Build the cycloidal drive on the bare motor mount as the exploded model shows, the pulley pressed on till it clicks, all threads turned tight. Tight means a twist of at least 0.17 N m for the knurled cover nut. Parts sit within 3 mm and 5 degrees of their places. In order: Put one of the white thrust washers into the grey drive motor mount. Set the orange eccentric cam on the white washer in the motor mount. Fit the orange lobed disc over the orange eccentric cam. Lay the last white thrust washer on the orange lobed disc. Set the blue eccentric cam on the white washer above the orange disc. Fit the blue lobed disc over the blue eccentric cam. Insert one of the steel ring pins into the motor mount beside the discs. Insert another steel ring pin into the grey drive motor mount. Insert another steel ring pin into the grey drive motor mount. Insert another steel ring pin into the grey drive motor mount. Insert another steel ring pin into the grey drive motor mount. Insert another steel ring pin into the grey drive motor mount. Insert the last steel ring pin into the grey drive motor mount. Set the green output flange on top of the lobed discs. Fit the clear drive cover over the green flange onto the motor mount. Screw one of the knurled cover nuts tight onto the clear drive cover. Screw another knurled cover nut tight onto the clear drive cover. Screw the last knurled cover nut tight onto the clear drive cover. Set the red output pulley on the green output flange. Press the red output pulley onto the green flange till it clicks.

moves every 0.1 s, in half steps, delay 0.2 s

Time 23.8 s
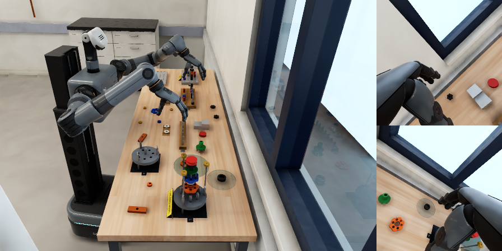C531 R488647523500600500599500485096t517487622i529606624m506607625r482607621e395638486 L515650647501600500401501515096t517513622i529394623m506393625r482393621e448649717

hold
B503500506
B510500521
B519501540
R508502505 L507504506 B526501555
B528502558
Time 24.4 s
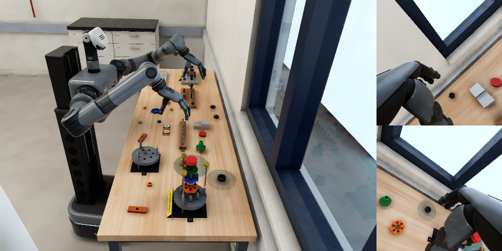C531 R497647528500600500600500490096t517487622i529606624m506607625r482607621e406638487 L516649654501600500400501509096t517513622i529394623m506393625r482393621e446649721

B525501550
R496498500 B518501535
B508500514
R493498492 L495494491
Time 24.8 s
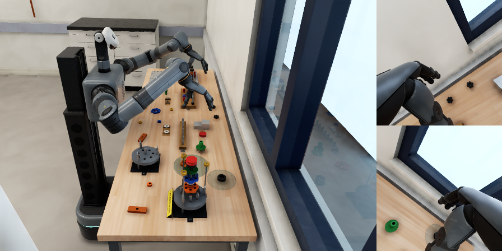C531 R520648550499600499600501506096t517487622i529606623m506607625r482607621e436638494 L521651677500600499400500494096t517513622i529394623m506393625r482393621e439649731

L495496493
hold
hold
hold
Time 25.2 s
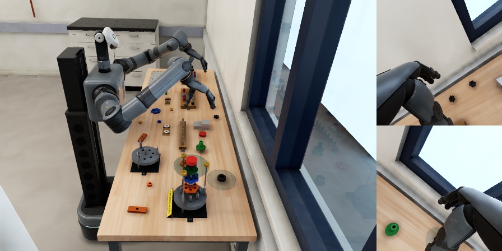C531 R519647549500600500600500506096t517487622i529606623m506607625r482607621e436638494 L520650676501600500400501494096t517513622i529394623m506393625r482393621e440649731

hold
hold
hold
hold
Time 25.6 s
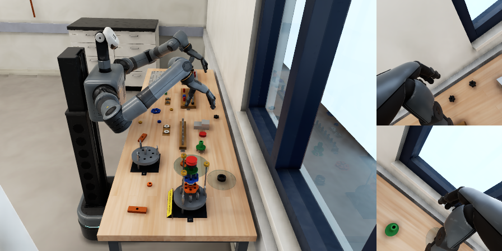C531 R520647549500600500600500506096t517487622i529606623m506607625r482607621e436638494 L520650676501600500400501494096t517513622i529394623m506393625r482393621e440649731

hold
R500492500e500492500 L500492500e500492500
R500476500e500478500 L500476500e500478500
R498462501e503466501 L500460500e502464499
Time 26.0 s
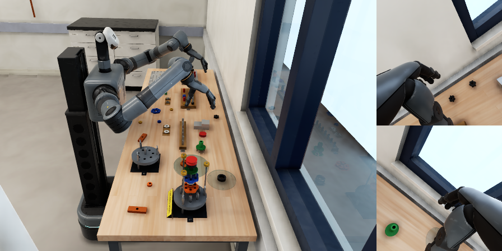C531 R520647549500600500600500506096t517487622i529606623m506607625r482607621e436637494 L520650676501600500400500494096t517513622i529394623m506393625r482393621e440648731

R498450501e503458501 L498450501e504456499
R500448500e503456501 L497450499e502454499
R500456500e500458500 L500458500e500458500
R500462500e500460500 L500462500e500460500
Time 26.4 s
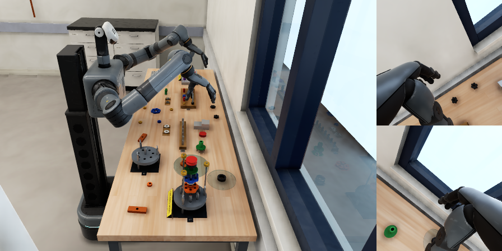C531 R520637549500600500600500506096t517487622i529606623m506607625r482607621e437629495 L520639676501600500400501494096t517513622i529394623m506393625r482393621e440640731

R500462500e500460500 L500460500e500460500
R500462500e500460500 L500460500e500460500
R500466500e497462499 L500466500e498462501
R500478500e495468498 L500478500e495472504
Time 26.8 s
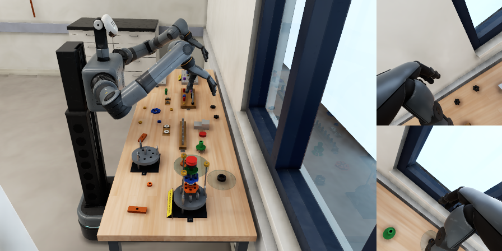C531 R520628549500600500600500506096t517487622i529606623m506607625r482607621e437620494 L520631676501600500400501494096t517513622i529394623m506393625r482393621e440631731

hold
hold
L500500500
hold
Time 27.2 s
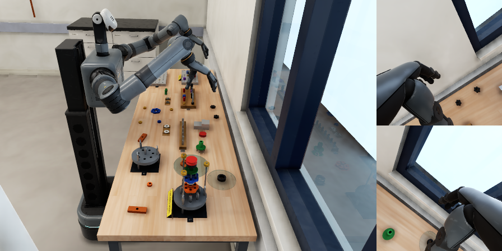C531 R520626549500600500600500506096t517487622i529606623m506607625r482607621e436616494 L520628676501600500400501494096t517513622i529394623m506393625r482393621e439627731

hold
hold
Rr501494501
Rr503467498
Rr505439475
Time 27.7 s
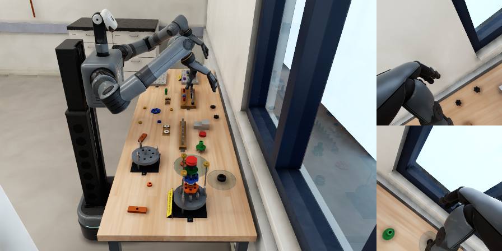C531 R520626549500600500600500506096t517487622i529606623m506607625r482605621e436616494 L520628676501600500400501494096t517513622i529394623m506393625r482393621e440627731

Rr504447454
Rr501472452
hold
hold
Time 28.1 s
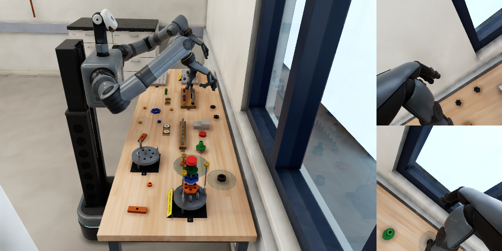C531 R520626549500600500600500506096t517487622i529606623m506607625r487541578e436616494 L520628676501600500400501494096t517513622i529394623m506393625r482393621e440627731

Rr500500496
R498500501
R496500506502498499500
R493502515504496500500
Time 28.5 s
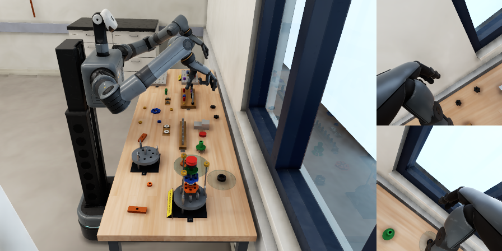C531 R520626549500600500600500506096t517487622i529606623m506607625r487540567e436616494 L520628676501600500400501494096t517513622i529394623m506393625r482393621e440627731

R488506526507492502500e495498498
R484510538511488502500e490496495
R478512549516484503500e488494496
R469512561518482504500e488494496
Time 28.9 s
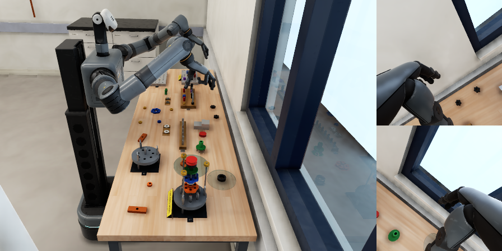C531 R518627555499600505599500512096t517487622i529606623m506607625r487540567e435616494 L520628676501600500400501494096t517513622i529394623m506393625r482393621e439627731

R461512568524482506500e485496495
R452512578529482508500e483492496
R444510585534482511500e483494496
R437506588540482515500e479490495
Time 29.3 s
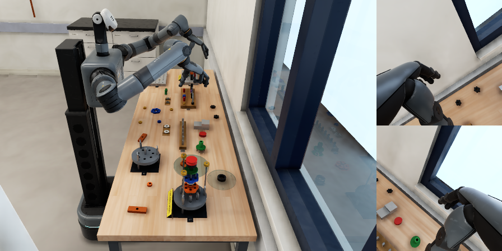C531 R509630570493597521597501525096t517487622i529606623m506607625r487540567e432614493 L520628676501600500400501494096t517513622i529394623m506393625r482393621e439627731

R431500590546484519500e474490493
R428494589550490524500e477490496
R431486583554496529500e474492495
R435478578558502534500e471486496
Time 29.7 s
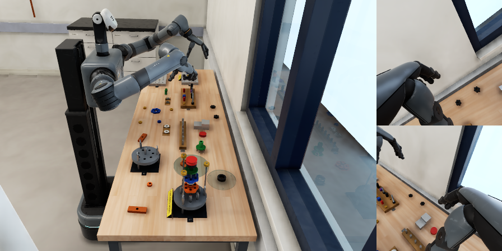C531 R494629591477584549593504537096t517487622i529606623m506607625r487540567e428612492 L520628676501600500400501494096t517513622i529394623m506393625r482393621e439627731

R445474570558510540500e468484495
R462470557557520545500e470482499
R482472543556530552500e470482499
R506480528554540559500e472482500
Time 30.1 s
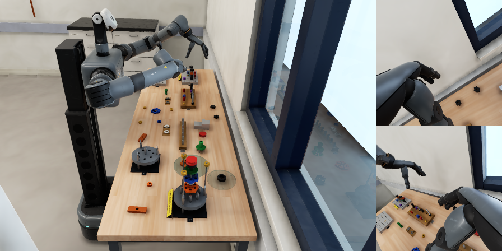C531 R482623607463548580593515534096t517487622i529606623m506607625r487540567e421609491 L520628676501600500400500494096t517513622i529394623m506393625r482393621e439627731

R549474505558556564500e479488501
R603456474565574572500
R636450451579580586500
R630468449591572596500
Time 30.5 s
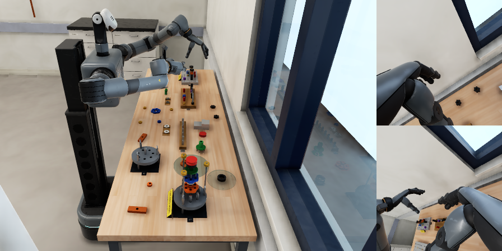C531 R493614609492494600587549510096t517487622i529606623m506607625r487540567e417606491 L520628676501600500400501494096t517513622i529394623m506393625r482393621e439627731

R607504456597560605500
R585538464598552609500
R566568471594548610500
R546594481586546611500e554586512
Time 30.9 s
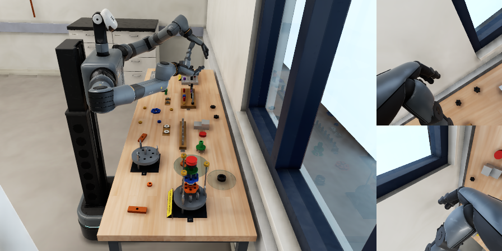C531 R520613597558453566537588529096t517487622i529606623m506607625r487540567e427619490 L520628676501600500400501494096t517513622i529394623m506393625r482393621e439627731

R522614492578544612500e547582519
R498624505571542610500e541580523
R476626515561540607500e536574527
R453618524551538603500e531570531
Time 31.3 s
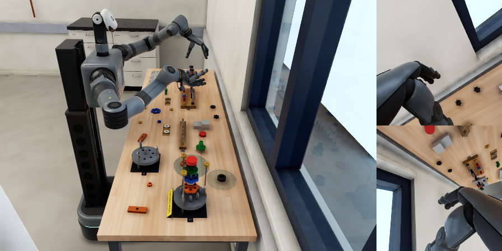C531 R527638594598496520487564575096t517487622i529606623m506607625r487540567e437637494 L520628676501600500400501494096t517513622i529394623m506393625r482393621e439627731

R435610531541536598500e525568531
R423594535532534593500e523560532
R417578535526530586500e516558530
R415564534519526580500e511556530
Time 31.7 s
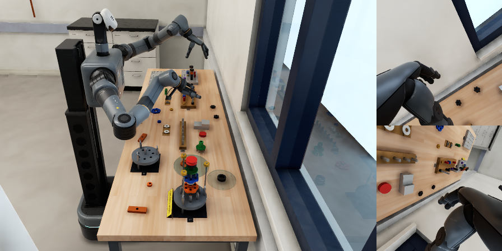C531 R513664599579561504479521596096t517487622i529606623m506607625r487540567e442652500 L520628676501600500400501494096t517513622i529394623m506393625r482393621e439627731

R414550532512522572500e511546530
R419536528507518564500e510538528
R426526524504514556500e506536528
R434518518503510548500e503534525
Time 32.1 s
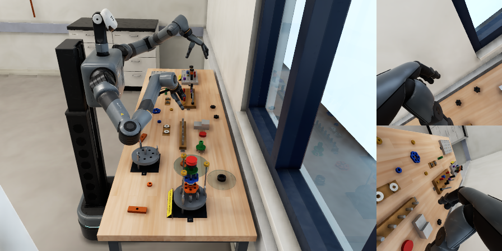C531 R493677606536593502491502600096t517487622i529606623m506607625r487540567e445662507 L520628676501600500400501494096t517513622i529394623m506393625r482393621e439627731

R445510514499508539500e503526520
R457506510499506530500e503520518
R466504506498506522500e500514513
R478502504499504515500e501510508
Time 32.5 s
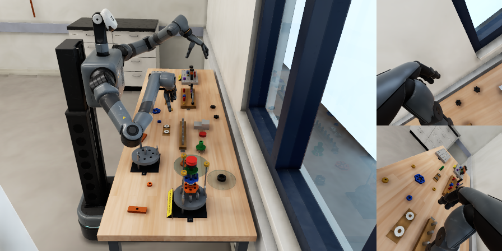C531 R479680610507600501497499600096t517487622i529606623m506607625r487540567e445668512 L520628676501600500400501494096t517513622i529394623m506393625r482393621e439627731

R490500502e500504504
hold
R500500500
hold
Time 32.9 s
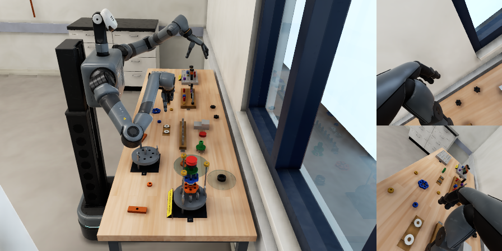C531 R476680610500600500499500600096t517487622i529606623m506607625r487540567e445669513 L520628676501600500400501494096t517513622i529394623m506393625r482393621e439627731

hold
R500522500t500505501i500496501m500495500
R500548500t500510502i499490501m500489500
R500574500t500514502i499488501m500488500
R500592500498500501500t500511501i499488500m500488500
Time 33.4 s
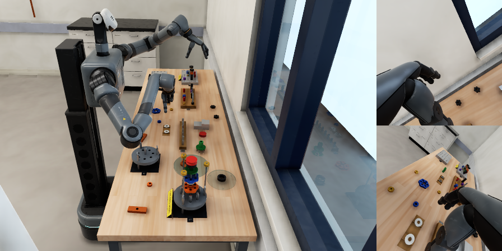C531 R476685610500600500499500600094t517491623i528600625m506601625r487540567e443671512 L520628676501600500400501494096t517513622i529394623m506393625r482393621e439627731

R499598498t500507500i499489500m500488500
R500592500i499489500m500488500
R500572500t500504498i499489500m500488500
R500550500t500509500i499490500m500489500
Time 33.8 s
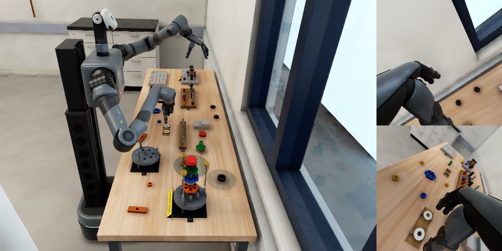C531 R476705610500600499499501600066t517503624i527585625m506586625r487540567e435676511 L520628676501600500400501494096t517513622i529394623m506393625r482393621e439627731

R500528500t500511500i500495500m500495500
R500514500t500511500i500496500m500496500
Rt500503499i500496499m500497499
Rt501517497i499489498m500489497r500500498
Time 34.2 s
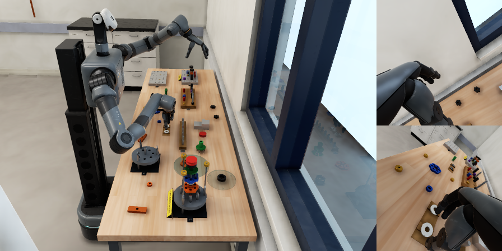C531 R476713610500600500499500600045t517514624i526576625m506576625r487540567e433677511 L520628676501600500400501494096t517513622i529394623m506393625r482393621e439627731

Rt500502500i500501500m500500501r500499500
Rt500511499i500497500m500497500r500500499
R500502500t499495501i500505501m500505501r500500501
R497516499
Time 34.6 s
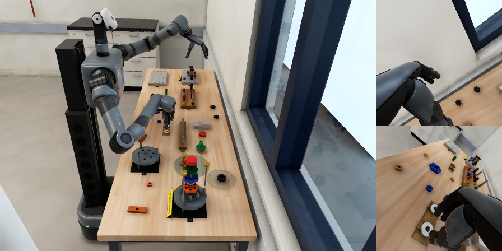C531 R476713610500600500499500600032t517523623i526571624m506571624r487540566e433677511 L520628676501600500400501494096t517513622i529394623m506393625r482393621e439627731

R496532500503502501500
R496540500
R496540501
R498532501
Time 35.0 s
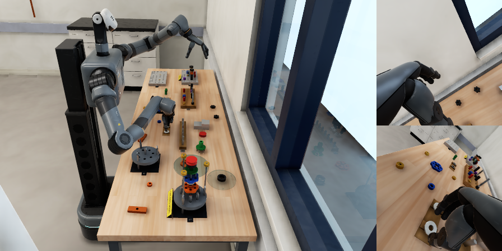C531 R475719610499600501500499600039t517519623i526574625m506574624r487540567e431679511 L520628676501600500400501494096t517513622i529394623m506393625r482393621e439627731

R500524500
R500512500
hold
hold
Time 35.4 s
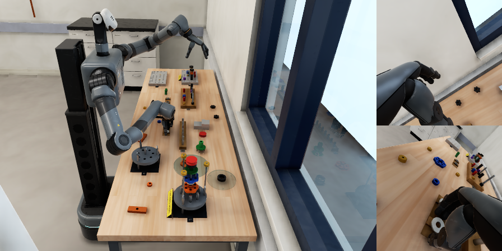C531 R475724610499600501500499600039t517519623i526574625m506574624r487540567e429680512 L520628676501600500400501494096t517513622i529394623m506393625r482393621e439627731

Rt500506500i500495500m500496500
hold
Rt500505500i499495500m500495500
Rt500505500i499494500m500496500
Rm500496500
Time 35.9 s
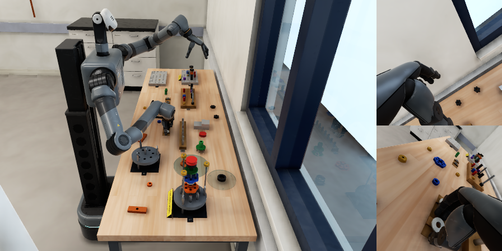C531 R475724610499600501500499600033t516522624i526570625m506571624r487540567e429680512 L520628676501600500400501494096t517513622i529394623m506393625r482393621e439627731

Rt500506500i499494500m500495500
Rt500507499i499494499m500495500
Rt500503499i499494499m500501500
Rt501505499i500499500m500499500
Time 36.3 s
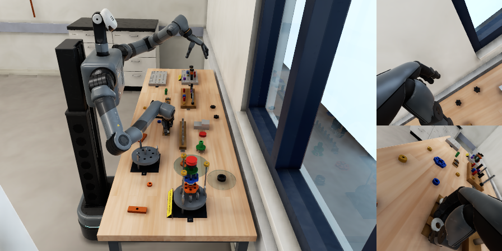C531 R475724610499600501500499600026t516523624i525565625m506566625r487540567e429680512 L520628676501600500400501494096t517513622i529394623m506393625r482393621e439627731

Rt501509498i500498499m500497499r500500499
Rt501513498i500497499m500495499r500500497
Rt501515497i500496499m500495498
Rt501514497i500496499r500500497
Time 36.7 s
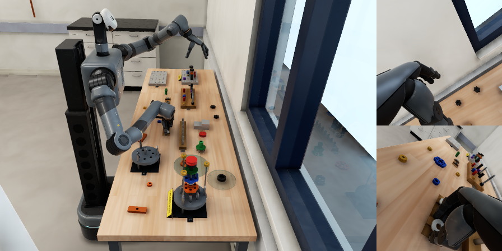C531 R475724610500600500500500600024t516523624i525563624m506565625r487540566e429680512 L520628676501600500400501494096t517513622i529394623m506393625r482393621e439627731

Rt501513497r500500497
Rt501511498m500497499r500500497
Rt501509498i500497499r500500497
hold
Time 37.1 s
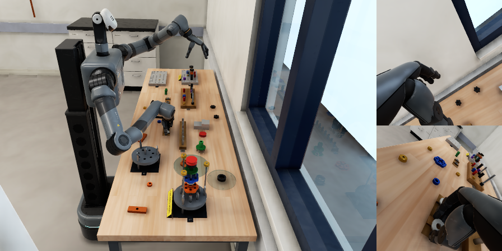C531 R475724610500600500500500600023t516524624i525562624m506565624r487540562e429680512 L520628676501600500400501494096t517513622i529394623m506393625r482393621e439627731

R501492502r500501499
R501472502t501511498
R501446502500498500500e512492498
R500424500500496500500m500496498r500501499e521486499
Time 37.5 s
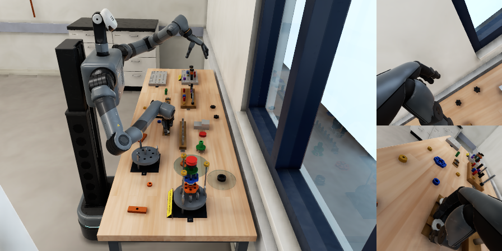C531 R475722610499600500500500600023t517525624i525562624m506565625r487541559e430679512 L520628676501600500400501494096t517513622i529394623m506393625r482393621e439627731

R499410496500492500500t500508498m500495498r500501498e530478495
R500402489500490500500t500509498i500496499
R506410470500488500500t500510498m500494498r500501498
R512432440500486500500t501511498i500495499 L501500497
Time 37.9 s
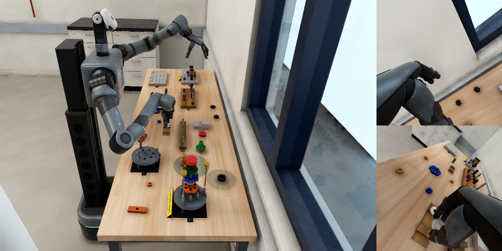C531 R475705610500600500496500600023t516525623i525563624m506566624r487542558e436675510 L520628676501600500400501494096t517513622i529394623m506393625r482393621e439627731

R513458416501486502500t501512498m500493498
R510484400499488503500
R499498396498488501500e440470454
R487502396500486500500e429472458
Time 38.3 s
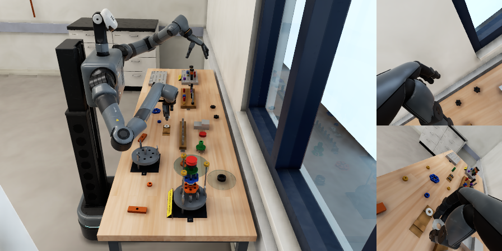C531 R478692596500600501486499599022t516526624i525562625m506566625r486543557e431666502 L520628676501600500400501494096t517513622i529394623m506393625r482393621e440627731

R475502398500486500500e424470462
R467502401498486501500 L499500503
R459504402498486501500
R455504403498488501500
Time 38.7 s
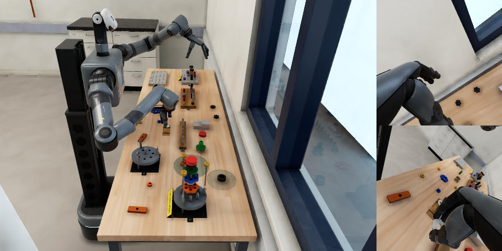C531 R474692574500600501476499597022t516526624i525562625m506566625r486543557e415660493 L520628676501600500400501494096t517513622i529394623m506393625r482393621e440627731

R450502407499488503500
R447502409499486503500
R448506413498488501500
R448510419498490501500
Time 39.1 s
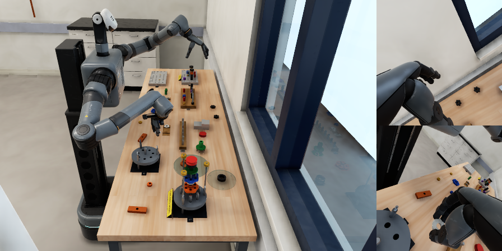C531 R464692554500600501467499594022t516526624i525562625m506566625r486543557e396657491 L520628676501600500400501494096t517513622i529394623m506393625r482393621e439627731

R460518438e441476503
R477530466e469468497
R493530486498498501500t501510498i500496499m500494498 L500500500
R498520494498498501500t501508498i500497499
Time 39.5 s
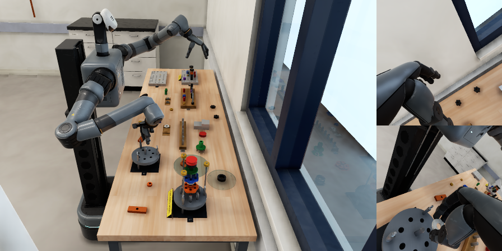C531 R454695539500600501462499592022t516526624i525562625m506566625r486543557e383653492 L520628676501600500400501494096t517513622i529394623m506393625r482393621e440627731

R499508498
hold
Rm500495498
hold
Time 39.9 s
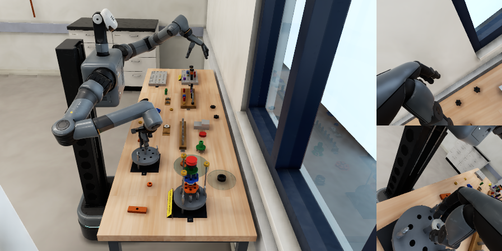C531 R454698538500600500461500592023t516525624i525562624m506566625r486543557e383653492 L520628676501600500400501494096t517513622i529394623m506393625r482393621e439627731

hold
R496508500
R491514499
R493512498
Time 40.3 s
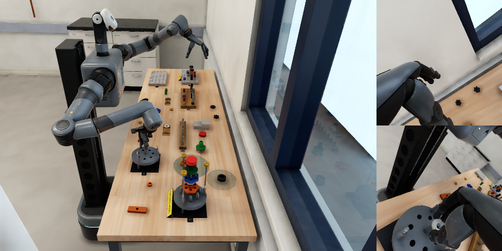C531 R454699538500600500461500592023t516525624i525562624m506566625r486543557e383653492 L520628676501600500400501494096t517513622i529394623m506393625r482393621e439627731

R497508499
R500508500
R500510500
R500510500
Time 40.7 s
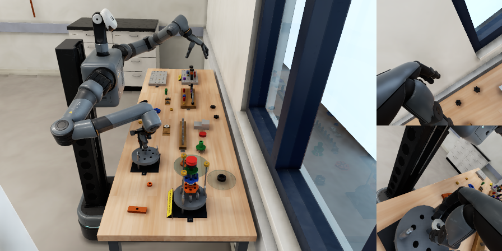C531 R453701538500600500461500592023t516525624i525562624m506566625r486543557e382654493 L520628676501600500400501494096t517513622i529394623m506393625r482393621e439627731

R498510501
R500514500
R500520500
R500520500
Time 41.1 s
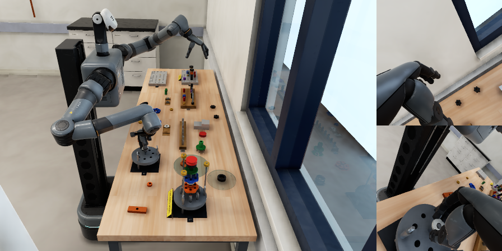C531 R452704538500600500461500592023t516525624i525562624m506566625r486543557e382654493 L520628676501600500400501494096t517513622i529394623m506393625r482393621e439627731

R500520500
R499520498
R500518500
R500512500
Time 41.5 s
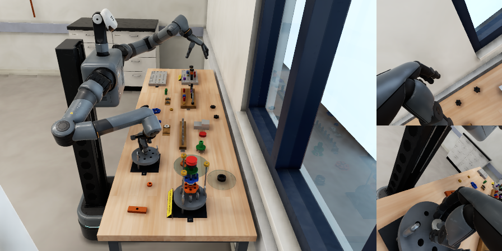C531 R453708538500600500461500592023t516525624i525562624m506566625r486543557e382655493 L520628676501600500400501494096t517513622i529394623m506393625r482393621e439627731

hold
hold
R500498500t501507499i500498500
Rt500502500i500499500m500498500
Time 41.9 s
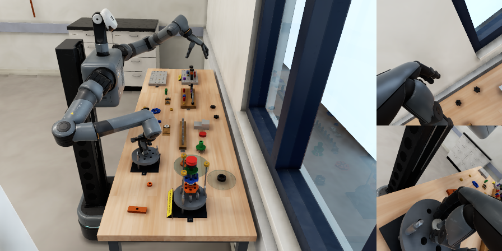C531 R453710538500600500461500592022t516525624i525563624m506566625r486543557e382655493 L520628676501600500400501494096t517513622i529394623m506393625r482393621e439627731

R500498500t500499500i500501500m500501500
R500496500t500499500m500501500
R500494500t500498500i500502500m500502500
R500492500t500498500i500503500m500503500
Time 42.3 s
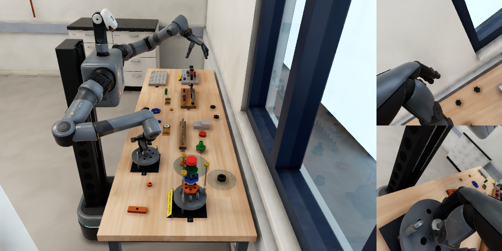C531 R453710538500600500461500592025t516524624i525564625m506567625r486543557e382655493 L520628676501600500400501494096t517513622i529394623m506393625r482393621e439627731

R498478501t500495500i501507500m500506500r500499502
R499462498t500496500i501508500m500506500r500499505
R500448496500504500500r500498506
R502440489500508500500t501500500i500503500r500498506
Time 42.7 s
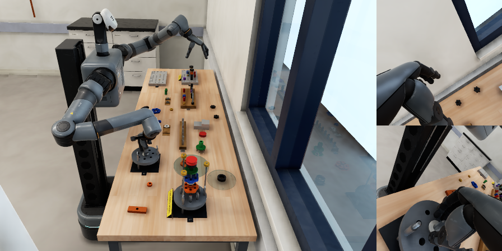C531 R452706538500600500461500592034t516520624i526569625m506572625r487542558e381654493 L520628676501600500400501494096t517513622i529394623m506393625r482393621e439627731

R507446472501518502500r500499505
R512460453501530502500i500501500
R516478441500534500500r500500502
R516492434500536500500e479498508
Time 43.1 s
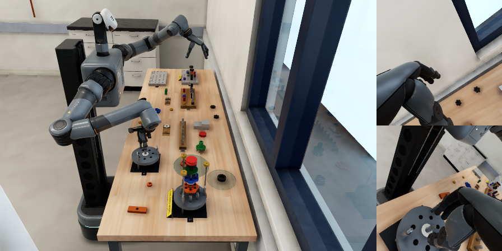C531 R454694533500600500470500595038t517519624i526573625m506574625r487540565e379654494 L520628676501600500400501494096t517513622i529394623m506393625r482393621e439627731

R517498432498536501500
R516500430498534501500
R517500432500534500500
R517502432500536500500
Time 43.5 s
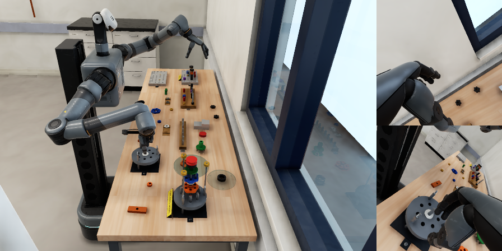C531 R457692519499600500497500600038t517519624i526574625m506574625r487540566e375654496 L520628676501600500400501494096t517513622i529394623m506393625r482393621e439627731

R517508432498536501500
R515516437498534501500
R513534450500534500500
R510552464499534498500e485510510
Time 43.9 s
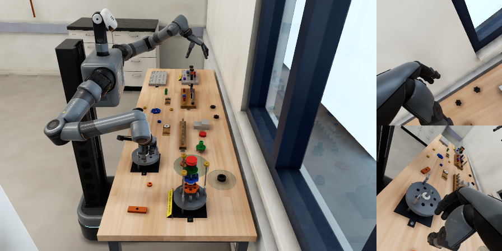C531 R461694504499600500523500597038t517519624i526574625m506574625r487540566e374656497 L520628676501600500400501494096t517513622i529394623m506393625r482393621e439627731

R505562479497532499500
R501564491498528501500
R500556500500518500500
R501544502
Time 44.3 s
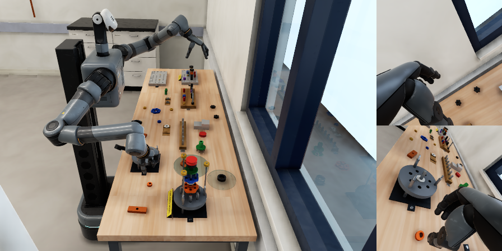C531 R462705497499600500546500589038t517519624i526574625m506574625r487540566e370659499 L520628676501600500400501494096t517513622i529394623m506393625r482393621e440627731

R500526500
R500512500
hold
hold
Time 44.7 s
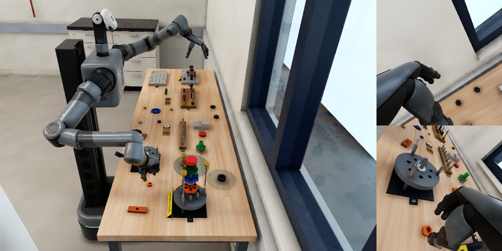C531 R463713497499600500551500586038t517519624i526574625m506574625r487540566e370661501 L520628676501600500400501494096t517513622i529394623m506393625r482393621e440627731

hold
hold
R498516501500498500500t500504500i500497500m500496500
R498532501t500504499i500498499m500498499
R500540500498498501500t500508499i500496500m500496499r500500498
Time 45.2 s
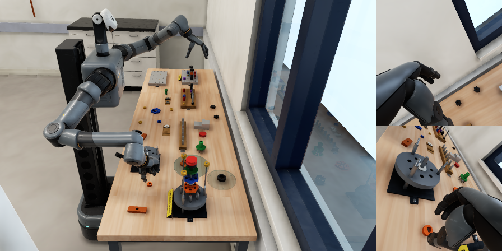C531 R463714497499600500551500586038t517520624i526574625m506574625r487540566e370661501 L520628676501600500400501494096t517513622i529394623m506393625r482393621e440627731

R500538500t500501500i500499500m500499500r500500501
R500532500499498498500t500503500i500498500m500498500r500500499
R500524500t500498500i500499500r500500501
R498512501
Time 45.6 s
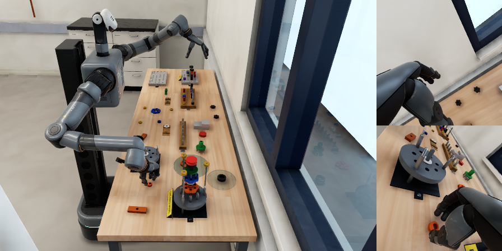C531 R462722497499600500549501587029t517525623i526570625m506571624r487540566e371664501 L520628676501600500400501494096t517513622i529394623m506393625r482393621e440627731

hold
R500502500
Ri500501500
Rt500502500i500498500m500498500
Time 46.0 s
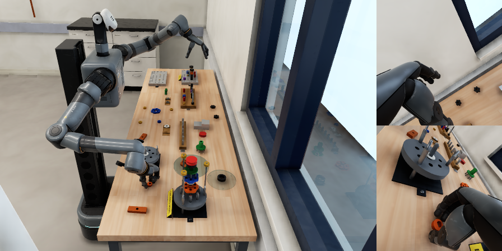C531 R462724497500600500549500587029t517524623i526569624m506569624r487540567e371664502 L520628676501600500400501494096t517513622i529394623m506393625r482393621e440627731

Rt500504500i500496500m500496500
Rm500496500
Rt500504500i500495500m500496500
Rt500503500i500495500m500496500
Rt500503500i500495500m500496500
Rt500499500i499495500m500501500
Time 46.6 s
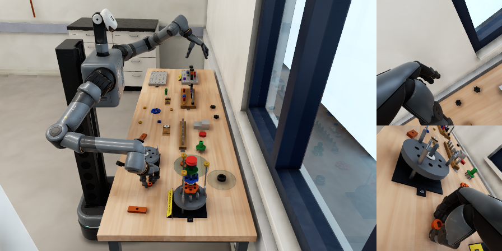C531 R462724497500600500549500587021t517527623i525565625m506565624r487540567e371664502 L520628676501600500400501494096t517513622i529394623m506393625r482393621e440627731

Ri499495500m500501500
Rt500501500i500498500m500499500
Rt500507499i500497499m500496499r500500499
Rt501514497i500495498m500493498r500500497
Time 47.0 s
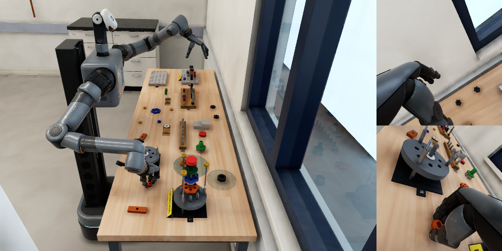C531 R462724497500600500549500587020t517527624i525561625m506564625r487540567e371664502 L520628676501600500400501494096t517513622i529394623m506393625r482393621e440627731

Rt501517495i499492497m500493497
R497502499t502515496m500493497r500500497
Rt502515496i499492497m500492497r500500497
R500502500r500500497
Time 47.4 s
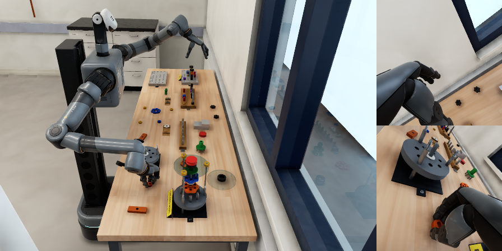C531 R462724497500600500549500587015t517530623i525561625m506563624r487540563e371664502 L520628676501600500400501494096t517513622i529394623m506393625r482393621e440627731

Rr500500497
hold
R499498498r500501497
R499480498
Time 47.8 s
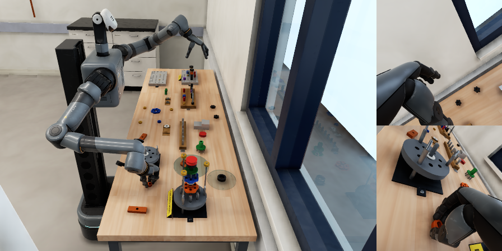C531 R462724497500600500549501587015t517530623i525560624m506562624r487540560e371664502 L520628676501600500400501494096t517513622i529394623m506393625r482393621e440627731

R500458500500498500500
R501440502500488500500r500501499
R501430502500476500500
R501430502500468500500
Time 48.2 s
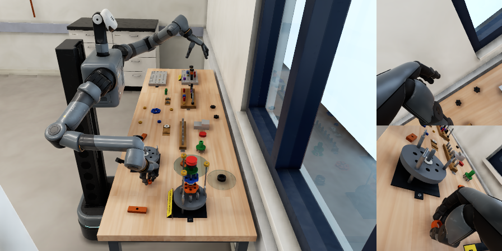C531 R462717497500600499546501589015t517529623i525560624m506562624r487541557e371662501 L520628676501600500400501494096t517513622i529394623m506393625r482393621e440627731

R500438500501464502500e529470474
R499440503501462502500
R498442511501462502500
R496448525500462500500
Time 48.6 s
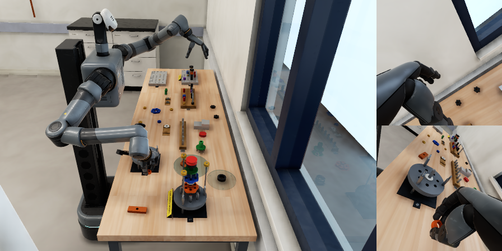C531 R462702497499600499521501598015t517529623i525560624m506562624r487542557e376656496 L520628676501600500400501494096t517513622i529394623m506393625r482393621e439627731

R492458537500462500500
R488472549501462502500e512476487
R487486556501462502500e511460483
R488496558501462502500e514468486
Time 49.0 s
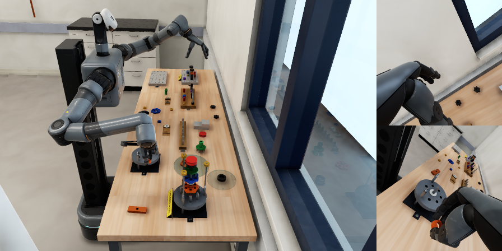C531 R461693505500600499493501600015t517529623i525560624m506562624r487542557e380652493 L520628676501600500400501494096t517513622i529394623m506393625r482393621e439627731

R488500560502462499500e518482491
R486502561502464499500e517490494
R486502559500464500500
R486500559500462500500e526480490
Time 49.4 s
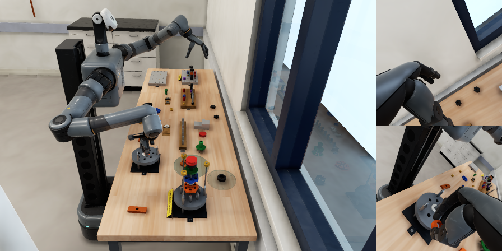C531 R458693518500600499465500594015t517529623i525560624m506562624r487542557e383647490 L520628676501600500400501494096t517513622i529394623m506393625r482393621e439627731

R486500561501462502500e535458485
R486502561503464501500e537456486
R488506558502470499500
R491518540500482500500
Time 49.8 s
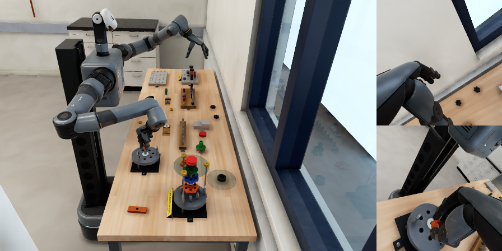C531 R455693531499600499440500580015t517529623i525560624m506562624r487542557e390640488 L520628676501600500400501494096t517513622i529394623m506393625r482393621e439627731

R495530521500492500500
R497526510
R499512503
R500504500
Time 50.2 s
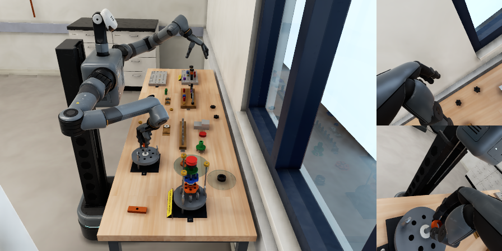C531 R454698537499600499433500574015t517529623i525560624m506562624r487542557e394638487 L520628676501600500400501494096t517513622i529394623m506393625r482393621e439627731

hold
hold
hold
R499504498500498500500
R499508498500496500500
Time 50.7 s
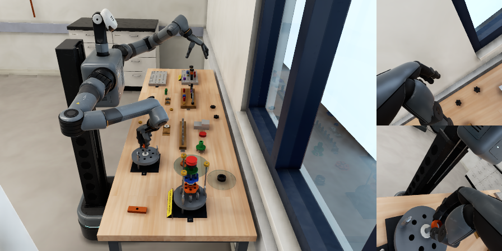C531 R454698537499600499433500574015t517529623i525560624m506562624r487542557e394639487 L520628676501600500400501494096t517513622i529394623m506393625r482393621e440627731

R499508498
R500508500
R500508500
R500508500
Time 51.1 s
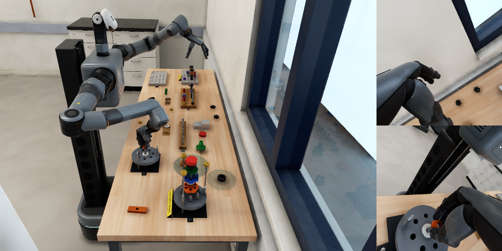C531 R453700537499600499432500573015t517529623i525560624m506562624r487542557e394639487 L520628676501600500400501494096t517513622i529394623m506393625r482393621e440627731

R500514500
R500520500
R500522500
R500522500
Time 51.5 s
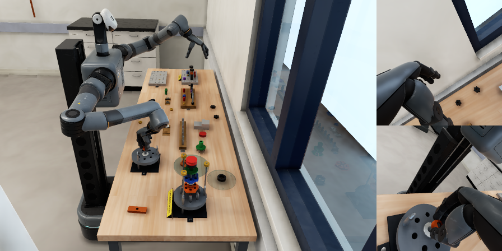C531 R453703537499600499432500573015t517530623i525560624m506562624r487542557e395639487 L520628676501600500400501494096t517513622i529394623m506393625r482393621e440627731

R500522500
R500520500
R500514500
R500508500
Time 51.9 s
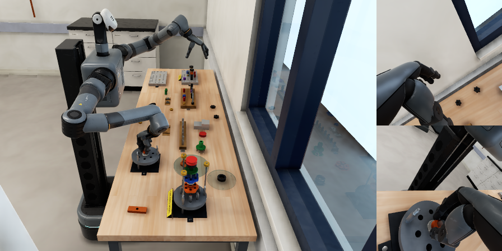C531 R453708537499600499432500573015t517530623i525560624m506562624r487542557e396640487 L520628676501600500400501494096t517513622i529394623m506393625r482393621e439627731

hold
hold
R500500500
hold
Rt501512497i500495499m500494498r500501499
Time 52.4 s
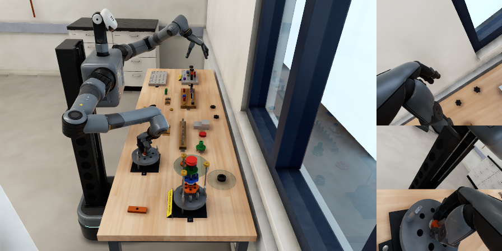C531 R453709537499600499432500573015t517530623i525560624m506562624r487542557e396640487 L520628676501600500400501494096t517513622i529394623m506393625r482393621e439627731

Rt500504499i500498499m500498499r500501500
R500498500t500499500i500501500m500501500r500499500
R500496500t500499500m500501500r500499501
Rt500498500i500502500m500502500e502494499
R500496500t500498500i500502500m500502500
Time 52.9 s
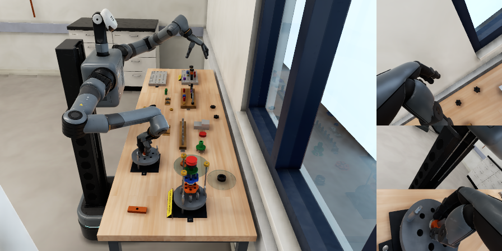C531 R453709537499600499432500573018t517528624i525562625m506564625r487542557e396640487 L520628676501600500400501494096t517513622i529394623m506393625r482393621e439627731

R500492500t500495500i501507500m500506500r500500501
R500478500t500490500i501512500m500510500r500499505
R500462500t500486500i502516500m500514500r500498506
R504448499t500483500i502517500m500516500r500499506
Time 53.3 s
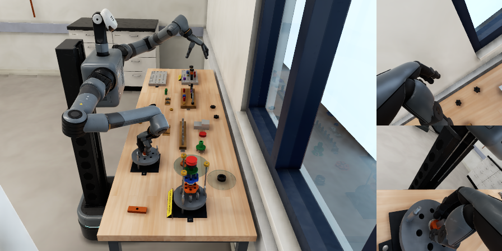C531 R453707537499600499432500573027t517524624i525567625m506568625r487542558e396639487 L520628676501600500400501494096t517513622i529394623m506393625r482393621e439627731

R513442500500504500500t500484500i502516500m500516500r500500504
R543450501500514500500r500500503e528480496
R575464500501522502500e555474494
R594480499501528502500e570476498
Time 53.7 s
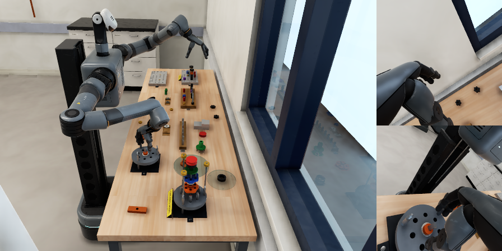C531 R456696537500600499434500575067t517505624i527588625m506588625r487540565e397637486 L520628676501600500400501494096t517513622i529394623m506393625r482393621e440627731

R602494498500530500500i500501500e569492502
R602500498499530498500e567516507
R600500499501528497500e566530512
R600502499501528497500
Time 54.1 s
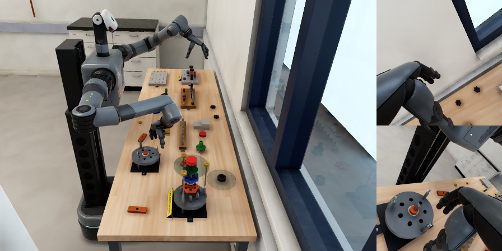C531 R476692536499600499451500587073t517502624i528591625m506591625r487540566e413635487 L520628676501600500400501494096t517513622i529394623m506393625r482393621e439627731

R600508499499530498500
R590530501500530500500
R573554501500528500500
R545574500499524498500
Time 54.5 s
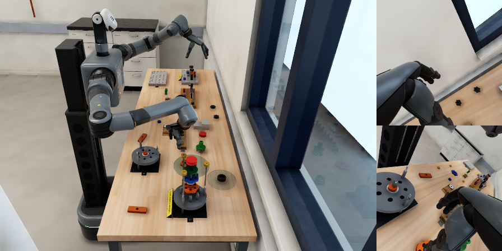C531 R498693536499600500471500596073t517502624i528591625m506591625r487540566e426645491 L520628676501600500400501494096t517513622i529394623m506393625r482393621e439627731

R520580501499520498500
R503568501499512498500
R498548501
R498528501499502498500
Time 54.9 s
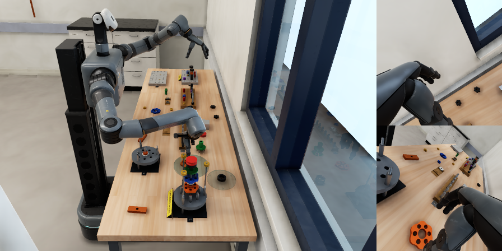C531 R506708536498600500487500599073t517502624i528591625m506591625r487540566e428653494 L520628676501600500400501494096t517513622i529394623m506393625r482393621e439627731

R498516501
hold
hold
hold
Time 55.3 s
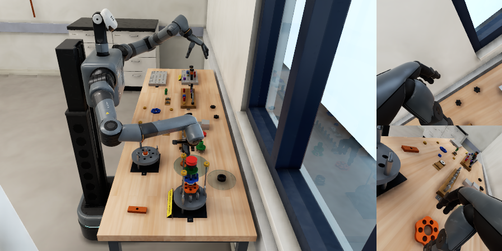C531 R506714536499600499488500599073t517502624i528591625m506591625r487540566e428654494 L520628676501600500400501494096t517513622i529394623m506393625r482393621e439627731

hold
R500516500
R500534500502498499500
R500540500
R500538500
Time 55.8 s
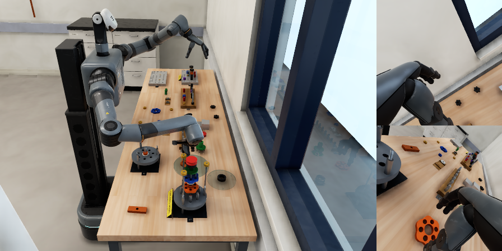C531 R506716536499600500488500599073t517502624i528591625m506591625r487540566e428656495 L520628676501600500400501494096t517513622i529394623m506393625r482393621e439627731

R500532500
R501524502
R500512500
hold
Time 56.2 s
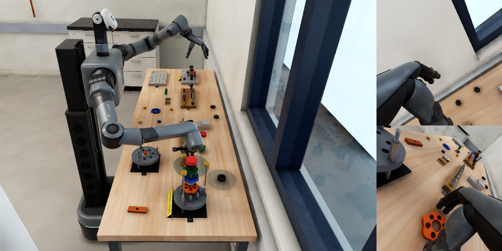C531 R506724536499600500487499599073t517502624i528591625m506591625r487540566e428659497 L520628676501600500400501494096t517513622i529394623m506393625r482393621e439627731

Rm500501500
hold
Rt500503500i500497500m500497500
Rt500505500i500495500m500495500
hold
Rt500505500i500495500m500495500
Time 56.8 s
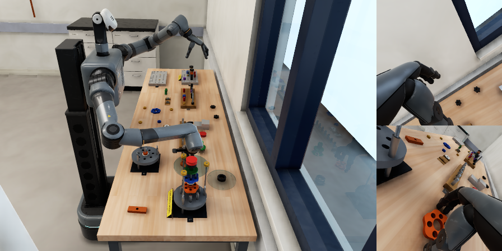C531 R506725536500600500487499599071t517502624i527590625m506591624r487540566e428659497 L520628676501600500400501494096t517513622i529394623m506393625r482393621e439627731

Rt500505500i500495500m500495500
Rt500505500i500495500m500495500
Rt500505500i500495500m500495500
Rt500505500i500495500m500495500
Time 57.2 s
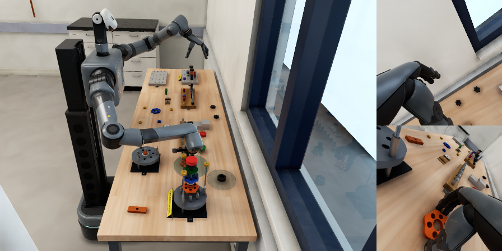C531 R506725536500600500487500599062t516506623i527584625m506585624r487540566e428659497 L520628676501600500400501494096t517513622i529394623m506393625r482393621e439627731

Rt500501500i500495500m500495500
Rt501506500i500498500m500498500
Rt501513500i500496500m500497500r500500497
Rt501519499i500493499m500494499
Rr500500497
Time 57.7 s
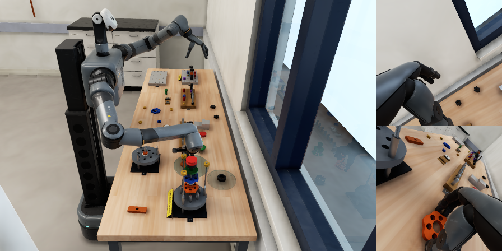C531 R506724536500600500487500599057t517508623i527581625m506581625r487540566e428659497 L520628676501600500400501494096t517513622i529394623m506393625r482393621e439627731

Rt501518498i499491499m500492498r500500497
Rr500500497
Rr500500497
R498504501500500500500
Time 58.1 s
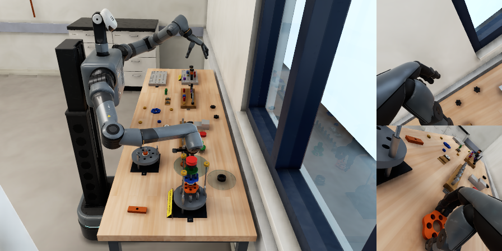C531 R506725536500600500487500599056t516509623i527581625m506581624r487540561e428659497 L520628676501600500400501494096t517513622i529394623m506393625r482393621e439627731

Rr500501497
R498500501
R500480500
R500456500500498500500r500501499e500476489
R500430500500490500500e507466489
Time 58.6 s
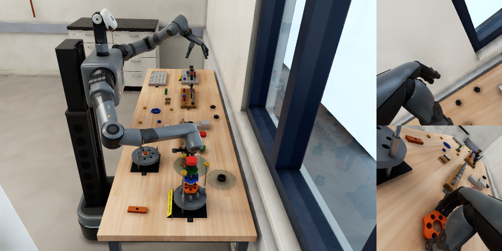C531 R506724536499600500487500599055t516509623i527581625m506581624r487541558e428659496 L520628676501600500400501494096t517513622i529394623m506393625r482393621e439627731

R498412501500480500500
R494404500500470500500
R487408500500464500500
R464424501501462502500
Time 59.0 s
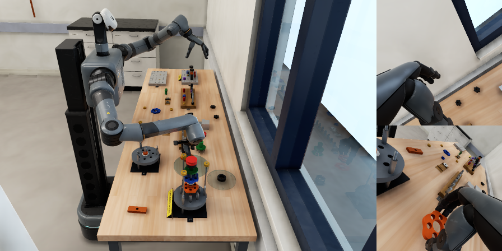C531 R506708536500600500477500597055t516509623i527581625m506581624r487542557e430651494 L520628676501600500400501494096t517513622i529394623m506393625r482393621e439627731

R436440500501462502500
R415466500500462500500
R404488500500462500500e449460477 L497498499
R402500500499462503500e449452478
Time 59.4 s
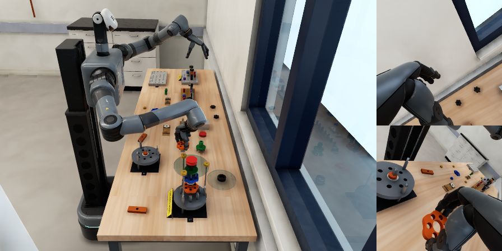C531 R496693536500600500451500587055t516509623i527581625m506581624r487542557e426644491 L520628676500600500400500494096t517513622i529394623m506393625r482393621e439627731

R403502502499462503500e451452484
R403502504501462502500e451452488 L501500502
R403502502501462502500e452444492
R404504502501464502500e451454495
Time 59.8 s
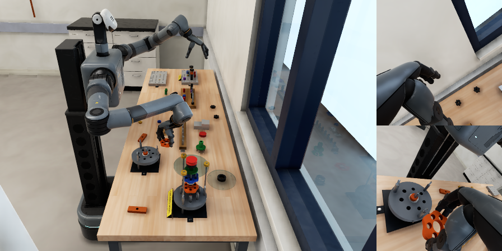C531 R475692536500600499428501570055t516509623i527581625m506581624r487542557e415633487 L520628676500600500400500494096t517513622i529394623m506393625r482393621e440627731

R413508501501470502500e450480497
R440522499501482502500
R470532500
R492524501
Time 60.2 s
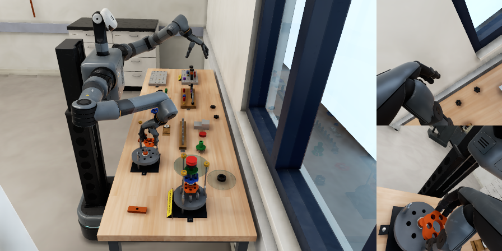C531 R456694537500600500414500550055t516509623i527581625m506581624r487542557e404628486 L520628676501600500400501494096t517513622i529394623m506393625r482393621e439627731

R498514501
hold
hold
hold
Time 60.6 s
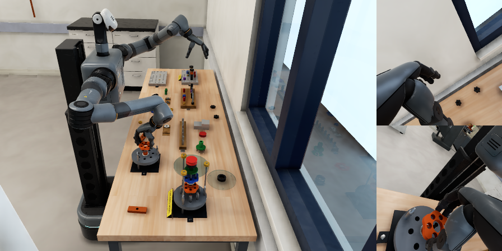C531 R454698537499600500413499549055t516509623i527581625m506581624r487542557e404629486 L520628676501600500400501494096t517513622i529394623m506393625r482393621e439627731

hold
R497504499
R493508498
R496508500
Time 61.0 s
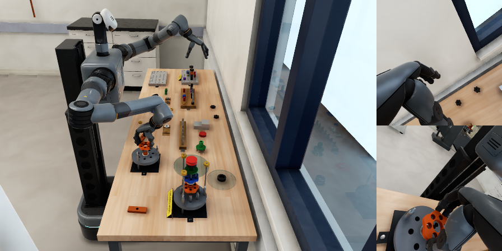C531 R454698537500600500413500549055t516509623i527581625m506581624r487542557e404629486 L520628676501600500400501494096t517513622i529394623m506393625r482393621e439627731

R498508501
R500514500
R500522500
R500526500
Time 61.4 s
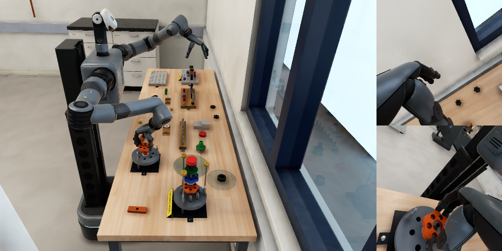C531 R453700537499600500413499549055t516509623i527581625m506581624r487542557e404630486 L520628676501600500400501494096t517513622i529394623m506393625r482393621e439627731

R500524500e513498500
R500518500e508498499
R500512500
R500510500
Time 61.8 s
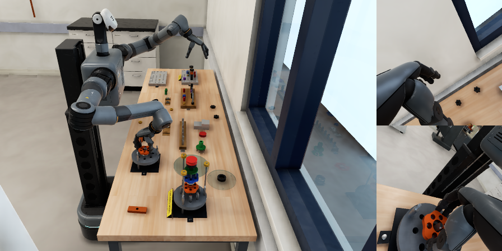C531 R453706537499600500413499549055t516509623i527581625m506581624r487542557e405630486 L520628676501600500400501494096t517513622i529394623m506393625r482393621e439627731

R500508500
hold
hold
hold
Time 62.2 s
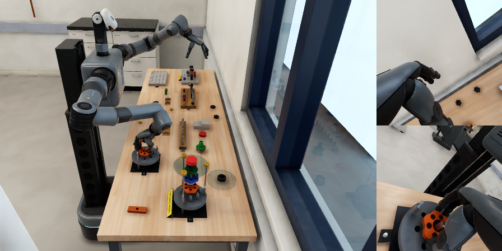C531 R453707537499600500413499549055t516509623i527581625m506581624r487542557e406631486 L520628676501600500400501494096t517513622i529394623m506393625r482393621e439627731

R500500500
R500498500
R500498500
R501498502 L500500500
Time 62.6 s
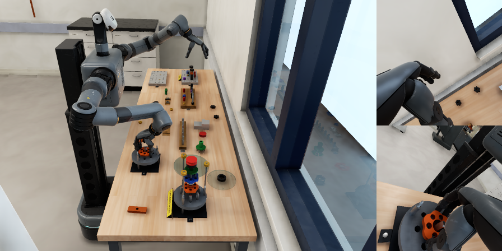C531 R453707537500600500413499549055t516509623i527581625m506581624r487542557e405631486 L520628676501600500400501494096t517513622i529394623m506393625r482393621e439627731

hold
R500502500
R500504500
R500504500
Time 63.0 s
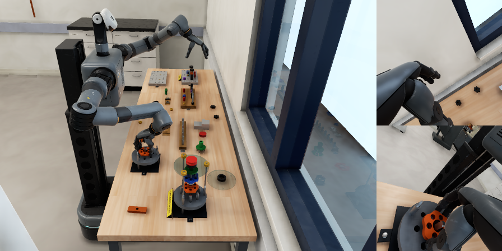C531 R453707537500600500413500549055t516509623i527581625m506581624r487542557e406631486 L520628676501600500400501494096t517513622i529394623m506393625r482393621e439627731

hold
hold
hold
R500504500
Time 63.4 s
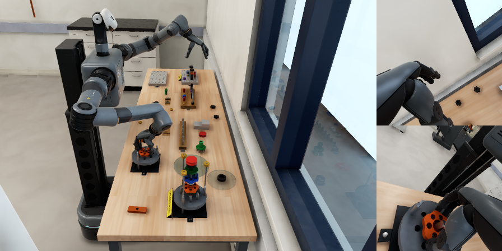C531 R453708537499600500413499549055t516509623i527581625m506581624r487542557e406631486 L520628676501600500400501494096t517513622i529394623m506393625r482393621e439627731

R500508500
R499508503
R499506503
hold
hold
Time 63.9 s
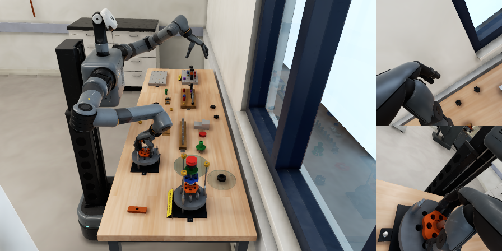C531 R453709537499600500413499549055t516509623i527581625m506581624r487542557e406632486 L520628676501600500400501494096t517513622i529394623m506393625r482393621e439627731

R500500500
hold
R499500498
hold
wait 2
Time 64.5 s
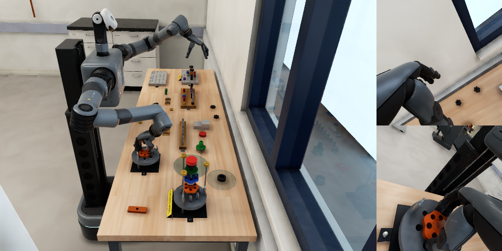C531 R453709537499600500413499549055t516509623i527581625m506581624r487542557e406632486 L520628676501600500400501494096t517513622i529394623m506393625r482393621e439627731

Rt501509500i500496500m500496500
R500498500t500499500i500499500m500499500
R500496500i500501500m500501500
R500496500t500499500i500502500m500502500
R500496500t500499500i500503500m500502500
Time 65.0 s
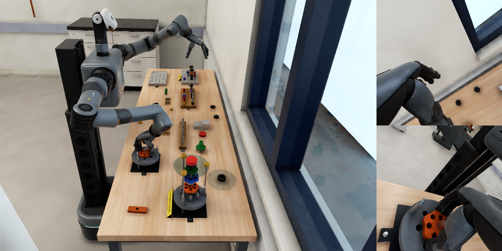C531 R453709537500600500413500549058t516507623i527581625m506582624r487542557e406632486 L520628676501600500400501494096t517513622i529394623m506393625r482393621e439627731

R500492500t500498500i500503500m500503500
R500476500t500495500i501507500m500507500r500499503
R498458501t501496500r500499505
R499436503t501498500r500498506
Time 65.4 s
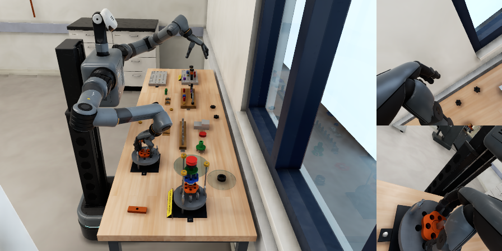C531 R453707537499600500413499549063t516506623i527585625m506585624r487542557e405630486 L520628676501600500400501494096t517513622i529394623m506393625r482393621e439627731

R498420501r500499506
R498414501
R499418498
R499436498r500500501e496486501
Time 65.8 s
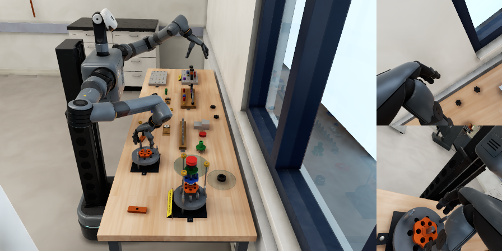C531 R453693537500600500413500549071t517503623i528590625m506590624r487540565e401629486 L520628676501600500400501494096t517513622i529394623m506393625r482393621e439627731

R500456500e505472502
R501478502e507480502
hold
hold
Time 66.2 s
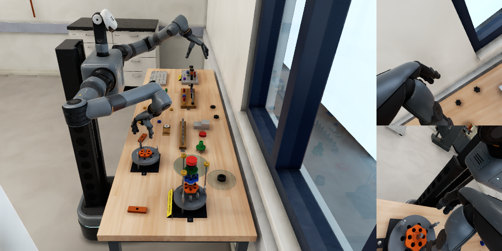C531 R453680537500600500413500549071t517503623i528590625m506590624r487540566e401626486 L520628676501600500400501494096t517513622i529394623m506393625r482393621e439627731

R499500498
hold
hold
R501500502
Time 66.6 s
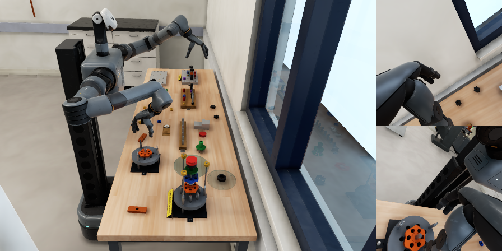C531 R453680537500600500413500549071t517503623i528590625m506590624r487540566e401626486 L520628676501600500400501494096t517513622i529394623m506393625r482393621e439627731

R505502502497504499500e502506499
R510506503495512498500e502514499
R515510507494518496500e502526499 Le504502499
R521512511493524494500e504536499 Le503502501
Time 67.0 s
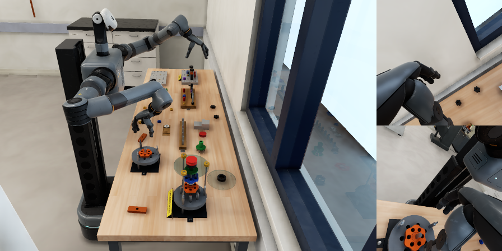C531 R454681537500600498415501553071t517503623i528590625m506590624r487540566e401627486 L520628676501600500400501494096t517513622i529394623m506393625r482393621e439627731

R528512517493530494500e509540501
R533514526494534496500e515550501
R539514537496536495500e524562506
R545512547498538494500e531564510
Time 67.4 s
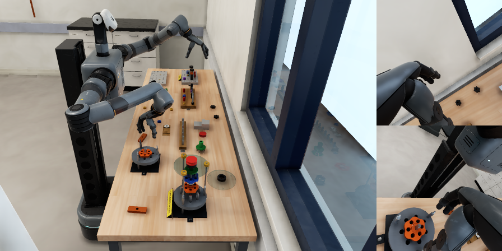C531 R460683541503600493429507570071t517503623i528590625m506590624r487540566e404635486 L520628676501600500400501494096t517513622i529394623m506393625r482393621e440627731

R548510561498540494500e542564514
R549506574500540496500e550564520
R548498589503538497500e561560526
R547490602504536499500e572556533
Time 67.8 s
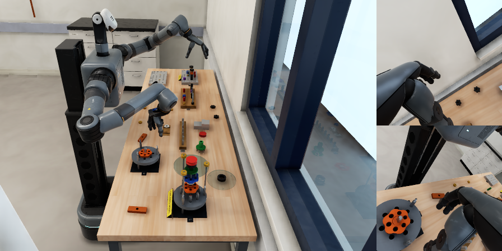C531 R470686553503599490452510587071t517503623i528590625m506590624r487540566e413649489 L520628676501600500400501494096t517513622i529394623m506393625r482393621e439627731

R544484612506534500500e579550539
R536476619508532499500e581540545
R525470625508528499500e583530550
R515464625506522500500
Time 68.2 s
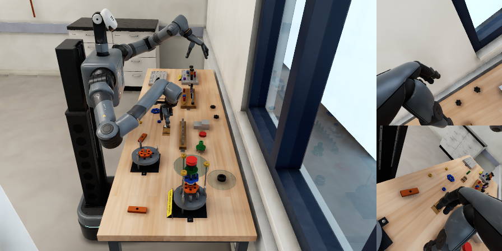C531 R480683577501600492476508597071t517503623i528590625m506590624r487540566e430659497 L520628676501600500400501494096t517513622i529394623m506393625r482393621e439627731

R505462622506520500500
R494464615508516499500
R486466606508514499500e565494553
R481468592506512500500e558486547 L499500498
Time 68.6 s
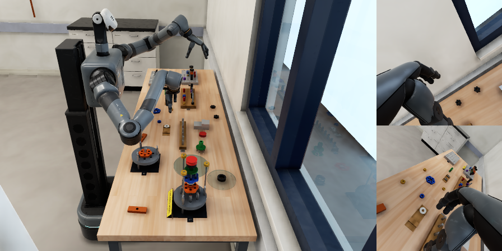C531 R481675604500600496491504599071t517503623i528590625m506590624r487540566e449662510 L520628676501600500400501494096t517513622i529394623m506393625r482393621e439627731

R478472579504508499500e550484541
R477478564504506499500e538488539
R480484548504504500500e526492529
R485490533e518492519
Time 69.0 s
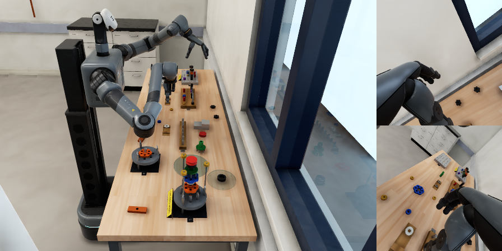C531 R477669621500600498498502600071t517503623i528590625m506590624r487540566e460658520 L520628676501600500400501494096t517513622i529394623m506393625r482393621e440627731

R494494517502502499500
R498498505
hold
hold
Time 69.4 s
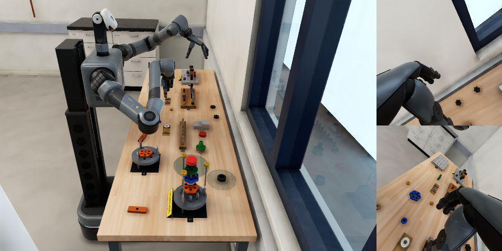C531 R475667626500600500499500600071t517503623i528590625m506590624r487540566e463657523 L520628676501600500400501494096t517513622i529394623m506393625r482393621e440627731

R500502500t500502500i500499500m500499500
R500522500t500508500i499494500m500494500
R499548498t500513500i499488500m500488500
R499574498t500513500i499488500m500488500
R499594498t500501500i500499500m500499500
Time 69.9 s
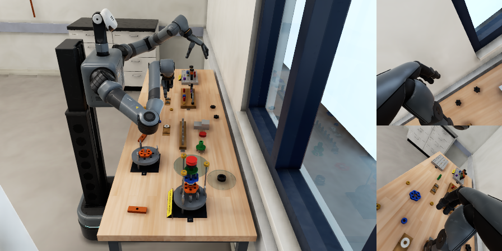C531 R475671626500600500499500600063t517507623i527586625m506586624r487540566e461659521 L520628676501600500400501494096t517513622i529394623m506393625r482393621e440627731

R499604498t500506500i500498500m500498500r500501499
R501608497t500502500i500496500m500496500r500500501
R501604497t500504500m500495500r500500501
R500596500i500498500m500499500
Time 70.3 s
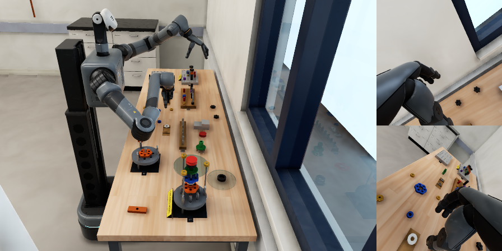C531 R475691626500600500499500600047t517516624i526579625m506579624r487540566e453667519 L520628676501600500400501494096t517513622i529394623m506393625r482393621e440627731

R498574501t500509499i500496499m500497499r500500498
R498552501500502500500t500501500i500499500m500499500r500501500
R500530500t500505499i500496499m500496499r500500499
R500514500t500497500i500501500m500500501r500500501
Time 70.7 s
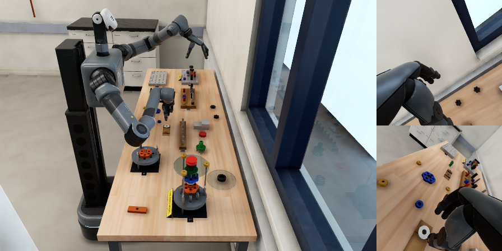C531 R475710626500600500499500600036t517522623i526574624m506575624r487540566e448673518 L520628676501600500400501494096t517513622i529394623m506393625r482393621e440627731

hold
hold
hold
R500516500
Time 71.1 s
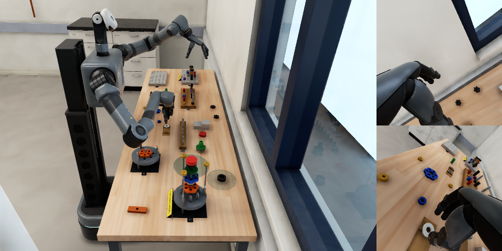C531 R475713626500600500500500600037t517520623i526574624m506574625r487540567e447673518 L520628676501600500400501494096t517513622i529394623m506393625r482393621e440627731

R500532500
R500540500
R500538500
R499532498
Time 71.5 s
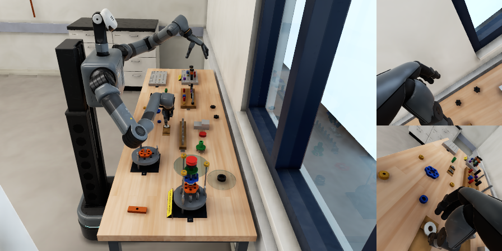C531 R475717626500600500500500600038t517520623i526574624m506574625r487540567e446675519 L520628676501600500400501494096t517513622i529394623m506393625r482393621e440627731

R499524498
R500512500
R500504500
Rm500501500
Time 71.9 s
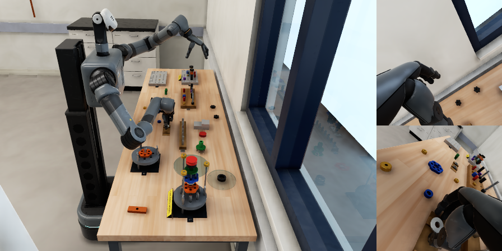C531 R475724626500600500500500600038t517520623i526574624m506574625r487540567e444676519 L520628676501600500400501494096t517513622i529394623m506393625r482393621e440627731

hold
Rt500502500i500498500m500497500
Rt500504500i500496500m500495500
hold
Ri500496500m500495500
Rt500504500i500496500m500495500
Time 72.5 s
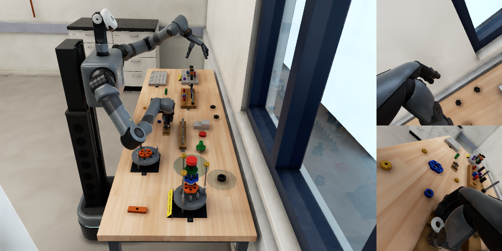C531 R475724626500600500500500600034t517521623i526571624m506571624r487540567e444676519 L520628676501600500400501494096t517513622i529394623m506393625r482393621e440627731

Ri500496500m500495500 L501500502
Rt500504500i500496500m500495500
Rt500499500i500496500m500499500
Ri500496500m500501500
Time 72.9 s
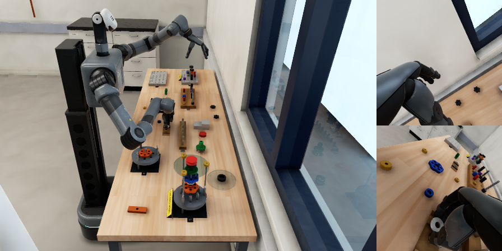C531 R475724626500600500500500600028t517522623i525567624m506565625r487540567e445676519 L520628676501600500400501494096t517513622i529394623m506393625r482393621e439627731

Ri500496500
Rt500505500i500501500m500497499
Rt501510499i500499500m500495499r500500498
Rt501513498i500497499m500494498r500500497
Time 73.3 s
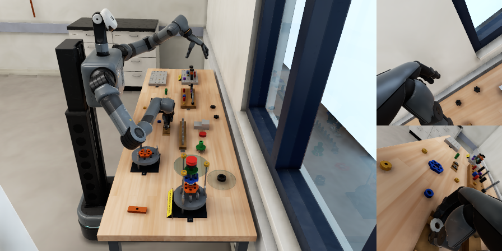C531 R475724626500600500500500600027t517521623i525564625m506566625r487540567e445676519 L520628676501600500400501494096t517513622i529394623m506393625r482393621e439627731

Rr500500497
Rt501512498i500494498m500493498r500500497
Rr500500497
Rr500500497
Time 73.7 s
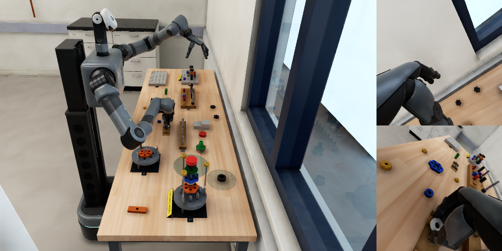C531 R475724626500600500500500600024t517523624i525564624m506564625r487540564e445676519 L520628676501600500400501494096t517513622i529394623m506393625r482393621e439627731

R500498500
R500482500i500496499r500500497
R500458500500498500500t500510498i500497499m500494498
R500432500500492500500t500508498m500495498r500501498
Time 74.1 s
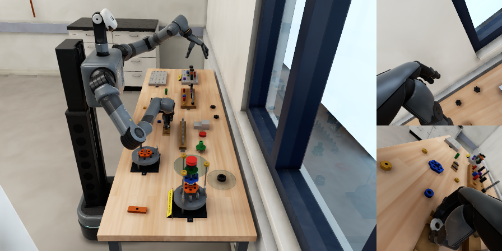C531 R475723626500600499500501600024t517524624i525563624m506564625r487540560e445676519 L520628676501600500400501494096t517513622i529394623m506393625r482393621e439627731

R500414500500486500500
R498402494500478500500t500509498r500501499
R496402482500470500500t501511498m500494498r500501499
R489422453500466500500t501512498r500501499
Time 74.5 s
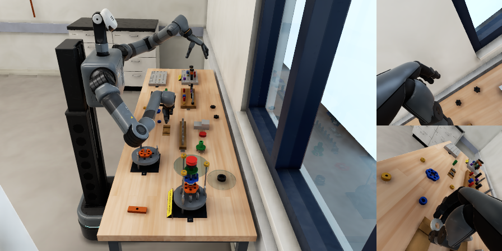C531 R475708626500600500492500600024t517523624i525564624m506564625r487541558e451669518 L520628676501600500400501494096t517513622i529394623m506393625r482393621e439627731

R482446423500464500500i500496500r500501499
R477472404501464502500i500496499m500493497 L499498496
R476492396499466503500
R475502394498466501500
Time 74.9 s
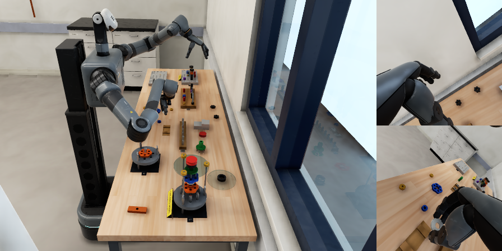C531 R472692614501600500467500595024t517524624i525564625m506564625r486543556e449659508 L520628677501600500400501494096t517513622i529394623m506393625r482393621e439627731

R476502396498464501500
R477502398499464503500 L499500503
R476502396499464503500
R476502396498466501500
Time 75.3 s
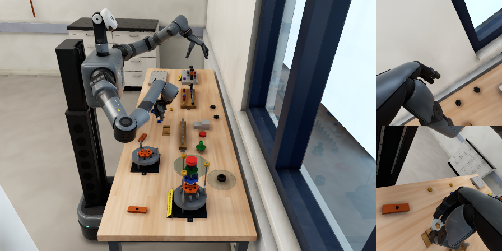C531 R467692591501600500444500583024t517524624i525563624m506564625r486543556e436649496 L520628676501600500400501494096t517513622i529394623m506393625r482393621e440627731

R475502394498466501500
R475502394498464501500
R476502396498464501500
R476502396499466503500
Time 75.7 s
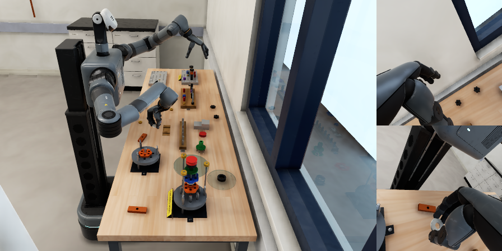C531 R462692569501600500425500566024t517524624i525563624m506564625r486543556e423636489 L520628676501600500400501494096t517513622i529394623m506393625r482393621e439627731

R476502396499466503500
R478508401498470501500
R481518415496478501500
R489528447498488501500
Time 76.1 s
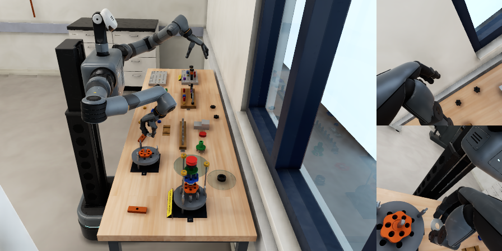C531 R456693547500600501411500545024t517524624i525563624m506564625r486543556e414614489 L520628676501600500400501494096t517513622i529394623m506393625r482393621e439627731

R495534476
R499526492t501510498i500497500m500494498
R499514496t501508498i500498500m500495498
hold
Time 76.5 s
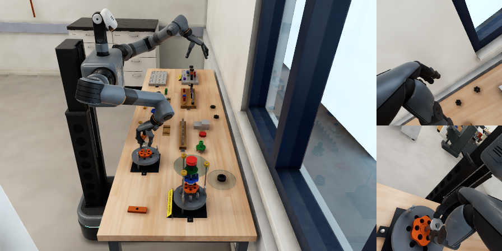C531 R454699537500600500407499538024t517524624i525563624m506564625r486543556e414611490 L520628677501600500400501494096t517513622i529394623m506393625r482393621e439627731

hold
hold
hold
hold
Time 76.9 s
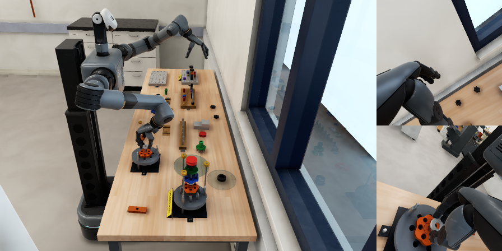C531 R454700537500600500407500538024t517523623i525564625m506564625r486543556e414611489 L520628676501600500400501494096t517513622i529394623m506393625r482393621e439627731

L501500497
R496502501
R493504503
R493506503 L499500503
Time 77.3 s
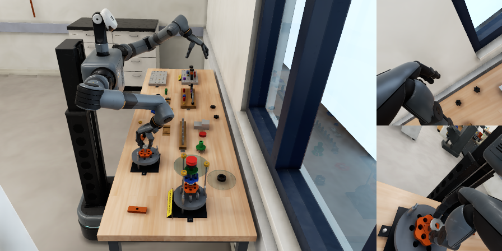C531 R454700537500600500407500538024t517523623i525564625m506564625r486543556e414611489 L520628676501600500400501494096t517513622i529394623m506393625r482393621e440627731

R496508501
R500508500
R501508497
R500510500
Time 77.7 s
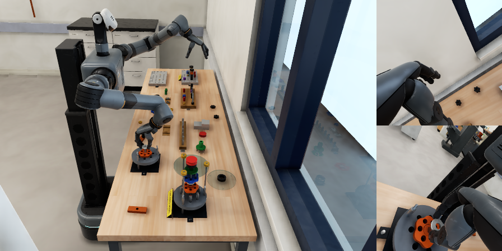C531 R453701538500600500407500538023t517524623i525563625m506564625r486543556e413612489 L520628676501600500400501494096t517513622i529394623m506393625r482393621e439627731

R500510500
R500512500
R500514500
R500514500
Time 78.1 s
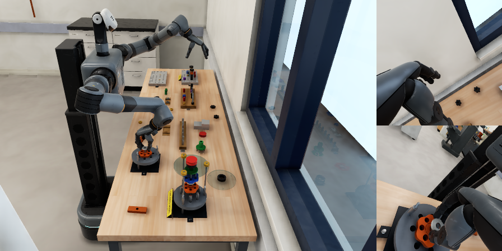C531 R453703537500600500407500538023t517524623i525563624m506564625r486543556e413617488 L520628676501600500400501494096t517513622i529394623m506393625r482393621e439627731

R500514500
R500512500
hold
hold
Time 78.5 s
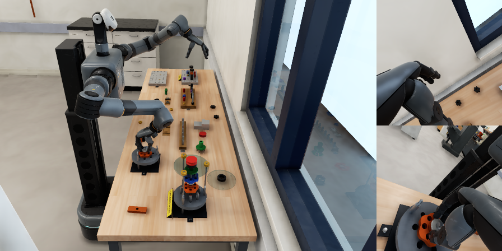C531 R453706537500600500408500538023t517524623i525563624m506564625r486543556e412621487 L520628676501600500400501494096t517513622i529394623m506393625r482393621e439627731

Rt500506499
R500498500t500502500i500499500m500498500
Rt500499500i500501500m500501500
R500496500t500499500i500502500m500501500
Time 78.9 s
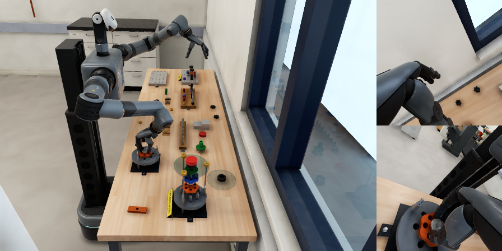C531 R453707537500600500408500538023t517524623i525563624m506564625r486543556e412621487 L520628676501600500400501494096t517513622i529394623m506393625r482393621e439627731

R500494500t500498500i500502500m500502500
R498492501t500498500i500503500m500502500
R498478501t500495500i501507500m500507500r500499502
R500462500t500496500i501508500m500508499r500499505
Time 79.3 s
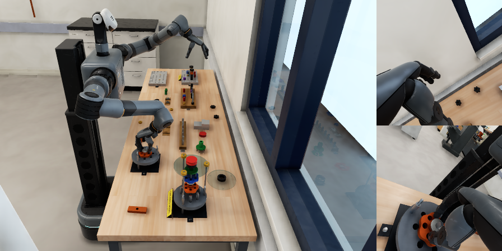C531 R453706537500600500407500538028t517522624i525565625m506566625r486543556e413619488 L520628676501600500400501494096t517513622i529394623m506393625r482393621e439627731

R501442502t500499500r500498506
R499430503m500502500r500498506e515362558
R499424503i500501500r500499505e499386560
R500424500500500500500e482418549
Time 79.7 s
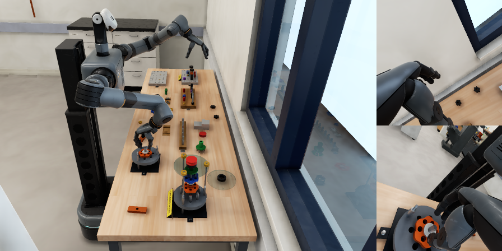C531 R453696537500600500407500538039t517518624i526573625m506574624r487541562e416597496 L520628676501600500400501494096t517513622i529394623m506393625r482393621e439627731

R499440498r500500502e481448535
R499458498
R499478498 L500498496
hold
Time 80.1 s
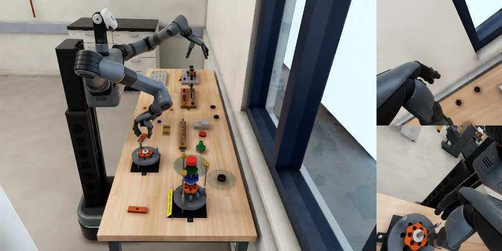C531 R453682538500600499407501538039t517519624i526574625m506574625r487540566e412583504 L520628677501600500400501494096t517513622i529394623m506393625r482393621e439627731

L500500500
L499500503
hold
R501500502
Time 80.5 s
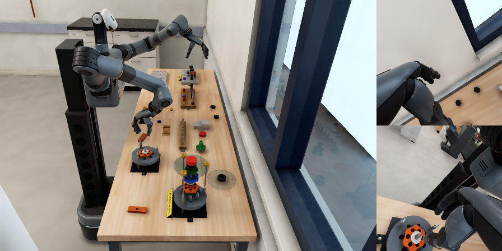C531 R453680537500600500407500538039t517519624i526574625m506574625r487540566e411583504 L520628676501600500400501494096t517513622i529394623m506393625r482393621e440627731

R505502502497504499500
R510502503497508497500e499516485
R513504506496512495500e498528477
R518506508494516496500e498536473
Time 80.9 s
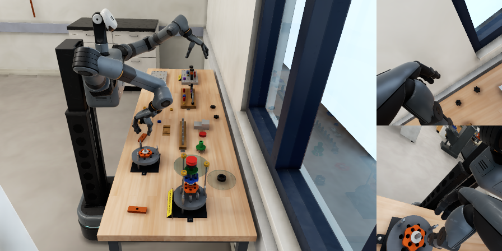C531 R454680538500600498408501540039t517519624i526574625m506574625r487540566e411584503 L520628676501600500400501494096t517513622i529394623m506393625r482393621e439627731

R524506512492520495500e503546469
R531506520491524493500e506554466
R535508530493526492500e513562465
R538508539493530492500e520570469
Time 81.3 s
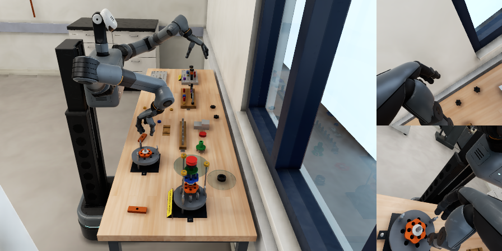C531 R458681540504600493414507551039t517519624i526574625m506574625r487540566e412594496 L520628676501600500400501494096t517513622i529394623m506393625r482393621e439627731

R542506550493534492500e528576472
R545502562495536491500
R547496574497536493500
R546492588498536494500e561586497
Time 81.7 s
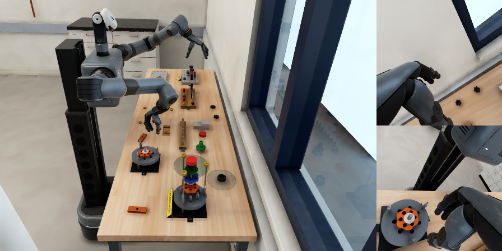C531 R467683549507599486429515569039t517519624i526574625m506574625r487540566e418611490 L520628676501600500400501494096t517513622i529394623m506393625r482393621e439627731

R542486600500536494500e570576510
R536478613502536493500
R528470622504536494500
R518462628507536495500
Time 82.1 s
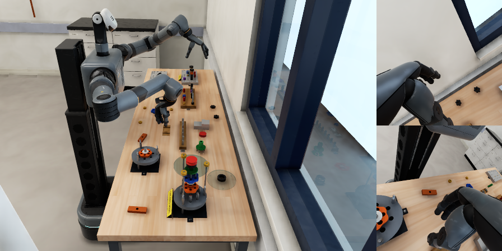C531 R477681569507598483451519585039t517519624i526574625m506574625r487540566e434629492 L520628676501600500400501494096t517513622i529394623m506393625r482393621e439627731

R507456632507534497500e588548559
R494452632510530498500e585542568
R482450628513528500500e577532574
R473448621513524500500e570514574
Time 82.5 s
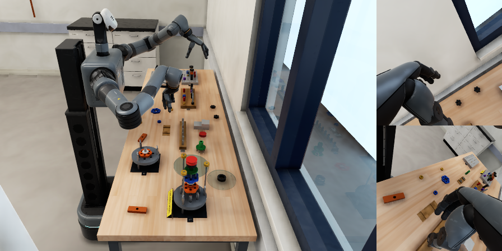C531 R480672597505599484474517595039t517519624i526574625m506574625r487540566e454640505 L520628676501600500400501494096t517513622i529394623m506393625r482393621e439627731

R463450612513522501500e561504573 L499500498
R458454599511520502500e552502570
R456458587511516502500e542502567
R455466574511512502500e533500560
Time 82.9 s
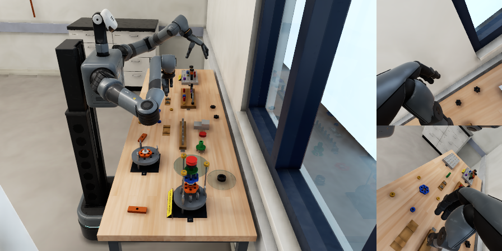C531 R474661623503600492492509599038t517519624i526574625m506574625r487540566e468641522 L520628676501600500400501494096t517513622i529394623m506393625r482393621e440627731

R458472560510510503500e526498552 L498500501
R466478545508508504500
R475484531
R485490518503502501500
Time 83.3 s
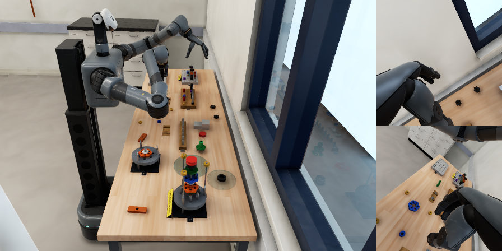C531 R465654639501600498501502600038t517519624i526574625m506574625r487540566e474640534 L520628676501600500400501494096t517513622i529394623m506393625r482393621e440627731

hold
hold
hold
hold
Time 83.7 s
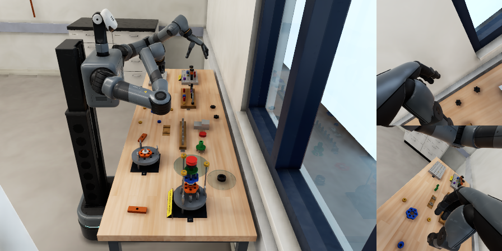C531 R462652642500600499502501600038t517519624i526574625m506574625r487540566e475640536 L520628676501600500400501494096t517513622i529394623m506393625r482393621e440627731

R500520500t500502500i500498500m500497500
R500542500i500499500m500499500
R499564498t500506499i500497500m500497499r500500499
R499580498t499503500m500498500r500500501
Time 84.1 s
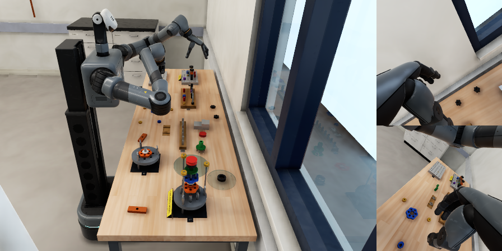C531 R462655642500600500502500600036t517520624i526573625m506572625r487540566e474642535 L520628676501600500400501494096t517513622i529394623m506393625r482393621e440627731

R500592500t500503500m500498500r500501500
R500598500t500500501r500500501
R500600500t500502500i500498500m500499500
R499598498500502500500t500499500i500499500
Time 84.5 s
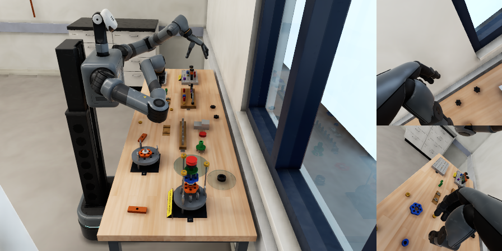C531 R462673642500600500502500600030t517524623i526570625m506570625r487540566e470652531 L520628676501600500400501494096t517513622i529394623m506393625r482393621e440627731

R499598498
R499598498t500499500i500501500m500501500
R500592500
R500582500
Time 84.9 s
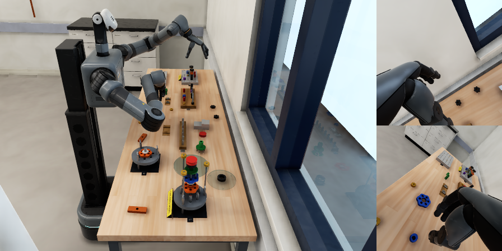C531 R462695642499600499503501600030t517523624i526569625m506569625r487540567e464661529 L520628676501600500400501494096t517513622i529394623m506393625r482393621e440627731

R500562500
R501544497
R500526500
R500512500
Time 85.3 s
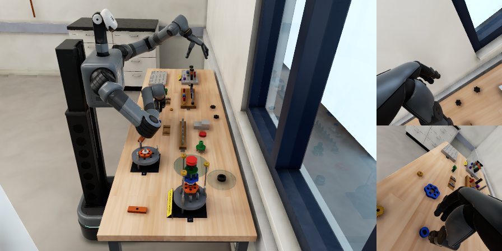C531 R462711642499600499503501600031t517523624i526570625m506570625r487540567e460667528 L520628676501600500400501494096t517513622i529394623m506393625r482393621e440627731

hold
hold
hold
R500516500
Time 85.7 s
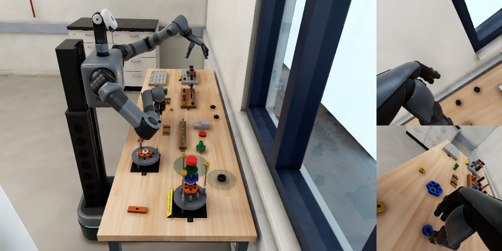C531 R462713642500600500503500600031t517523624i526570625m506570625r487540567e459668528 L520628676501600500400501494096t517513622i529394623m506393625r482393621e440627731

R500534500502498499500
R500540500
R500538500500498500500
R500534500
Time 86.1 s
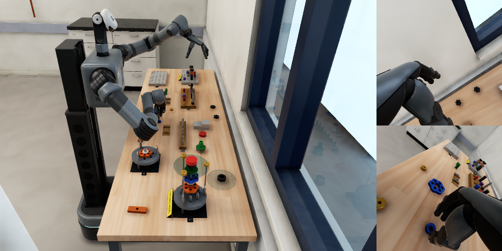C531 R462719642500600500502500600031t517523624i526570625m506570625r487540567e458670528 L520628676501600500400501494096t517513622i529394623m506393625r482393621e440627731

R500524500
R499512498
R499504498
hold
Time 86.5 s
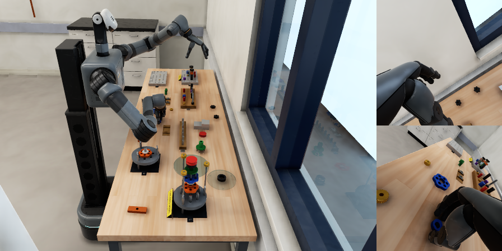C531 R462724642500600500501500600031t517523623i526570625m506570625r487540567e457672528 L520628676501600500400501494096t517513622i529394623m506393625r482393621e440627731

hold
Rt500505500i500495500m500495500
hold
Ri500495500m500495500
Rt500506500i500495500m500495500
Ri500495500m500495500
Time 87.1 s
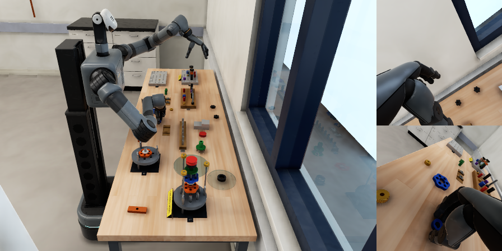C531 R462724641500600500501500600024t516525624i525565625m506566625r487540567e457672528 L520628676501600500400501494096t517513622i529394623m506393625r482393621e440627731

Rt500507500i500495500m500495500
Rt500505500i499495500m500495500
Rt501505499i500499500m500499500
Rt501511497i500497499m500497498r500500499
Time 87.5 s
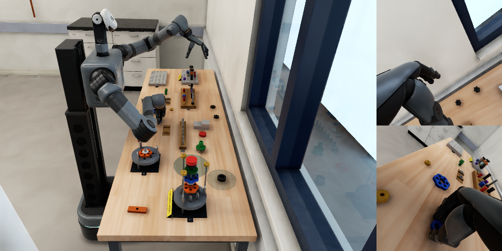C531 R462724642500600500501500600018t516526625i525560625m506561625r487540567e457672528 L520628676501600500400501494096t517513622i529394623m506393625r482393621e440627731

Rt502517495i500495498m500495497r500500497
Rt502520494i499492497m500493496
Rr500500497
Ri499491497m500492497r500500497
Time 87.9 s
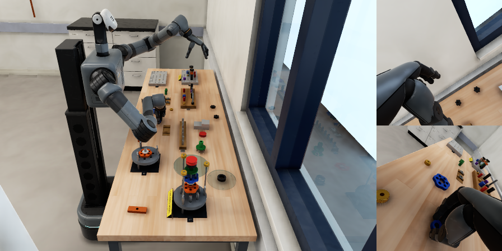C531 R462724642500600500501500600016t517528624i525561625m506561624r487540565e457672528 L520628676501600500400501494096t517513622i529394623m506393625r482393621e440627731

Rr500500497
Rr500500497
hold
Rr500501497
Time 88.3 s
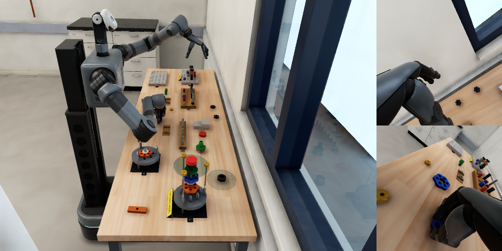C531 R462724642500600500501500600016t516528624i525560625m506561625r487540560e457672528 L520628676501600500400501494096t517513622i529394623m506393625r482393621e440627731

R500492500
R500470500
R501440502r500501499
R500416500500496500500
R503402497500492500500
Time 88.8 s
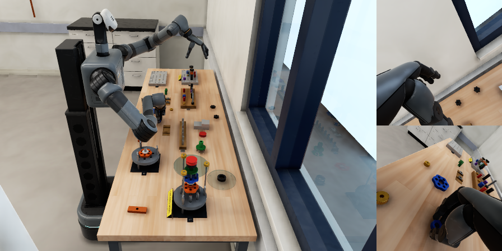C531 R462720642500600500502500600016t516528624i525560625m506561625r487541558e458670528 L520628676501600500400501494096t517513622i529394623m506393625r482393621e440627731

R512396493500490500500r500501499
R533410481500490500500 L502500499
R563436464500488500500
R580466447500488500500
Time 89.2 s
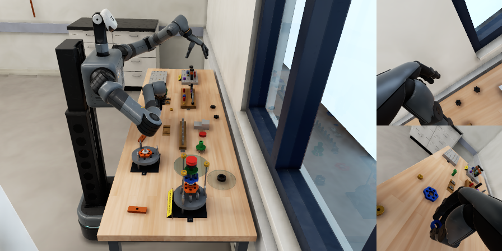C531 R464699641500600500496500600016t516528624i525560625m506561625r486542557e465658526 L520628676501600500400501494096t517513622i529394623m506393625r482393621e440627731

R584486432500488500500
R568498419500488500500
R548500405501490502500
R525500395498490501500
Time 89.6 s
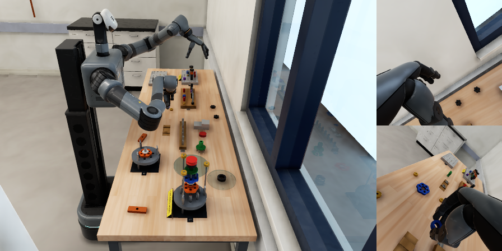C531 R481692628501600500487500599016t516528624i525560625m506561625r486543557e462649516 L520628676501600500400501494096t517513622i529394623m506393625r482393621e440627731

R506500391498488501500
R492502392498488501500
R479502393498488501500e428452437 L498500501
R469502394498488501500e423438443
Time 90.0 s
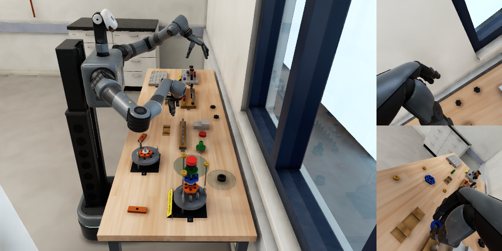C531 R485692605500600501479499598016t516528624i525560625m506561625r486543557e449642502 L520628676501600500400501494096t517513622i529394623m506393625r482393621e440627731

R463500394498488501500
R457500396498488501500
R453502398498488501500
R452502400499486503500
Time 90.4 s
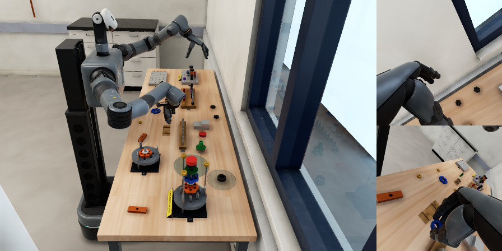C531 R478692582500600500470500596016t516528624i525560625m506561625r486543557e431627491 L520628676501600500400501494096t517513622i529394623m506393625r482393621e439627731

R448502402499486503500
R447502403498488501500
R443502404498488501500
R443502406499490503500
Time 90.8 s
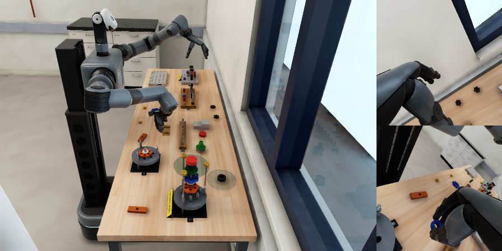C531 R468692561500600501461500592016t516528624i525560625m506561625r486543557e415605491 L520628676501600500400501494096t517513622i529394623m506393625r482393621e439627731

R445504410499492503500
R456514429499494503500
R474530459
R489534483
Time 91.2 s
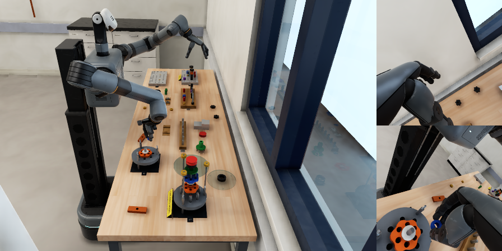C531 R456693541501600500455500590016t516528624i525560625m506561625r486543557e405590498 L520628676501600500400501494096t517513622i529394623m506393625r482393621e439627731

R496520495
R497508499
R498502501
hold
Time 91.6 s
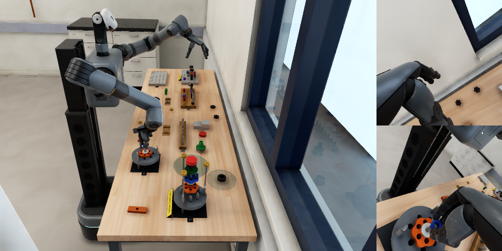C531 R454698538500600500455499589016t516528624i525560625m506561625r486543557e407591497 L520628676501600500400501494096t517513622i529394623m506393625r482393621e439627731

hold
hold
R500504500500496500500t501517496
R499508503500492500500
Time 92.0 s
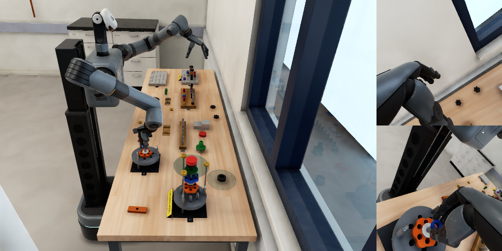C531 R454698538499600500455500589016t516528624i525560625m506561625r486543557e407592497 L520628676501600500400501494096t517513622i529394623m506393625r482393621e439627731

R499510503
R500508500
R499508498
R500508500
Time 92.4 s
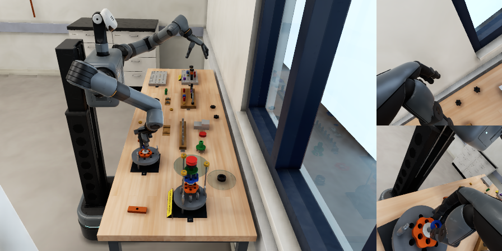C531 R453700538499600500452500587016t516528624i525560625m506561625r486543557e408594496 L520628676501600500400501494096t517513622i529394623m506393625r482393621e439627731

R500512500
R500516500
R500518500
R500516500
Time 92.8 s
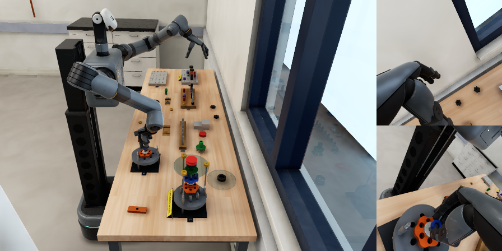C531 R453703538499600500452500588016t516528624i525560625m506561625r486543557e409595495 L520628676501600500400501494096t517513622i529394623m506393625r482393621e439627731

R500512500
R500508500
hold
hold
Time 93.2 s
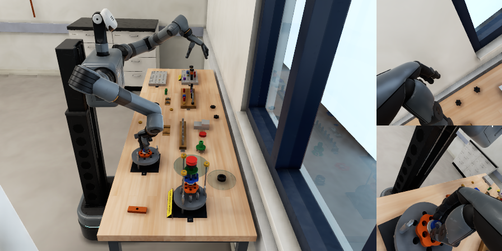C531 R453705538499600500452500587016t516528624i525560625m506561625r486543557e410597494 L520628676501600500400501494096t517513622i529394623m506393625r482393621e439627731

hold
Rt501509498i500495498m500496498
R499498498t500501500i500499500m500499500
Rt500499500i500501500m500501500
R500496500t500498500i500501500m500501500
R502494499t500498500i500502500m500502500
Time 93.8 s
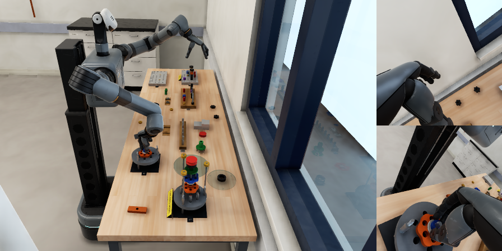C531 R453705538499600500452500588018t516527624i525562625m506562625r486543557e410597494 L520628676501600500400501494096t517513622i529394623m506393625r482393621e439627731

R500492500t500498500i500503500m500502500
R500480500t501494499i501510499m500509499r500499504
R500462500t501490499i501514499m500513499r500498506
R500444500t501486500i502516500m500516500r500498507
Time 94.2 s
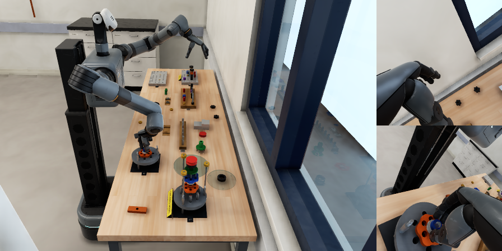C531 R453704538499600500452500588024t515525624i525565625m506565625r486543557e409595495 L520628676501600500400501494096t517513622i529394623m506393625r482393621e439627731

R498430501t500484500i501516500m500516500r500499505
R498426501t500485500i501514500m500515500r500500504
R498432501t500491500
R500446500
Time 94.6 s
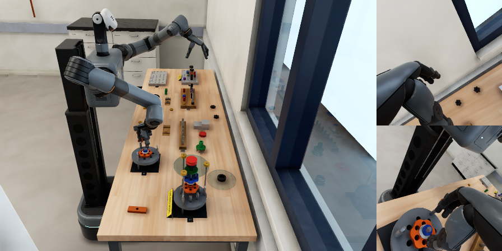C531 R453691538500600500452500588060t516508624i527585625m506585625r487540565e403587500 L520628676501600500400501494096t517513622i529394623m506393625r482393621e440627731

R500462500m500501500
R500482500
hold
R502500499
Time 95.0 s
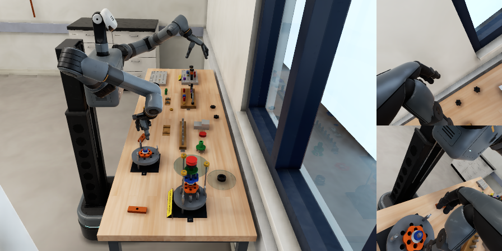C531 R453680538500600500452500588073t516502624i528591624m506592625r487541566e398583503 L520628676501600500400501494096t517513622i529394623m506393625r482393621e440627731

hold
R500500500
hold
R503502503500498500500
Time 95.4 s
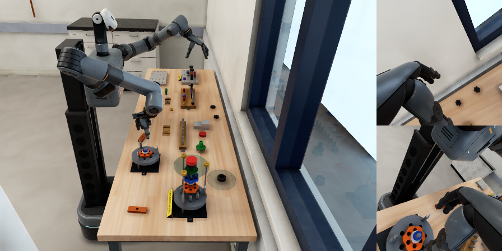C531 R453680538499600500452500588073t516502624i528591624m506592625r487541566e398584503 L520628676501600500400501494096t517513622i529394623m506393625r482393621e439627731

R507502506
R512504508502498499500e509520484
R517506511503498501500
R520506514503496501500
R523508517503496501500
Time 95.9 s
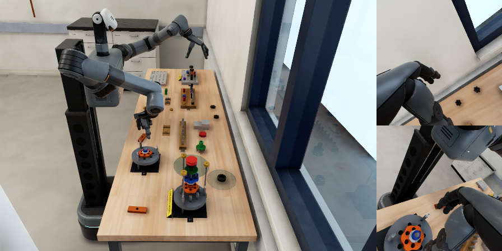C531 R455681540499600501450499587073t516502624i528591624m506592625r487541566e401587500 L520628676501600500400501494096t517513622i529394623m506393625r482393621e439627731

R525510523504494500500
R529510526504494500500e533550473
R533510530504494500500
R537512537504494500500
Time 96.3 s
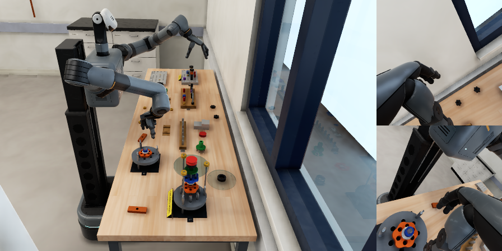C531 R461683544498600503447496585073t516502624i528591624m506592625r487541566e407596495 L520628676501600500400501494096t517513622i529394623m506393625r482393621e439627731

R540512543505494502500
R540512551505494502500
R543512557504492500500
R543510563504492499500e566566501
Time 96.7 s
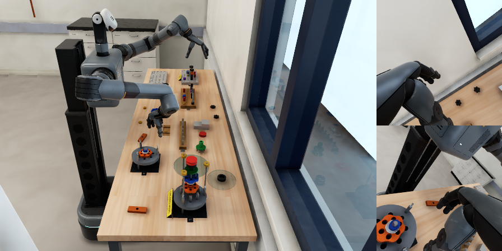C531 R469685552496600507443492582073t516502624i528591624m506592625r487541566e419610490 L520628676501600500400501494096t517513622i529394623m506393625r482393621e440627731

R542510572502492499500
R540508579502492499500
R539504586502494499500
R535502594502494499500
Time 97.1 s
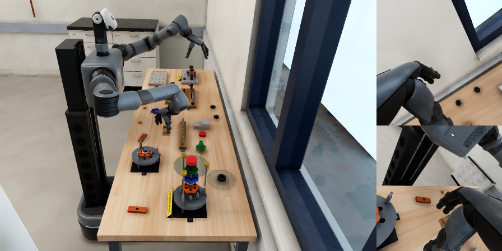C531 R478688567495600508438490578073t516502624i528591624m506591625r487541566e435625492 L520628676501600500400501494096t517513622i529394623m506393625r482393621e439627731

R529500600502492499500e576568550
R523496607502492499500e574568560
R516492611502494499500e568562568
R509488614499494498500e565552576
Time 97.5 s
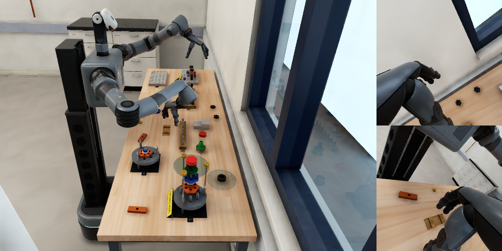C531 R485688588494599509434490574073t516502624i528591624m506591625r487541566e452640503 L520628676501600500400501494096t517513622i529394623m506393625r482393621e439627731

R501484617499494498500e559548583
R494482620499496498500e553544591
R485480619499496498500e546536596
R477476615499494498500e538528597
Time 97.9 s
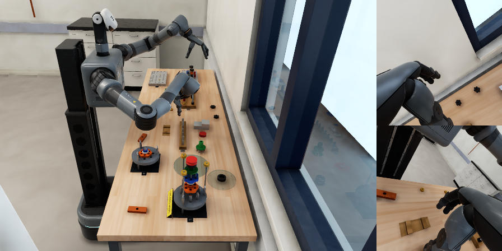C531 R487685613494600508430490571073t516502624i528591624m506591625r487541566e466650522 L520628676501600500400501494096t517513622i529394623m506393625r482393621e440627731

R469474612499496496500e533522599
R461474606497496497500e524518598
R454474600497496497500e517514596
R452474595499496496500e508510591
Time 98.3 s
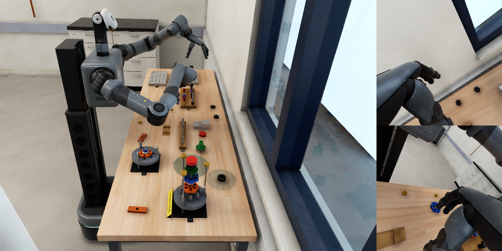C531 R482681638495600506428493569073t516502624i528591624m506591625r487541566e473655544 L520628676501600500400501494096t517513622i529394623m506393625r482393621e440627731

R449474587499498496500e502508587
R448474577499498498500e498504580
R447476569499498498500e496502574
R448478562497498497500e491500567
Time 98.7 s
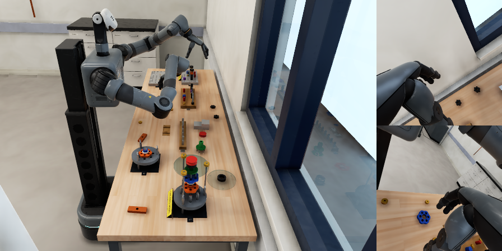C531 R471675658497600503426496567073t516502624i528591624m506591625r487541566e474656564 L520628676501600500400501494096t517513622i529394623m506393625r482393621e440627731

R451480552e489500562
R455482545499498498500e489498551
R462486536499498498500e490498542
R468488529e491498533
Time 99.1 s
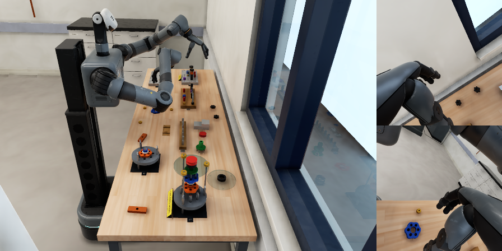C531 R460670671499600501425499566073t516502624i528591624m506591625r487541566e472656577 L520628676501600500400501494096t517513622i529394623m506393625r482393621e440627731

R474490522e491500527
R482494515499500498500e494500517
R489496506
R496498501
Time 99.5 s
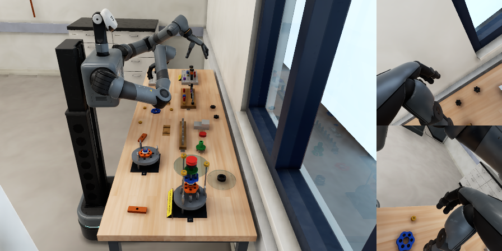C531 R454668677500600500425500566073t516502624i528591624m506591625r487541566e470656583 L520628676501600500400501494096t517513622i529394623m506393625r482393621e440627731

hold
hold
R500504500
R500518500e505498490
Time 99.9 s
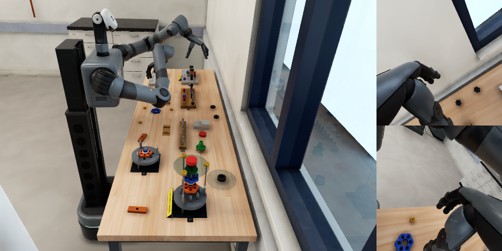C531 R453667678500600500425500566073t516502624i528591624m506591625r487541566e470656584 L520628676501600500400501494096t517513622i529394623m506393625r482393621e440627731

R500536500e511492479
R499556498e514488474
R501574497e507502474
R501586497e497522480
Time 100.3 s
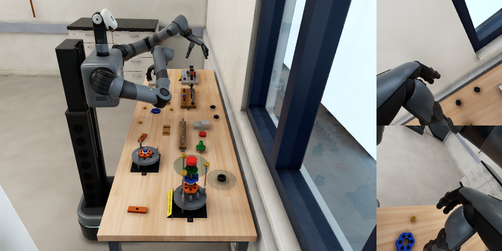C531 R453675678500600500424501566073t516502624i528591624m506591625r487541566e472654580 L520628676501600500400501494096t517513622i529394623m506393625r482393621e440627731

R500592500
R500592500
R499590498
R499584498
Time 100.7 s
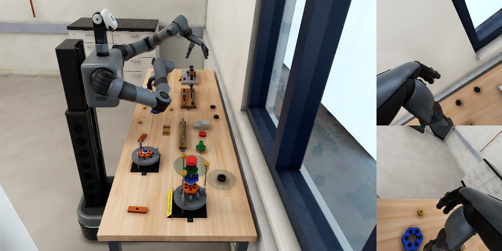C531 R453694677500600500424500566073t516502624i528591624m506591625r487541566e470660577 L520628676501600500400501494096t517513622i529394623m506393625r482393621e440627731

R500574500
R500556500
R500538500
R499522498
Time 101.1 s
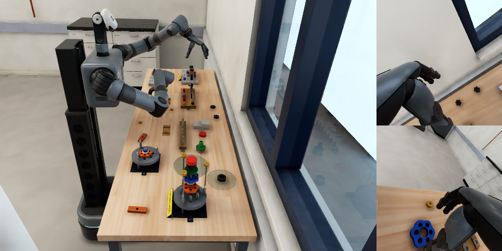C531 R453710677500600500424500565073t516502624i528591624m506591625r487541566e467666576 L520628676501600500400501494096t517513622i529394623m506393625r482393621e440627731

R499510498
R500504500
hold
hold
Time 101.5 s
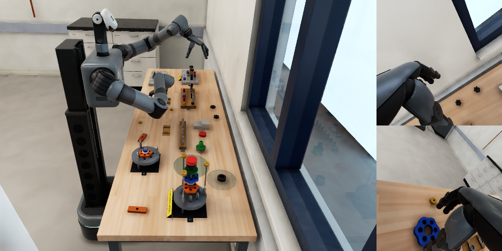C531 R453714677500600500424500565073t516502624i528591624m506591625r487541566e467667576 L520628676501600500400501494096t517513622i529394623m506393625r482393621e440627731

hold
R499516498500502500500
R499532498
R501540497
R500538500
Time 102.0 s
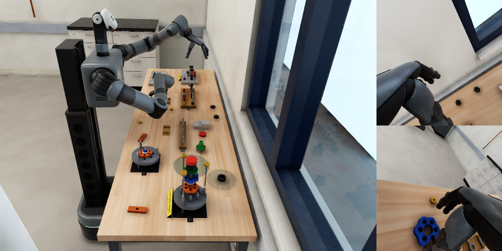C531 R453716677500600500425500566073t516502624i528591624m506591625r487541566e466668575 L520628676501600500400501494096t517513622i529394623m506393625r482393621e440627731

R500532500
R500524500
R500512500
hold
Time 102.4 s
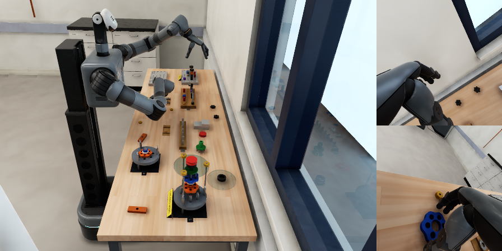C531 R453724677500600500425500566073t516502624i528591624m506591625r487541566e464671576 L520628676501600500400501494096t517513622i529394623m506393625r482393621e440627731

hold
Rm500501500
Ri500496500m500497500
Rt500503499i499494500m500495500
Ri499494500
Rt500504500i499494500m500495500
Rt500506500i499494500m500495500
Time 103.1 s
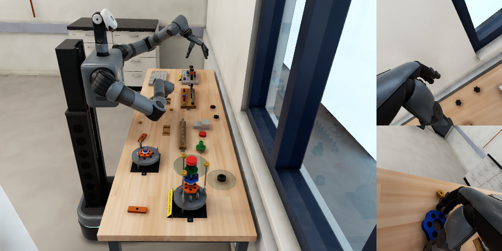C531 R453724677500600500425500566068t516503624i527586624m506589624r487541566e464671576 L520628676501600500400501494096t517513622i529394623m506393625r482393621e440627731

Rt500506500i499495500m500495500
Rt500501500i500499500m500495500
Rt501504500i500498500m500499500
Rt501510500i500495500m500496500r500500498
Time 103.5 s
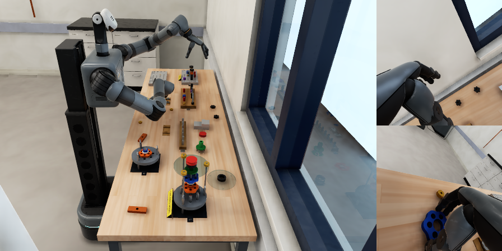C531 R453724677500600500425500566061t517506623i527582625m506584624r487541566e464671576 L520628676501600500400501494096t517513622i529394623m506393625r482393621e440627731

Rt501517500i499492500m500494500r500500497
Rt501517499m500493499r500500497
Rt501517499i499490499m500491499r500500497
Rr500500497
Rr500500497
Rr500500497
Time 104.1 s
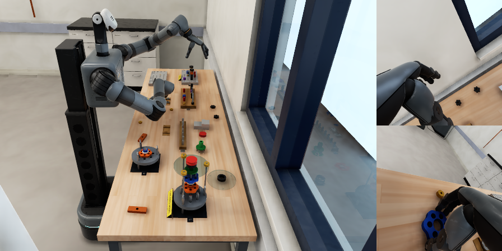C531 R453724677500600500425500566059t517508624i527582625m506584624r487541562e464671576 L520628676501600500400501494096t517513622i529394623m506393625r482393621e440627731

R501500497
R501482497r500501498
R502458499498500501500
R500430500
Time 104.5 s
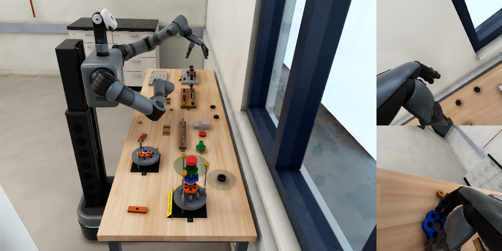C531 R453724677500600500425500566058t517508624i527581625m506584625r487541559e464670575 L520628676501600500400501494096t517513622i529394623m506393625r482393621e440627731

R499412498t501517499r500501498
R500400494500498500500
R504400483500496500500
R510420453500496500500
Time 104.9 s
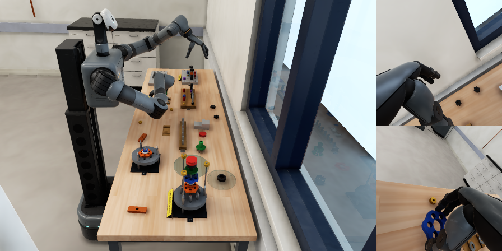C531 R453708677500600499425500566058t516508624i527581625m506584625r487542557e468665575 L520628676501600500400501494096t517513622i529394623m506393625r482393621e440627731

R516446423500496500500e519484435
R519472403498494501500
R520492394498494501500
R517502391
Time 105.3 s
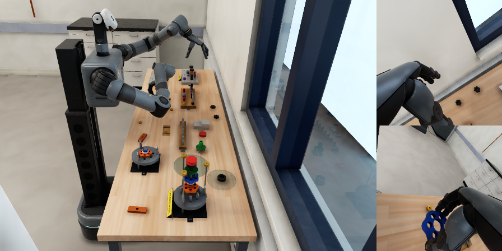C531 R456692665501600500423501564058t516508624i527581625m506584625r486542556e472661563 L520628677501600500400501494096t517513622i529394623m506393625r482393621e439627731

R513502393499496503500
R511502393499494503500
R509502392498494501500
R504504392498496501500
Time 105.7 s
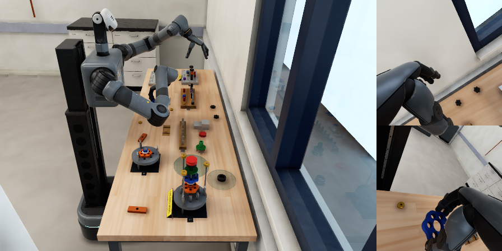C531 R459692642500600500421500561058t516508624i527581625m506584625r486542556e468663542 L520628676501600500400501494096t517513622i529394623m506393625r482393621e439627731

R502504390498496501500
R501502389498494501500
R500502391
R498502392499496503500
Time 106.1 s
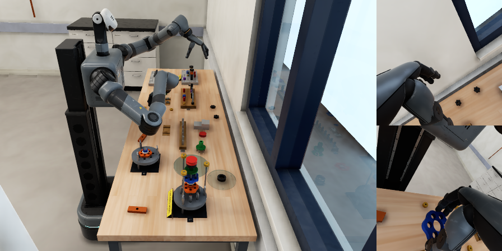C531 R460692618500600500419500558058t516508624i527581625m506584625r486542556e459661521 L520628676501600500400501494096t517513622i529394623m506393625r482393621e439627731

R495502391498494501500
R494502391498494501500
R494502391
R492502392499496503500
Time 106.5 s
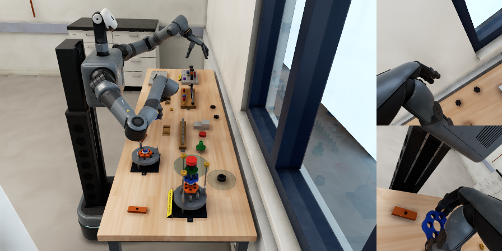C531 R460692595501600500417501555058t516508624i527581625m506584625r486542556e445654503 L520628676501600500400501494096t517513622i529394623m506393625r482393621e439627731

R490502393498494501500
R489502391e421410455
R489502391498496501500e422394463
R487502392501496502500e427378480
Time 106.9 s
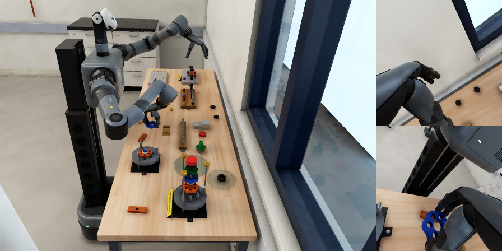C531 R458692572500600500415500553058t516508624i527581625m506584625r486542556e427638490 L520628676501600500400501494096t517513622i529394623m506393625r482393621e439627731

R486500394501496502500e442354505
R488502400498496501500e467338532
R489506412e485358546
R494518443e497434527
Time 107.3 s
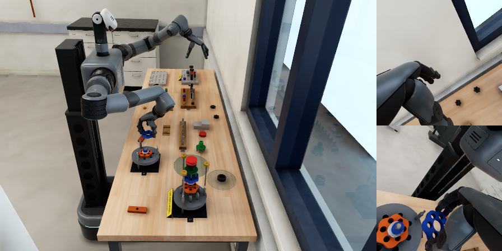C531 R455692548500600500414499550058t516508624i527581625m506584625r486542556e415607491 L520628676501600500400501494096t517513622i529394623m506393625r482393621e440627731

R498530471
R498526488
R500512496
R500504500
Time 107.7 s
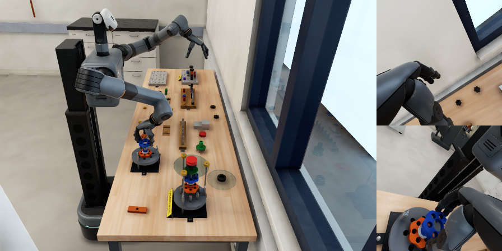C531 R454697538499600500413499550058t516508624i527581625m506584625r486542556e414601493 L520628676501600500400501494096t517513622i529394623m506393625r482393621e439627731

hold
hold
hold
R499506498
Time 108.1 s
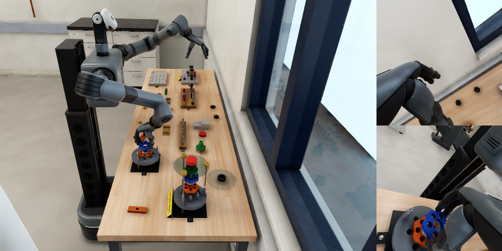C531 R454698538499600499413500550058t516508624i527581625m506584625r486542556e414602493 L520628676501600500400501494096t517513622i529394623m506393625r482393621e439627731

R497514497500498500500
R497518499
R500518500
R500516500
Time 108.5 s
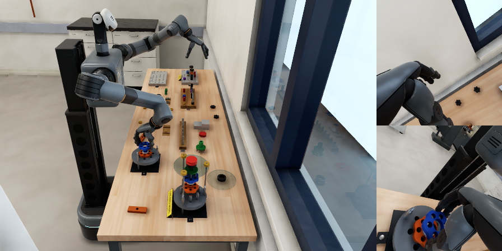C531 R453700537499600499413500549058t516508624i527581625m506584625r486542556e414605492 L520628676501600500400501494096t517513622i529394623m506393625r482393621e439627731

R500512500
R500510500
R500508500
R500504500
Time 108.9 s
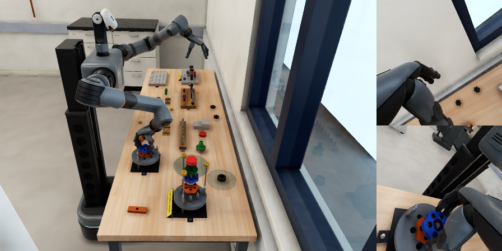C531 R453703537499600499413500549058t516508624i527581625m506584625r486542556e414609490 L520628676501600500400501494096t517513622i529394623m506393625r482393621e440627731

hold
hold
R500506500
R500510500
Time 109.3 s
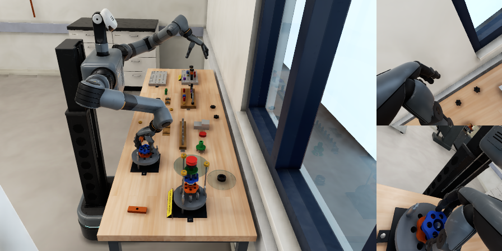C531 R453704537499600499413500549058t516508624i527581625m506584624r486542556e414610490 L520628676501600500400501494096t517513622i529394623m506393625r482393621e440627731

R501510502
R499506503
R499502503
hold
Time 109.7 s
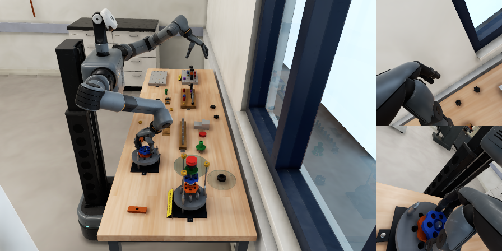C531 R454705538499600500413500549058t516508624i527581625m506584625r486542556e414613489 L520628676501600500400501494096t517513622i529394623m506393625r482393621e439627731

R500500500
hold
R499500498
hold
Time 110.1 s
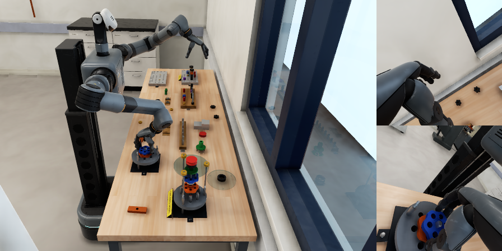C531 R453706538499600499413500549058t516508624i527581625m506584625r486542556e414613489 L520628676501600500400501494096t517513622i529394623m506393625r482393621e440627731

hold
hold
Rt500509500i500496500m500496500
R500498500t500499500i500499500m500499500
R500496500i500501500m500501500
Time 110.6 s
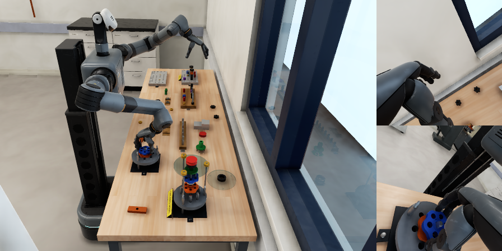C531 R453706538499600499413500549059t516508624i527581625m506584625r486542556e414613489 L520628676501600500400501494096t517513622i529394623m506393625r482393621e439627731

R500496500t500499500i500502500m500502500
R500496500t500499500i500502500m500502500
R500492500t500498500i500503500m500503500
R500478500t501496500i501507500m500505500r500499504
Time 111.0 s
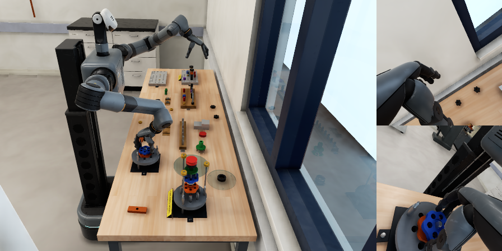C531 R453705538499600499413500549063t516505624i527583625m506586625r486542556e414611489 L520628676501600500400501494096t517513622i529394623m506393625r482393621e440627731

R501462502t501498500m500504500r500498506
R501442502r500498507
R500428500r500499506
R500426500r500500504
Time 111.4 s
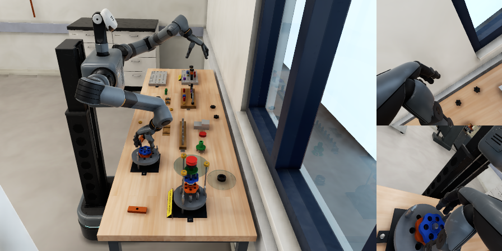C531 R453699538499600499413500549071t517503624i527590625m506591625r487541561e414600494 L520628676501600500400501494096t517513622i529394623m506393625r482393621e440627731

R498430501
R497444499r500500501e482452532
R499462498r500500501
R500482500
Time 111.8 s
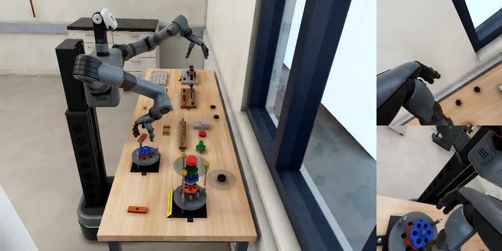C531 R453683538500600499413500549072t517503624i528590625m506591625r487540566e411585503 L520628676501600500400501494096t517513622i529394623m506393625r482393621e440627731

hold
hold
hold
hold
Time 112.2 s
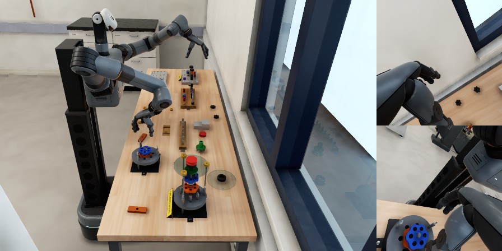C531 R453680538499600499413500549072t517503624i528590625m506591625r487540567e410583504 L520628676501600500400501494096t517513622i529394623m506393625r482393621e439627731

R502500499
R506498500
R513498501501502497500e498514490
R522498500503504497500e499526481
R530496501505504496500e502538471
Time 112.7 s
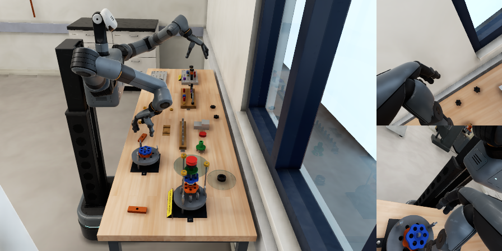C531 R454680538500600500413500549072t517503624i528590625m506591625r487540567e410585502 L520628676501600500400501494096t517513622i529394623m506393625r482393621e439627731

R537496503505504496500e506548466
R544496505504506494500e512560463
R552498508507506495500e518570463
R556498513507506495500
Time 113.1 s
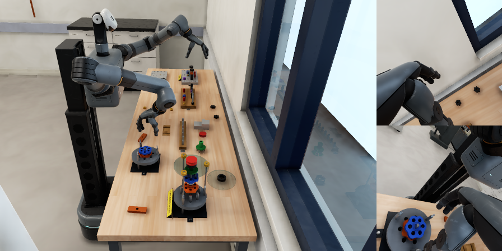C531 R461679538503600503415501552072t517503624i528590625m506591625r487540567e411595495 L520628676501600500400501494096t517513622i529394623m506393625r482393621e440627731

R559500516505506496500e537586473
R562502522504506499500e546590481
R562504530504506500500e557590492
R562506539e561584503
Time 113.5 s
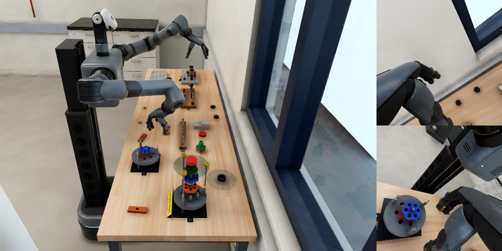C531 R474679541506600507417501556072t517503624i528590625m506591625r487540567e420614490 L520628676501600500400501494096t517513622i529394623m506393625r482393621e439627731

R560506546501502502500e569582513
R556504554499502503500e571578525
R551504558497500503500e573568535
R546504560497498503500e571556542
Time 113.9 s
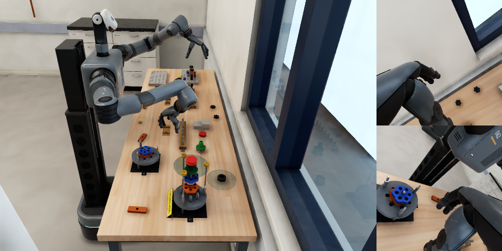C531 R487680550504600508419498558072t517503624i528590625m506591625r487540567e435632492 L520628676501600500400501494096t517513622i529394623m506393625r482393621e439627731

R540500562494498502500e563544543
R532500558494498500500e555538544
R525498555494498500500e548532544
R519496544494498502500e540520538
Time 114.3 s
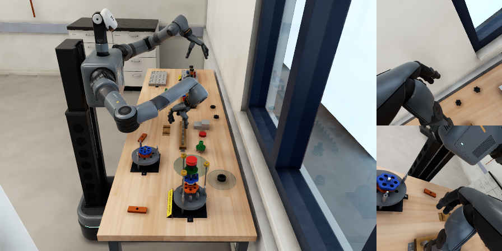C531 R497681563501600505418498557072t517503624i528590625m506591625r487540567e449643502 L520628676501600500400501494096t517513622i529394623m506393625r482393621e439627731

R513496536494498502500e531512531
R509498524e518512521
R505500513
R501500504499500498500
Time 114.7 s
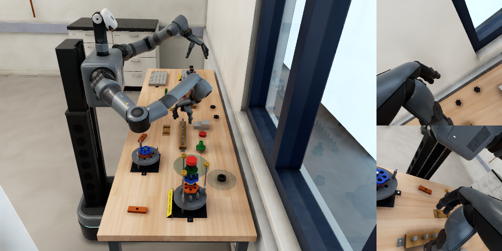C531 R501680572499600500417499556072t517503624i528590625m506591625r487540567e456646509 L520628676501600500400501494096t517513622i529394623m506393625r482393621e439627731

L499498498
hold
hold
R500516500t500504500i500496500m500496500e499494496
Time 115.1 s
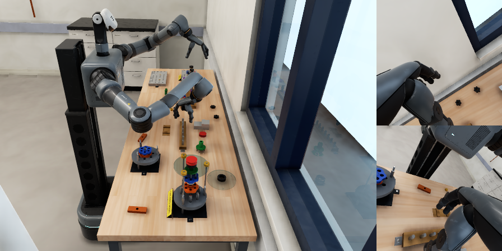C531 R501680573500600500417500556072t517503624i528590625m506591625r487540567e456647509 L520628676501600500400501494096t517513622i529394623m506393625r482393621e440627731

R498538501t500510500i499491500m500491500e498490494
R499558498t500512500i499488500m500488500e494504496
R499572496t500512500i499488500m500488500e494518500
R499578498498500501500t500510500i499488500m500488500
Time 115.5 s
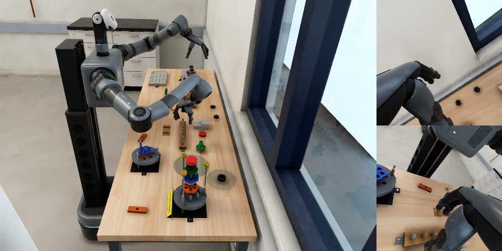C531 R501686573500600500417500556059t517509624i527584625m506584625r487540567e456646509 L520628676501600500400501494096t517513622i529394623m506393625r482393621e440627731

R499572498t500509500i499488500m500487500
R499556498t500509500i499495500m500494500
R499540498t500509500i499494500m500494500
R498522501t500502499i500497499m500497499 L498500501
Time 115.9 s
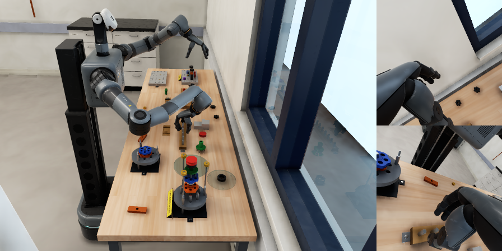C531 R501702573499600499417500556031t517522624i525569625m506569625r487540567e454652510 L520628676501600500400501494096t517513622i529394623m506393625r482393621e440627731

R498510501t500500499i500498500m500497500
R500504500t500500499i500499500m500499500
Rt501507499i500497499m500497499r500500499
Rt500500501i500499500m500500499r500500501
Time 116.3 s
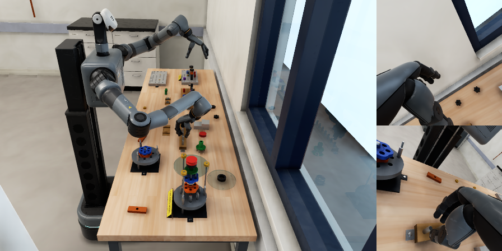C531 R501706573500600499417500556023t517526623i525565625m506565625r487540567e454653510 L520628676501600500400501494096t517513622i529394623m506393625r482393621e439627731

Rt500498501m500499500r500500501
R498500501t500503500i500497500m500498500r500500499
R498512501500502500500t500501500i500499500m500501500r500500499
R498526501i500501500m500502500
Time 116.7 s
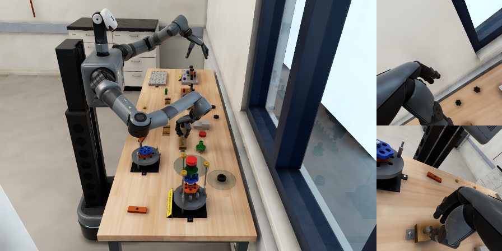C531 R501706573500600499417500556019t517528623i525563624m506563624r487540567e454653510 L520628676501600500400501494096t517513622i529394623m506393625r482393621e439627731

R498530501r500500501
R500528500
R500522500
R500518500
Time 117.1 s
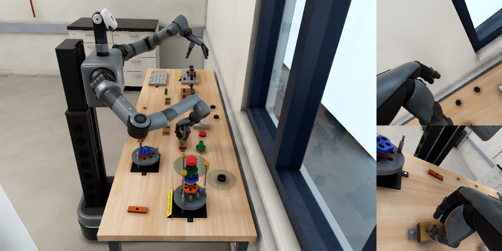C531 R501712573500600499418500557019t517529623i525564624m506565624r487540567e454656511 L520628676501600500400501494096t517513622i529394623m506393625r482393621e439627731

R500512500
hold
hold
hold
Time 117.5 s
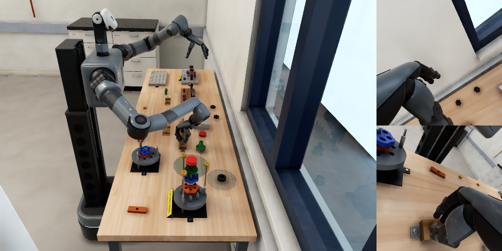C531 R501715573500600499418500557019t517529623i525564624m506565624r487540567e453657511 L520628676501600500400501494096t517513622i529394623m506393625r482393621e439627731

Rt500504500i500496500m500496500
hold
Rt500504500i500495500m500496500
Rt500504500i500495500m500496500
Ri500495500m500496500
Rt500503500i500495500m500496500
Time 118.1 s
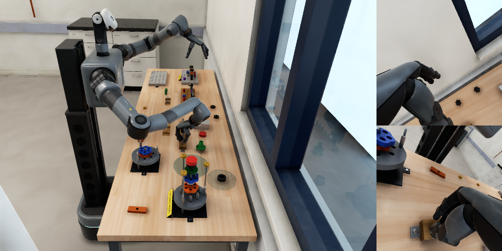C531 R501715573500600499418500557011t517533623i525560625m506561624r487540567e453657511 L520628676501600500400501494096t517513622i529394623m506393625r482393621e439627731

Rt500504500i500495500m500496500
Rt500499500i500499500m500498500
Rt500503499i500498499m500499499r500500499
Rt501507497i500497498m500498498r500500497
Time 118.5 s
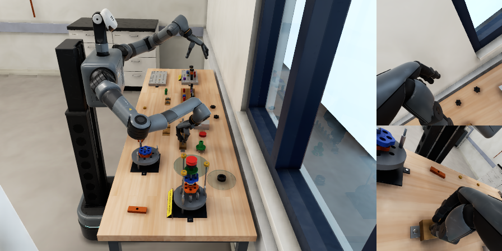C531 R501715573500600499418500557005t517535624i524555625m506557625r487540567e453657511 L520628676501600500400501494096t517513622i529394623m506393625r482393621e439627731

hold
Rt501507498i500497499m500497499r500500497
Rt500506499r500500497
Ri500496499r500500497
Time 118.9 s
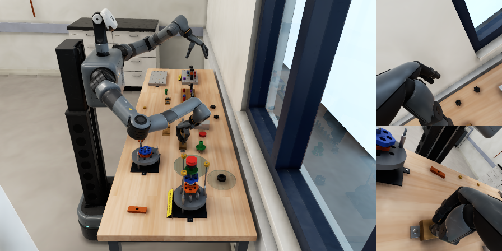C531 R501715573500600499418500557003t517536623i524555624m506557624r487540564e453657511 L520628676501600500400501494096t517513622i529394623m506393625r482393621e439627731

Rr500500497
R500488500
R499472498r500501498
R499454498
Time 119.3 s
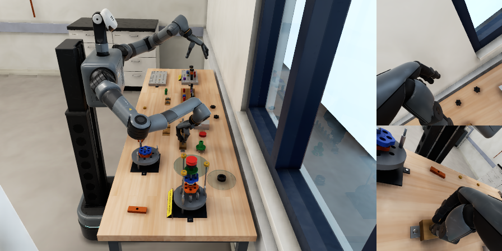C531 R501714573500600499418500557003t517536623i524555625m506557624r487540560e453656511 L520628676501600500400501494096t517513622i529394623m506393625r482393621e439627731

R500442500
R500430500500508500500t501506498r500501499
R497416499501520502500
R484414487501528502500e475458462
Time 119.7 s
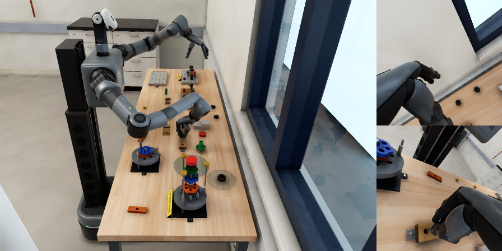C531 R501704573500600499418501557003t517536623i524555625m506557624r487541559e454652509 L520628676501600500400501494096t517513622i529394623m506393625r482393621e439627731

R465422470500532500500e452448445
R446444452500534500500 L499498498
R430470439501536502500
R424492432503536501500
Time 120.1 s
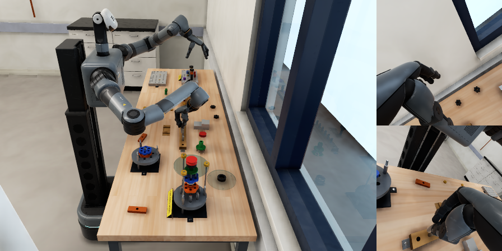C531 R496686568500600499432501573003t517536623i524555625m506557624r487542558e443641498 L520628676500600500400500494096t517513622i529394623m506393625r482393621e439627731

R425500432501534502500
R431500440501530502500 L499500503
R438500448500526500500 L499500503
R444500453498524501500e446322554
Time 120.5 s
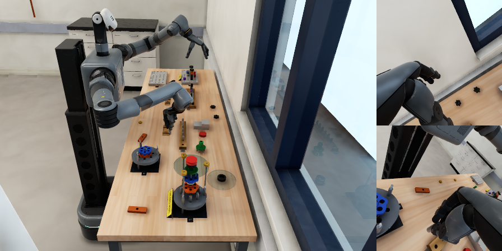C531 R480684554499600500454500589003t517536623i524555625m506557624r487542558e419618489 L520628676501600500400501494096t517513622i529394623m506393625r482393621e440627731

R446508454498524501500e457368561
R450518451500526500500e459414550
R459532458501518502500e474464522
R478536476e494504496
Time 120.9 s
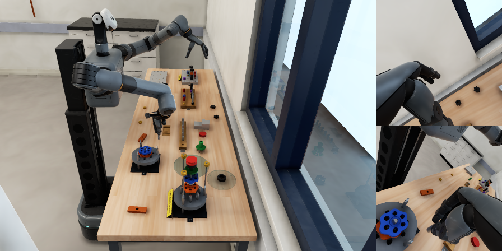C531 R467686544500600499471500596003t517536623i524555625m506557624r487542558e408587500 L520628677500600500400500494096t517513622i529394623m506393625r482393621e440627731

R493530492500502500500 L501500497
R499518498
R501508502
hold
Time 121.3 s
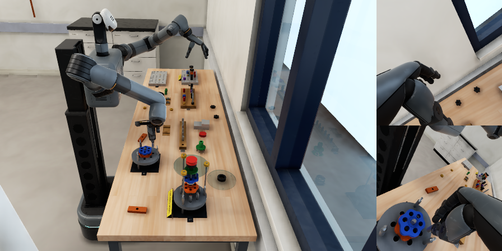C531 R463692539500600500477500597003t517536623i524555625m506557624r487542558e408588499 L520628676501600500400501494096t517513622i529394623m506393625r482393621e440627731

hold
hold
R500500500501500502500
R502504499501500504500
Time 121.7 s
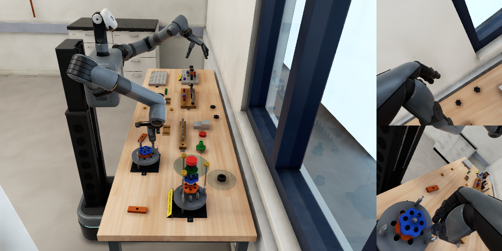C531 R463693540500600500477500597003t517536623i524555625m506557624r487542558e408589499 L520628676501600500400501494096t517513622i529394623m506393625r482393621e440627731

R504508499504500505500 L499500503
R502516499504500505500
R500520500
R500522500
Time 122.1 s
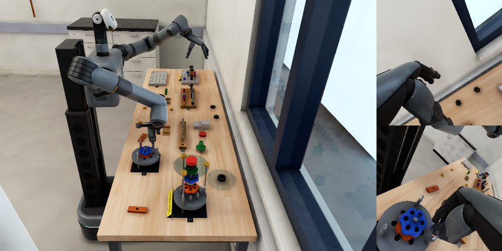C531 R463694540497600502477498597003t517536623i524555625m506557624r487542558e410592497 L520628676501600500400501494096t517513622i529394623m506393625r482393621e439627731

R498522501 L500500500
R496520501
R496516500
hold
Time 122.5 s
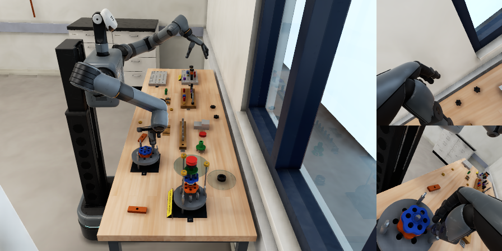C531 R463699540496600502477497597003t517536623i524555625m506557624r487542558e411596495 L520628676501600500400501494096t517513622i529394623m506393625r482393621e440627731

hold
hold
R500502500
R500504500
R500504500
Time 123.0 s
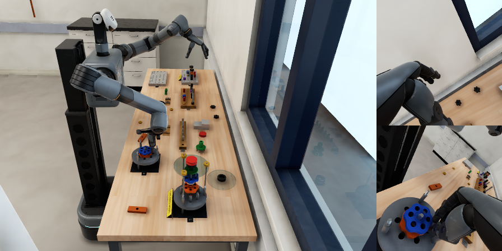C531 R463701539496600502477497597003t517536623i524555625m506557624r487542558e411596495 L520628676501600500400501494096t517513622i529394623m506393625r482393621e440627731

R498504501
R498506501
R500506500
R500504500
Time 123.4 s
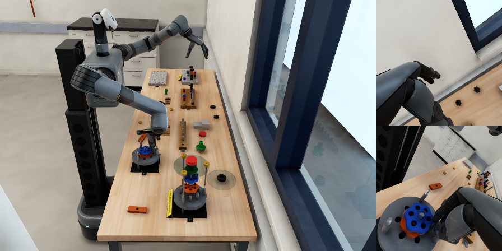C531 R463702540496600502477497597003t517536623i524555625m506557624r487542558e411597494 L520628676501600500400501494096t517513622i529394623m506393625r482393621e440627731

hold
hold
hold
R500498500t501503499i500499499m500498499
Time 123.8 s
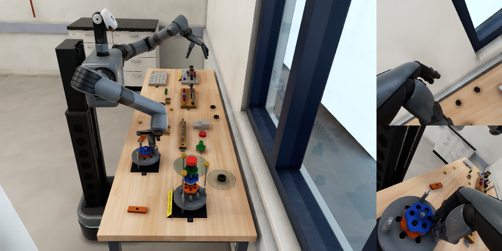C531 R463703540496600502477497597003t517536623i524555625m506557624r487542558e412598494 L520628676501600500400501494096t517513622i529394623m506393625r482393621e440627731

Rt500499500i500499500m500499500
R500496500i500501500m500501500
R500496500t500499500i500502500m500502500
R500496500t500498500i500503500m500503500
R500492500t500497500i500503500m500503500
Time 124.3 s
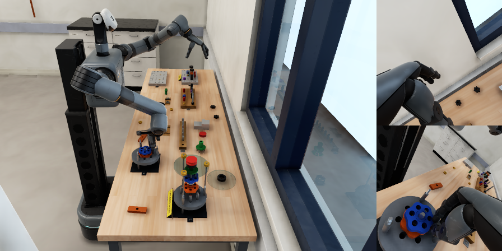C531 R463702540496600502477497597006t517534623i524555625m506557625r487542558e411597494 L520628676501600500400501494096t517513622i529394623m506393625r482393621e440627731

R500476500t500495500i501508500m500506500r500499503
R500462500r500499505
R500458500t500498500r500499505
R498462501r500499505
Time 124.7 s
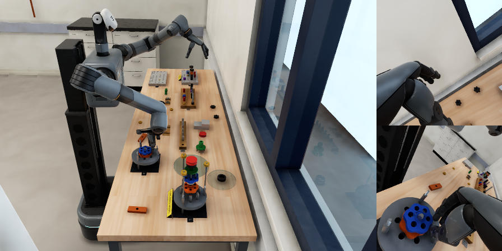C531 R463699539496600502477497597015t517530623i525562625m506563624r487541560e410593496 L520628676501600500400501494096t517513622i529394623m506393625r482393621e440627731

R500478500
R500494500
Rr500500501
R500500500
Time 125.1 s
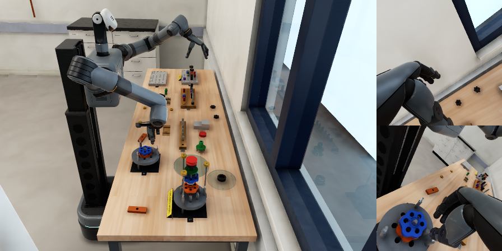C531 R463692540496600502477497597019t517529623i525565625m506565625r487540566e408590498 L520628676501600500400501494096t517513622i529394623m506393625r482393621e440627731

hold
hold
R500498500 L500496500
R500488500e501486502 L500488500e500488500
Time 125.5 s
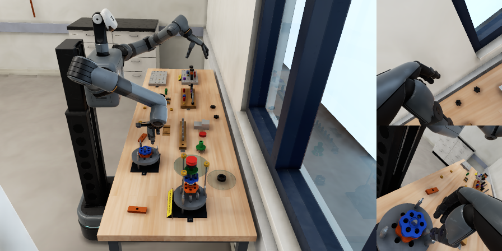C531 R463692540496600502477497597019t517529623i525565625m506565625r487540566e408590498 L520628676501600500400501494096t517513622i529394623m506393625r482393621e440627731

R500474500e503472501 L500476500e498474501
R500462500e502462499 L498462501e498462501
R500454500e498456501 L498452501e502456499
R500448500e495452504 L500446500e503454497
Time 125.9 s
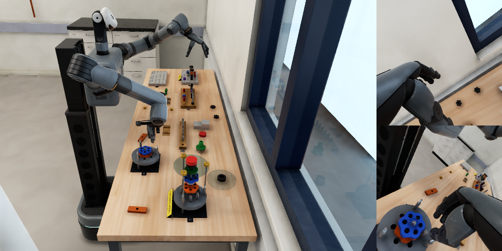C531 R463688540496600502477497597019t517529623i525565625m506565625r487540566e408585499 L520624676501600500400501494096t517513622i529394623m506393625r482393621e440622731

R500452500e497454503 L500452500e504456499
R500458500e498458501 L500460500e500460500
R500460500e500460500 L500462500e500462500
R500462500e499462498 L500462500e500462500
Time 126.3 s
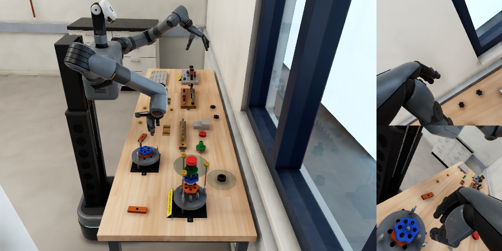C531 R463678540496600502477497597019t517529623i525565625m506565625r487540566e408575499 L520613676501600500400501494096t517513622i529394623m506393625r482393621e440612731

R500460500e500460500 L500460500e500460500
R500460500e500460500 L500460500e500460500
R500462500e500462500 L500462500e500460500
R500466500e501464497 L500466500e498464501
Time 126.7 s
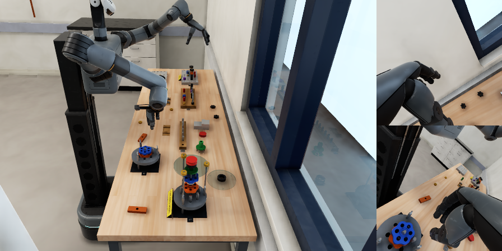C531 R463669540496600502477497597019t517529623i525565625m506565625r487540566e408566499 L520605676501600500400501494096t517513622i529394623m506393625r482393621e440604731

R500462500e499462498 L498462501e500462500
R500462500e500460500 L500460500e500460500
R498468501e501464497 L500468500e498464501
R498480501e504476494 L500480500e497472503
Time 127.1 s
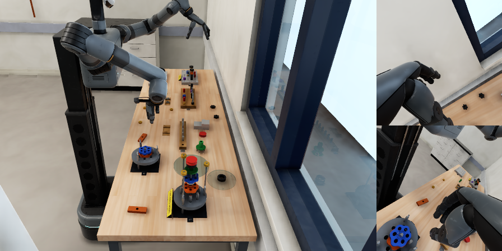C531 R463661540496600502477497597019t517529623i525565625m506565625r487540566e408558499 L520597676501600500400501494096t517513622i529394623m506393625r482393621e440595731

hold
hold
L500500500
hold
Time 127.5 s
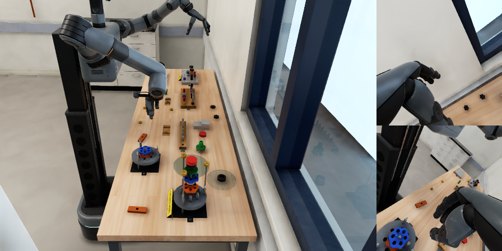C531 R463657540496600502477497597019t517529623i525565625m506565625r487540566e408555498 L520593676501600500400501494096t517513622i529394623m506393625r482393621e439592731

hold
R512512515500498500500
R528526530500494500500
R543538546500482500500
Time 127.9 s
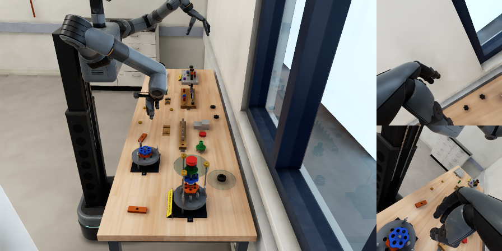C531 R463658540496600502477497597019t517529623i525565625m506565625r487540566e409557497 L520593676501600500400501494096t517513622i529394623m506393625r482393621e440592731

R553546557499470498500
R558552564499466496500
R561552565499464496500
R560552569499462496500
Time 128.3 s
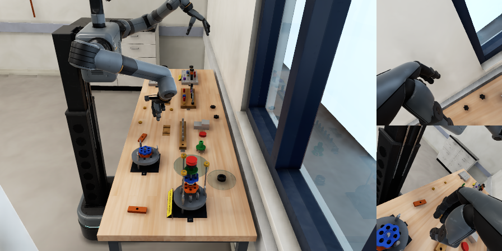C531 R473667551496600501462497592019t517529623i525565625m506565625r487540566e420589488 L520593676501600500400501494096t517513622i529394623m506393625r482393621e439592731

R559552572499462496500
R559554572499462496500e593588566
R558554570499462498500e593568576
R557556566499460498500
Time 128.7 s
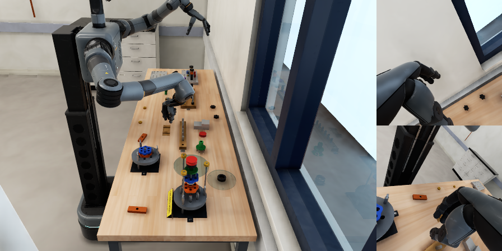C531 R486678565498600500438499578019t517529623i525565625m506565625r487540566e439616498 L520593676501600500400501494096t517513622i529394623m506393625r482393621e440592731

R553562561500462496500
R542572549500466496500
R527576533501470497500
R514566516499482498500 L499500498
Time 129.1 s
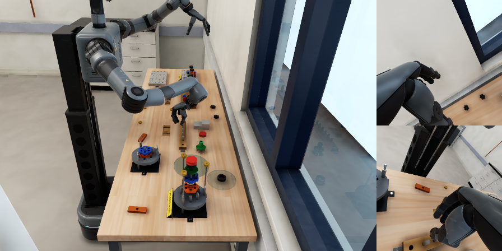C531 R498692579499600499418500557019t517529623i525565625m506565625r487540566e455627517 L520593676501600500400501494096t517513622i529394623m506393625r482393621e440592731

R507550506
R500530500501500497500
R497514499
hold
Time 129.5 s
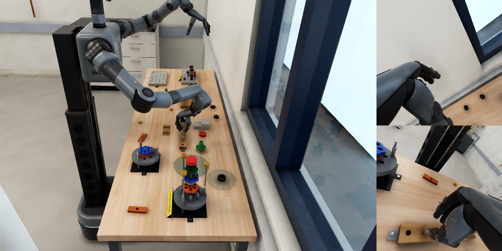C531 R501705582499600498412500548019t517529623i525565625m506565625r487540566e458631524 L520593676501600500400501494096t517513622i529394623m506393625r482393621e440592731

hold
R501500502 L499500503
hold
R500502500
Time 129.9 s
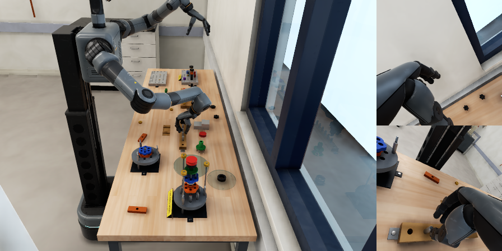C531 R501706582500600499412501548019t517529623i525565625m506565625r487540566e458632524 L520593676501600500400501494096t517513622i529394623m506393625r482393621e440592731

R498512501
R499526503
R499530503
R501528502500498500500
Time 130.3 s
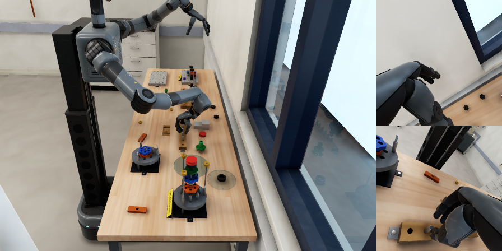C531 R501708582500600499412500548019t517529623i525565625m506565625r487540566e458633525 L520593676501600500400501494096t517513622i529394623m506393625r482393621e439592731

R500524500
R499520498
hold
hold
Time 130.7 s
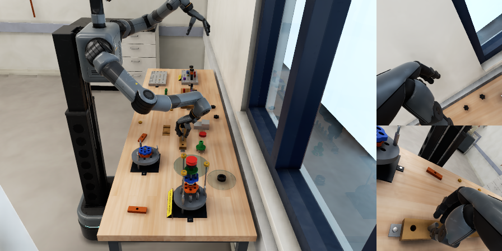C531 R501714583500600499412500547019t517529623i525565625m506565625r487540566e458635528 L520593676501600500400501494096t517513622i529394623m506393625r482393621e439592731

R500500500
hold
Rt500502500i500497500m500497500
Rt500504500i500495500m500495500
Rt500504500m500495500
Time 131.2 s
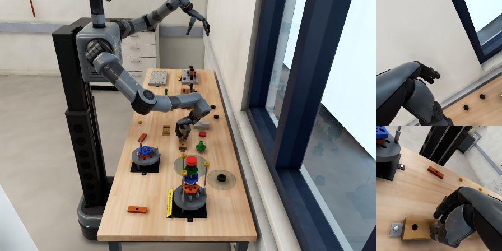C531 R501715583500600499412500547018t517530623i525564625m506564625r487540566e458635528 L520593676501600500400501494096t517513622i529394623m506393625r482393621e439592731

Rt500504500i500495500m500495500
Rt500504500i500495500m500495500
Rt500504500i500495500m500495500
Rt500499500i499494500m500497500
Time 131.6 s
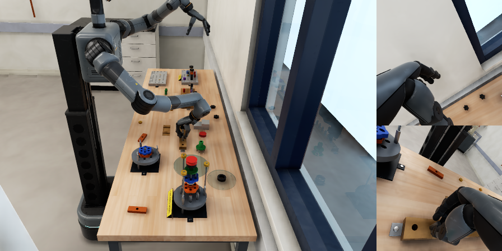C531 R501715583500600499412500547007t517534623i524558625m506558625r487540566e458635528 L520593676501600500400501494096t517513622i529394623m506393625r482393621e439592731

Rt500501499i500498499m500499499
Rt500506498m500498498r500500499
R500500500t501508498r500500497
Rt501506499
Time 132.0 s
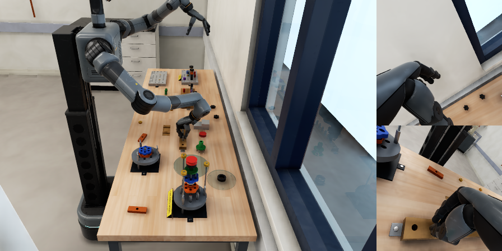C531 R501715583500600499412500547005t517534623i524555624m506556624r487540566e458635528 L520593676501600500400501494096t517513622i529394623m506393625r482393621e439592731

Rt501504499i500498499r500500497
Rm500497499r500500497
Rt500504499
hold
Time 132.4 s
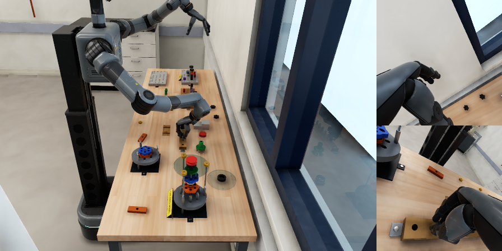C531 R501715583500600499412500547004t517536623i524556624m506556624r487540562e458635528 L520593676501600500400501494096t517513622i529394623m506393625r482393621e439592731

R500496500r500501499
R500480500
R500462500i500498500r500501499
R498450501e503478480
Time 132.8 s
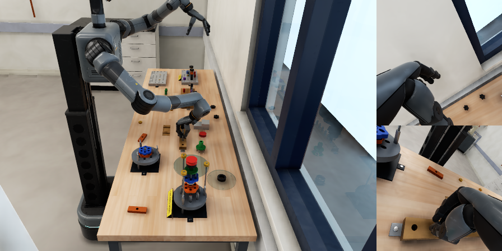C531 R501713583500600499412501547004t517536623i524556624m506556625r487541560e458634527 L520593676501600500400501494096t517513622i529394623m506393625r482393621e439592731

R498440501e504472477
R499424498500502500500
R494412496501506502500
R476414481501506502500t501506499i500497499m500496499r500500499
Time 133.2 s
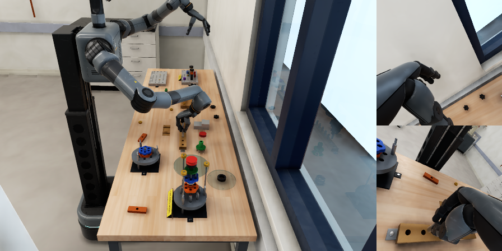C531 R501700583501600499412501548004t517536623i524556625m506556625r487542560e458629522 L520593676501600500400501494096t517513622i529394623m506393625r482393621e439592731

R455430466500506500500
R434458450500508500500
R422482440501508502500t500506498m500496498r500501499 L499498496
R419496436501508502500
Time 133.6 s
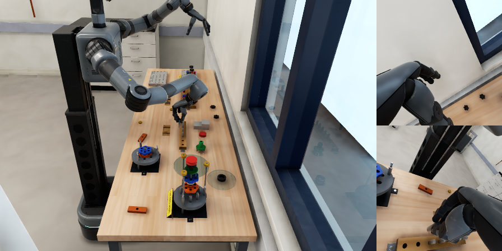C531 R492685576501600499415501552004t517536624i524556625m506556625r487542559e451622509 L520593677501600500400500494096t517513622i529394623m506393625r482393621e439592731

R421500438501506502500 L500498500
R420502440499506503500e432442444 L499500503
R419500438499508503500e430430449 L499500503
R419500438500508500500
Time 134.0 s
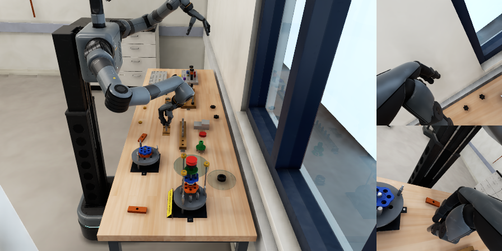C531 R474684562500600499418501557004t517536623i524556625m506556625r487543558e435613495 L520593676501600500400501494096t517513622i529394623m506393625r482393621e440592731

R419500438500506500500
R421500438501506502500
R422502440501508502500
R430514445
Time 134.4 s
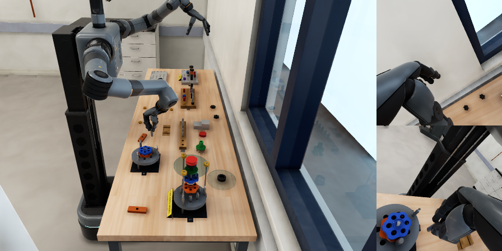C531 R457684549500600499421500561003t517536623i524556625m506556625r487543558e420594488 L520593676501600500400501494096t517513622i529394623m506393625r482393621e440592731

R443526455498504501500
R464534473
R487534488
R499526496
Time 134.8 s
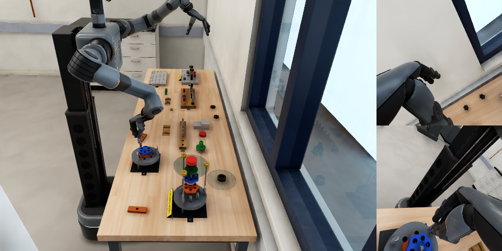C531 R444689540500600499423501564003t517536623i524556625m506556625r487543558e414582488 L520593676501600500400501494096t517513622i529394623m506393625r482393621e440592731

R500512500
R500504500500500500500
hold
hold
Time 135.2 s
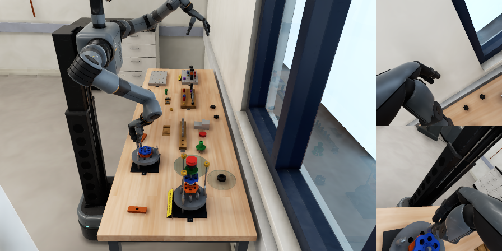C531 R444693539500600499423500564003t517536623i524556625m506556625r487543558e414585488 L520593676501600500400501494096t517513622i529394623m506393625r482393621e440592731

hold
R496502501
R494504500501500502500
R494506500 L500500500
R498508501
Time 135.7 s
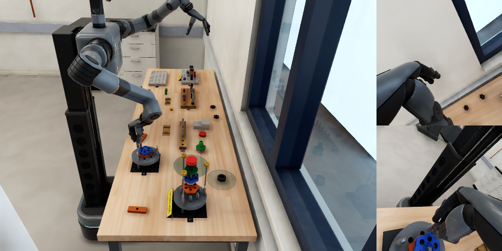C531 R443693539499600499423500564003t517536623i524556625m506556625r487543558e414586487 L520593676501600500400501494096t517513622i529394623m506393625r482393621e440592731

R501514502
R501518502
R500522500
R502524499
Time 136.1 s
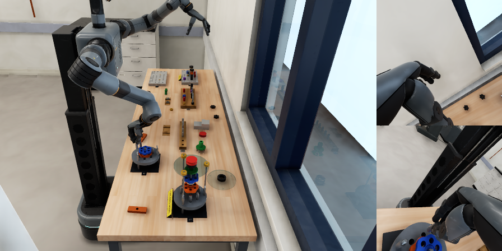C531 R443696539499600500423499564003t517536623i524556625m506556625r487543558e414589487 L520593676501600500400501494096t517513622i529394623m506393625r482393621e440592731

R504520499
R506514500
hold
hold
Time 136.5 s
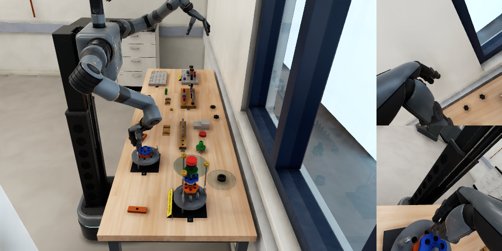C531 R443700539499600499423499564003t517536623i524556625m506556625r487543558e414594487 L520593676501600500400501494096t517513622i529394623m506393625r482393621e440592731

R500500500
hold
hold
R500502500
R502502499
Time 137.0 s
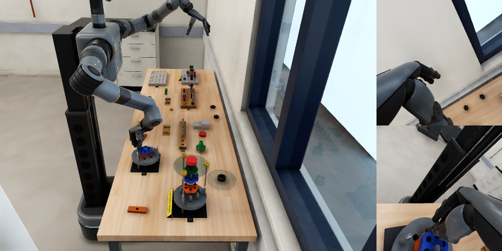C531 R444701539499600499423499564003t517536623i524556625m506556625r487543558e414594487 L520593676501600500400501494096t517513622i529394623m506393625r482393621e440592731

R502504499
R500506500
R500506500
R500506500
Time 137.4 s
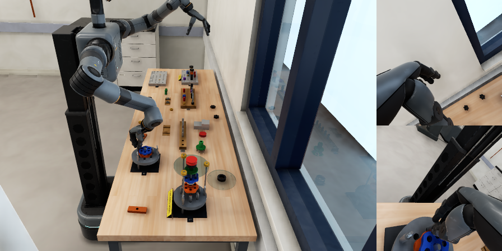C531 R444702539499600500423499564003t517536623i524556625m506556625r487543558e414595487 L520593676501600500400501494096t517513622i529394623m506393625r482393621e440592731

hold
hold
hold
R500498500t500503499i500499499m500498499
Rt500499500i500499500m500499500
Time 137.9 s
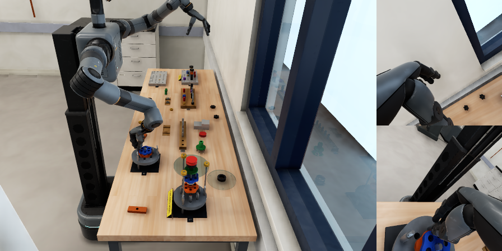C531 R444703539499600499423499564003t517536623i524556625m506556625r487543558e414596487 L520593676501600500400501494096t517513622i529394623m506393625r482393621e440592731

R500496500i500501500m500501500
Rt500499500i500502500m500502500
R500496500t500498500i500503500m500503500
R500490500t500497500i500503500m500503500
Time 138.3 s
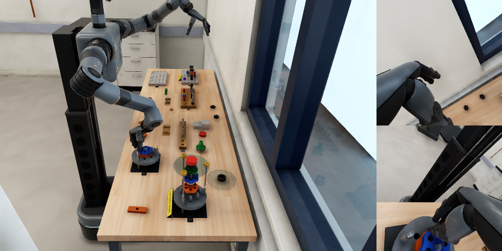C531 R444702539499600499423499564007t517534624i524557625m506557625r487543558e414596487 L520593676501600500400501494096t517513622i529394623m506393625r482393621e440592731

R501474502t500495500i501507500m500507500r500499503
R505458507r500499505
R527456526500494500500t500498500r500499505
R550466549500488500500r500499505
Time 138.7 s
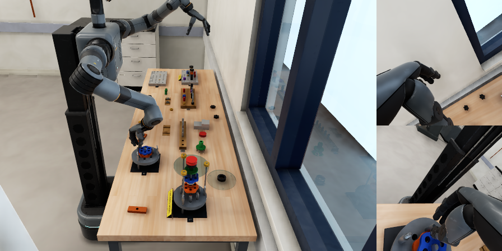C531 R445697540499600499423500564018t517530624i525563624m506564625r487542561e414591487 L520593676501600500400501494096t517513622i529394623m506393625r482393621e440592731

R569482566500482500500
R579494573500478500500
R582500576500478500500r500500501e577600540
R580500577500478500500e585582551
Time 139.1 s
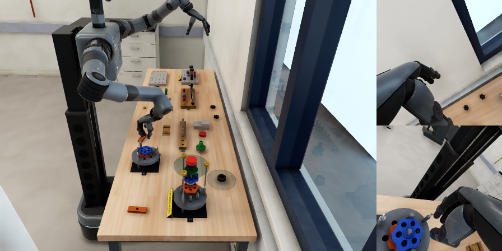C531 R458692553499600499416500554019t517529624i525565624m506565625r487541566e423607490 L520593676501600500400501494096t517513622i529394623m506393625r482393621e440592731

R580500577500476500500
R580500577499476498500
R579500579501478497500
R580500577501478497500
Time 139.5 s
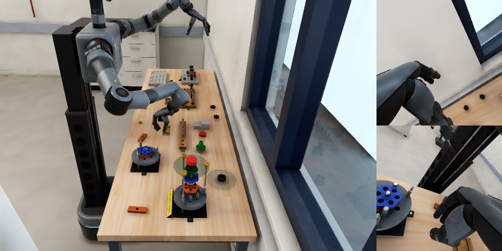C531 R476692569499600499408499538020t517529624i525565624m506565625r487541566e442623503 L520593676501600500400501494096t517513622i529394623m506393625r482393621e440592731

R580500577500478500500
R577506574499478498500
R564530564499480498500
R550552549501482497500
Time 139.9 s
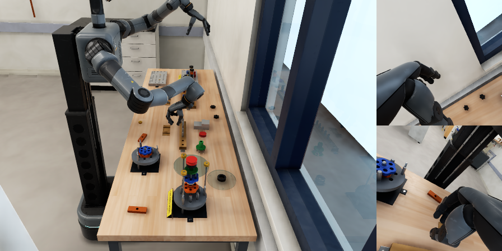C531 R494693586499600499402499522020t517529624i525565624m506565625r487541566e459629523 L520593676501600500400501494096t517513622i529394623m506393625r482393621e440592731

R529556526501490497500
R511548507
R499532498 L499498496
R497514497
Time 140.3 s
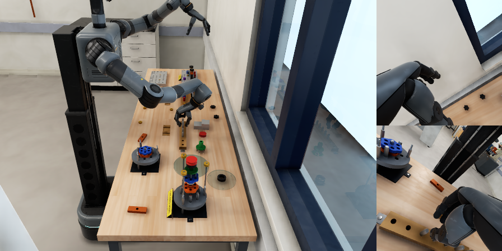C531 R501704593500600499401500514020t517529624i525565624m506565625r487541566e464632537 L520593677501600500400501494096t517513622i529394623m506393625r482393621e440592731

R500504500
hold
R501500502 L499500503
hold
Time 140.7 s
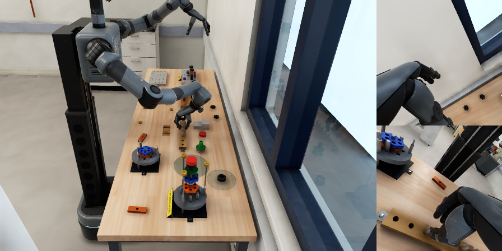C531 R501706592500600499401500514020t517529624i525565624m506565625r487541566e464633537 L520593676501600500400501494096t517513622i529394623m506393625r482393621e440592731

R500502500
R499514498500498500500
R497526499 L500500500
R498530501
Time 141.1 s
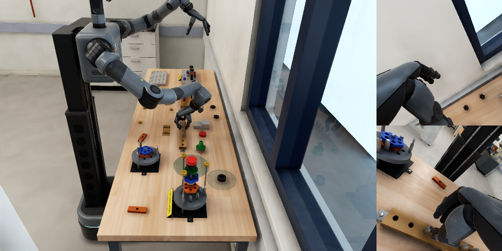C531 R501707592500600499401500513020t517529624i525565624m506565625r487541566e464633538 L520593676501600500400501494096t517513622i529394623m506393625r482393621e440592731

R500528500
R500524500
R500520500
hold
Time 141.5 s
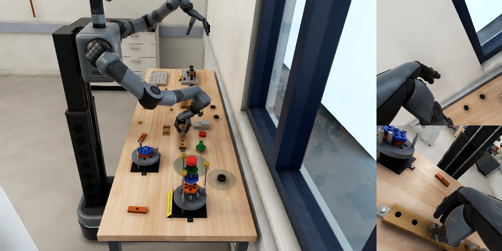C531 R501713593500600499401500513020t517529624i525565624m506565625r487541566e464635541 L520593676501600500400501494096t517513622i529394623m506393625r482393621e440592731

hold
R498500501
hold
hold
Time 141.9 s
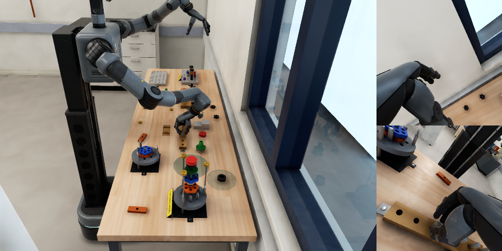C531 R501714593500600499401500513020t517529624i525565624m506565625r487541566e463636541 L520593676501600500400501494096t517513622i529394623m506393625r482393621e440592731

hold
Rt500505500i500496500m500494499
hold
Rt500505500i500495500m500494500
Rt500505500i500495500m500495500
Rt500505500i500495500m500495500
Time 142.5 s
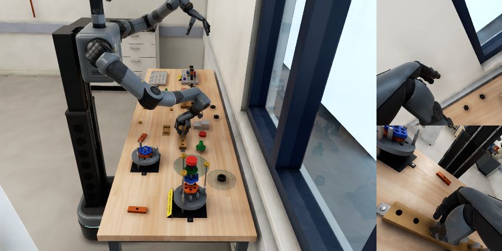C531 R501715593500600499401500513011t517533624i525561625m506560624r487541566e463636541 L520593676501600500400501494096t517513622i529394623m506393625r482393621e440592731

Rt500501500i500495500m500497500
Rt500499500i500495500m500500499
Rt500503499i500499500m500498499
Rt501509498i500499499m500497499r500500499
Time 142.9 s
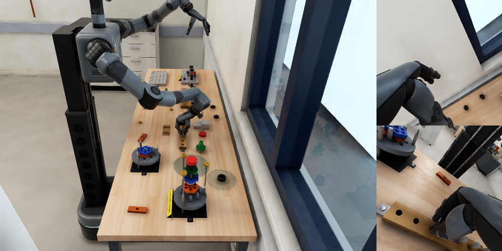C531 R501714593500600499401500513005t517535624i524556625m506557625r487541566e463636541 L520593676501600500400501494096t517513622i529394623m506393625r482393621e440592731

Rr500500497
Rt501507498
Ri500497499m500496498r500500497
Rr500500497
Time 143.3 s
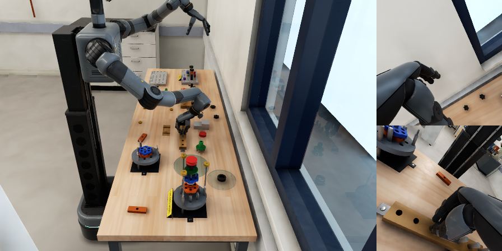C531 R501714593500600499401500513003t517537624i524556625m506557625r487541564e463636541 L520593676501600500400501494096t517513622i529394623m506393625r482393621e440592731

hold
Rt500506498r500501498
R500490500
R500470500r500501499
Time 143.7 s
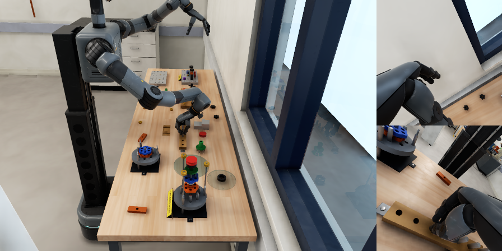C531 R501714593500600499401500513003t517537624i524556625m506557625r487541561e463636541 L520593676501600500400501494096t517513622i529394623m506393625r482393621e440592731

R502452499r500500499e508480480
R500442500e507476478
R497430499501502502500r500500499e505476473
R497414497501508502500t500507498i500497499m500496498
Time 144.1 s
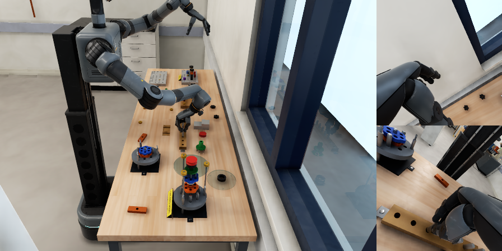C531 R501707593500600499401501513003t517536624i524556625m506557625r487542560e464632537 L520593676501600500400501494096t517513622i529394623m506393625r482393621e440592731

R487412483500512500500
R467422463500512500500r500500499
R447446443501512502500
R435474428501514502500 L499498496
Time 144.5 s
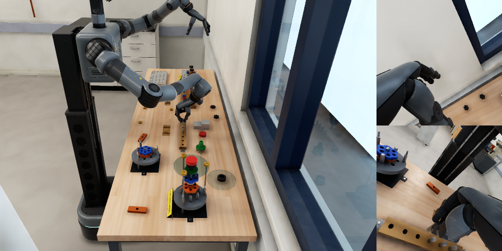C531 R499690590501600499402501519003t517537624i524556625m506557625r487542559e462627526 L520593677501600500400500494096t517513622i529394623m506393625r482393621e440592731

R430494421501514502500
R428500422499514503500
R429502424499514503500 L499500503
R432502425501514502500e425452430
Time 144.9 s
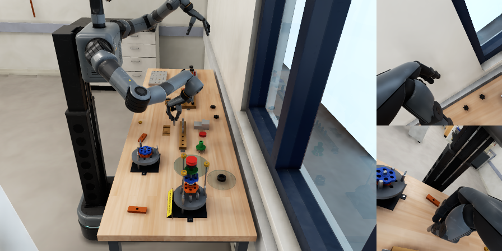C531 R485684575500600500404501529003t517537624i524556625m506557625r487542558e448623507 L520593676501600500400501494096t517513622i529394623m506393625r482393621e440592731

R429500424500514500500
R429500424500512500500
R433508429501512502500
R442520436499510503500
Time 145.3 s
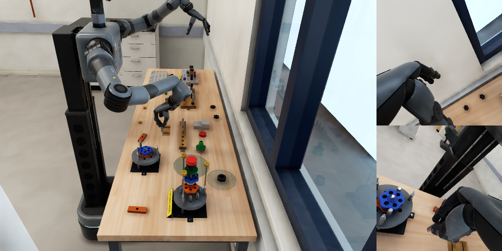C531 R469684559501600499408501539003t517537624i524556625m506557625r487542558e431611493 L520593676501600500400501494096t517513622i529394623m506393625r482393621e439592731

R459530453498506501500
R480536475500504500500
R495532493
R500520500
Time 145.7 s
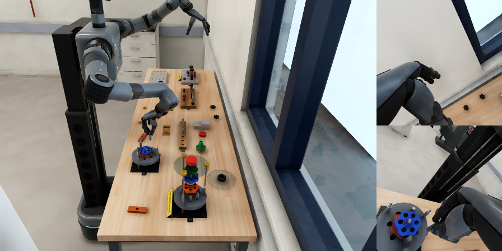C531 R458689547500600499411500545003t517537624i524556625m506557625r487542558e422603489 L520593676501600500400501494096t517513622i529394623m506393625r482393621e439592731

R500508500
hold
hold
L500500500
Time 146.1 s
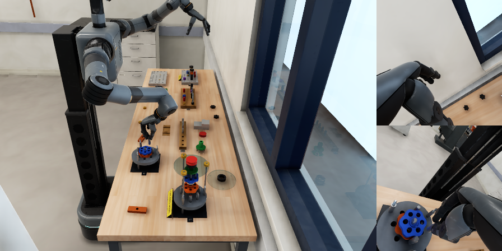C531 R458693546500600500411500545003t517537624i524556625m506557625r487542558e422605489 L520593676501600500400501494096t517513622i529394623m506393625r482393621e439592731

hold
R500502500499500503500 L501500497
R501506502498500505500
R501512502498500505500
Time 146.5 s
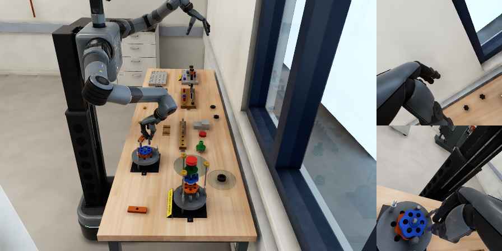C531 R458693546499600499411500545003t517537624i524556625m506557625r487542558e422605489 L520593676501600500400501494096t517513622i529394623m506393625r482393621e440592731

R500518500 L499500503
R500522500
R500524500
R499522498
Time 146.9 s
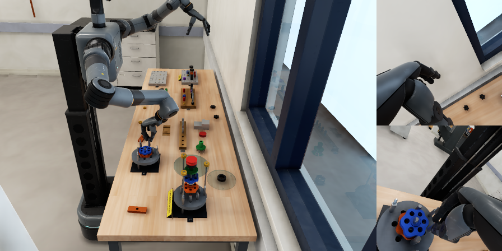C531 R458697546497600498411498545003t517537624i524556625m506557625r487542558e423609490 L520593676501600500400501494096t517513622i529394623m506393625r482393621e439592731

R499518498
R499512498
hold
hold
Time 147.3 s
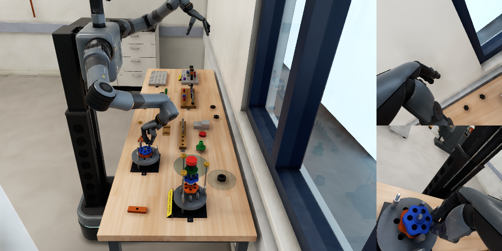C531 R458701546497600498411498545003t517537624i524556625m506557625r487542558e423612491 L520593676501600500400501494096t517513622i529394623m506393625r482393621e439592731

hold
R500500500
R500502500
R498504501
R498506501
R500506500
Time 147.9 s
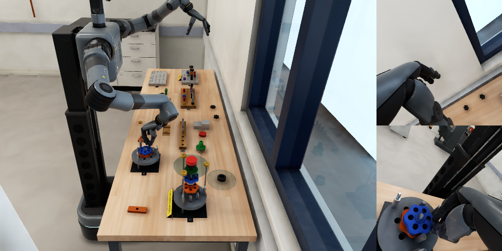C531 R458701546497600498411498545003t517537624i524556625m506557625r487542558e423612491 L520593676501600500400501494096t517513622i529394623m506393625r482393621e439592731

R500504500
R500502500
hold
hold
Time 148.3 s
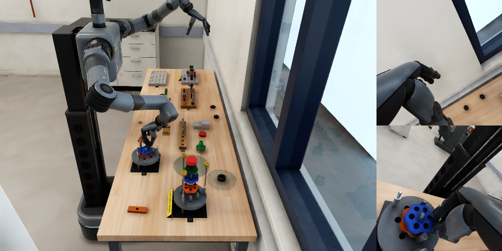C531 R458702546497600498411498545003t517537624i524556625m506557625r487542558e423613491 L520593676501600500400501494096t517513622i529394623m506393625r482393621e439592731

Rt500505499m500497499
R500498500t500502500i500499500m500499500
R500496500t500499500i500501500m500501500
Ri500502500m500501500
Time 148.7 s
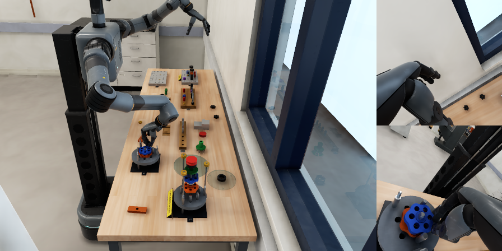C531 R458702546497600498411498545004t517536624i524556625m506557625r487542558e423613491 L520593676501600500400501494096t517513622i529394623m506393625r482393621e439592731

R498496501t500498500i500502500m500502500
R498490501t500498500i500503500m500502500
R500476500t500495500i501506500m500505500r500500501
R504462505t500495500i501506500m500506500r500499505
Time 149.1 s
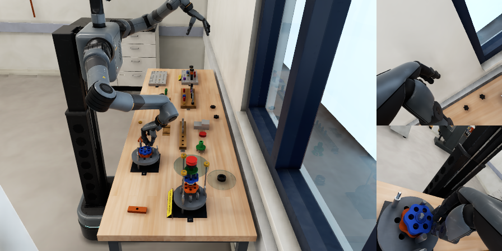C531 R458701546497600498411498545008t516534624i525558625m506559625r487542558e423612491 L520593676501600500400501494096t517513622i529394623m506393625r482393621e439592731

R520458525500498500500r500499505
R535464549500496500500r500499505 L500500500
R552480570500494500500i500501500r500500504
R562494579500494500500r500500503
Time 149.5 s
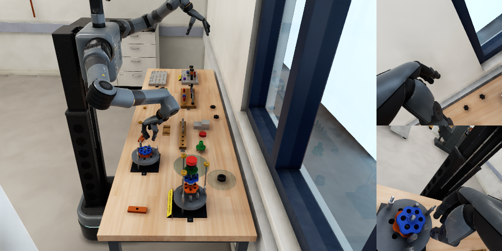C531 R462693551497600498410498544019t516529624i525564625m506565625r487540564e427612492 L520593676501600500400501494096t517513622i529394623m506393625r482393621e439592731

R563500583502494499500
R561500584501494497500
R561500584499492498500
R561498584501492497500
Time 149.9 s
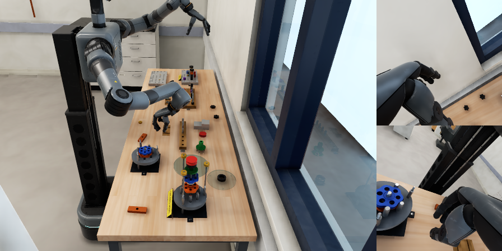C531 R475693569498600498408498540019t516529624i525565625m506565625r487540566e441624503 L520593676501600500400501494096t517513622i529394623m506393625r482393621e439592731

R561498584501494497500
R561500584501494497500
R561504584501494497500e561506584
R560512580501494497500
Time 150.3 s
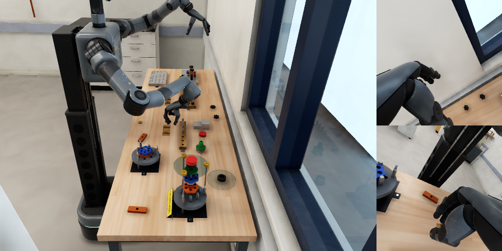C531 R489692587498600498406499535019t516529624i525565625m506565625r487541566e455630520 L520593676501600500400501494096t517513622i529394623m506393625r482393621e439592731

R548532565501494497500
R535552547501494497500
R518554525
R507544506
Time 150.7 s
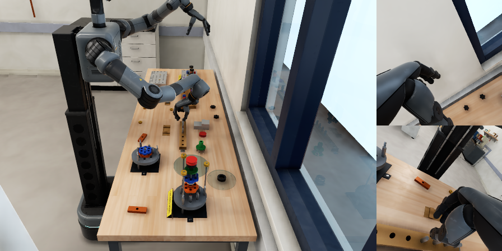C531 R500699602499600498405500530019t516529624i525565625m506565625r487541566e465632538 L520593677501600500400501494096t517513622i529394623m506393625r482393621e439592731

R499528498 L499498496
R499514498
hold
L499500503
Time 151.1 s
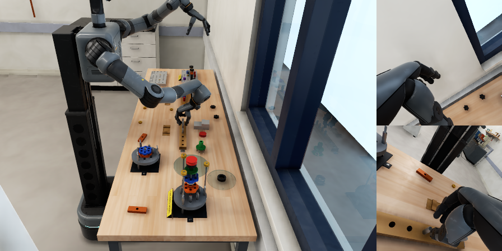C531 R501706603500600499405500530019t516529624i525565625m506565625r487541566e465634542 L520593676501600500400501494096t517513622i529394623m506393625r482393621e440592731

hold
L500500500
hold
hold
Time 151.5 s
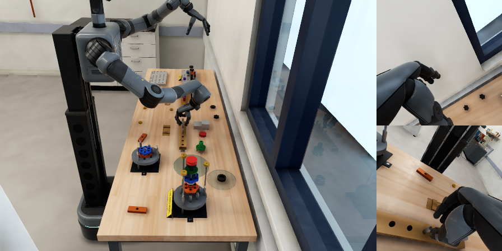C531 R501706603500600499405500530019t516529624i525565625m506565625r487541566e464634542 L520593676501600500400501494096t517513622i529394623m506393625r482393621e439592731

hold
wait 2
R499512498
R499526498
R497532499
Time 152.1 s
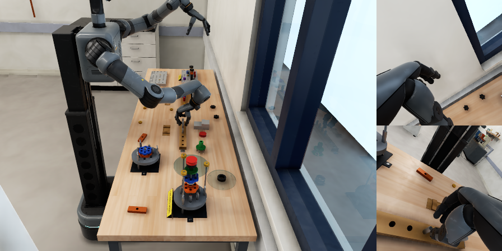C531 R501706603500600499405500530019t516529624i525565625m506565625r487541566e464634542 L520593676501600500400501494096t517513622i529394623m506393625r482393621e440592731

R500528500
R500524500
R500518500
R500510500
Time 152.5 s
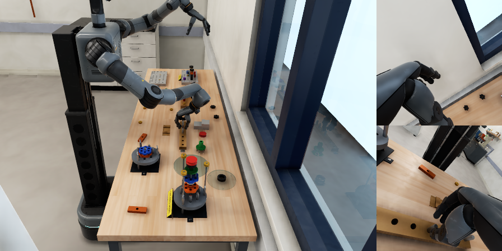C531 R501712602500600499405500530019t516529624i525565625m506565625r487541566e464636545 L520593676501600500400501494096t517513622i529394623m506393625r482393621e440592731

hold
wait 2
Rt500507500i500495500m500494500
hold
Rt500506500i499494500m500493500
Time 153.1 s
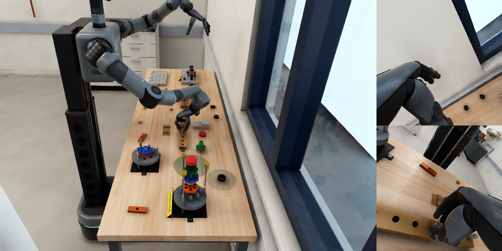C531 R501714603500600499405500530019t516529624i525564625m506565625r487541566e464637545 L520593676501600500400501494096t517513622i529394623m506393625r482393621e440592731

Rt500506500i499494500m500493500
Ri499494500m500493499
Rt500501499i499494500m500499499
Rt501506498i500498499m500496498
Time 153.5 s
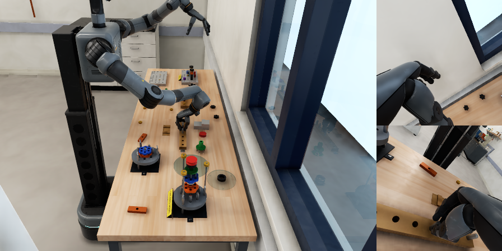C531 R501714603500600499405500530005t516536625i524557625m506557626r487541566e464637545 L520593676501600500400501494096t517513622i529394623m506393625r482393621e440592731

Rt501511496i500498498m500495497r500500498
Rt501509498i500500499m500495498r500500497
Ri500498499r500500497
Rt500507498r500500497
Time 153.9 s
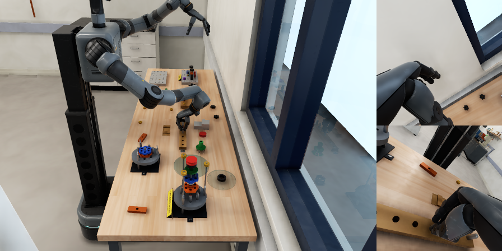C531 R501714602500600499405500530003t517537624i524556625m506557625r487541565e464637545 L520593676501600500400501494096t517513622i529394623m506393625r482393621e440592731

Rr500500497
hold
R500490500
R500472500
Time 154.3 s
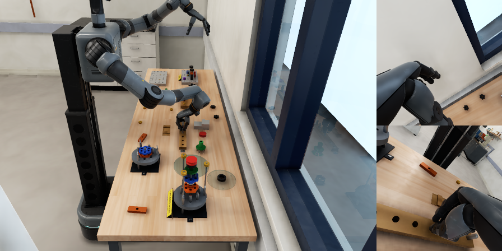C531 R501714603500600499405500530003t517537624i524556625m506557626r487541561e464637545 L520593676501600500400501494096t517513622i529394623m506393625r482393621e440592731

R500452500
R499440498
R497428499500494500500
R497412497500484500500e515468477
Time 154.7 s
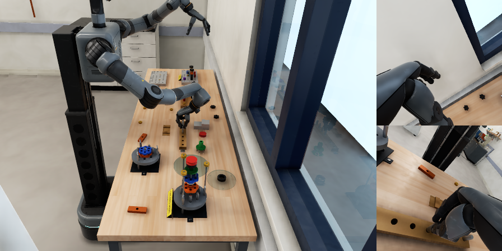C531 R501707603500600499405500530003t517537624i524556625m506557626r487541561e464634541 L520593676501600500400501494096t517513622i529394623m506393625r482393621e440592731

R486410484501478502500i500497499r500501499e513462467
R466424461501472502500t500508498m500494498e508452446
R448450440501470502500i500496499r500501498e494454432
R435476428498470501500e483454425
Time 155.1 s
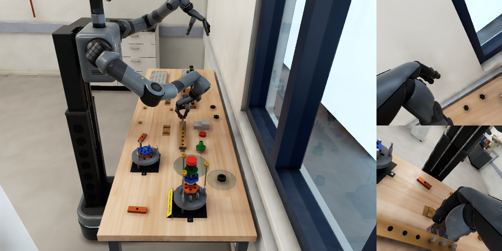C531 R498689600500600499402500518003t517537624i524556625m506557626r487541560e466626533 L520593676501600500400501494096t517513622i529394623m506393625r482393621e440592731

R428494420499472503500m500494497e472462425
R427500418501472502500i500497499e463472429
R428504422501470502500
R428504422499470503500
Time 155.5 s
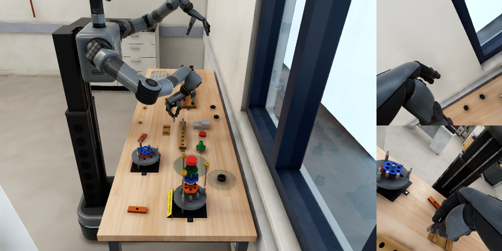C531 R484684584501600500400501496003t517537624i524556625m506556626r487542559e460618516 L520593676501600500400501494096t517513622i529394623m506393625r482393621e440592731

R428502422499470503500
R430500421498470501500
R429500420498470501500
R428500420498470501500
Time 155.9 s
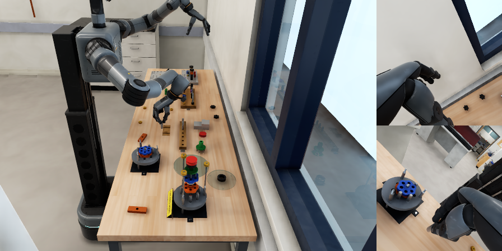C531 R469684568500600500404500473003t517537624i524556625m506556626r487542559e449612503 L520593676501600500400500494096t517513622i529394623m506393625r482393621e440592731

R432506427499474503500
R442518436501478502500
R457530454500484500500t499508498m500495498
R478538476t499507498i500498499m500496498
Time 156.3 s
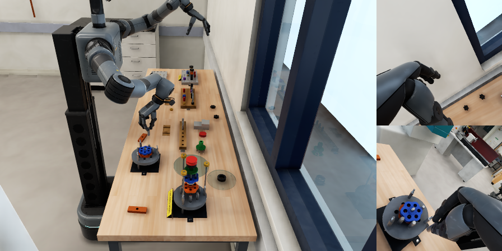C531 R454685551500600500411500454003t517537624i524556625m506556626r487542559e436604494 L520593676501600500400501494096t517513622i529394623m506393625r482393621e440592731

R493532492r500500501
R499518498m500495498
R502508499
Ri500497499
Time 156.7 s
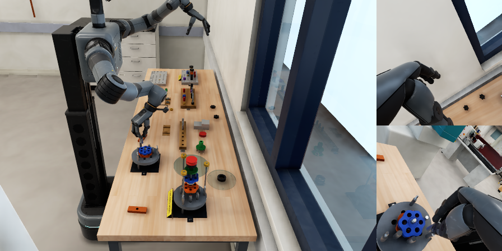C531 R450692546500600500414500449003t516537624i524556625m506557626r487542559e434605493 L520593676501600500400501494096t517513622i529394623m506393625r482393621e440592731

Rm500494497
hold
hold
R497504503497500497500
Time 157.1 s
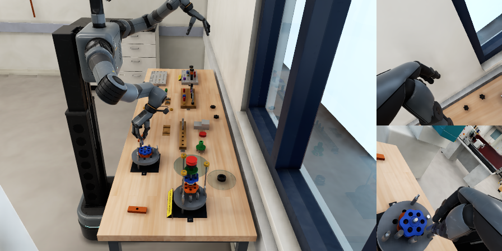C531 R450693546500600500414500449003t516537624i524556625m506557626r487542559e434606493 L520593676501600500400501494096t517513622i529394623m506393625r482393621e440592731

R496508506495500493500
R497516503t499508497r500500499
R498520501499500496500
R500524500
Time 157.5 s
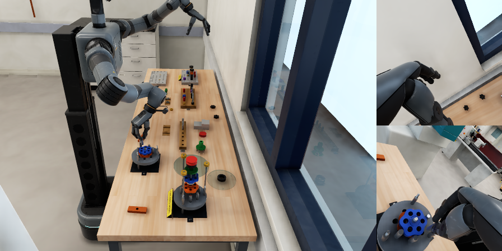C531 R449694547503600498414501449003t516537624i524556625m506557626r487542559e434608493 L520593676501600500400501494096t517513622i529394623m506393625r482393621e440592731

R500524500t500508498
R501520497
R501514497
hold
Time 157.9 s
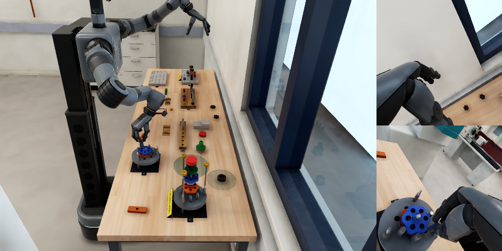C531 R449699547504600497414502449003t516537624i524556625m506557626r487542559e434611494 L520593676501600500400501494096t517513622i529394623m506393625r482393621e440592731

hold
R500500500
hold
hold
R502502499
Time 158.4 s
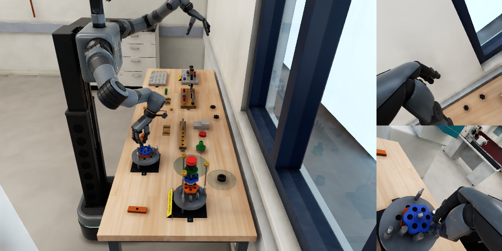C531 R450701546504600497414502449003t516537624i524556625m506557626r487542559e434611494 L520593676501600500400501494096t517513622i529394623m506393625r482393621e440592731

hold
R501504497
R500506500
R498508501
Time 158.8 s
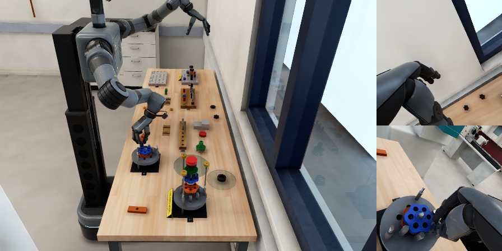C531 R450701546504600497414502449003t516537624i524556625m506557626r487542559e434611494 L520593676501600500400501494096t517513622i529394623m506393625r482393621e440592731

R500508500
R500504500
hold
hold
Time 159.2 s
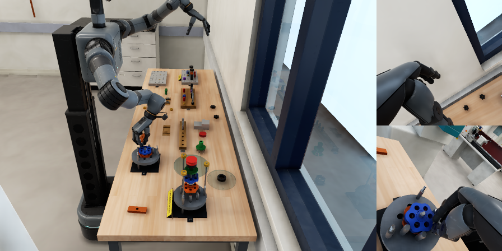C531 R450703546504600497414502449003t516537624i524556625m506557626r487542559e434612495 L520593676501600500400501494096t517513622i529394623m506393625r482393621e440592731

Rt500504499i500499500m500497499
R500498500t500499500i500499500m500499500
R500496500i500501500m500501500
R500496500t500499500i500502500m500502500
R500496500t500499500i500503500m500503500
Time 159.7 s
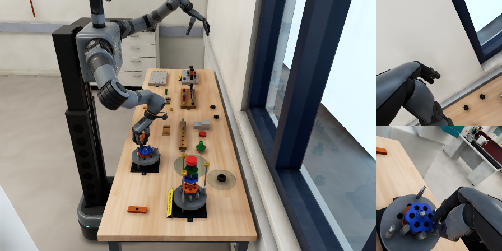C531 R450702546504600497414502449005t516536624i524556625m506558626r487542559e434612495 L520593676501600500400501494096t517513622i529394623m506393625r482393621e440592731

R500492500t500497500i500503500m500503500
R500476500t500493499i501508500m500506499r500499503
R504460505i501506500r500499505
R521456526500506500500m500503499r500499505
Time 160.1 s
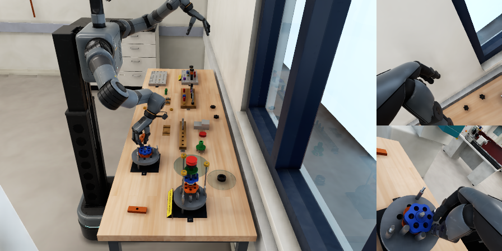C531 R450701546504600497414502449011t516533624i525559625m506561626r487542559e434611494 L520593676501600500400501494096t517513622i529394623m506393625r482393621e440592731

R536464551501512502500t501499500r500499505
R554480570501520502500
R562494581501526502500r500500502
R564500585501528502500e564538557
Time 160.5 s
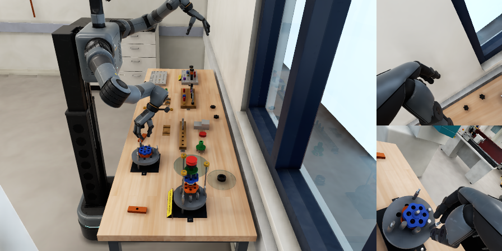C531 R455692554504600497411502455020t516528624i525565625m506565625r487540565e441613498 L520593676501600500400501494096t517513622i529394623m506393625r482393621e440592731

R564500585503526501500
R563500583502526499500
R563500583502528499500
R563500583502528499500
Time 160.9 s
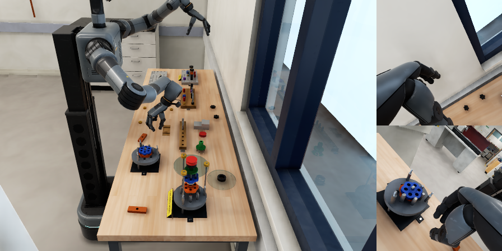C531 R469692572502600497404501474020t517529624i525565625m506565625r487540566e454621511 L520593676501600500400501494096t517513622i529394623m506393625r482393621e440592731

R563500583503528501500
R563498583503528501500
R563500583502528499500
R563502583502526499500
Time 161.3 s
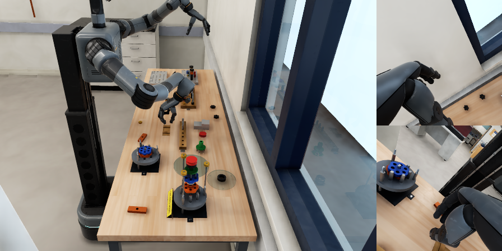C531 R483692590500600497400500495020t517529624i525565625m506565625r487540566e463626527 L520593676501600500400501494096t517513622i529394623m506393625r482393621e440592731

R560510580502526499500
R550532567501524497500
R537552548501518497500
R520556525501510497500
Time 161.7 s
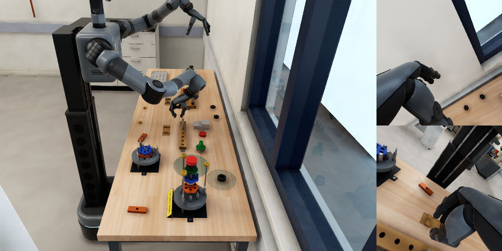C531 R497694608499600498401499515020t517529624i525565625m506565625r487540566e469628544 L520593676501600500400501494096t517513622i529394623m506393625r482393621e440592731

R509546507501504497500
R501528497
R499514496
R499506498
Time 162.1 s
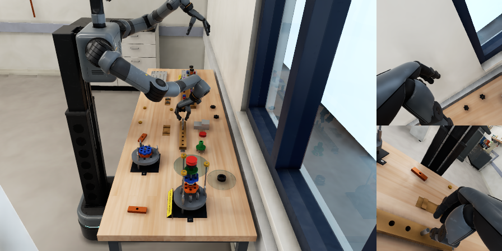C531 R501705613499600498402500522020t517529624i525565625m506565625r487540566e469631551 L520593676501600500400501494096t517513622i529394623m506393625r482393621e440592731

hold
hold
R500514500502500499500
R501528497
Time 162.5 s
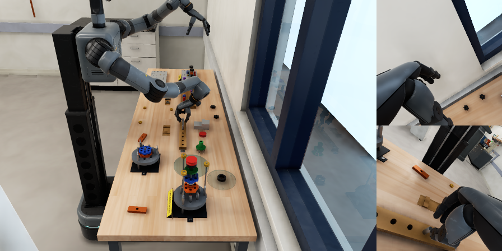C531 R501706613500600499402500522020t517529624i525565625m506565625r487540566e468631551 L520593676501600500400501494096t517513622i529394623m506393625r482393621e440592731

R499530498
R500526500
R500524500
R500520500
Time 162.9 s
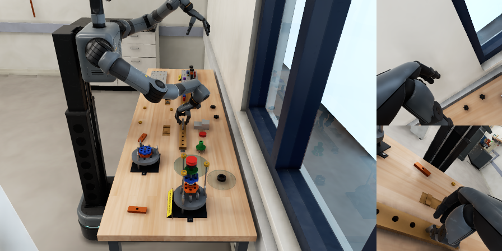C531 R501711613500600499402500522020t517529624i525565625m506565625r487540566e467633554 L520593676501600500400501494096t517513622i529394623m506393625r482393621e440592731

R500510500
hold
R500500500
hold
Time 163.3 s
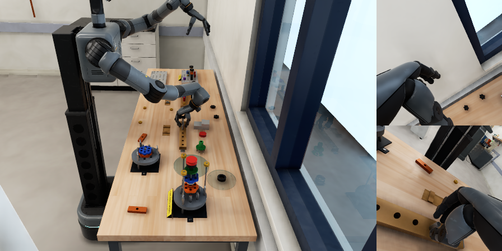C531 R501714613500600499402500522020t517529624i525565625m506565625r487540566e467634555 L520593676501600500400501494096t517513622i529394623m506393625r482393621e440592731

Rt500503500i500497500m500497500
Rt500505500i499495500m500495500
Rt500505500i499495500m500495500
Rt500505500i499494500m500495500
Rt500505500i499494500m500495500
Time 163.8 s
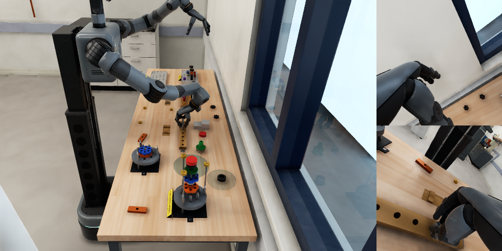C531 R501714613500600499402500522011t517533624i525560625m506561625r487540566e467634555 L520593676501600500400501494096t517513622i529394623m506393625r482393621e440592731

Rt500505500i499494500m500494500
Rt500501500i500497500m500499500
Rt500505498i500497498m500498498r500500499
Rt501508497i500497498m500497498r500500497
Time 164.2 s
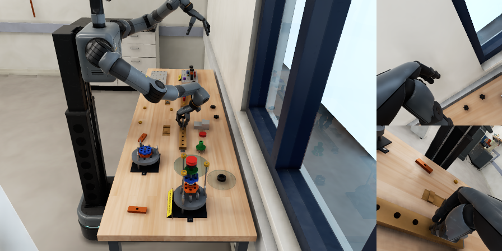C531 R501714613500600499402500522005t517535624i524555626m506557626r487540566e467634555 L520593676501600500400501494096t517513622i529394623m506393625r482393621e440592731

Rt501507498i500498499m500498499
Rt500504499r500500497
Rr500500497
hold
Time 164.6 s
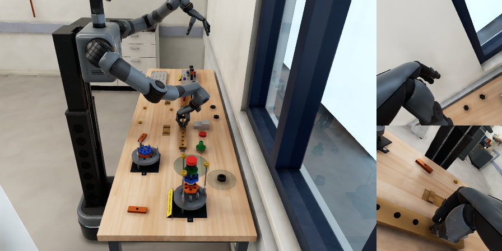C531 R501715613500600499402500522004t517536624i524556625m506557625r487540563e467634555 L520593676501600500400501494096t517513622i529394623m506393625r482393621e440592731

R500496500r500501498
R500480500
R500460500e509482478
R500444500
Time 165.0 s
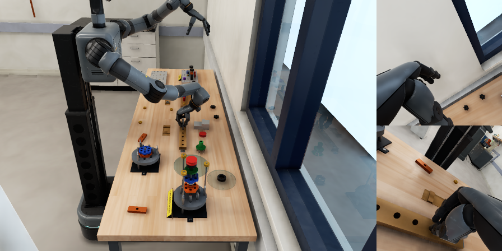C531 R501713613500600499402500522004t517536624i524556625m506557625r487541561e467634554 L520593676501600500400501494096t517513622i529394623m506393625r482393621e440592731

R499434498t501505499
R498418494500496500500
R495406487500494500500t501506498i500497499m500497498r500501499
R482416464501492502500r500501498
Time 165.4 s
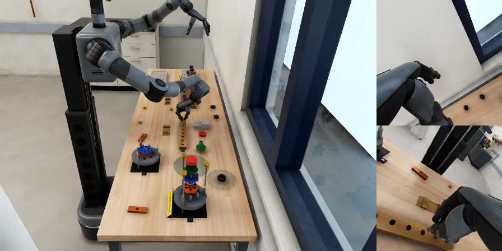C531 R501698612501600499402501521004t517536624i524556625m506557625r487541560e469629547 L520593676501600500400501494096t517513622i529394623m506393625r482393621e440592731

R469438435501490502500t500506498
R459468413499490503500e476482413
R455490403499490503500e467484412
R454500400499490503500e457486414
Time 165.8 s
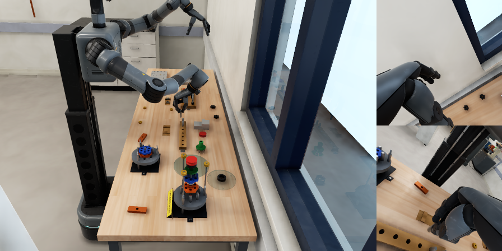C531 R495684600501600500401501514003t517537623i524556625m506557624r487542559e467624532 L520593676501600500400501494096t517513622i529394623m506393625r482393621e440592731

R453502402499490503500e453484419
R454502404500488500500
R453502402500490500500
R453500402499490503500
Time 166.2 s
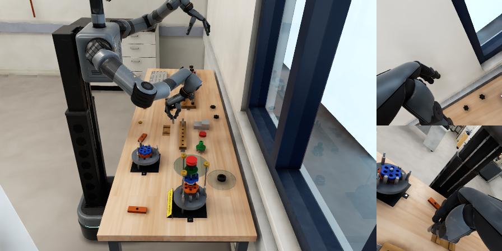C531 R485684579501600500400501506003t517537623i524556625m506557624r487542558e457620514 L520593676501600500400501494096t517513622i529394623m506393625r482393621e440592731

R455500402499490503500
R455500403498490501500
R454502404498490501500
R454502404498490501500
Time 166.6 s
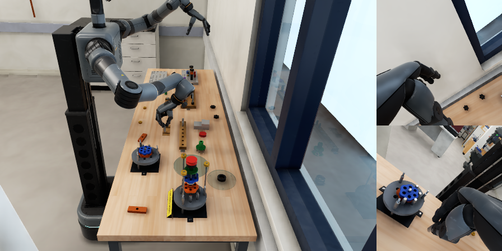C531 R475684558500600500400500499003t517537623i524556625m506557624r487542558e443612499 L520593676501600500400501494096t517513622i529394623m506393625r482393621e440592731

R456502405500490500500
R459510413501492502500
R466524425499494503500
R479534455498496501500
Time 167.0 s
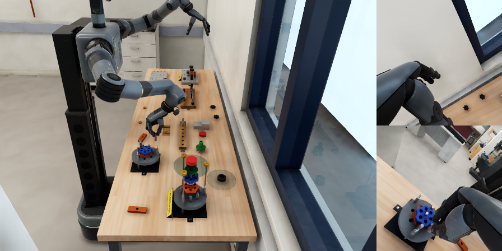C531 R465685537500600500400500492003t517537623i524556625m506557624r487542558e430601491 L520593676501600500400501494096t517513622i529394623m506393625r482393621e440592731

R491538482
R499526496
R500512500
hold
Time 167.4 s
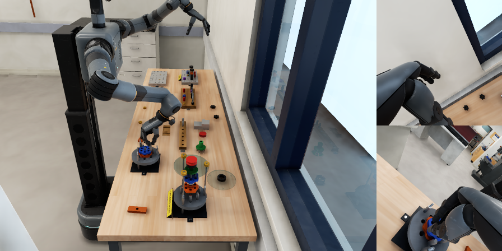C531 R462692531500600500400500490003t517537623i524556625m506557624r487542558e427601490 L520593676501600500400501494096t517513622i529394623m506393625r482393621e440592731

hold
R500500500
hold
hold
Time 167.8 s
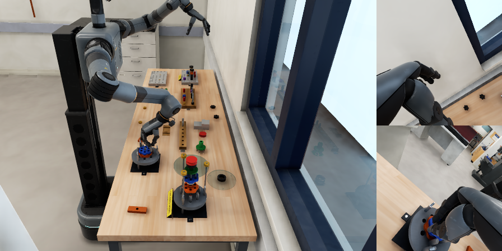C531 R462693531500600499400500490003t517537623i524556625m506557624r487542558e428602490 L520593676501600500400501494096t517513622i529394623m506393625r482393621e440592731

R504502499499500503500
R506504498496500508500
R504506499
R500508500
R500514500e505504502
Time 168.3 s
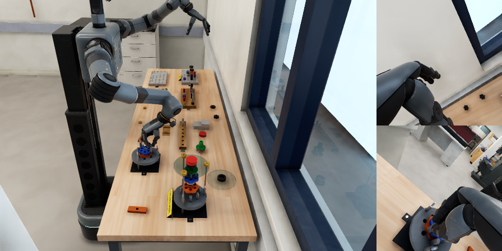C531 R463694531496600498401496490003t517537623i524556625m506557624r487542558e429604491 L520593676501600500400501494096t517513622i529394623m506393625r482393621e440592731

R498520501e508506504
R498522501
R500522500
R500520500
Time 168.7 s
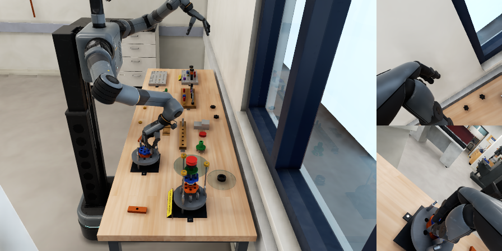C531 R462697531496600498401496490003t517537623i524556625m506557624r487542558e430606492 L520593676501600500400501494096t517513622i529394623m506393625r482393621e440592731

R499514503
R499508503
R498502501
hold
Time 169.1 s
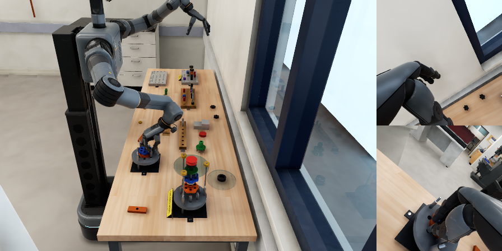C531 R462701531496600498401496490003t517537623i524556625m506557624r487542558e431608492 L520593676501600500400501494096t517513622i529394623m506393625r482393621e440592731

hold
hold
R497502499
R497504499
R498504501
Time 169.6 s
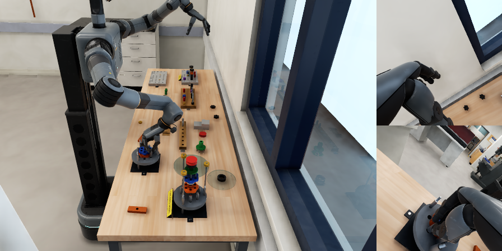C531 R462701531496600498401496490003t517537623i524556625m506557624r487542558e431608492 L520593676501600500400501494096t517513622i529394623m506393625r482393621e440592731

R500506500
R500506500
hold
hold
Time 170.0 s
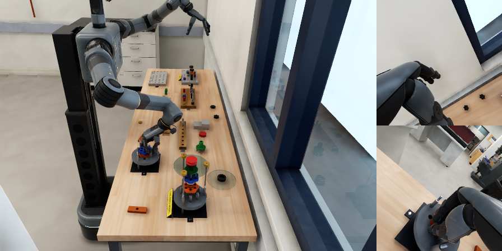C531 R462703531496600498401496490003t517537623i524556625m506557624r487542558e431609492 L520593676501600500400501494096t517513622i529394623m506393625r482393621e440592731

hold
Rt500503499i500498499m500499500
R500498500t500499500i500499500m500499500
R500496500i500501500m500501500
R500496500t500499500i500502500m500502500
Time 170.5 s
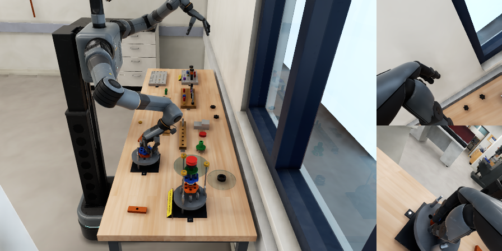C531 R462703531496600498401496490005t517536624i524556625m506557625r487542558e431609492 L520593676501600500400501494096t517513622i529394623m506393625r482393621e440592731

R500496500t500498500i500503500m500503500
R500490500t500497500i500503500m500503500
R500474500t500495500i501508500m500505500r500499503
R503460507i501506500r500499505
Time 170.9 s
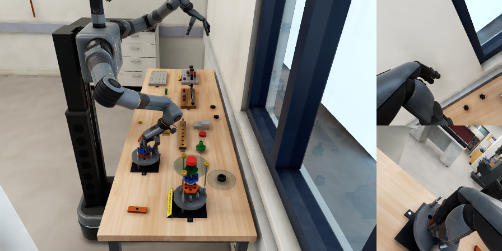C531 R462701531496600498401496490010t517533624i525559625m506560625r487542558e431608492 L520593676501600500400501494096t517513622i529394623m506393625r482393621e440592731

R513458536500498500500r500499506
R526466565500496500500r500499505
R537482587500492500500t500499500
R543494597502492499500
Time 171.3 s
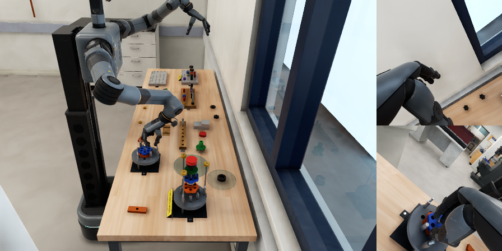C531 R465693538497600498401496489018t517530624i525564625m506564625r487541565e433607493 L520593676501600500400501494096t517513622i529394623m506393625r482393621e440592731

R542500600502492499500
R542500600499492498500e567542560
R540500600499490498500e575524568
R540500602501490497500e579506573
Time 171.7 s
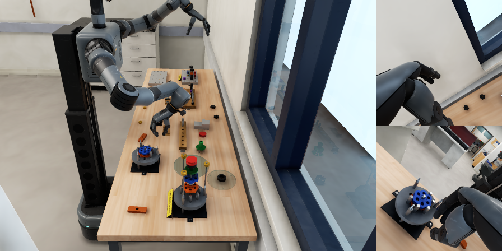C531 R474693559497600498402497482019t517529624i525564625m506564625r487540566e447618504 L520593676501600500400501494096t517513622i529394623m506393625r482393621e440592731

R542500602502492499500e574500577
R543498599502492499500e563504583
R542498600501490497500e559496589
R540500600501490497500e552494594
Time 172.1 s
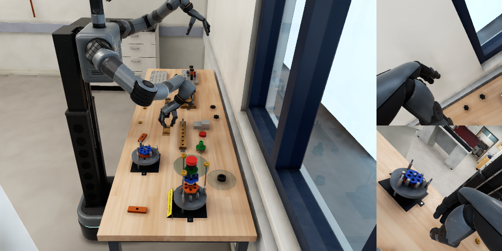C531 R483692582498600498403497476019t517529624i525564625m506564625r487540566e463620522 L520593676501600500400501494096t517513622i529394623m506393625r482393621e440592731

R540500600501492497500e541502598 L498500501
R540500600501492497500
R542500600501490497500
R540508596504490499500
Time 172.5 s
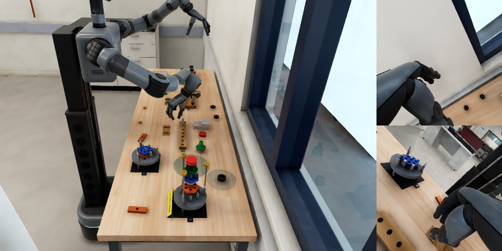C531 R493693603499600498405499469019t517529624i525564625m506564625r487540566e473620544 L520593676501600500400501494096t517513622i529394623m506393625r482393621e440592731

R535530581504492499500
R525550561501494497500
R515554535
R507546512
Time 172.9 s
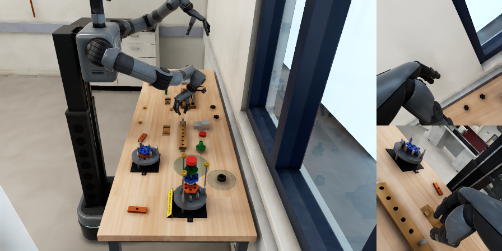C531 R500698621499600498407499463019t517529624i525564625m506564625r487540566e473622568 L520593677501600500400501494096t517513622i529394623m506393625r482393621e439592731

R502530499
R501516497 L500500496
hold
R498502501 L498500501
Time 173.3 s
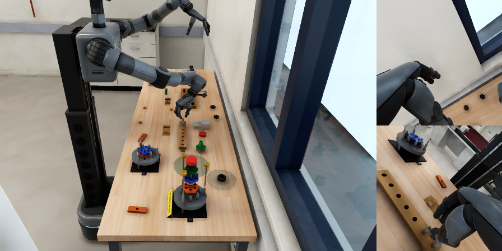C531 R501705623500600499407500463019t517529624i525564625m506564625r487540566e471625574 L520593676501600500400501494096t517513622i529394623m506393625r482393621e440592731

L499498503
hold
R499502498
R501514497
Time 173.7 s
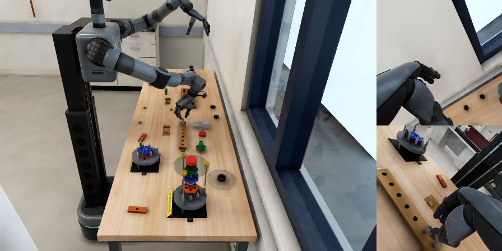C531 R501706623500600499407500463019t517529624i525564625m506564625r487540566e471625574 L520593676501600500400501494096t517513622i529394623m506393625r482393621e440592731

R501526497
R499530498
R499526498
R500522500502500499500
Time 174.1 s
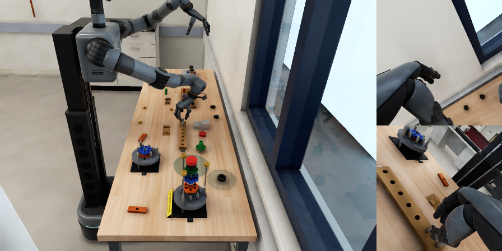C531 R501710622500600499407500463019t517529624i525564625m506564625r487540566e470627576 L520593676501600500400501494096t517513622i529394623m506393625r482393621e440592731

R502520499
R500512500
hold
hold
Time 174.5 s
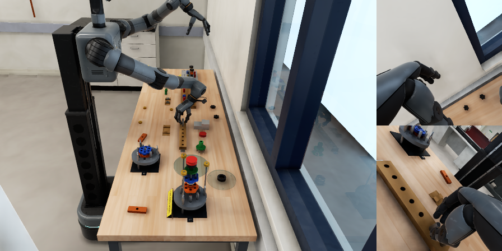C531 R501714623500600500407500463019t517529624i525564625m506564625r487540566e468628579 L520593676501600500400501494096t517513622i529394623m506393625r482393621e440592731

Rt500503500i500496500m500497500
Rt500505500i499494500m500495500
Rt500505500i499494500m500495500
Rt500505500i499493500m500495500
Rt500504500i499493500m500495500
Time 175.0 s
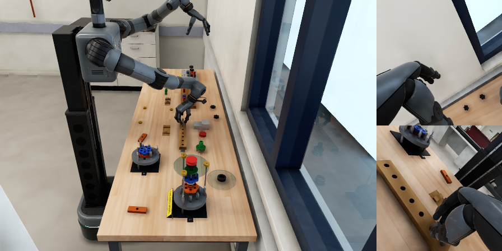C531 R501714623500600500407500463010t517533624i525559625m506560625r487540566e468628579 L520593676501600500400501494096t517513622i529394623m506393625r482393621e440592731

Rt500504500i499494499m500494500
Rt500502499i500497499m500499499
Rt501507497i500497498m500498498r500500498
Rt501508497r500500497
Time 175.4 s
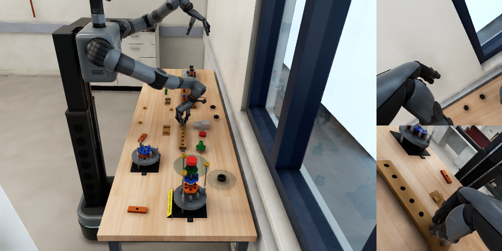C531 R501714623500600500407500463004t516534624i524554625m506556625r487540566e468628579 L520593676501600500400501494096t517513622i529394623m506393625r482393621e440592731

Rt501508498i500497499m500496499r500500497
Ri500496499r500500497
Rr500500497
Rm500496498r500500497
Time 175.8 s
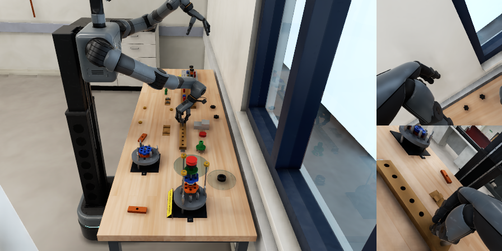C531 R501714623500600500407500463003t517536623i524554625m506557625r487540563e468628579 L520593676501600500400501494096t517513622i529394623m506393625r482393621e440592731

R500496500
R500478500r500501498
R500458500e520480469
R499442498
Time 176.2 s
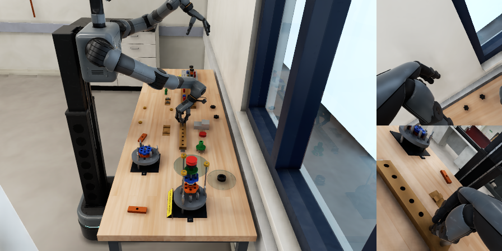C531 R501712623501600500407500463003t517536623i524554625m506556625r487541559e469628577 L520593676501600500400501494096t517513622i529394623m506393625r482393621e440592731

R499430498
R496414495500504500500
R492404484500508500500e528452438
R476418458501510502500e524448414
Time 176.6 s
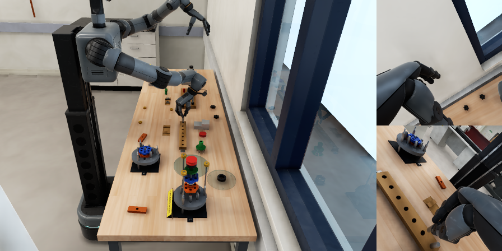C531 R501697622501600500407501464003t517536623i524554625m506556625r487541559e474622568 L520593676501600500400501494096t517513622i529394623m506393625r482393621e440592731

R459444430499512503500e510462394 L499500498
R447472411499514503500
R444492401499512503500
R442502402501512502500
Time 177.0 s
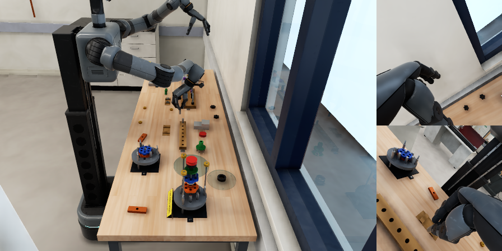C531 R493684609501600499404501472003t517536623i524554625m506556625r487541559e476613546 L520593677501600500400501494096t517513622i529394623m506393625r482393621e440592731

R442502407501512502500
R442502407499512503500
R443502404499512503500
R443502404499512503500e441468411
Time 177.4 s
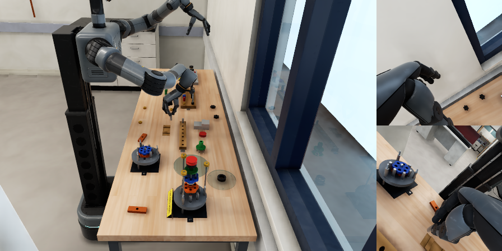C531 R481684588501600500402501481003t517536623i524554625m506556625r487541559e467611522 L520593676501600500400501494096t517513622i529394623m506393625r482393621e440592731

R443502404501512502500
R443502404501512502500
R445500405498512501500
R445500405498512501500
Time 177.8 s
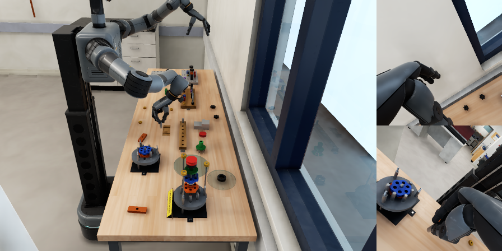C531 R468685568500600500401501490003t517536623i524554625m506556625r487541559e452604503 L520593676501600500400501494096t517513622i529394623m506393625r482393621e440592731

R443500406499512503500
R443500406501510502500
R444502408500510500500
R448510413498510501500
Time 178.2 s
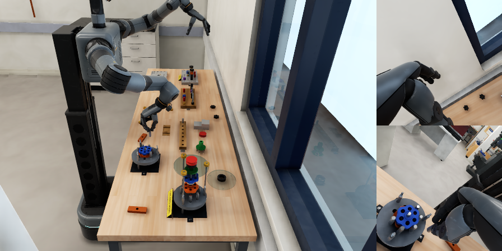C531 R456685547500600500400500498003t517536623i524554625m506556625r487541559e434592492 L520593676501600500400501494096t517513622i529394623m506393625r482393621e440592731

R457522424498508501500
R474534452
R489538481
R499528496
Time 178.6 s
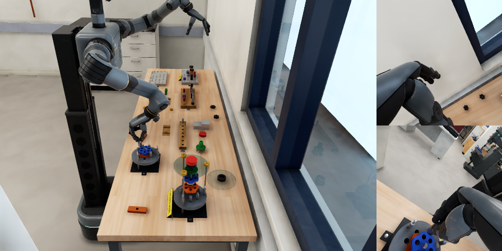C531 R446689531500600500400500504003t517536623i524554625m506556625r487541559e423584489 L520593676501600500400501494096t517513622i529394623m506393625r482393621e440592731

R503512501
R500504500
hold
hold
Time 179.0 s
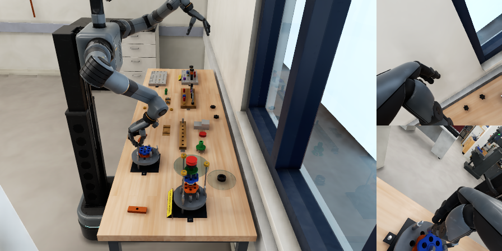C531 R446693531500600499400500504003t517536623i524554625m506556625r487541559e424587489 L520593676501600500400501494096t517513622i529394623m506393625r482393621e440592731

hold
R500504500
R497508499501500502500
R497514499
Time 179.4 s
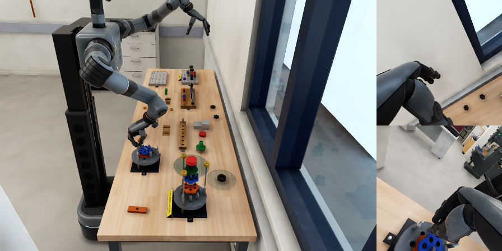C531 R446693531500600499400500504003t517536623i524554625m506556625r487541559e424587489 L520593676501600500400501494096t517513622i529394623m506393625r482393621e440592731

R498520501
R499524503
R500524500
R503520501
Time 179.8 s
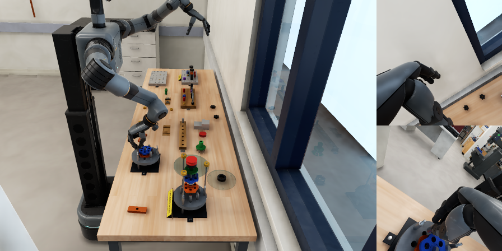C531 R446698531499600500400499504003t517536623i524554625m506556625r487541559e425590489 L520593676501600500400501494096t517513622i529394623m506393625r482393621e440592731

R503514503
hold
hold
R500500500t500507498i500497499r500501499
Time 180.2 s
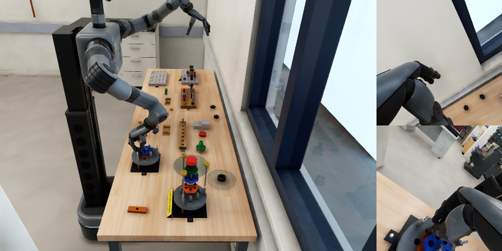C531 R446701531499600500400499504003t517536623i524554625m506556625r487541559e426593489 L520593676501600500400501494096t517513622i529394623m506393625r482393621e440592731

hold
hold
R500502500
R502504499
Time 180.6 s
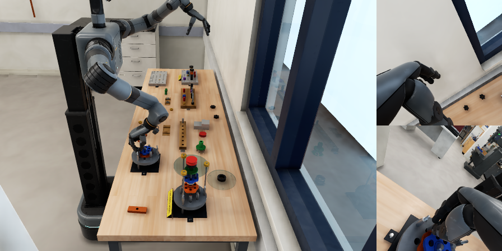C531 R446701531499600500400499504003t516536623i524554625m506556625r487542558e426593489 L520593676501600500400501494096t517513622i529394623m506393625r482393621e440592731

R500504500
R500504500
R500506500
R500506500
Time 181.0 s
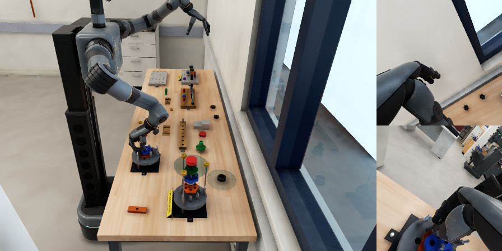C531 R446702531499600500400499504003t516536623i524554625m506556625r487542558e427594489 L520593676501600500400501494096t517513622i529394623m506393625r482393621e440592731

hold
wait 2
Rt500503499i500499500m500498499
R500498500t501500500i500499500m500499500
R500496500t500499500i500501500m500501500
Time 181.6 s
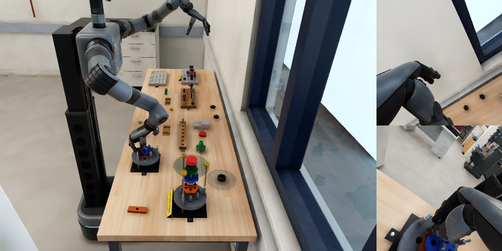C531 R446703531499600500400499504003t516536623i524554625m506557625r487542558e427594490 L520593676501600500400501494096t517513622i529394623m506393625r482393621e440592731

R500496500t500499500i500502500m500502500
R500496500t500498500i500503500m500503500
R500492500t500497500i500503500m500503500
R500476500t500494500i501509500m500506500r500499503
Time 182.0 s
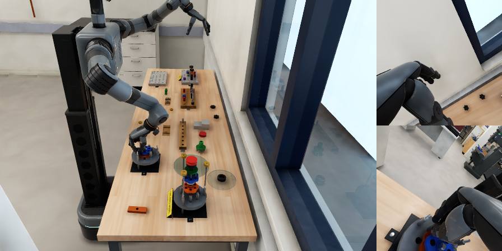C531 R446702531499600500400499504007t517534624i524556625m506558625r487542558e427594489 L520593676501600500400501494096t517513622i529394623m506393625r482393621e440592731

R502460506500502500500t500496500r500499505
R512458527500506500500r500498506
R526464552500510500500i500501500r500499505
R541478574500518500500r500500504
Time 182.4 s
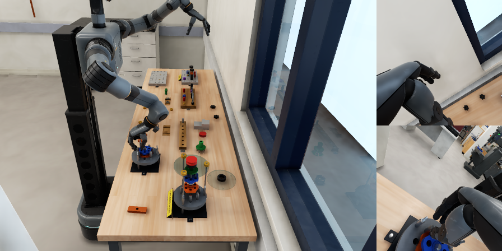C531 R447696532499600500400499505019t517529624i525564625m506564625r487541562e426590489 L520593676501600500400501494096t517513622i529394623m506393625r482393621e440592731

R547494587500524500500m500500499r500500502
R549500591500528500500r500500501
R547500591500530500500
R545500592502528499500e551536528
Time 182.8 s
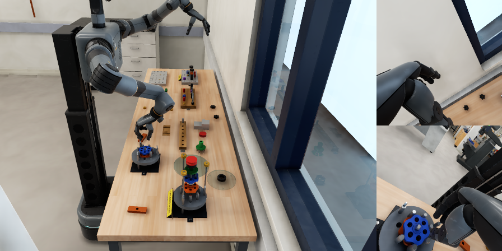C531 R456692549499600499402500520019t517529624i525564625m506565625r487540566e435598493 L520593676501600500400501494096t517513622i529394623m506393625r482393621e440592731

R548498593502528499500
R547498591500530500500
R547500591502530499500
R549500591502528499500
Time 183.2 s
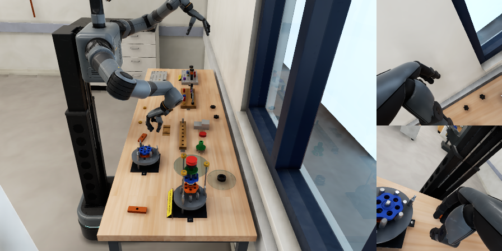C531 R466692569499600499409500540019t517529624i525564625m506565624r487540566e446606500 L520593676501600500400501494096t517513622i529394623m506393625r482393621e440592731

R547500591502528499500
R547500591501528497500
R546498589501528497500e540522549
R546498589499530498500e539518552
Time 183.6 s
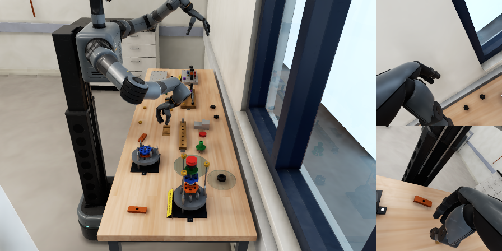C531 R477692589499600500420499559019t517529624i525564625m506565624r487540566e456614510 L520593676501600500400501494096t517513622i529394623m506393625r482393621e440592731

R547500591500530500500e536520555
R547500591502528499500e534520558
R548500589501528497500e531518561
R548504589501528497500e528516562
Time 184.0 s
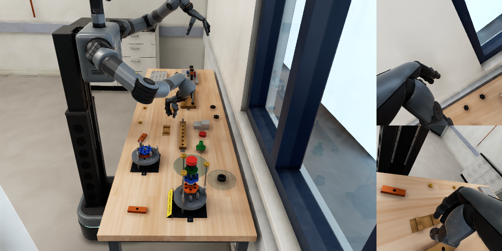C531 R487692609499600499434500575019t517529624i525564625m506565624r487540566e464619522 L520593676501600500400501494096t517513622i529394623m506393625r482393621e440592731

R546512588501528497500
R537534570501524497500
R527552550501518497500
R516556526
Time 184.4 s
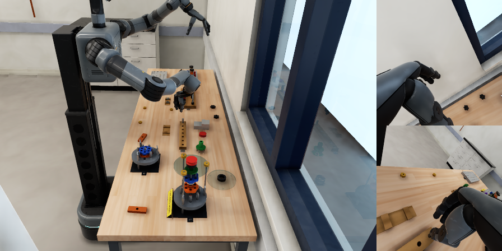C531 R497694628499600499451500587019t517529624i525564625m506565624r487540566e469623536 L520593676501600500400501494096t517513622i529394623m506393625r482393621e440592731

R507546506499502498500
R501528497
R499514496
hold
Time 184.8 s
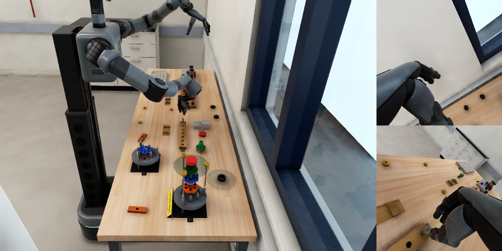C531 R500705633499600499457501590019t517529624i525564625m506565624r487540566e469628542 L520593676501600500400501494096t517513622i529394623m506393625r482393621e440592731

R500502500
hold
hold
R500512500
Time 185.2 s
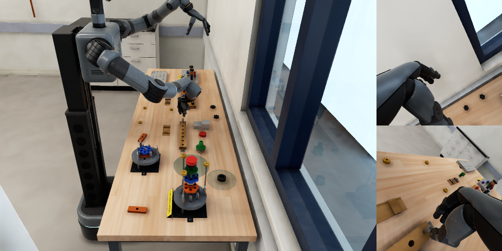C531 R500706633500600499457501590019t517529624i525564625m506565624r487540566e469628542 L520593676501600500400501494096t517513622i529394623m506393625r482393621e440592731

R499526498
R497532499
R500530500
R500524500
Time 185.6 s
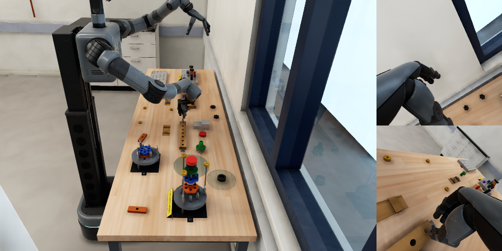C531 R500710633500600499456501590019t517529624i525564625m506565624r487540566e468630544 L520593676501600500400501494096t517513622i529394623m506393625r482393621e440592731

R500518500
R500510500
hold
hold
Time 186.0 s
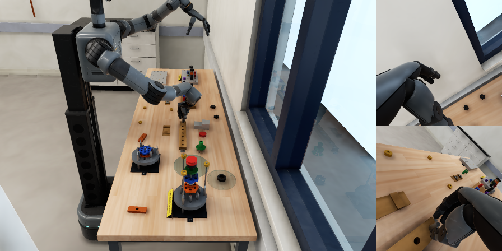C531 R500714633500600499456501590019t517529624i525564625m506565624r487540566e467632546 L520593676501600500400501494096t517513622i529394623m506393625r482393621e440592731

Rt500503500i500495499m500498500
Rt500505500i499493499m500496500
Rt500505500
Rt500505500i500496500m500496500
Rt500505500i500496500m500496500
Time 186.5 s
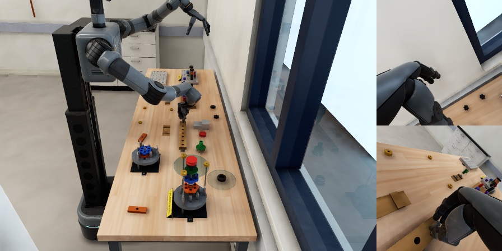C531 R500714633500600499456501590010t517533624i525558624m506561624r487540566e467632546 L520593676501600500400501494096t517513622i529394623m506393625r482393621e440592731

Rt500505500i500496500m500496500
Rt500501500m500495500
Rt501503499i500499500m500499500
R500502500t501508497i500498498m500498498r500500498
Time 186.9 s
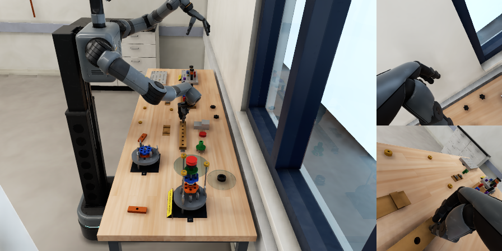C531 R500714633500600499456501590005t516536624i524555625m506558625r487540566e467632546 L520593676501600500400501494096t517513622i529394623m506393625r482393621e440592731

Ri500498499m500499499r500500497
Ri500497499m500497499r500500497
Rt500506499i500496499r500500497
Rr500500497
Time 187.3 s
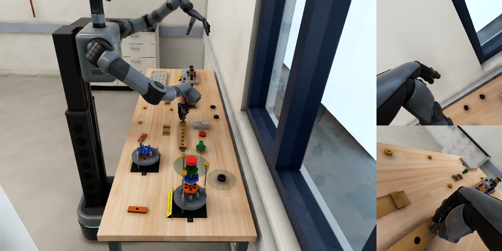C531 R500714633500600499456501590003t517538623i524556625m506558625r487540564e467632546 L520593676501600500400501494096t517513622i529394623m506393625r482393621e440592731

Rr500500497
hold
R500498500
R500480500r500501499e507486489
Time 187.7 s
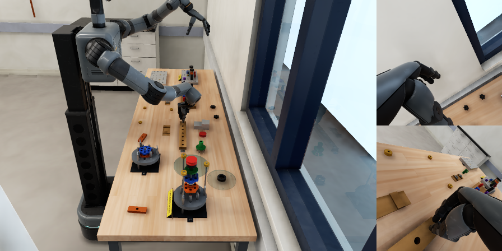C531 R500714633500600499456501590003t516537624i524555624m506558625r487540560e467632546 L520593676501600500400501494096t517513622i529394623m506393625r482393621e440592731

R500460500e508478482
R499442498e509474478
R499432498e511470477
R499416496500496500500e512462474
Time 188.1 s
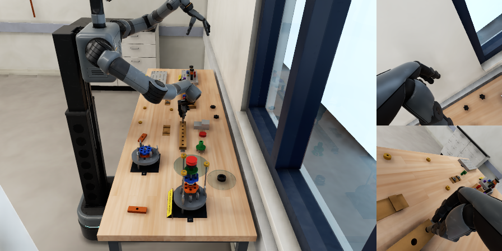C531 R500707633500600499456501590003t516537624i524555624m506558625r487541559e469628542 L520593676501600500400501494096t517513622i529394623m506393625r482393621e440592731

R493406488501490502500e510458469
R483416461501488502500t501507498m500496498r500501499e501460451
R470438432500486500500e484468429
R463466411500484500500e472472421
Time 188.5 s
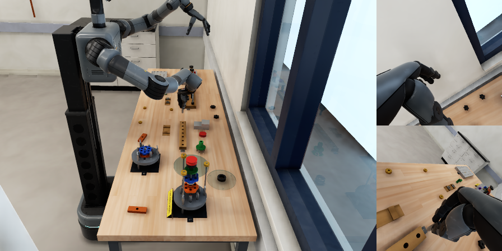C531 R498689629500600500452500587003t516537624i524555624m506558625r487542559e470620535 L520593677501600500400501494096t517513622i529394623m506393625r482393621e440592731

R457490401501484502500 L499498496
R455502397501486502500
R456502399499486503500
R457502401499484503500
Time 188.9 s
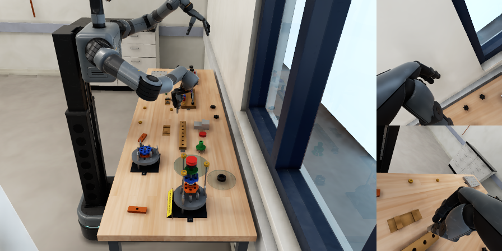C531 R489684609501600500442500582003t517537624i524555624m506558625r487542558e462615517 L520593676501600500400501494096t517513622i529394623m506393625r482393621e440592731

R457502401498484501500
R456504399498484501500e446462441 L498500501
R456502399499484503500e446456447
R456502399501484502500
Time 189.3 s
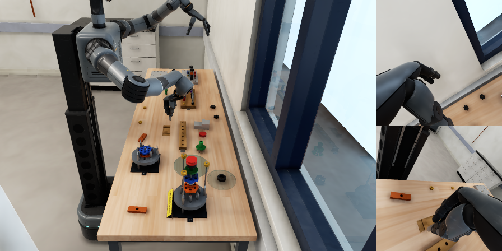C531 R480684587501600500433500574003t517537624i524555624m506558625r487542558e451608503 L520593676501600500400501494096t517513622i529394623m506393625r482393621e440592731

R458502400500486500500
R458502398498486501500
R456500399498484501500
R457500401498484501500
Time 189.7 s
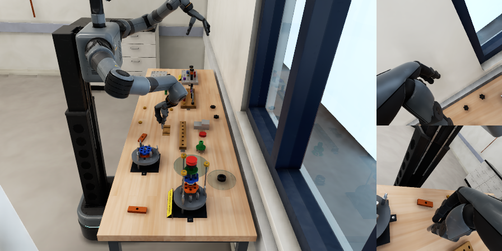C531 R471684565500600500425500567003t517537624i524555624m506558625r487542558e437598494 L520593676501600500400501494096t517513622i529394623m506393625r482393621e439592731

R457502401499486503500
R457502401499486503500
R459502402498486501500
R462512410500488500500
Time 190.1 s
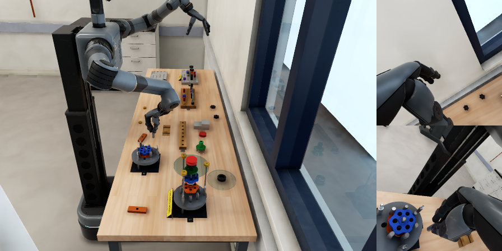C531 R461685544500600500418500558003t517537624i524555624m506558625r487542558e425587489 L520593676501600500400501494096t517513622i529394623m506393625r482393621e439592731

R467524423500490500500
R480534452498494501500
R492538479
R499528496
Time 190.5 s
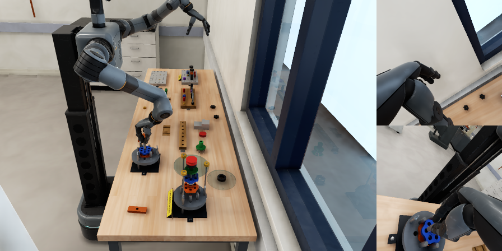C531 R454689527500600500414500552003t517537624i524555624m506558625r487542558e419582489 L520593676501600500400501494096t517513622i529394623m506393625r482393621e439592731

R501512502
hold
R498500501
hold
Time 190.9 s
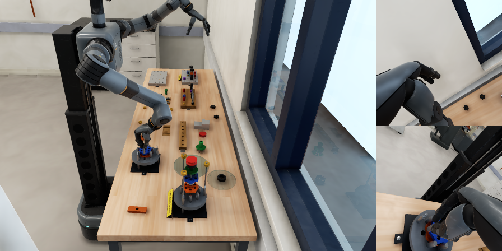C531 R454693527499600500414500552003t517537624i524555624m506558625r487542558e420585489 L520593676501600500400501494096t517513622i529394623m506393625r482393621e439592731

hold
R503504497504500499500
R502510495507500497500
R501516497
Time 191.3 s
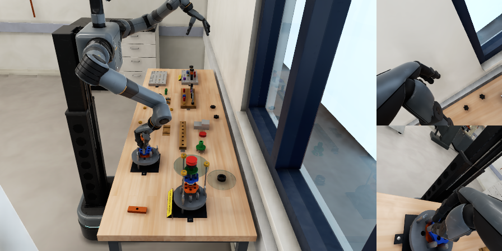C531 R454693527500600501414500552003t517537624i524555624m506558625r487542558e420585489 L520593676501600500400501494096t517513622i529394623m506393625r482393621e439592731

R498520501
R498524501
R500524500
R501520502
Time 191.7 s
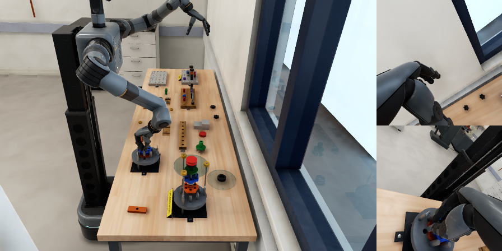C531 R454698527501600503414499552003t517537624i524555624m506558625r487542558e421588488 L520593676501600500400501494096t517513622i529394623m506393625r482393621e439592731

R499514503
R499506503
hold
R500500500
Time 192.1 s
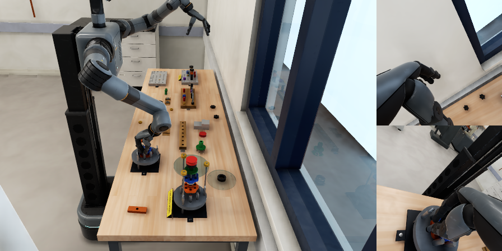C531 R454701527501600503414499552003t517537624i524555624m506558625r487542558e422590488 L520593676501600500400501494096t517513622i529394623m506393625r482393621e439592731

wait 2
R500500500
R500502500
R500504500
R500506500
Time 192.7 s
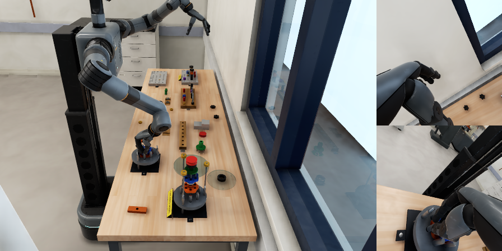C531 R454701527501600503414499552003t517537624i524555624m506558625r487542558e422591488 L520593676501600500400501494096t517513622i529394623m506393625r482393621e439592731

R498506501
R498506501e510498503
Re507496502
Rt501505498i500498500
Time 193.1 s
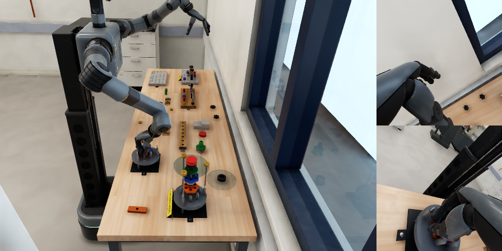C531 R454703527501600503414499552003t517537624i524555624m506558625r487542558e423591489 L520593676501600500400501494096t517513622i529394623m506393625r482393621e439592731

Rr500499501
hold
R500498500
R501486502
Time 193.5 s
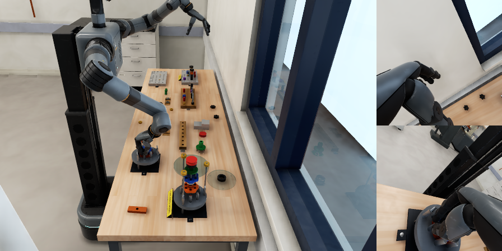C531 R454703527501600503414499552003t517537624i524555625m506558625r487541559e423591489 L520593676501600500400501494096t517513622i529394623m506393625r482393621e439592731

R501472502
R500466500
R499466498
R500466500
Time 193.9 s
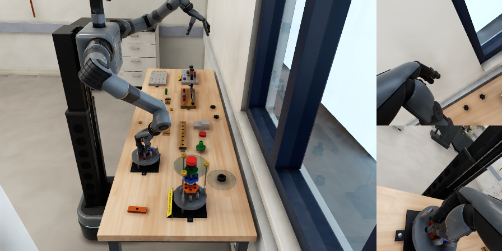C531 R454698527501600503414499552003t517537624i524555625m506558624r487541559e422587489 L520593676501600500400501494096t517513622i529394623m506393625r482393621e439592731

R500470500
R500486500
R500502500
hold
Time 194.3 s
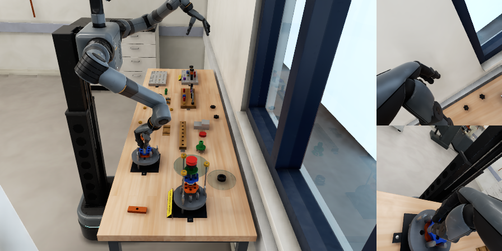C531 R454692527501600503414499552003t517537624i524555625m506558624r487541559e420583489 L520593676501600500400501494096t517513622i529394623m506393625r482393621e439592731

hold
hold
R500500500499500503500
R500500500498500507500t499505499r500500501
R502502499498500507500
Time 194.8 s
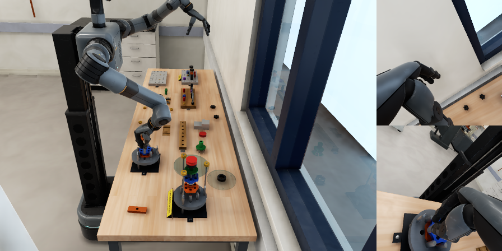C531 R454693527501600503414499552003t517537624i524555625m506558624r487541559e420584489 L520593676501600500400501494096t517513622i529394623m506393625r482393621e439592731

R501502497498500507500
R499504498
R498508501
R498514501
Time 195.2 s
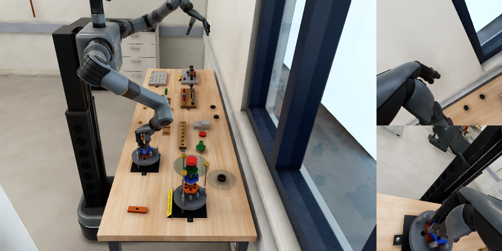C531 R454693527495600501415495552003t516537624i524555625m506558625r487541560e422586489 L520593676501600500400501494096t517513622i529394623m506393625r482393621e439592731

R500518500
R500522500
R500524500
R501520502
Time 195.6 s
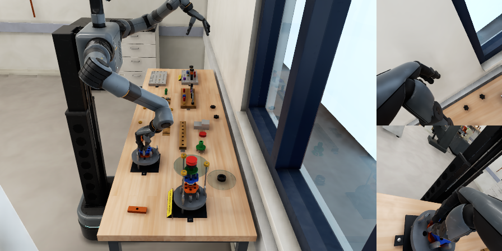C531 R454697527495600501415495552003t516537624i524555625m506558625r487541560e423589489 L520593676501600500400501494096t517513622i529394623m506393625r482393621e439592731

R500514504
R499508503
R500502500
Rt501505498
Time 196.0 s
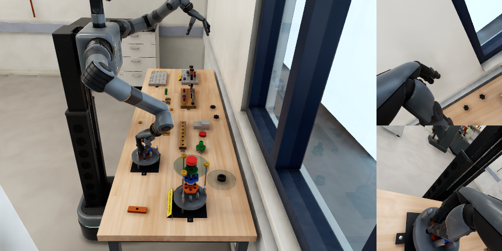C531 R454701527495600502415495552003t516537624i524555625m506558625r487541560e424592489 L520593676501600500400501494096t517513622i529394623m506393625r482393621e439592731

hold
hold
R500500500
R500502500
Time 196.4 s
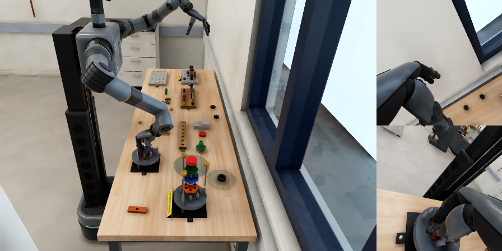C531 R454701527495600501415495552003t516537624i524555625m506558624r487541560e424592489 L520593676501600500400501494096t517513622i529394623m506393625r482393621e439592731

R500504500
R500504500
R500506500
R500506500
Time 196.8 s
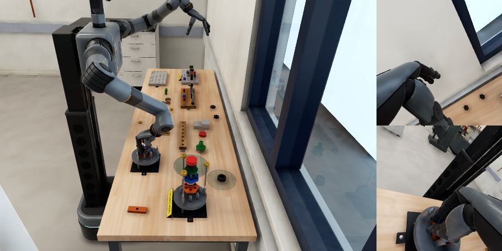C531 R454702527495600501415495552003t516537623i524555625m506558624r487541560e424592489 L520593676501600500400501494096t517513622i529394623m506393625r482393621e439592731

R500504500
hold
hold
hold
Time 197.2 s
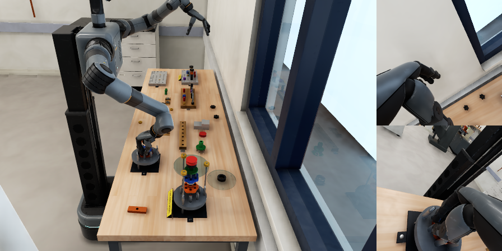C531 R454703527495600502415495552003t516537623i524555625m506558624r487541560e425593489 L520593676501600500400501494096t517513622i529394623m506393625r482393621e439592731

Rt500503499i500499499m500498499
R500498500t500501500i500499500m500499500
R500496500t500499500i500501500m500501500
Rt500498500i500502500m500502500
R498496501t500498500i500503500m500503500
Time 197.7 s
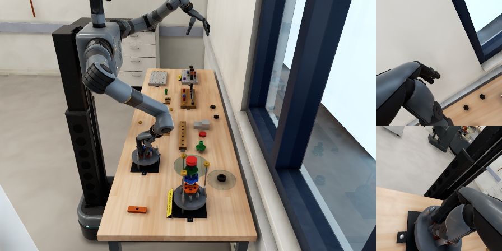C531 R454702527495600501415495552005t516536624i524555625m506558625r487541560e425593489 L520593676501600500400501494096t517513622i529394623m506393625r482393621e439592731

R498490501t500497500i500503500m500503500
R500476500t500492500i501510500m500508500r500499502
R506462504t500489500i501513500m500511500r500499504
R527458515m500507500r500499505
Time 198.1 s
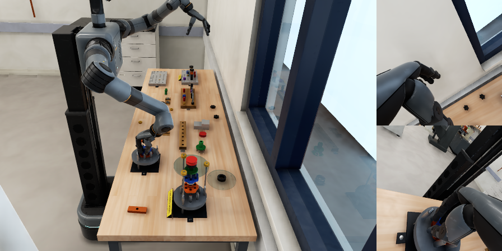C531 R454700527495600502415495552014t516531624i525560625m506563625r487541561e424591489 L520593676501600500400501494096t517513622i529394623m506393625r482393621e439592731

R551464528500502500500m500503500r500500504
R574480538500504500500t501499500
R586494547500506500500
R589500550499506498500r500500501
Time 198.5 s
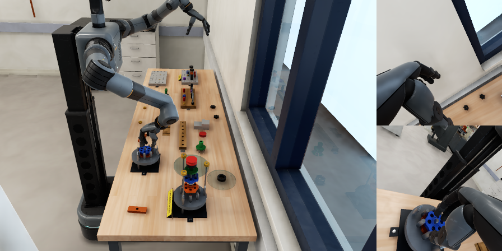C531 R464692532496600501415496553031t516523624i526571625m506570625r487540566e428592490 L520593676501600500400501494096t517513622i529394623m506393625r482393621e439592731

R589500550499506498500e562542528
R589498550499504498500
R589498550499504496500
R588500548499506496500
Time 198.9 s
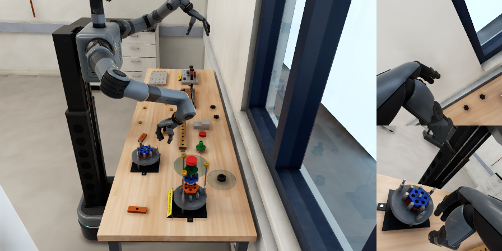C531 R484692543496600501417496556031t517523624i526571625m506570625r487540567e441602496 L520593676501600500400501494096t517513622i529394623m506393625r482393621e440592731

R588500548499506498500
R588500548499506498500
R589500550499504496500e563524566
R589500550499504496500e561516573
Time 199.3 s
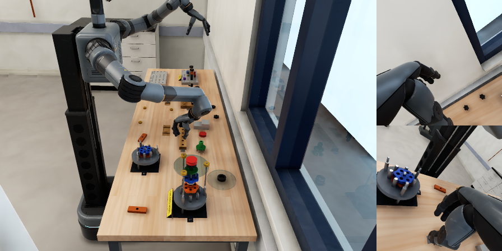C531 R503692553497600500420498560031t517523624i526571625m506570625r487540567e454611507 L520593676501600500400501494096t517513622i529394623m506393625r482393621e440592731

R586504547499506496500e559514578
R573524541
R556542530499504498500
R532548516
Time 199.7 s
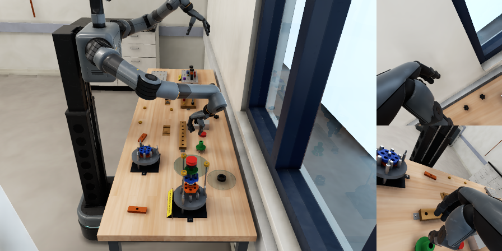C531 R521694564499600500422499563031t517523624i526571625m506570625r487540567e467615524 L520593676501600500400501494096t517513622i529394623m506393625r482393621e439592731

R512542504
R501528497 L499498498
R499514496
R499504498
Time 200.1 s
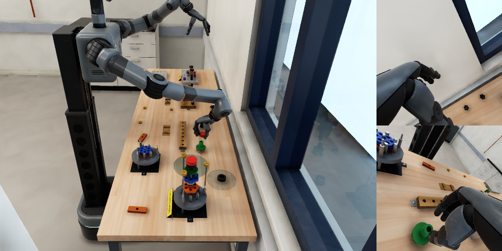C531 R526703566499600499423499563031t517523624i526571625m506570625r487540567e470620535 L520593676501600500400501494096t517513622i529394623m506393625r482393621e440592731

hold
R501500502
L498500501
R500502500
R500514500499500498500
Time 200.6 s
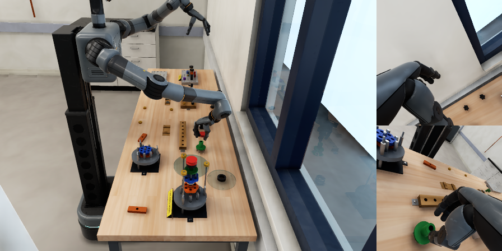C531 R526704566499600499423500563031t517523624i526571625m506570625r487540567e470620535 L520593676501600500400501494096t517513622i529394623m506393625r482393621e440592731

R498528501
R498532501
R499528498
R500524500
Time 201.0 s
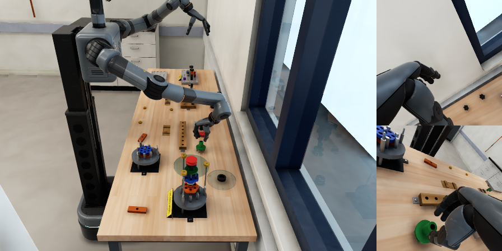C531 R526708566500600499423500563031t517523624i526571625m506570625r487540567e470622538 L520593676501600500400501494096t517513622i529394623m506393625r482393621e440592731

R500522500
R500520500
R500520500
R500512500
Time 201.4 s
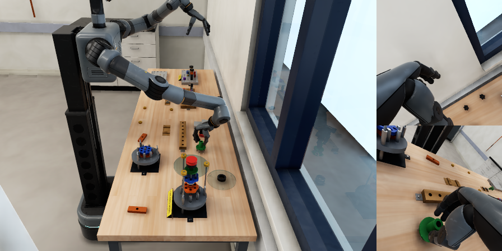C531 R526713566500600499423500563031t517523624i526571625m506570625r487540567e471624543 L520593676501600500400501494096t517513622i529394623m506393625r482393621e440592731

hold
hold
hold
Rt500506500i499494500m500495500
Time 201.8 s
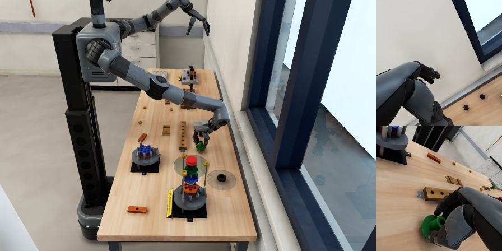C531 R526715566500600499423501563031t517523624i526571625m506570625r487540567e471625545 L520593676501600500400501494096t517513622i529394623m506393625r482393621e440592731

hold
Rt500505500i499494500m500495500
Rt500505500i499494500m500495500
Rt500504500i499494500m500495500
Rt499500500m500499500
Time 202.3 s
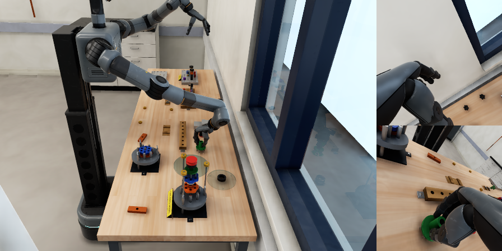C531 R526715566500600499423501563019t517529624i525564625m506565625r487540567e471625545 L520593676501600500400501494096t517513622i529394623m506393625r482393621e440592731

Rt500506498i500497499m500498499r500500499
Rt501513496i500495498m500495498r500500497
Rt502516495i500494497m500494497
Rt502514496r500500497
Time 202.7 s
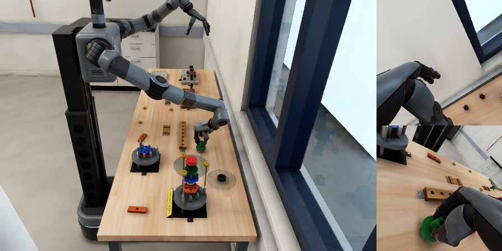C531 R526715566500600499423501563016t516529624i525561625m506563625r487540566e471625545 L520593676501600500400501494096t517513622i529394623m506393625r482393621e440592731

Rt502514496i499492498m500493497r500500497
Rm500492497r500500497
Rr500500497
hold
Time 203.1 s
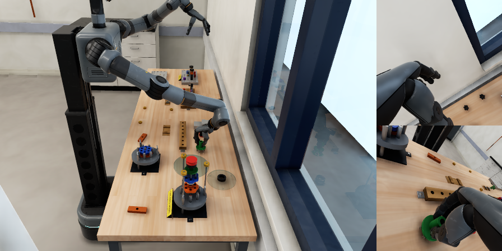C531 R526715566500600499423501563015t517531623i525562625m506563624r487540562e471625545 L520593676501600500400501494096t517513622i529394623m506393625r482393621e440592731

Rt502515495i499492497r500501497
R500488500t502516495
R500470500r500501498
R499446498500498500500i499491497r500501499e497470448
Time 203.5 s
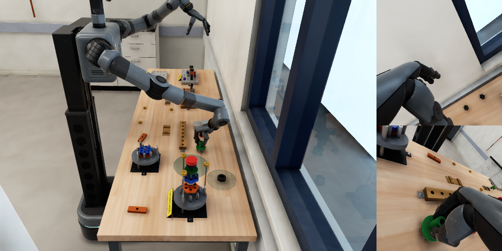C531 R526715566500600499423501563015t517531623i525561625m506563624r487541558e471625544 L520593676501600500400501494096t517513622i529394623m506393625r482393621e440592731

R499422498500496500500
R496406500500494500500
R490400497501490502500
R472410489501488502500
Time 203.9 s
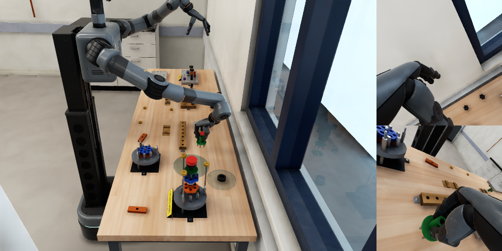C531 R526702566500600499421501562014t517531623i525561625m506563624r487542557e470617531 L520593676501600500400501494096t517513622i529394623m506393625r482393621e439592731

R442432477500488500500e465458419
R417460467501488502500e451464414
R406484460501488502500e443472421 L499498496
R402496460501488502500
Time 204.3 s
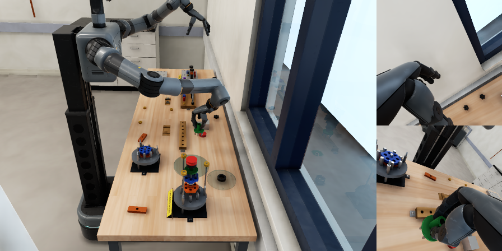C531 R517684562501600498416502555014t517531623i525561625m506563624r487542557e463609515 L520593677500600500400500494096t517513622i529394623m506393625r482393621e440592731

R402502460501488502500
R403502464501488502500
R403502464501488502500 L499500503
R402500462501488502500
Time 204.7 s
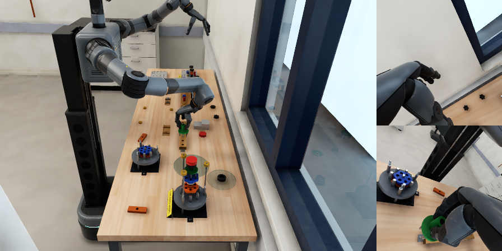C531 R496683554501600499412501547014t517531623i525561625m506563624r487542557e449603501 L520593676501600500400501494096t517513622i529394623m506393625r482393621e440592731

R402500462501488502500e439456463
R404500461501488502500e442452470
R404502461501488502500
R409508463501490502500
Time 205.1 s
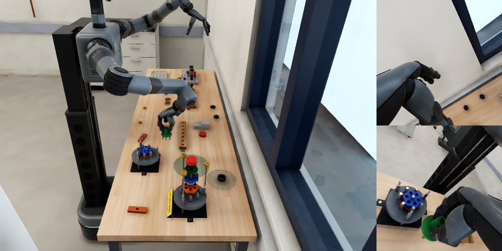C531 R475683546501600499408501539014t517531623i525561625m506563624r487542557e435594492 L520593676501600500400501494096t517513622i529394623m506393625r482393621e440592731

R420518468500492500500
R442530477498494501500
R470538488
R490532495
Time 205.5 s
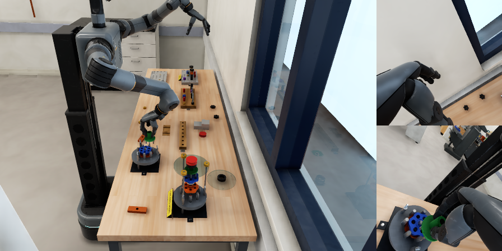C531 R456686538501600500405501532014t517531623i525561625m506563624r487542557e425587489 L520593676501600500400501494096t517513622i529394623m506393625r482393621e440592731

R499518498
R501508502
hold
hold
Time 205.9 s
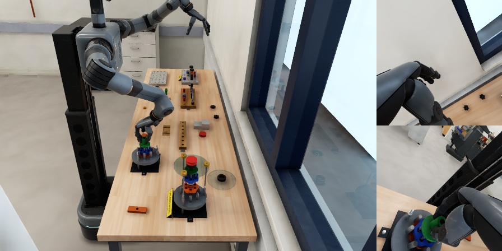C531 R454692537500600499405500532014t517531623i525561625m506563624r487542557e426590489 L520593676501600500400501494096t517513622i529394623m506393625r482393621e440592731

hold
hold
R501504497501500502500
R501508497503502503500
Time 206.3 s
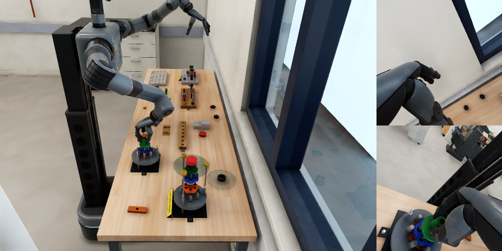C531 R454692537500600499405500532014t517531623i525561625m506563624r487542557e426590489 L520593676501600500400501494096t517513622i529394623m506393625r482393621e439592731

R499512498
R500512500
R500512500
R500512500
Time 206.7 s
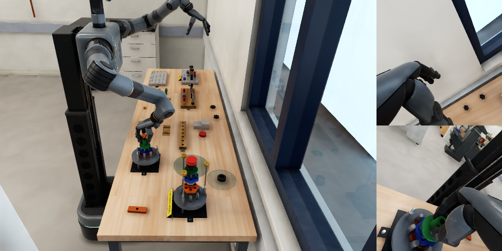C531 R454694537498600500405498533014t517531623i525561625m506563624r487542557e426592489 L520593676501600500400501494096t517513622i529394623m506393625r482393621e439592731

R500512500
R500510500
R498508501
R498508501
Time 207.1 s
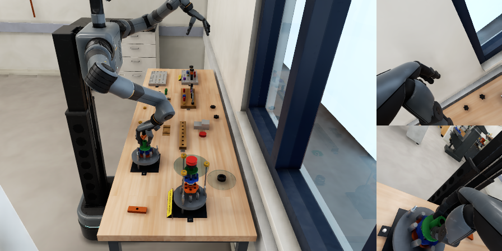C531 R454697537499600500405498532014t517531623i525561625m506563624r487542557e427593490 L520593676501600500400501494096t517513622i529394623m506393625r482393621e440592731

R500508500
R500506500
R500506500
R500504500
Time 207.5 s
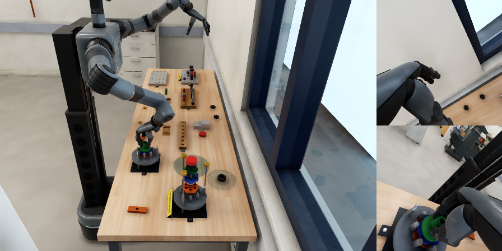C531 R454699537498600501405498532014t517531623i525561625m506563624r487542557e427595490 L520593676501600500400501494096t517513622i529394623m506393625r482393621e440592731

R500502500
hold
hold
Rt501512497i499493498m500494498
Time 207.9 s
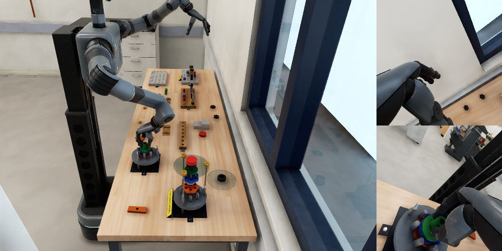C531 R454699537499600501405498532014t517531623i525561625m506563624r487542557e428595490 L520593676501600500400501494096t517513622i529394623m506393625r482393621e440592731

R500498500t500504499i500498499m500498499
R500496500t500499500i500501500m500501500
R500496500t500499500i500501500m500501500
R500494500t500499500i500502500m500502500
R500492500t500498500i500502500m500502500
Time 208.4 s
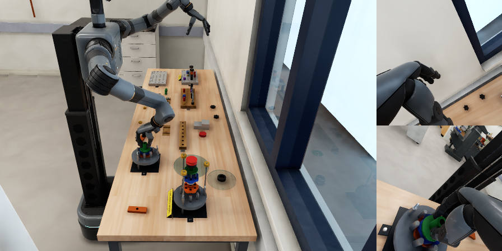C531 R454699537499600501405498532018t517529624i525563625m506564625r487542557e427595490 L520593676501600500400501494096t517513622i529394623m506393625r482393621e440592731

R500482500t500495500i501507500m500506500r500499501
R500468500t500489500i501512500m500510500r500499505
R498452501t500487500i501514500m500513500r500499505
R498440501m500509500r500499506
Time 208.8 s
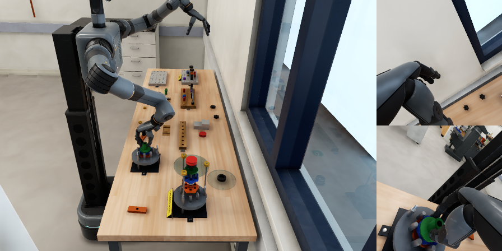C531 R454695537499600501405499533031t517523624i526570625m506571625r487541559e426592489 L520593676501600500400501494096t517513622i529394623m506393625r482393621e440592731

R500438500r500499505
R500444500
R500456500r500500502
R500468500
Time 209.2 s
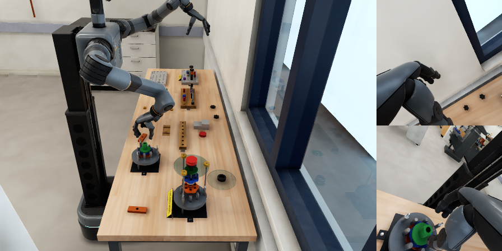C531 R454682537499600500405499533049t517514624i527579625m506580625r487540566e423583489 L520593676501600500400501494096t517513622i529394623m506393625r482393621e440592731

R500482500
hold
hold
hold
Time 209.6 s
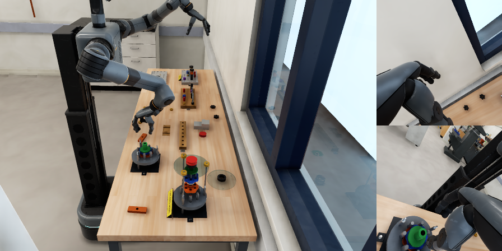C531 R454678537499600500405499533049t516514624i527580625m506580625r487540566e421581489 L520593676501600500400501494096t517513622i529394623m506393625r482393621e440592731

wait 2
R502502499498500501500
R512502498495504498500
R524504495490508495500
R538504492486512490500
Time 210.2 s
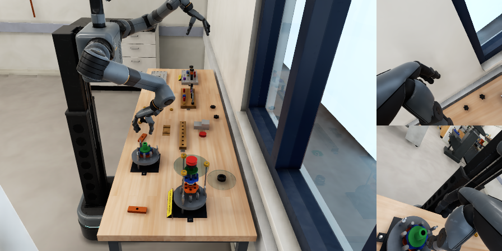C531 R455678537499600499406499534049t516514624i527580625m506580625r487540566e422581489 L520593676501600500400501494096t517513622i529394623m506393625r482393621e440592731

R550506492482518487500
R561506492479522484500
R572504492476528481500
R581502493475536477500e523532504
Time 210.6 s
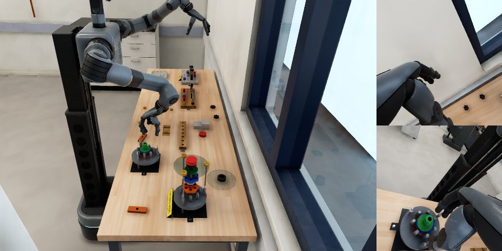C531 R466679535507599485411512544049t516514624i527580625m506580625r487540566e425585490 L520593676501600500400501494096t517513622i529394623m506393625r482393621e440592731

R590500496476542475500e520540503
R597496496477548472500e523544504
R601492496477556468500e522542509 Le500500500
R604488499480564465500e523546511
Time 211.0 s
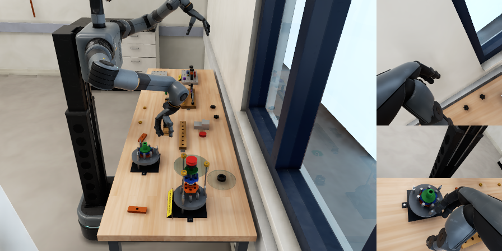C531 R485679533515592464433537564049t516514624i527580625m506580625r487540566e430593491 L520593676501600500400501494096t517513622i529394623m506393625r482393621e440592731

R605486501487570464500e521548511
R604482499492576462500e520550514
R601480496497580463500e519554516
R596480494501584463500e515554518
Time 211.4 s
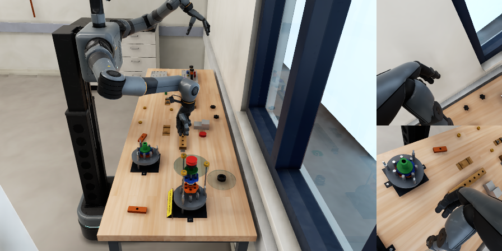C531 R508676532514583446484556581049t516514624i527580625m506580625r487540566e435604493 L520593676501600500400501494096t517513622i529394623m506393625r482393621e440592731

R590482490508588463500e515560522
R584482486513590465500e508558522
R576486480517590466500e507554523
R569490474520588467500e505552524
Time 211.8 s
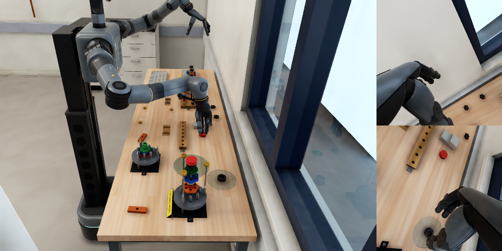C531 R527672530498584445551548572049t516514624i527580625m506580625r487540566e439616498 L520593676501600500400501494096t517513622i529394623m506393625r482393621e440592731

R561494469523586470500e502554527
R553500465524584472500e500552528
R544504462522580473500e497548527
R534510460521574475500e495544526
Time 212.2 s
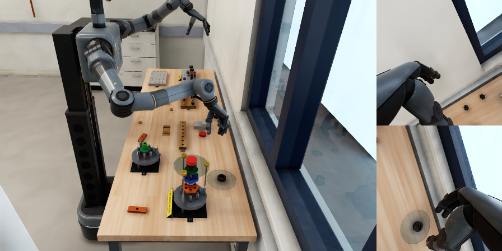C531 R541671524487593466593523528049t516514624i527580625m506580625r487540566e440627504 L520593676501600500400501494096t517513622i529394623m506393625r482393621e440592731

R527512458521568477500e495538526
R521516458520562480500e494536524
R514516463517554483500e495532521
R509518467514546486500e494526519
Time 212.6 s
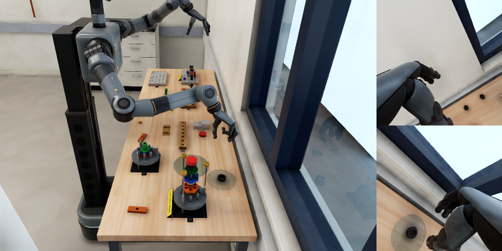C531 R547673516491599487598506480049t516514624i527580625m506580625r487540566e440635510 L520593676501600500400501494096t517513622i529394623m506393625r482393621e440592731

R506516470510538488500e496520517
R504514475509530490500e495518515
R501510485506522493500e497512510
R499506492503514497500
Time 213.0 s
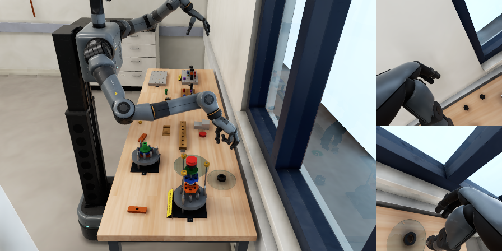C531 R549677510498600499588501452049t516514624i527580625m506580625r487540566e439640513 L520593676501600500400501494096t517513622i529394623m506393625r482393621e440592731

R500502496501506497500
hold
hold
R498518501
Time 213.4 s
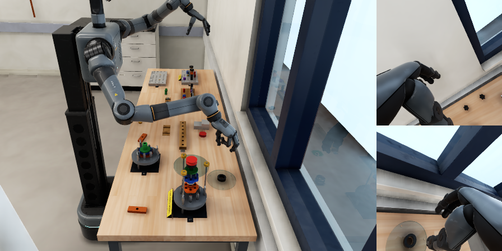C531 R549678509500600500584500446049t516514624i527580625m506580625r487540566e439641514 L520593676501600500400501494096t517513622i529394623m506393625r482393621e440592731

R497538499
R499558498
R500570500
R498584501
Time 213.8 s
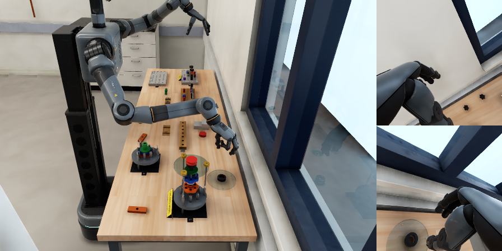C531 R549685509500600500584500446049t516514624i527580625m506580625r487540566e438643515 L520593676501600500400501494096t517513622i529394623m506393625r482393621e440592731

R497588499
R498582501
R500572500
R499554498498502501500
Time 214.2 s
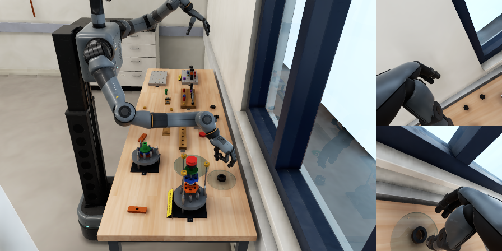C531 R549703509500600500585500447049t516514624i527580625m506580625r487540566e438647520 L520593676501600500400501494096t517513622i529394623m506393625r482393621e440592731

R500538500
R500520500499500498500
R498512501
hold
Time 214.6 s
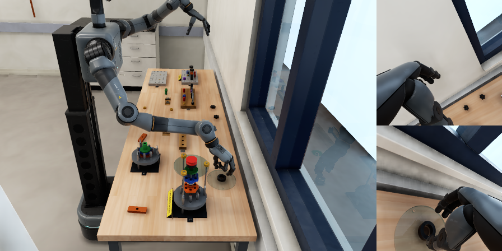C531 R549712509500600500584500446049t516514624i527580625m506580625r487540566e439648523 L520593676501600500400501494096t517513622i529394623m506393625r482393621e440592731

hold
hold
R500516500
R501532502500502500500
R501536502
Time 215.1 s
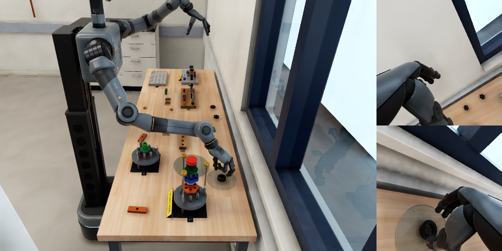C531 R549713509500600500584500446049t516514624i527580625m506580625r487540566e439649524 L520593676501600500400501494096t517513622i529394623m506393625r482393621e440592731

R500530500
R500526500
R500520500500500500500
R500512500
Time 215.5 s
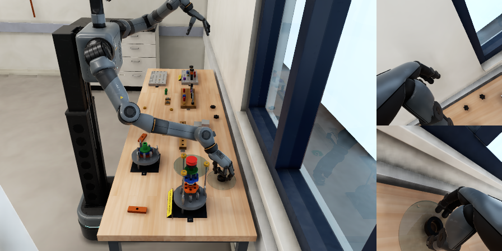C531 R549721509500600500584500446049t516514624i527580625m506580625r487540566e441649527 L520593676501600500400501494096t517513622i529394623m506393625r482393621e440592731

hold
hold
hold
hold
R498502501
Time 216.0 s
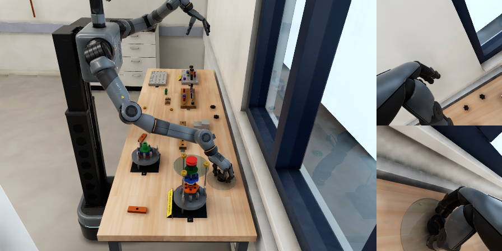C531 R549723509500600500584500446049t516514624i527580625m506580625r487540566e442649528 L520593676501600500400501494096t517513622i529394623m506393625r482393621e440592731

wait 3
Rt500505500i500495500m500495500
hold
Rt500505500i499495500m500495500
Rt500504500i499494500m500495500
Rt500504500i499494500m500495500
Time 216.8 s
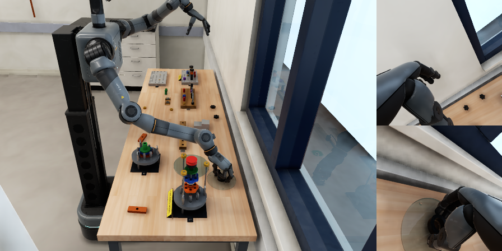C531 R549723509500600500584500446042t516517624i526575625m506575625r487540566e442649528 L520593676501600500400501494096t517513622i529394623m506393625r482393621e440592731

Rt500504500i499494500m500500499
Rt501500500i499493500m500501500
Rt501505499i500496499m500497499
Rt502516497i499492498m500491498r500500498
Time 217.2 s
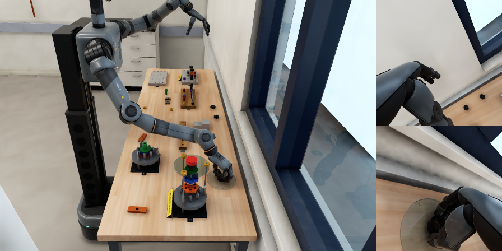C531 R549723509500600500584500446037t516518624i526570625m506574624r487540566e442649528 L520593676501600500400501494096t517513622i529394623m506393625r482393621e440592731

Rt502526494i499489497m500488497r500500497
Rt502528492i499487496m500488496r500500497
Ri499486496m500487496r500500497
Rr500500497
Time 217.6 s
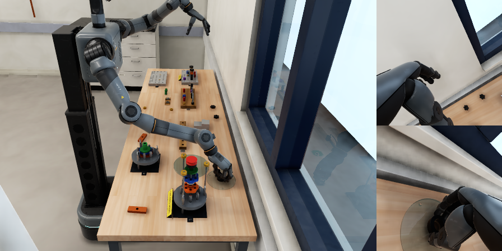C531 R549723509500600500584500446033t516521623i526569625m506571624r487540564e441649528 L520593676501600500400501494096t517513622i529394623m506393625r482393621e440592731

Rt503527493r500500497
Rr500500497
R500492500
R500472500r500501498
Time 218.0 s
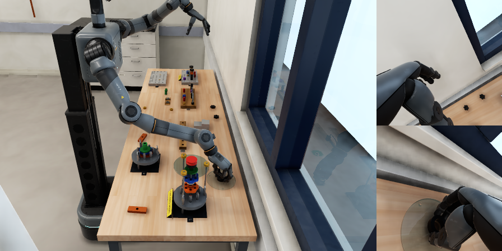C531 R549723509500600500584500446033t516521623i526569625m506571624r487540560e441649528 L520593676501600500400501494096t517513622i529394623m506393625r482393621e440592731

R502444499t503520496i499490498m500490497r500501498e488492473
R502420499500504500500t503519496e488488468
R498406501500508500500t503522495i499489497m500489497r500501499e490488472
R496400501500510500500t503525493i499487496m500488496
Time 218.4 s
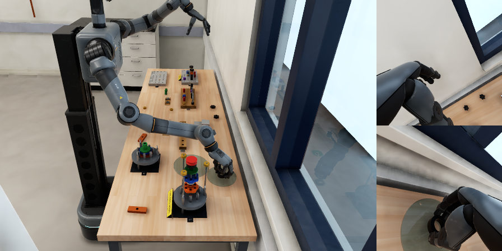C531 R549712509500600500583500445033t516520624i526569625m506571624r487541558e439648523 L520593676500600500400500494096t517513622i529394623m506393625r482393621e440592731

R481404507501512502500t503527492i499486496m500487495r500501499
R458416514501514502500r500501499
R430440520500514500500
R411468525500514500500m500487496
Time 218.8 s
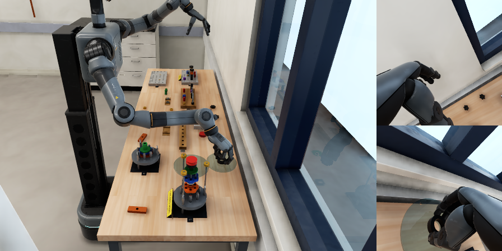C531 R544693510500600500578500437033t516521623i526569625m506571624r486543556e434647518 L520593676500600500400500494096t517513622i529394623m506393625r482393621e440592731

R402488528501514502500e422520486 L497498499
R400496531501514502500e422518491
R401498533501514502500e423518499
R401498533501514502500e422516503
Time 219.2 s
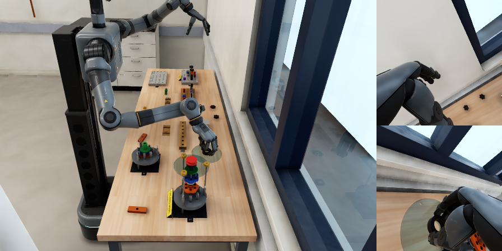C531 R524688516500600500571500430033t516521623i526569625m506571624r486543556e418652515 L520593676501600500400501494096t517513622i529394623m506393625r482393621e440592731

R400498531500514500500e423512505
R400498531500516500500e423508510 L498500501
R399498531501516502500e423506512 L498500501
R400498531501514502500e424502513
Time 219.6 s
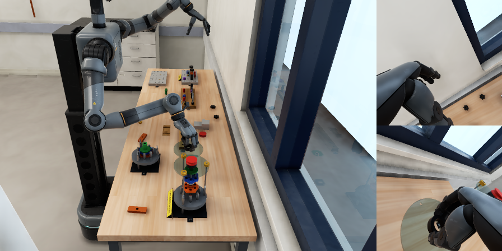C531 R503687523501600500563499422033t516521623i526569625m506571624r486543556e401654516 L520593676500600500400500494096t517513622i529394623m506393625r482393621e440592731

R400500531501514502500e422498514
R400498531501514502500e421492517
R399498531501514502500e419486517
R399498531499514503500e420480519
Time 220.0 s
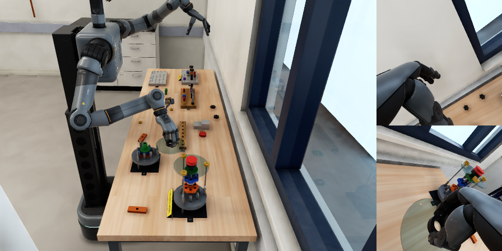C531 R481687530501600500554500416033t516521623i526569625m506571624r486543556e384654519 L520593676500600500400500494096t517513622i529394623m506393625r482393621e440592731

R405498531498512501500e421474517
R411498529500510500500e424466513
R427506523e440466512
R454514513501504502500e460476507
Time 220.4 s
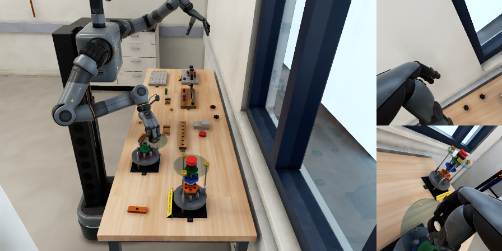C531 R461686536501600500547499412033t516521623i526569625m506571624r486543556e366648523 L520593676501600500400501494096t517513622i529394623m506393625r482393621e440592731

R477518507e482488503
R493514503
R500508500
hold
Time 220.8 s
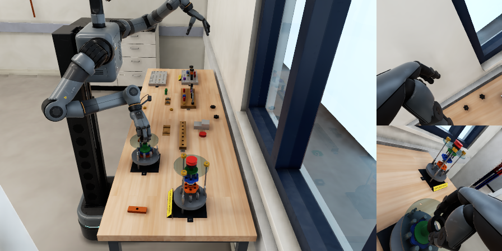C531 R454689539500600500545500411033t516521623i526569625m506571624r486543556e360644523 L520593676501600500400501494096t517513622i529394623m506393625r482393621e440592731

hold
hold
hold
hold
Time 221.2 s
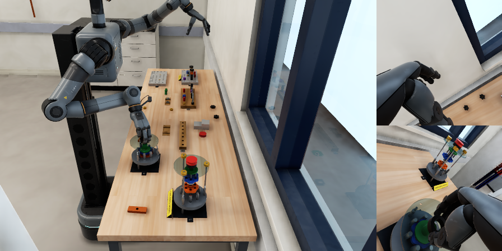C531 R454689538500600500545500411033t516521623i526569625m506571624r486543556e361644524 L520593676501600500400501494096t517513622i529394623m506393625r482393621e440592731

R500498500
hold
R500498500
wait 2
R502502499498500501500
R504506499497502503500
R504508499
R503506501
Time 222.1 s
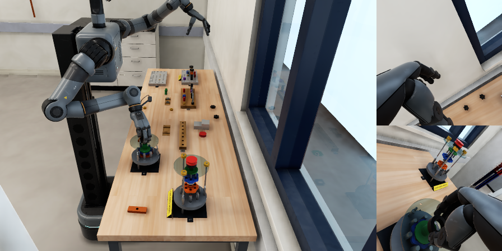C531 R455690538500600499545499411033t516521623i526569625m506571624r486543556e362645524 L520593676501600500400501494096t517513622i529394623m506393625r482393621e440592731

R500506500
R498506501
R498506501
R500506500
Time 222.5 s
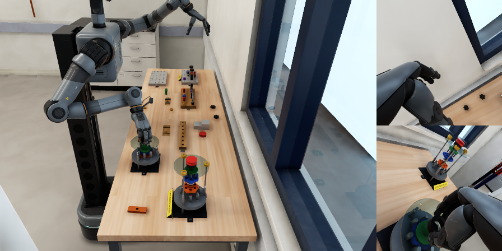C531 R455691538499600499544499410033t516521623i526569625m506571624r486543556e362646524 L520593676501600500400501494096t517513622i529394623m506393625r482393621e440592731

R500504500
R500502500
hold
hold
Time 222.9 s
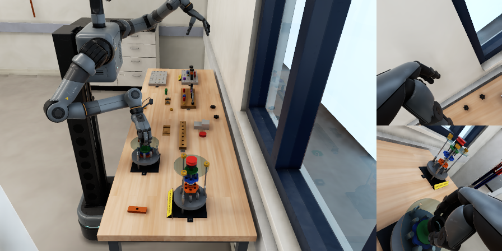C531 R455692538499600499544499410033t516521623i526569625m506571624r486543556e362646524 L520593676501600500400501494096t517513622i529394623m506393625r482393621e440592731

R500504500
R500510500m500486495
R500510500
R500508500
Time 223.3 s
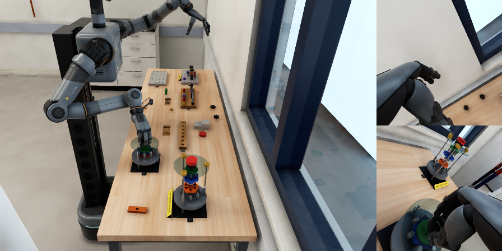C531 R455693538499600499544499410033t516521623i526569625m506571624r486543556e362646524 L520593676501600500400501494096t517513622i529394623m506393625r482393621e440592731

R500508500
R498508501
hold
hold
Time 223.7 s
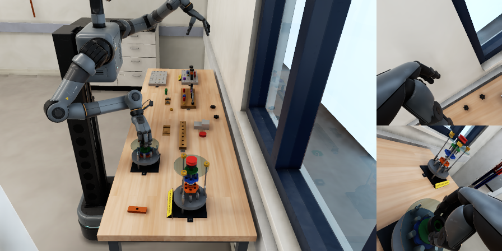C531 R455695538499600499544499410033t516521623i526569625m506571624r486543556e362646525 L520593676501600500400501494096t517513622i529394623m506393625r482393621e440592731

hold
R500506500
R500512500
R500512500
R500510500
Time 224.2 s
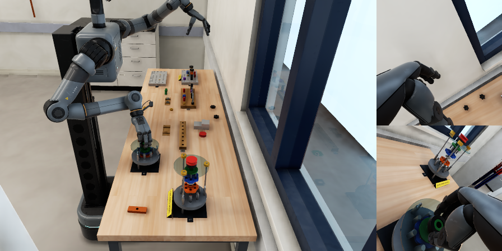C531 R455697538499600499544499410033t516521623i526569625m506571624r486543556e362646525 L520593676501600500400501494096t517513622i529394623m506393625r482393621e440592731

R500508500
R500504500
R500502500
hold
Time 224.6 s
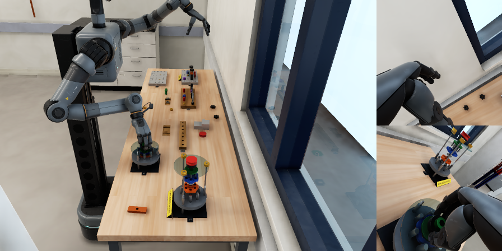C531 R455699538499600499544499410033t516521623i526569625m506571624r486543556e362646525 L520593676501600500400501494096t517513622i529394623m506393625r482393621e440592731

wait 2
R500498500t501514498i500493499m500493498
Rt500500501i500499500m500499500
R500496500t500499500i500501500m500501500
R500496500t500499500i500502500m500502500
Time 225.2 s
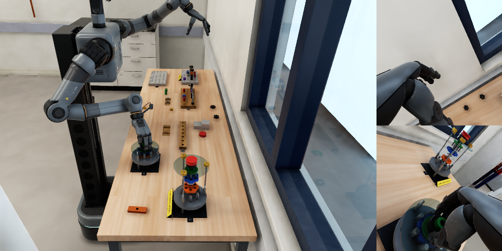C531 R455699538499600499544499410034t516520624i526569625m506571625r486543556e362646525 L520593676501600500400501494096t517513622i529394623m506393625r482393621e440592731

R500494500t500499499i500502500m500502500
R500492500t500498500i500503500m500503500
R500482500t501495500i501508500m500506500r500499504
R500472500t501497500r500499505e502496493
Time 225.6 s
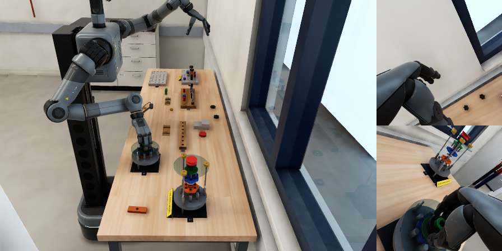C531 R455698538499600499544499410039t516517624i526572625m506573625r486543556e362646525 L520593676501600500400501494096t517513622i529394623m506393625r482393621e440592731

R498462501r500499505e501496491
R498458501i500501500r500499505
R500462500r500499505
R502470499r500499504e497506514
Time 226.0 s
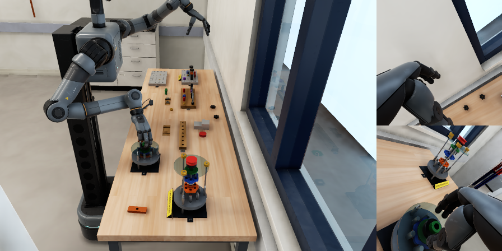C531 R455691538499600499544499410049t517514624i526579625m506579625r487541562e362645524 L520593676501600500400501494096t517513622i529394623m506393625r482393621e440592731

R500484500e495506515
Rt500501500
hold
hold
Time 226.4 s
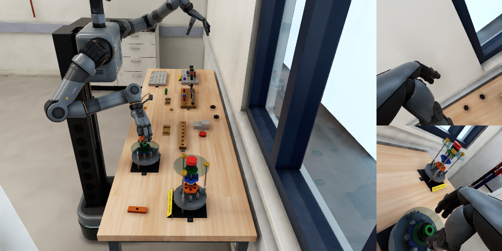C531 R455686538499600499544499410049t517514624i526579625m506579625r487540566e362646526 L520593676501600500400501494096t517513622i529394623m506393625r482393621e440592731

B499500496
B495500484
B489500467
R497500497 L497498497 B484501451
L493496494 B481501438
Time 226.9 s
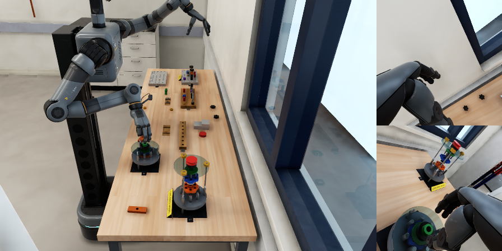C531 R452686537498600498542499409048t517515624i526579625m506579625r487540566e356646527 L521593673500600500400500497096t517513622i529394623m506393625r482393621e442592728

R494500496 L495496493 B478501431
B477502428
B477502428
L501500502 B479502434
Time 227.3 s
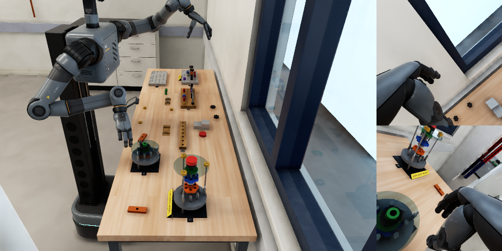C531 R428687525498600499525500403048t517515624i526579625m506579625r487540566e330646534 L520593647500600500401501514096t517513622i529394623m506393625r482393621e454592715

B482501445
B486501458
L503502503 B491501474
R505500502
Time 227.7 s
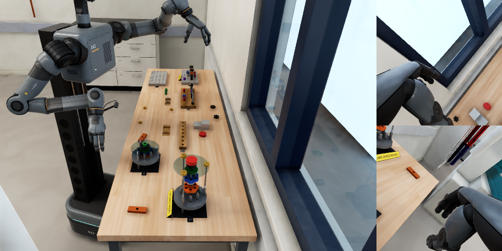C531 R402686518498600499507499400048t517515624i526579625m506579625r487540566e310646544 L515593621501600500405501532096t517513622i529394623m506393625r482393621e463592701

L504502505
hold
hold
hold
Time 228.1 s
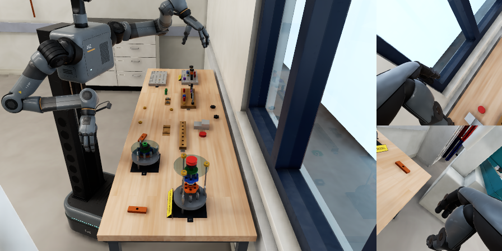C531 R398686518498600499504499400048t517515624i526579625m506579625r487540566e308646545 L514593617500600500406501535096t517513622i529394623m506393625r482393621e463592700

hold
hold
hold
R503500503i500499500m500499500 B500500500
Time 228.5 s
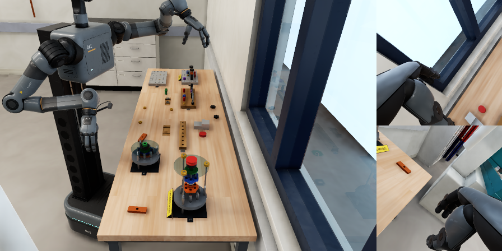C531 R398686518498600499504499400048t517515624i526579625m506579625r487540566e308646545 L514593618501600500406501535096t517513622i529394623m506393625r482393621e463592700

R516500515500498500500t500505500i499494500m500495500e517520517
R532500533500494500500e532536535
R549500550500478500500t500505500i499494500m500495500e536536540
R562500562500462500500t500504500i500495500m500495500e533526515
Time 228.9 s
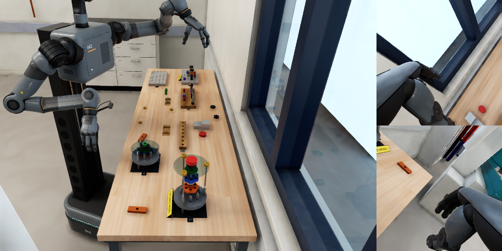C531 R401687520498600499505499400042t517517624i526575625m506576625r487540566e312650548 L514593618500600500406501535096t517513622i529394623m506393625r482393621e463592700

R565500565500448500500t500504500m500495500
R564500564502438499500t500504500
R559500561502434499500t500506499i500496499m500497499
R559500561502434499500t500501500i500500499m500499500
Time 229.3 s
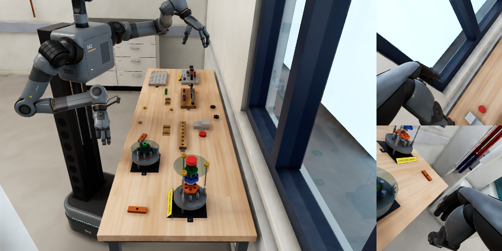C531 R414686534498600498536499407031t517522624i526570625m506570625r487540566e318655546 L514593618500600499406501535096t517513622i529394623m506393625r482393621e463592700

R560500563501436497500e534504447
R559500566502434499500t500499500m500501500
R556500564502434499500
R556500564502434499500
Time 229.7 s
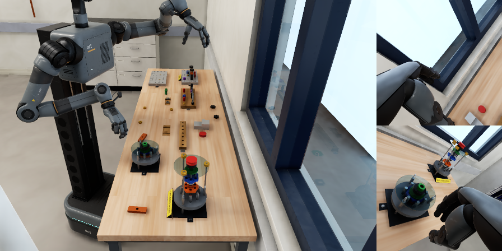C531 R427686547499600498575499434028t517525624i526569624m506569625r487540566e326656536 L514593618500600500406501535096t517513622i529394623m506393625r482393621e463592700

R555500567502434499500
R553498568504436499500
R551498568504436500500
R550500571503434501500e581498459
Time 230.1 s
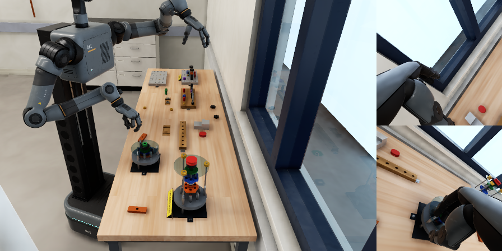C531 R439687562500600498597500478028t517525623i526569624m506569624r487540566e338658528 L514593618501600500406501535096t517513622i529394623m506393625r482393621e463592700

R549500574502434499500e586496461
R545500575502434499500
R541498576503434501500
R538498578503436501500
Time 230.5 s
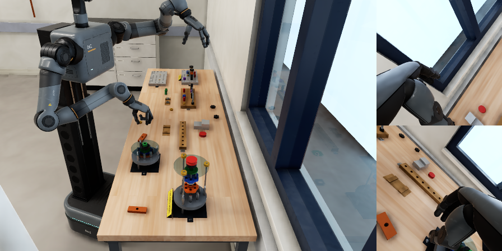C531 R450687577500600498597500526028t517525623i526569624m506569624r487540566e357658520 L514593618501600500406501535096t517513622i529394623m506393625r482393621e463592700

R532498580503436501500
R524498583502434499500
R517498585502434499500
R507498587503436501500
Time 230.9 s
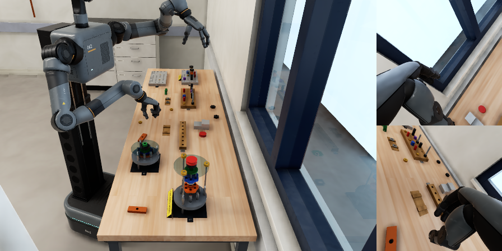C531 R457687594500600498573501568028t517525623i526569624m506569624r487540566e378654519 L514593618500600500406501535096t517513622i529394623m506393625r482393621e463592700

R494498586503436501500
R480498584503434501500
R465498579503434501500
R454498573503436501500
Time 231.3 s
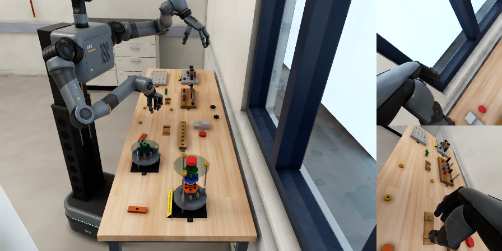C531 R458687613501600499532501595028t517525623i526569624m506569624r487540566e396649524 L514593618500600500406501535096t517513622i529394623m506393625r482393621e463592700

R443498564501436502500
R434500557501436502500e546478532
R431508549501436502500
R433522542501436502500
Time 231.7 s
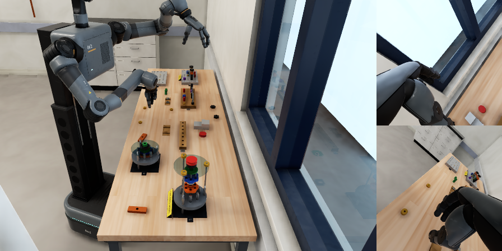C531 R447687628500600499483501599028t517525623i526569624m506569624r487540566e408645531 L514593618500600500406501535096t517513622i529394623m506393625r482393621e463592700

R446546533500436500500
R465568521500438500500
R483582511500448500500
R494586502501462502500
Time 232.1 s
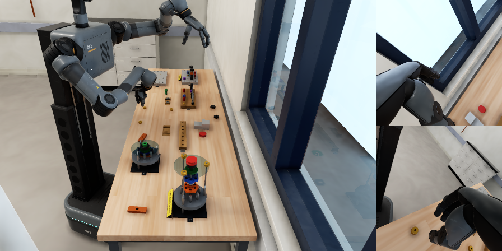C531 R434694636500600499439501580028t517525623i526569624m506569624r487540566e414643541 L514593618500600500406501535096t517513622i529394623m506393625r482393621e463592700

R500572500500478500500
R499550498
R497528499
R499514498
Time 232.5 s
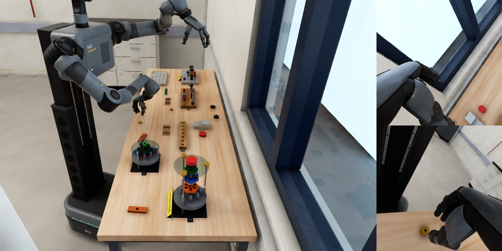C531 R433711637500600499422501562028t517525623i526569624m506569624r487540566e414645549 L514593618500600500406501535096t517513622i529394623m506393625r482393621e463592700

R500504500
hold
hold
hold
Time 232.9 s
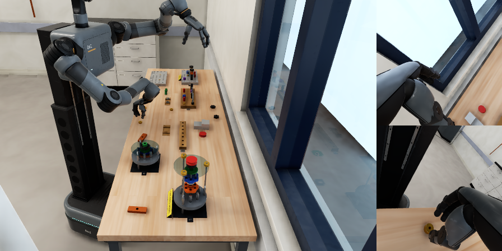C531 R433713637500600499422501562028t517525623i526569624m506569624r487540566e414645549 L514593618500600499406501535096t517513622i529394623m506393625r482393621e463592700

R498518501
R497534503502500499500
R497540503
R497538503
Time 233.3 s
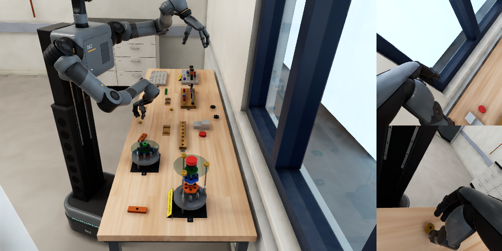C531 R433717637500600499422501563028t517525623i526569624m506569624r487540566e413646551 L514593618500600500406501535096t517513622i529394623m506393625r482393621e463592700

R498532501
R500524500
R500512500
hold
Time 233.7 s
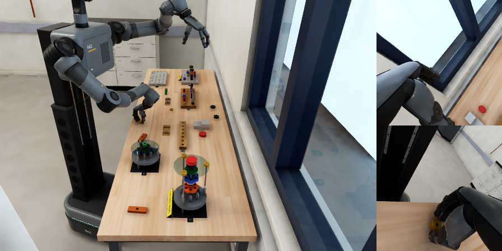C531 R432724638500600500422500562028t517525623i526569624m506569624r487540566e412648553 L514593618500600499406501535096t517513622i529394623m506393625r482393621e463592700

Rt500505499i500499500m500498499
Rt500511498i500496500m500495499r500500498
Rt501518496i499493499m500492498r500500497
Ri499493498r500500497
Rt501508498i500494499m500494498r500500497
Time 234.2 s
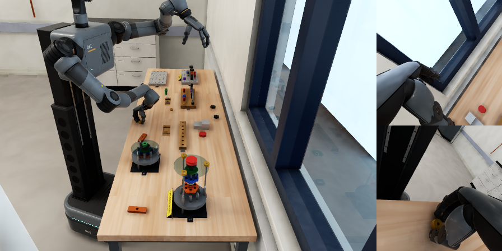C531 R432724638500600500422500562019t517531622i525568624m506566623r487540565e411648554 L514593618500600499406501535096t517513622i529394623m506393625r482393621e463592700

Rm500493498r500500497
Rt500508498m500493498r500500497
Rt500510497i500495499m500493498r500500497
Rm500493498
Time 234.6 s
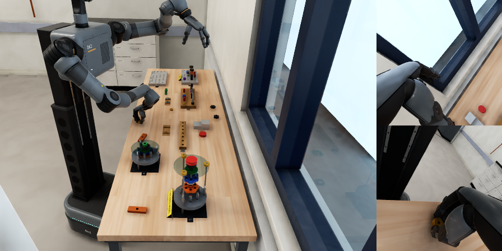C531 R432724638500600500422500562015t518534622i525565624m506565623r487540561e411648554 L514593618500600499406501535096t517513622i529394623m506393625r482393621e463592700

Rr500501498
hold
R499498498
R499482498t501511497r500501499
R500460500
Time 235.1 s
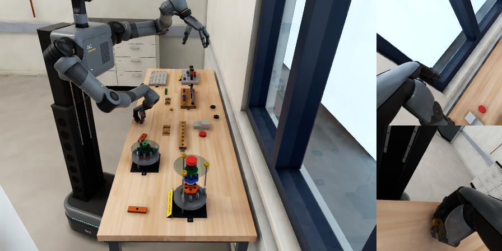C531 R432724638500600500422500562014t517534622i525564624m506564624r487541558e411648553 L514593618500600499406501535096t517513622i529394623m506393625r482393621e463592700

R501432502501494502500
R500414500501486502500
R499404498500476500500
R501400491500470500500
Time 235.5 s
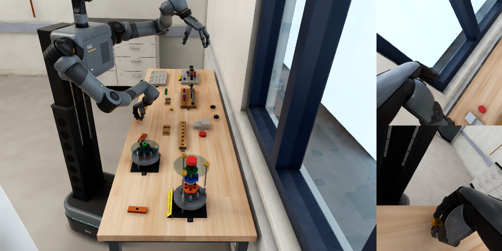C531 R432714638500600500420500560014t517534622i525564624m506565624r487542557e414645550 L514593618500600499406501535096t517513622i529394623m506393625r482393621e463592700

R505412468498468501500
R510430441498466501500
R513458416500466500500
R516484400501466502500m500492497r500501499
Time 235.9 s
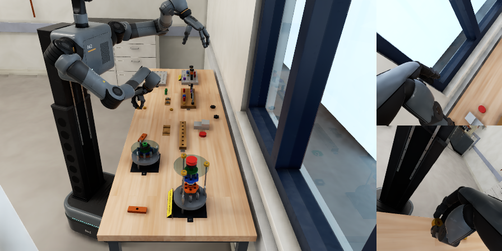C531 R433694633501600500409501541014t517534622i525564624m506565624r487542557e420638546 L514593618500600499406501535096t517513622i529394623m506393625r482393621e463592700

R517498396499464503500
R517502396498464501500
R517502396498466501500e504458443
R517502396498466501500e508446441
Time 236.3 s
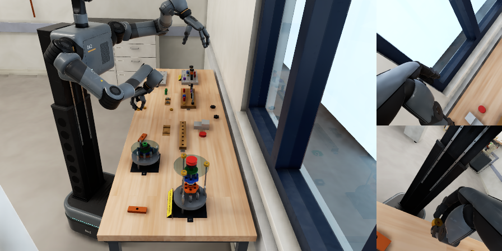C531 R436690612500600500401500516014t517534622i525564624m506565624r486543556e419633534 L514593617500600499406501535096t517513622i529394623m506393625r482393621e463592700

R518502395498466501500e508440446
R518502395498466501500e504438447
R517500396500466500500e501438452
R517500397500466500500e496440455
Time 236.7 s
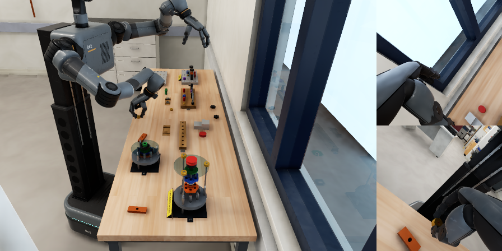C531 R440690589500600500400500490014t517534622i525564624m506564624r486543556e421621521 L514593618500600499406501535096t517513622i529394623m506393625r482393621e463592700

R515500398498466501500e486454456
R515500398498468501500e478470459
R515500403498472501500e475476460
R515504413498480501500e477480468
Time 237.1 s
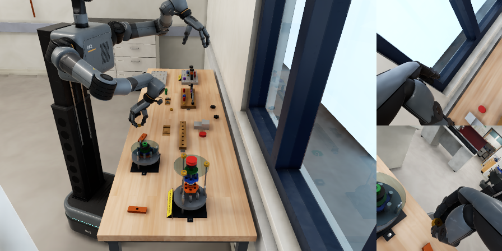C531 R444690567500600500406500465014t517534622i525564624m506564624r486543556e418611511 L514593618500600499406501535096t517513622i529394623m506393625r482393621e463592700

R510514441500488500500
R506522470
R503520490497500499500
R499512498
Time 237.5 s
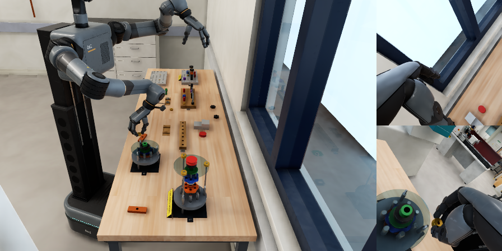C531 R446692551500600500412500453014t517534622i525564624m506564624r486543556e414609506 L514593617500600500406501535096t517513622i529394623m506393625r482393621e463592700

R498504501
hold
hold
R503502503
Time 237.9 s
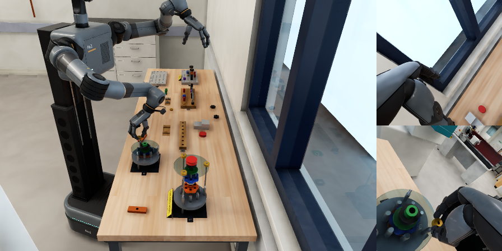C531 R446695550500600499411500454014t517534622i525564624m506564624r486543556e414609507 L514593618500600499406501535096t517513622i529394623m506393625r482393621e463592700

R507504506
R504506505
R501506502
R499506498
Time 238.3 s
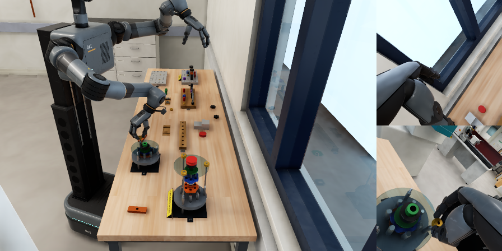C531 R447695551500600499411500454014t517534622i525564624m506564624r486543556e415610508 L514593618500600499406501535096t517513622i529394623m506393625r482393621e463592700

R499506498
R500508500
R500508500
R500508500
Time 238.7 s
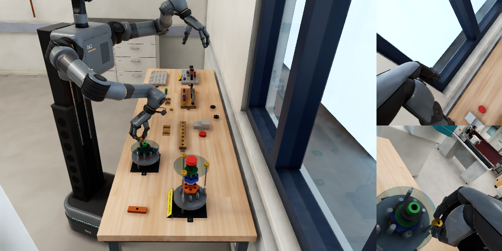C531 R447697551500600499411500454014t517534622i525564624m506564624r486543556e415611508 L514593618500600500406501535096t517513622i529394623m506393625r482393621e463592700

R500508500
R500506500
R500504500
hold
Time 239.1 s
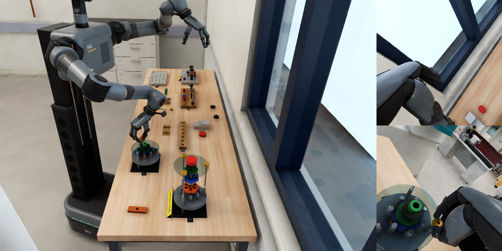C531 R447699551500600499411500454014t517534622i525564624m506564624r486543556e415612508 L514593618500600499406501535096t517513622i529394623m506393625r482393621e463592700

hold
hold
R500500500500522500500
R500500500502546499500
R499502498502572499500
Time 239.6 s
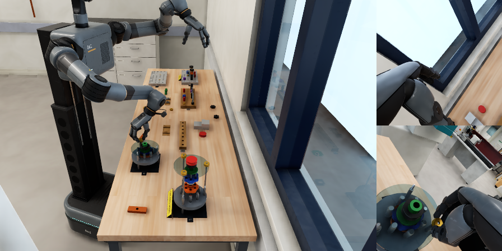C531 R447699551500600499409500459014t517534622i525564624m506564624r486543556e414612508 L514593618500600499406501535096t517513622i529394623m506393625r482393621e463592700

R499502498500592500500t500511496i500496499m500491497e469504473
R499502498500602500500
R499502498500604500500
R497500499502604499500
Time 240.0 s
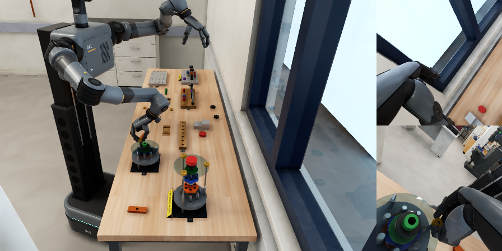C531 R447699550500600499402500522014t517534622i525564624m506564624r486543556e408614503 L514593618500600499406501535096t517513622i529394623m506393625r482393621e463592700

R497500499502604499500e432494455
R497500499502604499500
R497500499500604500500
R497502499500604500500e423480465
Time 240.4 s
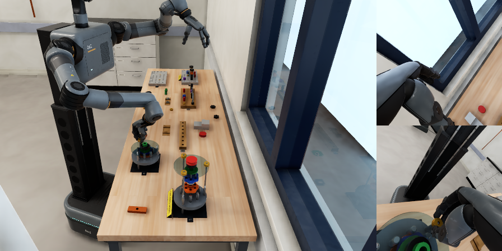C531 R446699550500600499446500584014t517533622i525564624m506564624r486543556e393613494 L514593618500600499406501535096t517513622i529394623m506393625r482393621e463592700

R497502499502602499500
R497502499500596500500
R497502499500590500500
R498502501499578498500
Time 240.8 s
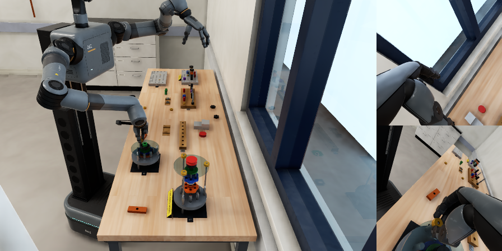C531 R446699550499600499519501598014t517534622i525564624m506564624r486543556e377608487 L514593618500600499406501535096t517513622i529394623m506393625r482393621e463592700

R498502501499570498500
R498502501502568499500
R499502503502572499500
R500502504500582500500
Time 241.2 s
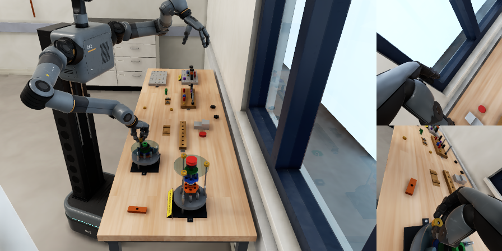C531 R445699551499600501568500573014t517534622i525564624m506564624r486543556e365611486 L514593618500600499406501535096t517513622i529394623m506393625r482393621e463592700

R500502504498594501500
R499502503497604499500
R501502502497606499500
R501502502498606501500
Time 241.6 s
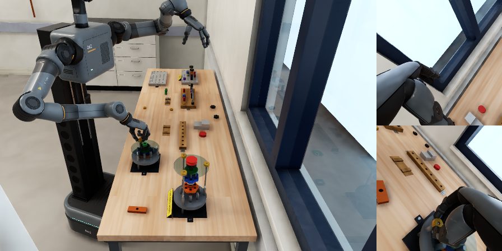C531 R445699551499600501599500514014t516533622i525564624m506564624r486543556e350632495 L514593617500600500406500535096t517513622i529394623m506393625r482393621e463592700

R501502502498606501500
R503502501498606501500e529594607
R503502501498606501500
R503500501499606503500
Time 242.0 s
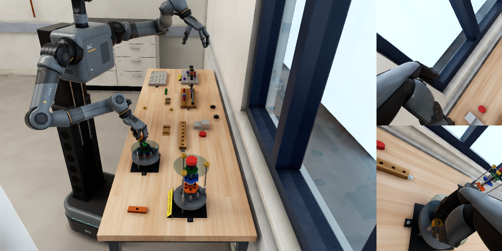C531 R446699552501600501580500440014t516533622i525564624m506564624r486543556e350654516 L514593618500600500406501535096t517513622i529394623m506393625r482393621e463592700

R503500501499602503500t503512497i500498500e561552612
R501500502499570503500
R501500502499528503500
hold
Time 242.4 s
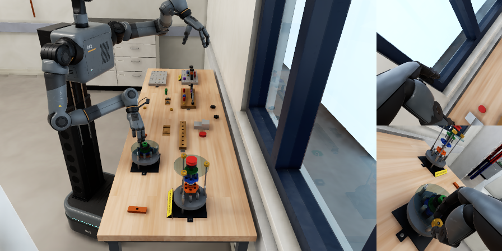C531 R446699552501600501524500403014t517533622i525564624m506564624r486543556e360665537 L514593618500600499406501535096t517513622i529394623m506393625r482393621e463592700

Rt501510497
Rt501508498i500499500m500493497
hold
R501502502
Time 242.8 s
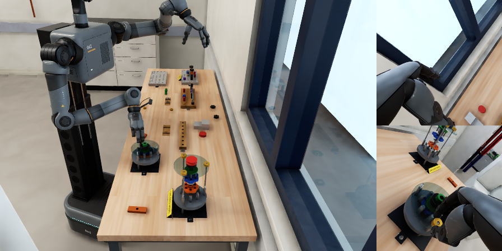C531 R446699552500600500522500402014t517533623i525564625m506564624r486543556e361665538 L514593618500600500406501535096t517513622i529394623m506393625r482393621e463592700

hold
R501502502t501510497i500497499
Rt501511497m500492497
Rt501512496i500496499m500491496
hold
Rt501507498i500498500m500494498
R501502497500498500500t500501500i500499500m500499500
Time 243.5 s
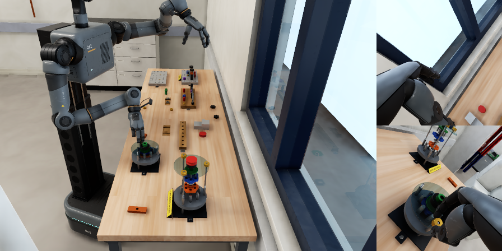C531 R446699552500600500522500402014t517534622i525564625m506564624r486543556e361665538 L514593618500600500406501535096t517513622i529394623m506393625r482393621e463592700

R500502496500492500500t500499500i500501500m500501500
R499502496500480500500t500499500i500502500m500501500
R499502498500464500500t500499500i500503500m500502500
R499502498500442500500t500499500m500502500
R499500496500420500500m500501500e460456410
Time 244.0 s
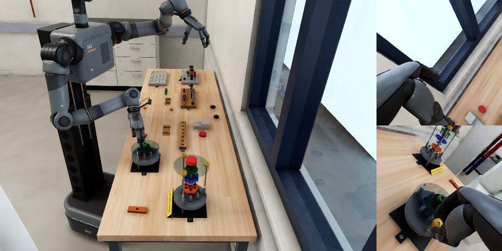C531 R447699552500600500532500405018t517531623i525566625m506566624r486543556e358664534 L514593618500600499406501535096t517513622i529394623m506393625r482393621e463592700

R499500496500406500500
R499500496502398499500i500499500e461422391
R499500498502396499500t500501499m500501500
R500498500502396499500e491400401
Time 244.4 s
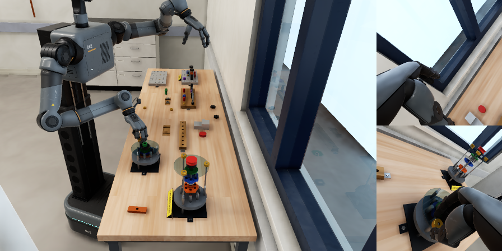C531 R446699551500600500581500441021t517530623i525567625m506566624r486543556e350652513 L514593618500600499406501535096t517513622i529394623m506393625r482393621e463592700

R502498499502394499500
R501498497502394499500
R500498500502398499500t499502500
R501498497502404499500
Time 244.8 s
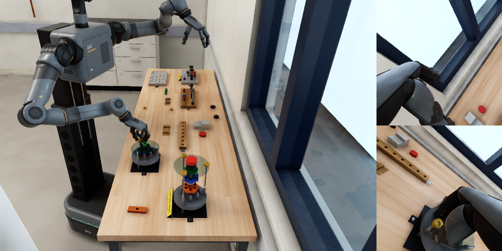C531 R446700551499600499599501515021t517529623i525566625m506567624r486543556e352630494 L514593618500600499406501535096t517513622i529394623m506393625r482393621e463592700

R505498496502416499500
R507498495502426499500
R503498497501430502500
R503498497501428502500
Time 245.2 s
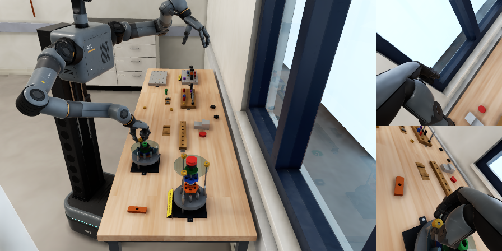C531 R446700551500600500568500574020t517530623i525566625m506567624r486543556e367611486 L514593618501600500406501535096t517513622i529394623m506393625r482393621e463592700

R503498501500422500500t499502499
R501496504500412500500
R501496504501404502500
R501496504503398501500t500501500
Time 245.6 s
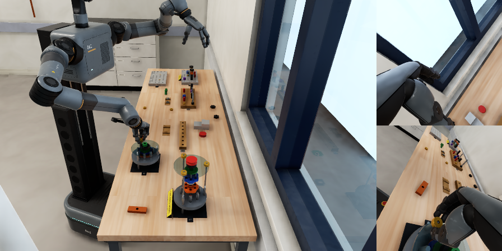C531 R446700550500600499519501598019t517531622i525566625m506567624r486543556e381607488 L514593618500600500406501535096t517513622i529394623m506393625r482393621e463592700

R501498504501394502500t501501500e580524538
R504498505501394502500
R504498505499394503500e580508547
R501498504498394501500
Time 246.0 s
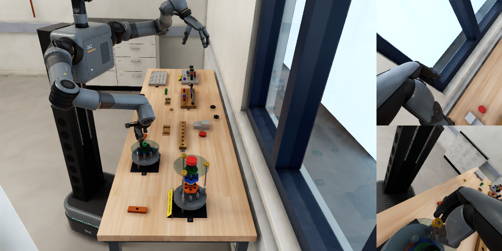C531 R446700550500600500446500584020t517530622i525566625m506567624r486543556e397612495 L514593617501600500406501535096t517513622i529394623m506393625r482393621e463592700

R500498504498394501500t500501500
R499498503500394500500e554496542
R499498503500394500500
R499498503498396501500
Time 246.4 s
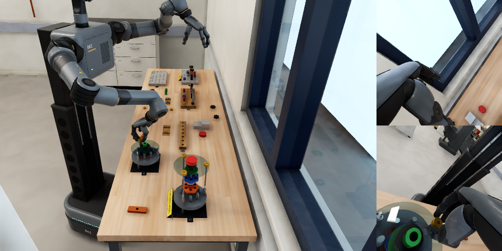C531 R447700551500600500402500522020t517530623i525566625m506567624r486543556e410612504 L514593618500600500406501535096t517513622i529394623m506393625r482393621e463592700

R499500503497396499500e531486525
R499500503499394498500t499501500
R499498503498394501500
R499498503498404501500e519466510
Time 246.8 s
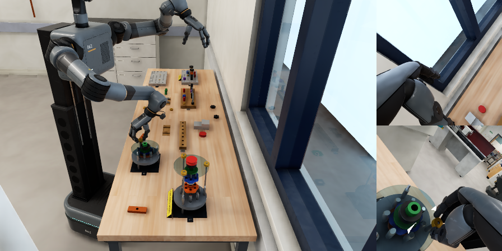C531 R447700551501600500415500447020t518531623i525566625m506567624r486543556e416609509 L514593618500600500406501535096t517513622i529394623m506393625r482393621e463592700

R498498501500442500500
hold
hold
hold
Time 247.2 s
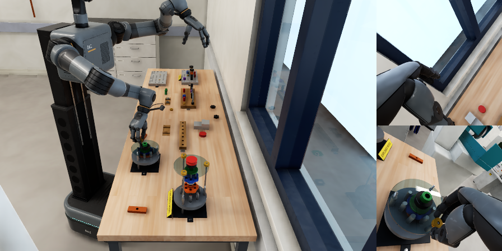C531 R447699551500600500455500410020t517531623i525566625m506567624r486543556e418605510 L514593618500600499406501535096t517513622i529394623m506393625r482393621e463592700

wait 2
R497498499
hold
Rt500501499
hold
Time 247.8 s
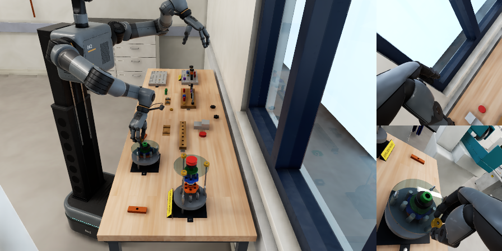C531 R446699551500600500455500411020t517530623i525566625m506567624r486543556e418605510 L514593618500600499406501535096t517513622i529394623m506393625r482393621e463592700

hold
R500500500499502498500t500498501i500496500m500498501r500497511
R500500500499506498500t500497501i500495500m500496501
R500500500500516500500i499495500
R500500500500530500500i500499500m500495500r500500502
R500500500500554500500m500494499
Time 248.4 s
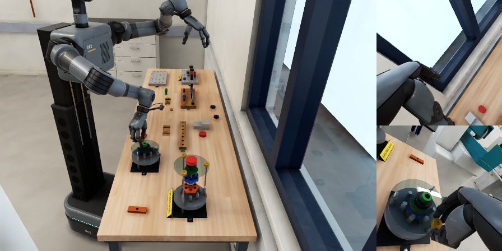C531 R446699551501600500452500412020t517528623i525563625m506564625r487540566e418605510 L514593618500600499406501535096t517513622i529394623m506393625r482393621e463592700

R500500500501578502500t500502500i500497499m500498499
R500500500501594502500t501507499i500494499m500498499r500500499e488514492
R501500502500604500500t501512497i499492498m500496497r500500497
R501500502500608500500t502515496i499491497m500493497
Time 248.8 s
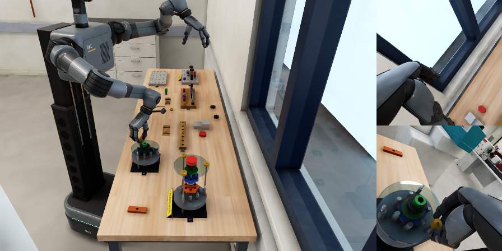C531 R446699550500600499418500443018t517528623i525562625m506561625r487540567e416608509 L514593618500600499406501535096t517513622i529394623m506393625r482393621e463592700

R500500500502608499500r500500497
R500498500502608499500t502514496i499489497r500500497e456502461
R502498499500606500500r500500497
R502500499500608500500r500500497
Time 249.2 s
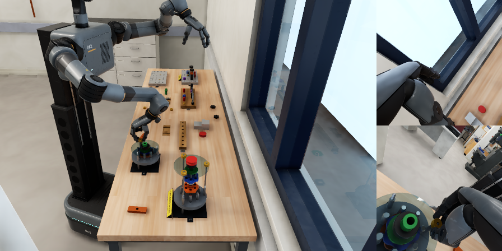C531 R446699551500600499402500521014t517530623i525562625m506560624r487540563e408611502 L514593618500600499406501535096t517513622i529394623m506393625r482393621e463592700

R499500498500608500500r500500497e429492454
R499500498502608499500
R501500497501608497500r500501498e421480459
R499500498499606498500
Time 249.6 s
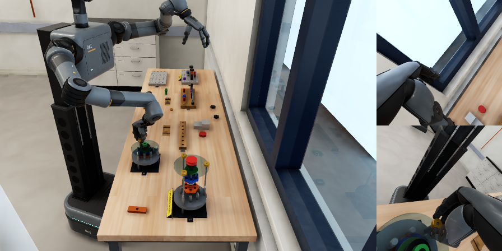C531 R446699551499600499448500585014t516530623i525562625m506560624r487540559e393609493 L514593618500600499406501535096t517513622i529394623m506393625r482393621e463592700

R499500498499602498500
R499500498499590498500i499489496r500501499
R499500496499576498500
R499500498499568498500
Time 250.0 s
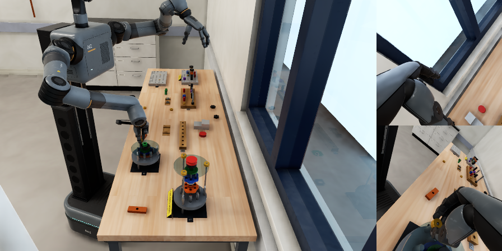C531 R446699551499600499523501597014t516530623i525562625m506560624r487541558e379604487 L514593618500600499406501535096t517513622i529394623m506393625r482393621e463592700

R499500498501564497500
R498500501501568497500
R498500501500574500500
R496500501498586501500
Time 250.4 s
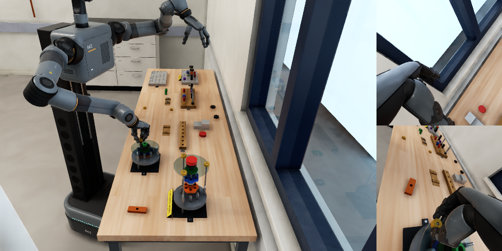C531 R446699551499600501568500573014t517530623i525562625m506560624r487542557e366610486 L514593618500600499406501535096t517513622i529394623m506393625r482393621e463592700

R498500501497598499500
R498500501497608499500
R498500501497610499500e472614574
R498500501497610499500
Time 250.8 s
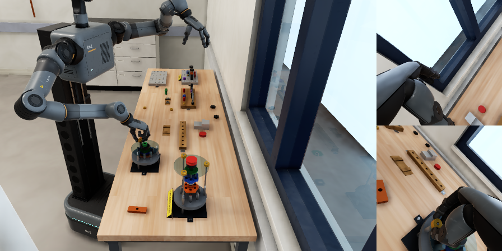C531 R446699551499600501599501515014t516530623i525562625m506560624r487542557e352632495 L514593618500600499406500535096t517513622i529394623m506393625r482393621e463592700

R498500501497610499500e519606596
R499500503498610501500
R499500503498610501500
R499498503498582501500e541552587
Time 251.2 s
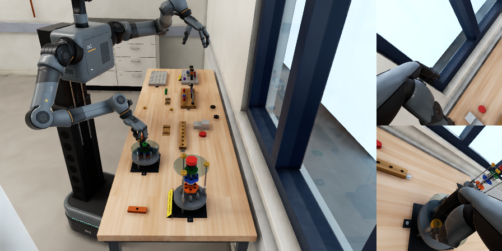C531 R446699551501600501578500438014t516530623i525561625m506559624r487542557e354654515 L514593618500600500406501535096t517513622i529394623m506393625r482393621e463592700

R499498503499536503500
hold
hold
Rt502509498i499492498m500497499r500501499
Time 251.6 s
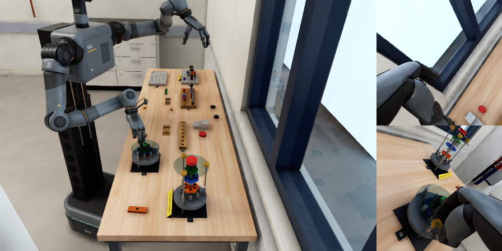C531 R446699551500600501541500409014t516530623i525561625m506559624r487542557e359661526 L514593618500600499406500535096t517513622i529394623m506393625r482393621e463592700

R499498503498498501500t501504499i500496499m500499500
R499498503500494500500t499500500i500499500m500500499r500499500
R498500501500482500500t500499500i500501500m500501500r500499501
R498500501500468500500t500498500i500501500m500501500
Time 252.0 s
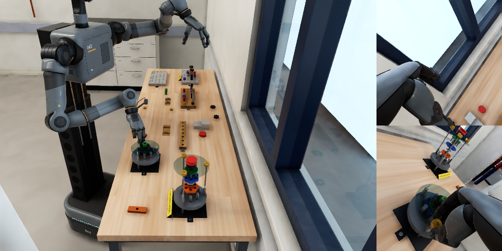C531 R446699551500600500542500409015t516529623i525562625m506560625r486543556e359661526 L514593618500600500406501535096t517513622i529394623m506393625r482393621e463592700

R498500501500446500500t500498500i500502500m500502500
R500500500500424500500t500497500i500502499m500503500e470444419
R500500500500406500500t500499500i500502499m500503500
R500498500502394499500
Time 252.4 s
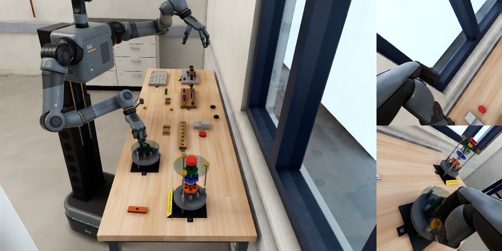C531 R446699551500600500568500427020t516527623i525565626m506562624r487542557e354653514 L514593618500600499406501535096t517513622i529394623m506393625r482393621e463592700

R499498498502390499500i500503500m500503500r500499503e487392407
R499498498502392499500i500502500r500499505
R500500500503392501500i500501500r500499505
R502498499503394501500r500499505e560384443
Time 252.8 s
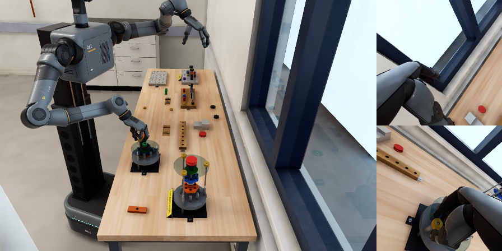C531 R446699551500600499600500497024t516526623i525567625m506566624r487541559e352632495 L514593618501600499406501535096t517513622i529394623m506393625r482393621e463592700

R503498497502406499500r500500504
R503498497502420499500
R503498497502432499500t501500500
R503498497500438500500r500500501
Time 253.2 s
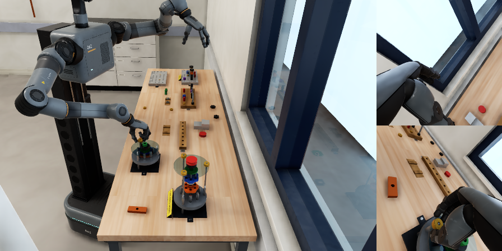C531 R446700551500600500576501565025t516526623i525568625m506567624r487540565e366610486 L514593618500600500406501535096t517513622i529394623m506393625r482393621e463592700

R501500497501438502500
R502500499501434502500
R503498501499426503500
R501498504501410502500
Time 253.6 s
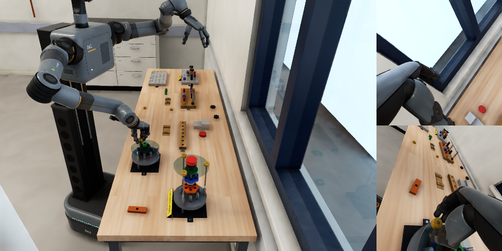C531 R446700550500600500538500593024t517526623i525568625m506567624r487540566e380600486 L514593618501600500406501535096t517513622i529394623m506393625r482393621e463592700

R501498504501396502500
R501498504501390502500e578528537
R501498504501388502500
R501498504499388503500e580514549
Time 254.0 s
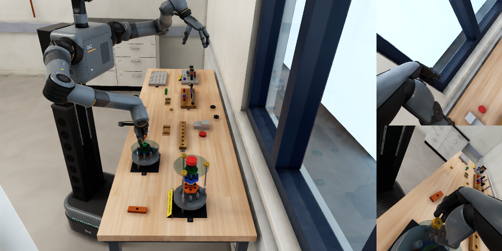C531 R446700550500600500471500596024t517527623i525568625m506567624r487540566e393606492 L514593617501600500406501535096t517513622i529394623m506393625r482393621e463592700

R501498504498390501500
R501498502498390501500e565502548
R498500501498390501500
R501498502497388499500e550494543
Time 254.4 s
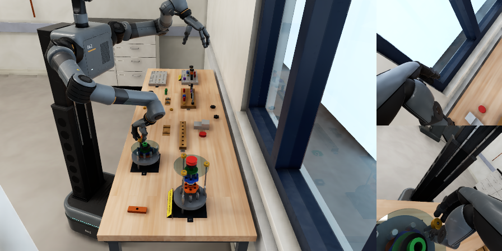C531 R446699551500600501410500544024t517527623i525568625m506567624r487540566e408608502 L514593618500600500406501535096t517513622i529394623m506393625r482393621e463592700

R501498502497390499500
R501498502498390501500
R499498503498390501500e526482524
R500498500497390499500
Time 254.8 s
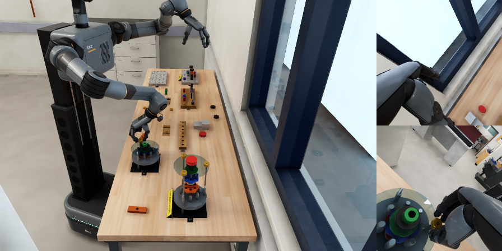C531 R446700551500600501407500464024t517527623i525568625m506567624r487540566e417607509 L514593618500600500406501535096t517513622i529394623m506393625r482393621e463592700

R500498500497408499500
R499500503499450498500
hold
hold
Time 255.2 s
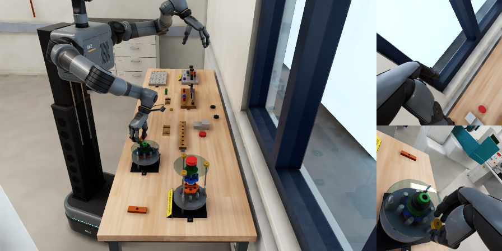C531 R446699551500600500454500411024t517527623i525568625m506567624r487540566e419603511 L514593618500600499406501535096t517513622i529394623m506393625r482393621e463592700

R501500497498502501500t500501500i500498500m500499500
R500500500498506501500t500504500i500495500m500496500
R498500501500518500500m500496500
R500500500500532500500t499504500i500495500m500495500
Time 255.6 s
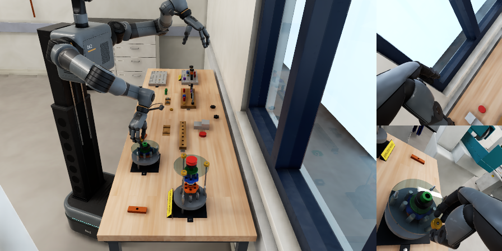C531 R446699551500600499455500411023t517527623i525567625m506566624r487540566e419603511 L514593618500600500406501535096t517513622i529394623m506393625r482393621e463592700

R502500499500556500500t500499500i500499500m500495500
R500500500500578500500t501500500i500499500m500499500e491512493
R500500500500594500500t501506499i500496499m500498499
R500500500502604499500t501512497i499493498m500496498r500500497
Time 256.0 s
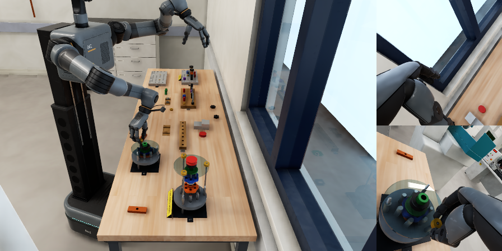C531 R446699551500600499428500430017t517529624i525563625m506561625r487540566e418606510 L514593618500600499406501535096t517513622i529394623m506393625r482393621e463592700

R500500500502608499500t501515495i499491497m500494497e471514473
R500500500501608502500r500500497
R500498500501608502500t502515496i499490497m500493497r500500497
R500498500500608500500t502514496e445498455
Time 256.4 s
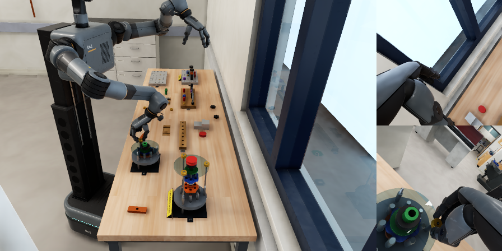C531 R446700551500600499400500501014t516531623i525563625m506561624r487540564e412609505 L514593618500600499406501535096t517513622i529394623m506393625r482393621e463592700

R499498498500608500500m500494498r500500497
R499498498502608499500r500500497e429488452
R500498500501608497500
R500500500499608498500r500501498e423476458
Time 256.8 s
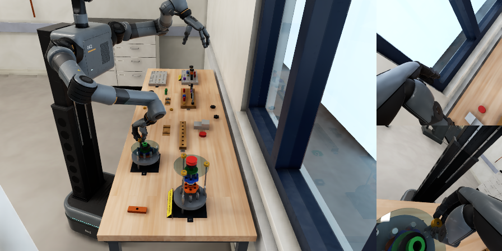C531 R446700550499600499432500574014t516531623i525563625m506560624r487541560e399608495 L514593618500600499406501535096t517513622i529394623m506393625r482393621e463592700

R499500498500608500500
R499500498500604500500
R499500498499588498500t503514496r500501499
R499500498501572497500
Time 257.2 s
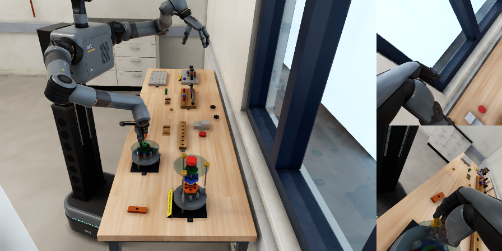C531 R446700550499600499507501600014t516531623i525563625m506560624r487541558e383603487 L514593618500600499406501535096t517513622i529394623m506393625r482393621e463592700

R500500500502564499500
R498498501502560499500e435542497
R498500501499564498500t502511497i499492497m500496498r500501499
R499500503499572498500i499492498
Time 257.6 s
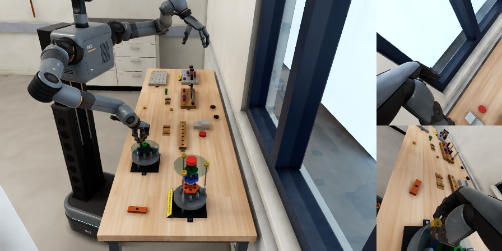C531 R446700551499600500558501582014t517531623i525563625m506560624r487542557e371605486 L514593618500600499406501535096t517513622i529394623m506393625r482393621e463592700

R497500503500584500500t502512496
R499500503500598500500t502514496i499491497m500495498
R501500502497608499500t503515496i499490497
R501500502497612499500m500494498
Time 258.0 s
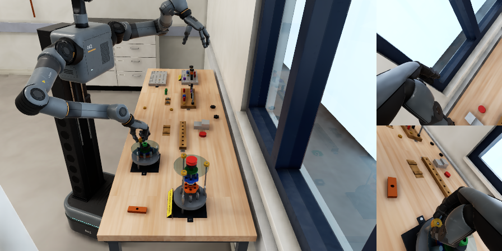C531 R446700551499600501593501537014t517531623i525563625m506561624r486543556e355624491 L514593617500600499406500535096t517513622i529394623m506393625r482393621e463592700

R501500502499612498500e495612583
R501500502500612500500
R501500502498610501500
R501500502499610503500e546586613
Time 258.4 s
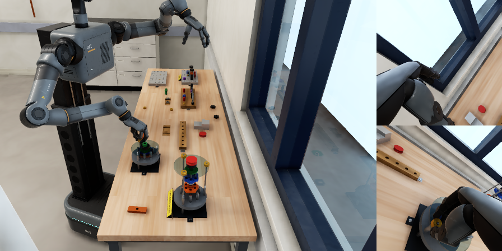C531 R446699551501600501590500457014t517531623i525563625m506560624r486543556e352648508 L514593618500600500406501535096t517513622i529394623m506393625r482393621e463592700

R499498503499586503500
R499498503497542503500
Rt502513496i499492497m500497498
Rt501511497i499493498m500498499
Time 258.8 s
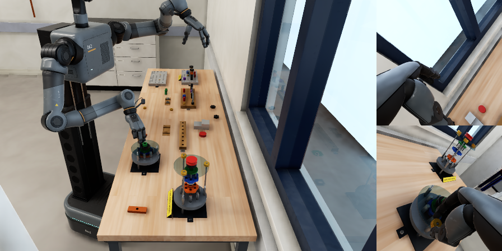C531 R446699551501600501543500410014t517531624i525563625m506560624r486543556e359661526 L514593618500600499406501535096t517513622i529394623m506393625r482393621e463592700

R499500503500500500500
hold
hold
R500498500
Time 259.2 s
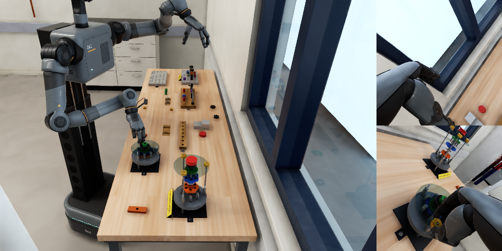C531 R446699551501600500541500409014t517531623i525563625m506560624r486543556e360661526 L514593618500600500406501535096t517513622i529394623m506393625r482393621e463592700

Rt501508498i499494498
R500498500500498500500t500503499i500498499m500499499
R500498500500494500500t500499500i500501500m500501500
R500498500500482500500t500499500i500501500m500502500
R500498500500468500500t500498500i500502500m500502500
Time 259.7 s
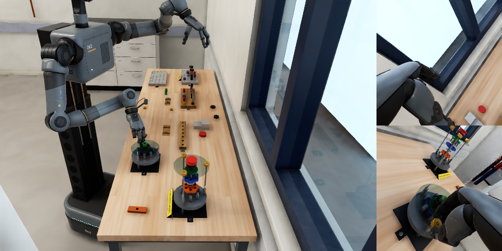C531 R446699551500600500542500409016t517530624i525564625m506561624r486543556e359660526 L514593618500600500406501535096t517513622i529394623m506393625r482393621e463592700

R500500500500446500500t500498500i500503500m500503500e478464440
R499500498500424500500t500497500i500504500m500504500
R499500498502406499500
R498500501502394499500t500499500m500503500r500499503e472402402
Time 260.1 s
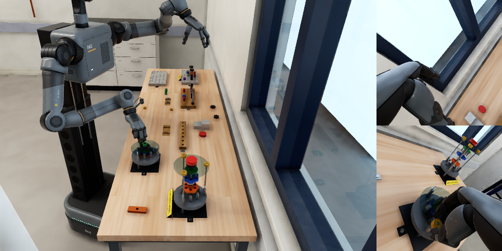C531 R446699551500600500568500427021t517528624i525567625m506564624r486543556e355653514 L514593618500600499406501535096t517513622i529394623m506393625r482393621e463592700

R498500501502390499500
R499498498502392499500i500499500r500498506
R500500500503392501500r500498506
R500500500503394501500
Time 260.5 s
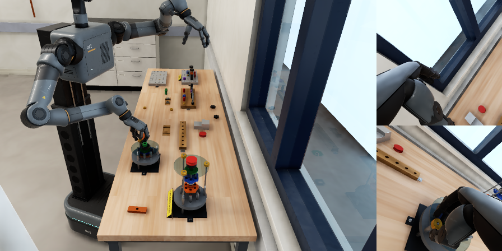C531 R446699551500600500600500496025t517526624i525569625m506567624r487542559e352632495 L514593618500600499406501535096t517513622i529394623m506393625r482393621e463592700

R501498497502406499500e574390457
R503498497502420499500r500500501
R504498494500432500500r500500502
R502498495500438500500
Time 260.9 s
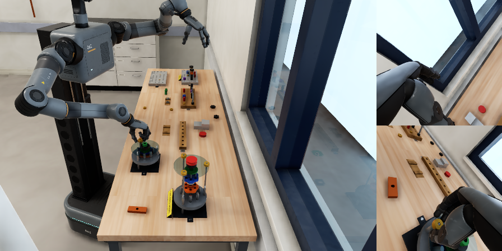C531 R446700551500600500576500565025t517526624i525568625m506568624r487540564e366610486 L514593618501600500406501535096t517513622i529394623m506393625r482393621e463592700

R501500497501438502500e568454505
R500500500501434502500r500500501
R501498502501426502500
R501498504501410502500
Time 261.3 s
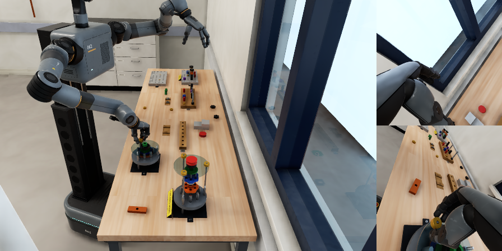C531 R446700550500600500538500592025t517526624i525568625m506568624r487540566e380600486 L514593618501600500406501535096t517513622i529394623m506393625r482393621e463592700

R501498504501396502500
R501498504501390502500e580528538
R501498504499388503500
R501498504498388501500e583516550
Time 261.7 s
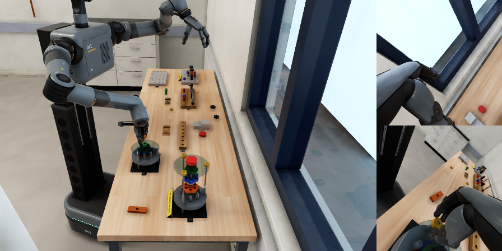C531 R446700550500600500471500596025t517526624i525568625m506568624r487540567e394606492 L514593617501600500406501535096t517513622i529394623m506393625r482393621e463592700

R501500504498390501500
R501500502498390501500e568504551
R498500501498390501500
R501498502498390501500
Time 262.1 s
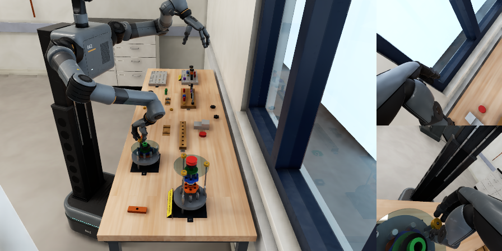C531 R446700551500600500410500544025t517526624i525568625m506568624r487540567e409608502 L514593618500600500406501535096t517513622i529394623m506393625r482393621e463592700

R501498502498390501500e542488538
R499498503498388501500
R499498503497390499500
R498500501497390499500
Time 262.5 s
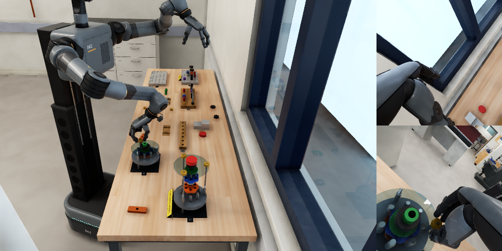C531 R447699551500600500407500464025t517526624i525568625m506568624r487540567e417606509 L514593618500600500406501535096t517513622i529394623m506393625r482393621e463592700

R498500501498408501500e512478508
R499498503500450500500
hold
hold
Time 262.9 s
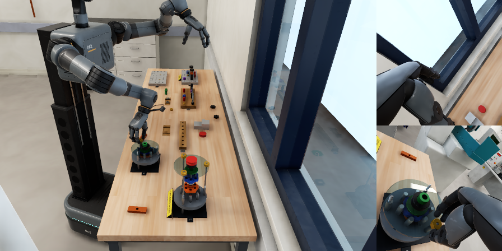C531 R446699551500600500454500411025t517526624i525568625m506568624r487540567e420602511 L514593618500600499406501535096t517513622i529394623m506393625r482393621e463592700

R501502497t500502500i500497500m500499500
R499502498500506500500t500505500i499493500m500495500
R500500500500518500500
R500500500500532500500t500505500i499493499m500495500
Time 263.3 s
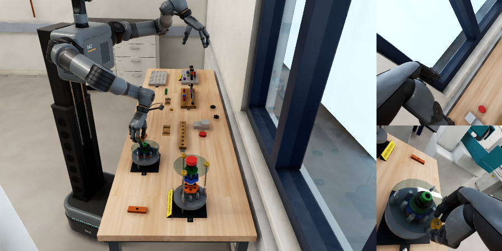C531 R446699551500600500455500411023t517527624i525566625m506567624r487540567e420602511 L514593618500600499406501535096t517513622i529394623m506393625r482393621e463592700

R500500500500556500500t500499500i500498499m500495500
R500500500500578500500m500495500
R500500500500594500500t501508498i500494499m500498499e488516490
R502500499500604500500t502515496i499492498m500497497r500500497
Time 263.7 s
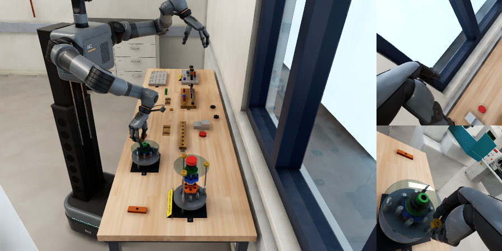C531 R446699551500600500429500430017t516528624i525563625m506561625r487540567e418606510 L514593618500600499406501535096t517513622i529394623m506393625r482393621e463592700

R502500499500608500500t502519494i499490497m500494496
R500500500502610499500t502517495r500500497e461506463
R500500500502610499500i499490497r500500497
R500500500503608501500t503515496r500500497
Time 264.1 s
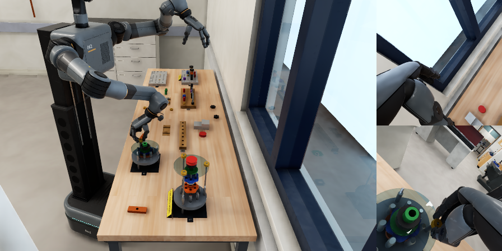C531 R446700550500600499400500500014t516531623i525561625m506561624r487540564e412608505 L514593618500600499406501535096t517513622i529394623m506393625r482393621e463592700

R500498500501608502500r500500497e438492453
R500500500500608500500
R500500500499608498500r500501497
R500498500501608497500e423476458
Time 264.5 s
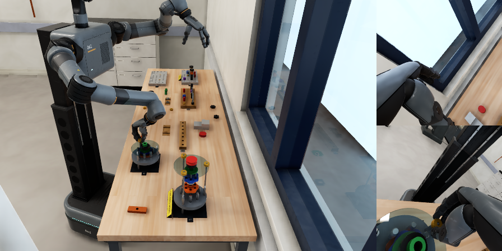C531 R446700550499600499433500574014t515532623i525562625m506561624r487540560e399607495 L514593618500600499406501535096t517513622i529394623m506393625r482393621e463592700

R500500500502608499500
R501500497500604500500r500501499
R501500497500588500500
R501500497499572498500
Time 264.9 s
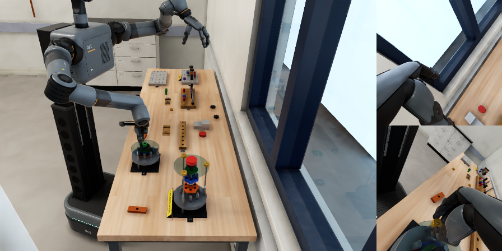C531 R446700550499600499507501600013t516532623i525562625m506561624r487541558e383602487 L514593618500600499406501535096t517513622i529394623m506393625r482393621e463592700

R500500500501562497500
R501500502501558497500e432546495
R501500502500564500500
R500500500500574500500
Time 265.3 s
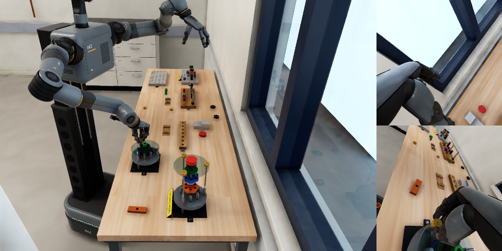C531 R446700551499600500557500582013t516532624i525562625m506561624r487542557e372604486 L514593618500600499406501535096t517513622i529394623m506393625r482393621e463592700

R499500503499584498500
R501500502497598499500
R500500500499608498500t504516495m500494498r500501499
R500500500499612498500
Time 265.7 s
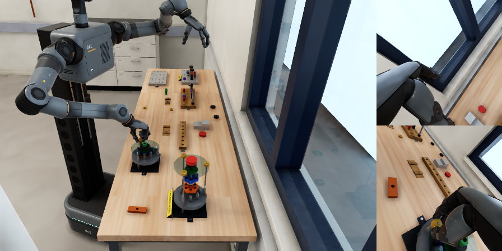C531 R446700551499600500593501538013t515531624i525561625m506561624r487542557e356624491 L514593618500600499406500535096t517513622i529394623m506393625r482393621e463592700

R500500500498612501500e495614583
R500500500498612501500
R502500499498612501500e534598603
R500500500498610501500
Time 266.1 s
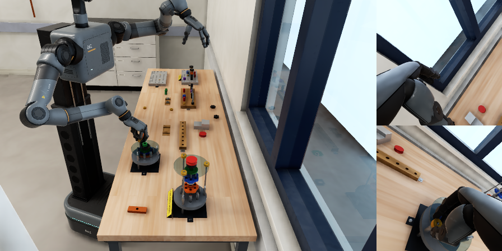C531 R446699551500600501590500457013t517531624i525562625m506561624r486543556e353648508 L514593618500600500406501535096t517513622i529394623m506393625r482393621e463592700

R501498502498584501500
R499498503499540503500
hold
R498498501500500500500
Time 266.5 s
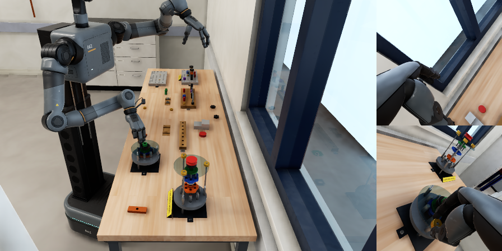C531 R446699551501600500542500409013t516531624i525562625m506561624r486543556e359661526 L514593618500600499406501535096t517513622i529394623m506393625r482393621e463592700

hold
hold
R500498500500496500500t501508498i500494498m500497499
R500498500500492500500t499500500i500499500m500499500
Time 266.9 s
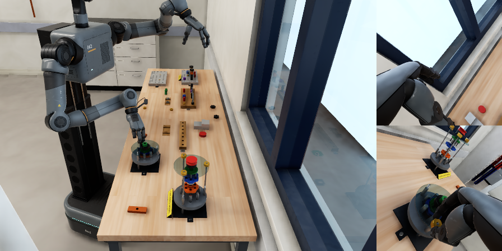C531 R446699551501600500541500409013t517531624i525562625m506561624r486543556e360661526 L514593618500600500406501535096t517513622i529394623m506393625r482393621e463592700

R498498501500484500500t500499500i500501500m500501500
R498498501500470500500t500499500i500502500m500502500e490480463
R500498500500444500500t500499500i500502500m500503500
R500500500500422500500t500498500i500502500m500503500
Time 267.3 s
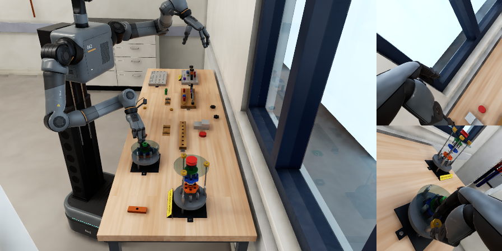C531 R446699551501600500549500413017t516529624i525563626m506562625r486543556e358658522 L514593618500600499406501535096t517513622i529394623m506393625r482393621e463592700

R499500498500406500500t500496499i500505499m500504499r500498504e468420407
R499500498500396500500i500503499m500503500r500497506
R499500498503390501500t500499500r500498507
R498500501503390501500r500499506e509388420
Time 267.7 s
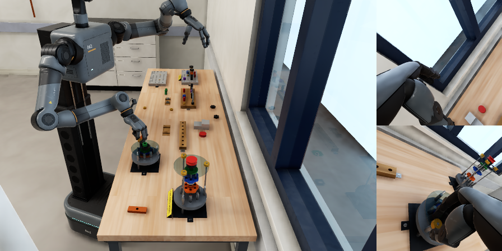C531 R446699551500600499590500456024t516526623i525567625m506566624r487542559e352643503 L514593618500600499406501535096t517513622i529394623m506393625r482393621e463592700

R500498500502390499500
R500498500502394499500r500500502
R501498497503406501500r500500501
R503498497503420501500r500500501
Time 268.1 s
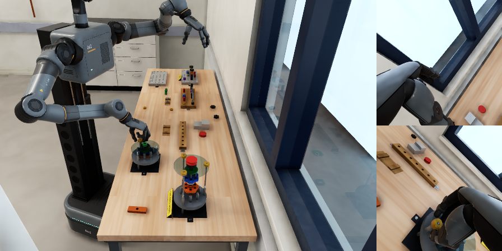C531 R446700551499600499593501536025t516526624i525568625m506567625r487540566e358620489 L514593618500600499406501535096t517513622i529394623m506393625r482393621e463592700

R503498497502432499500
R503498497502440499500
R501500497500440500500
R502500499498436501500
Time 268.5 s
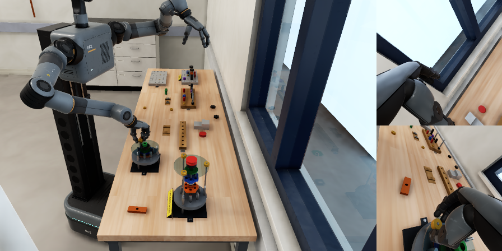C531 R446700551500600500558500581025t516526624i525568625m506567625r487540567e374603486 L514593618500600500406501535096t517513622i529394623m506393625r482393621e463592700

R501498502499428503500
R501498504501412502500
R501498504501398502500
R501498504501390502500e580530538
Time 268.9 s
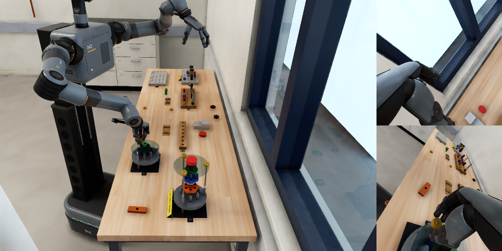C531 R446700550500600499511501599025t517526624i525568625m506567625r487540567e386602488 L514593618501600500406501535096t517513622i529394623m506393625r482393621e463592700

R501498504501388502500
R501498504499390503500e580512547
R501500502498390501500
R501500502498390501500
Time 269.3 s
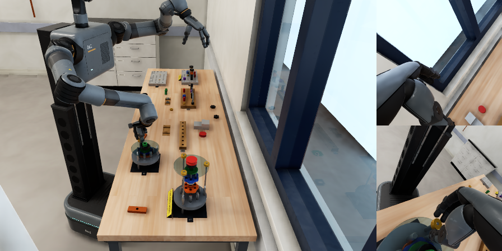C531 R446699550500600500436500577025t517526624i525568625m506567625r487540567e402607496 L514593618500600500406501535096t517513622i529394623m506393625r482393621e463592700

R501500502498390501500e559500549
R500500500498390501500
R500498500497390499500
R501498502497390499500e533484530
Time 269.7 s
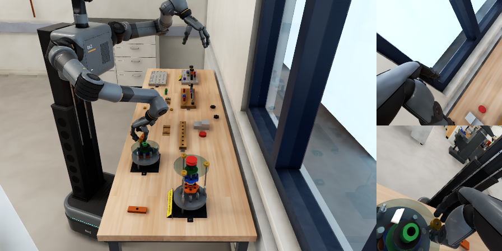C531 R446699551500600500400500506025t517526624i525568625m506567625r487540567e414607506 L514593618500600500406501535096t517513622i529394623m506393625r482393621e463592700

R501500502497390499500
R498500501498390501500
R498500501498404501500
R499498503499446498500
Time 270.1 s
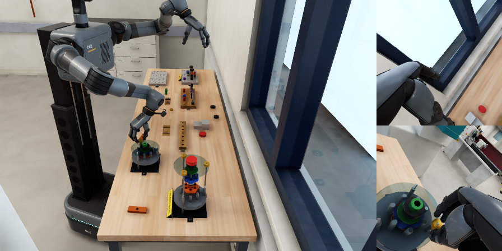C531 R447699551500600500428500431025t517526624i525568625m506567625r487540567e419604511 L514593618500600500406501535096t517513622i529394623m506393625r482393621e463592700

R499500503500484500500
hold
hold
hold
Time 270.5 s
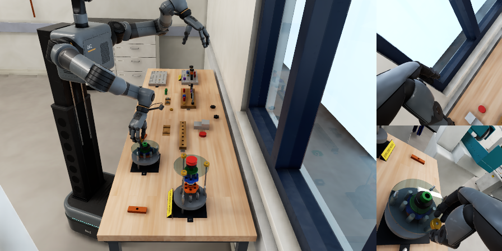C531 R446699551500600500456500410025t517526624i525568625m506567625r487540567e420602511 L514593618500600499406501535096t517513622i529394623m506393625r482393621e463592700

R500500500499502498500t500502500i500499500m500499500
R499500498499506498500t500506500i500495500m500495500
R499500498500518500500m500495500
R500500500500532500500t500505500i500495500m500495500
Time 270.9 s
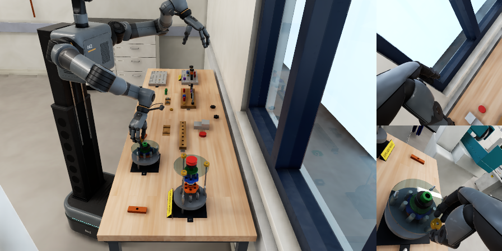C531 R446699551500600500455500411023t517527624i525567625m506566625r487540567e420603511 L514593618500600499406501535096t517513622i529394623m506393625r482393621e463592700

R500500500500554500500t501500500i500499500m500495500e497508499
R500500500500576500500m500495500
R502500499500596500500t501505499i500497499m500499499
R502500499502606499500t501512497i499494499m500497498r500500498
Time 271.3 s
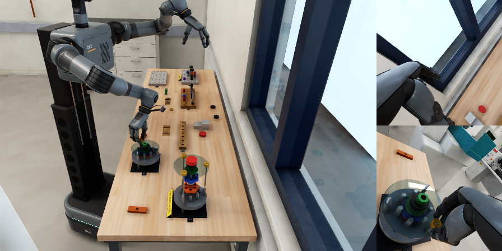C531 R446699551501600499429500430017t516529624i525564625m506561625r487540567e419605511 L514593618500600499406501535096t517513622i529394623m506393625r482393621e463592700

R501500497503608501500t501517495i499491498m500494497r500500497e473510474
R501500497501610502500t502517494i499491497m500492496r500500497
R499500498500610500500t503517495i499491497r500500497
R499500498500610500500r500500497e445502455
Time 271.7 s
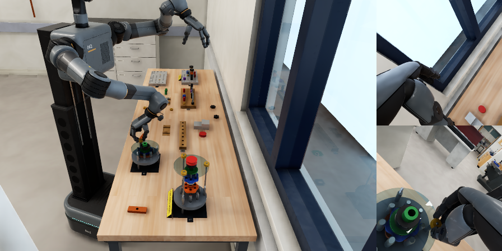C531 R447699551500600499400500500014t515532623i525563625m506561625r487540564e413608505 L514593618500600499406501535096t517513622i529394623m506393625r482393621e463592700

R499498498502610499500r500500497
R499498498502610499500m500493497r500500497e428486450
R497500499500610500500
R497500499500610500500r500501497
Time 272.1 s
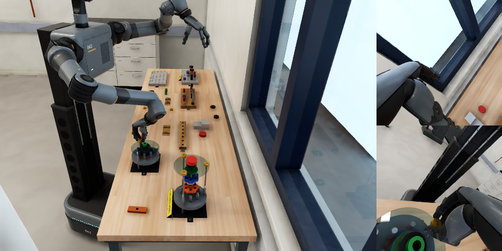C531 R446700551499600499432500574013t515532623i525563625m506560624r487540561e399607495 L514593618500600499406501535096t517513622i529394623m506393625r482393621e463592700

R497500499501608497500e422468463
R497500499499604498500
R497500499499586498500r500501499
R497500499501570497500
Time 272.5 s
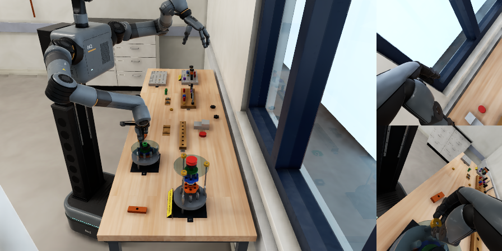C531 R446700550499600499507501600013t515532623i525563625m506560624r487541557e384601488 L514593618500600499406501535096t517513622i529394623m506393625r482393621e463592700

R498500501502562499500e443518489
R499498503502558499500
R497498503501562497500
R497500503499570498500
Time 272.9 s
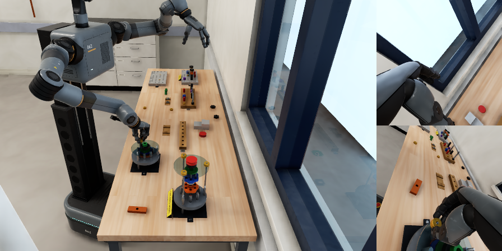C531 R446700550498600500557501582013t516532624i525563625m506560624r487542557e373604486 L514593618500600499406500535096t517513622i529394623m506393625r482393621e463592700

R498500505499582498500
R498500505499598498500
R499498503499608498500
R499498503497610499500
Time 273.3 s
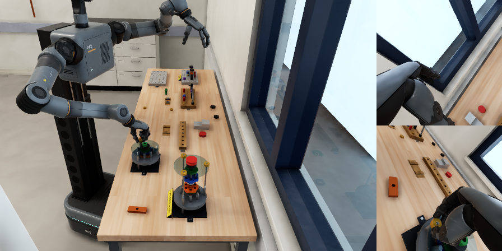C531 R446700551498600501592501539013t515532624i525563625m506560624r487542557e357622490 L514593617500600500406500535096t517513622i529394623m506393625r482393621e463592700

R501498504497610499500
R501498502497610499500
R501498502497610499500
R503498501497612499500e544590612
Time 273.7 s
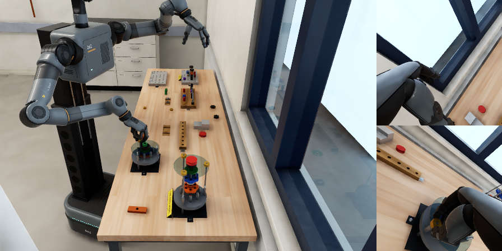C531 R446699551499600502591501459013t515532624i525563625m506560624r487542557e353647507 L514593618500600500406501535096t517513622i529394623m506393625r482393621e463592700

R501498504498590501500
R501498502496546501500
R501498502t505517495i499491497r500501500
hold
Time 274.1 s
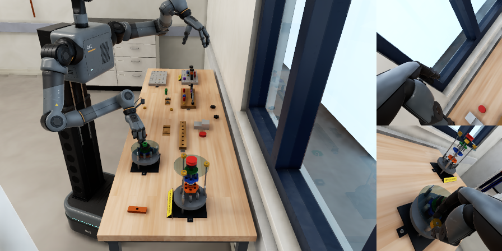C531 R446699551501600501543500410013t515532624i525563625m506560624r487542557e360660524 L514593618500600499406501535096t517513622i529394623m506393625r482393621e463592700

R501498502500500500500
Rt502510498i500495499m500496499
R503498501500496500500t499501500i500499500m500499500
R502496499500490500500t499499500i500501500m500501500
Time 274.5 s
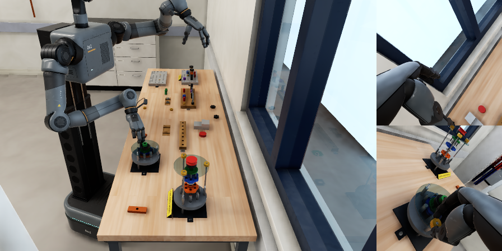C531 R446699551501600500541500409013t516532624i525563625m506560624r486543557e360660525 L514593617500600500406501535096t517513622i529394623m506393625r482393621e463592700

R500498500500480500500t500499500i500501500m500502500
R500500500500462500500t500499499i500502499m500502499
R500500500500440500500t500498499i500502499m500503499e477456434
R499500498500420500500t500495500i500504500m500505500r500498503
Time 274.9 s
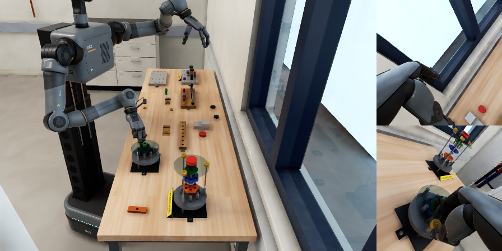C531 R446699551500600500551500414018t516529624i525565625m506562625r486543557e358658520 L514593618500600499406501535096t517513622i529394623m506393625r482393621e463592700

R499500498500406500500t501497500i500502500r500499505
R499500498502400499500r500499505e478406412
R498500501503398501500r500499506
R498498501503398501500r500499505
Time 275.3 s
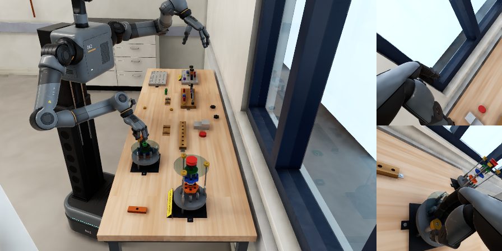C531 R446699551500600499592500460025t516526624i525568625m506567624r487541560e353642502 L514593618500600499406501535096t517513622i529394623m506393625r482393621e463592700

R500498500502398499500
R499500498502400499500e551392449
R501500497502408499500r500500501
R503498497502418499500
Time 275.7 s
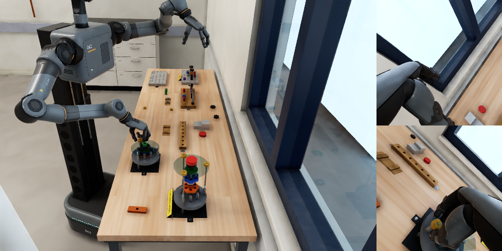C531 R446700551500600500594501535025t517526624i525568624m506567625r487540566e358620489 L514593618500600499406501535096t517513622i529394623m506393625r482393621e463592700

R503498497500430500500
R502498495501440502500
R501498497501442502500
R502500499498438501500e559476510
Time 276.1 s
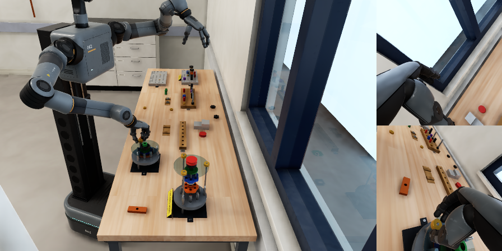C531 R446700551500600500559500580025t517526624i525568624m506567625r487540567e374602486 L514593618500600500406501535096t517513622i529394623m506393625r482393621e463592700

R500500500499428503500
R499498503501416502500
R501498504501404502500
R501498504501398502500e572528533
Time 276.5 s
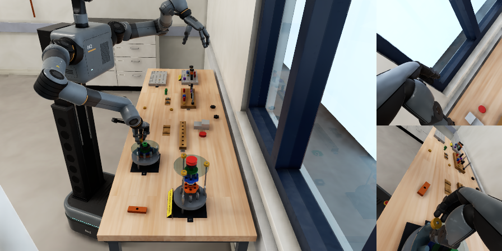C531 R446700550500600499514501599025t517526624i525568624m506567625r487540567e386601488 L514593618501600500406501535096t517513622i529394623m506393625r482393621e463592700

R501498504501398502500
R501500502499398503500
R501500502498396501500e573512547
R501498502498406501500
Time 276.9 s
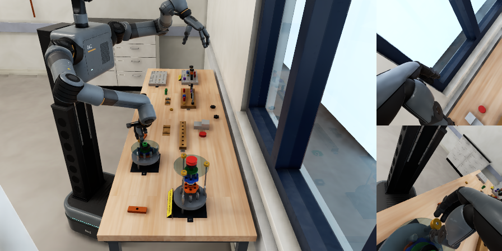C531 R446699550500600500443500582025t517526624i525568624m506567625r487540567e400606495 L514593618500600500406501535096t517513622i529394623m506393625r482393621e463592700

R500498500498444501500
R498500501498480501500
hold
hold
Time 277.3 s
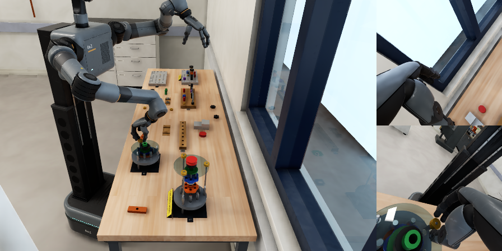C531 R447699551500600500409500541025t517526624i525568624m506567625r487540567e408607501 L514593618500600499406501535096t517513622i529394623m506393625r482393621e463592700

R500500500498502501500t500503500i500498500m500497500
R500502500498506501500t500505500i500496500m500495500
R500502500500516500500m500495500
R500500500500528500500t500502500i500496500m500495500
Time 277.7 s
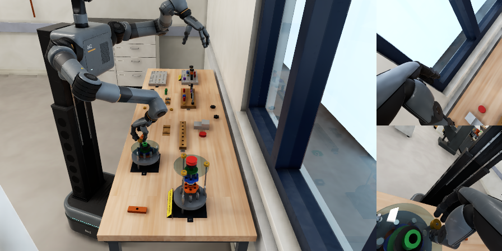C531 R446699551500600499409500542022t517527624i525567624m506566625r487540567e408607501 L514593618500600500406501535096t517513622i529394623m506393625r482393621e463592700

R499500498500548500500t500499500i500501500m500495500e475492479
R499500498500568500500t501503499i500499500m500499499
R499500498502582499500t501510497i500497499m500498498r500500498
R499500498502592499500t501515496i499493498m500495497r500500497
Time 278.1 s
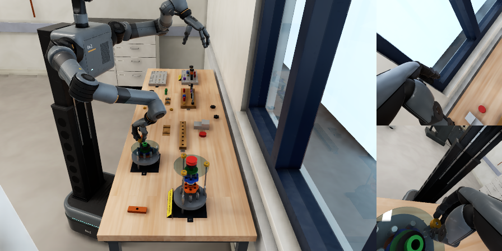C531 R446700551500600499424500565018t516529624i525564625m506561625r487540567e403606497 L514593618500600499406501535096t517513622i529394623m506393625r482393621e463592700

R497498499500596500500t502515496i499492498m500494498r500500497e433478463
R497498499500596500500m500494498r500500497
R498500501500592500500m500493497r500500497
R500500500499586498500r500500497e450470480
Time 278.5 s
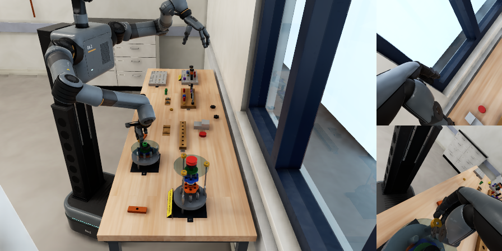C531 R446700550499600499482501598014t516532623i525564625m506561624r487540564e389603489 L514593617500600499406501535096t517513622i529394623m506393625r482393621e463592700

R499500498501574497500t504513496r500500497
R499498498501562497500
R498498501502556499500r500501497
R499498503502554499500
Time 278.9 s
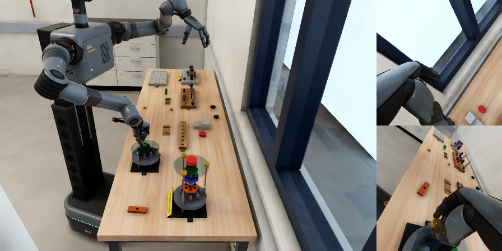C531 R446700550499600499541501591014t516532623i525564625m506560624r487541560e379599486 L514593618500600499406501535096t517513622i529394623m506393625r482393621e463592700

R497498503502558499500
R499498503499560498500m500494498r500501499
R498498501499542498500
hold
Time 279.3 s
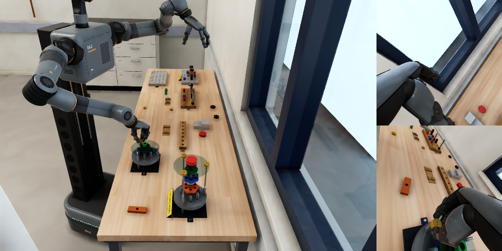C531 R446700551498600501575501566014t515532623i525563625m506561624r487542557e366610486 L514593617500600500406500535096t517513622i529394623m506393625r482393621e463592700

hold
Rt506513497m500493497
R501498502499502498500t507516495i499491497m500492496
R501500502499510498500t508523491i499488495m500488494
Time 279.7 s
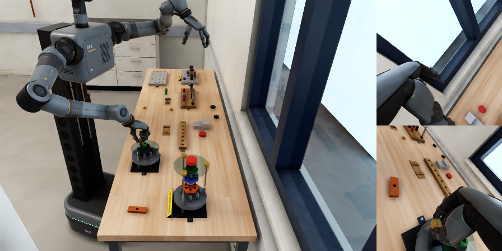C531 R446700551499600501583500556014t514532623i525563625m506561625r486542557e363612486 L514593618500600499406501535096t517513622i529394623m506393625r482393621e463592700

R499500503500518500500t507525491
R499498503500530500500t508526490i499487495m500488495
R499498503500542500500
R499498503500554500500
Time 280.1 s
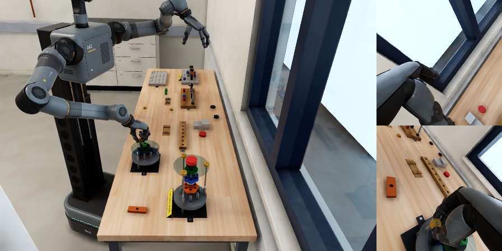C531 R446700551500600500587500548012t515533623i525563624m506560624r486542557e360616488 L514593617500600500406501535096t517513622i529394623m506393625r482393621e463592700

R500498504500558500500
R500498504500538500500i499486495m500491496
hold
R500500504500504500500
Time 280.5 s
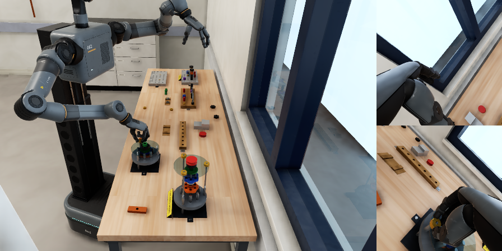C531 R446700550500600501599500514011t513533623i525563624m506558624r486542557e355626492 L514593617500600500406501535096t517513622i529394623m506393625r482393621e463592700

Rt511526490r500501500
hold
R500498504500504500500
R500500504500518500500
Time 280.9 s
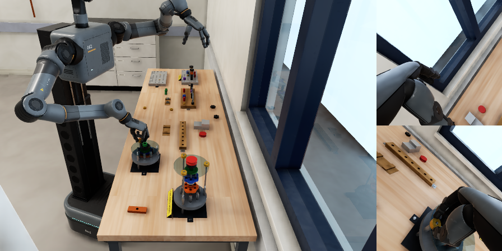C531 R446700550500600500599500511011t513533623i525563624m506558624r486543557e355627492 L514593617500600500406501535096t517513622i529394623m506393625r482393621e463592700

R500500504500530500500
R500498504500524500500t512526489
hold
hold
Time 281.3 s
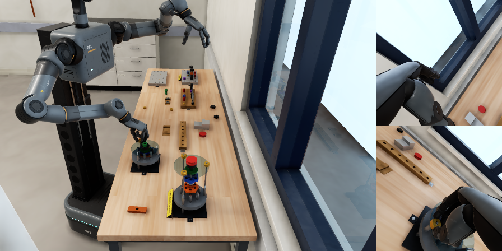C531 R446700551500600500600500497011t513533623i525563624m506558624r486543557e354631495 L514593617500600500406501535096t517513622i529394623m506393625r482393621e463592700

R500500504500520500500
R500500506500534500500t513526490i499485495
R500500506500526500500e504524516
hold
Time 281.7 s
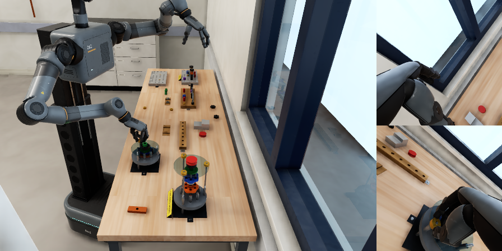C531 R446700551500600500599500487011t513533623i525563624m506557624r486543557e353635497 L514593617500600500406501535096t517513622i529394623m506393625r482393621e463592700

hold
Rt514526489m500492496
R502500506501504502500
R502500506501520502500
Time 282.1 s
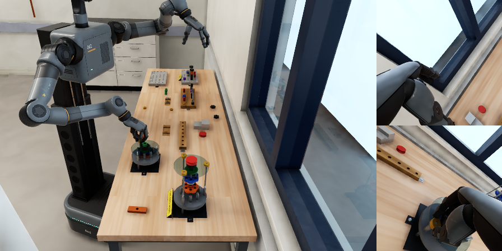C531 R446700551500600500598500480011t513533623i525563624m506557624r486543557e354635497 L514593617500600500406501535096t517513622i529394623m506393625r482393621e463592700

R502500506502532499500
R500500506502524499500t515527489m500493497
R502500506500512500500
hold
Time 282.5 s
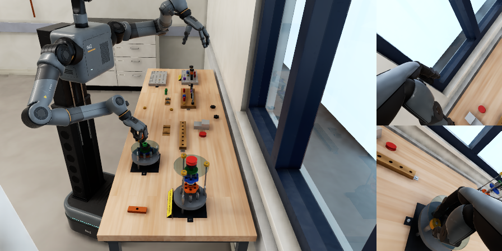C531 R446699551500600501594500466012t513533623i525563624m506558624r486543557e354640500 L514593617500600500406501535096t517513622i529394623m506393625r482393621e463592700

Rt509526489m500491495
R501500502500504500500
R501500504500518500500t505526490m500490496
R503500503500532500500
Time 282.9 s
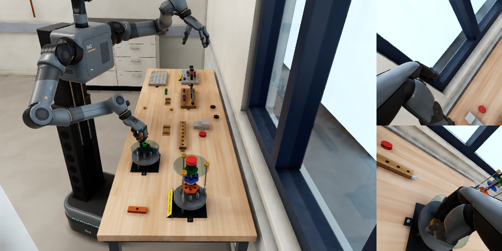C531 R446699551500600500593500464012t522533623i525563624m506559624r486543557e354640501 L514593618500600500406501535096t517513622i529394623m506393625r482393621e463592700

R501500502500524500500t504526490
R501500502500510500500
hold
hold
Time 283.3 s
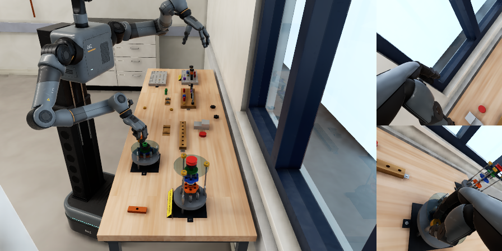C531 R446699551500600500587500451013t519532624i525563624m506560625r486543557e355645505 L514593618500600499406501535096t517513622i529394623m506393625r482393621e463592700

Rt505520492i499489496m500492496
Rt502507498i500496499m500497499
R500498500t500499500i500501500m500501500
R500496500t500499500m500501500
R500494500t501499500i500502500m500502500
R501490502t501498500i500502500m500502500
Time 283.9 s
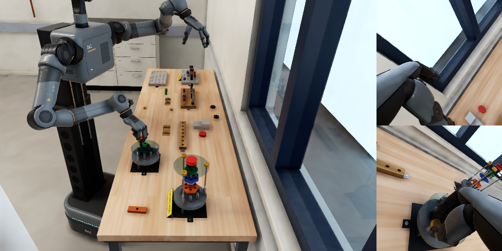C531 R446699551500600500587500451016t519530624i525564625m506561625r486543557e355645505 L514593618500600499406501535096t517513622i529394623m506393625r482393621e463592700

R500476500t500494500i500505500m500507500r500499501
R499460498t499494500r500499505e507488489
R491440488500502500500t498497500i500502500r500499505e501478480
R485428478r500499505
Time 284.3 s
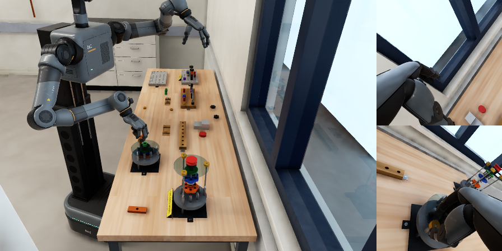C531 R446695551500600500587500450025t519526624i525568625m506566625r486543557e355644504 L514593618500600499406501535096t517513622i529394623m506393625r482393621e463592700

R479442472r500499505
R475462467500502500500r500499504
R474472465r500499503e458476490
R477474468e428536546
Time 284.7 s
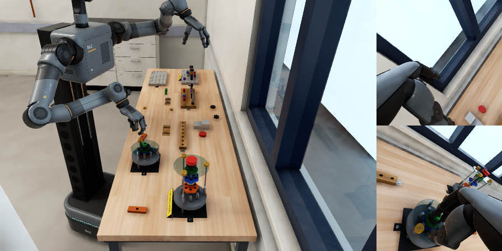C531 R443682546501600500586500449028t517524624i526569625m506569625r487541565e351637499 L514593618500600499406501535096t517513622i529394623m506393625r482393621e463592700

R479478472e410594613
R479482472e418610659
R481484471498502501500e443598686
R481486471498504501500e474580706
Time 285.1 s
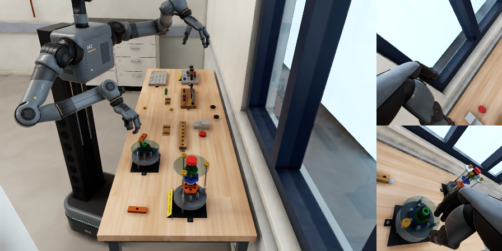C531 R438677539500600501586500449028t517524624i526569625m506569625r487540567e334651518 L514593617500600500406500535096t517513622i529394623m506393625r482393621e463592700

R481492473e497552691
R483502477e500520626
R487506481e497502561
R493504488e498500522
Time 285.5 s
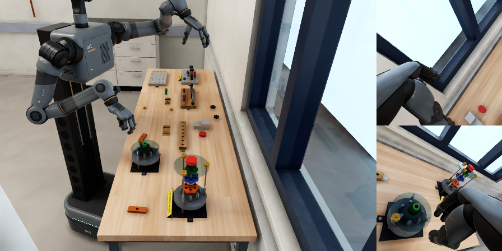C531 R434674533500600501585500447028t517524624i526569625m506569625r487540567e331662555 L514593618500600499406501535096t517513622i529394623m506393625r482393621e463592700

hold
hold
hold
hold
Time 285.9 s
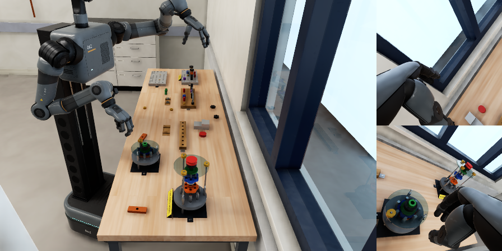C531 R432675531500600501585500447028t517524624i526569625m506569625r487540567e330662558 L514593617500600500406501535096t517513622i529394623m506393625r482393621e463592700

hold
R501500502
hold
hold
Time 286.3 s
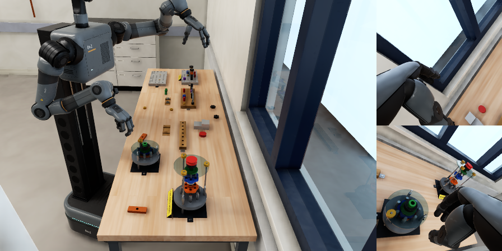C531 R432675532500600500585500447028t517524624i526569625m506569625r487540567e331662558 L514593618500600499406501535096t517513622i529394623m506393625r482393621e463592700

hold
B500500494
B500500480
L499500498 B500500462
R499502496500502500500 L500500494 B500500447
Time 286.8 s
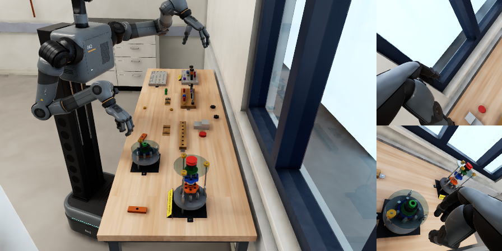C531 R432675531500600500585500447028t517524624i526569625m506569625r487540567e330662558 L514593617500600499407501536096t517513622i529394623m506393625r482393621e464592698

R496502495 L499500492 B500500437
B500500432
L497498499 B500500430
L498498501 B500500433
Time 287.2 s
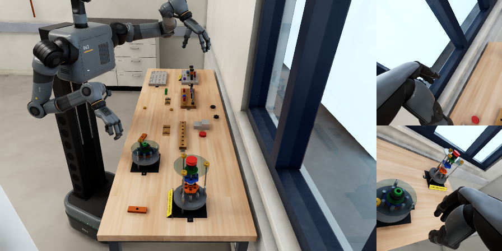C531 R417675521500600500574500433028t517524624i526569625m506569625r487540567e320662565 L512593591500600499414500551096t517513622i529394623m506393625r482393621e477592679

B500500439
B500500450
L501500502 B500500463
R503500501 B500500480
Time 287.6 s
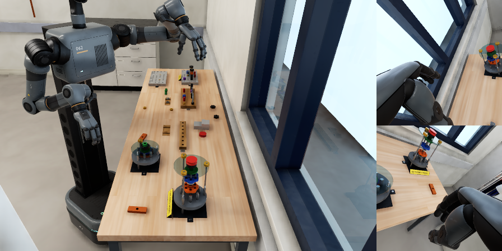C531 R397675512500600500560500420028t517524624i526569625m506569625r487540567e311662574 L504593563500600499425500566096t517513622i529394623m506393625r482393621e487592656

L502500506
R503498503
hold
hold
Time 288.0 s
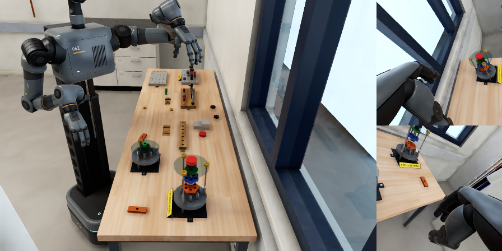C531 R392675510500600500555500417028t517524624i526569625m506569625r487540567e310662576 L501593555500600500429501570096t517513622i529394623m506393625r482393621e488592652

hold
hold
hold
hold
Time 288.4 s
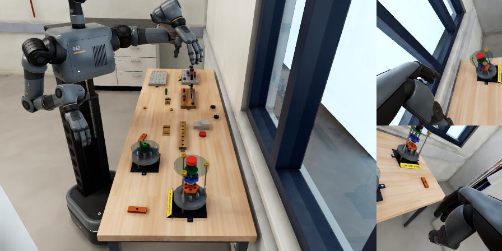C531 R392675511500600500556500417028t517524624i526569625m506569625r487540567e310662576 L502593556500600499429501570096t517513622i529394623m506393625r482393621e488592652

hold
Lr501507501
Lr503532498
Lr505560475
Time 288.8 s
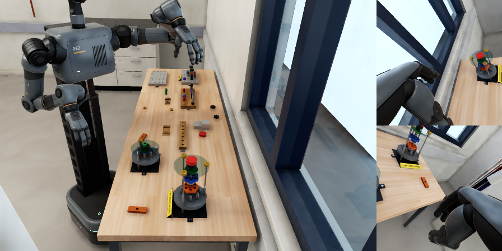C531 R392675511500600500556500417028t517524624i526569625m506569625r487540567e310662576 L502593556500600499429501570096t517513622i529394623m506393625r482393621e488592652

Lr504555450
Lr502529455
hold
Lr500501493
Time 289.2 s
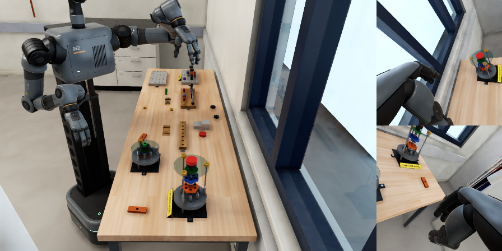C531 R392675511500600500556500417028t517524624i526569625m506569625r487540567e310662576 L502593556500600499429501570096t517513622i529394623m506393625r487459584e488592652

Lr500500495
R501500491 L503506507t500495501i500504501m500505500r500499496
R500498472 L509518524t500490502i499510501m500511500
R500496449 L517536545500504500500t500486502i499511501m500512500r500500499
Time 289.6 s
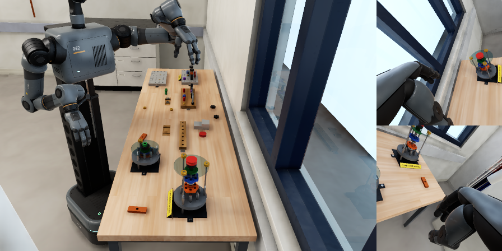C531 R392675510500600500556500417028t517524624i526569625m506569625r487540567e310663575 L502593556500600499429501570096t517513622i529394624m506393625r487460569e488592653

R502494427 L522550564500510500500t500489501i499512500m500512500
R503494416 L524558574500516500500t500493500i499511500m500512500
R501494416 L521556573501520502500i499511500m500512500
R498494420 L518552570501522502500t500496498i499511500m500512500e445468593
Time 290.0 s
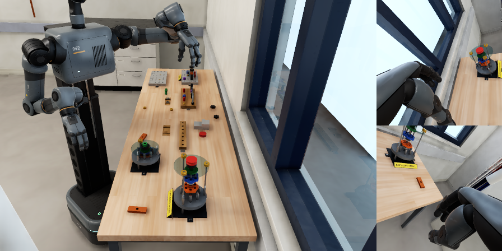C531 R393675498500600500556500417028t517524624i526569625m506569625r487540567e316665565 L506602567500600499432501574072t517498626i528409625m506408625r487460567e483594671

R497494422 L510550562500522500500t500491500i499511500m500512500e446468578
R498496426 L506548557500522500500t500489500i499512500m500512500e458516558
R499496428 L507548559501522502500t500489500i499505500m500505500
R502496425 L510556573503522501500t500490500i500505500m500505500
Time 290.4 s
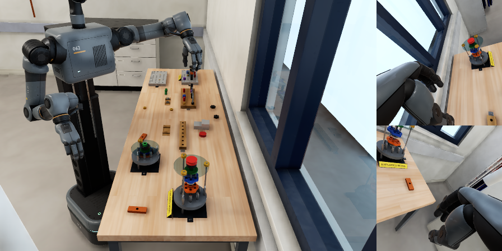C531 R392674480500600501556501417028t517524624i526569625m506569625r487540567e321666553 L509613581501600499446501584050t517491624i526424625m506424625r487460567e472592688

R503496422 L508564585503526501500t500490500
R501504440 L502566591503528501500t500493499i499507499m500506499r500500499
R499514464 L496566593502528499500t500499500i500501500m500501500r500500499
R499512485 L493566595500528500500t500498500i500501500m500501500r500499500
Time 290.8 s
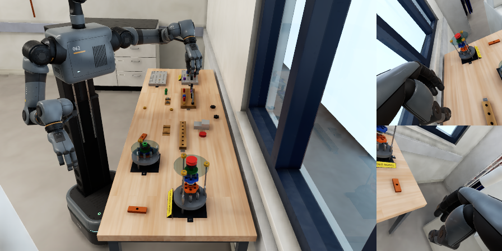C531 R392673464500600501556501417028t517524624i526569625m506569625r487540567e325664542 L511625597500600499462501593031t517478624i526430625m506431625r487460567e462611696

L488566594501530502500i500498500m500498500r500500501
R498500501 L487566590503530501500
L483564587503530501500m500499500
L477562588503530501500
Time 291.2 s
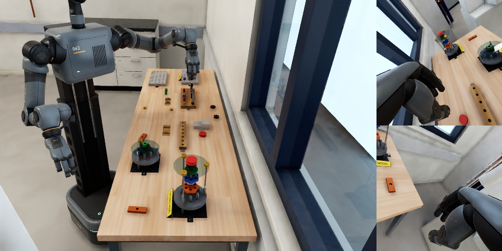C531 R392675461500600500556500417028t517524624i526569625m506569625r487540567e325664542 L509639617501600498483502599028t517476624i525432625m506432624r487460567e447624702

L473562589503530501500
R500500500 L469562588503530501500
L468560587501530502500
L466558587501530502500
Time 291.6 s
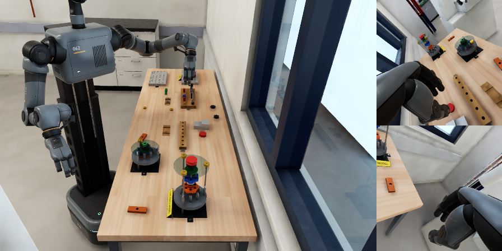C531 R392675461500600500556500417028t517524624i526569625m506569625r487540567e325664542 L504653637501600499505501600028t517475624i526431625m506431624r487460567e434629706

L462558587503530501500
L458556586503530501500
L457554584501530502500
L455554585501530502500e462488512
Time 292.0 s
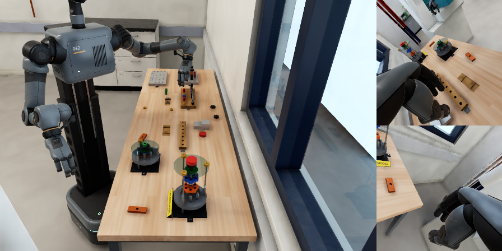C531 R392675461500600500556500417028t517524624i526569625m506569625r487540567e325664542 L497665656501600499527500596028t517475624i526431625m506431624r487460567e423630708

L452556584503530501500
L454562577503530501500
L457570567500530500500
L470584550500530500500
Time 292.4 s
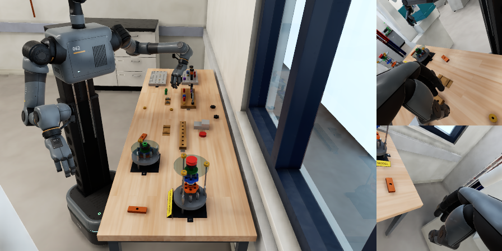C531 R392675461500600500556500417028t517524624i526569625m506569625r487540567e325664542 L487678674501600500548500588028t517475624i526431625m506431624r487460567e415628710

L483598530502528499500
L493602511502522499500
L499596503503516501500
L500576500
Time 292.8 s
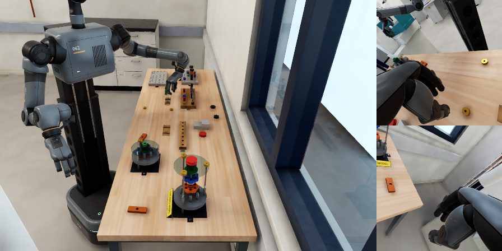C531 R392675461500600500556500417028t517524624i526569625m506569625r487540567e325664542 L481697684501600499565500576028t517475624i526431625m506431624r487460567e416631708

L500554500
L499530498499500498500
L499514498
hold
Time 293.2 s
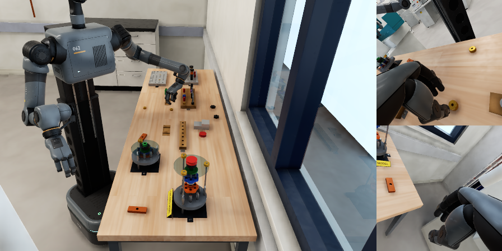C531 R392675461500600500556500417028t517524624i526569625m506569625r487540567e325664542 L481712684500600500569500573028t517475624i526431625m506431624r487460567e419635705

L500500500
hold
hold
L498518501
L499534503
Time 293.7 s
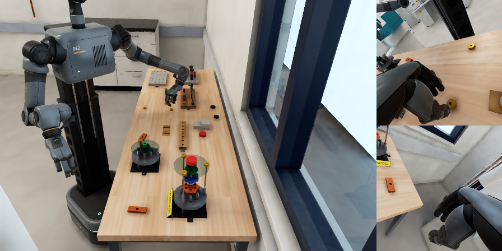C531 R392675461500600500556500417028t517524624i526569625m506569625r487540567e325664542 L481713684500600500569500573028t517475624i526431625m506431624r487460567e419635705

L499540503
L498538501
L498532501
L498524501
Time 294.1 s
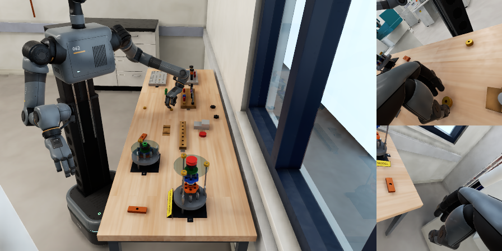C531 R392675461500600500556500417028t517524624i526569625m506569625r487540567e325664542 L481720684500600500569500573028t517475624i526431625m506431624r487460567e421638703

L500512500
hold
Lt499500500
hold
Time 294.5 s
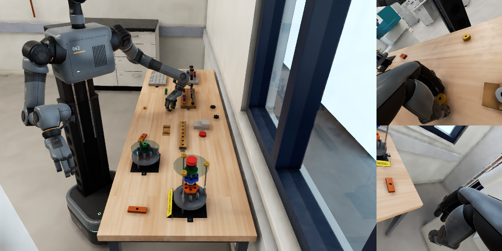C531 R392675461500600500556500417028t517524624i526569625m506569625r487540567e325664542 L481724684501600500569499573028t517475624i526431624m506431624r487460567e421639702

Lt499497500i500502500m500502500
Lt499495500i500504500m500505500
hold
Lt499495500i500504500m500505500
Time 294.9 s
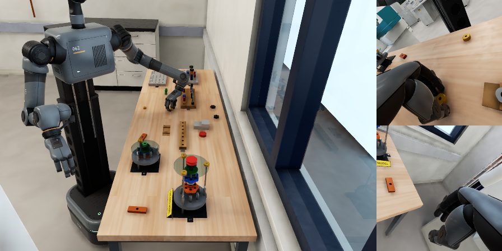C531 R392675461500600500556500417028t517524624i526569625m506569625r487540567e325664542 L481724684501600500569499573027t517475624i525432624m506432624r487460567e421639702

Lt500494500i500504500m500505500
Li500504500m500505500
Lt500493499i500504500m500505500
Lt499497499i500504500m500500499
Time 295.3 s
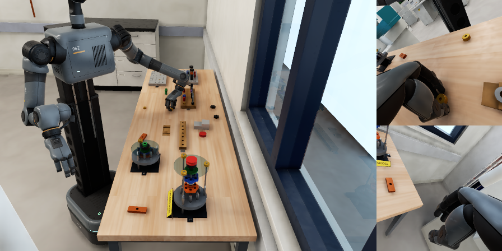C531 R392675461500600500556500417028t517524624i526569625m506569625r487540567e325664542 L481723684501600501569499573019t517473624i525437624m506438625r487460567e421639702

Li500505500m500499500
Lt500493498i500501499m500503499r500500499
Lt501486497i500503499m500506499r500500497
Lt502480495i500505498m500508497
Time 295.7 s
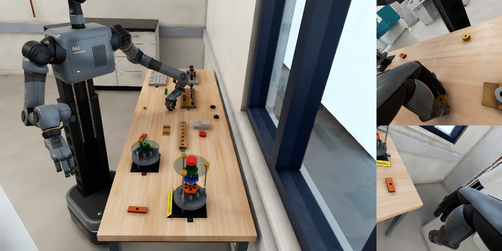C531 R392675461500600500556500417028t517524624i526569625m506569625r487540567e325664542 L481723684501600501569499573017t517474624i525441625m506439625r487460567e421639702

Lt501480495i500506498m500508497r500500497
Lr500500497
Lr500500497
Lm500508496r500500497
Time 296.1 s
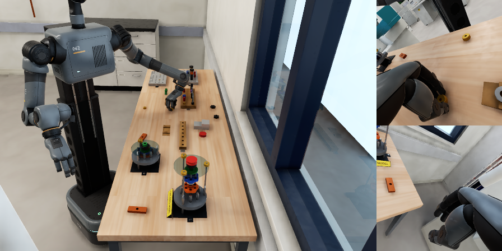C531 R392675461500600500556500417028t517524624i526569625m506569625r487540567e325664542 L481723684501600501569499573014t517471624i525441624m506441625r487460563e421639702

Lr500500497
L497504497
L497486497r500499498
L499462498
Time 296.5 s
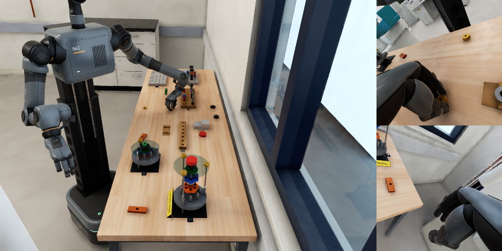C531 R392675461500600500556500417028t517524624i526569625m506569625r487540567e325664542 L481723684501600501569499573014t517471624i525441624m506441625r487460560e421639702

L502430499500498500500t502485496m500508497r500499498
L500410500500492500500t501487496i500504498m500507497r500499498
R500500500 L499400498500484500500i500505498m500508497
L502398489499476503500t501485495i500506498m500509496r500499499
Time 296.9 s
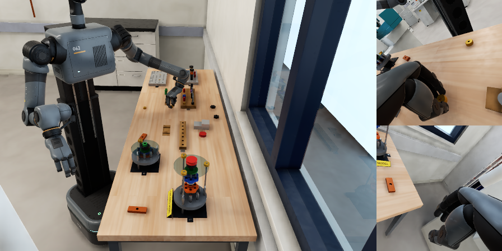C531 R392675461500600500556500417028t517524624i526569625m506569625r487540567e325664542 L481713684501600501568499574014t517470624i525440624m506440625r487459557e417634706

L509414460499472503500t502483495i499507498
L517436432500470500500m500510496
R499502498 L521466409500470500500
L524488397498470501500
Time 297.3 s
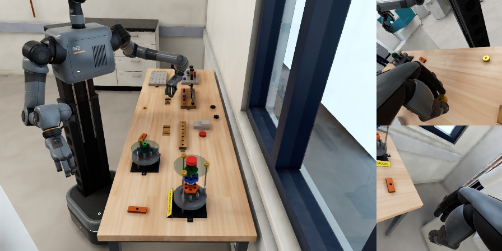C531 R392675461500600500556500417028t517524624i526569625m506569625r487540567e325664542 L482693678500600500554499584014t517470624i525440624m506440625r486457556e413631708

L522498394498470501500
L520500394500470500500
L518500395499470498500
L516500394497468499500
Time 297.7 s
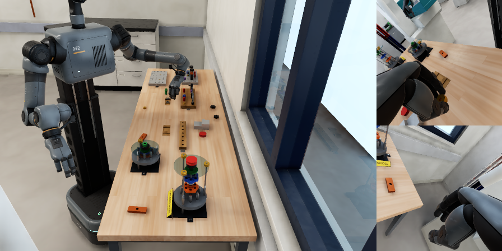C531 R392675461500600500556500417028t517524624i526569625m506569625r487540567e325664542 L487690656500600501533500594014t517470624i525440624m506440625r486457556e416637704

L513500393497468499500
L511500391499470498500
L507500393500470500500
L502500392500470500500
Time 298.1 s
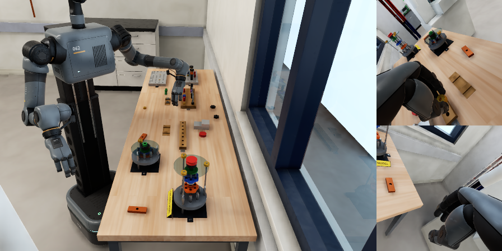C531 R392675461500600500556500417028t517524624i526569625m506569625r487540567e325664542 L490690633500600500510500599014t517470624i525440624m506440625r486457556e419644698

L498500392499470498500
L496500393499470498500
L492500394499470498500
L486500394499470498500
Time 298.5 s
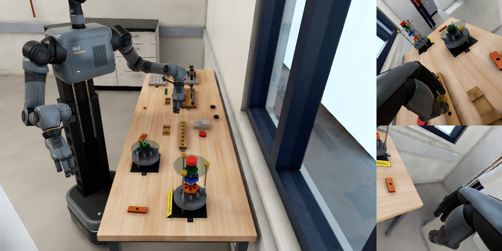C531 R392675461500600500556500417028t517524624i526569625m506569625r487540567e325664542 L491690610499600500488500599014t517470624i525440624m506440625r486457556e424651690

L482500394499470498500e501544427
L477500393499470498500
R498500501 L470500396499470498500
L467500399500470500500
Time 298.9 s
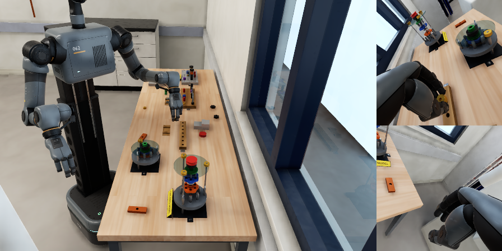C531 R392675461500600500556500417028t517524624i526569625m506569625r487540567e325664542 L488690587500600500466500594013t517470624i525440624m506440625r486457556e425660674

L461500401500470500500
L457498403499470498500
L450498406499470498500e501512434
L444498408499470498500m500511495e530502450
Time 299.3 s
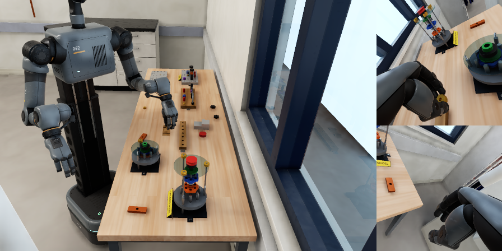C531 R392675461500600500556500417028t517524624i526569625m506569625r487540567e325664542 L480690565499600500445499584013t517470624i525440624m506440625r486457556e422666656

L440500414500470500500e544498452
L437500417498470501500e545494445
L431500419498472501500e543492437
L428500422498472501500e542488429
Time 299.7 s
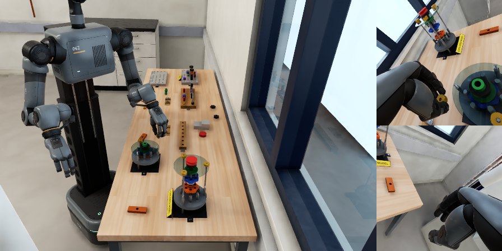C531 R392675461500600500556500417028t517524624i526569625m506569625r487540567e325664542 L467690545500600500428500569013t518470624i525440624m506440625r486457556e430666644

L427500431498478501500e540482430
L433500442500486500500e538478435
L451510461500494500500e533480456
L473520478e526486478
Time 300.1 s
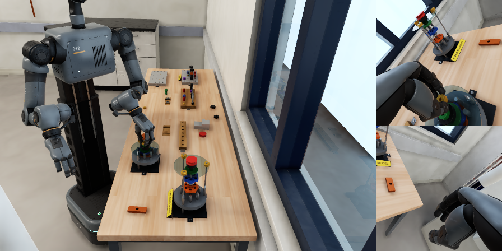C531 R392675461500600500556500417028t517524624i526569625m506569625r487540567e325664542 L452690529500600500417501555013t518470624i525440624m506440625r486457556e438663629

L489518493e515494494
L498510501t500486496i500506498m500510495e504498500
L500504500t500488497i500504499m500509496e501500502
hold
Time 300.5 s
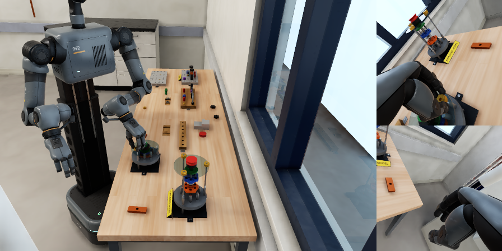C531 R392675461500600500556500417028t517524624i526569625m506569625r487540567e325664542 L446694524501600500416501554013t518470624i525440624m506440625r486457556e442661626

R500500500 Lm500508496
hold
hold
hold
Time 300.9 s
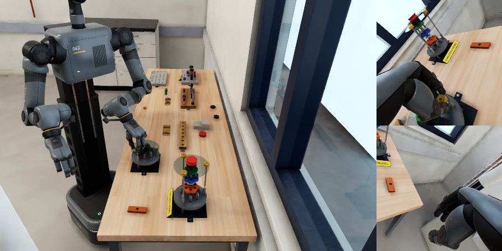C531 R392675461500600500556500417028t517524624i526569625m506569625r487540567e325664542 L446694524500600499416501554014t517471624i525440624m506440625r486457556e442661626

L501498502
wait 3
L504502499
L507502497
L507504497
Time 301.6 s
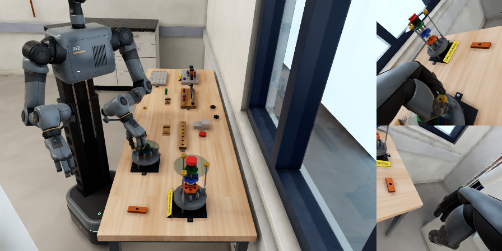C531 R392675461500600500556500417028t517524624i526569625m506569625r487540567e325664542 L446694524500600499416501554014t517471624i525440624m506440624r486457556e442661627

L502506499
L500508500
L500508500
L500506500
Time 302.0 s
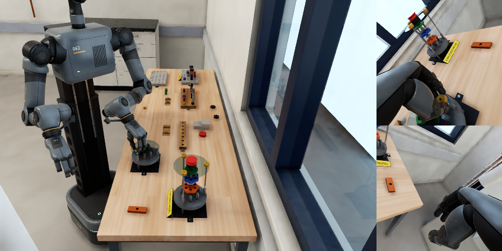C531 R392675461500600500556500417028t517524624i526569625m506569625r487540567e325664542 L447695524500600499416500554014t517471624i525440624m506440624r486457556e442661626

L498508501
L499508503
L501508502
L500506500
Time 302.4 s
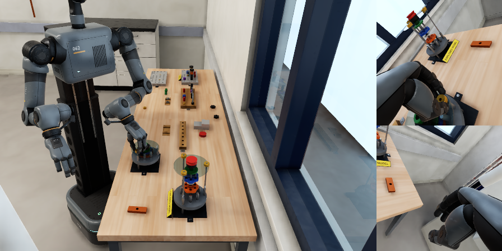C531 R392675461500600500556500417028t517524624i526569625m506569625r487540567e325664542 L447697524500600499416500554014t517471624i525440624m506440624r486457556e442661627

L500504500
Li500505498m500509496
Lt500488497
hold
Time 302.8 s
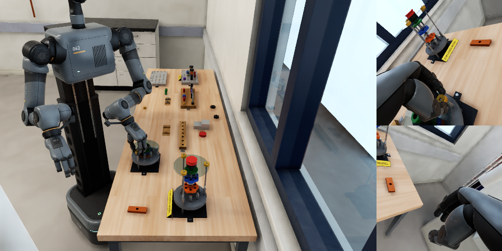C531 R392675461500600500556500417028t517524624i526569625m506569625r487540567e325664542 L447698524500600499416501554014t517471624i525440624m506440624r486457556e442661627

hold
L498500501500520500500
L498500501500544500500
L498500501500574500500e562478541
L498500501500596500500
L499500503500606500500t500486497m500509496
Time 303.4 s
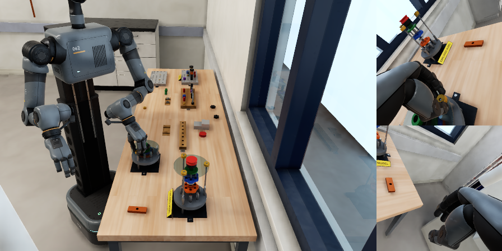C531 R392675461500600500556500417028t517524624i526569625m506569625r487540567e325664542 L447698524500600500430501572014t517471624i525440624m506440624r486457556e449659632

L498500501501608502500t500485496i500506498m500510495
L498500501501608502500t501483495i500507498m500511495
L501500502501606502500
L501500502501600502500
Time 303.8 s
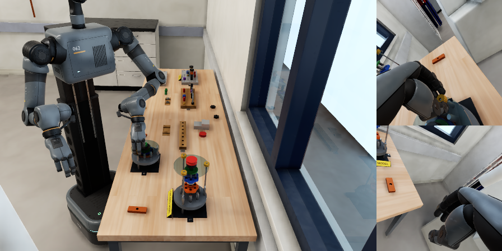C531 R392675461500600500556500417028t517524624i526569625m506569625r487540567e325664542 L447698524501600500502500600014t517471624i525441624m506440624r486457556e468645636

L503502501501594502500
L503502501501594502500
L500500500503598501500
L500500500503604501500
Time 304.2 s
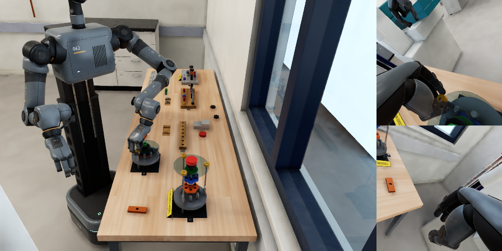C531 R392675461500600500556500417028t517524624i526569625m506569625r487540567e325664542 L447698524501600499569500573013t518470624i525440624m506440624r486457556e477630624

L500500500501608502500
L500500500501610502500
L500500500502610499500
L500500500502610499500
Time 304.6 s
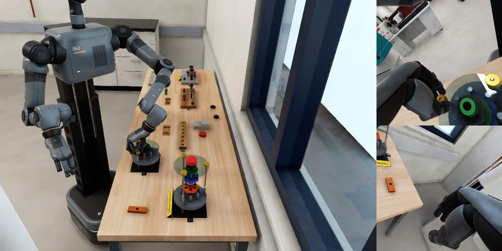C531 R392675461500600500556500417028t517524624i526569625m506569625r487540567e325664542 L447698525500600499600500504013t518470624i525440624m506441624r486457556e471626605

L500500500502610499500
L500500500503608497500
L499500498503608497500e435476441
L499500498501610497500
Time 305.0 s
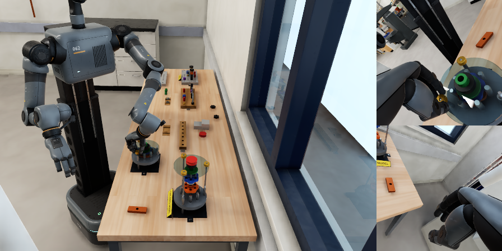C531 R392675461500600500556500417028t517524624i526569625m506569625r487540567e325664542 L447698525499600498572499430013t518470624i525440624m506441624r486457556e457622587

L497498499502602499500
L497498499502564499500t499484495
L497500499501524497500
hold
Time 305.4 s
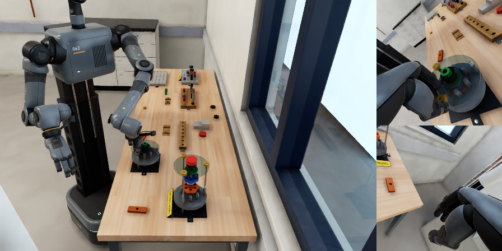C531 R392675461500600500556500417028t517524624i526569625m506569625r487540567e325664542 L447698525499600499506499400013t518470624i525440624m506441624r486457556e451619581

hold
L499500498500498500500t499488497i500505499m500508497
L501500497500494500500t500496499i500502500m500503499
L501500497500484500500t500501500i500499500m500500499
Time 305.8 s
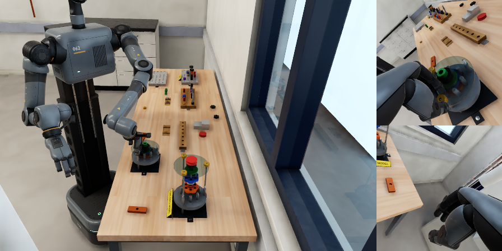C531 R392675461500600500556500417028t517524624i526569625m506569625r487540567e325664542 L447698525500600499501499400013t518470624i525440624m506440624r486457556e451619581

L499500498500472500500t500502500m500499500
L500502500500448500500t500502500i500498500m500499500
L500502500500426500500t500503500i500498500m500499500
L501502502500410500500t500503500i500495500m500496499r500501502e533504524
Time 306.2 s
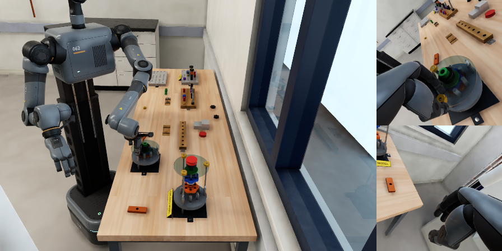C531 R392675461500600500556500417028t517524624i526569625m506569625r487540567e325664542 L447698524500600499518499402018t517472624i525438625m506438625r486457556e451620582

L501500504500402500500t500502500i500495500m500495499r500501505
L500500504500398500500t500500499r500502507
R503500501 L501500504501396502500t500499500r500502506
L501498504499396503500m500500501r500501505e568522592
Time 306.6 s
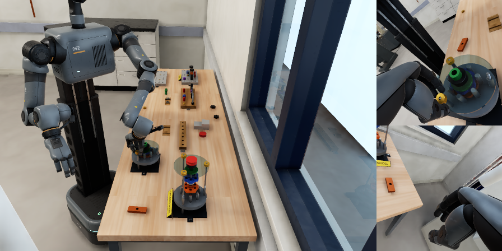C531 R392675461500600500556500417028t517524624i526569625m506569625r487540567e325664542 L447698524501600499576499435025t517475624i525433625m506433624r487459560e460623590

L499500503498396501500
L497500503500396500500r500500502
L497500503500398500500e542514600
R496500501 L496500501498400501500
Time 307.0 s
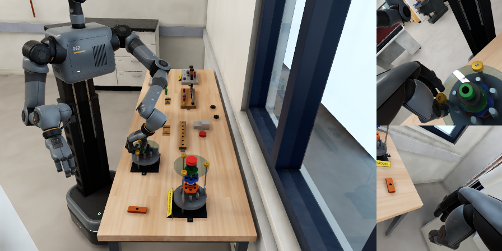C531 R393675461500600500556500417028t517524624i526569625m506569625r487540567e325664542 L448698525501600500600499507025t517474624i525432625m506432625r487460566e473627610

L496502501498404501500
L494502502498410501500
L494500500497414499500
L493500498497412499500
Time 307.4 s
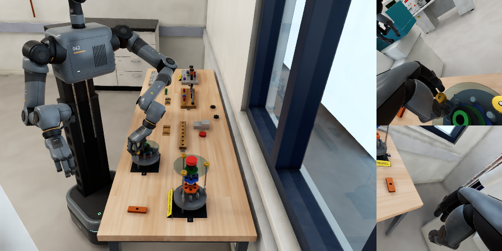C531 R392675461500600500556500417028t517524624i526569625m506569625r487540567e325664542 L448698525500600501569499573025t517474624i525432625m506433625r487460566e478630628

L495498498497406499500e444582544
L495498498497402499500
L497500499499398498500
L499500498499396498500
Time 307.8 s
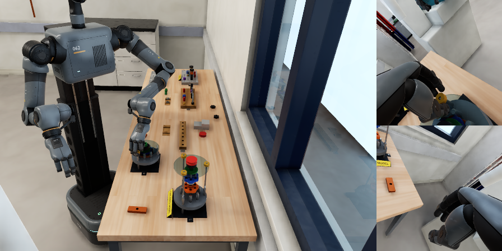C531 R392675461500600500556500417028t517524624i526569625m506569625r487540567e325664542 L447698525499600500508500600025t517474624i525432625m506433625r487460566e468645637

L499500496499394496500e413560466
L499500496500394496500
L499498498501396497500
L499498498501396497500e419518426
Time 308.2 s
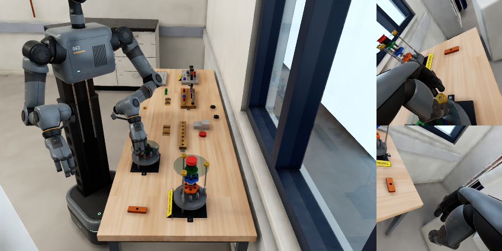C531 R392675461500600500556500417028t517524624i526569625m506569625r487540567e325664542 L447698524499600499435500576025t517474624i525432625m506433625r487460566e449658631

L499498498501396497500
L497498499501396497500e437488412
L498500501504404499500e469470416
L498498501503440497500
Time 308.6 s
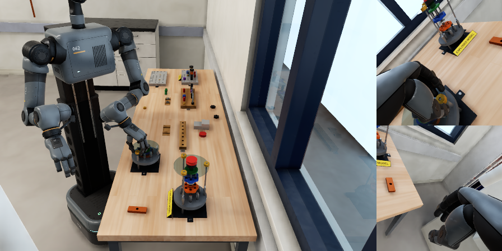C531 R392675461500600500556500417028t517524624i526569625m506569625r487540567e325664542 L447699524499600499400499509025t517474624i525432625m506433625r487460566e433660614

Le500488478
R501498502
L501498502500500500500
hold
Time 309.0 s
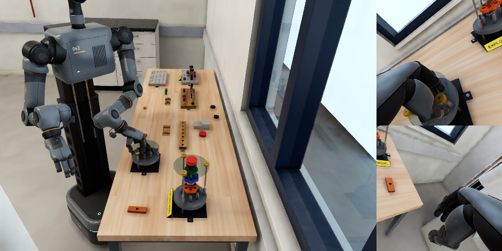C531 R392675461500600500556500417028t517524624i526569625m506569625r487540567e325664542 L447699524500600500404500473025t517474624i525432625m506433625r487460566e432656607

Lt500496500i500504500m500504500
L499498498500502500500t500494500i499506500m500506500
L500498500500506500500t500494500i499506500m500506500e514498503
L501500502500518500500t500494500i499506500m500501500e532498512
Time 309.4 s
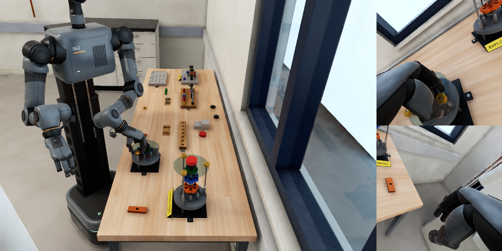C531 R392675461500600500556500417028t517524624i526569625m506569625r487540567e325664542 L447698524500600500404500473021t517472624i525434625m506435625r487460566e432656607

L500500500500530500500t500498499i500502499m500503498
L498500501501552502500t500492497i500504498m500505497r500499499
L499500503501574502500t500488496i500505498m500508497r500500497e562500558
L499500503500592500500m500507498e570496572
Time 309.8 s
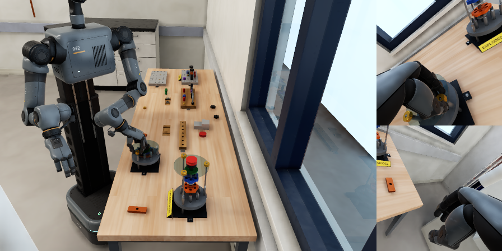C531 R392675461500600500556500417028t517524624i526569625m506569625r487540567e325664542 L447698524500600500401500490015t517469624i525438625m506437625r487460566e440657612

L499500503500602500500t500487496i500506498r500500497
L499500503498606501500t500486496i499506498m500508497r500500497
L499500503499606503500t500484495i499507498r500500497
L501500502501606502500m500509496r500500497e581446551
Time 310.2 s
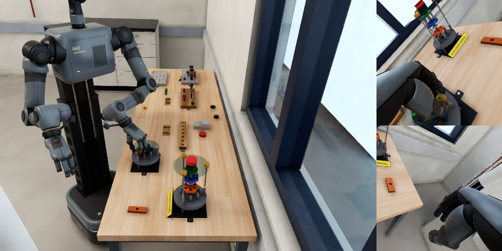C531 R392675461500600500556500417028t517524624i526569625m506569625r487540567e325664542 L447698524501600500417500556013t518468623i525439624m506437625r487460563e455654627

L501500502500606500500r500500497
L501500502501606502500
L501500502501604502500r500499498e575404489
L503500501499596503500
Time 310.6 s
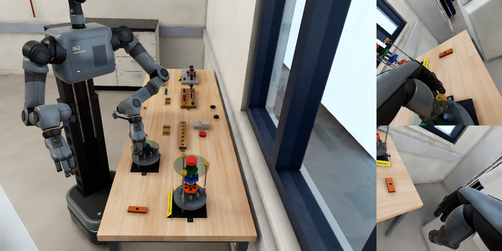C531 R392675461500600500556500417028t517524624i526569625m506569625r487540567e325664542 L447698524501600500483500598013t517468623i525439624m506437625r487460559e472640634

L503500501501586504500
L504500500501580502500t501485495r500499499
L504500500501576502500e508452446
L504500500502578499500
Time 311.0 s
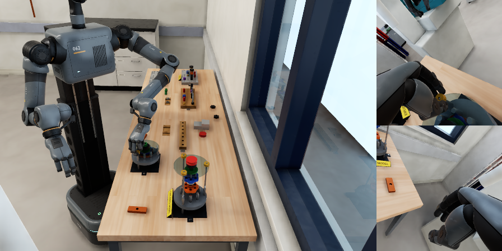C531 R392675461500600500556500417028t517524624i526569625m506569625r487540567e325664542 L447698525501600500550500587013t517468623i525439624m506437625r487459557e482620625

L504500499502584499500
R503500501 L504500499501594502500
L504500499501602502500
L502500499503606501500
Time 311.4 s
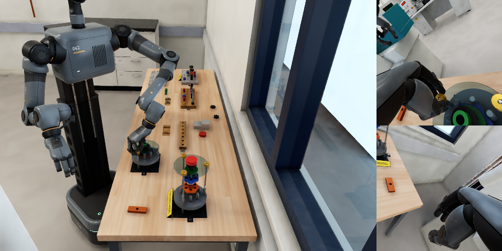C531 R392675461500600500556500417028t517524624i526569625m506569625r487540567e325664542 L447698525501600499591499542013t517467623i525439625m506437625r487458557e479619613

L502500499502606499500
R497500499 L499500498502606499500e426486399
L499500498502608499500
L499500498501608497500e419486419
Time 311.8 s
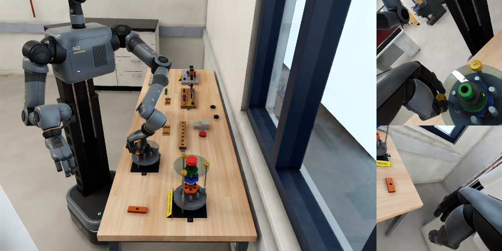C531 R392675461500600500556500417028t517524624i526569625m506569625r487540567e325664542 L447698525499600498594500466013t517468623i525439625m506437625r487458557e466619593

R500500500 L499498498501606497500
L499498498501606497500
L497498499501604497500e469490475
L497498499501572497500
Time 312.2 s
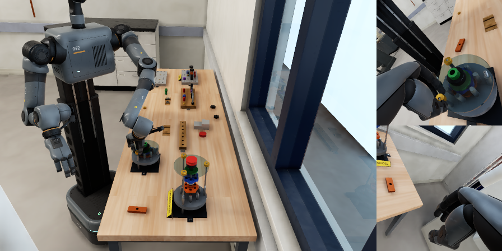C531 R392675461500600500556500417028t517524624i526569625m506569625r487540567e325664542 L448698524499600499542499409013t517468623i525439624m506437625r487458557e452617581

L498498501501530497500
Lt500486496m500507498r500499500
hold
Lt500487496i500506498
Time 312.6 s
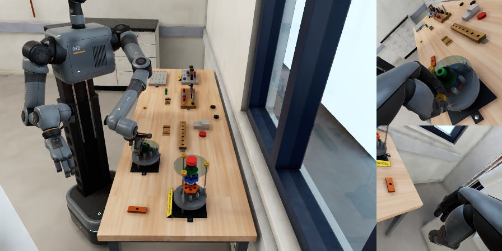C531 R392675461500600500556500417028t517524624i526569625m506569625r487540567e325664542 L447698524499600500500500400013t518468623i525439624m506438625r487458556e450615579

L498500501500498500500t500494499i500502500m500503499
L498500501500494500500t500500499i500499500m500500499r500501500
L498500501500486500500t500501500i500499500m500499500
L500500500500474500500t500501500i500498500m500498500
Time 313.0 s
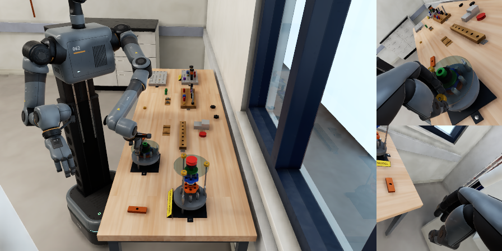C531 R392675461500600500556500417028t517524624i526569625m506569625r487540567e325664542 L447698524500600500502500400014t518469624i525439625m506437625r486457556e450616579

L500498500500452500500t500502500i500498500m500498500
L501500502500430500500t500503500i500496500m500496500
L501500504500414500500i500496500e534502523
L501500504500404500500m500498500
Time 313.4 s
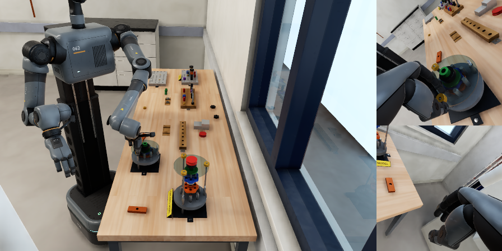C531 R392675461500600500556500417028t517524624i526569625m506569625r487540567e325664542 L447698524500600500529500404019t518471624i525436625m506435625r487458556e451617580

L501500502500398500500r500501504
L499500503500396500500r500501505e579508573
L499500503498396501500t499501500m500501500r500500507
L499500503498396501500r500500506e575500593
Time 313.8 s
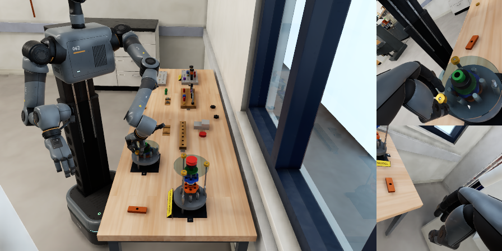C531 R392675461500600500556500417028t517524624i526569625m506569625r487540567e325664542 L447698524501600500585500448024t518473624i525433625m506432625r487459559e464618591

L499498503498396501500r500501504
L499498503498396501500r500501502e555488590
L499500503498404501500r500500501
L498500501498412501500r500500501
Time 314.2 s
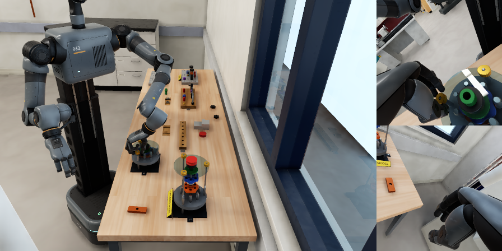C531 R392675461500600500556500417028t517524624i526569625m506569625r487540567e325664542 L447698524501600500597499523025t517474624i525433625m506433625r487460566e479617611

L496502501498422501500
L496500501498432501500
L494500500498436501500
L492500501498434501500
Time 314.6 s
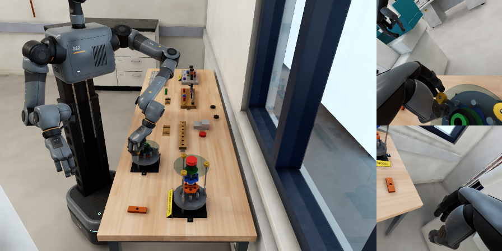C531 R392675461500600500556500417028t517524624i526569625m506569625r487540567e325664542 L447698525500600501565499576025t517474624i525433625m506433625r487460567e484614621

L494500500497422499500
L497500499499408498500
L499500498499398498500
L499500498497396499500
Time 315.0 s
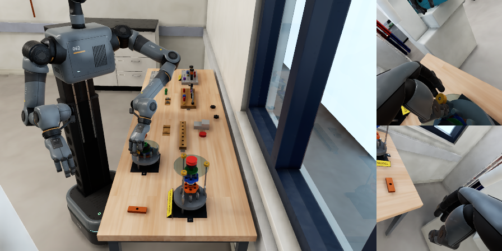C531 R392675461500600500556500417028t517524624i526569625m506569625r487540567e325664542 L447698525500600501515499599025t517474624i525433625m506433625r487460567e479630631

L499500496499396496500e432576478
L501500497501394497500
L501498497499394498500e425554443
L499500498501396497500
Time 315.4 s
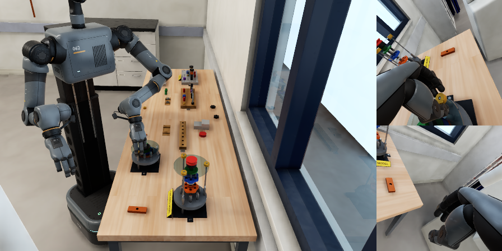C531 R392675461500600500556500417028t517524624i526569625m506569625r487540567e325664542 L447698524499600500442500581025t517474624i525433625m506433625r487460567e464647628

L497500499501396497500
L498500501501396497500e414518423
L498500501504428499500
L498498501504470499500
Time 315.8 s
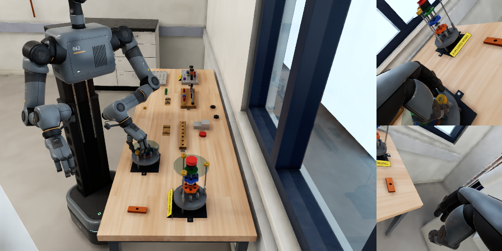C531 R392675461500600500556500417028t517524624i526569625m506569625r487540567e325664542 L447698524499600499401499516025t517474624i525433625m506433625r487460567e447654614

hold
hold
L498500501500502500500t500498500i500502500m500502500
L497500499500506500500t500495500i499506500m500506500
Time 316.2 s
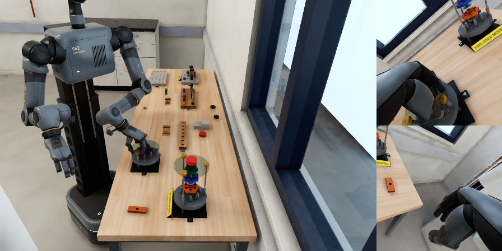C531 R392675461500600500556500417028t517524624i526569625m506569625r487540567e325664542 L447698524500600500400500493025t517474624i525433625m506433625r487460567e443654611

L500500500500516500500t500495500
L500500500500530500500t500495500i499506500m500501500
L498500501500552500500t500500499i499506500m500500499
L499500503500574500500t500495499i500504499m500505498r500500499e562486552
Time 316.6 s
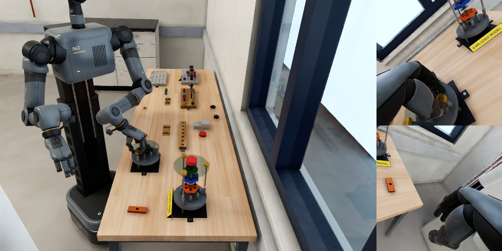C531 R392675461500600500556500417028t517524624i526569625m506569625r487540567e325664542 L447698524500600500400500502017t517470624i525437625m506437625r487460567e446654613

L499500503500590500500t501490497i500505497m500508497r500500497
L499500503501600502500t501487496i500506497m500508497e582462565
L499500503499604503500t501485496i499507498r500500497
L500500504499604503500t501485495m500508497r500500497
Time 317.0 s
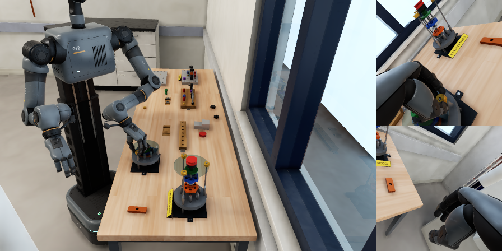C531 R392675461500600500556500417028t517524624i526569625m506569625r487540567e325664542 L447698524501600500417500556014t517469623i525439625m506438625r487460565e461649625

L500500504500606500500i499508497r500500497e571428535
L501500502500604500500r500500497
L501500502501600502500r500500497
L501500504501594504500
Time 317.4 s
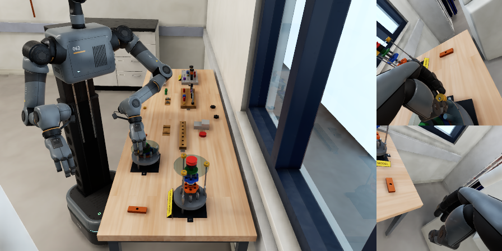C531 R392675461500600500556500417028t517524624i526569625m506569625r487540567e325664542 L447698524501600500481500598013t517468623i525439625m506438625r487460561e476635632

L501500504501584504500r500499498
L503500501501572502500
L504500500500564500500
L504500500500562500500r500499499
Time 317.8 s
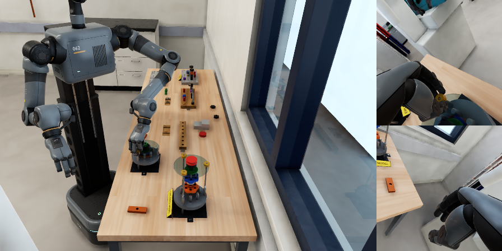C531 R392675461500600500556500417028t517524624i526569625m506569625r487540567e325664542 L447698525500600500546500589013t517468623i525439624m506438625r487459558e484614623

L504500500503570501500e483514461
R503500501 L504500500503582501500
L504500500501594502500
L504500500503600501500
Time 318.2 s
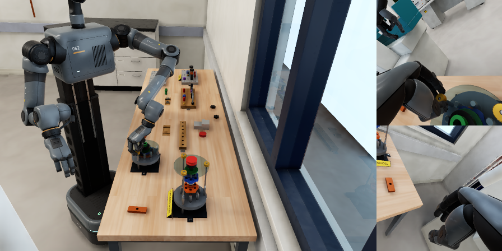C531 R392675461500600500556500417028t517524624i526569625m506569625r487540567e325664542 L447698525501600499584500555013t517468623i525439624m506438625r487458557e481614614

L502500499503604501500
L502500499502606499500e431504406
L501500497502606499500
L501500497502606499500t500486496r500499499
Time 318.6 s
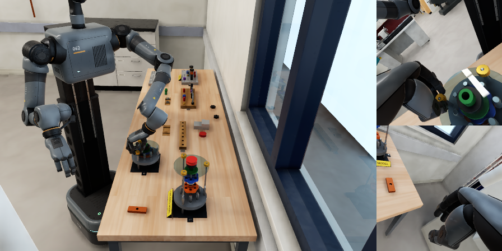C531 R392675461500600500556500417028t517524624i526569625m506569625r487540567e325664542 L447698525499600499599500483013t517468623i525439624m506438625r487458557e469618597

L499498498501604497500e421490427
L499498498501604497500
L499498498501606497500
L499498498501604497500
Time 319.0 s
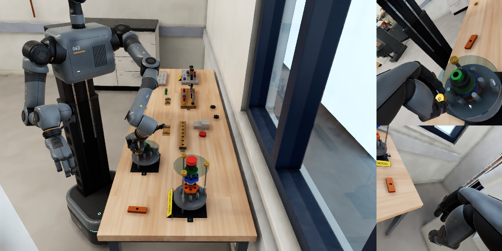C531 R392675461500600500556500417028t517524624i526569625m506569625r487540567e325664542 L447698524499600499558499419013t517469623i525439624m506438625r486457556e454616582

L497498499501570497500e486490486
L497498499501528497500
Lt500487496i500506498m500507497
Lt499490497i500505499m500505498
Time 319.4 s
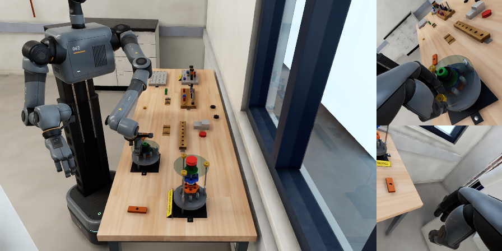C531 R392675461500600500556500417028t517524624i526569625m506569625r487540567e325664542 L447699524500600499501499400013t517469623i525439624m506438625r486457556e450615579

hold
hold
L498498501500498500500t500494499i500503499m500504499
L498498501500494500500t500499500i500501500m500501500
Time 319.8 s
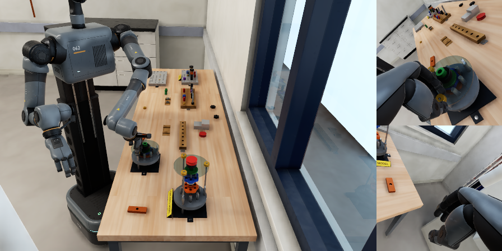C531 R392675461500600500556500417028t517524624i526569625m506569625r487540567e325664542 L447698524500600500501500400014t517469623i525439625m506438625r486457556e450615579

L498498501500484500500t500501500i500499500m500499500
L498500501500470500500t500501500i500498500m500499500
L501500502500448500500t500502500i500498500m500498500
L501500502500426500500t500502500i500497500m500498500
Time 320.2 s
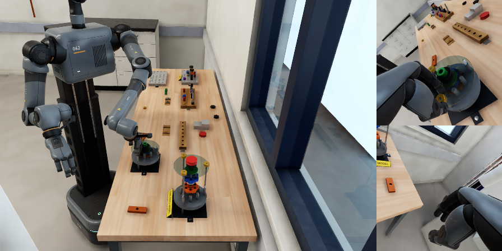C531 R392675461500600500556500417028t517524624i526569625m506569625r487540567e325664542 L447698524500600500510500400017t517471624i525438625m506436625r486457556e450615579

R500500500 L501500502500410500500t500503500m500497500e538506527
L501500504500400500500t500501500i500498500
L503500503498396501500i500498500r500501503e578500560
L501500504498394501500r500501505
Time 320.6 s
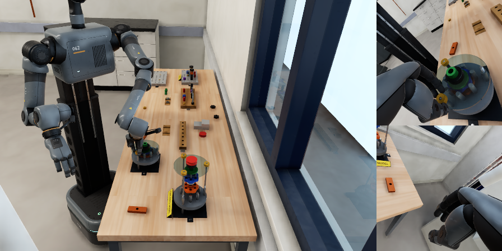C531 R392675461500600500556500417028t517524624i526569625m506569625r487540567e325664542 L447698524501600500563499422023t516473624i525435625m506434625r486457556e457617585

L500498504499396503500r500501505
L500498504499396503500r500501505e573496592
L499500503498396501500t500501500r500501505
L496500501500398500500r500501504
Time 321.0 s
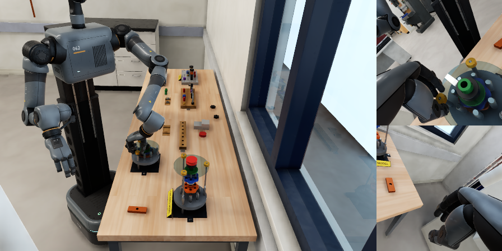C531 R392675461500600500556500417028t517524624i526569625m506569625r487540567e325664542 L447698525500600500599500490024t516473624i525433625m506433625r487458561e474617602

L496500501500406500500r500501503
L498500501498416501500e530468553
L498500501497426499500
L496500501498436501500
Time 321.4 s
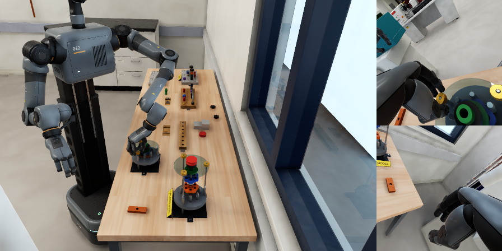C531 R392675461500600500556500417028t517524624i526569625m506569625r487540567e325664542 L447698525501600501581499559024t516474624i525433625m506433625r487460566e483612617

L494500502498440501500
L493502503498438501500
L494502500497424499500
L497500499497408499500
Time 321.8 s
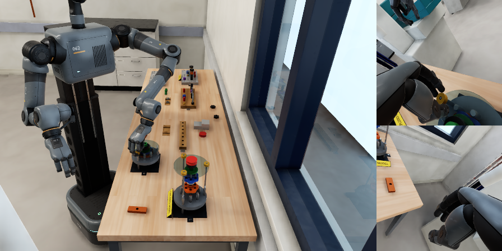C531 R392675461500600500556500417028t517524624i526569625m506569625r487540567e325664542 L447698525500600501543499590024t516474624i525433625m506433625r487460567e484616625

L499498498497398499500
L501500497499394498500
L499500496499394498500e435578475
L499500496499394498500
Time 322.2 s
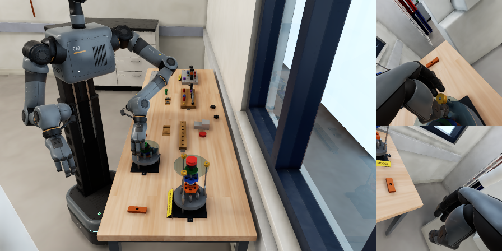C531 R392675461500600500556500417028t517524624i526569625m506569625r487540567e325664542 L447698525499600500476500597024t516474624i525433625m506433625r487460567e473638631

L499500498501394497500
L500500500502394499500e419544432
L499500498502396499500
L499500498503398497500
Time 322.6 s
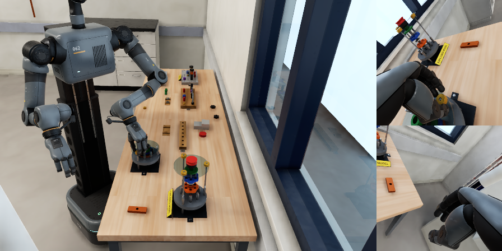C531 R392675461500600500556500417028t517524624i526569625m506569625r487540567e325664542 L447698524499600499414499551024t516474624i525433625m506433625r487460567e457650621

L496500501503430497500
L494500502502472499500
hold
hold
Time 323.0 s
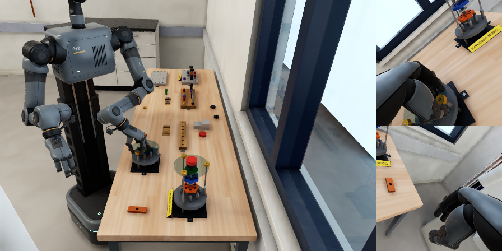C531 R392675461500600500556500417028t517524624i526569625m506569625r487540567e325664542 L447698524500600499400500493024t516474624i525433625m506433625r487460567e445654610

L501500502502504499500t500498500i500503500m500503500
L499500498502506499500t500495500i499506500m500506500
L499500498500516500500m500506500
L498500501500530500500t500495500i499506499m500506499e531494520
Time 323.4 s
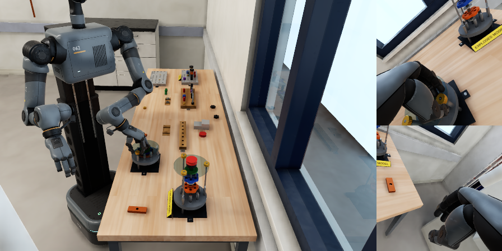C531 R392675461500600500556500417028t517524624i526569625m506569625r487540567e325664542 L447699524500600500400500494022t516473624i525435625m506435625r487460567e445653610

L499500503500552500500t501499500i500502500m500503499
L499500503500574500500t501494498i500505499m500504498r500500499
L498500501498592501500t501488496i499507498m500507497r500500497e574472562
L499500503498600501500t500484495i499509497m500508496
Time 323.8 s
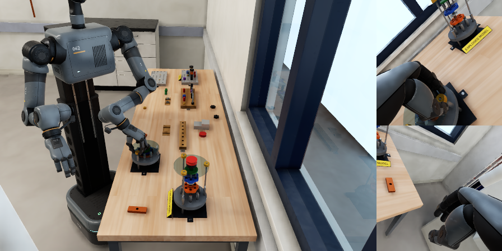C531 R392675461500600500556500417028t517524624i526569625m506569625r487540567e325664542 L447698524500600500403500524016t517471624i525438625m506438625r487460567e454652618

L499500503501604502500r500500497
L499500503501606502500i499509497m500509497r500500497e573438547
L500500504501606502500r500500497
L501500504501604502500r500500497e562416513
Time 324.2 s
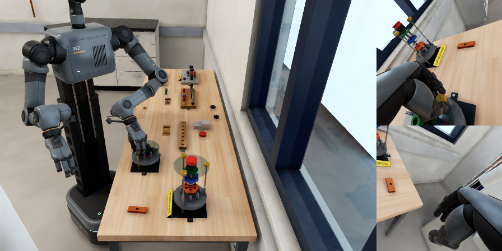C531 R392675461500600500556500417028t517524624i526569625m506569625r487540567e325664542 L447698524500600500446500584014t517469623i525439625m506438625r487460563e470641630

L501502504501600502500
L501502504499594503500m500509496r500499497
L501500504499580503500
L503500501501566502500
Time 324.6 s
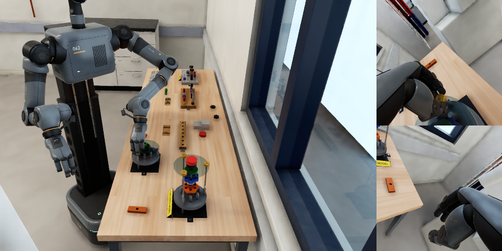C531 R392675461500600500556500417028t517524624i526569625m506569625r487540567e325664542 L446698524501600500519500598013t516469623i525440625m506438625r487460559e482622628

L504500500502558499500r500499499
L504500500502556499500
L504500500502566499500e486514467
L504500500503578501500
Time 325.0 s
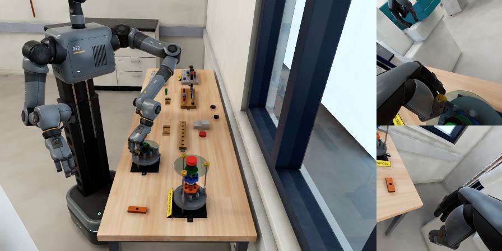C531 R392675461500600500556500417028t517524624i526569625m506569625r487540567e325664542 L447698525501600499564500577013t516469623i525440625m506438625r487458557e484607617

L504500500501590502500
L504500500501600502500
L504500499502606499500
R500500500 L504500499502606499500e432506404
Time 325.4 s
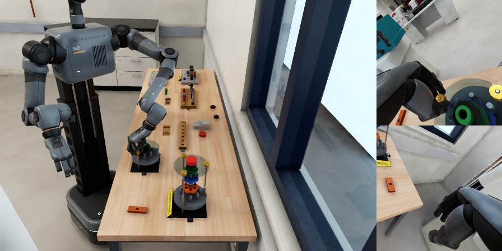C531 R392675461500600500556500417028t517524624i526569625m506569625r487540567e325664542 L447698525500600499596500527013t516469623i525440625m506438625r487458557e477615607

R500500500 L503500497502606499500
L501500497502606499500
L501498497501606497500
L501498497501606497500e424492441
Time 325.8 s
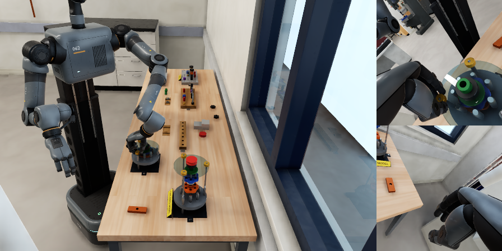C531 R392675461500600500556500417028t517524624i526569625m506569625r487540567e325664542 L447699525499600499587500451013t516469623i525440625m506438625r487458557e462617588

L499498498501606497500
L499498496501606497500
L499498498501578497500
L497498499501536497500
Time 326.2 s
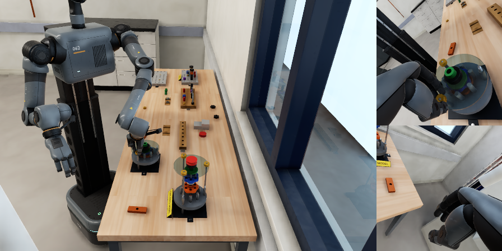C531 R392675461500600500556500417028t517524624i526569625m506569625r487540567e325664542 L447699524499600499527499404013t516469623i525440625m506438625r487458557e450615579

hold
Lt501489497i500505498m500506497r500499499
Lt501490497
Lt500495499i500503499m500503499
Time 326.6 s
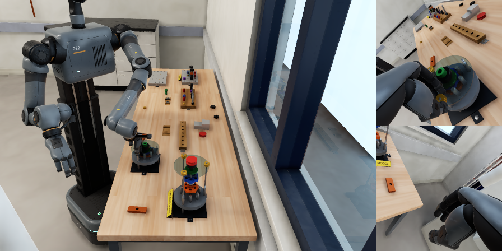C531 R392675461500600500556500417028t517524624i526569625m506569625r487540567e325664542 L447699524500600500501500400014t517469623i525439625m506438625r486457556e449615579

L500498500500498500500t499500500i500501500m500501500r500501501
L500498500500488500500t500501500i500499500m500499500
L498498501500476500500t500501500i500499500m500499500
L498498501500458500500t500502500i500498500m500498500e504498500
L501500502500434500500t500503500i500497500m500497500
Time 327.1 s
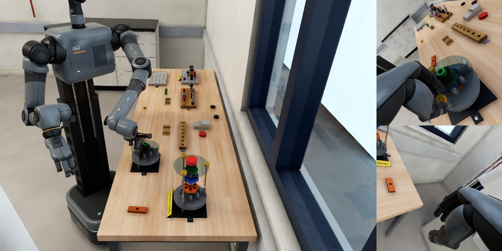C531 R392675461500600500556500417028t517524624i526569625m506569625r487540567e325664542 L447698524500600500507500400017t516471624i525438625m506436625r487458557e449616579

L503500501500414500500t500503500i500496500
L501500504500402500500t500501500e552502536
L502500506500398500500i500497500m500498500r500500502
L501500504500396500500r500501505
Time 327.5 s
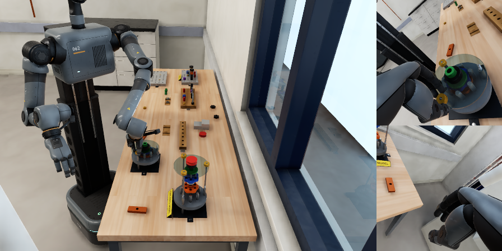C531 R392675461500600500556500417028t517524624i526569625m506569625r487540567e325664542 L447698524500600500557500418023t516474624i525434625m506434625r487458557e456616583

R501500502 L500500504498396501500i500499500m500499499r500502506e583500580
L499500503498396501500m500500499r500501505
L499500503498396501500r500500504
L496500501498396501500r500500503e557484590
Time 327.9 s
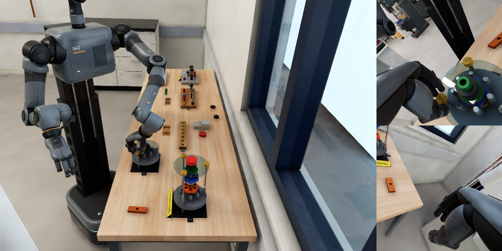C531 R392675461500600500556500417028t517524624i526569625m506569625r487540567e325664542 L447698525501600500598499482025t516474624i525432625m506432625r487460563e473616599

L496500501498404501500
R497500499 L498500501498414501500e534462551
L498500501498424501500
L496500501498436501500e516480532
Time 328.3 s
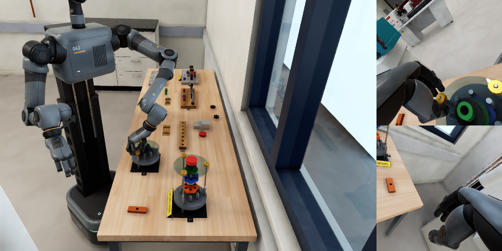C531 R393675461500600500556500417028t517524624i526569625m506569625r487540567e325664542 L447698525501600500585499553025t516474624i525432625m506432624r487460566e482611614

L494500502498442501500e507522542
L494500502498440501500
L496500501498434501500
R501500502 L496502501500420500500
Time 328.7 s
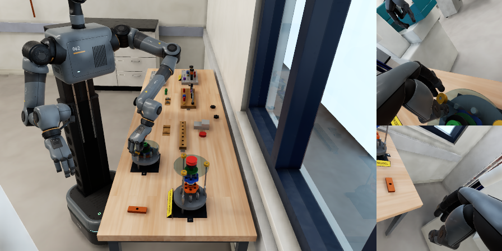C531 R392675461500600500556500417028t517524624i526569625m506569625r487540567e325664542 L447698524500600500550500587025t516474624i525432625m506432624r487460566e484613623

L499502498499404498500
L500500496499396498500
L500500496499396498500
L499500498499396498500e434572471
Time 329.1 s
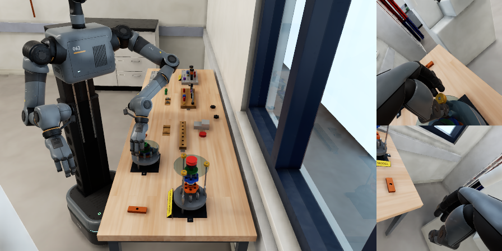C531 R392675461500600500556500417028t517524624i526569625m506569625r487540567e325664542 L447698525499600500489500599025t516474624i525432625m506432624r487460566e476635631

L499500498499394498500
L499500498501394497500e424552439
L500502500501394497500
L500502500502394499500e423526424
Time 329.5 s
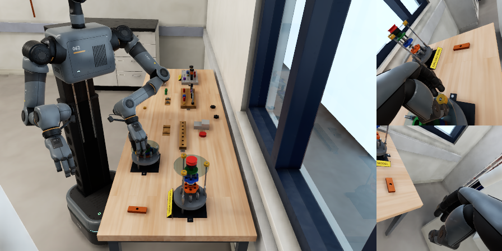C531 R392675461500600500556500417028t517524624i526569625m506569625r487540567e325664542 L447698524499600499422500562025t516474624i525432625m506432624r487460566e461648623

L498500501504406499500
L498498501504444499500
hold
hold
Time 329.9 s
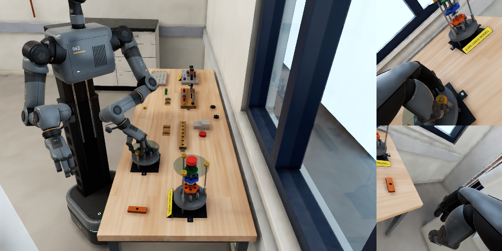C531 R392675461500600500556500417028t517524624i526569625m506569625r487540567e325664542 L447698524499600499400499496025t516474624i525432625m506432624r487460566e447653610

hold
Lt501497500i500505500m500503500
L497502499500506500500t501495500i499506500m500505500
L497502499500518500500i499506500
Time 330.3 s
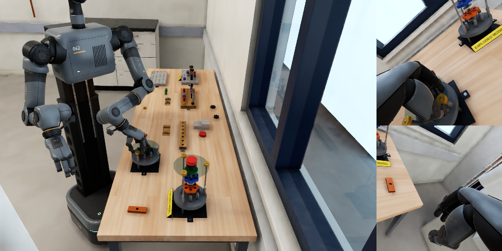C531 R392675461500600500556500417028t517524624i526569625m506569625r487540567e325664542 L447698524500600500400499493025t516474624i525432625m506432624r487460566e446653610

L500500500500530500500t500496500i499507499m500505500e530492519
L501500502500552500500t500499500i500502499m500501500
L499500503500574500500t500494498i500504498m500502498r500500499
L499500503500592500500t501487496i500506498m500504498r500500497e574470560
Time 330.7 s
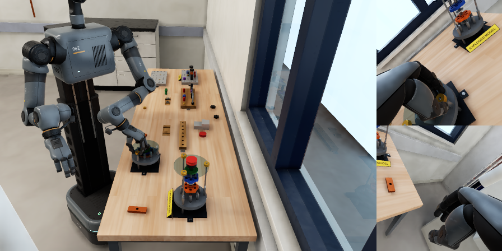C531 R392675461500600500556500417028t517524624i526569625m506569625r487540567e325664542 L447698524500600500401500510016t517470624i525438625m506437625r487460566e452651614

L499500503500602500500t501484495i499508498m500506498
L501500502500604500500m500506498r500500497e577444559
L501500504501606502500i499508497m500507497r500500497
L501500504501606502500r500500497
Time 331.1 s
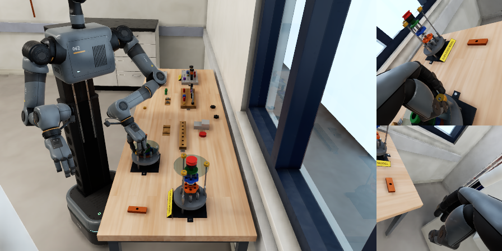C531 R392675461500600500556500417028t517524624i526569625m506569625r487540567e325664542 L447699524501600500430500572014t517468623i525439625m506437624r487460563e468643627

L501500502499604503500r500500497e561416514
L501500502499600503500r500500497
L501500504501594502500
L503500501501578502500
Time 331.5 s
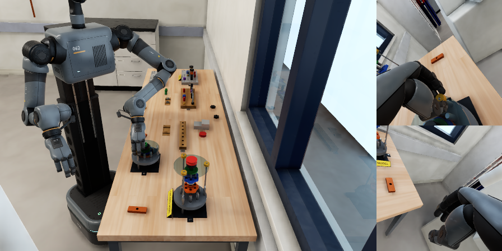C531 R392675461500600500556500417028t517524624i526569625m506569625r487540567e325664542 L446699524501600500502500600013t517468623i525439624m506438624r487460560e481625629

L504500500501562502500r500499499
L504498500500554500500e502434448
L504500500500554500500
L504500499502560499500t500486496r500499499e488514473
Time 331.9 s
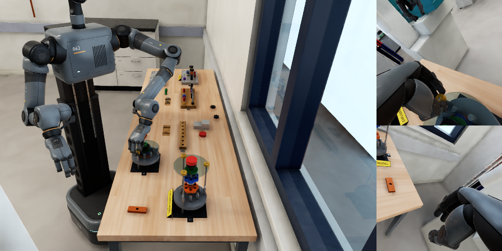C531 R392675461500600500556500417028t517524624i526569625m506569625r487540567e325664542 L447698525500600499554500584013t517468623i525439624m506437624r487459558e485606618

L504500499502574499500
L504498500501588502500
R502500499 L504498499501600502500
L503498497503606501500e443522415
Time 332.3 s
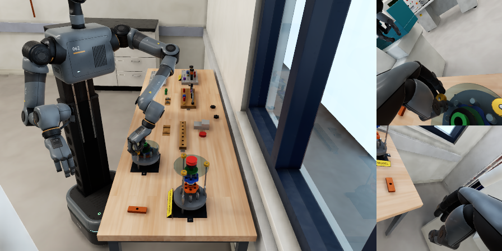C531 R392675461500600500556500417028t517524624i526569625m506569625r487540567e325664542 L447698525501600499587499548013t517468623i525438624m506437624r487458557e481612611

L501498497503606501500
L501498497502606499500
L499498498502606499500e418496411
L499498496502606499500
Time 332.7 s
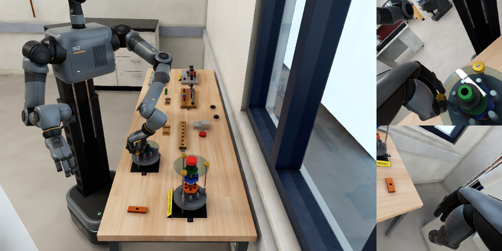C531 R392675461500600500556500417028t517524624i526569625m506569625r487540567e325664542 L448699525500600499596500473013t517467623i525438624m506437624r487458557e467616593

L499498496502608499500e419492436
L497498499502608499500
L497498499501606497500e460490472
R500498500 L497498499501586497500
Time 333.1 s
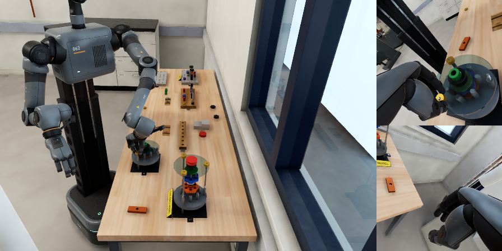C531 R392675461500600500556500417028t517524624i526569625m506569625r487540567e325664542 L448699524499600499548500412013t517468623i525439624m506437624r487458557e452615580

L498498501502546499500
hold
hold
L498496501500498500500t501488496i500506498m500506498r500499500
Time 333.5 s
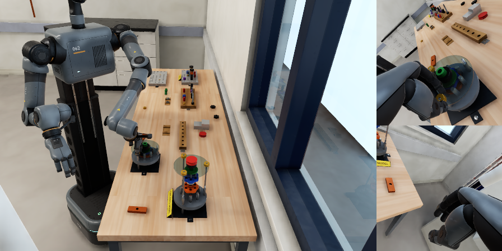C531 R392675461500600500556500417028t517524624i526569625m506569625r487540567e325664542 L448699524499600500501500400013t517468623i525439624m506437624r487458557e449614578

L498496501500494500500t500496499i500502500m500502500
L498498501500484500500t500501500i500499500m500499500r500501500
L499498503500470500500t500501500i500499500r500501500
L499498503500446500500t500501500i500498500m500499500
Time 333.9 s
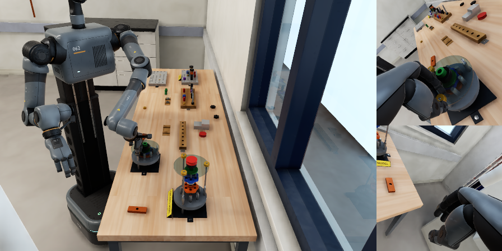C531 R392675461500600500556500417028t517524624i526569625m506569625r487540567e325664542 L448699524500600500504500400015t517469623i525438625m506436625r486457557e449614578

L501498502500424500500t500502500i500498500m500498500e520502514
L501500502500406500500t500503500i500497500m500497500
L501500504500398500500m500498500e565500544
L501500504500394500500
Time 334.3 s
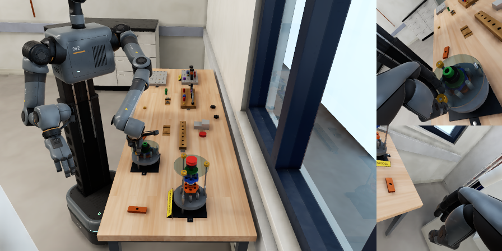C531 R392675461500600500556500417028t517524624i526569625m506569625r487540567e325664542 L447698524500600500548500412020t516472624i525436625m506435625r487458557e454615581

L499500503500392500500i500499500r500501505e584498575
L499498503498392501500i500499500
L499500503498394501500i500499500r500501506e575484592
L499500503498394501500i500499500r500500505
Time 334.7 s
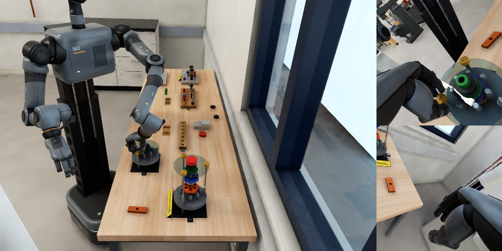C531 R392675461500600500556500417028t517524624i526569625m506569625r487540567e325664542 L447698524501600500596499473023t516473624i525434625m506433625r487459559e471614597

L496500501498394501500r500500504e553468578
L496500501498406501500r500500503
L498498501498420501500e524434523
L498500501498438501500
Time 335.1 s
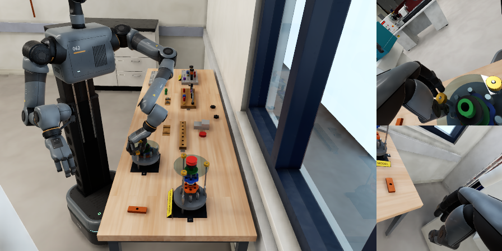C531 R392675461500600500556500417028t517524624i526569625m506569625r487540567e325664542 L447698525501600501587499550024t516474624i525433625m506433625r487460565e482608612

L498500501498452501500e506456500
L494502502498460501500e508506522
L494500502498460501500
R501498502 L496500501498456501500
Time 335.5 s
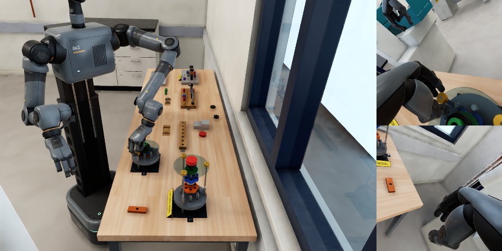C531 R392675461500600500556500417028t517524624i526569625m506569625r487540567e325664542 L447698524501600500558500582024t516474624i525433625m506433625r487460567e484600614

L500500500500440500500
L499500498500418500500
L501500497499402498500e462610542
L500498496497394499500
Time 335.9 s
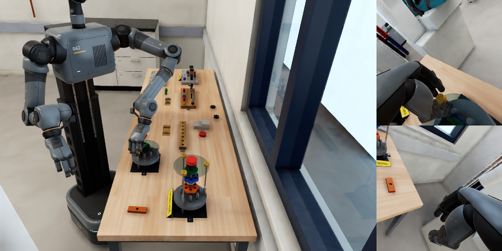C531 R392675461500600500556500417028t517524624i526569625m506569625r487540567e325664542 L447698525500600501521499598024t516474624i525433625m506433625r487460567e483620627

L500498496497392499500e447584484
L499500496499392498500
L500500496501392497500e432562444
L499500496502392499500
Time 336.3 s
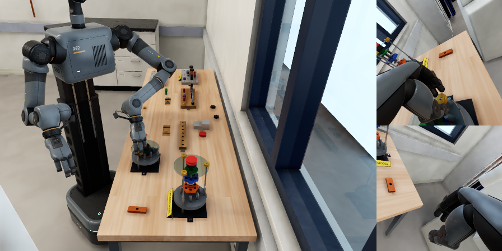C531 R392675461500600500556500417028t517524624i526569625m506569625r487540567e325664542 L447698524499600499446500584024t516474624i525433625m506433625r487460567e472639626

L497500499502392499500
L497500499501394497500e413534428
L497500499503422497500
L497500499504464499500
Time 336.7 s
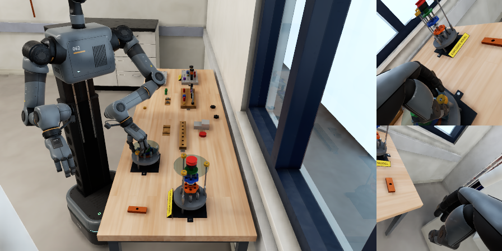C531 R392675461500600500556500417028t517524624i526569625m506569625r487540567e325664542 L447698524499600499402499518024t516474624i525433625m506433625r487460567e454649612

hold
hold
L499500503500504500500t500496500i500503500m500503500
L498500501500508500500t500495500i500505500m500505500
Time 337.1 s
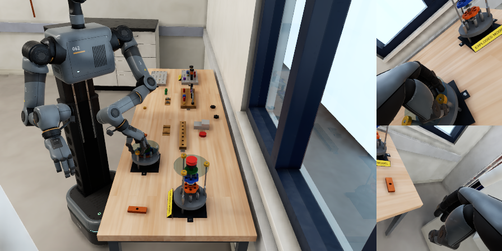C531 R392675461500600500556500417028t517524624i526569625m506569625r487540567e325664542 L447698524500600500400500493024t516474624i525433625m506433625r487460567e450649608

L497502499500516500500t500495500i500505500m500505500
L499500498500530500500t501500500i500505500m500505500
L500500500500554500500t501499500i500501500m500501500e549484533
L500500500500578500500t501492498i500503499m500503498r500500499
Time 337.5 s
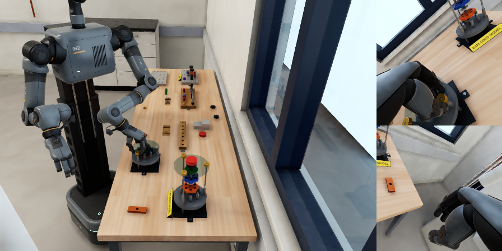C531 R392675461500600500556500417028t517524624i526569625m506569625r487540567e325664542 L447699524500600500400500502017t516470624i525437625m506437625r487460567e453649611

L499500503500596500500t500485496i500505498m500505497r500500497
L499500503499604503500t500483495i499507498m500507497e577450563
L499500503499608503500r500500497
L501500502500610500500i499508498m500508497r500500497e567430548
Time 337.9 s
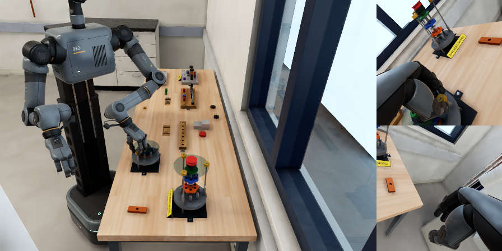C531 R392675461500600500556500417028t517524624i526569625m506569625r487540567e325664542 L447699524501600500419500559014t517469624i525438625m506438624r487460565e468641622

L501500502500610500500r500500497
L501500502501608502500r500500497
L501500502501596502500e544400479
L501500502499586503500i500507498r500499497
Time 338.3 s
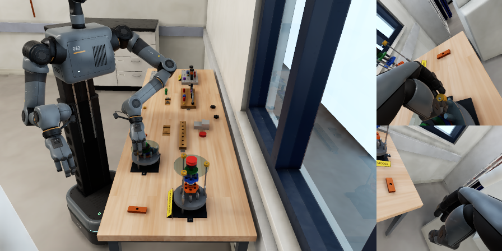C531 R392675461500600500556500417028t517524624i526569625m506569625r487540567e325664542 L446699524501600500488500599014t517468623i525439625m506438624r487460561e481625628

L503500501499562503500
L504498499501528502500
Lr500499499
hold
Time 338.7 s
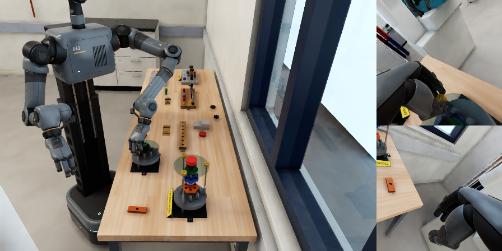C531 R392675461500600500556500417028t517524624i526569625m506569625r487540567e325664542 L447698525500600499541501591014t517469624i525439625m506438624r487459558e485607620

L502500499500500500500
hold
hold
L500498500t500492498i500503499m500504499
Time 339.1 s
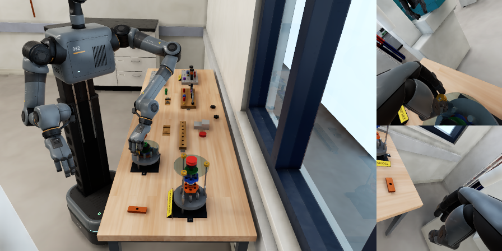C531 R392675461500600500556500417028t517524624i526569625m506569625r487540567e325664542 L447698525500600500542500591014t517469624i525439625m506438624r487458557e485607620

L500498500500496500500t500499500i500500501m500501500
L500498500500488500500t500501500i500499500m500499500
L500500500500480500500t500501500i500499500m500498500
L499500498500460500500t500502499i500498499m500498499
L499500498500440500500t500502499i500497499m500497499
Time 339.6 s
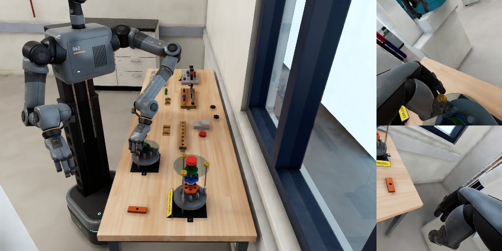C531 R392675461500600500556500417028t517524624i526569625m506569625r487540567e325664542 L447698525500600500536500593017t517471624i525437625m506436625r487458557e485611623

L498500501499426498500t500503500i500496500
L497500499499416498500i500496500m500498500r500501503e463580516
L499500498499412498500t500501500i500498500r500501505
L499500496499412498500r500502506
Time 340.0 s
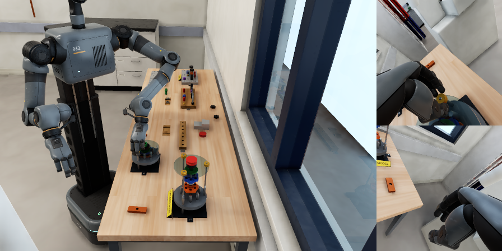C531 R392675461500600500556500417028t517524624i526569625m506569625r487540567e325664542 L447698525500600500491500600023t517473623i525434625m506433624r487458557e479629629

L499500496500412500500r500501505e449558468
L497500499500418500500r500500504
L497500499499448498500r500500503
hold
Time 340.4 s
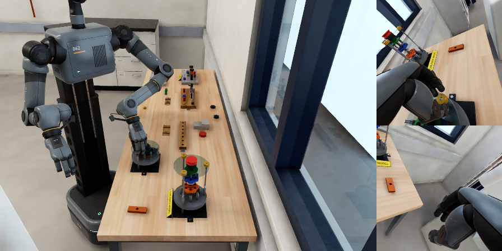C531 R392675461500600500556500417028t517524624i526569625m506569625r487540567e325664542 L447698524499600499432500573024t517474623i525432625m506433624r487460564e469641624

L498500501
hold
Lt500498500i500503500m500502500
L498502501500502500500t500496500i500505500m500504500
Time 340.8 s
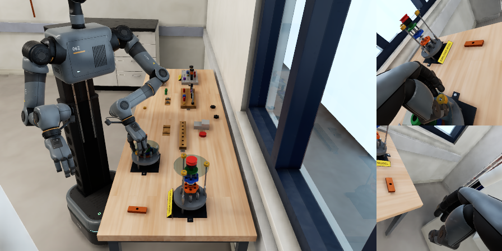C531 R392675461500600500556500417028t517524624i526569625m506569625r487540567e325664542 L447698524500600499421501562024t517474623i525432625m506433624r487460566e467643622

L498502501500506500500
L500500500500518500500t500496500i500505500m500504500
L501500502500532500500t500497500i500505500m500499500e525478514
L499500503500554500500t500501500i499505500
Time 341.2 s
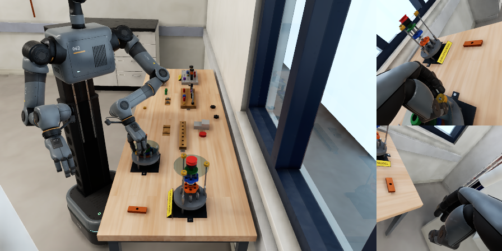C531 R392675461500600500556500417028t517524624i526569625m506569625r487540567e325664542 L447698524500600499424501565017t517470623i525437625m506436624r487460566e468642623

L499500503501578502500t500498499i500502499m500502499
L501502504503596501500t500491498i500505498m500506499r500500498e553434527
L501500504500604500500t501485496i499507497m500508498r500500497
L501500504501602502500i499508497r500500497e546402487
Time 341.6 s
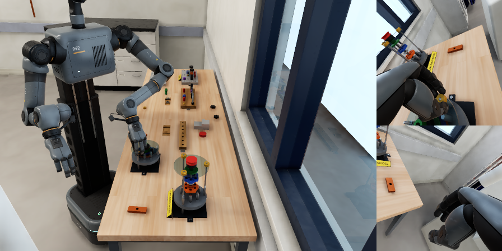C531 R392675461500600500556500417028t517524624i526569625m506569625r487540567e325664542 L446698524500600500461500592016t517470623i525438625m506436624r487460566e477632628

L501500504501596502500t501486495i499509497m500508497r500500497
L501500502499578503500t501486496r500500497
L501500502499558503500r500500497
L503500501501544502500t500489497i499507498m500506498r500500497
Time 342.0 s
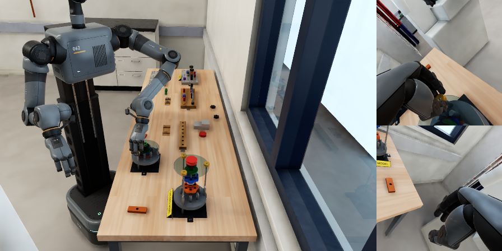C531 R392675461500600500556500417028t517524624i526569625m506569625r487540567e325664542 L446698525501600500533500594013t517468623i525439624m506437624r487460562e485611622

L504500500502538499500t500490497i500506498m500505498e488430438
L504500500501536497500t499491497r500499498
L502500499502542499500t498488497i499507498m500506498r500499498e496538501
L502500499502558499500t498487496i499509498e493574511
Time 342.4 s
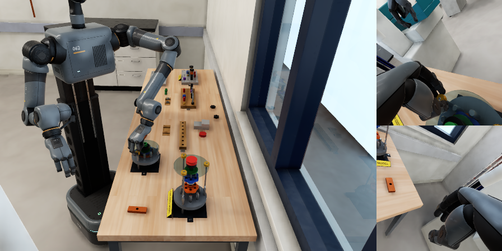C531 R392675461500600500556500417028t517524624i526569625m506569625r487540567e325664542 L447698525500600499562500579013t519468623i525439625m506438624r487460559e483597611

L504500500501562502500t498485496m500506498r500499499
L502500499499538503500i499508497
L499500498501514502500t497487496i499509497m500507497r500499499
Lr500499499
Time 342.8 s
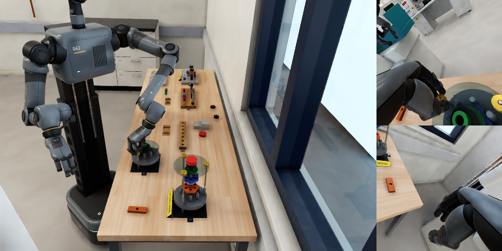C531 R392675461500600500556500417028t517524624i526569625m506569625r487540567e325664542 L447698525500600499587501550012t519467623i525439625m506438624r487458557e482609611

hold
L502500499500502500500t497482493i499510496m500509496
L502500499500510500500t497476490i499513495m500512495
L501502497500520500500t497476490
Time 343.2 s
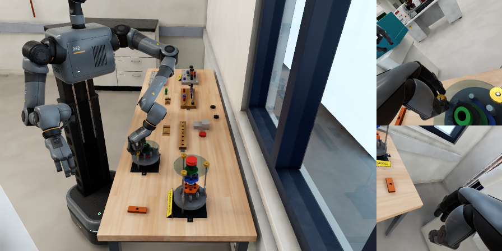C531 R392675461500600500556500417028t517524624i526569625m506569625r487540567e325664542 L447698525499600499588501548012t520468623i525440625m506438624r486457556e481609611

L501500497500534500500m500512494
L501500497500546500500
L501502497500556500500e471514457
L501500497500554500500
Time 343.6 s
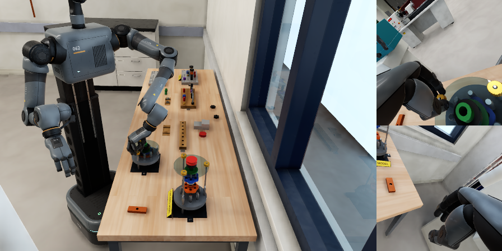C531 R392675461500600500556500417028t517524624i526569625m506569625r487540567e325664542 L447698525499600499595501531011t520467623i525440625m506438624r486457556e479613607

L499500498502534499500t495477491
hold
Lt493477491i499514495
hold
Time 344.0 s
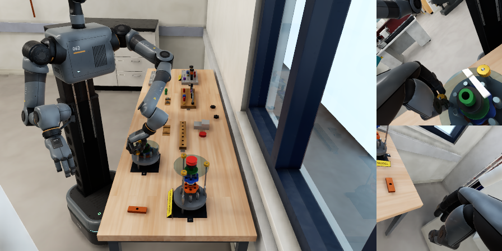C531 R392675461500600500556500417028t517524624i526569625m506569625r487540567e325664542 L447698525499600500600501502011t521467623i525439625m506438624r486457556e475614601

L498500501500508500500
L498500501500524500500t492476490
L498500501500532500500
L498500501502522499500
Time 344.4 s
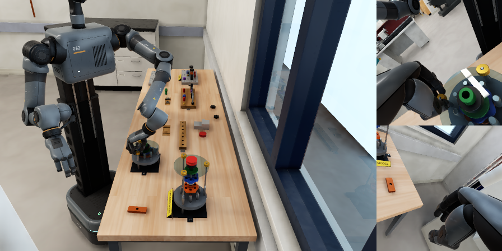C531 R392675461500600500556500417028t517524624i526569625m506569625r487540567e325664542 L447698524499600499600501498012t520467623i525439625m506438624r486457556e473614600

hold
R501498502 L500500504t500476490m500510495
hold
L500500504500508500500
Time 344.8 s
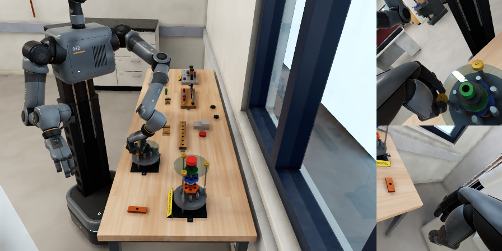C531 R392675461500600500556500417028t517524624i526569625m506569625r487540567e325664542 L447699524499600500599501486012t515468623i525438625m506439624r486457556e471615597

L500500504499522498500
L500500504499532498500
L500500504502522499500
L500500504502510499500
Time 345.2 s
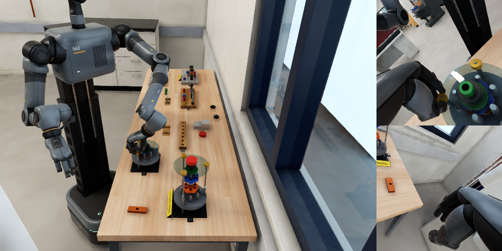C531 R392675461500600500556500417028t517524624i526569625m506569625r487540567e325664542 L447698524499600499597500477013t516468623i525438625m506440624r486457556e469615595

L500500506
hold
Lt499483494i499511496m500506497
L500498506t500496499i500503499m500501499
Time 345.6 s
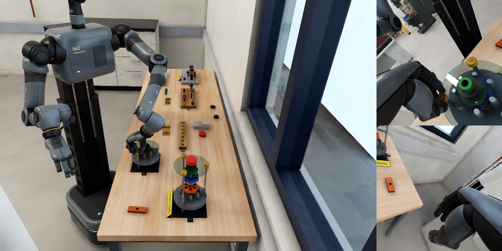C531 R392675461500600500556500417028t517524624i526569625m506569625r487540567e325664542 L447699524499600499596501471013t517469623i525437625m506440624r486457556e468615594

Lt500501500i500499500m500499500
L500496506t500501500i500499500m500498500
Lt499501500i500498500m500497500e503492501
L501494504t499501500i500497500m500498500
R498500501 L500488500t500505500i501494500m500494500r500501503
L499474498r500502506
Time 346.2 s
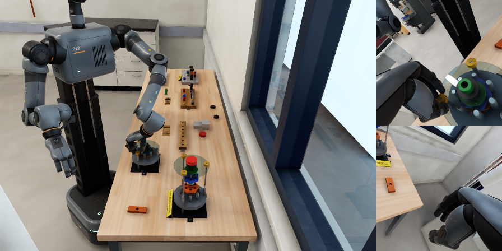C531 R392675461500600500556500417028t517524624i526569625m506569625r487540567e325664542 L447698525500600500595500470019t517471623i525435625m506436624r486457556e469614594

L500462500t500503500i500498499r500503507
L500460500t500501500r500501506
L501468502r500500504
L501482502r500500503
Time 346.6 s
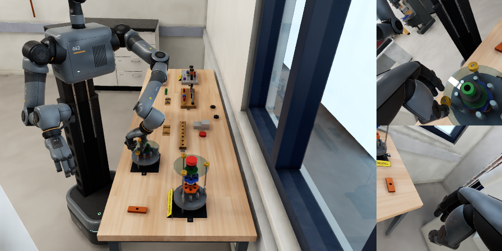C531 R392675461500600500556500417028t517524624i526569625m506569625r487540567e325664542 L447692524500600500595500470028t517475623i526431624m506431624r487460563e471611595

hold
Lr500500501
hold
R500498500 L500498500e499492498
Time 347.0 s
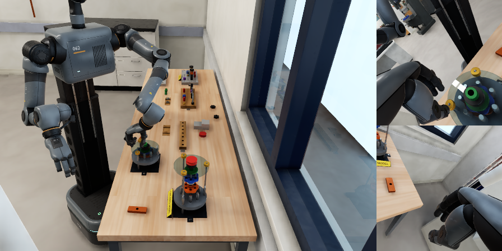C531 R392675461500600500556500417028t517524624i526569625m506569625r487540567e325664542 L447688525500600500595500470028t517476623i526431624m506431624r487460566e472610596

R500486500e497488499 L500488500e499480498
R500470500e497472499 L500472500e499468498
R500456500e499460498 L500456500e503458501
R501448502e501456497 L500446500e503454503
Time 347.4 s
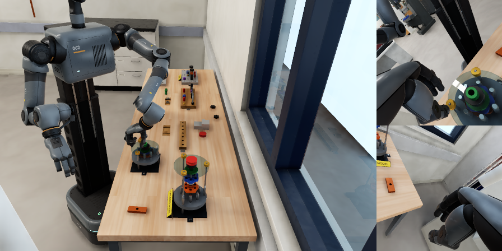C531 R392673461500600500556500417028t517524624i526569625m506569625r487540567e325661542 L447687524500600500595500470028t517476623i526431624m506431624r487460567e472606595

R501450502e501458497 L501450502e503456503
R500456500e500460500 L501458502e501458502
R500462500e498460501 L500464500e500460500
R500472500e498460505 L497472499e497466497
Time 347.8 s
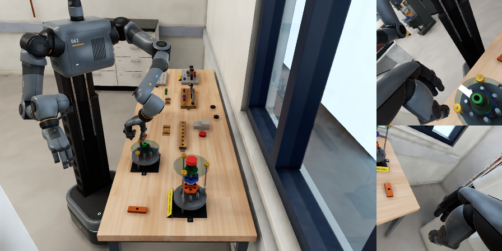C531 R392662461500600500556500417028t517524624i526569625m506569625r487540567e325651541 L447676525500600500595500470028t517476623i526431624m506431624r487460567e472596596

Re498474505 L498486501e497480497
R498498501
hold
hold
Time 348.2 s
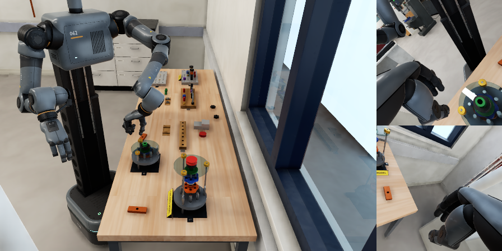C531 R392658461500600500556500417028t517524624i526569625m506569625r487540567e325646542 L447671525500600500595500470028t517476623i526431624m506431624r487460567e472592595

R502498499
hold
Le499524509
Le496550517
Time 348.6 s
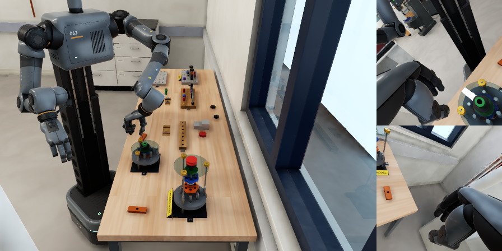C531 R392658461500600500556500417028t517524624i526569625m506569625r487540567e325646542 L447671525500600500595500470028t517476623i526431624m506431624r487460567e472592595

L498500501e490560519
L499500498e483558517
Le477558513
Le472558510
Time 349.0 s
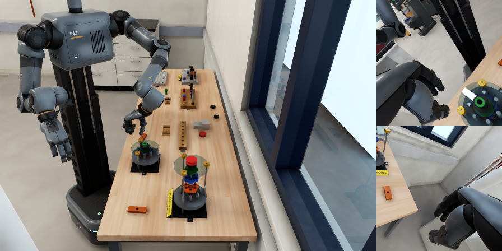C531 R392658461500600500556500417028t517524624i526569625m506569625r487540567e325646542 L447671525499600500595500470028t517476623i526431624m506431624r487460567e470603599

Le467556508
Le463552505
Le466540500
hold
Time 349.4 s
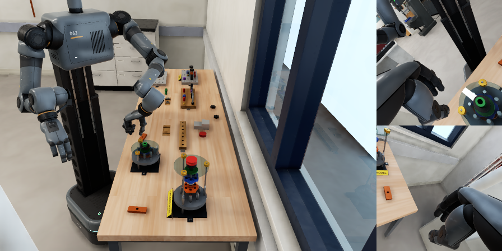C531 R392658461500600500556500417028t517524624i526569625m506569625r487540567e325646542 L447671524499600500595501470028t517476623i526431624m506431624r487460567e463615601

hold
hold
L518502513
L539506530500498500500
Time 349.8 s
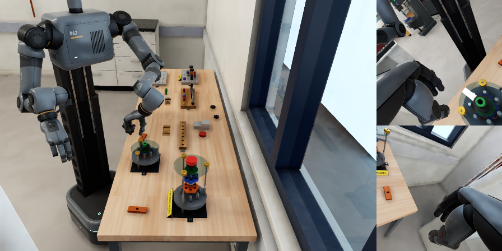C531 R392658461500600500556500417028t517524624i526569625m506569625r487540567e325646542 L447671524500600500595500470028t517476623i526431624m506431624r487460567e461618600

L554510553500492500500
L560512569500484500500
L556512586500474500500
L545512598500466500500
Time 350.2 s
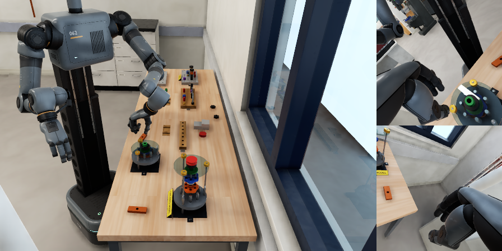C531 R392658461500600500556500417028t517524624i526569625m506569625r487540567e325646542 L456673532500600500597500474028t517476623i526431624m506431624r487460567e466621611

L531512606500464500500
L521512607500466500500
L510510607501466502500
L502510608501464502500e474512629
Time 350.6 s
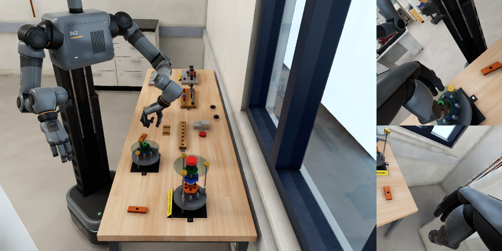C531 R392658461500600500556500417028t517524624i526569625m506569625r487540567e325646542 L465675554500600499600500499028t517476623i526431624m506431624r487460567e469626639

L496510608501464502500
L491508608500466500500
L485506608500466500500
L481508610501464502500
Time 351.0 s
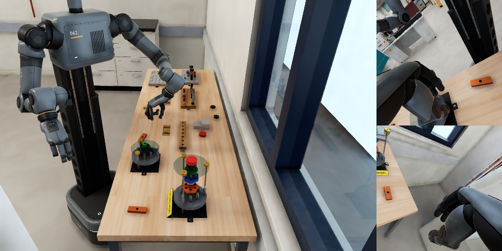C531 R392658461500600500556500417028t517524624i526569625m506569625r487540567e325646542 L466677577500600499597500525028t517476623i526431624m506431624r487460567e462627668

L479508608503464501500
L476508607503466501500e420458607
L473506606500466500500e407454599
L469506606500464500500e397448590
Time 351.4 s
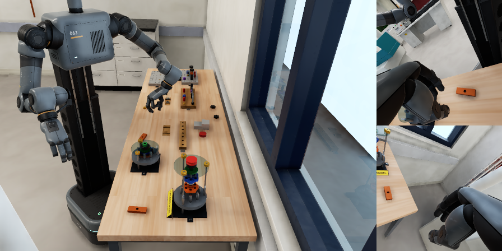C531 R392658461500600500556500417028t517524624i526569625m506569625r487540567e325646542 L462679601500600499586500550028t517476623i526431624m506431624r487460567e447619693

L467506606501464502500e390444577
L465506607503466501500e382442561
L465506605503466501500
L463506601503466501500
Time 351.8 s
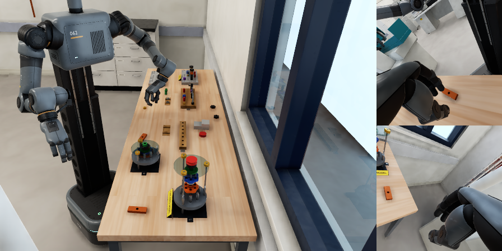C531 R392658461500600500556500417028t517524624i526569625m506569625r487540567e325646542 L456680624500600498570501571028t517476623i526431624m506431624r487460567e423607711

L468506591502470499500e386454515
L472504579500474500500e385480494
L475504571500476500500e365528459
L475504576503474501500e351560421
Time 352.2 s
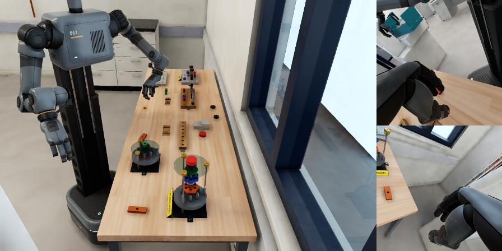C531 R392658461500600500556500417028t517524624i526569625m506569625r487540567e325646542 L449681645501600499551501586028t517476623i526431624m506431624r487460567e397598714

L472504579503472501500e365562401
L468506585501470502500e394550399
L465506594501468502500e419534409
L464514599501466502500e443520427
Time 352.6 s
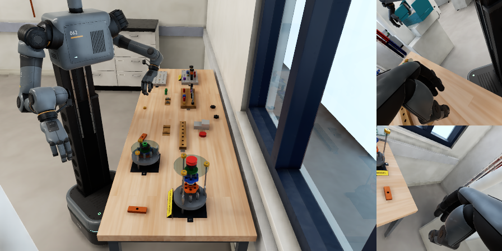C531 R392658461500600500556500417028t517524624i526569625m506569625r487540567e325646542 L443682662501600499532501595028t517476623i526431624m506431624r487460567e369609695

L464526597501466502500e465510451
L472550579501466502500e484506474
L482580549500466500500e499506492
L493598522502472499500e510514498
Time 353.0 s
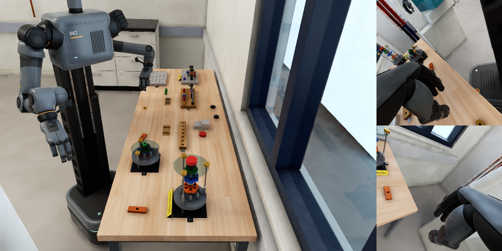C531 R392658461500600500556500417028t517524624i526569625m506569625r487540567e325646542 L435686683501600499507501600028t517476623i526431624m506431624r487460567e360612684

L498598507503480501500e517524500
L500582500503488501500e521522505
L499560498e518514508
L500536500e513508506
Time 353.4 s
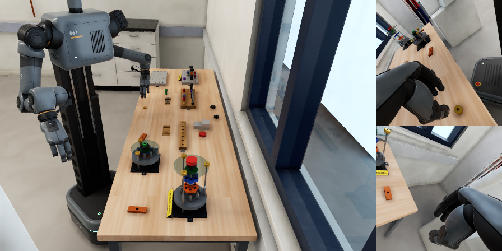C531 R392658461500600500556500417028t517524624i526569625m506569625r487540567e325646542 L433706688500600499488501599028t517476623i526431624m506431624r487460567e364616684

L500518500
hold
L499502498
L500500500
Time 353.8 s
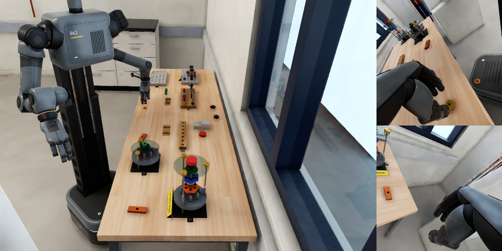C531 R392658461500600500556500417028t517524624i526569625m506569625r487540567e325646542 L433713688500600500487500599028t517476623i526431624m506431624r487460567e365617685

hold
hold
L502510499
L503526501
L503536501
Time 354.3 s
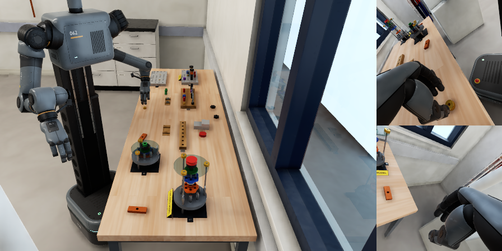C531 R392658461500600500556500417028t517524624i526569625m506569625r487540567e325646542 L434714688500600500487500599028t517476623i526431624m506431624r487460567e366618685

L503538501
L503534501
L500526500
L500516500
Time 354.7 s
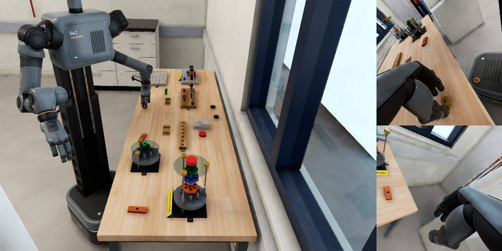C531 R392658461500600500556500417028t517524624i526569625m506569625r487540567e325646542 L434721688500600500487500599028t517476623i526431624m506431624r487460567e370622685

hold
L500502500
hold
Li500499500
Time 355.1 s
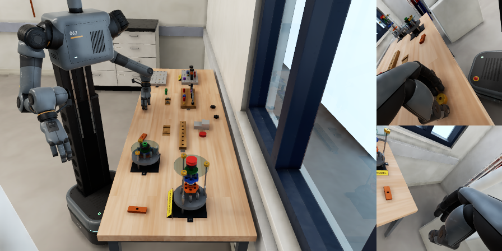C531 R392658461500600500556500417028t517524624i526569625m506569625r487540567e325646542 L434724688500600500487500599028t517475623i526431624m506431624r487460567e371622685

Lt500496500i500503500m500504500
hold
Lt500496500m500504500
Lt500495500i500503500m500504500
Lt500495500i500503501m500504501
Lt500494500i500503501m500504501
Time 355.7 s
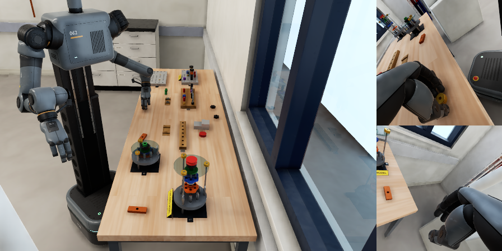C531 R392658461500600500556500417028t517524624i526569625m506569625r487540567e325646542 L434724688500600500487500599023t517474624i525434624m506435624r487460567e370622685

L501504497497500499500t500493500i500505500m500505500
Lt500498499i499507499m500501499
Li499506500
Lt501491498i500502499m500504498
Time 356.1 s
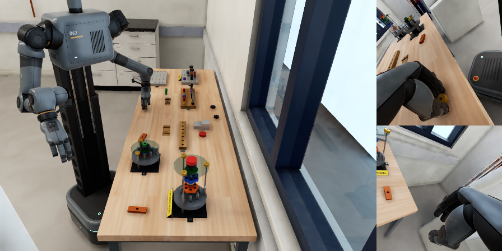C531 R392658461500600500556500417028t517524624i526569625m506569625r487540567e325646542 L434724688501600500487500599017t516472625i525438625m506439625r487460567e370622685

Lt501484496i500503498m500507498r500500498
Lt502478494i500505497m500508497r500500497
Li499507498m500508497r500500497
Lr500500497
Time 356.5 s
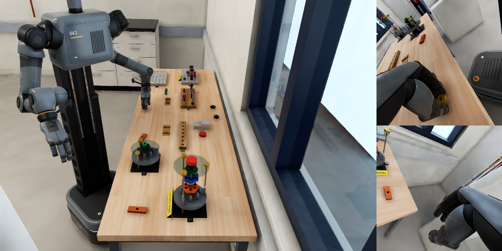C531 R392658461500600500556500417028t517524624i526569625m506569625r487540567e325646542 L434724688501600500487500599015t516471624i525440624m506440625r487460565e370622685

Lm500509497r500500497
Lr500500497
Lm500509496r500500497
L501490497
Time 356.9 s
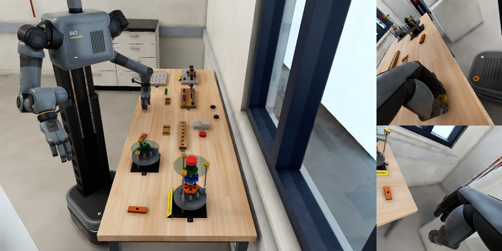C531 R392658461500600500556500417028t517524624i526569625m506569625r487540567e325646542 L434724688501600500487500599014t516470624i525440625m506440625r487460561e370622685

L501468497r500499497
L500438500500498500500
L500414500
L501400497500496500500i499508497r500499499
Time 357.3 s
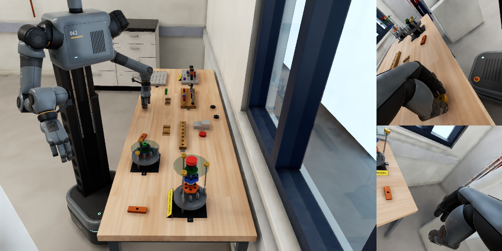C531 R392658461500600500556500417028t517524624i526569625m506569625r487540567e325646542 L434719688501600500487500599013t516470624i525440625m506440625r487459558e367619685

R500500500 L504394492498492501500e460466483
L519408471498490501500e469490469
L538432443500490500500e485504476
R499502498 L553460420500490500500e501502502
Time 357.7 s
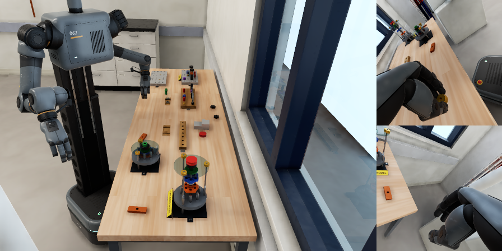C531 R392657461500600500556500417028t517524624i526569625m506569625r487540567e325646542 L435697687501600500482500598013t516470624i525440625m506440625r487458557e359612682

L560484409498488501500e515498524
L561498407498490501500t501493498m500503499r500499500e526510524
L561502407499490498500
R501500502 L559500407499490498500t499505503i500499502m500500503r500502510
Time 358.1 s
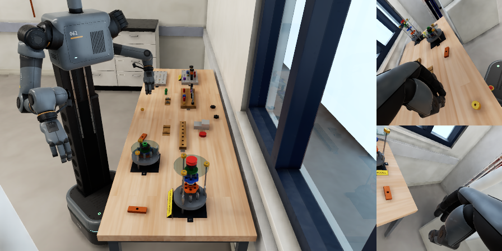C531 R392658461500600500556500417028t517524624i526569625m506569625r487540567e325646542 L446690669500600500475500597000t517456620i524445623m506447622r487458557e362613685

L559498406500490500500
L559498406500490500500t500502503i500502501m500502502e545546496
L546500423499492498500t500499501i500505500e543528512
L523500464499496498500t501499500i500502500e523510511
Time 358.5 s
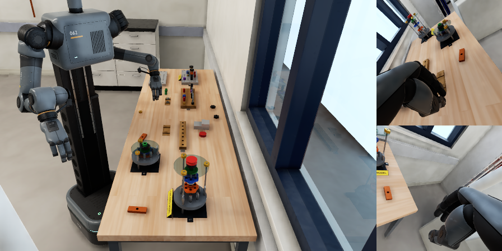C531 R392658461500600500556500417028t517524624i526569625m506569625r487540567e325646542 L459690649500600500468500595000t516460623i524444625m506447624r487460565e371624683

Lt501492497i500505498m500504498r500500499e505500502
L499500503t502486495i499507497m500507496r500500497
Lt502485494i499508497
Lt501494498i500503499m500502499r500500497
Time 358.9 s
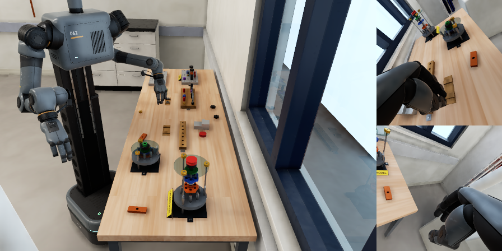C531 R392658461500600500556500417028t517524624i526569625m506569625r487540567e325646542 L464690641500600500465500594000t517458623i524448624m506450624r487460566e374625685

Lt500498500i500502500m500501500r500500497
L509500514t500502500i500499500m500497500r500500499e511494517
L520500531500502500500t500509501i501492501m500490501r500500502e526484541
L530502553500510500500t500515500i501486500m500483500r500500505e541488547
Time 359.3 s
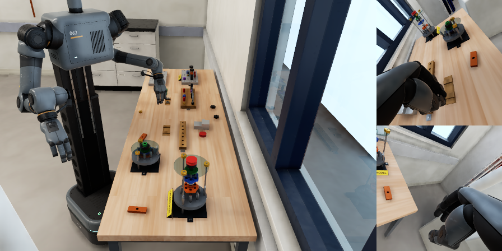C531 R392658461500600500556500417028t517524624i526569625m506569625r487540567e325646542 L464690641501600499465501594000t517458623i524447625m506450624r487460562e374624686

L540502573500522500500t500515500i501486499m500484500e553496540
L539500586500530500500i501491499e558494540
L531500595500534500500e558486542
L505500592500536500500e539478537
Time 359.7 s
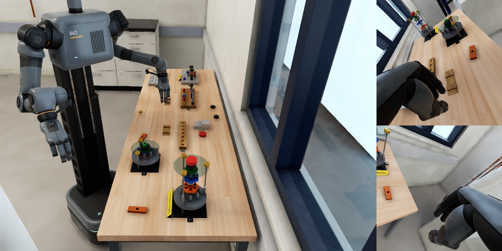C531 R392658461500600500556500417028t517524624i526569625m506569625r487540567e325646542 L471690654501600500476501597023t517473623i525433624m506433624r487460566e385622696

L473498587500536500500e511470530
L437498566501536502500e480472514
L413498537501536502500e451492484
L402498513500534500500e433504463
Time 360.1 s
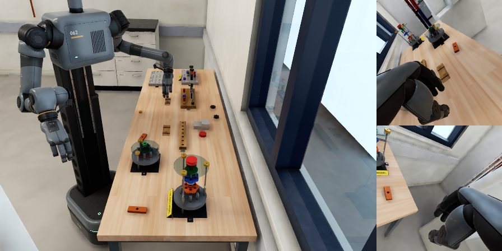C531 R393658461500600500556500417028t517524624i526569625m506569625r487540567e325646542 L470690674501600499502501600028t517475623i526431624m506431624r487460567e388617702

L397500498502534499500e433488469
L397502487503536501500e439468484
L398504485501536502500
L409524485498536501500
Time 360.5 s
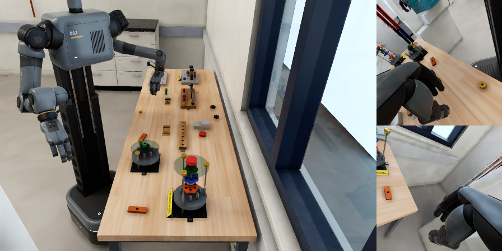C531 R392658461500600500556500417028t517524624i526569625m506569625r487540567e325646542 L448690676501600500528500596028t517476623i526431624m506431624r487460567e374614696

L424550486500536500500
L450570491501532502500e504512494
L479580495501526502500e525532497
L497572497500516500500e529534498
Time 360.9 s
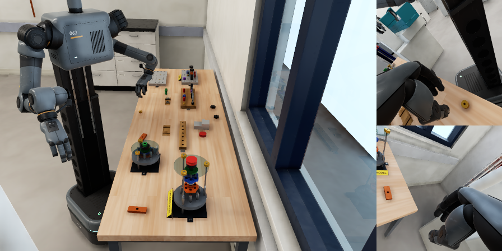C531 R392658461500600500556500417028t517524624i526569625m506569625r487540567e325646542 L430698673501600500553500585028t517476623i526431624m506431624r487460567e369610694

L500554500500508500500
L501532502
L500516500
L497506499
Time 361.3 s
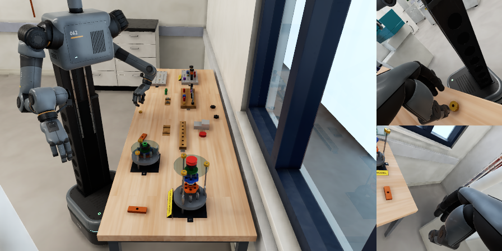C531 R393658461500600500556500417028t517524624i526569625m506569625r487540567e325646542 L429712673500600500562500578028t517476623i526431624m506431624r487460567e374616694

hold
hold
L503516501
L503534503
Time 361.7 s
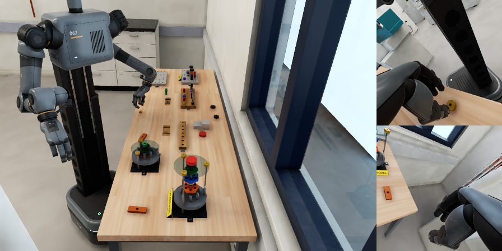C531 R392658461500600500556500417028t517524624i526569625m506569625r487540567e325646542 L428713673500600500562500579028t517476623i526431624m506431624r487460567e374616694

L503540503
L501538502
L500532500
L498524501
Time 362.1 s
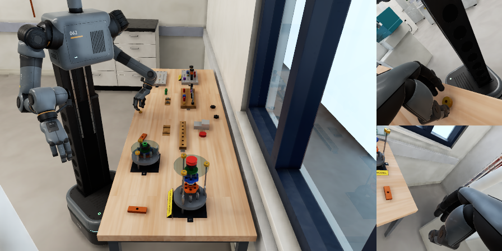C531 R392658461500600500556500417028t517524624i526569625m506569625r487540567e325646542 L429720673500600500562500579028t517476623i526431624m506431624r487460567e377620693

L500512500
hold
hold
L500502500500498500500t500496500i500504500m500504500
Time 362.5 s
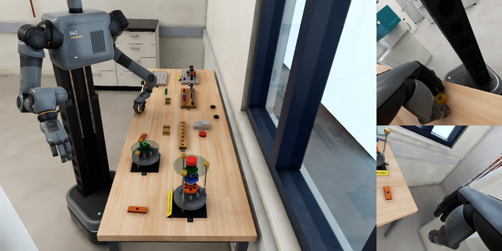C531 R392658461500600500556500417028t517524624i526569625m506569625r487540567e325646542 L429724673501600500562500579028t517475623i526431624m506431624r487460567e378621693

hold
Lt500496500m500504500
Lt500496500i500504500m500504500
Lt500495500m500504500
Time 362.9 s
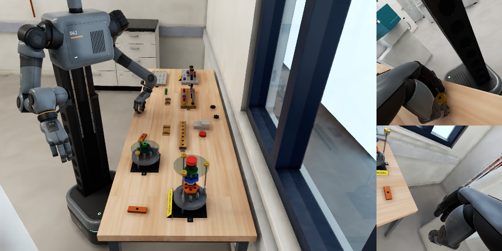C531 R392658461500600500556500417028t517524624i526569625m506569625r487540567e325646542 L429724674501600500561499579023t517474624i525434624m506434624r487460567e378621693

Li500504500m500504500
Lt500494500i500504500m500504500
Lt500493499i500504500m500505500
Lt501495499i500501500m500501500
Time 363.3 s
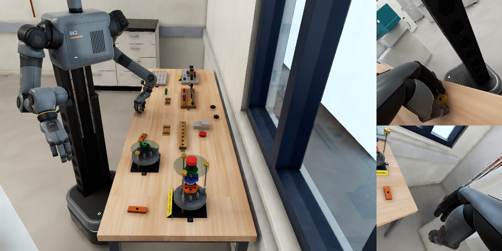C531 R392658461500600500556500417028t517524624i526569625m506569625r487540567e325646542 L429724674501600501561499579018t516473624i525438625m506439625r487460567e378621693

Lt501489497i500502499m500502498r500500498
Lt502483495i500505498m500505497r500500497
Lt502482495i499507498m500506497r500500497
Lm500507497r500500497
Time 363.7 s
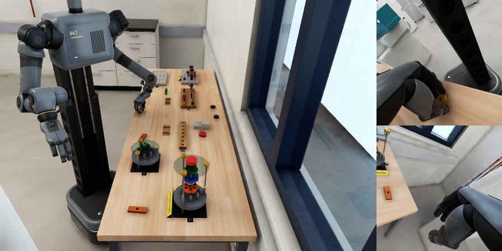C531 R392658461500600500556500417028t517524624i526569625m506569625r487540567e325646542 L429724674501600500561499579015t516471624i525439624m506439624r487460565e378621693

Li499508497r500500497
Lr500500497
Lr500500497
hold
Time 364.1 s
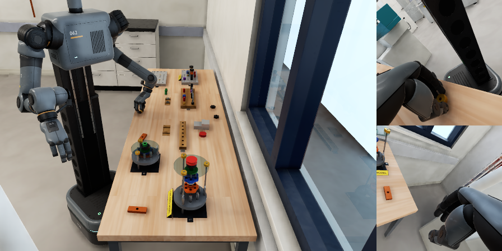C531 R392658461500600500556500417028t517524624i526569625m506569625r487540567e325646542 L429724674501600500561499579014t516470624i525439624m506440624r487460561e378621693

L499492498r500499497
L499470498
L500442500e479476506
L500420500r500499499e470466507
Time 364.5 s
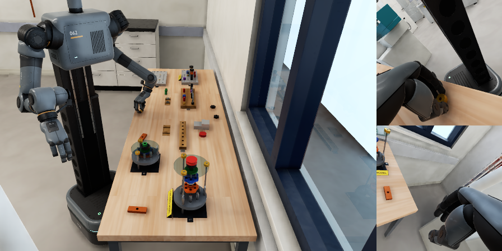C531 R392658461500600500556500417028t517524624i526569625m506569625r487540567e325646542 L429721673501600500561500579014t517470624i525439624m506440624r487459558e377620693

L501406497500498500500
L502396495500494500500
L508404476500492500500e472470500
L518424444499494503500e486496492
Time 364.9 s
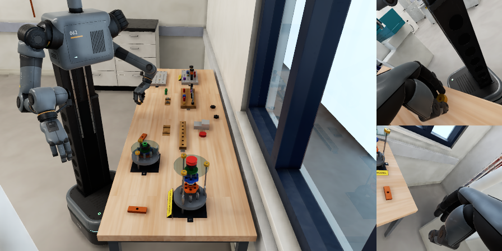C531 R392658461500600500556500417028t517524624i526569625m506569625r487540567e325646542 L429701673501600500560499580014t517470624i525439624m506440624r486458557e370611695

L525452418499494503500
L532480403500494500500
L534496396500492500500e533538496
L532500396498492501500
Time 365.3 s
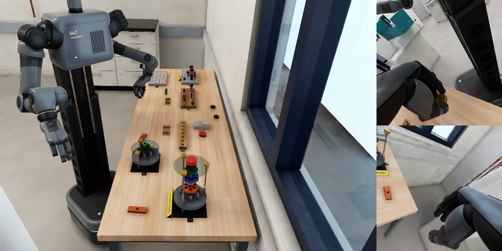C531 R392658461500600500556500417028t517524624i526569625m506569625r487540567e325646542 L434690657500600500556499583014t517470624i525439624m506440624r486458557e370613693

L531500399498494501500e548544497
L532500396499494498500e552548491
L532500396499494498500e549554477
L532498396498494501500e549558465
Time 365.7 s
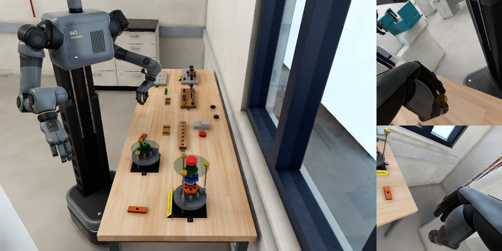C531 R392658461500600500556500417028t517524624i526569625m506569625r487540567e325646542 L441690635500600500551500586014t517470624i525439624m506440624r486458557e380623692

L532498396498492501500
L532500396499492498500
L530500397499494498500
L531500399500494500500
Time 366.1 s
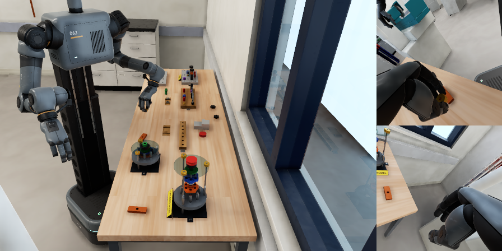C531 R392658461500600500556500417028t517524624i526569625m506569625r487540567e325646542 L448690612500600500547500588014t517470624i525439624m506440624r486458557e392635683

L532500396498494501500e571538454
L532500396497494499500e570532453
L532500398499492498500
L531500399500492500500
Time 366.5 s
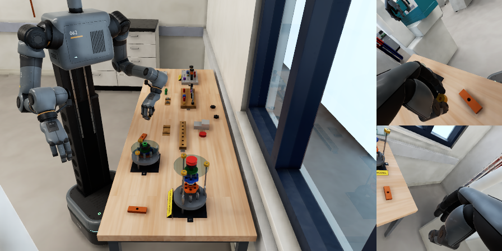C531 R392658461500600500556500417028t517524624i526569625m506569625r487540567e325646542 L455690589500600500543500590014t517470624i525439624m506440624r486458557e406644672

L530500397498494501500e570516442
L530500397497494499500e570510442
L532500398499494498500e560508433
L531500399499494498500e567500434
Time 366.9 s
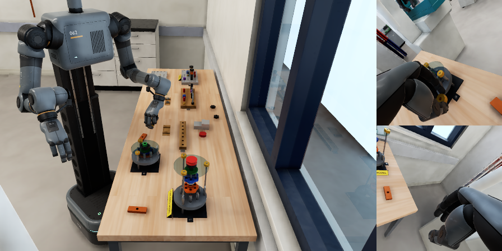C531 R392658461500600500556500417028t517524624i526569625m506569625r487540567e325646542 L461691567499600500538500592014t517470624i525439624m506440624r486458557e421648658

L529500401497494499500e563494434
L530500408497494499500e551490432
L523504425e549486448
L514514452e538486471
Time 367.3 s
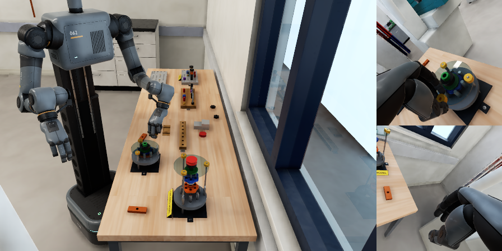C531 R392658461500600500556500417028t517524624i526569625m506569625r487540567e325646542 L468691545500600500534500594014t517470624i525439624m506440624r486458557e434648642

L508520480
L502514495
L501508502
hold
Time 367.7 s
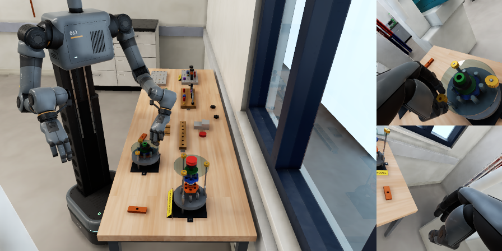C531 R392658461500600500556500417028t517524624i526569625m506569625r487540567e325646542 L470694538500600500534500594014t517470624i525439624m506440624r486458557e439646638

hold
hold
R500498500 L500498500
Re502508495 Le502508499
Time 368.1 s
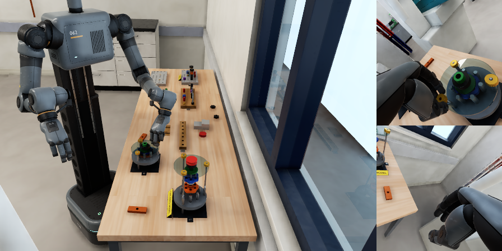C531 R392658461500600500556500417028t517524624i526569625m506569625r487540567e325646542 L470694538500600499534501594014t517470624i525439624m506440624r486458557e439646638

Re504516492 Le504518500
R500498500e504524488 L500498500e504524500
Re505526485 Le504530500
Re509530484 Le506534498
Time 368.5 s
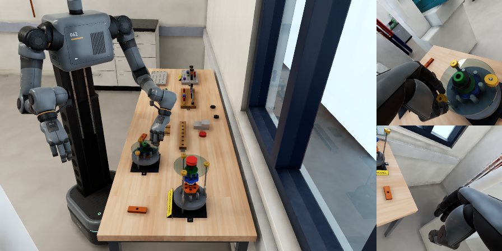C531 R392658461500600500556500417028t517524624i526569625m506569625r487540567e325649540 L470694538500600499534501594014t517470624i525439624m506440624r486458557e439649638

Re510532481 Le506536498
Re510532481 Le507536497
Re510530481 Le507534497
R500500500e509528484 L500500500e507530495
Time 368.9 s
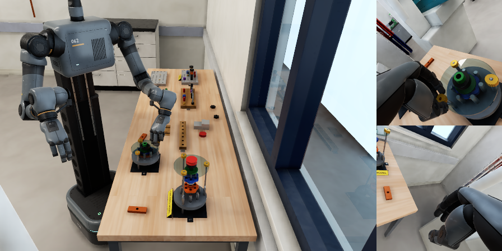C531 R392657461500600500556500417028t517524624i526569625m506569625r487540567e327656537 L470694538500600499534501594014t517470624i525439624m506440624r486458557e440657638

R500500500e508522486 Le505526496
Re505516490 L500500500e505518496
Le504510499
hold
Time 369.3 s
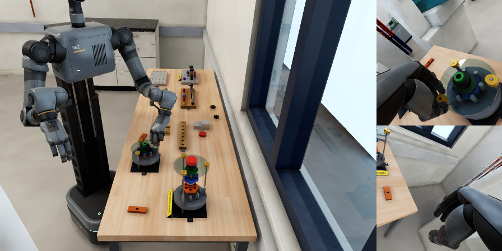C531 R392658461500600500556500417028t517524624i526569625m506569625r487540567e329661534 L470694538500600499534501594014t517470624i525439624m506440624r486458557e441662638

Lt501484495r500499500
hold
hold
L497506499
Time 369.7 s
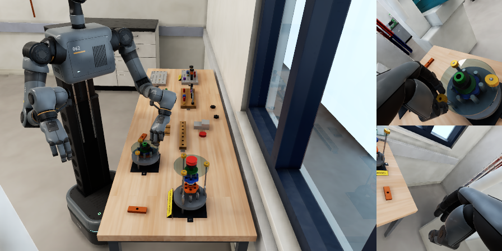C531 R392657461500600500556500417028t517524624i526569625m506569625r487540567e329661533 L470694538500600499534501594014t516470623i525439624m506440624r486457557e442663638

L497510499
L498510501
L498508501
L498508501
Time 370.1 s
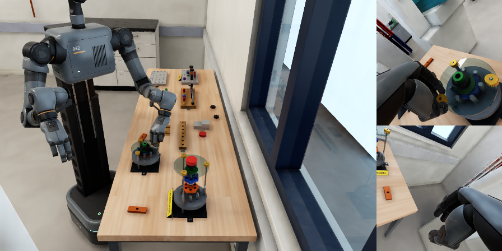C531 R392658461500600500556500417028t517524624i526569625m506569625r487540567e329661533 L470695538500600499534501594014t516470623i525439624m506440624r486457557e441663638

L500508500
L500510500
L500508500
L500506500
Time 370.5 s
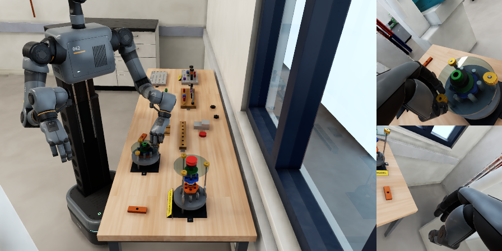C531 R392658461500600500556500417028t517524624i526569625m506569625r487540567e329661533 L469697538500600499534501594014t516470623i525439624m506440624r486457557e441663638

L500504500
hold
hold
L500502500503518501500
L500502500503542501500
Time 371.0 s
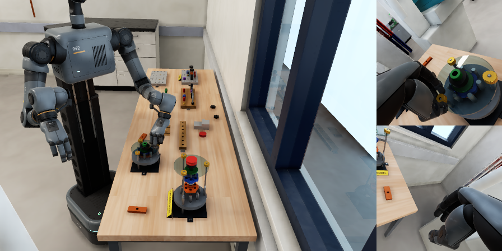C531 R392657461500600500556500417028t517524624i526569625m506569625r487540567e329661533 L469698538500600499534501594014t516470623i525439624m506440624r486457557e441663638

L500502500500568500500
L500502500500586500500e561462452
L500502500501596502500
L500502500501598502500
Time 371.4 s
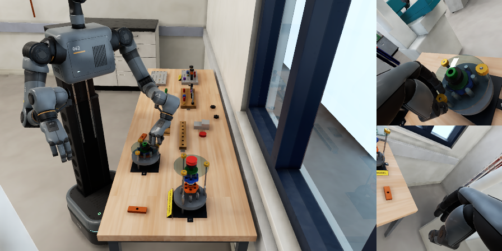C531 R392658461500600500556500417028t517524624i526569625m506569625r487540567e329661533 L469698538500600500566500575014t516470623i525439624m506440624r486457557e452657632

L500502500500598500500
L500502500500598500500
L499502498501598502500e528434421
L500502500501592502500e532426432
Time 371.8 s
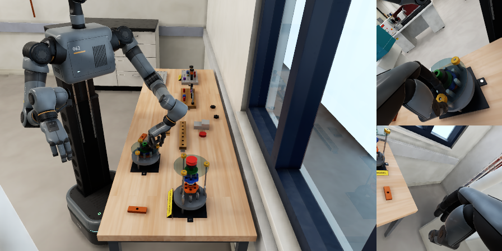C531 R392658461500600500556500417028t517524624i526569625m506569625r487540567e329661533 L469698538500600500599500511014t516470623i525439624m506440624r486457557e461645616

L500502500500556500500
L500502500500520500500
hold
R501500502
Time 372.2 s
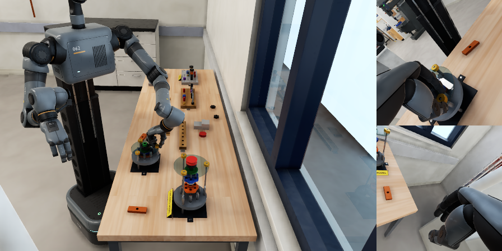C531 R392658461500600500556500417028t517524624i526569625m506569625r487540567e329661533 L469698538499600500592501460014t517470623i525439624m506440624r486457557e465635606

Lt501488497i500506498m500505498
L500502500499498498500t500496499i500502499m500502499
L501502502499492498500t500501500i500499500m500499500
L501502502500482500500t500501500i500499500m500499500
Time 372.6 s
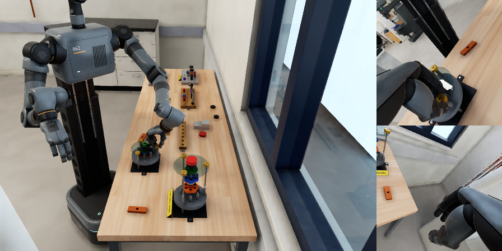C531 R392658461500600500556500417028t517524624i526569625m506569625r487540567e329661533 L469698538499600500591501459014t517470623i525439624m506440624r486457557e465636606

L501502502500468500500t500501500i500498500m500498500
L501502502500446500500t500502500i500498500m500498500
L501500502500424500500t500503500i500498500m500497500e509532569
L499500503500406500500t500502500
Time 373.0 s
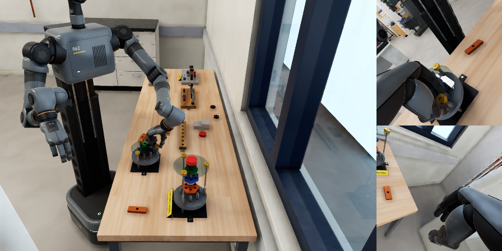C531 R392658461500600500556500417028t517524624i526569625m506569625r487540567e329661534 L470698538500600500597500477019t516473624i525437624m506438624r486457557e466639612

L498500501499394498500i500499500
L498500501499390498500m500499500r500500501
L498498501498390501500t500499500i500499500m500498500r500502504
L497498499497390499500
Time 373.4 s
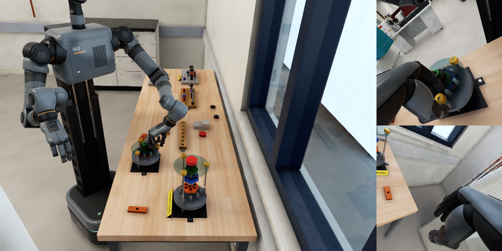C531 R392658461500600500556500417028t517524624i526569625m506569625r487540567e329661533 L470698538500600501589499546023t516475624i525435624m506435624r486457557e464649632

L497498497499392498500e429550563
L497498497499392498500r500500501
L499500496499390498500i500499500r500501503
L497500497499390498500r500501505e389546494
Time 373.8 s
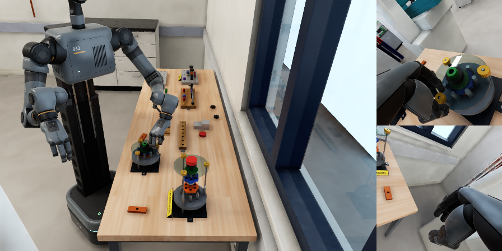C531 R392658461500600500556500417028t517524624i526569625m506569625r487540567e329661533 L469698538499600501527499596023t516474624i525434624m506433624r487459560e450659646

L499498496499390496500
L499498496501390497500r500500503e438518472
L497500497501392497500e500500470
L500500496500392496500e531490457
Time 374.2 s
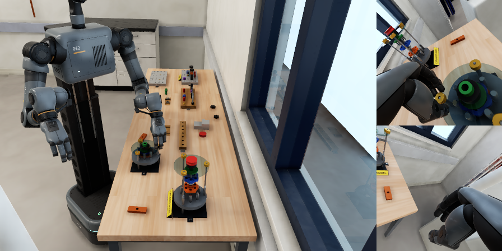C531 R392658461500600500556500417028t517524624i526569625m506569625r487540567e329661534 L469699538498600500448499585024t516474624i525433624m506433624r487460565e431666642

L503502497501390497500m500500501e540484436
L504498499501390497500e525482418
L503496497501390497500
L500498496502392499500e460482393
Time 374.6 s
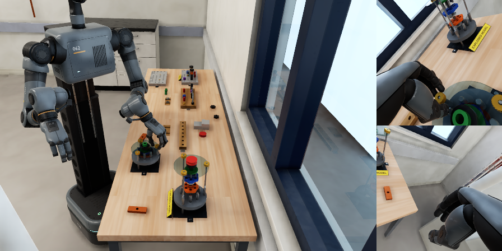C531 R392658461500600500556500417028t517524624i526569625m506569625r487540567e329661534 L469699538499600500402499520024t516474624i525433624m506433625r487460566e437663630

L497500499502400499500e477472404
L498498501502436499500
hold
hold
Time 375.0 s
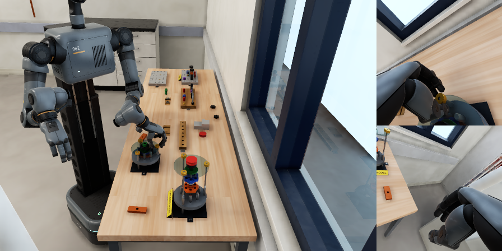C531 R392658461500600500556500417028t517524624i526569625m506569625r487540567e329661534 L470699537500600500415500448024t516474624i525433624m506433625r487460566e431659612

hold
L499498498500502500500t501497500i500501501m500504500e513498501
L499500498500506500500t501495500i500503500m500506499e522498507
L500500500500516500500t500495500i500504500m500506499e526502518
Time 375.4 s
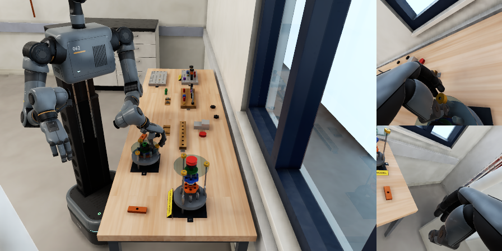C531 R392658461500600500556500417028t517524624i526569625m506569625r487540567e329661534 L470699538499600500417500445024t516474624i525433624m506433625r487460566e432659612

L500500500500530500500t500496500i500505500m500501500
L500500500500552500500t500501500i500504500
L498500501500574500500t500498500i500500499m500501500
L499500503501590502500t500492498i500502499m500505498r500500499
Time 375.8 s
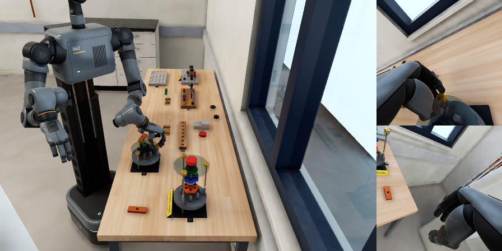C531 R392658461500600500556500417028t517524624i526569625m506569625r487540567e329661534 L470698537500600500408500460017t517470624i525437625m506437625r487460566e438660618

L498500501499598503500t501486496i500504499m500507497r500500497
L498500501498602501500t501484494i499507498m500508496
L498500501498604501500t501485495m500508497r500500497
L498500501499604503500i499507498r500500497e569458577
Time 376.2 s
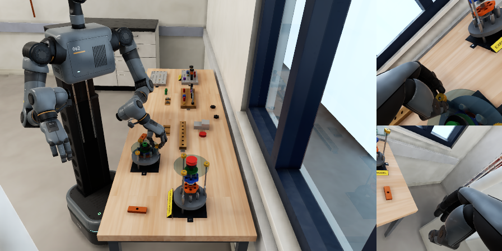C531 R392658461500600500556500417028t517524624i526569625m506569625r487540567e329661533 L469699537500600501404500527014t517468623i525438624m506438624r487460564e448660637

L498498501499604503500r500500497
L499498503499604503500r500500497
L499498503498602501500
L498500501498600501500m500509497r500499497
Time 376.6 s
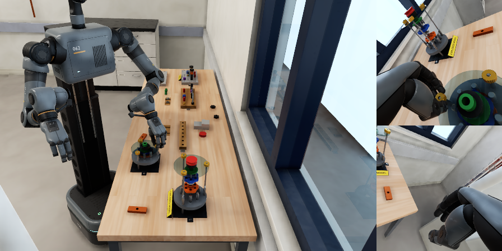C531 R393658461500600500556500417028t517524624i526569625m506569625r487540567e329661534 L469698538500600501451500587013t517468623i525438624m506438625r487460561e464649651

L498500501501598502500
L501500502501592502500
L501500502501588502500r500499499
L501500502501590502500
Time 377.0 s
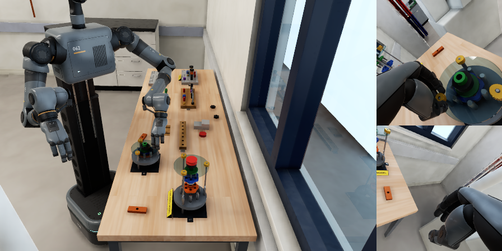C531 R393658461500600500556500417028t517524624i526569625m506569625r487540567e329661534 L469698538501600500523500597013t517468623i525438624m506438625r487459557e479631647

L501500502501594502500
L500500500501598502500
L500500500503602501500
L500500500503604501500
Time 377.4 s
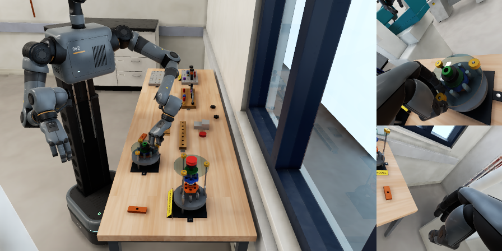C531 R392658461500600500556500417028t517524624i526569625m506569625r487540567e329661534 L470698538501600499579500561013t517468623i525438624m506438625r487458557e481625633

L500500500501606502500
L500500500500606500500
L500500500500604500500e462476403
L500500500502604499500
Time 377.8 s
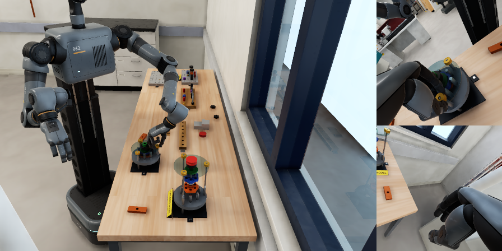C531 R392658461500600500556500417028t517524624i526569625m506569625r487540567e329661534 L470698538499600499599501488013t517468623i525438624m506439625r487458557e475624610

L500500500501604497500
L500498500499604498500
L500500500499604498500e482486468
L500500500499604498500
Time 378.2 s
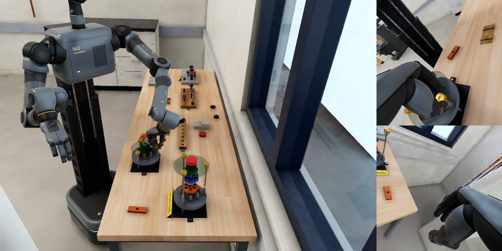C531 R392658461500600500556500417028t517524624i526569625m506569625r487540567e329661534 L470698537499600500562501421013t517468623i525439624m506439625r487458557e467621596

L500498500500598500500e505468485
L500500500500560500500
L500500500500522500500
Lt499485495r500499500
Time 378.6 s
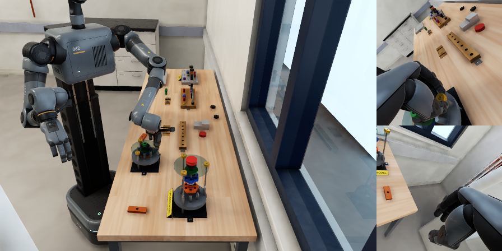C531 R392658461500600500556500417028t517524624i526569625m506569625r487540567e329661533 L469698537499600500494500400013t518468623i525439624m506439625r487458557e467616592

hold
Lt500489497i500504499m500506498
L501498502500496500500t501496499i500501499m500502499r500501500
L501498502500492500500t501500500i500499500m500499500
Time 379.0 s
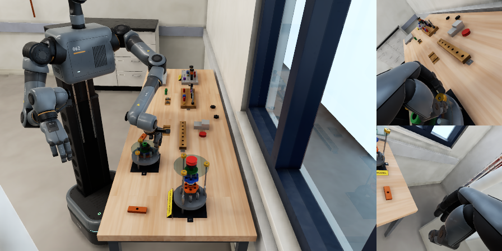C531 R392658461500600500556500417028t517524624i526569625m506569625r487540567e329661533 L470699537499600500490500400013t516468623i525439624m506439625r486457557e467616592

L501500502499484498500t501501500i500499500
L500500500499470498500t501501500i500498500m500498500
L501500502500446500500t501502500i500497500m500498500
L499500503500424500500t500503500i500496500m500497500
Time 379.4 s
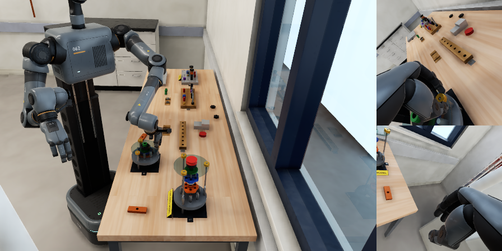C531 R392658461500600500556500417028t517524624i526569625m506569625r487540567e329661533 L470698537500600500499500400017t517471624i525437624m506437625r487458557e467616592

L499500503500408500500e510506515
L501500502498398501500i500499500
L501500504500394500500m500498500r500501505
L500500504500394500500e544506567
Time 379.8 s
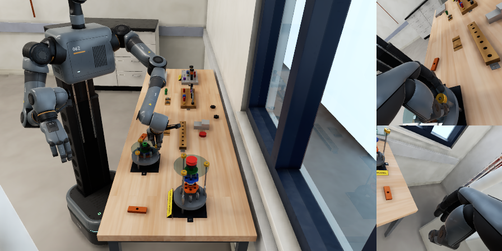C531 R392658461500600500556500417028t517524624i526569625m506569625r487540567e329661533 L470698537500600500556500417023t517474624i525433624m506434625r487458557e469618596

L499500503500394500500i500499500r500501505
L498500501498392501500r500501505
L496500500498392501500m500498500e542504606
L496500501500394500500
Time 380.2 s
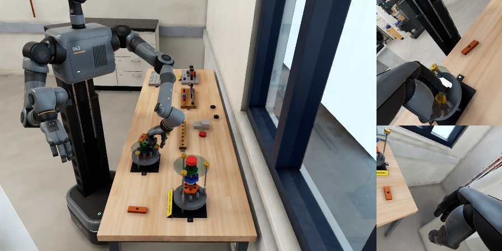C531 R393658461500600500556500417028t517524624i526569625m506569625r487540567e329661534 L470698538500600500598500483024t517474624i525433624m506434625r487459562e478620613

L498500501500394500500e528486598
L499500503499396498500r500500501
L499500503497406499500
L494500502497418499500e502502563
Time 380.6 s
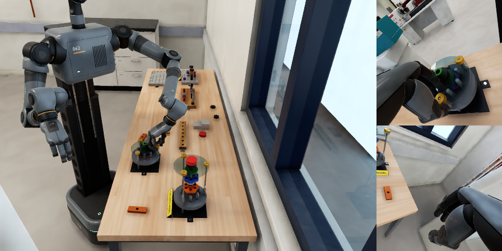C531 R392658461500600500556500417028t517524624i526569625m506569625r487540567e329661534 L470698538500600501581499559025t517474624i525432624m506432625r487460565e485618633

L494500500497426499500e489528557
L495500498497428499500
L495500498497424499500
L495500498499416498500
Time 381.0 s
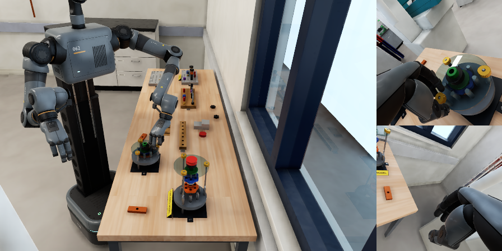C531 R392658461500600500556500417028t517524624i526569625m506569625r487540567e329661533 L469698538500600501532499595025t517474624i525432624m506432625r487460566e483622645

L497500497499406498500
L499500496499396498500
L500500496500392496500
L501500497500392496500
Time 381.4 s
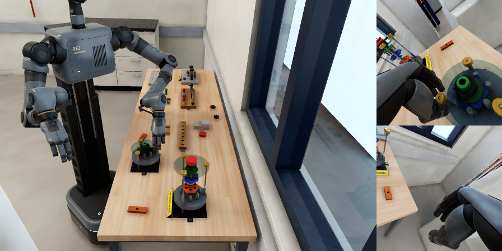C531 R392658461500600500556500417028t517524624i526569625m506569625r487540567e329661534 L469698538498600500467499594025t517474624i525432624m506432625r487460566e472640649

L501500497500392496500e434562431
L501500497501392497500
L499498498503392497500
L497498499503398497500e435524407
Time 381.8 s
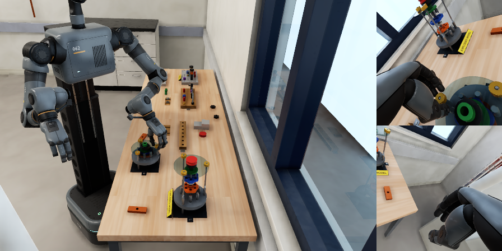C531 R392658461500600500556500417028t517524624i526569625m506569625r487540567e329661534 L470699537499600499409499541025t517474624i525432624m506432625r487460566e457654637

L497498499503434497500
L497498499503474497500
hold
hold
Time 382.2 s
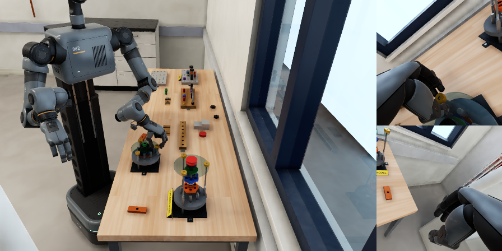C531 R392658461500600500556500417028t517524624i526569625m506569625r487540567e329661533 L469699537499600500401499483025t517474624i525432624m506432625r487460566e448657624

L500498500500504500500t500498500i500501500m500502500
L500498500500508500500t500495500i500503500m500505500
L498500501500516500500i500503500m500505500
L498500501500530500500t500495500i500504500m500505500
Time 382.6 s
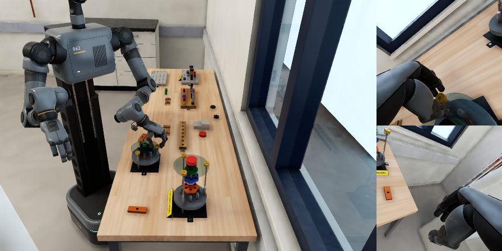C531 R392658461500600500556500417028t517524624i526569625m506569625r487540567e329661533 L470698537500600500401500484023t517473624i525433624m506433625r487460566e448657624

L501500502500554500500t499500500i500504500m500501500
L501502502501576502500e550480567
L498500501501592502500t500498499i500499500m500502499
L498500501499602503500t501491498i500501500m500504499r500500499e564454579
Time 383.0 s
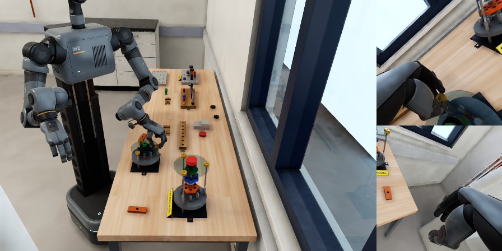C531 R392658461500600500556500417028t517524624i526569625m506569625r487540567e329661533 L469699537500600500401500515017t517470624i525437624m506437625r487460566e455655633

L499500503499606503500t501486496i500504498m500507497r500500497
L499500503498608501500t501483495i499507498m500508497e567432558
L499500503498606501500r500500497
L501500502499604503500t500486496m500509497r500500497
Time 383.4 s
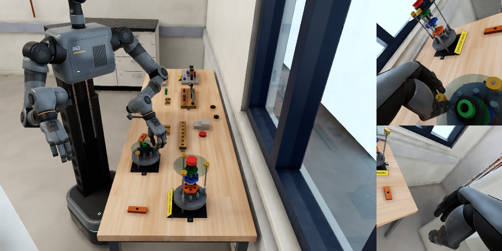C531 R392658461500600500556500417028t517524624i526569625m506569625r487540567e329661534 L469699538500600501439499579014t518468623i525437624m506437625r487460564e469644648

L501500502500600504500r500500497
L501500502501590502500r500500497
L503500501501580502500
L503500501501574502500r500499498
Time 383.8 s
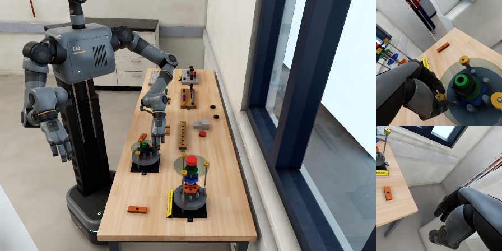C531 R392658461500600500556500417028t517524624i526569625m506569625r487540567e329661533 L469698538501600500511500599013t517468623i525438624m506437625r487460561e482625647

L503500501501572502500
L502500499501576502500
L502500499501588502500r500499498
L502500499501600502500
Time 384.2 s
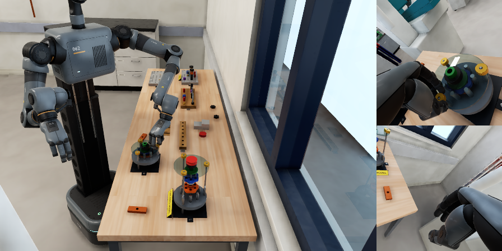C531 R392658461500600500556500417028t517524624i526569625m506569625r487540567e329661533 L469698538501600500562500579013t517468623i525438624m506437625r487459558e485616636

L502500499501606502500
L501500497502608499500
L499500498502608499500e459498391
L499500498502608499500
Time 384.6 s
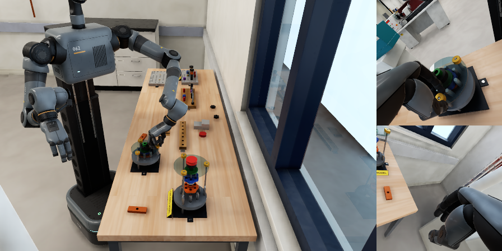C531 R392658461500600500556500417028t517524624i526569625m506569625r487540567e329661533 L470698538500600499599501517013t517468623i525438624m506437625r487458556e480620618

L499500498502608499500
L499500498502608499500
L499500498502610499500e457488435
L497500499501608497500
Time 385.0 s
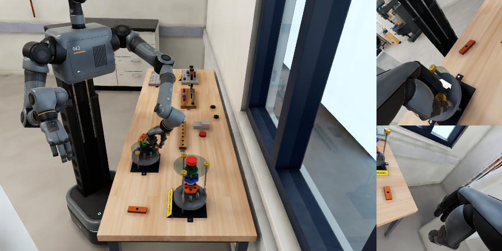C531 R392658461500600500556500417028t517524624i526569625m506569625r487540567e329661534 L470699538499600498581500441013t518468623i525438624m506438625r487458556e471619599

L497500499501608497500
L497500499501606497500
L497500499501572497500
L496500501501530497500
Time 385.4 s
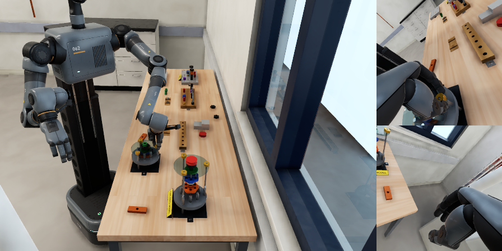C531 R392658461500600500556500417028t517524624i526569625m506569625r487540567e329661534 L470699537498600499513499401013t518468624i525438624m506438625r487458556e467616593

hold
L498500501
Lt499487496i500504499m500507497r500499500
L498500501502498499500t500495499i500502500m500503499
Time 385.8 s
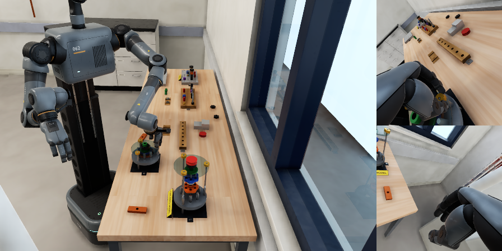C531 R392658461500600500556500417028t517524624i526569625m506569625r487540567e329661534 L470699537499600499491499400013t518468624i525438624m506438625r487458556e468616593

L498500501502496499500t500501500i500499500m500499500r500501500
L498500501502486499500t500501500r500501500e496496495
L499500503500474500500t500502500i500498500m500498500
L501500502499452498500t500502500i500498500m500498500
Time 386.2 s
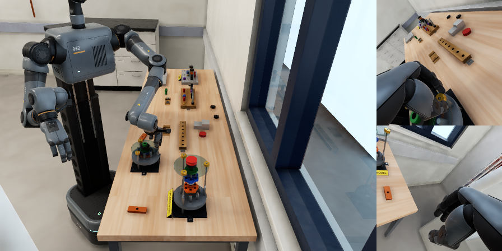C531 R392658461500600500556500417028t517524624i526569625m506569625r487540567e329661534 L470699537499600500493500400016t518470624i525437625m506437625r487458556e467616592

L501500502500428500500t500503500i500496500m500497500
L501500502500410500500i500499500m500497500
L501500504500400500500i500499500r500501504e520506525
L501500504500394500500t499501500
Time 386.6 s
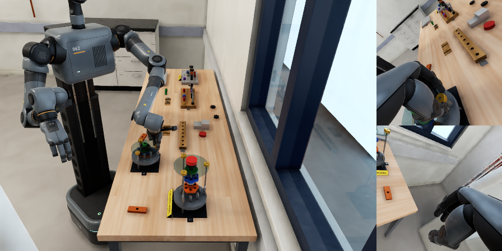C531 R392658461500600500556500417028t517524624i526569625m506569625r487540567e329661533 L469699537499600500535500406022t518473624i525434624m506434625r487458556e467618594

L501500502500394500500m500499500r500501504
L499500503500394500500r500500502
L499500503500394500500e548504593
L496500500500394500500
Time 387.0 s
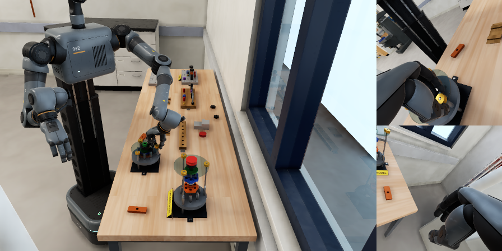C531 R392658461500600500556500417028t517524624i526569625m506569625r487540567e329661534 L470698538500600500591500459023t517474624i525434624m506433625r487460561e475620607

L496500500500394500500m500497500
L496500501497394499500m500499500r500500501e530490604
L499500503497396499500r500500502
L499500503499404498500i500499500m500501500r500500502
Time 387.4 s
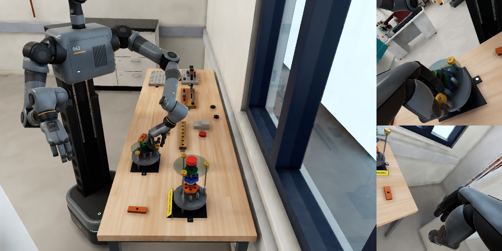C531 R392658461500600500556500417028t517524624i526569625m506569625r487540567e329661533 L470698538500600501593500537024t517474624i525434624m506432625r487459561e483619628

L496502501500414500500r500500503
L495502498498424501500e493520556
L495500498497428499500r500500502
L496500500497424497500
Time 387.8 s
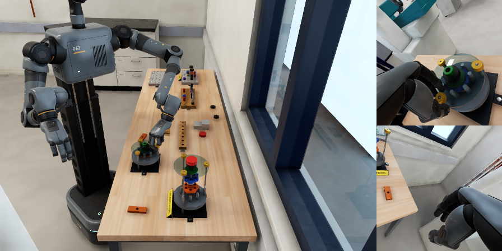C531 R392658461500600500556500417028t517524624i526569625m506569625r487540567e329661534 L470698538500600501547499588024t517474624i525433625m506432625r487459564e485618642

L496500500499418498500
L497500497499410498500r500500501
L499500496499400496500
L499500496500394496500
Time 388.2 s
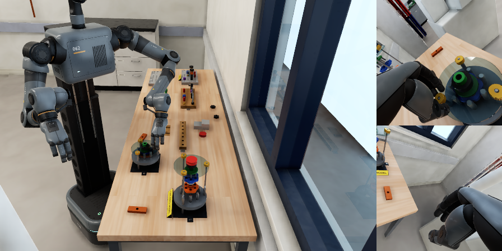C531 R392658461500600500556500417028t517524624i526569625m506569625r487540567e329661534 L469698538499600501490499599025t517474624i525433625m506433625r487459566e477633650

L500500496500392496500
L501500497500394496500e434566437
L501500497501394497500
L501498497501392497500
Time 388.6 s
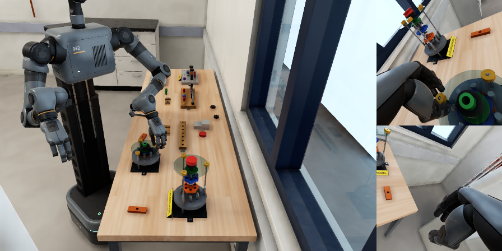C531 R392658461500600500556500417028t517524624i526569625m506569625r487540567e329661534 L469699537499600500423499563024t517474624i525433624m506433625r487459567e462651642

L499498498503392497500e432528404
L497498499503422497500
L496498500503464497500
L498498501
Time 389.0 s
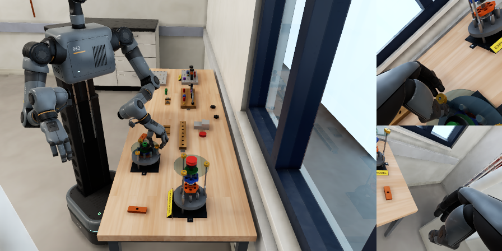C531 R392658461500600500556500417028t517524624i526569625m506569625r487540567e329661534 L470699537499600499400499491025t517474624i525433624m506433625r487459567e449657625

hold
Lt500499500m500501500
L499500498500502500500t500494500i500504500m500505500
L499500498500504500500
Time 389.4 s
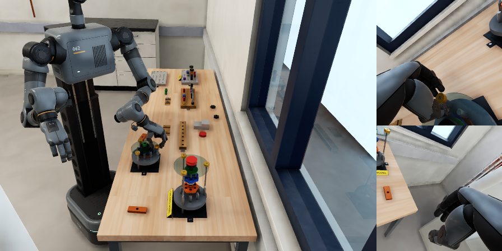C531 R392658461500600500556500417028t517524624i526569625m506569625r487540567e329661534 L470699537500600500402500482025t517474624i525433624m506433625r487459567e448657623

L500500500500512500500t500495500i500505500m500505500
L500500500500524500500t500499500i500505500m500500499
L501500502500544500500i500505500m500500499
L498500501500568500500t500495499i500501500m500503499e546484560
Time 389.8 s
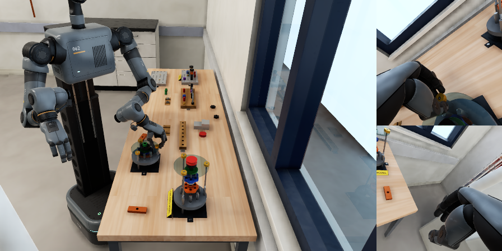C531 R392658461500600500556500417028t517524624i526569625m506569625r487540567e329661534 L469699537500600500401500489016t517469624i525437625m506436625r487459567e450657626

L499500503501588502500t500489497i500503499m500506499r500500498
L498502505501600502500t501483495i500506498m500508498r500500497
L500502504498606501500t501483494i499507497m500508497r500500497e565446578
L500500504499608503500r500500497
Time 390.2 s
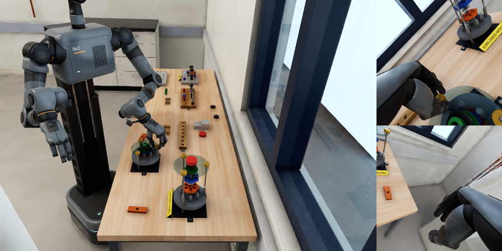C531 R392658461500600500556500417028t517524624i526569625m506569625r487540567e329661534 L469699537500600501409500542014t518468624i525438625m506437625r487459565e461652640

L501500504501608502500t500485495r500500497
L501500504499608503500r500500497
L501500504499602503500r500500497e566404499
L501500502499594503500
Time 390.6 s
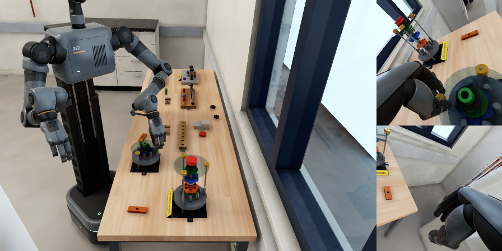C531 R392658461500600500556500417028t517524624i526569625m506569625r487540567e329661534 L469699538501600501467499594013t518467623i525439624m506437624r487459561e475636650

L503500501501584502500r500499497
L504500500501574502500
L504500500501572502500
L504500500501576502500r500499499
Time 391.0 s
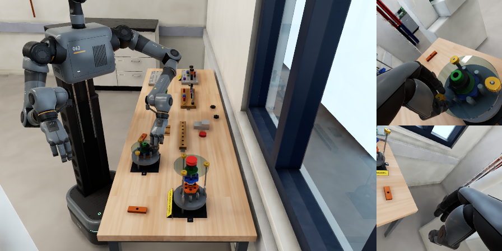C531 R392658461500600500556500417028t517524624i526569625m506569625r487540567e329661534 L469699538501600500533499594013t518467623i525439624m506437624r487459558e485618642

L504500499501584502500
L504500499499594503500
L504500499499604503500
L501500497501608502500
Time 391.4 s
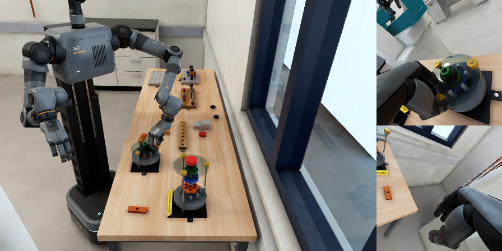C531 R392658461500600500556500417028t517524624i526569625m506569625r487540567e329661534 L469699538501600500580499560013t518467623i525439624m506437624r486458557e484618630

L500500496502608499500
L500500496502608499500
L499500496502608499500e452490400
L499500496502608499500t499485495
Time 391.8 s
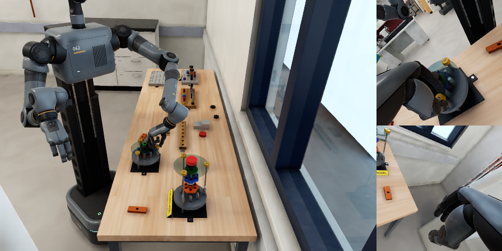C531 R392658461500600500556500417028t517524624i526569625m506569625r487540567e329661534 L470699538500600499599500485013t518467623i525439624m506437624r486458557e476620609

L499500496502610499500
L497498497500610500500
L497498497500608500500e479486467
L495500498502608499500
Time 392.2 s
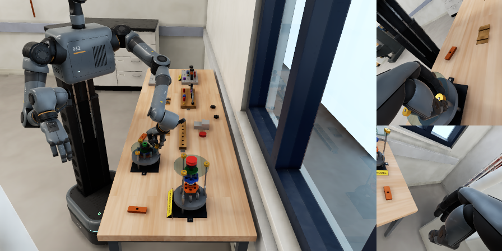C531 R392658461500600500556500417028t517524624i526569625m506569625r487540567e329661533 L470699538500600499557500418013t518467623i525439624m506437624r486458557e468618595

L496498500502588499500
L494500500502546499500
hold
Lt498486495m500509496
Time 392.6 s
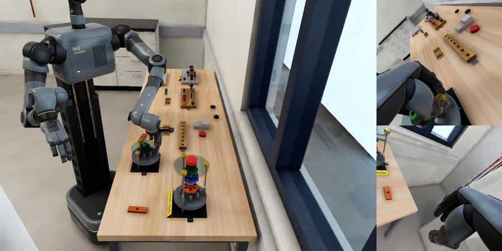C531 R392658461500600500556500417028t517524624i526569625m506569625r487540567e329661534 L470699537499600500493499400013t518467623i525439624m506437624r486458557e467615593

L496500501
Lt499492498i500503499m500505498
L496498501501498502500t500499500i500501500m500501500
L496498501500492500500t500501500i500499500m500499500
L496500501500480500500t500501500i500498500m500498500
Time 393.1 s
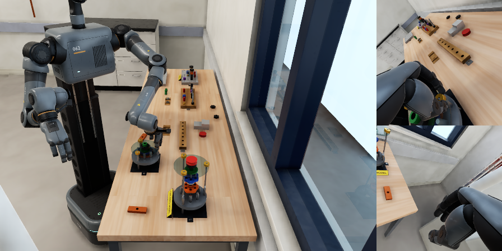C531 R392658461500600500556500417028t517524624i526569625m506569625r487540567e329661534 L470699537500600500491500400013t518468623i525439624m506437624r486458557e467615593

L498500501502460499500t500501500i500498500m500498500
L499500503502436499500t500502500i500497500m500497500
L499500503500418500500t500503500e505506507
L501500504500404500500t500502499
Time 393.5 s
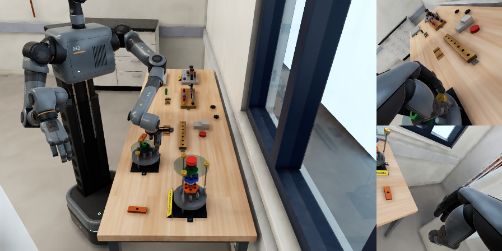C531 R392658461500600500556500417028t517524624i526569625m506569625r487540567e329661534 L470699537500600500514500401018t518470624i525436624m506435625r486458557e466617593

L503500503500396500500
L501500504500392500500t500501500i500499500r500501504e541506557
L499498503500392500500t499501500r500501505
L499498503500394500500r500501505
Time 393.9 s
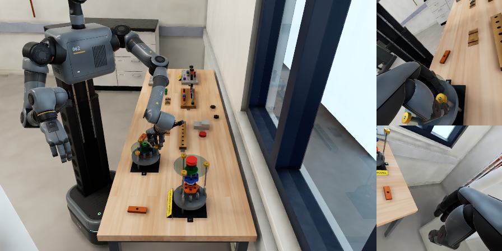C531 R392658461500600500556500417028t517524624i526569625m506569625r487540567e329661533 L470699538500600500577500436022t518473623i525434624m506433625r486458557e472619600

L496500501498394501500e545504598
L496502501498394501500
L498500501500394500500
L498500501499394498500r500501502e526484597
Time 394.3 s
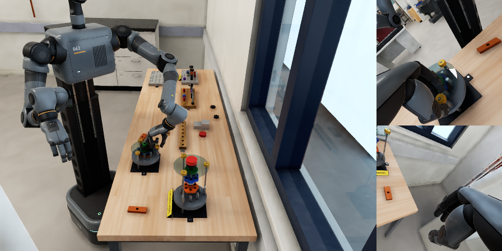C531 R393658461500600500556500417028t517524624i526569625m506569625r487540567e329661534 L470698538500600500599500511023t517473623i525434624m506433624r487459562e481620620

L498500501499400498500r500501503
L498500501497410499500i500499500
L496500500497420499500r500500502e498510558
L496500500498428501500
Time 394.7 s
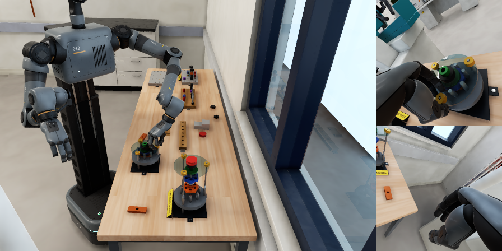C531 R392658461500600500556500417028t517524624i526569625m506569625r487540567e329661534 L470698538500600501564499577024t517473623i525433624m506433625r487460565e486616638

L496500500498428501500r500500501e476556550
L497500499499422498500
L497502499499414496500
L499500496499404496500
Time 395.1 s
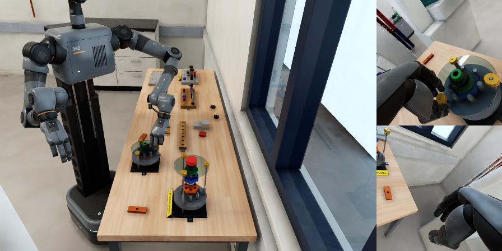C531 R392658461500600500556500417028t517524624i526569625m506569625r487540567e329661533 L469698538499600501513499599024t517473623i525433624m506433625r487460566e481627648

L499500496501396497500
L501500497501392497500
L501500497500392496500e434568443
L501500497500392496500
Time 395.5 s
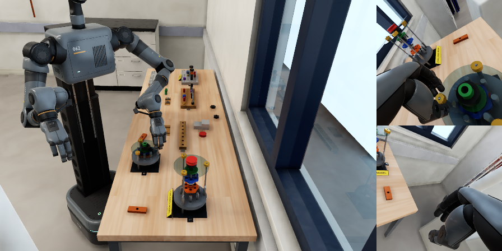C531 R392658461500600500556500417028t517524624i526569625m506569625r487540567e329661533 L469698538498600500444499583024t517473623i525433624m506433625r487460566e467646647

L501500497501392497500
L499500498504392499500e433534406
L499498498503406497500
L497498499503446497500
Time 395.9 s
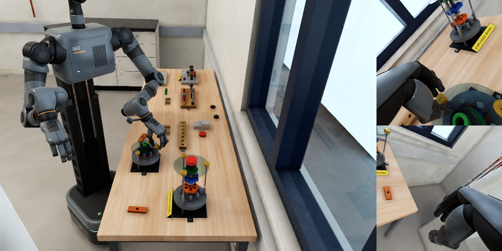C531 R392658461500600500556500417028t517524624i526569625m506569625r487540567e329661534 L470699537498600499401499517024t517473623i525433624m506433625r487460566e453656630

hold
hold
hold
L500500500t500497500i500503500m500504500
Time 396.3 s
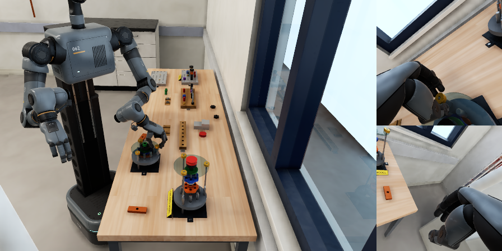C531 R392658461500600500556500417028t517524624i526569625m506569625r487540567e329661534 L469699537500600500402500483024t517473623i525433624m506433625r487460566e448657624

L499502498500506500500i500504500m500505500
L500500500500518500500t500497500i500504500m500505500
L501500502500530500500t500497500i500504500m500500499
L498500501500554500500i500504500m500499499
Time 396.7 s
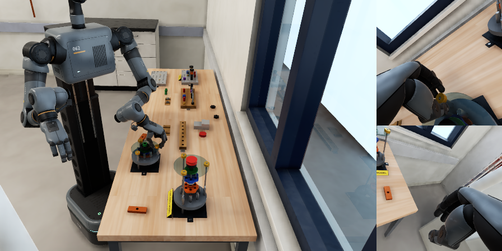C531 R392658461500600500556500417028t517524624i526569625m506569625r487540567e329661534 L469699537500600500401500486019t517471623i525436624m506436625r487460566e449657625

L498500501500576500500t500502500i500504500m500499500e552478566
L499500503500592500500t500498500i500501500m500503500
L500500504501602502500t500491498i500504499m500506499r500500498
L498502505499608503500t501485496i500505498m500508498r500500497e566442574
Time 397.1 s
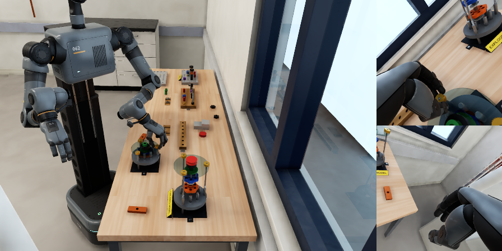C531 R392658461500600500556500417028t517524624i526569625m506569625r487540567e329661534 L469699537500600500405500531018t517471623i525438625m506435624r487460566e459653637

L497502503499608503500t500486495i500506497m500507497r500500497
L499500503499608503500t500485496i499508498m500508497r500500497
L499500503501608502500t500486496i499508498r500500497
L499500503501600502500r500500497
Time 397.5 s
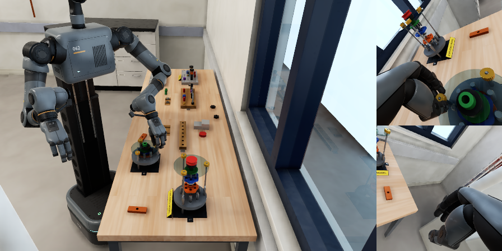C531 R392658461500600500556500417028t517524624i526569625m506569625r487540567e329661534 L469699538501600500456500590013t518468623i525439624m506437624r487460563e473639649

L501502502499590503500r500500497
L501502504499580503500
L503502503501572502500r500499498
L503502501503572501500
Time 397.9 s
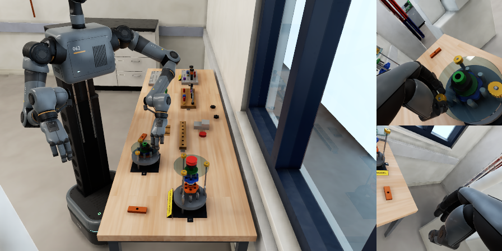C531 R392658461500600500556500417028t517524624i526569625m506569625r487540567e329661534 L469699538501600500526500597013t517468623i525440624m506438625r487460559e484620644

L503502501503576501500
L503500501501588502500r500499499
L503500501501600502500
L502500499501606502500
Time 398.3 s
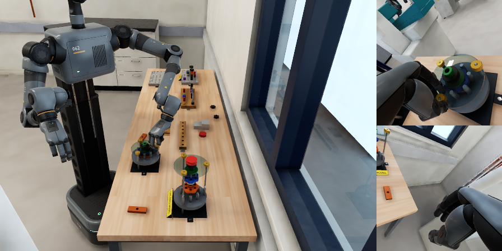C531 R392658461500600500556500417028t517524624i526569625m506569625r487540567e329661534 L469698538500600500573500568013t517468623i525439625m506438625r487459558e485617632

L502500499500608500500
L500500500502608499500e460498393
L500500500502608499500
L501500497502608499500
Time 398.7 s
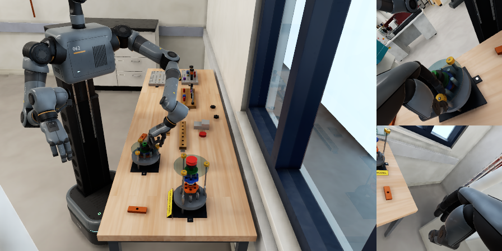C531 R392658461500600500556500417028t517524624i526569625m506569625r487540567e329661534 L470699538499600499600501497013t517468623i525440625m506438625r487458557e478619612

L499500498501608497500
L499500498501608497500e459490441
L499500498502608499500
L499500498502610499500
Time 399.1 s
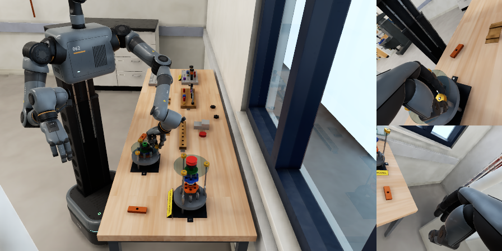C531 R392658461500600500556500417028t517524624i526569625m506569625r487540567e329661534 L470699538499600499567500426013t517468623i525440625m506438625r487458557e468618595

L497500499499606498500e500482489
L497500499499572498500
L498500501499530498500
hold
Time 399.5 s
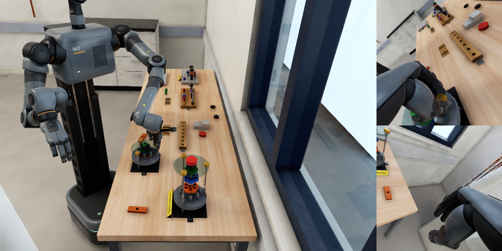C531 R392658461500600500556500417028t517524624i526569625m506569625r487540567e329661533 L470699537499600500497500400013t518468623i525439625m506438625r487458557e467615592

Lt500487496i500506498m500507497r500499499
Lt500489496m500506497
L498500501502498499500t500495499i500502499m500503499
L498498501502496499500t500501500i500499500m500499500r500501501
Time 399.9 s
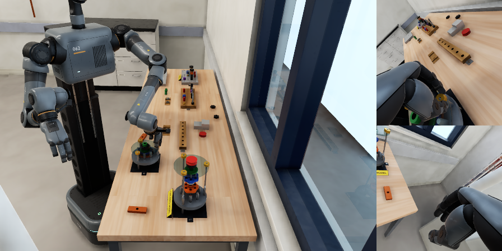C531 R392658461500600500556500417028t517524624i526569625m506569625r487540567e329661533 L470699537500600499491499400013t518468623i525439625m506438625r486457556e468615593

L498498501500486500500t500501500i500499500
L500500500500474500500t500501500i500499500m500498500
L501500502500450500500t500502500i500498500m500498500
L501500502500428500500t500503500i500496500m500496500
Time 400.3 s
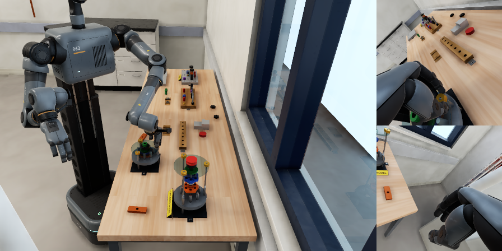C531 R392658461500600500556500417028t517524624i526569625m506569625r487540567e329661533 L470699537500600500502500400017t518471623i525437625m506436625r487458557e467615592

L501500502500410500500t500503500m500497500
L501500502500398500500i500497500r500500501e519506529
L501500504500394500500t500501500r500501503
L500500504500392500500t500499500r500501504
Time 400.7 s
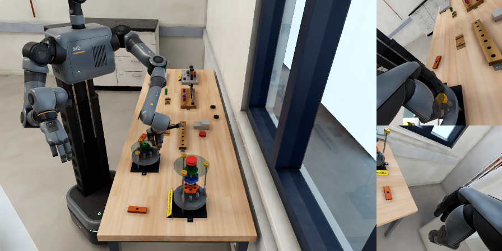C531 R392658461500600500556500417028t517524624i526569625m506569625r487540567e329661534 L469699537500600500561500421024t518474623i525434625m506432625r487458558e468618595

L499500503500392500500t499500500r500501505e550504584
L498500501498392501500
L496500500498394501500
L496500501500392500500e535496606
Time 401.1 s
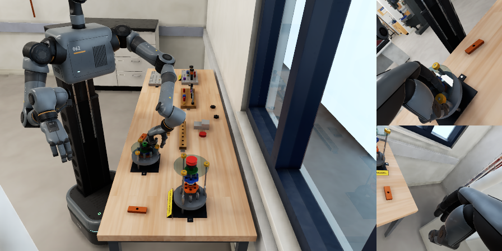C531 R393658461500600500556500417028t517524624i526569625m506569625r487540567e329661533 L470698538500600500599500490024t517474623i525433625m506434624r487460563e478619612

L498500501499394498500
L499500503499396498500r500500501
L499500503499406498500r500500502e517478573
L498500501498420501500
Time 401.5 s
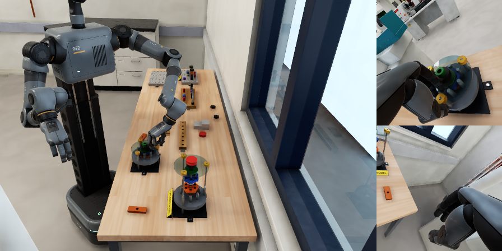C531 R392658461500600500556500417028t517524624i526569625m506569625r487540567e329661534 L470698538501600501577499564024t517474623i525433625m506432625r487459564e485617633

L497500499498430501500r500500502
L496502500499432498500
L493502498499430498500
L496500500499422498500
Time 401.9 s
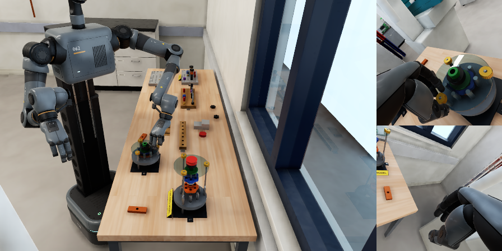C531 R392658461500600500556500417028t517524624i526569625m506569625r487540567e329661533 L469698538500600501530499595025t517474623i525433625m506432625r487460566e485617643

L499500498499412498500
L501500497499400496500
L501500497499392496500
L501500497500390496500
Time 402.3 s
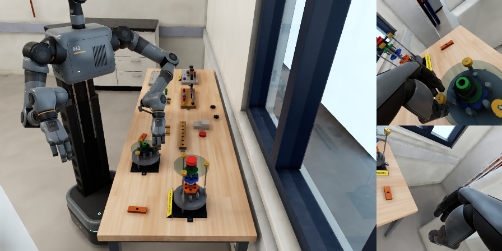C531 R392658461500600500556500417028t517524624i526569625m506569625r487540567e329661533 L469698538499600501466499594025t517474623i525433625m506432625r487460566e476635649

L503500497500392496500e436570438
L503500497501392497500
L501500497503390497500
L500500500503390497500e430536404
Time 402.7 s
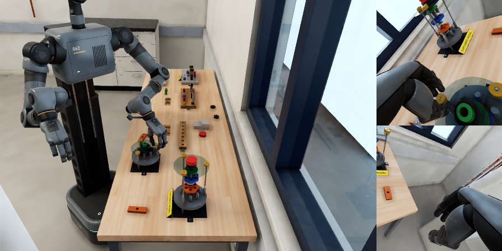C531 R392658461500600500556500417028t517524624i526569625m506569625r487540567e329661533 L470698537498600499409499541025t517474623i525433625m506432625r487460566e462650638

L498500501503416497500
L498500501504460499500
hold
L501498502
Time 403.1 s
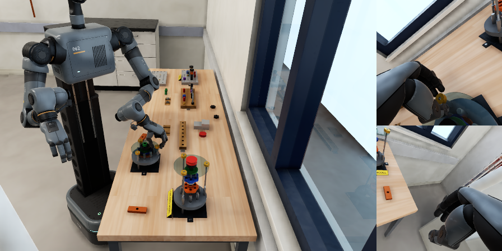C531 R392658461500600500556500417028t517524624i526569625m506569625r487540567e329661534 L469699537499600500401499483025t517474623i525433625m506432625r487460566e451656624

hold
Lt500495500i500505500m500505500
L499500498499502498500
L500502500500510500500i499506500m500506500
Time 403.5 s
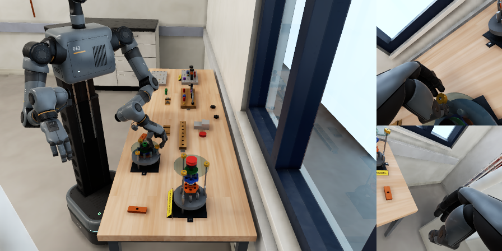C531 R392658461500600500556500417028t517524624i526569625m506569625r487540567e329661534 L469699537499600500401499483022t517473623i525434625m506434625r487460566e451655623

L499502503500522500500m500501500
L499500503500542500500t501495499i500503499m500503499
L498500501500566500500t501489497i500505498m500505498r500500497e546480555
L498500501500586500500t501487496i500506497m500506497
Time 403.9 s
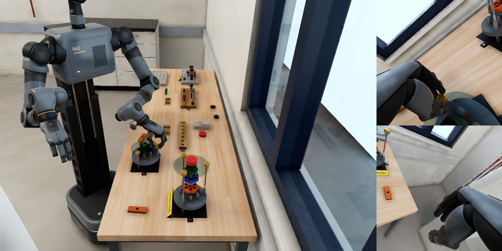C531 R392658461500600500556500417028t517524624i526569625m506569625r487540567e329661534 L469699537500600500400500500016t517470624i525437625m506437625r487460566e454655628

L498500501501600502500t501490497i500505498m500505498r500500497
L499500503499606503500t501489497i500506499m500505498r500500497e565444576
L499500503499608503500t501488496i499507498m500506497r500500497
L498500501499608503500t500487496r500500497
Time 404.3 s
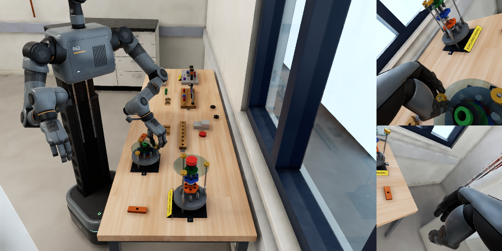C531 R392658461500600500556500417028t517524624i526569625m506569625r487540567e329661534 L469699538500600501425500566014t517468623i525438624m506438624r487459562e467646643

L498502501499610503500r500500497e561412520
L498500501499604503500
L499500503501590502500r500499498
L501500502501580502500
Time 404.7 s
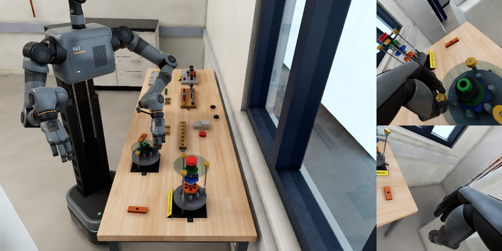C531 R393658461500600500556500417028t517524624i526569625m506569625r487540567e329661533 L469699538500600500495500600013t516468623i525438624m506438624r487459559e480628648

L501500502501572502500
L501500502500568500500r500499499
L501500502500570500500
L501500502501576502500
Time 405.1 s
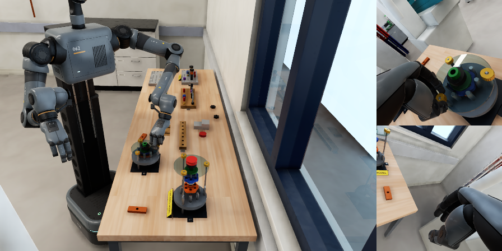C531 R392658461500600500556500417028t517524624i526569625m506569625r487540567e329661533 L469699538501600500549500587013t517468623i525438624m506438624r487458557e487612638

L500500500501590502500
L500500500501602502500
L500500500501608502500
L500500500500610500500
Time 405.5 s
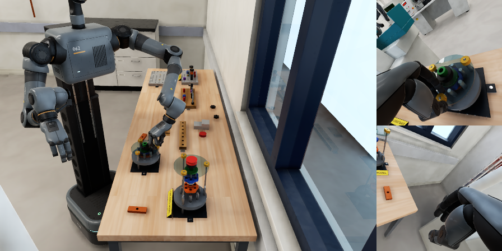C531 R392658461500600500556500417028t517524624i526569625m506569625r487540567e329661533 L470699538500600499592500540013t517468623i525438624m506438624r486458557e484616625

L500500500500610500500e456498393
L500500500501608497500
L500500500501608497500
L500500500499608498500
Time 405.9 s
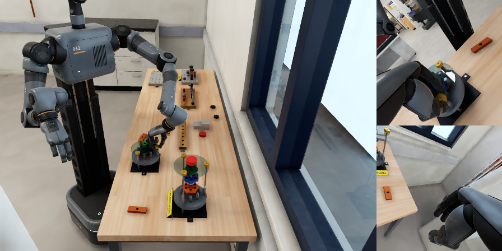C531 R392658461500600500556500417028t517524624i526569625m506569625r487540567e329661534 L470699538499600499592501461013t517468623i525438624m506438624r486458557e475617604

L500500500500610500500e461492448
L499500498499610498500
L497500499499610498500
L498498501499596498500e504484494
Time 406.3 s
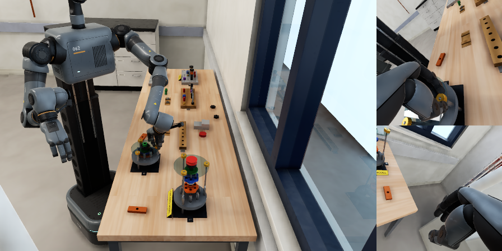C531 R392658461500600500556500417028t517524624i526569625m506569625r487540567e329661534 L470699537499600500535500406013t517468623i525438624m506438624r486458557e467616592

L498500501499556498500
hold
L501500502500502500500
hold
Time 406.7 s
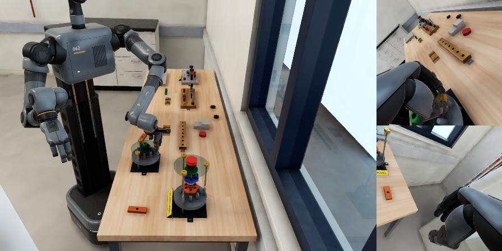C531 R392658461500600500556500417028t517524624i526569625m506569625r487540567e329661534 L470699537500600500491500400013t517468623i525438624m506438624r486458557e467614592

hold
L501498502500498500500t500491498i500504499m500504499
L501498502500494500500t500498500i500501500m500501500
L501498502502484499500t500501500i500499500m500499500
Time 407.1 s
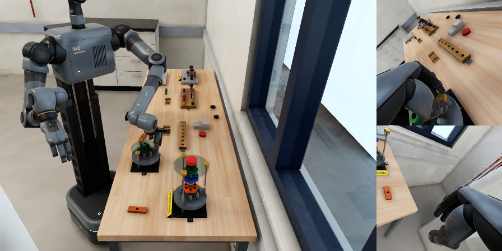C531 R392658461500600500556500417028t517524624i526569625m506569625r487540567e329661534 L470699537499600500491500400014t517468623i525438624m506438624r486458557e467614592

L501498502502472499500t500501500i500499500
L501500502500450500500t500501500i500498500m500498500
L499500503500428500500t501501500i500497500m500497500
L499500503500412500500t501502500e509508512
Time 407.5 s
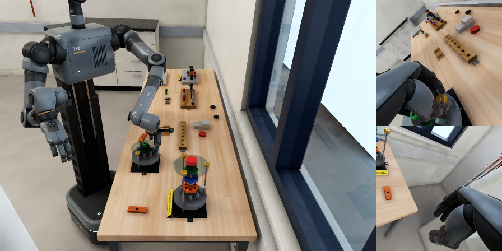C531 R392658461500600500556500417028t517524624i526569625m506569625r487540567e329661534 L470699537500600500514500401018t516471624i525436625m506436624r486458557e467615592

L501500502500404500500t501501499
L501500502500400500500
L499500503500400500500t500501500i500499500r500501505e541504559
L499500503500400500500m500499500r500502506
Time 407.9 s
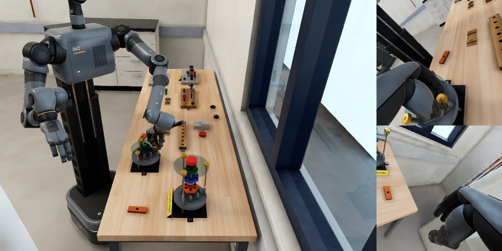C531 R392658461500600500556500417028t517524624i526569625m506569625r487540567e329661533 L470699538500600500575500433022t517472623i525434625m506434624r486458557e470618597

L499500503500400500500i500499500r500502506
L496500501498398501500r500501504e546496594
L496500500499398498500r500500502
L498500501499400498500
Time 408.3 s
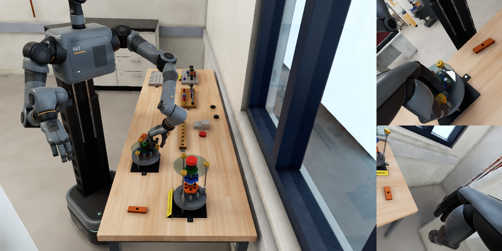C531 R393658461500600500556500417028t517524624i526569625m506569625r487540567e329661533 L470699538500600500600500503024t517474623i525433625m506434624r487460564e480618615

L498500501498402501500r500500501
L499500503497408499500r500500502e520474576
L499500503499416498500
L497500499500428500500
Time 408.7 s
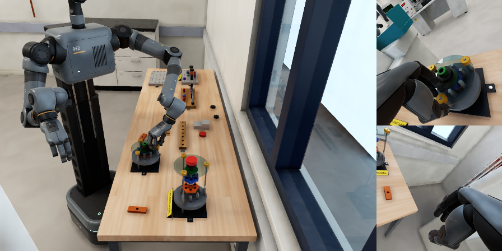C531 R392658461500600500556500417028t517524624i526569625m506569625r487540567e329661534 L470698538500600501572499569024t517474623i525433624m506433624r487460566e486614633

L495500498498436501500
L494502500497438499500
L494502500499434498500
L496500500499422498500
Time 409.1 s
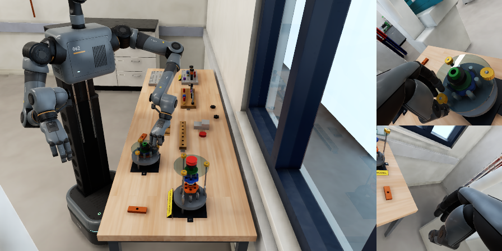C531 R392658461500600500556500417028t517524624i526569625m506569625r487540567e329661533 L469698538500600501529499596024t517474623i525433624m506433624r487460567e486614641

L499500498499410498500
L501500497499402498500
L501500497499406498500
L501500497499440496500
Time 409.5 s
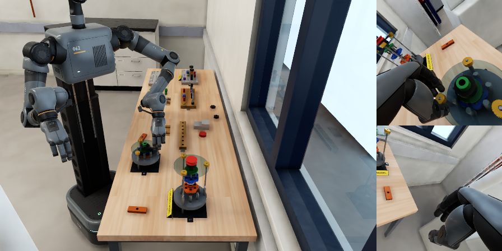C531 R392658461500600500556500417028t517524624i526569625m506569625r487540567e329661533 L469698538499600501466499594024t517474623i525433624m506433624r487460567e478632648

hold
L500500500499496498500
L501500502
hold
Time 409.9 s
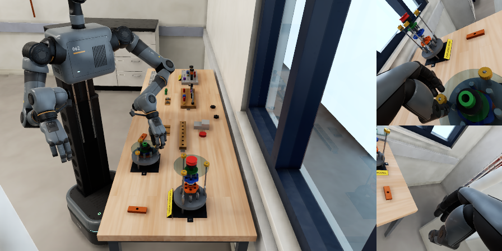C531 R392658461500600500556500417028t517524624i526569625m506569625r487540567e329661533 L469698537500600499442500582024t517474623i525433624m506433624r487460567e473639647

L500500500t500497500i500502500m500502500
L500500500502502499500t500495500i500504500m500505500
L500502500502506499500i500504500
L500502500500516500500t500496500i500505500m500502500
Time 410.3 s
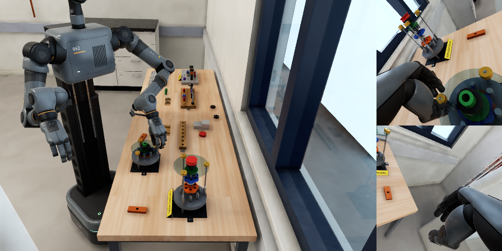C531 R392658461500600500556500417028t517524624i526569625m506569625r487540567e329661533 L469698537500600500442500582020t517471623i525435625m506435625r487460567e473639647

L501500502500530500500t500501500i500505500m500499500
L499500503501552502500i500505500
L499502503501574502500t500496499i500501499m500503499e540434504
L499502503501586502500t500489497i500504498m500506498r500500498
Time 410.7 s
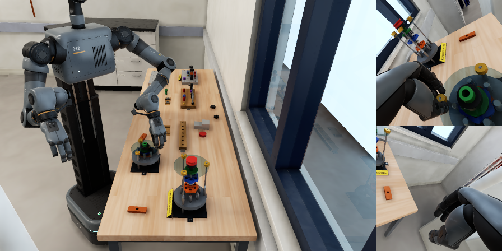C531 R392658461500600500556500417028t517524624i526569625m506569625r487540567e329661534 L469698537500600500463500593017t517471624i525438625m506435625r487460567e477634648

L501502504501588502500t501484495i499507497m500508497r500500497
L503500503499580503500r500500497
L505500502501570502500m500508497r500500497
L506500500500562500500t500487496r500500497
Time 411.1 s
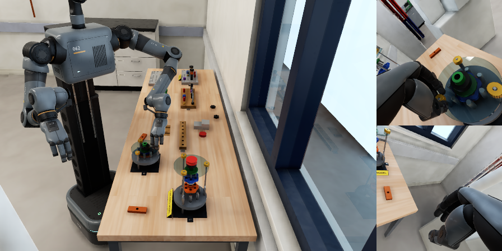C531 R392658461500600500556500417028t517524624i526569625m506569625r487540567e329661534 L469699538500600500525500597012t518467623i525440624m506437624r487460564e486615643

L506500500500562500500r500500497e502486459
L504500499500572500500t499487496r500500497e489532466
L504500499501586502500
L504500499501598502500t498487496r500499497
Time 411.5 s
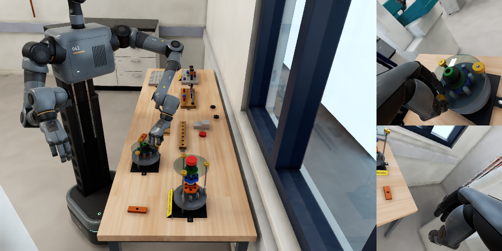C531 R392658461500600500556500417028t517524624i526569625m506569625r487540567e329661534 L469699538501600500567499574012t519467623i525440624m506437624r487460560e487611634

L503500497501598502500
L501498497501566502500
Lt497487496r500499499
L499498498500506500500
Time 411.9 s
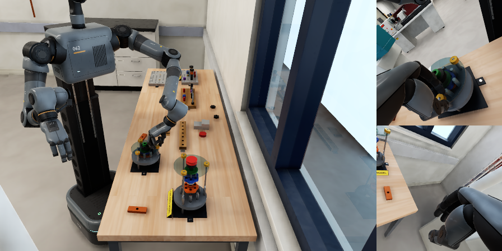C531 R392658461500600500556500417028t517524624i526569625m506569625r487540567e329661534 L470699538499600500598501521012t520467623i525440624m506437624r487459557e482617620

hold
hold
L499500496500510500500
L499500496500520500500t497480493i499510497m500511496r500499500
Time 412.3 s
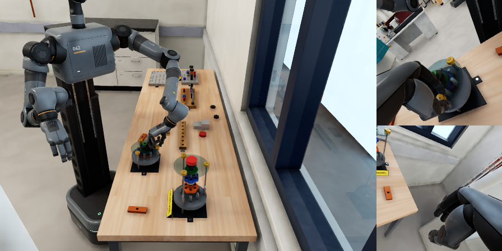C531 R392658461500600500556500417028t517524624i526569625m506569625r487540567e329661534 L470699538499600500598501518012t520467623i525440624m506437624r487458557e482617619

L499500496500530500500t497476491i499511496m500513494
L499500496500542500500i499511496
L499500496500554500500t497476490e478496446
L499498496500558500500
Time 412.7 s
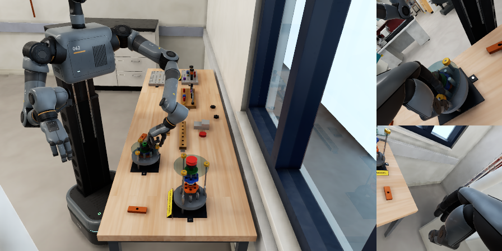C531 R392658461500600500556500417028t517524624i526569625m506569625r487540567e329661534 L470699538499600500600501497011t520467623i525440624m506437624r486457557e479618613

L497498497500540500500
hold
hold
L497500499500518500500
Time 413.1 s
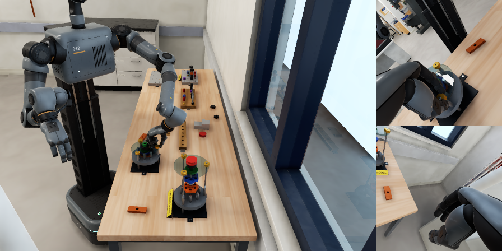C531 R392658461500600500556500417028t517524624i526569625m506569625r487540567e329661534 L470699538499600500595501470012t518467623i525439624m506438624r486457557e476617606

L497500499500534500500
L496498500502526499500
hold
hold
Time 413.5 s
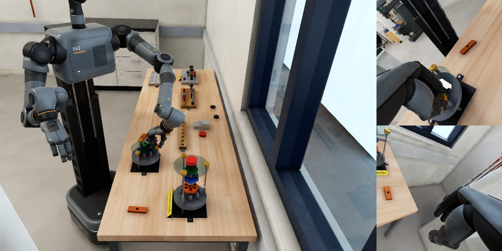C531 R392658461500600500556500417028t517524624i526569625m506569625r487540567e329661534 L470699537499600500590500456012t519467623i525438624m506438624r486457557e474618602

hold
L498500501500520500500
L498500501500534500500t497476490i499513495
L498498501500526500500
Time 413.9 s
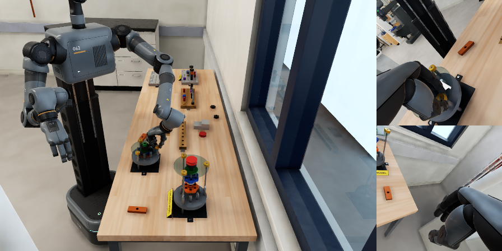C531 R393658461500600500556500417028t517524624i526569625m506569625r487540567e329661534 L470699537499600500587501451012t519467623i525438624m506438624r486457557e473618601

hold
hold
hold
Lt496482493i499510497m500509496
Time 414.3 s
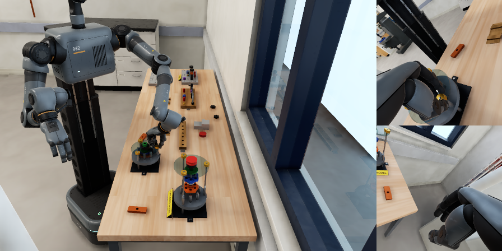C531 R393658461500600500556500417028t517524624i526569625m506569625r487540567e329661534 L470699538499600500581501442012t519467623i525439624m506438624r486457557e471618599

Lt498494498i500503499m500503499
L497496499t500501500i500499500m500499500
L498494501t500501500i500499500
L498494501t499501500i500498500m500498500
L500490500t499501500i500498500m500498500
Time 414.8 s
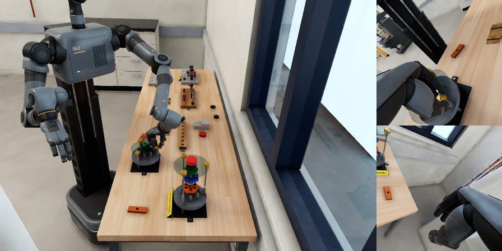C531 R392658461500600500556500417028t517524624i526569625m506569625r487540567e329661534 L470698538499600500581501442016t520470623i525437624m506437624r486457557e472617599

L500478500t499505500i501494500m500494500r500501502
L500464500t498512500i501489500m500489500r500501505e515476511
L500460500t498515500i501486500m500485500r500502506e516474509
L500464500m500490500r500502506
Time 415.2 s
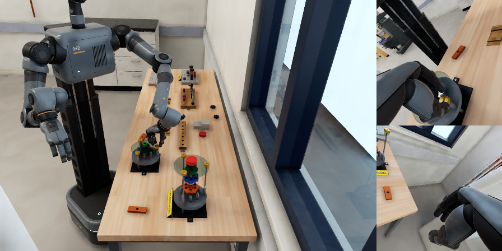C531 R392658461500600500556500417028t517524624i526569625m506569625r487540567e329661534 L469694537499600500581500441028t519475624i526431624m506430624r487458559e474615600

L500480500m500495500r500501505
L502492499i500498500
Lr500500502
hold
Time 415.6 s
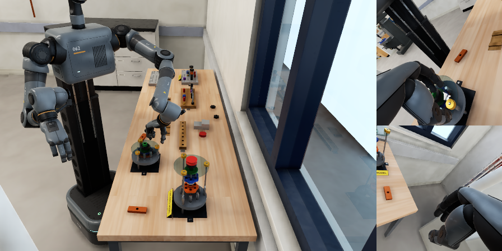C531 R392658461500600500556500417028t517524624i526569625m506569625r487540567e329661533 L469689537499600500581500442049t517486623i527421624m506420624r487460566e475612601

hold
R500498500 L501498502
Re504508492 Le506504504
Re506516487 Le508510505
Re509524484 Le509516507
Re512526481 L499498498e509518507
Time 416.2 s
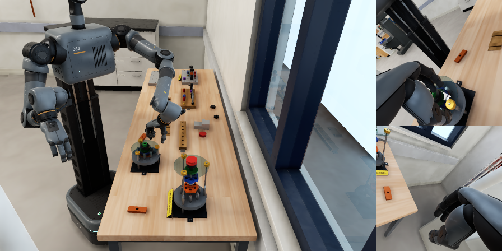C531 R392658461500600500556500417028t517524624i526569625m506569625r487540567e329663532 L470689538500600500581500442049t517486623i527420625m506420624r487460567e476613602

Re513528478 Le509520507
Re513526478 Le509520507
Re513526478 Le509520507
Re512524481 L500500500e507518506
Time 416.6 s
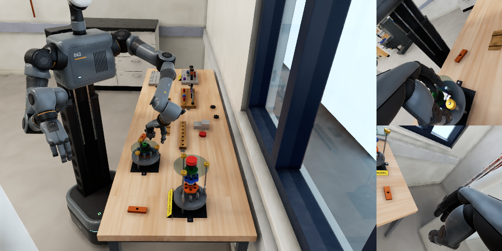C531 R392658461500600500556500417028t517524624i526569625m506569625r487540567e332669528 L469688537500600500581500441049t517486623i527420625m506420624r487460567e478617603

Re511520483 Le506516504
R498500501e508514488 L500500500e503512503
Re504510492 Le503508501
hold
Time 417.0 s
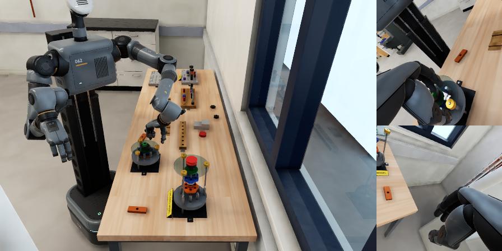C531 R392658461500600500556500417028t517524624i526569625m506569625r487540567e334673524 L470688537500600500581500441049t517486623i527420625m506420624r487460567e479621604

hold
hold
hold
L514502516
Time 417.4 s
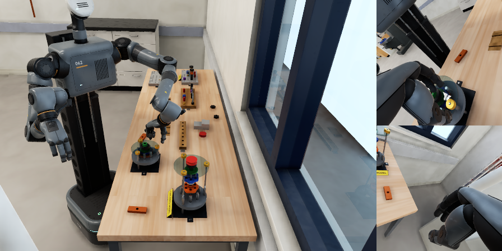C531 R392657461500600500556500417028t517524624i526569625m506569625r487540567e335674524 L469688537500600500581500441049t517486623i527420625m506420624r487460567e479621604

L530502536500498500500
L548500555500496500500
L559500567500494500500
L566500574500492500500e525486567
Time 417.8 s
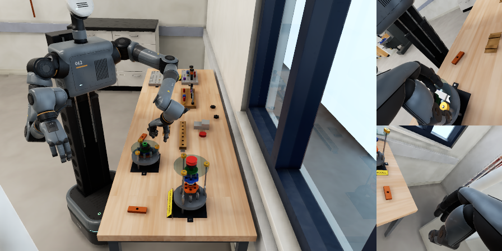C531 R392658461500600500556500417028t517524624i526569625m506569625r487540567e334674524 L475689544500600500582500443049t517486623i527420625m506420624r487460567e483621611

L569500577500492500500e522486564
L569500577500492500500e517486564
L570500579500490500500
L572498578500490500500
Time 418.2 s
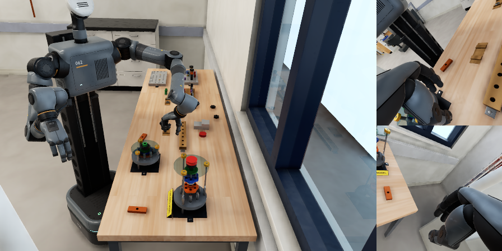C531 R392658461500600500556500417028t517524624i526569625m506569625r487540567e334674524 L490689560500600499585500448049t517486623i527420625m506420624r487460567e488618626

L570500579500492500500
L570500579502492499500
R500500500 L570500579502492499500e502488540
L569500577500492500500e499486539
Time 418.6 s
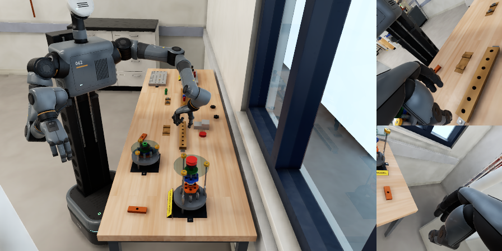C531 R392658461500600500556500417028t517524624i526569625m506569625r487540567e335674524 L506689578500600499589500454049t517486623i527420625m506420624r487460567e489617638

L569500577500490500500e499494532
L570502579500490500500e500500523
L568510575500492500500e499502513
L558536564501492497500
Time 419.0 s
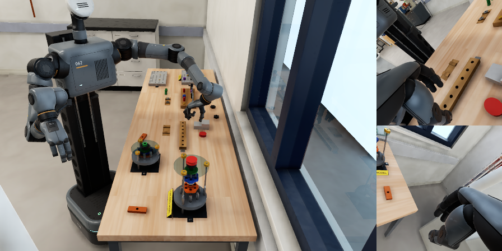C531 R392658461500600500556500417028t517524624i526569625m506569625r487540567e335674523 L521689594499600499592500460049t517486623i527420625m506420624r487460567e489615645

L543564548501492497500
L523582528502492499500
L510584509500494500500
L500568500
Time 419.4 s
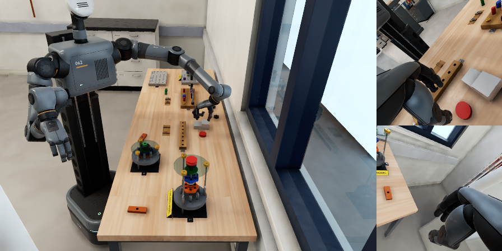C531 R392658461500600500556500417028t517524624i526569625m506569625r487540567e335674524 L531701605500600499594500466049t517486623i527420625m506420624r487460567e488622642

L497548499
L500526500501500497500
L500514500
hold
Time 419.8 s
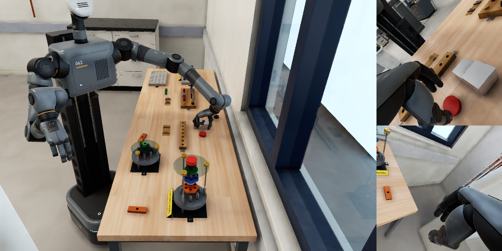C531 R392658461500600500556500417028t517524624i526569625m506569625r487540567e335674524 L531712605500600499594500467049t517486623i527420625m506420624r487460567e487629637

hold
hold
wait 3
L499498498
hold
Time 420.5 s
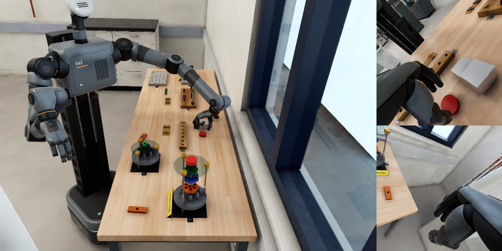C531 R392658461500600500556500417028t517524624i526569625m506569625r487540567e335674524 L531713605500600499594499467049t517486623i527420625m506420624r487460567e487629637

hold
hold
L500520500
L500536500
L500540500
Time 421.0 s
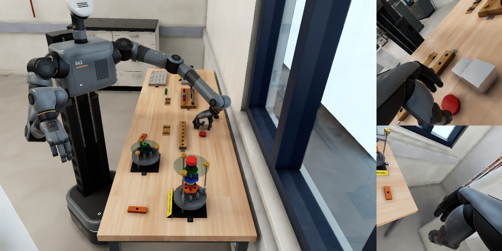C531 R392658461500600500556500417028t517524624i526569625m506569625r487540567e335674524 L531713605500600499594499467049t517486623i527420625m506420624r487460567e487630636

L502534499
L500530500
L500524500
L500514500
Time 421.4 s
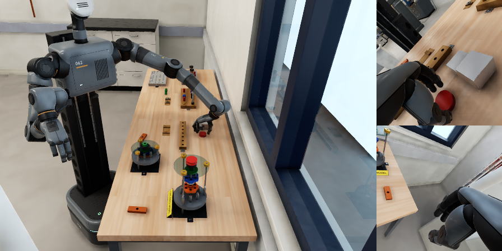C531 R392658461500600500556500417028t517524624i526569625m506569625r487540567e335674524 L532721605500600499594500467049t517486623i527420625m506420624r487460567e484635629

hold
hold
hold
Lt500495500i500505500m500504500
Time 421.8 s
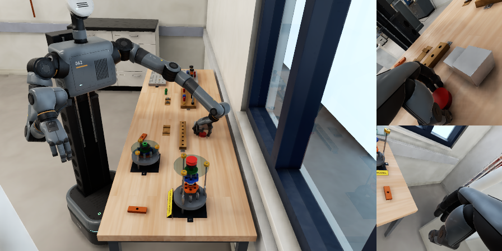C531 R392658461500600500556500417028t517524624i526569625m506569625r487540567e335674524 L531723605500600499594500467049t517486623i527420624m506420624r487460567e483637627

hold
Lm500505500
Lt500496500i500505500m500504500
Lt500496500m500504500
Lt500496500i500505500m500504500
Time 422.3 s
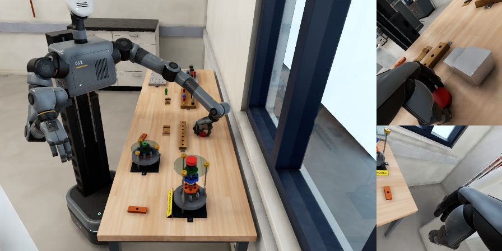C531 R392658461500600500556500417028t517524624i526569625m506569625r487540567e335674524 L532723605500600499594499467041t517483624i526425625m506426624r487460567e483637627

Lt499500500i500505500m500499500
Li500505500m500499500
Lt500494499i500502499m500503499
Lt502483497i500506498m500508498r500500498
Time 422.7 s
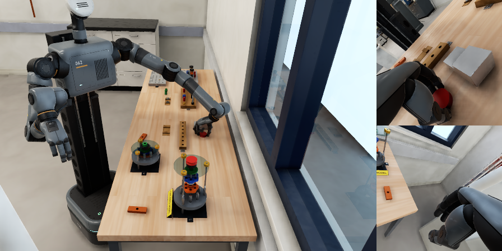C531 R392658461500600500556500417028t517524624i526569625m506569625r487540567e335674524 L531723605500600499594500467040t516483624i526428625m506426624r487460567e483637627

Lt503474494i499511498m500512497r500500497
Lt503473493i499512497m500512496r500500497
Lt503473493i499513497m500512496r500500497
Lm500513496r500500497
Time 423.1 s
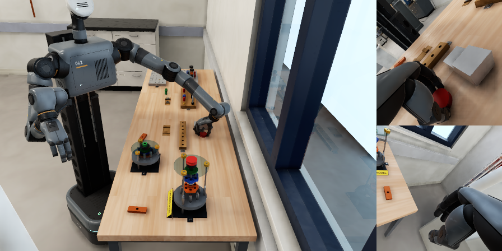C531 R392658461500600500556500417028t517524624i526569625m506569625r487540567e335674524 L532723605500600499594499467035t517480623i526429624m506429624r487460564e483637627

Lr500500497
Lr500500497
hold
L500492500r500499497
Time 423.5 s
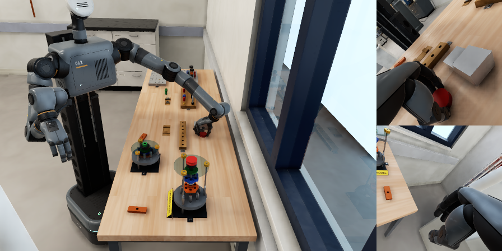C531 R392658461500600500556500417028t517524624i526569625m506569625r487540567e335674524 L532723605500600499594499467035t517480623i526429624m506429624r487460560e483637627

L500472500e514472531
L501444502e521454550
L499422503498498501500r500499499e520446559
L496406500498494501500e517442558
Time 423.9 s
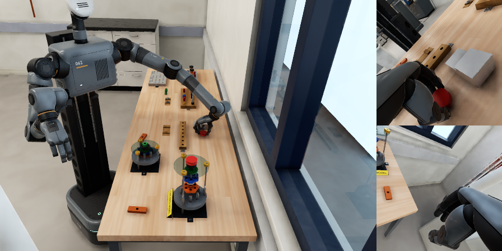C531 R392658461500600500556500417028t517524624i526569625m506569625r487540567e335674524 L532717605500600499594499467034t517480623i526429624m506429624r487459557e486631633

L494400496501492502500e509442548
L481406484501490502500e505446543
L461424463500490500500
L442448447500490500500
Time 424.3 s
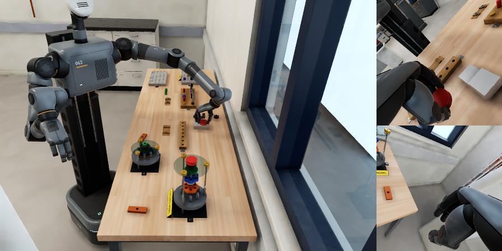C531 R392658461500600500556500417028t517524624i526569625m506569625r487540567e334674524 L530697603500600499596499472034t517480623i526429624m506429624r487458557e489619645

L428474437501490502500
L422492433499488503500
L422498429499488503500e500496496
L423498431501490502500e501496487
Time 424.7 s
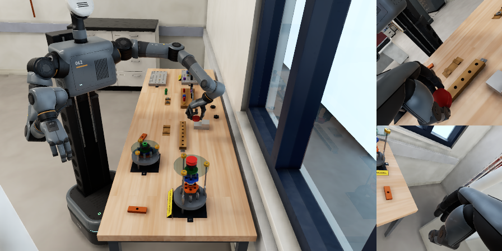C531 R392658461500600500556500417028t517524624i526569625m506569625r487540567e334674524 L515690591501600499598499480034t517480623i526429624m506429624r487458557e489615649

L420496429500490500500e501500487
L420496429498490501500e501502485
L421496431498490501500e502506476
L423496431498490501500e501504474
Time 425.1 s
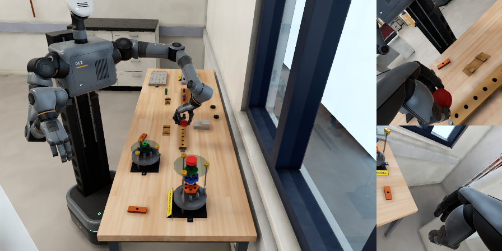C531 R392658461500600500556500417028t517524624i526569625m506569625r487540567e335674524 L498689575501600500599499487034t517480623i526429624m506429624r487458557e489615645

L421498431498490501500e501510468
L421496431500488500500e500506466
L421496431500488500500e499508462
L423496431498490501500e497512456
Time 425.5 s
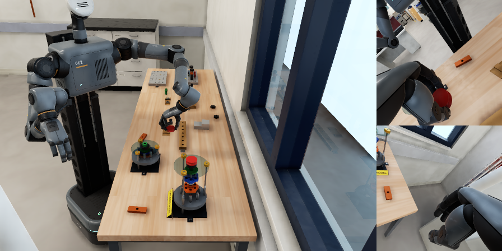C531 R392658461500600500556500417028t517524624i526569625m506569625r487540567e335674524 L480688560501600500600499496034t517480623i526429624m506429624r487458557e489616638

L423496431498490501500e494512451
L424496432498492501500e493506447
L428496437498492501500
L443502451
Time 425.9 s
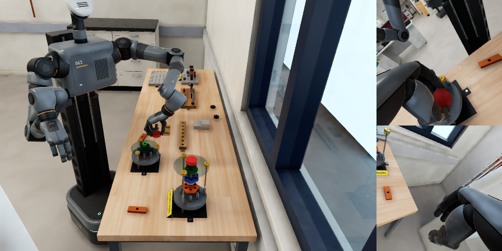C531 R392658461500600500556500417028t517524624i526569625m506569625r487540567e334674524 L463687545500600500600500503034t517480623i526429624m506429624r487458557e488618628

L465512468
L482516485
L494512496
L500506500
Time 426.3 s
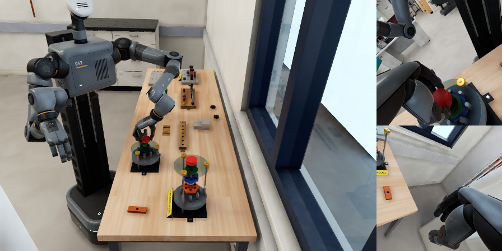C531 R392658461500600500556500417028t517524624i526569625m506569625r487540567e335674524 L454689538500600499600500505034t517480623i526429624m506429624r487458557e486621621

hold
L500500500
hold
hold
L498504501
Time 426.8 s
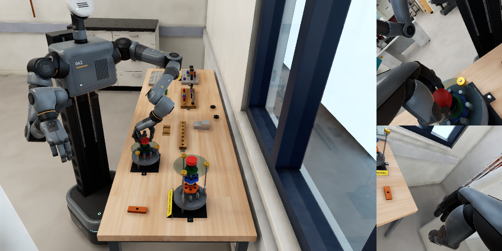C531 R392658461500600500556500417028t517524624i526569625m506569625r487540567e335674524 L454690537500600499600500505034t517480623i526429624m506429624r487458557e486621621

L498508501
L498508501
L498506501
L498508501
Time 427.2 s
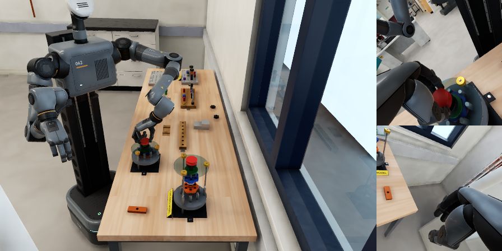C531 R392658461500600500556500417028t517524624i526569625m506569625r487540567e335674524 L454691538500600499600500505034t517480623i526429624m506429624r487458557e486622621

L501508502
L501506502
L501506502
hold
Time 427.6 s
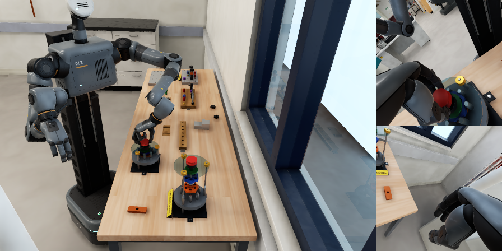C531 R392658461500600500556500417028t517524624i526569625m506569625r487540567e335674524 L454692538500600499600500505034t517480623i526429624m506429624r487458557e486622620

L500506500
hold
L501506502
hold
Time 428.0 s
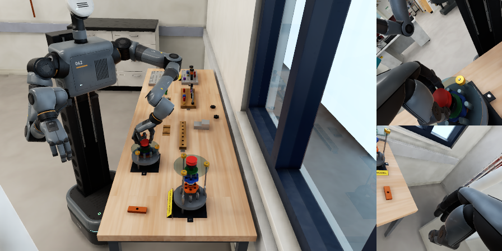C531 R392658461500600500556500417028t517524624i526569625m506569625r487540567e335674524 L454693537500600499600500505034t517480623i526429624m506429624r487458557e486622620

L503504501
L503502501
hold
L501504504
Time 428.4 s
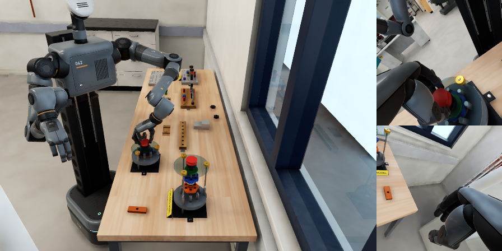C531 R392658461500600500556500417028t517524624i526569625m506569625r487540567e335674524 L454692537500600499600500505034t517480623i526429624m506428624r487458557e486622620

L500504504
L497504503t504474493m500514495r500499500
L496504501
L497504499
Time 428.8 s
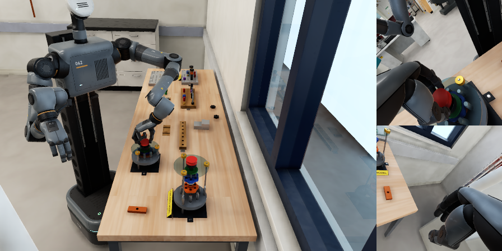C531 R392658461500600500556500417028t517524624i526569625m506569625r487540567e335674524 L454692538500600499600500505034t517480623i526429624m506429624r486458557e486622621

L499504498
R500500500 L499504498
L502504499
L504504500
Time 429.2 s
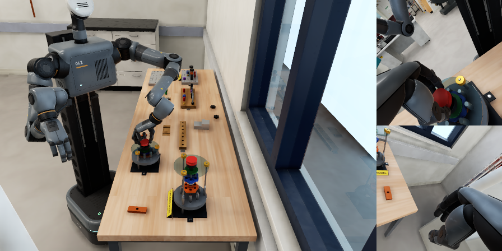C531 R392658461500600500556500417028t517524624i526569625m506569625r487540567e335674524 L454693537500600499600500505034t517480623i526429624m506429624r486457557e486623620

hold
L503506503
L501506504
L500506504
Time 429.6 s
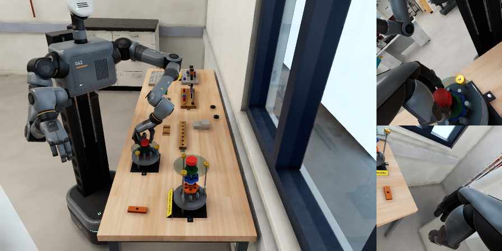C531 R392658461500600500556500417028t517524624i526569625m506569625r487540567e335674524 L454693537500600499600500505034t518480623i526429624m506429624r486457557e486623620

hold
L500506500
hold
hold
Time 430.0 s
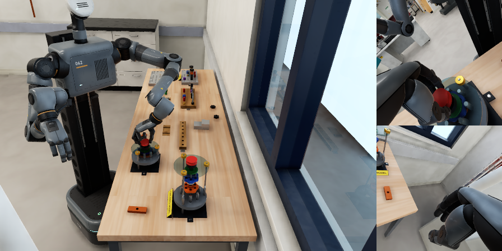C531 R392658461500600500556500417028t517524624i526569625m506569625r487540567e335674524 L454693537500600499600500505034t518480623i526429624m506429624r486457557e486623620

hold
L503504501
L505502502
L503502503
L501504504
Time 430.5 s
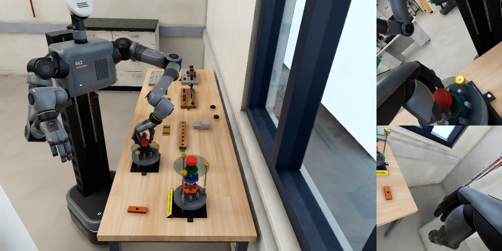C531 R392658461500600500556500417028t517524624i526569625m506569625r487540567e335674524 L454693537500600499600500505034t518480623i526429624m506429624r486457557e486623620

L498502505e501494504
L495500504t502474493e501490497
L494498500e500496494
L494500496
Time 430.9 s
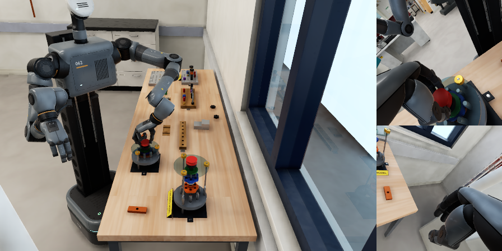C531 R392658461500600500556500417028t517524624i526569625m506569625r487540567e335674524 L454693538500600499600500505034t518480623i526429624m506429624r486457557e486622621

L496500495
L500500496
L503498497
L506498498
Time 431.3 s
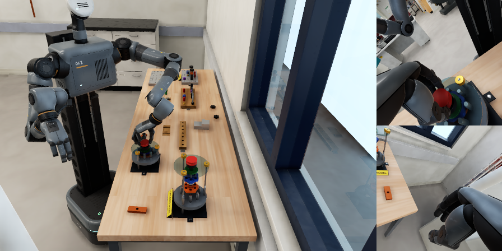C531 R392658461500600500556500417028t517524624i526569625m506569625r487540567e335674524 L454693537500600499600500505034t517480623i526429624m506429624r486457557e486622620

L505500502
L504500505
L500500504
L497502503
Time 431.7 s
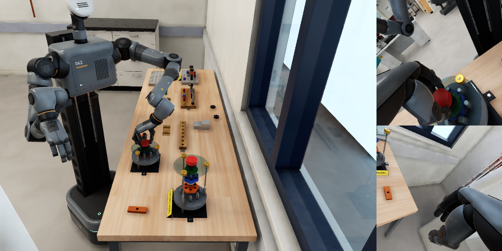C531 R392658461500600500556500417028t517524624i526569625m506569625r487540567e335674524 L455693537500600499600500505034t517480623i526429624m506429624r486457557e486622620

L496502501
L497500499
hold
hold
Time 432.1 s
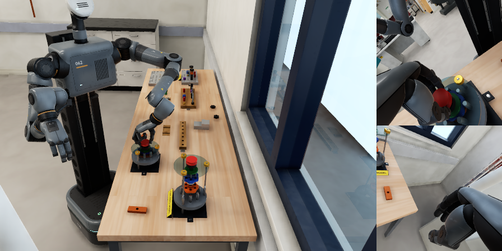C531 R392658461500600500556500417028t517524624i526569625m506569625r487540567e335674524 L454693538500600499600500505034t517480623i526429624m506429624r486457557e486622620

L500500500
hold
Lt502480496i499509498m500510496
L500502500t500493499i500503500m500504499
Lt500501500i500499500m500499500
L500502500t500501500i500499500m500499500
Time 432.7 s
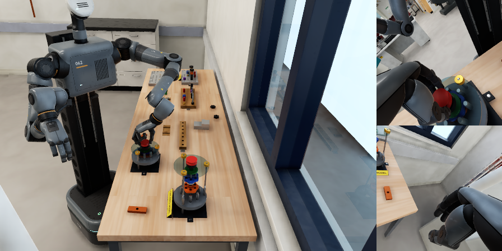C531 R392658461500600500556500417028t517524624i526569625m506569625r487540567e335674524 L454693538500600499600500505035t517481623i526429624m506429624r486457557e486622620

Lt500501500i500498500m500498500
L500498500t500501500i500498500m500498500
L500494500t500504500i500495500m500495500r500501502
L500484500t500503500r500501505
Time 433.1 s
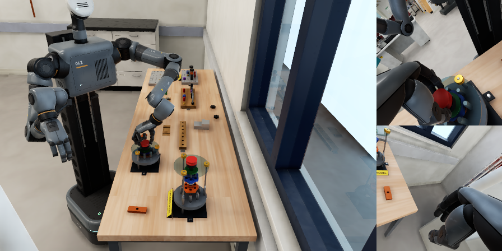C531 R392658461500600500556500417028t517524624i526569625m506569625r487540567e335674524 L454694538500600499600500505040t517483624i526427625m506426624r486457557e486622620

L500476500i500497500m500497500r500502506
L500478500i500498500r500502506
L500484500t500499500r500501505
L500492500
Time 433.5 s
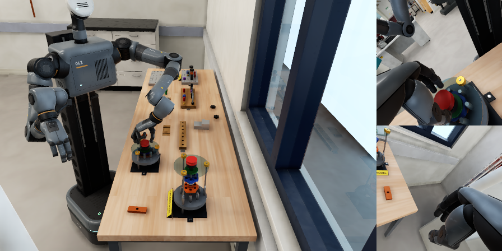C531 R392658461500600500556500417028t517524624i526569625m506569625r487540567e335674524 L454690537500600499600500505047t517486624i526423625m506422624r487459562e486621621

Lr500500502
hold
hold
L500498500t500494500i499505500m500505500
L500496500t500489500i499511500m500511500
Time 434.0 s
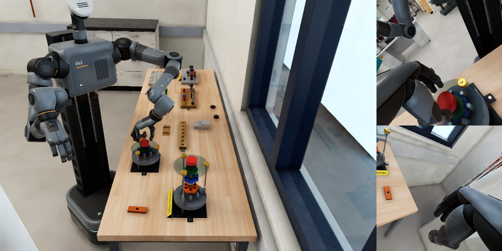C531 R392658461500600500556500417028t517524624i526569625m506569625r487540567e335674524 L454689538500600499600500505046t517485623i526422625m506422624r487460567e486620621

Lt500488500i499512500m500512500
L500498500t500489500i499512500m500512500
Lt500499500i500502500m500501500
Lt501491497i500505498m500505498r500500498
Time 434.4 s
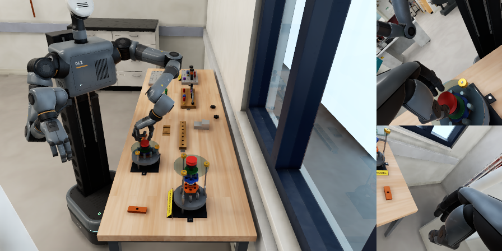C531 R392658461500600500556500417028t517524624i526569625m506569625r487540567e335674524 L454688537500600499600500505021t517472624i525435625m506435625r487460567e486620621

Lt500498500i500503500m500503500r500500501
Lt500498501r500500501
L501502502t500503501i500498501m500499501r500500501
L501504502t501490497i500505498m500505498r500500498
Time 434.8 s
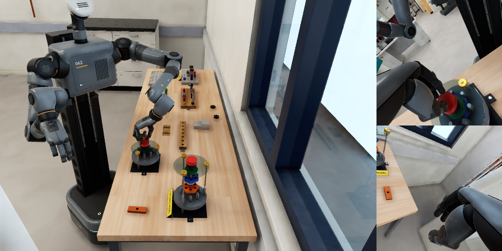C531 R392658461500600500556500417028t517524624i526569625m506569625r487540567e335674524 L454688537500600499600500505013t517468623i525438625m506439624r487460567e486620621

L500506500t500499500i500501500m500501500r500500499
L498506501m500499501r500500501
L498506501i500498501r500500501
L500506500m500499500
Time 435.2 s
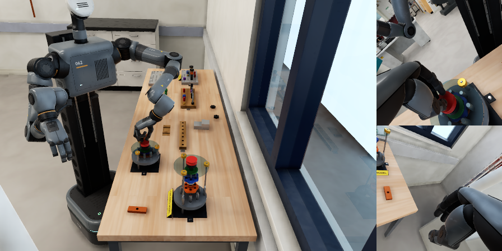C531 R392658461500600500556500417028t517524624i526569625m506569625r487540567e335674524 L454689538500600499600500505010t517466623i525440625m506440624r487460566e486621621

L500508500
L500510500
L500514500
L500518500
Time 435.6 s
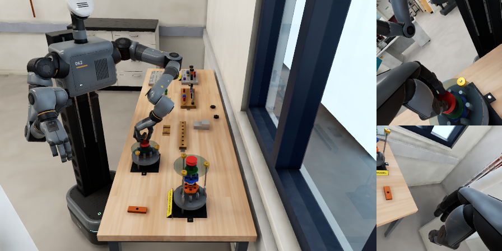C531 R392658461500600500556500417028t517524624i526569625m506569625r487540567e335674524 L454690538500600499600500505012t517468624i525439625m506439624r487460567e486621621

L500520500i500499500
L501524502
L501526502t499500500
L501528502
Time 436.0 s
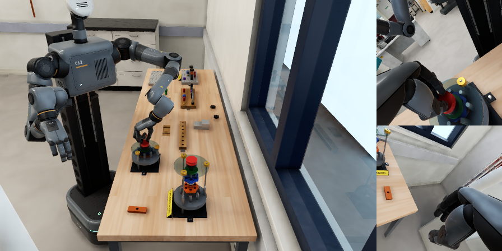C531 R392657461500600500556500417028t517524624i526569625m506569625r487540567e335674524 L454690537501600498600499505012t517468623i525439624m506439624r487460567e486622621

Li500498501
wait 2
L503522501t499506500i501490501m500493500
L503514501t499514500i502483500m500488500
L501508502t499522500i502475500m500483500e501498502
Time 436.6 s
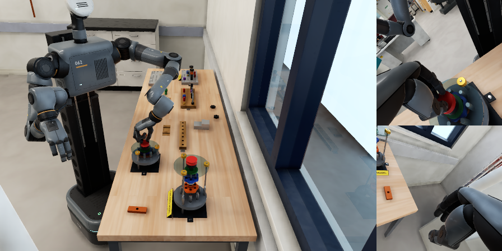C531 R392657461500600500556500417028t517524624i526569625m506569625r487540567e335674524 L454690538501600499600499505013t517468623i525439624m506438624r487460567e486622620

L501500502t499525500i502474499m500483500e501492497
L501492502i501493500
L500484500t500502500i500504500m500498500
L500488500t501495501i499507501
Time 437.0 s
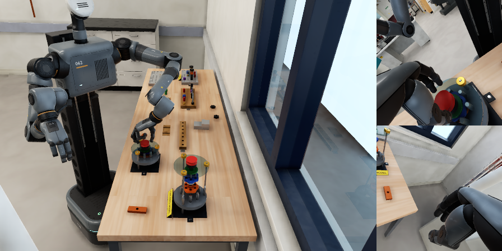C531 R392658461500600500556500417028t517524624i526569625m506569625r487540567e335674523 L454690538500600499600500505059t516492623i527413624m506418624r487460567e486620621

L500494500t501494501
hold
hold
hold
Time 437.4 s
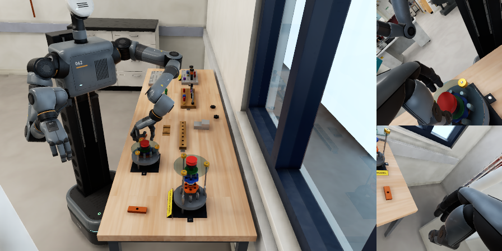C531 R392658461500600500556500417028t517524624i526569625m506569625r487540567e335674523 L454688537500600499600500505050t517487624i527420625m506420624r487460567e486620621

hold
L500504500
L500506500
L500508500
L500510500
L499514503
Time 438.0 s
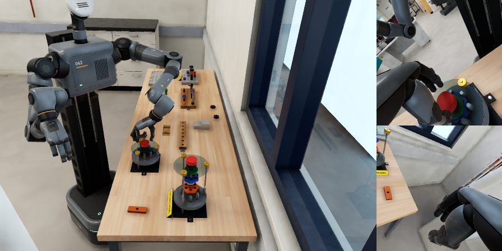C531 R392658461500600500556500417028t517524624i526569625m506569625r487540567e335674523 L454689537500600499600500505050t517486624i527420625m506420624r487460567e486620621

L499516503
L500514500
L500512500
L498510501
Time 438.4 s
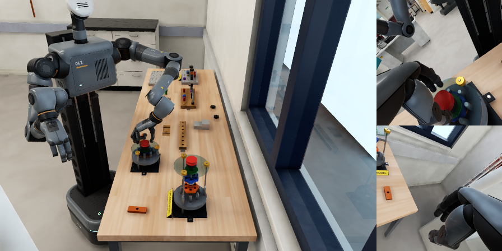C531 R392658461500600500556500417028t517524624i526569625m506569625r487540567e335674524 L454692538500600499600500505050t517486624i527420625m506420624r487460567e486622620

L500506500
L500502500
hold
hold
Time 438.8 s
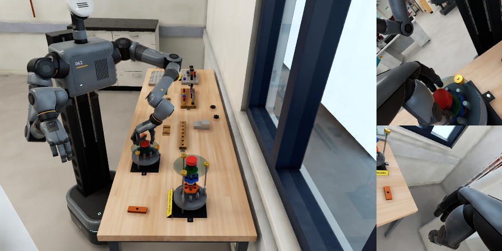C531 R392658461500600500556500417028t517524624i526569625m506569625r487540567e335674524 L454694538500600499600500505050t517486624i527420625m506420624r487460567e486623620

L500500500
Lt500499500i500503500m500502500
Lt500496500i500505500m500504500
Lm500504500
Lt500496500i500505500m500504501
Lt500496500i500505500m500504501
Lt500496500i500505500m500505500
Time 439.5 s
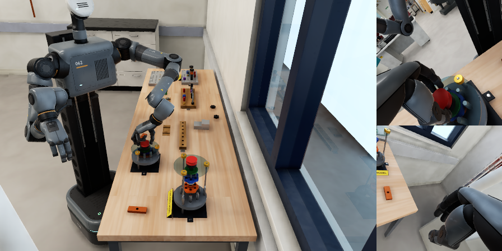C531 R392658461500600500556500417028t517524624i526569625m506569625r487540567e335674524 L454694538500600499600500505042t517483624i526425625m506424624r487460567e486623620

Lt500501500i500499500m500506500
Lt500496499i500501499m500502499
Lt501488498i500505499m500504498r500500498
Lt501484497i499507499m500506498r500500497
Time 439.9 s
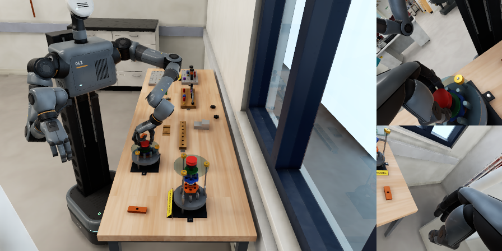C531 R392658461500600500556500417028t517524624i526569625m506569625r487540567e335674524 L454694538500600499600500505038t517483624i526428624m506428625r487460567e486623620

Lr500500497
Li499507499m500507498r500500497
Lm500508498r500500497
Lt501485498i499508499r500500497
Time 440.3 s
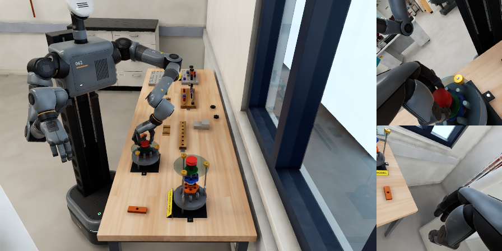C531 R392658461500600500556500417028t517524624i526569625m506569625r487540567e335674524 L454694538500600499600500505035t517480623i526428624m506428625r487460563e486623620

Lt501485497r500500497
Lt501484497r500500497
L500498500
L500494500t501483496i499508498r500499498
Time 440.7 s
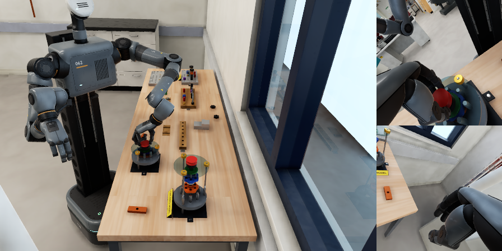C531 R392658461500600500556500417028t517524624i526569625m506569625r487540567e335674524 L454694538500600499600500505035t517480624i526429625m506428625r487460559e486623620

L500494500m500508497
L500496500i499509498m500509497r500499499
L500496500t502482496r500499499
Lt502480496i499510498m500510497r500499499
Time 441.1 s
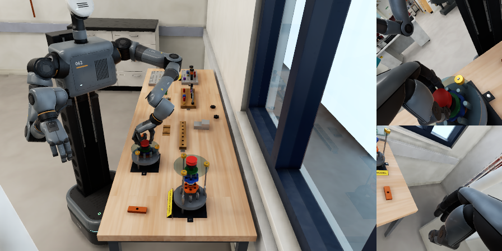C531 R392658461500600500556500417028t517524624i526569625m506569625r487540567e335674524 L454693538500600499600500505035t517480623i526429625m506428625r487459557e486622620

hold
Lr500499500
hold
L500502500
L500506500
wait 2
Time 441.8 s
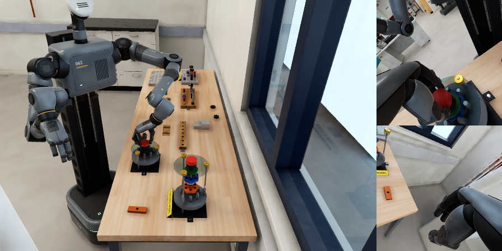C531 R392658461500600500556500417028t517524624i526569625m506569625r487540567e335674524 L454694538500600499600500505035t517480624i526429625m506428625r486457557e486623620

L500502500
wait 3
L498500501500490500500
L498500501500484500500
L500502500500488500500
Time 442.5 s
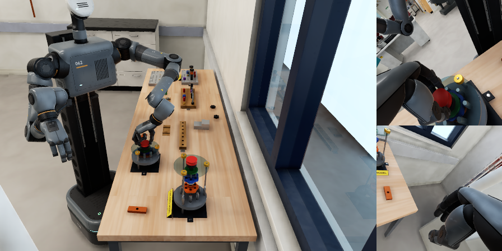C531 R392658461500600500556500417028t517524624i526569625m506569625r487540567e335674524 L454694538500600499600500508035t517480624i526429625m506428625r486457557e486623621

hold
hold
hold
L500500500t501490498i500505499m500505499
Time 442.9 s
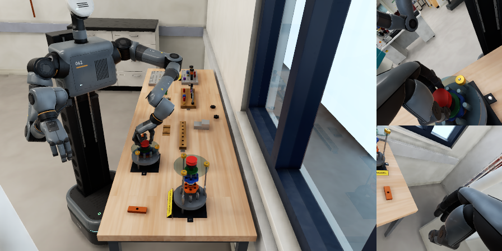C531 R392658461500600500556500417028t517524624i526569625m506569625r487540567e335674524 L454694538500600499599500513035t517480624i526429625m506428625r486457557e486623622

L500498500t499500500i500501500m500501500
Lt500501500i500499500m500499500
L500496500t500501500i500498500m500498500
L500494500t500501500i500497500m500498500
L500490500t500502500i500497500m500497500
L500474500t500505500i501494500m500495500r500501504
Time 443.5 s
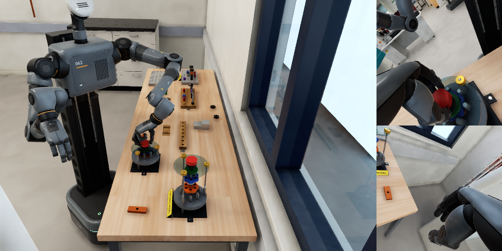C531 R392658461500600500556500417028t517524624i526569625m506569625r487540567e335674524 L454694538500600499599500513039t516482624i526427625m506426625r486457557e486622622

L500454500t500503500r500501505e504472500
L500428500r500501505
L500410500r500501505
L500406500r500501504
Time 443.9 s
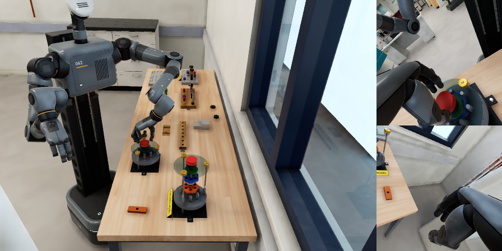C531 R392658461500600500556500417028t517524624i526569625m506569625r487540567e335674524 L454686538500600499599500513048t516486624i526421625m506421625r487458561e487617623

L500410500r500501504e504458505
L500428500
L500450500
L499474498
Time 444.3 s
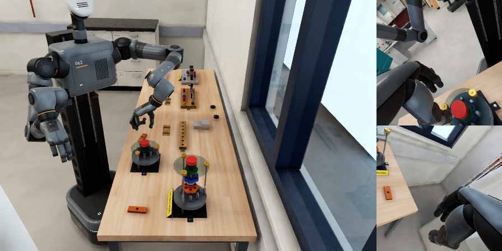C531 R392658461500600500556500417028t517524624i526569625m506569625r487540567e335674523 L454666538501600499599500513049t516486624i526421625m506421625r487459566e488609625

hold
L500500500
hold
hold
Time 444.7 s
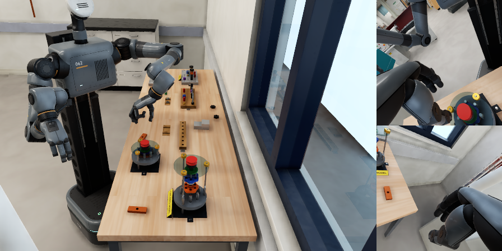C531 R392658461500600500556500417028t517524624i526569625m506569625r487540567e335674523 L454662538500600499599500513049t516486624i526421625m506421625r487460567e488608625

hold
hold
hold
hold
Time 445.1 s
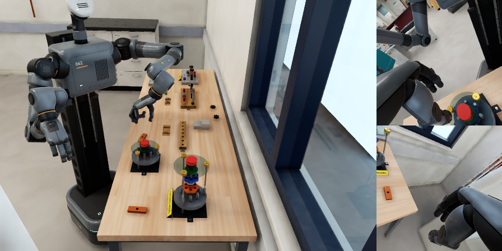C531 R392658461500600500556500417028t517524624i526569625m506569625r487540567e335674523 L454662538500600499599500513049t516486624i526421625m506421625r487460567e488608625

hold
hold
hold
hold
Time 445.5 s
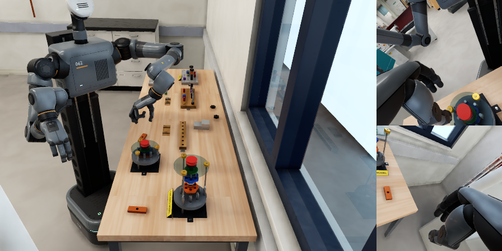C531 R392658461500600500556500417028t517524624i526569625m506569625r487540567e335674523 L454662538500600499599500513049t516486624i526421625m506421625r487460567e488608625

done
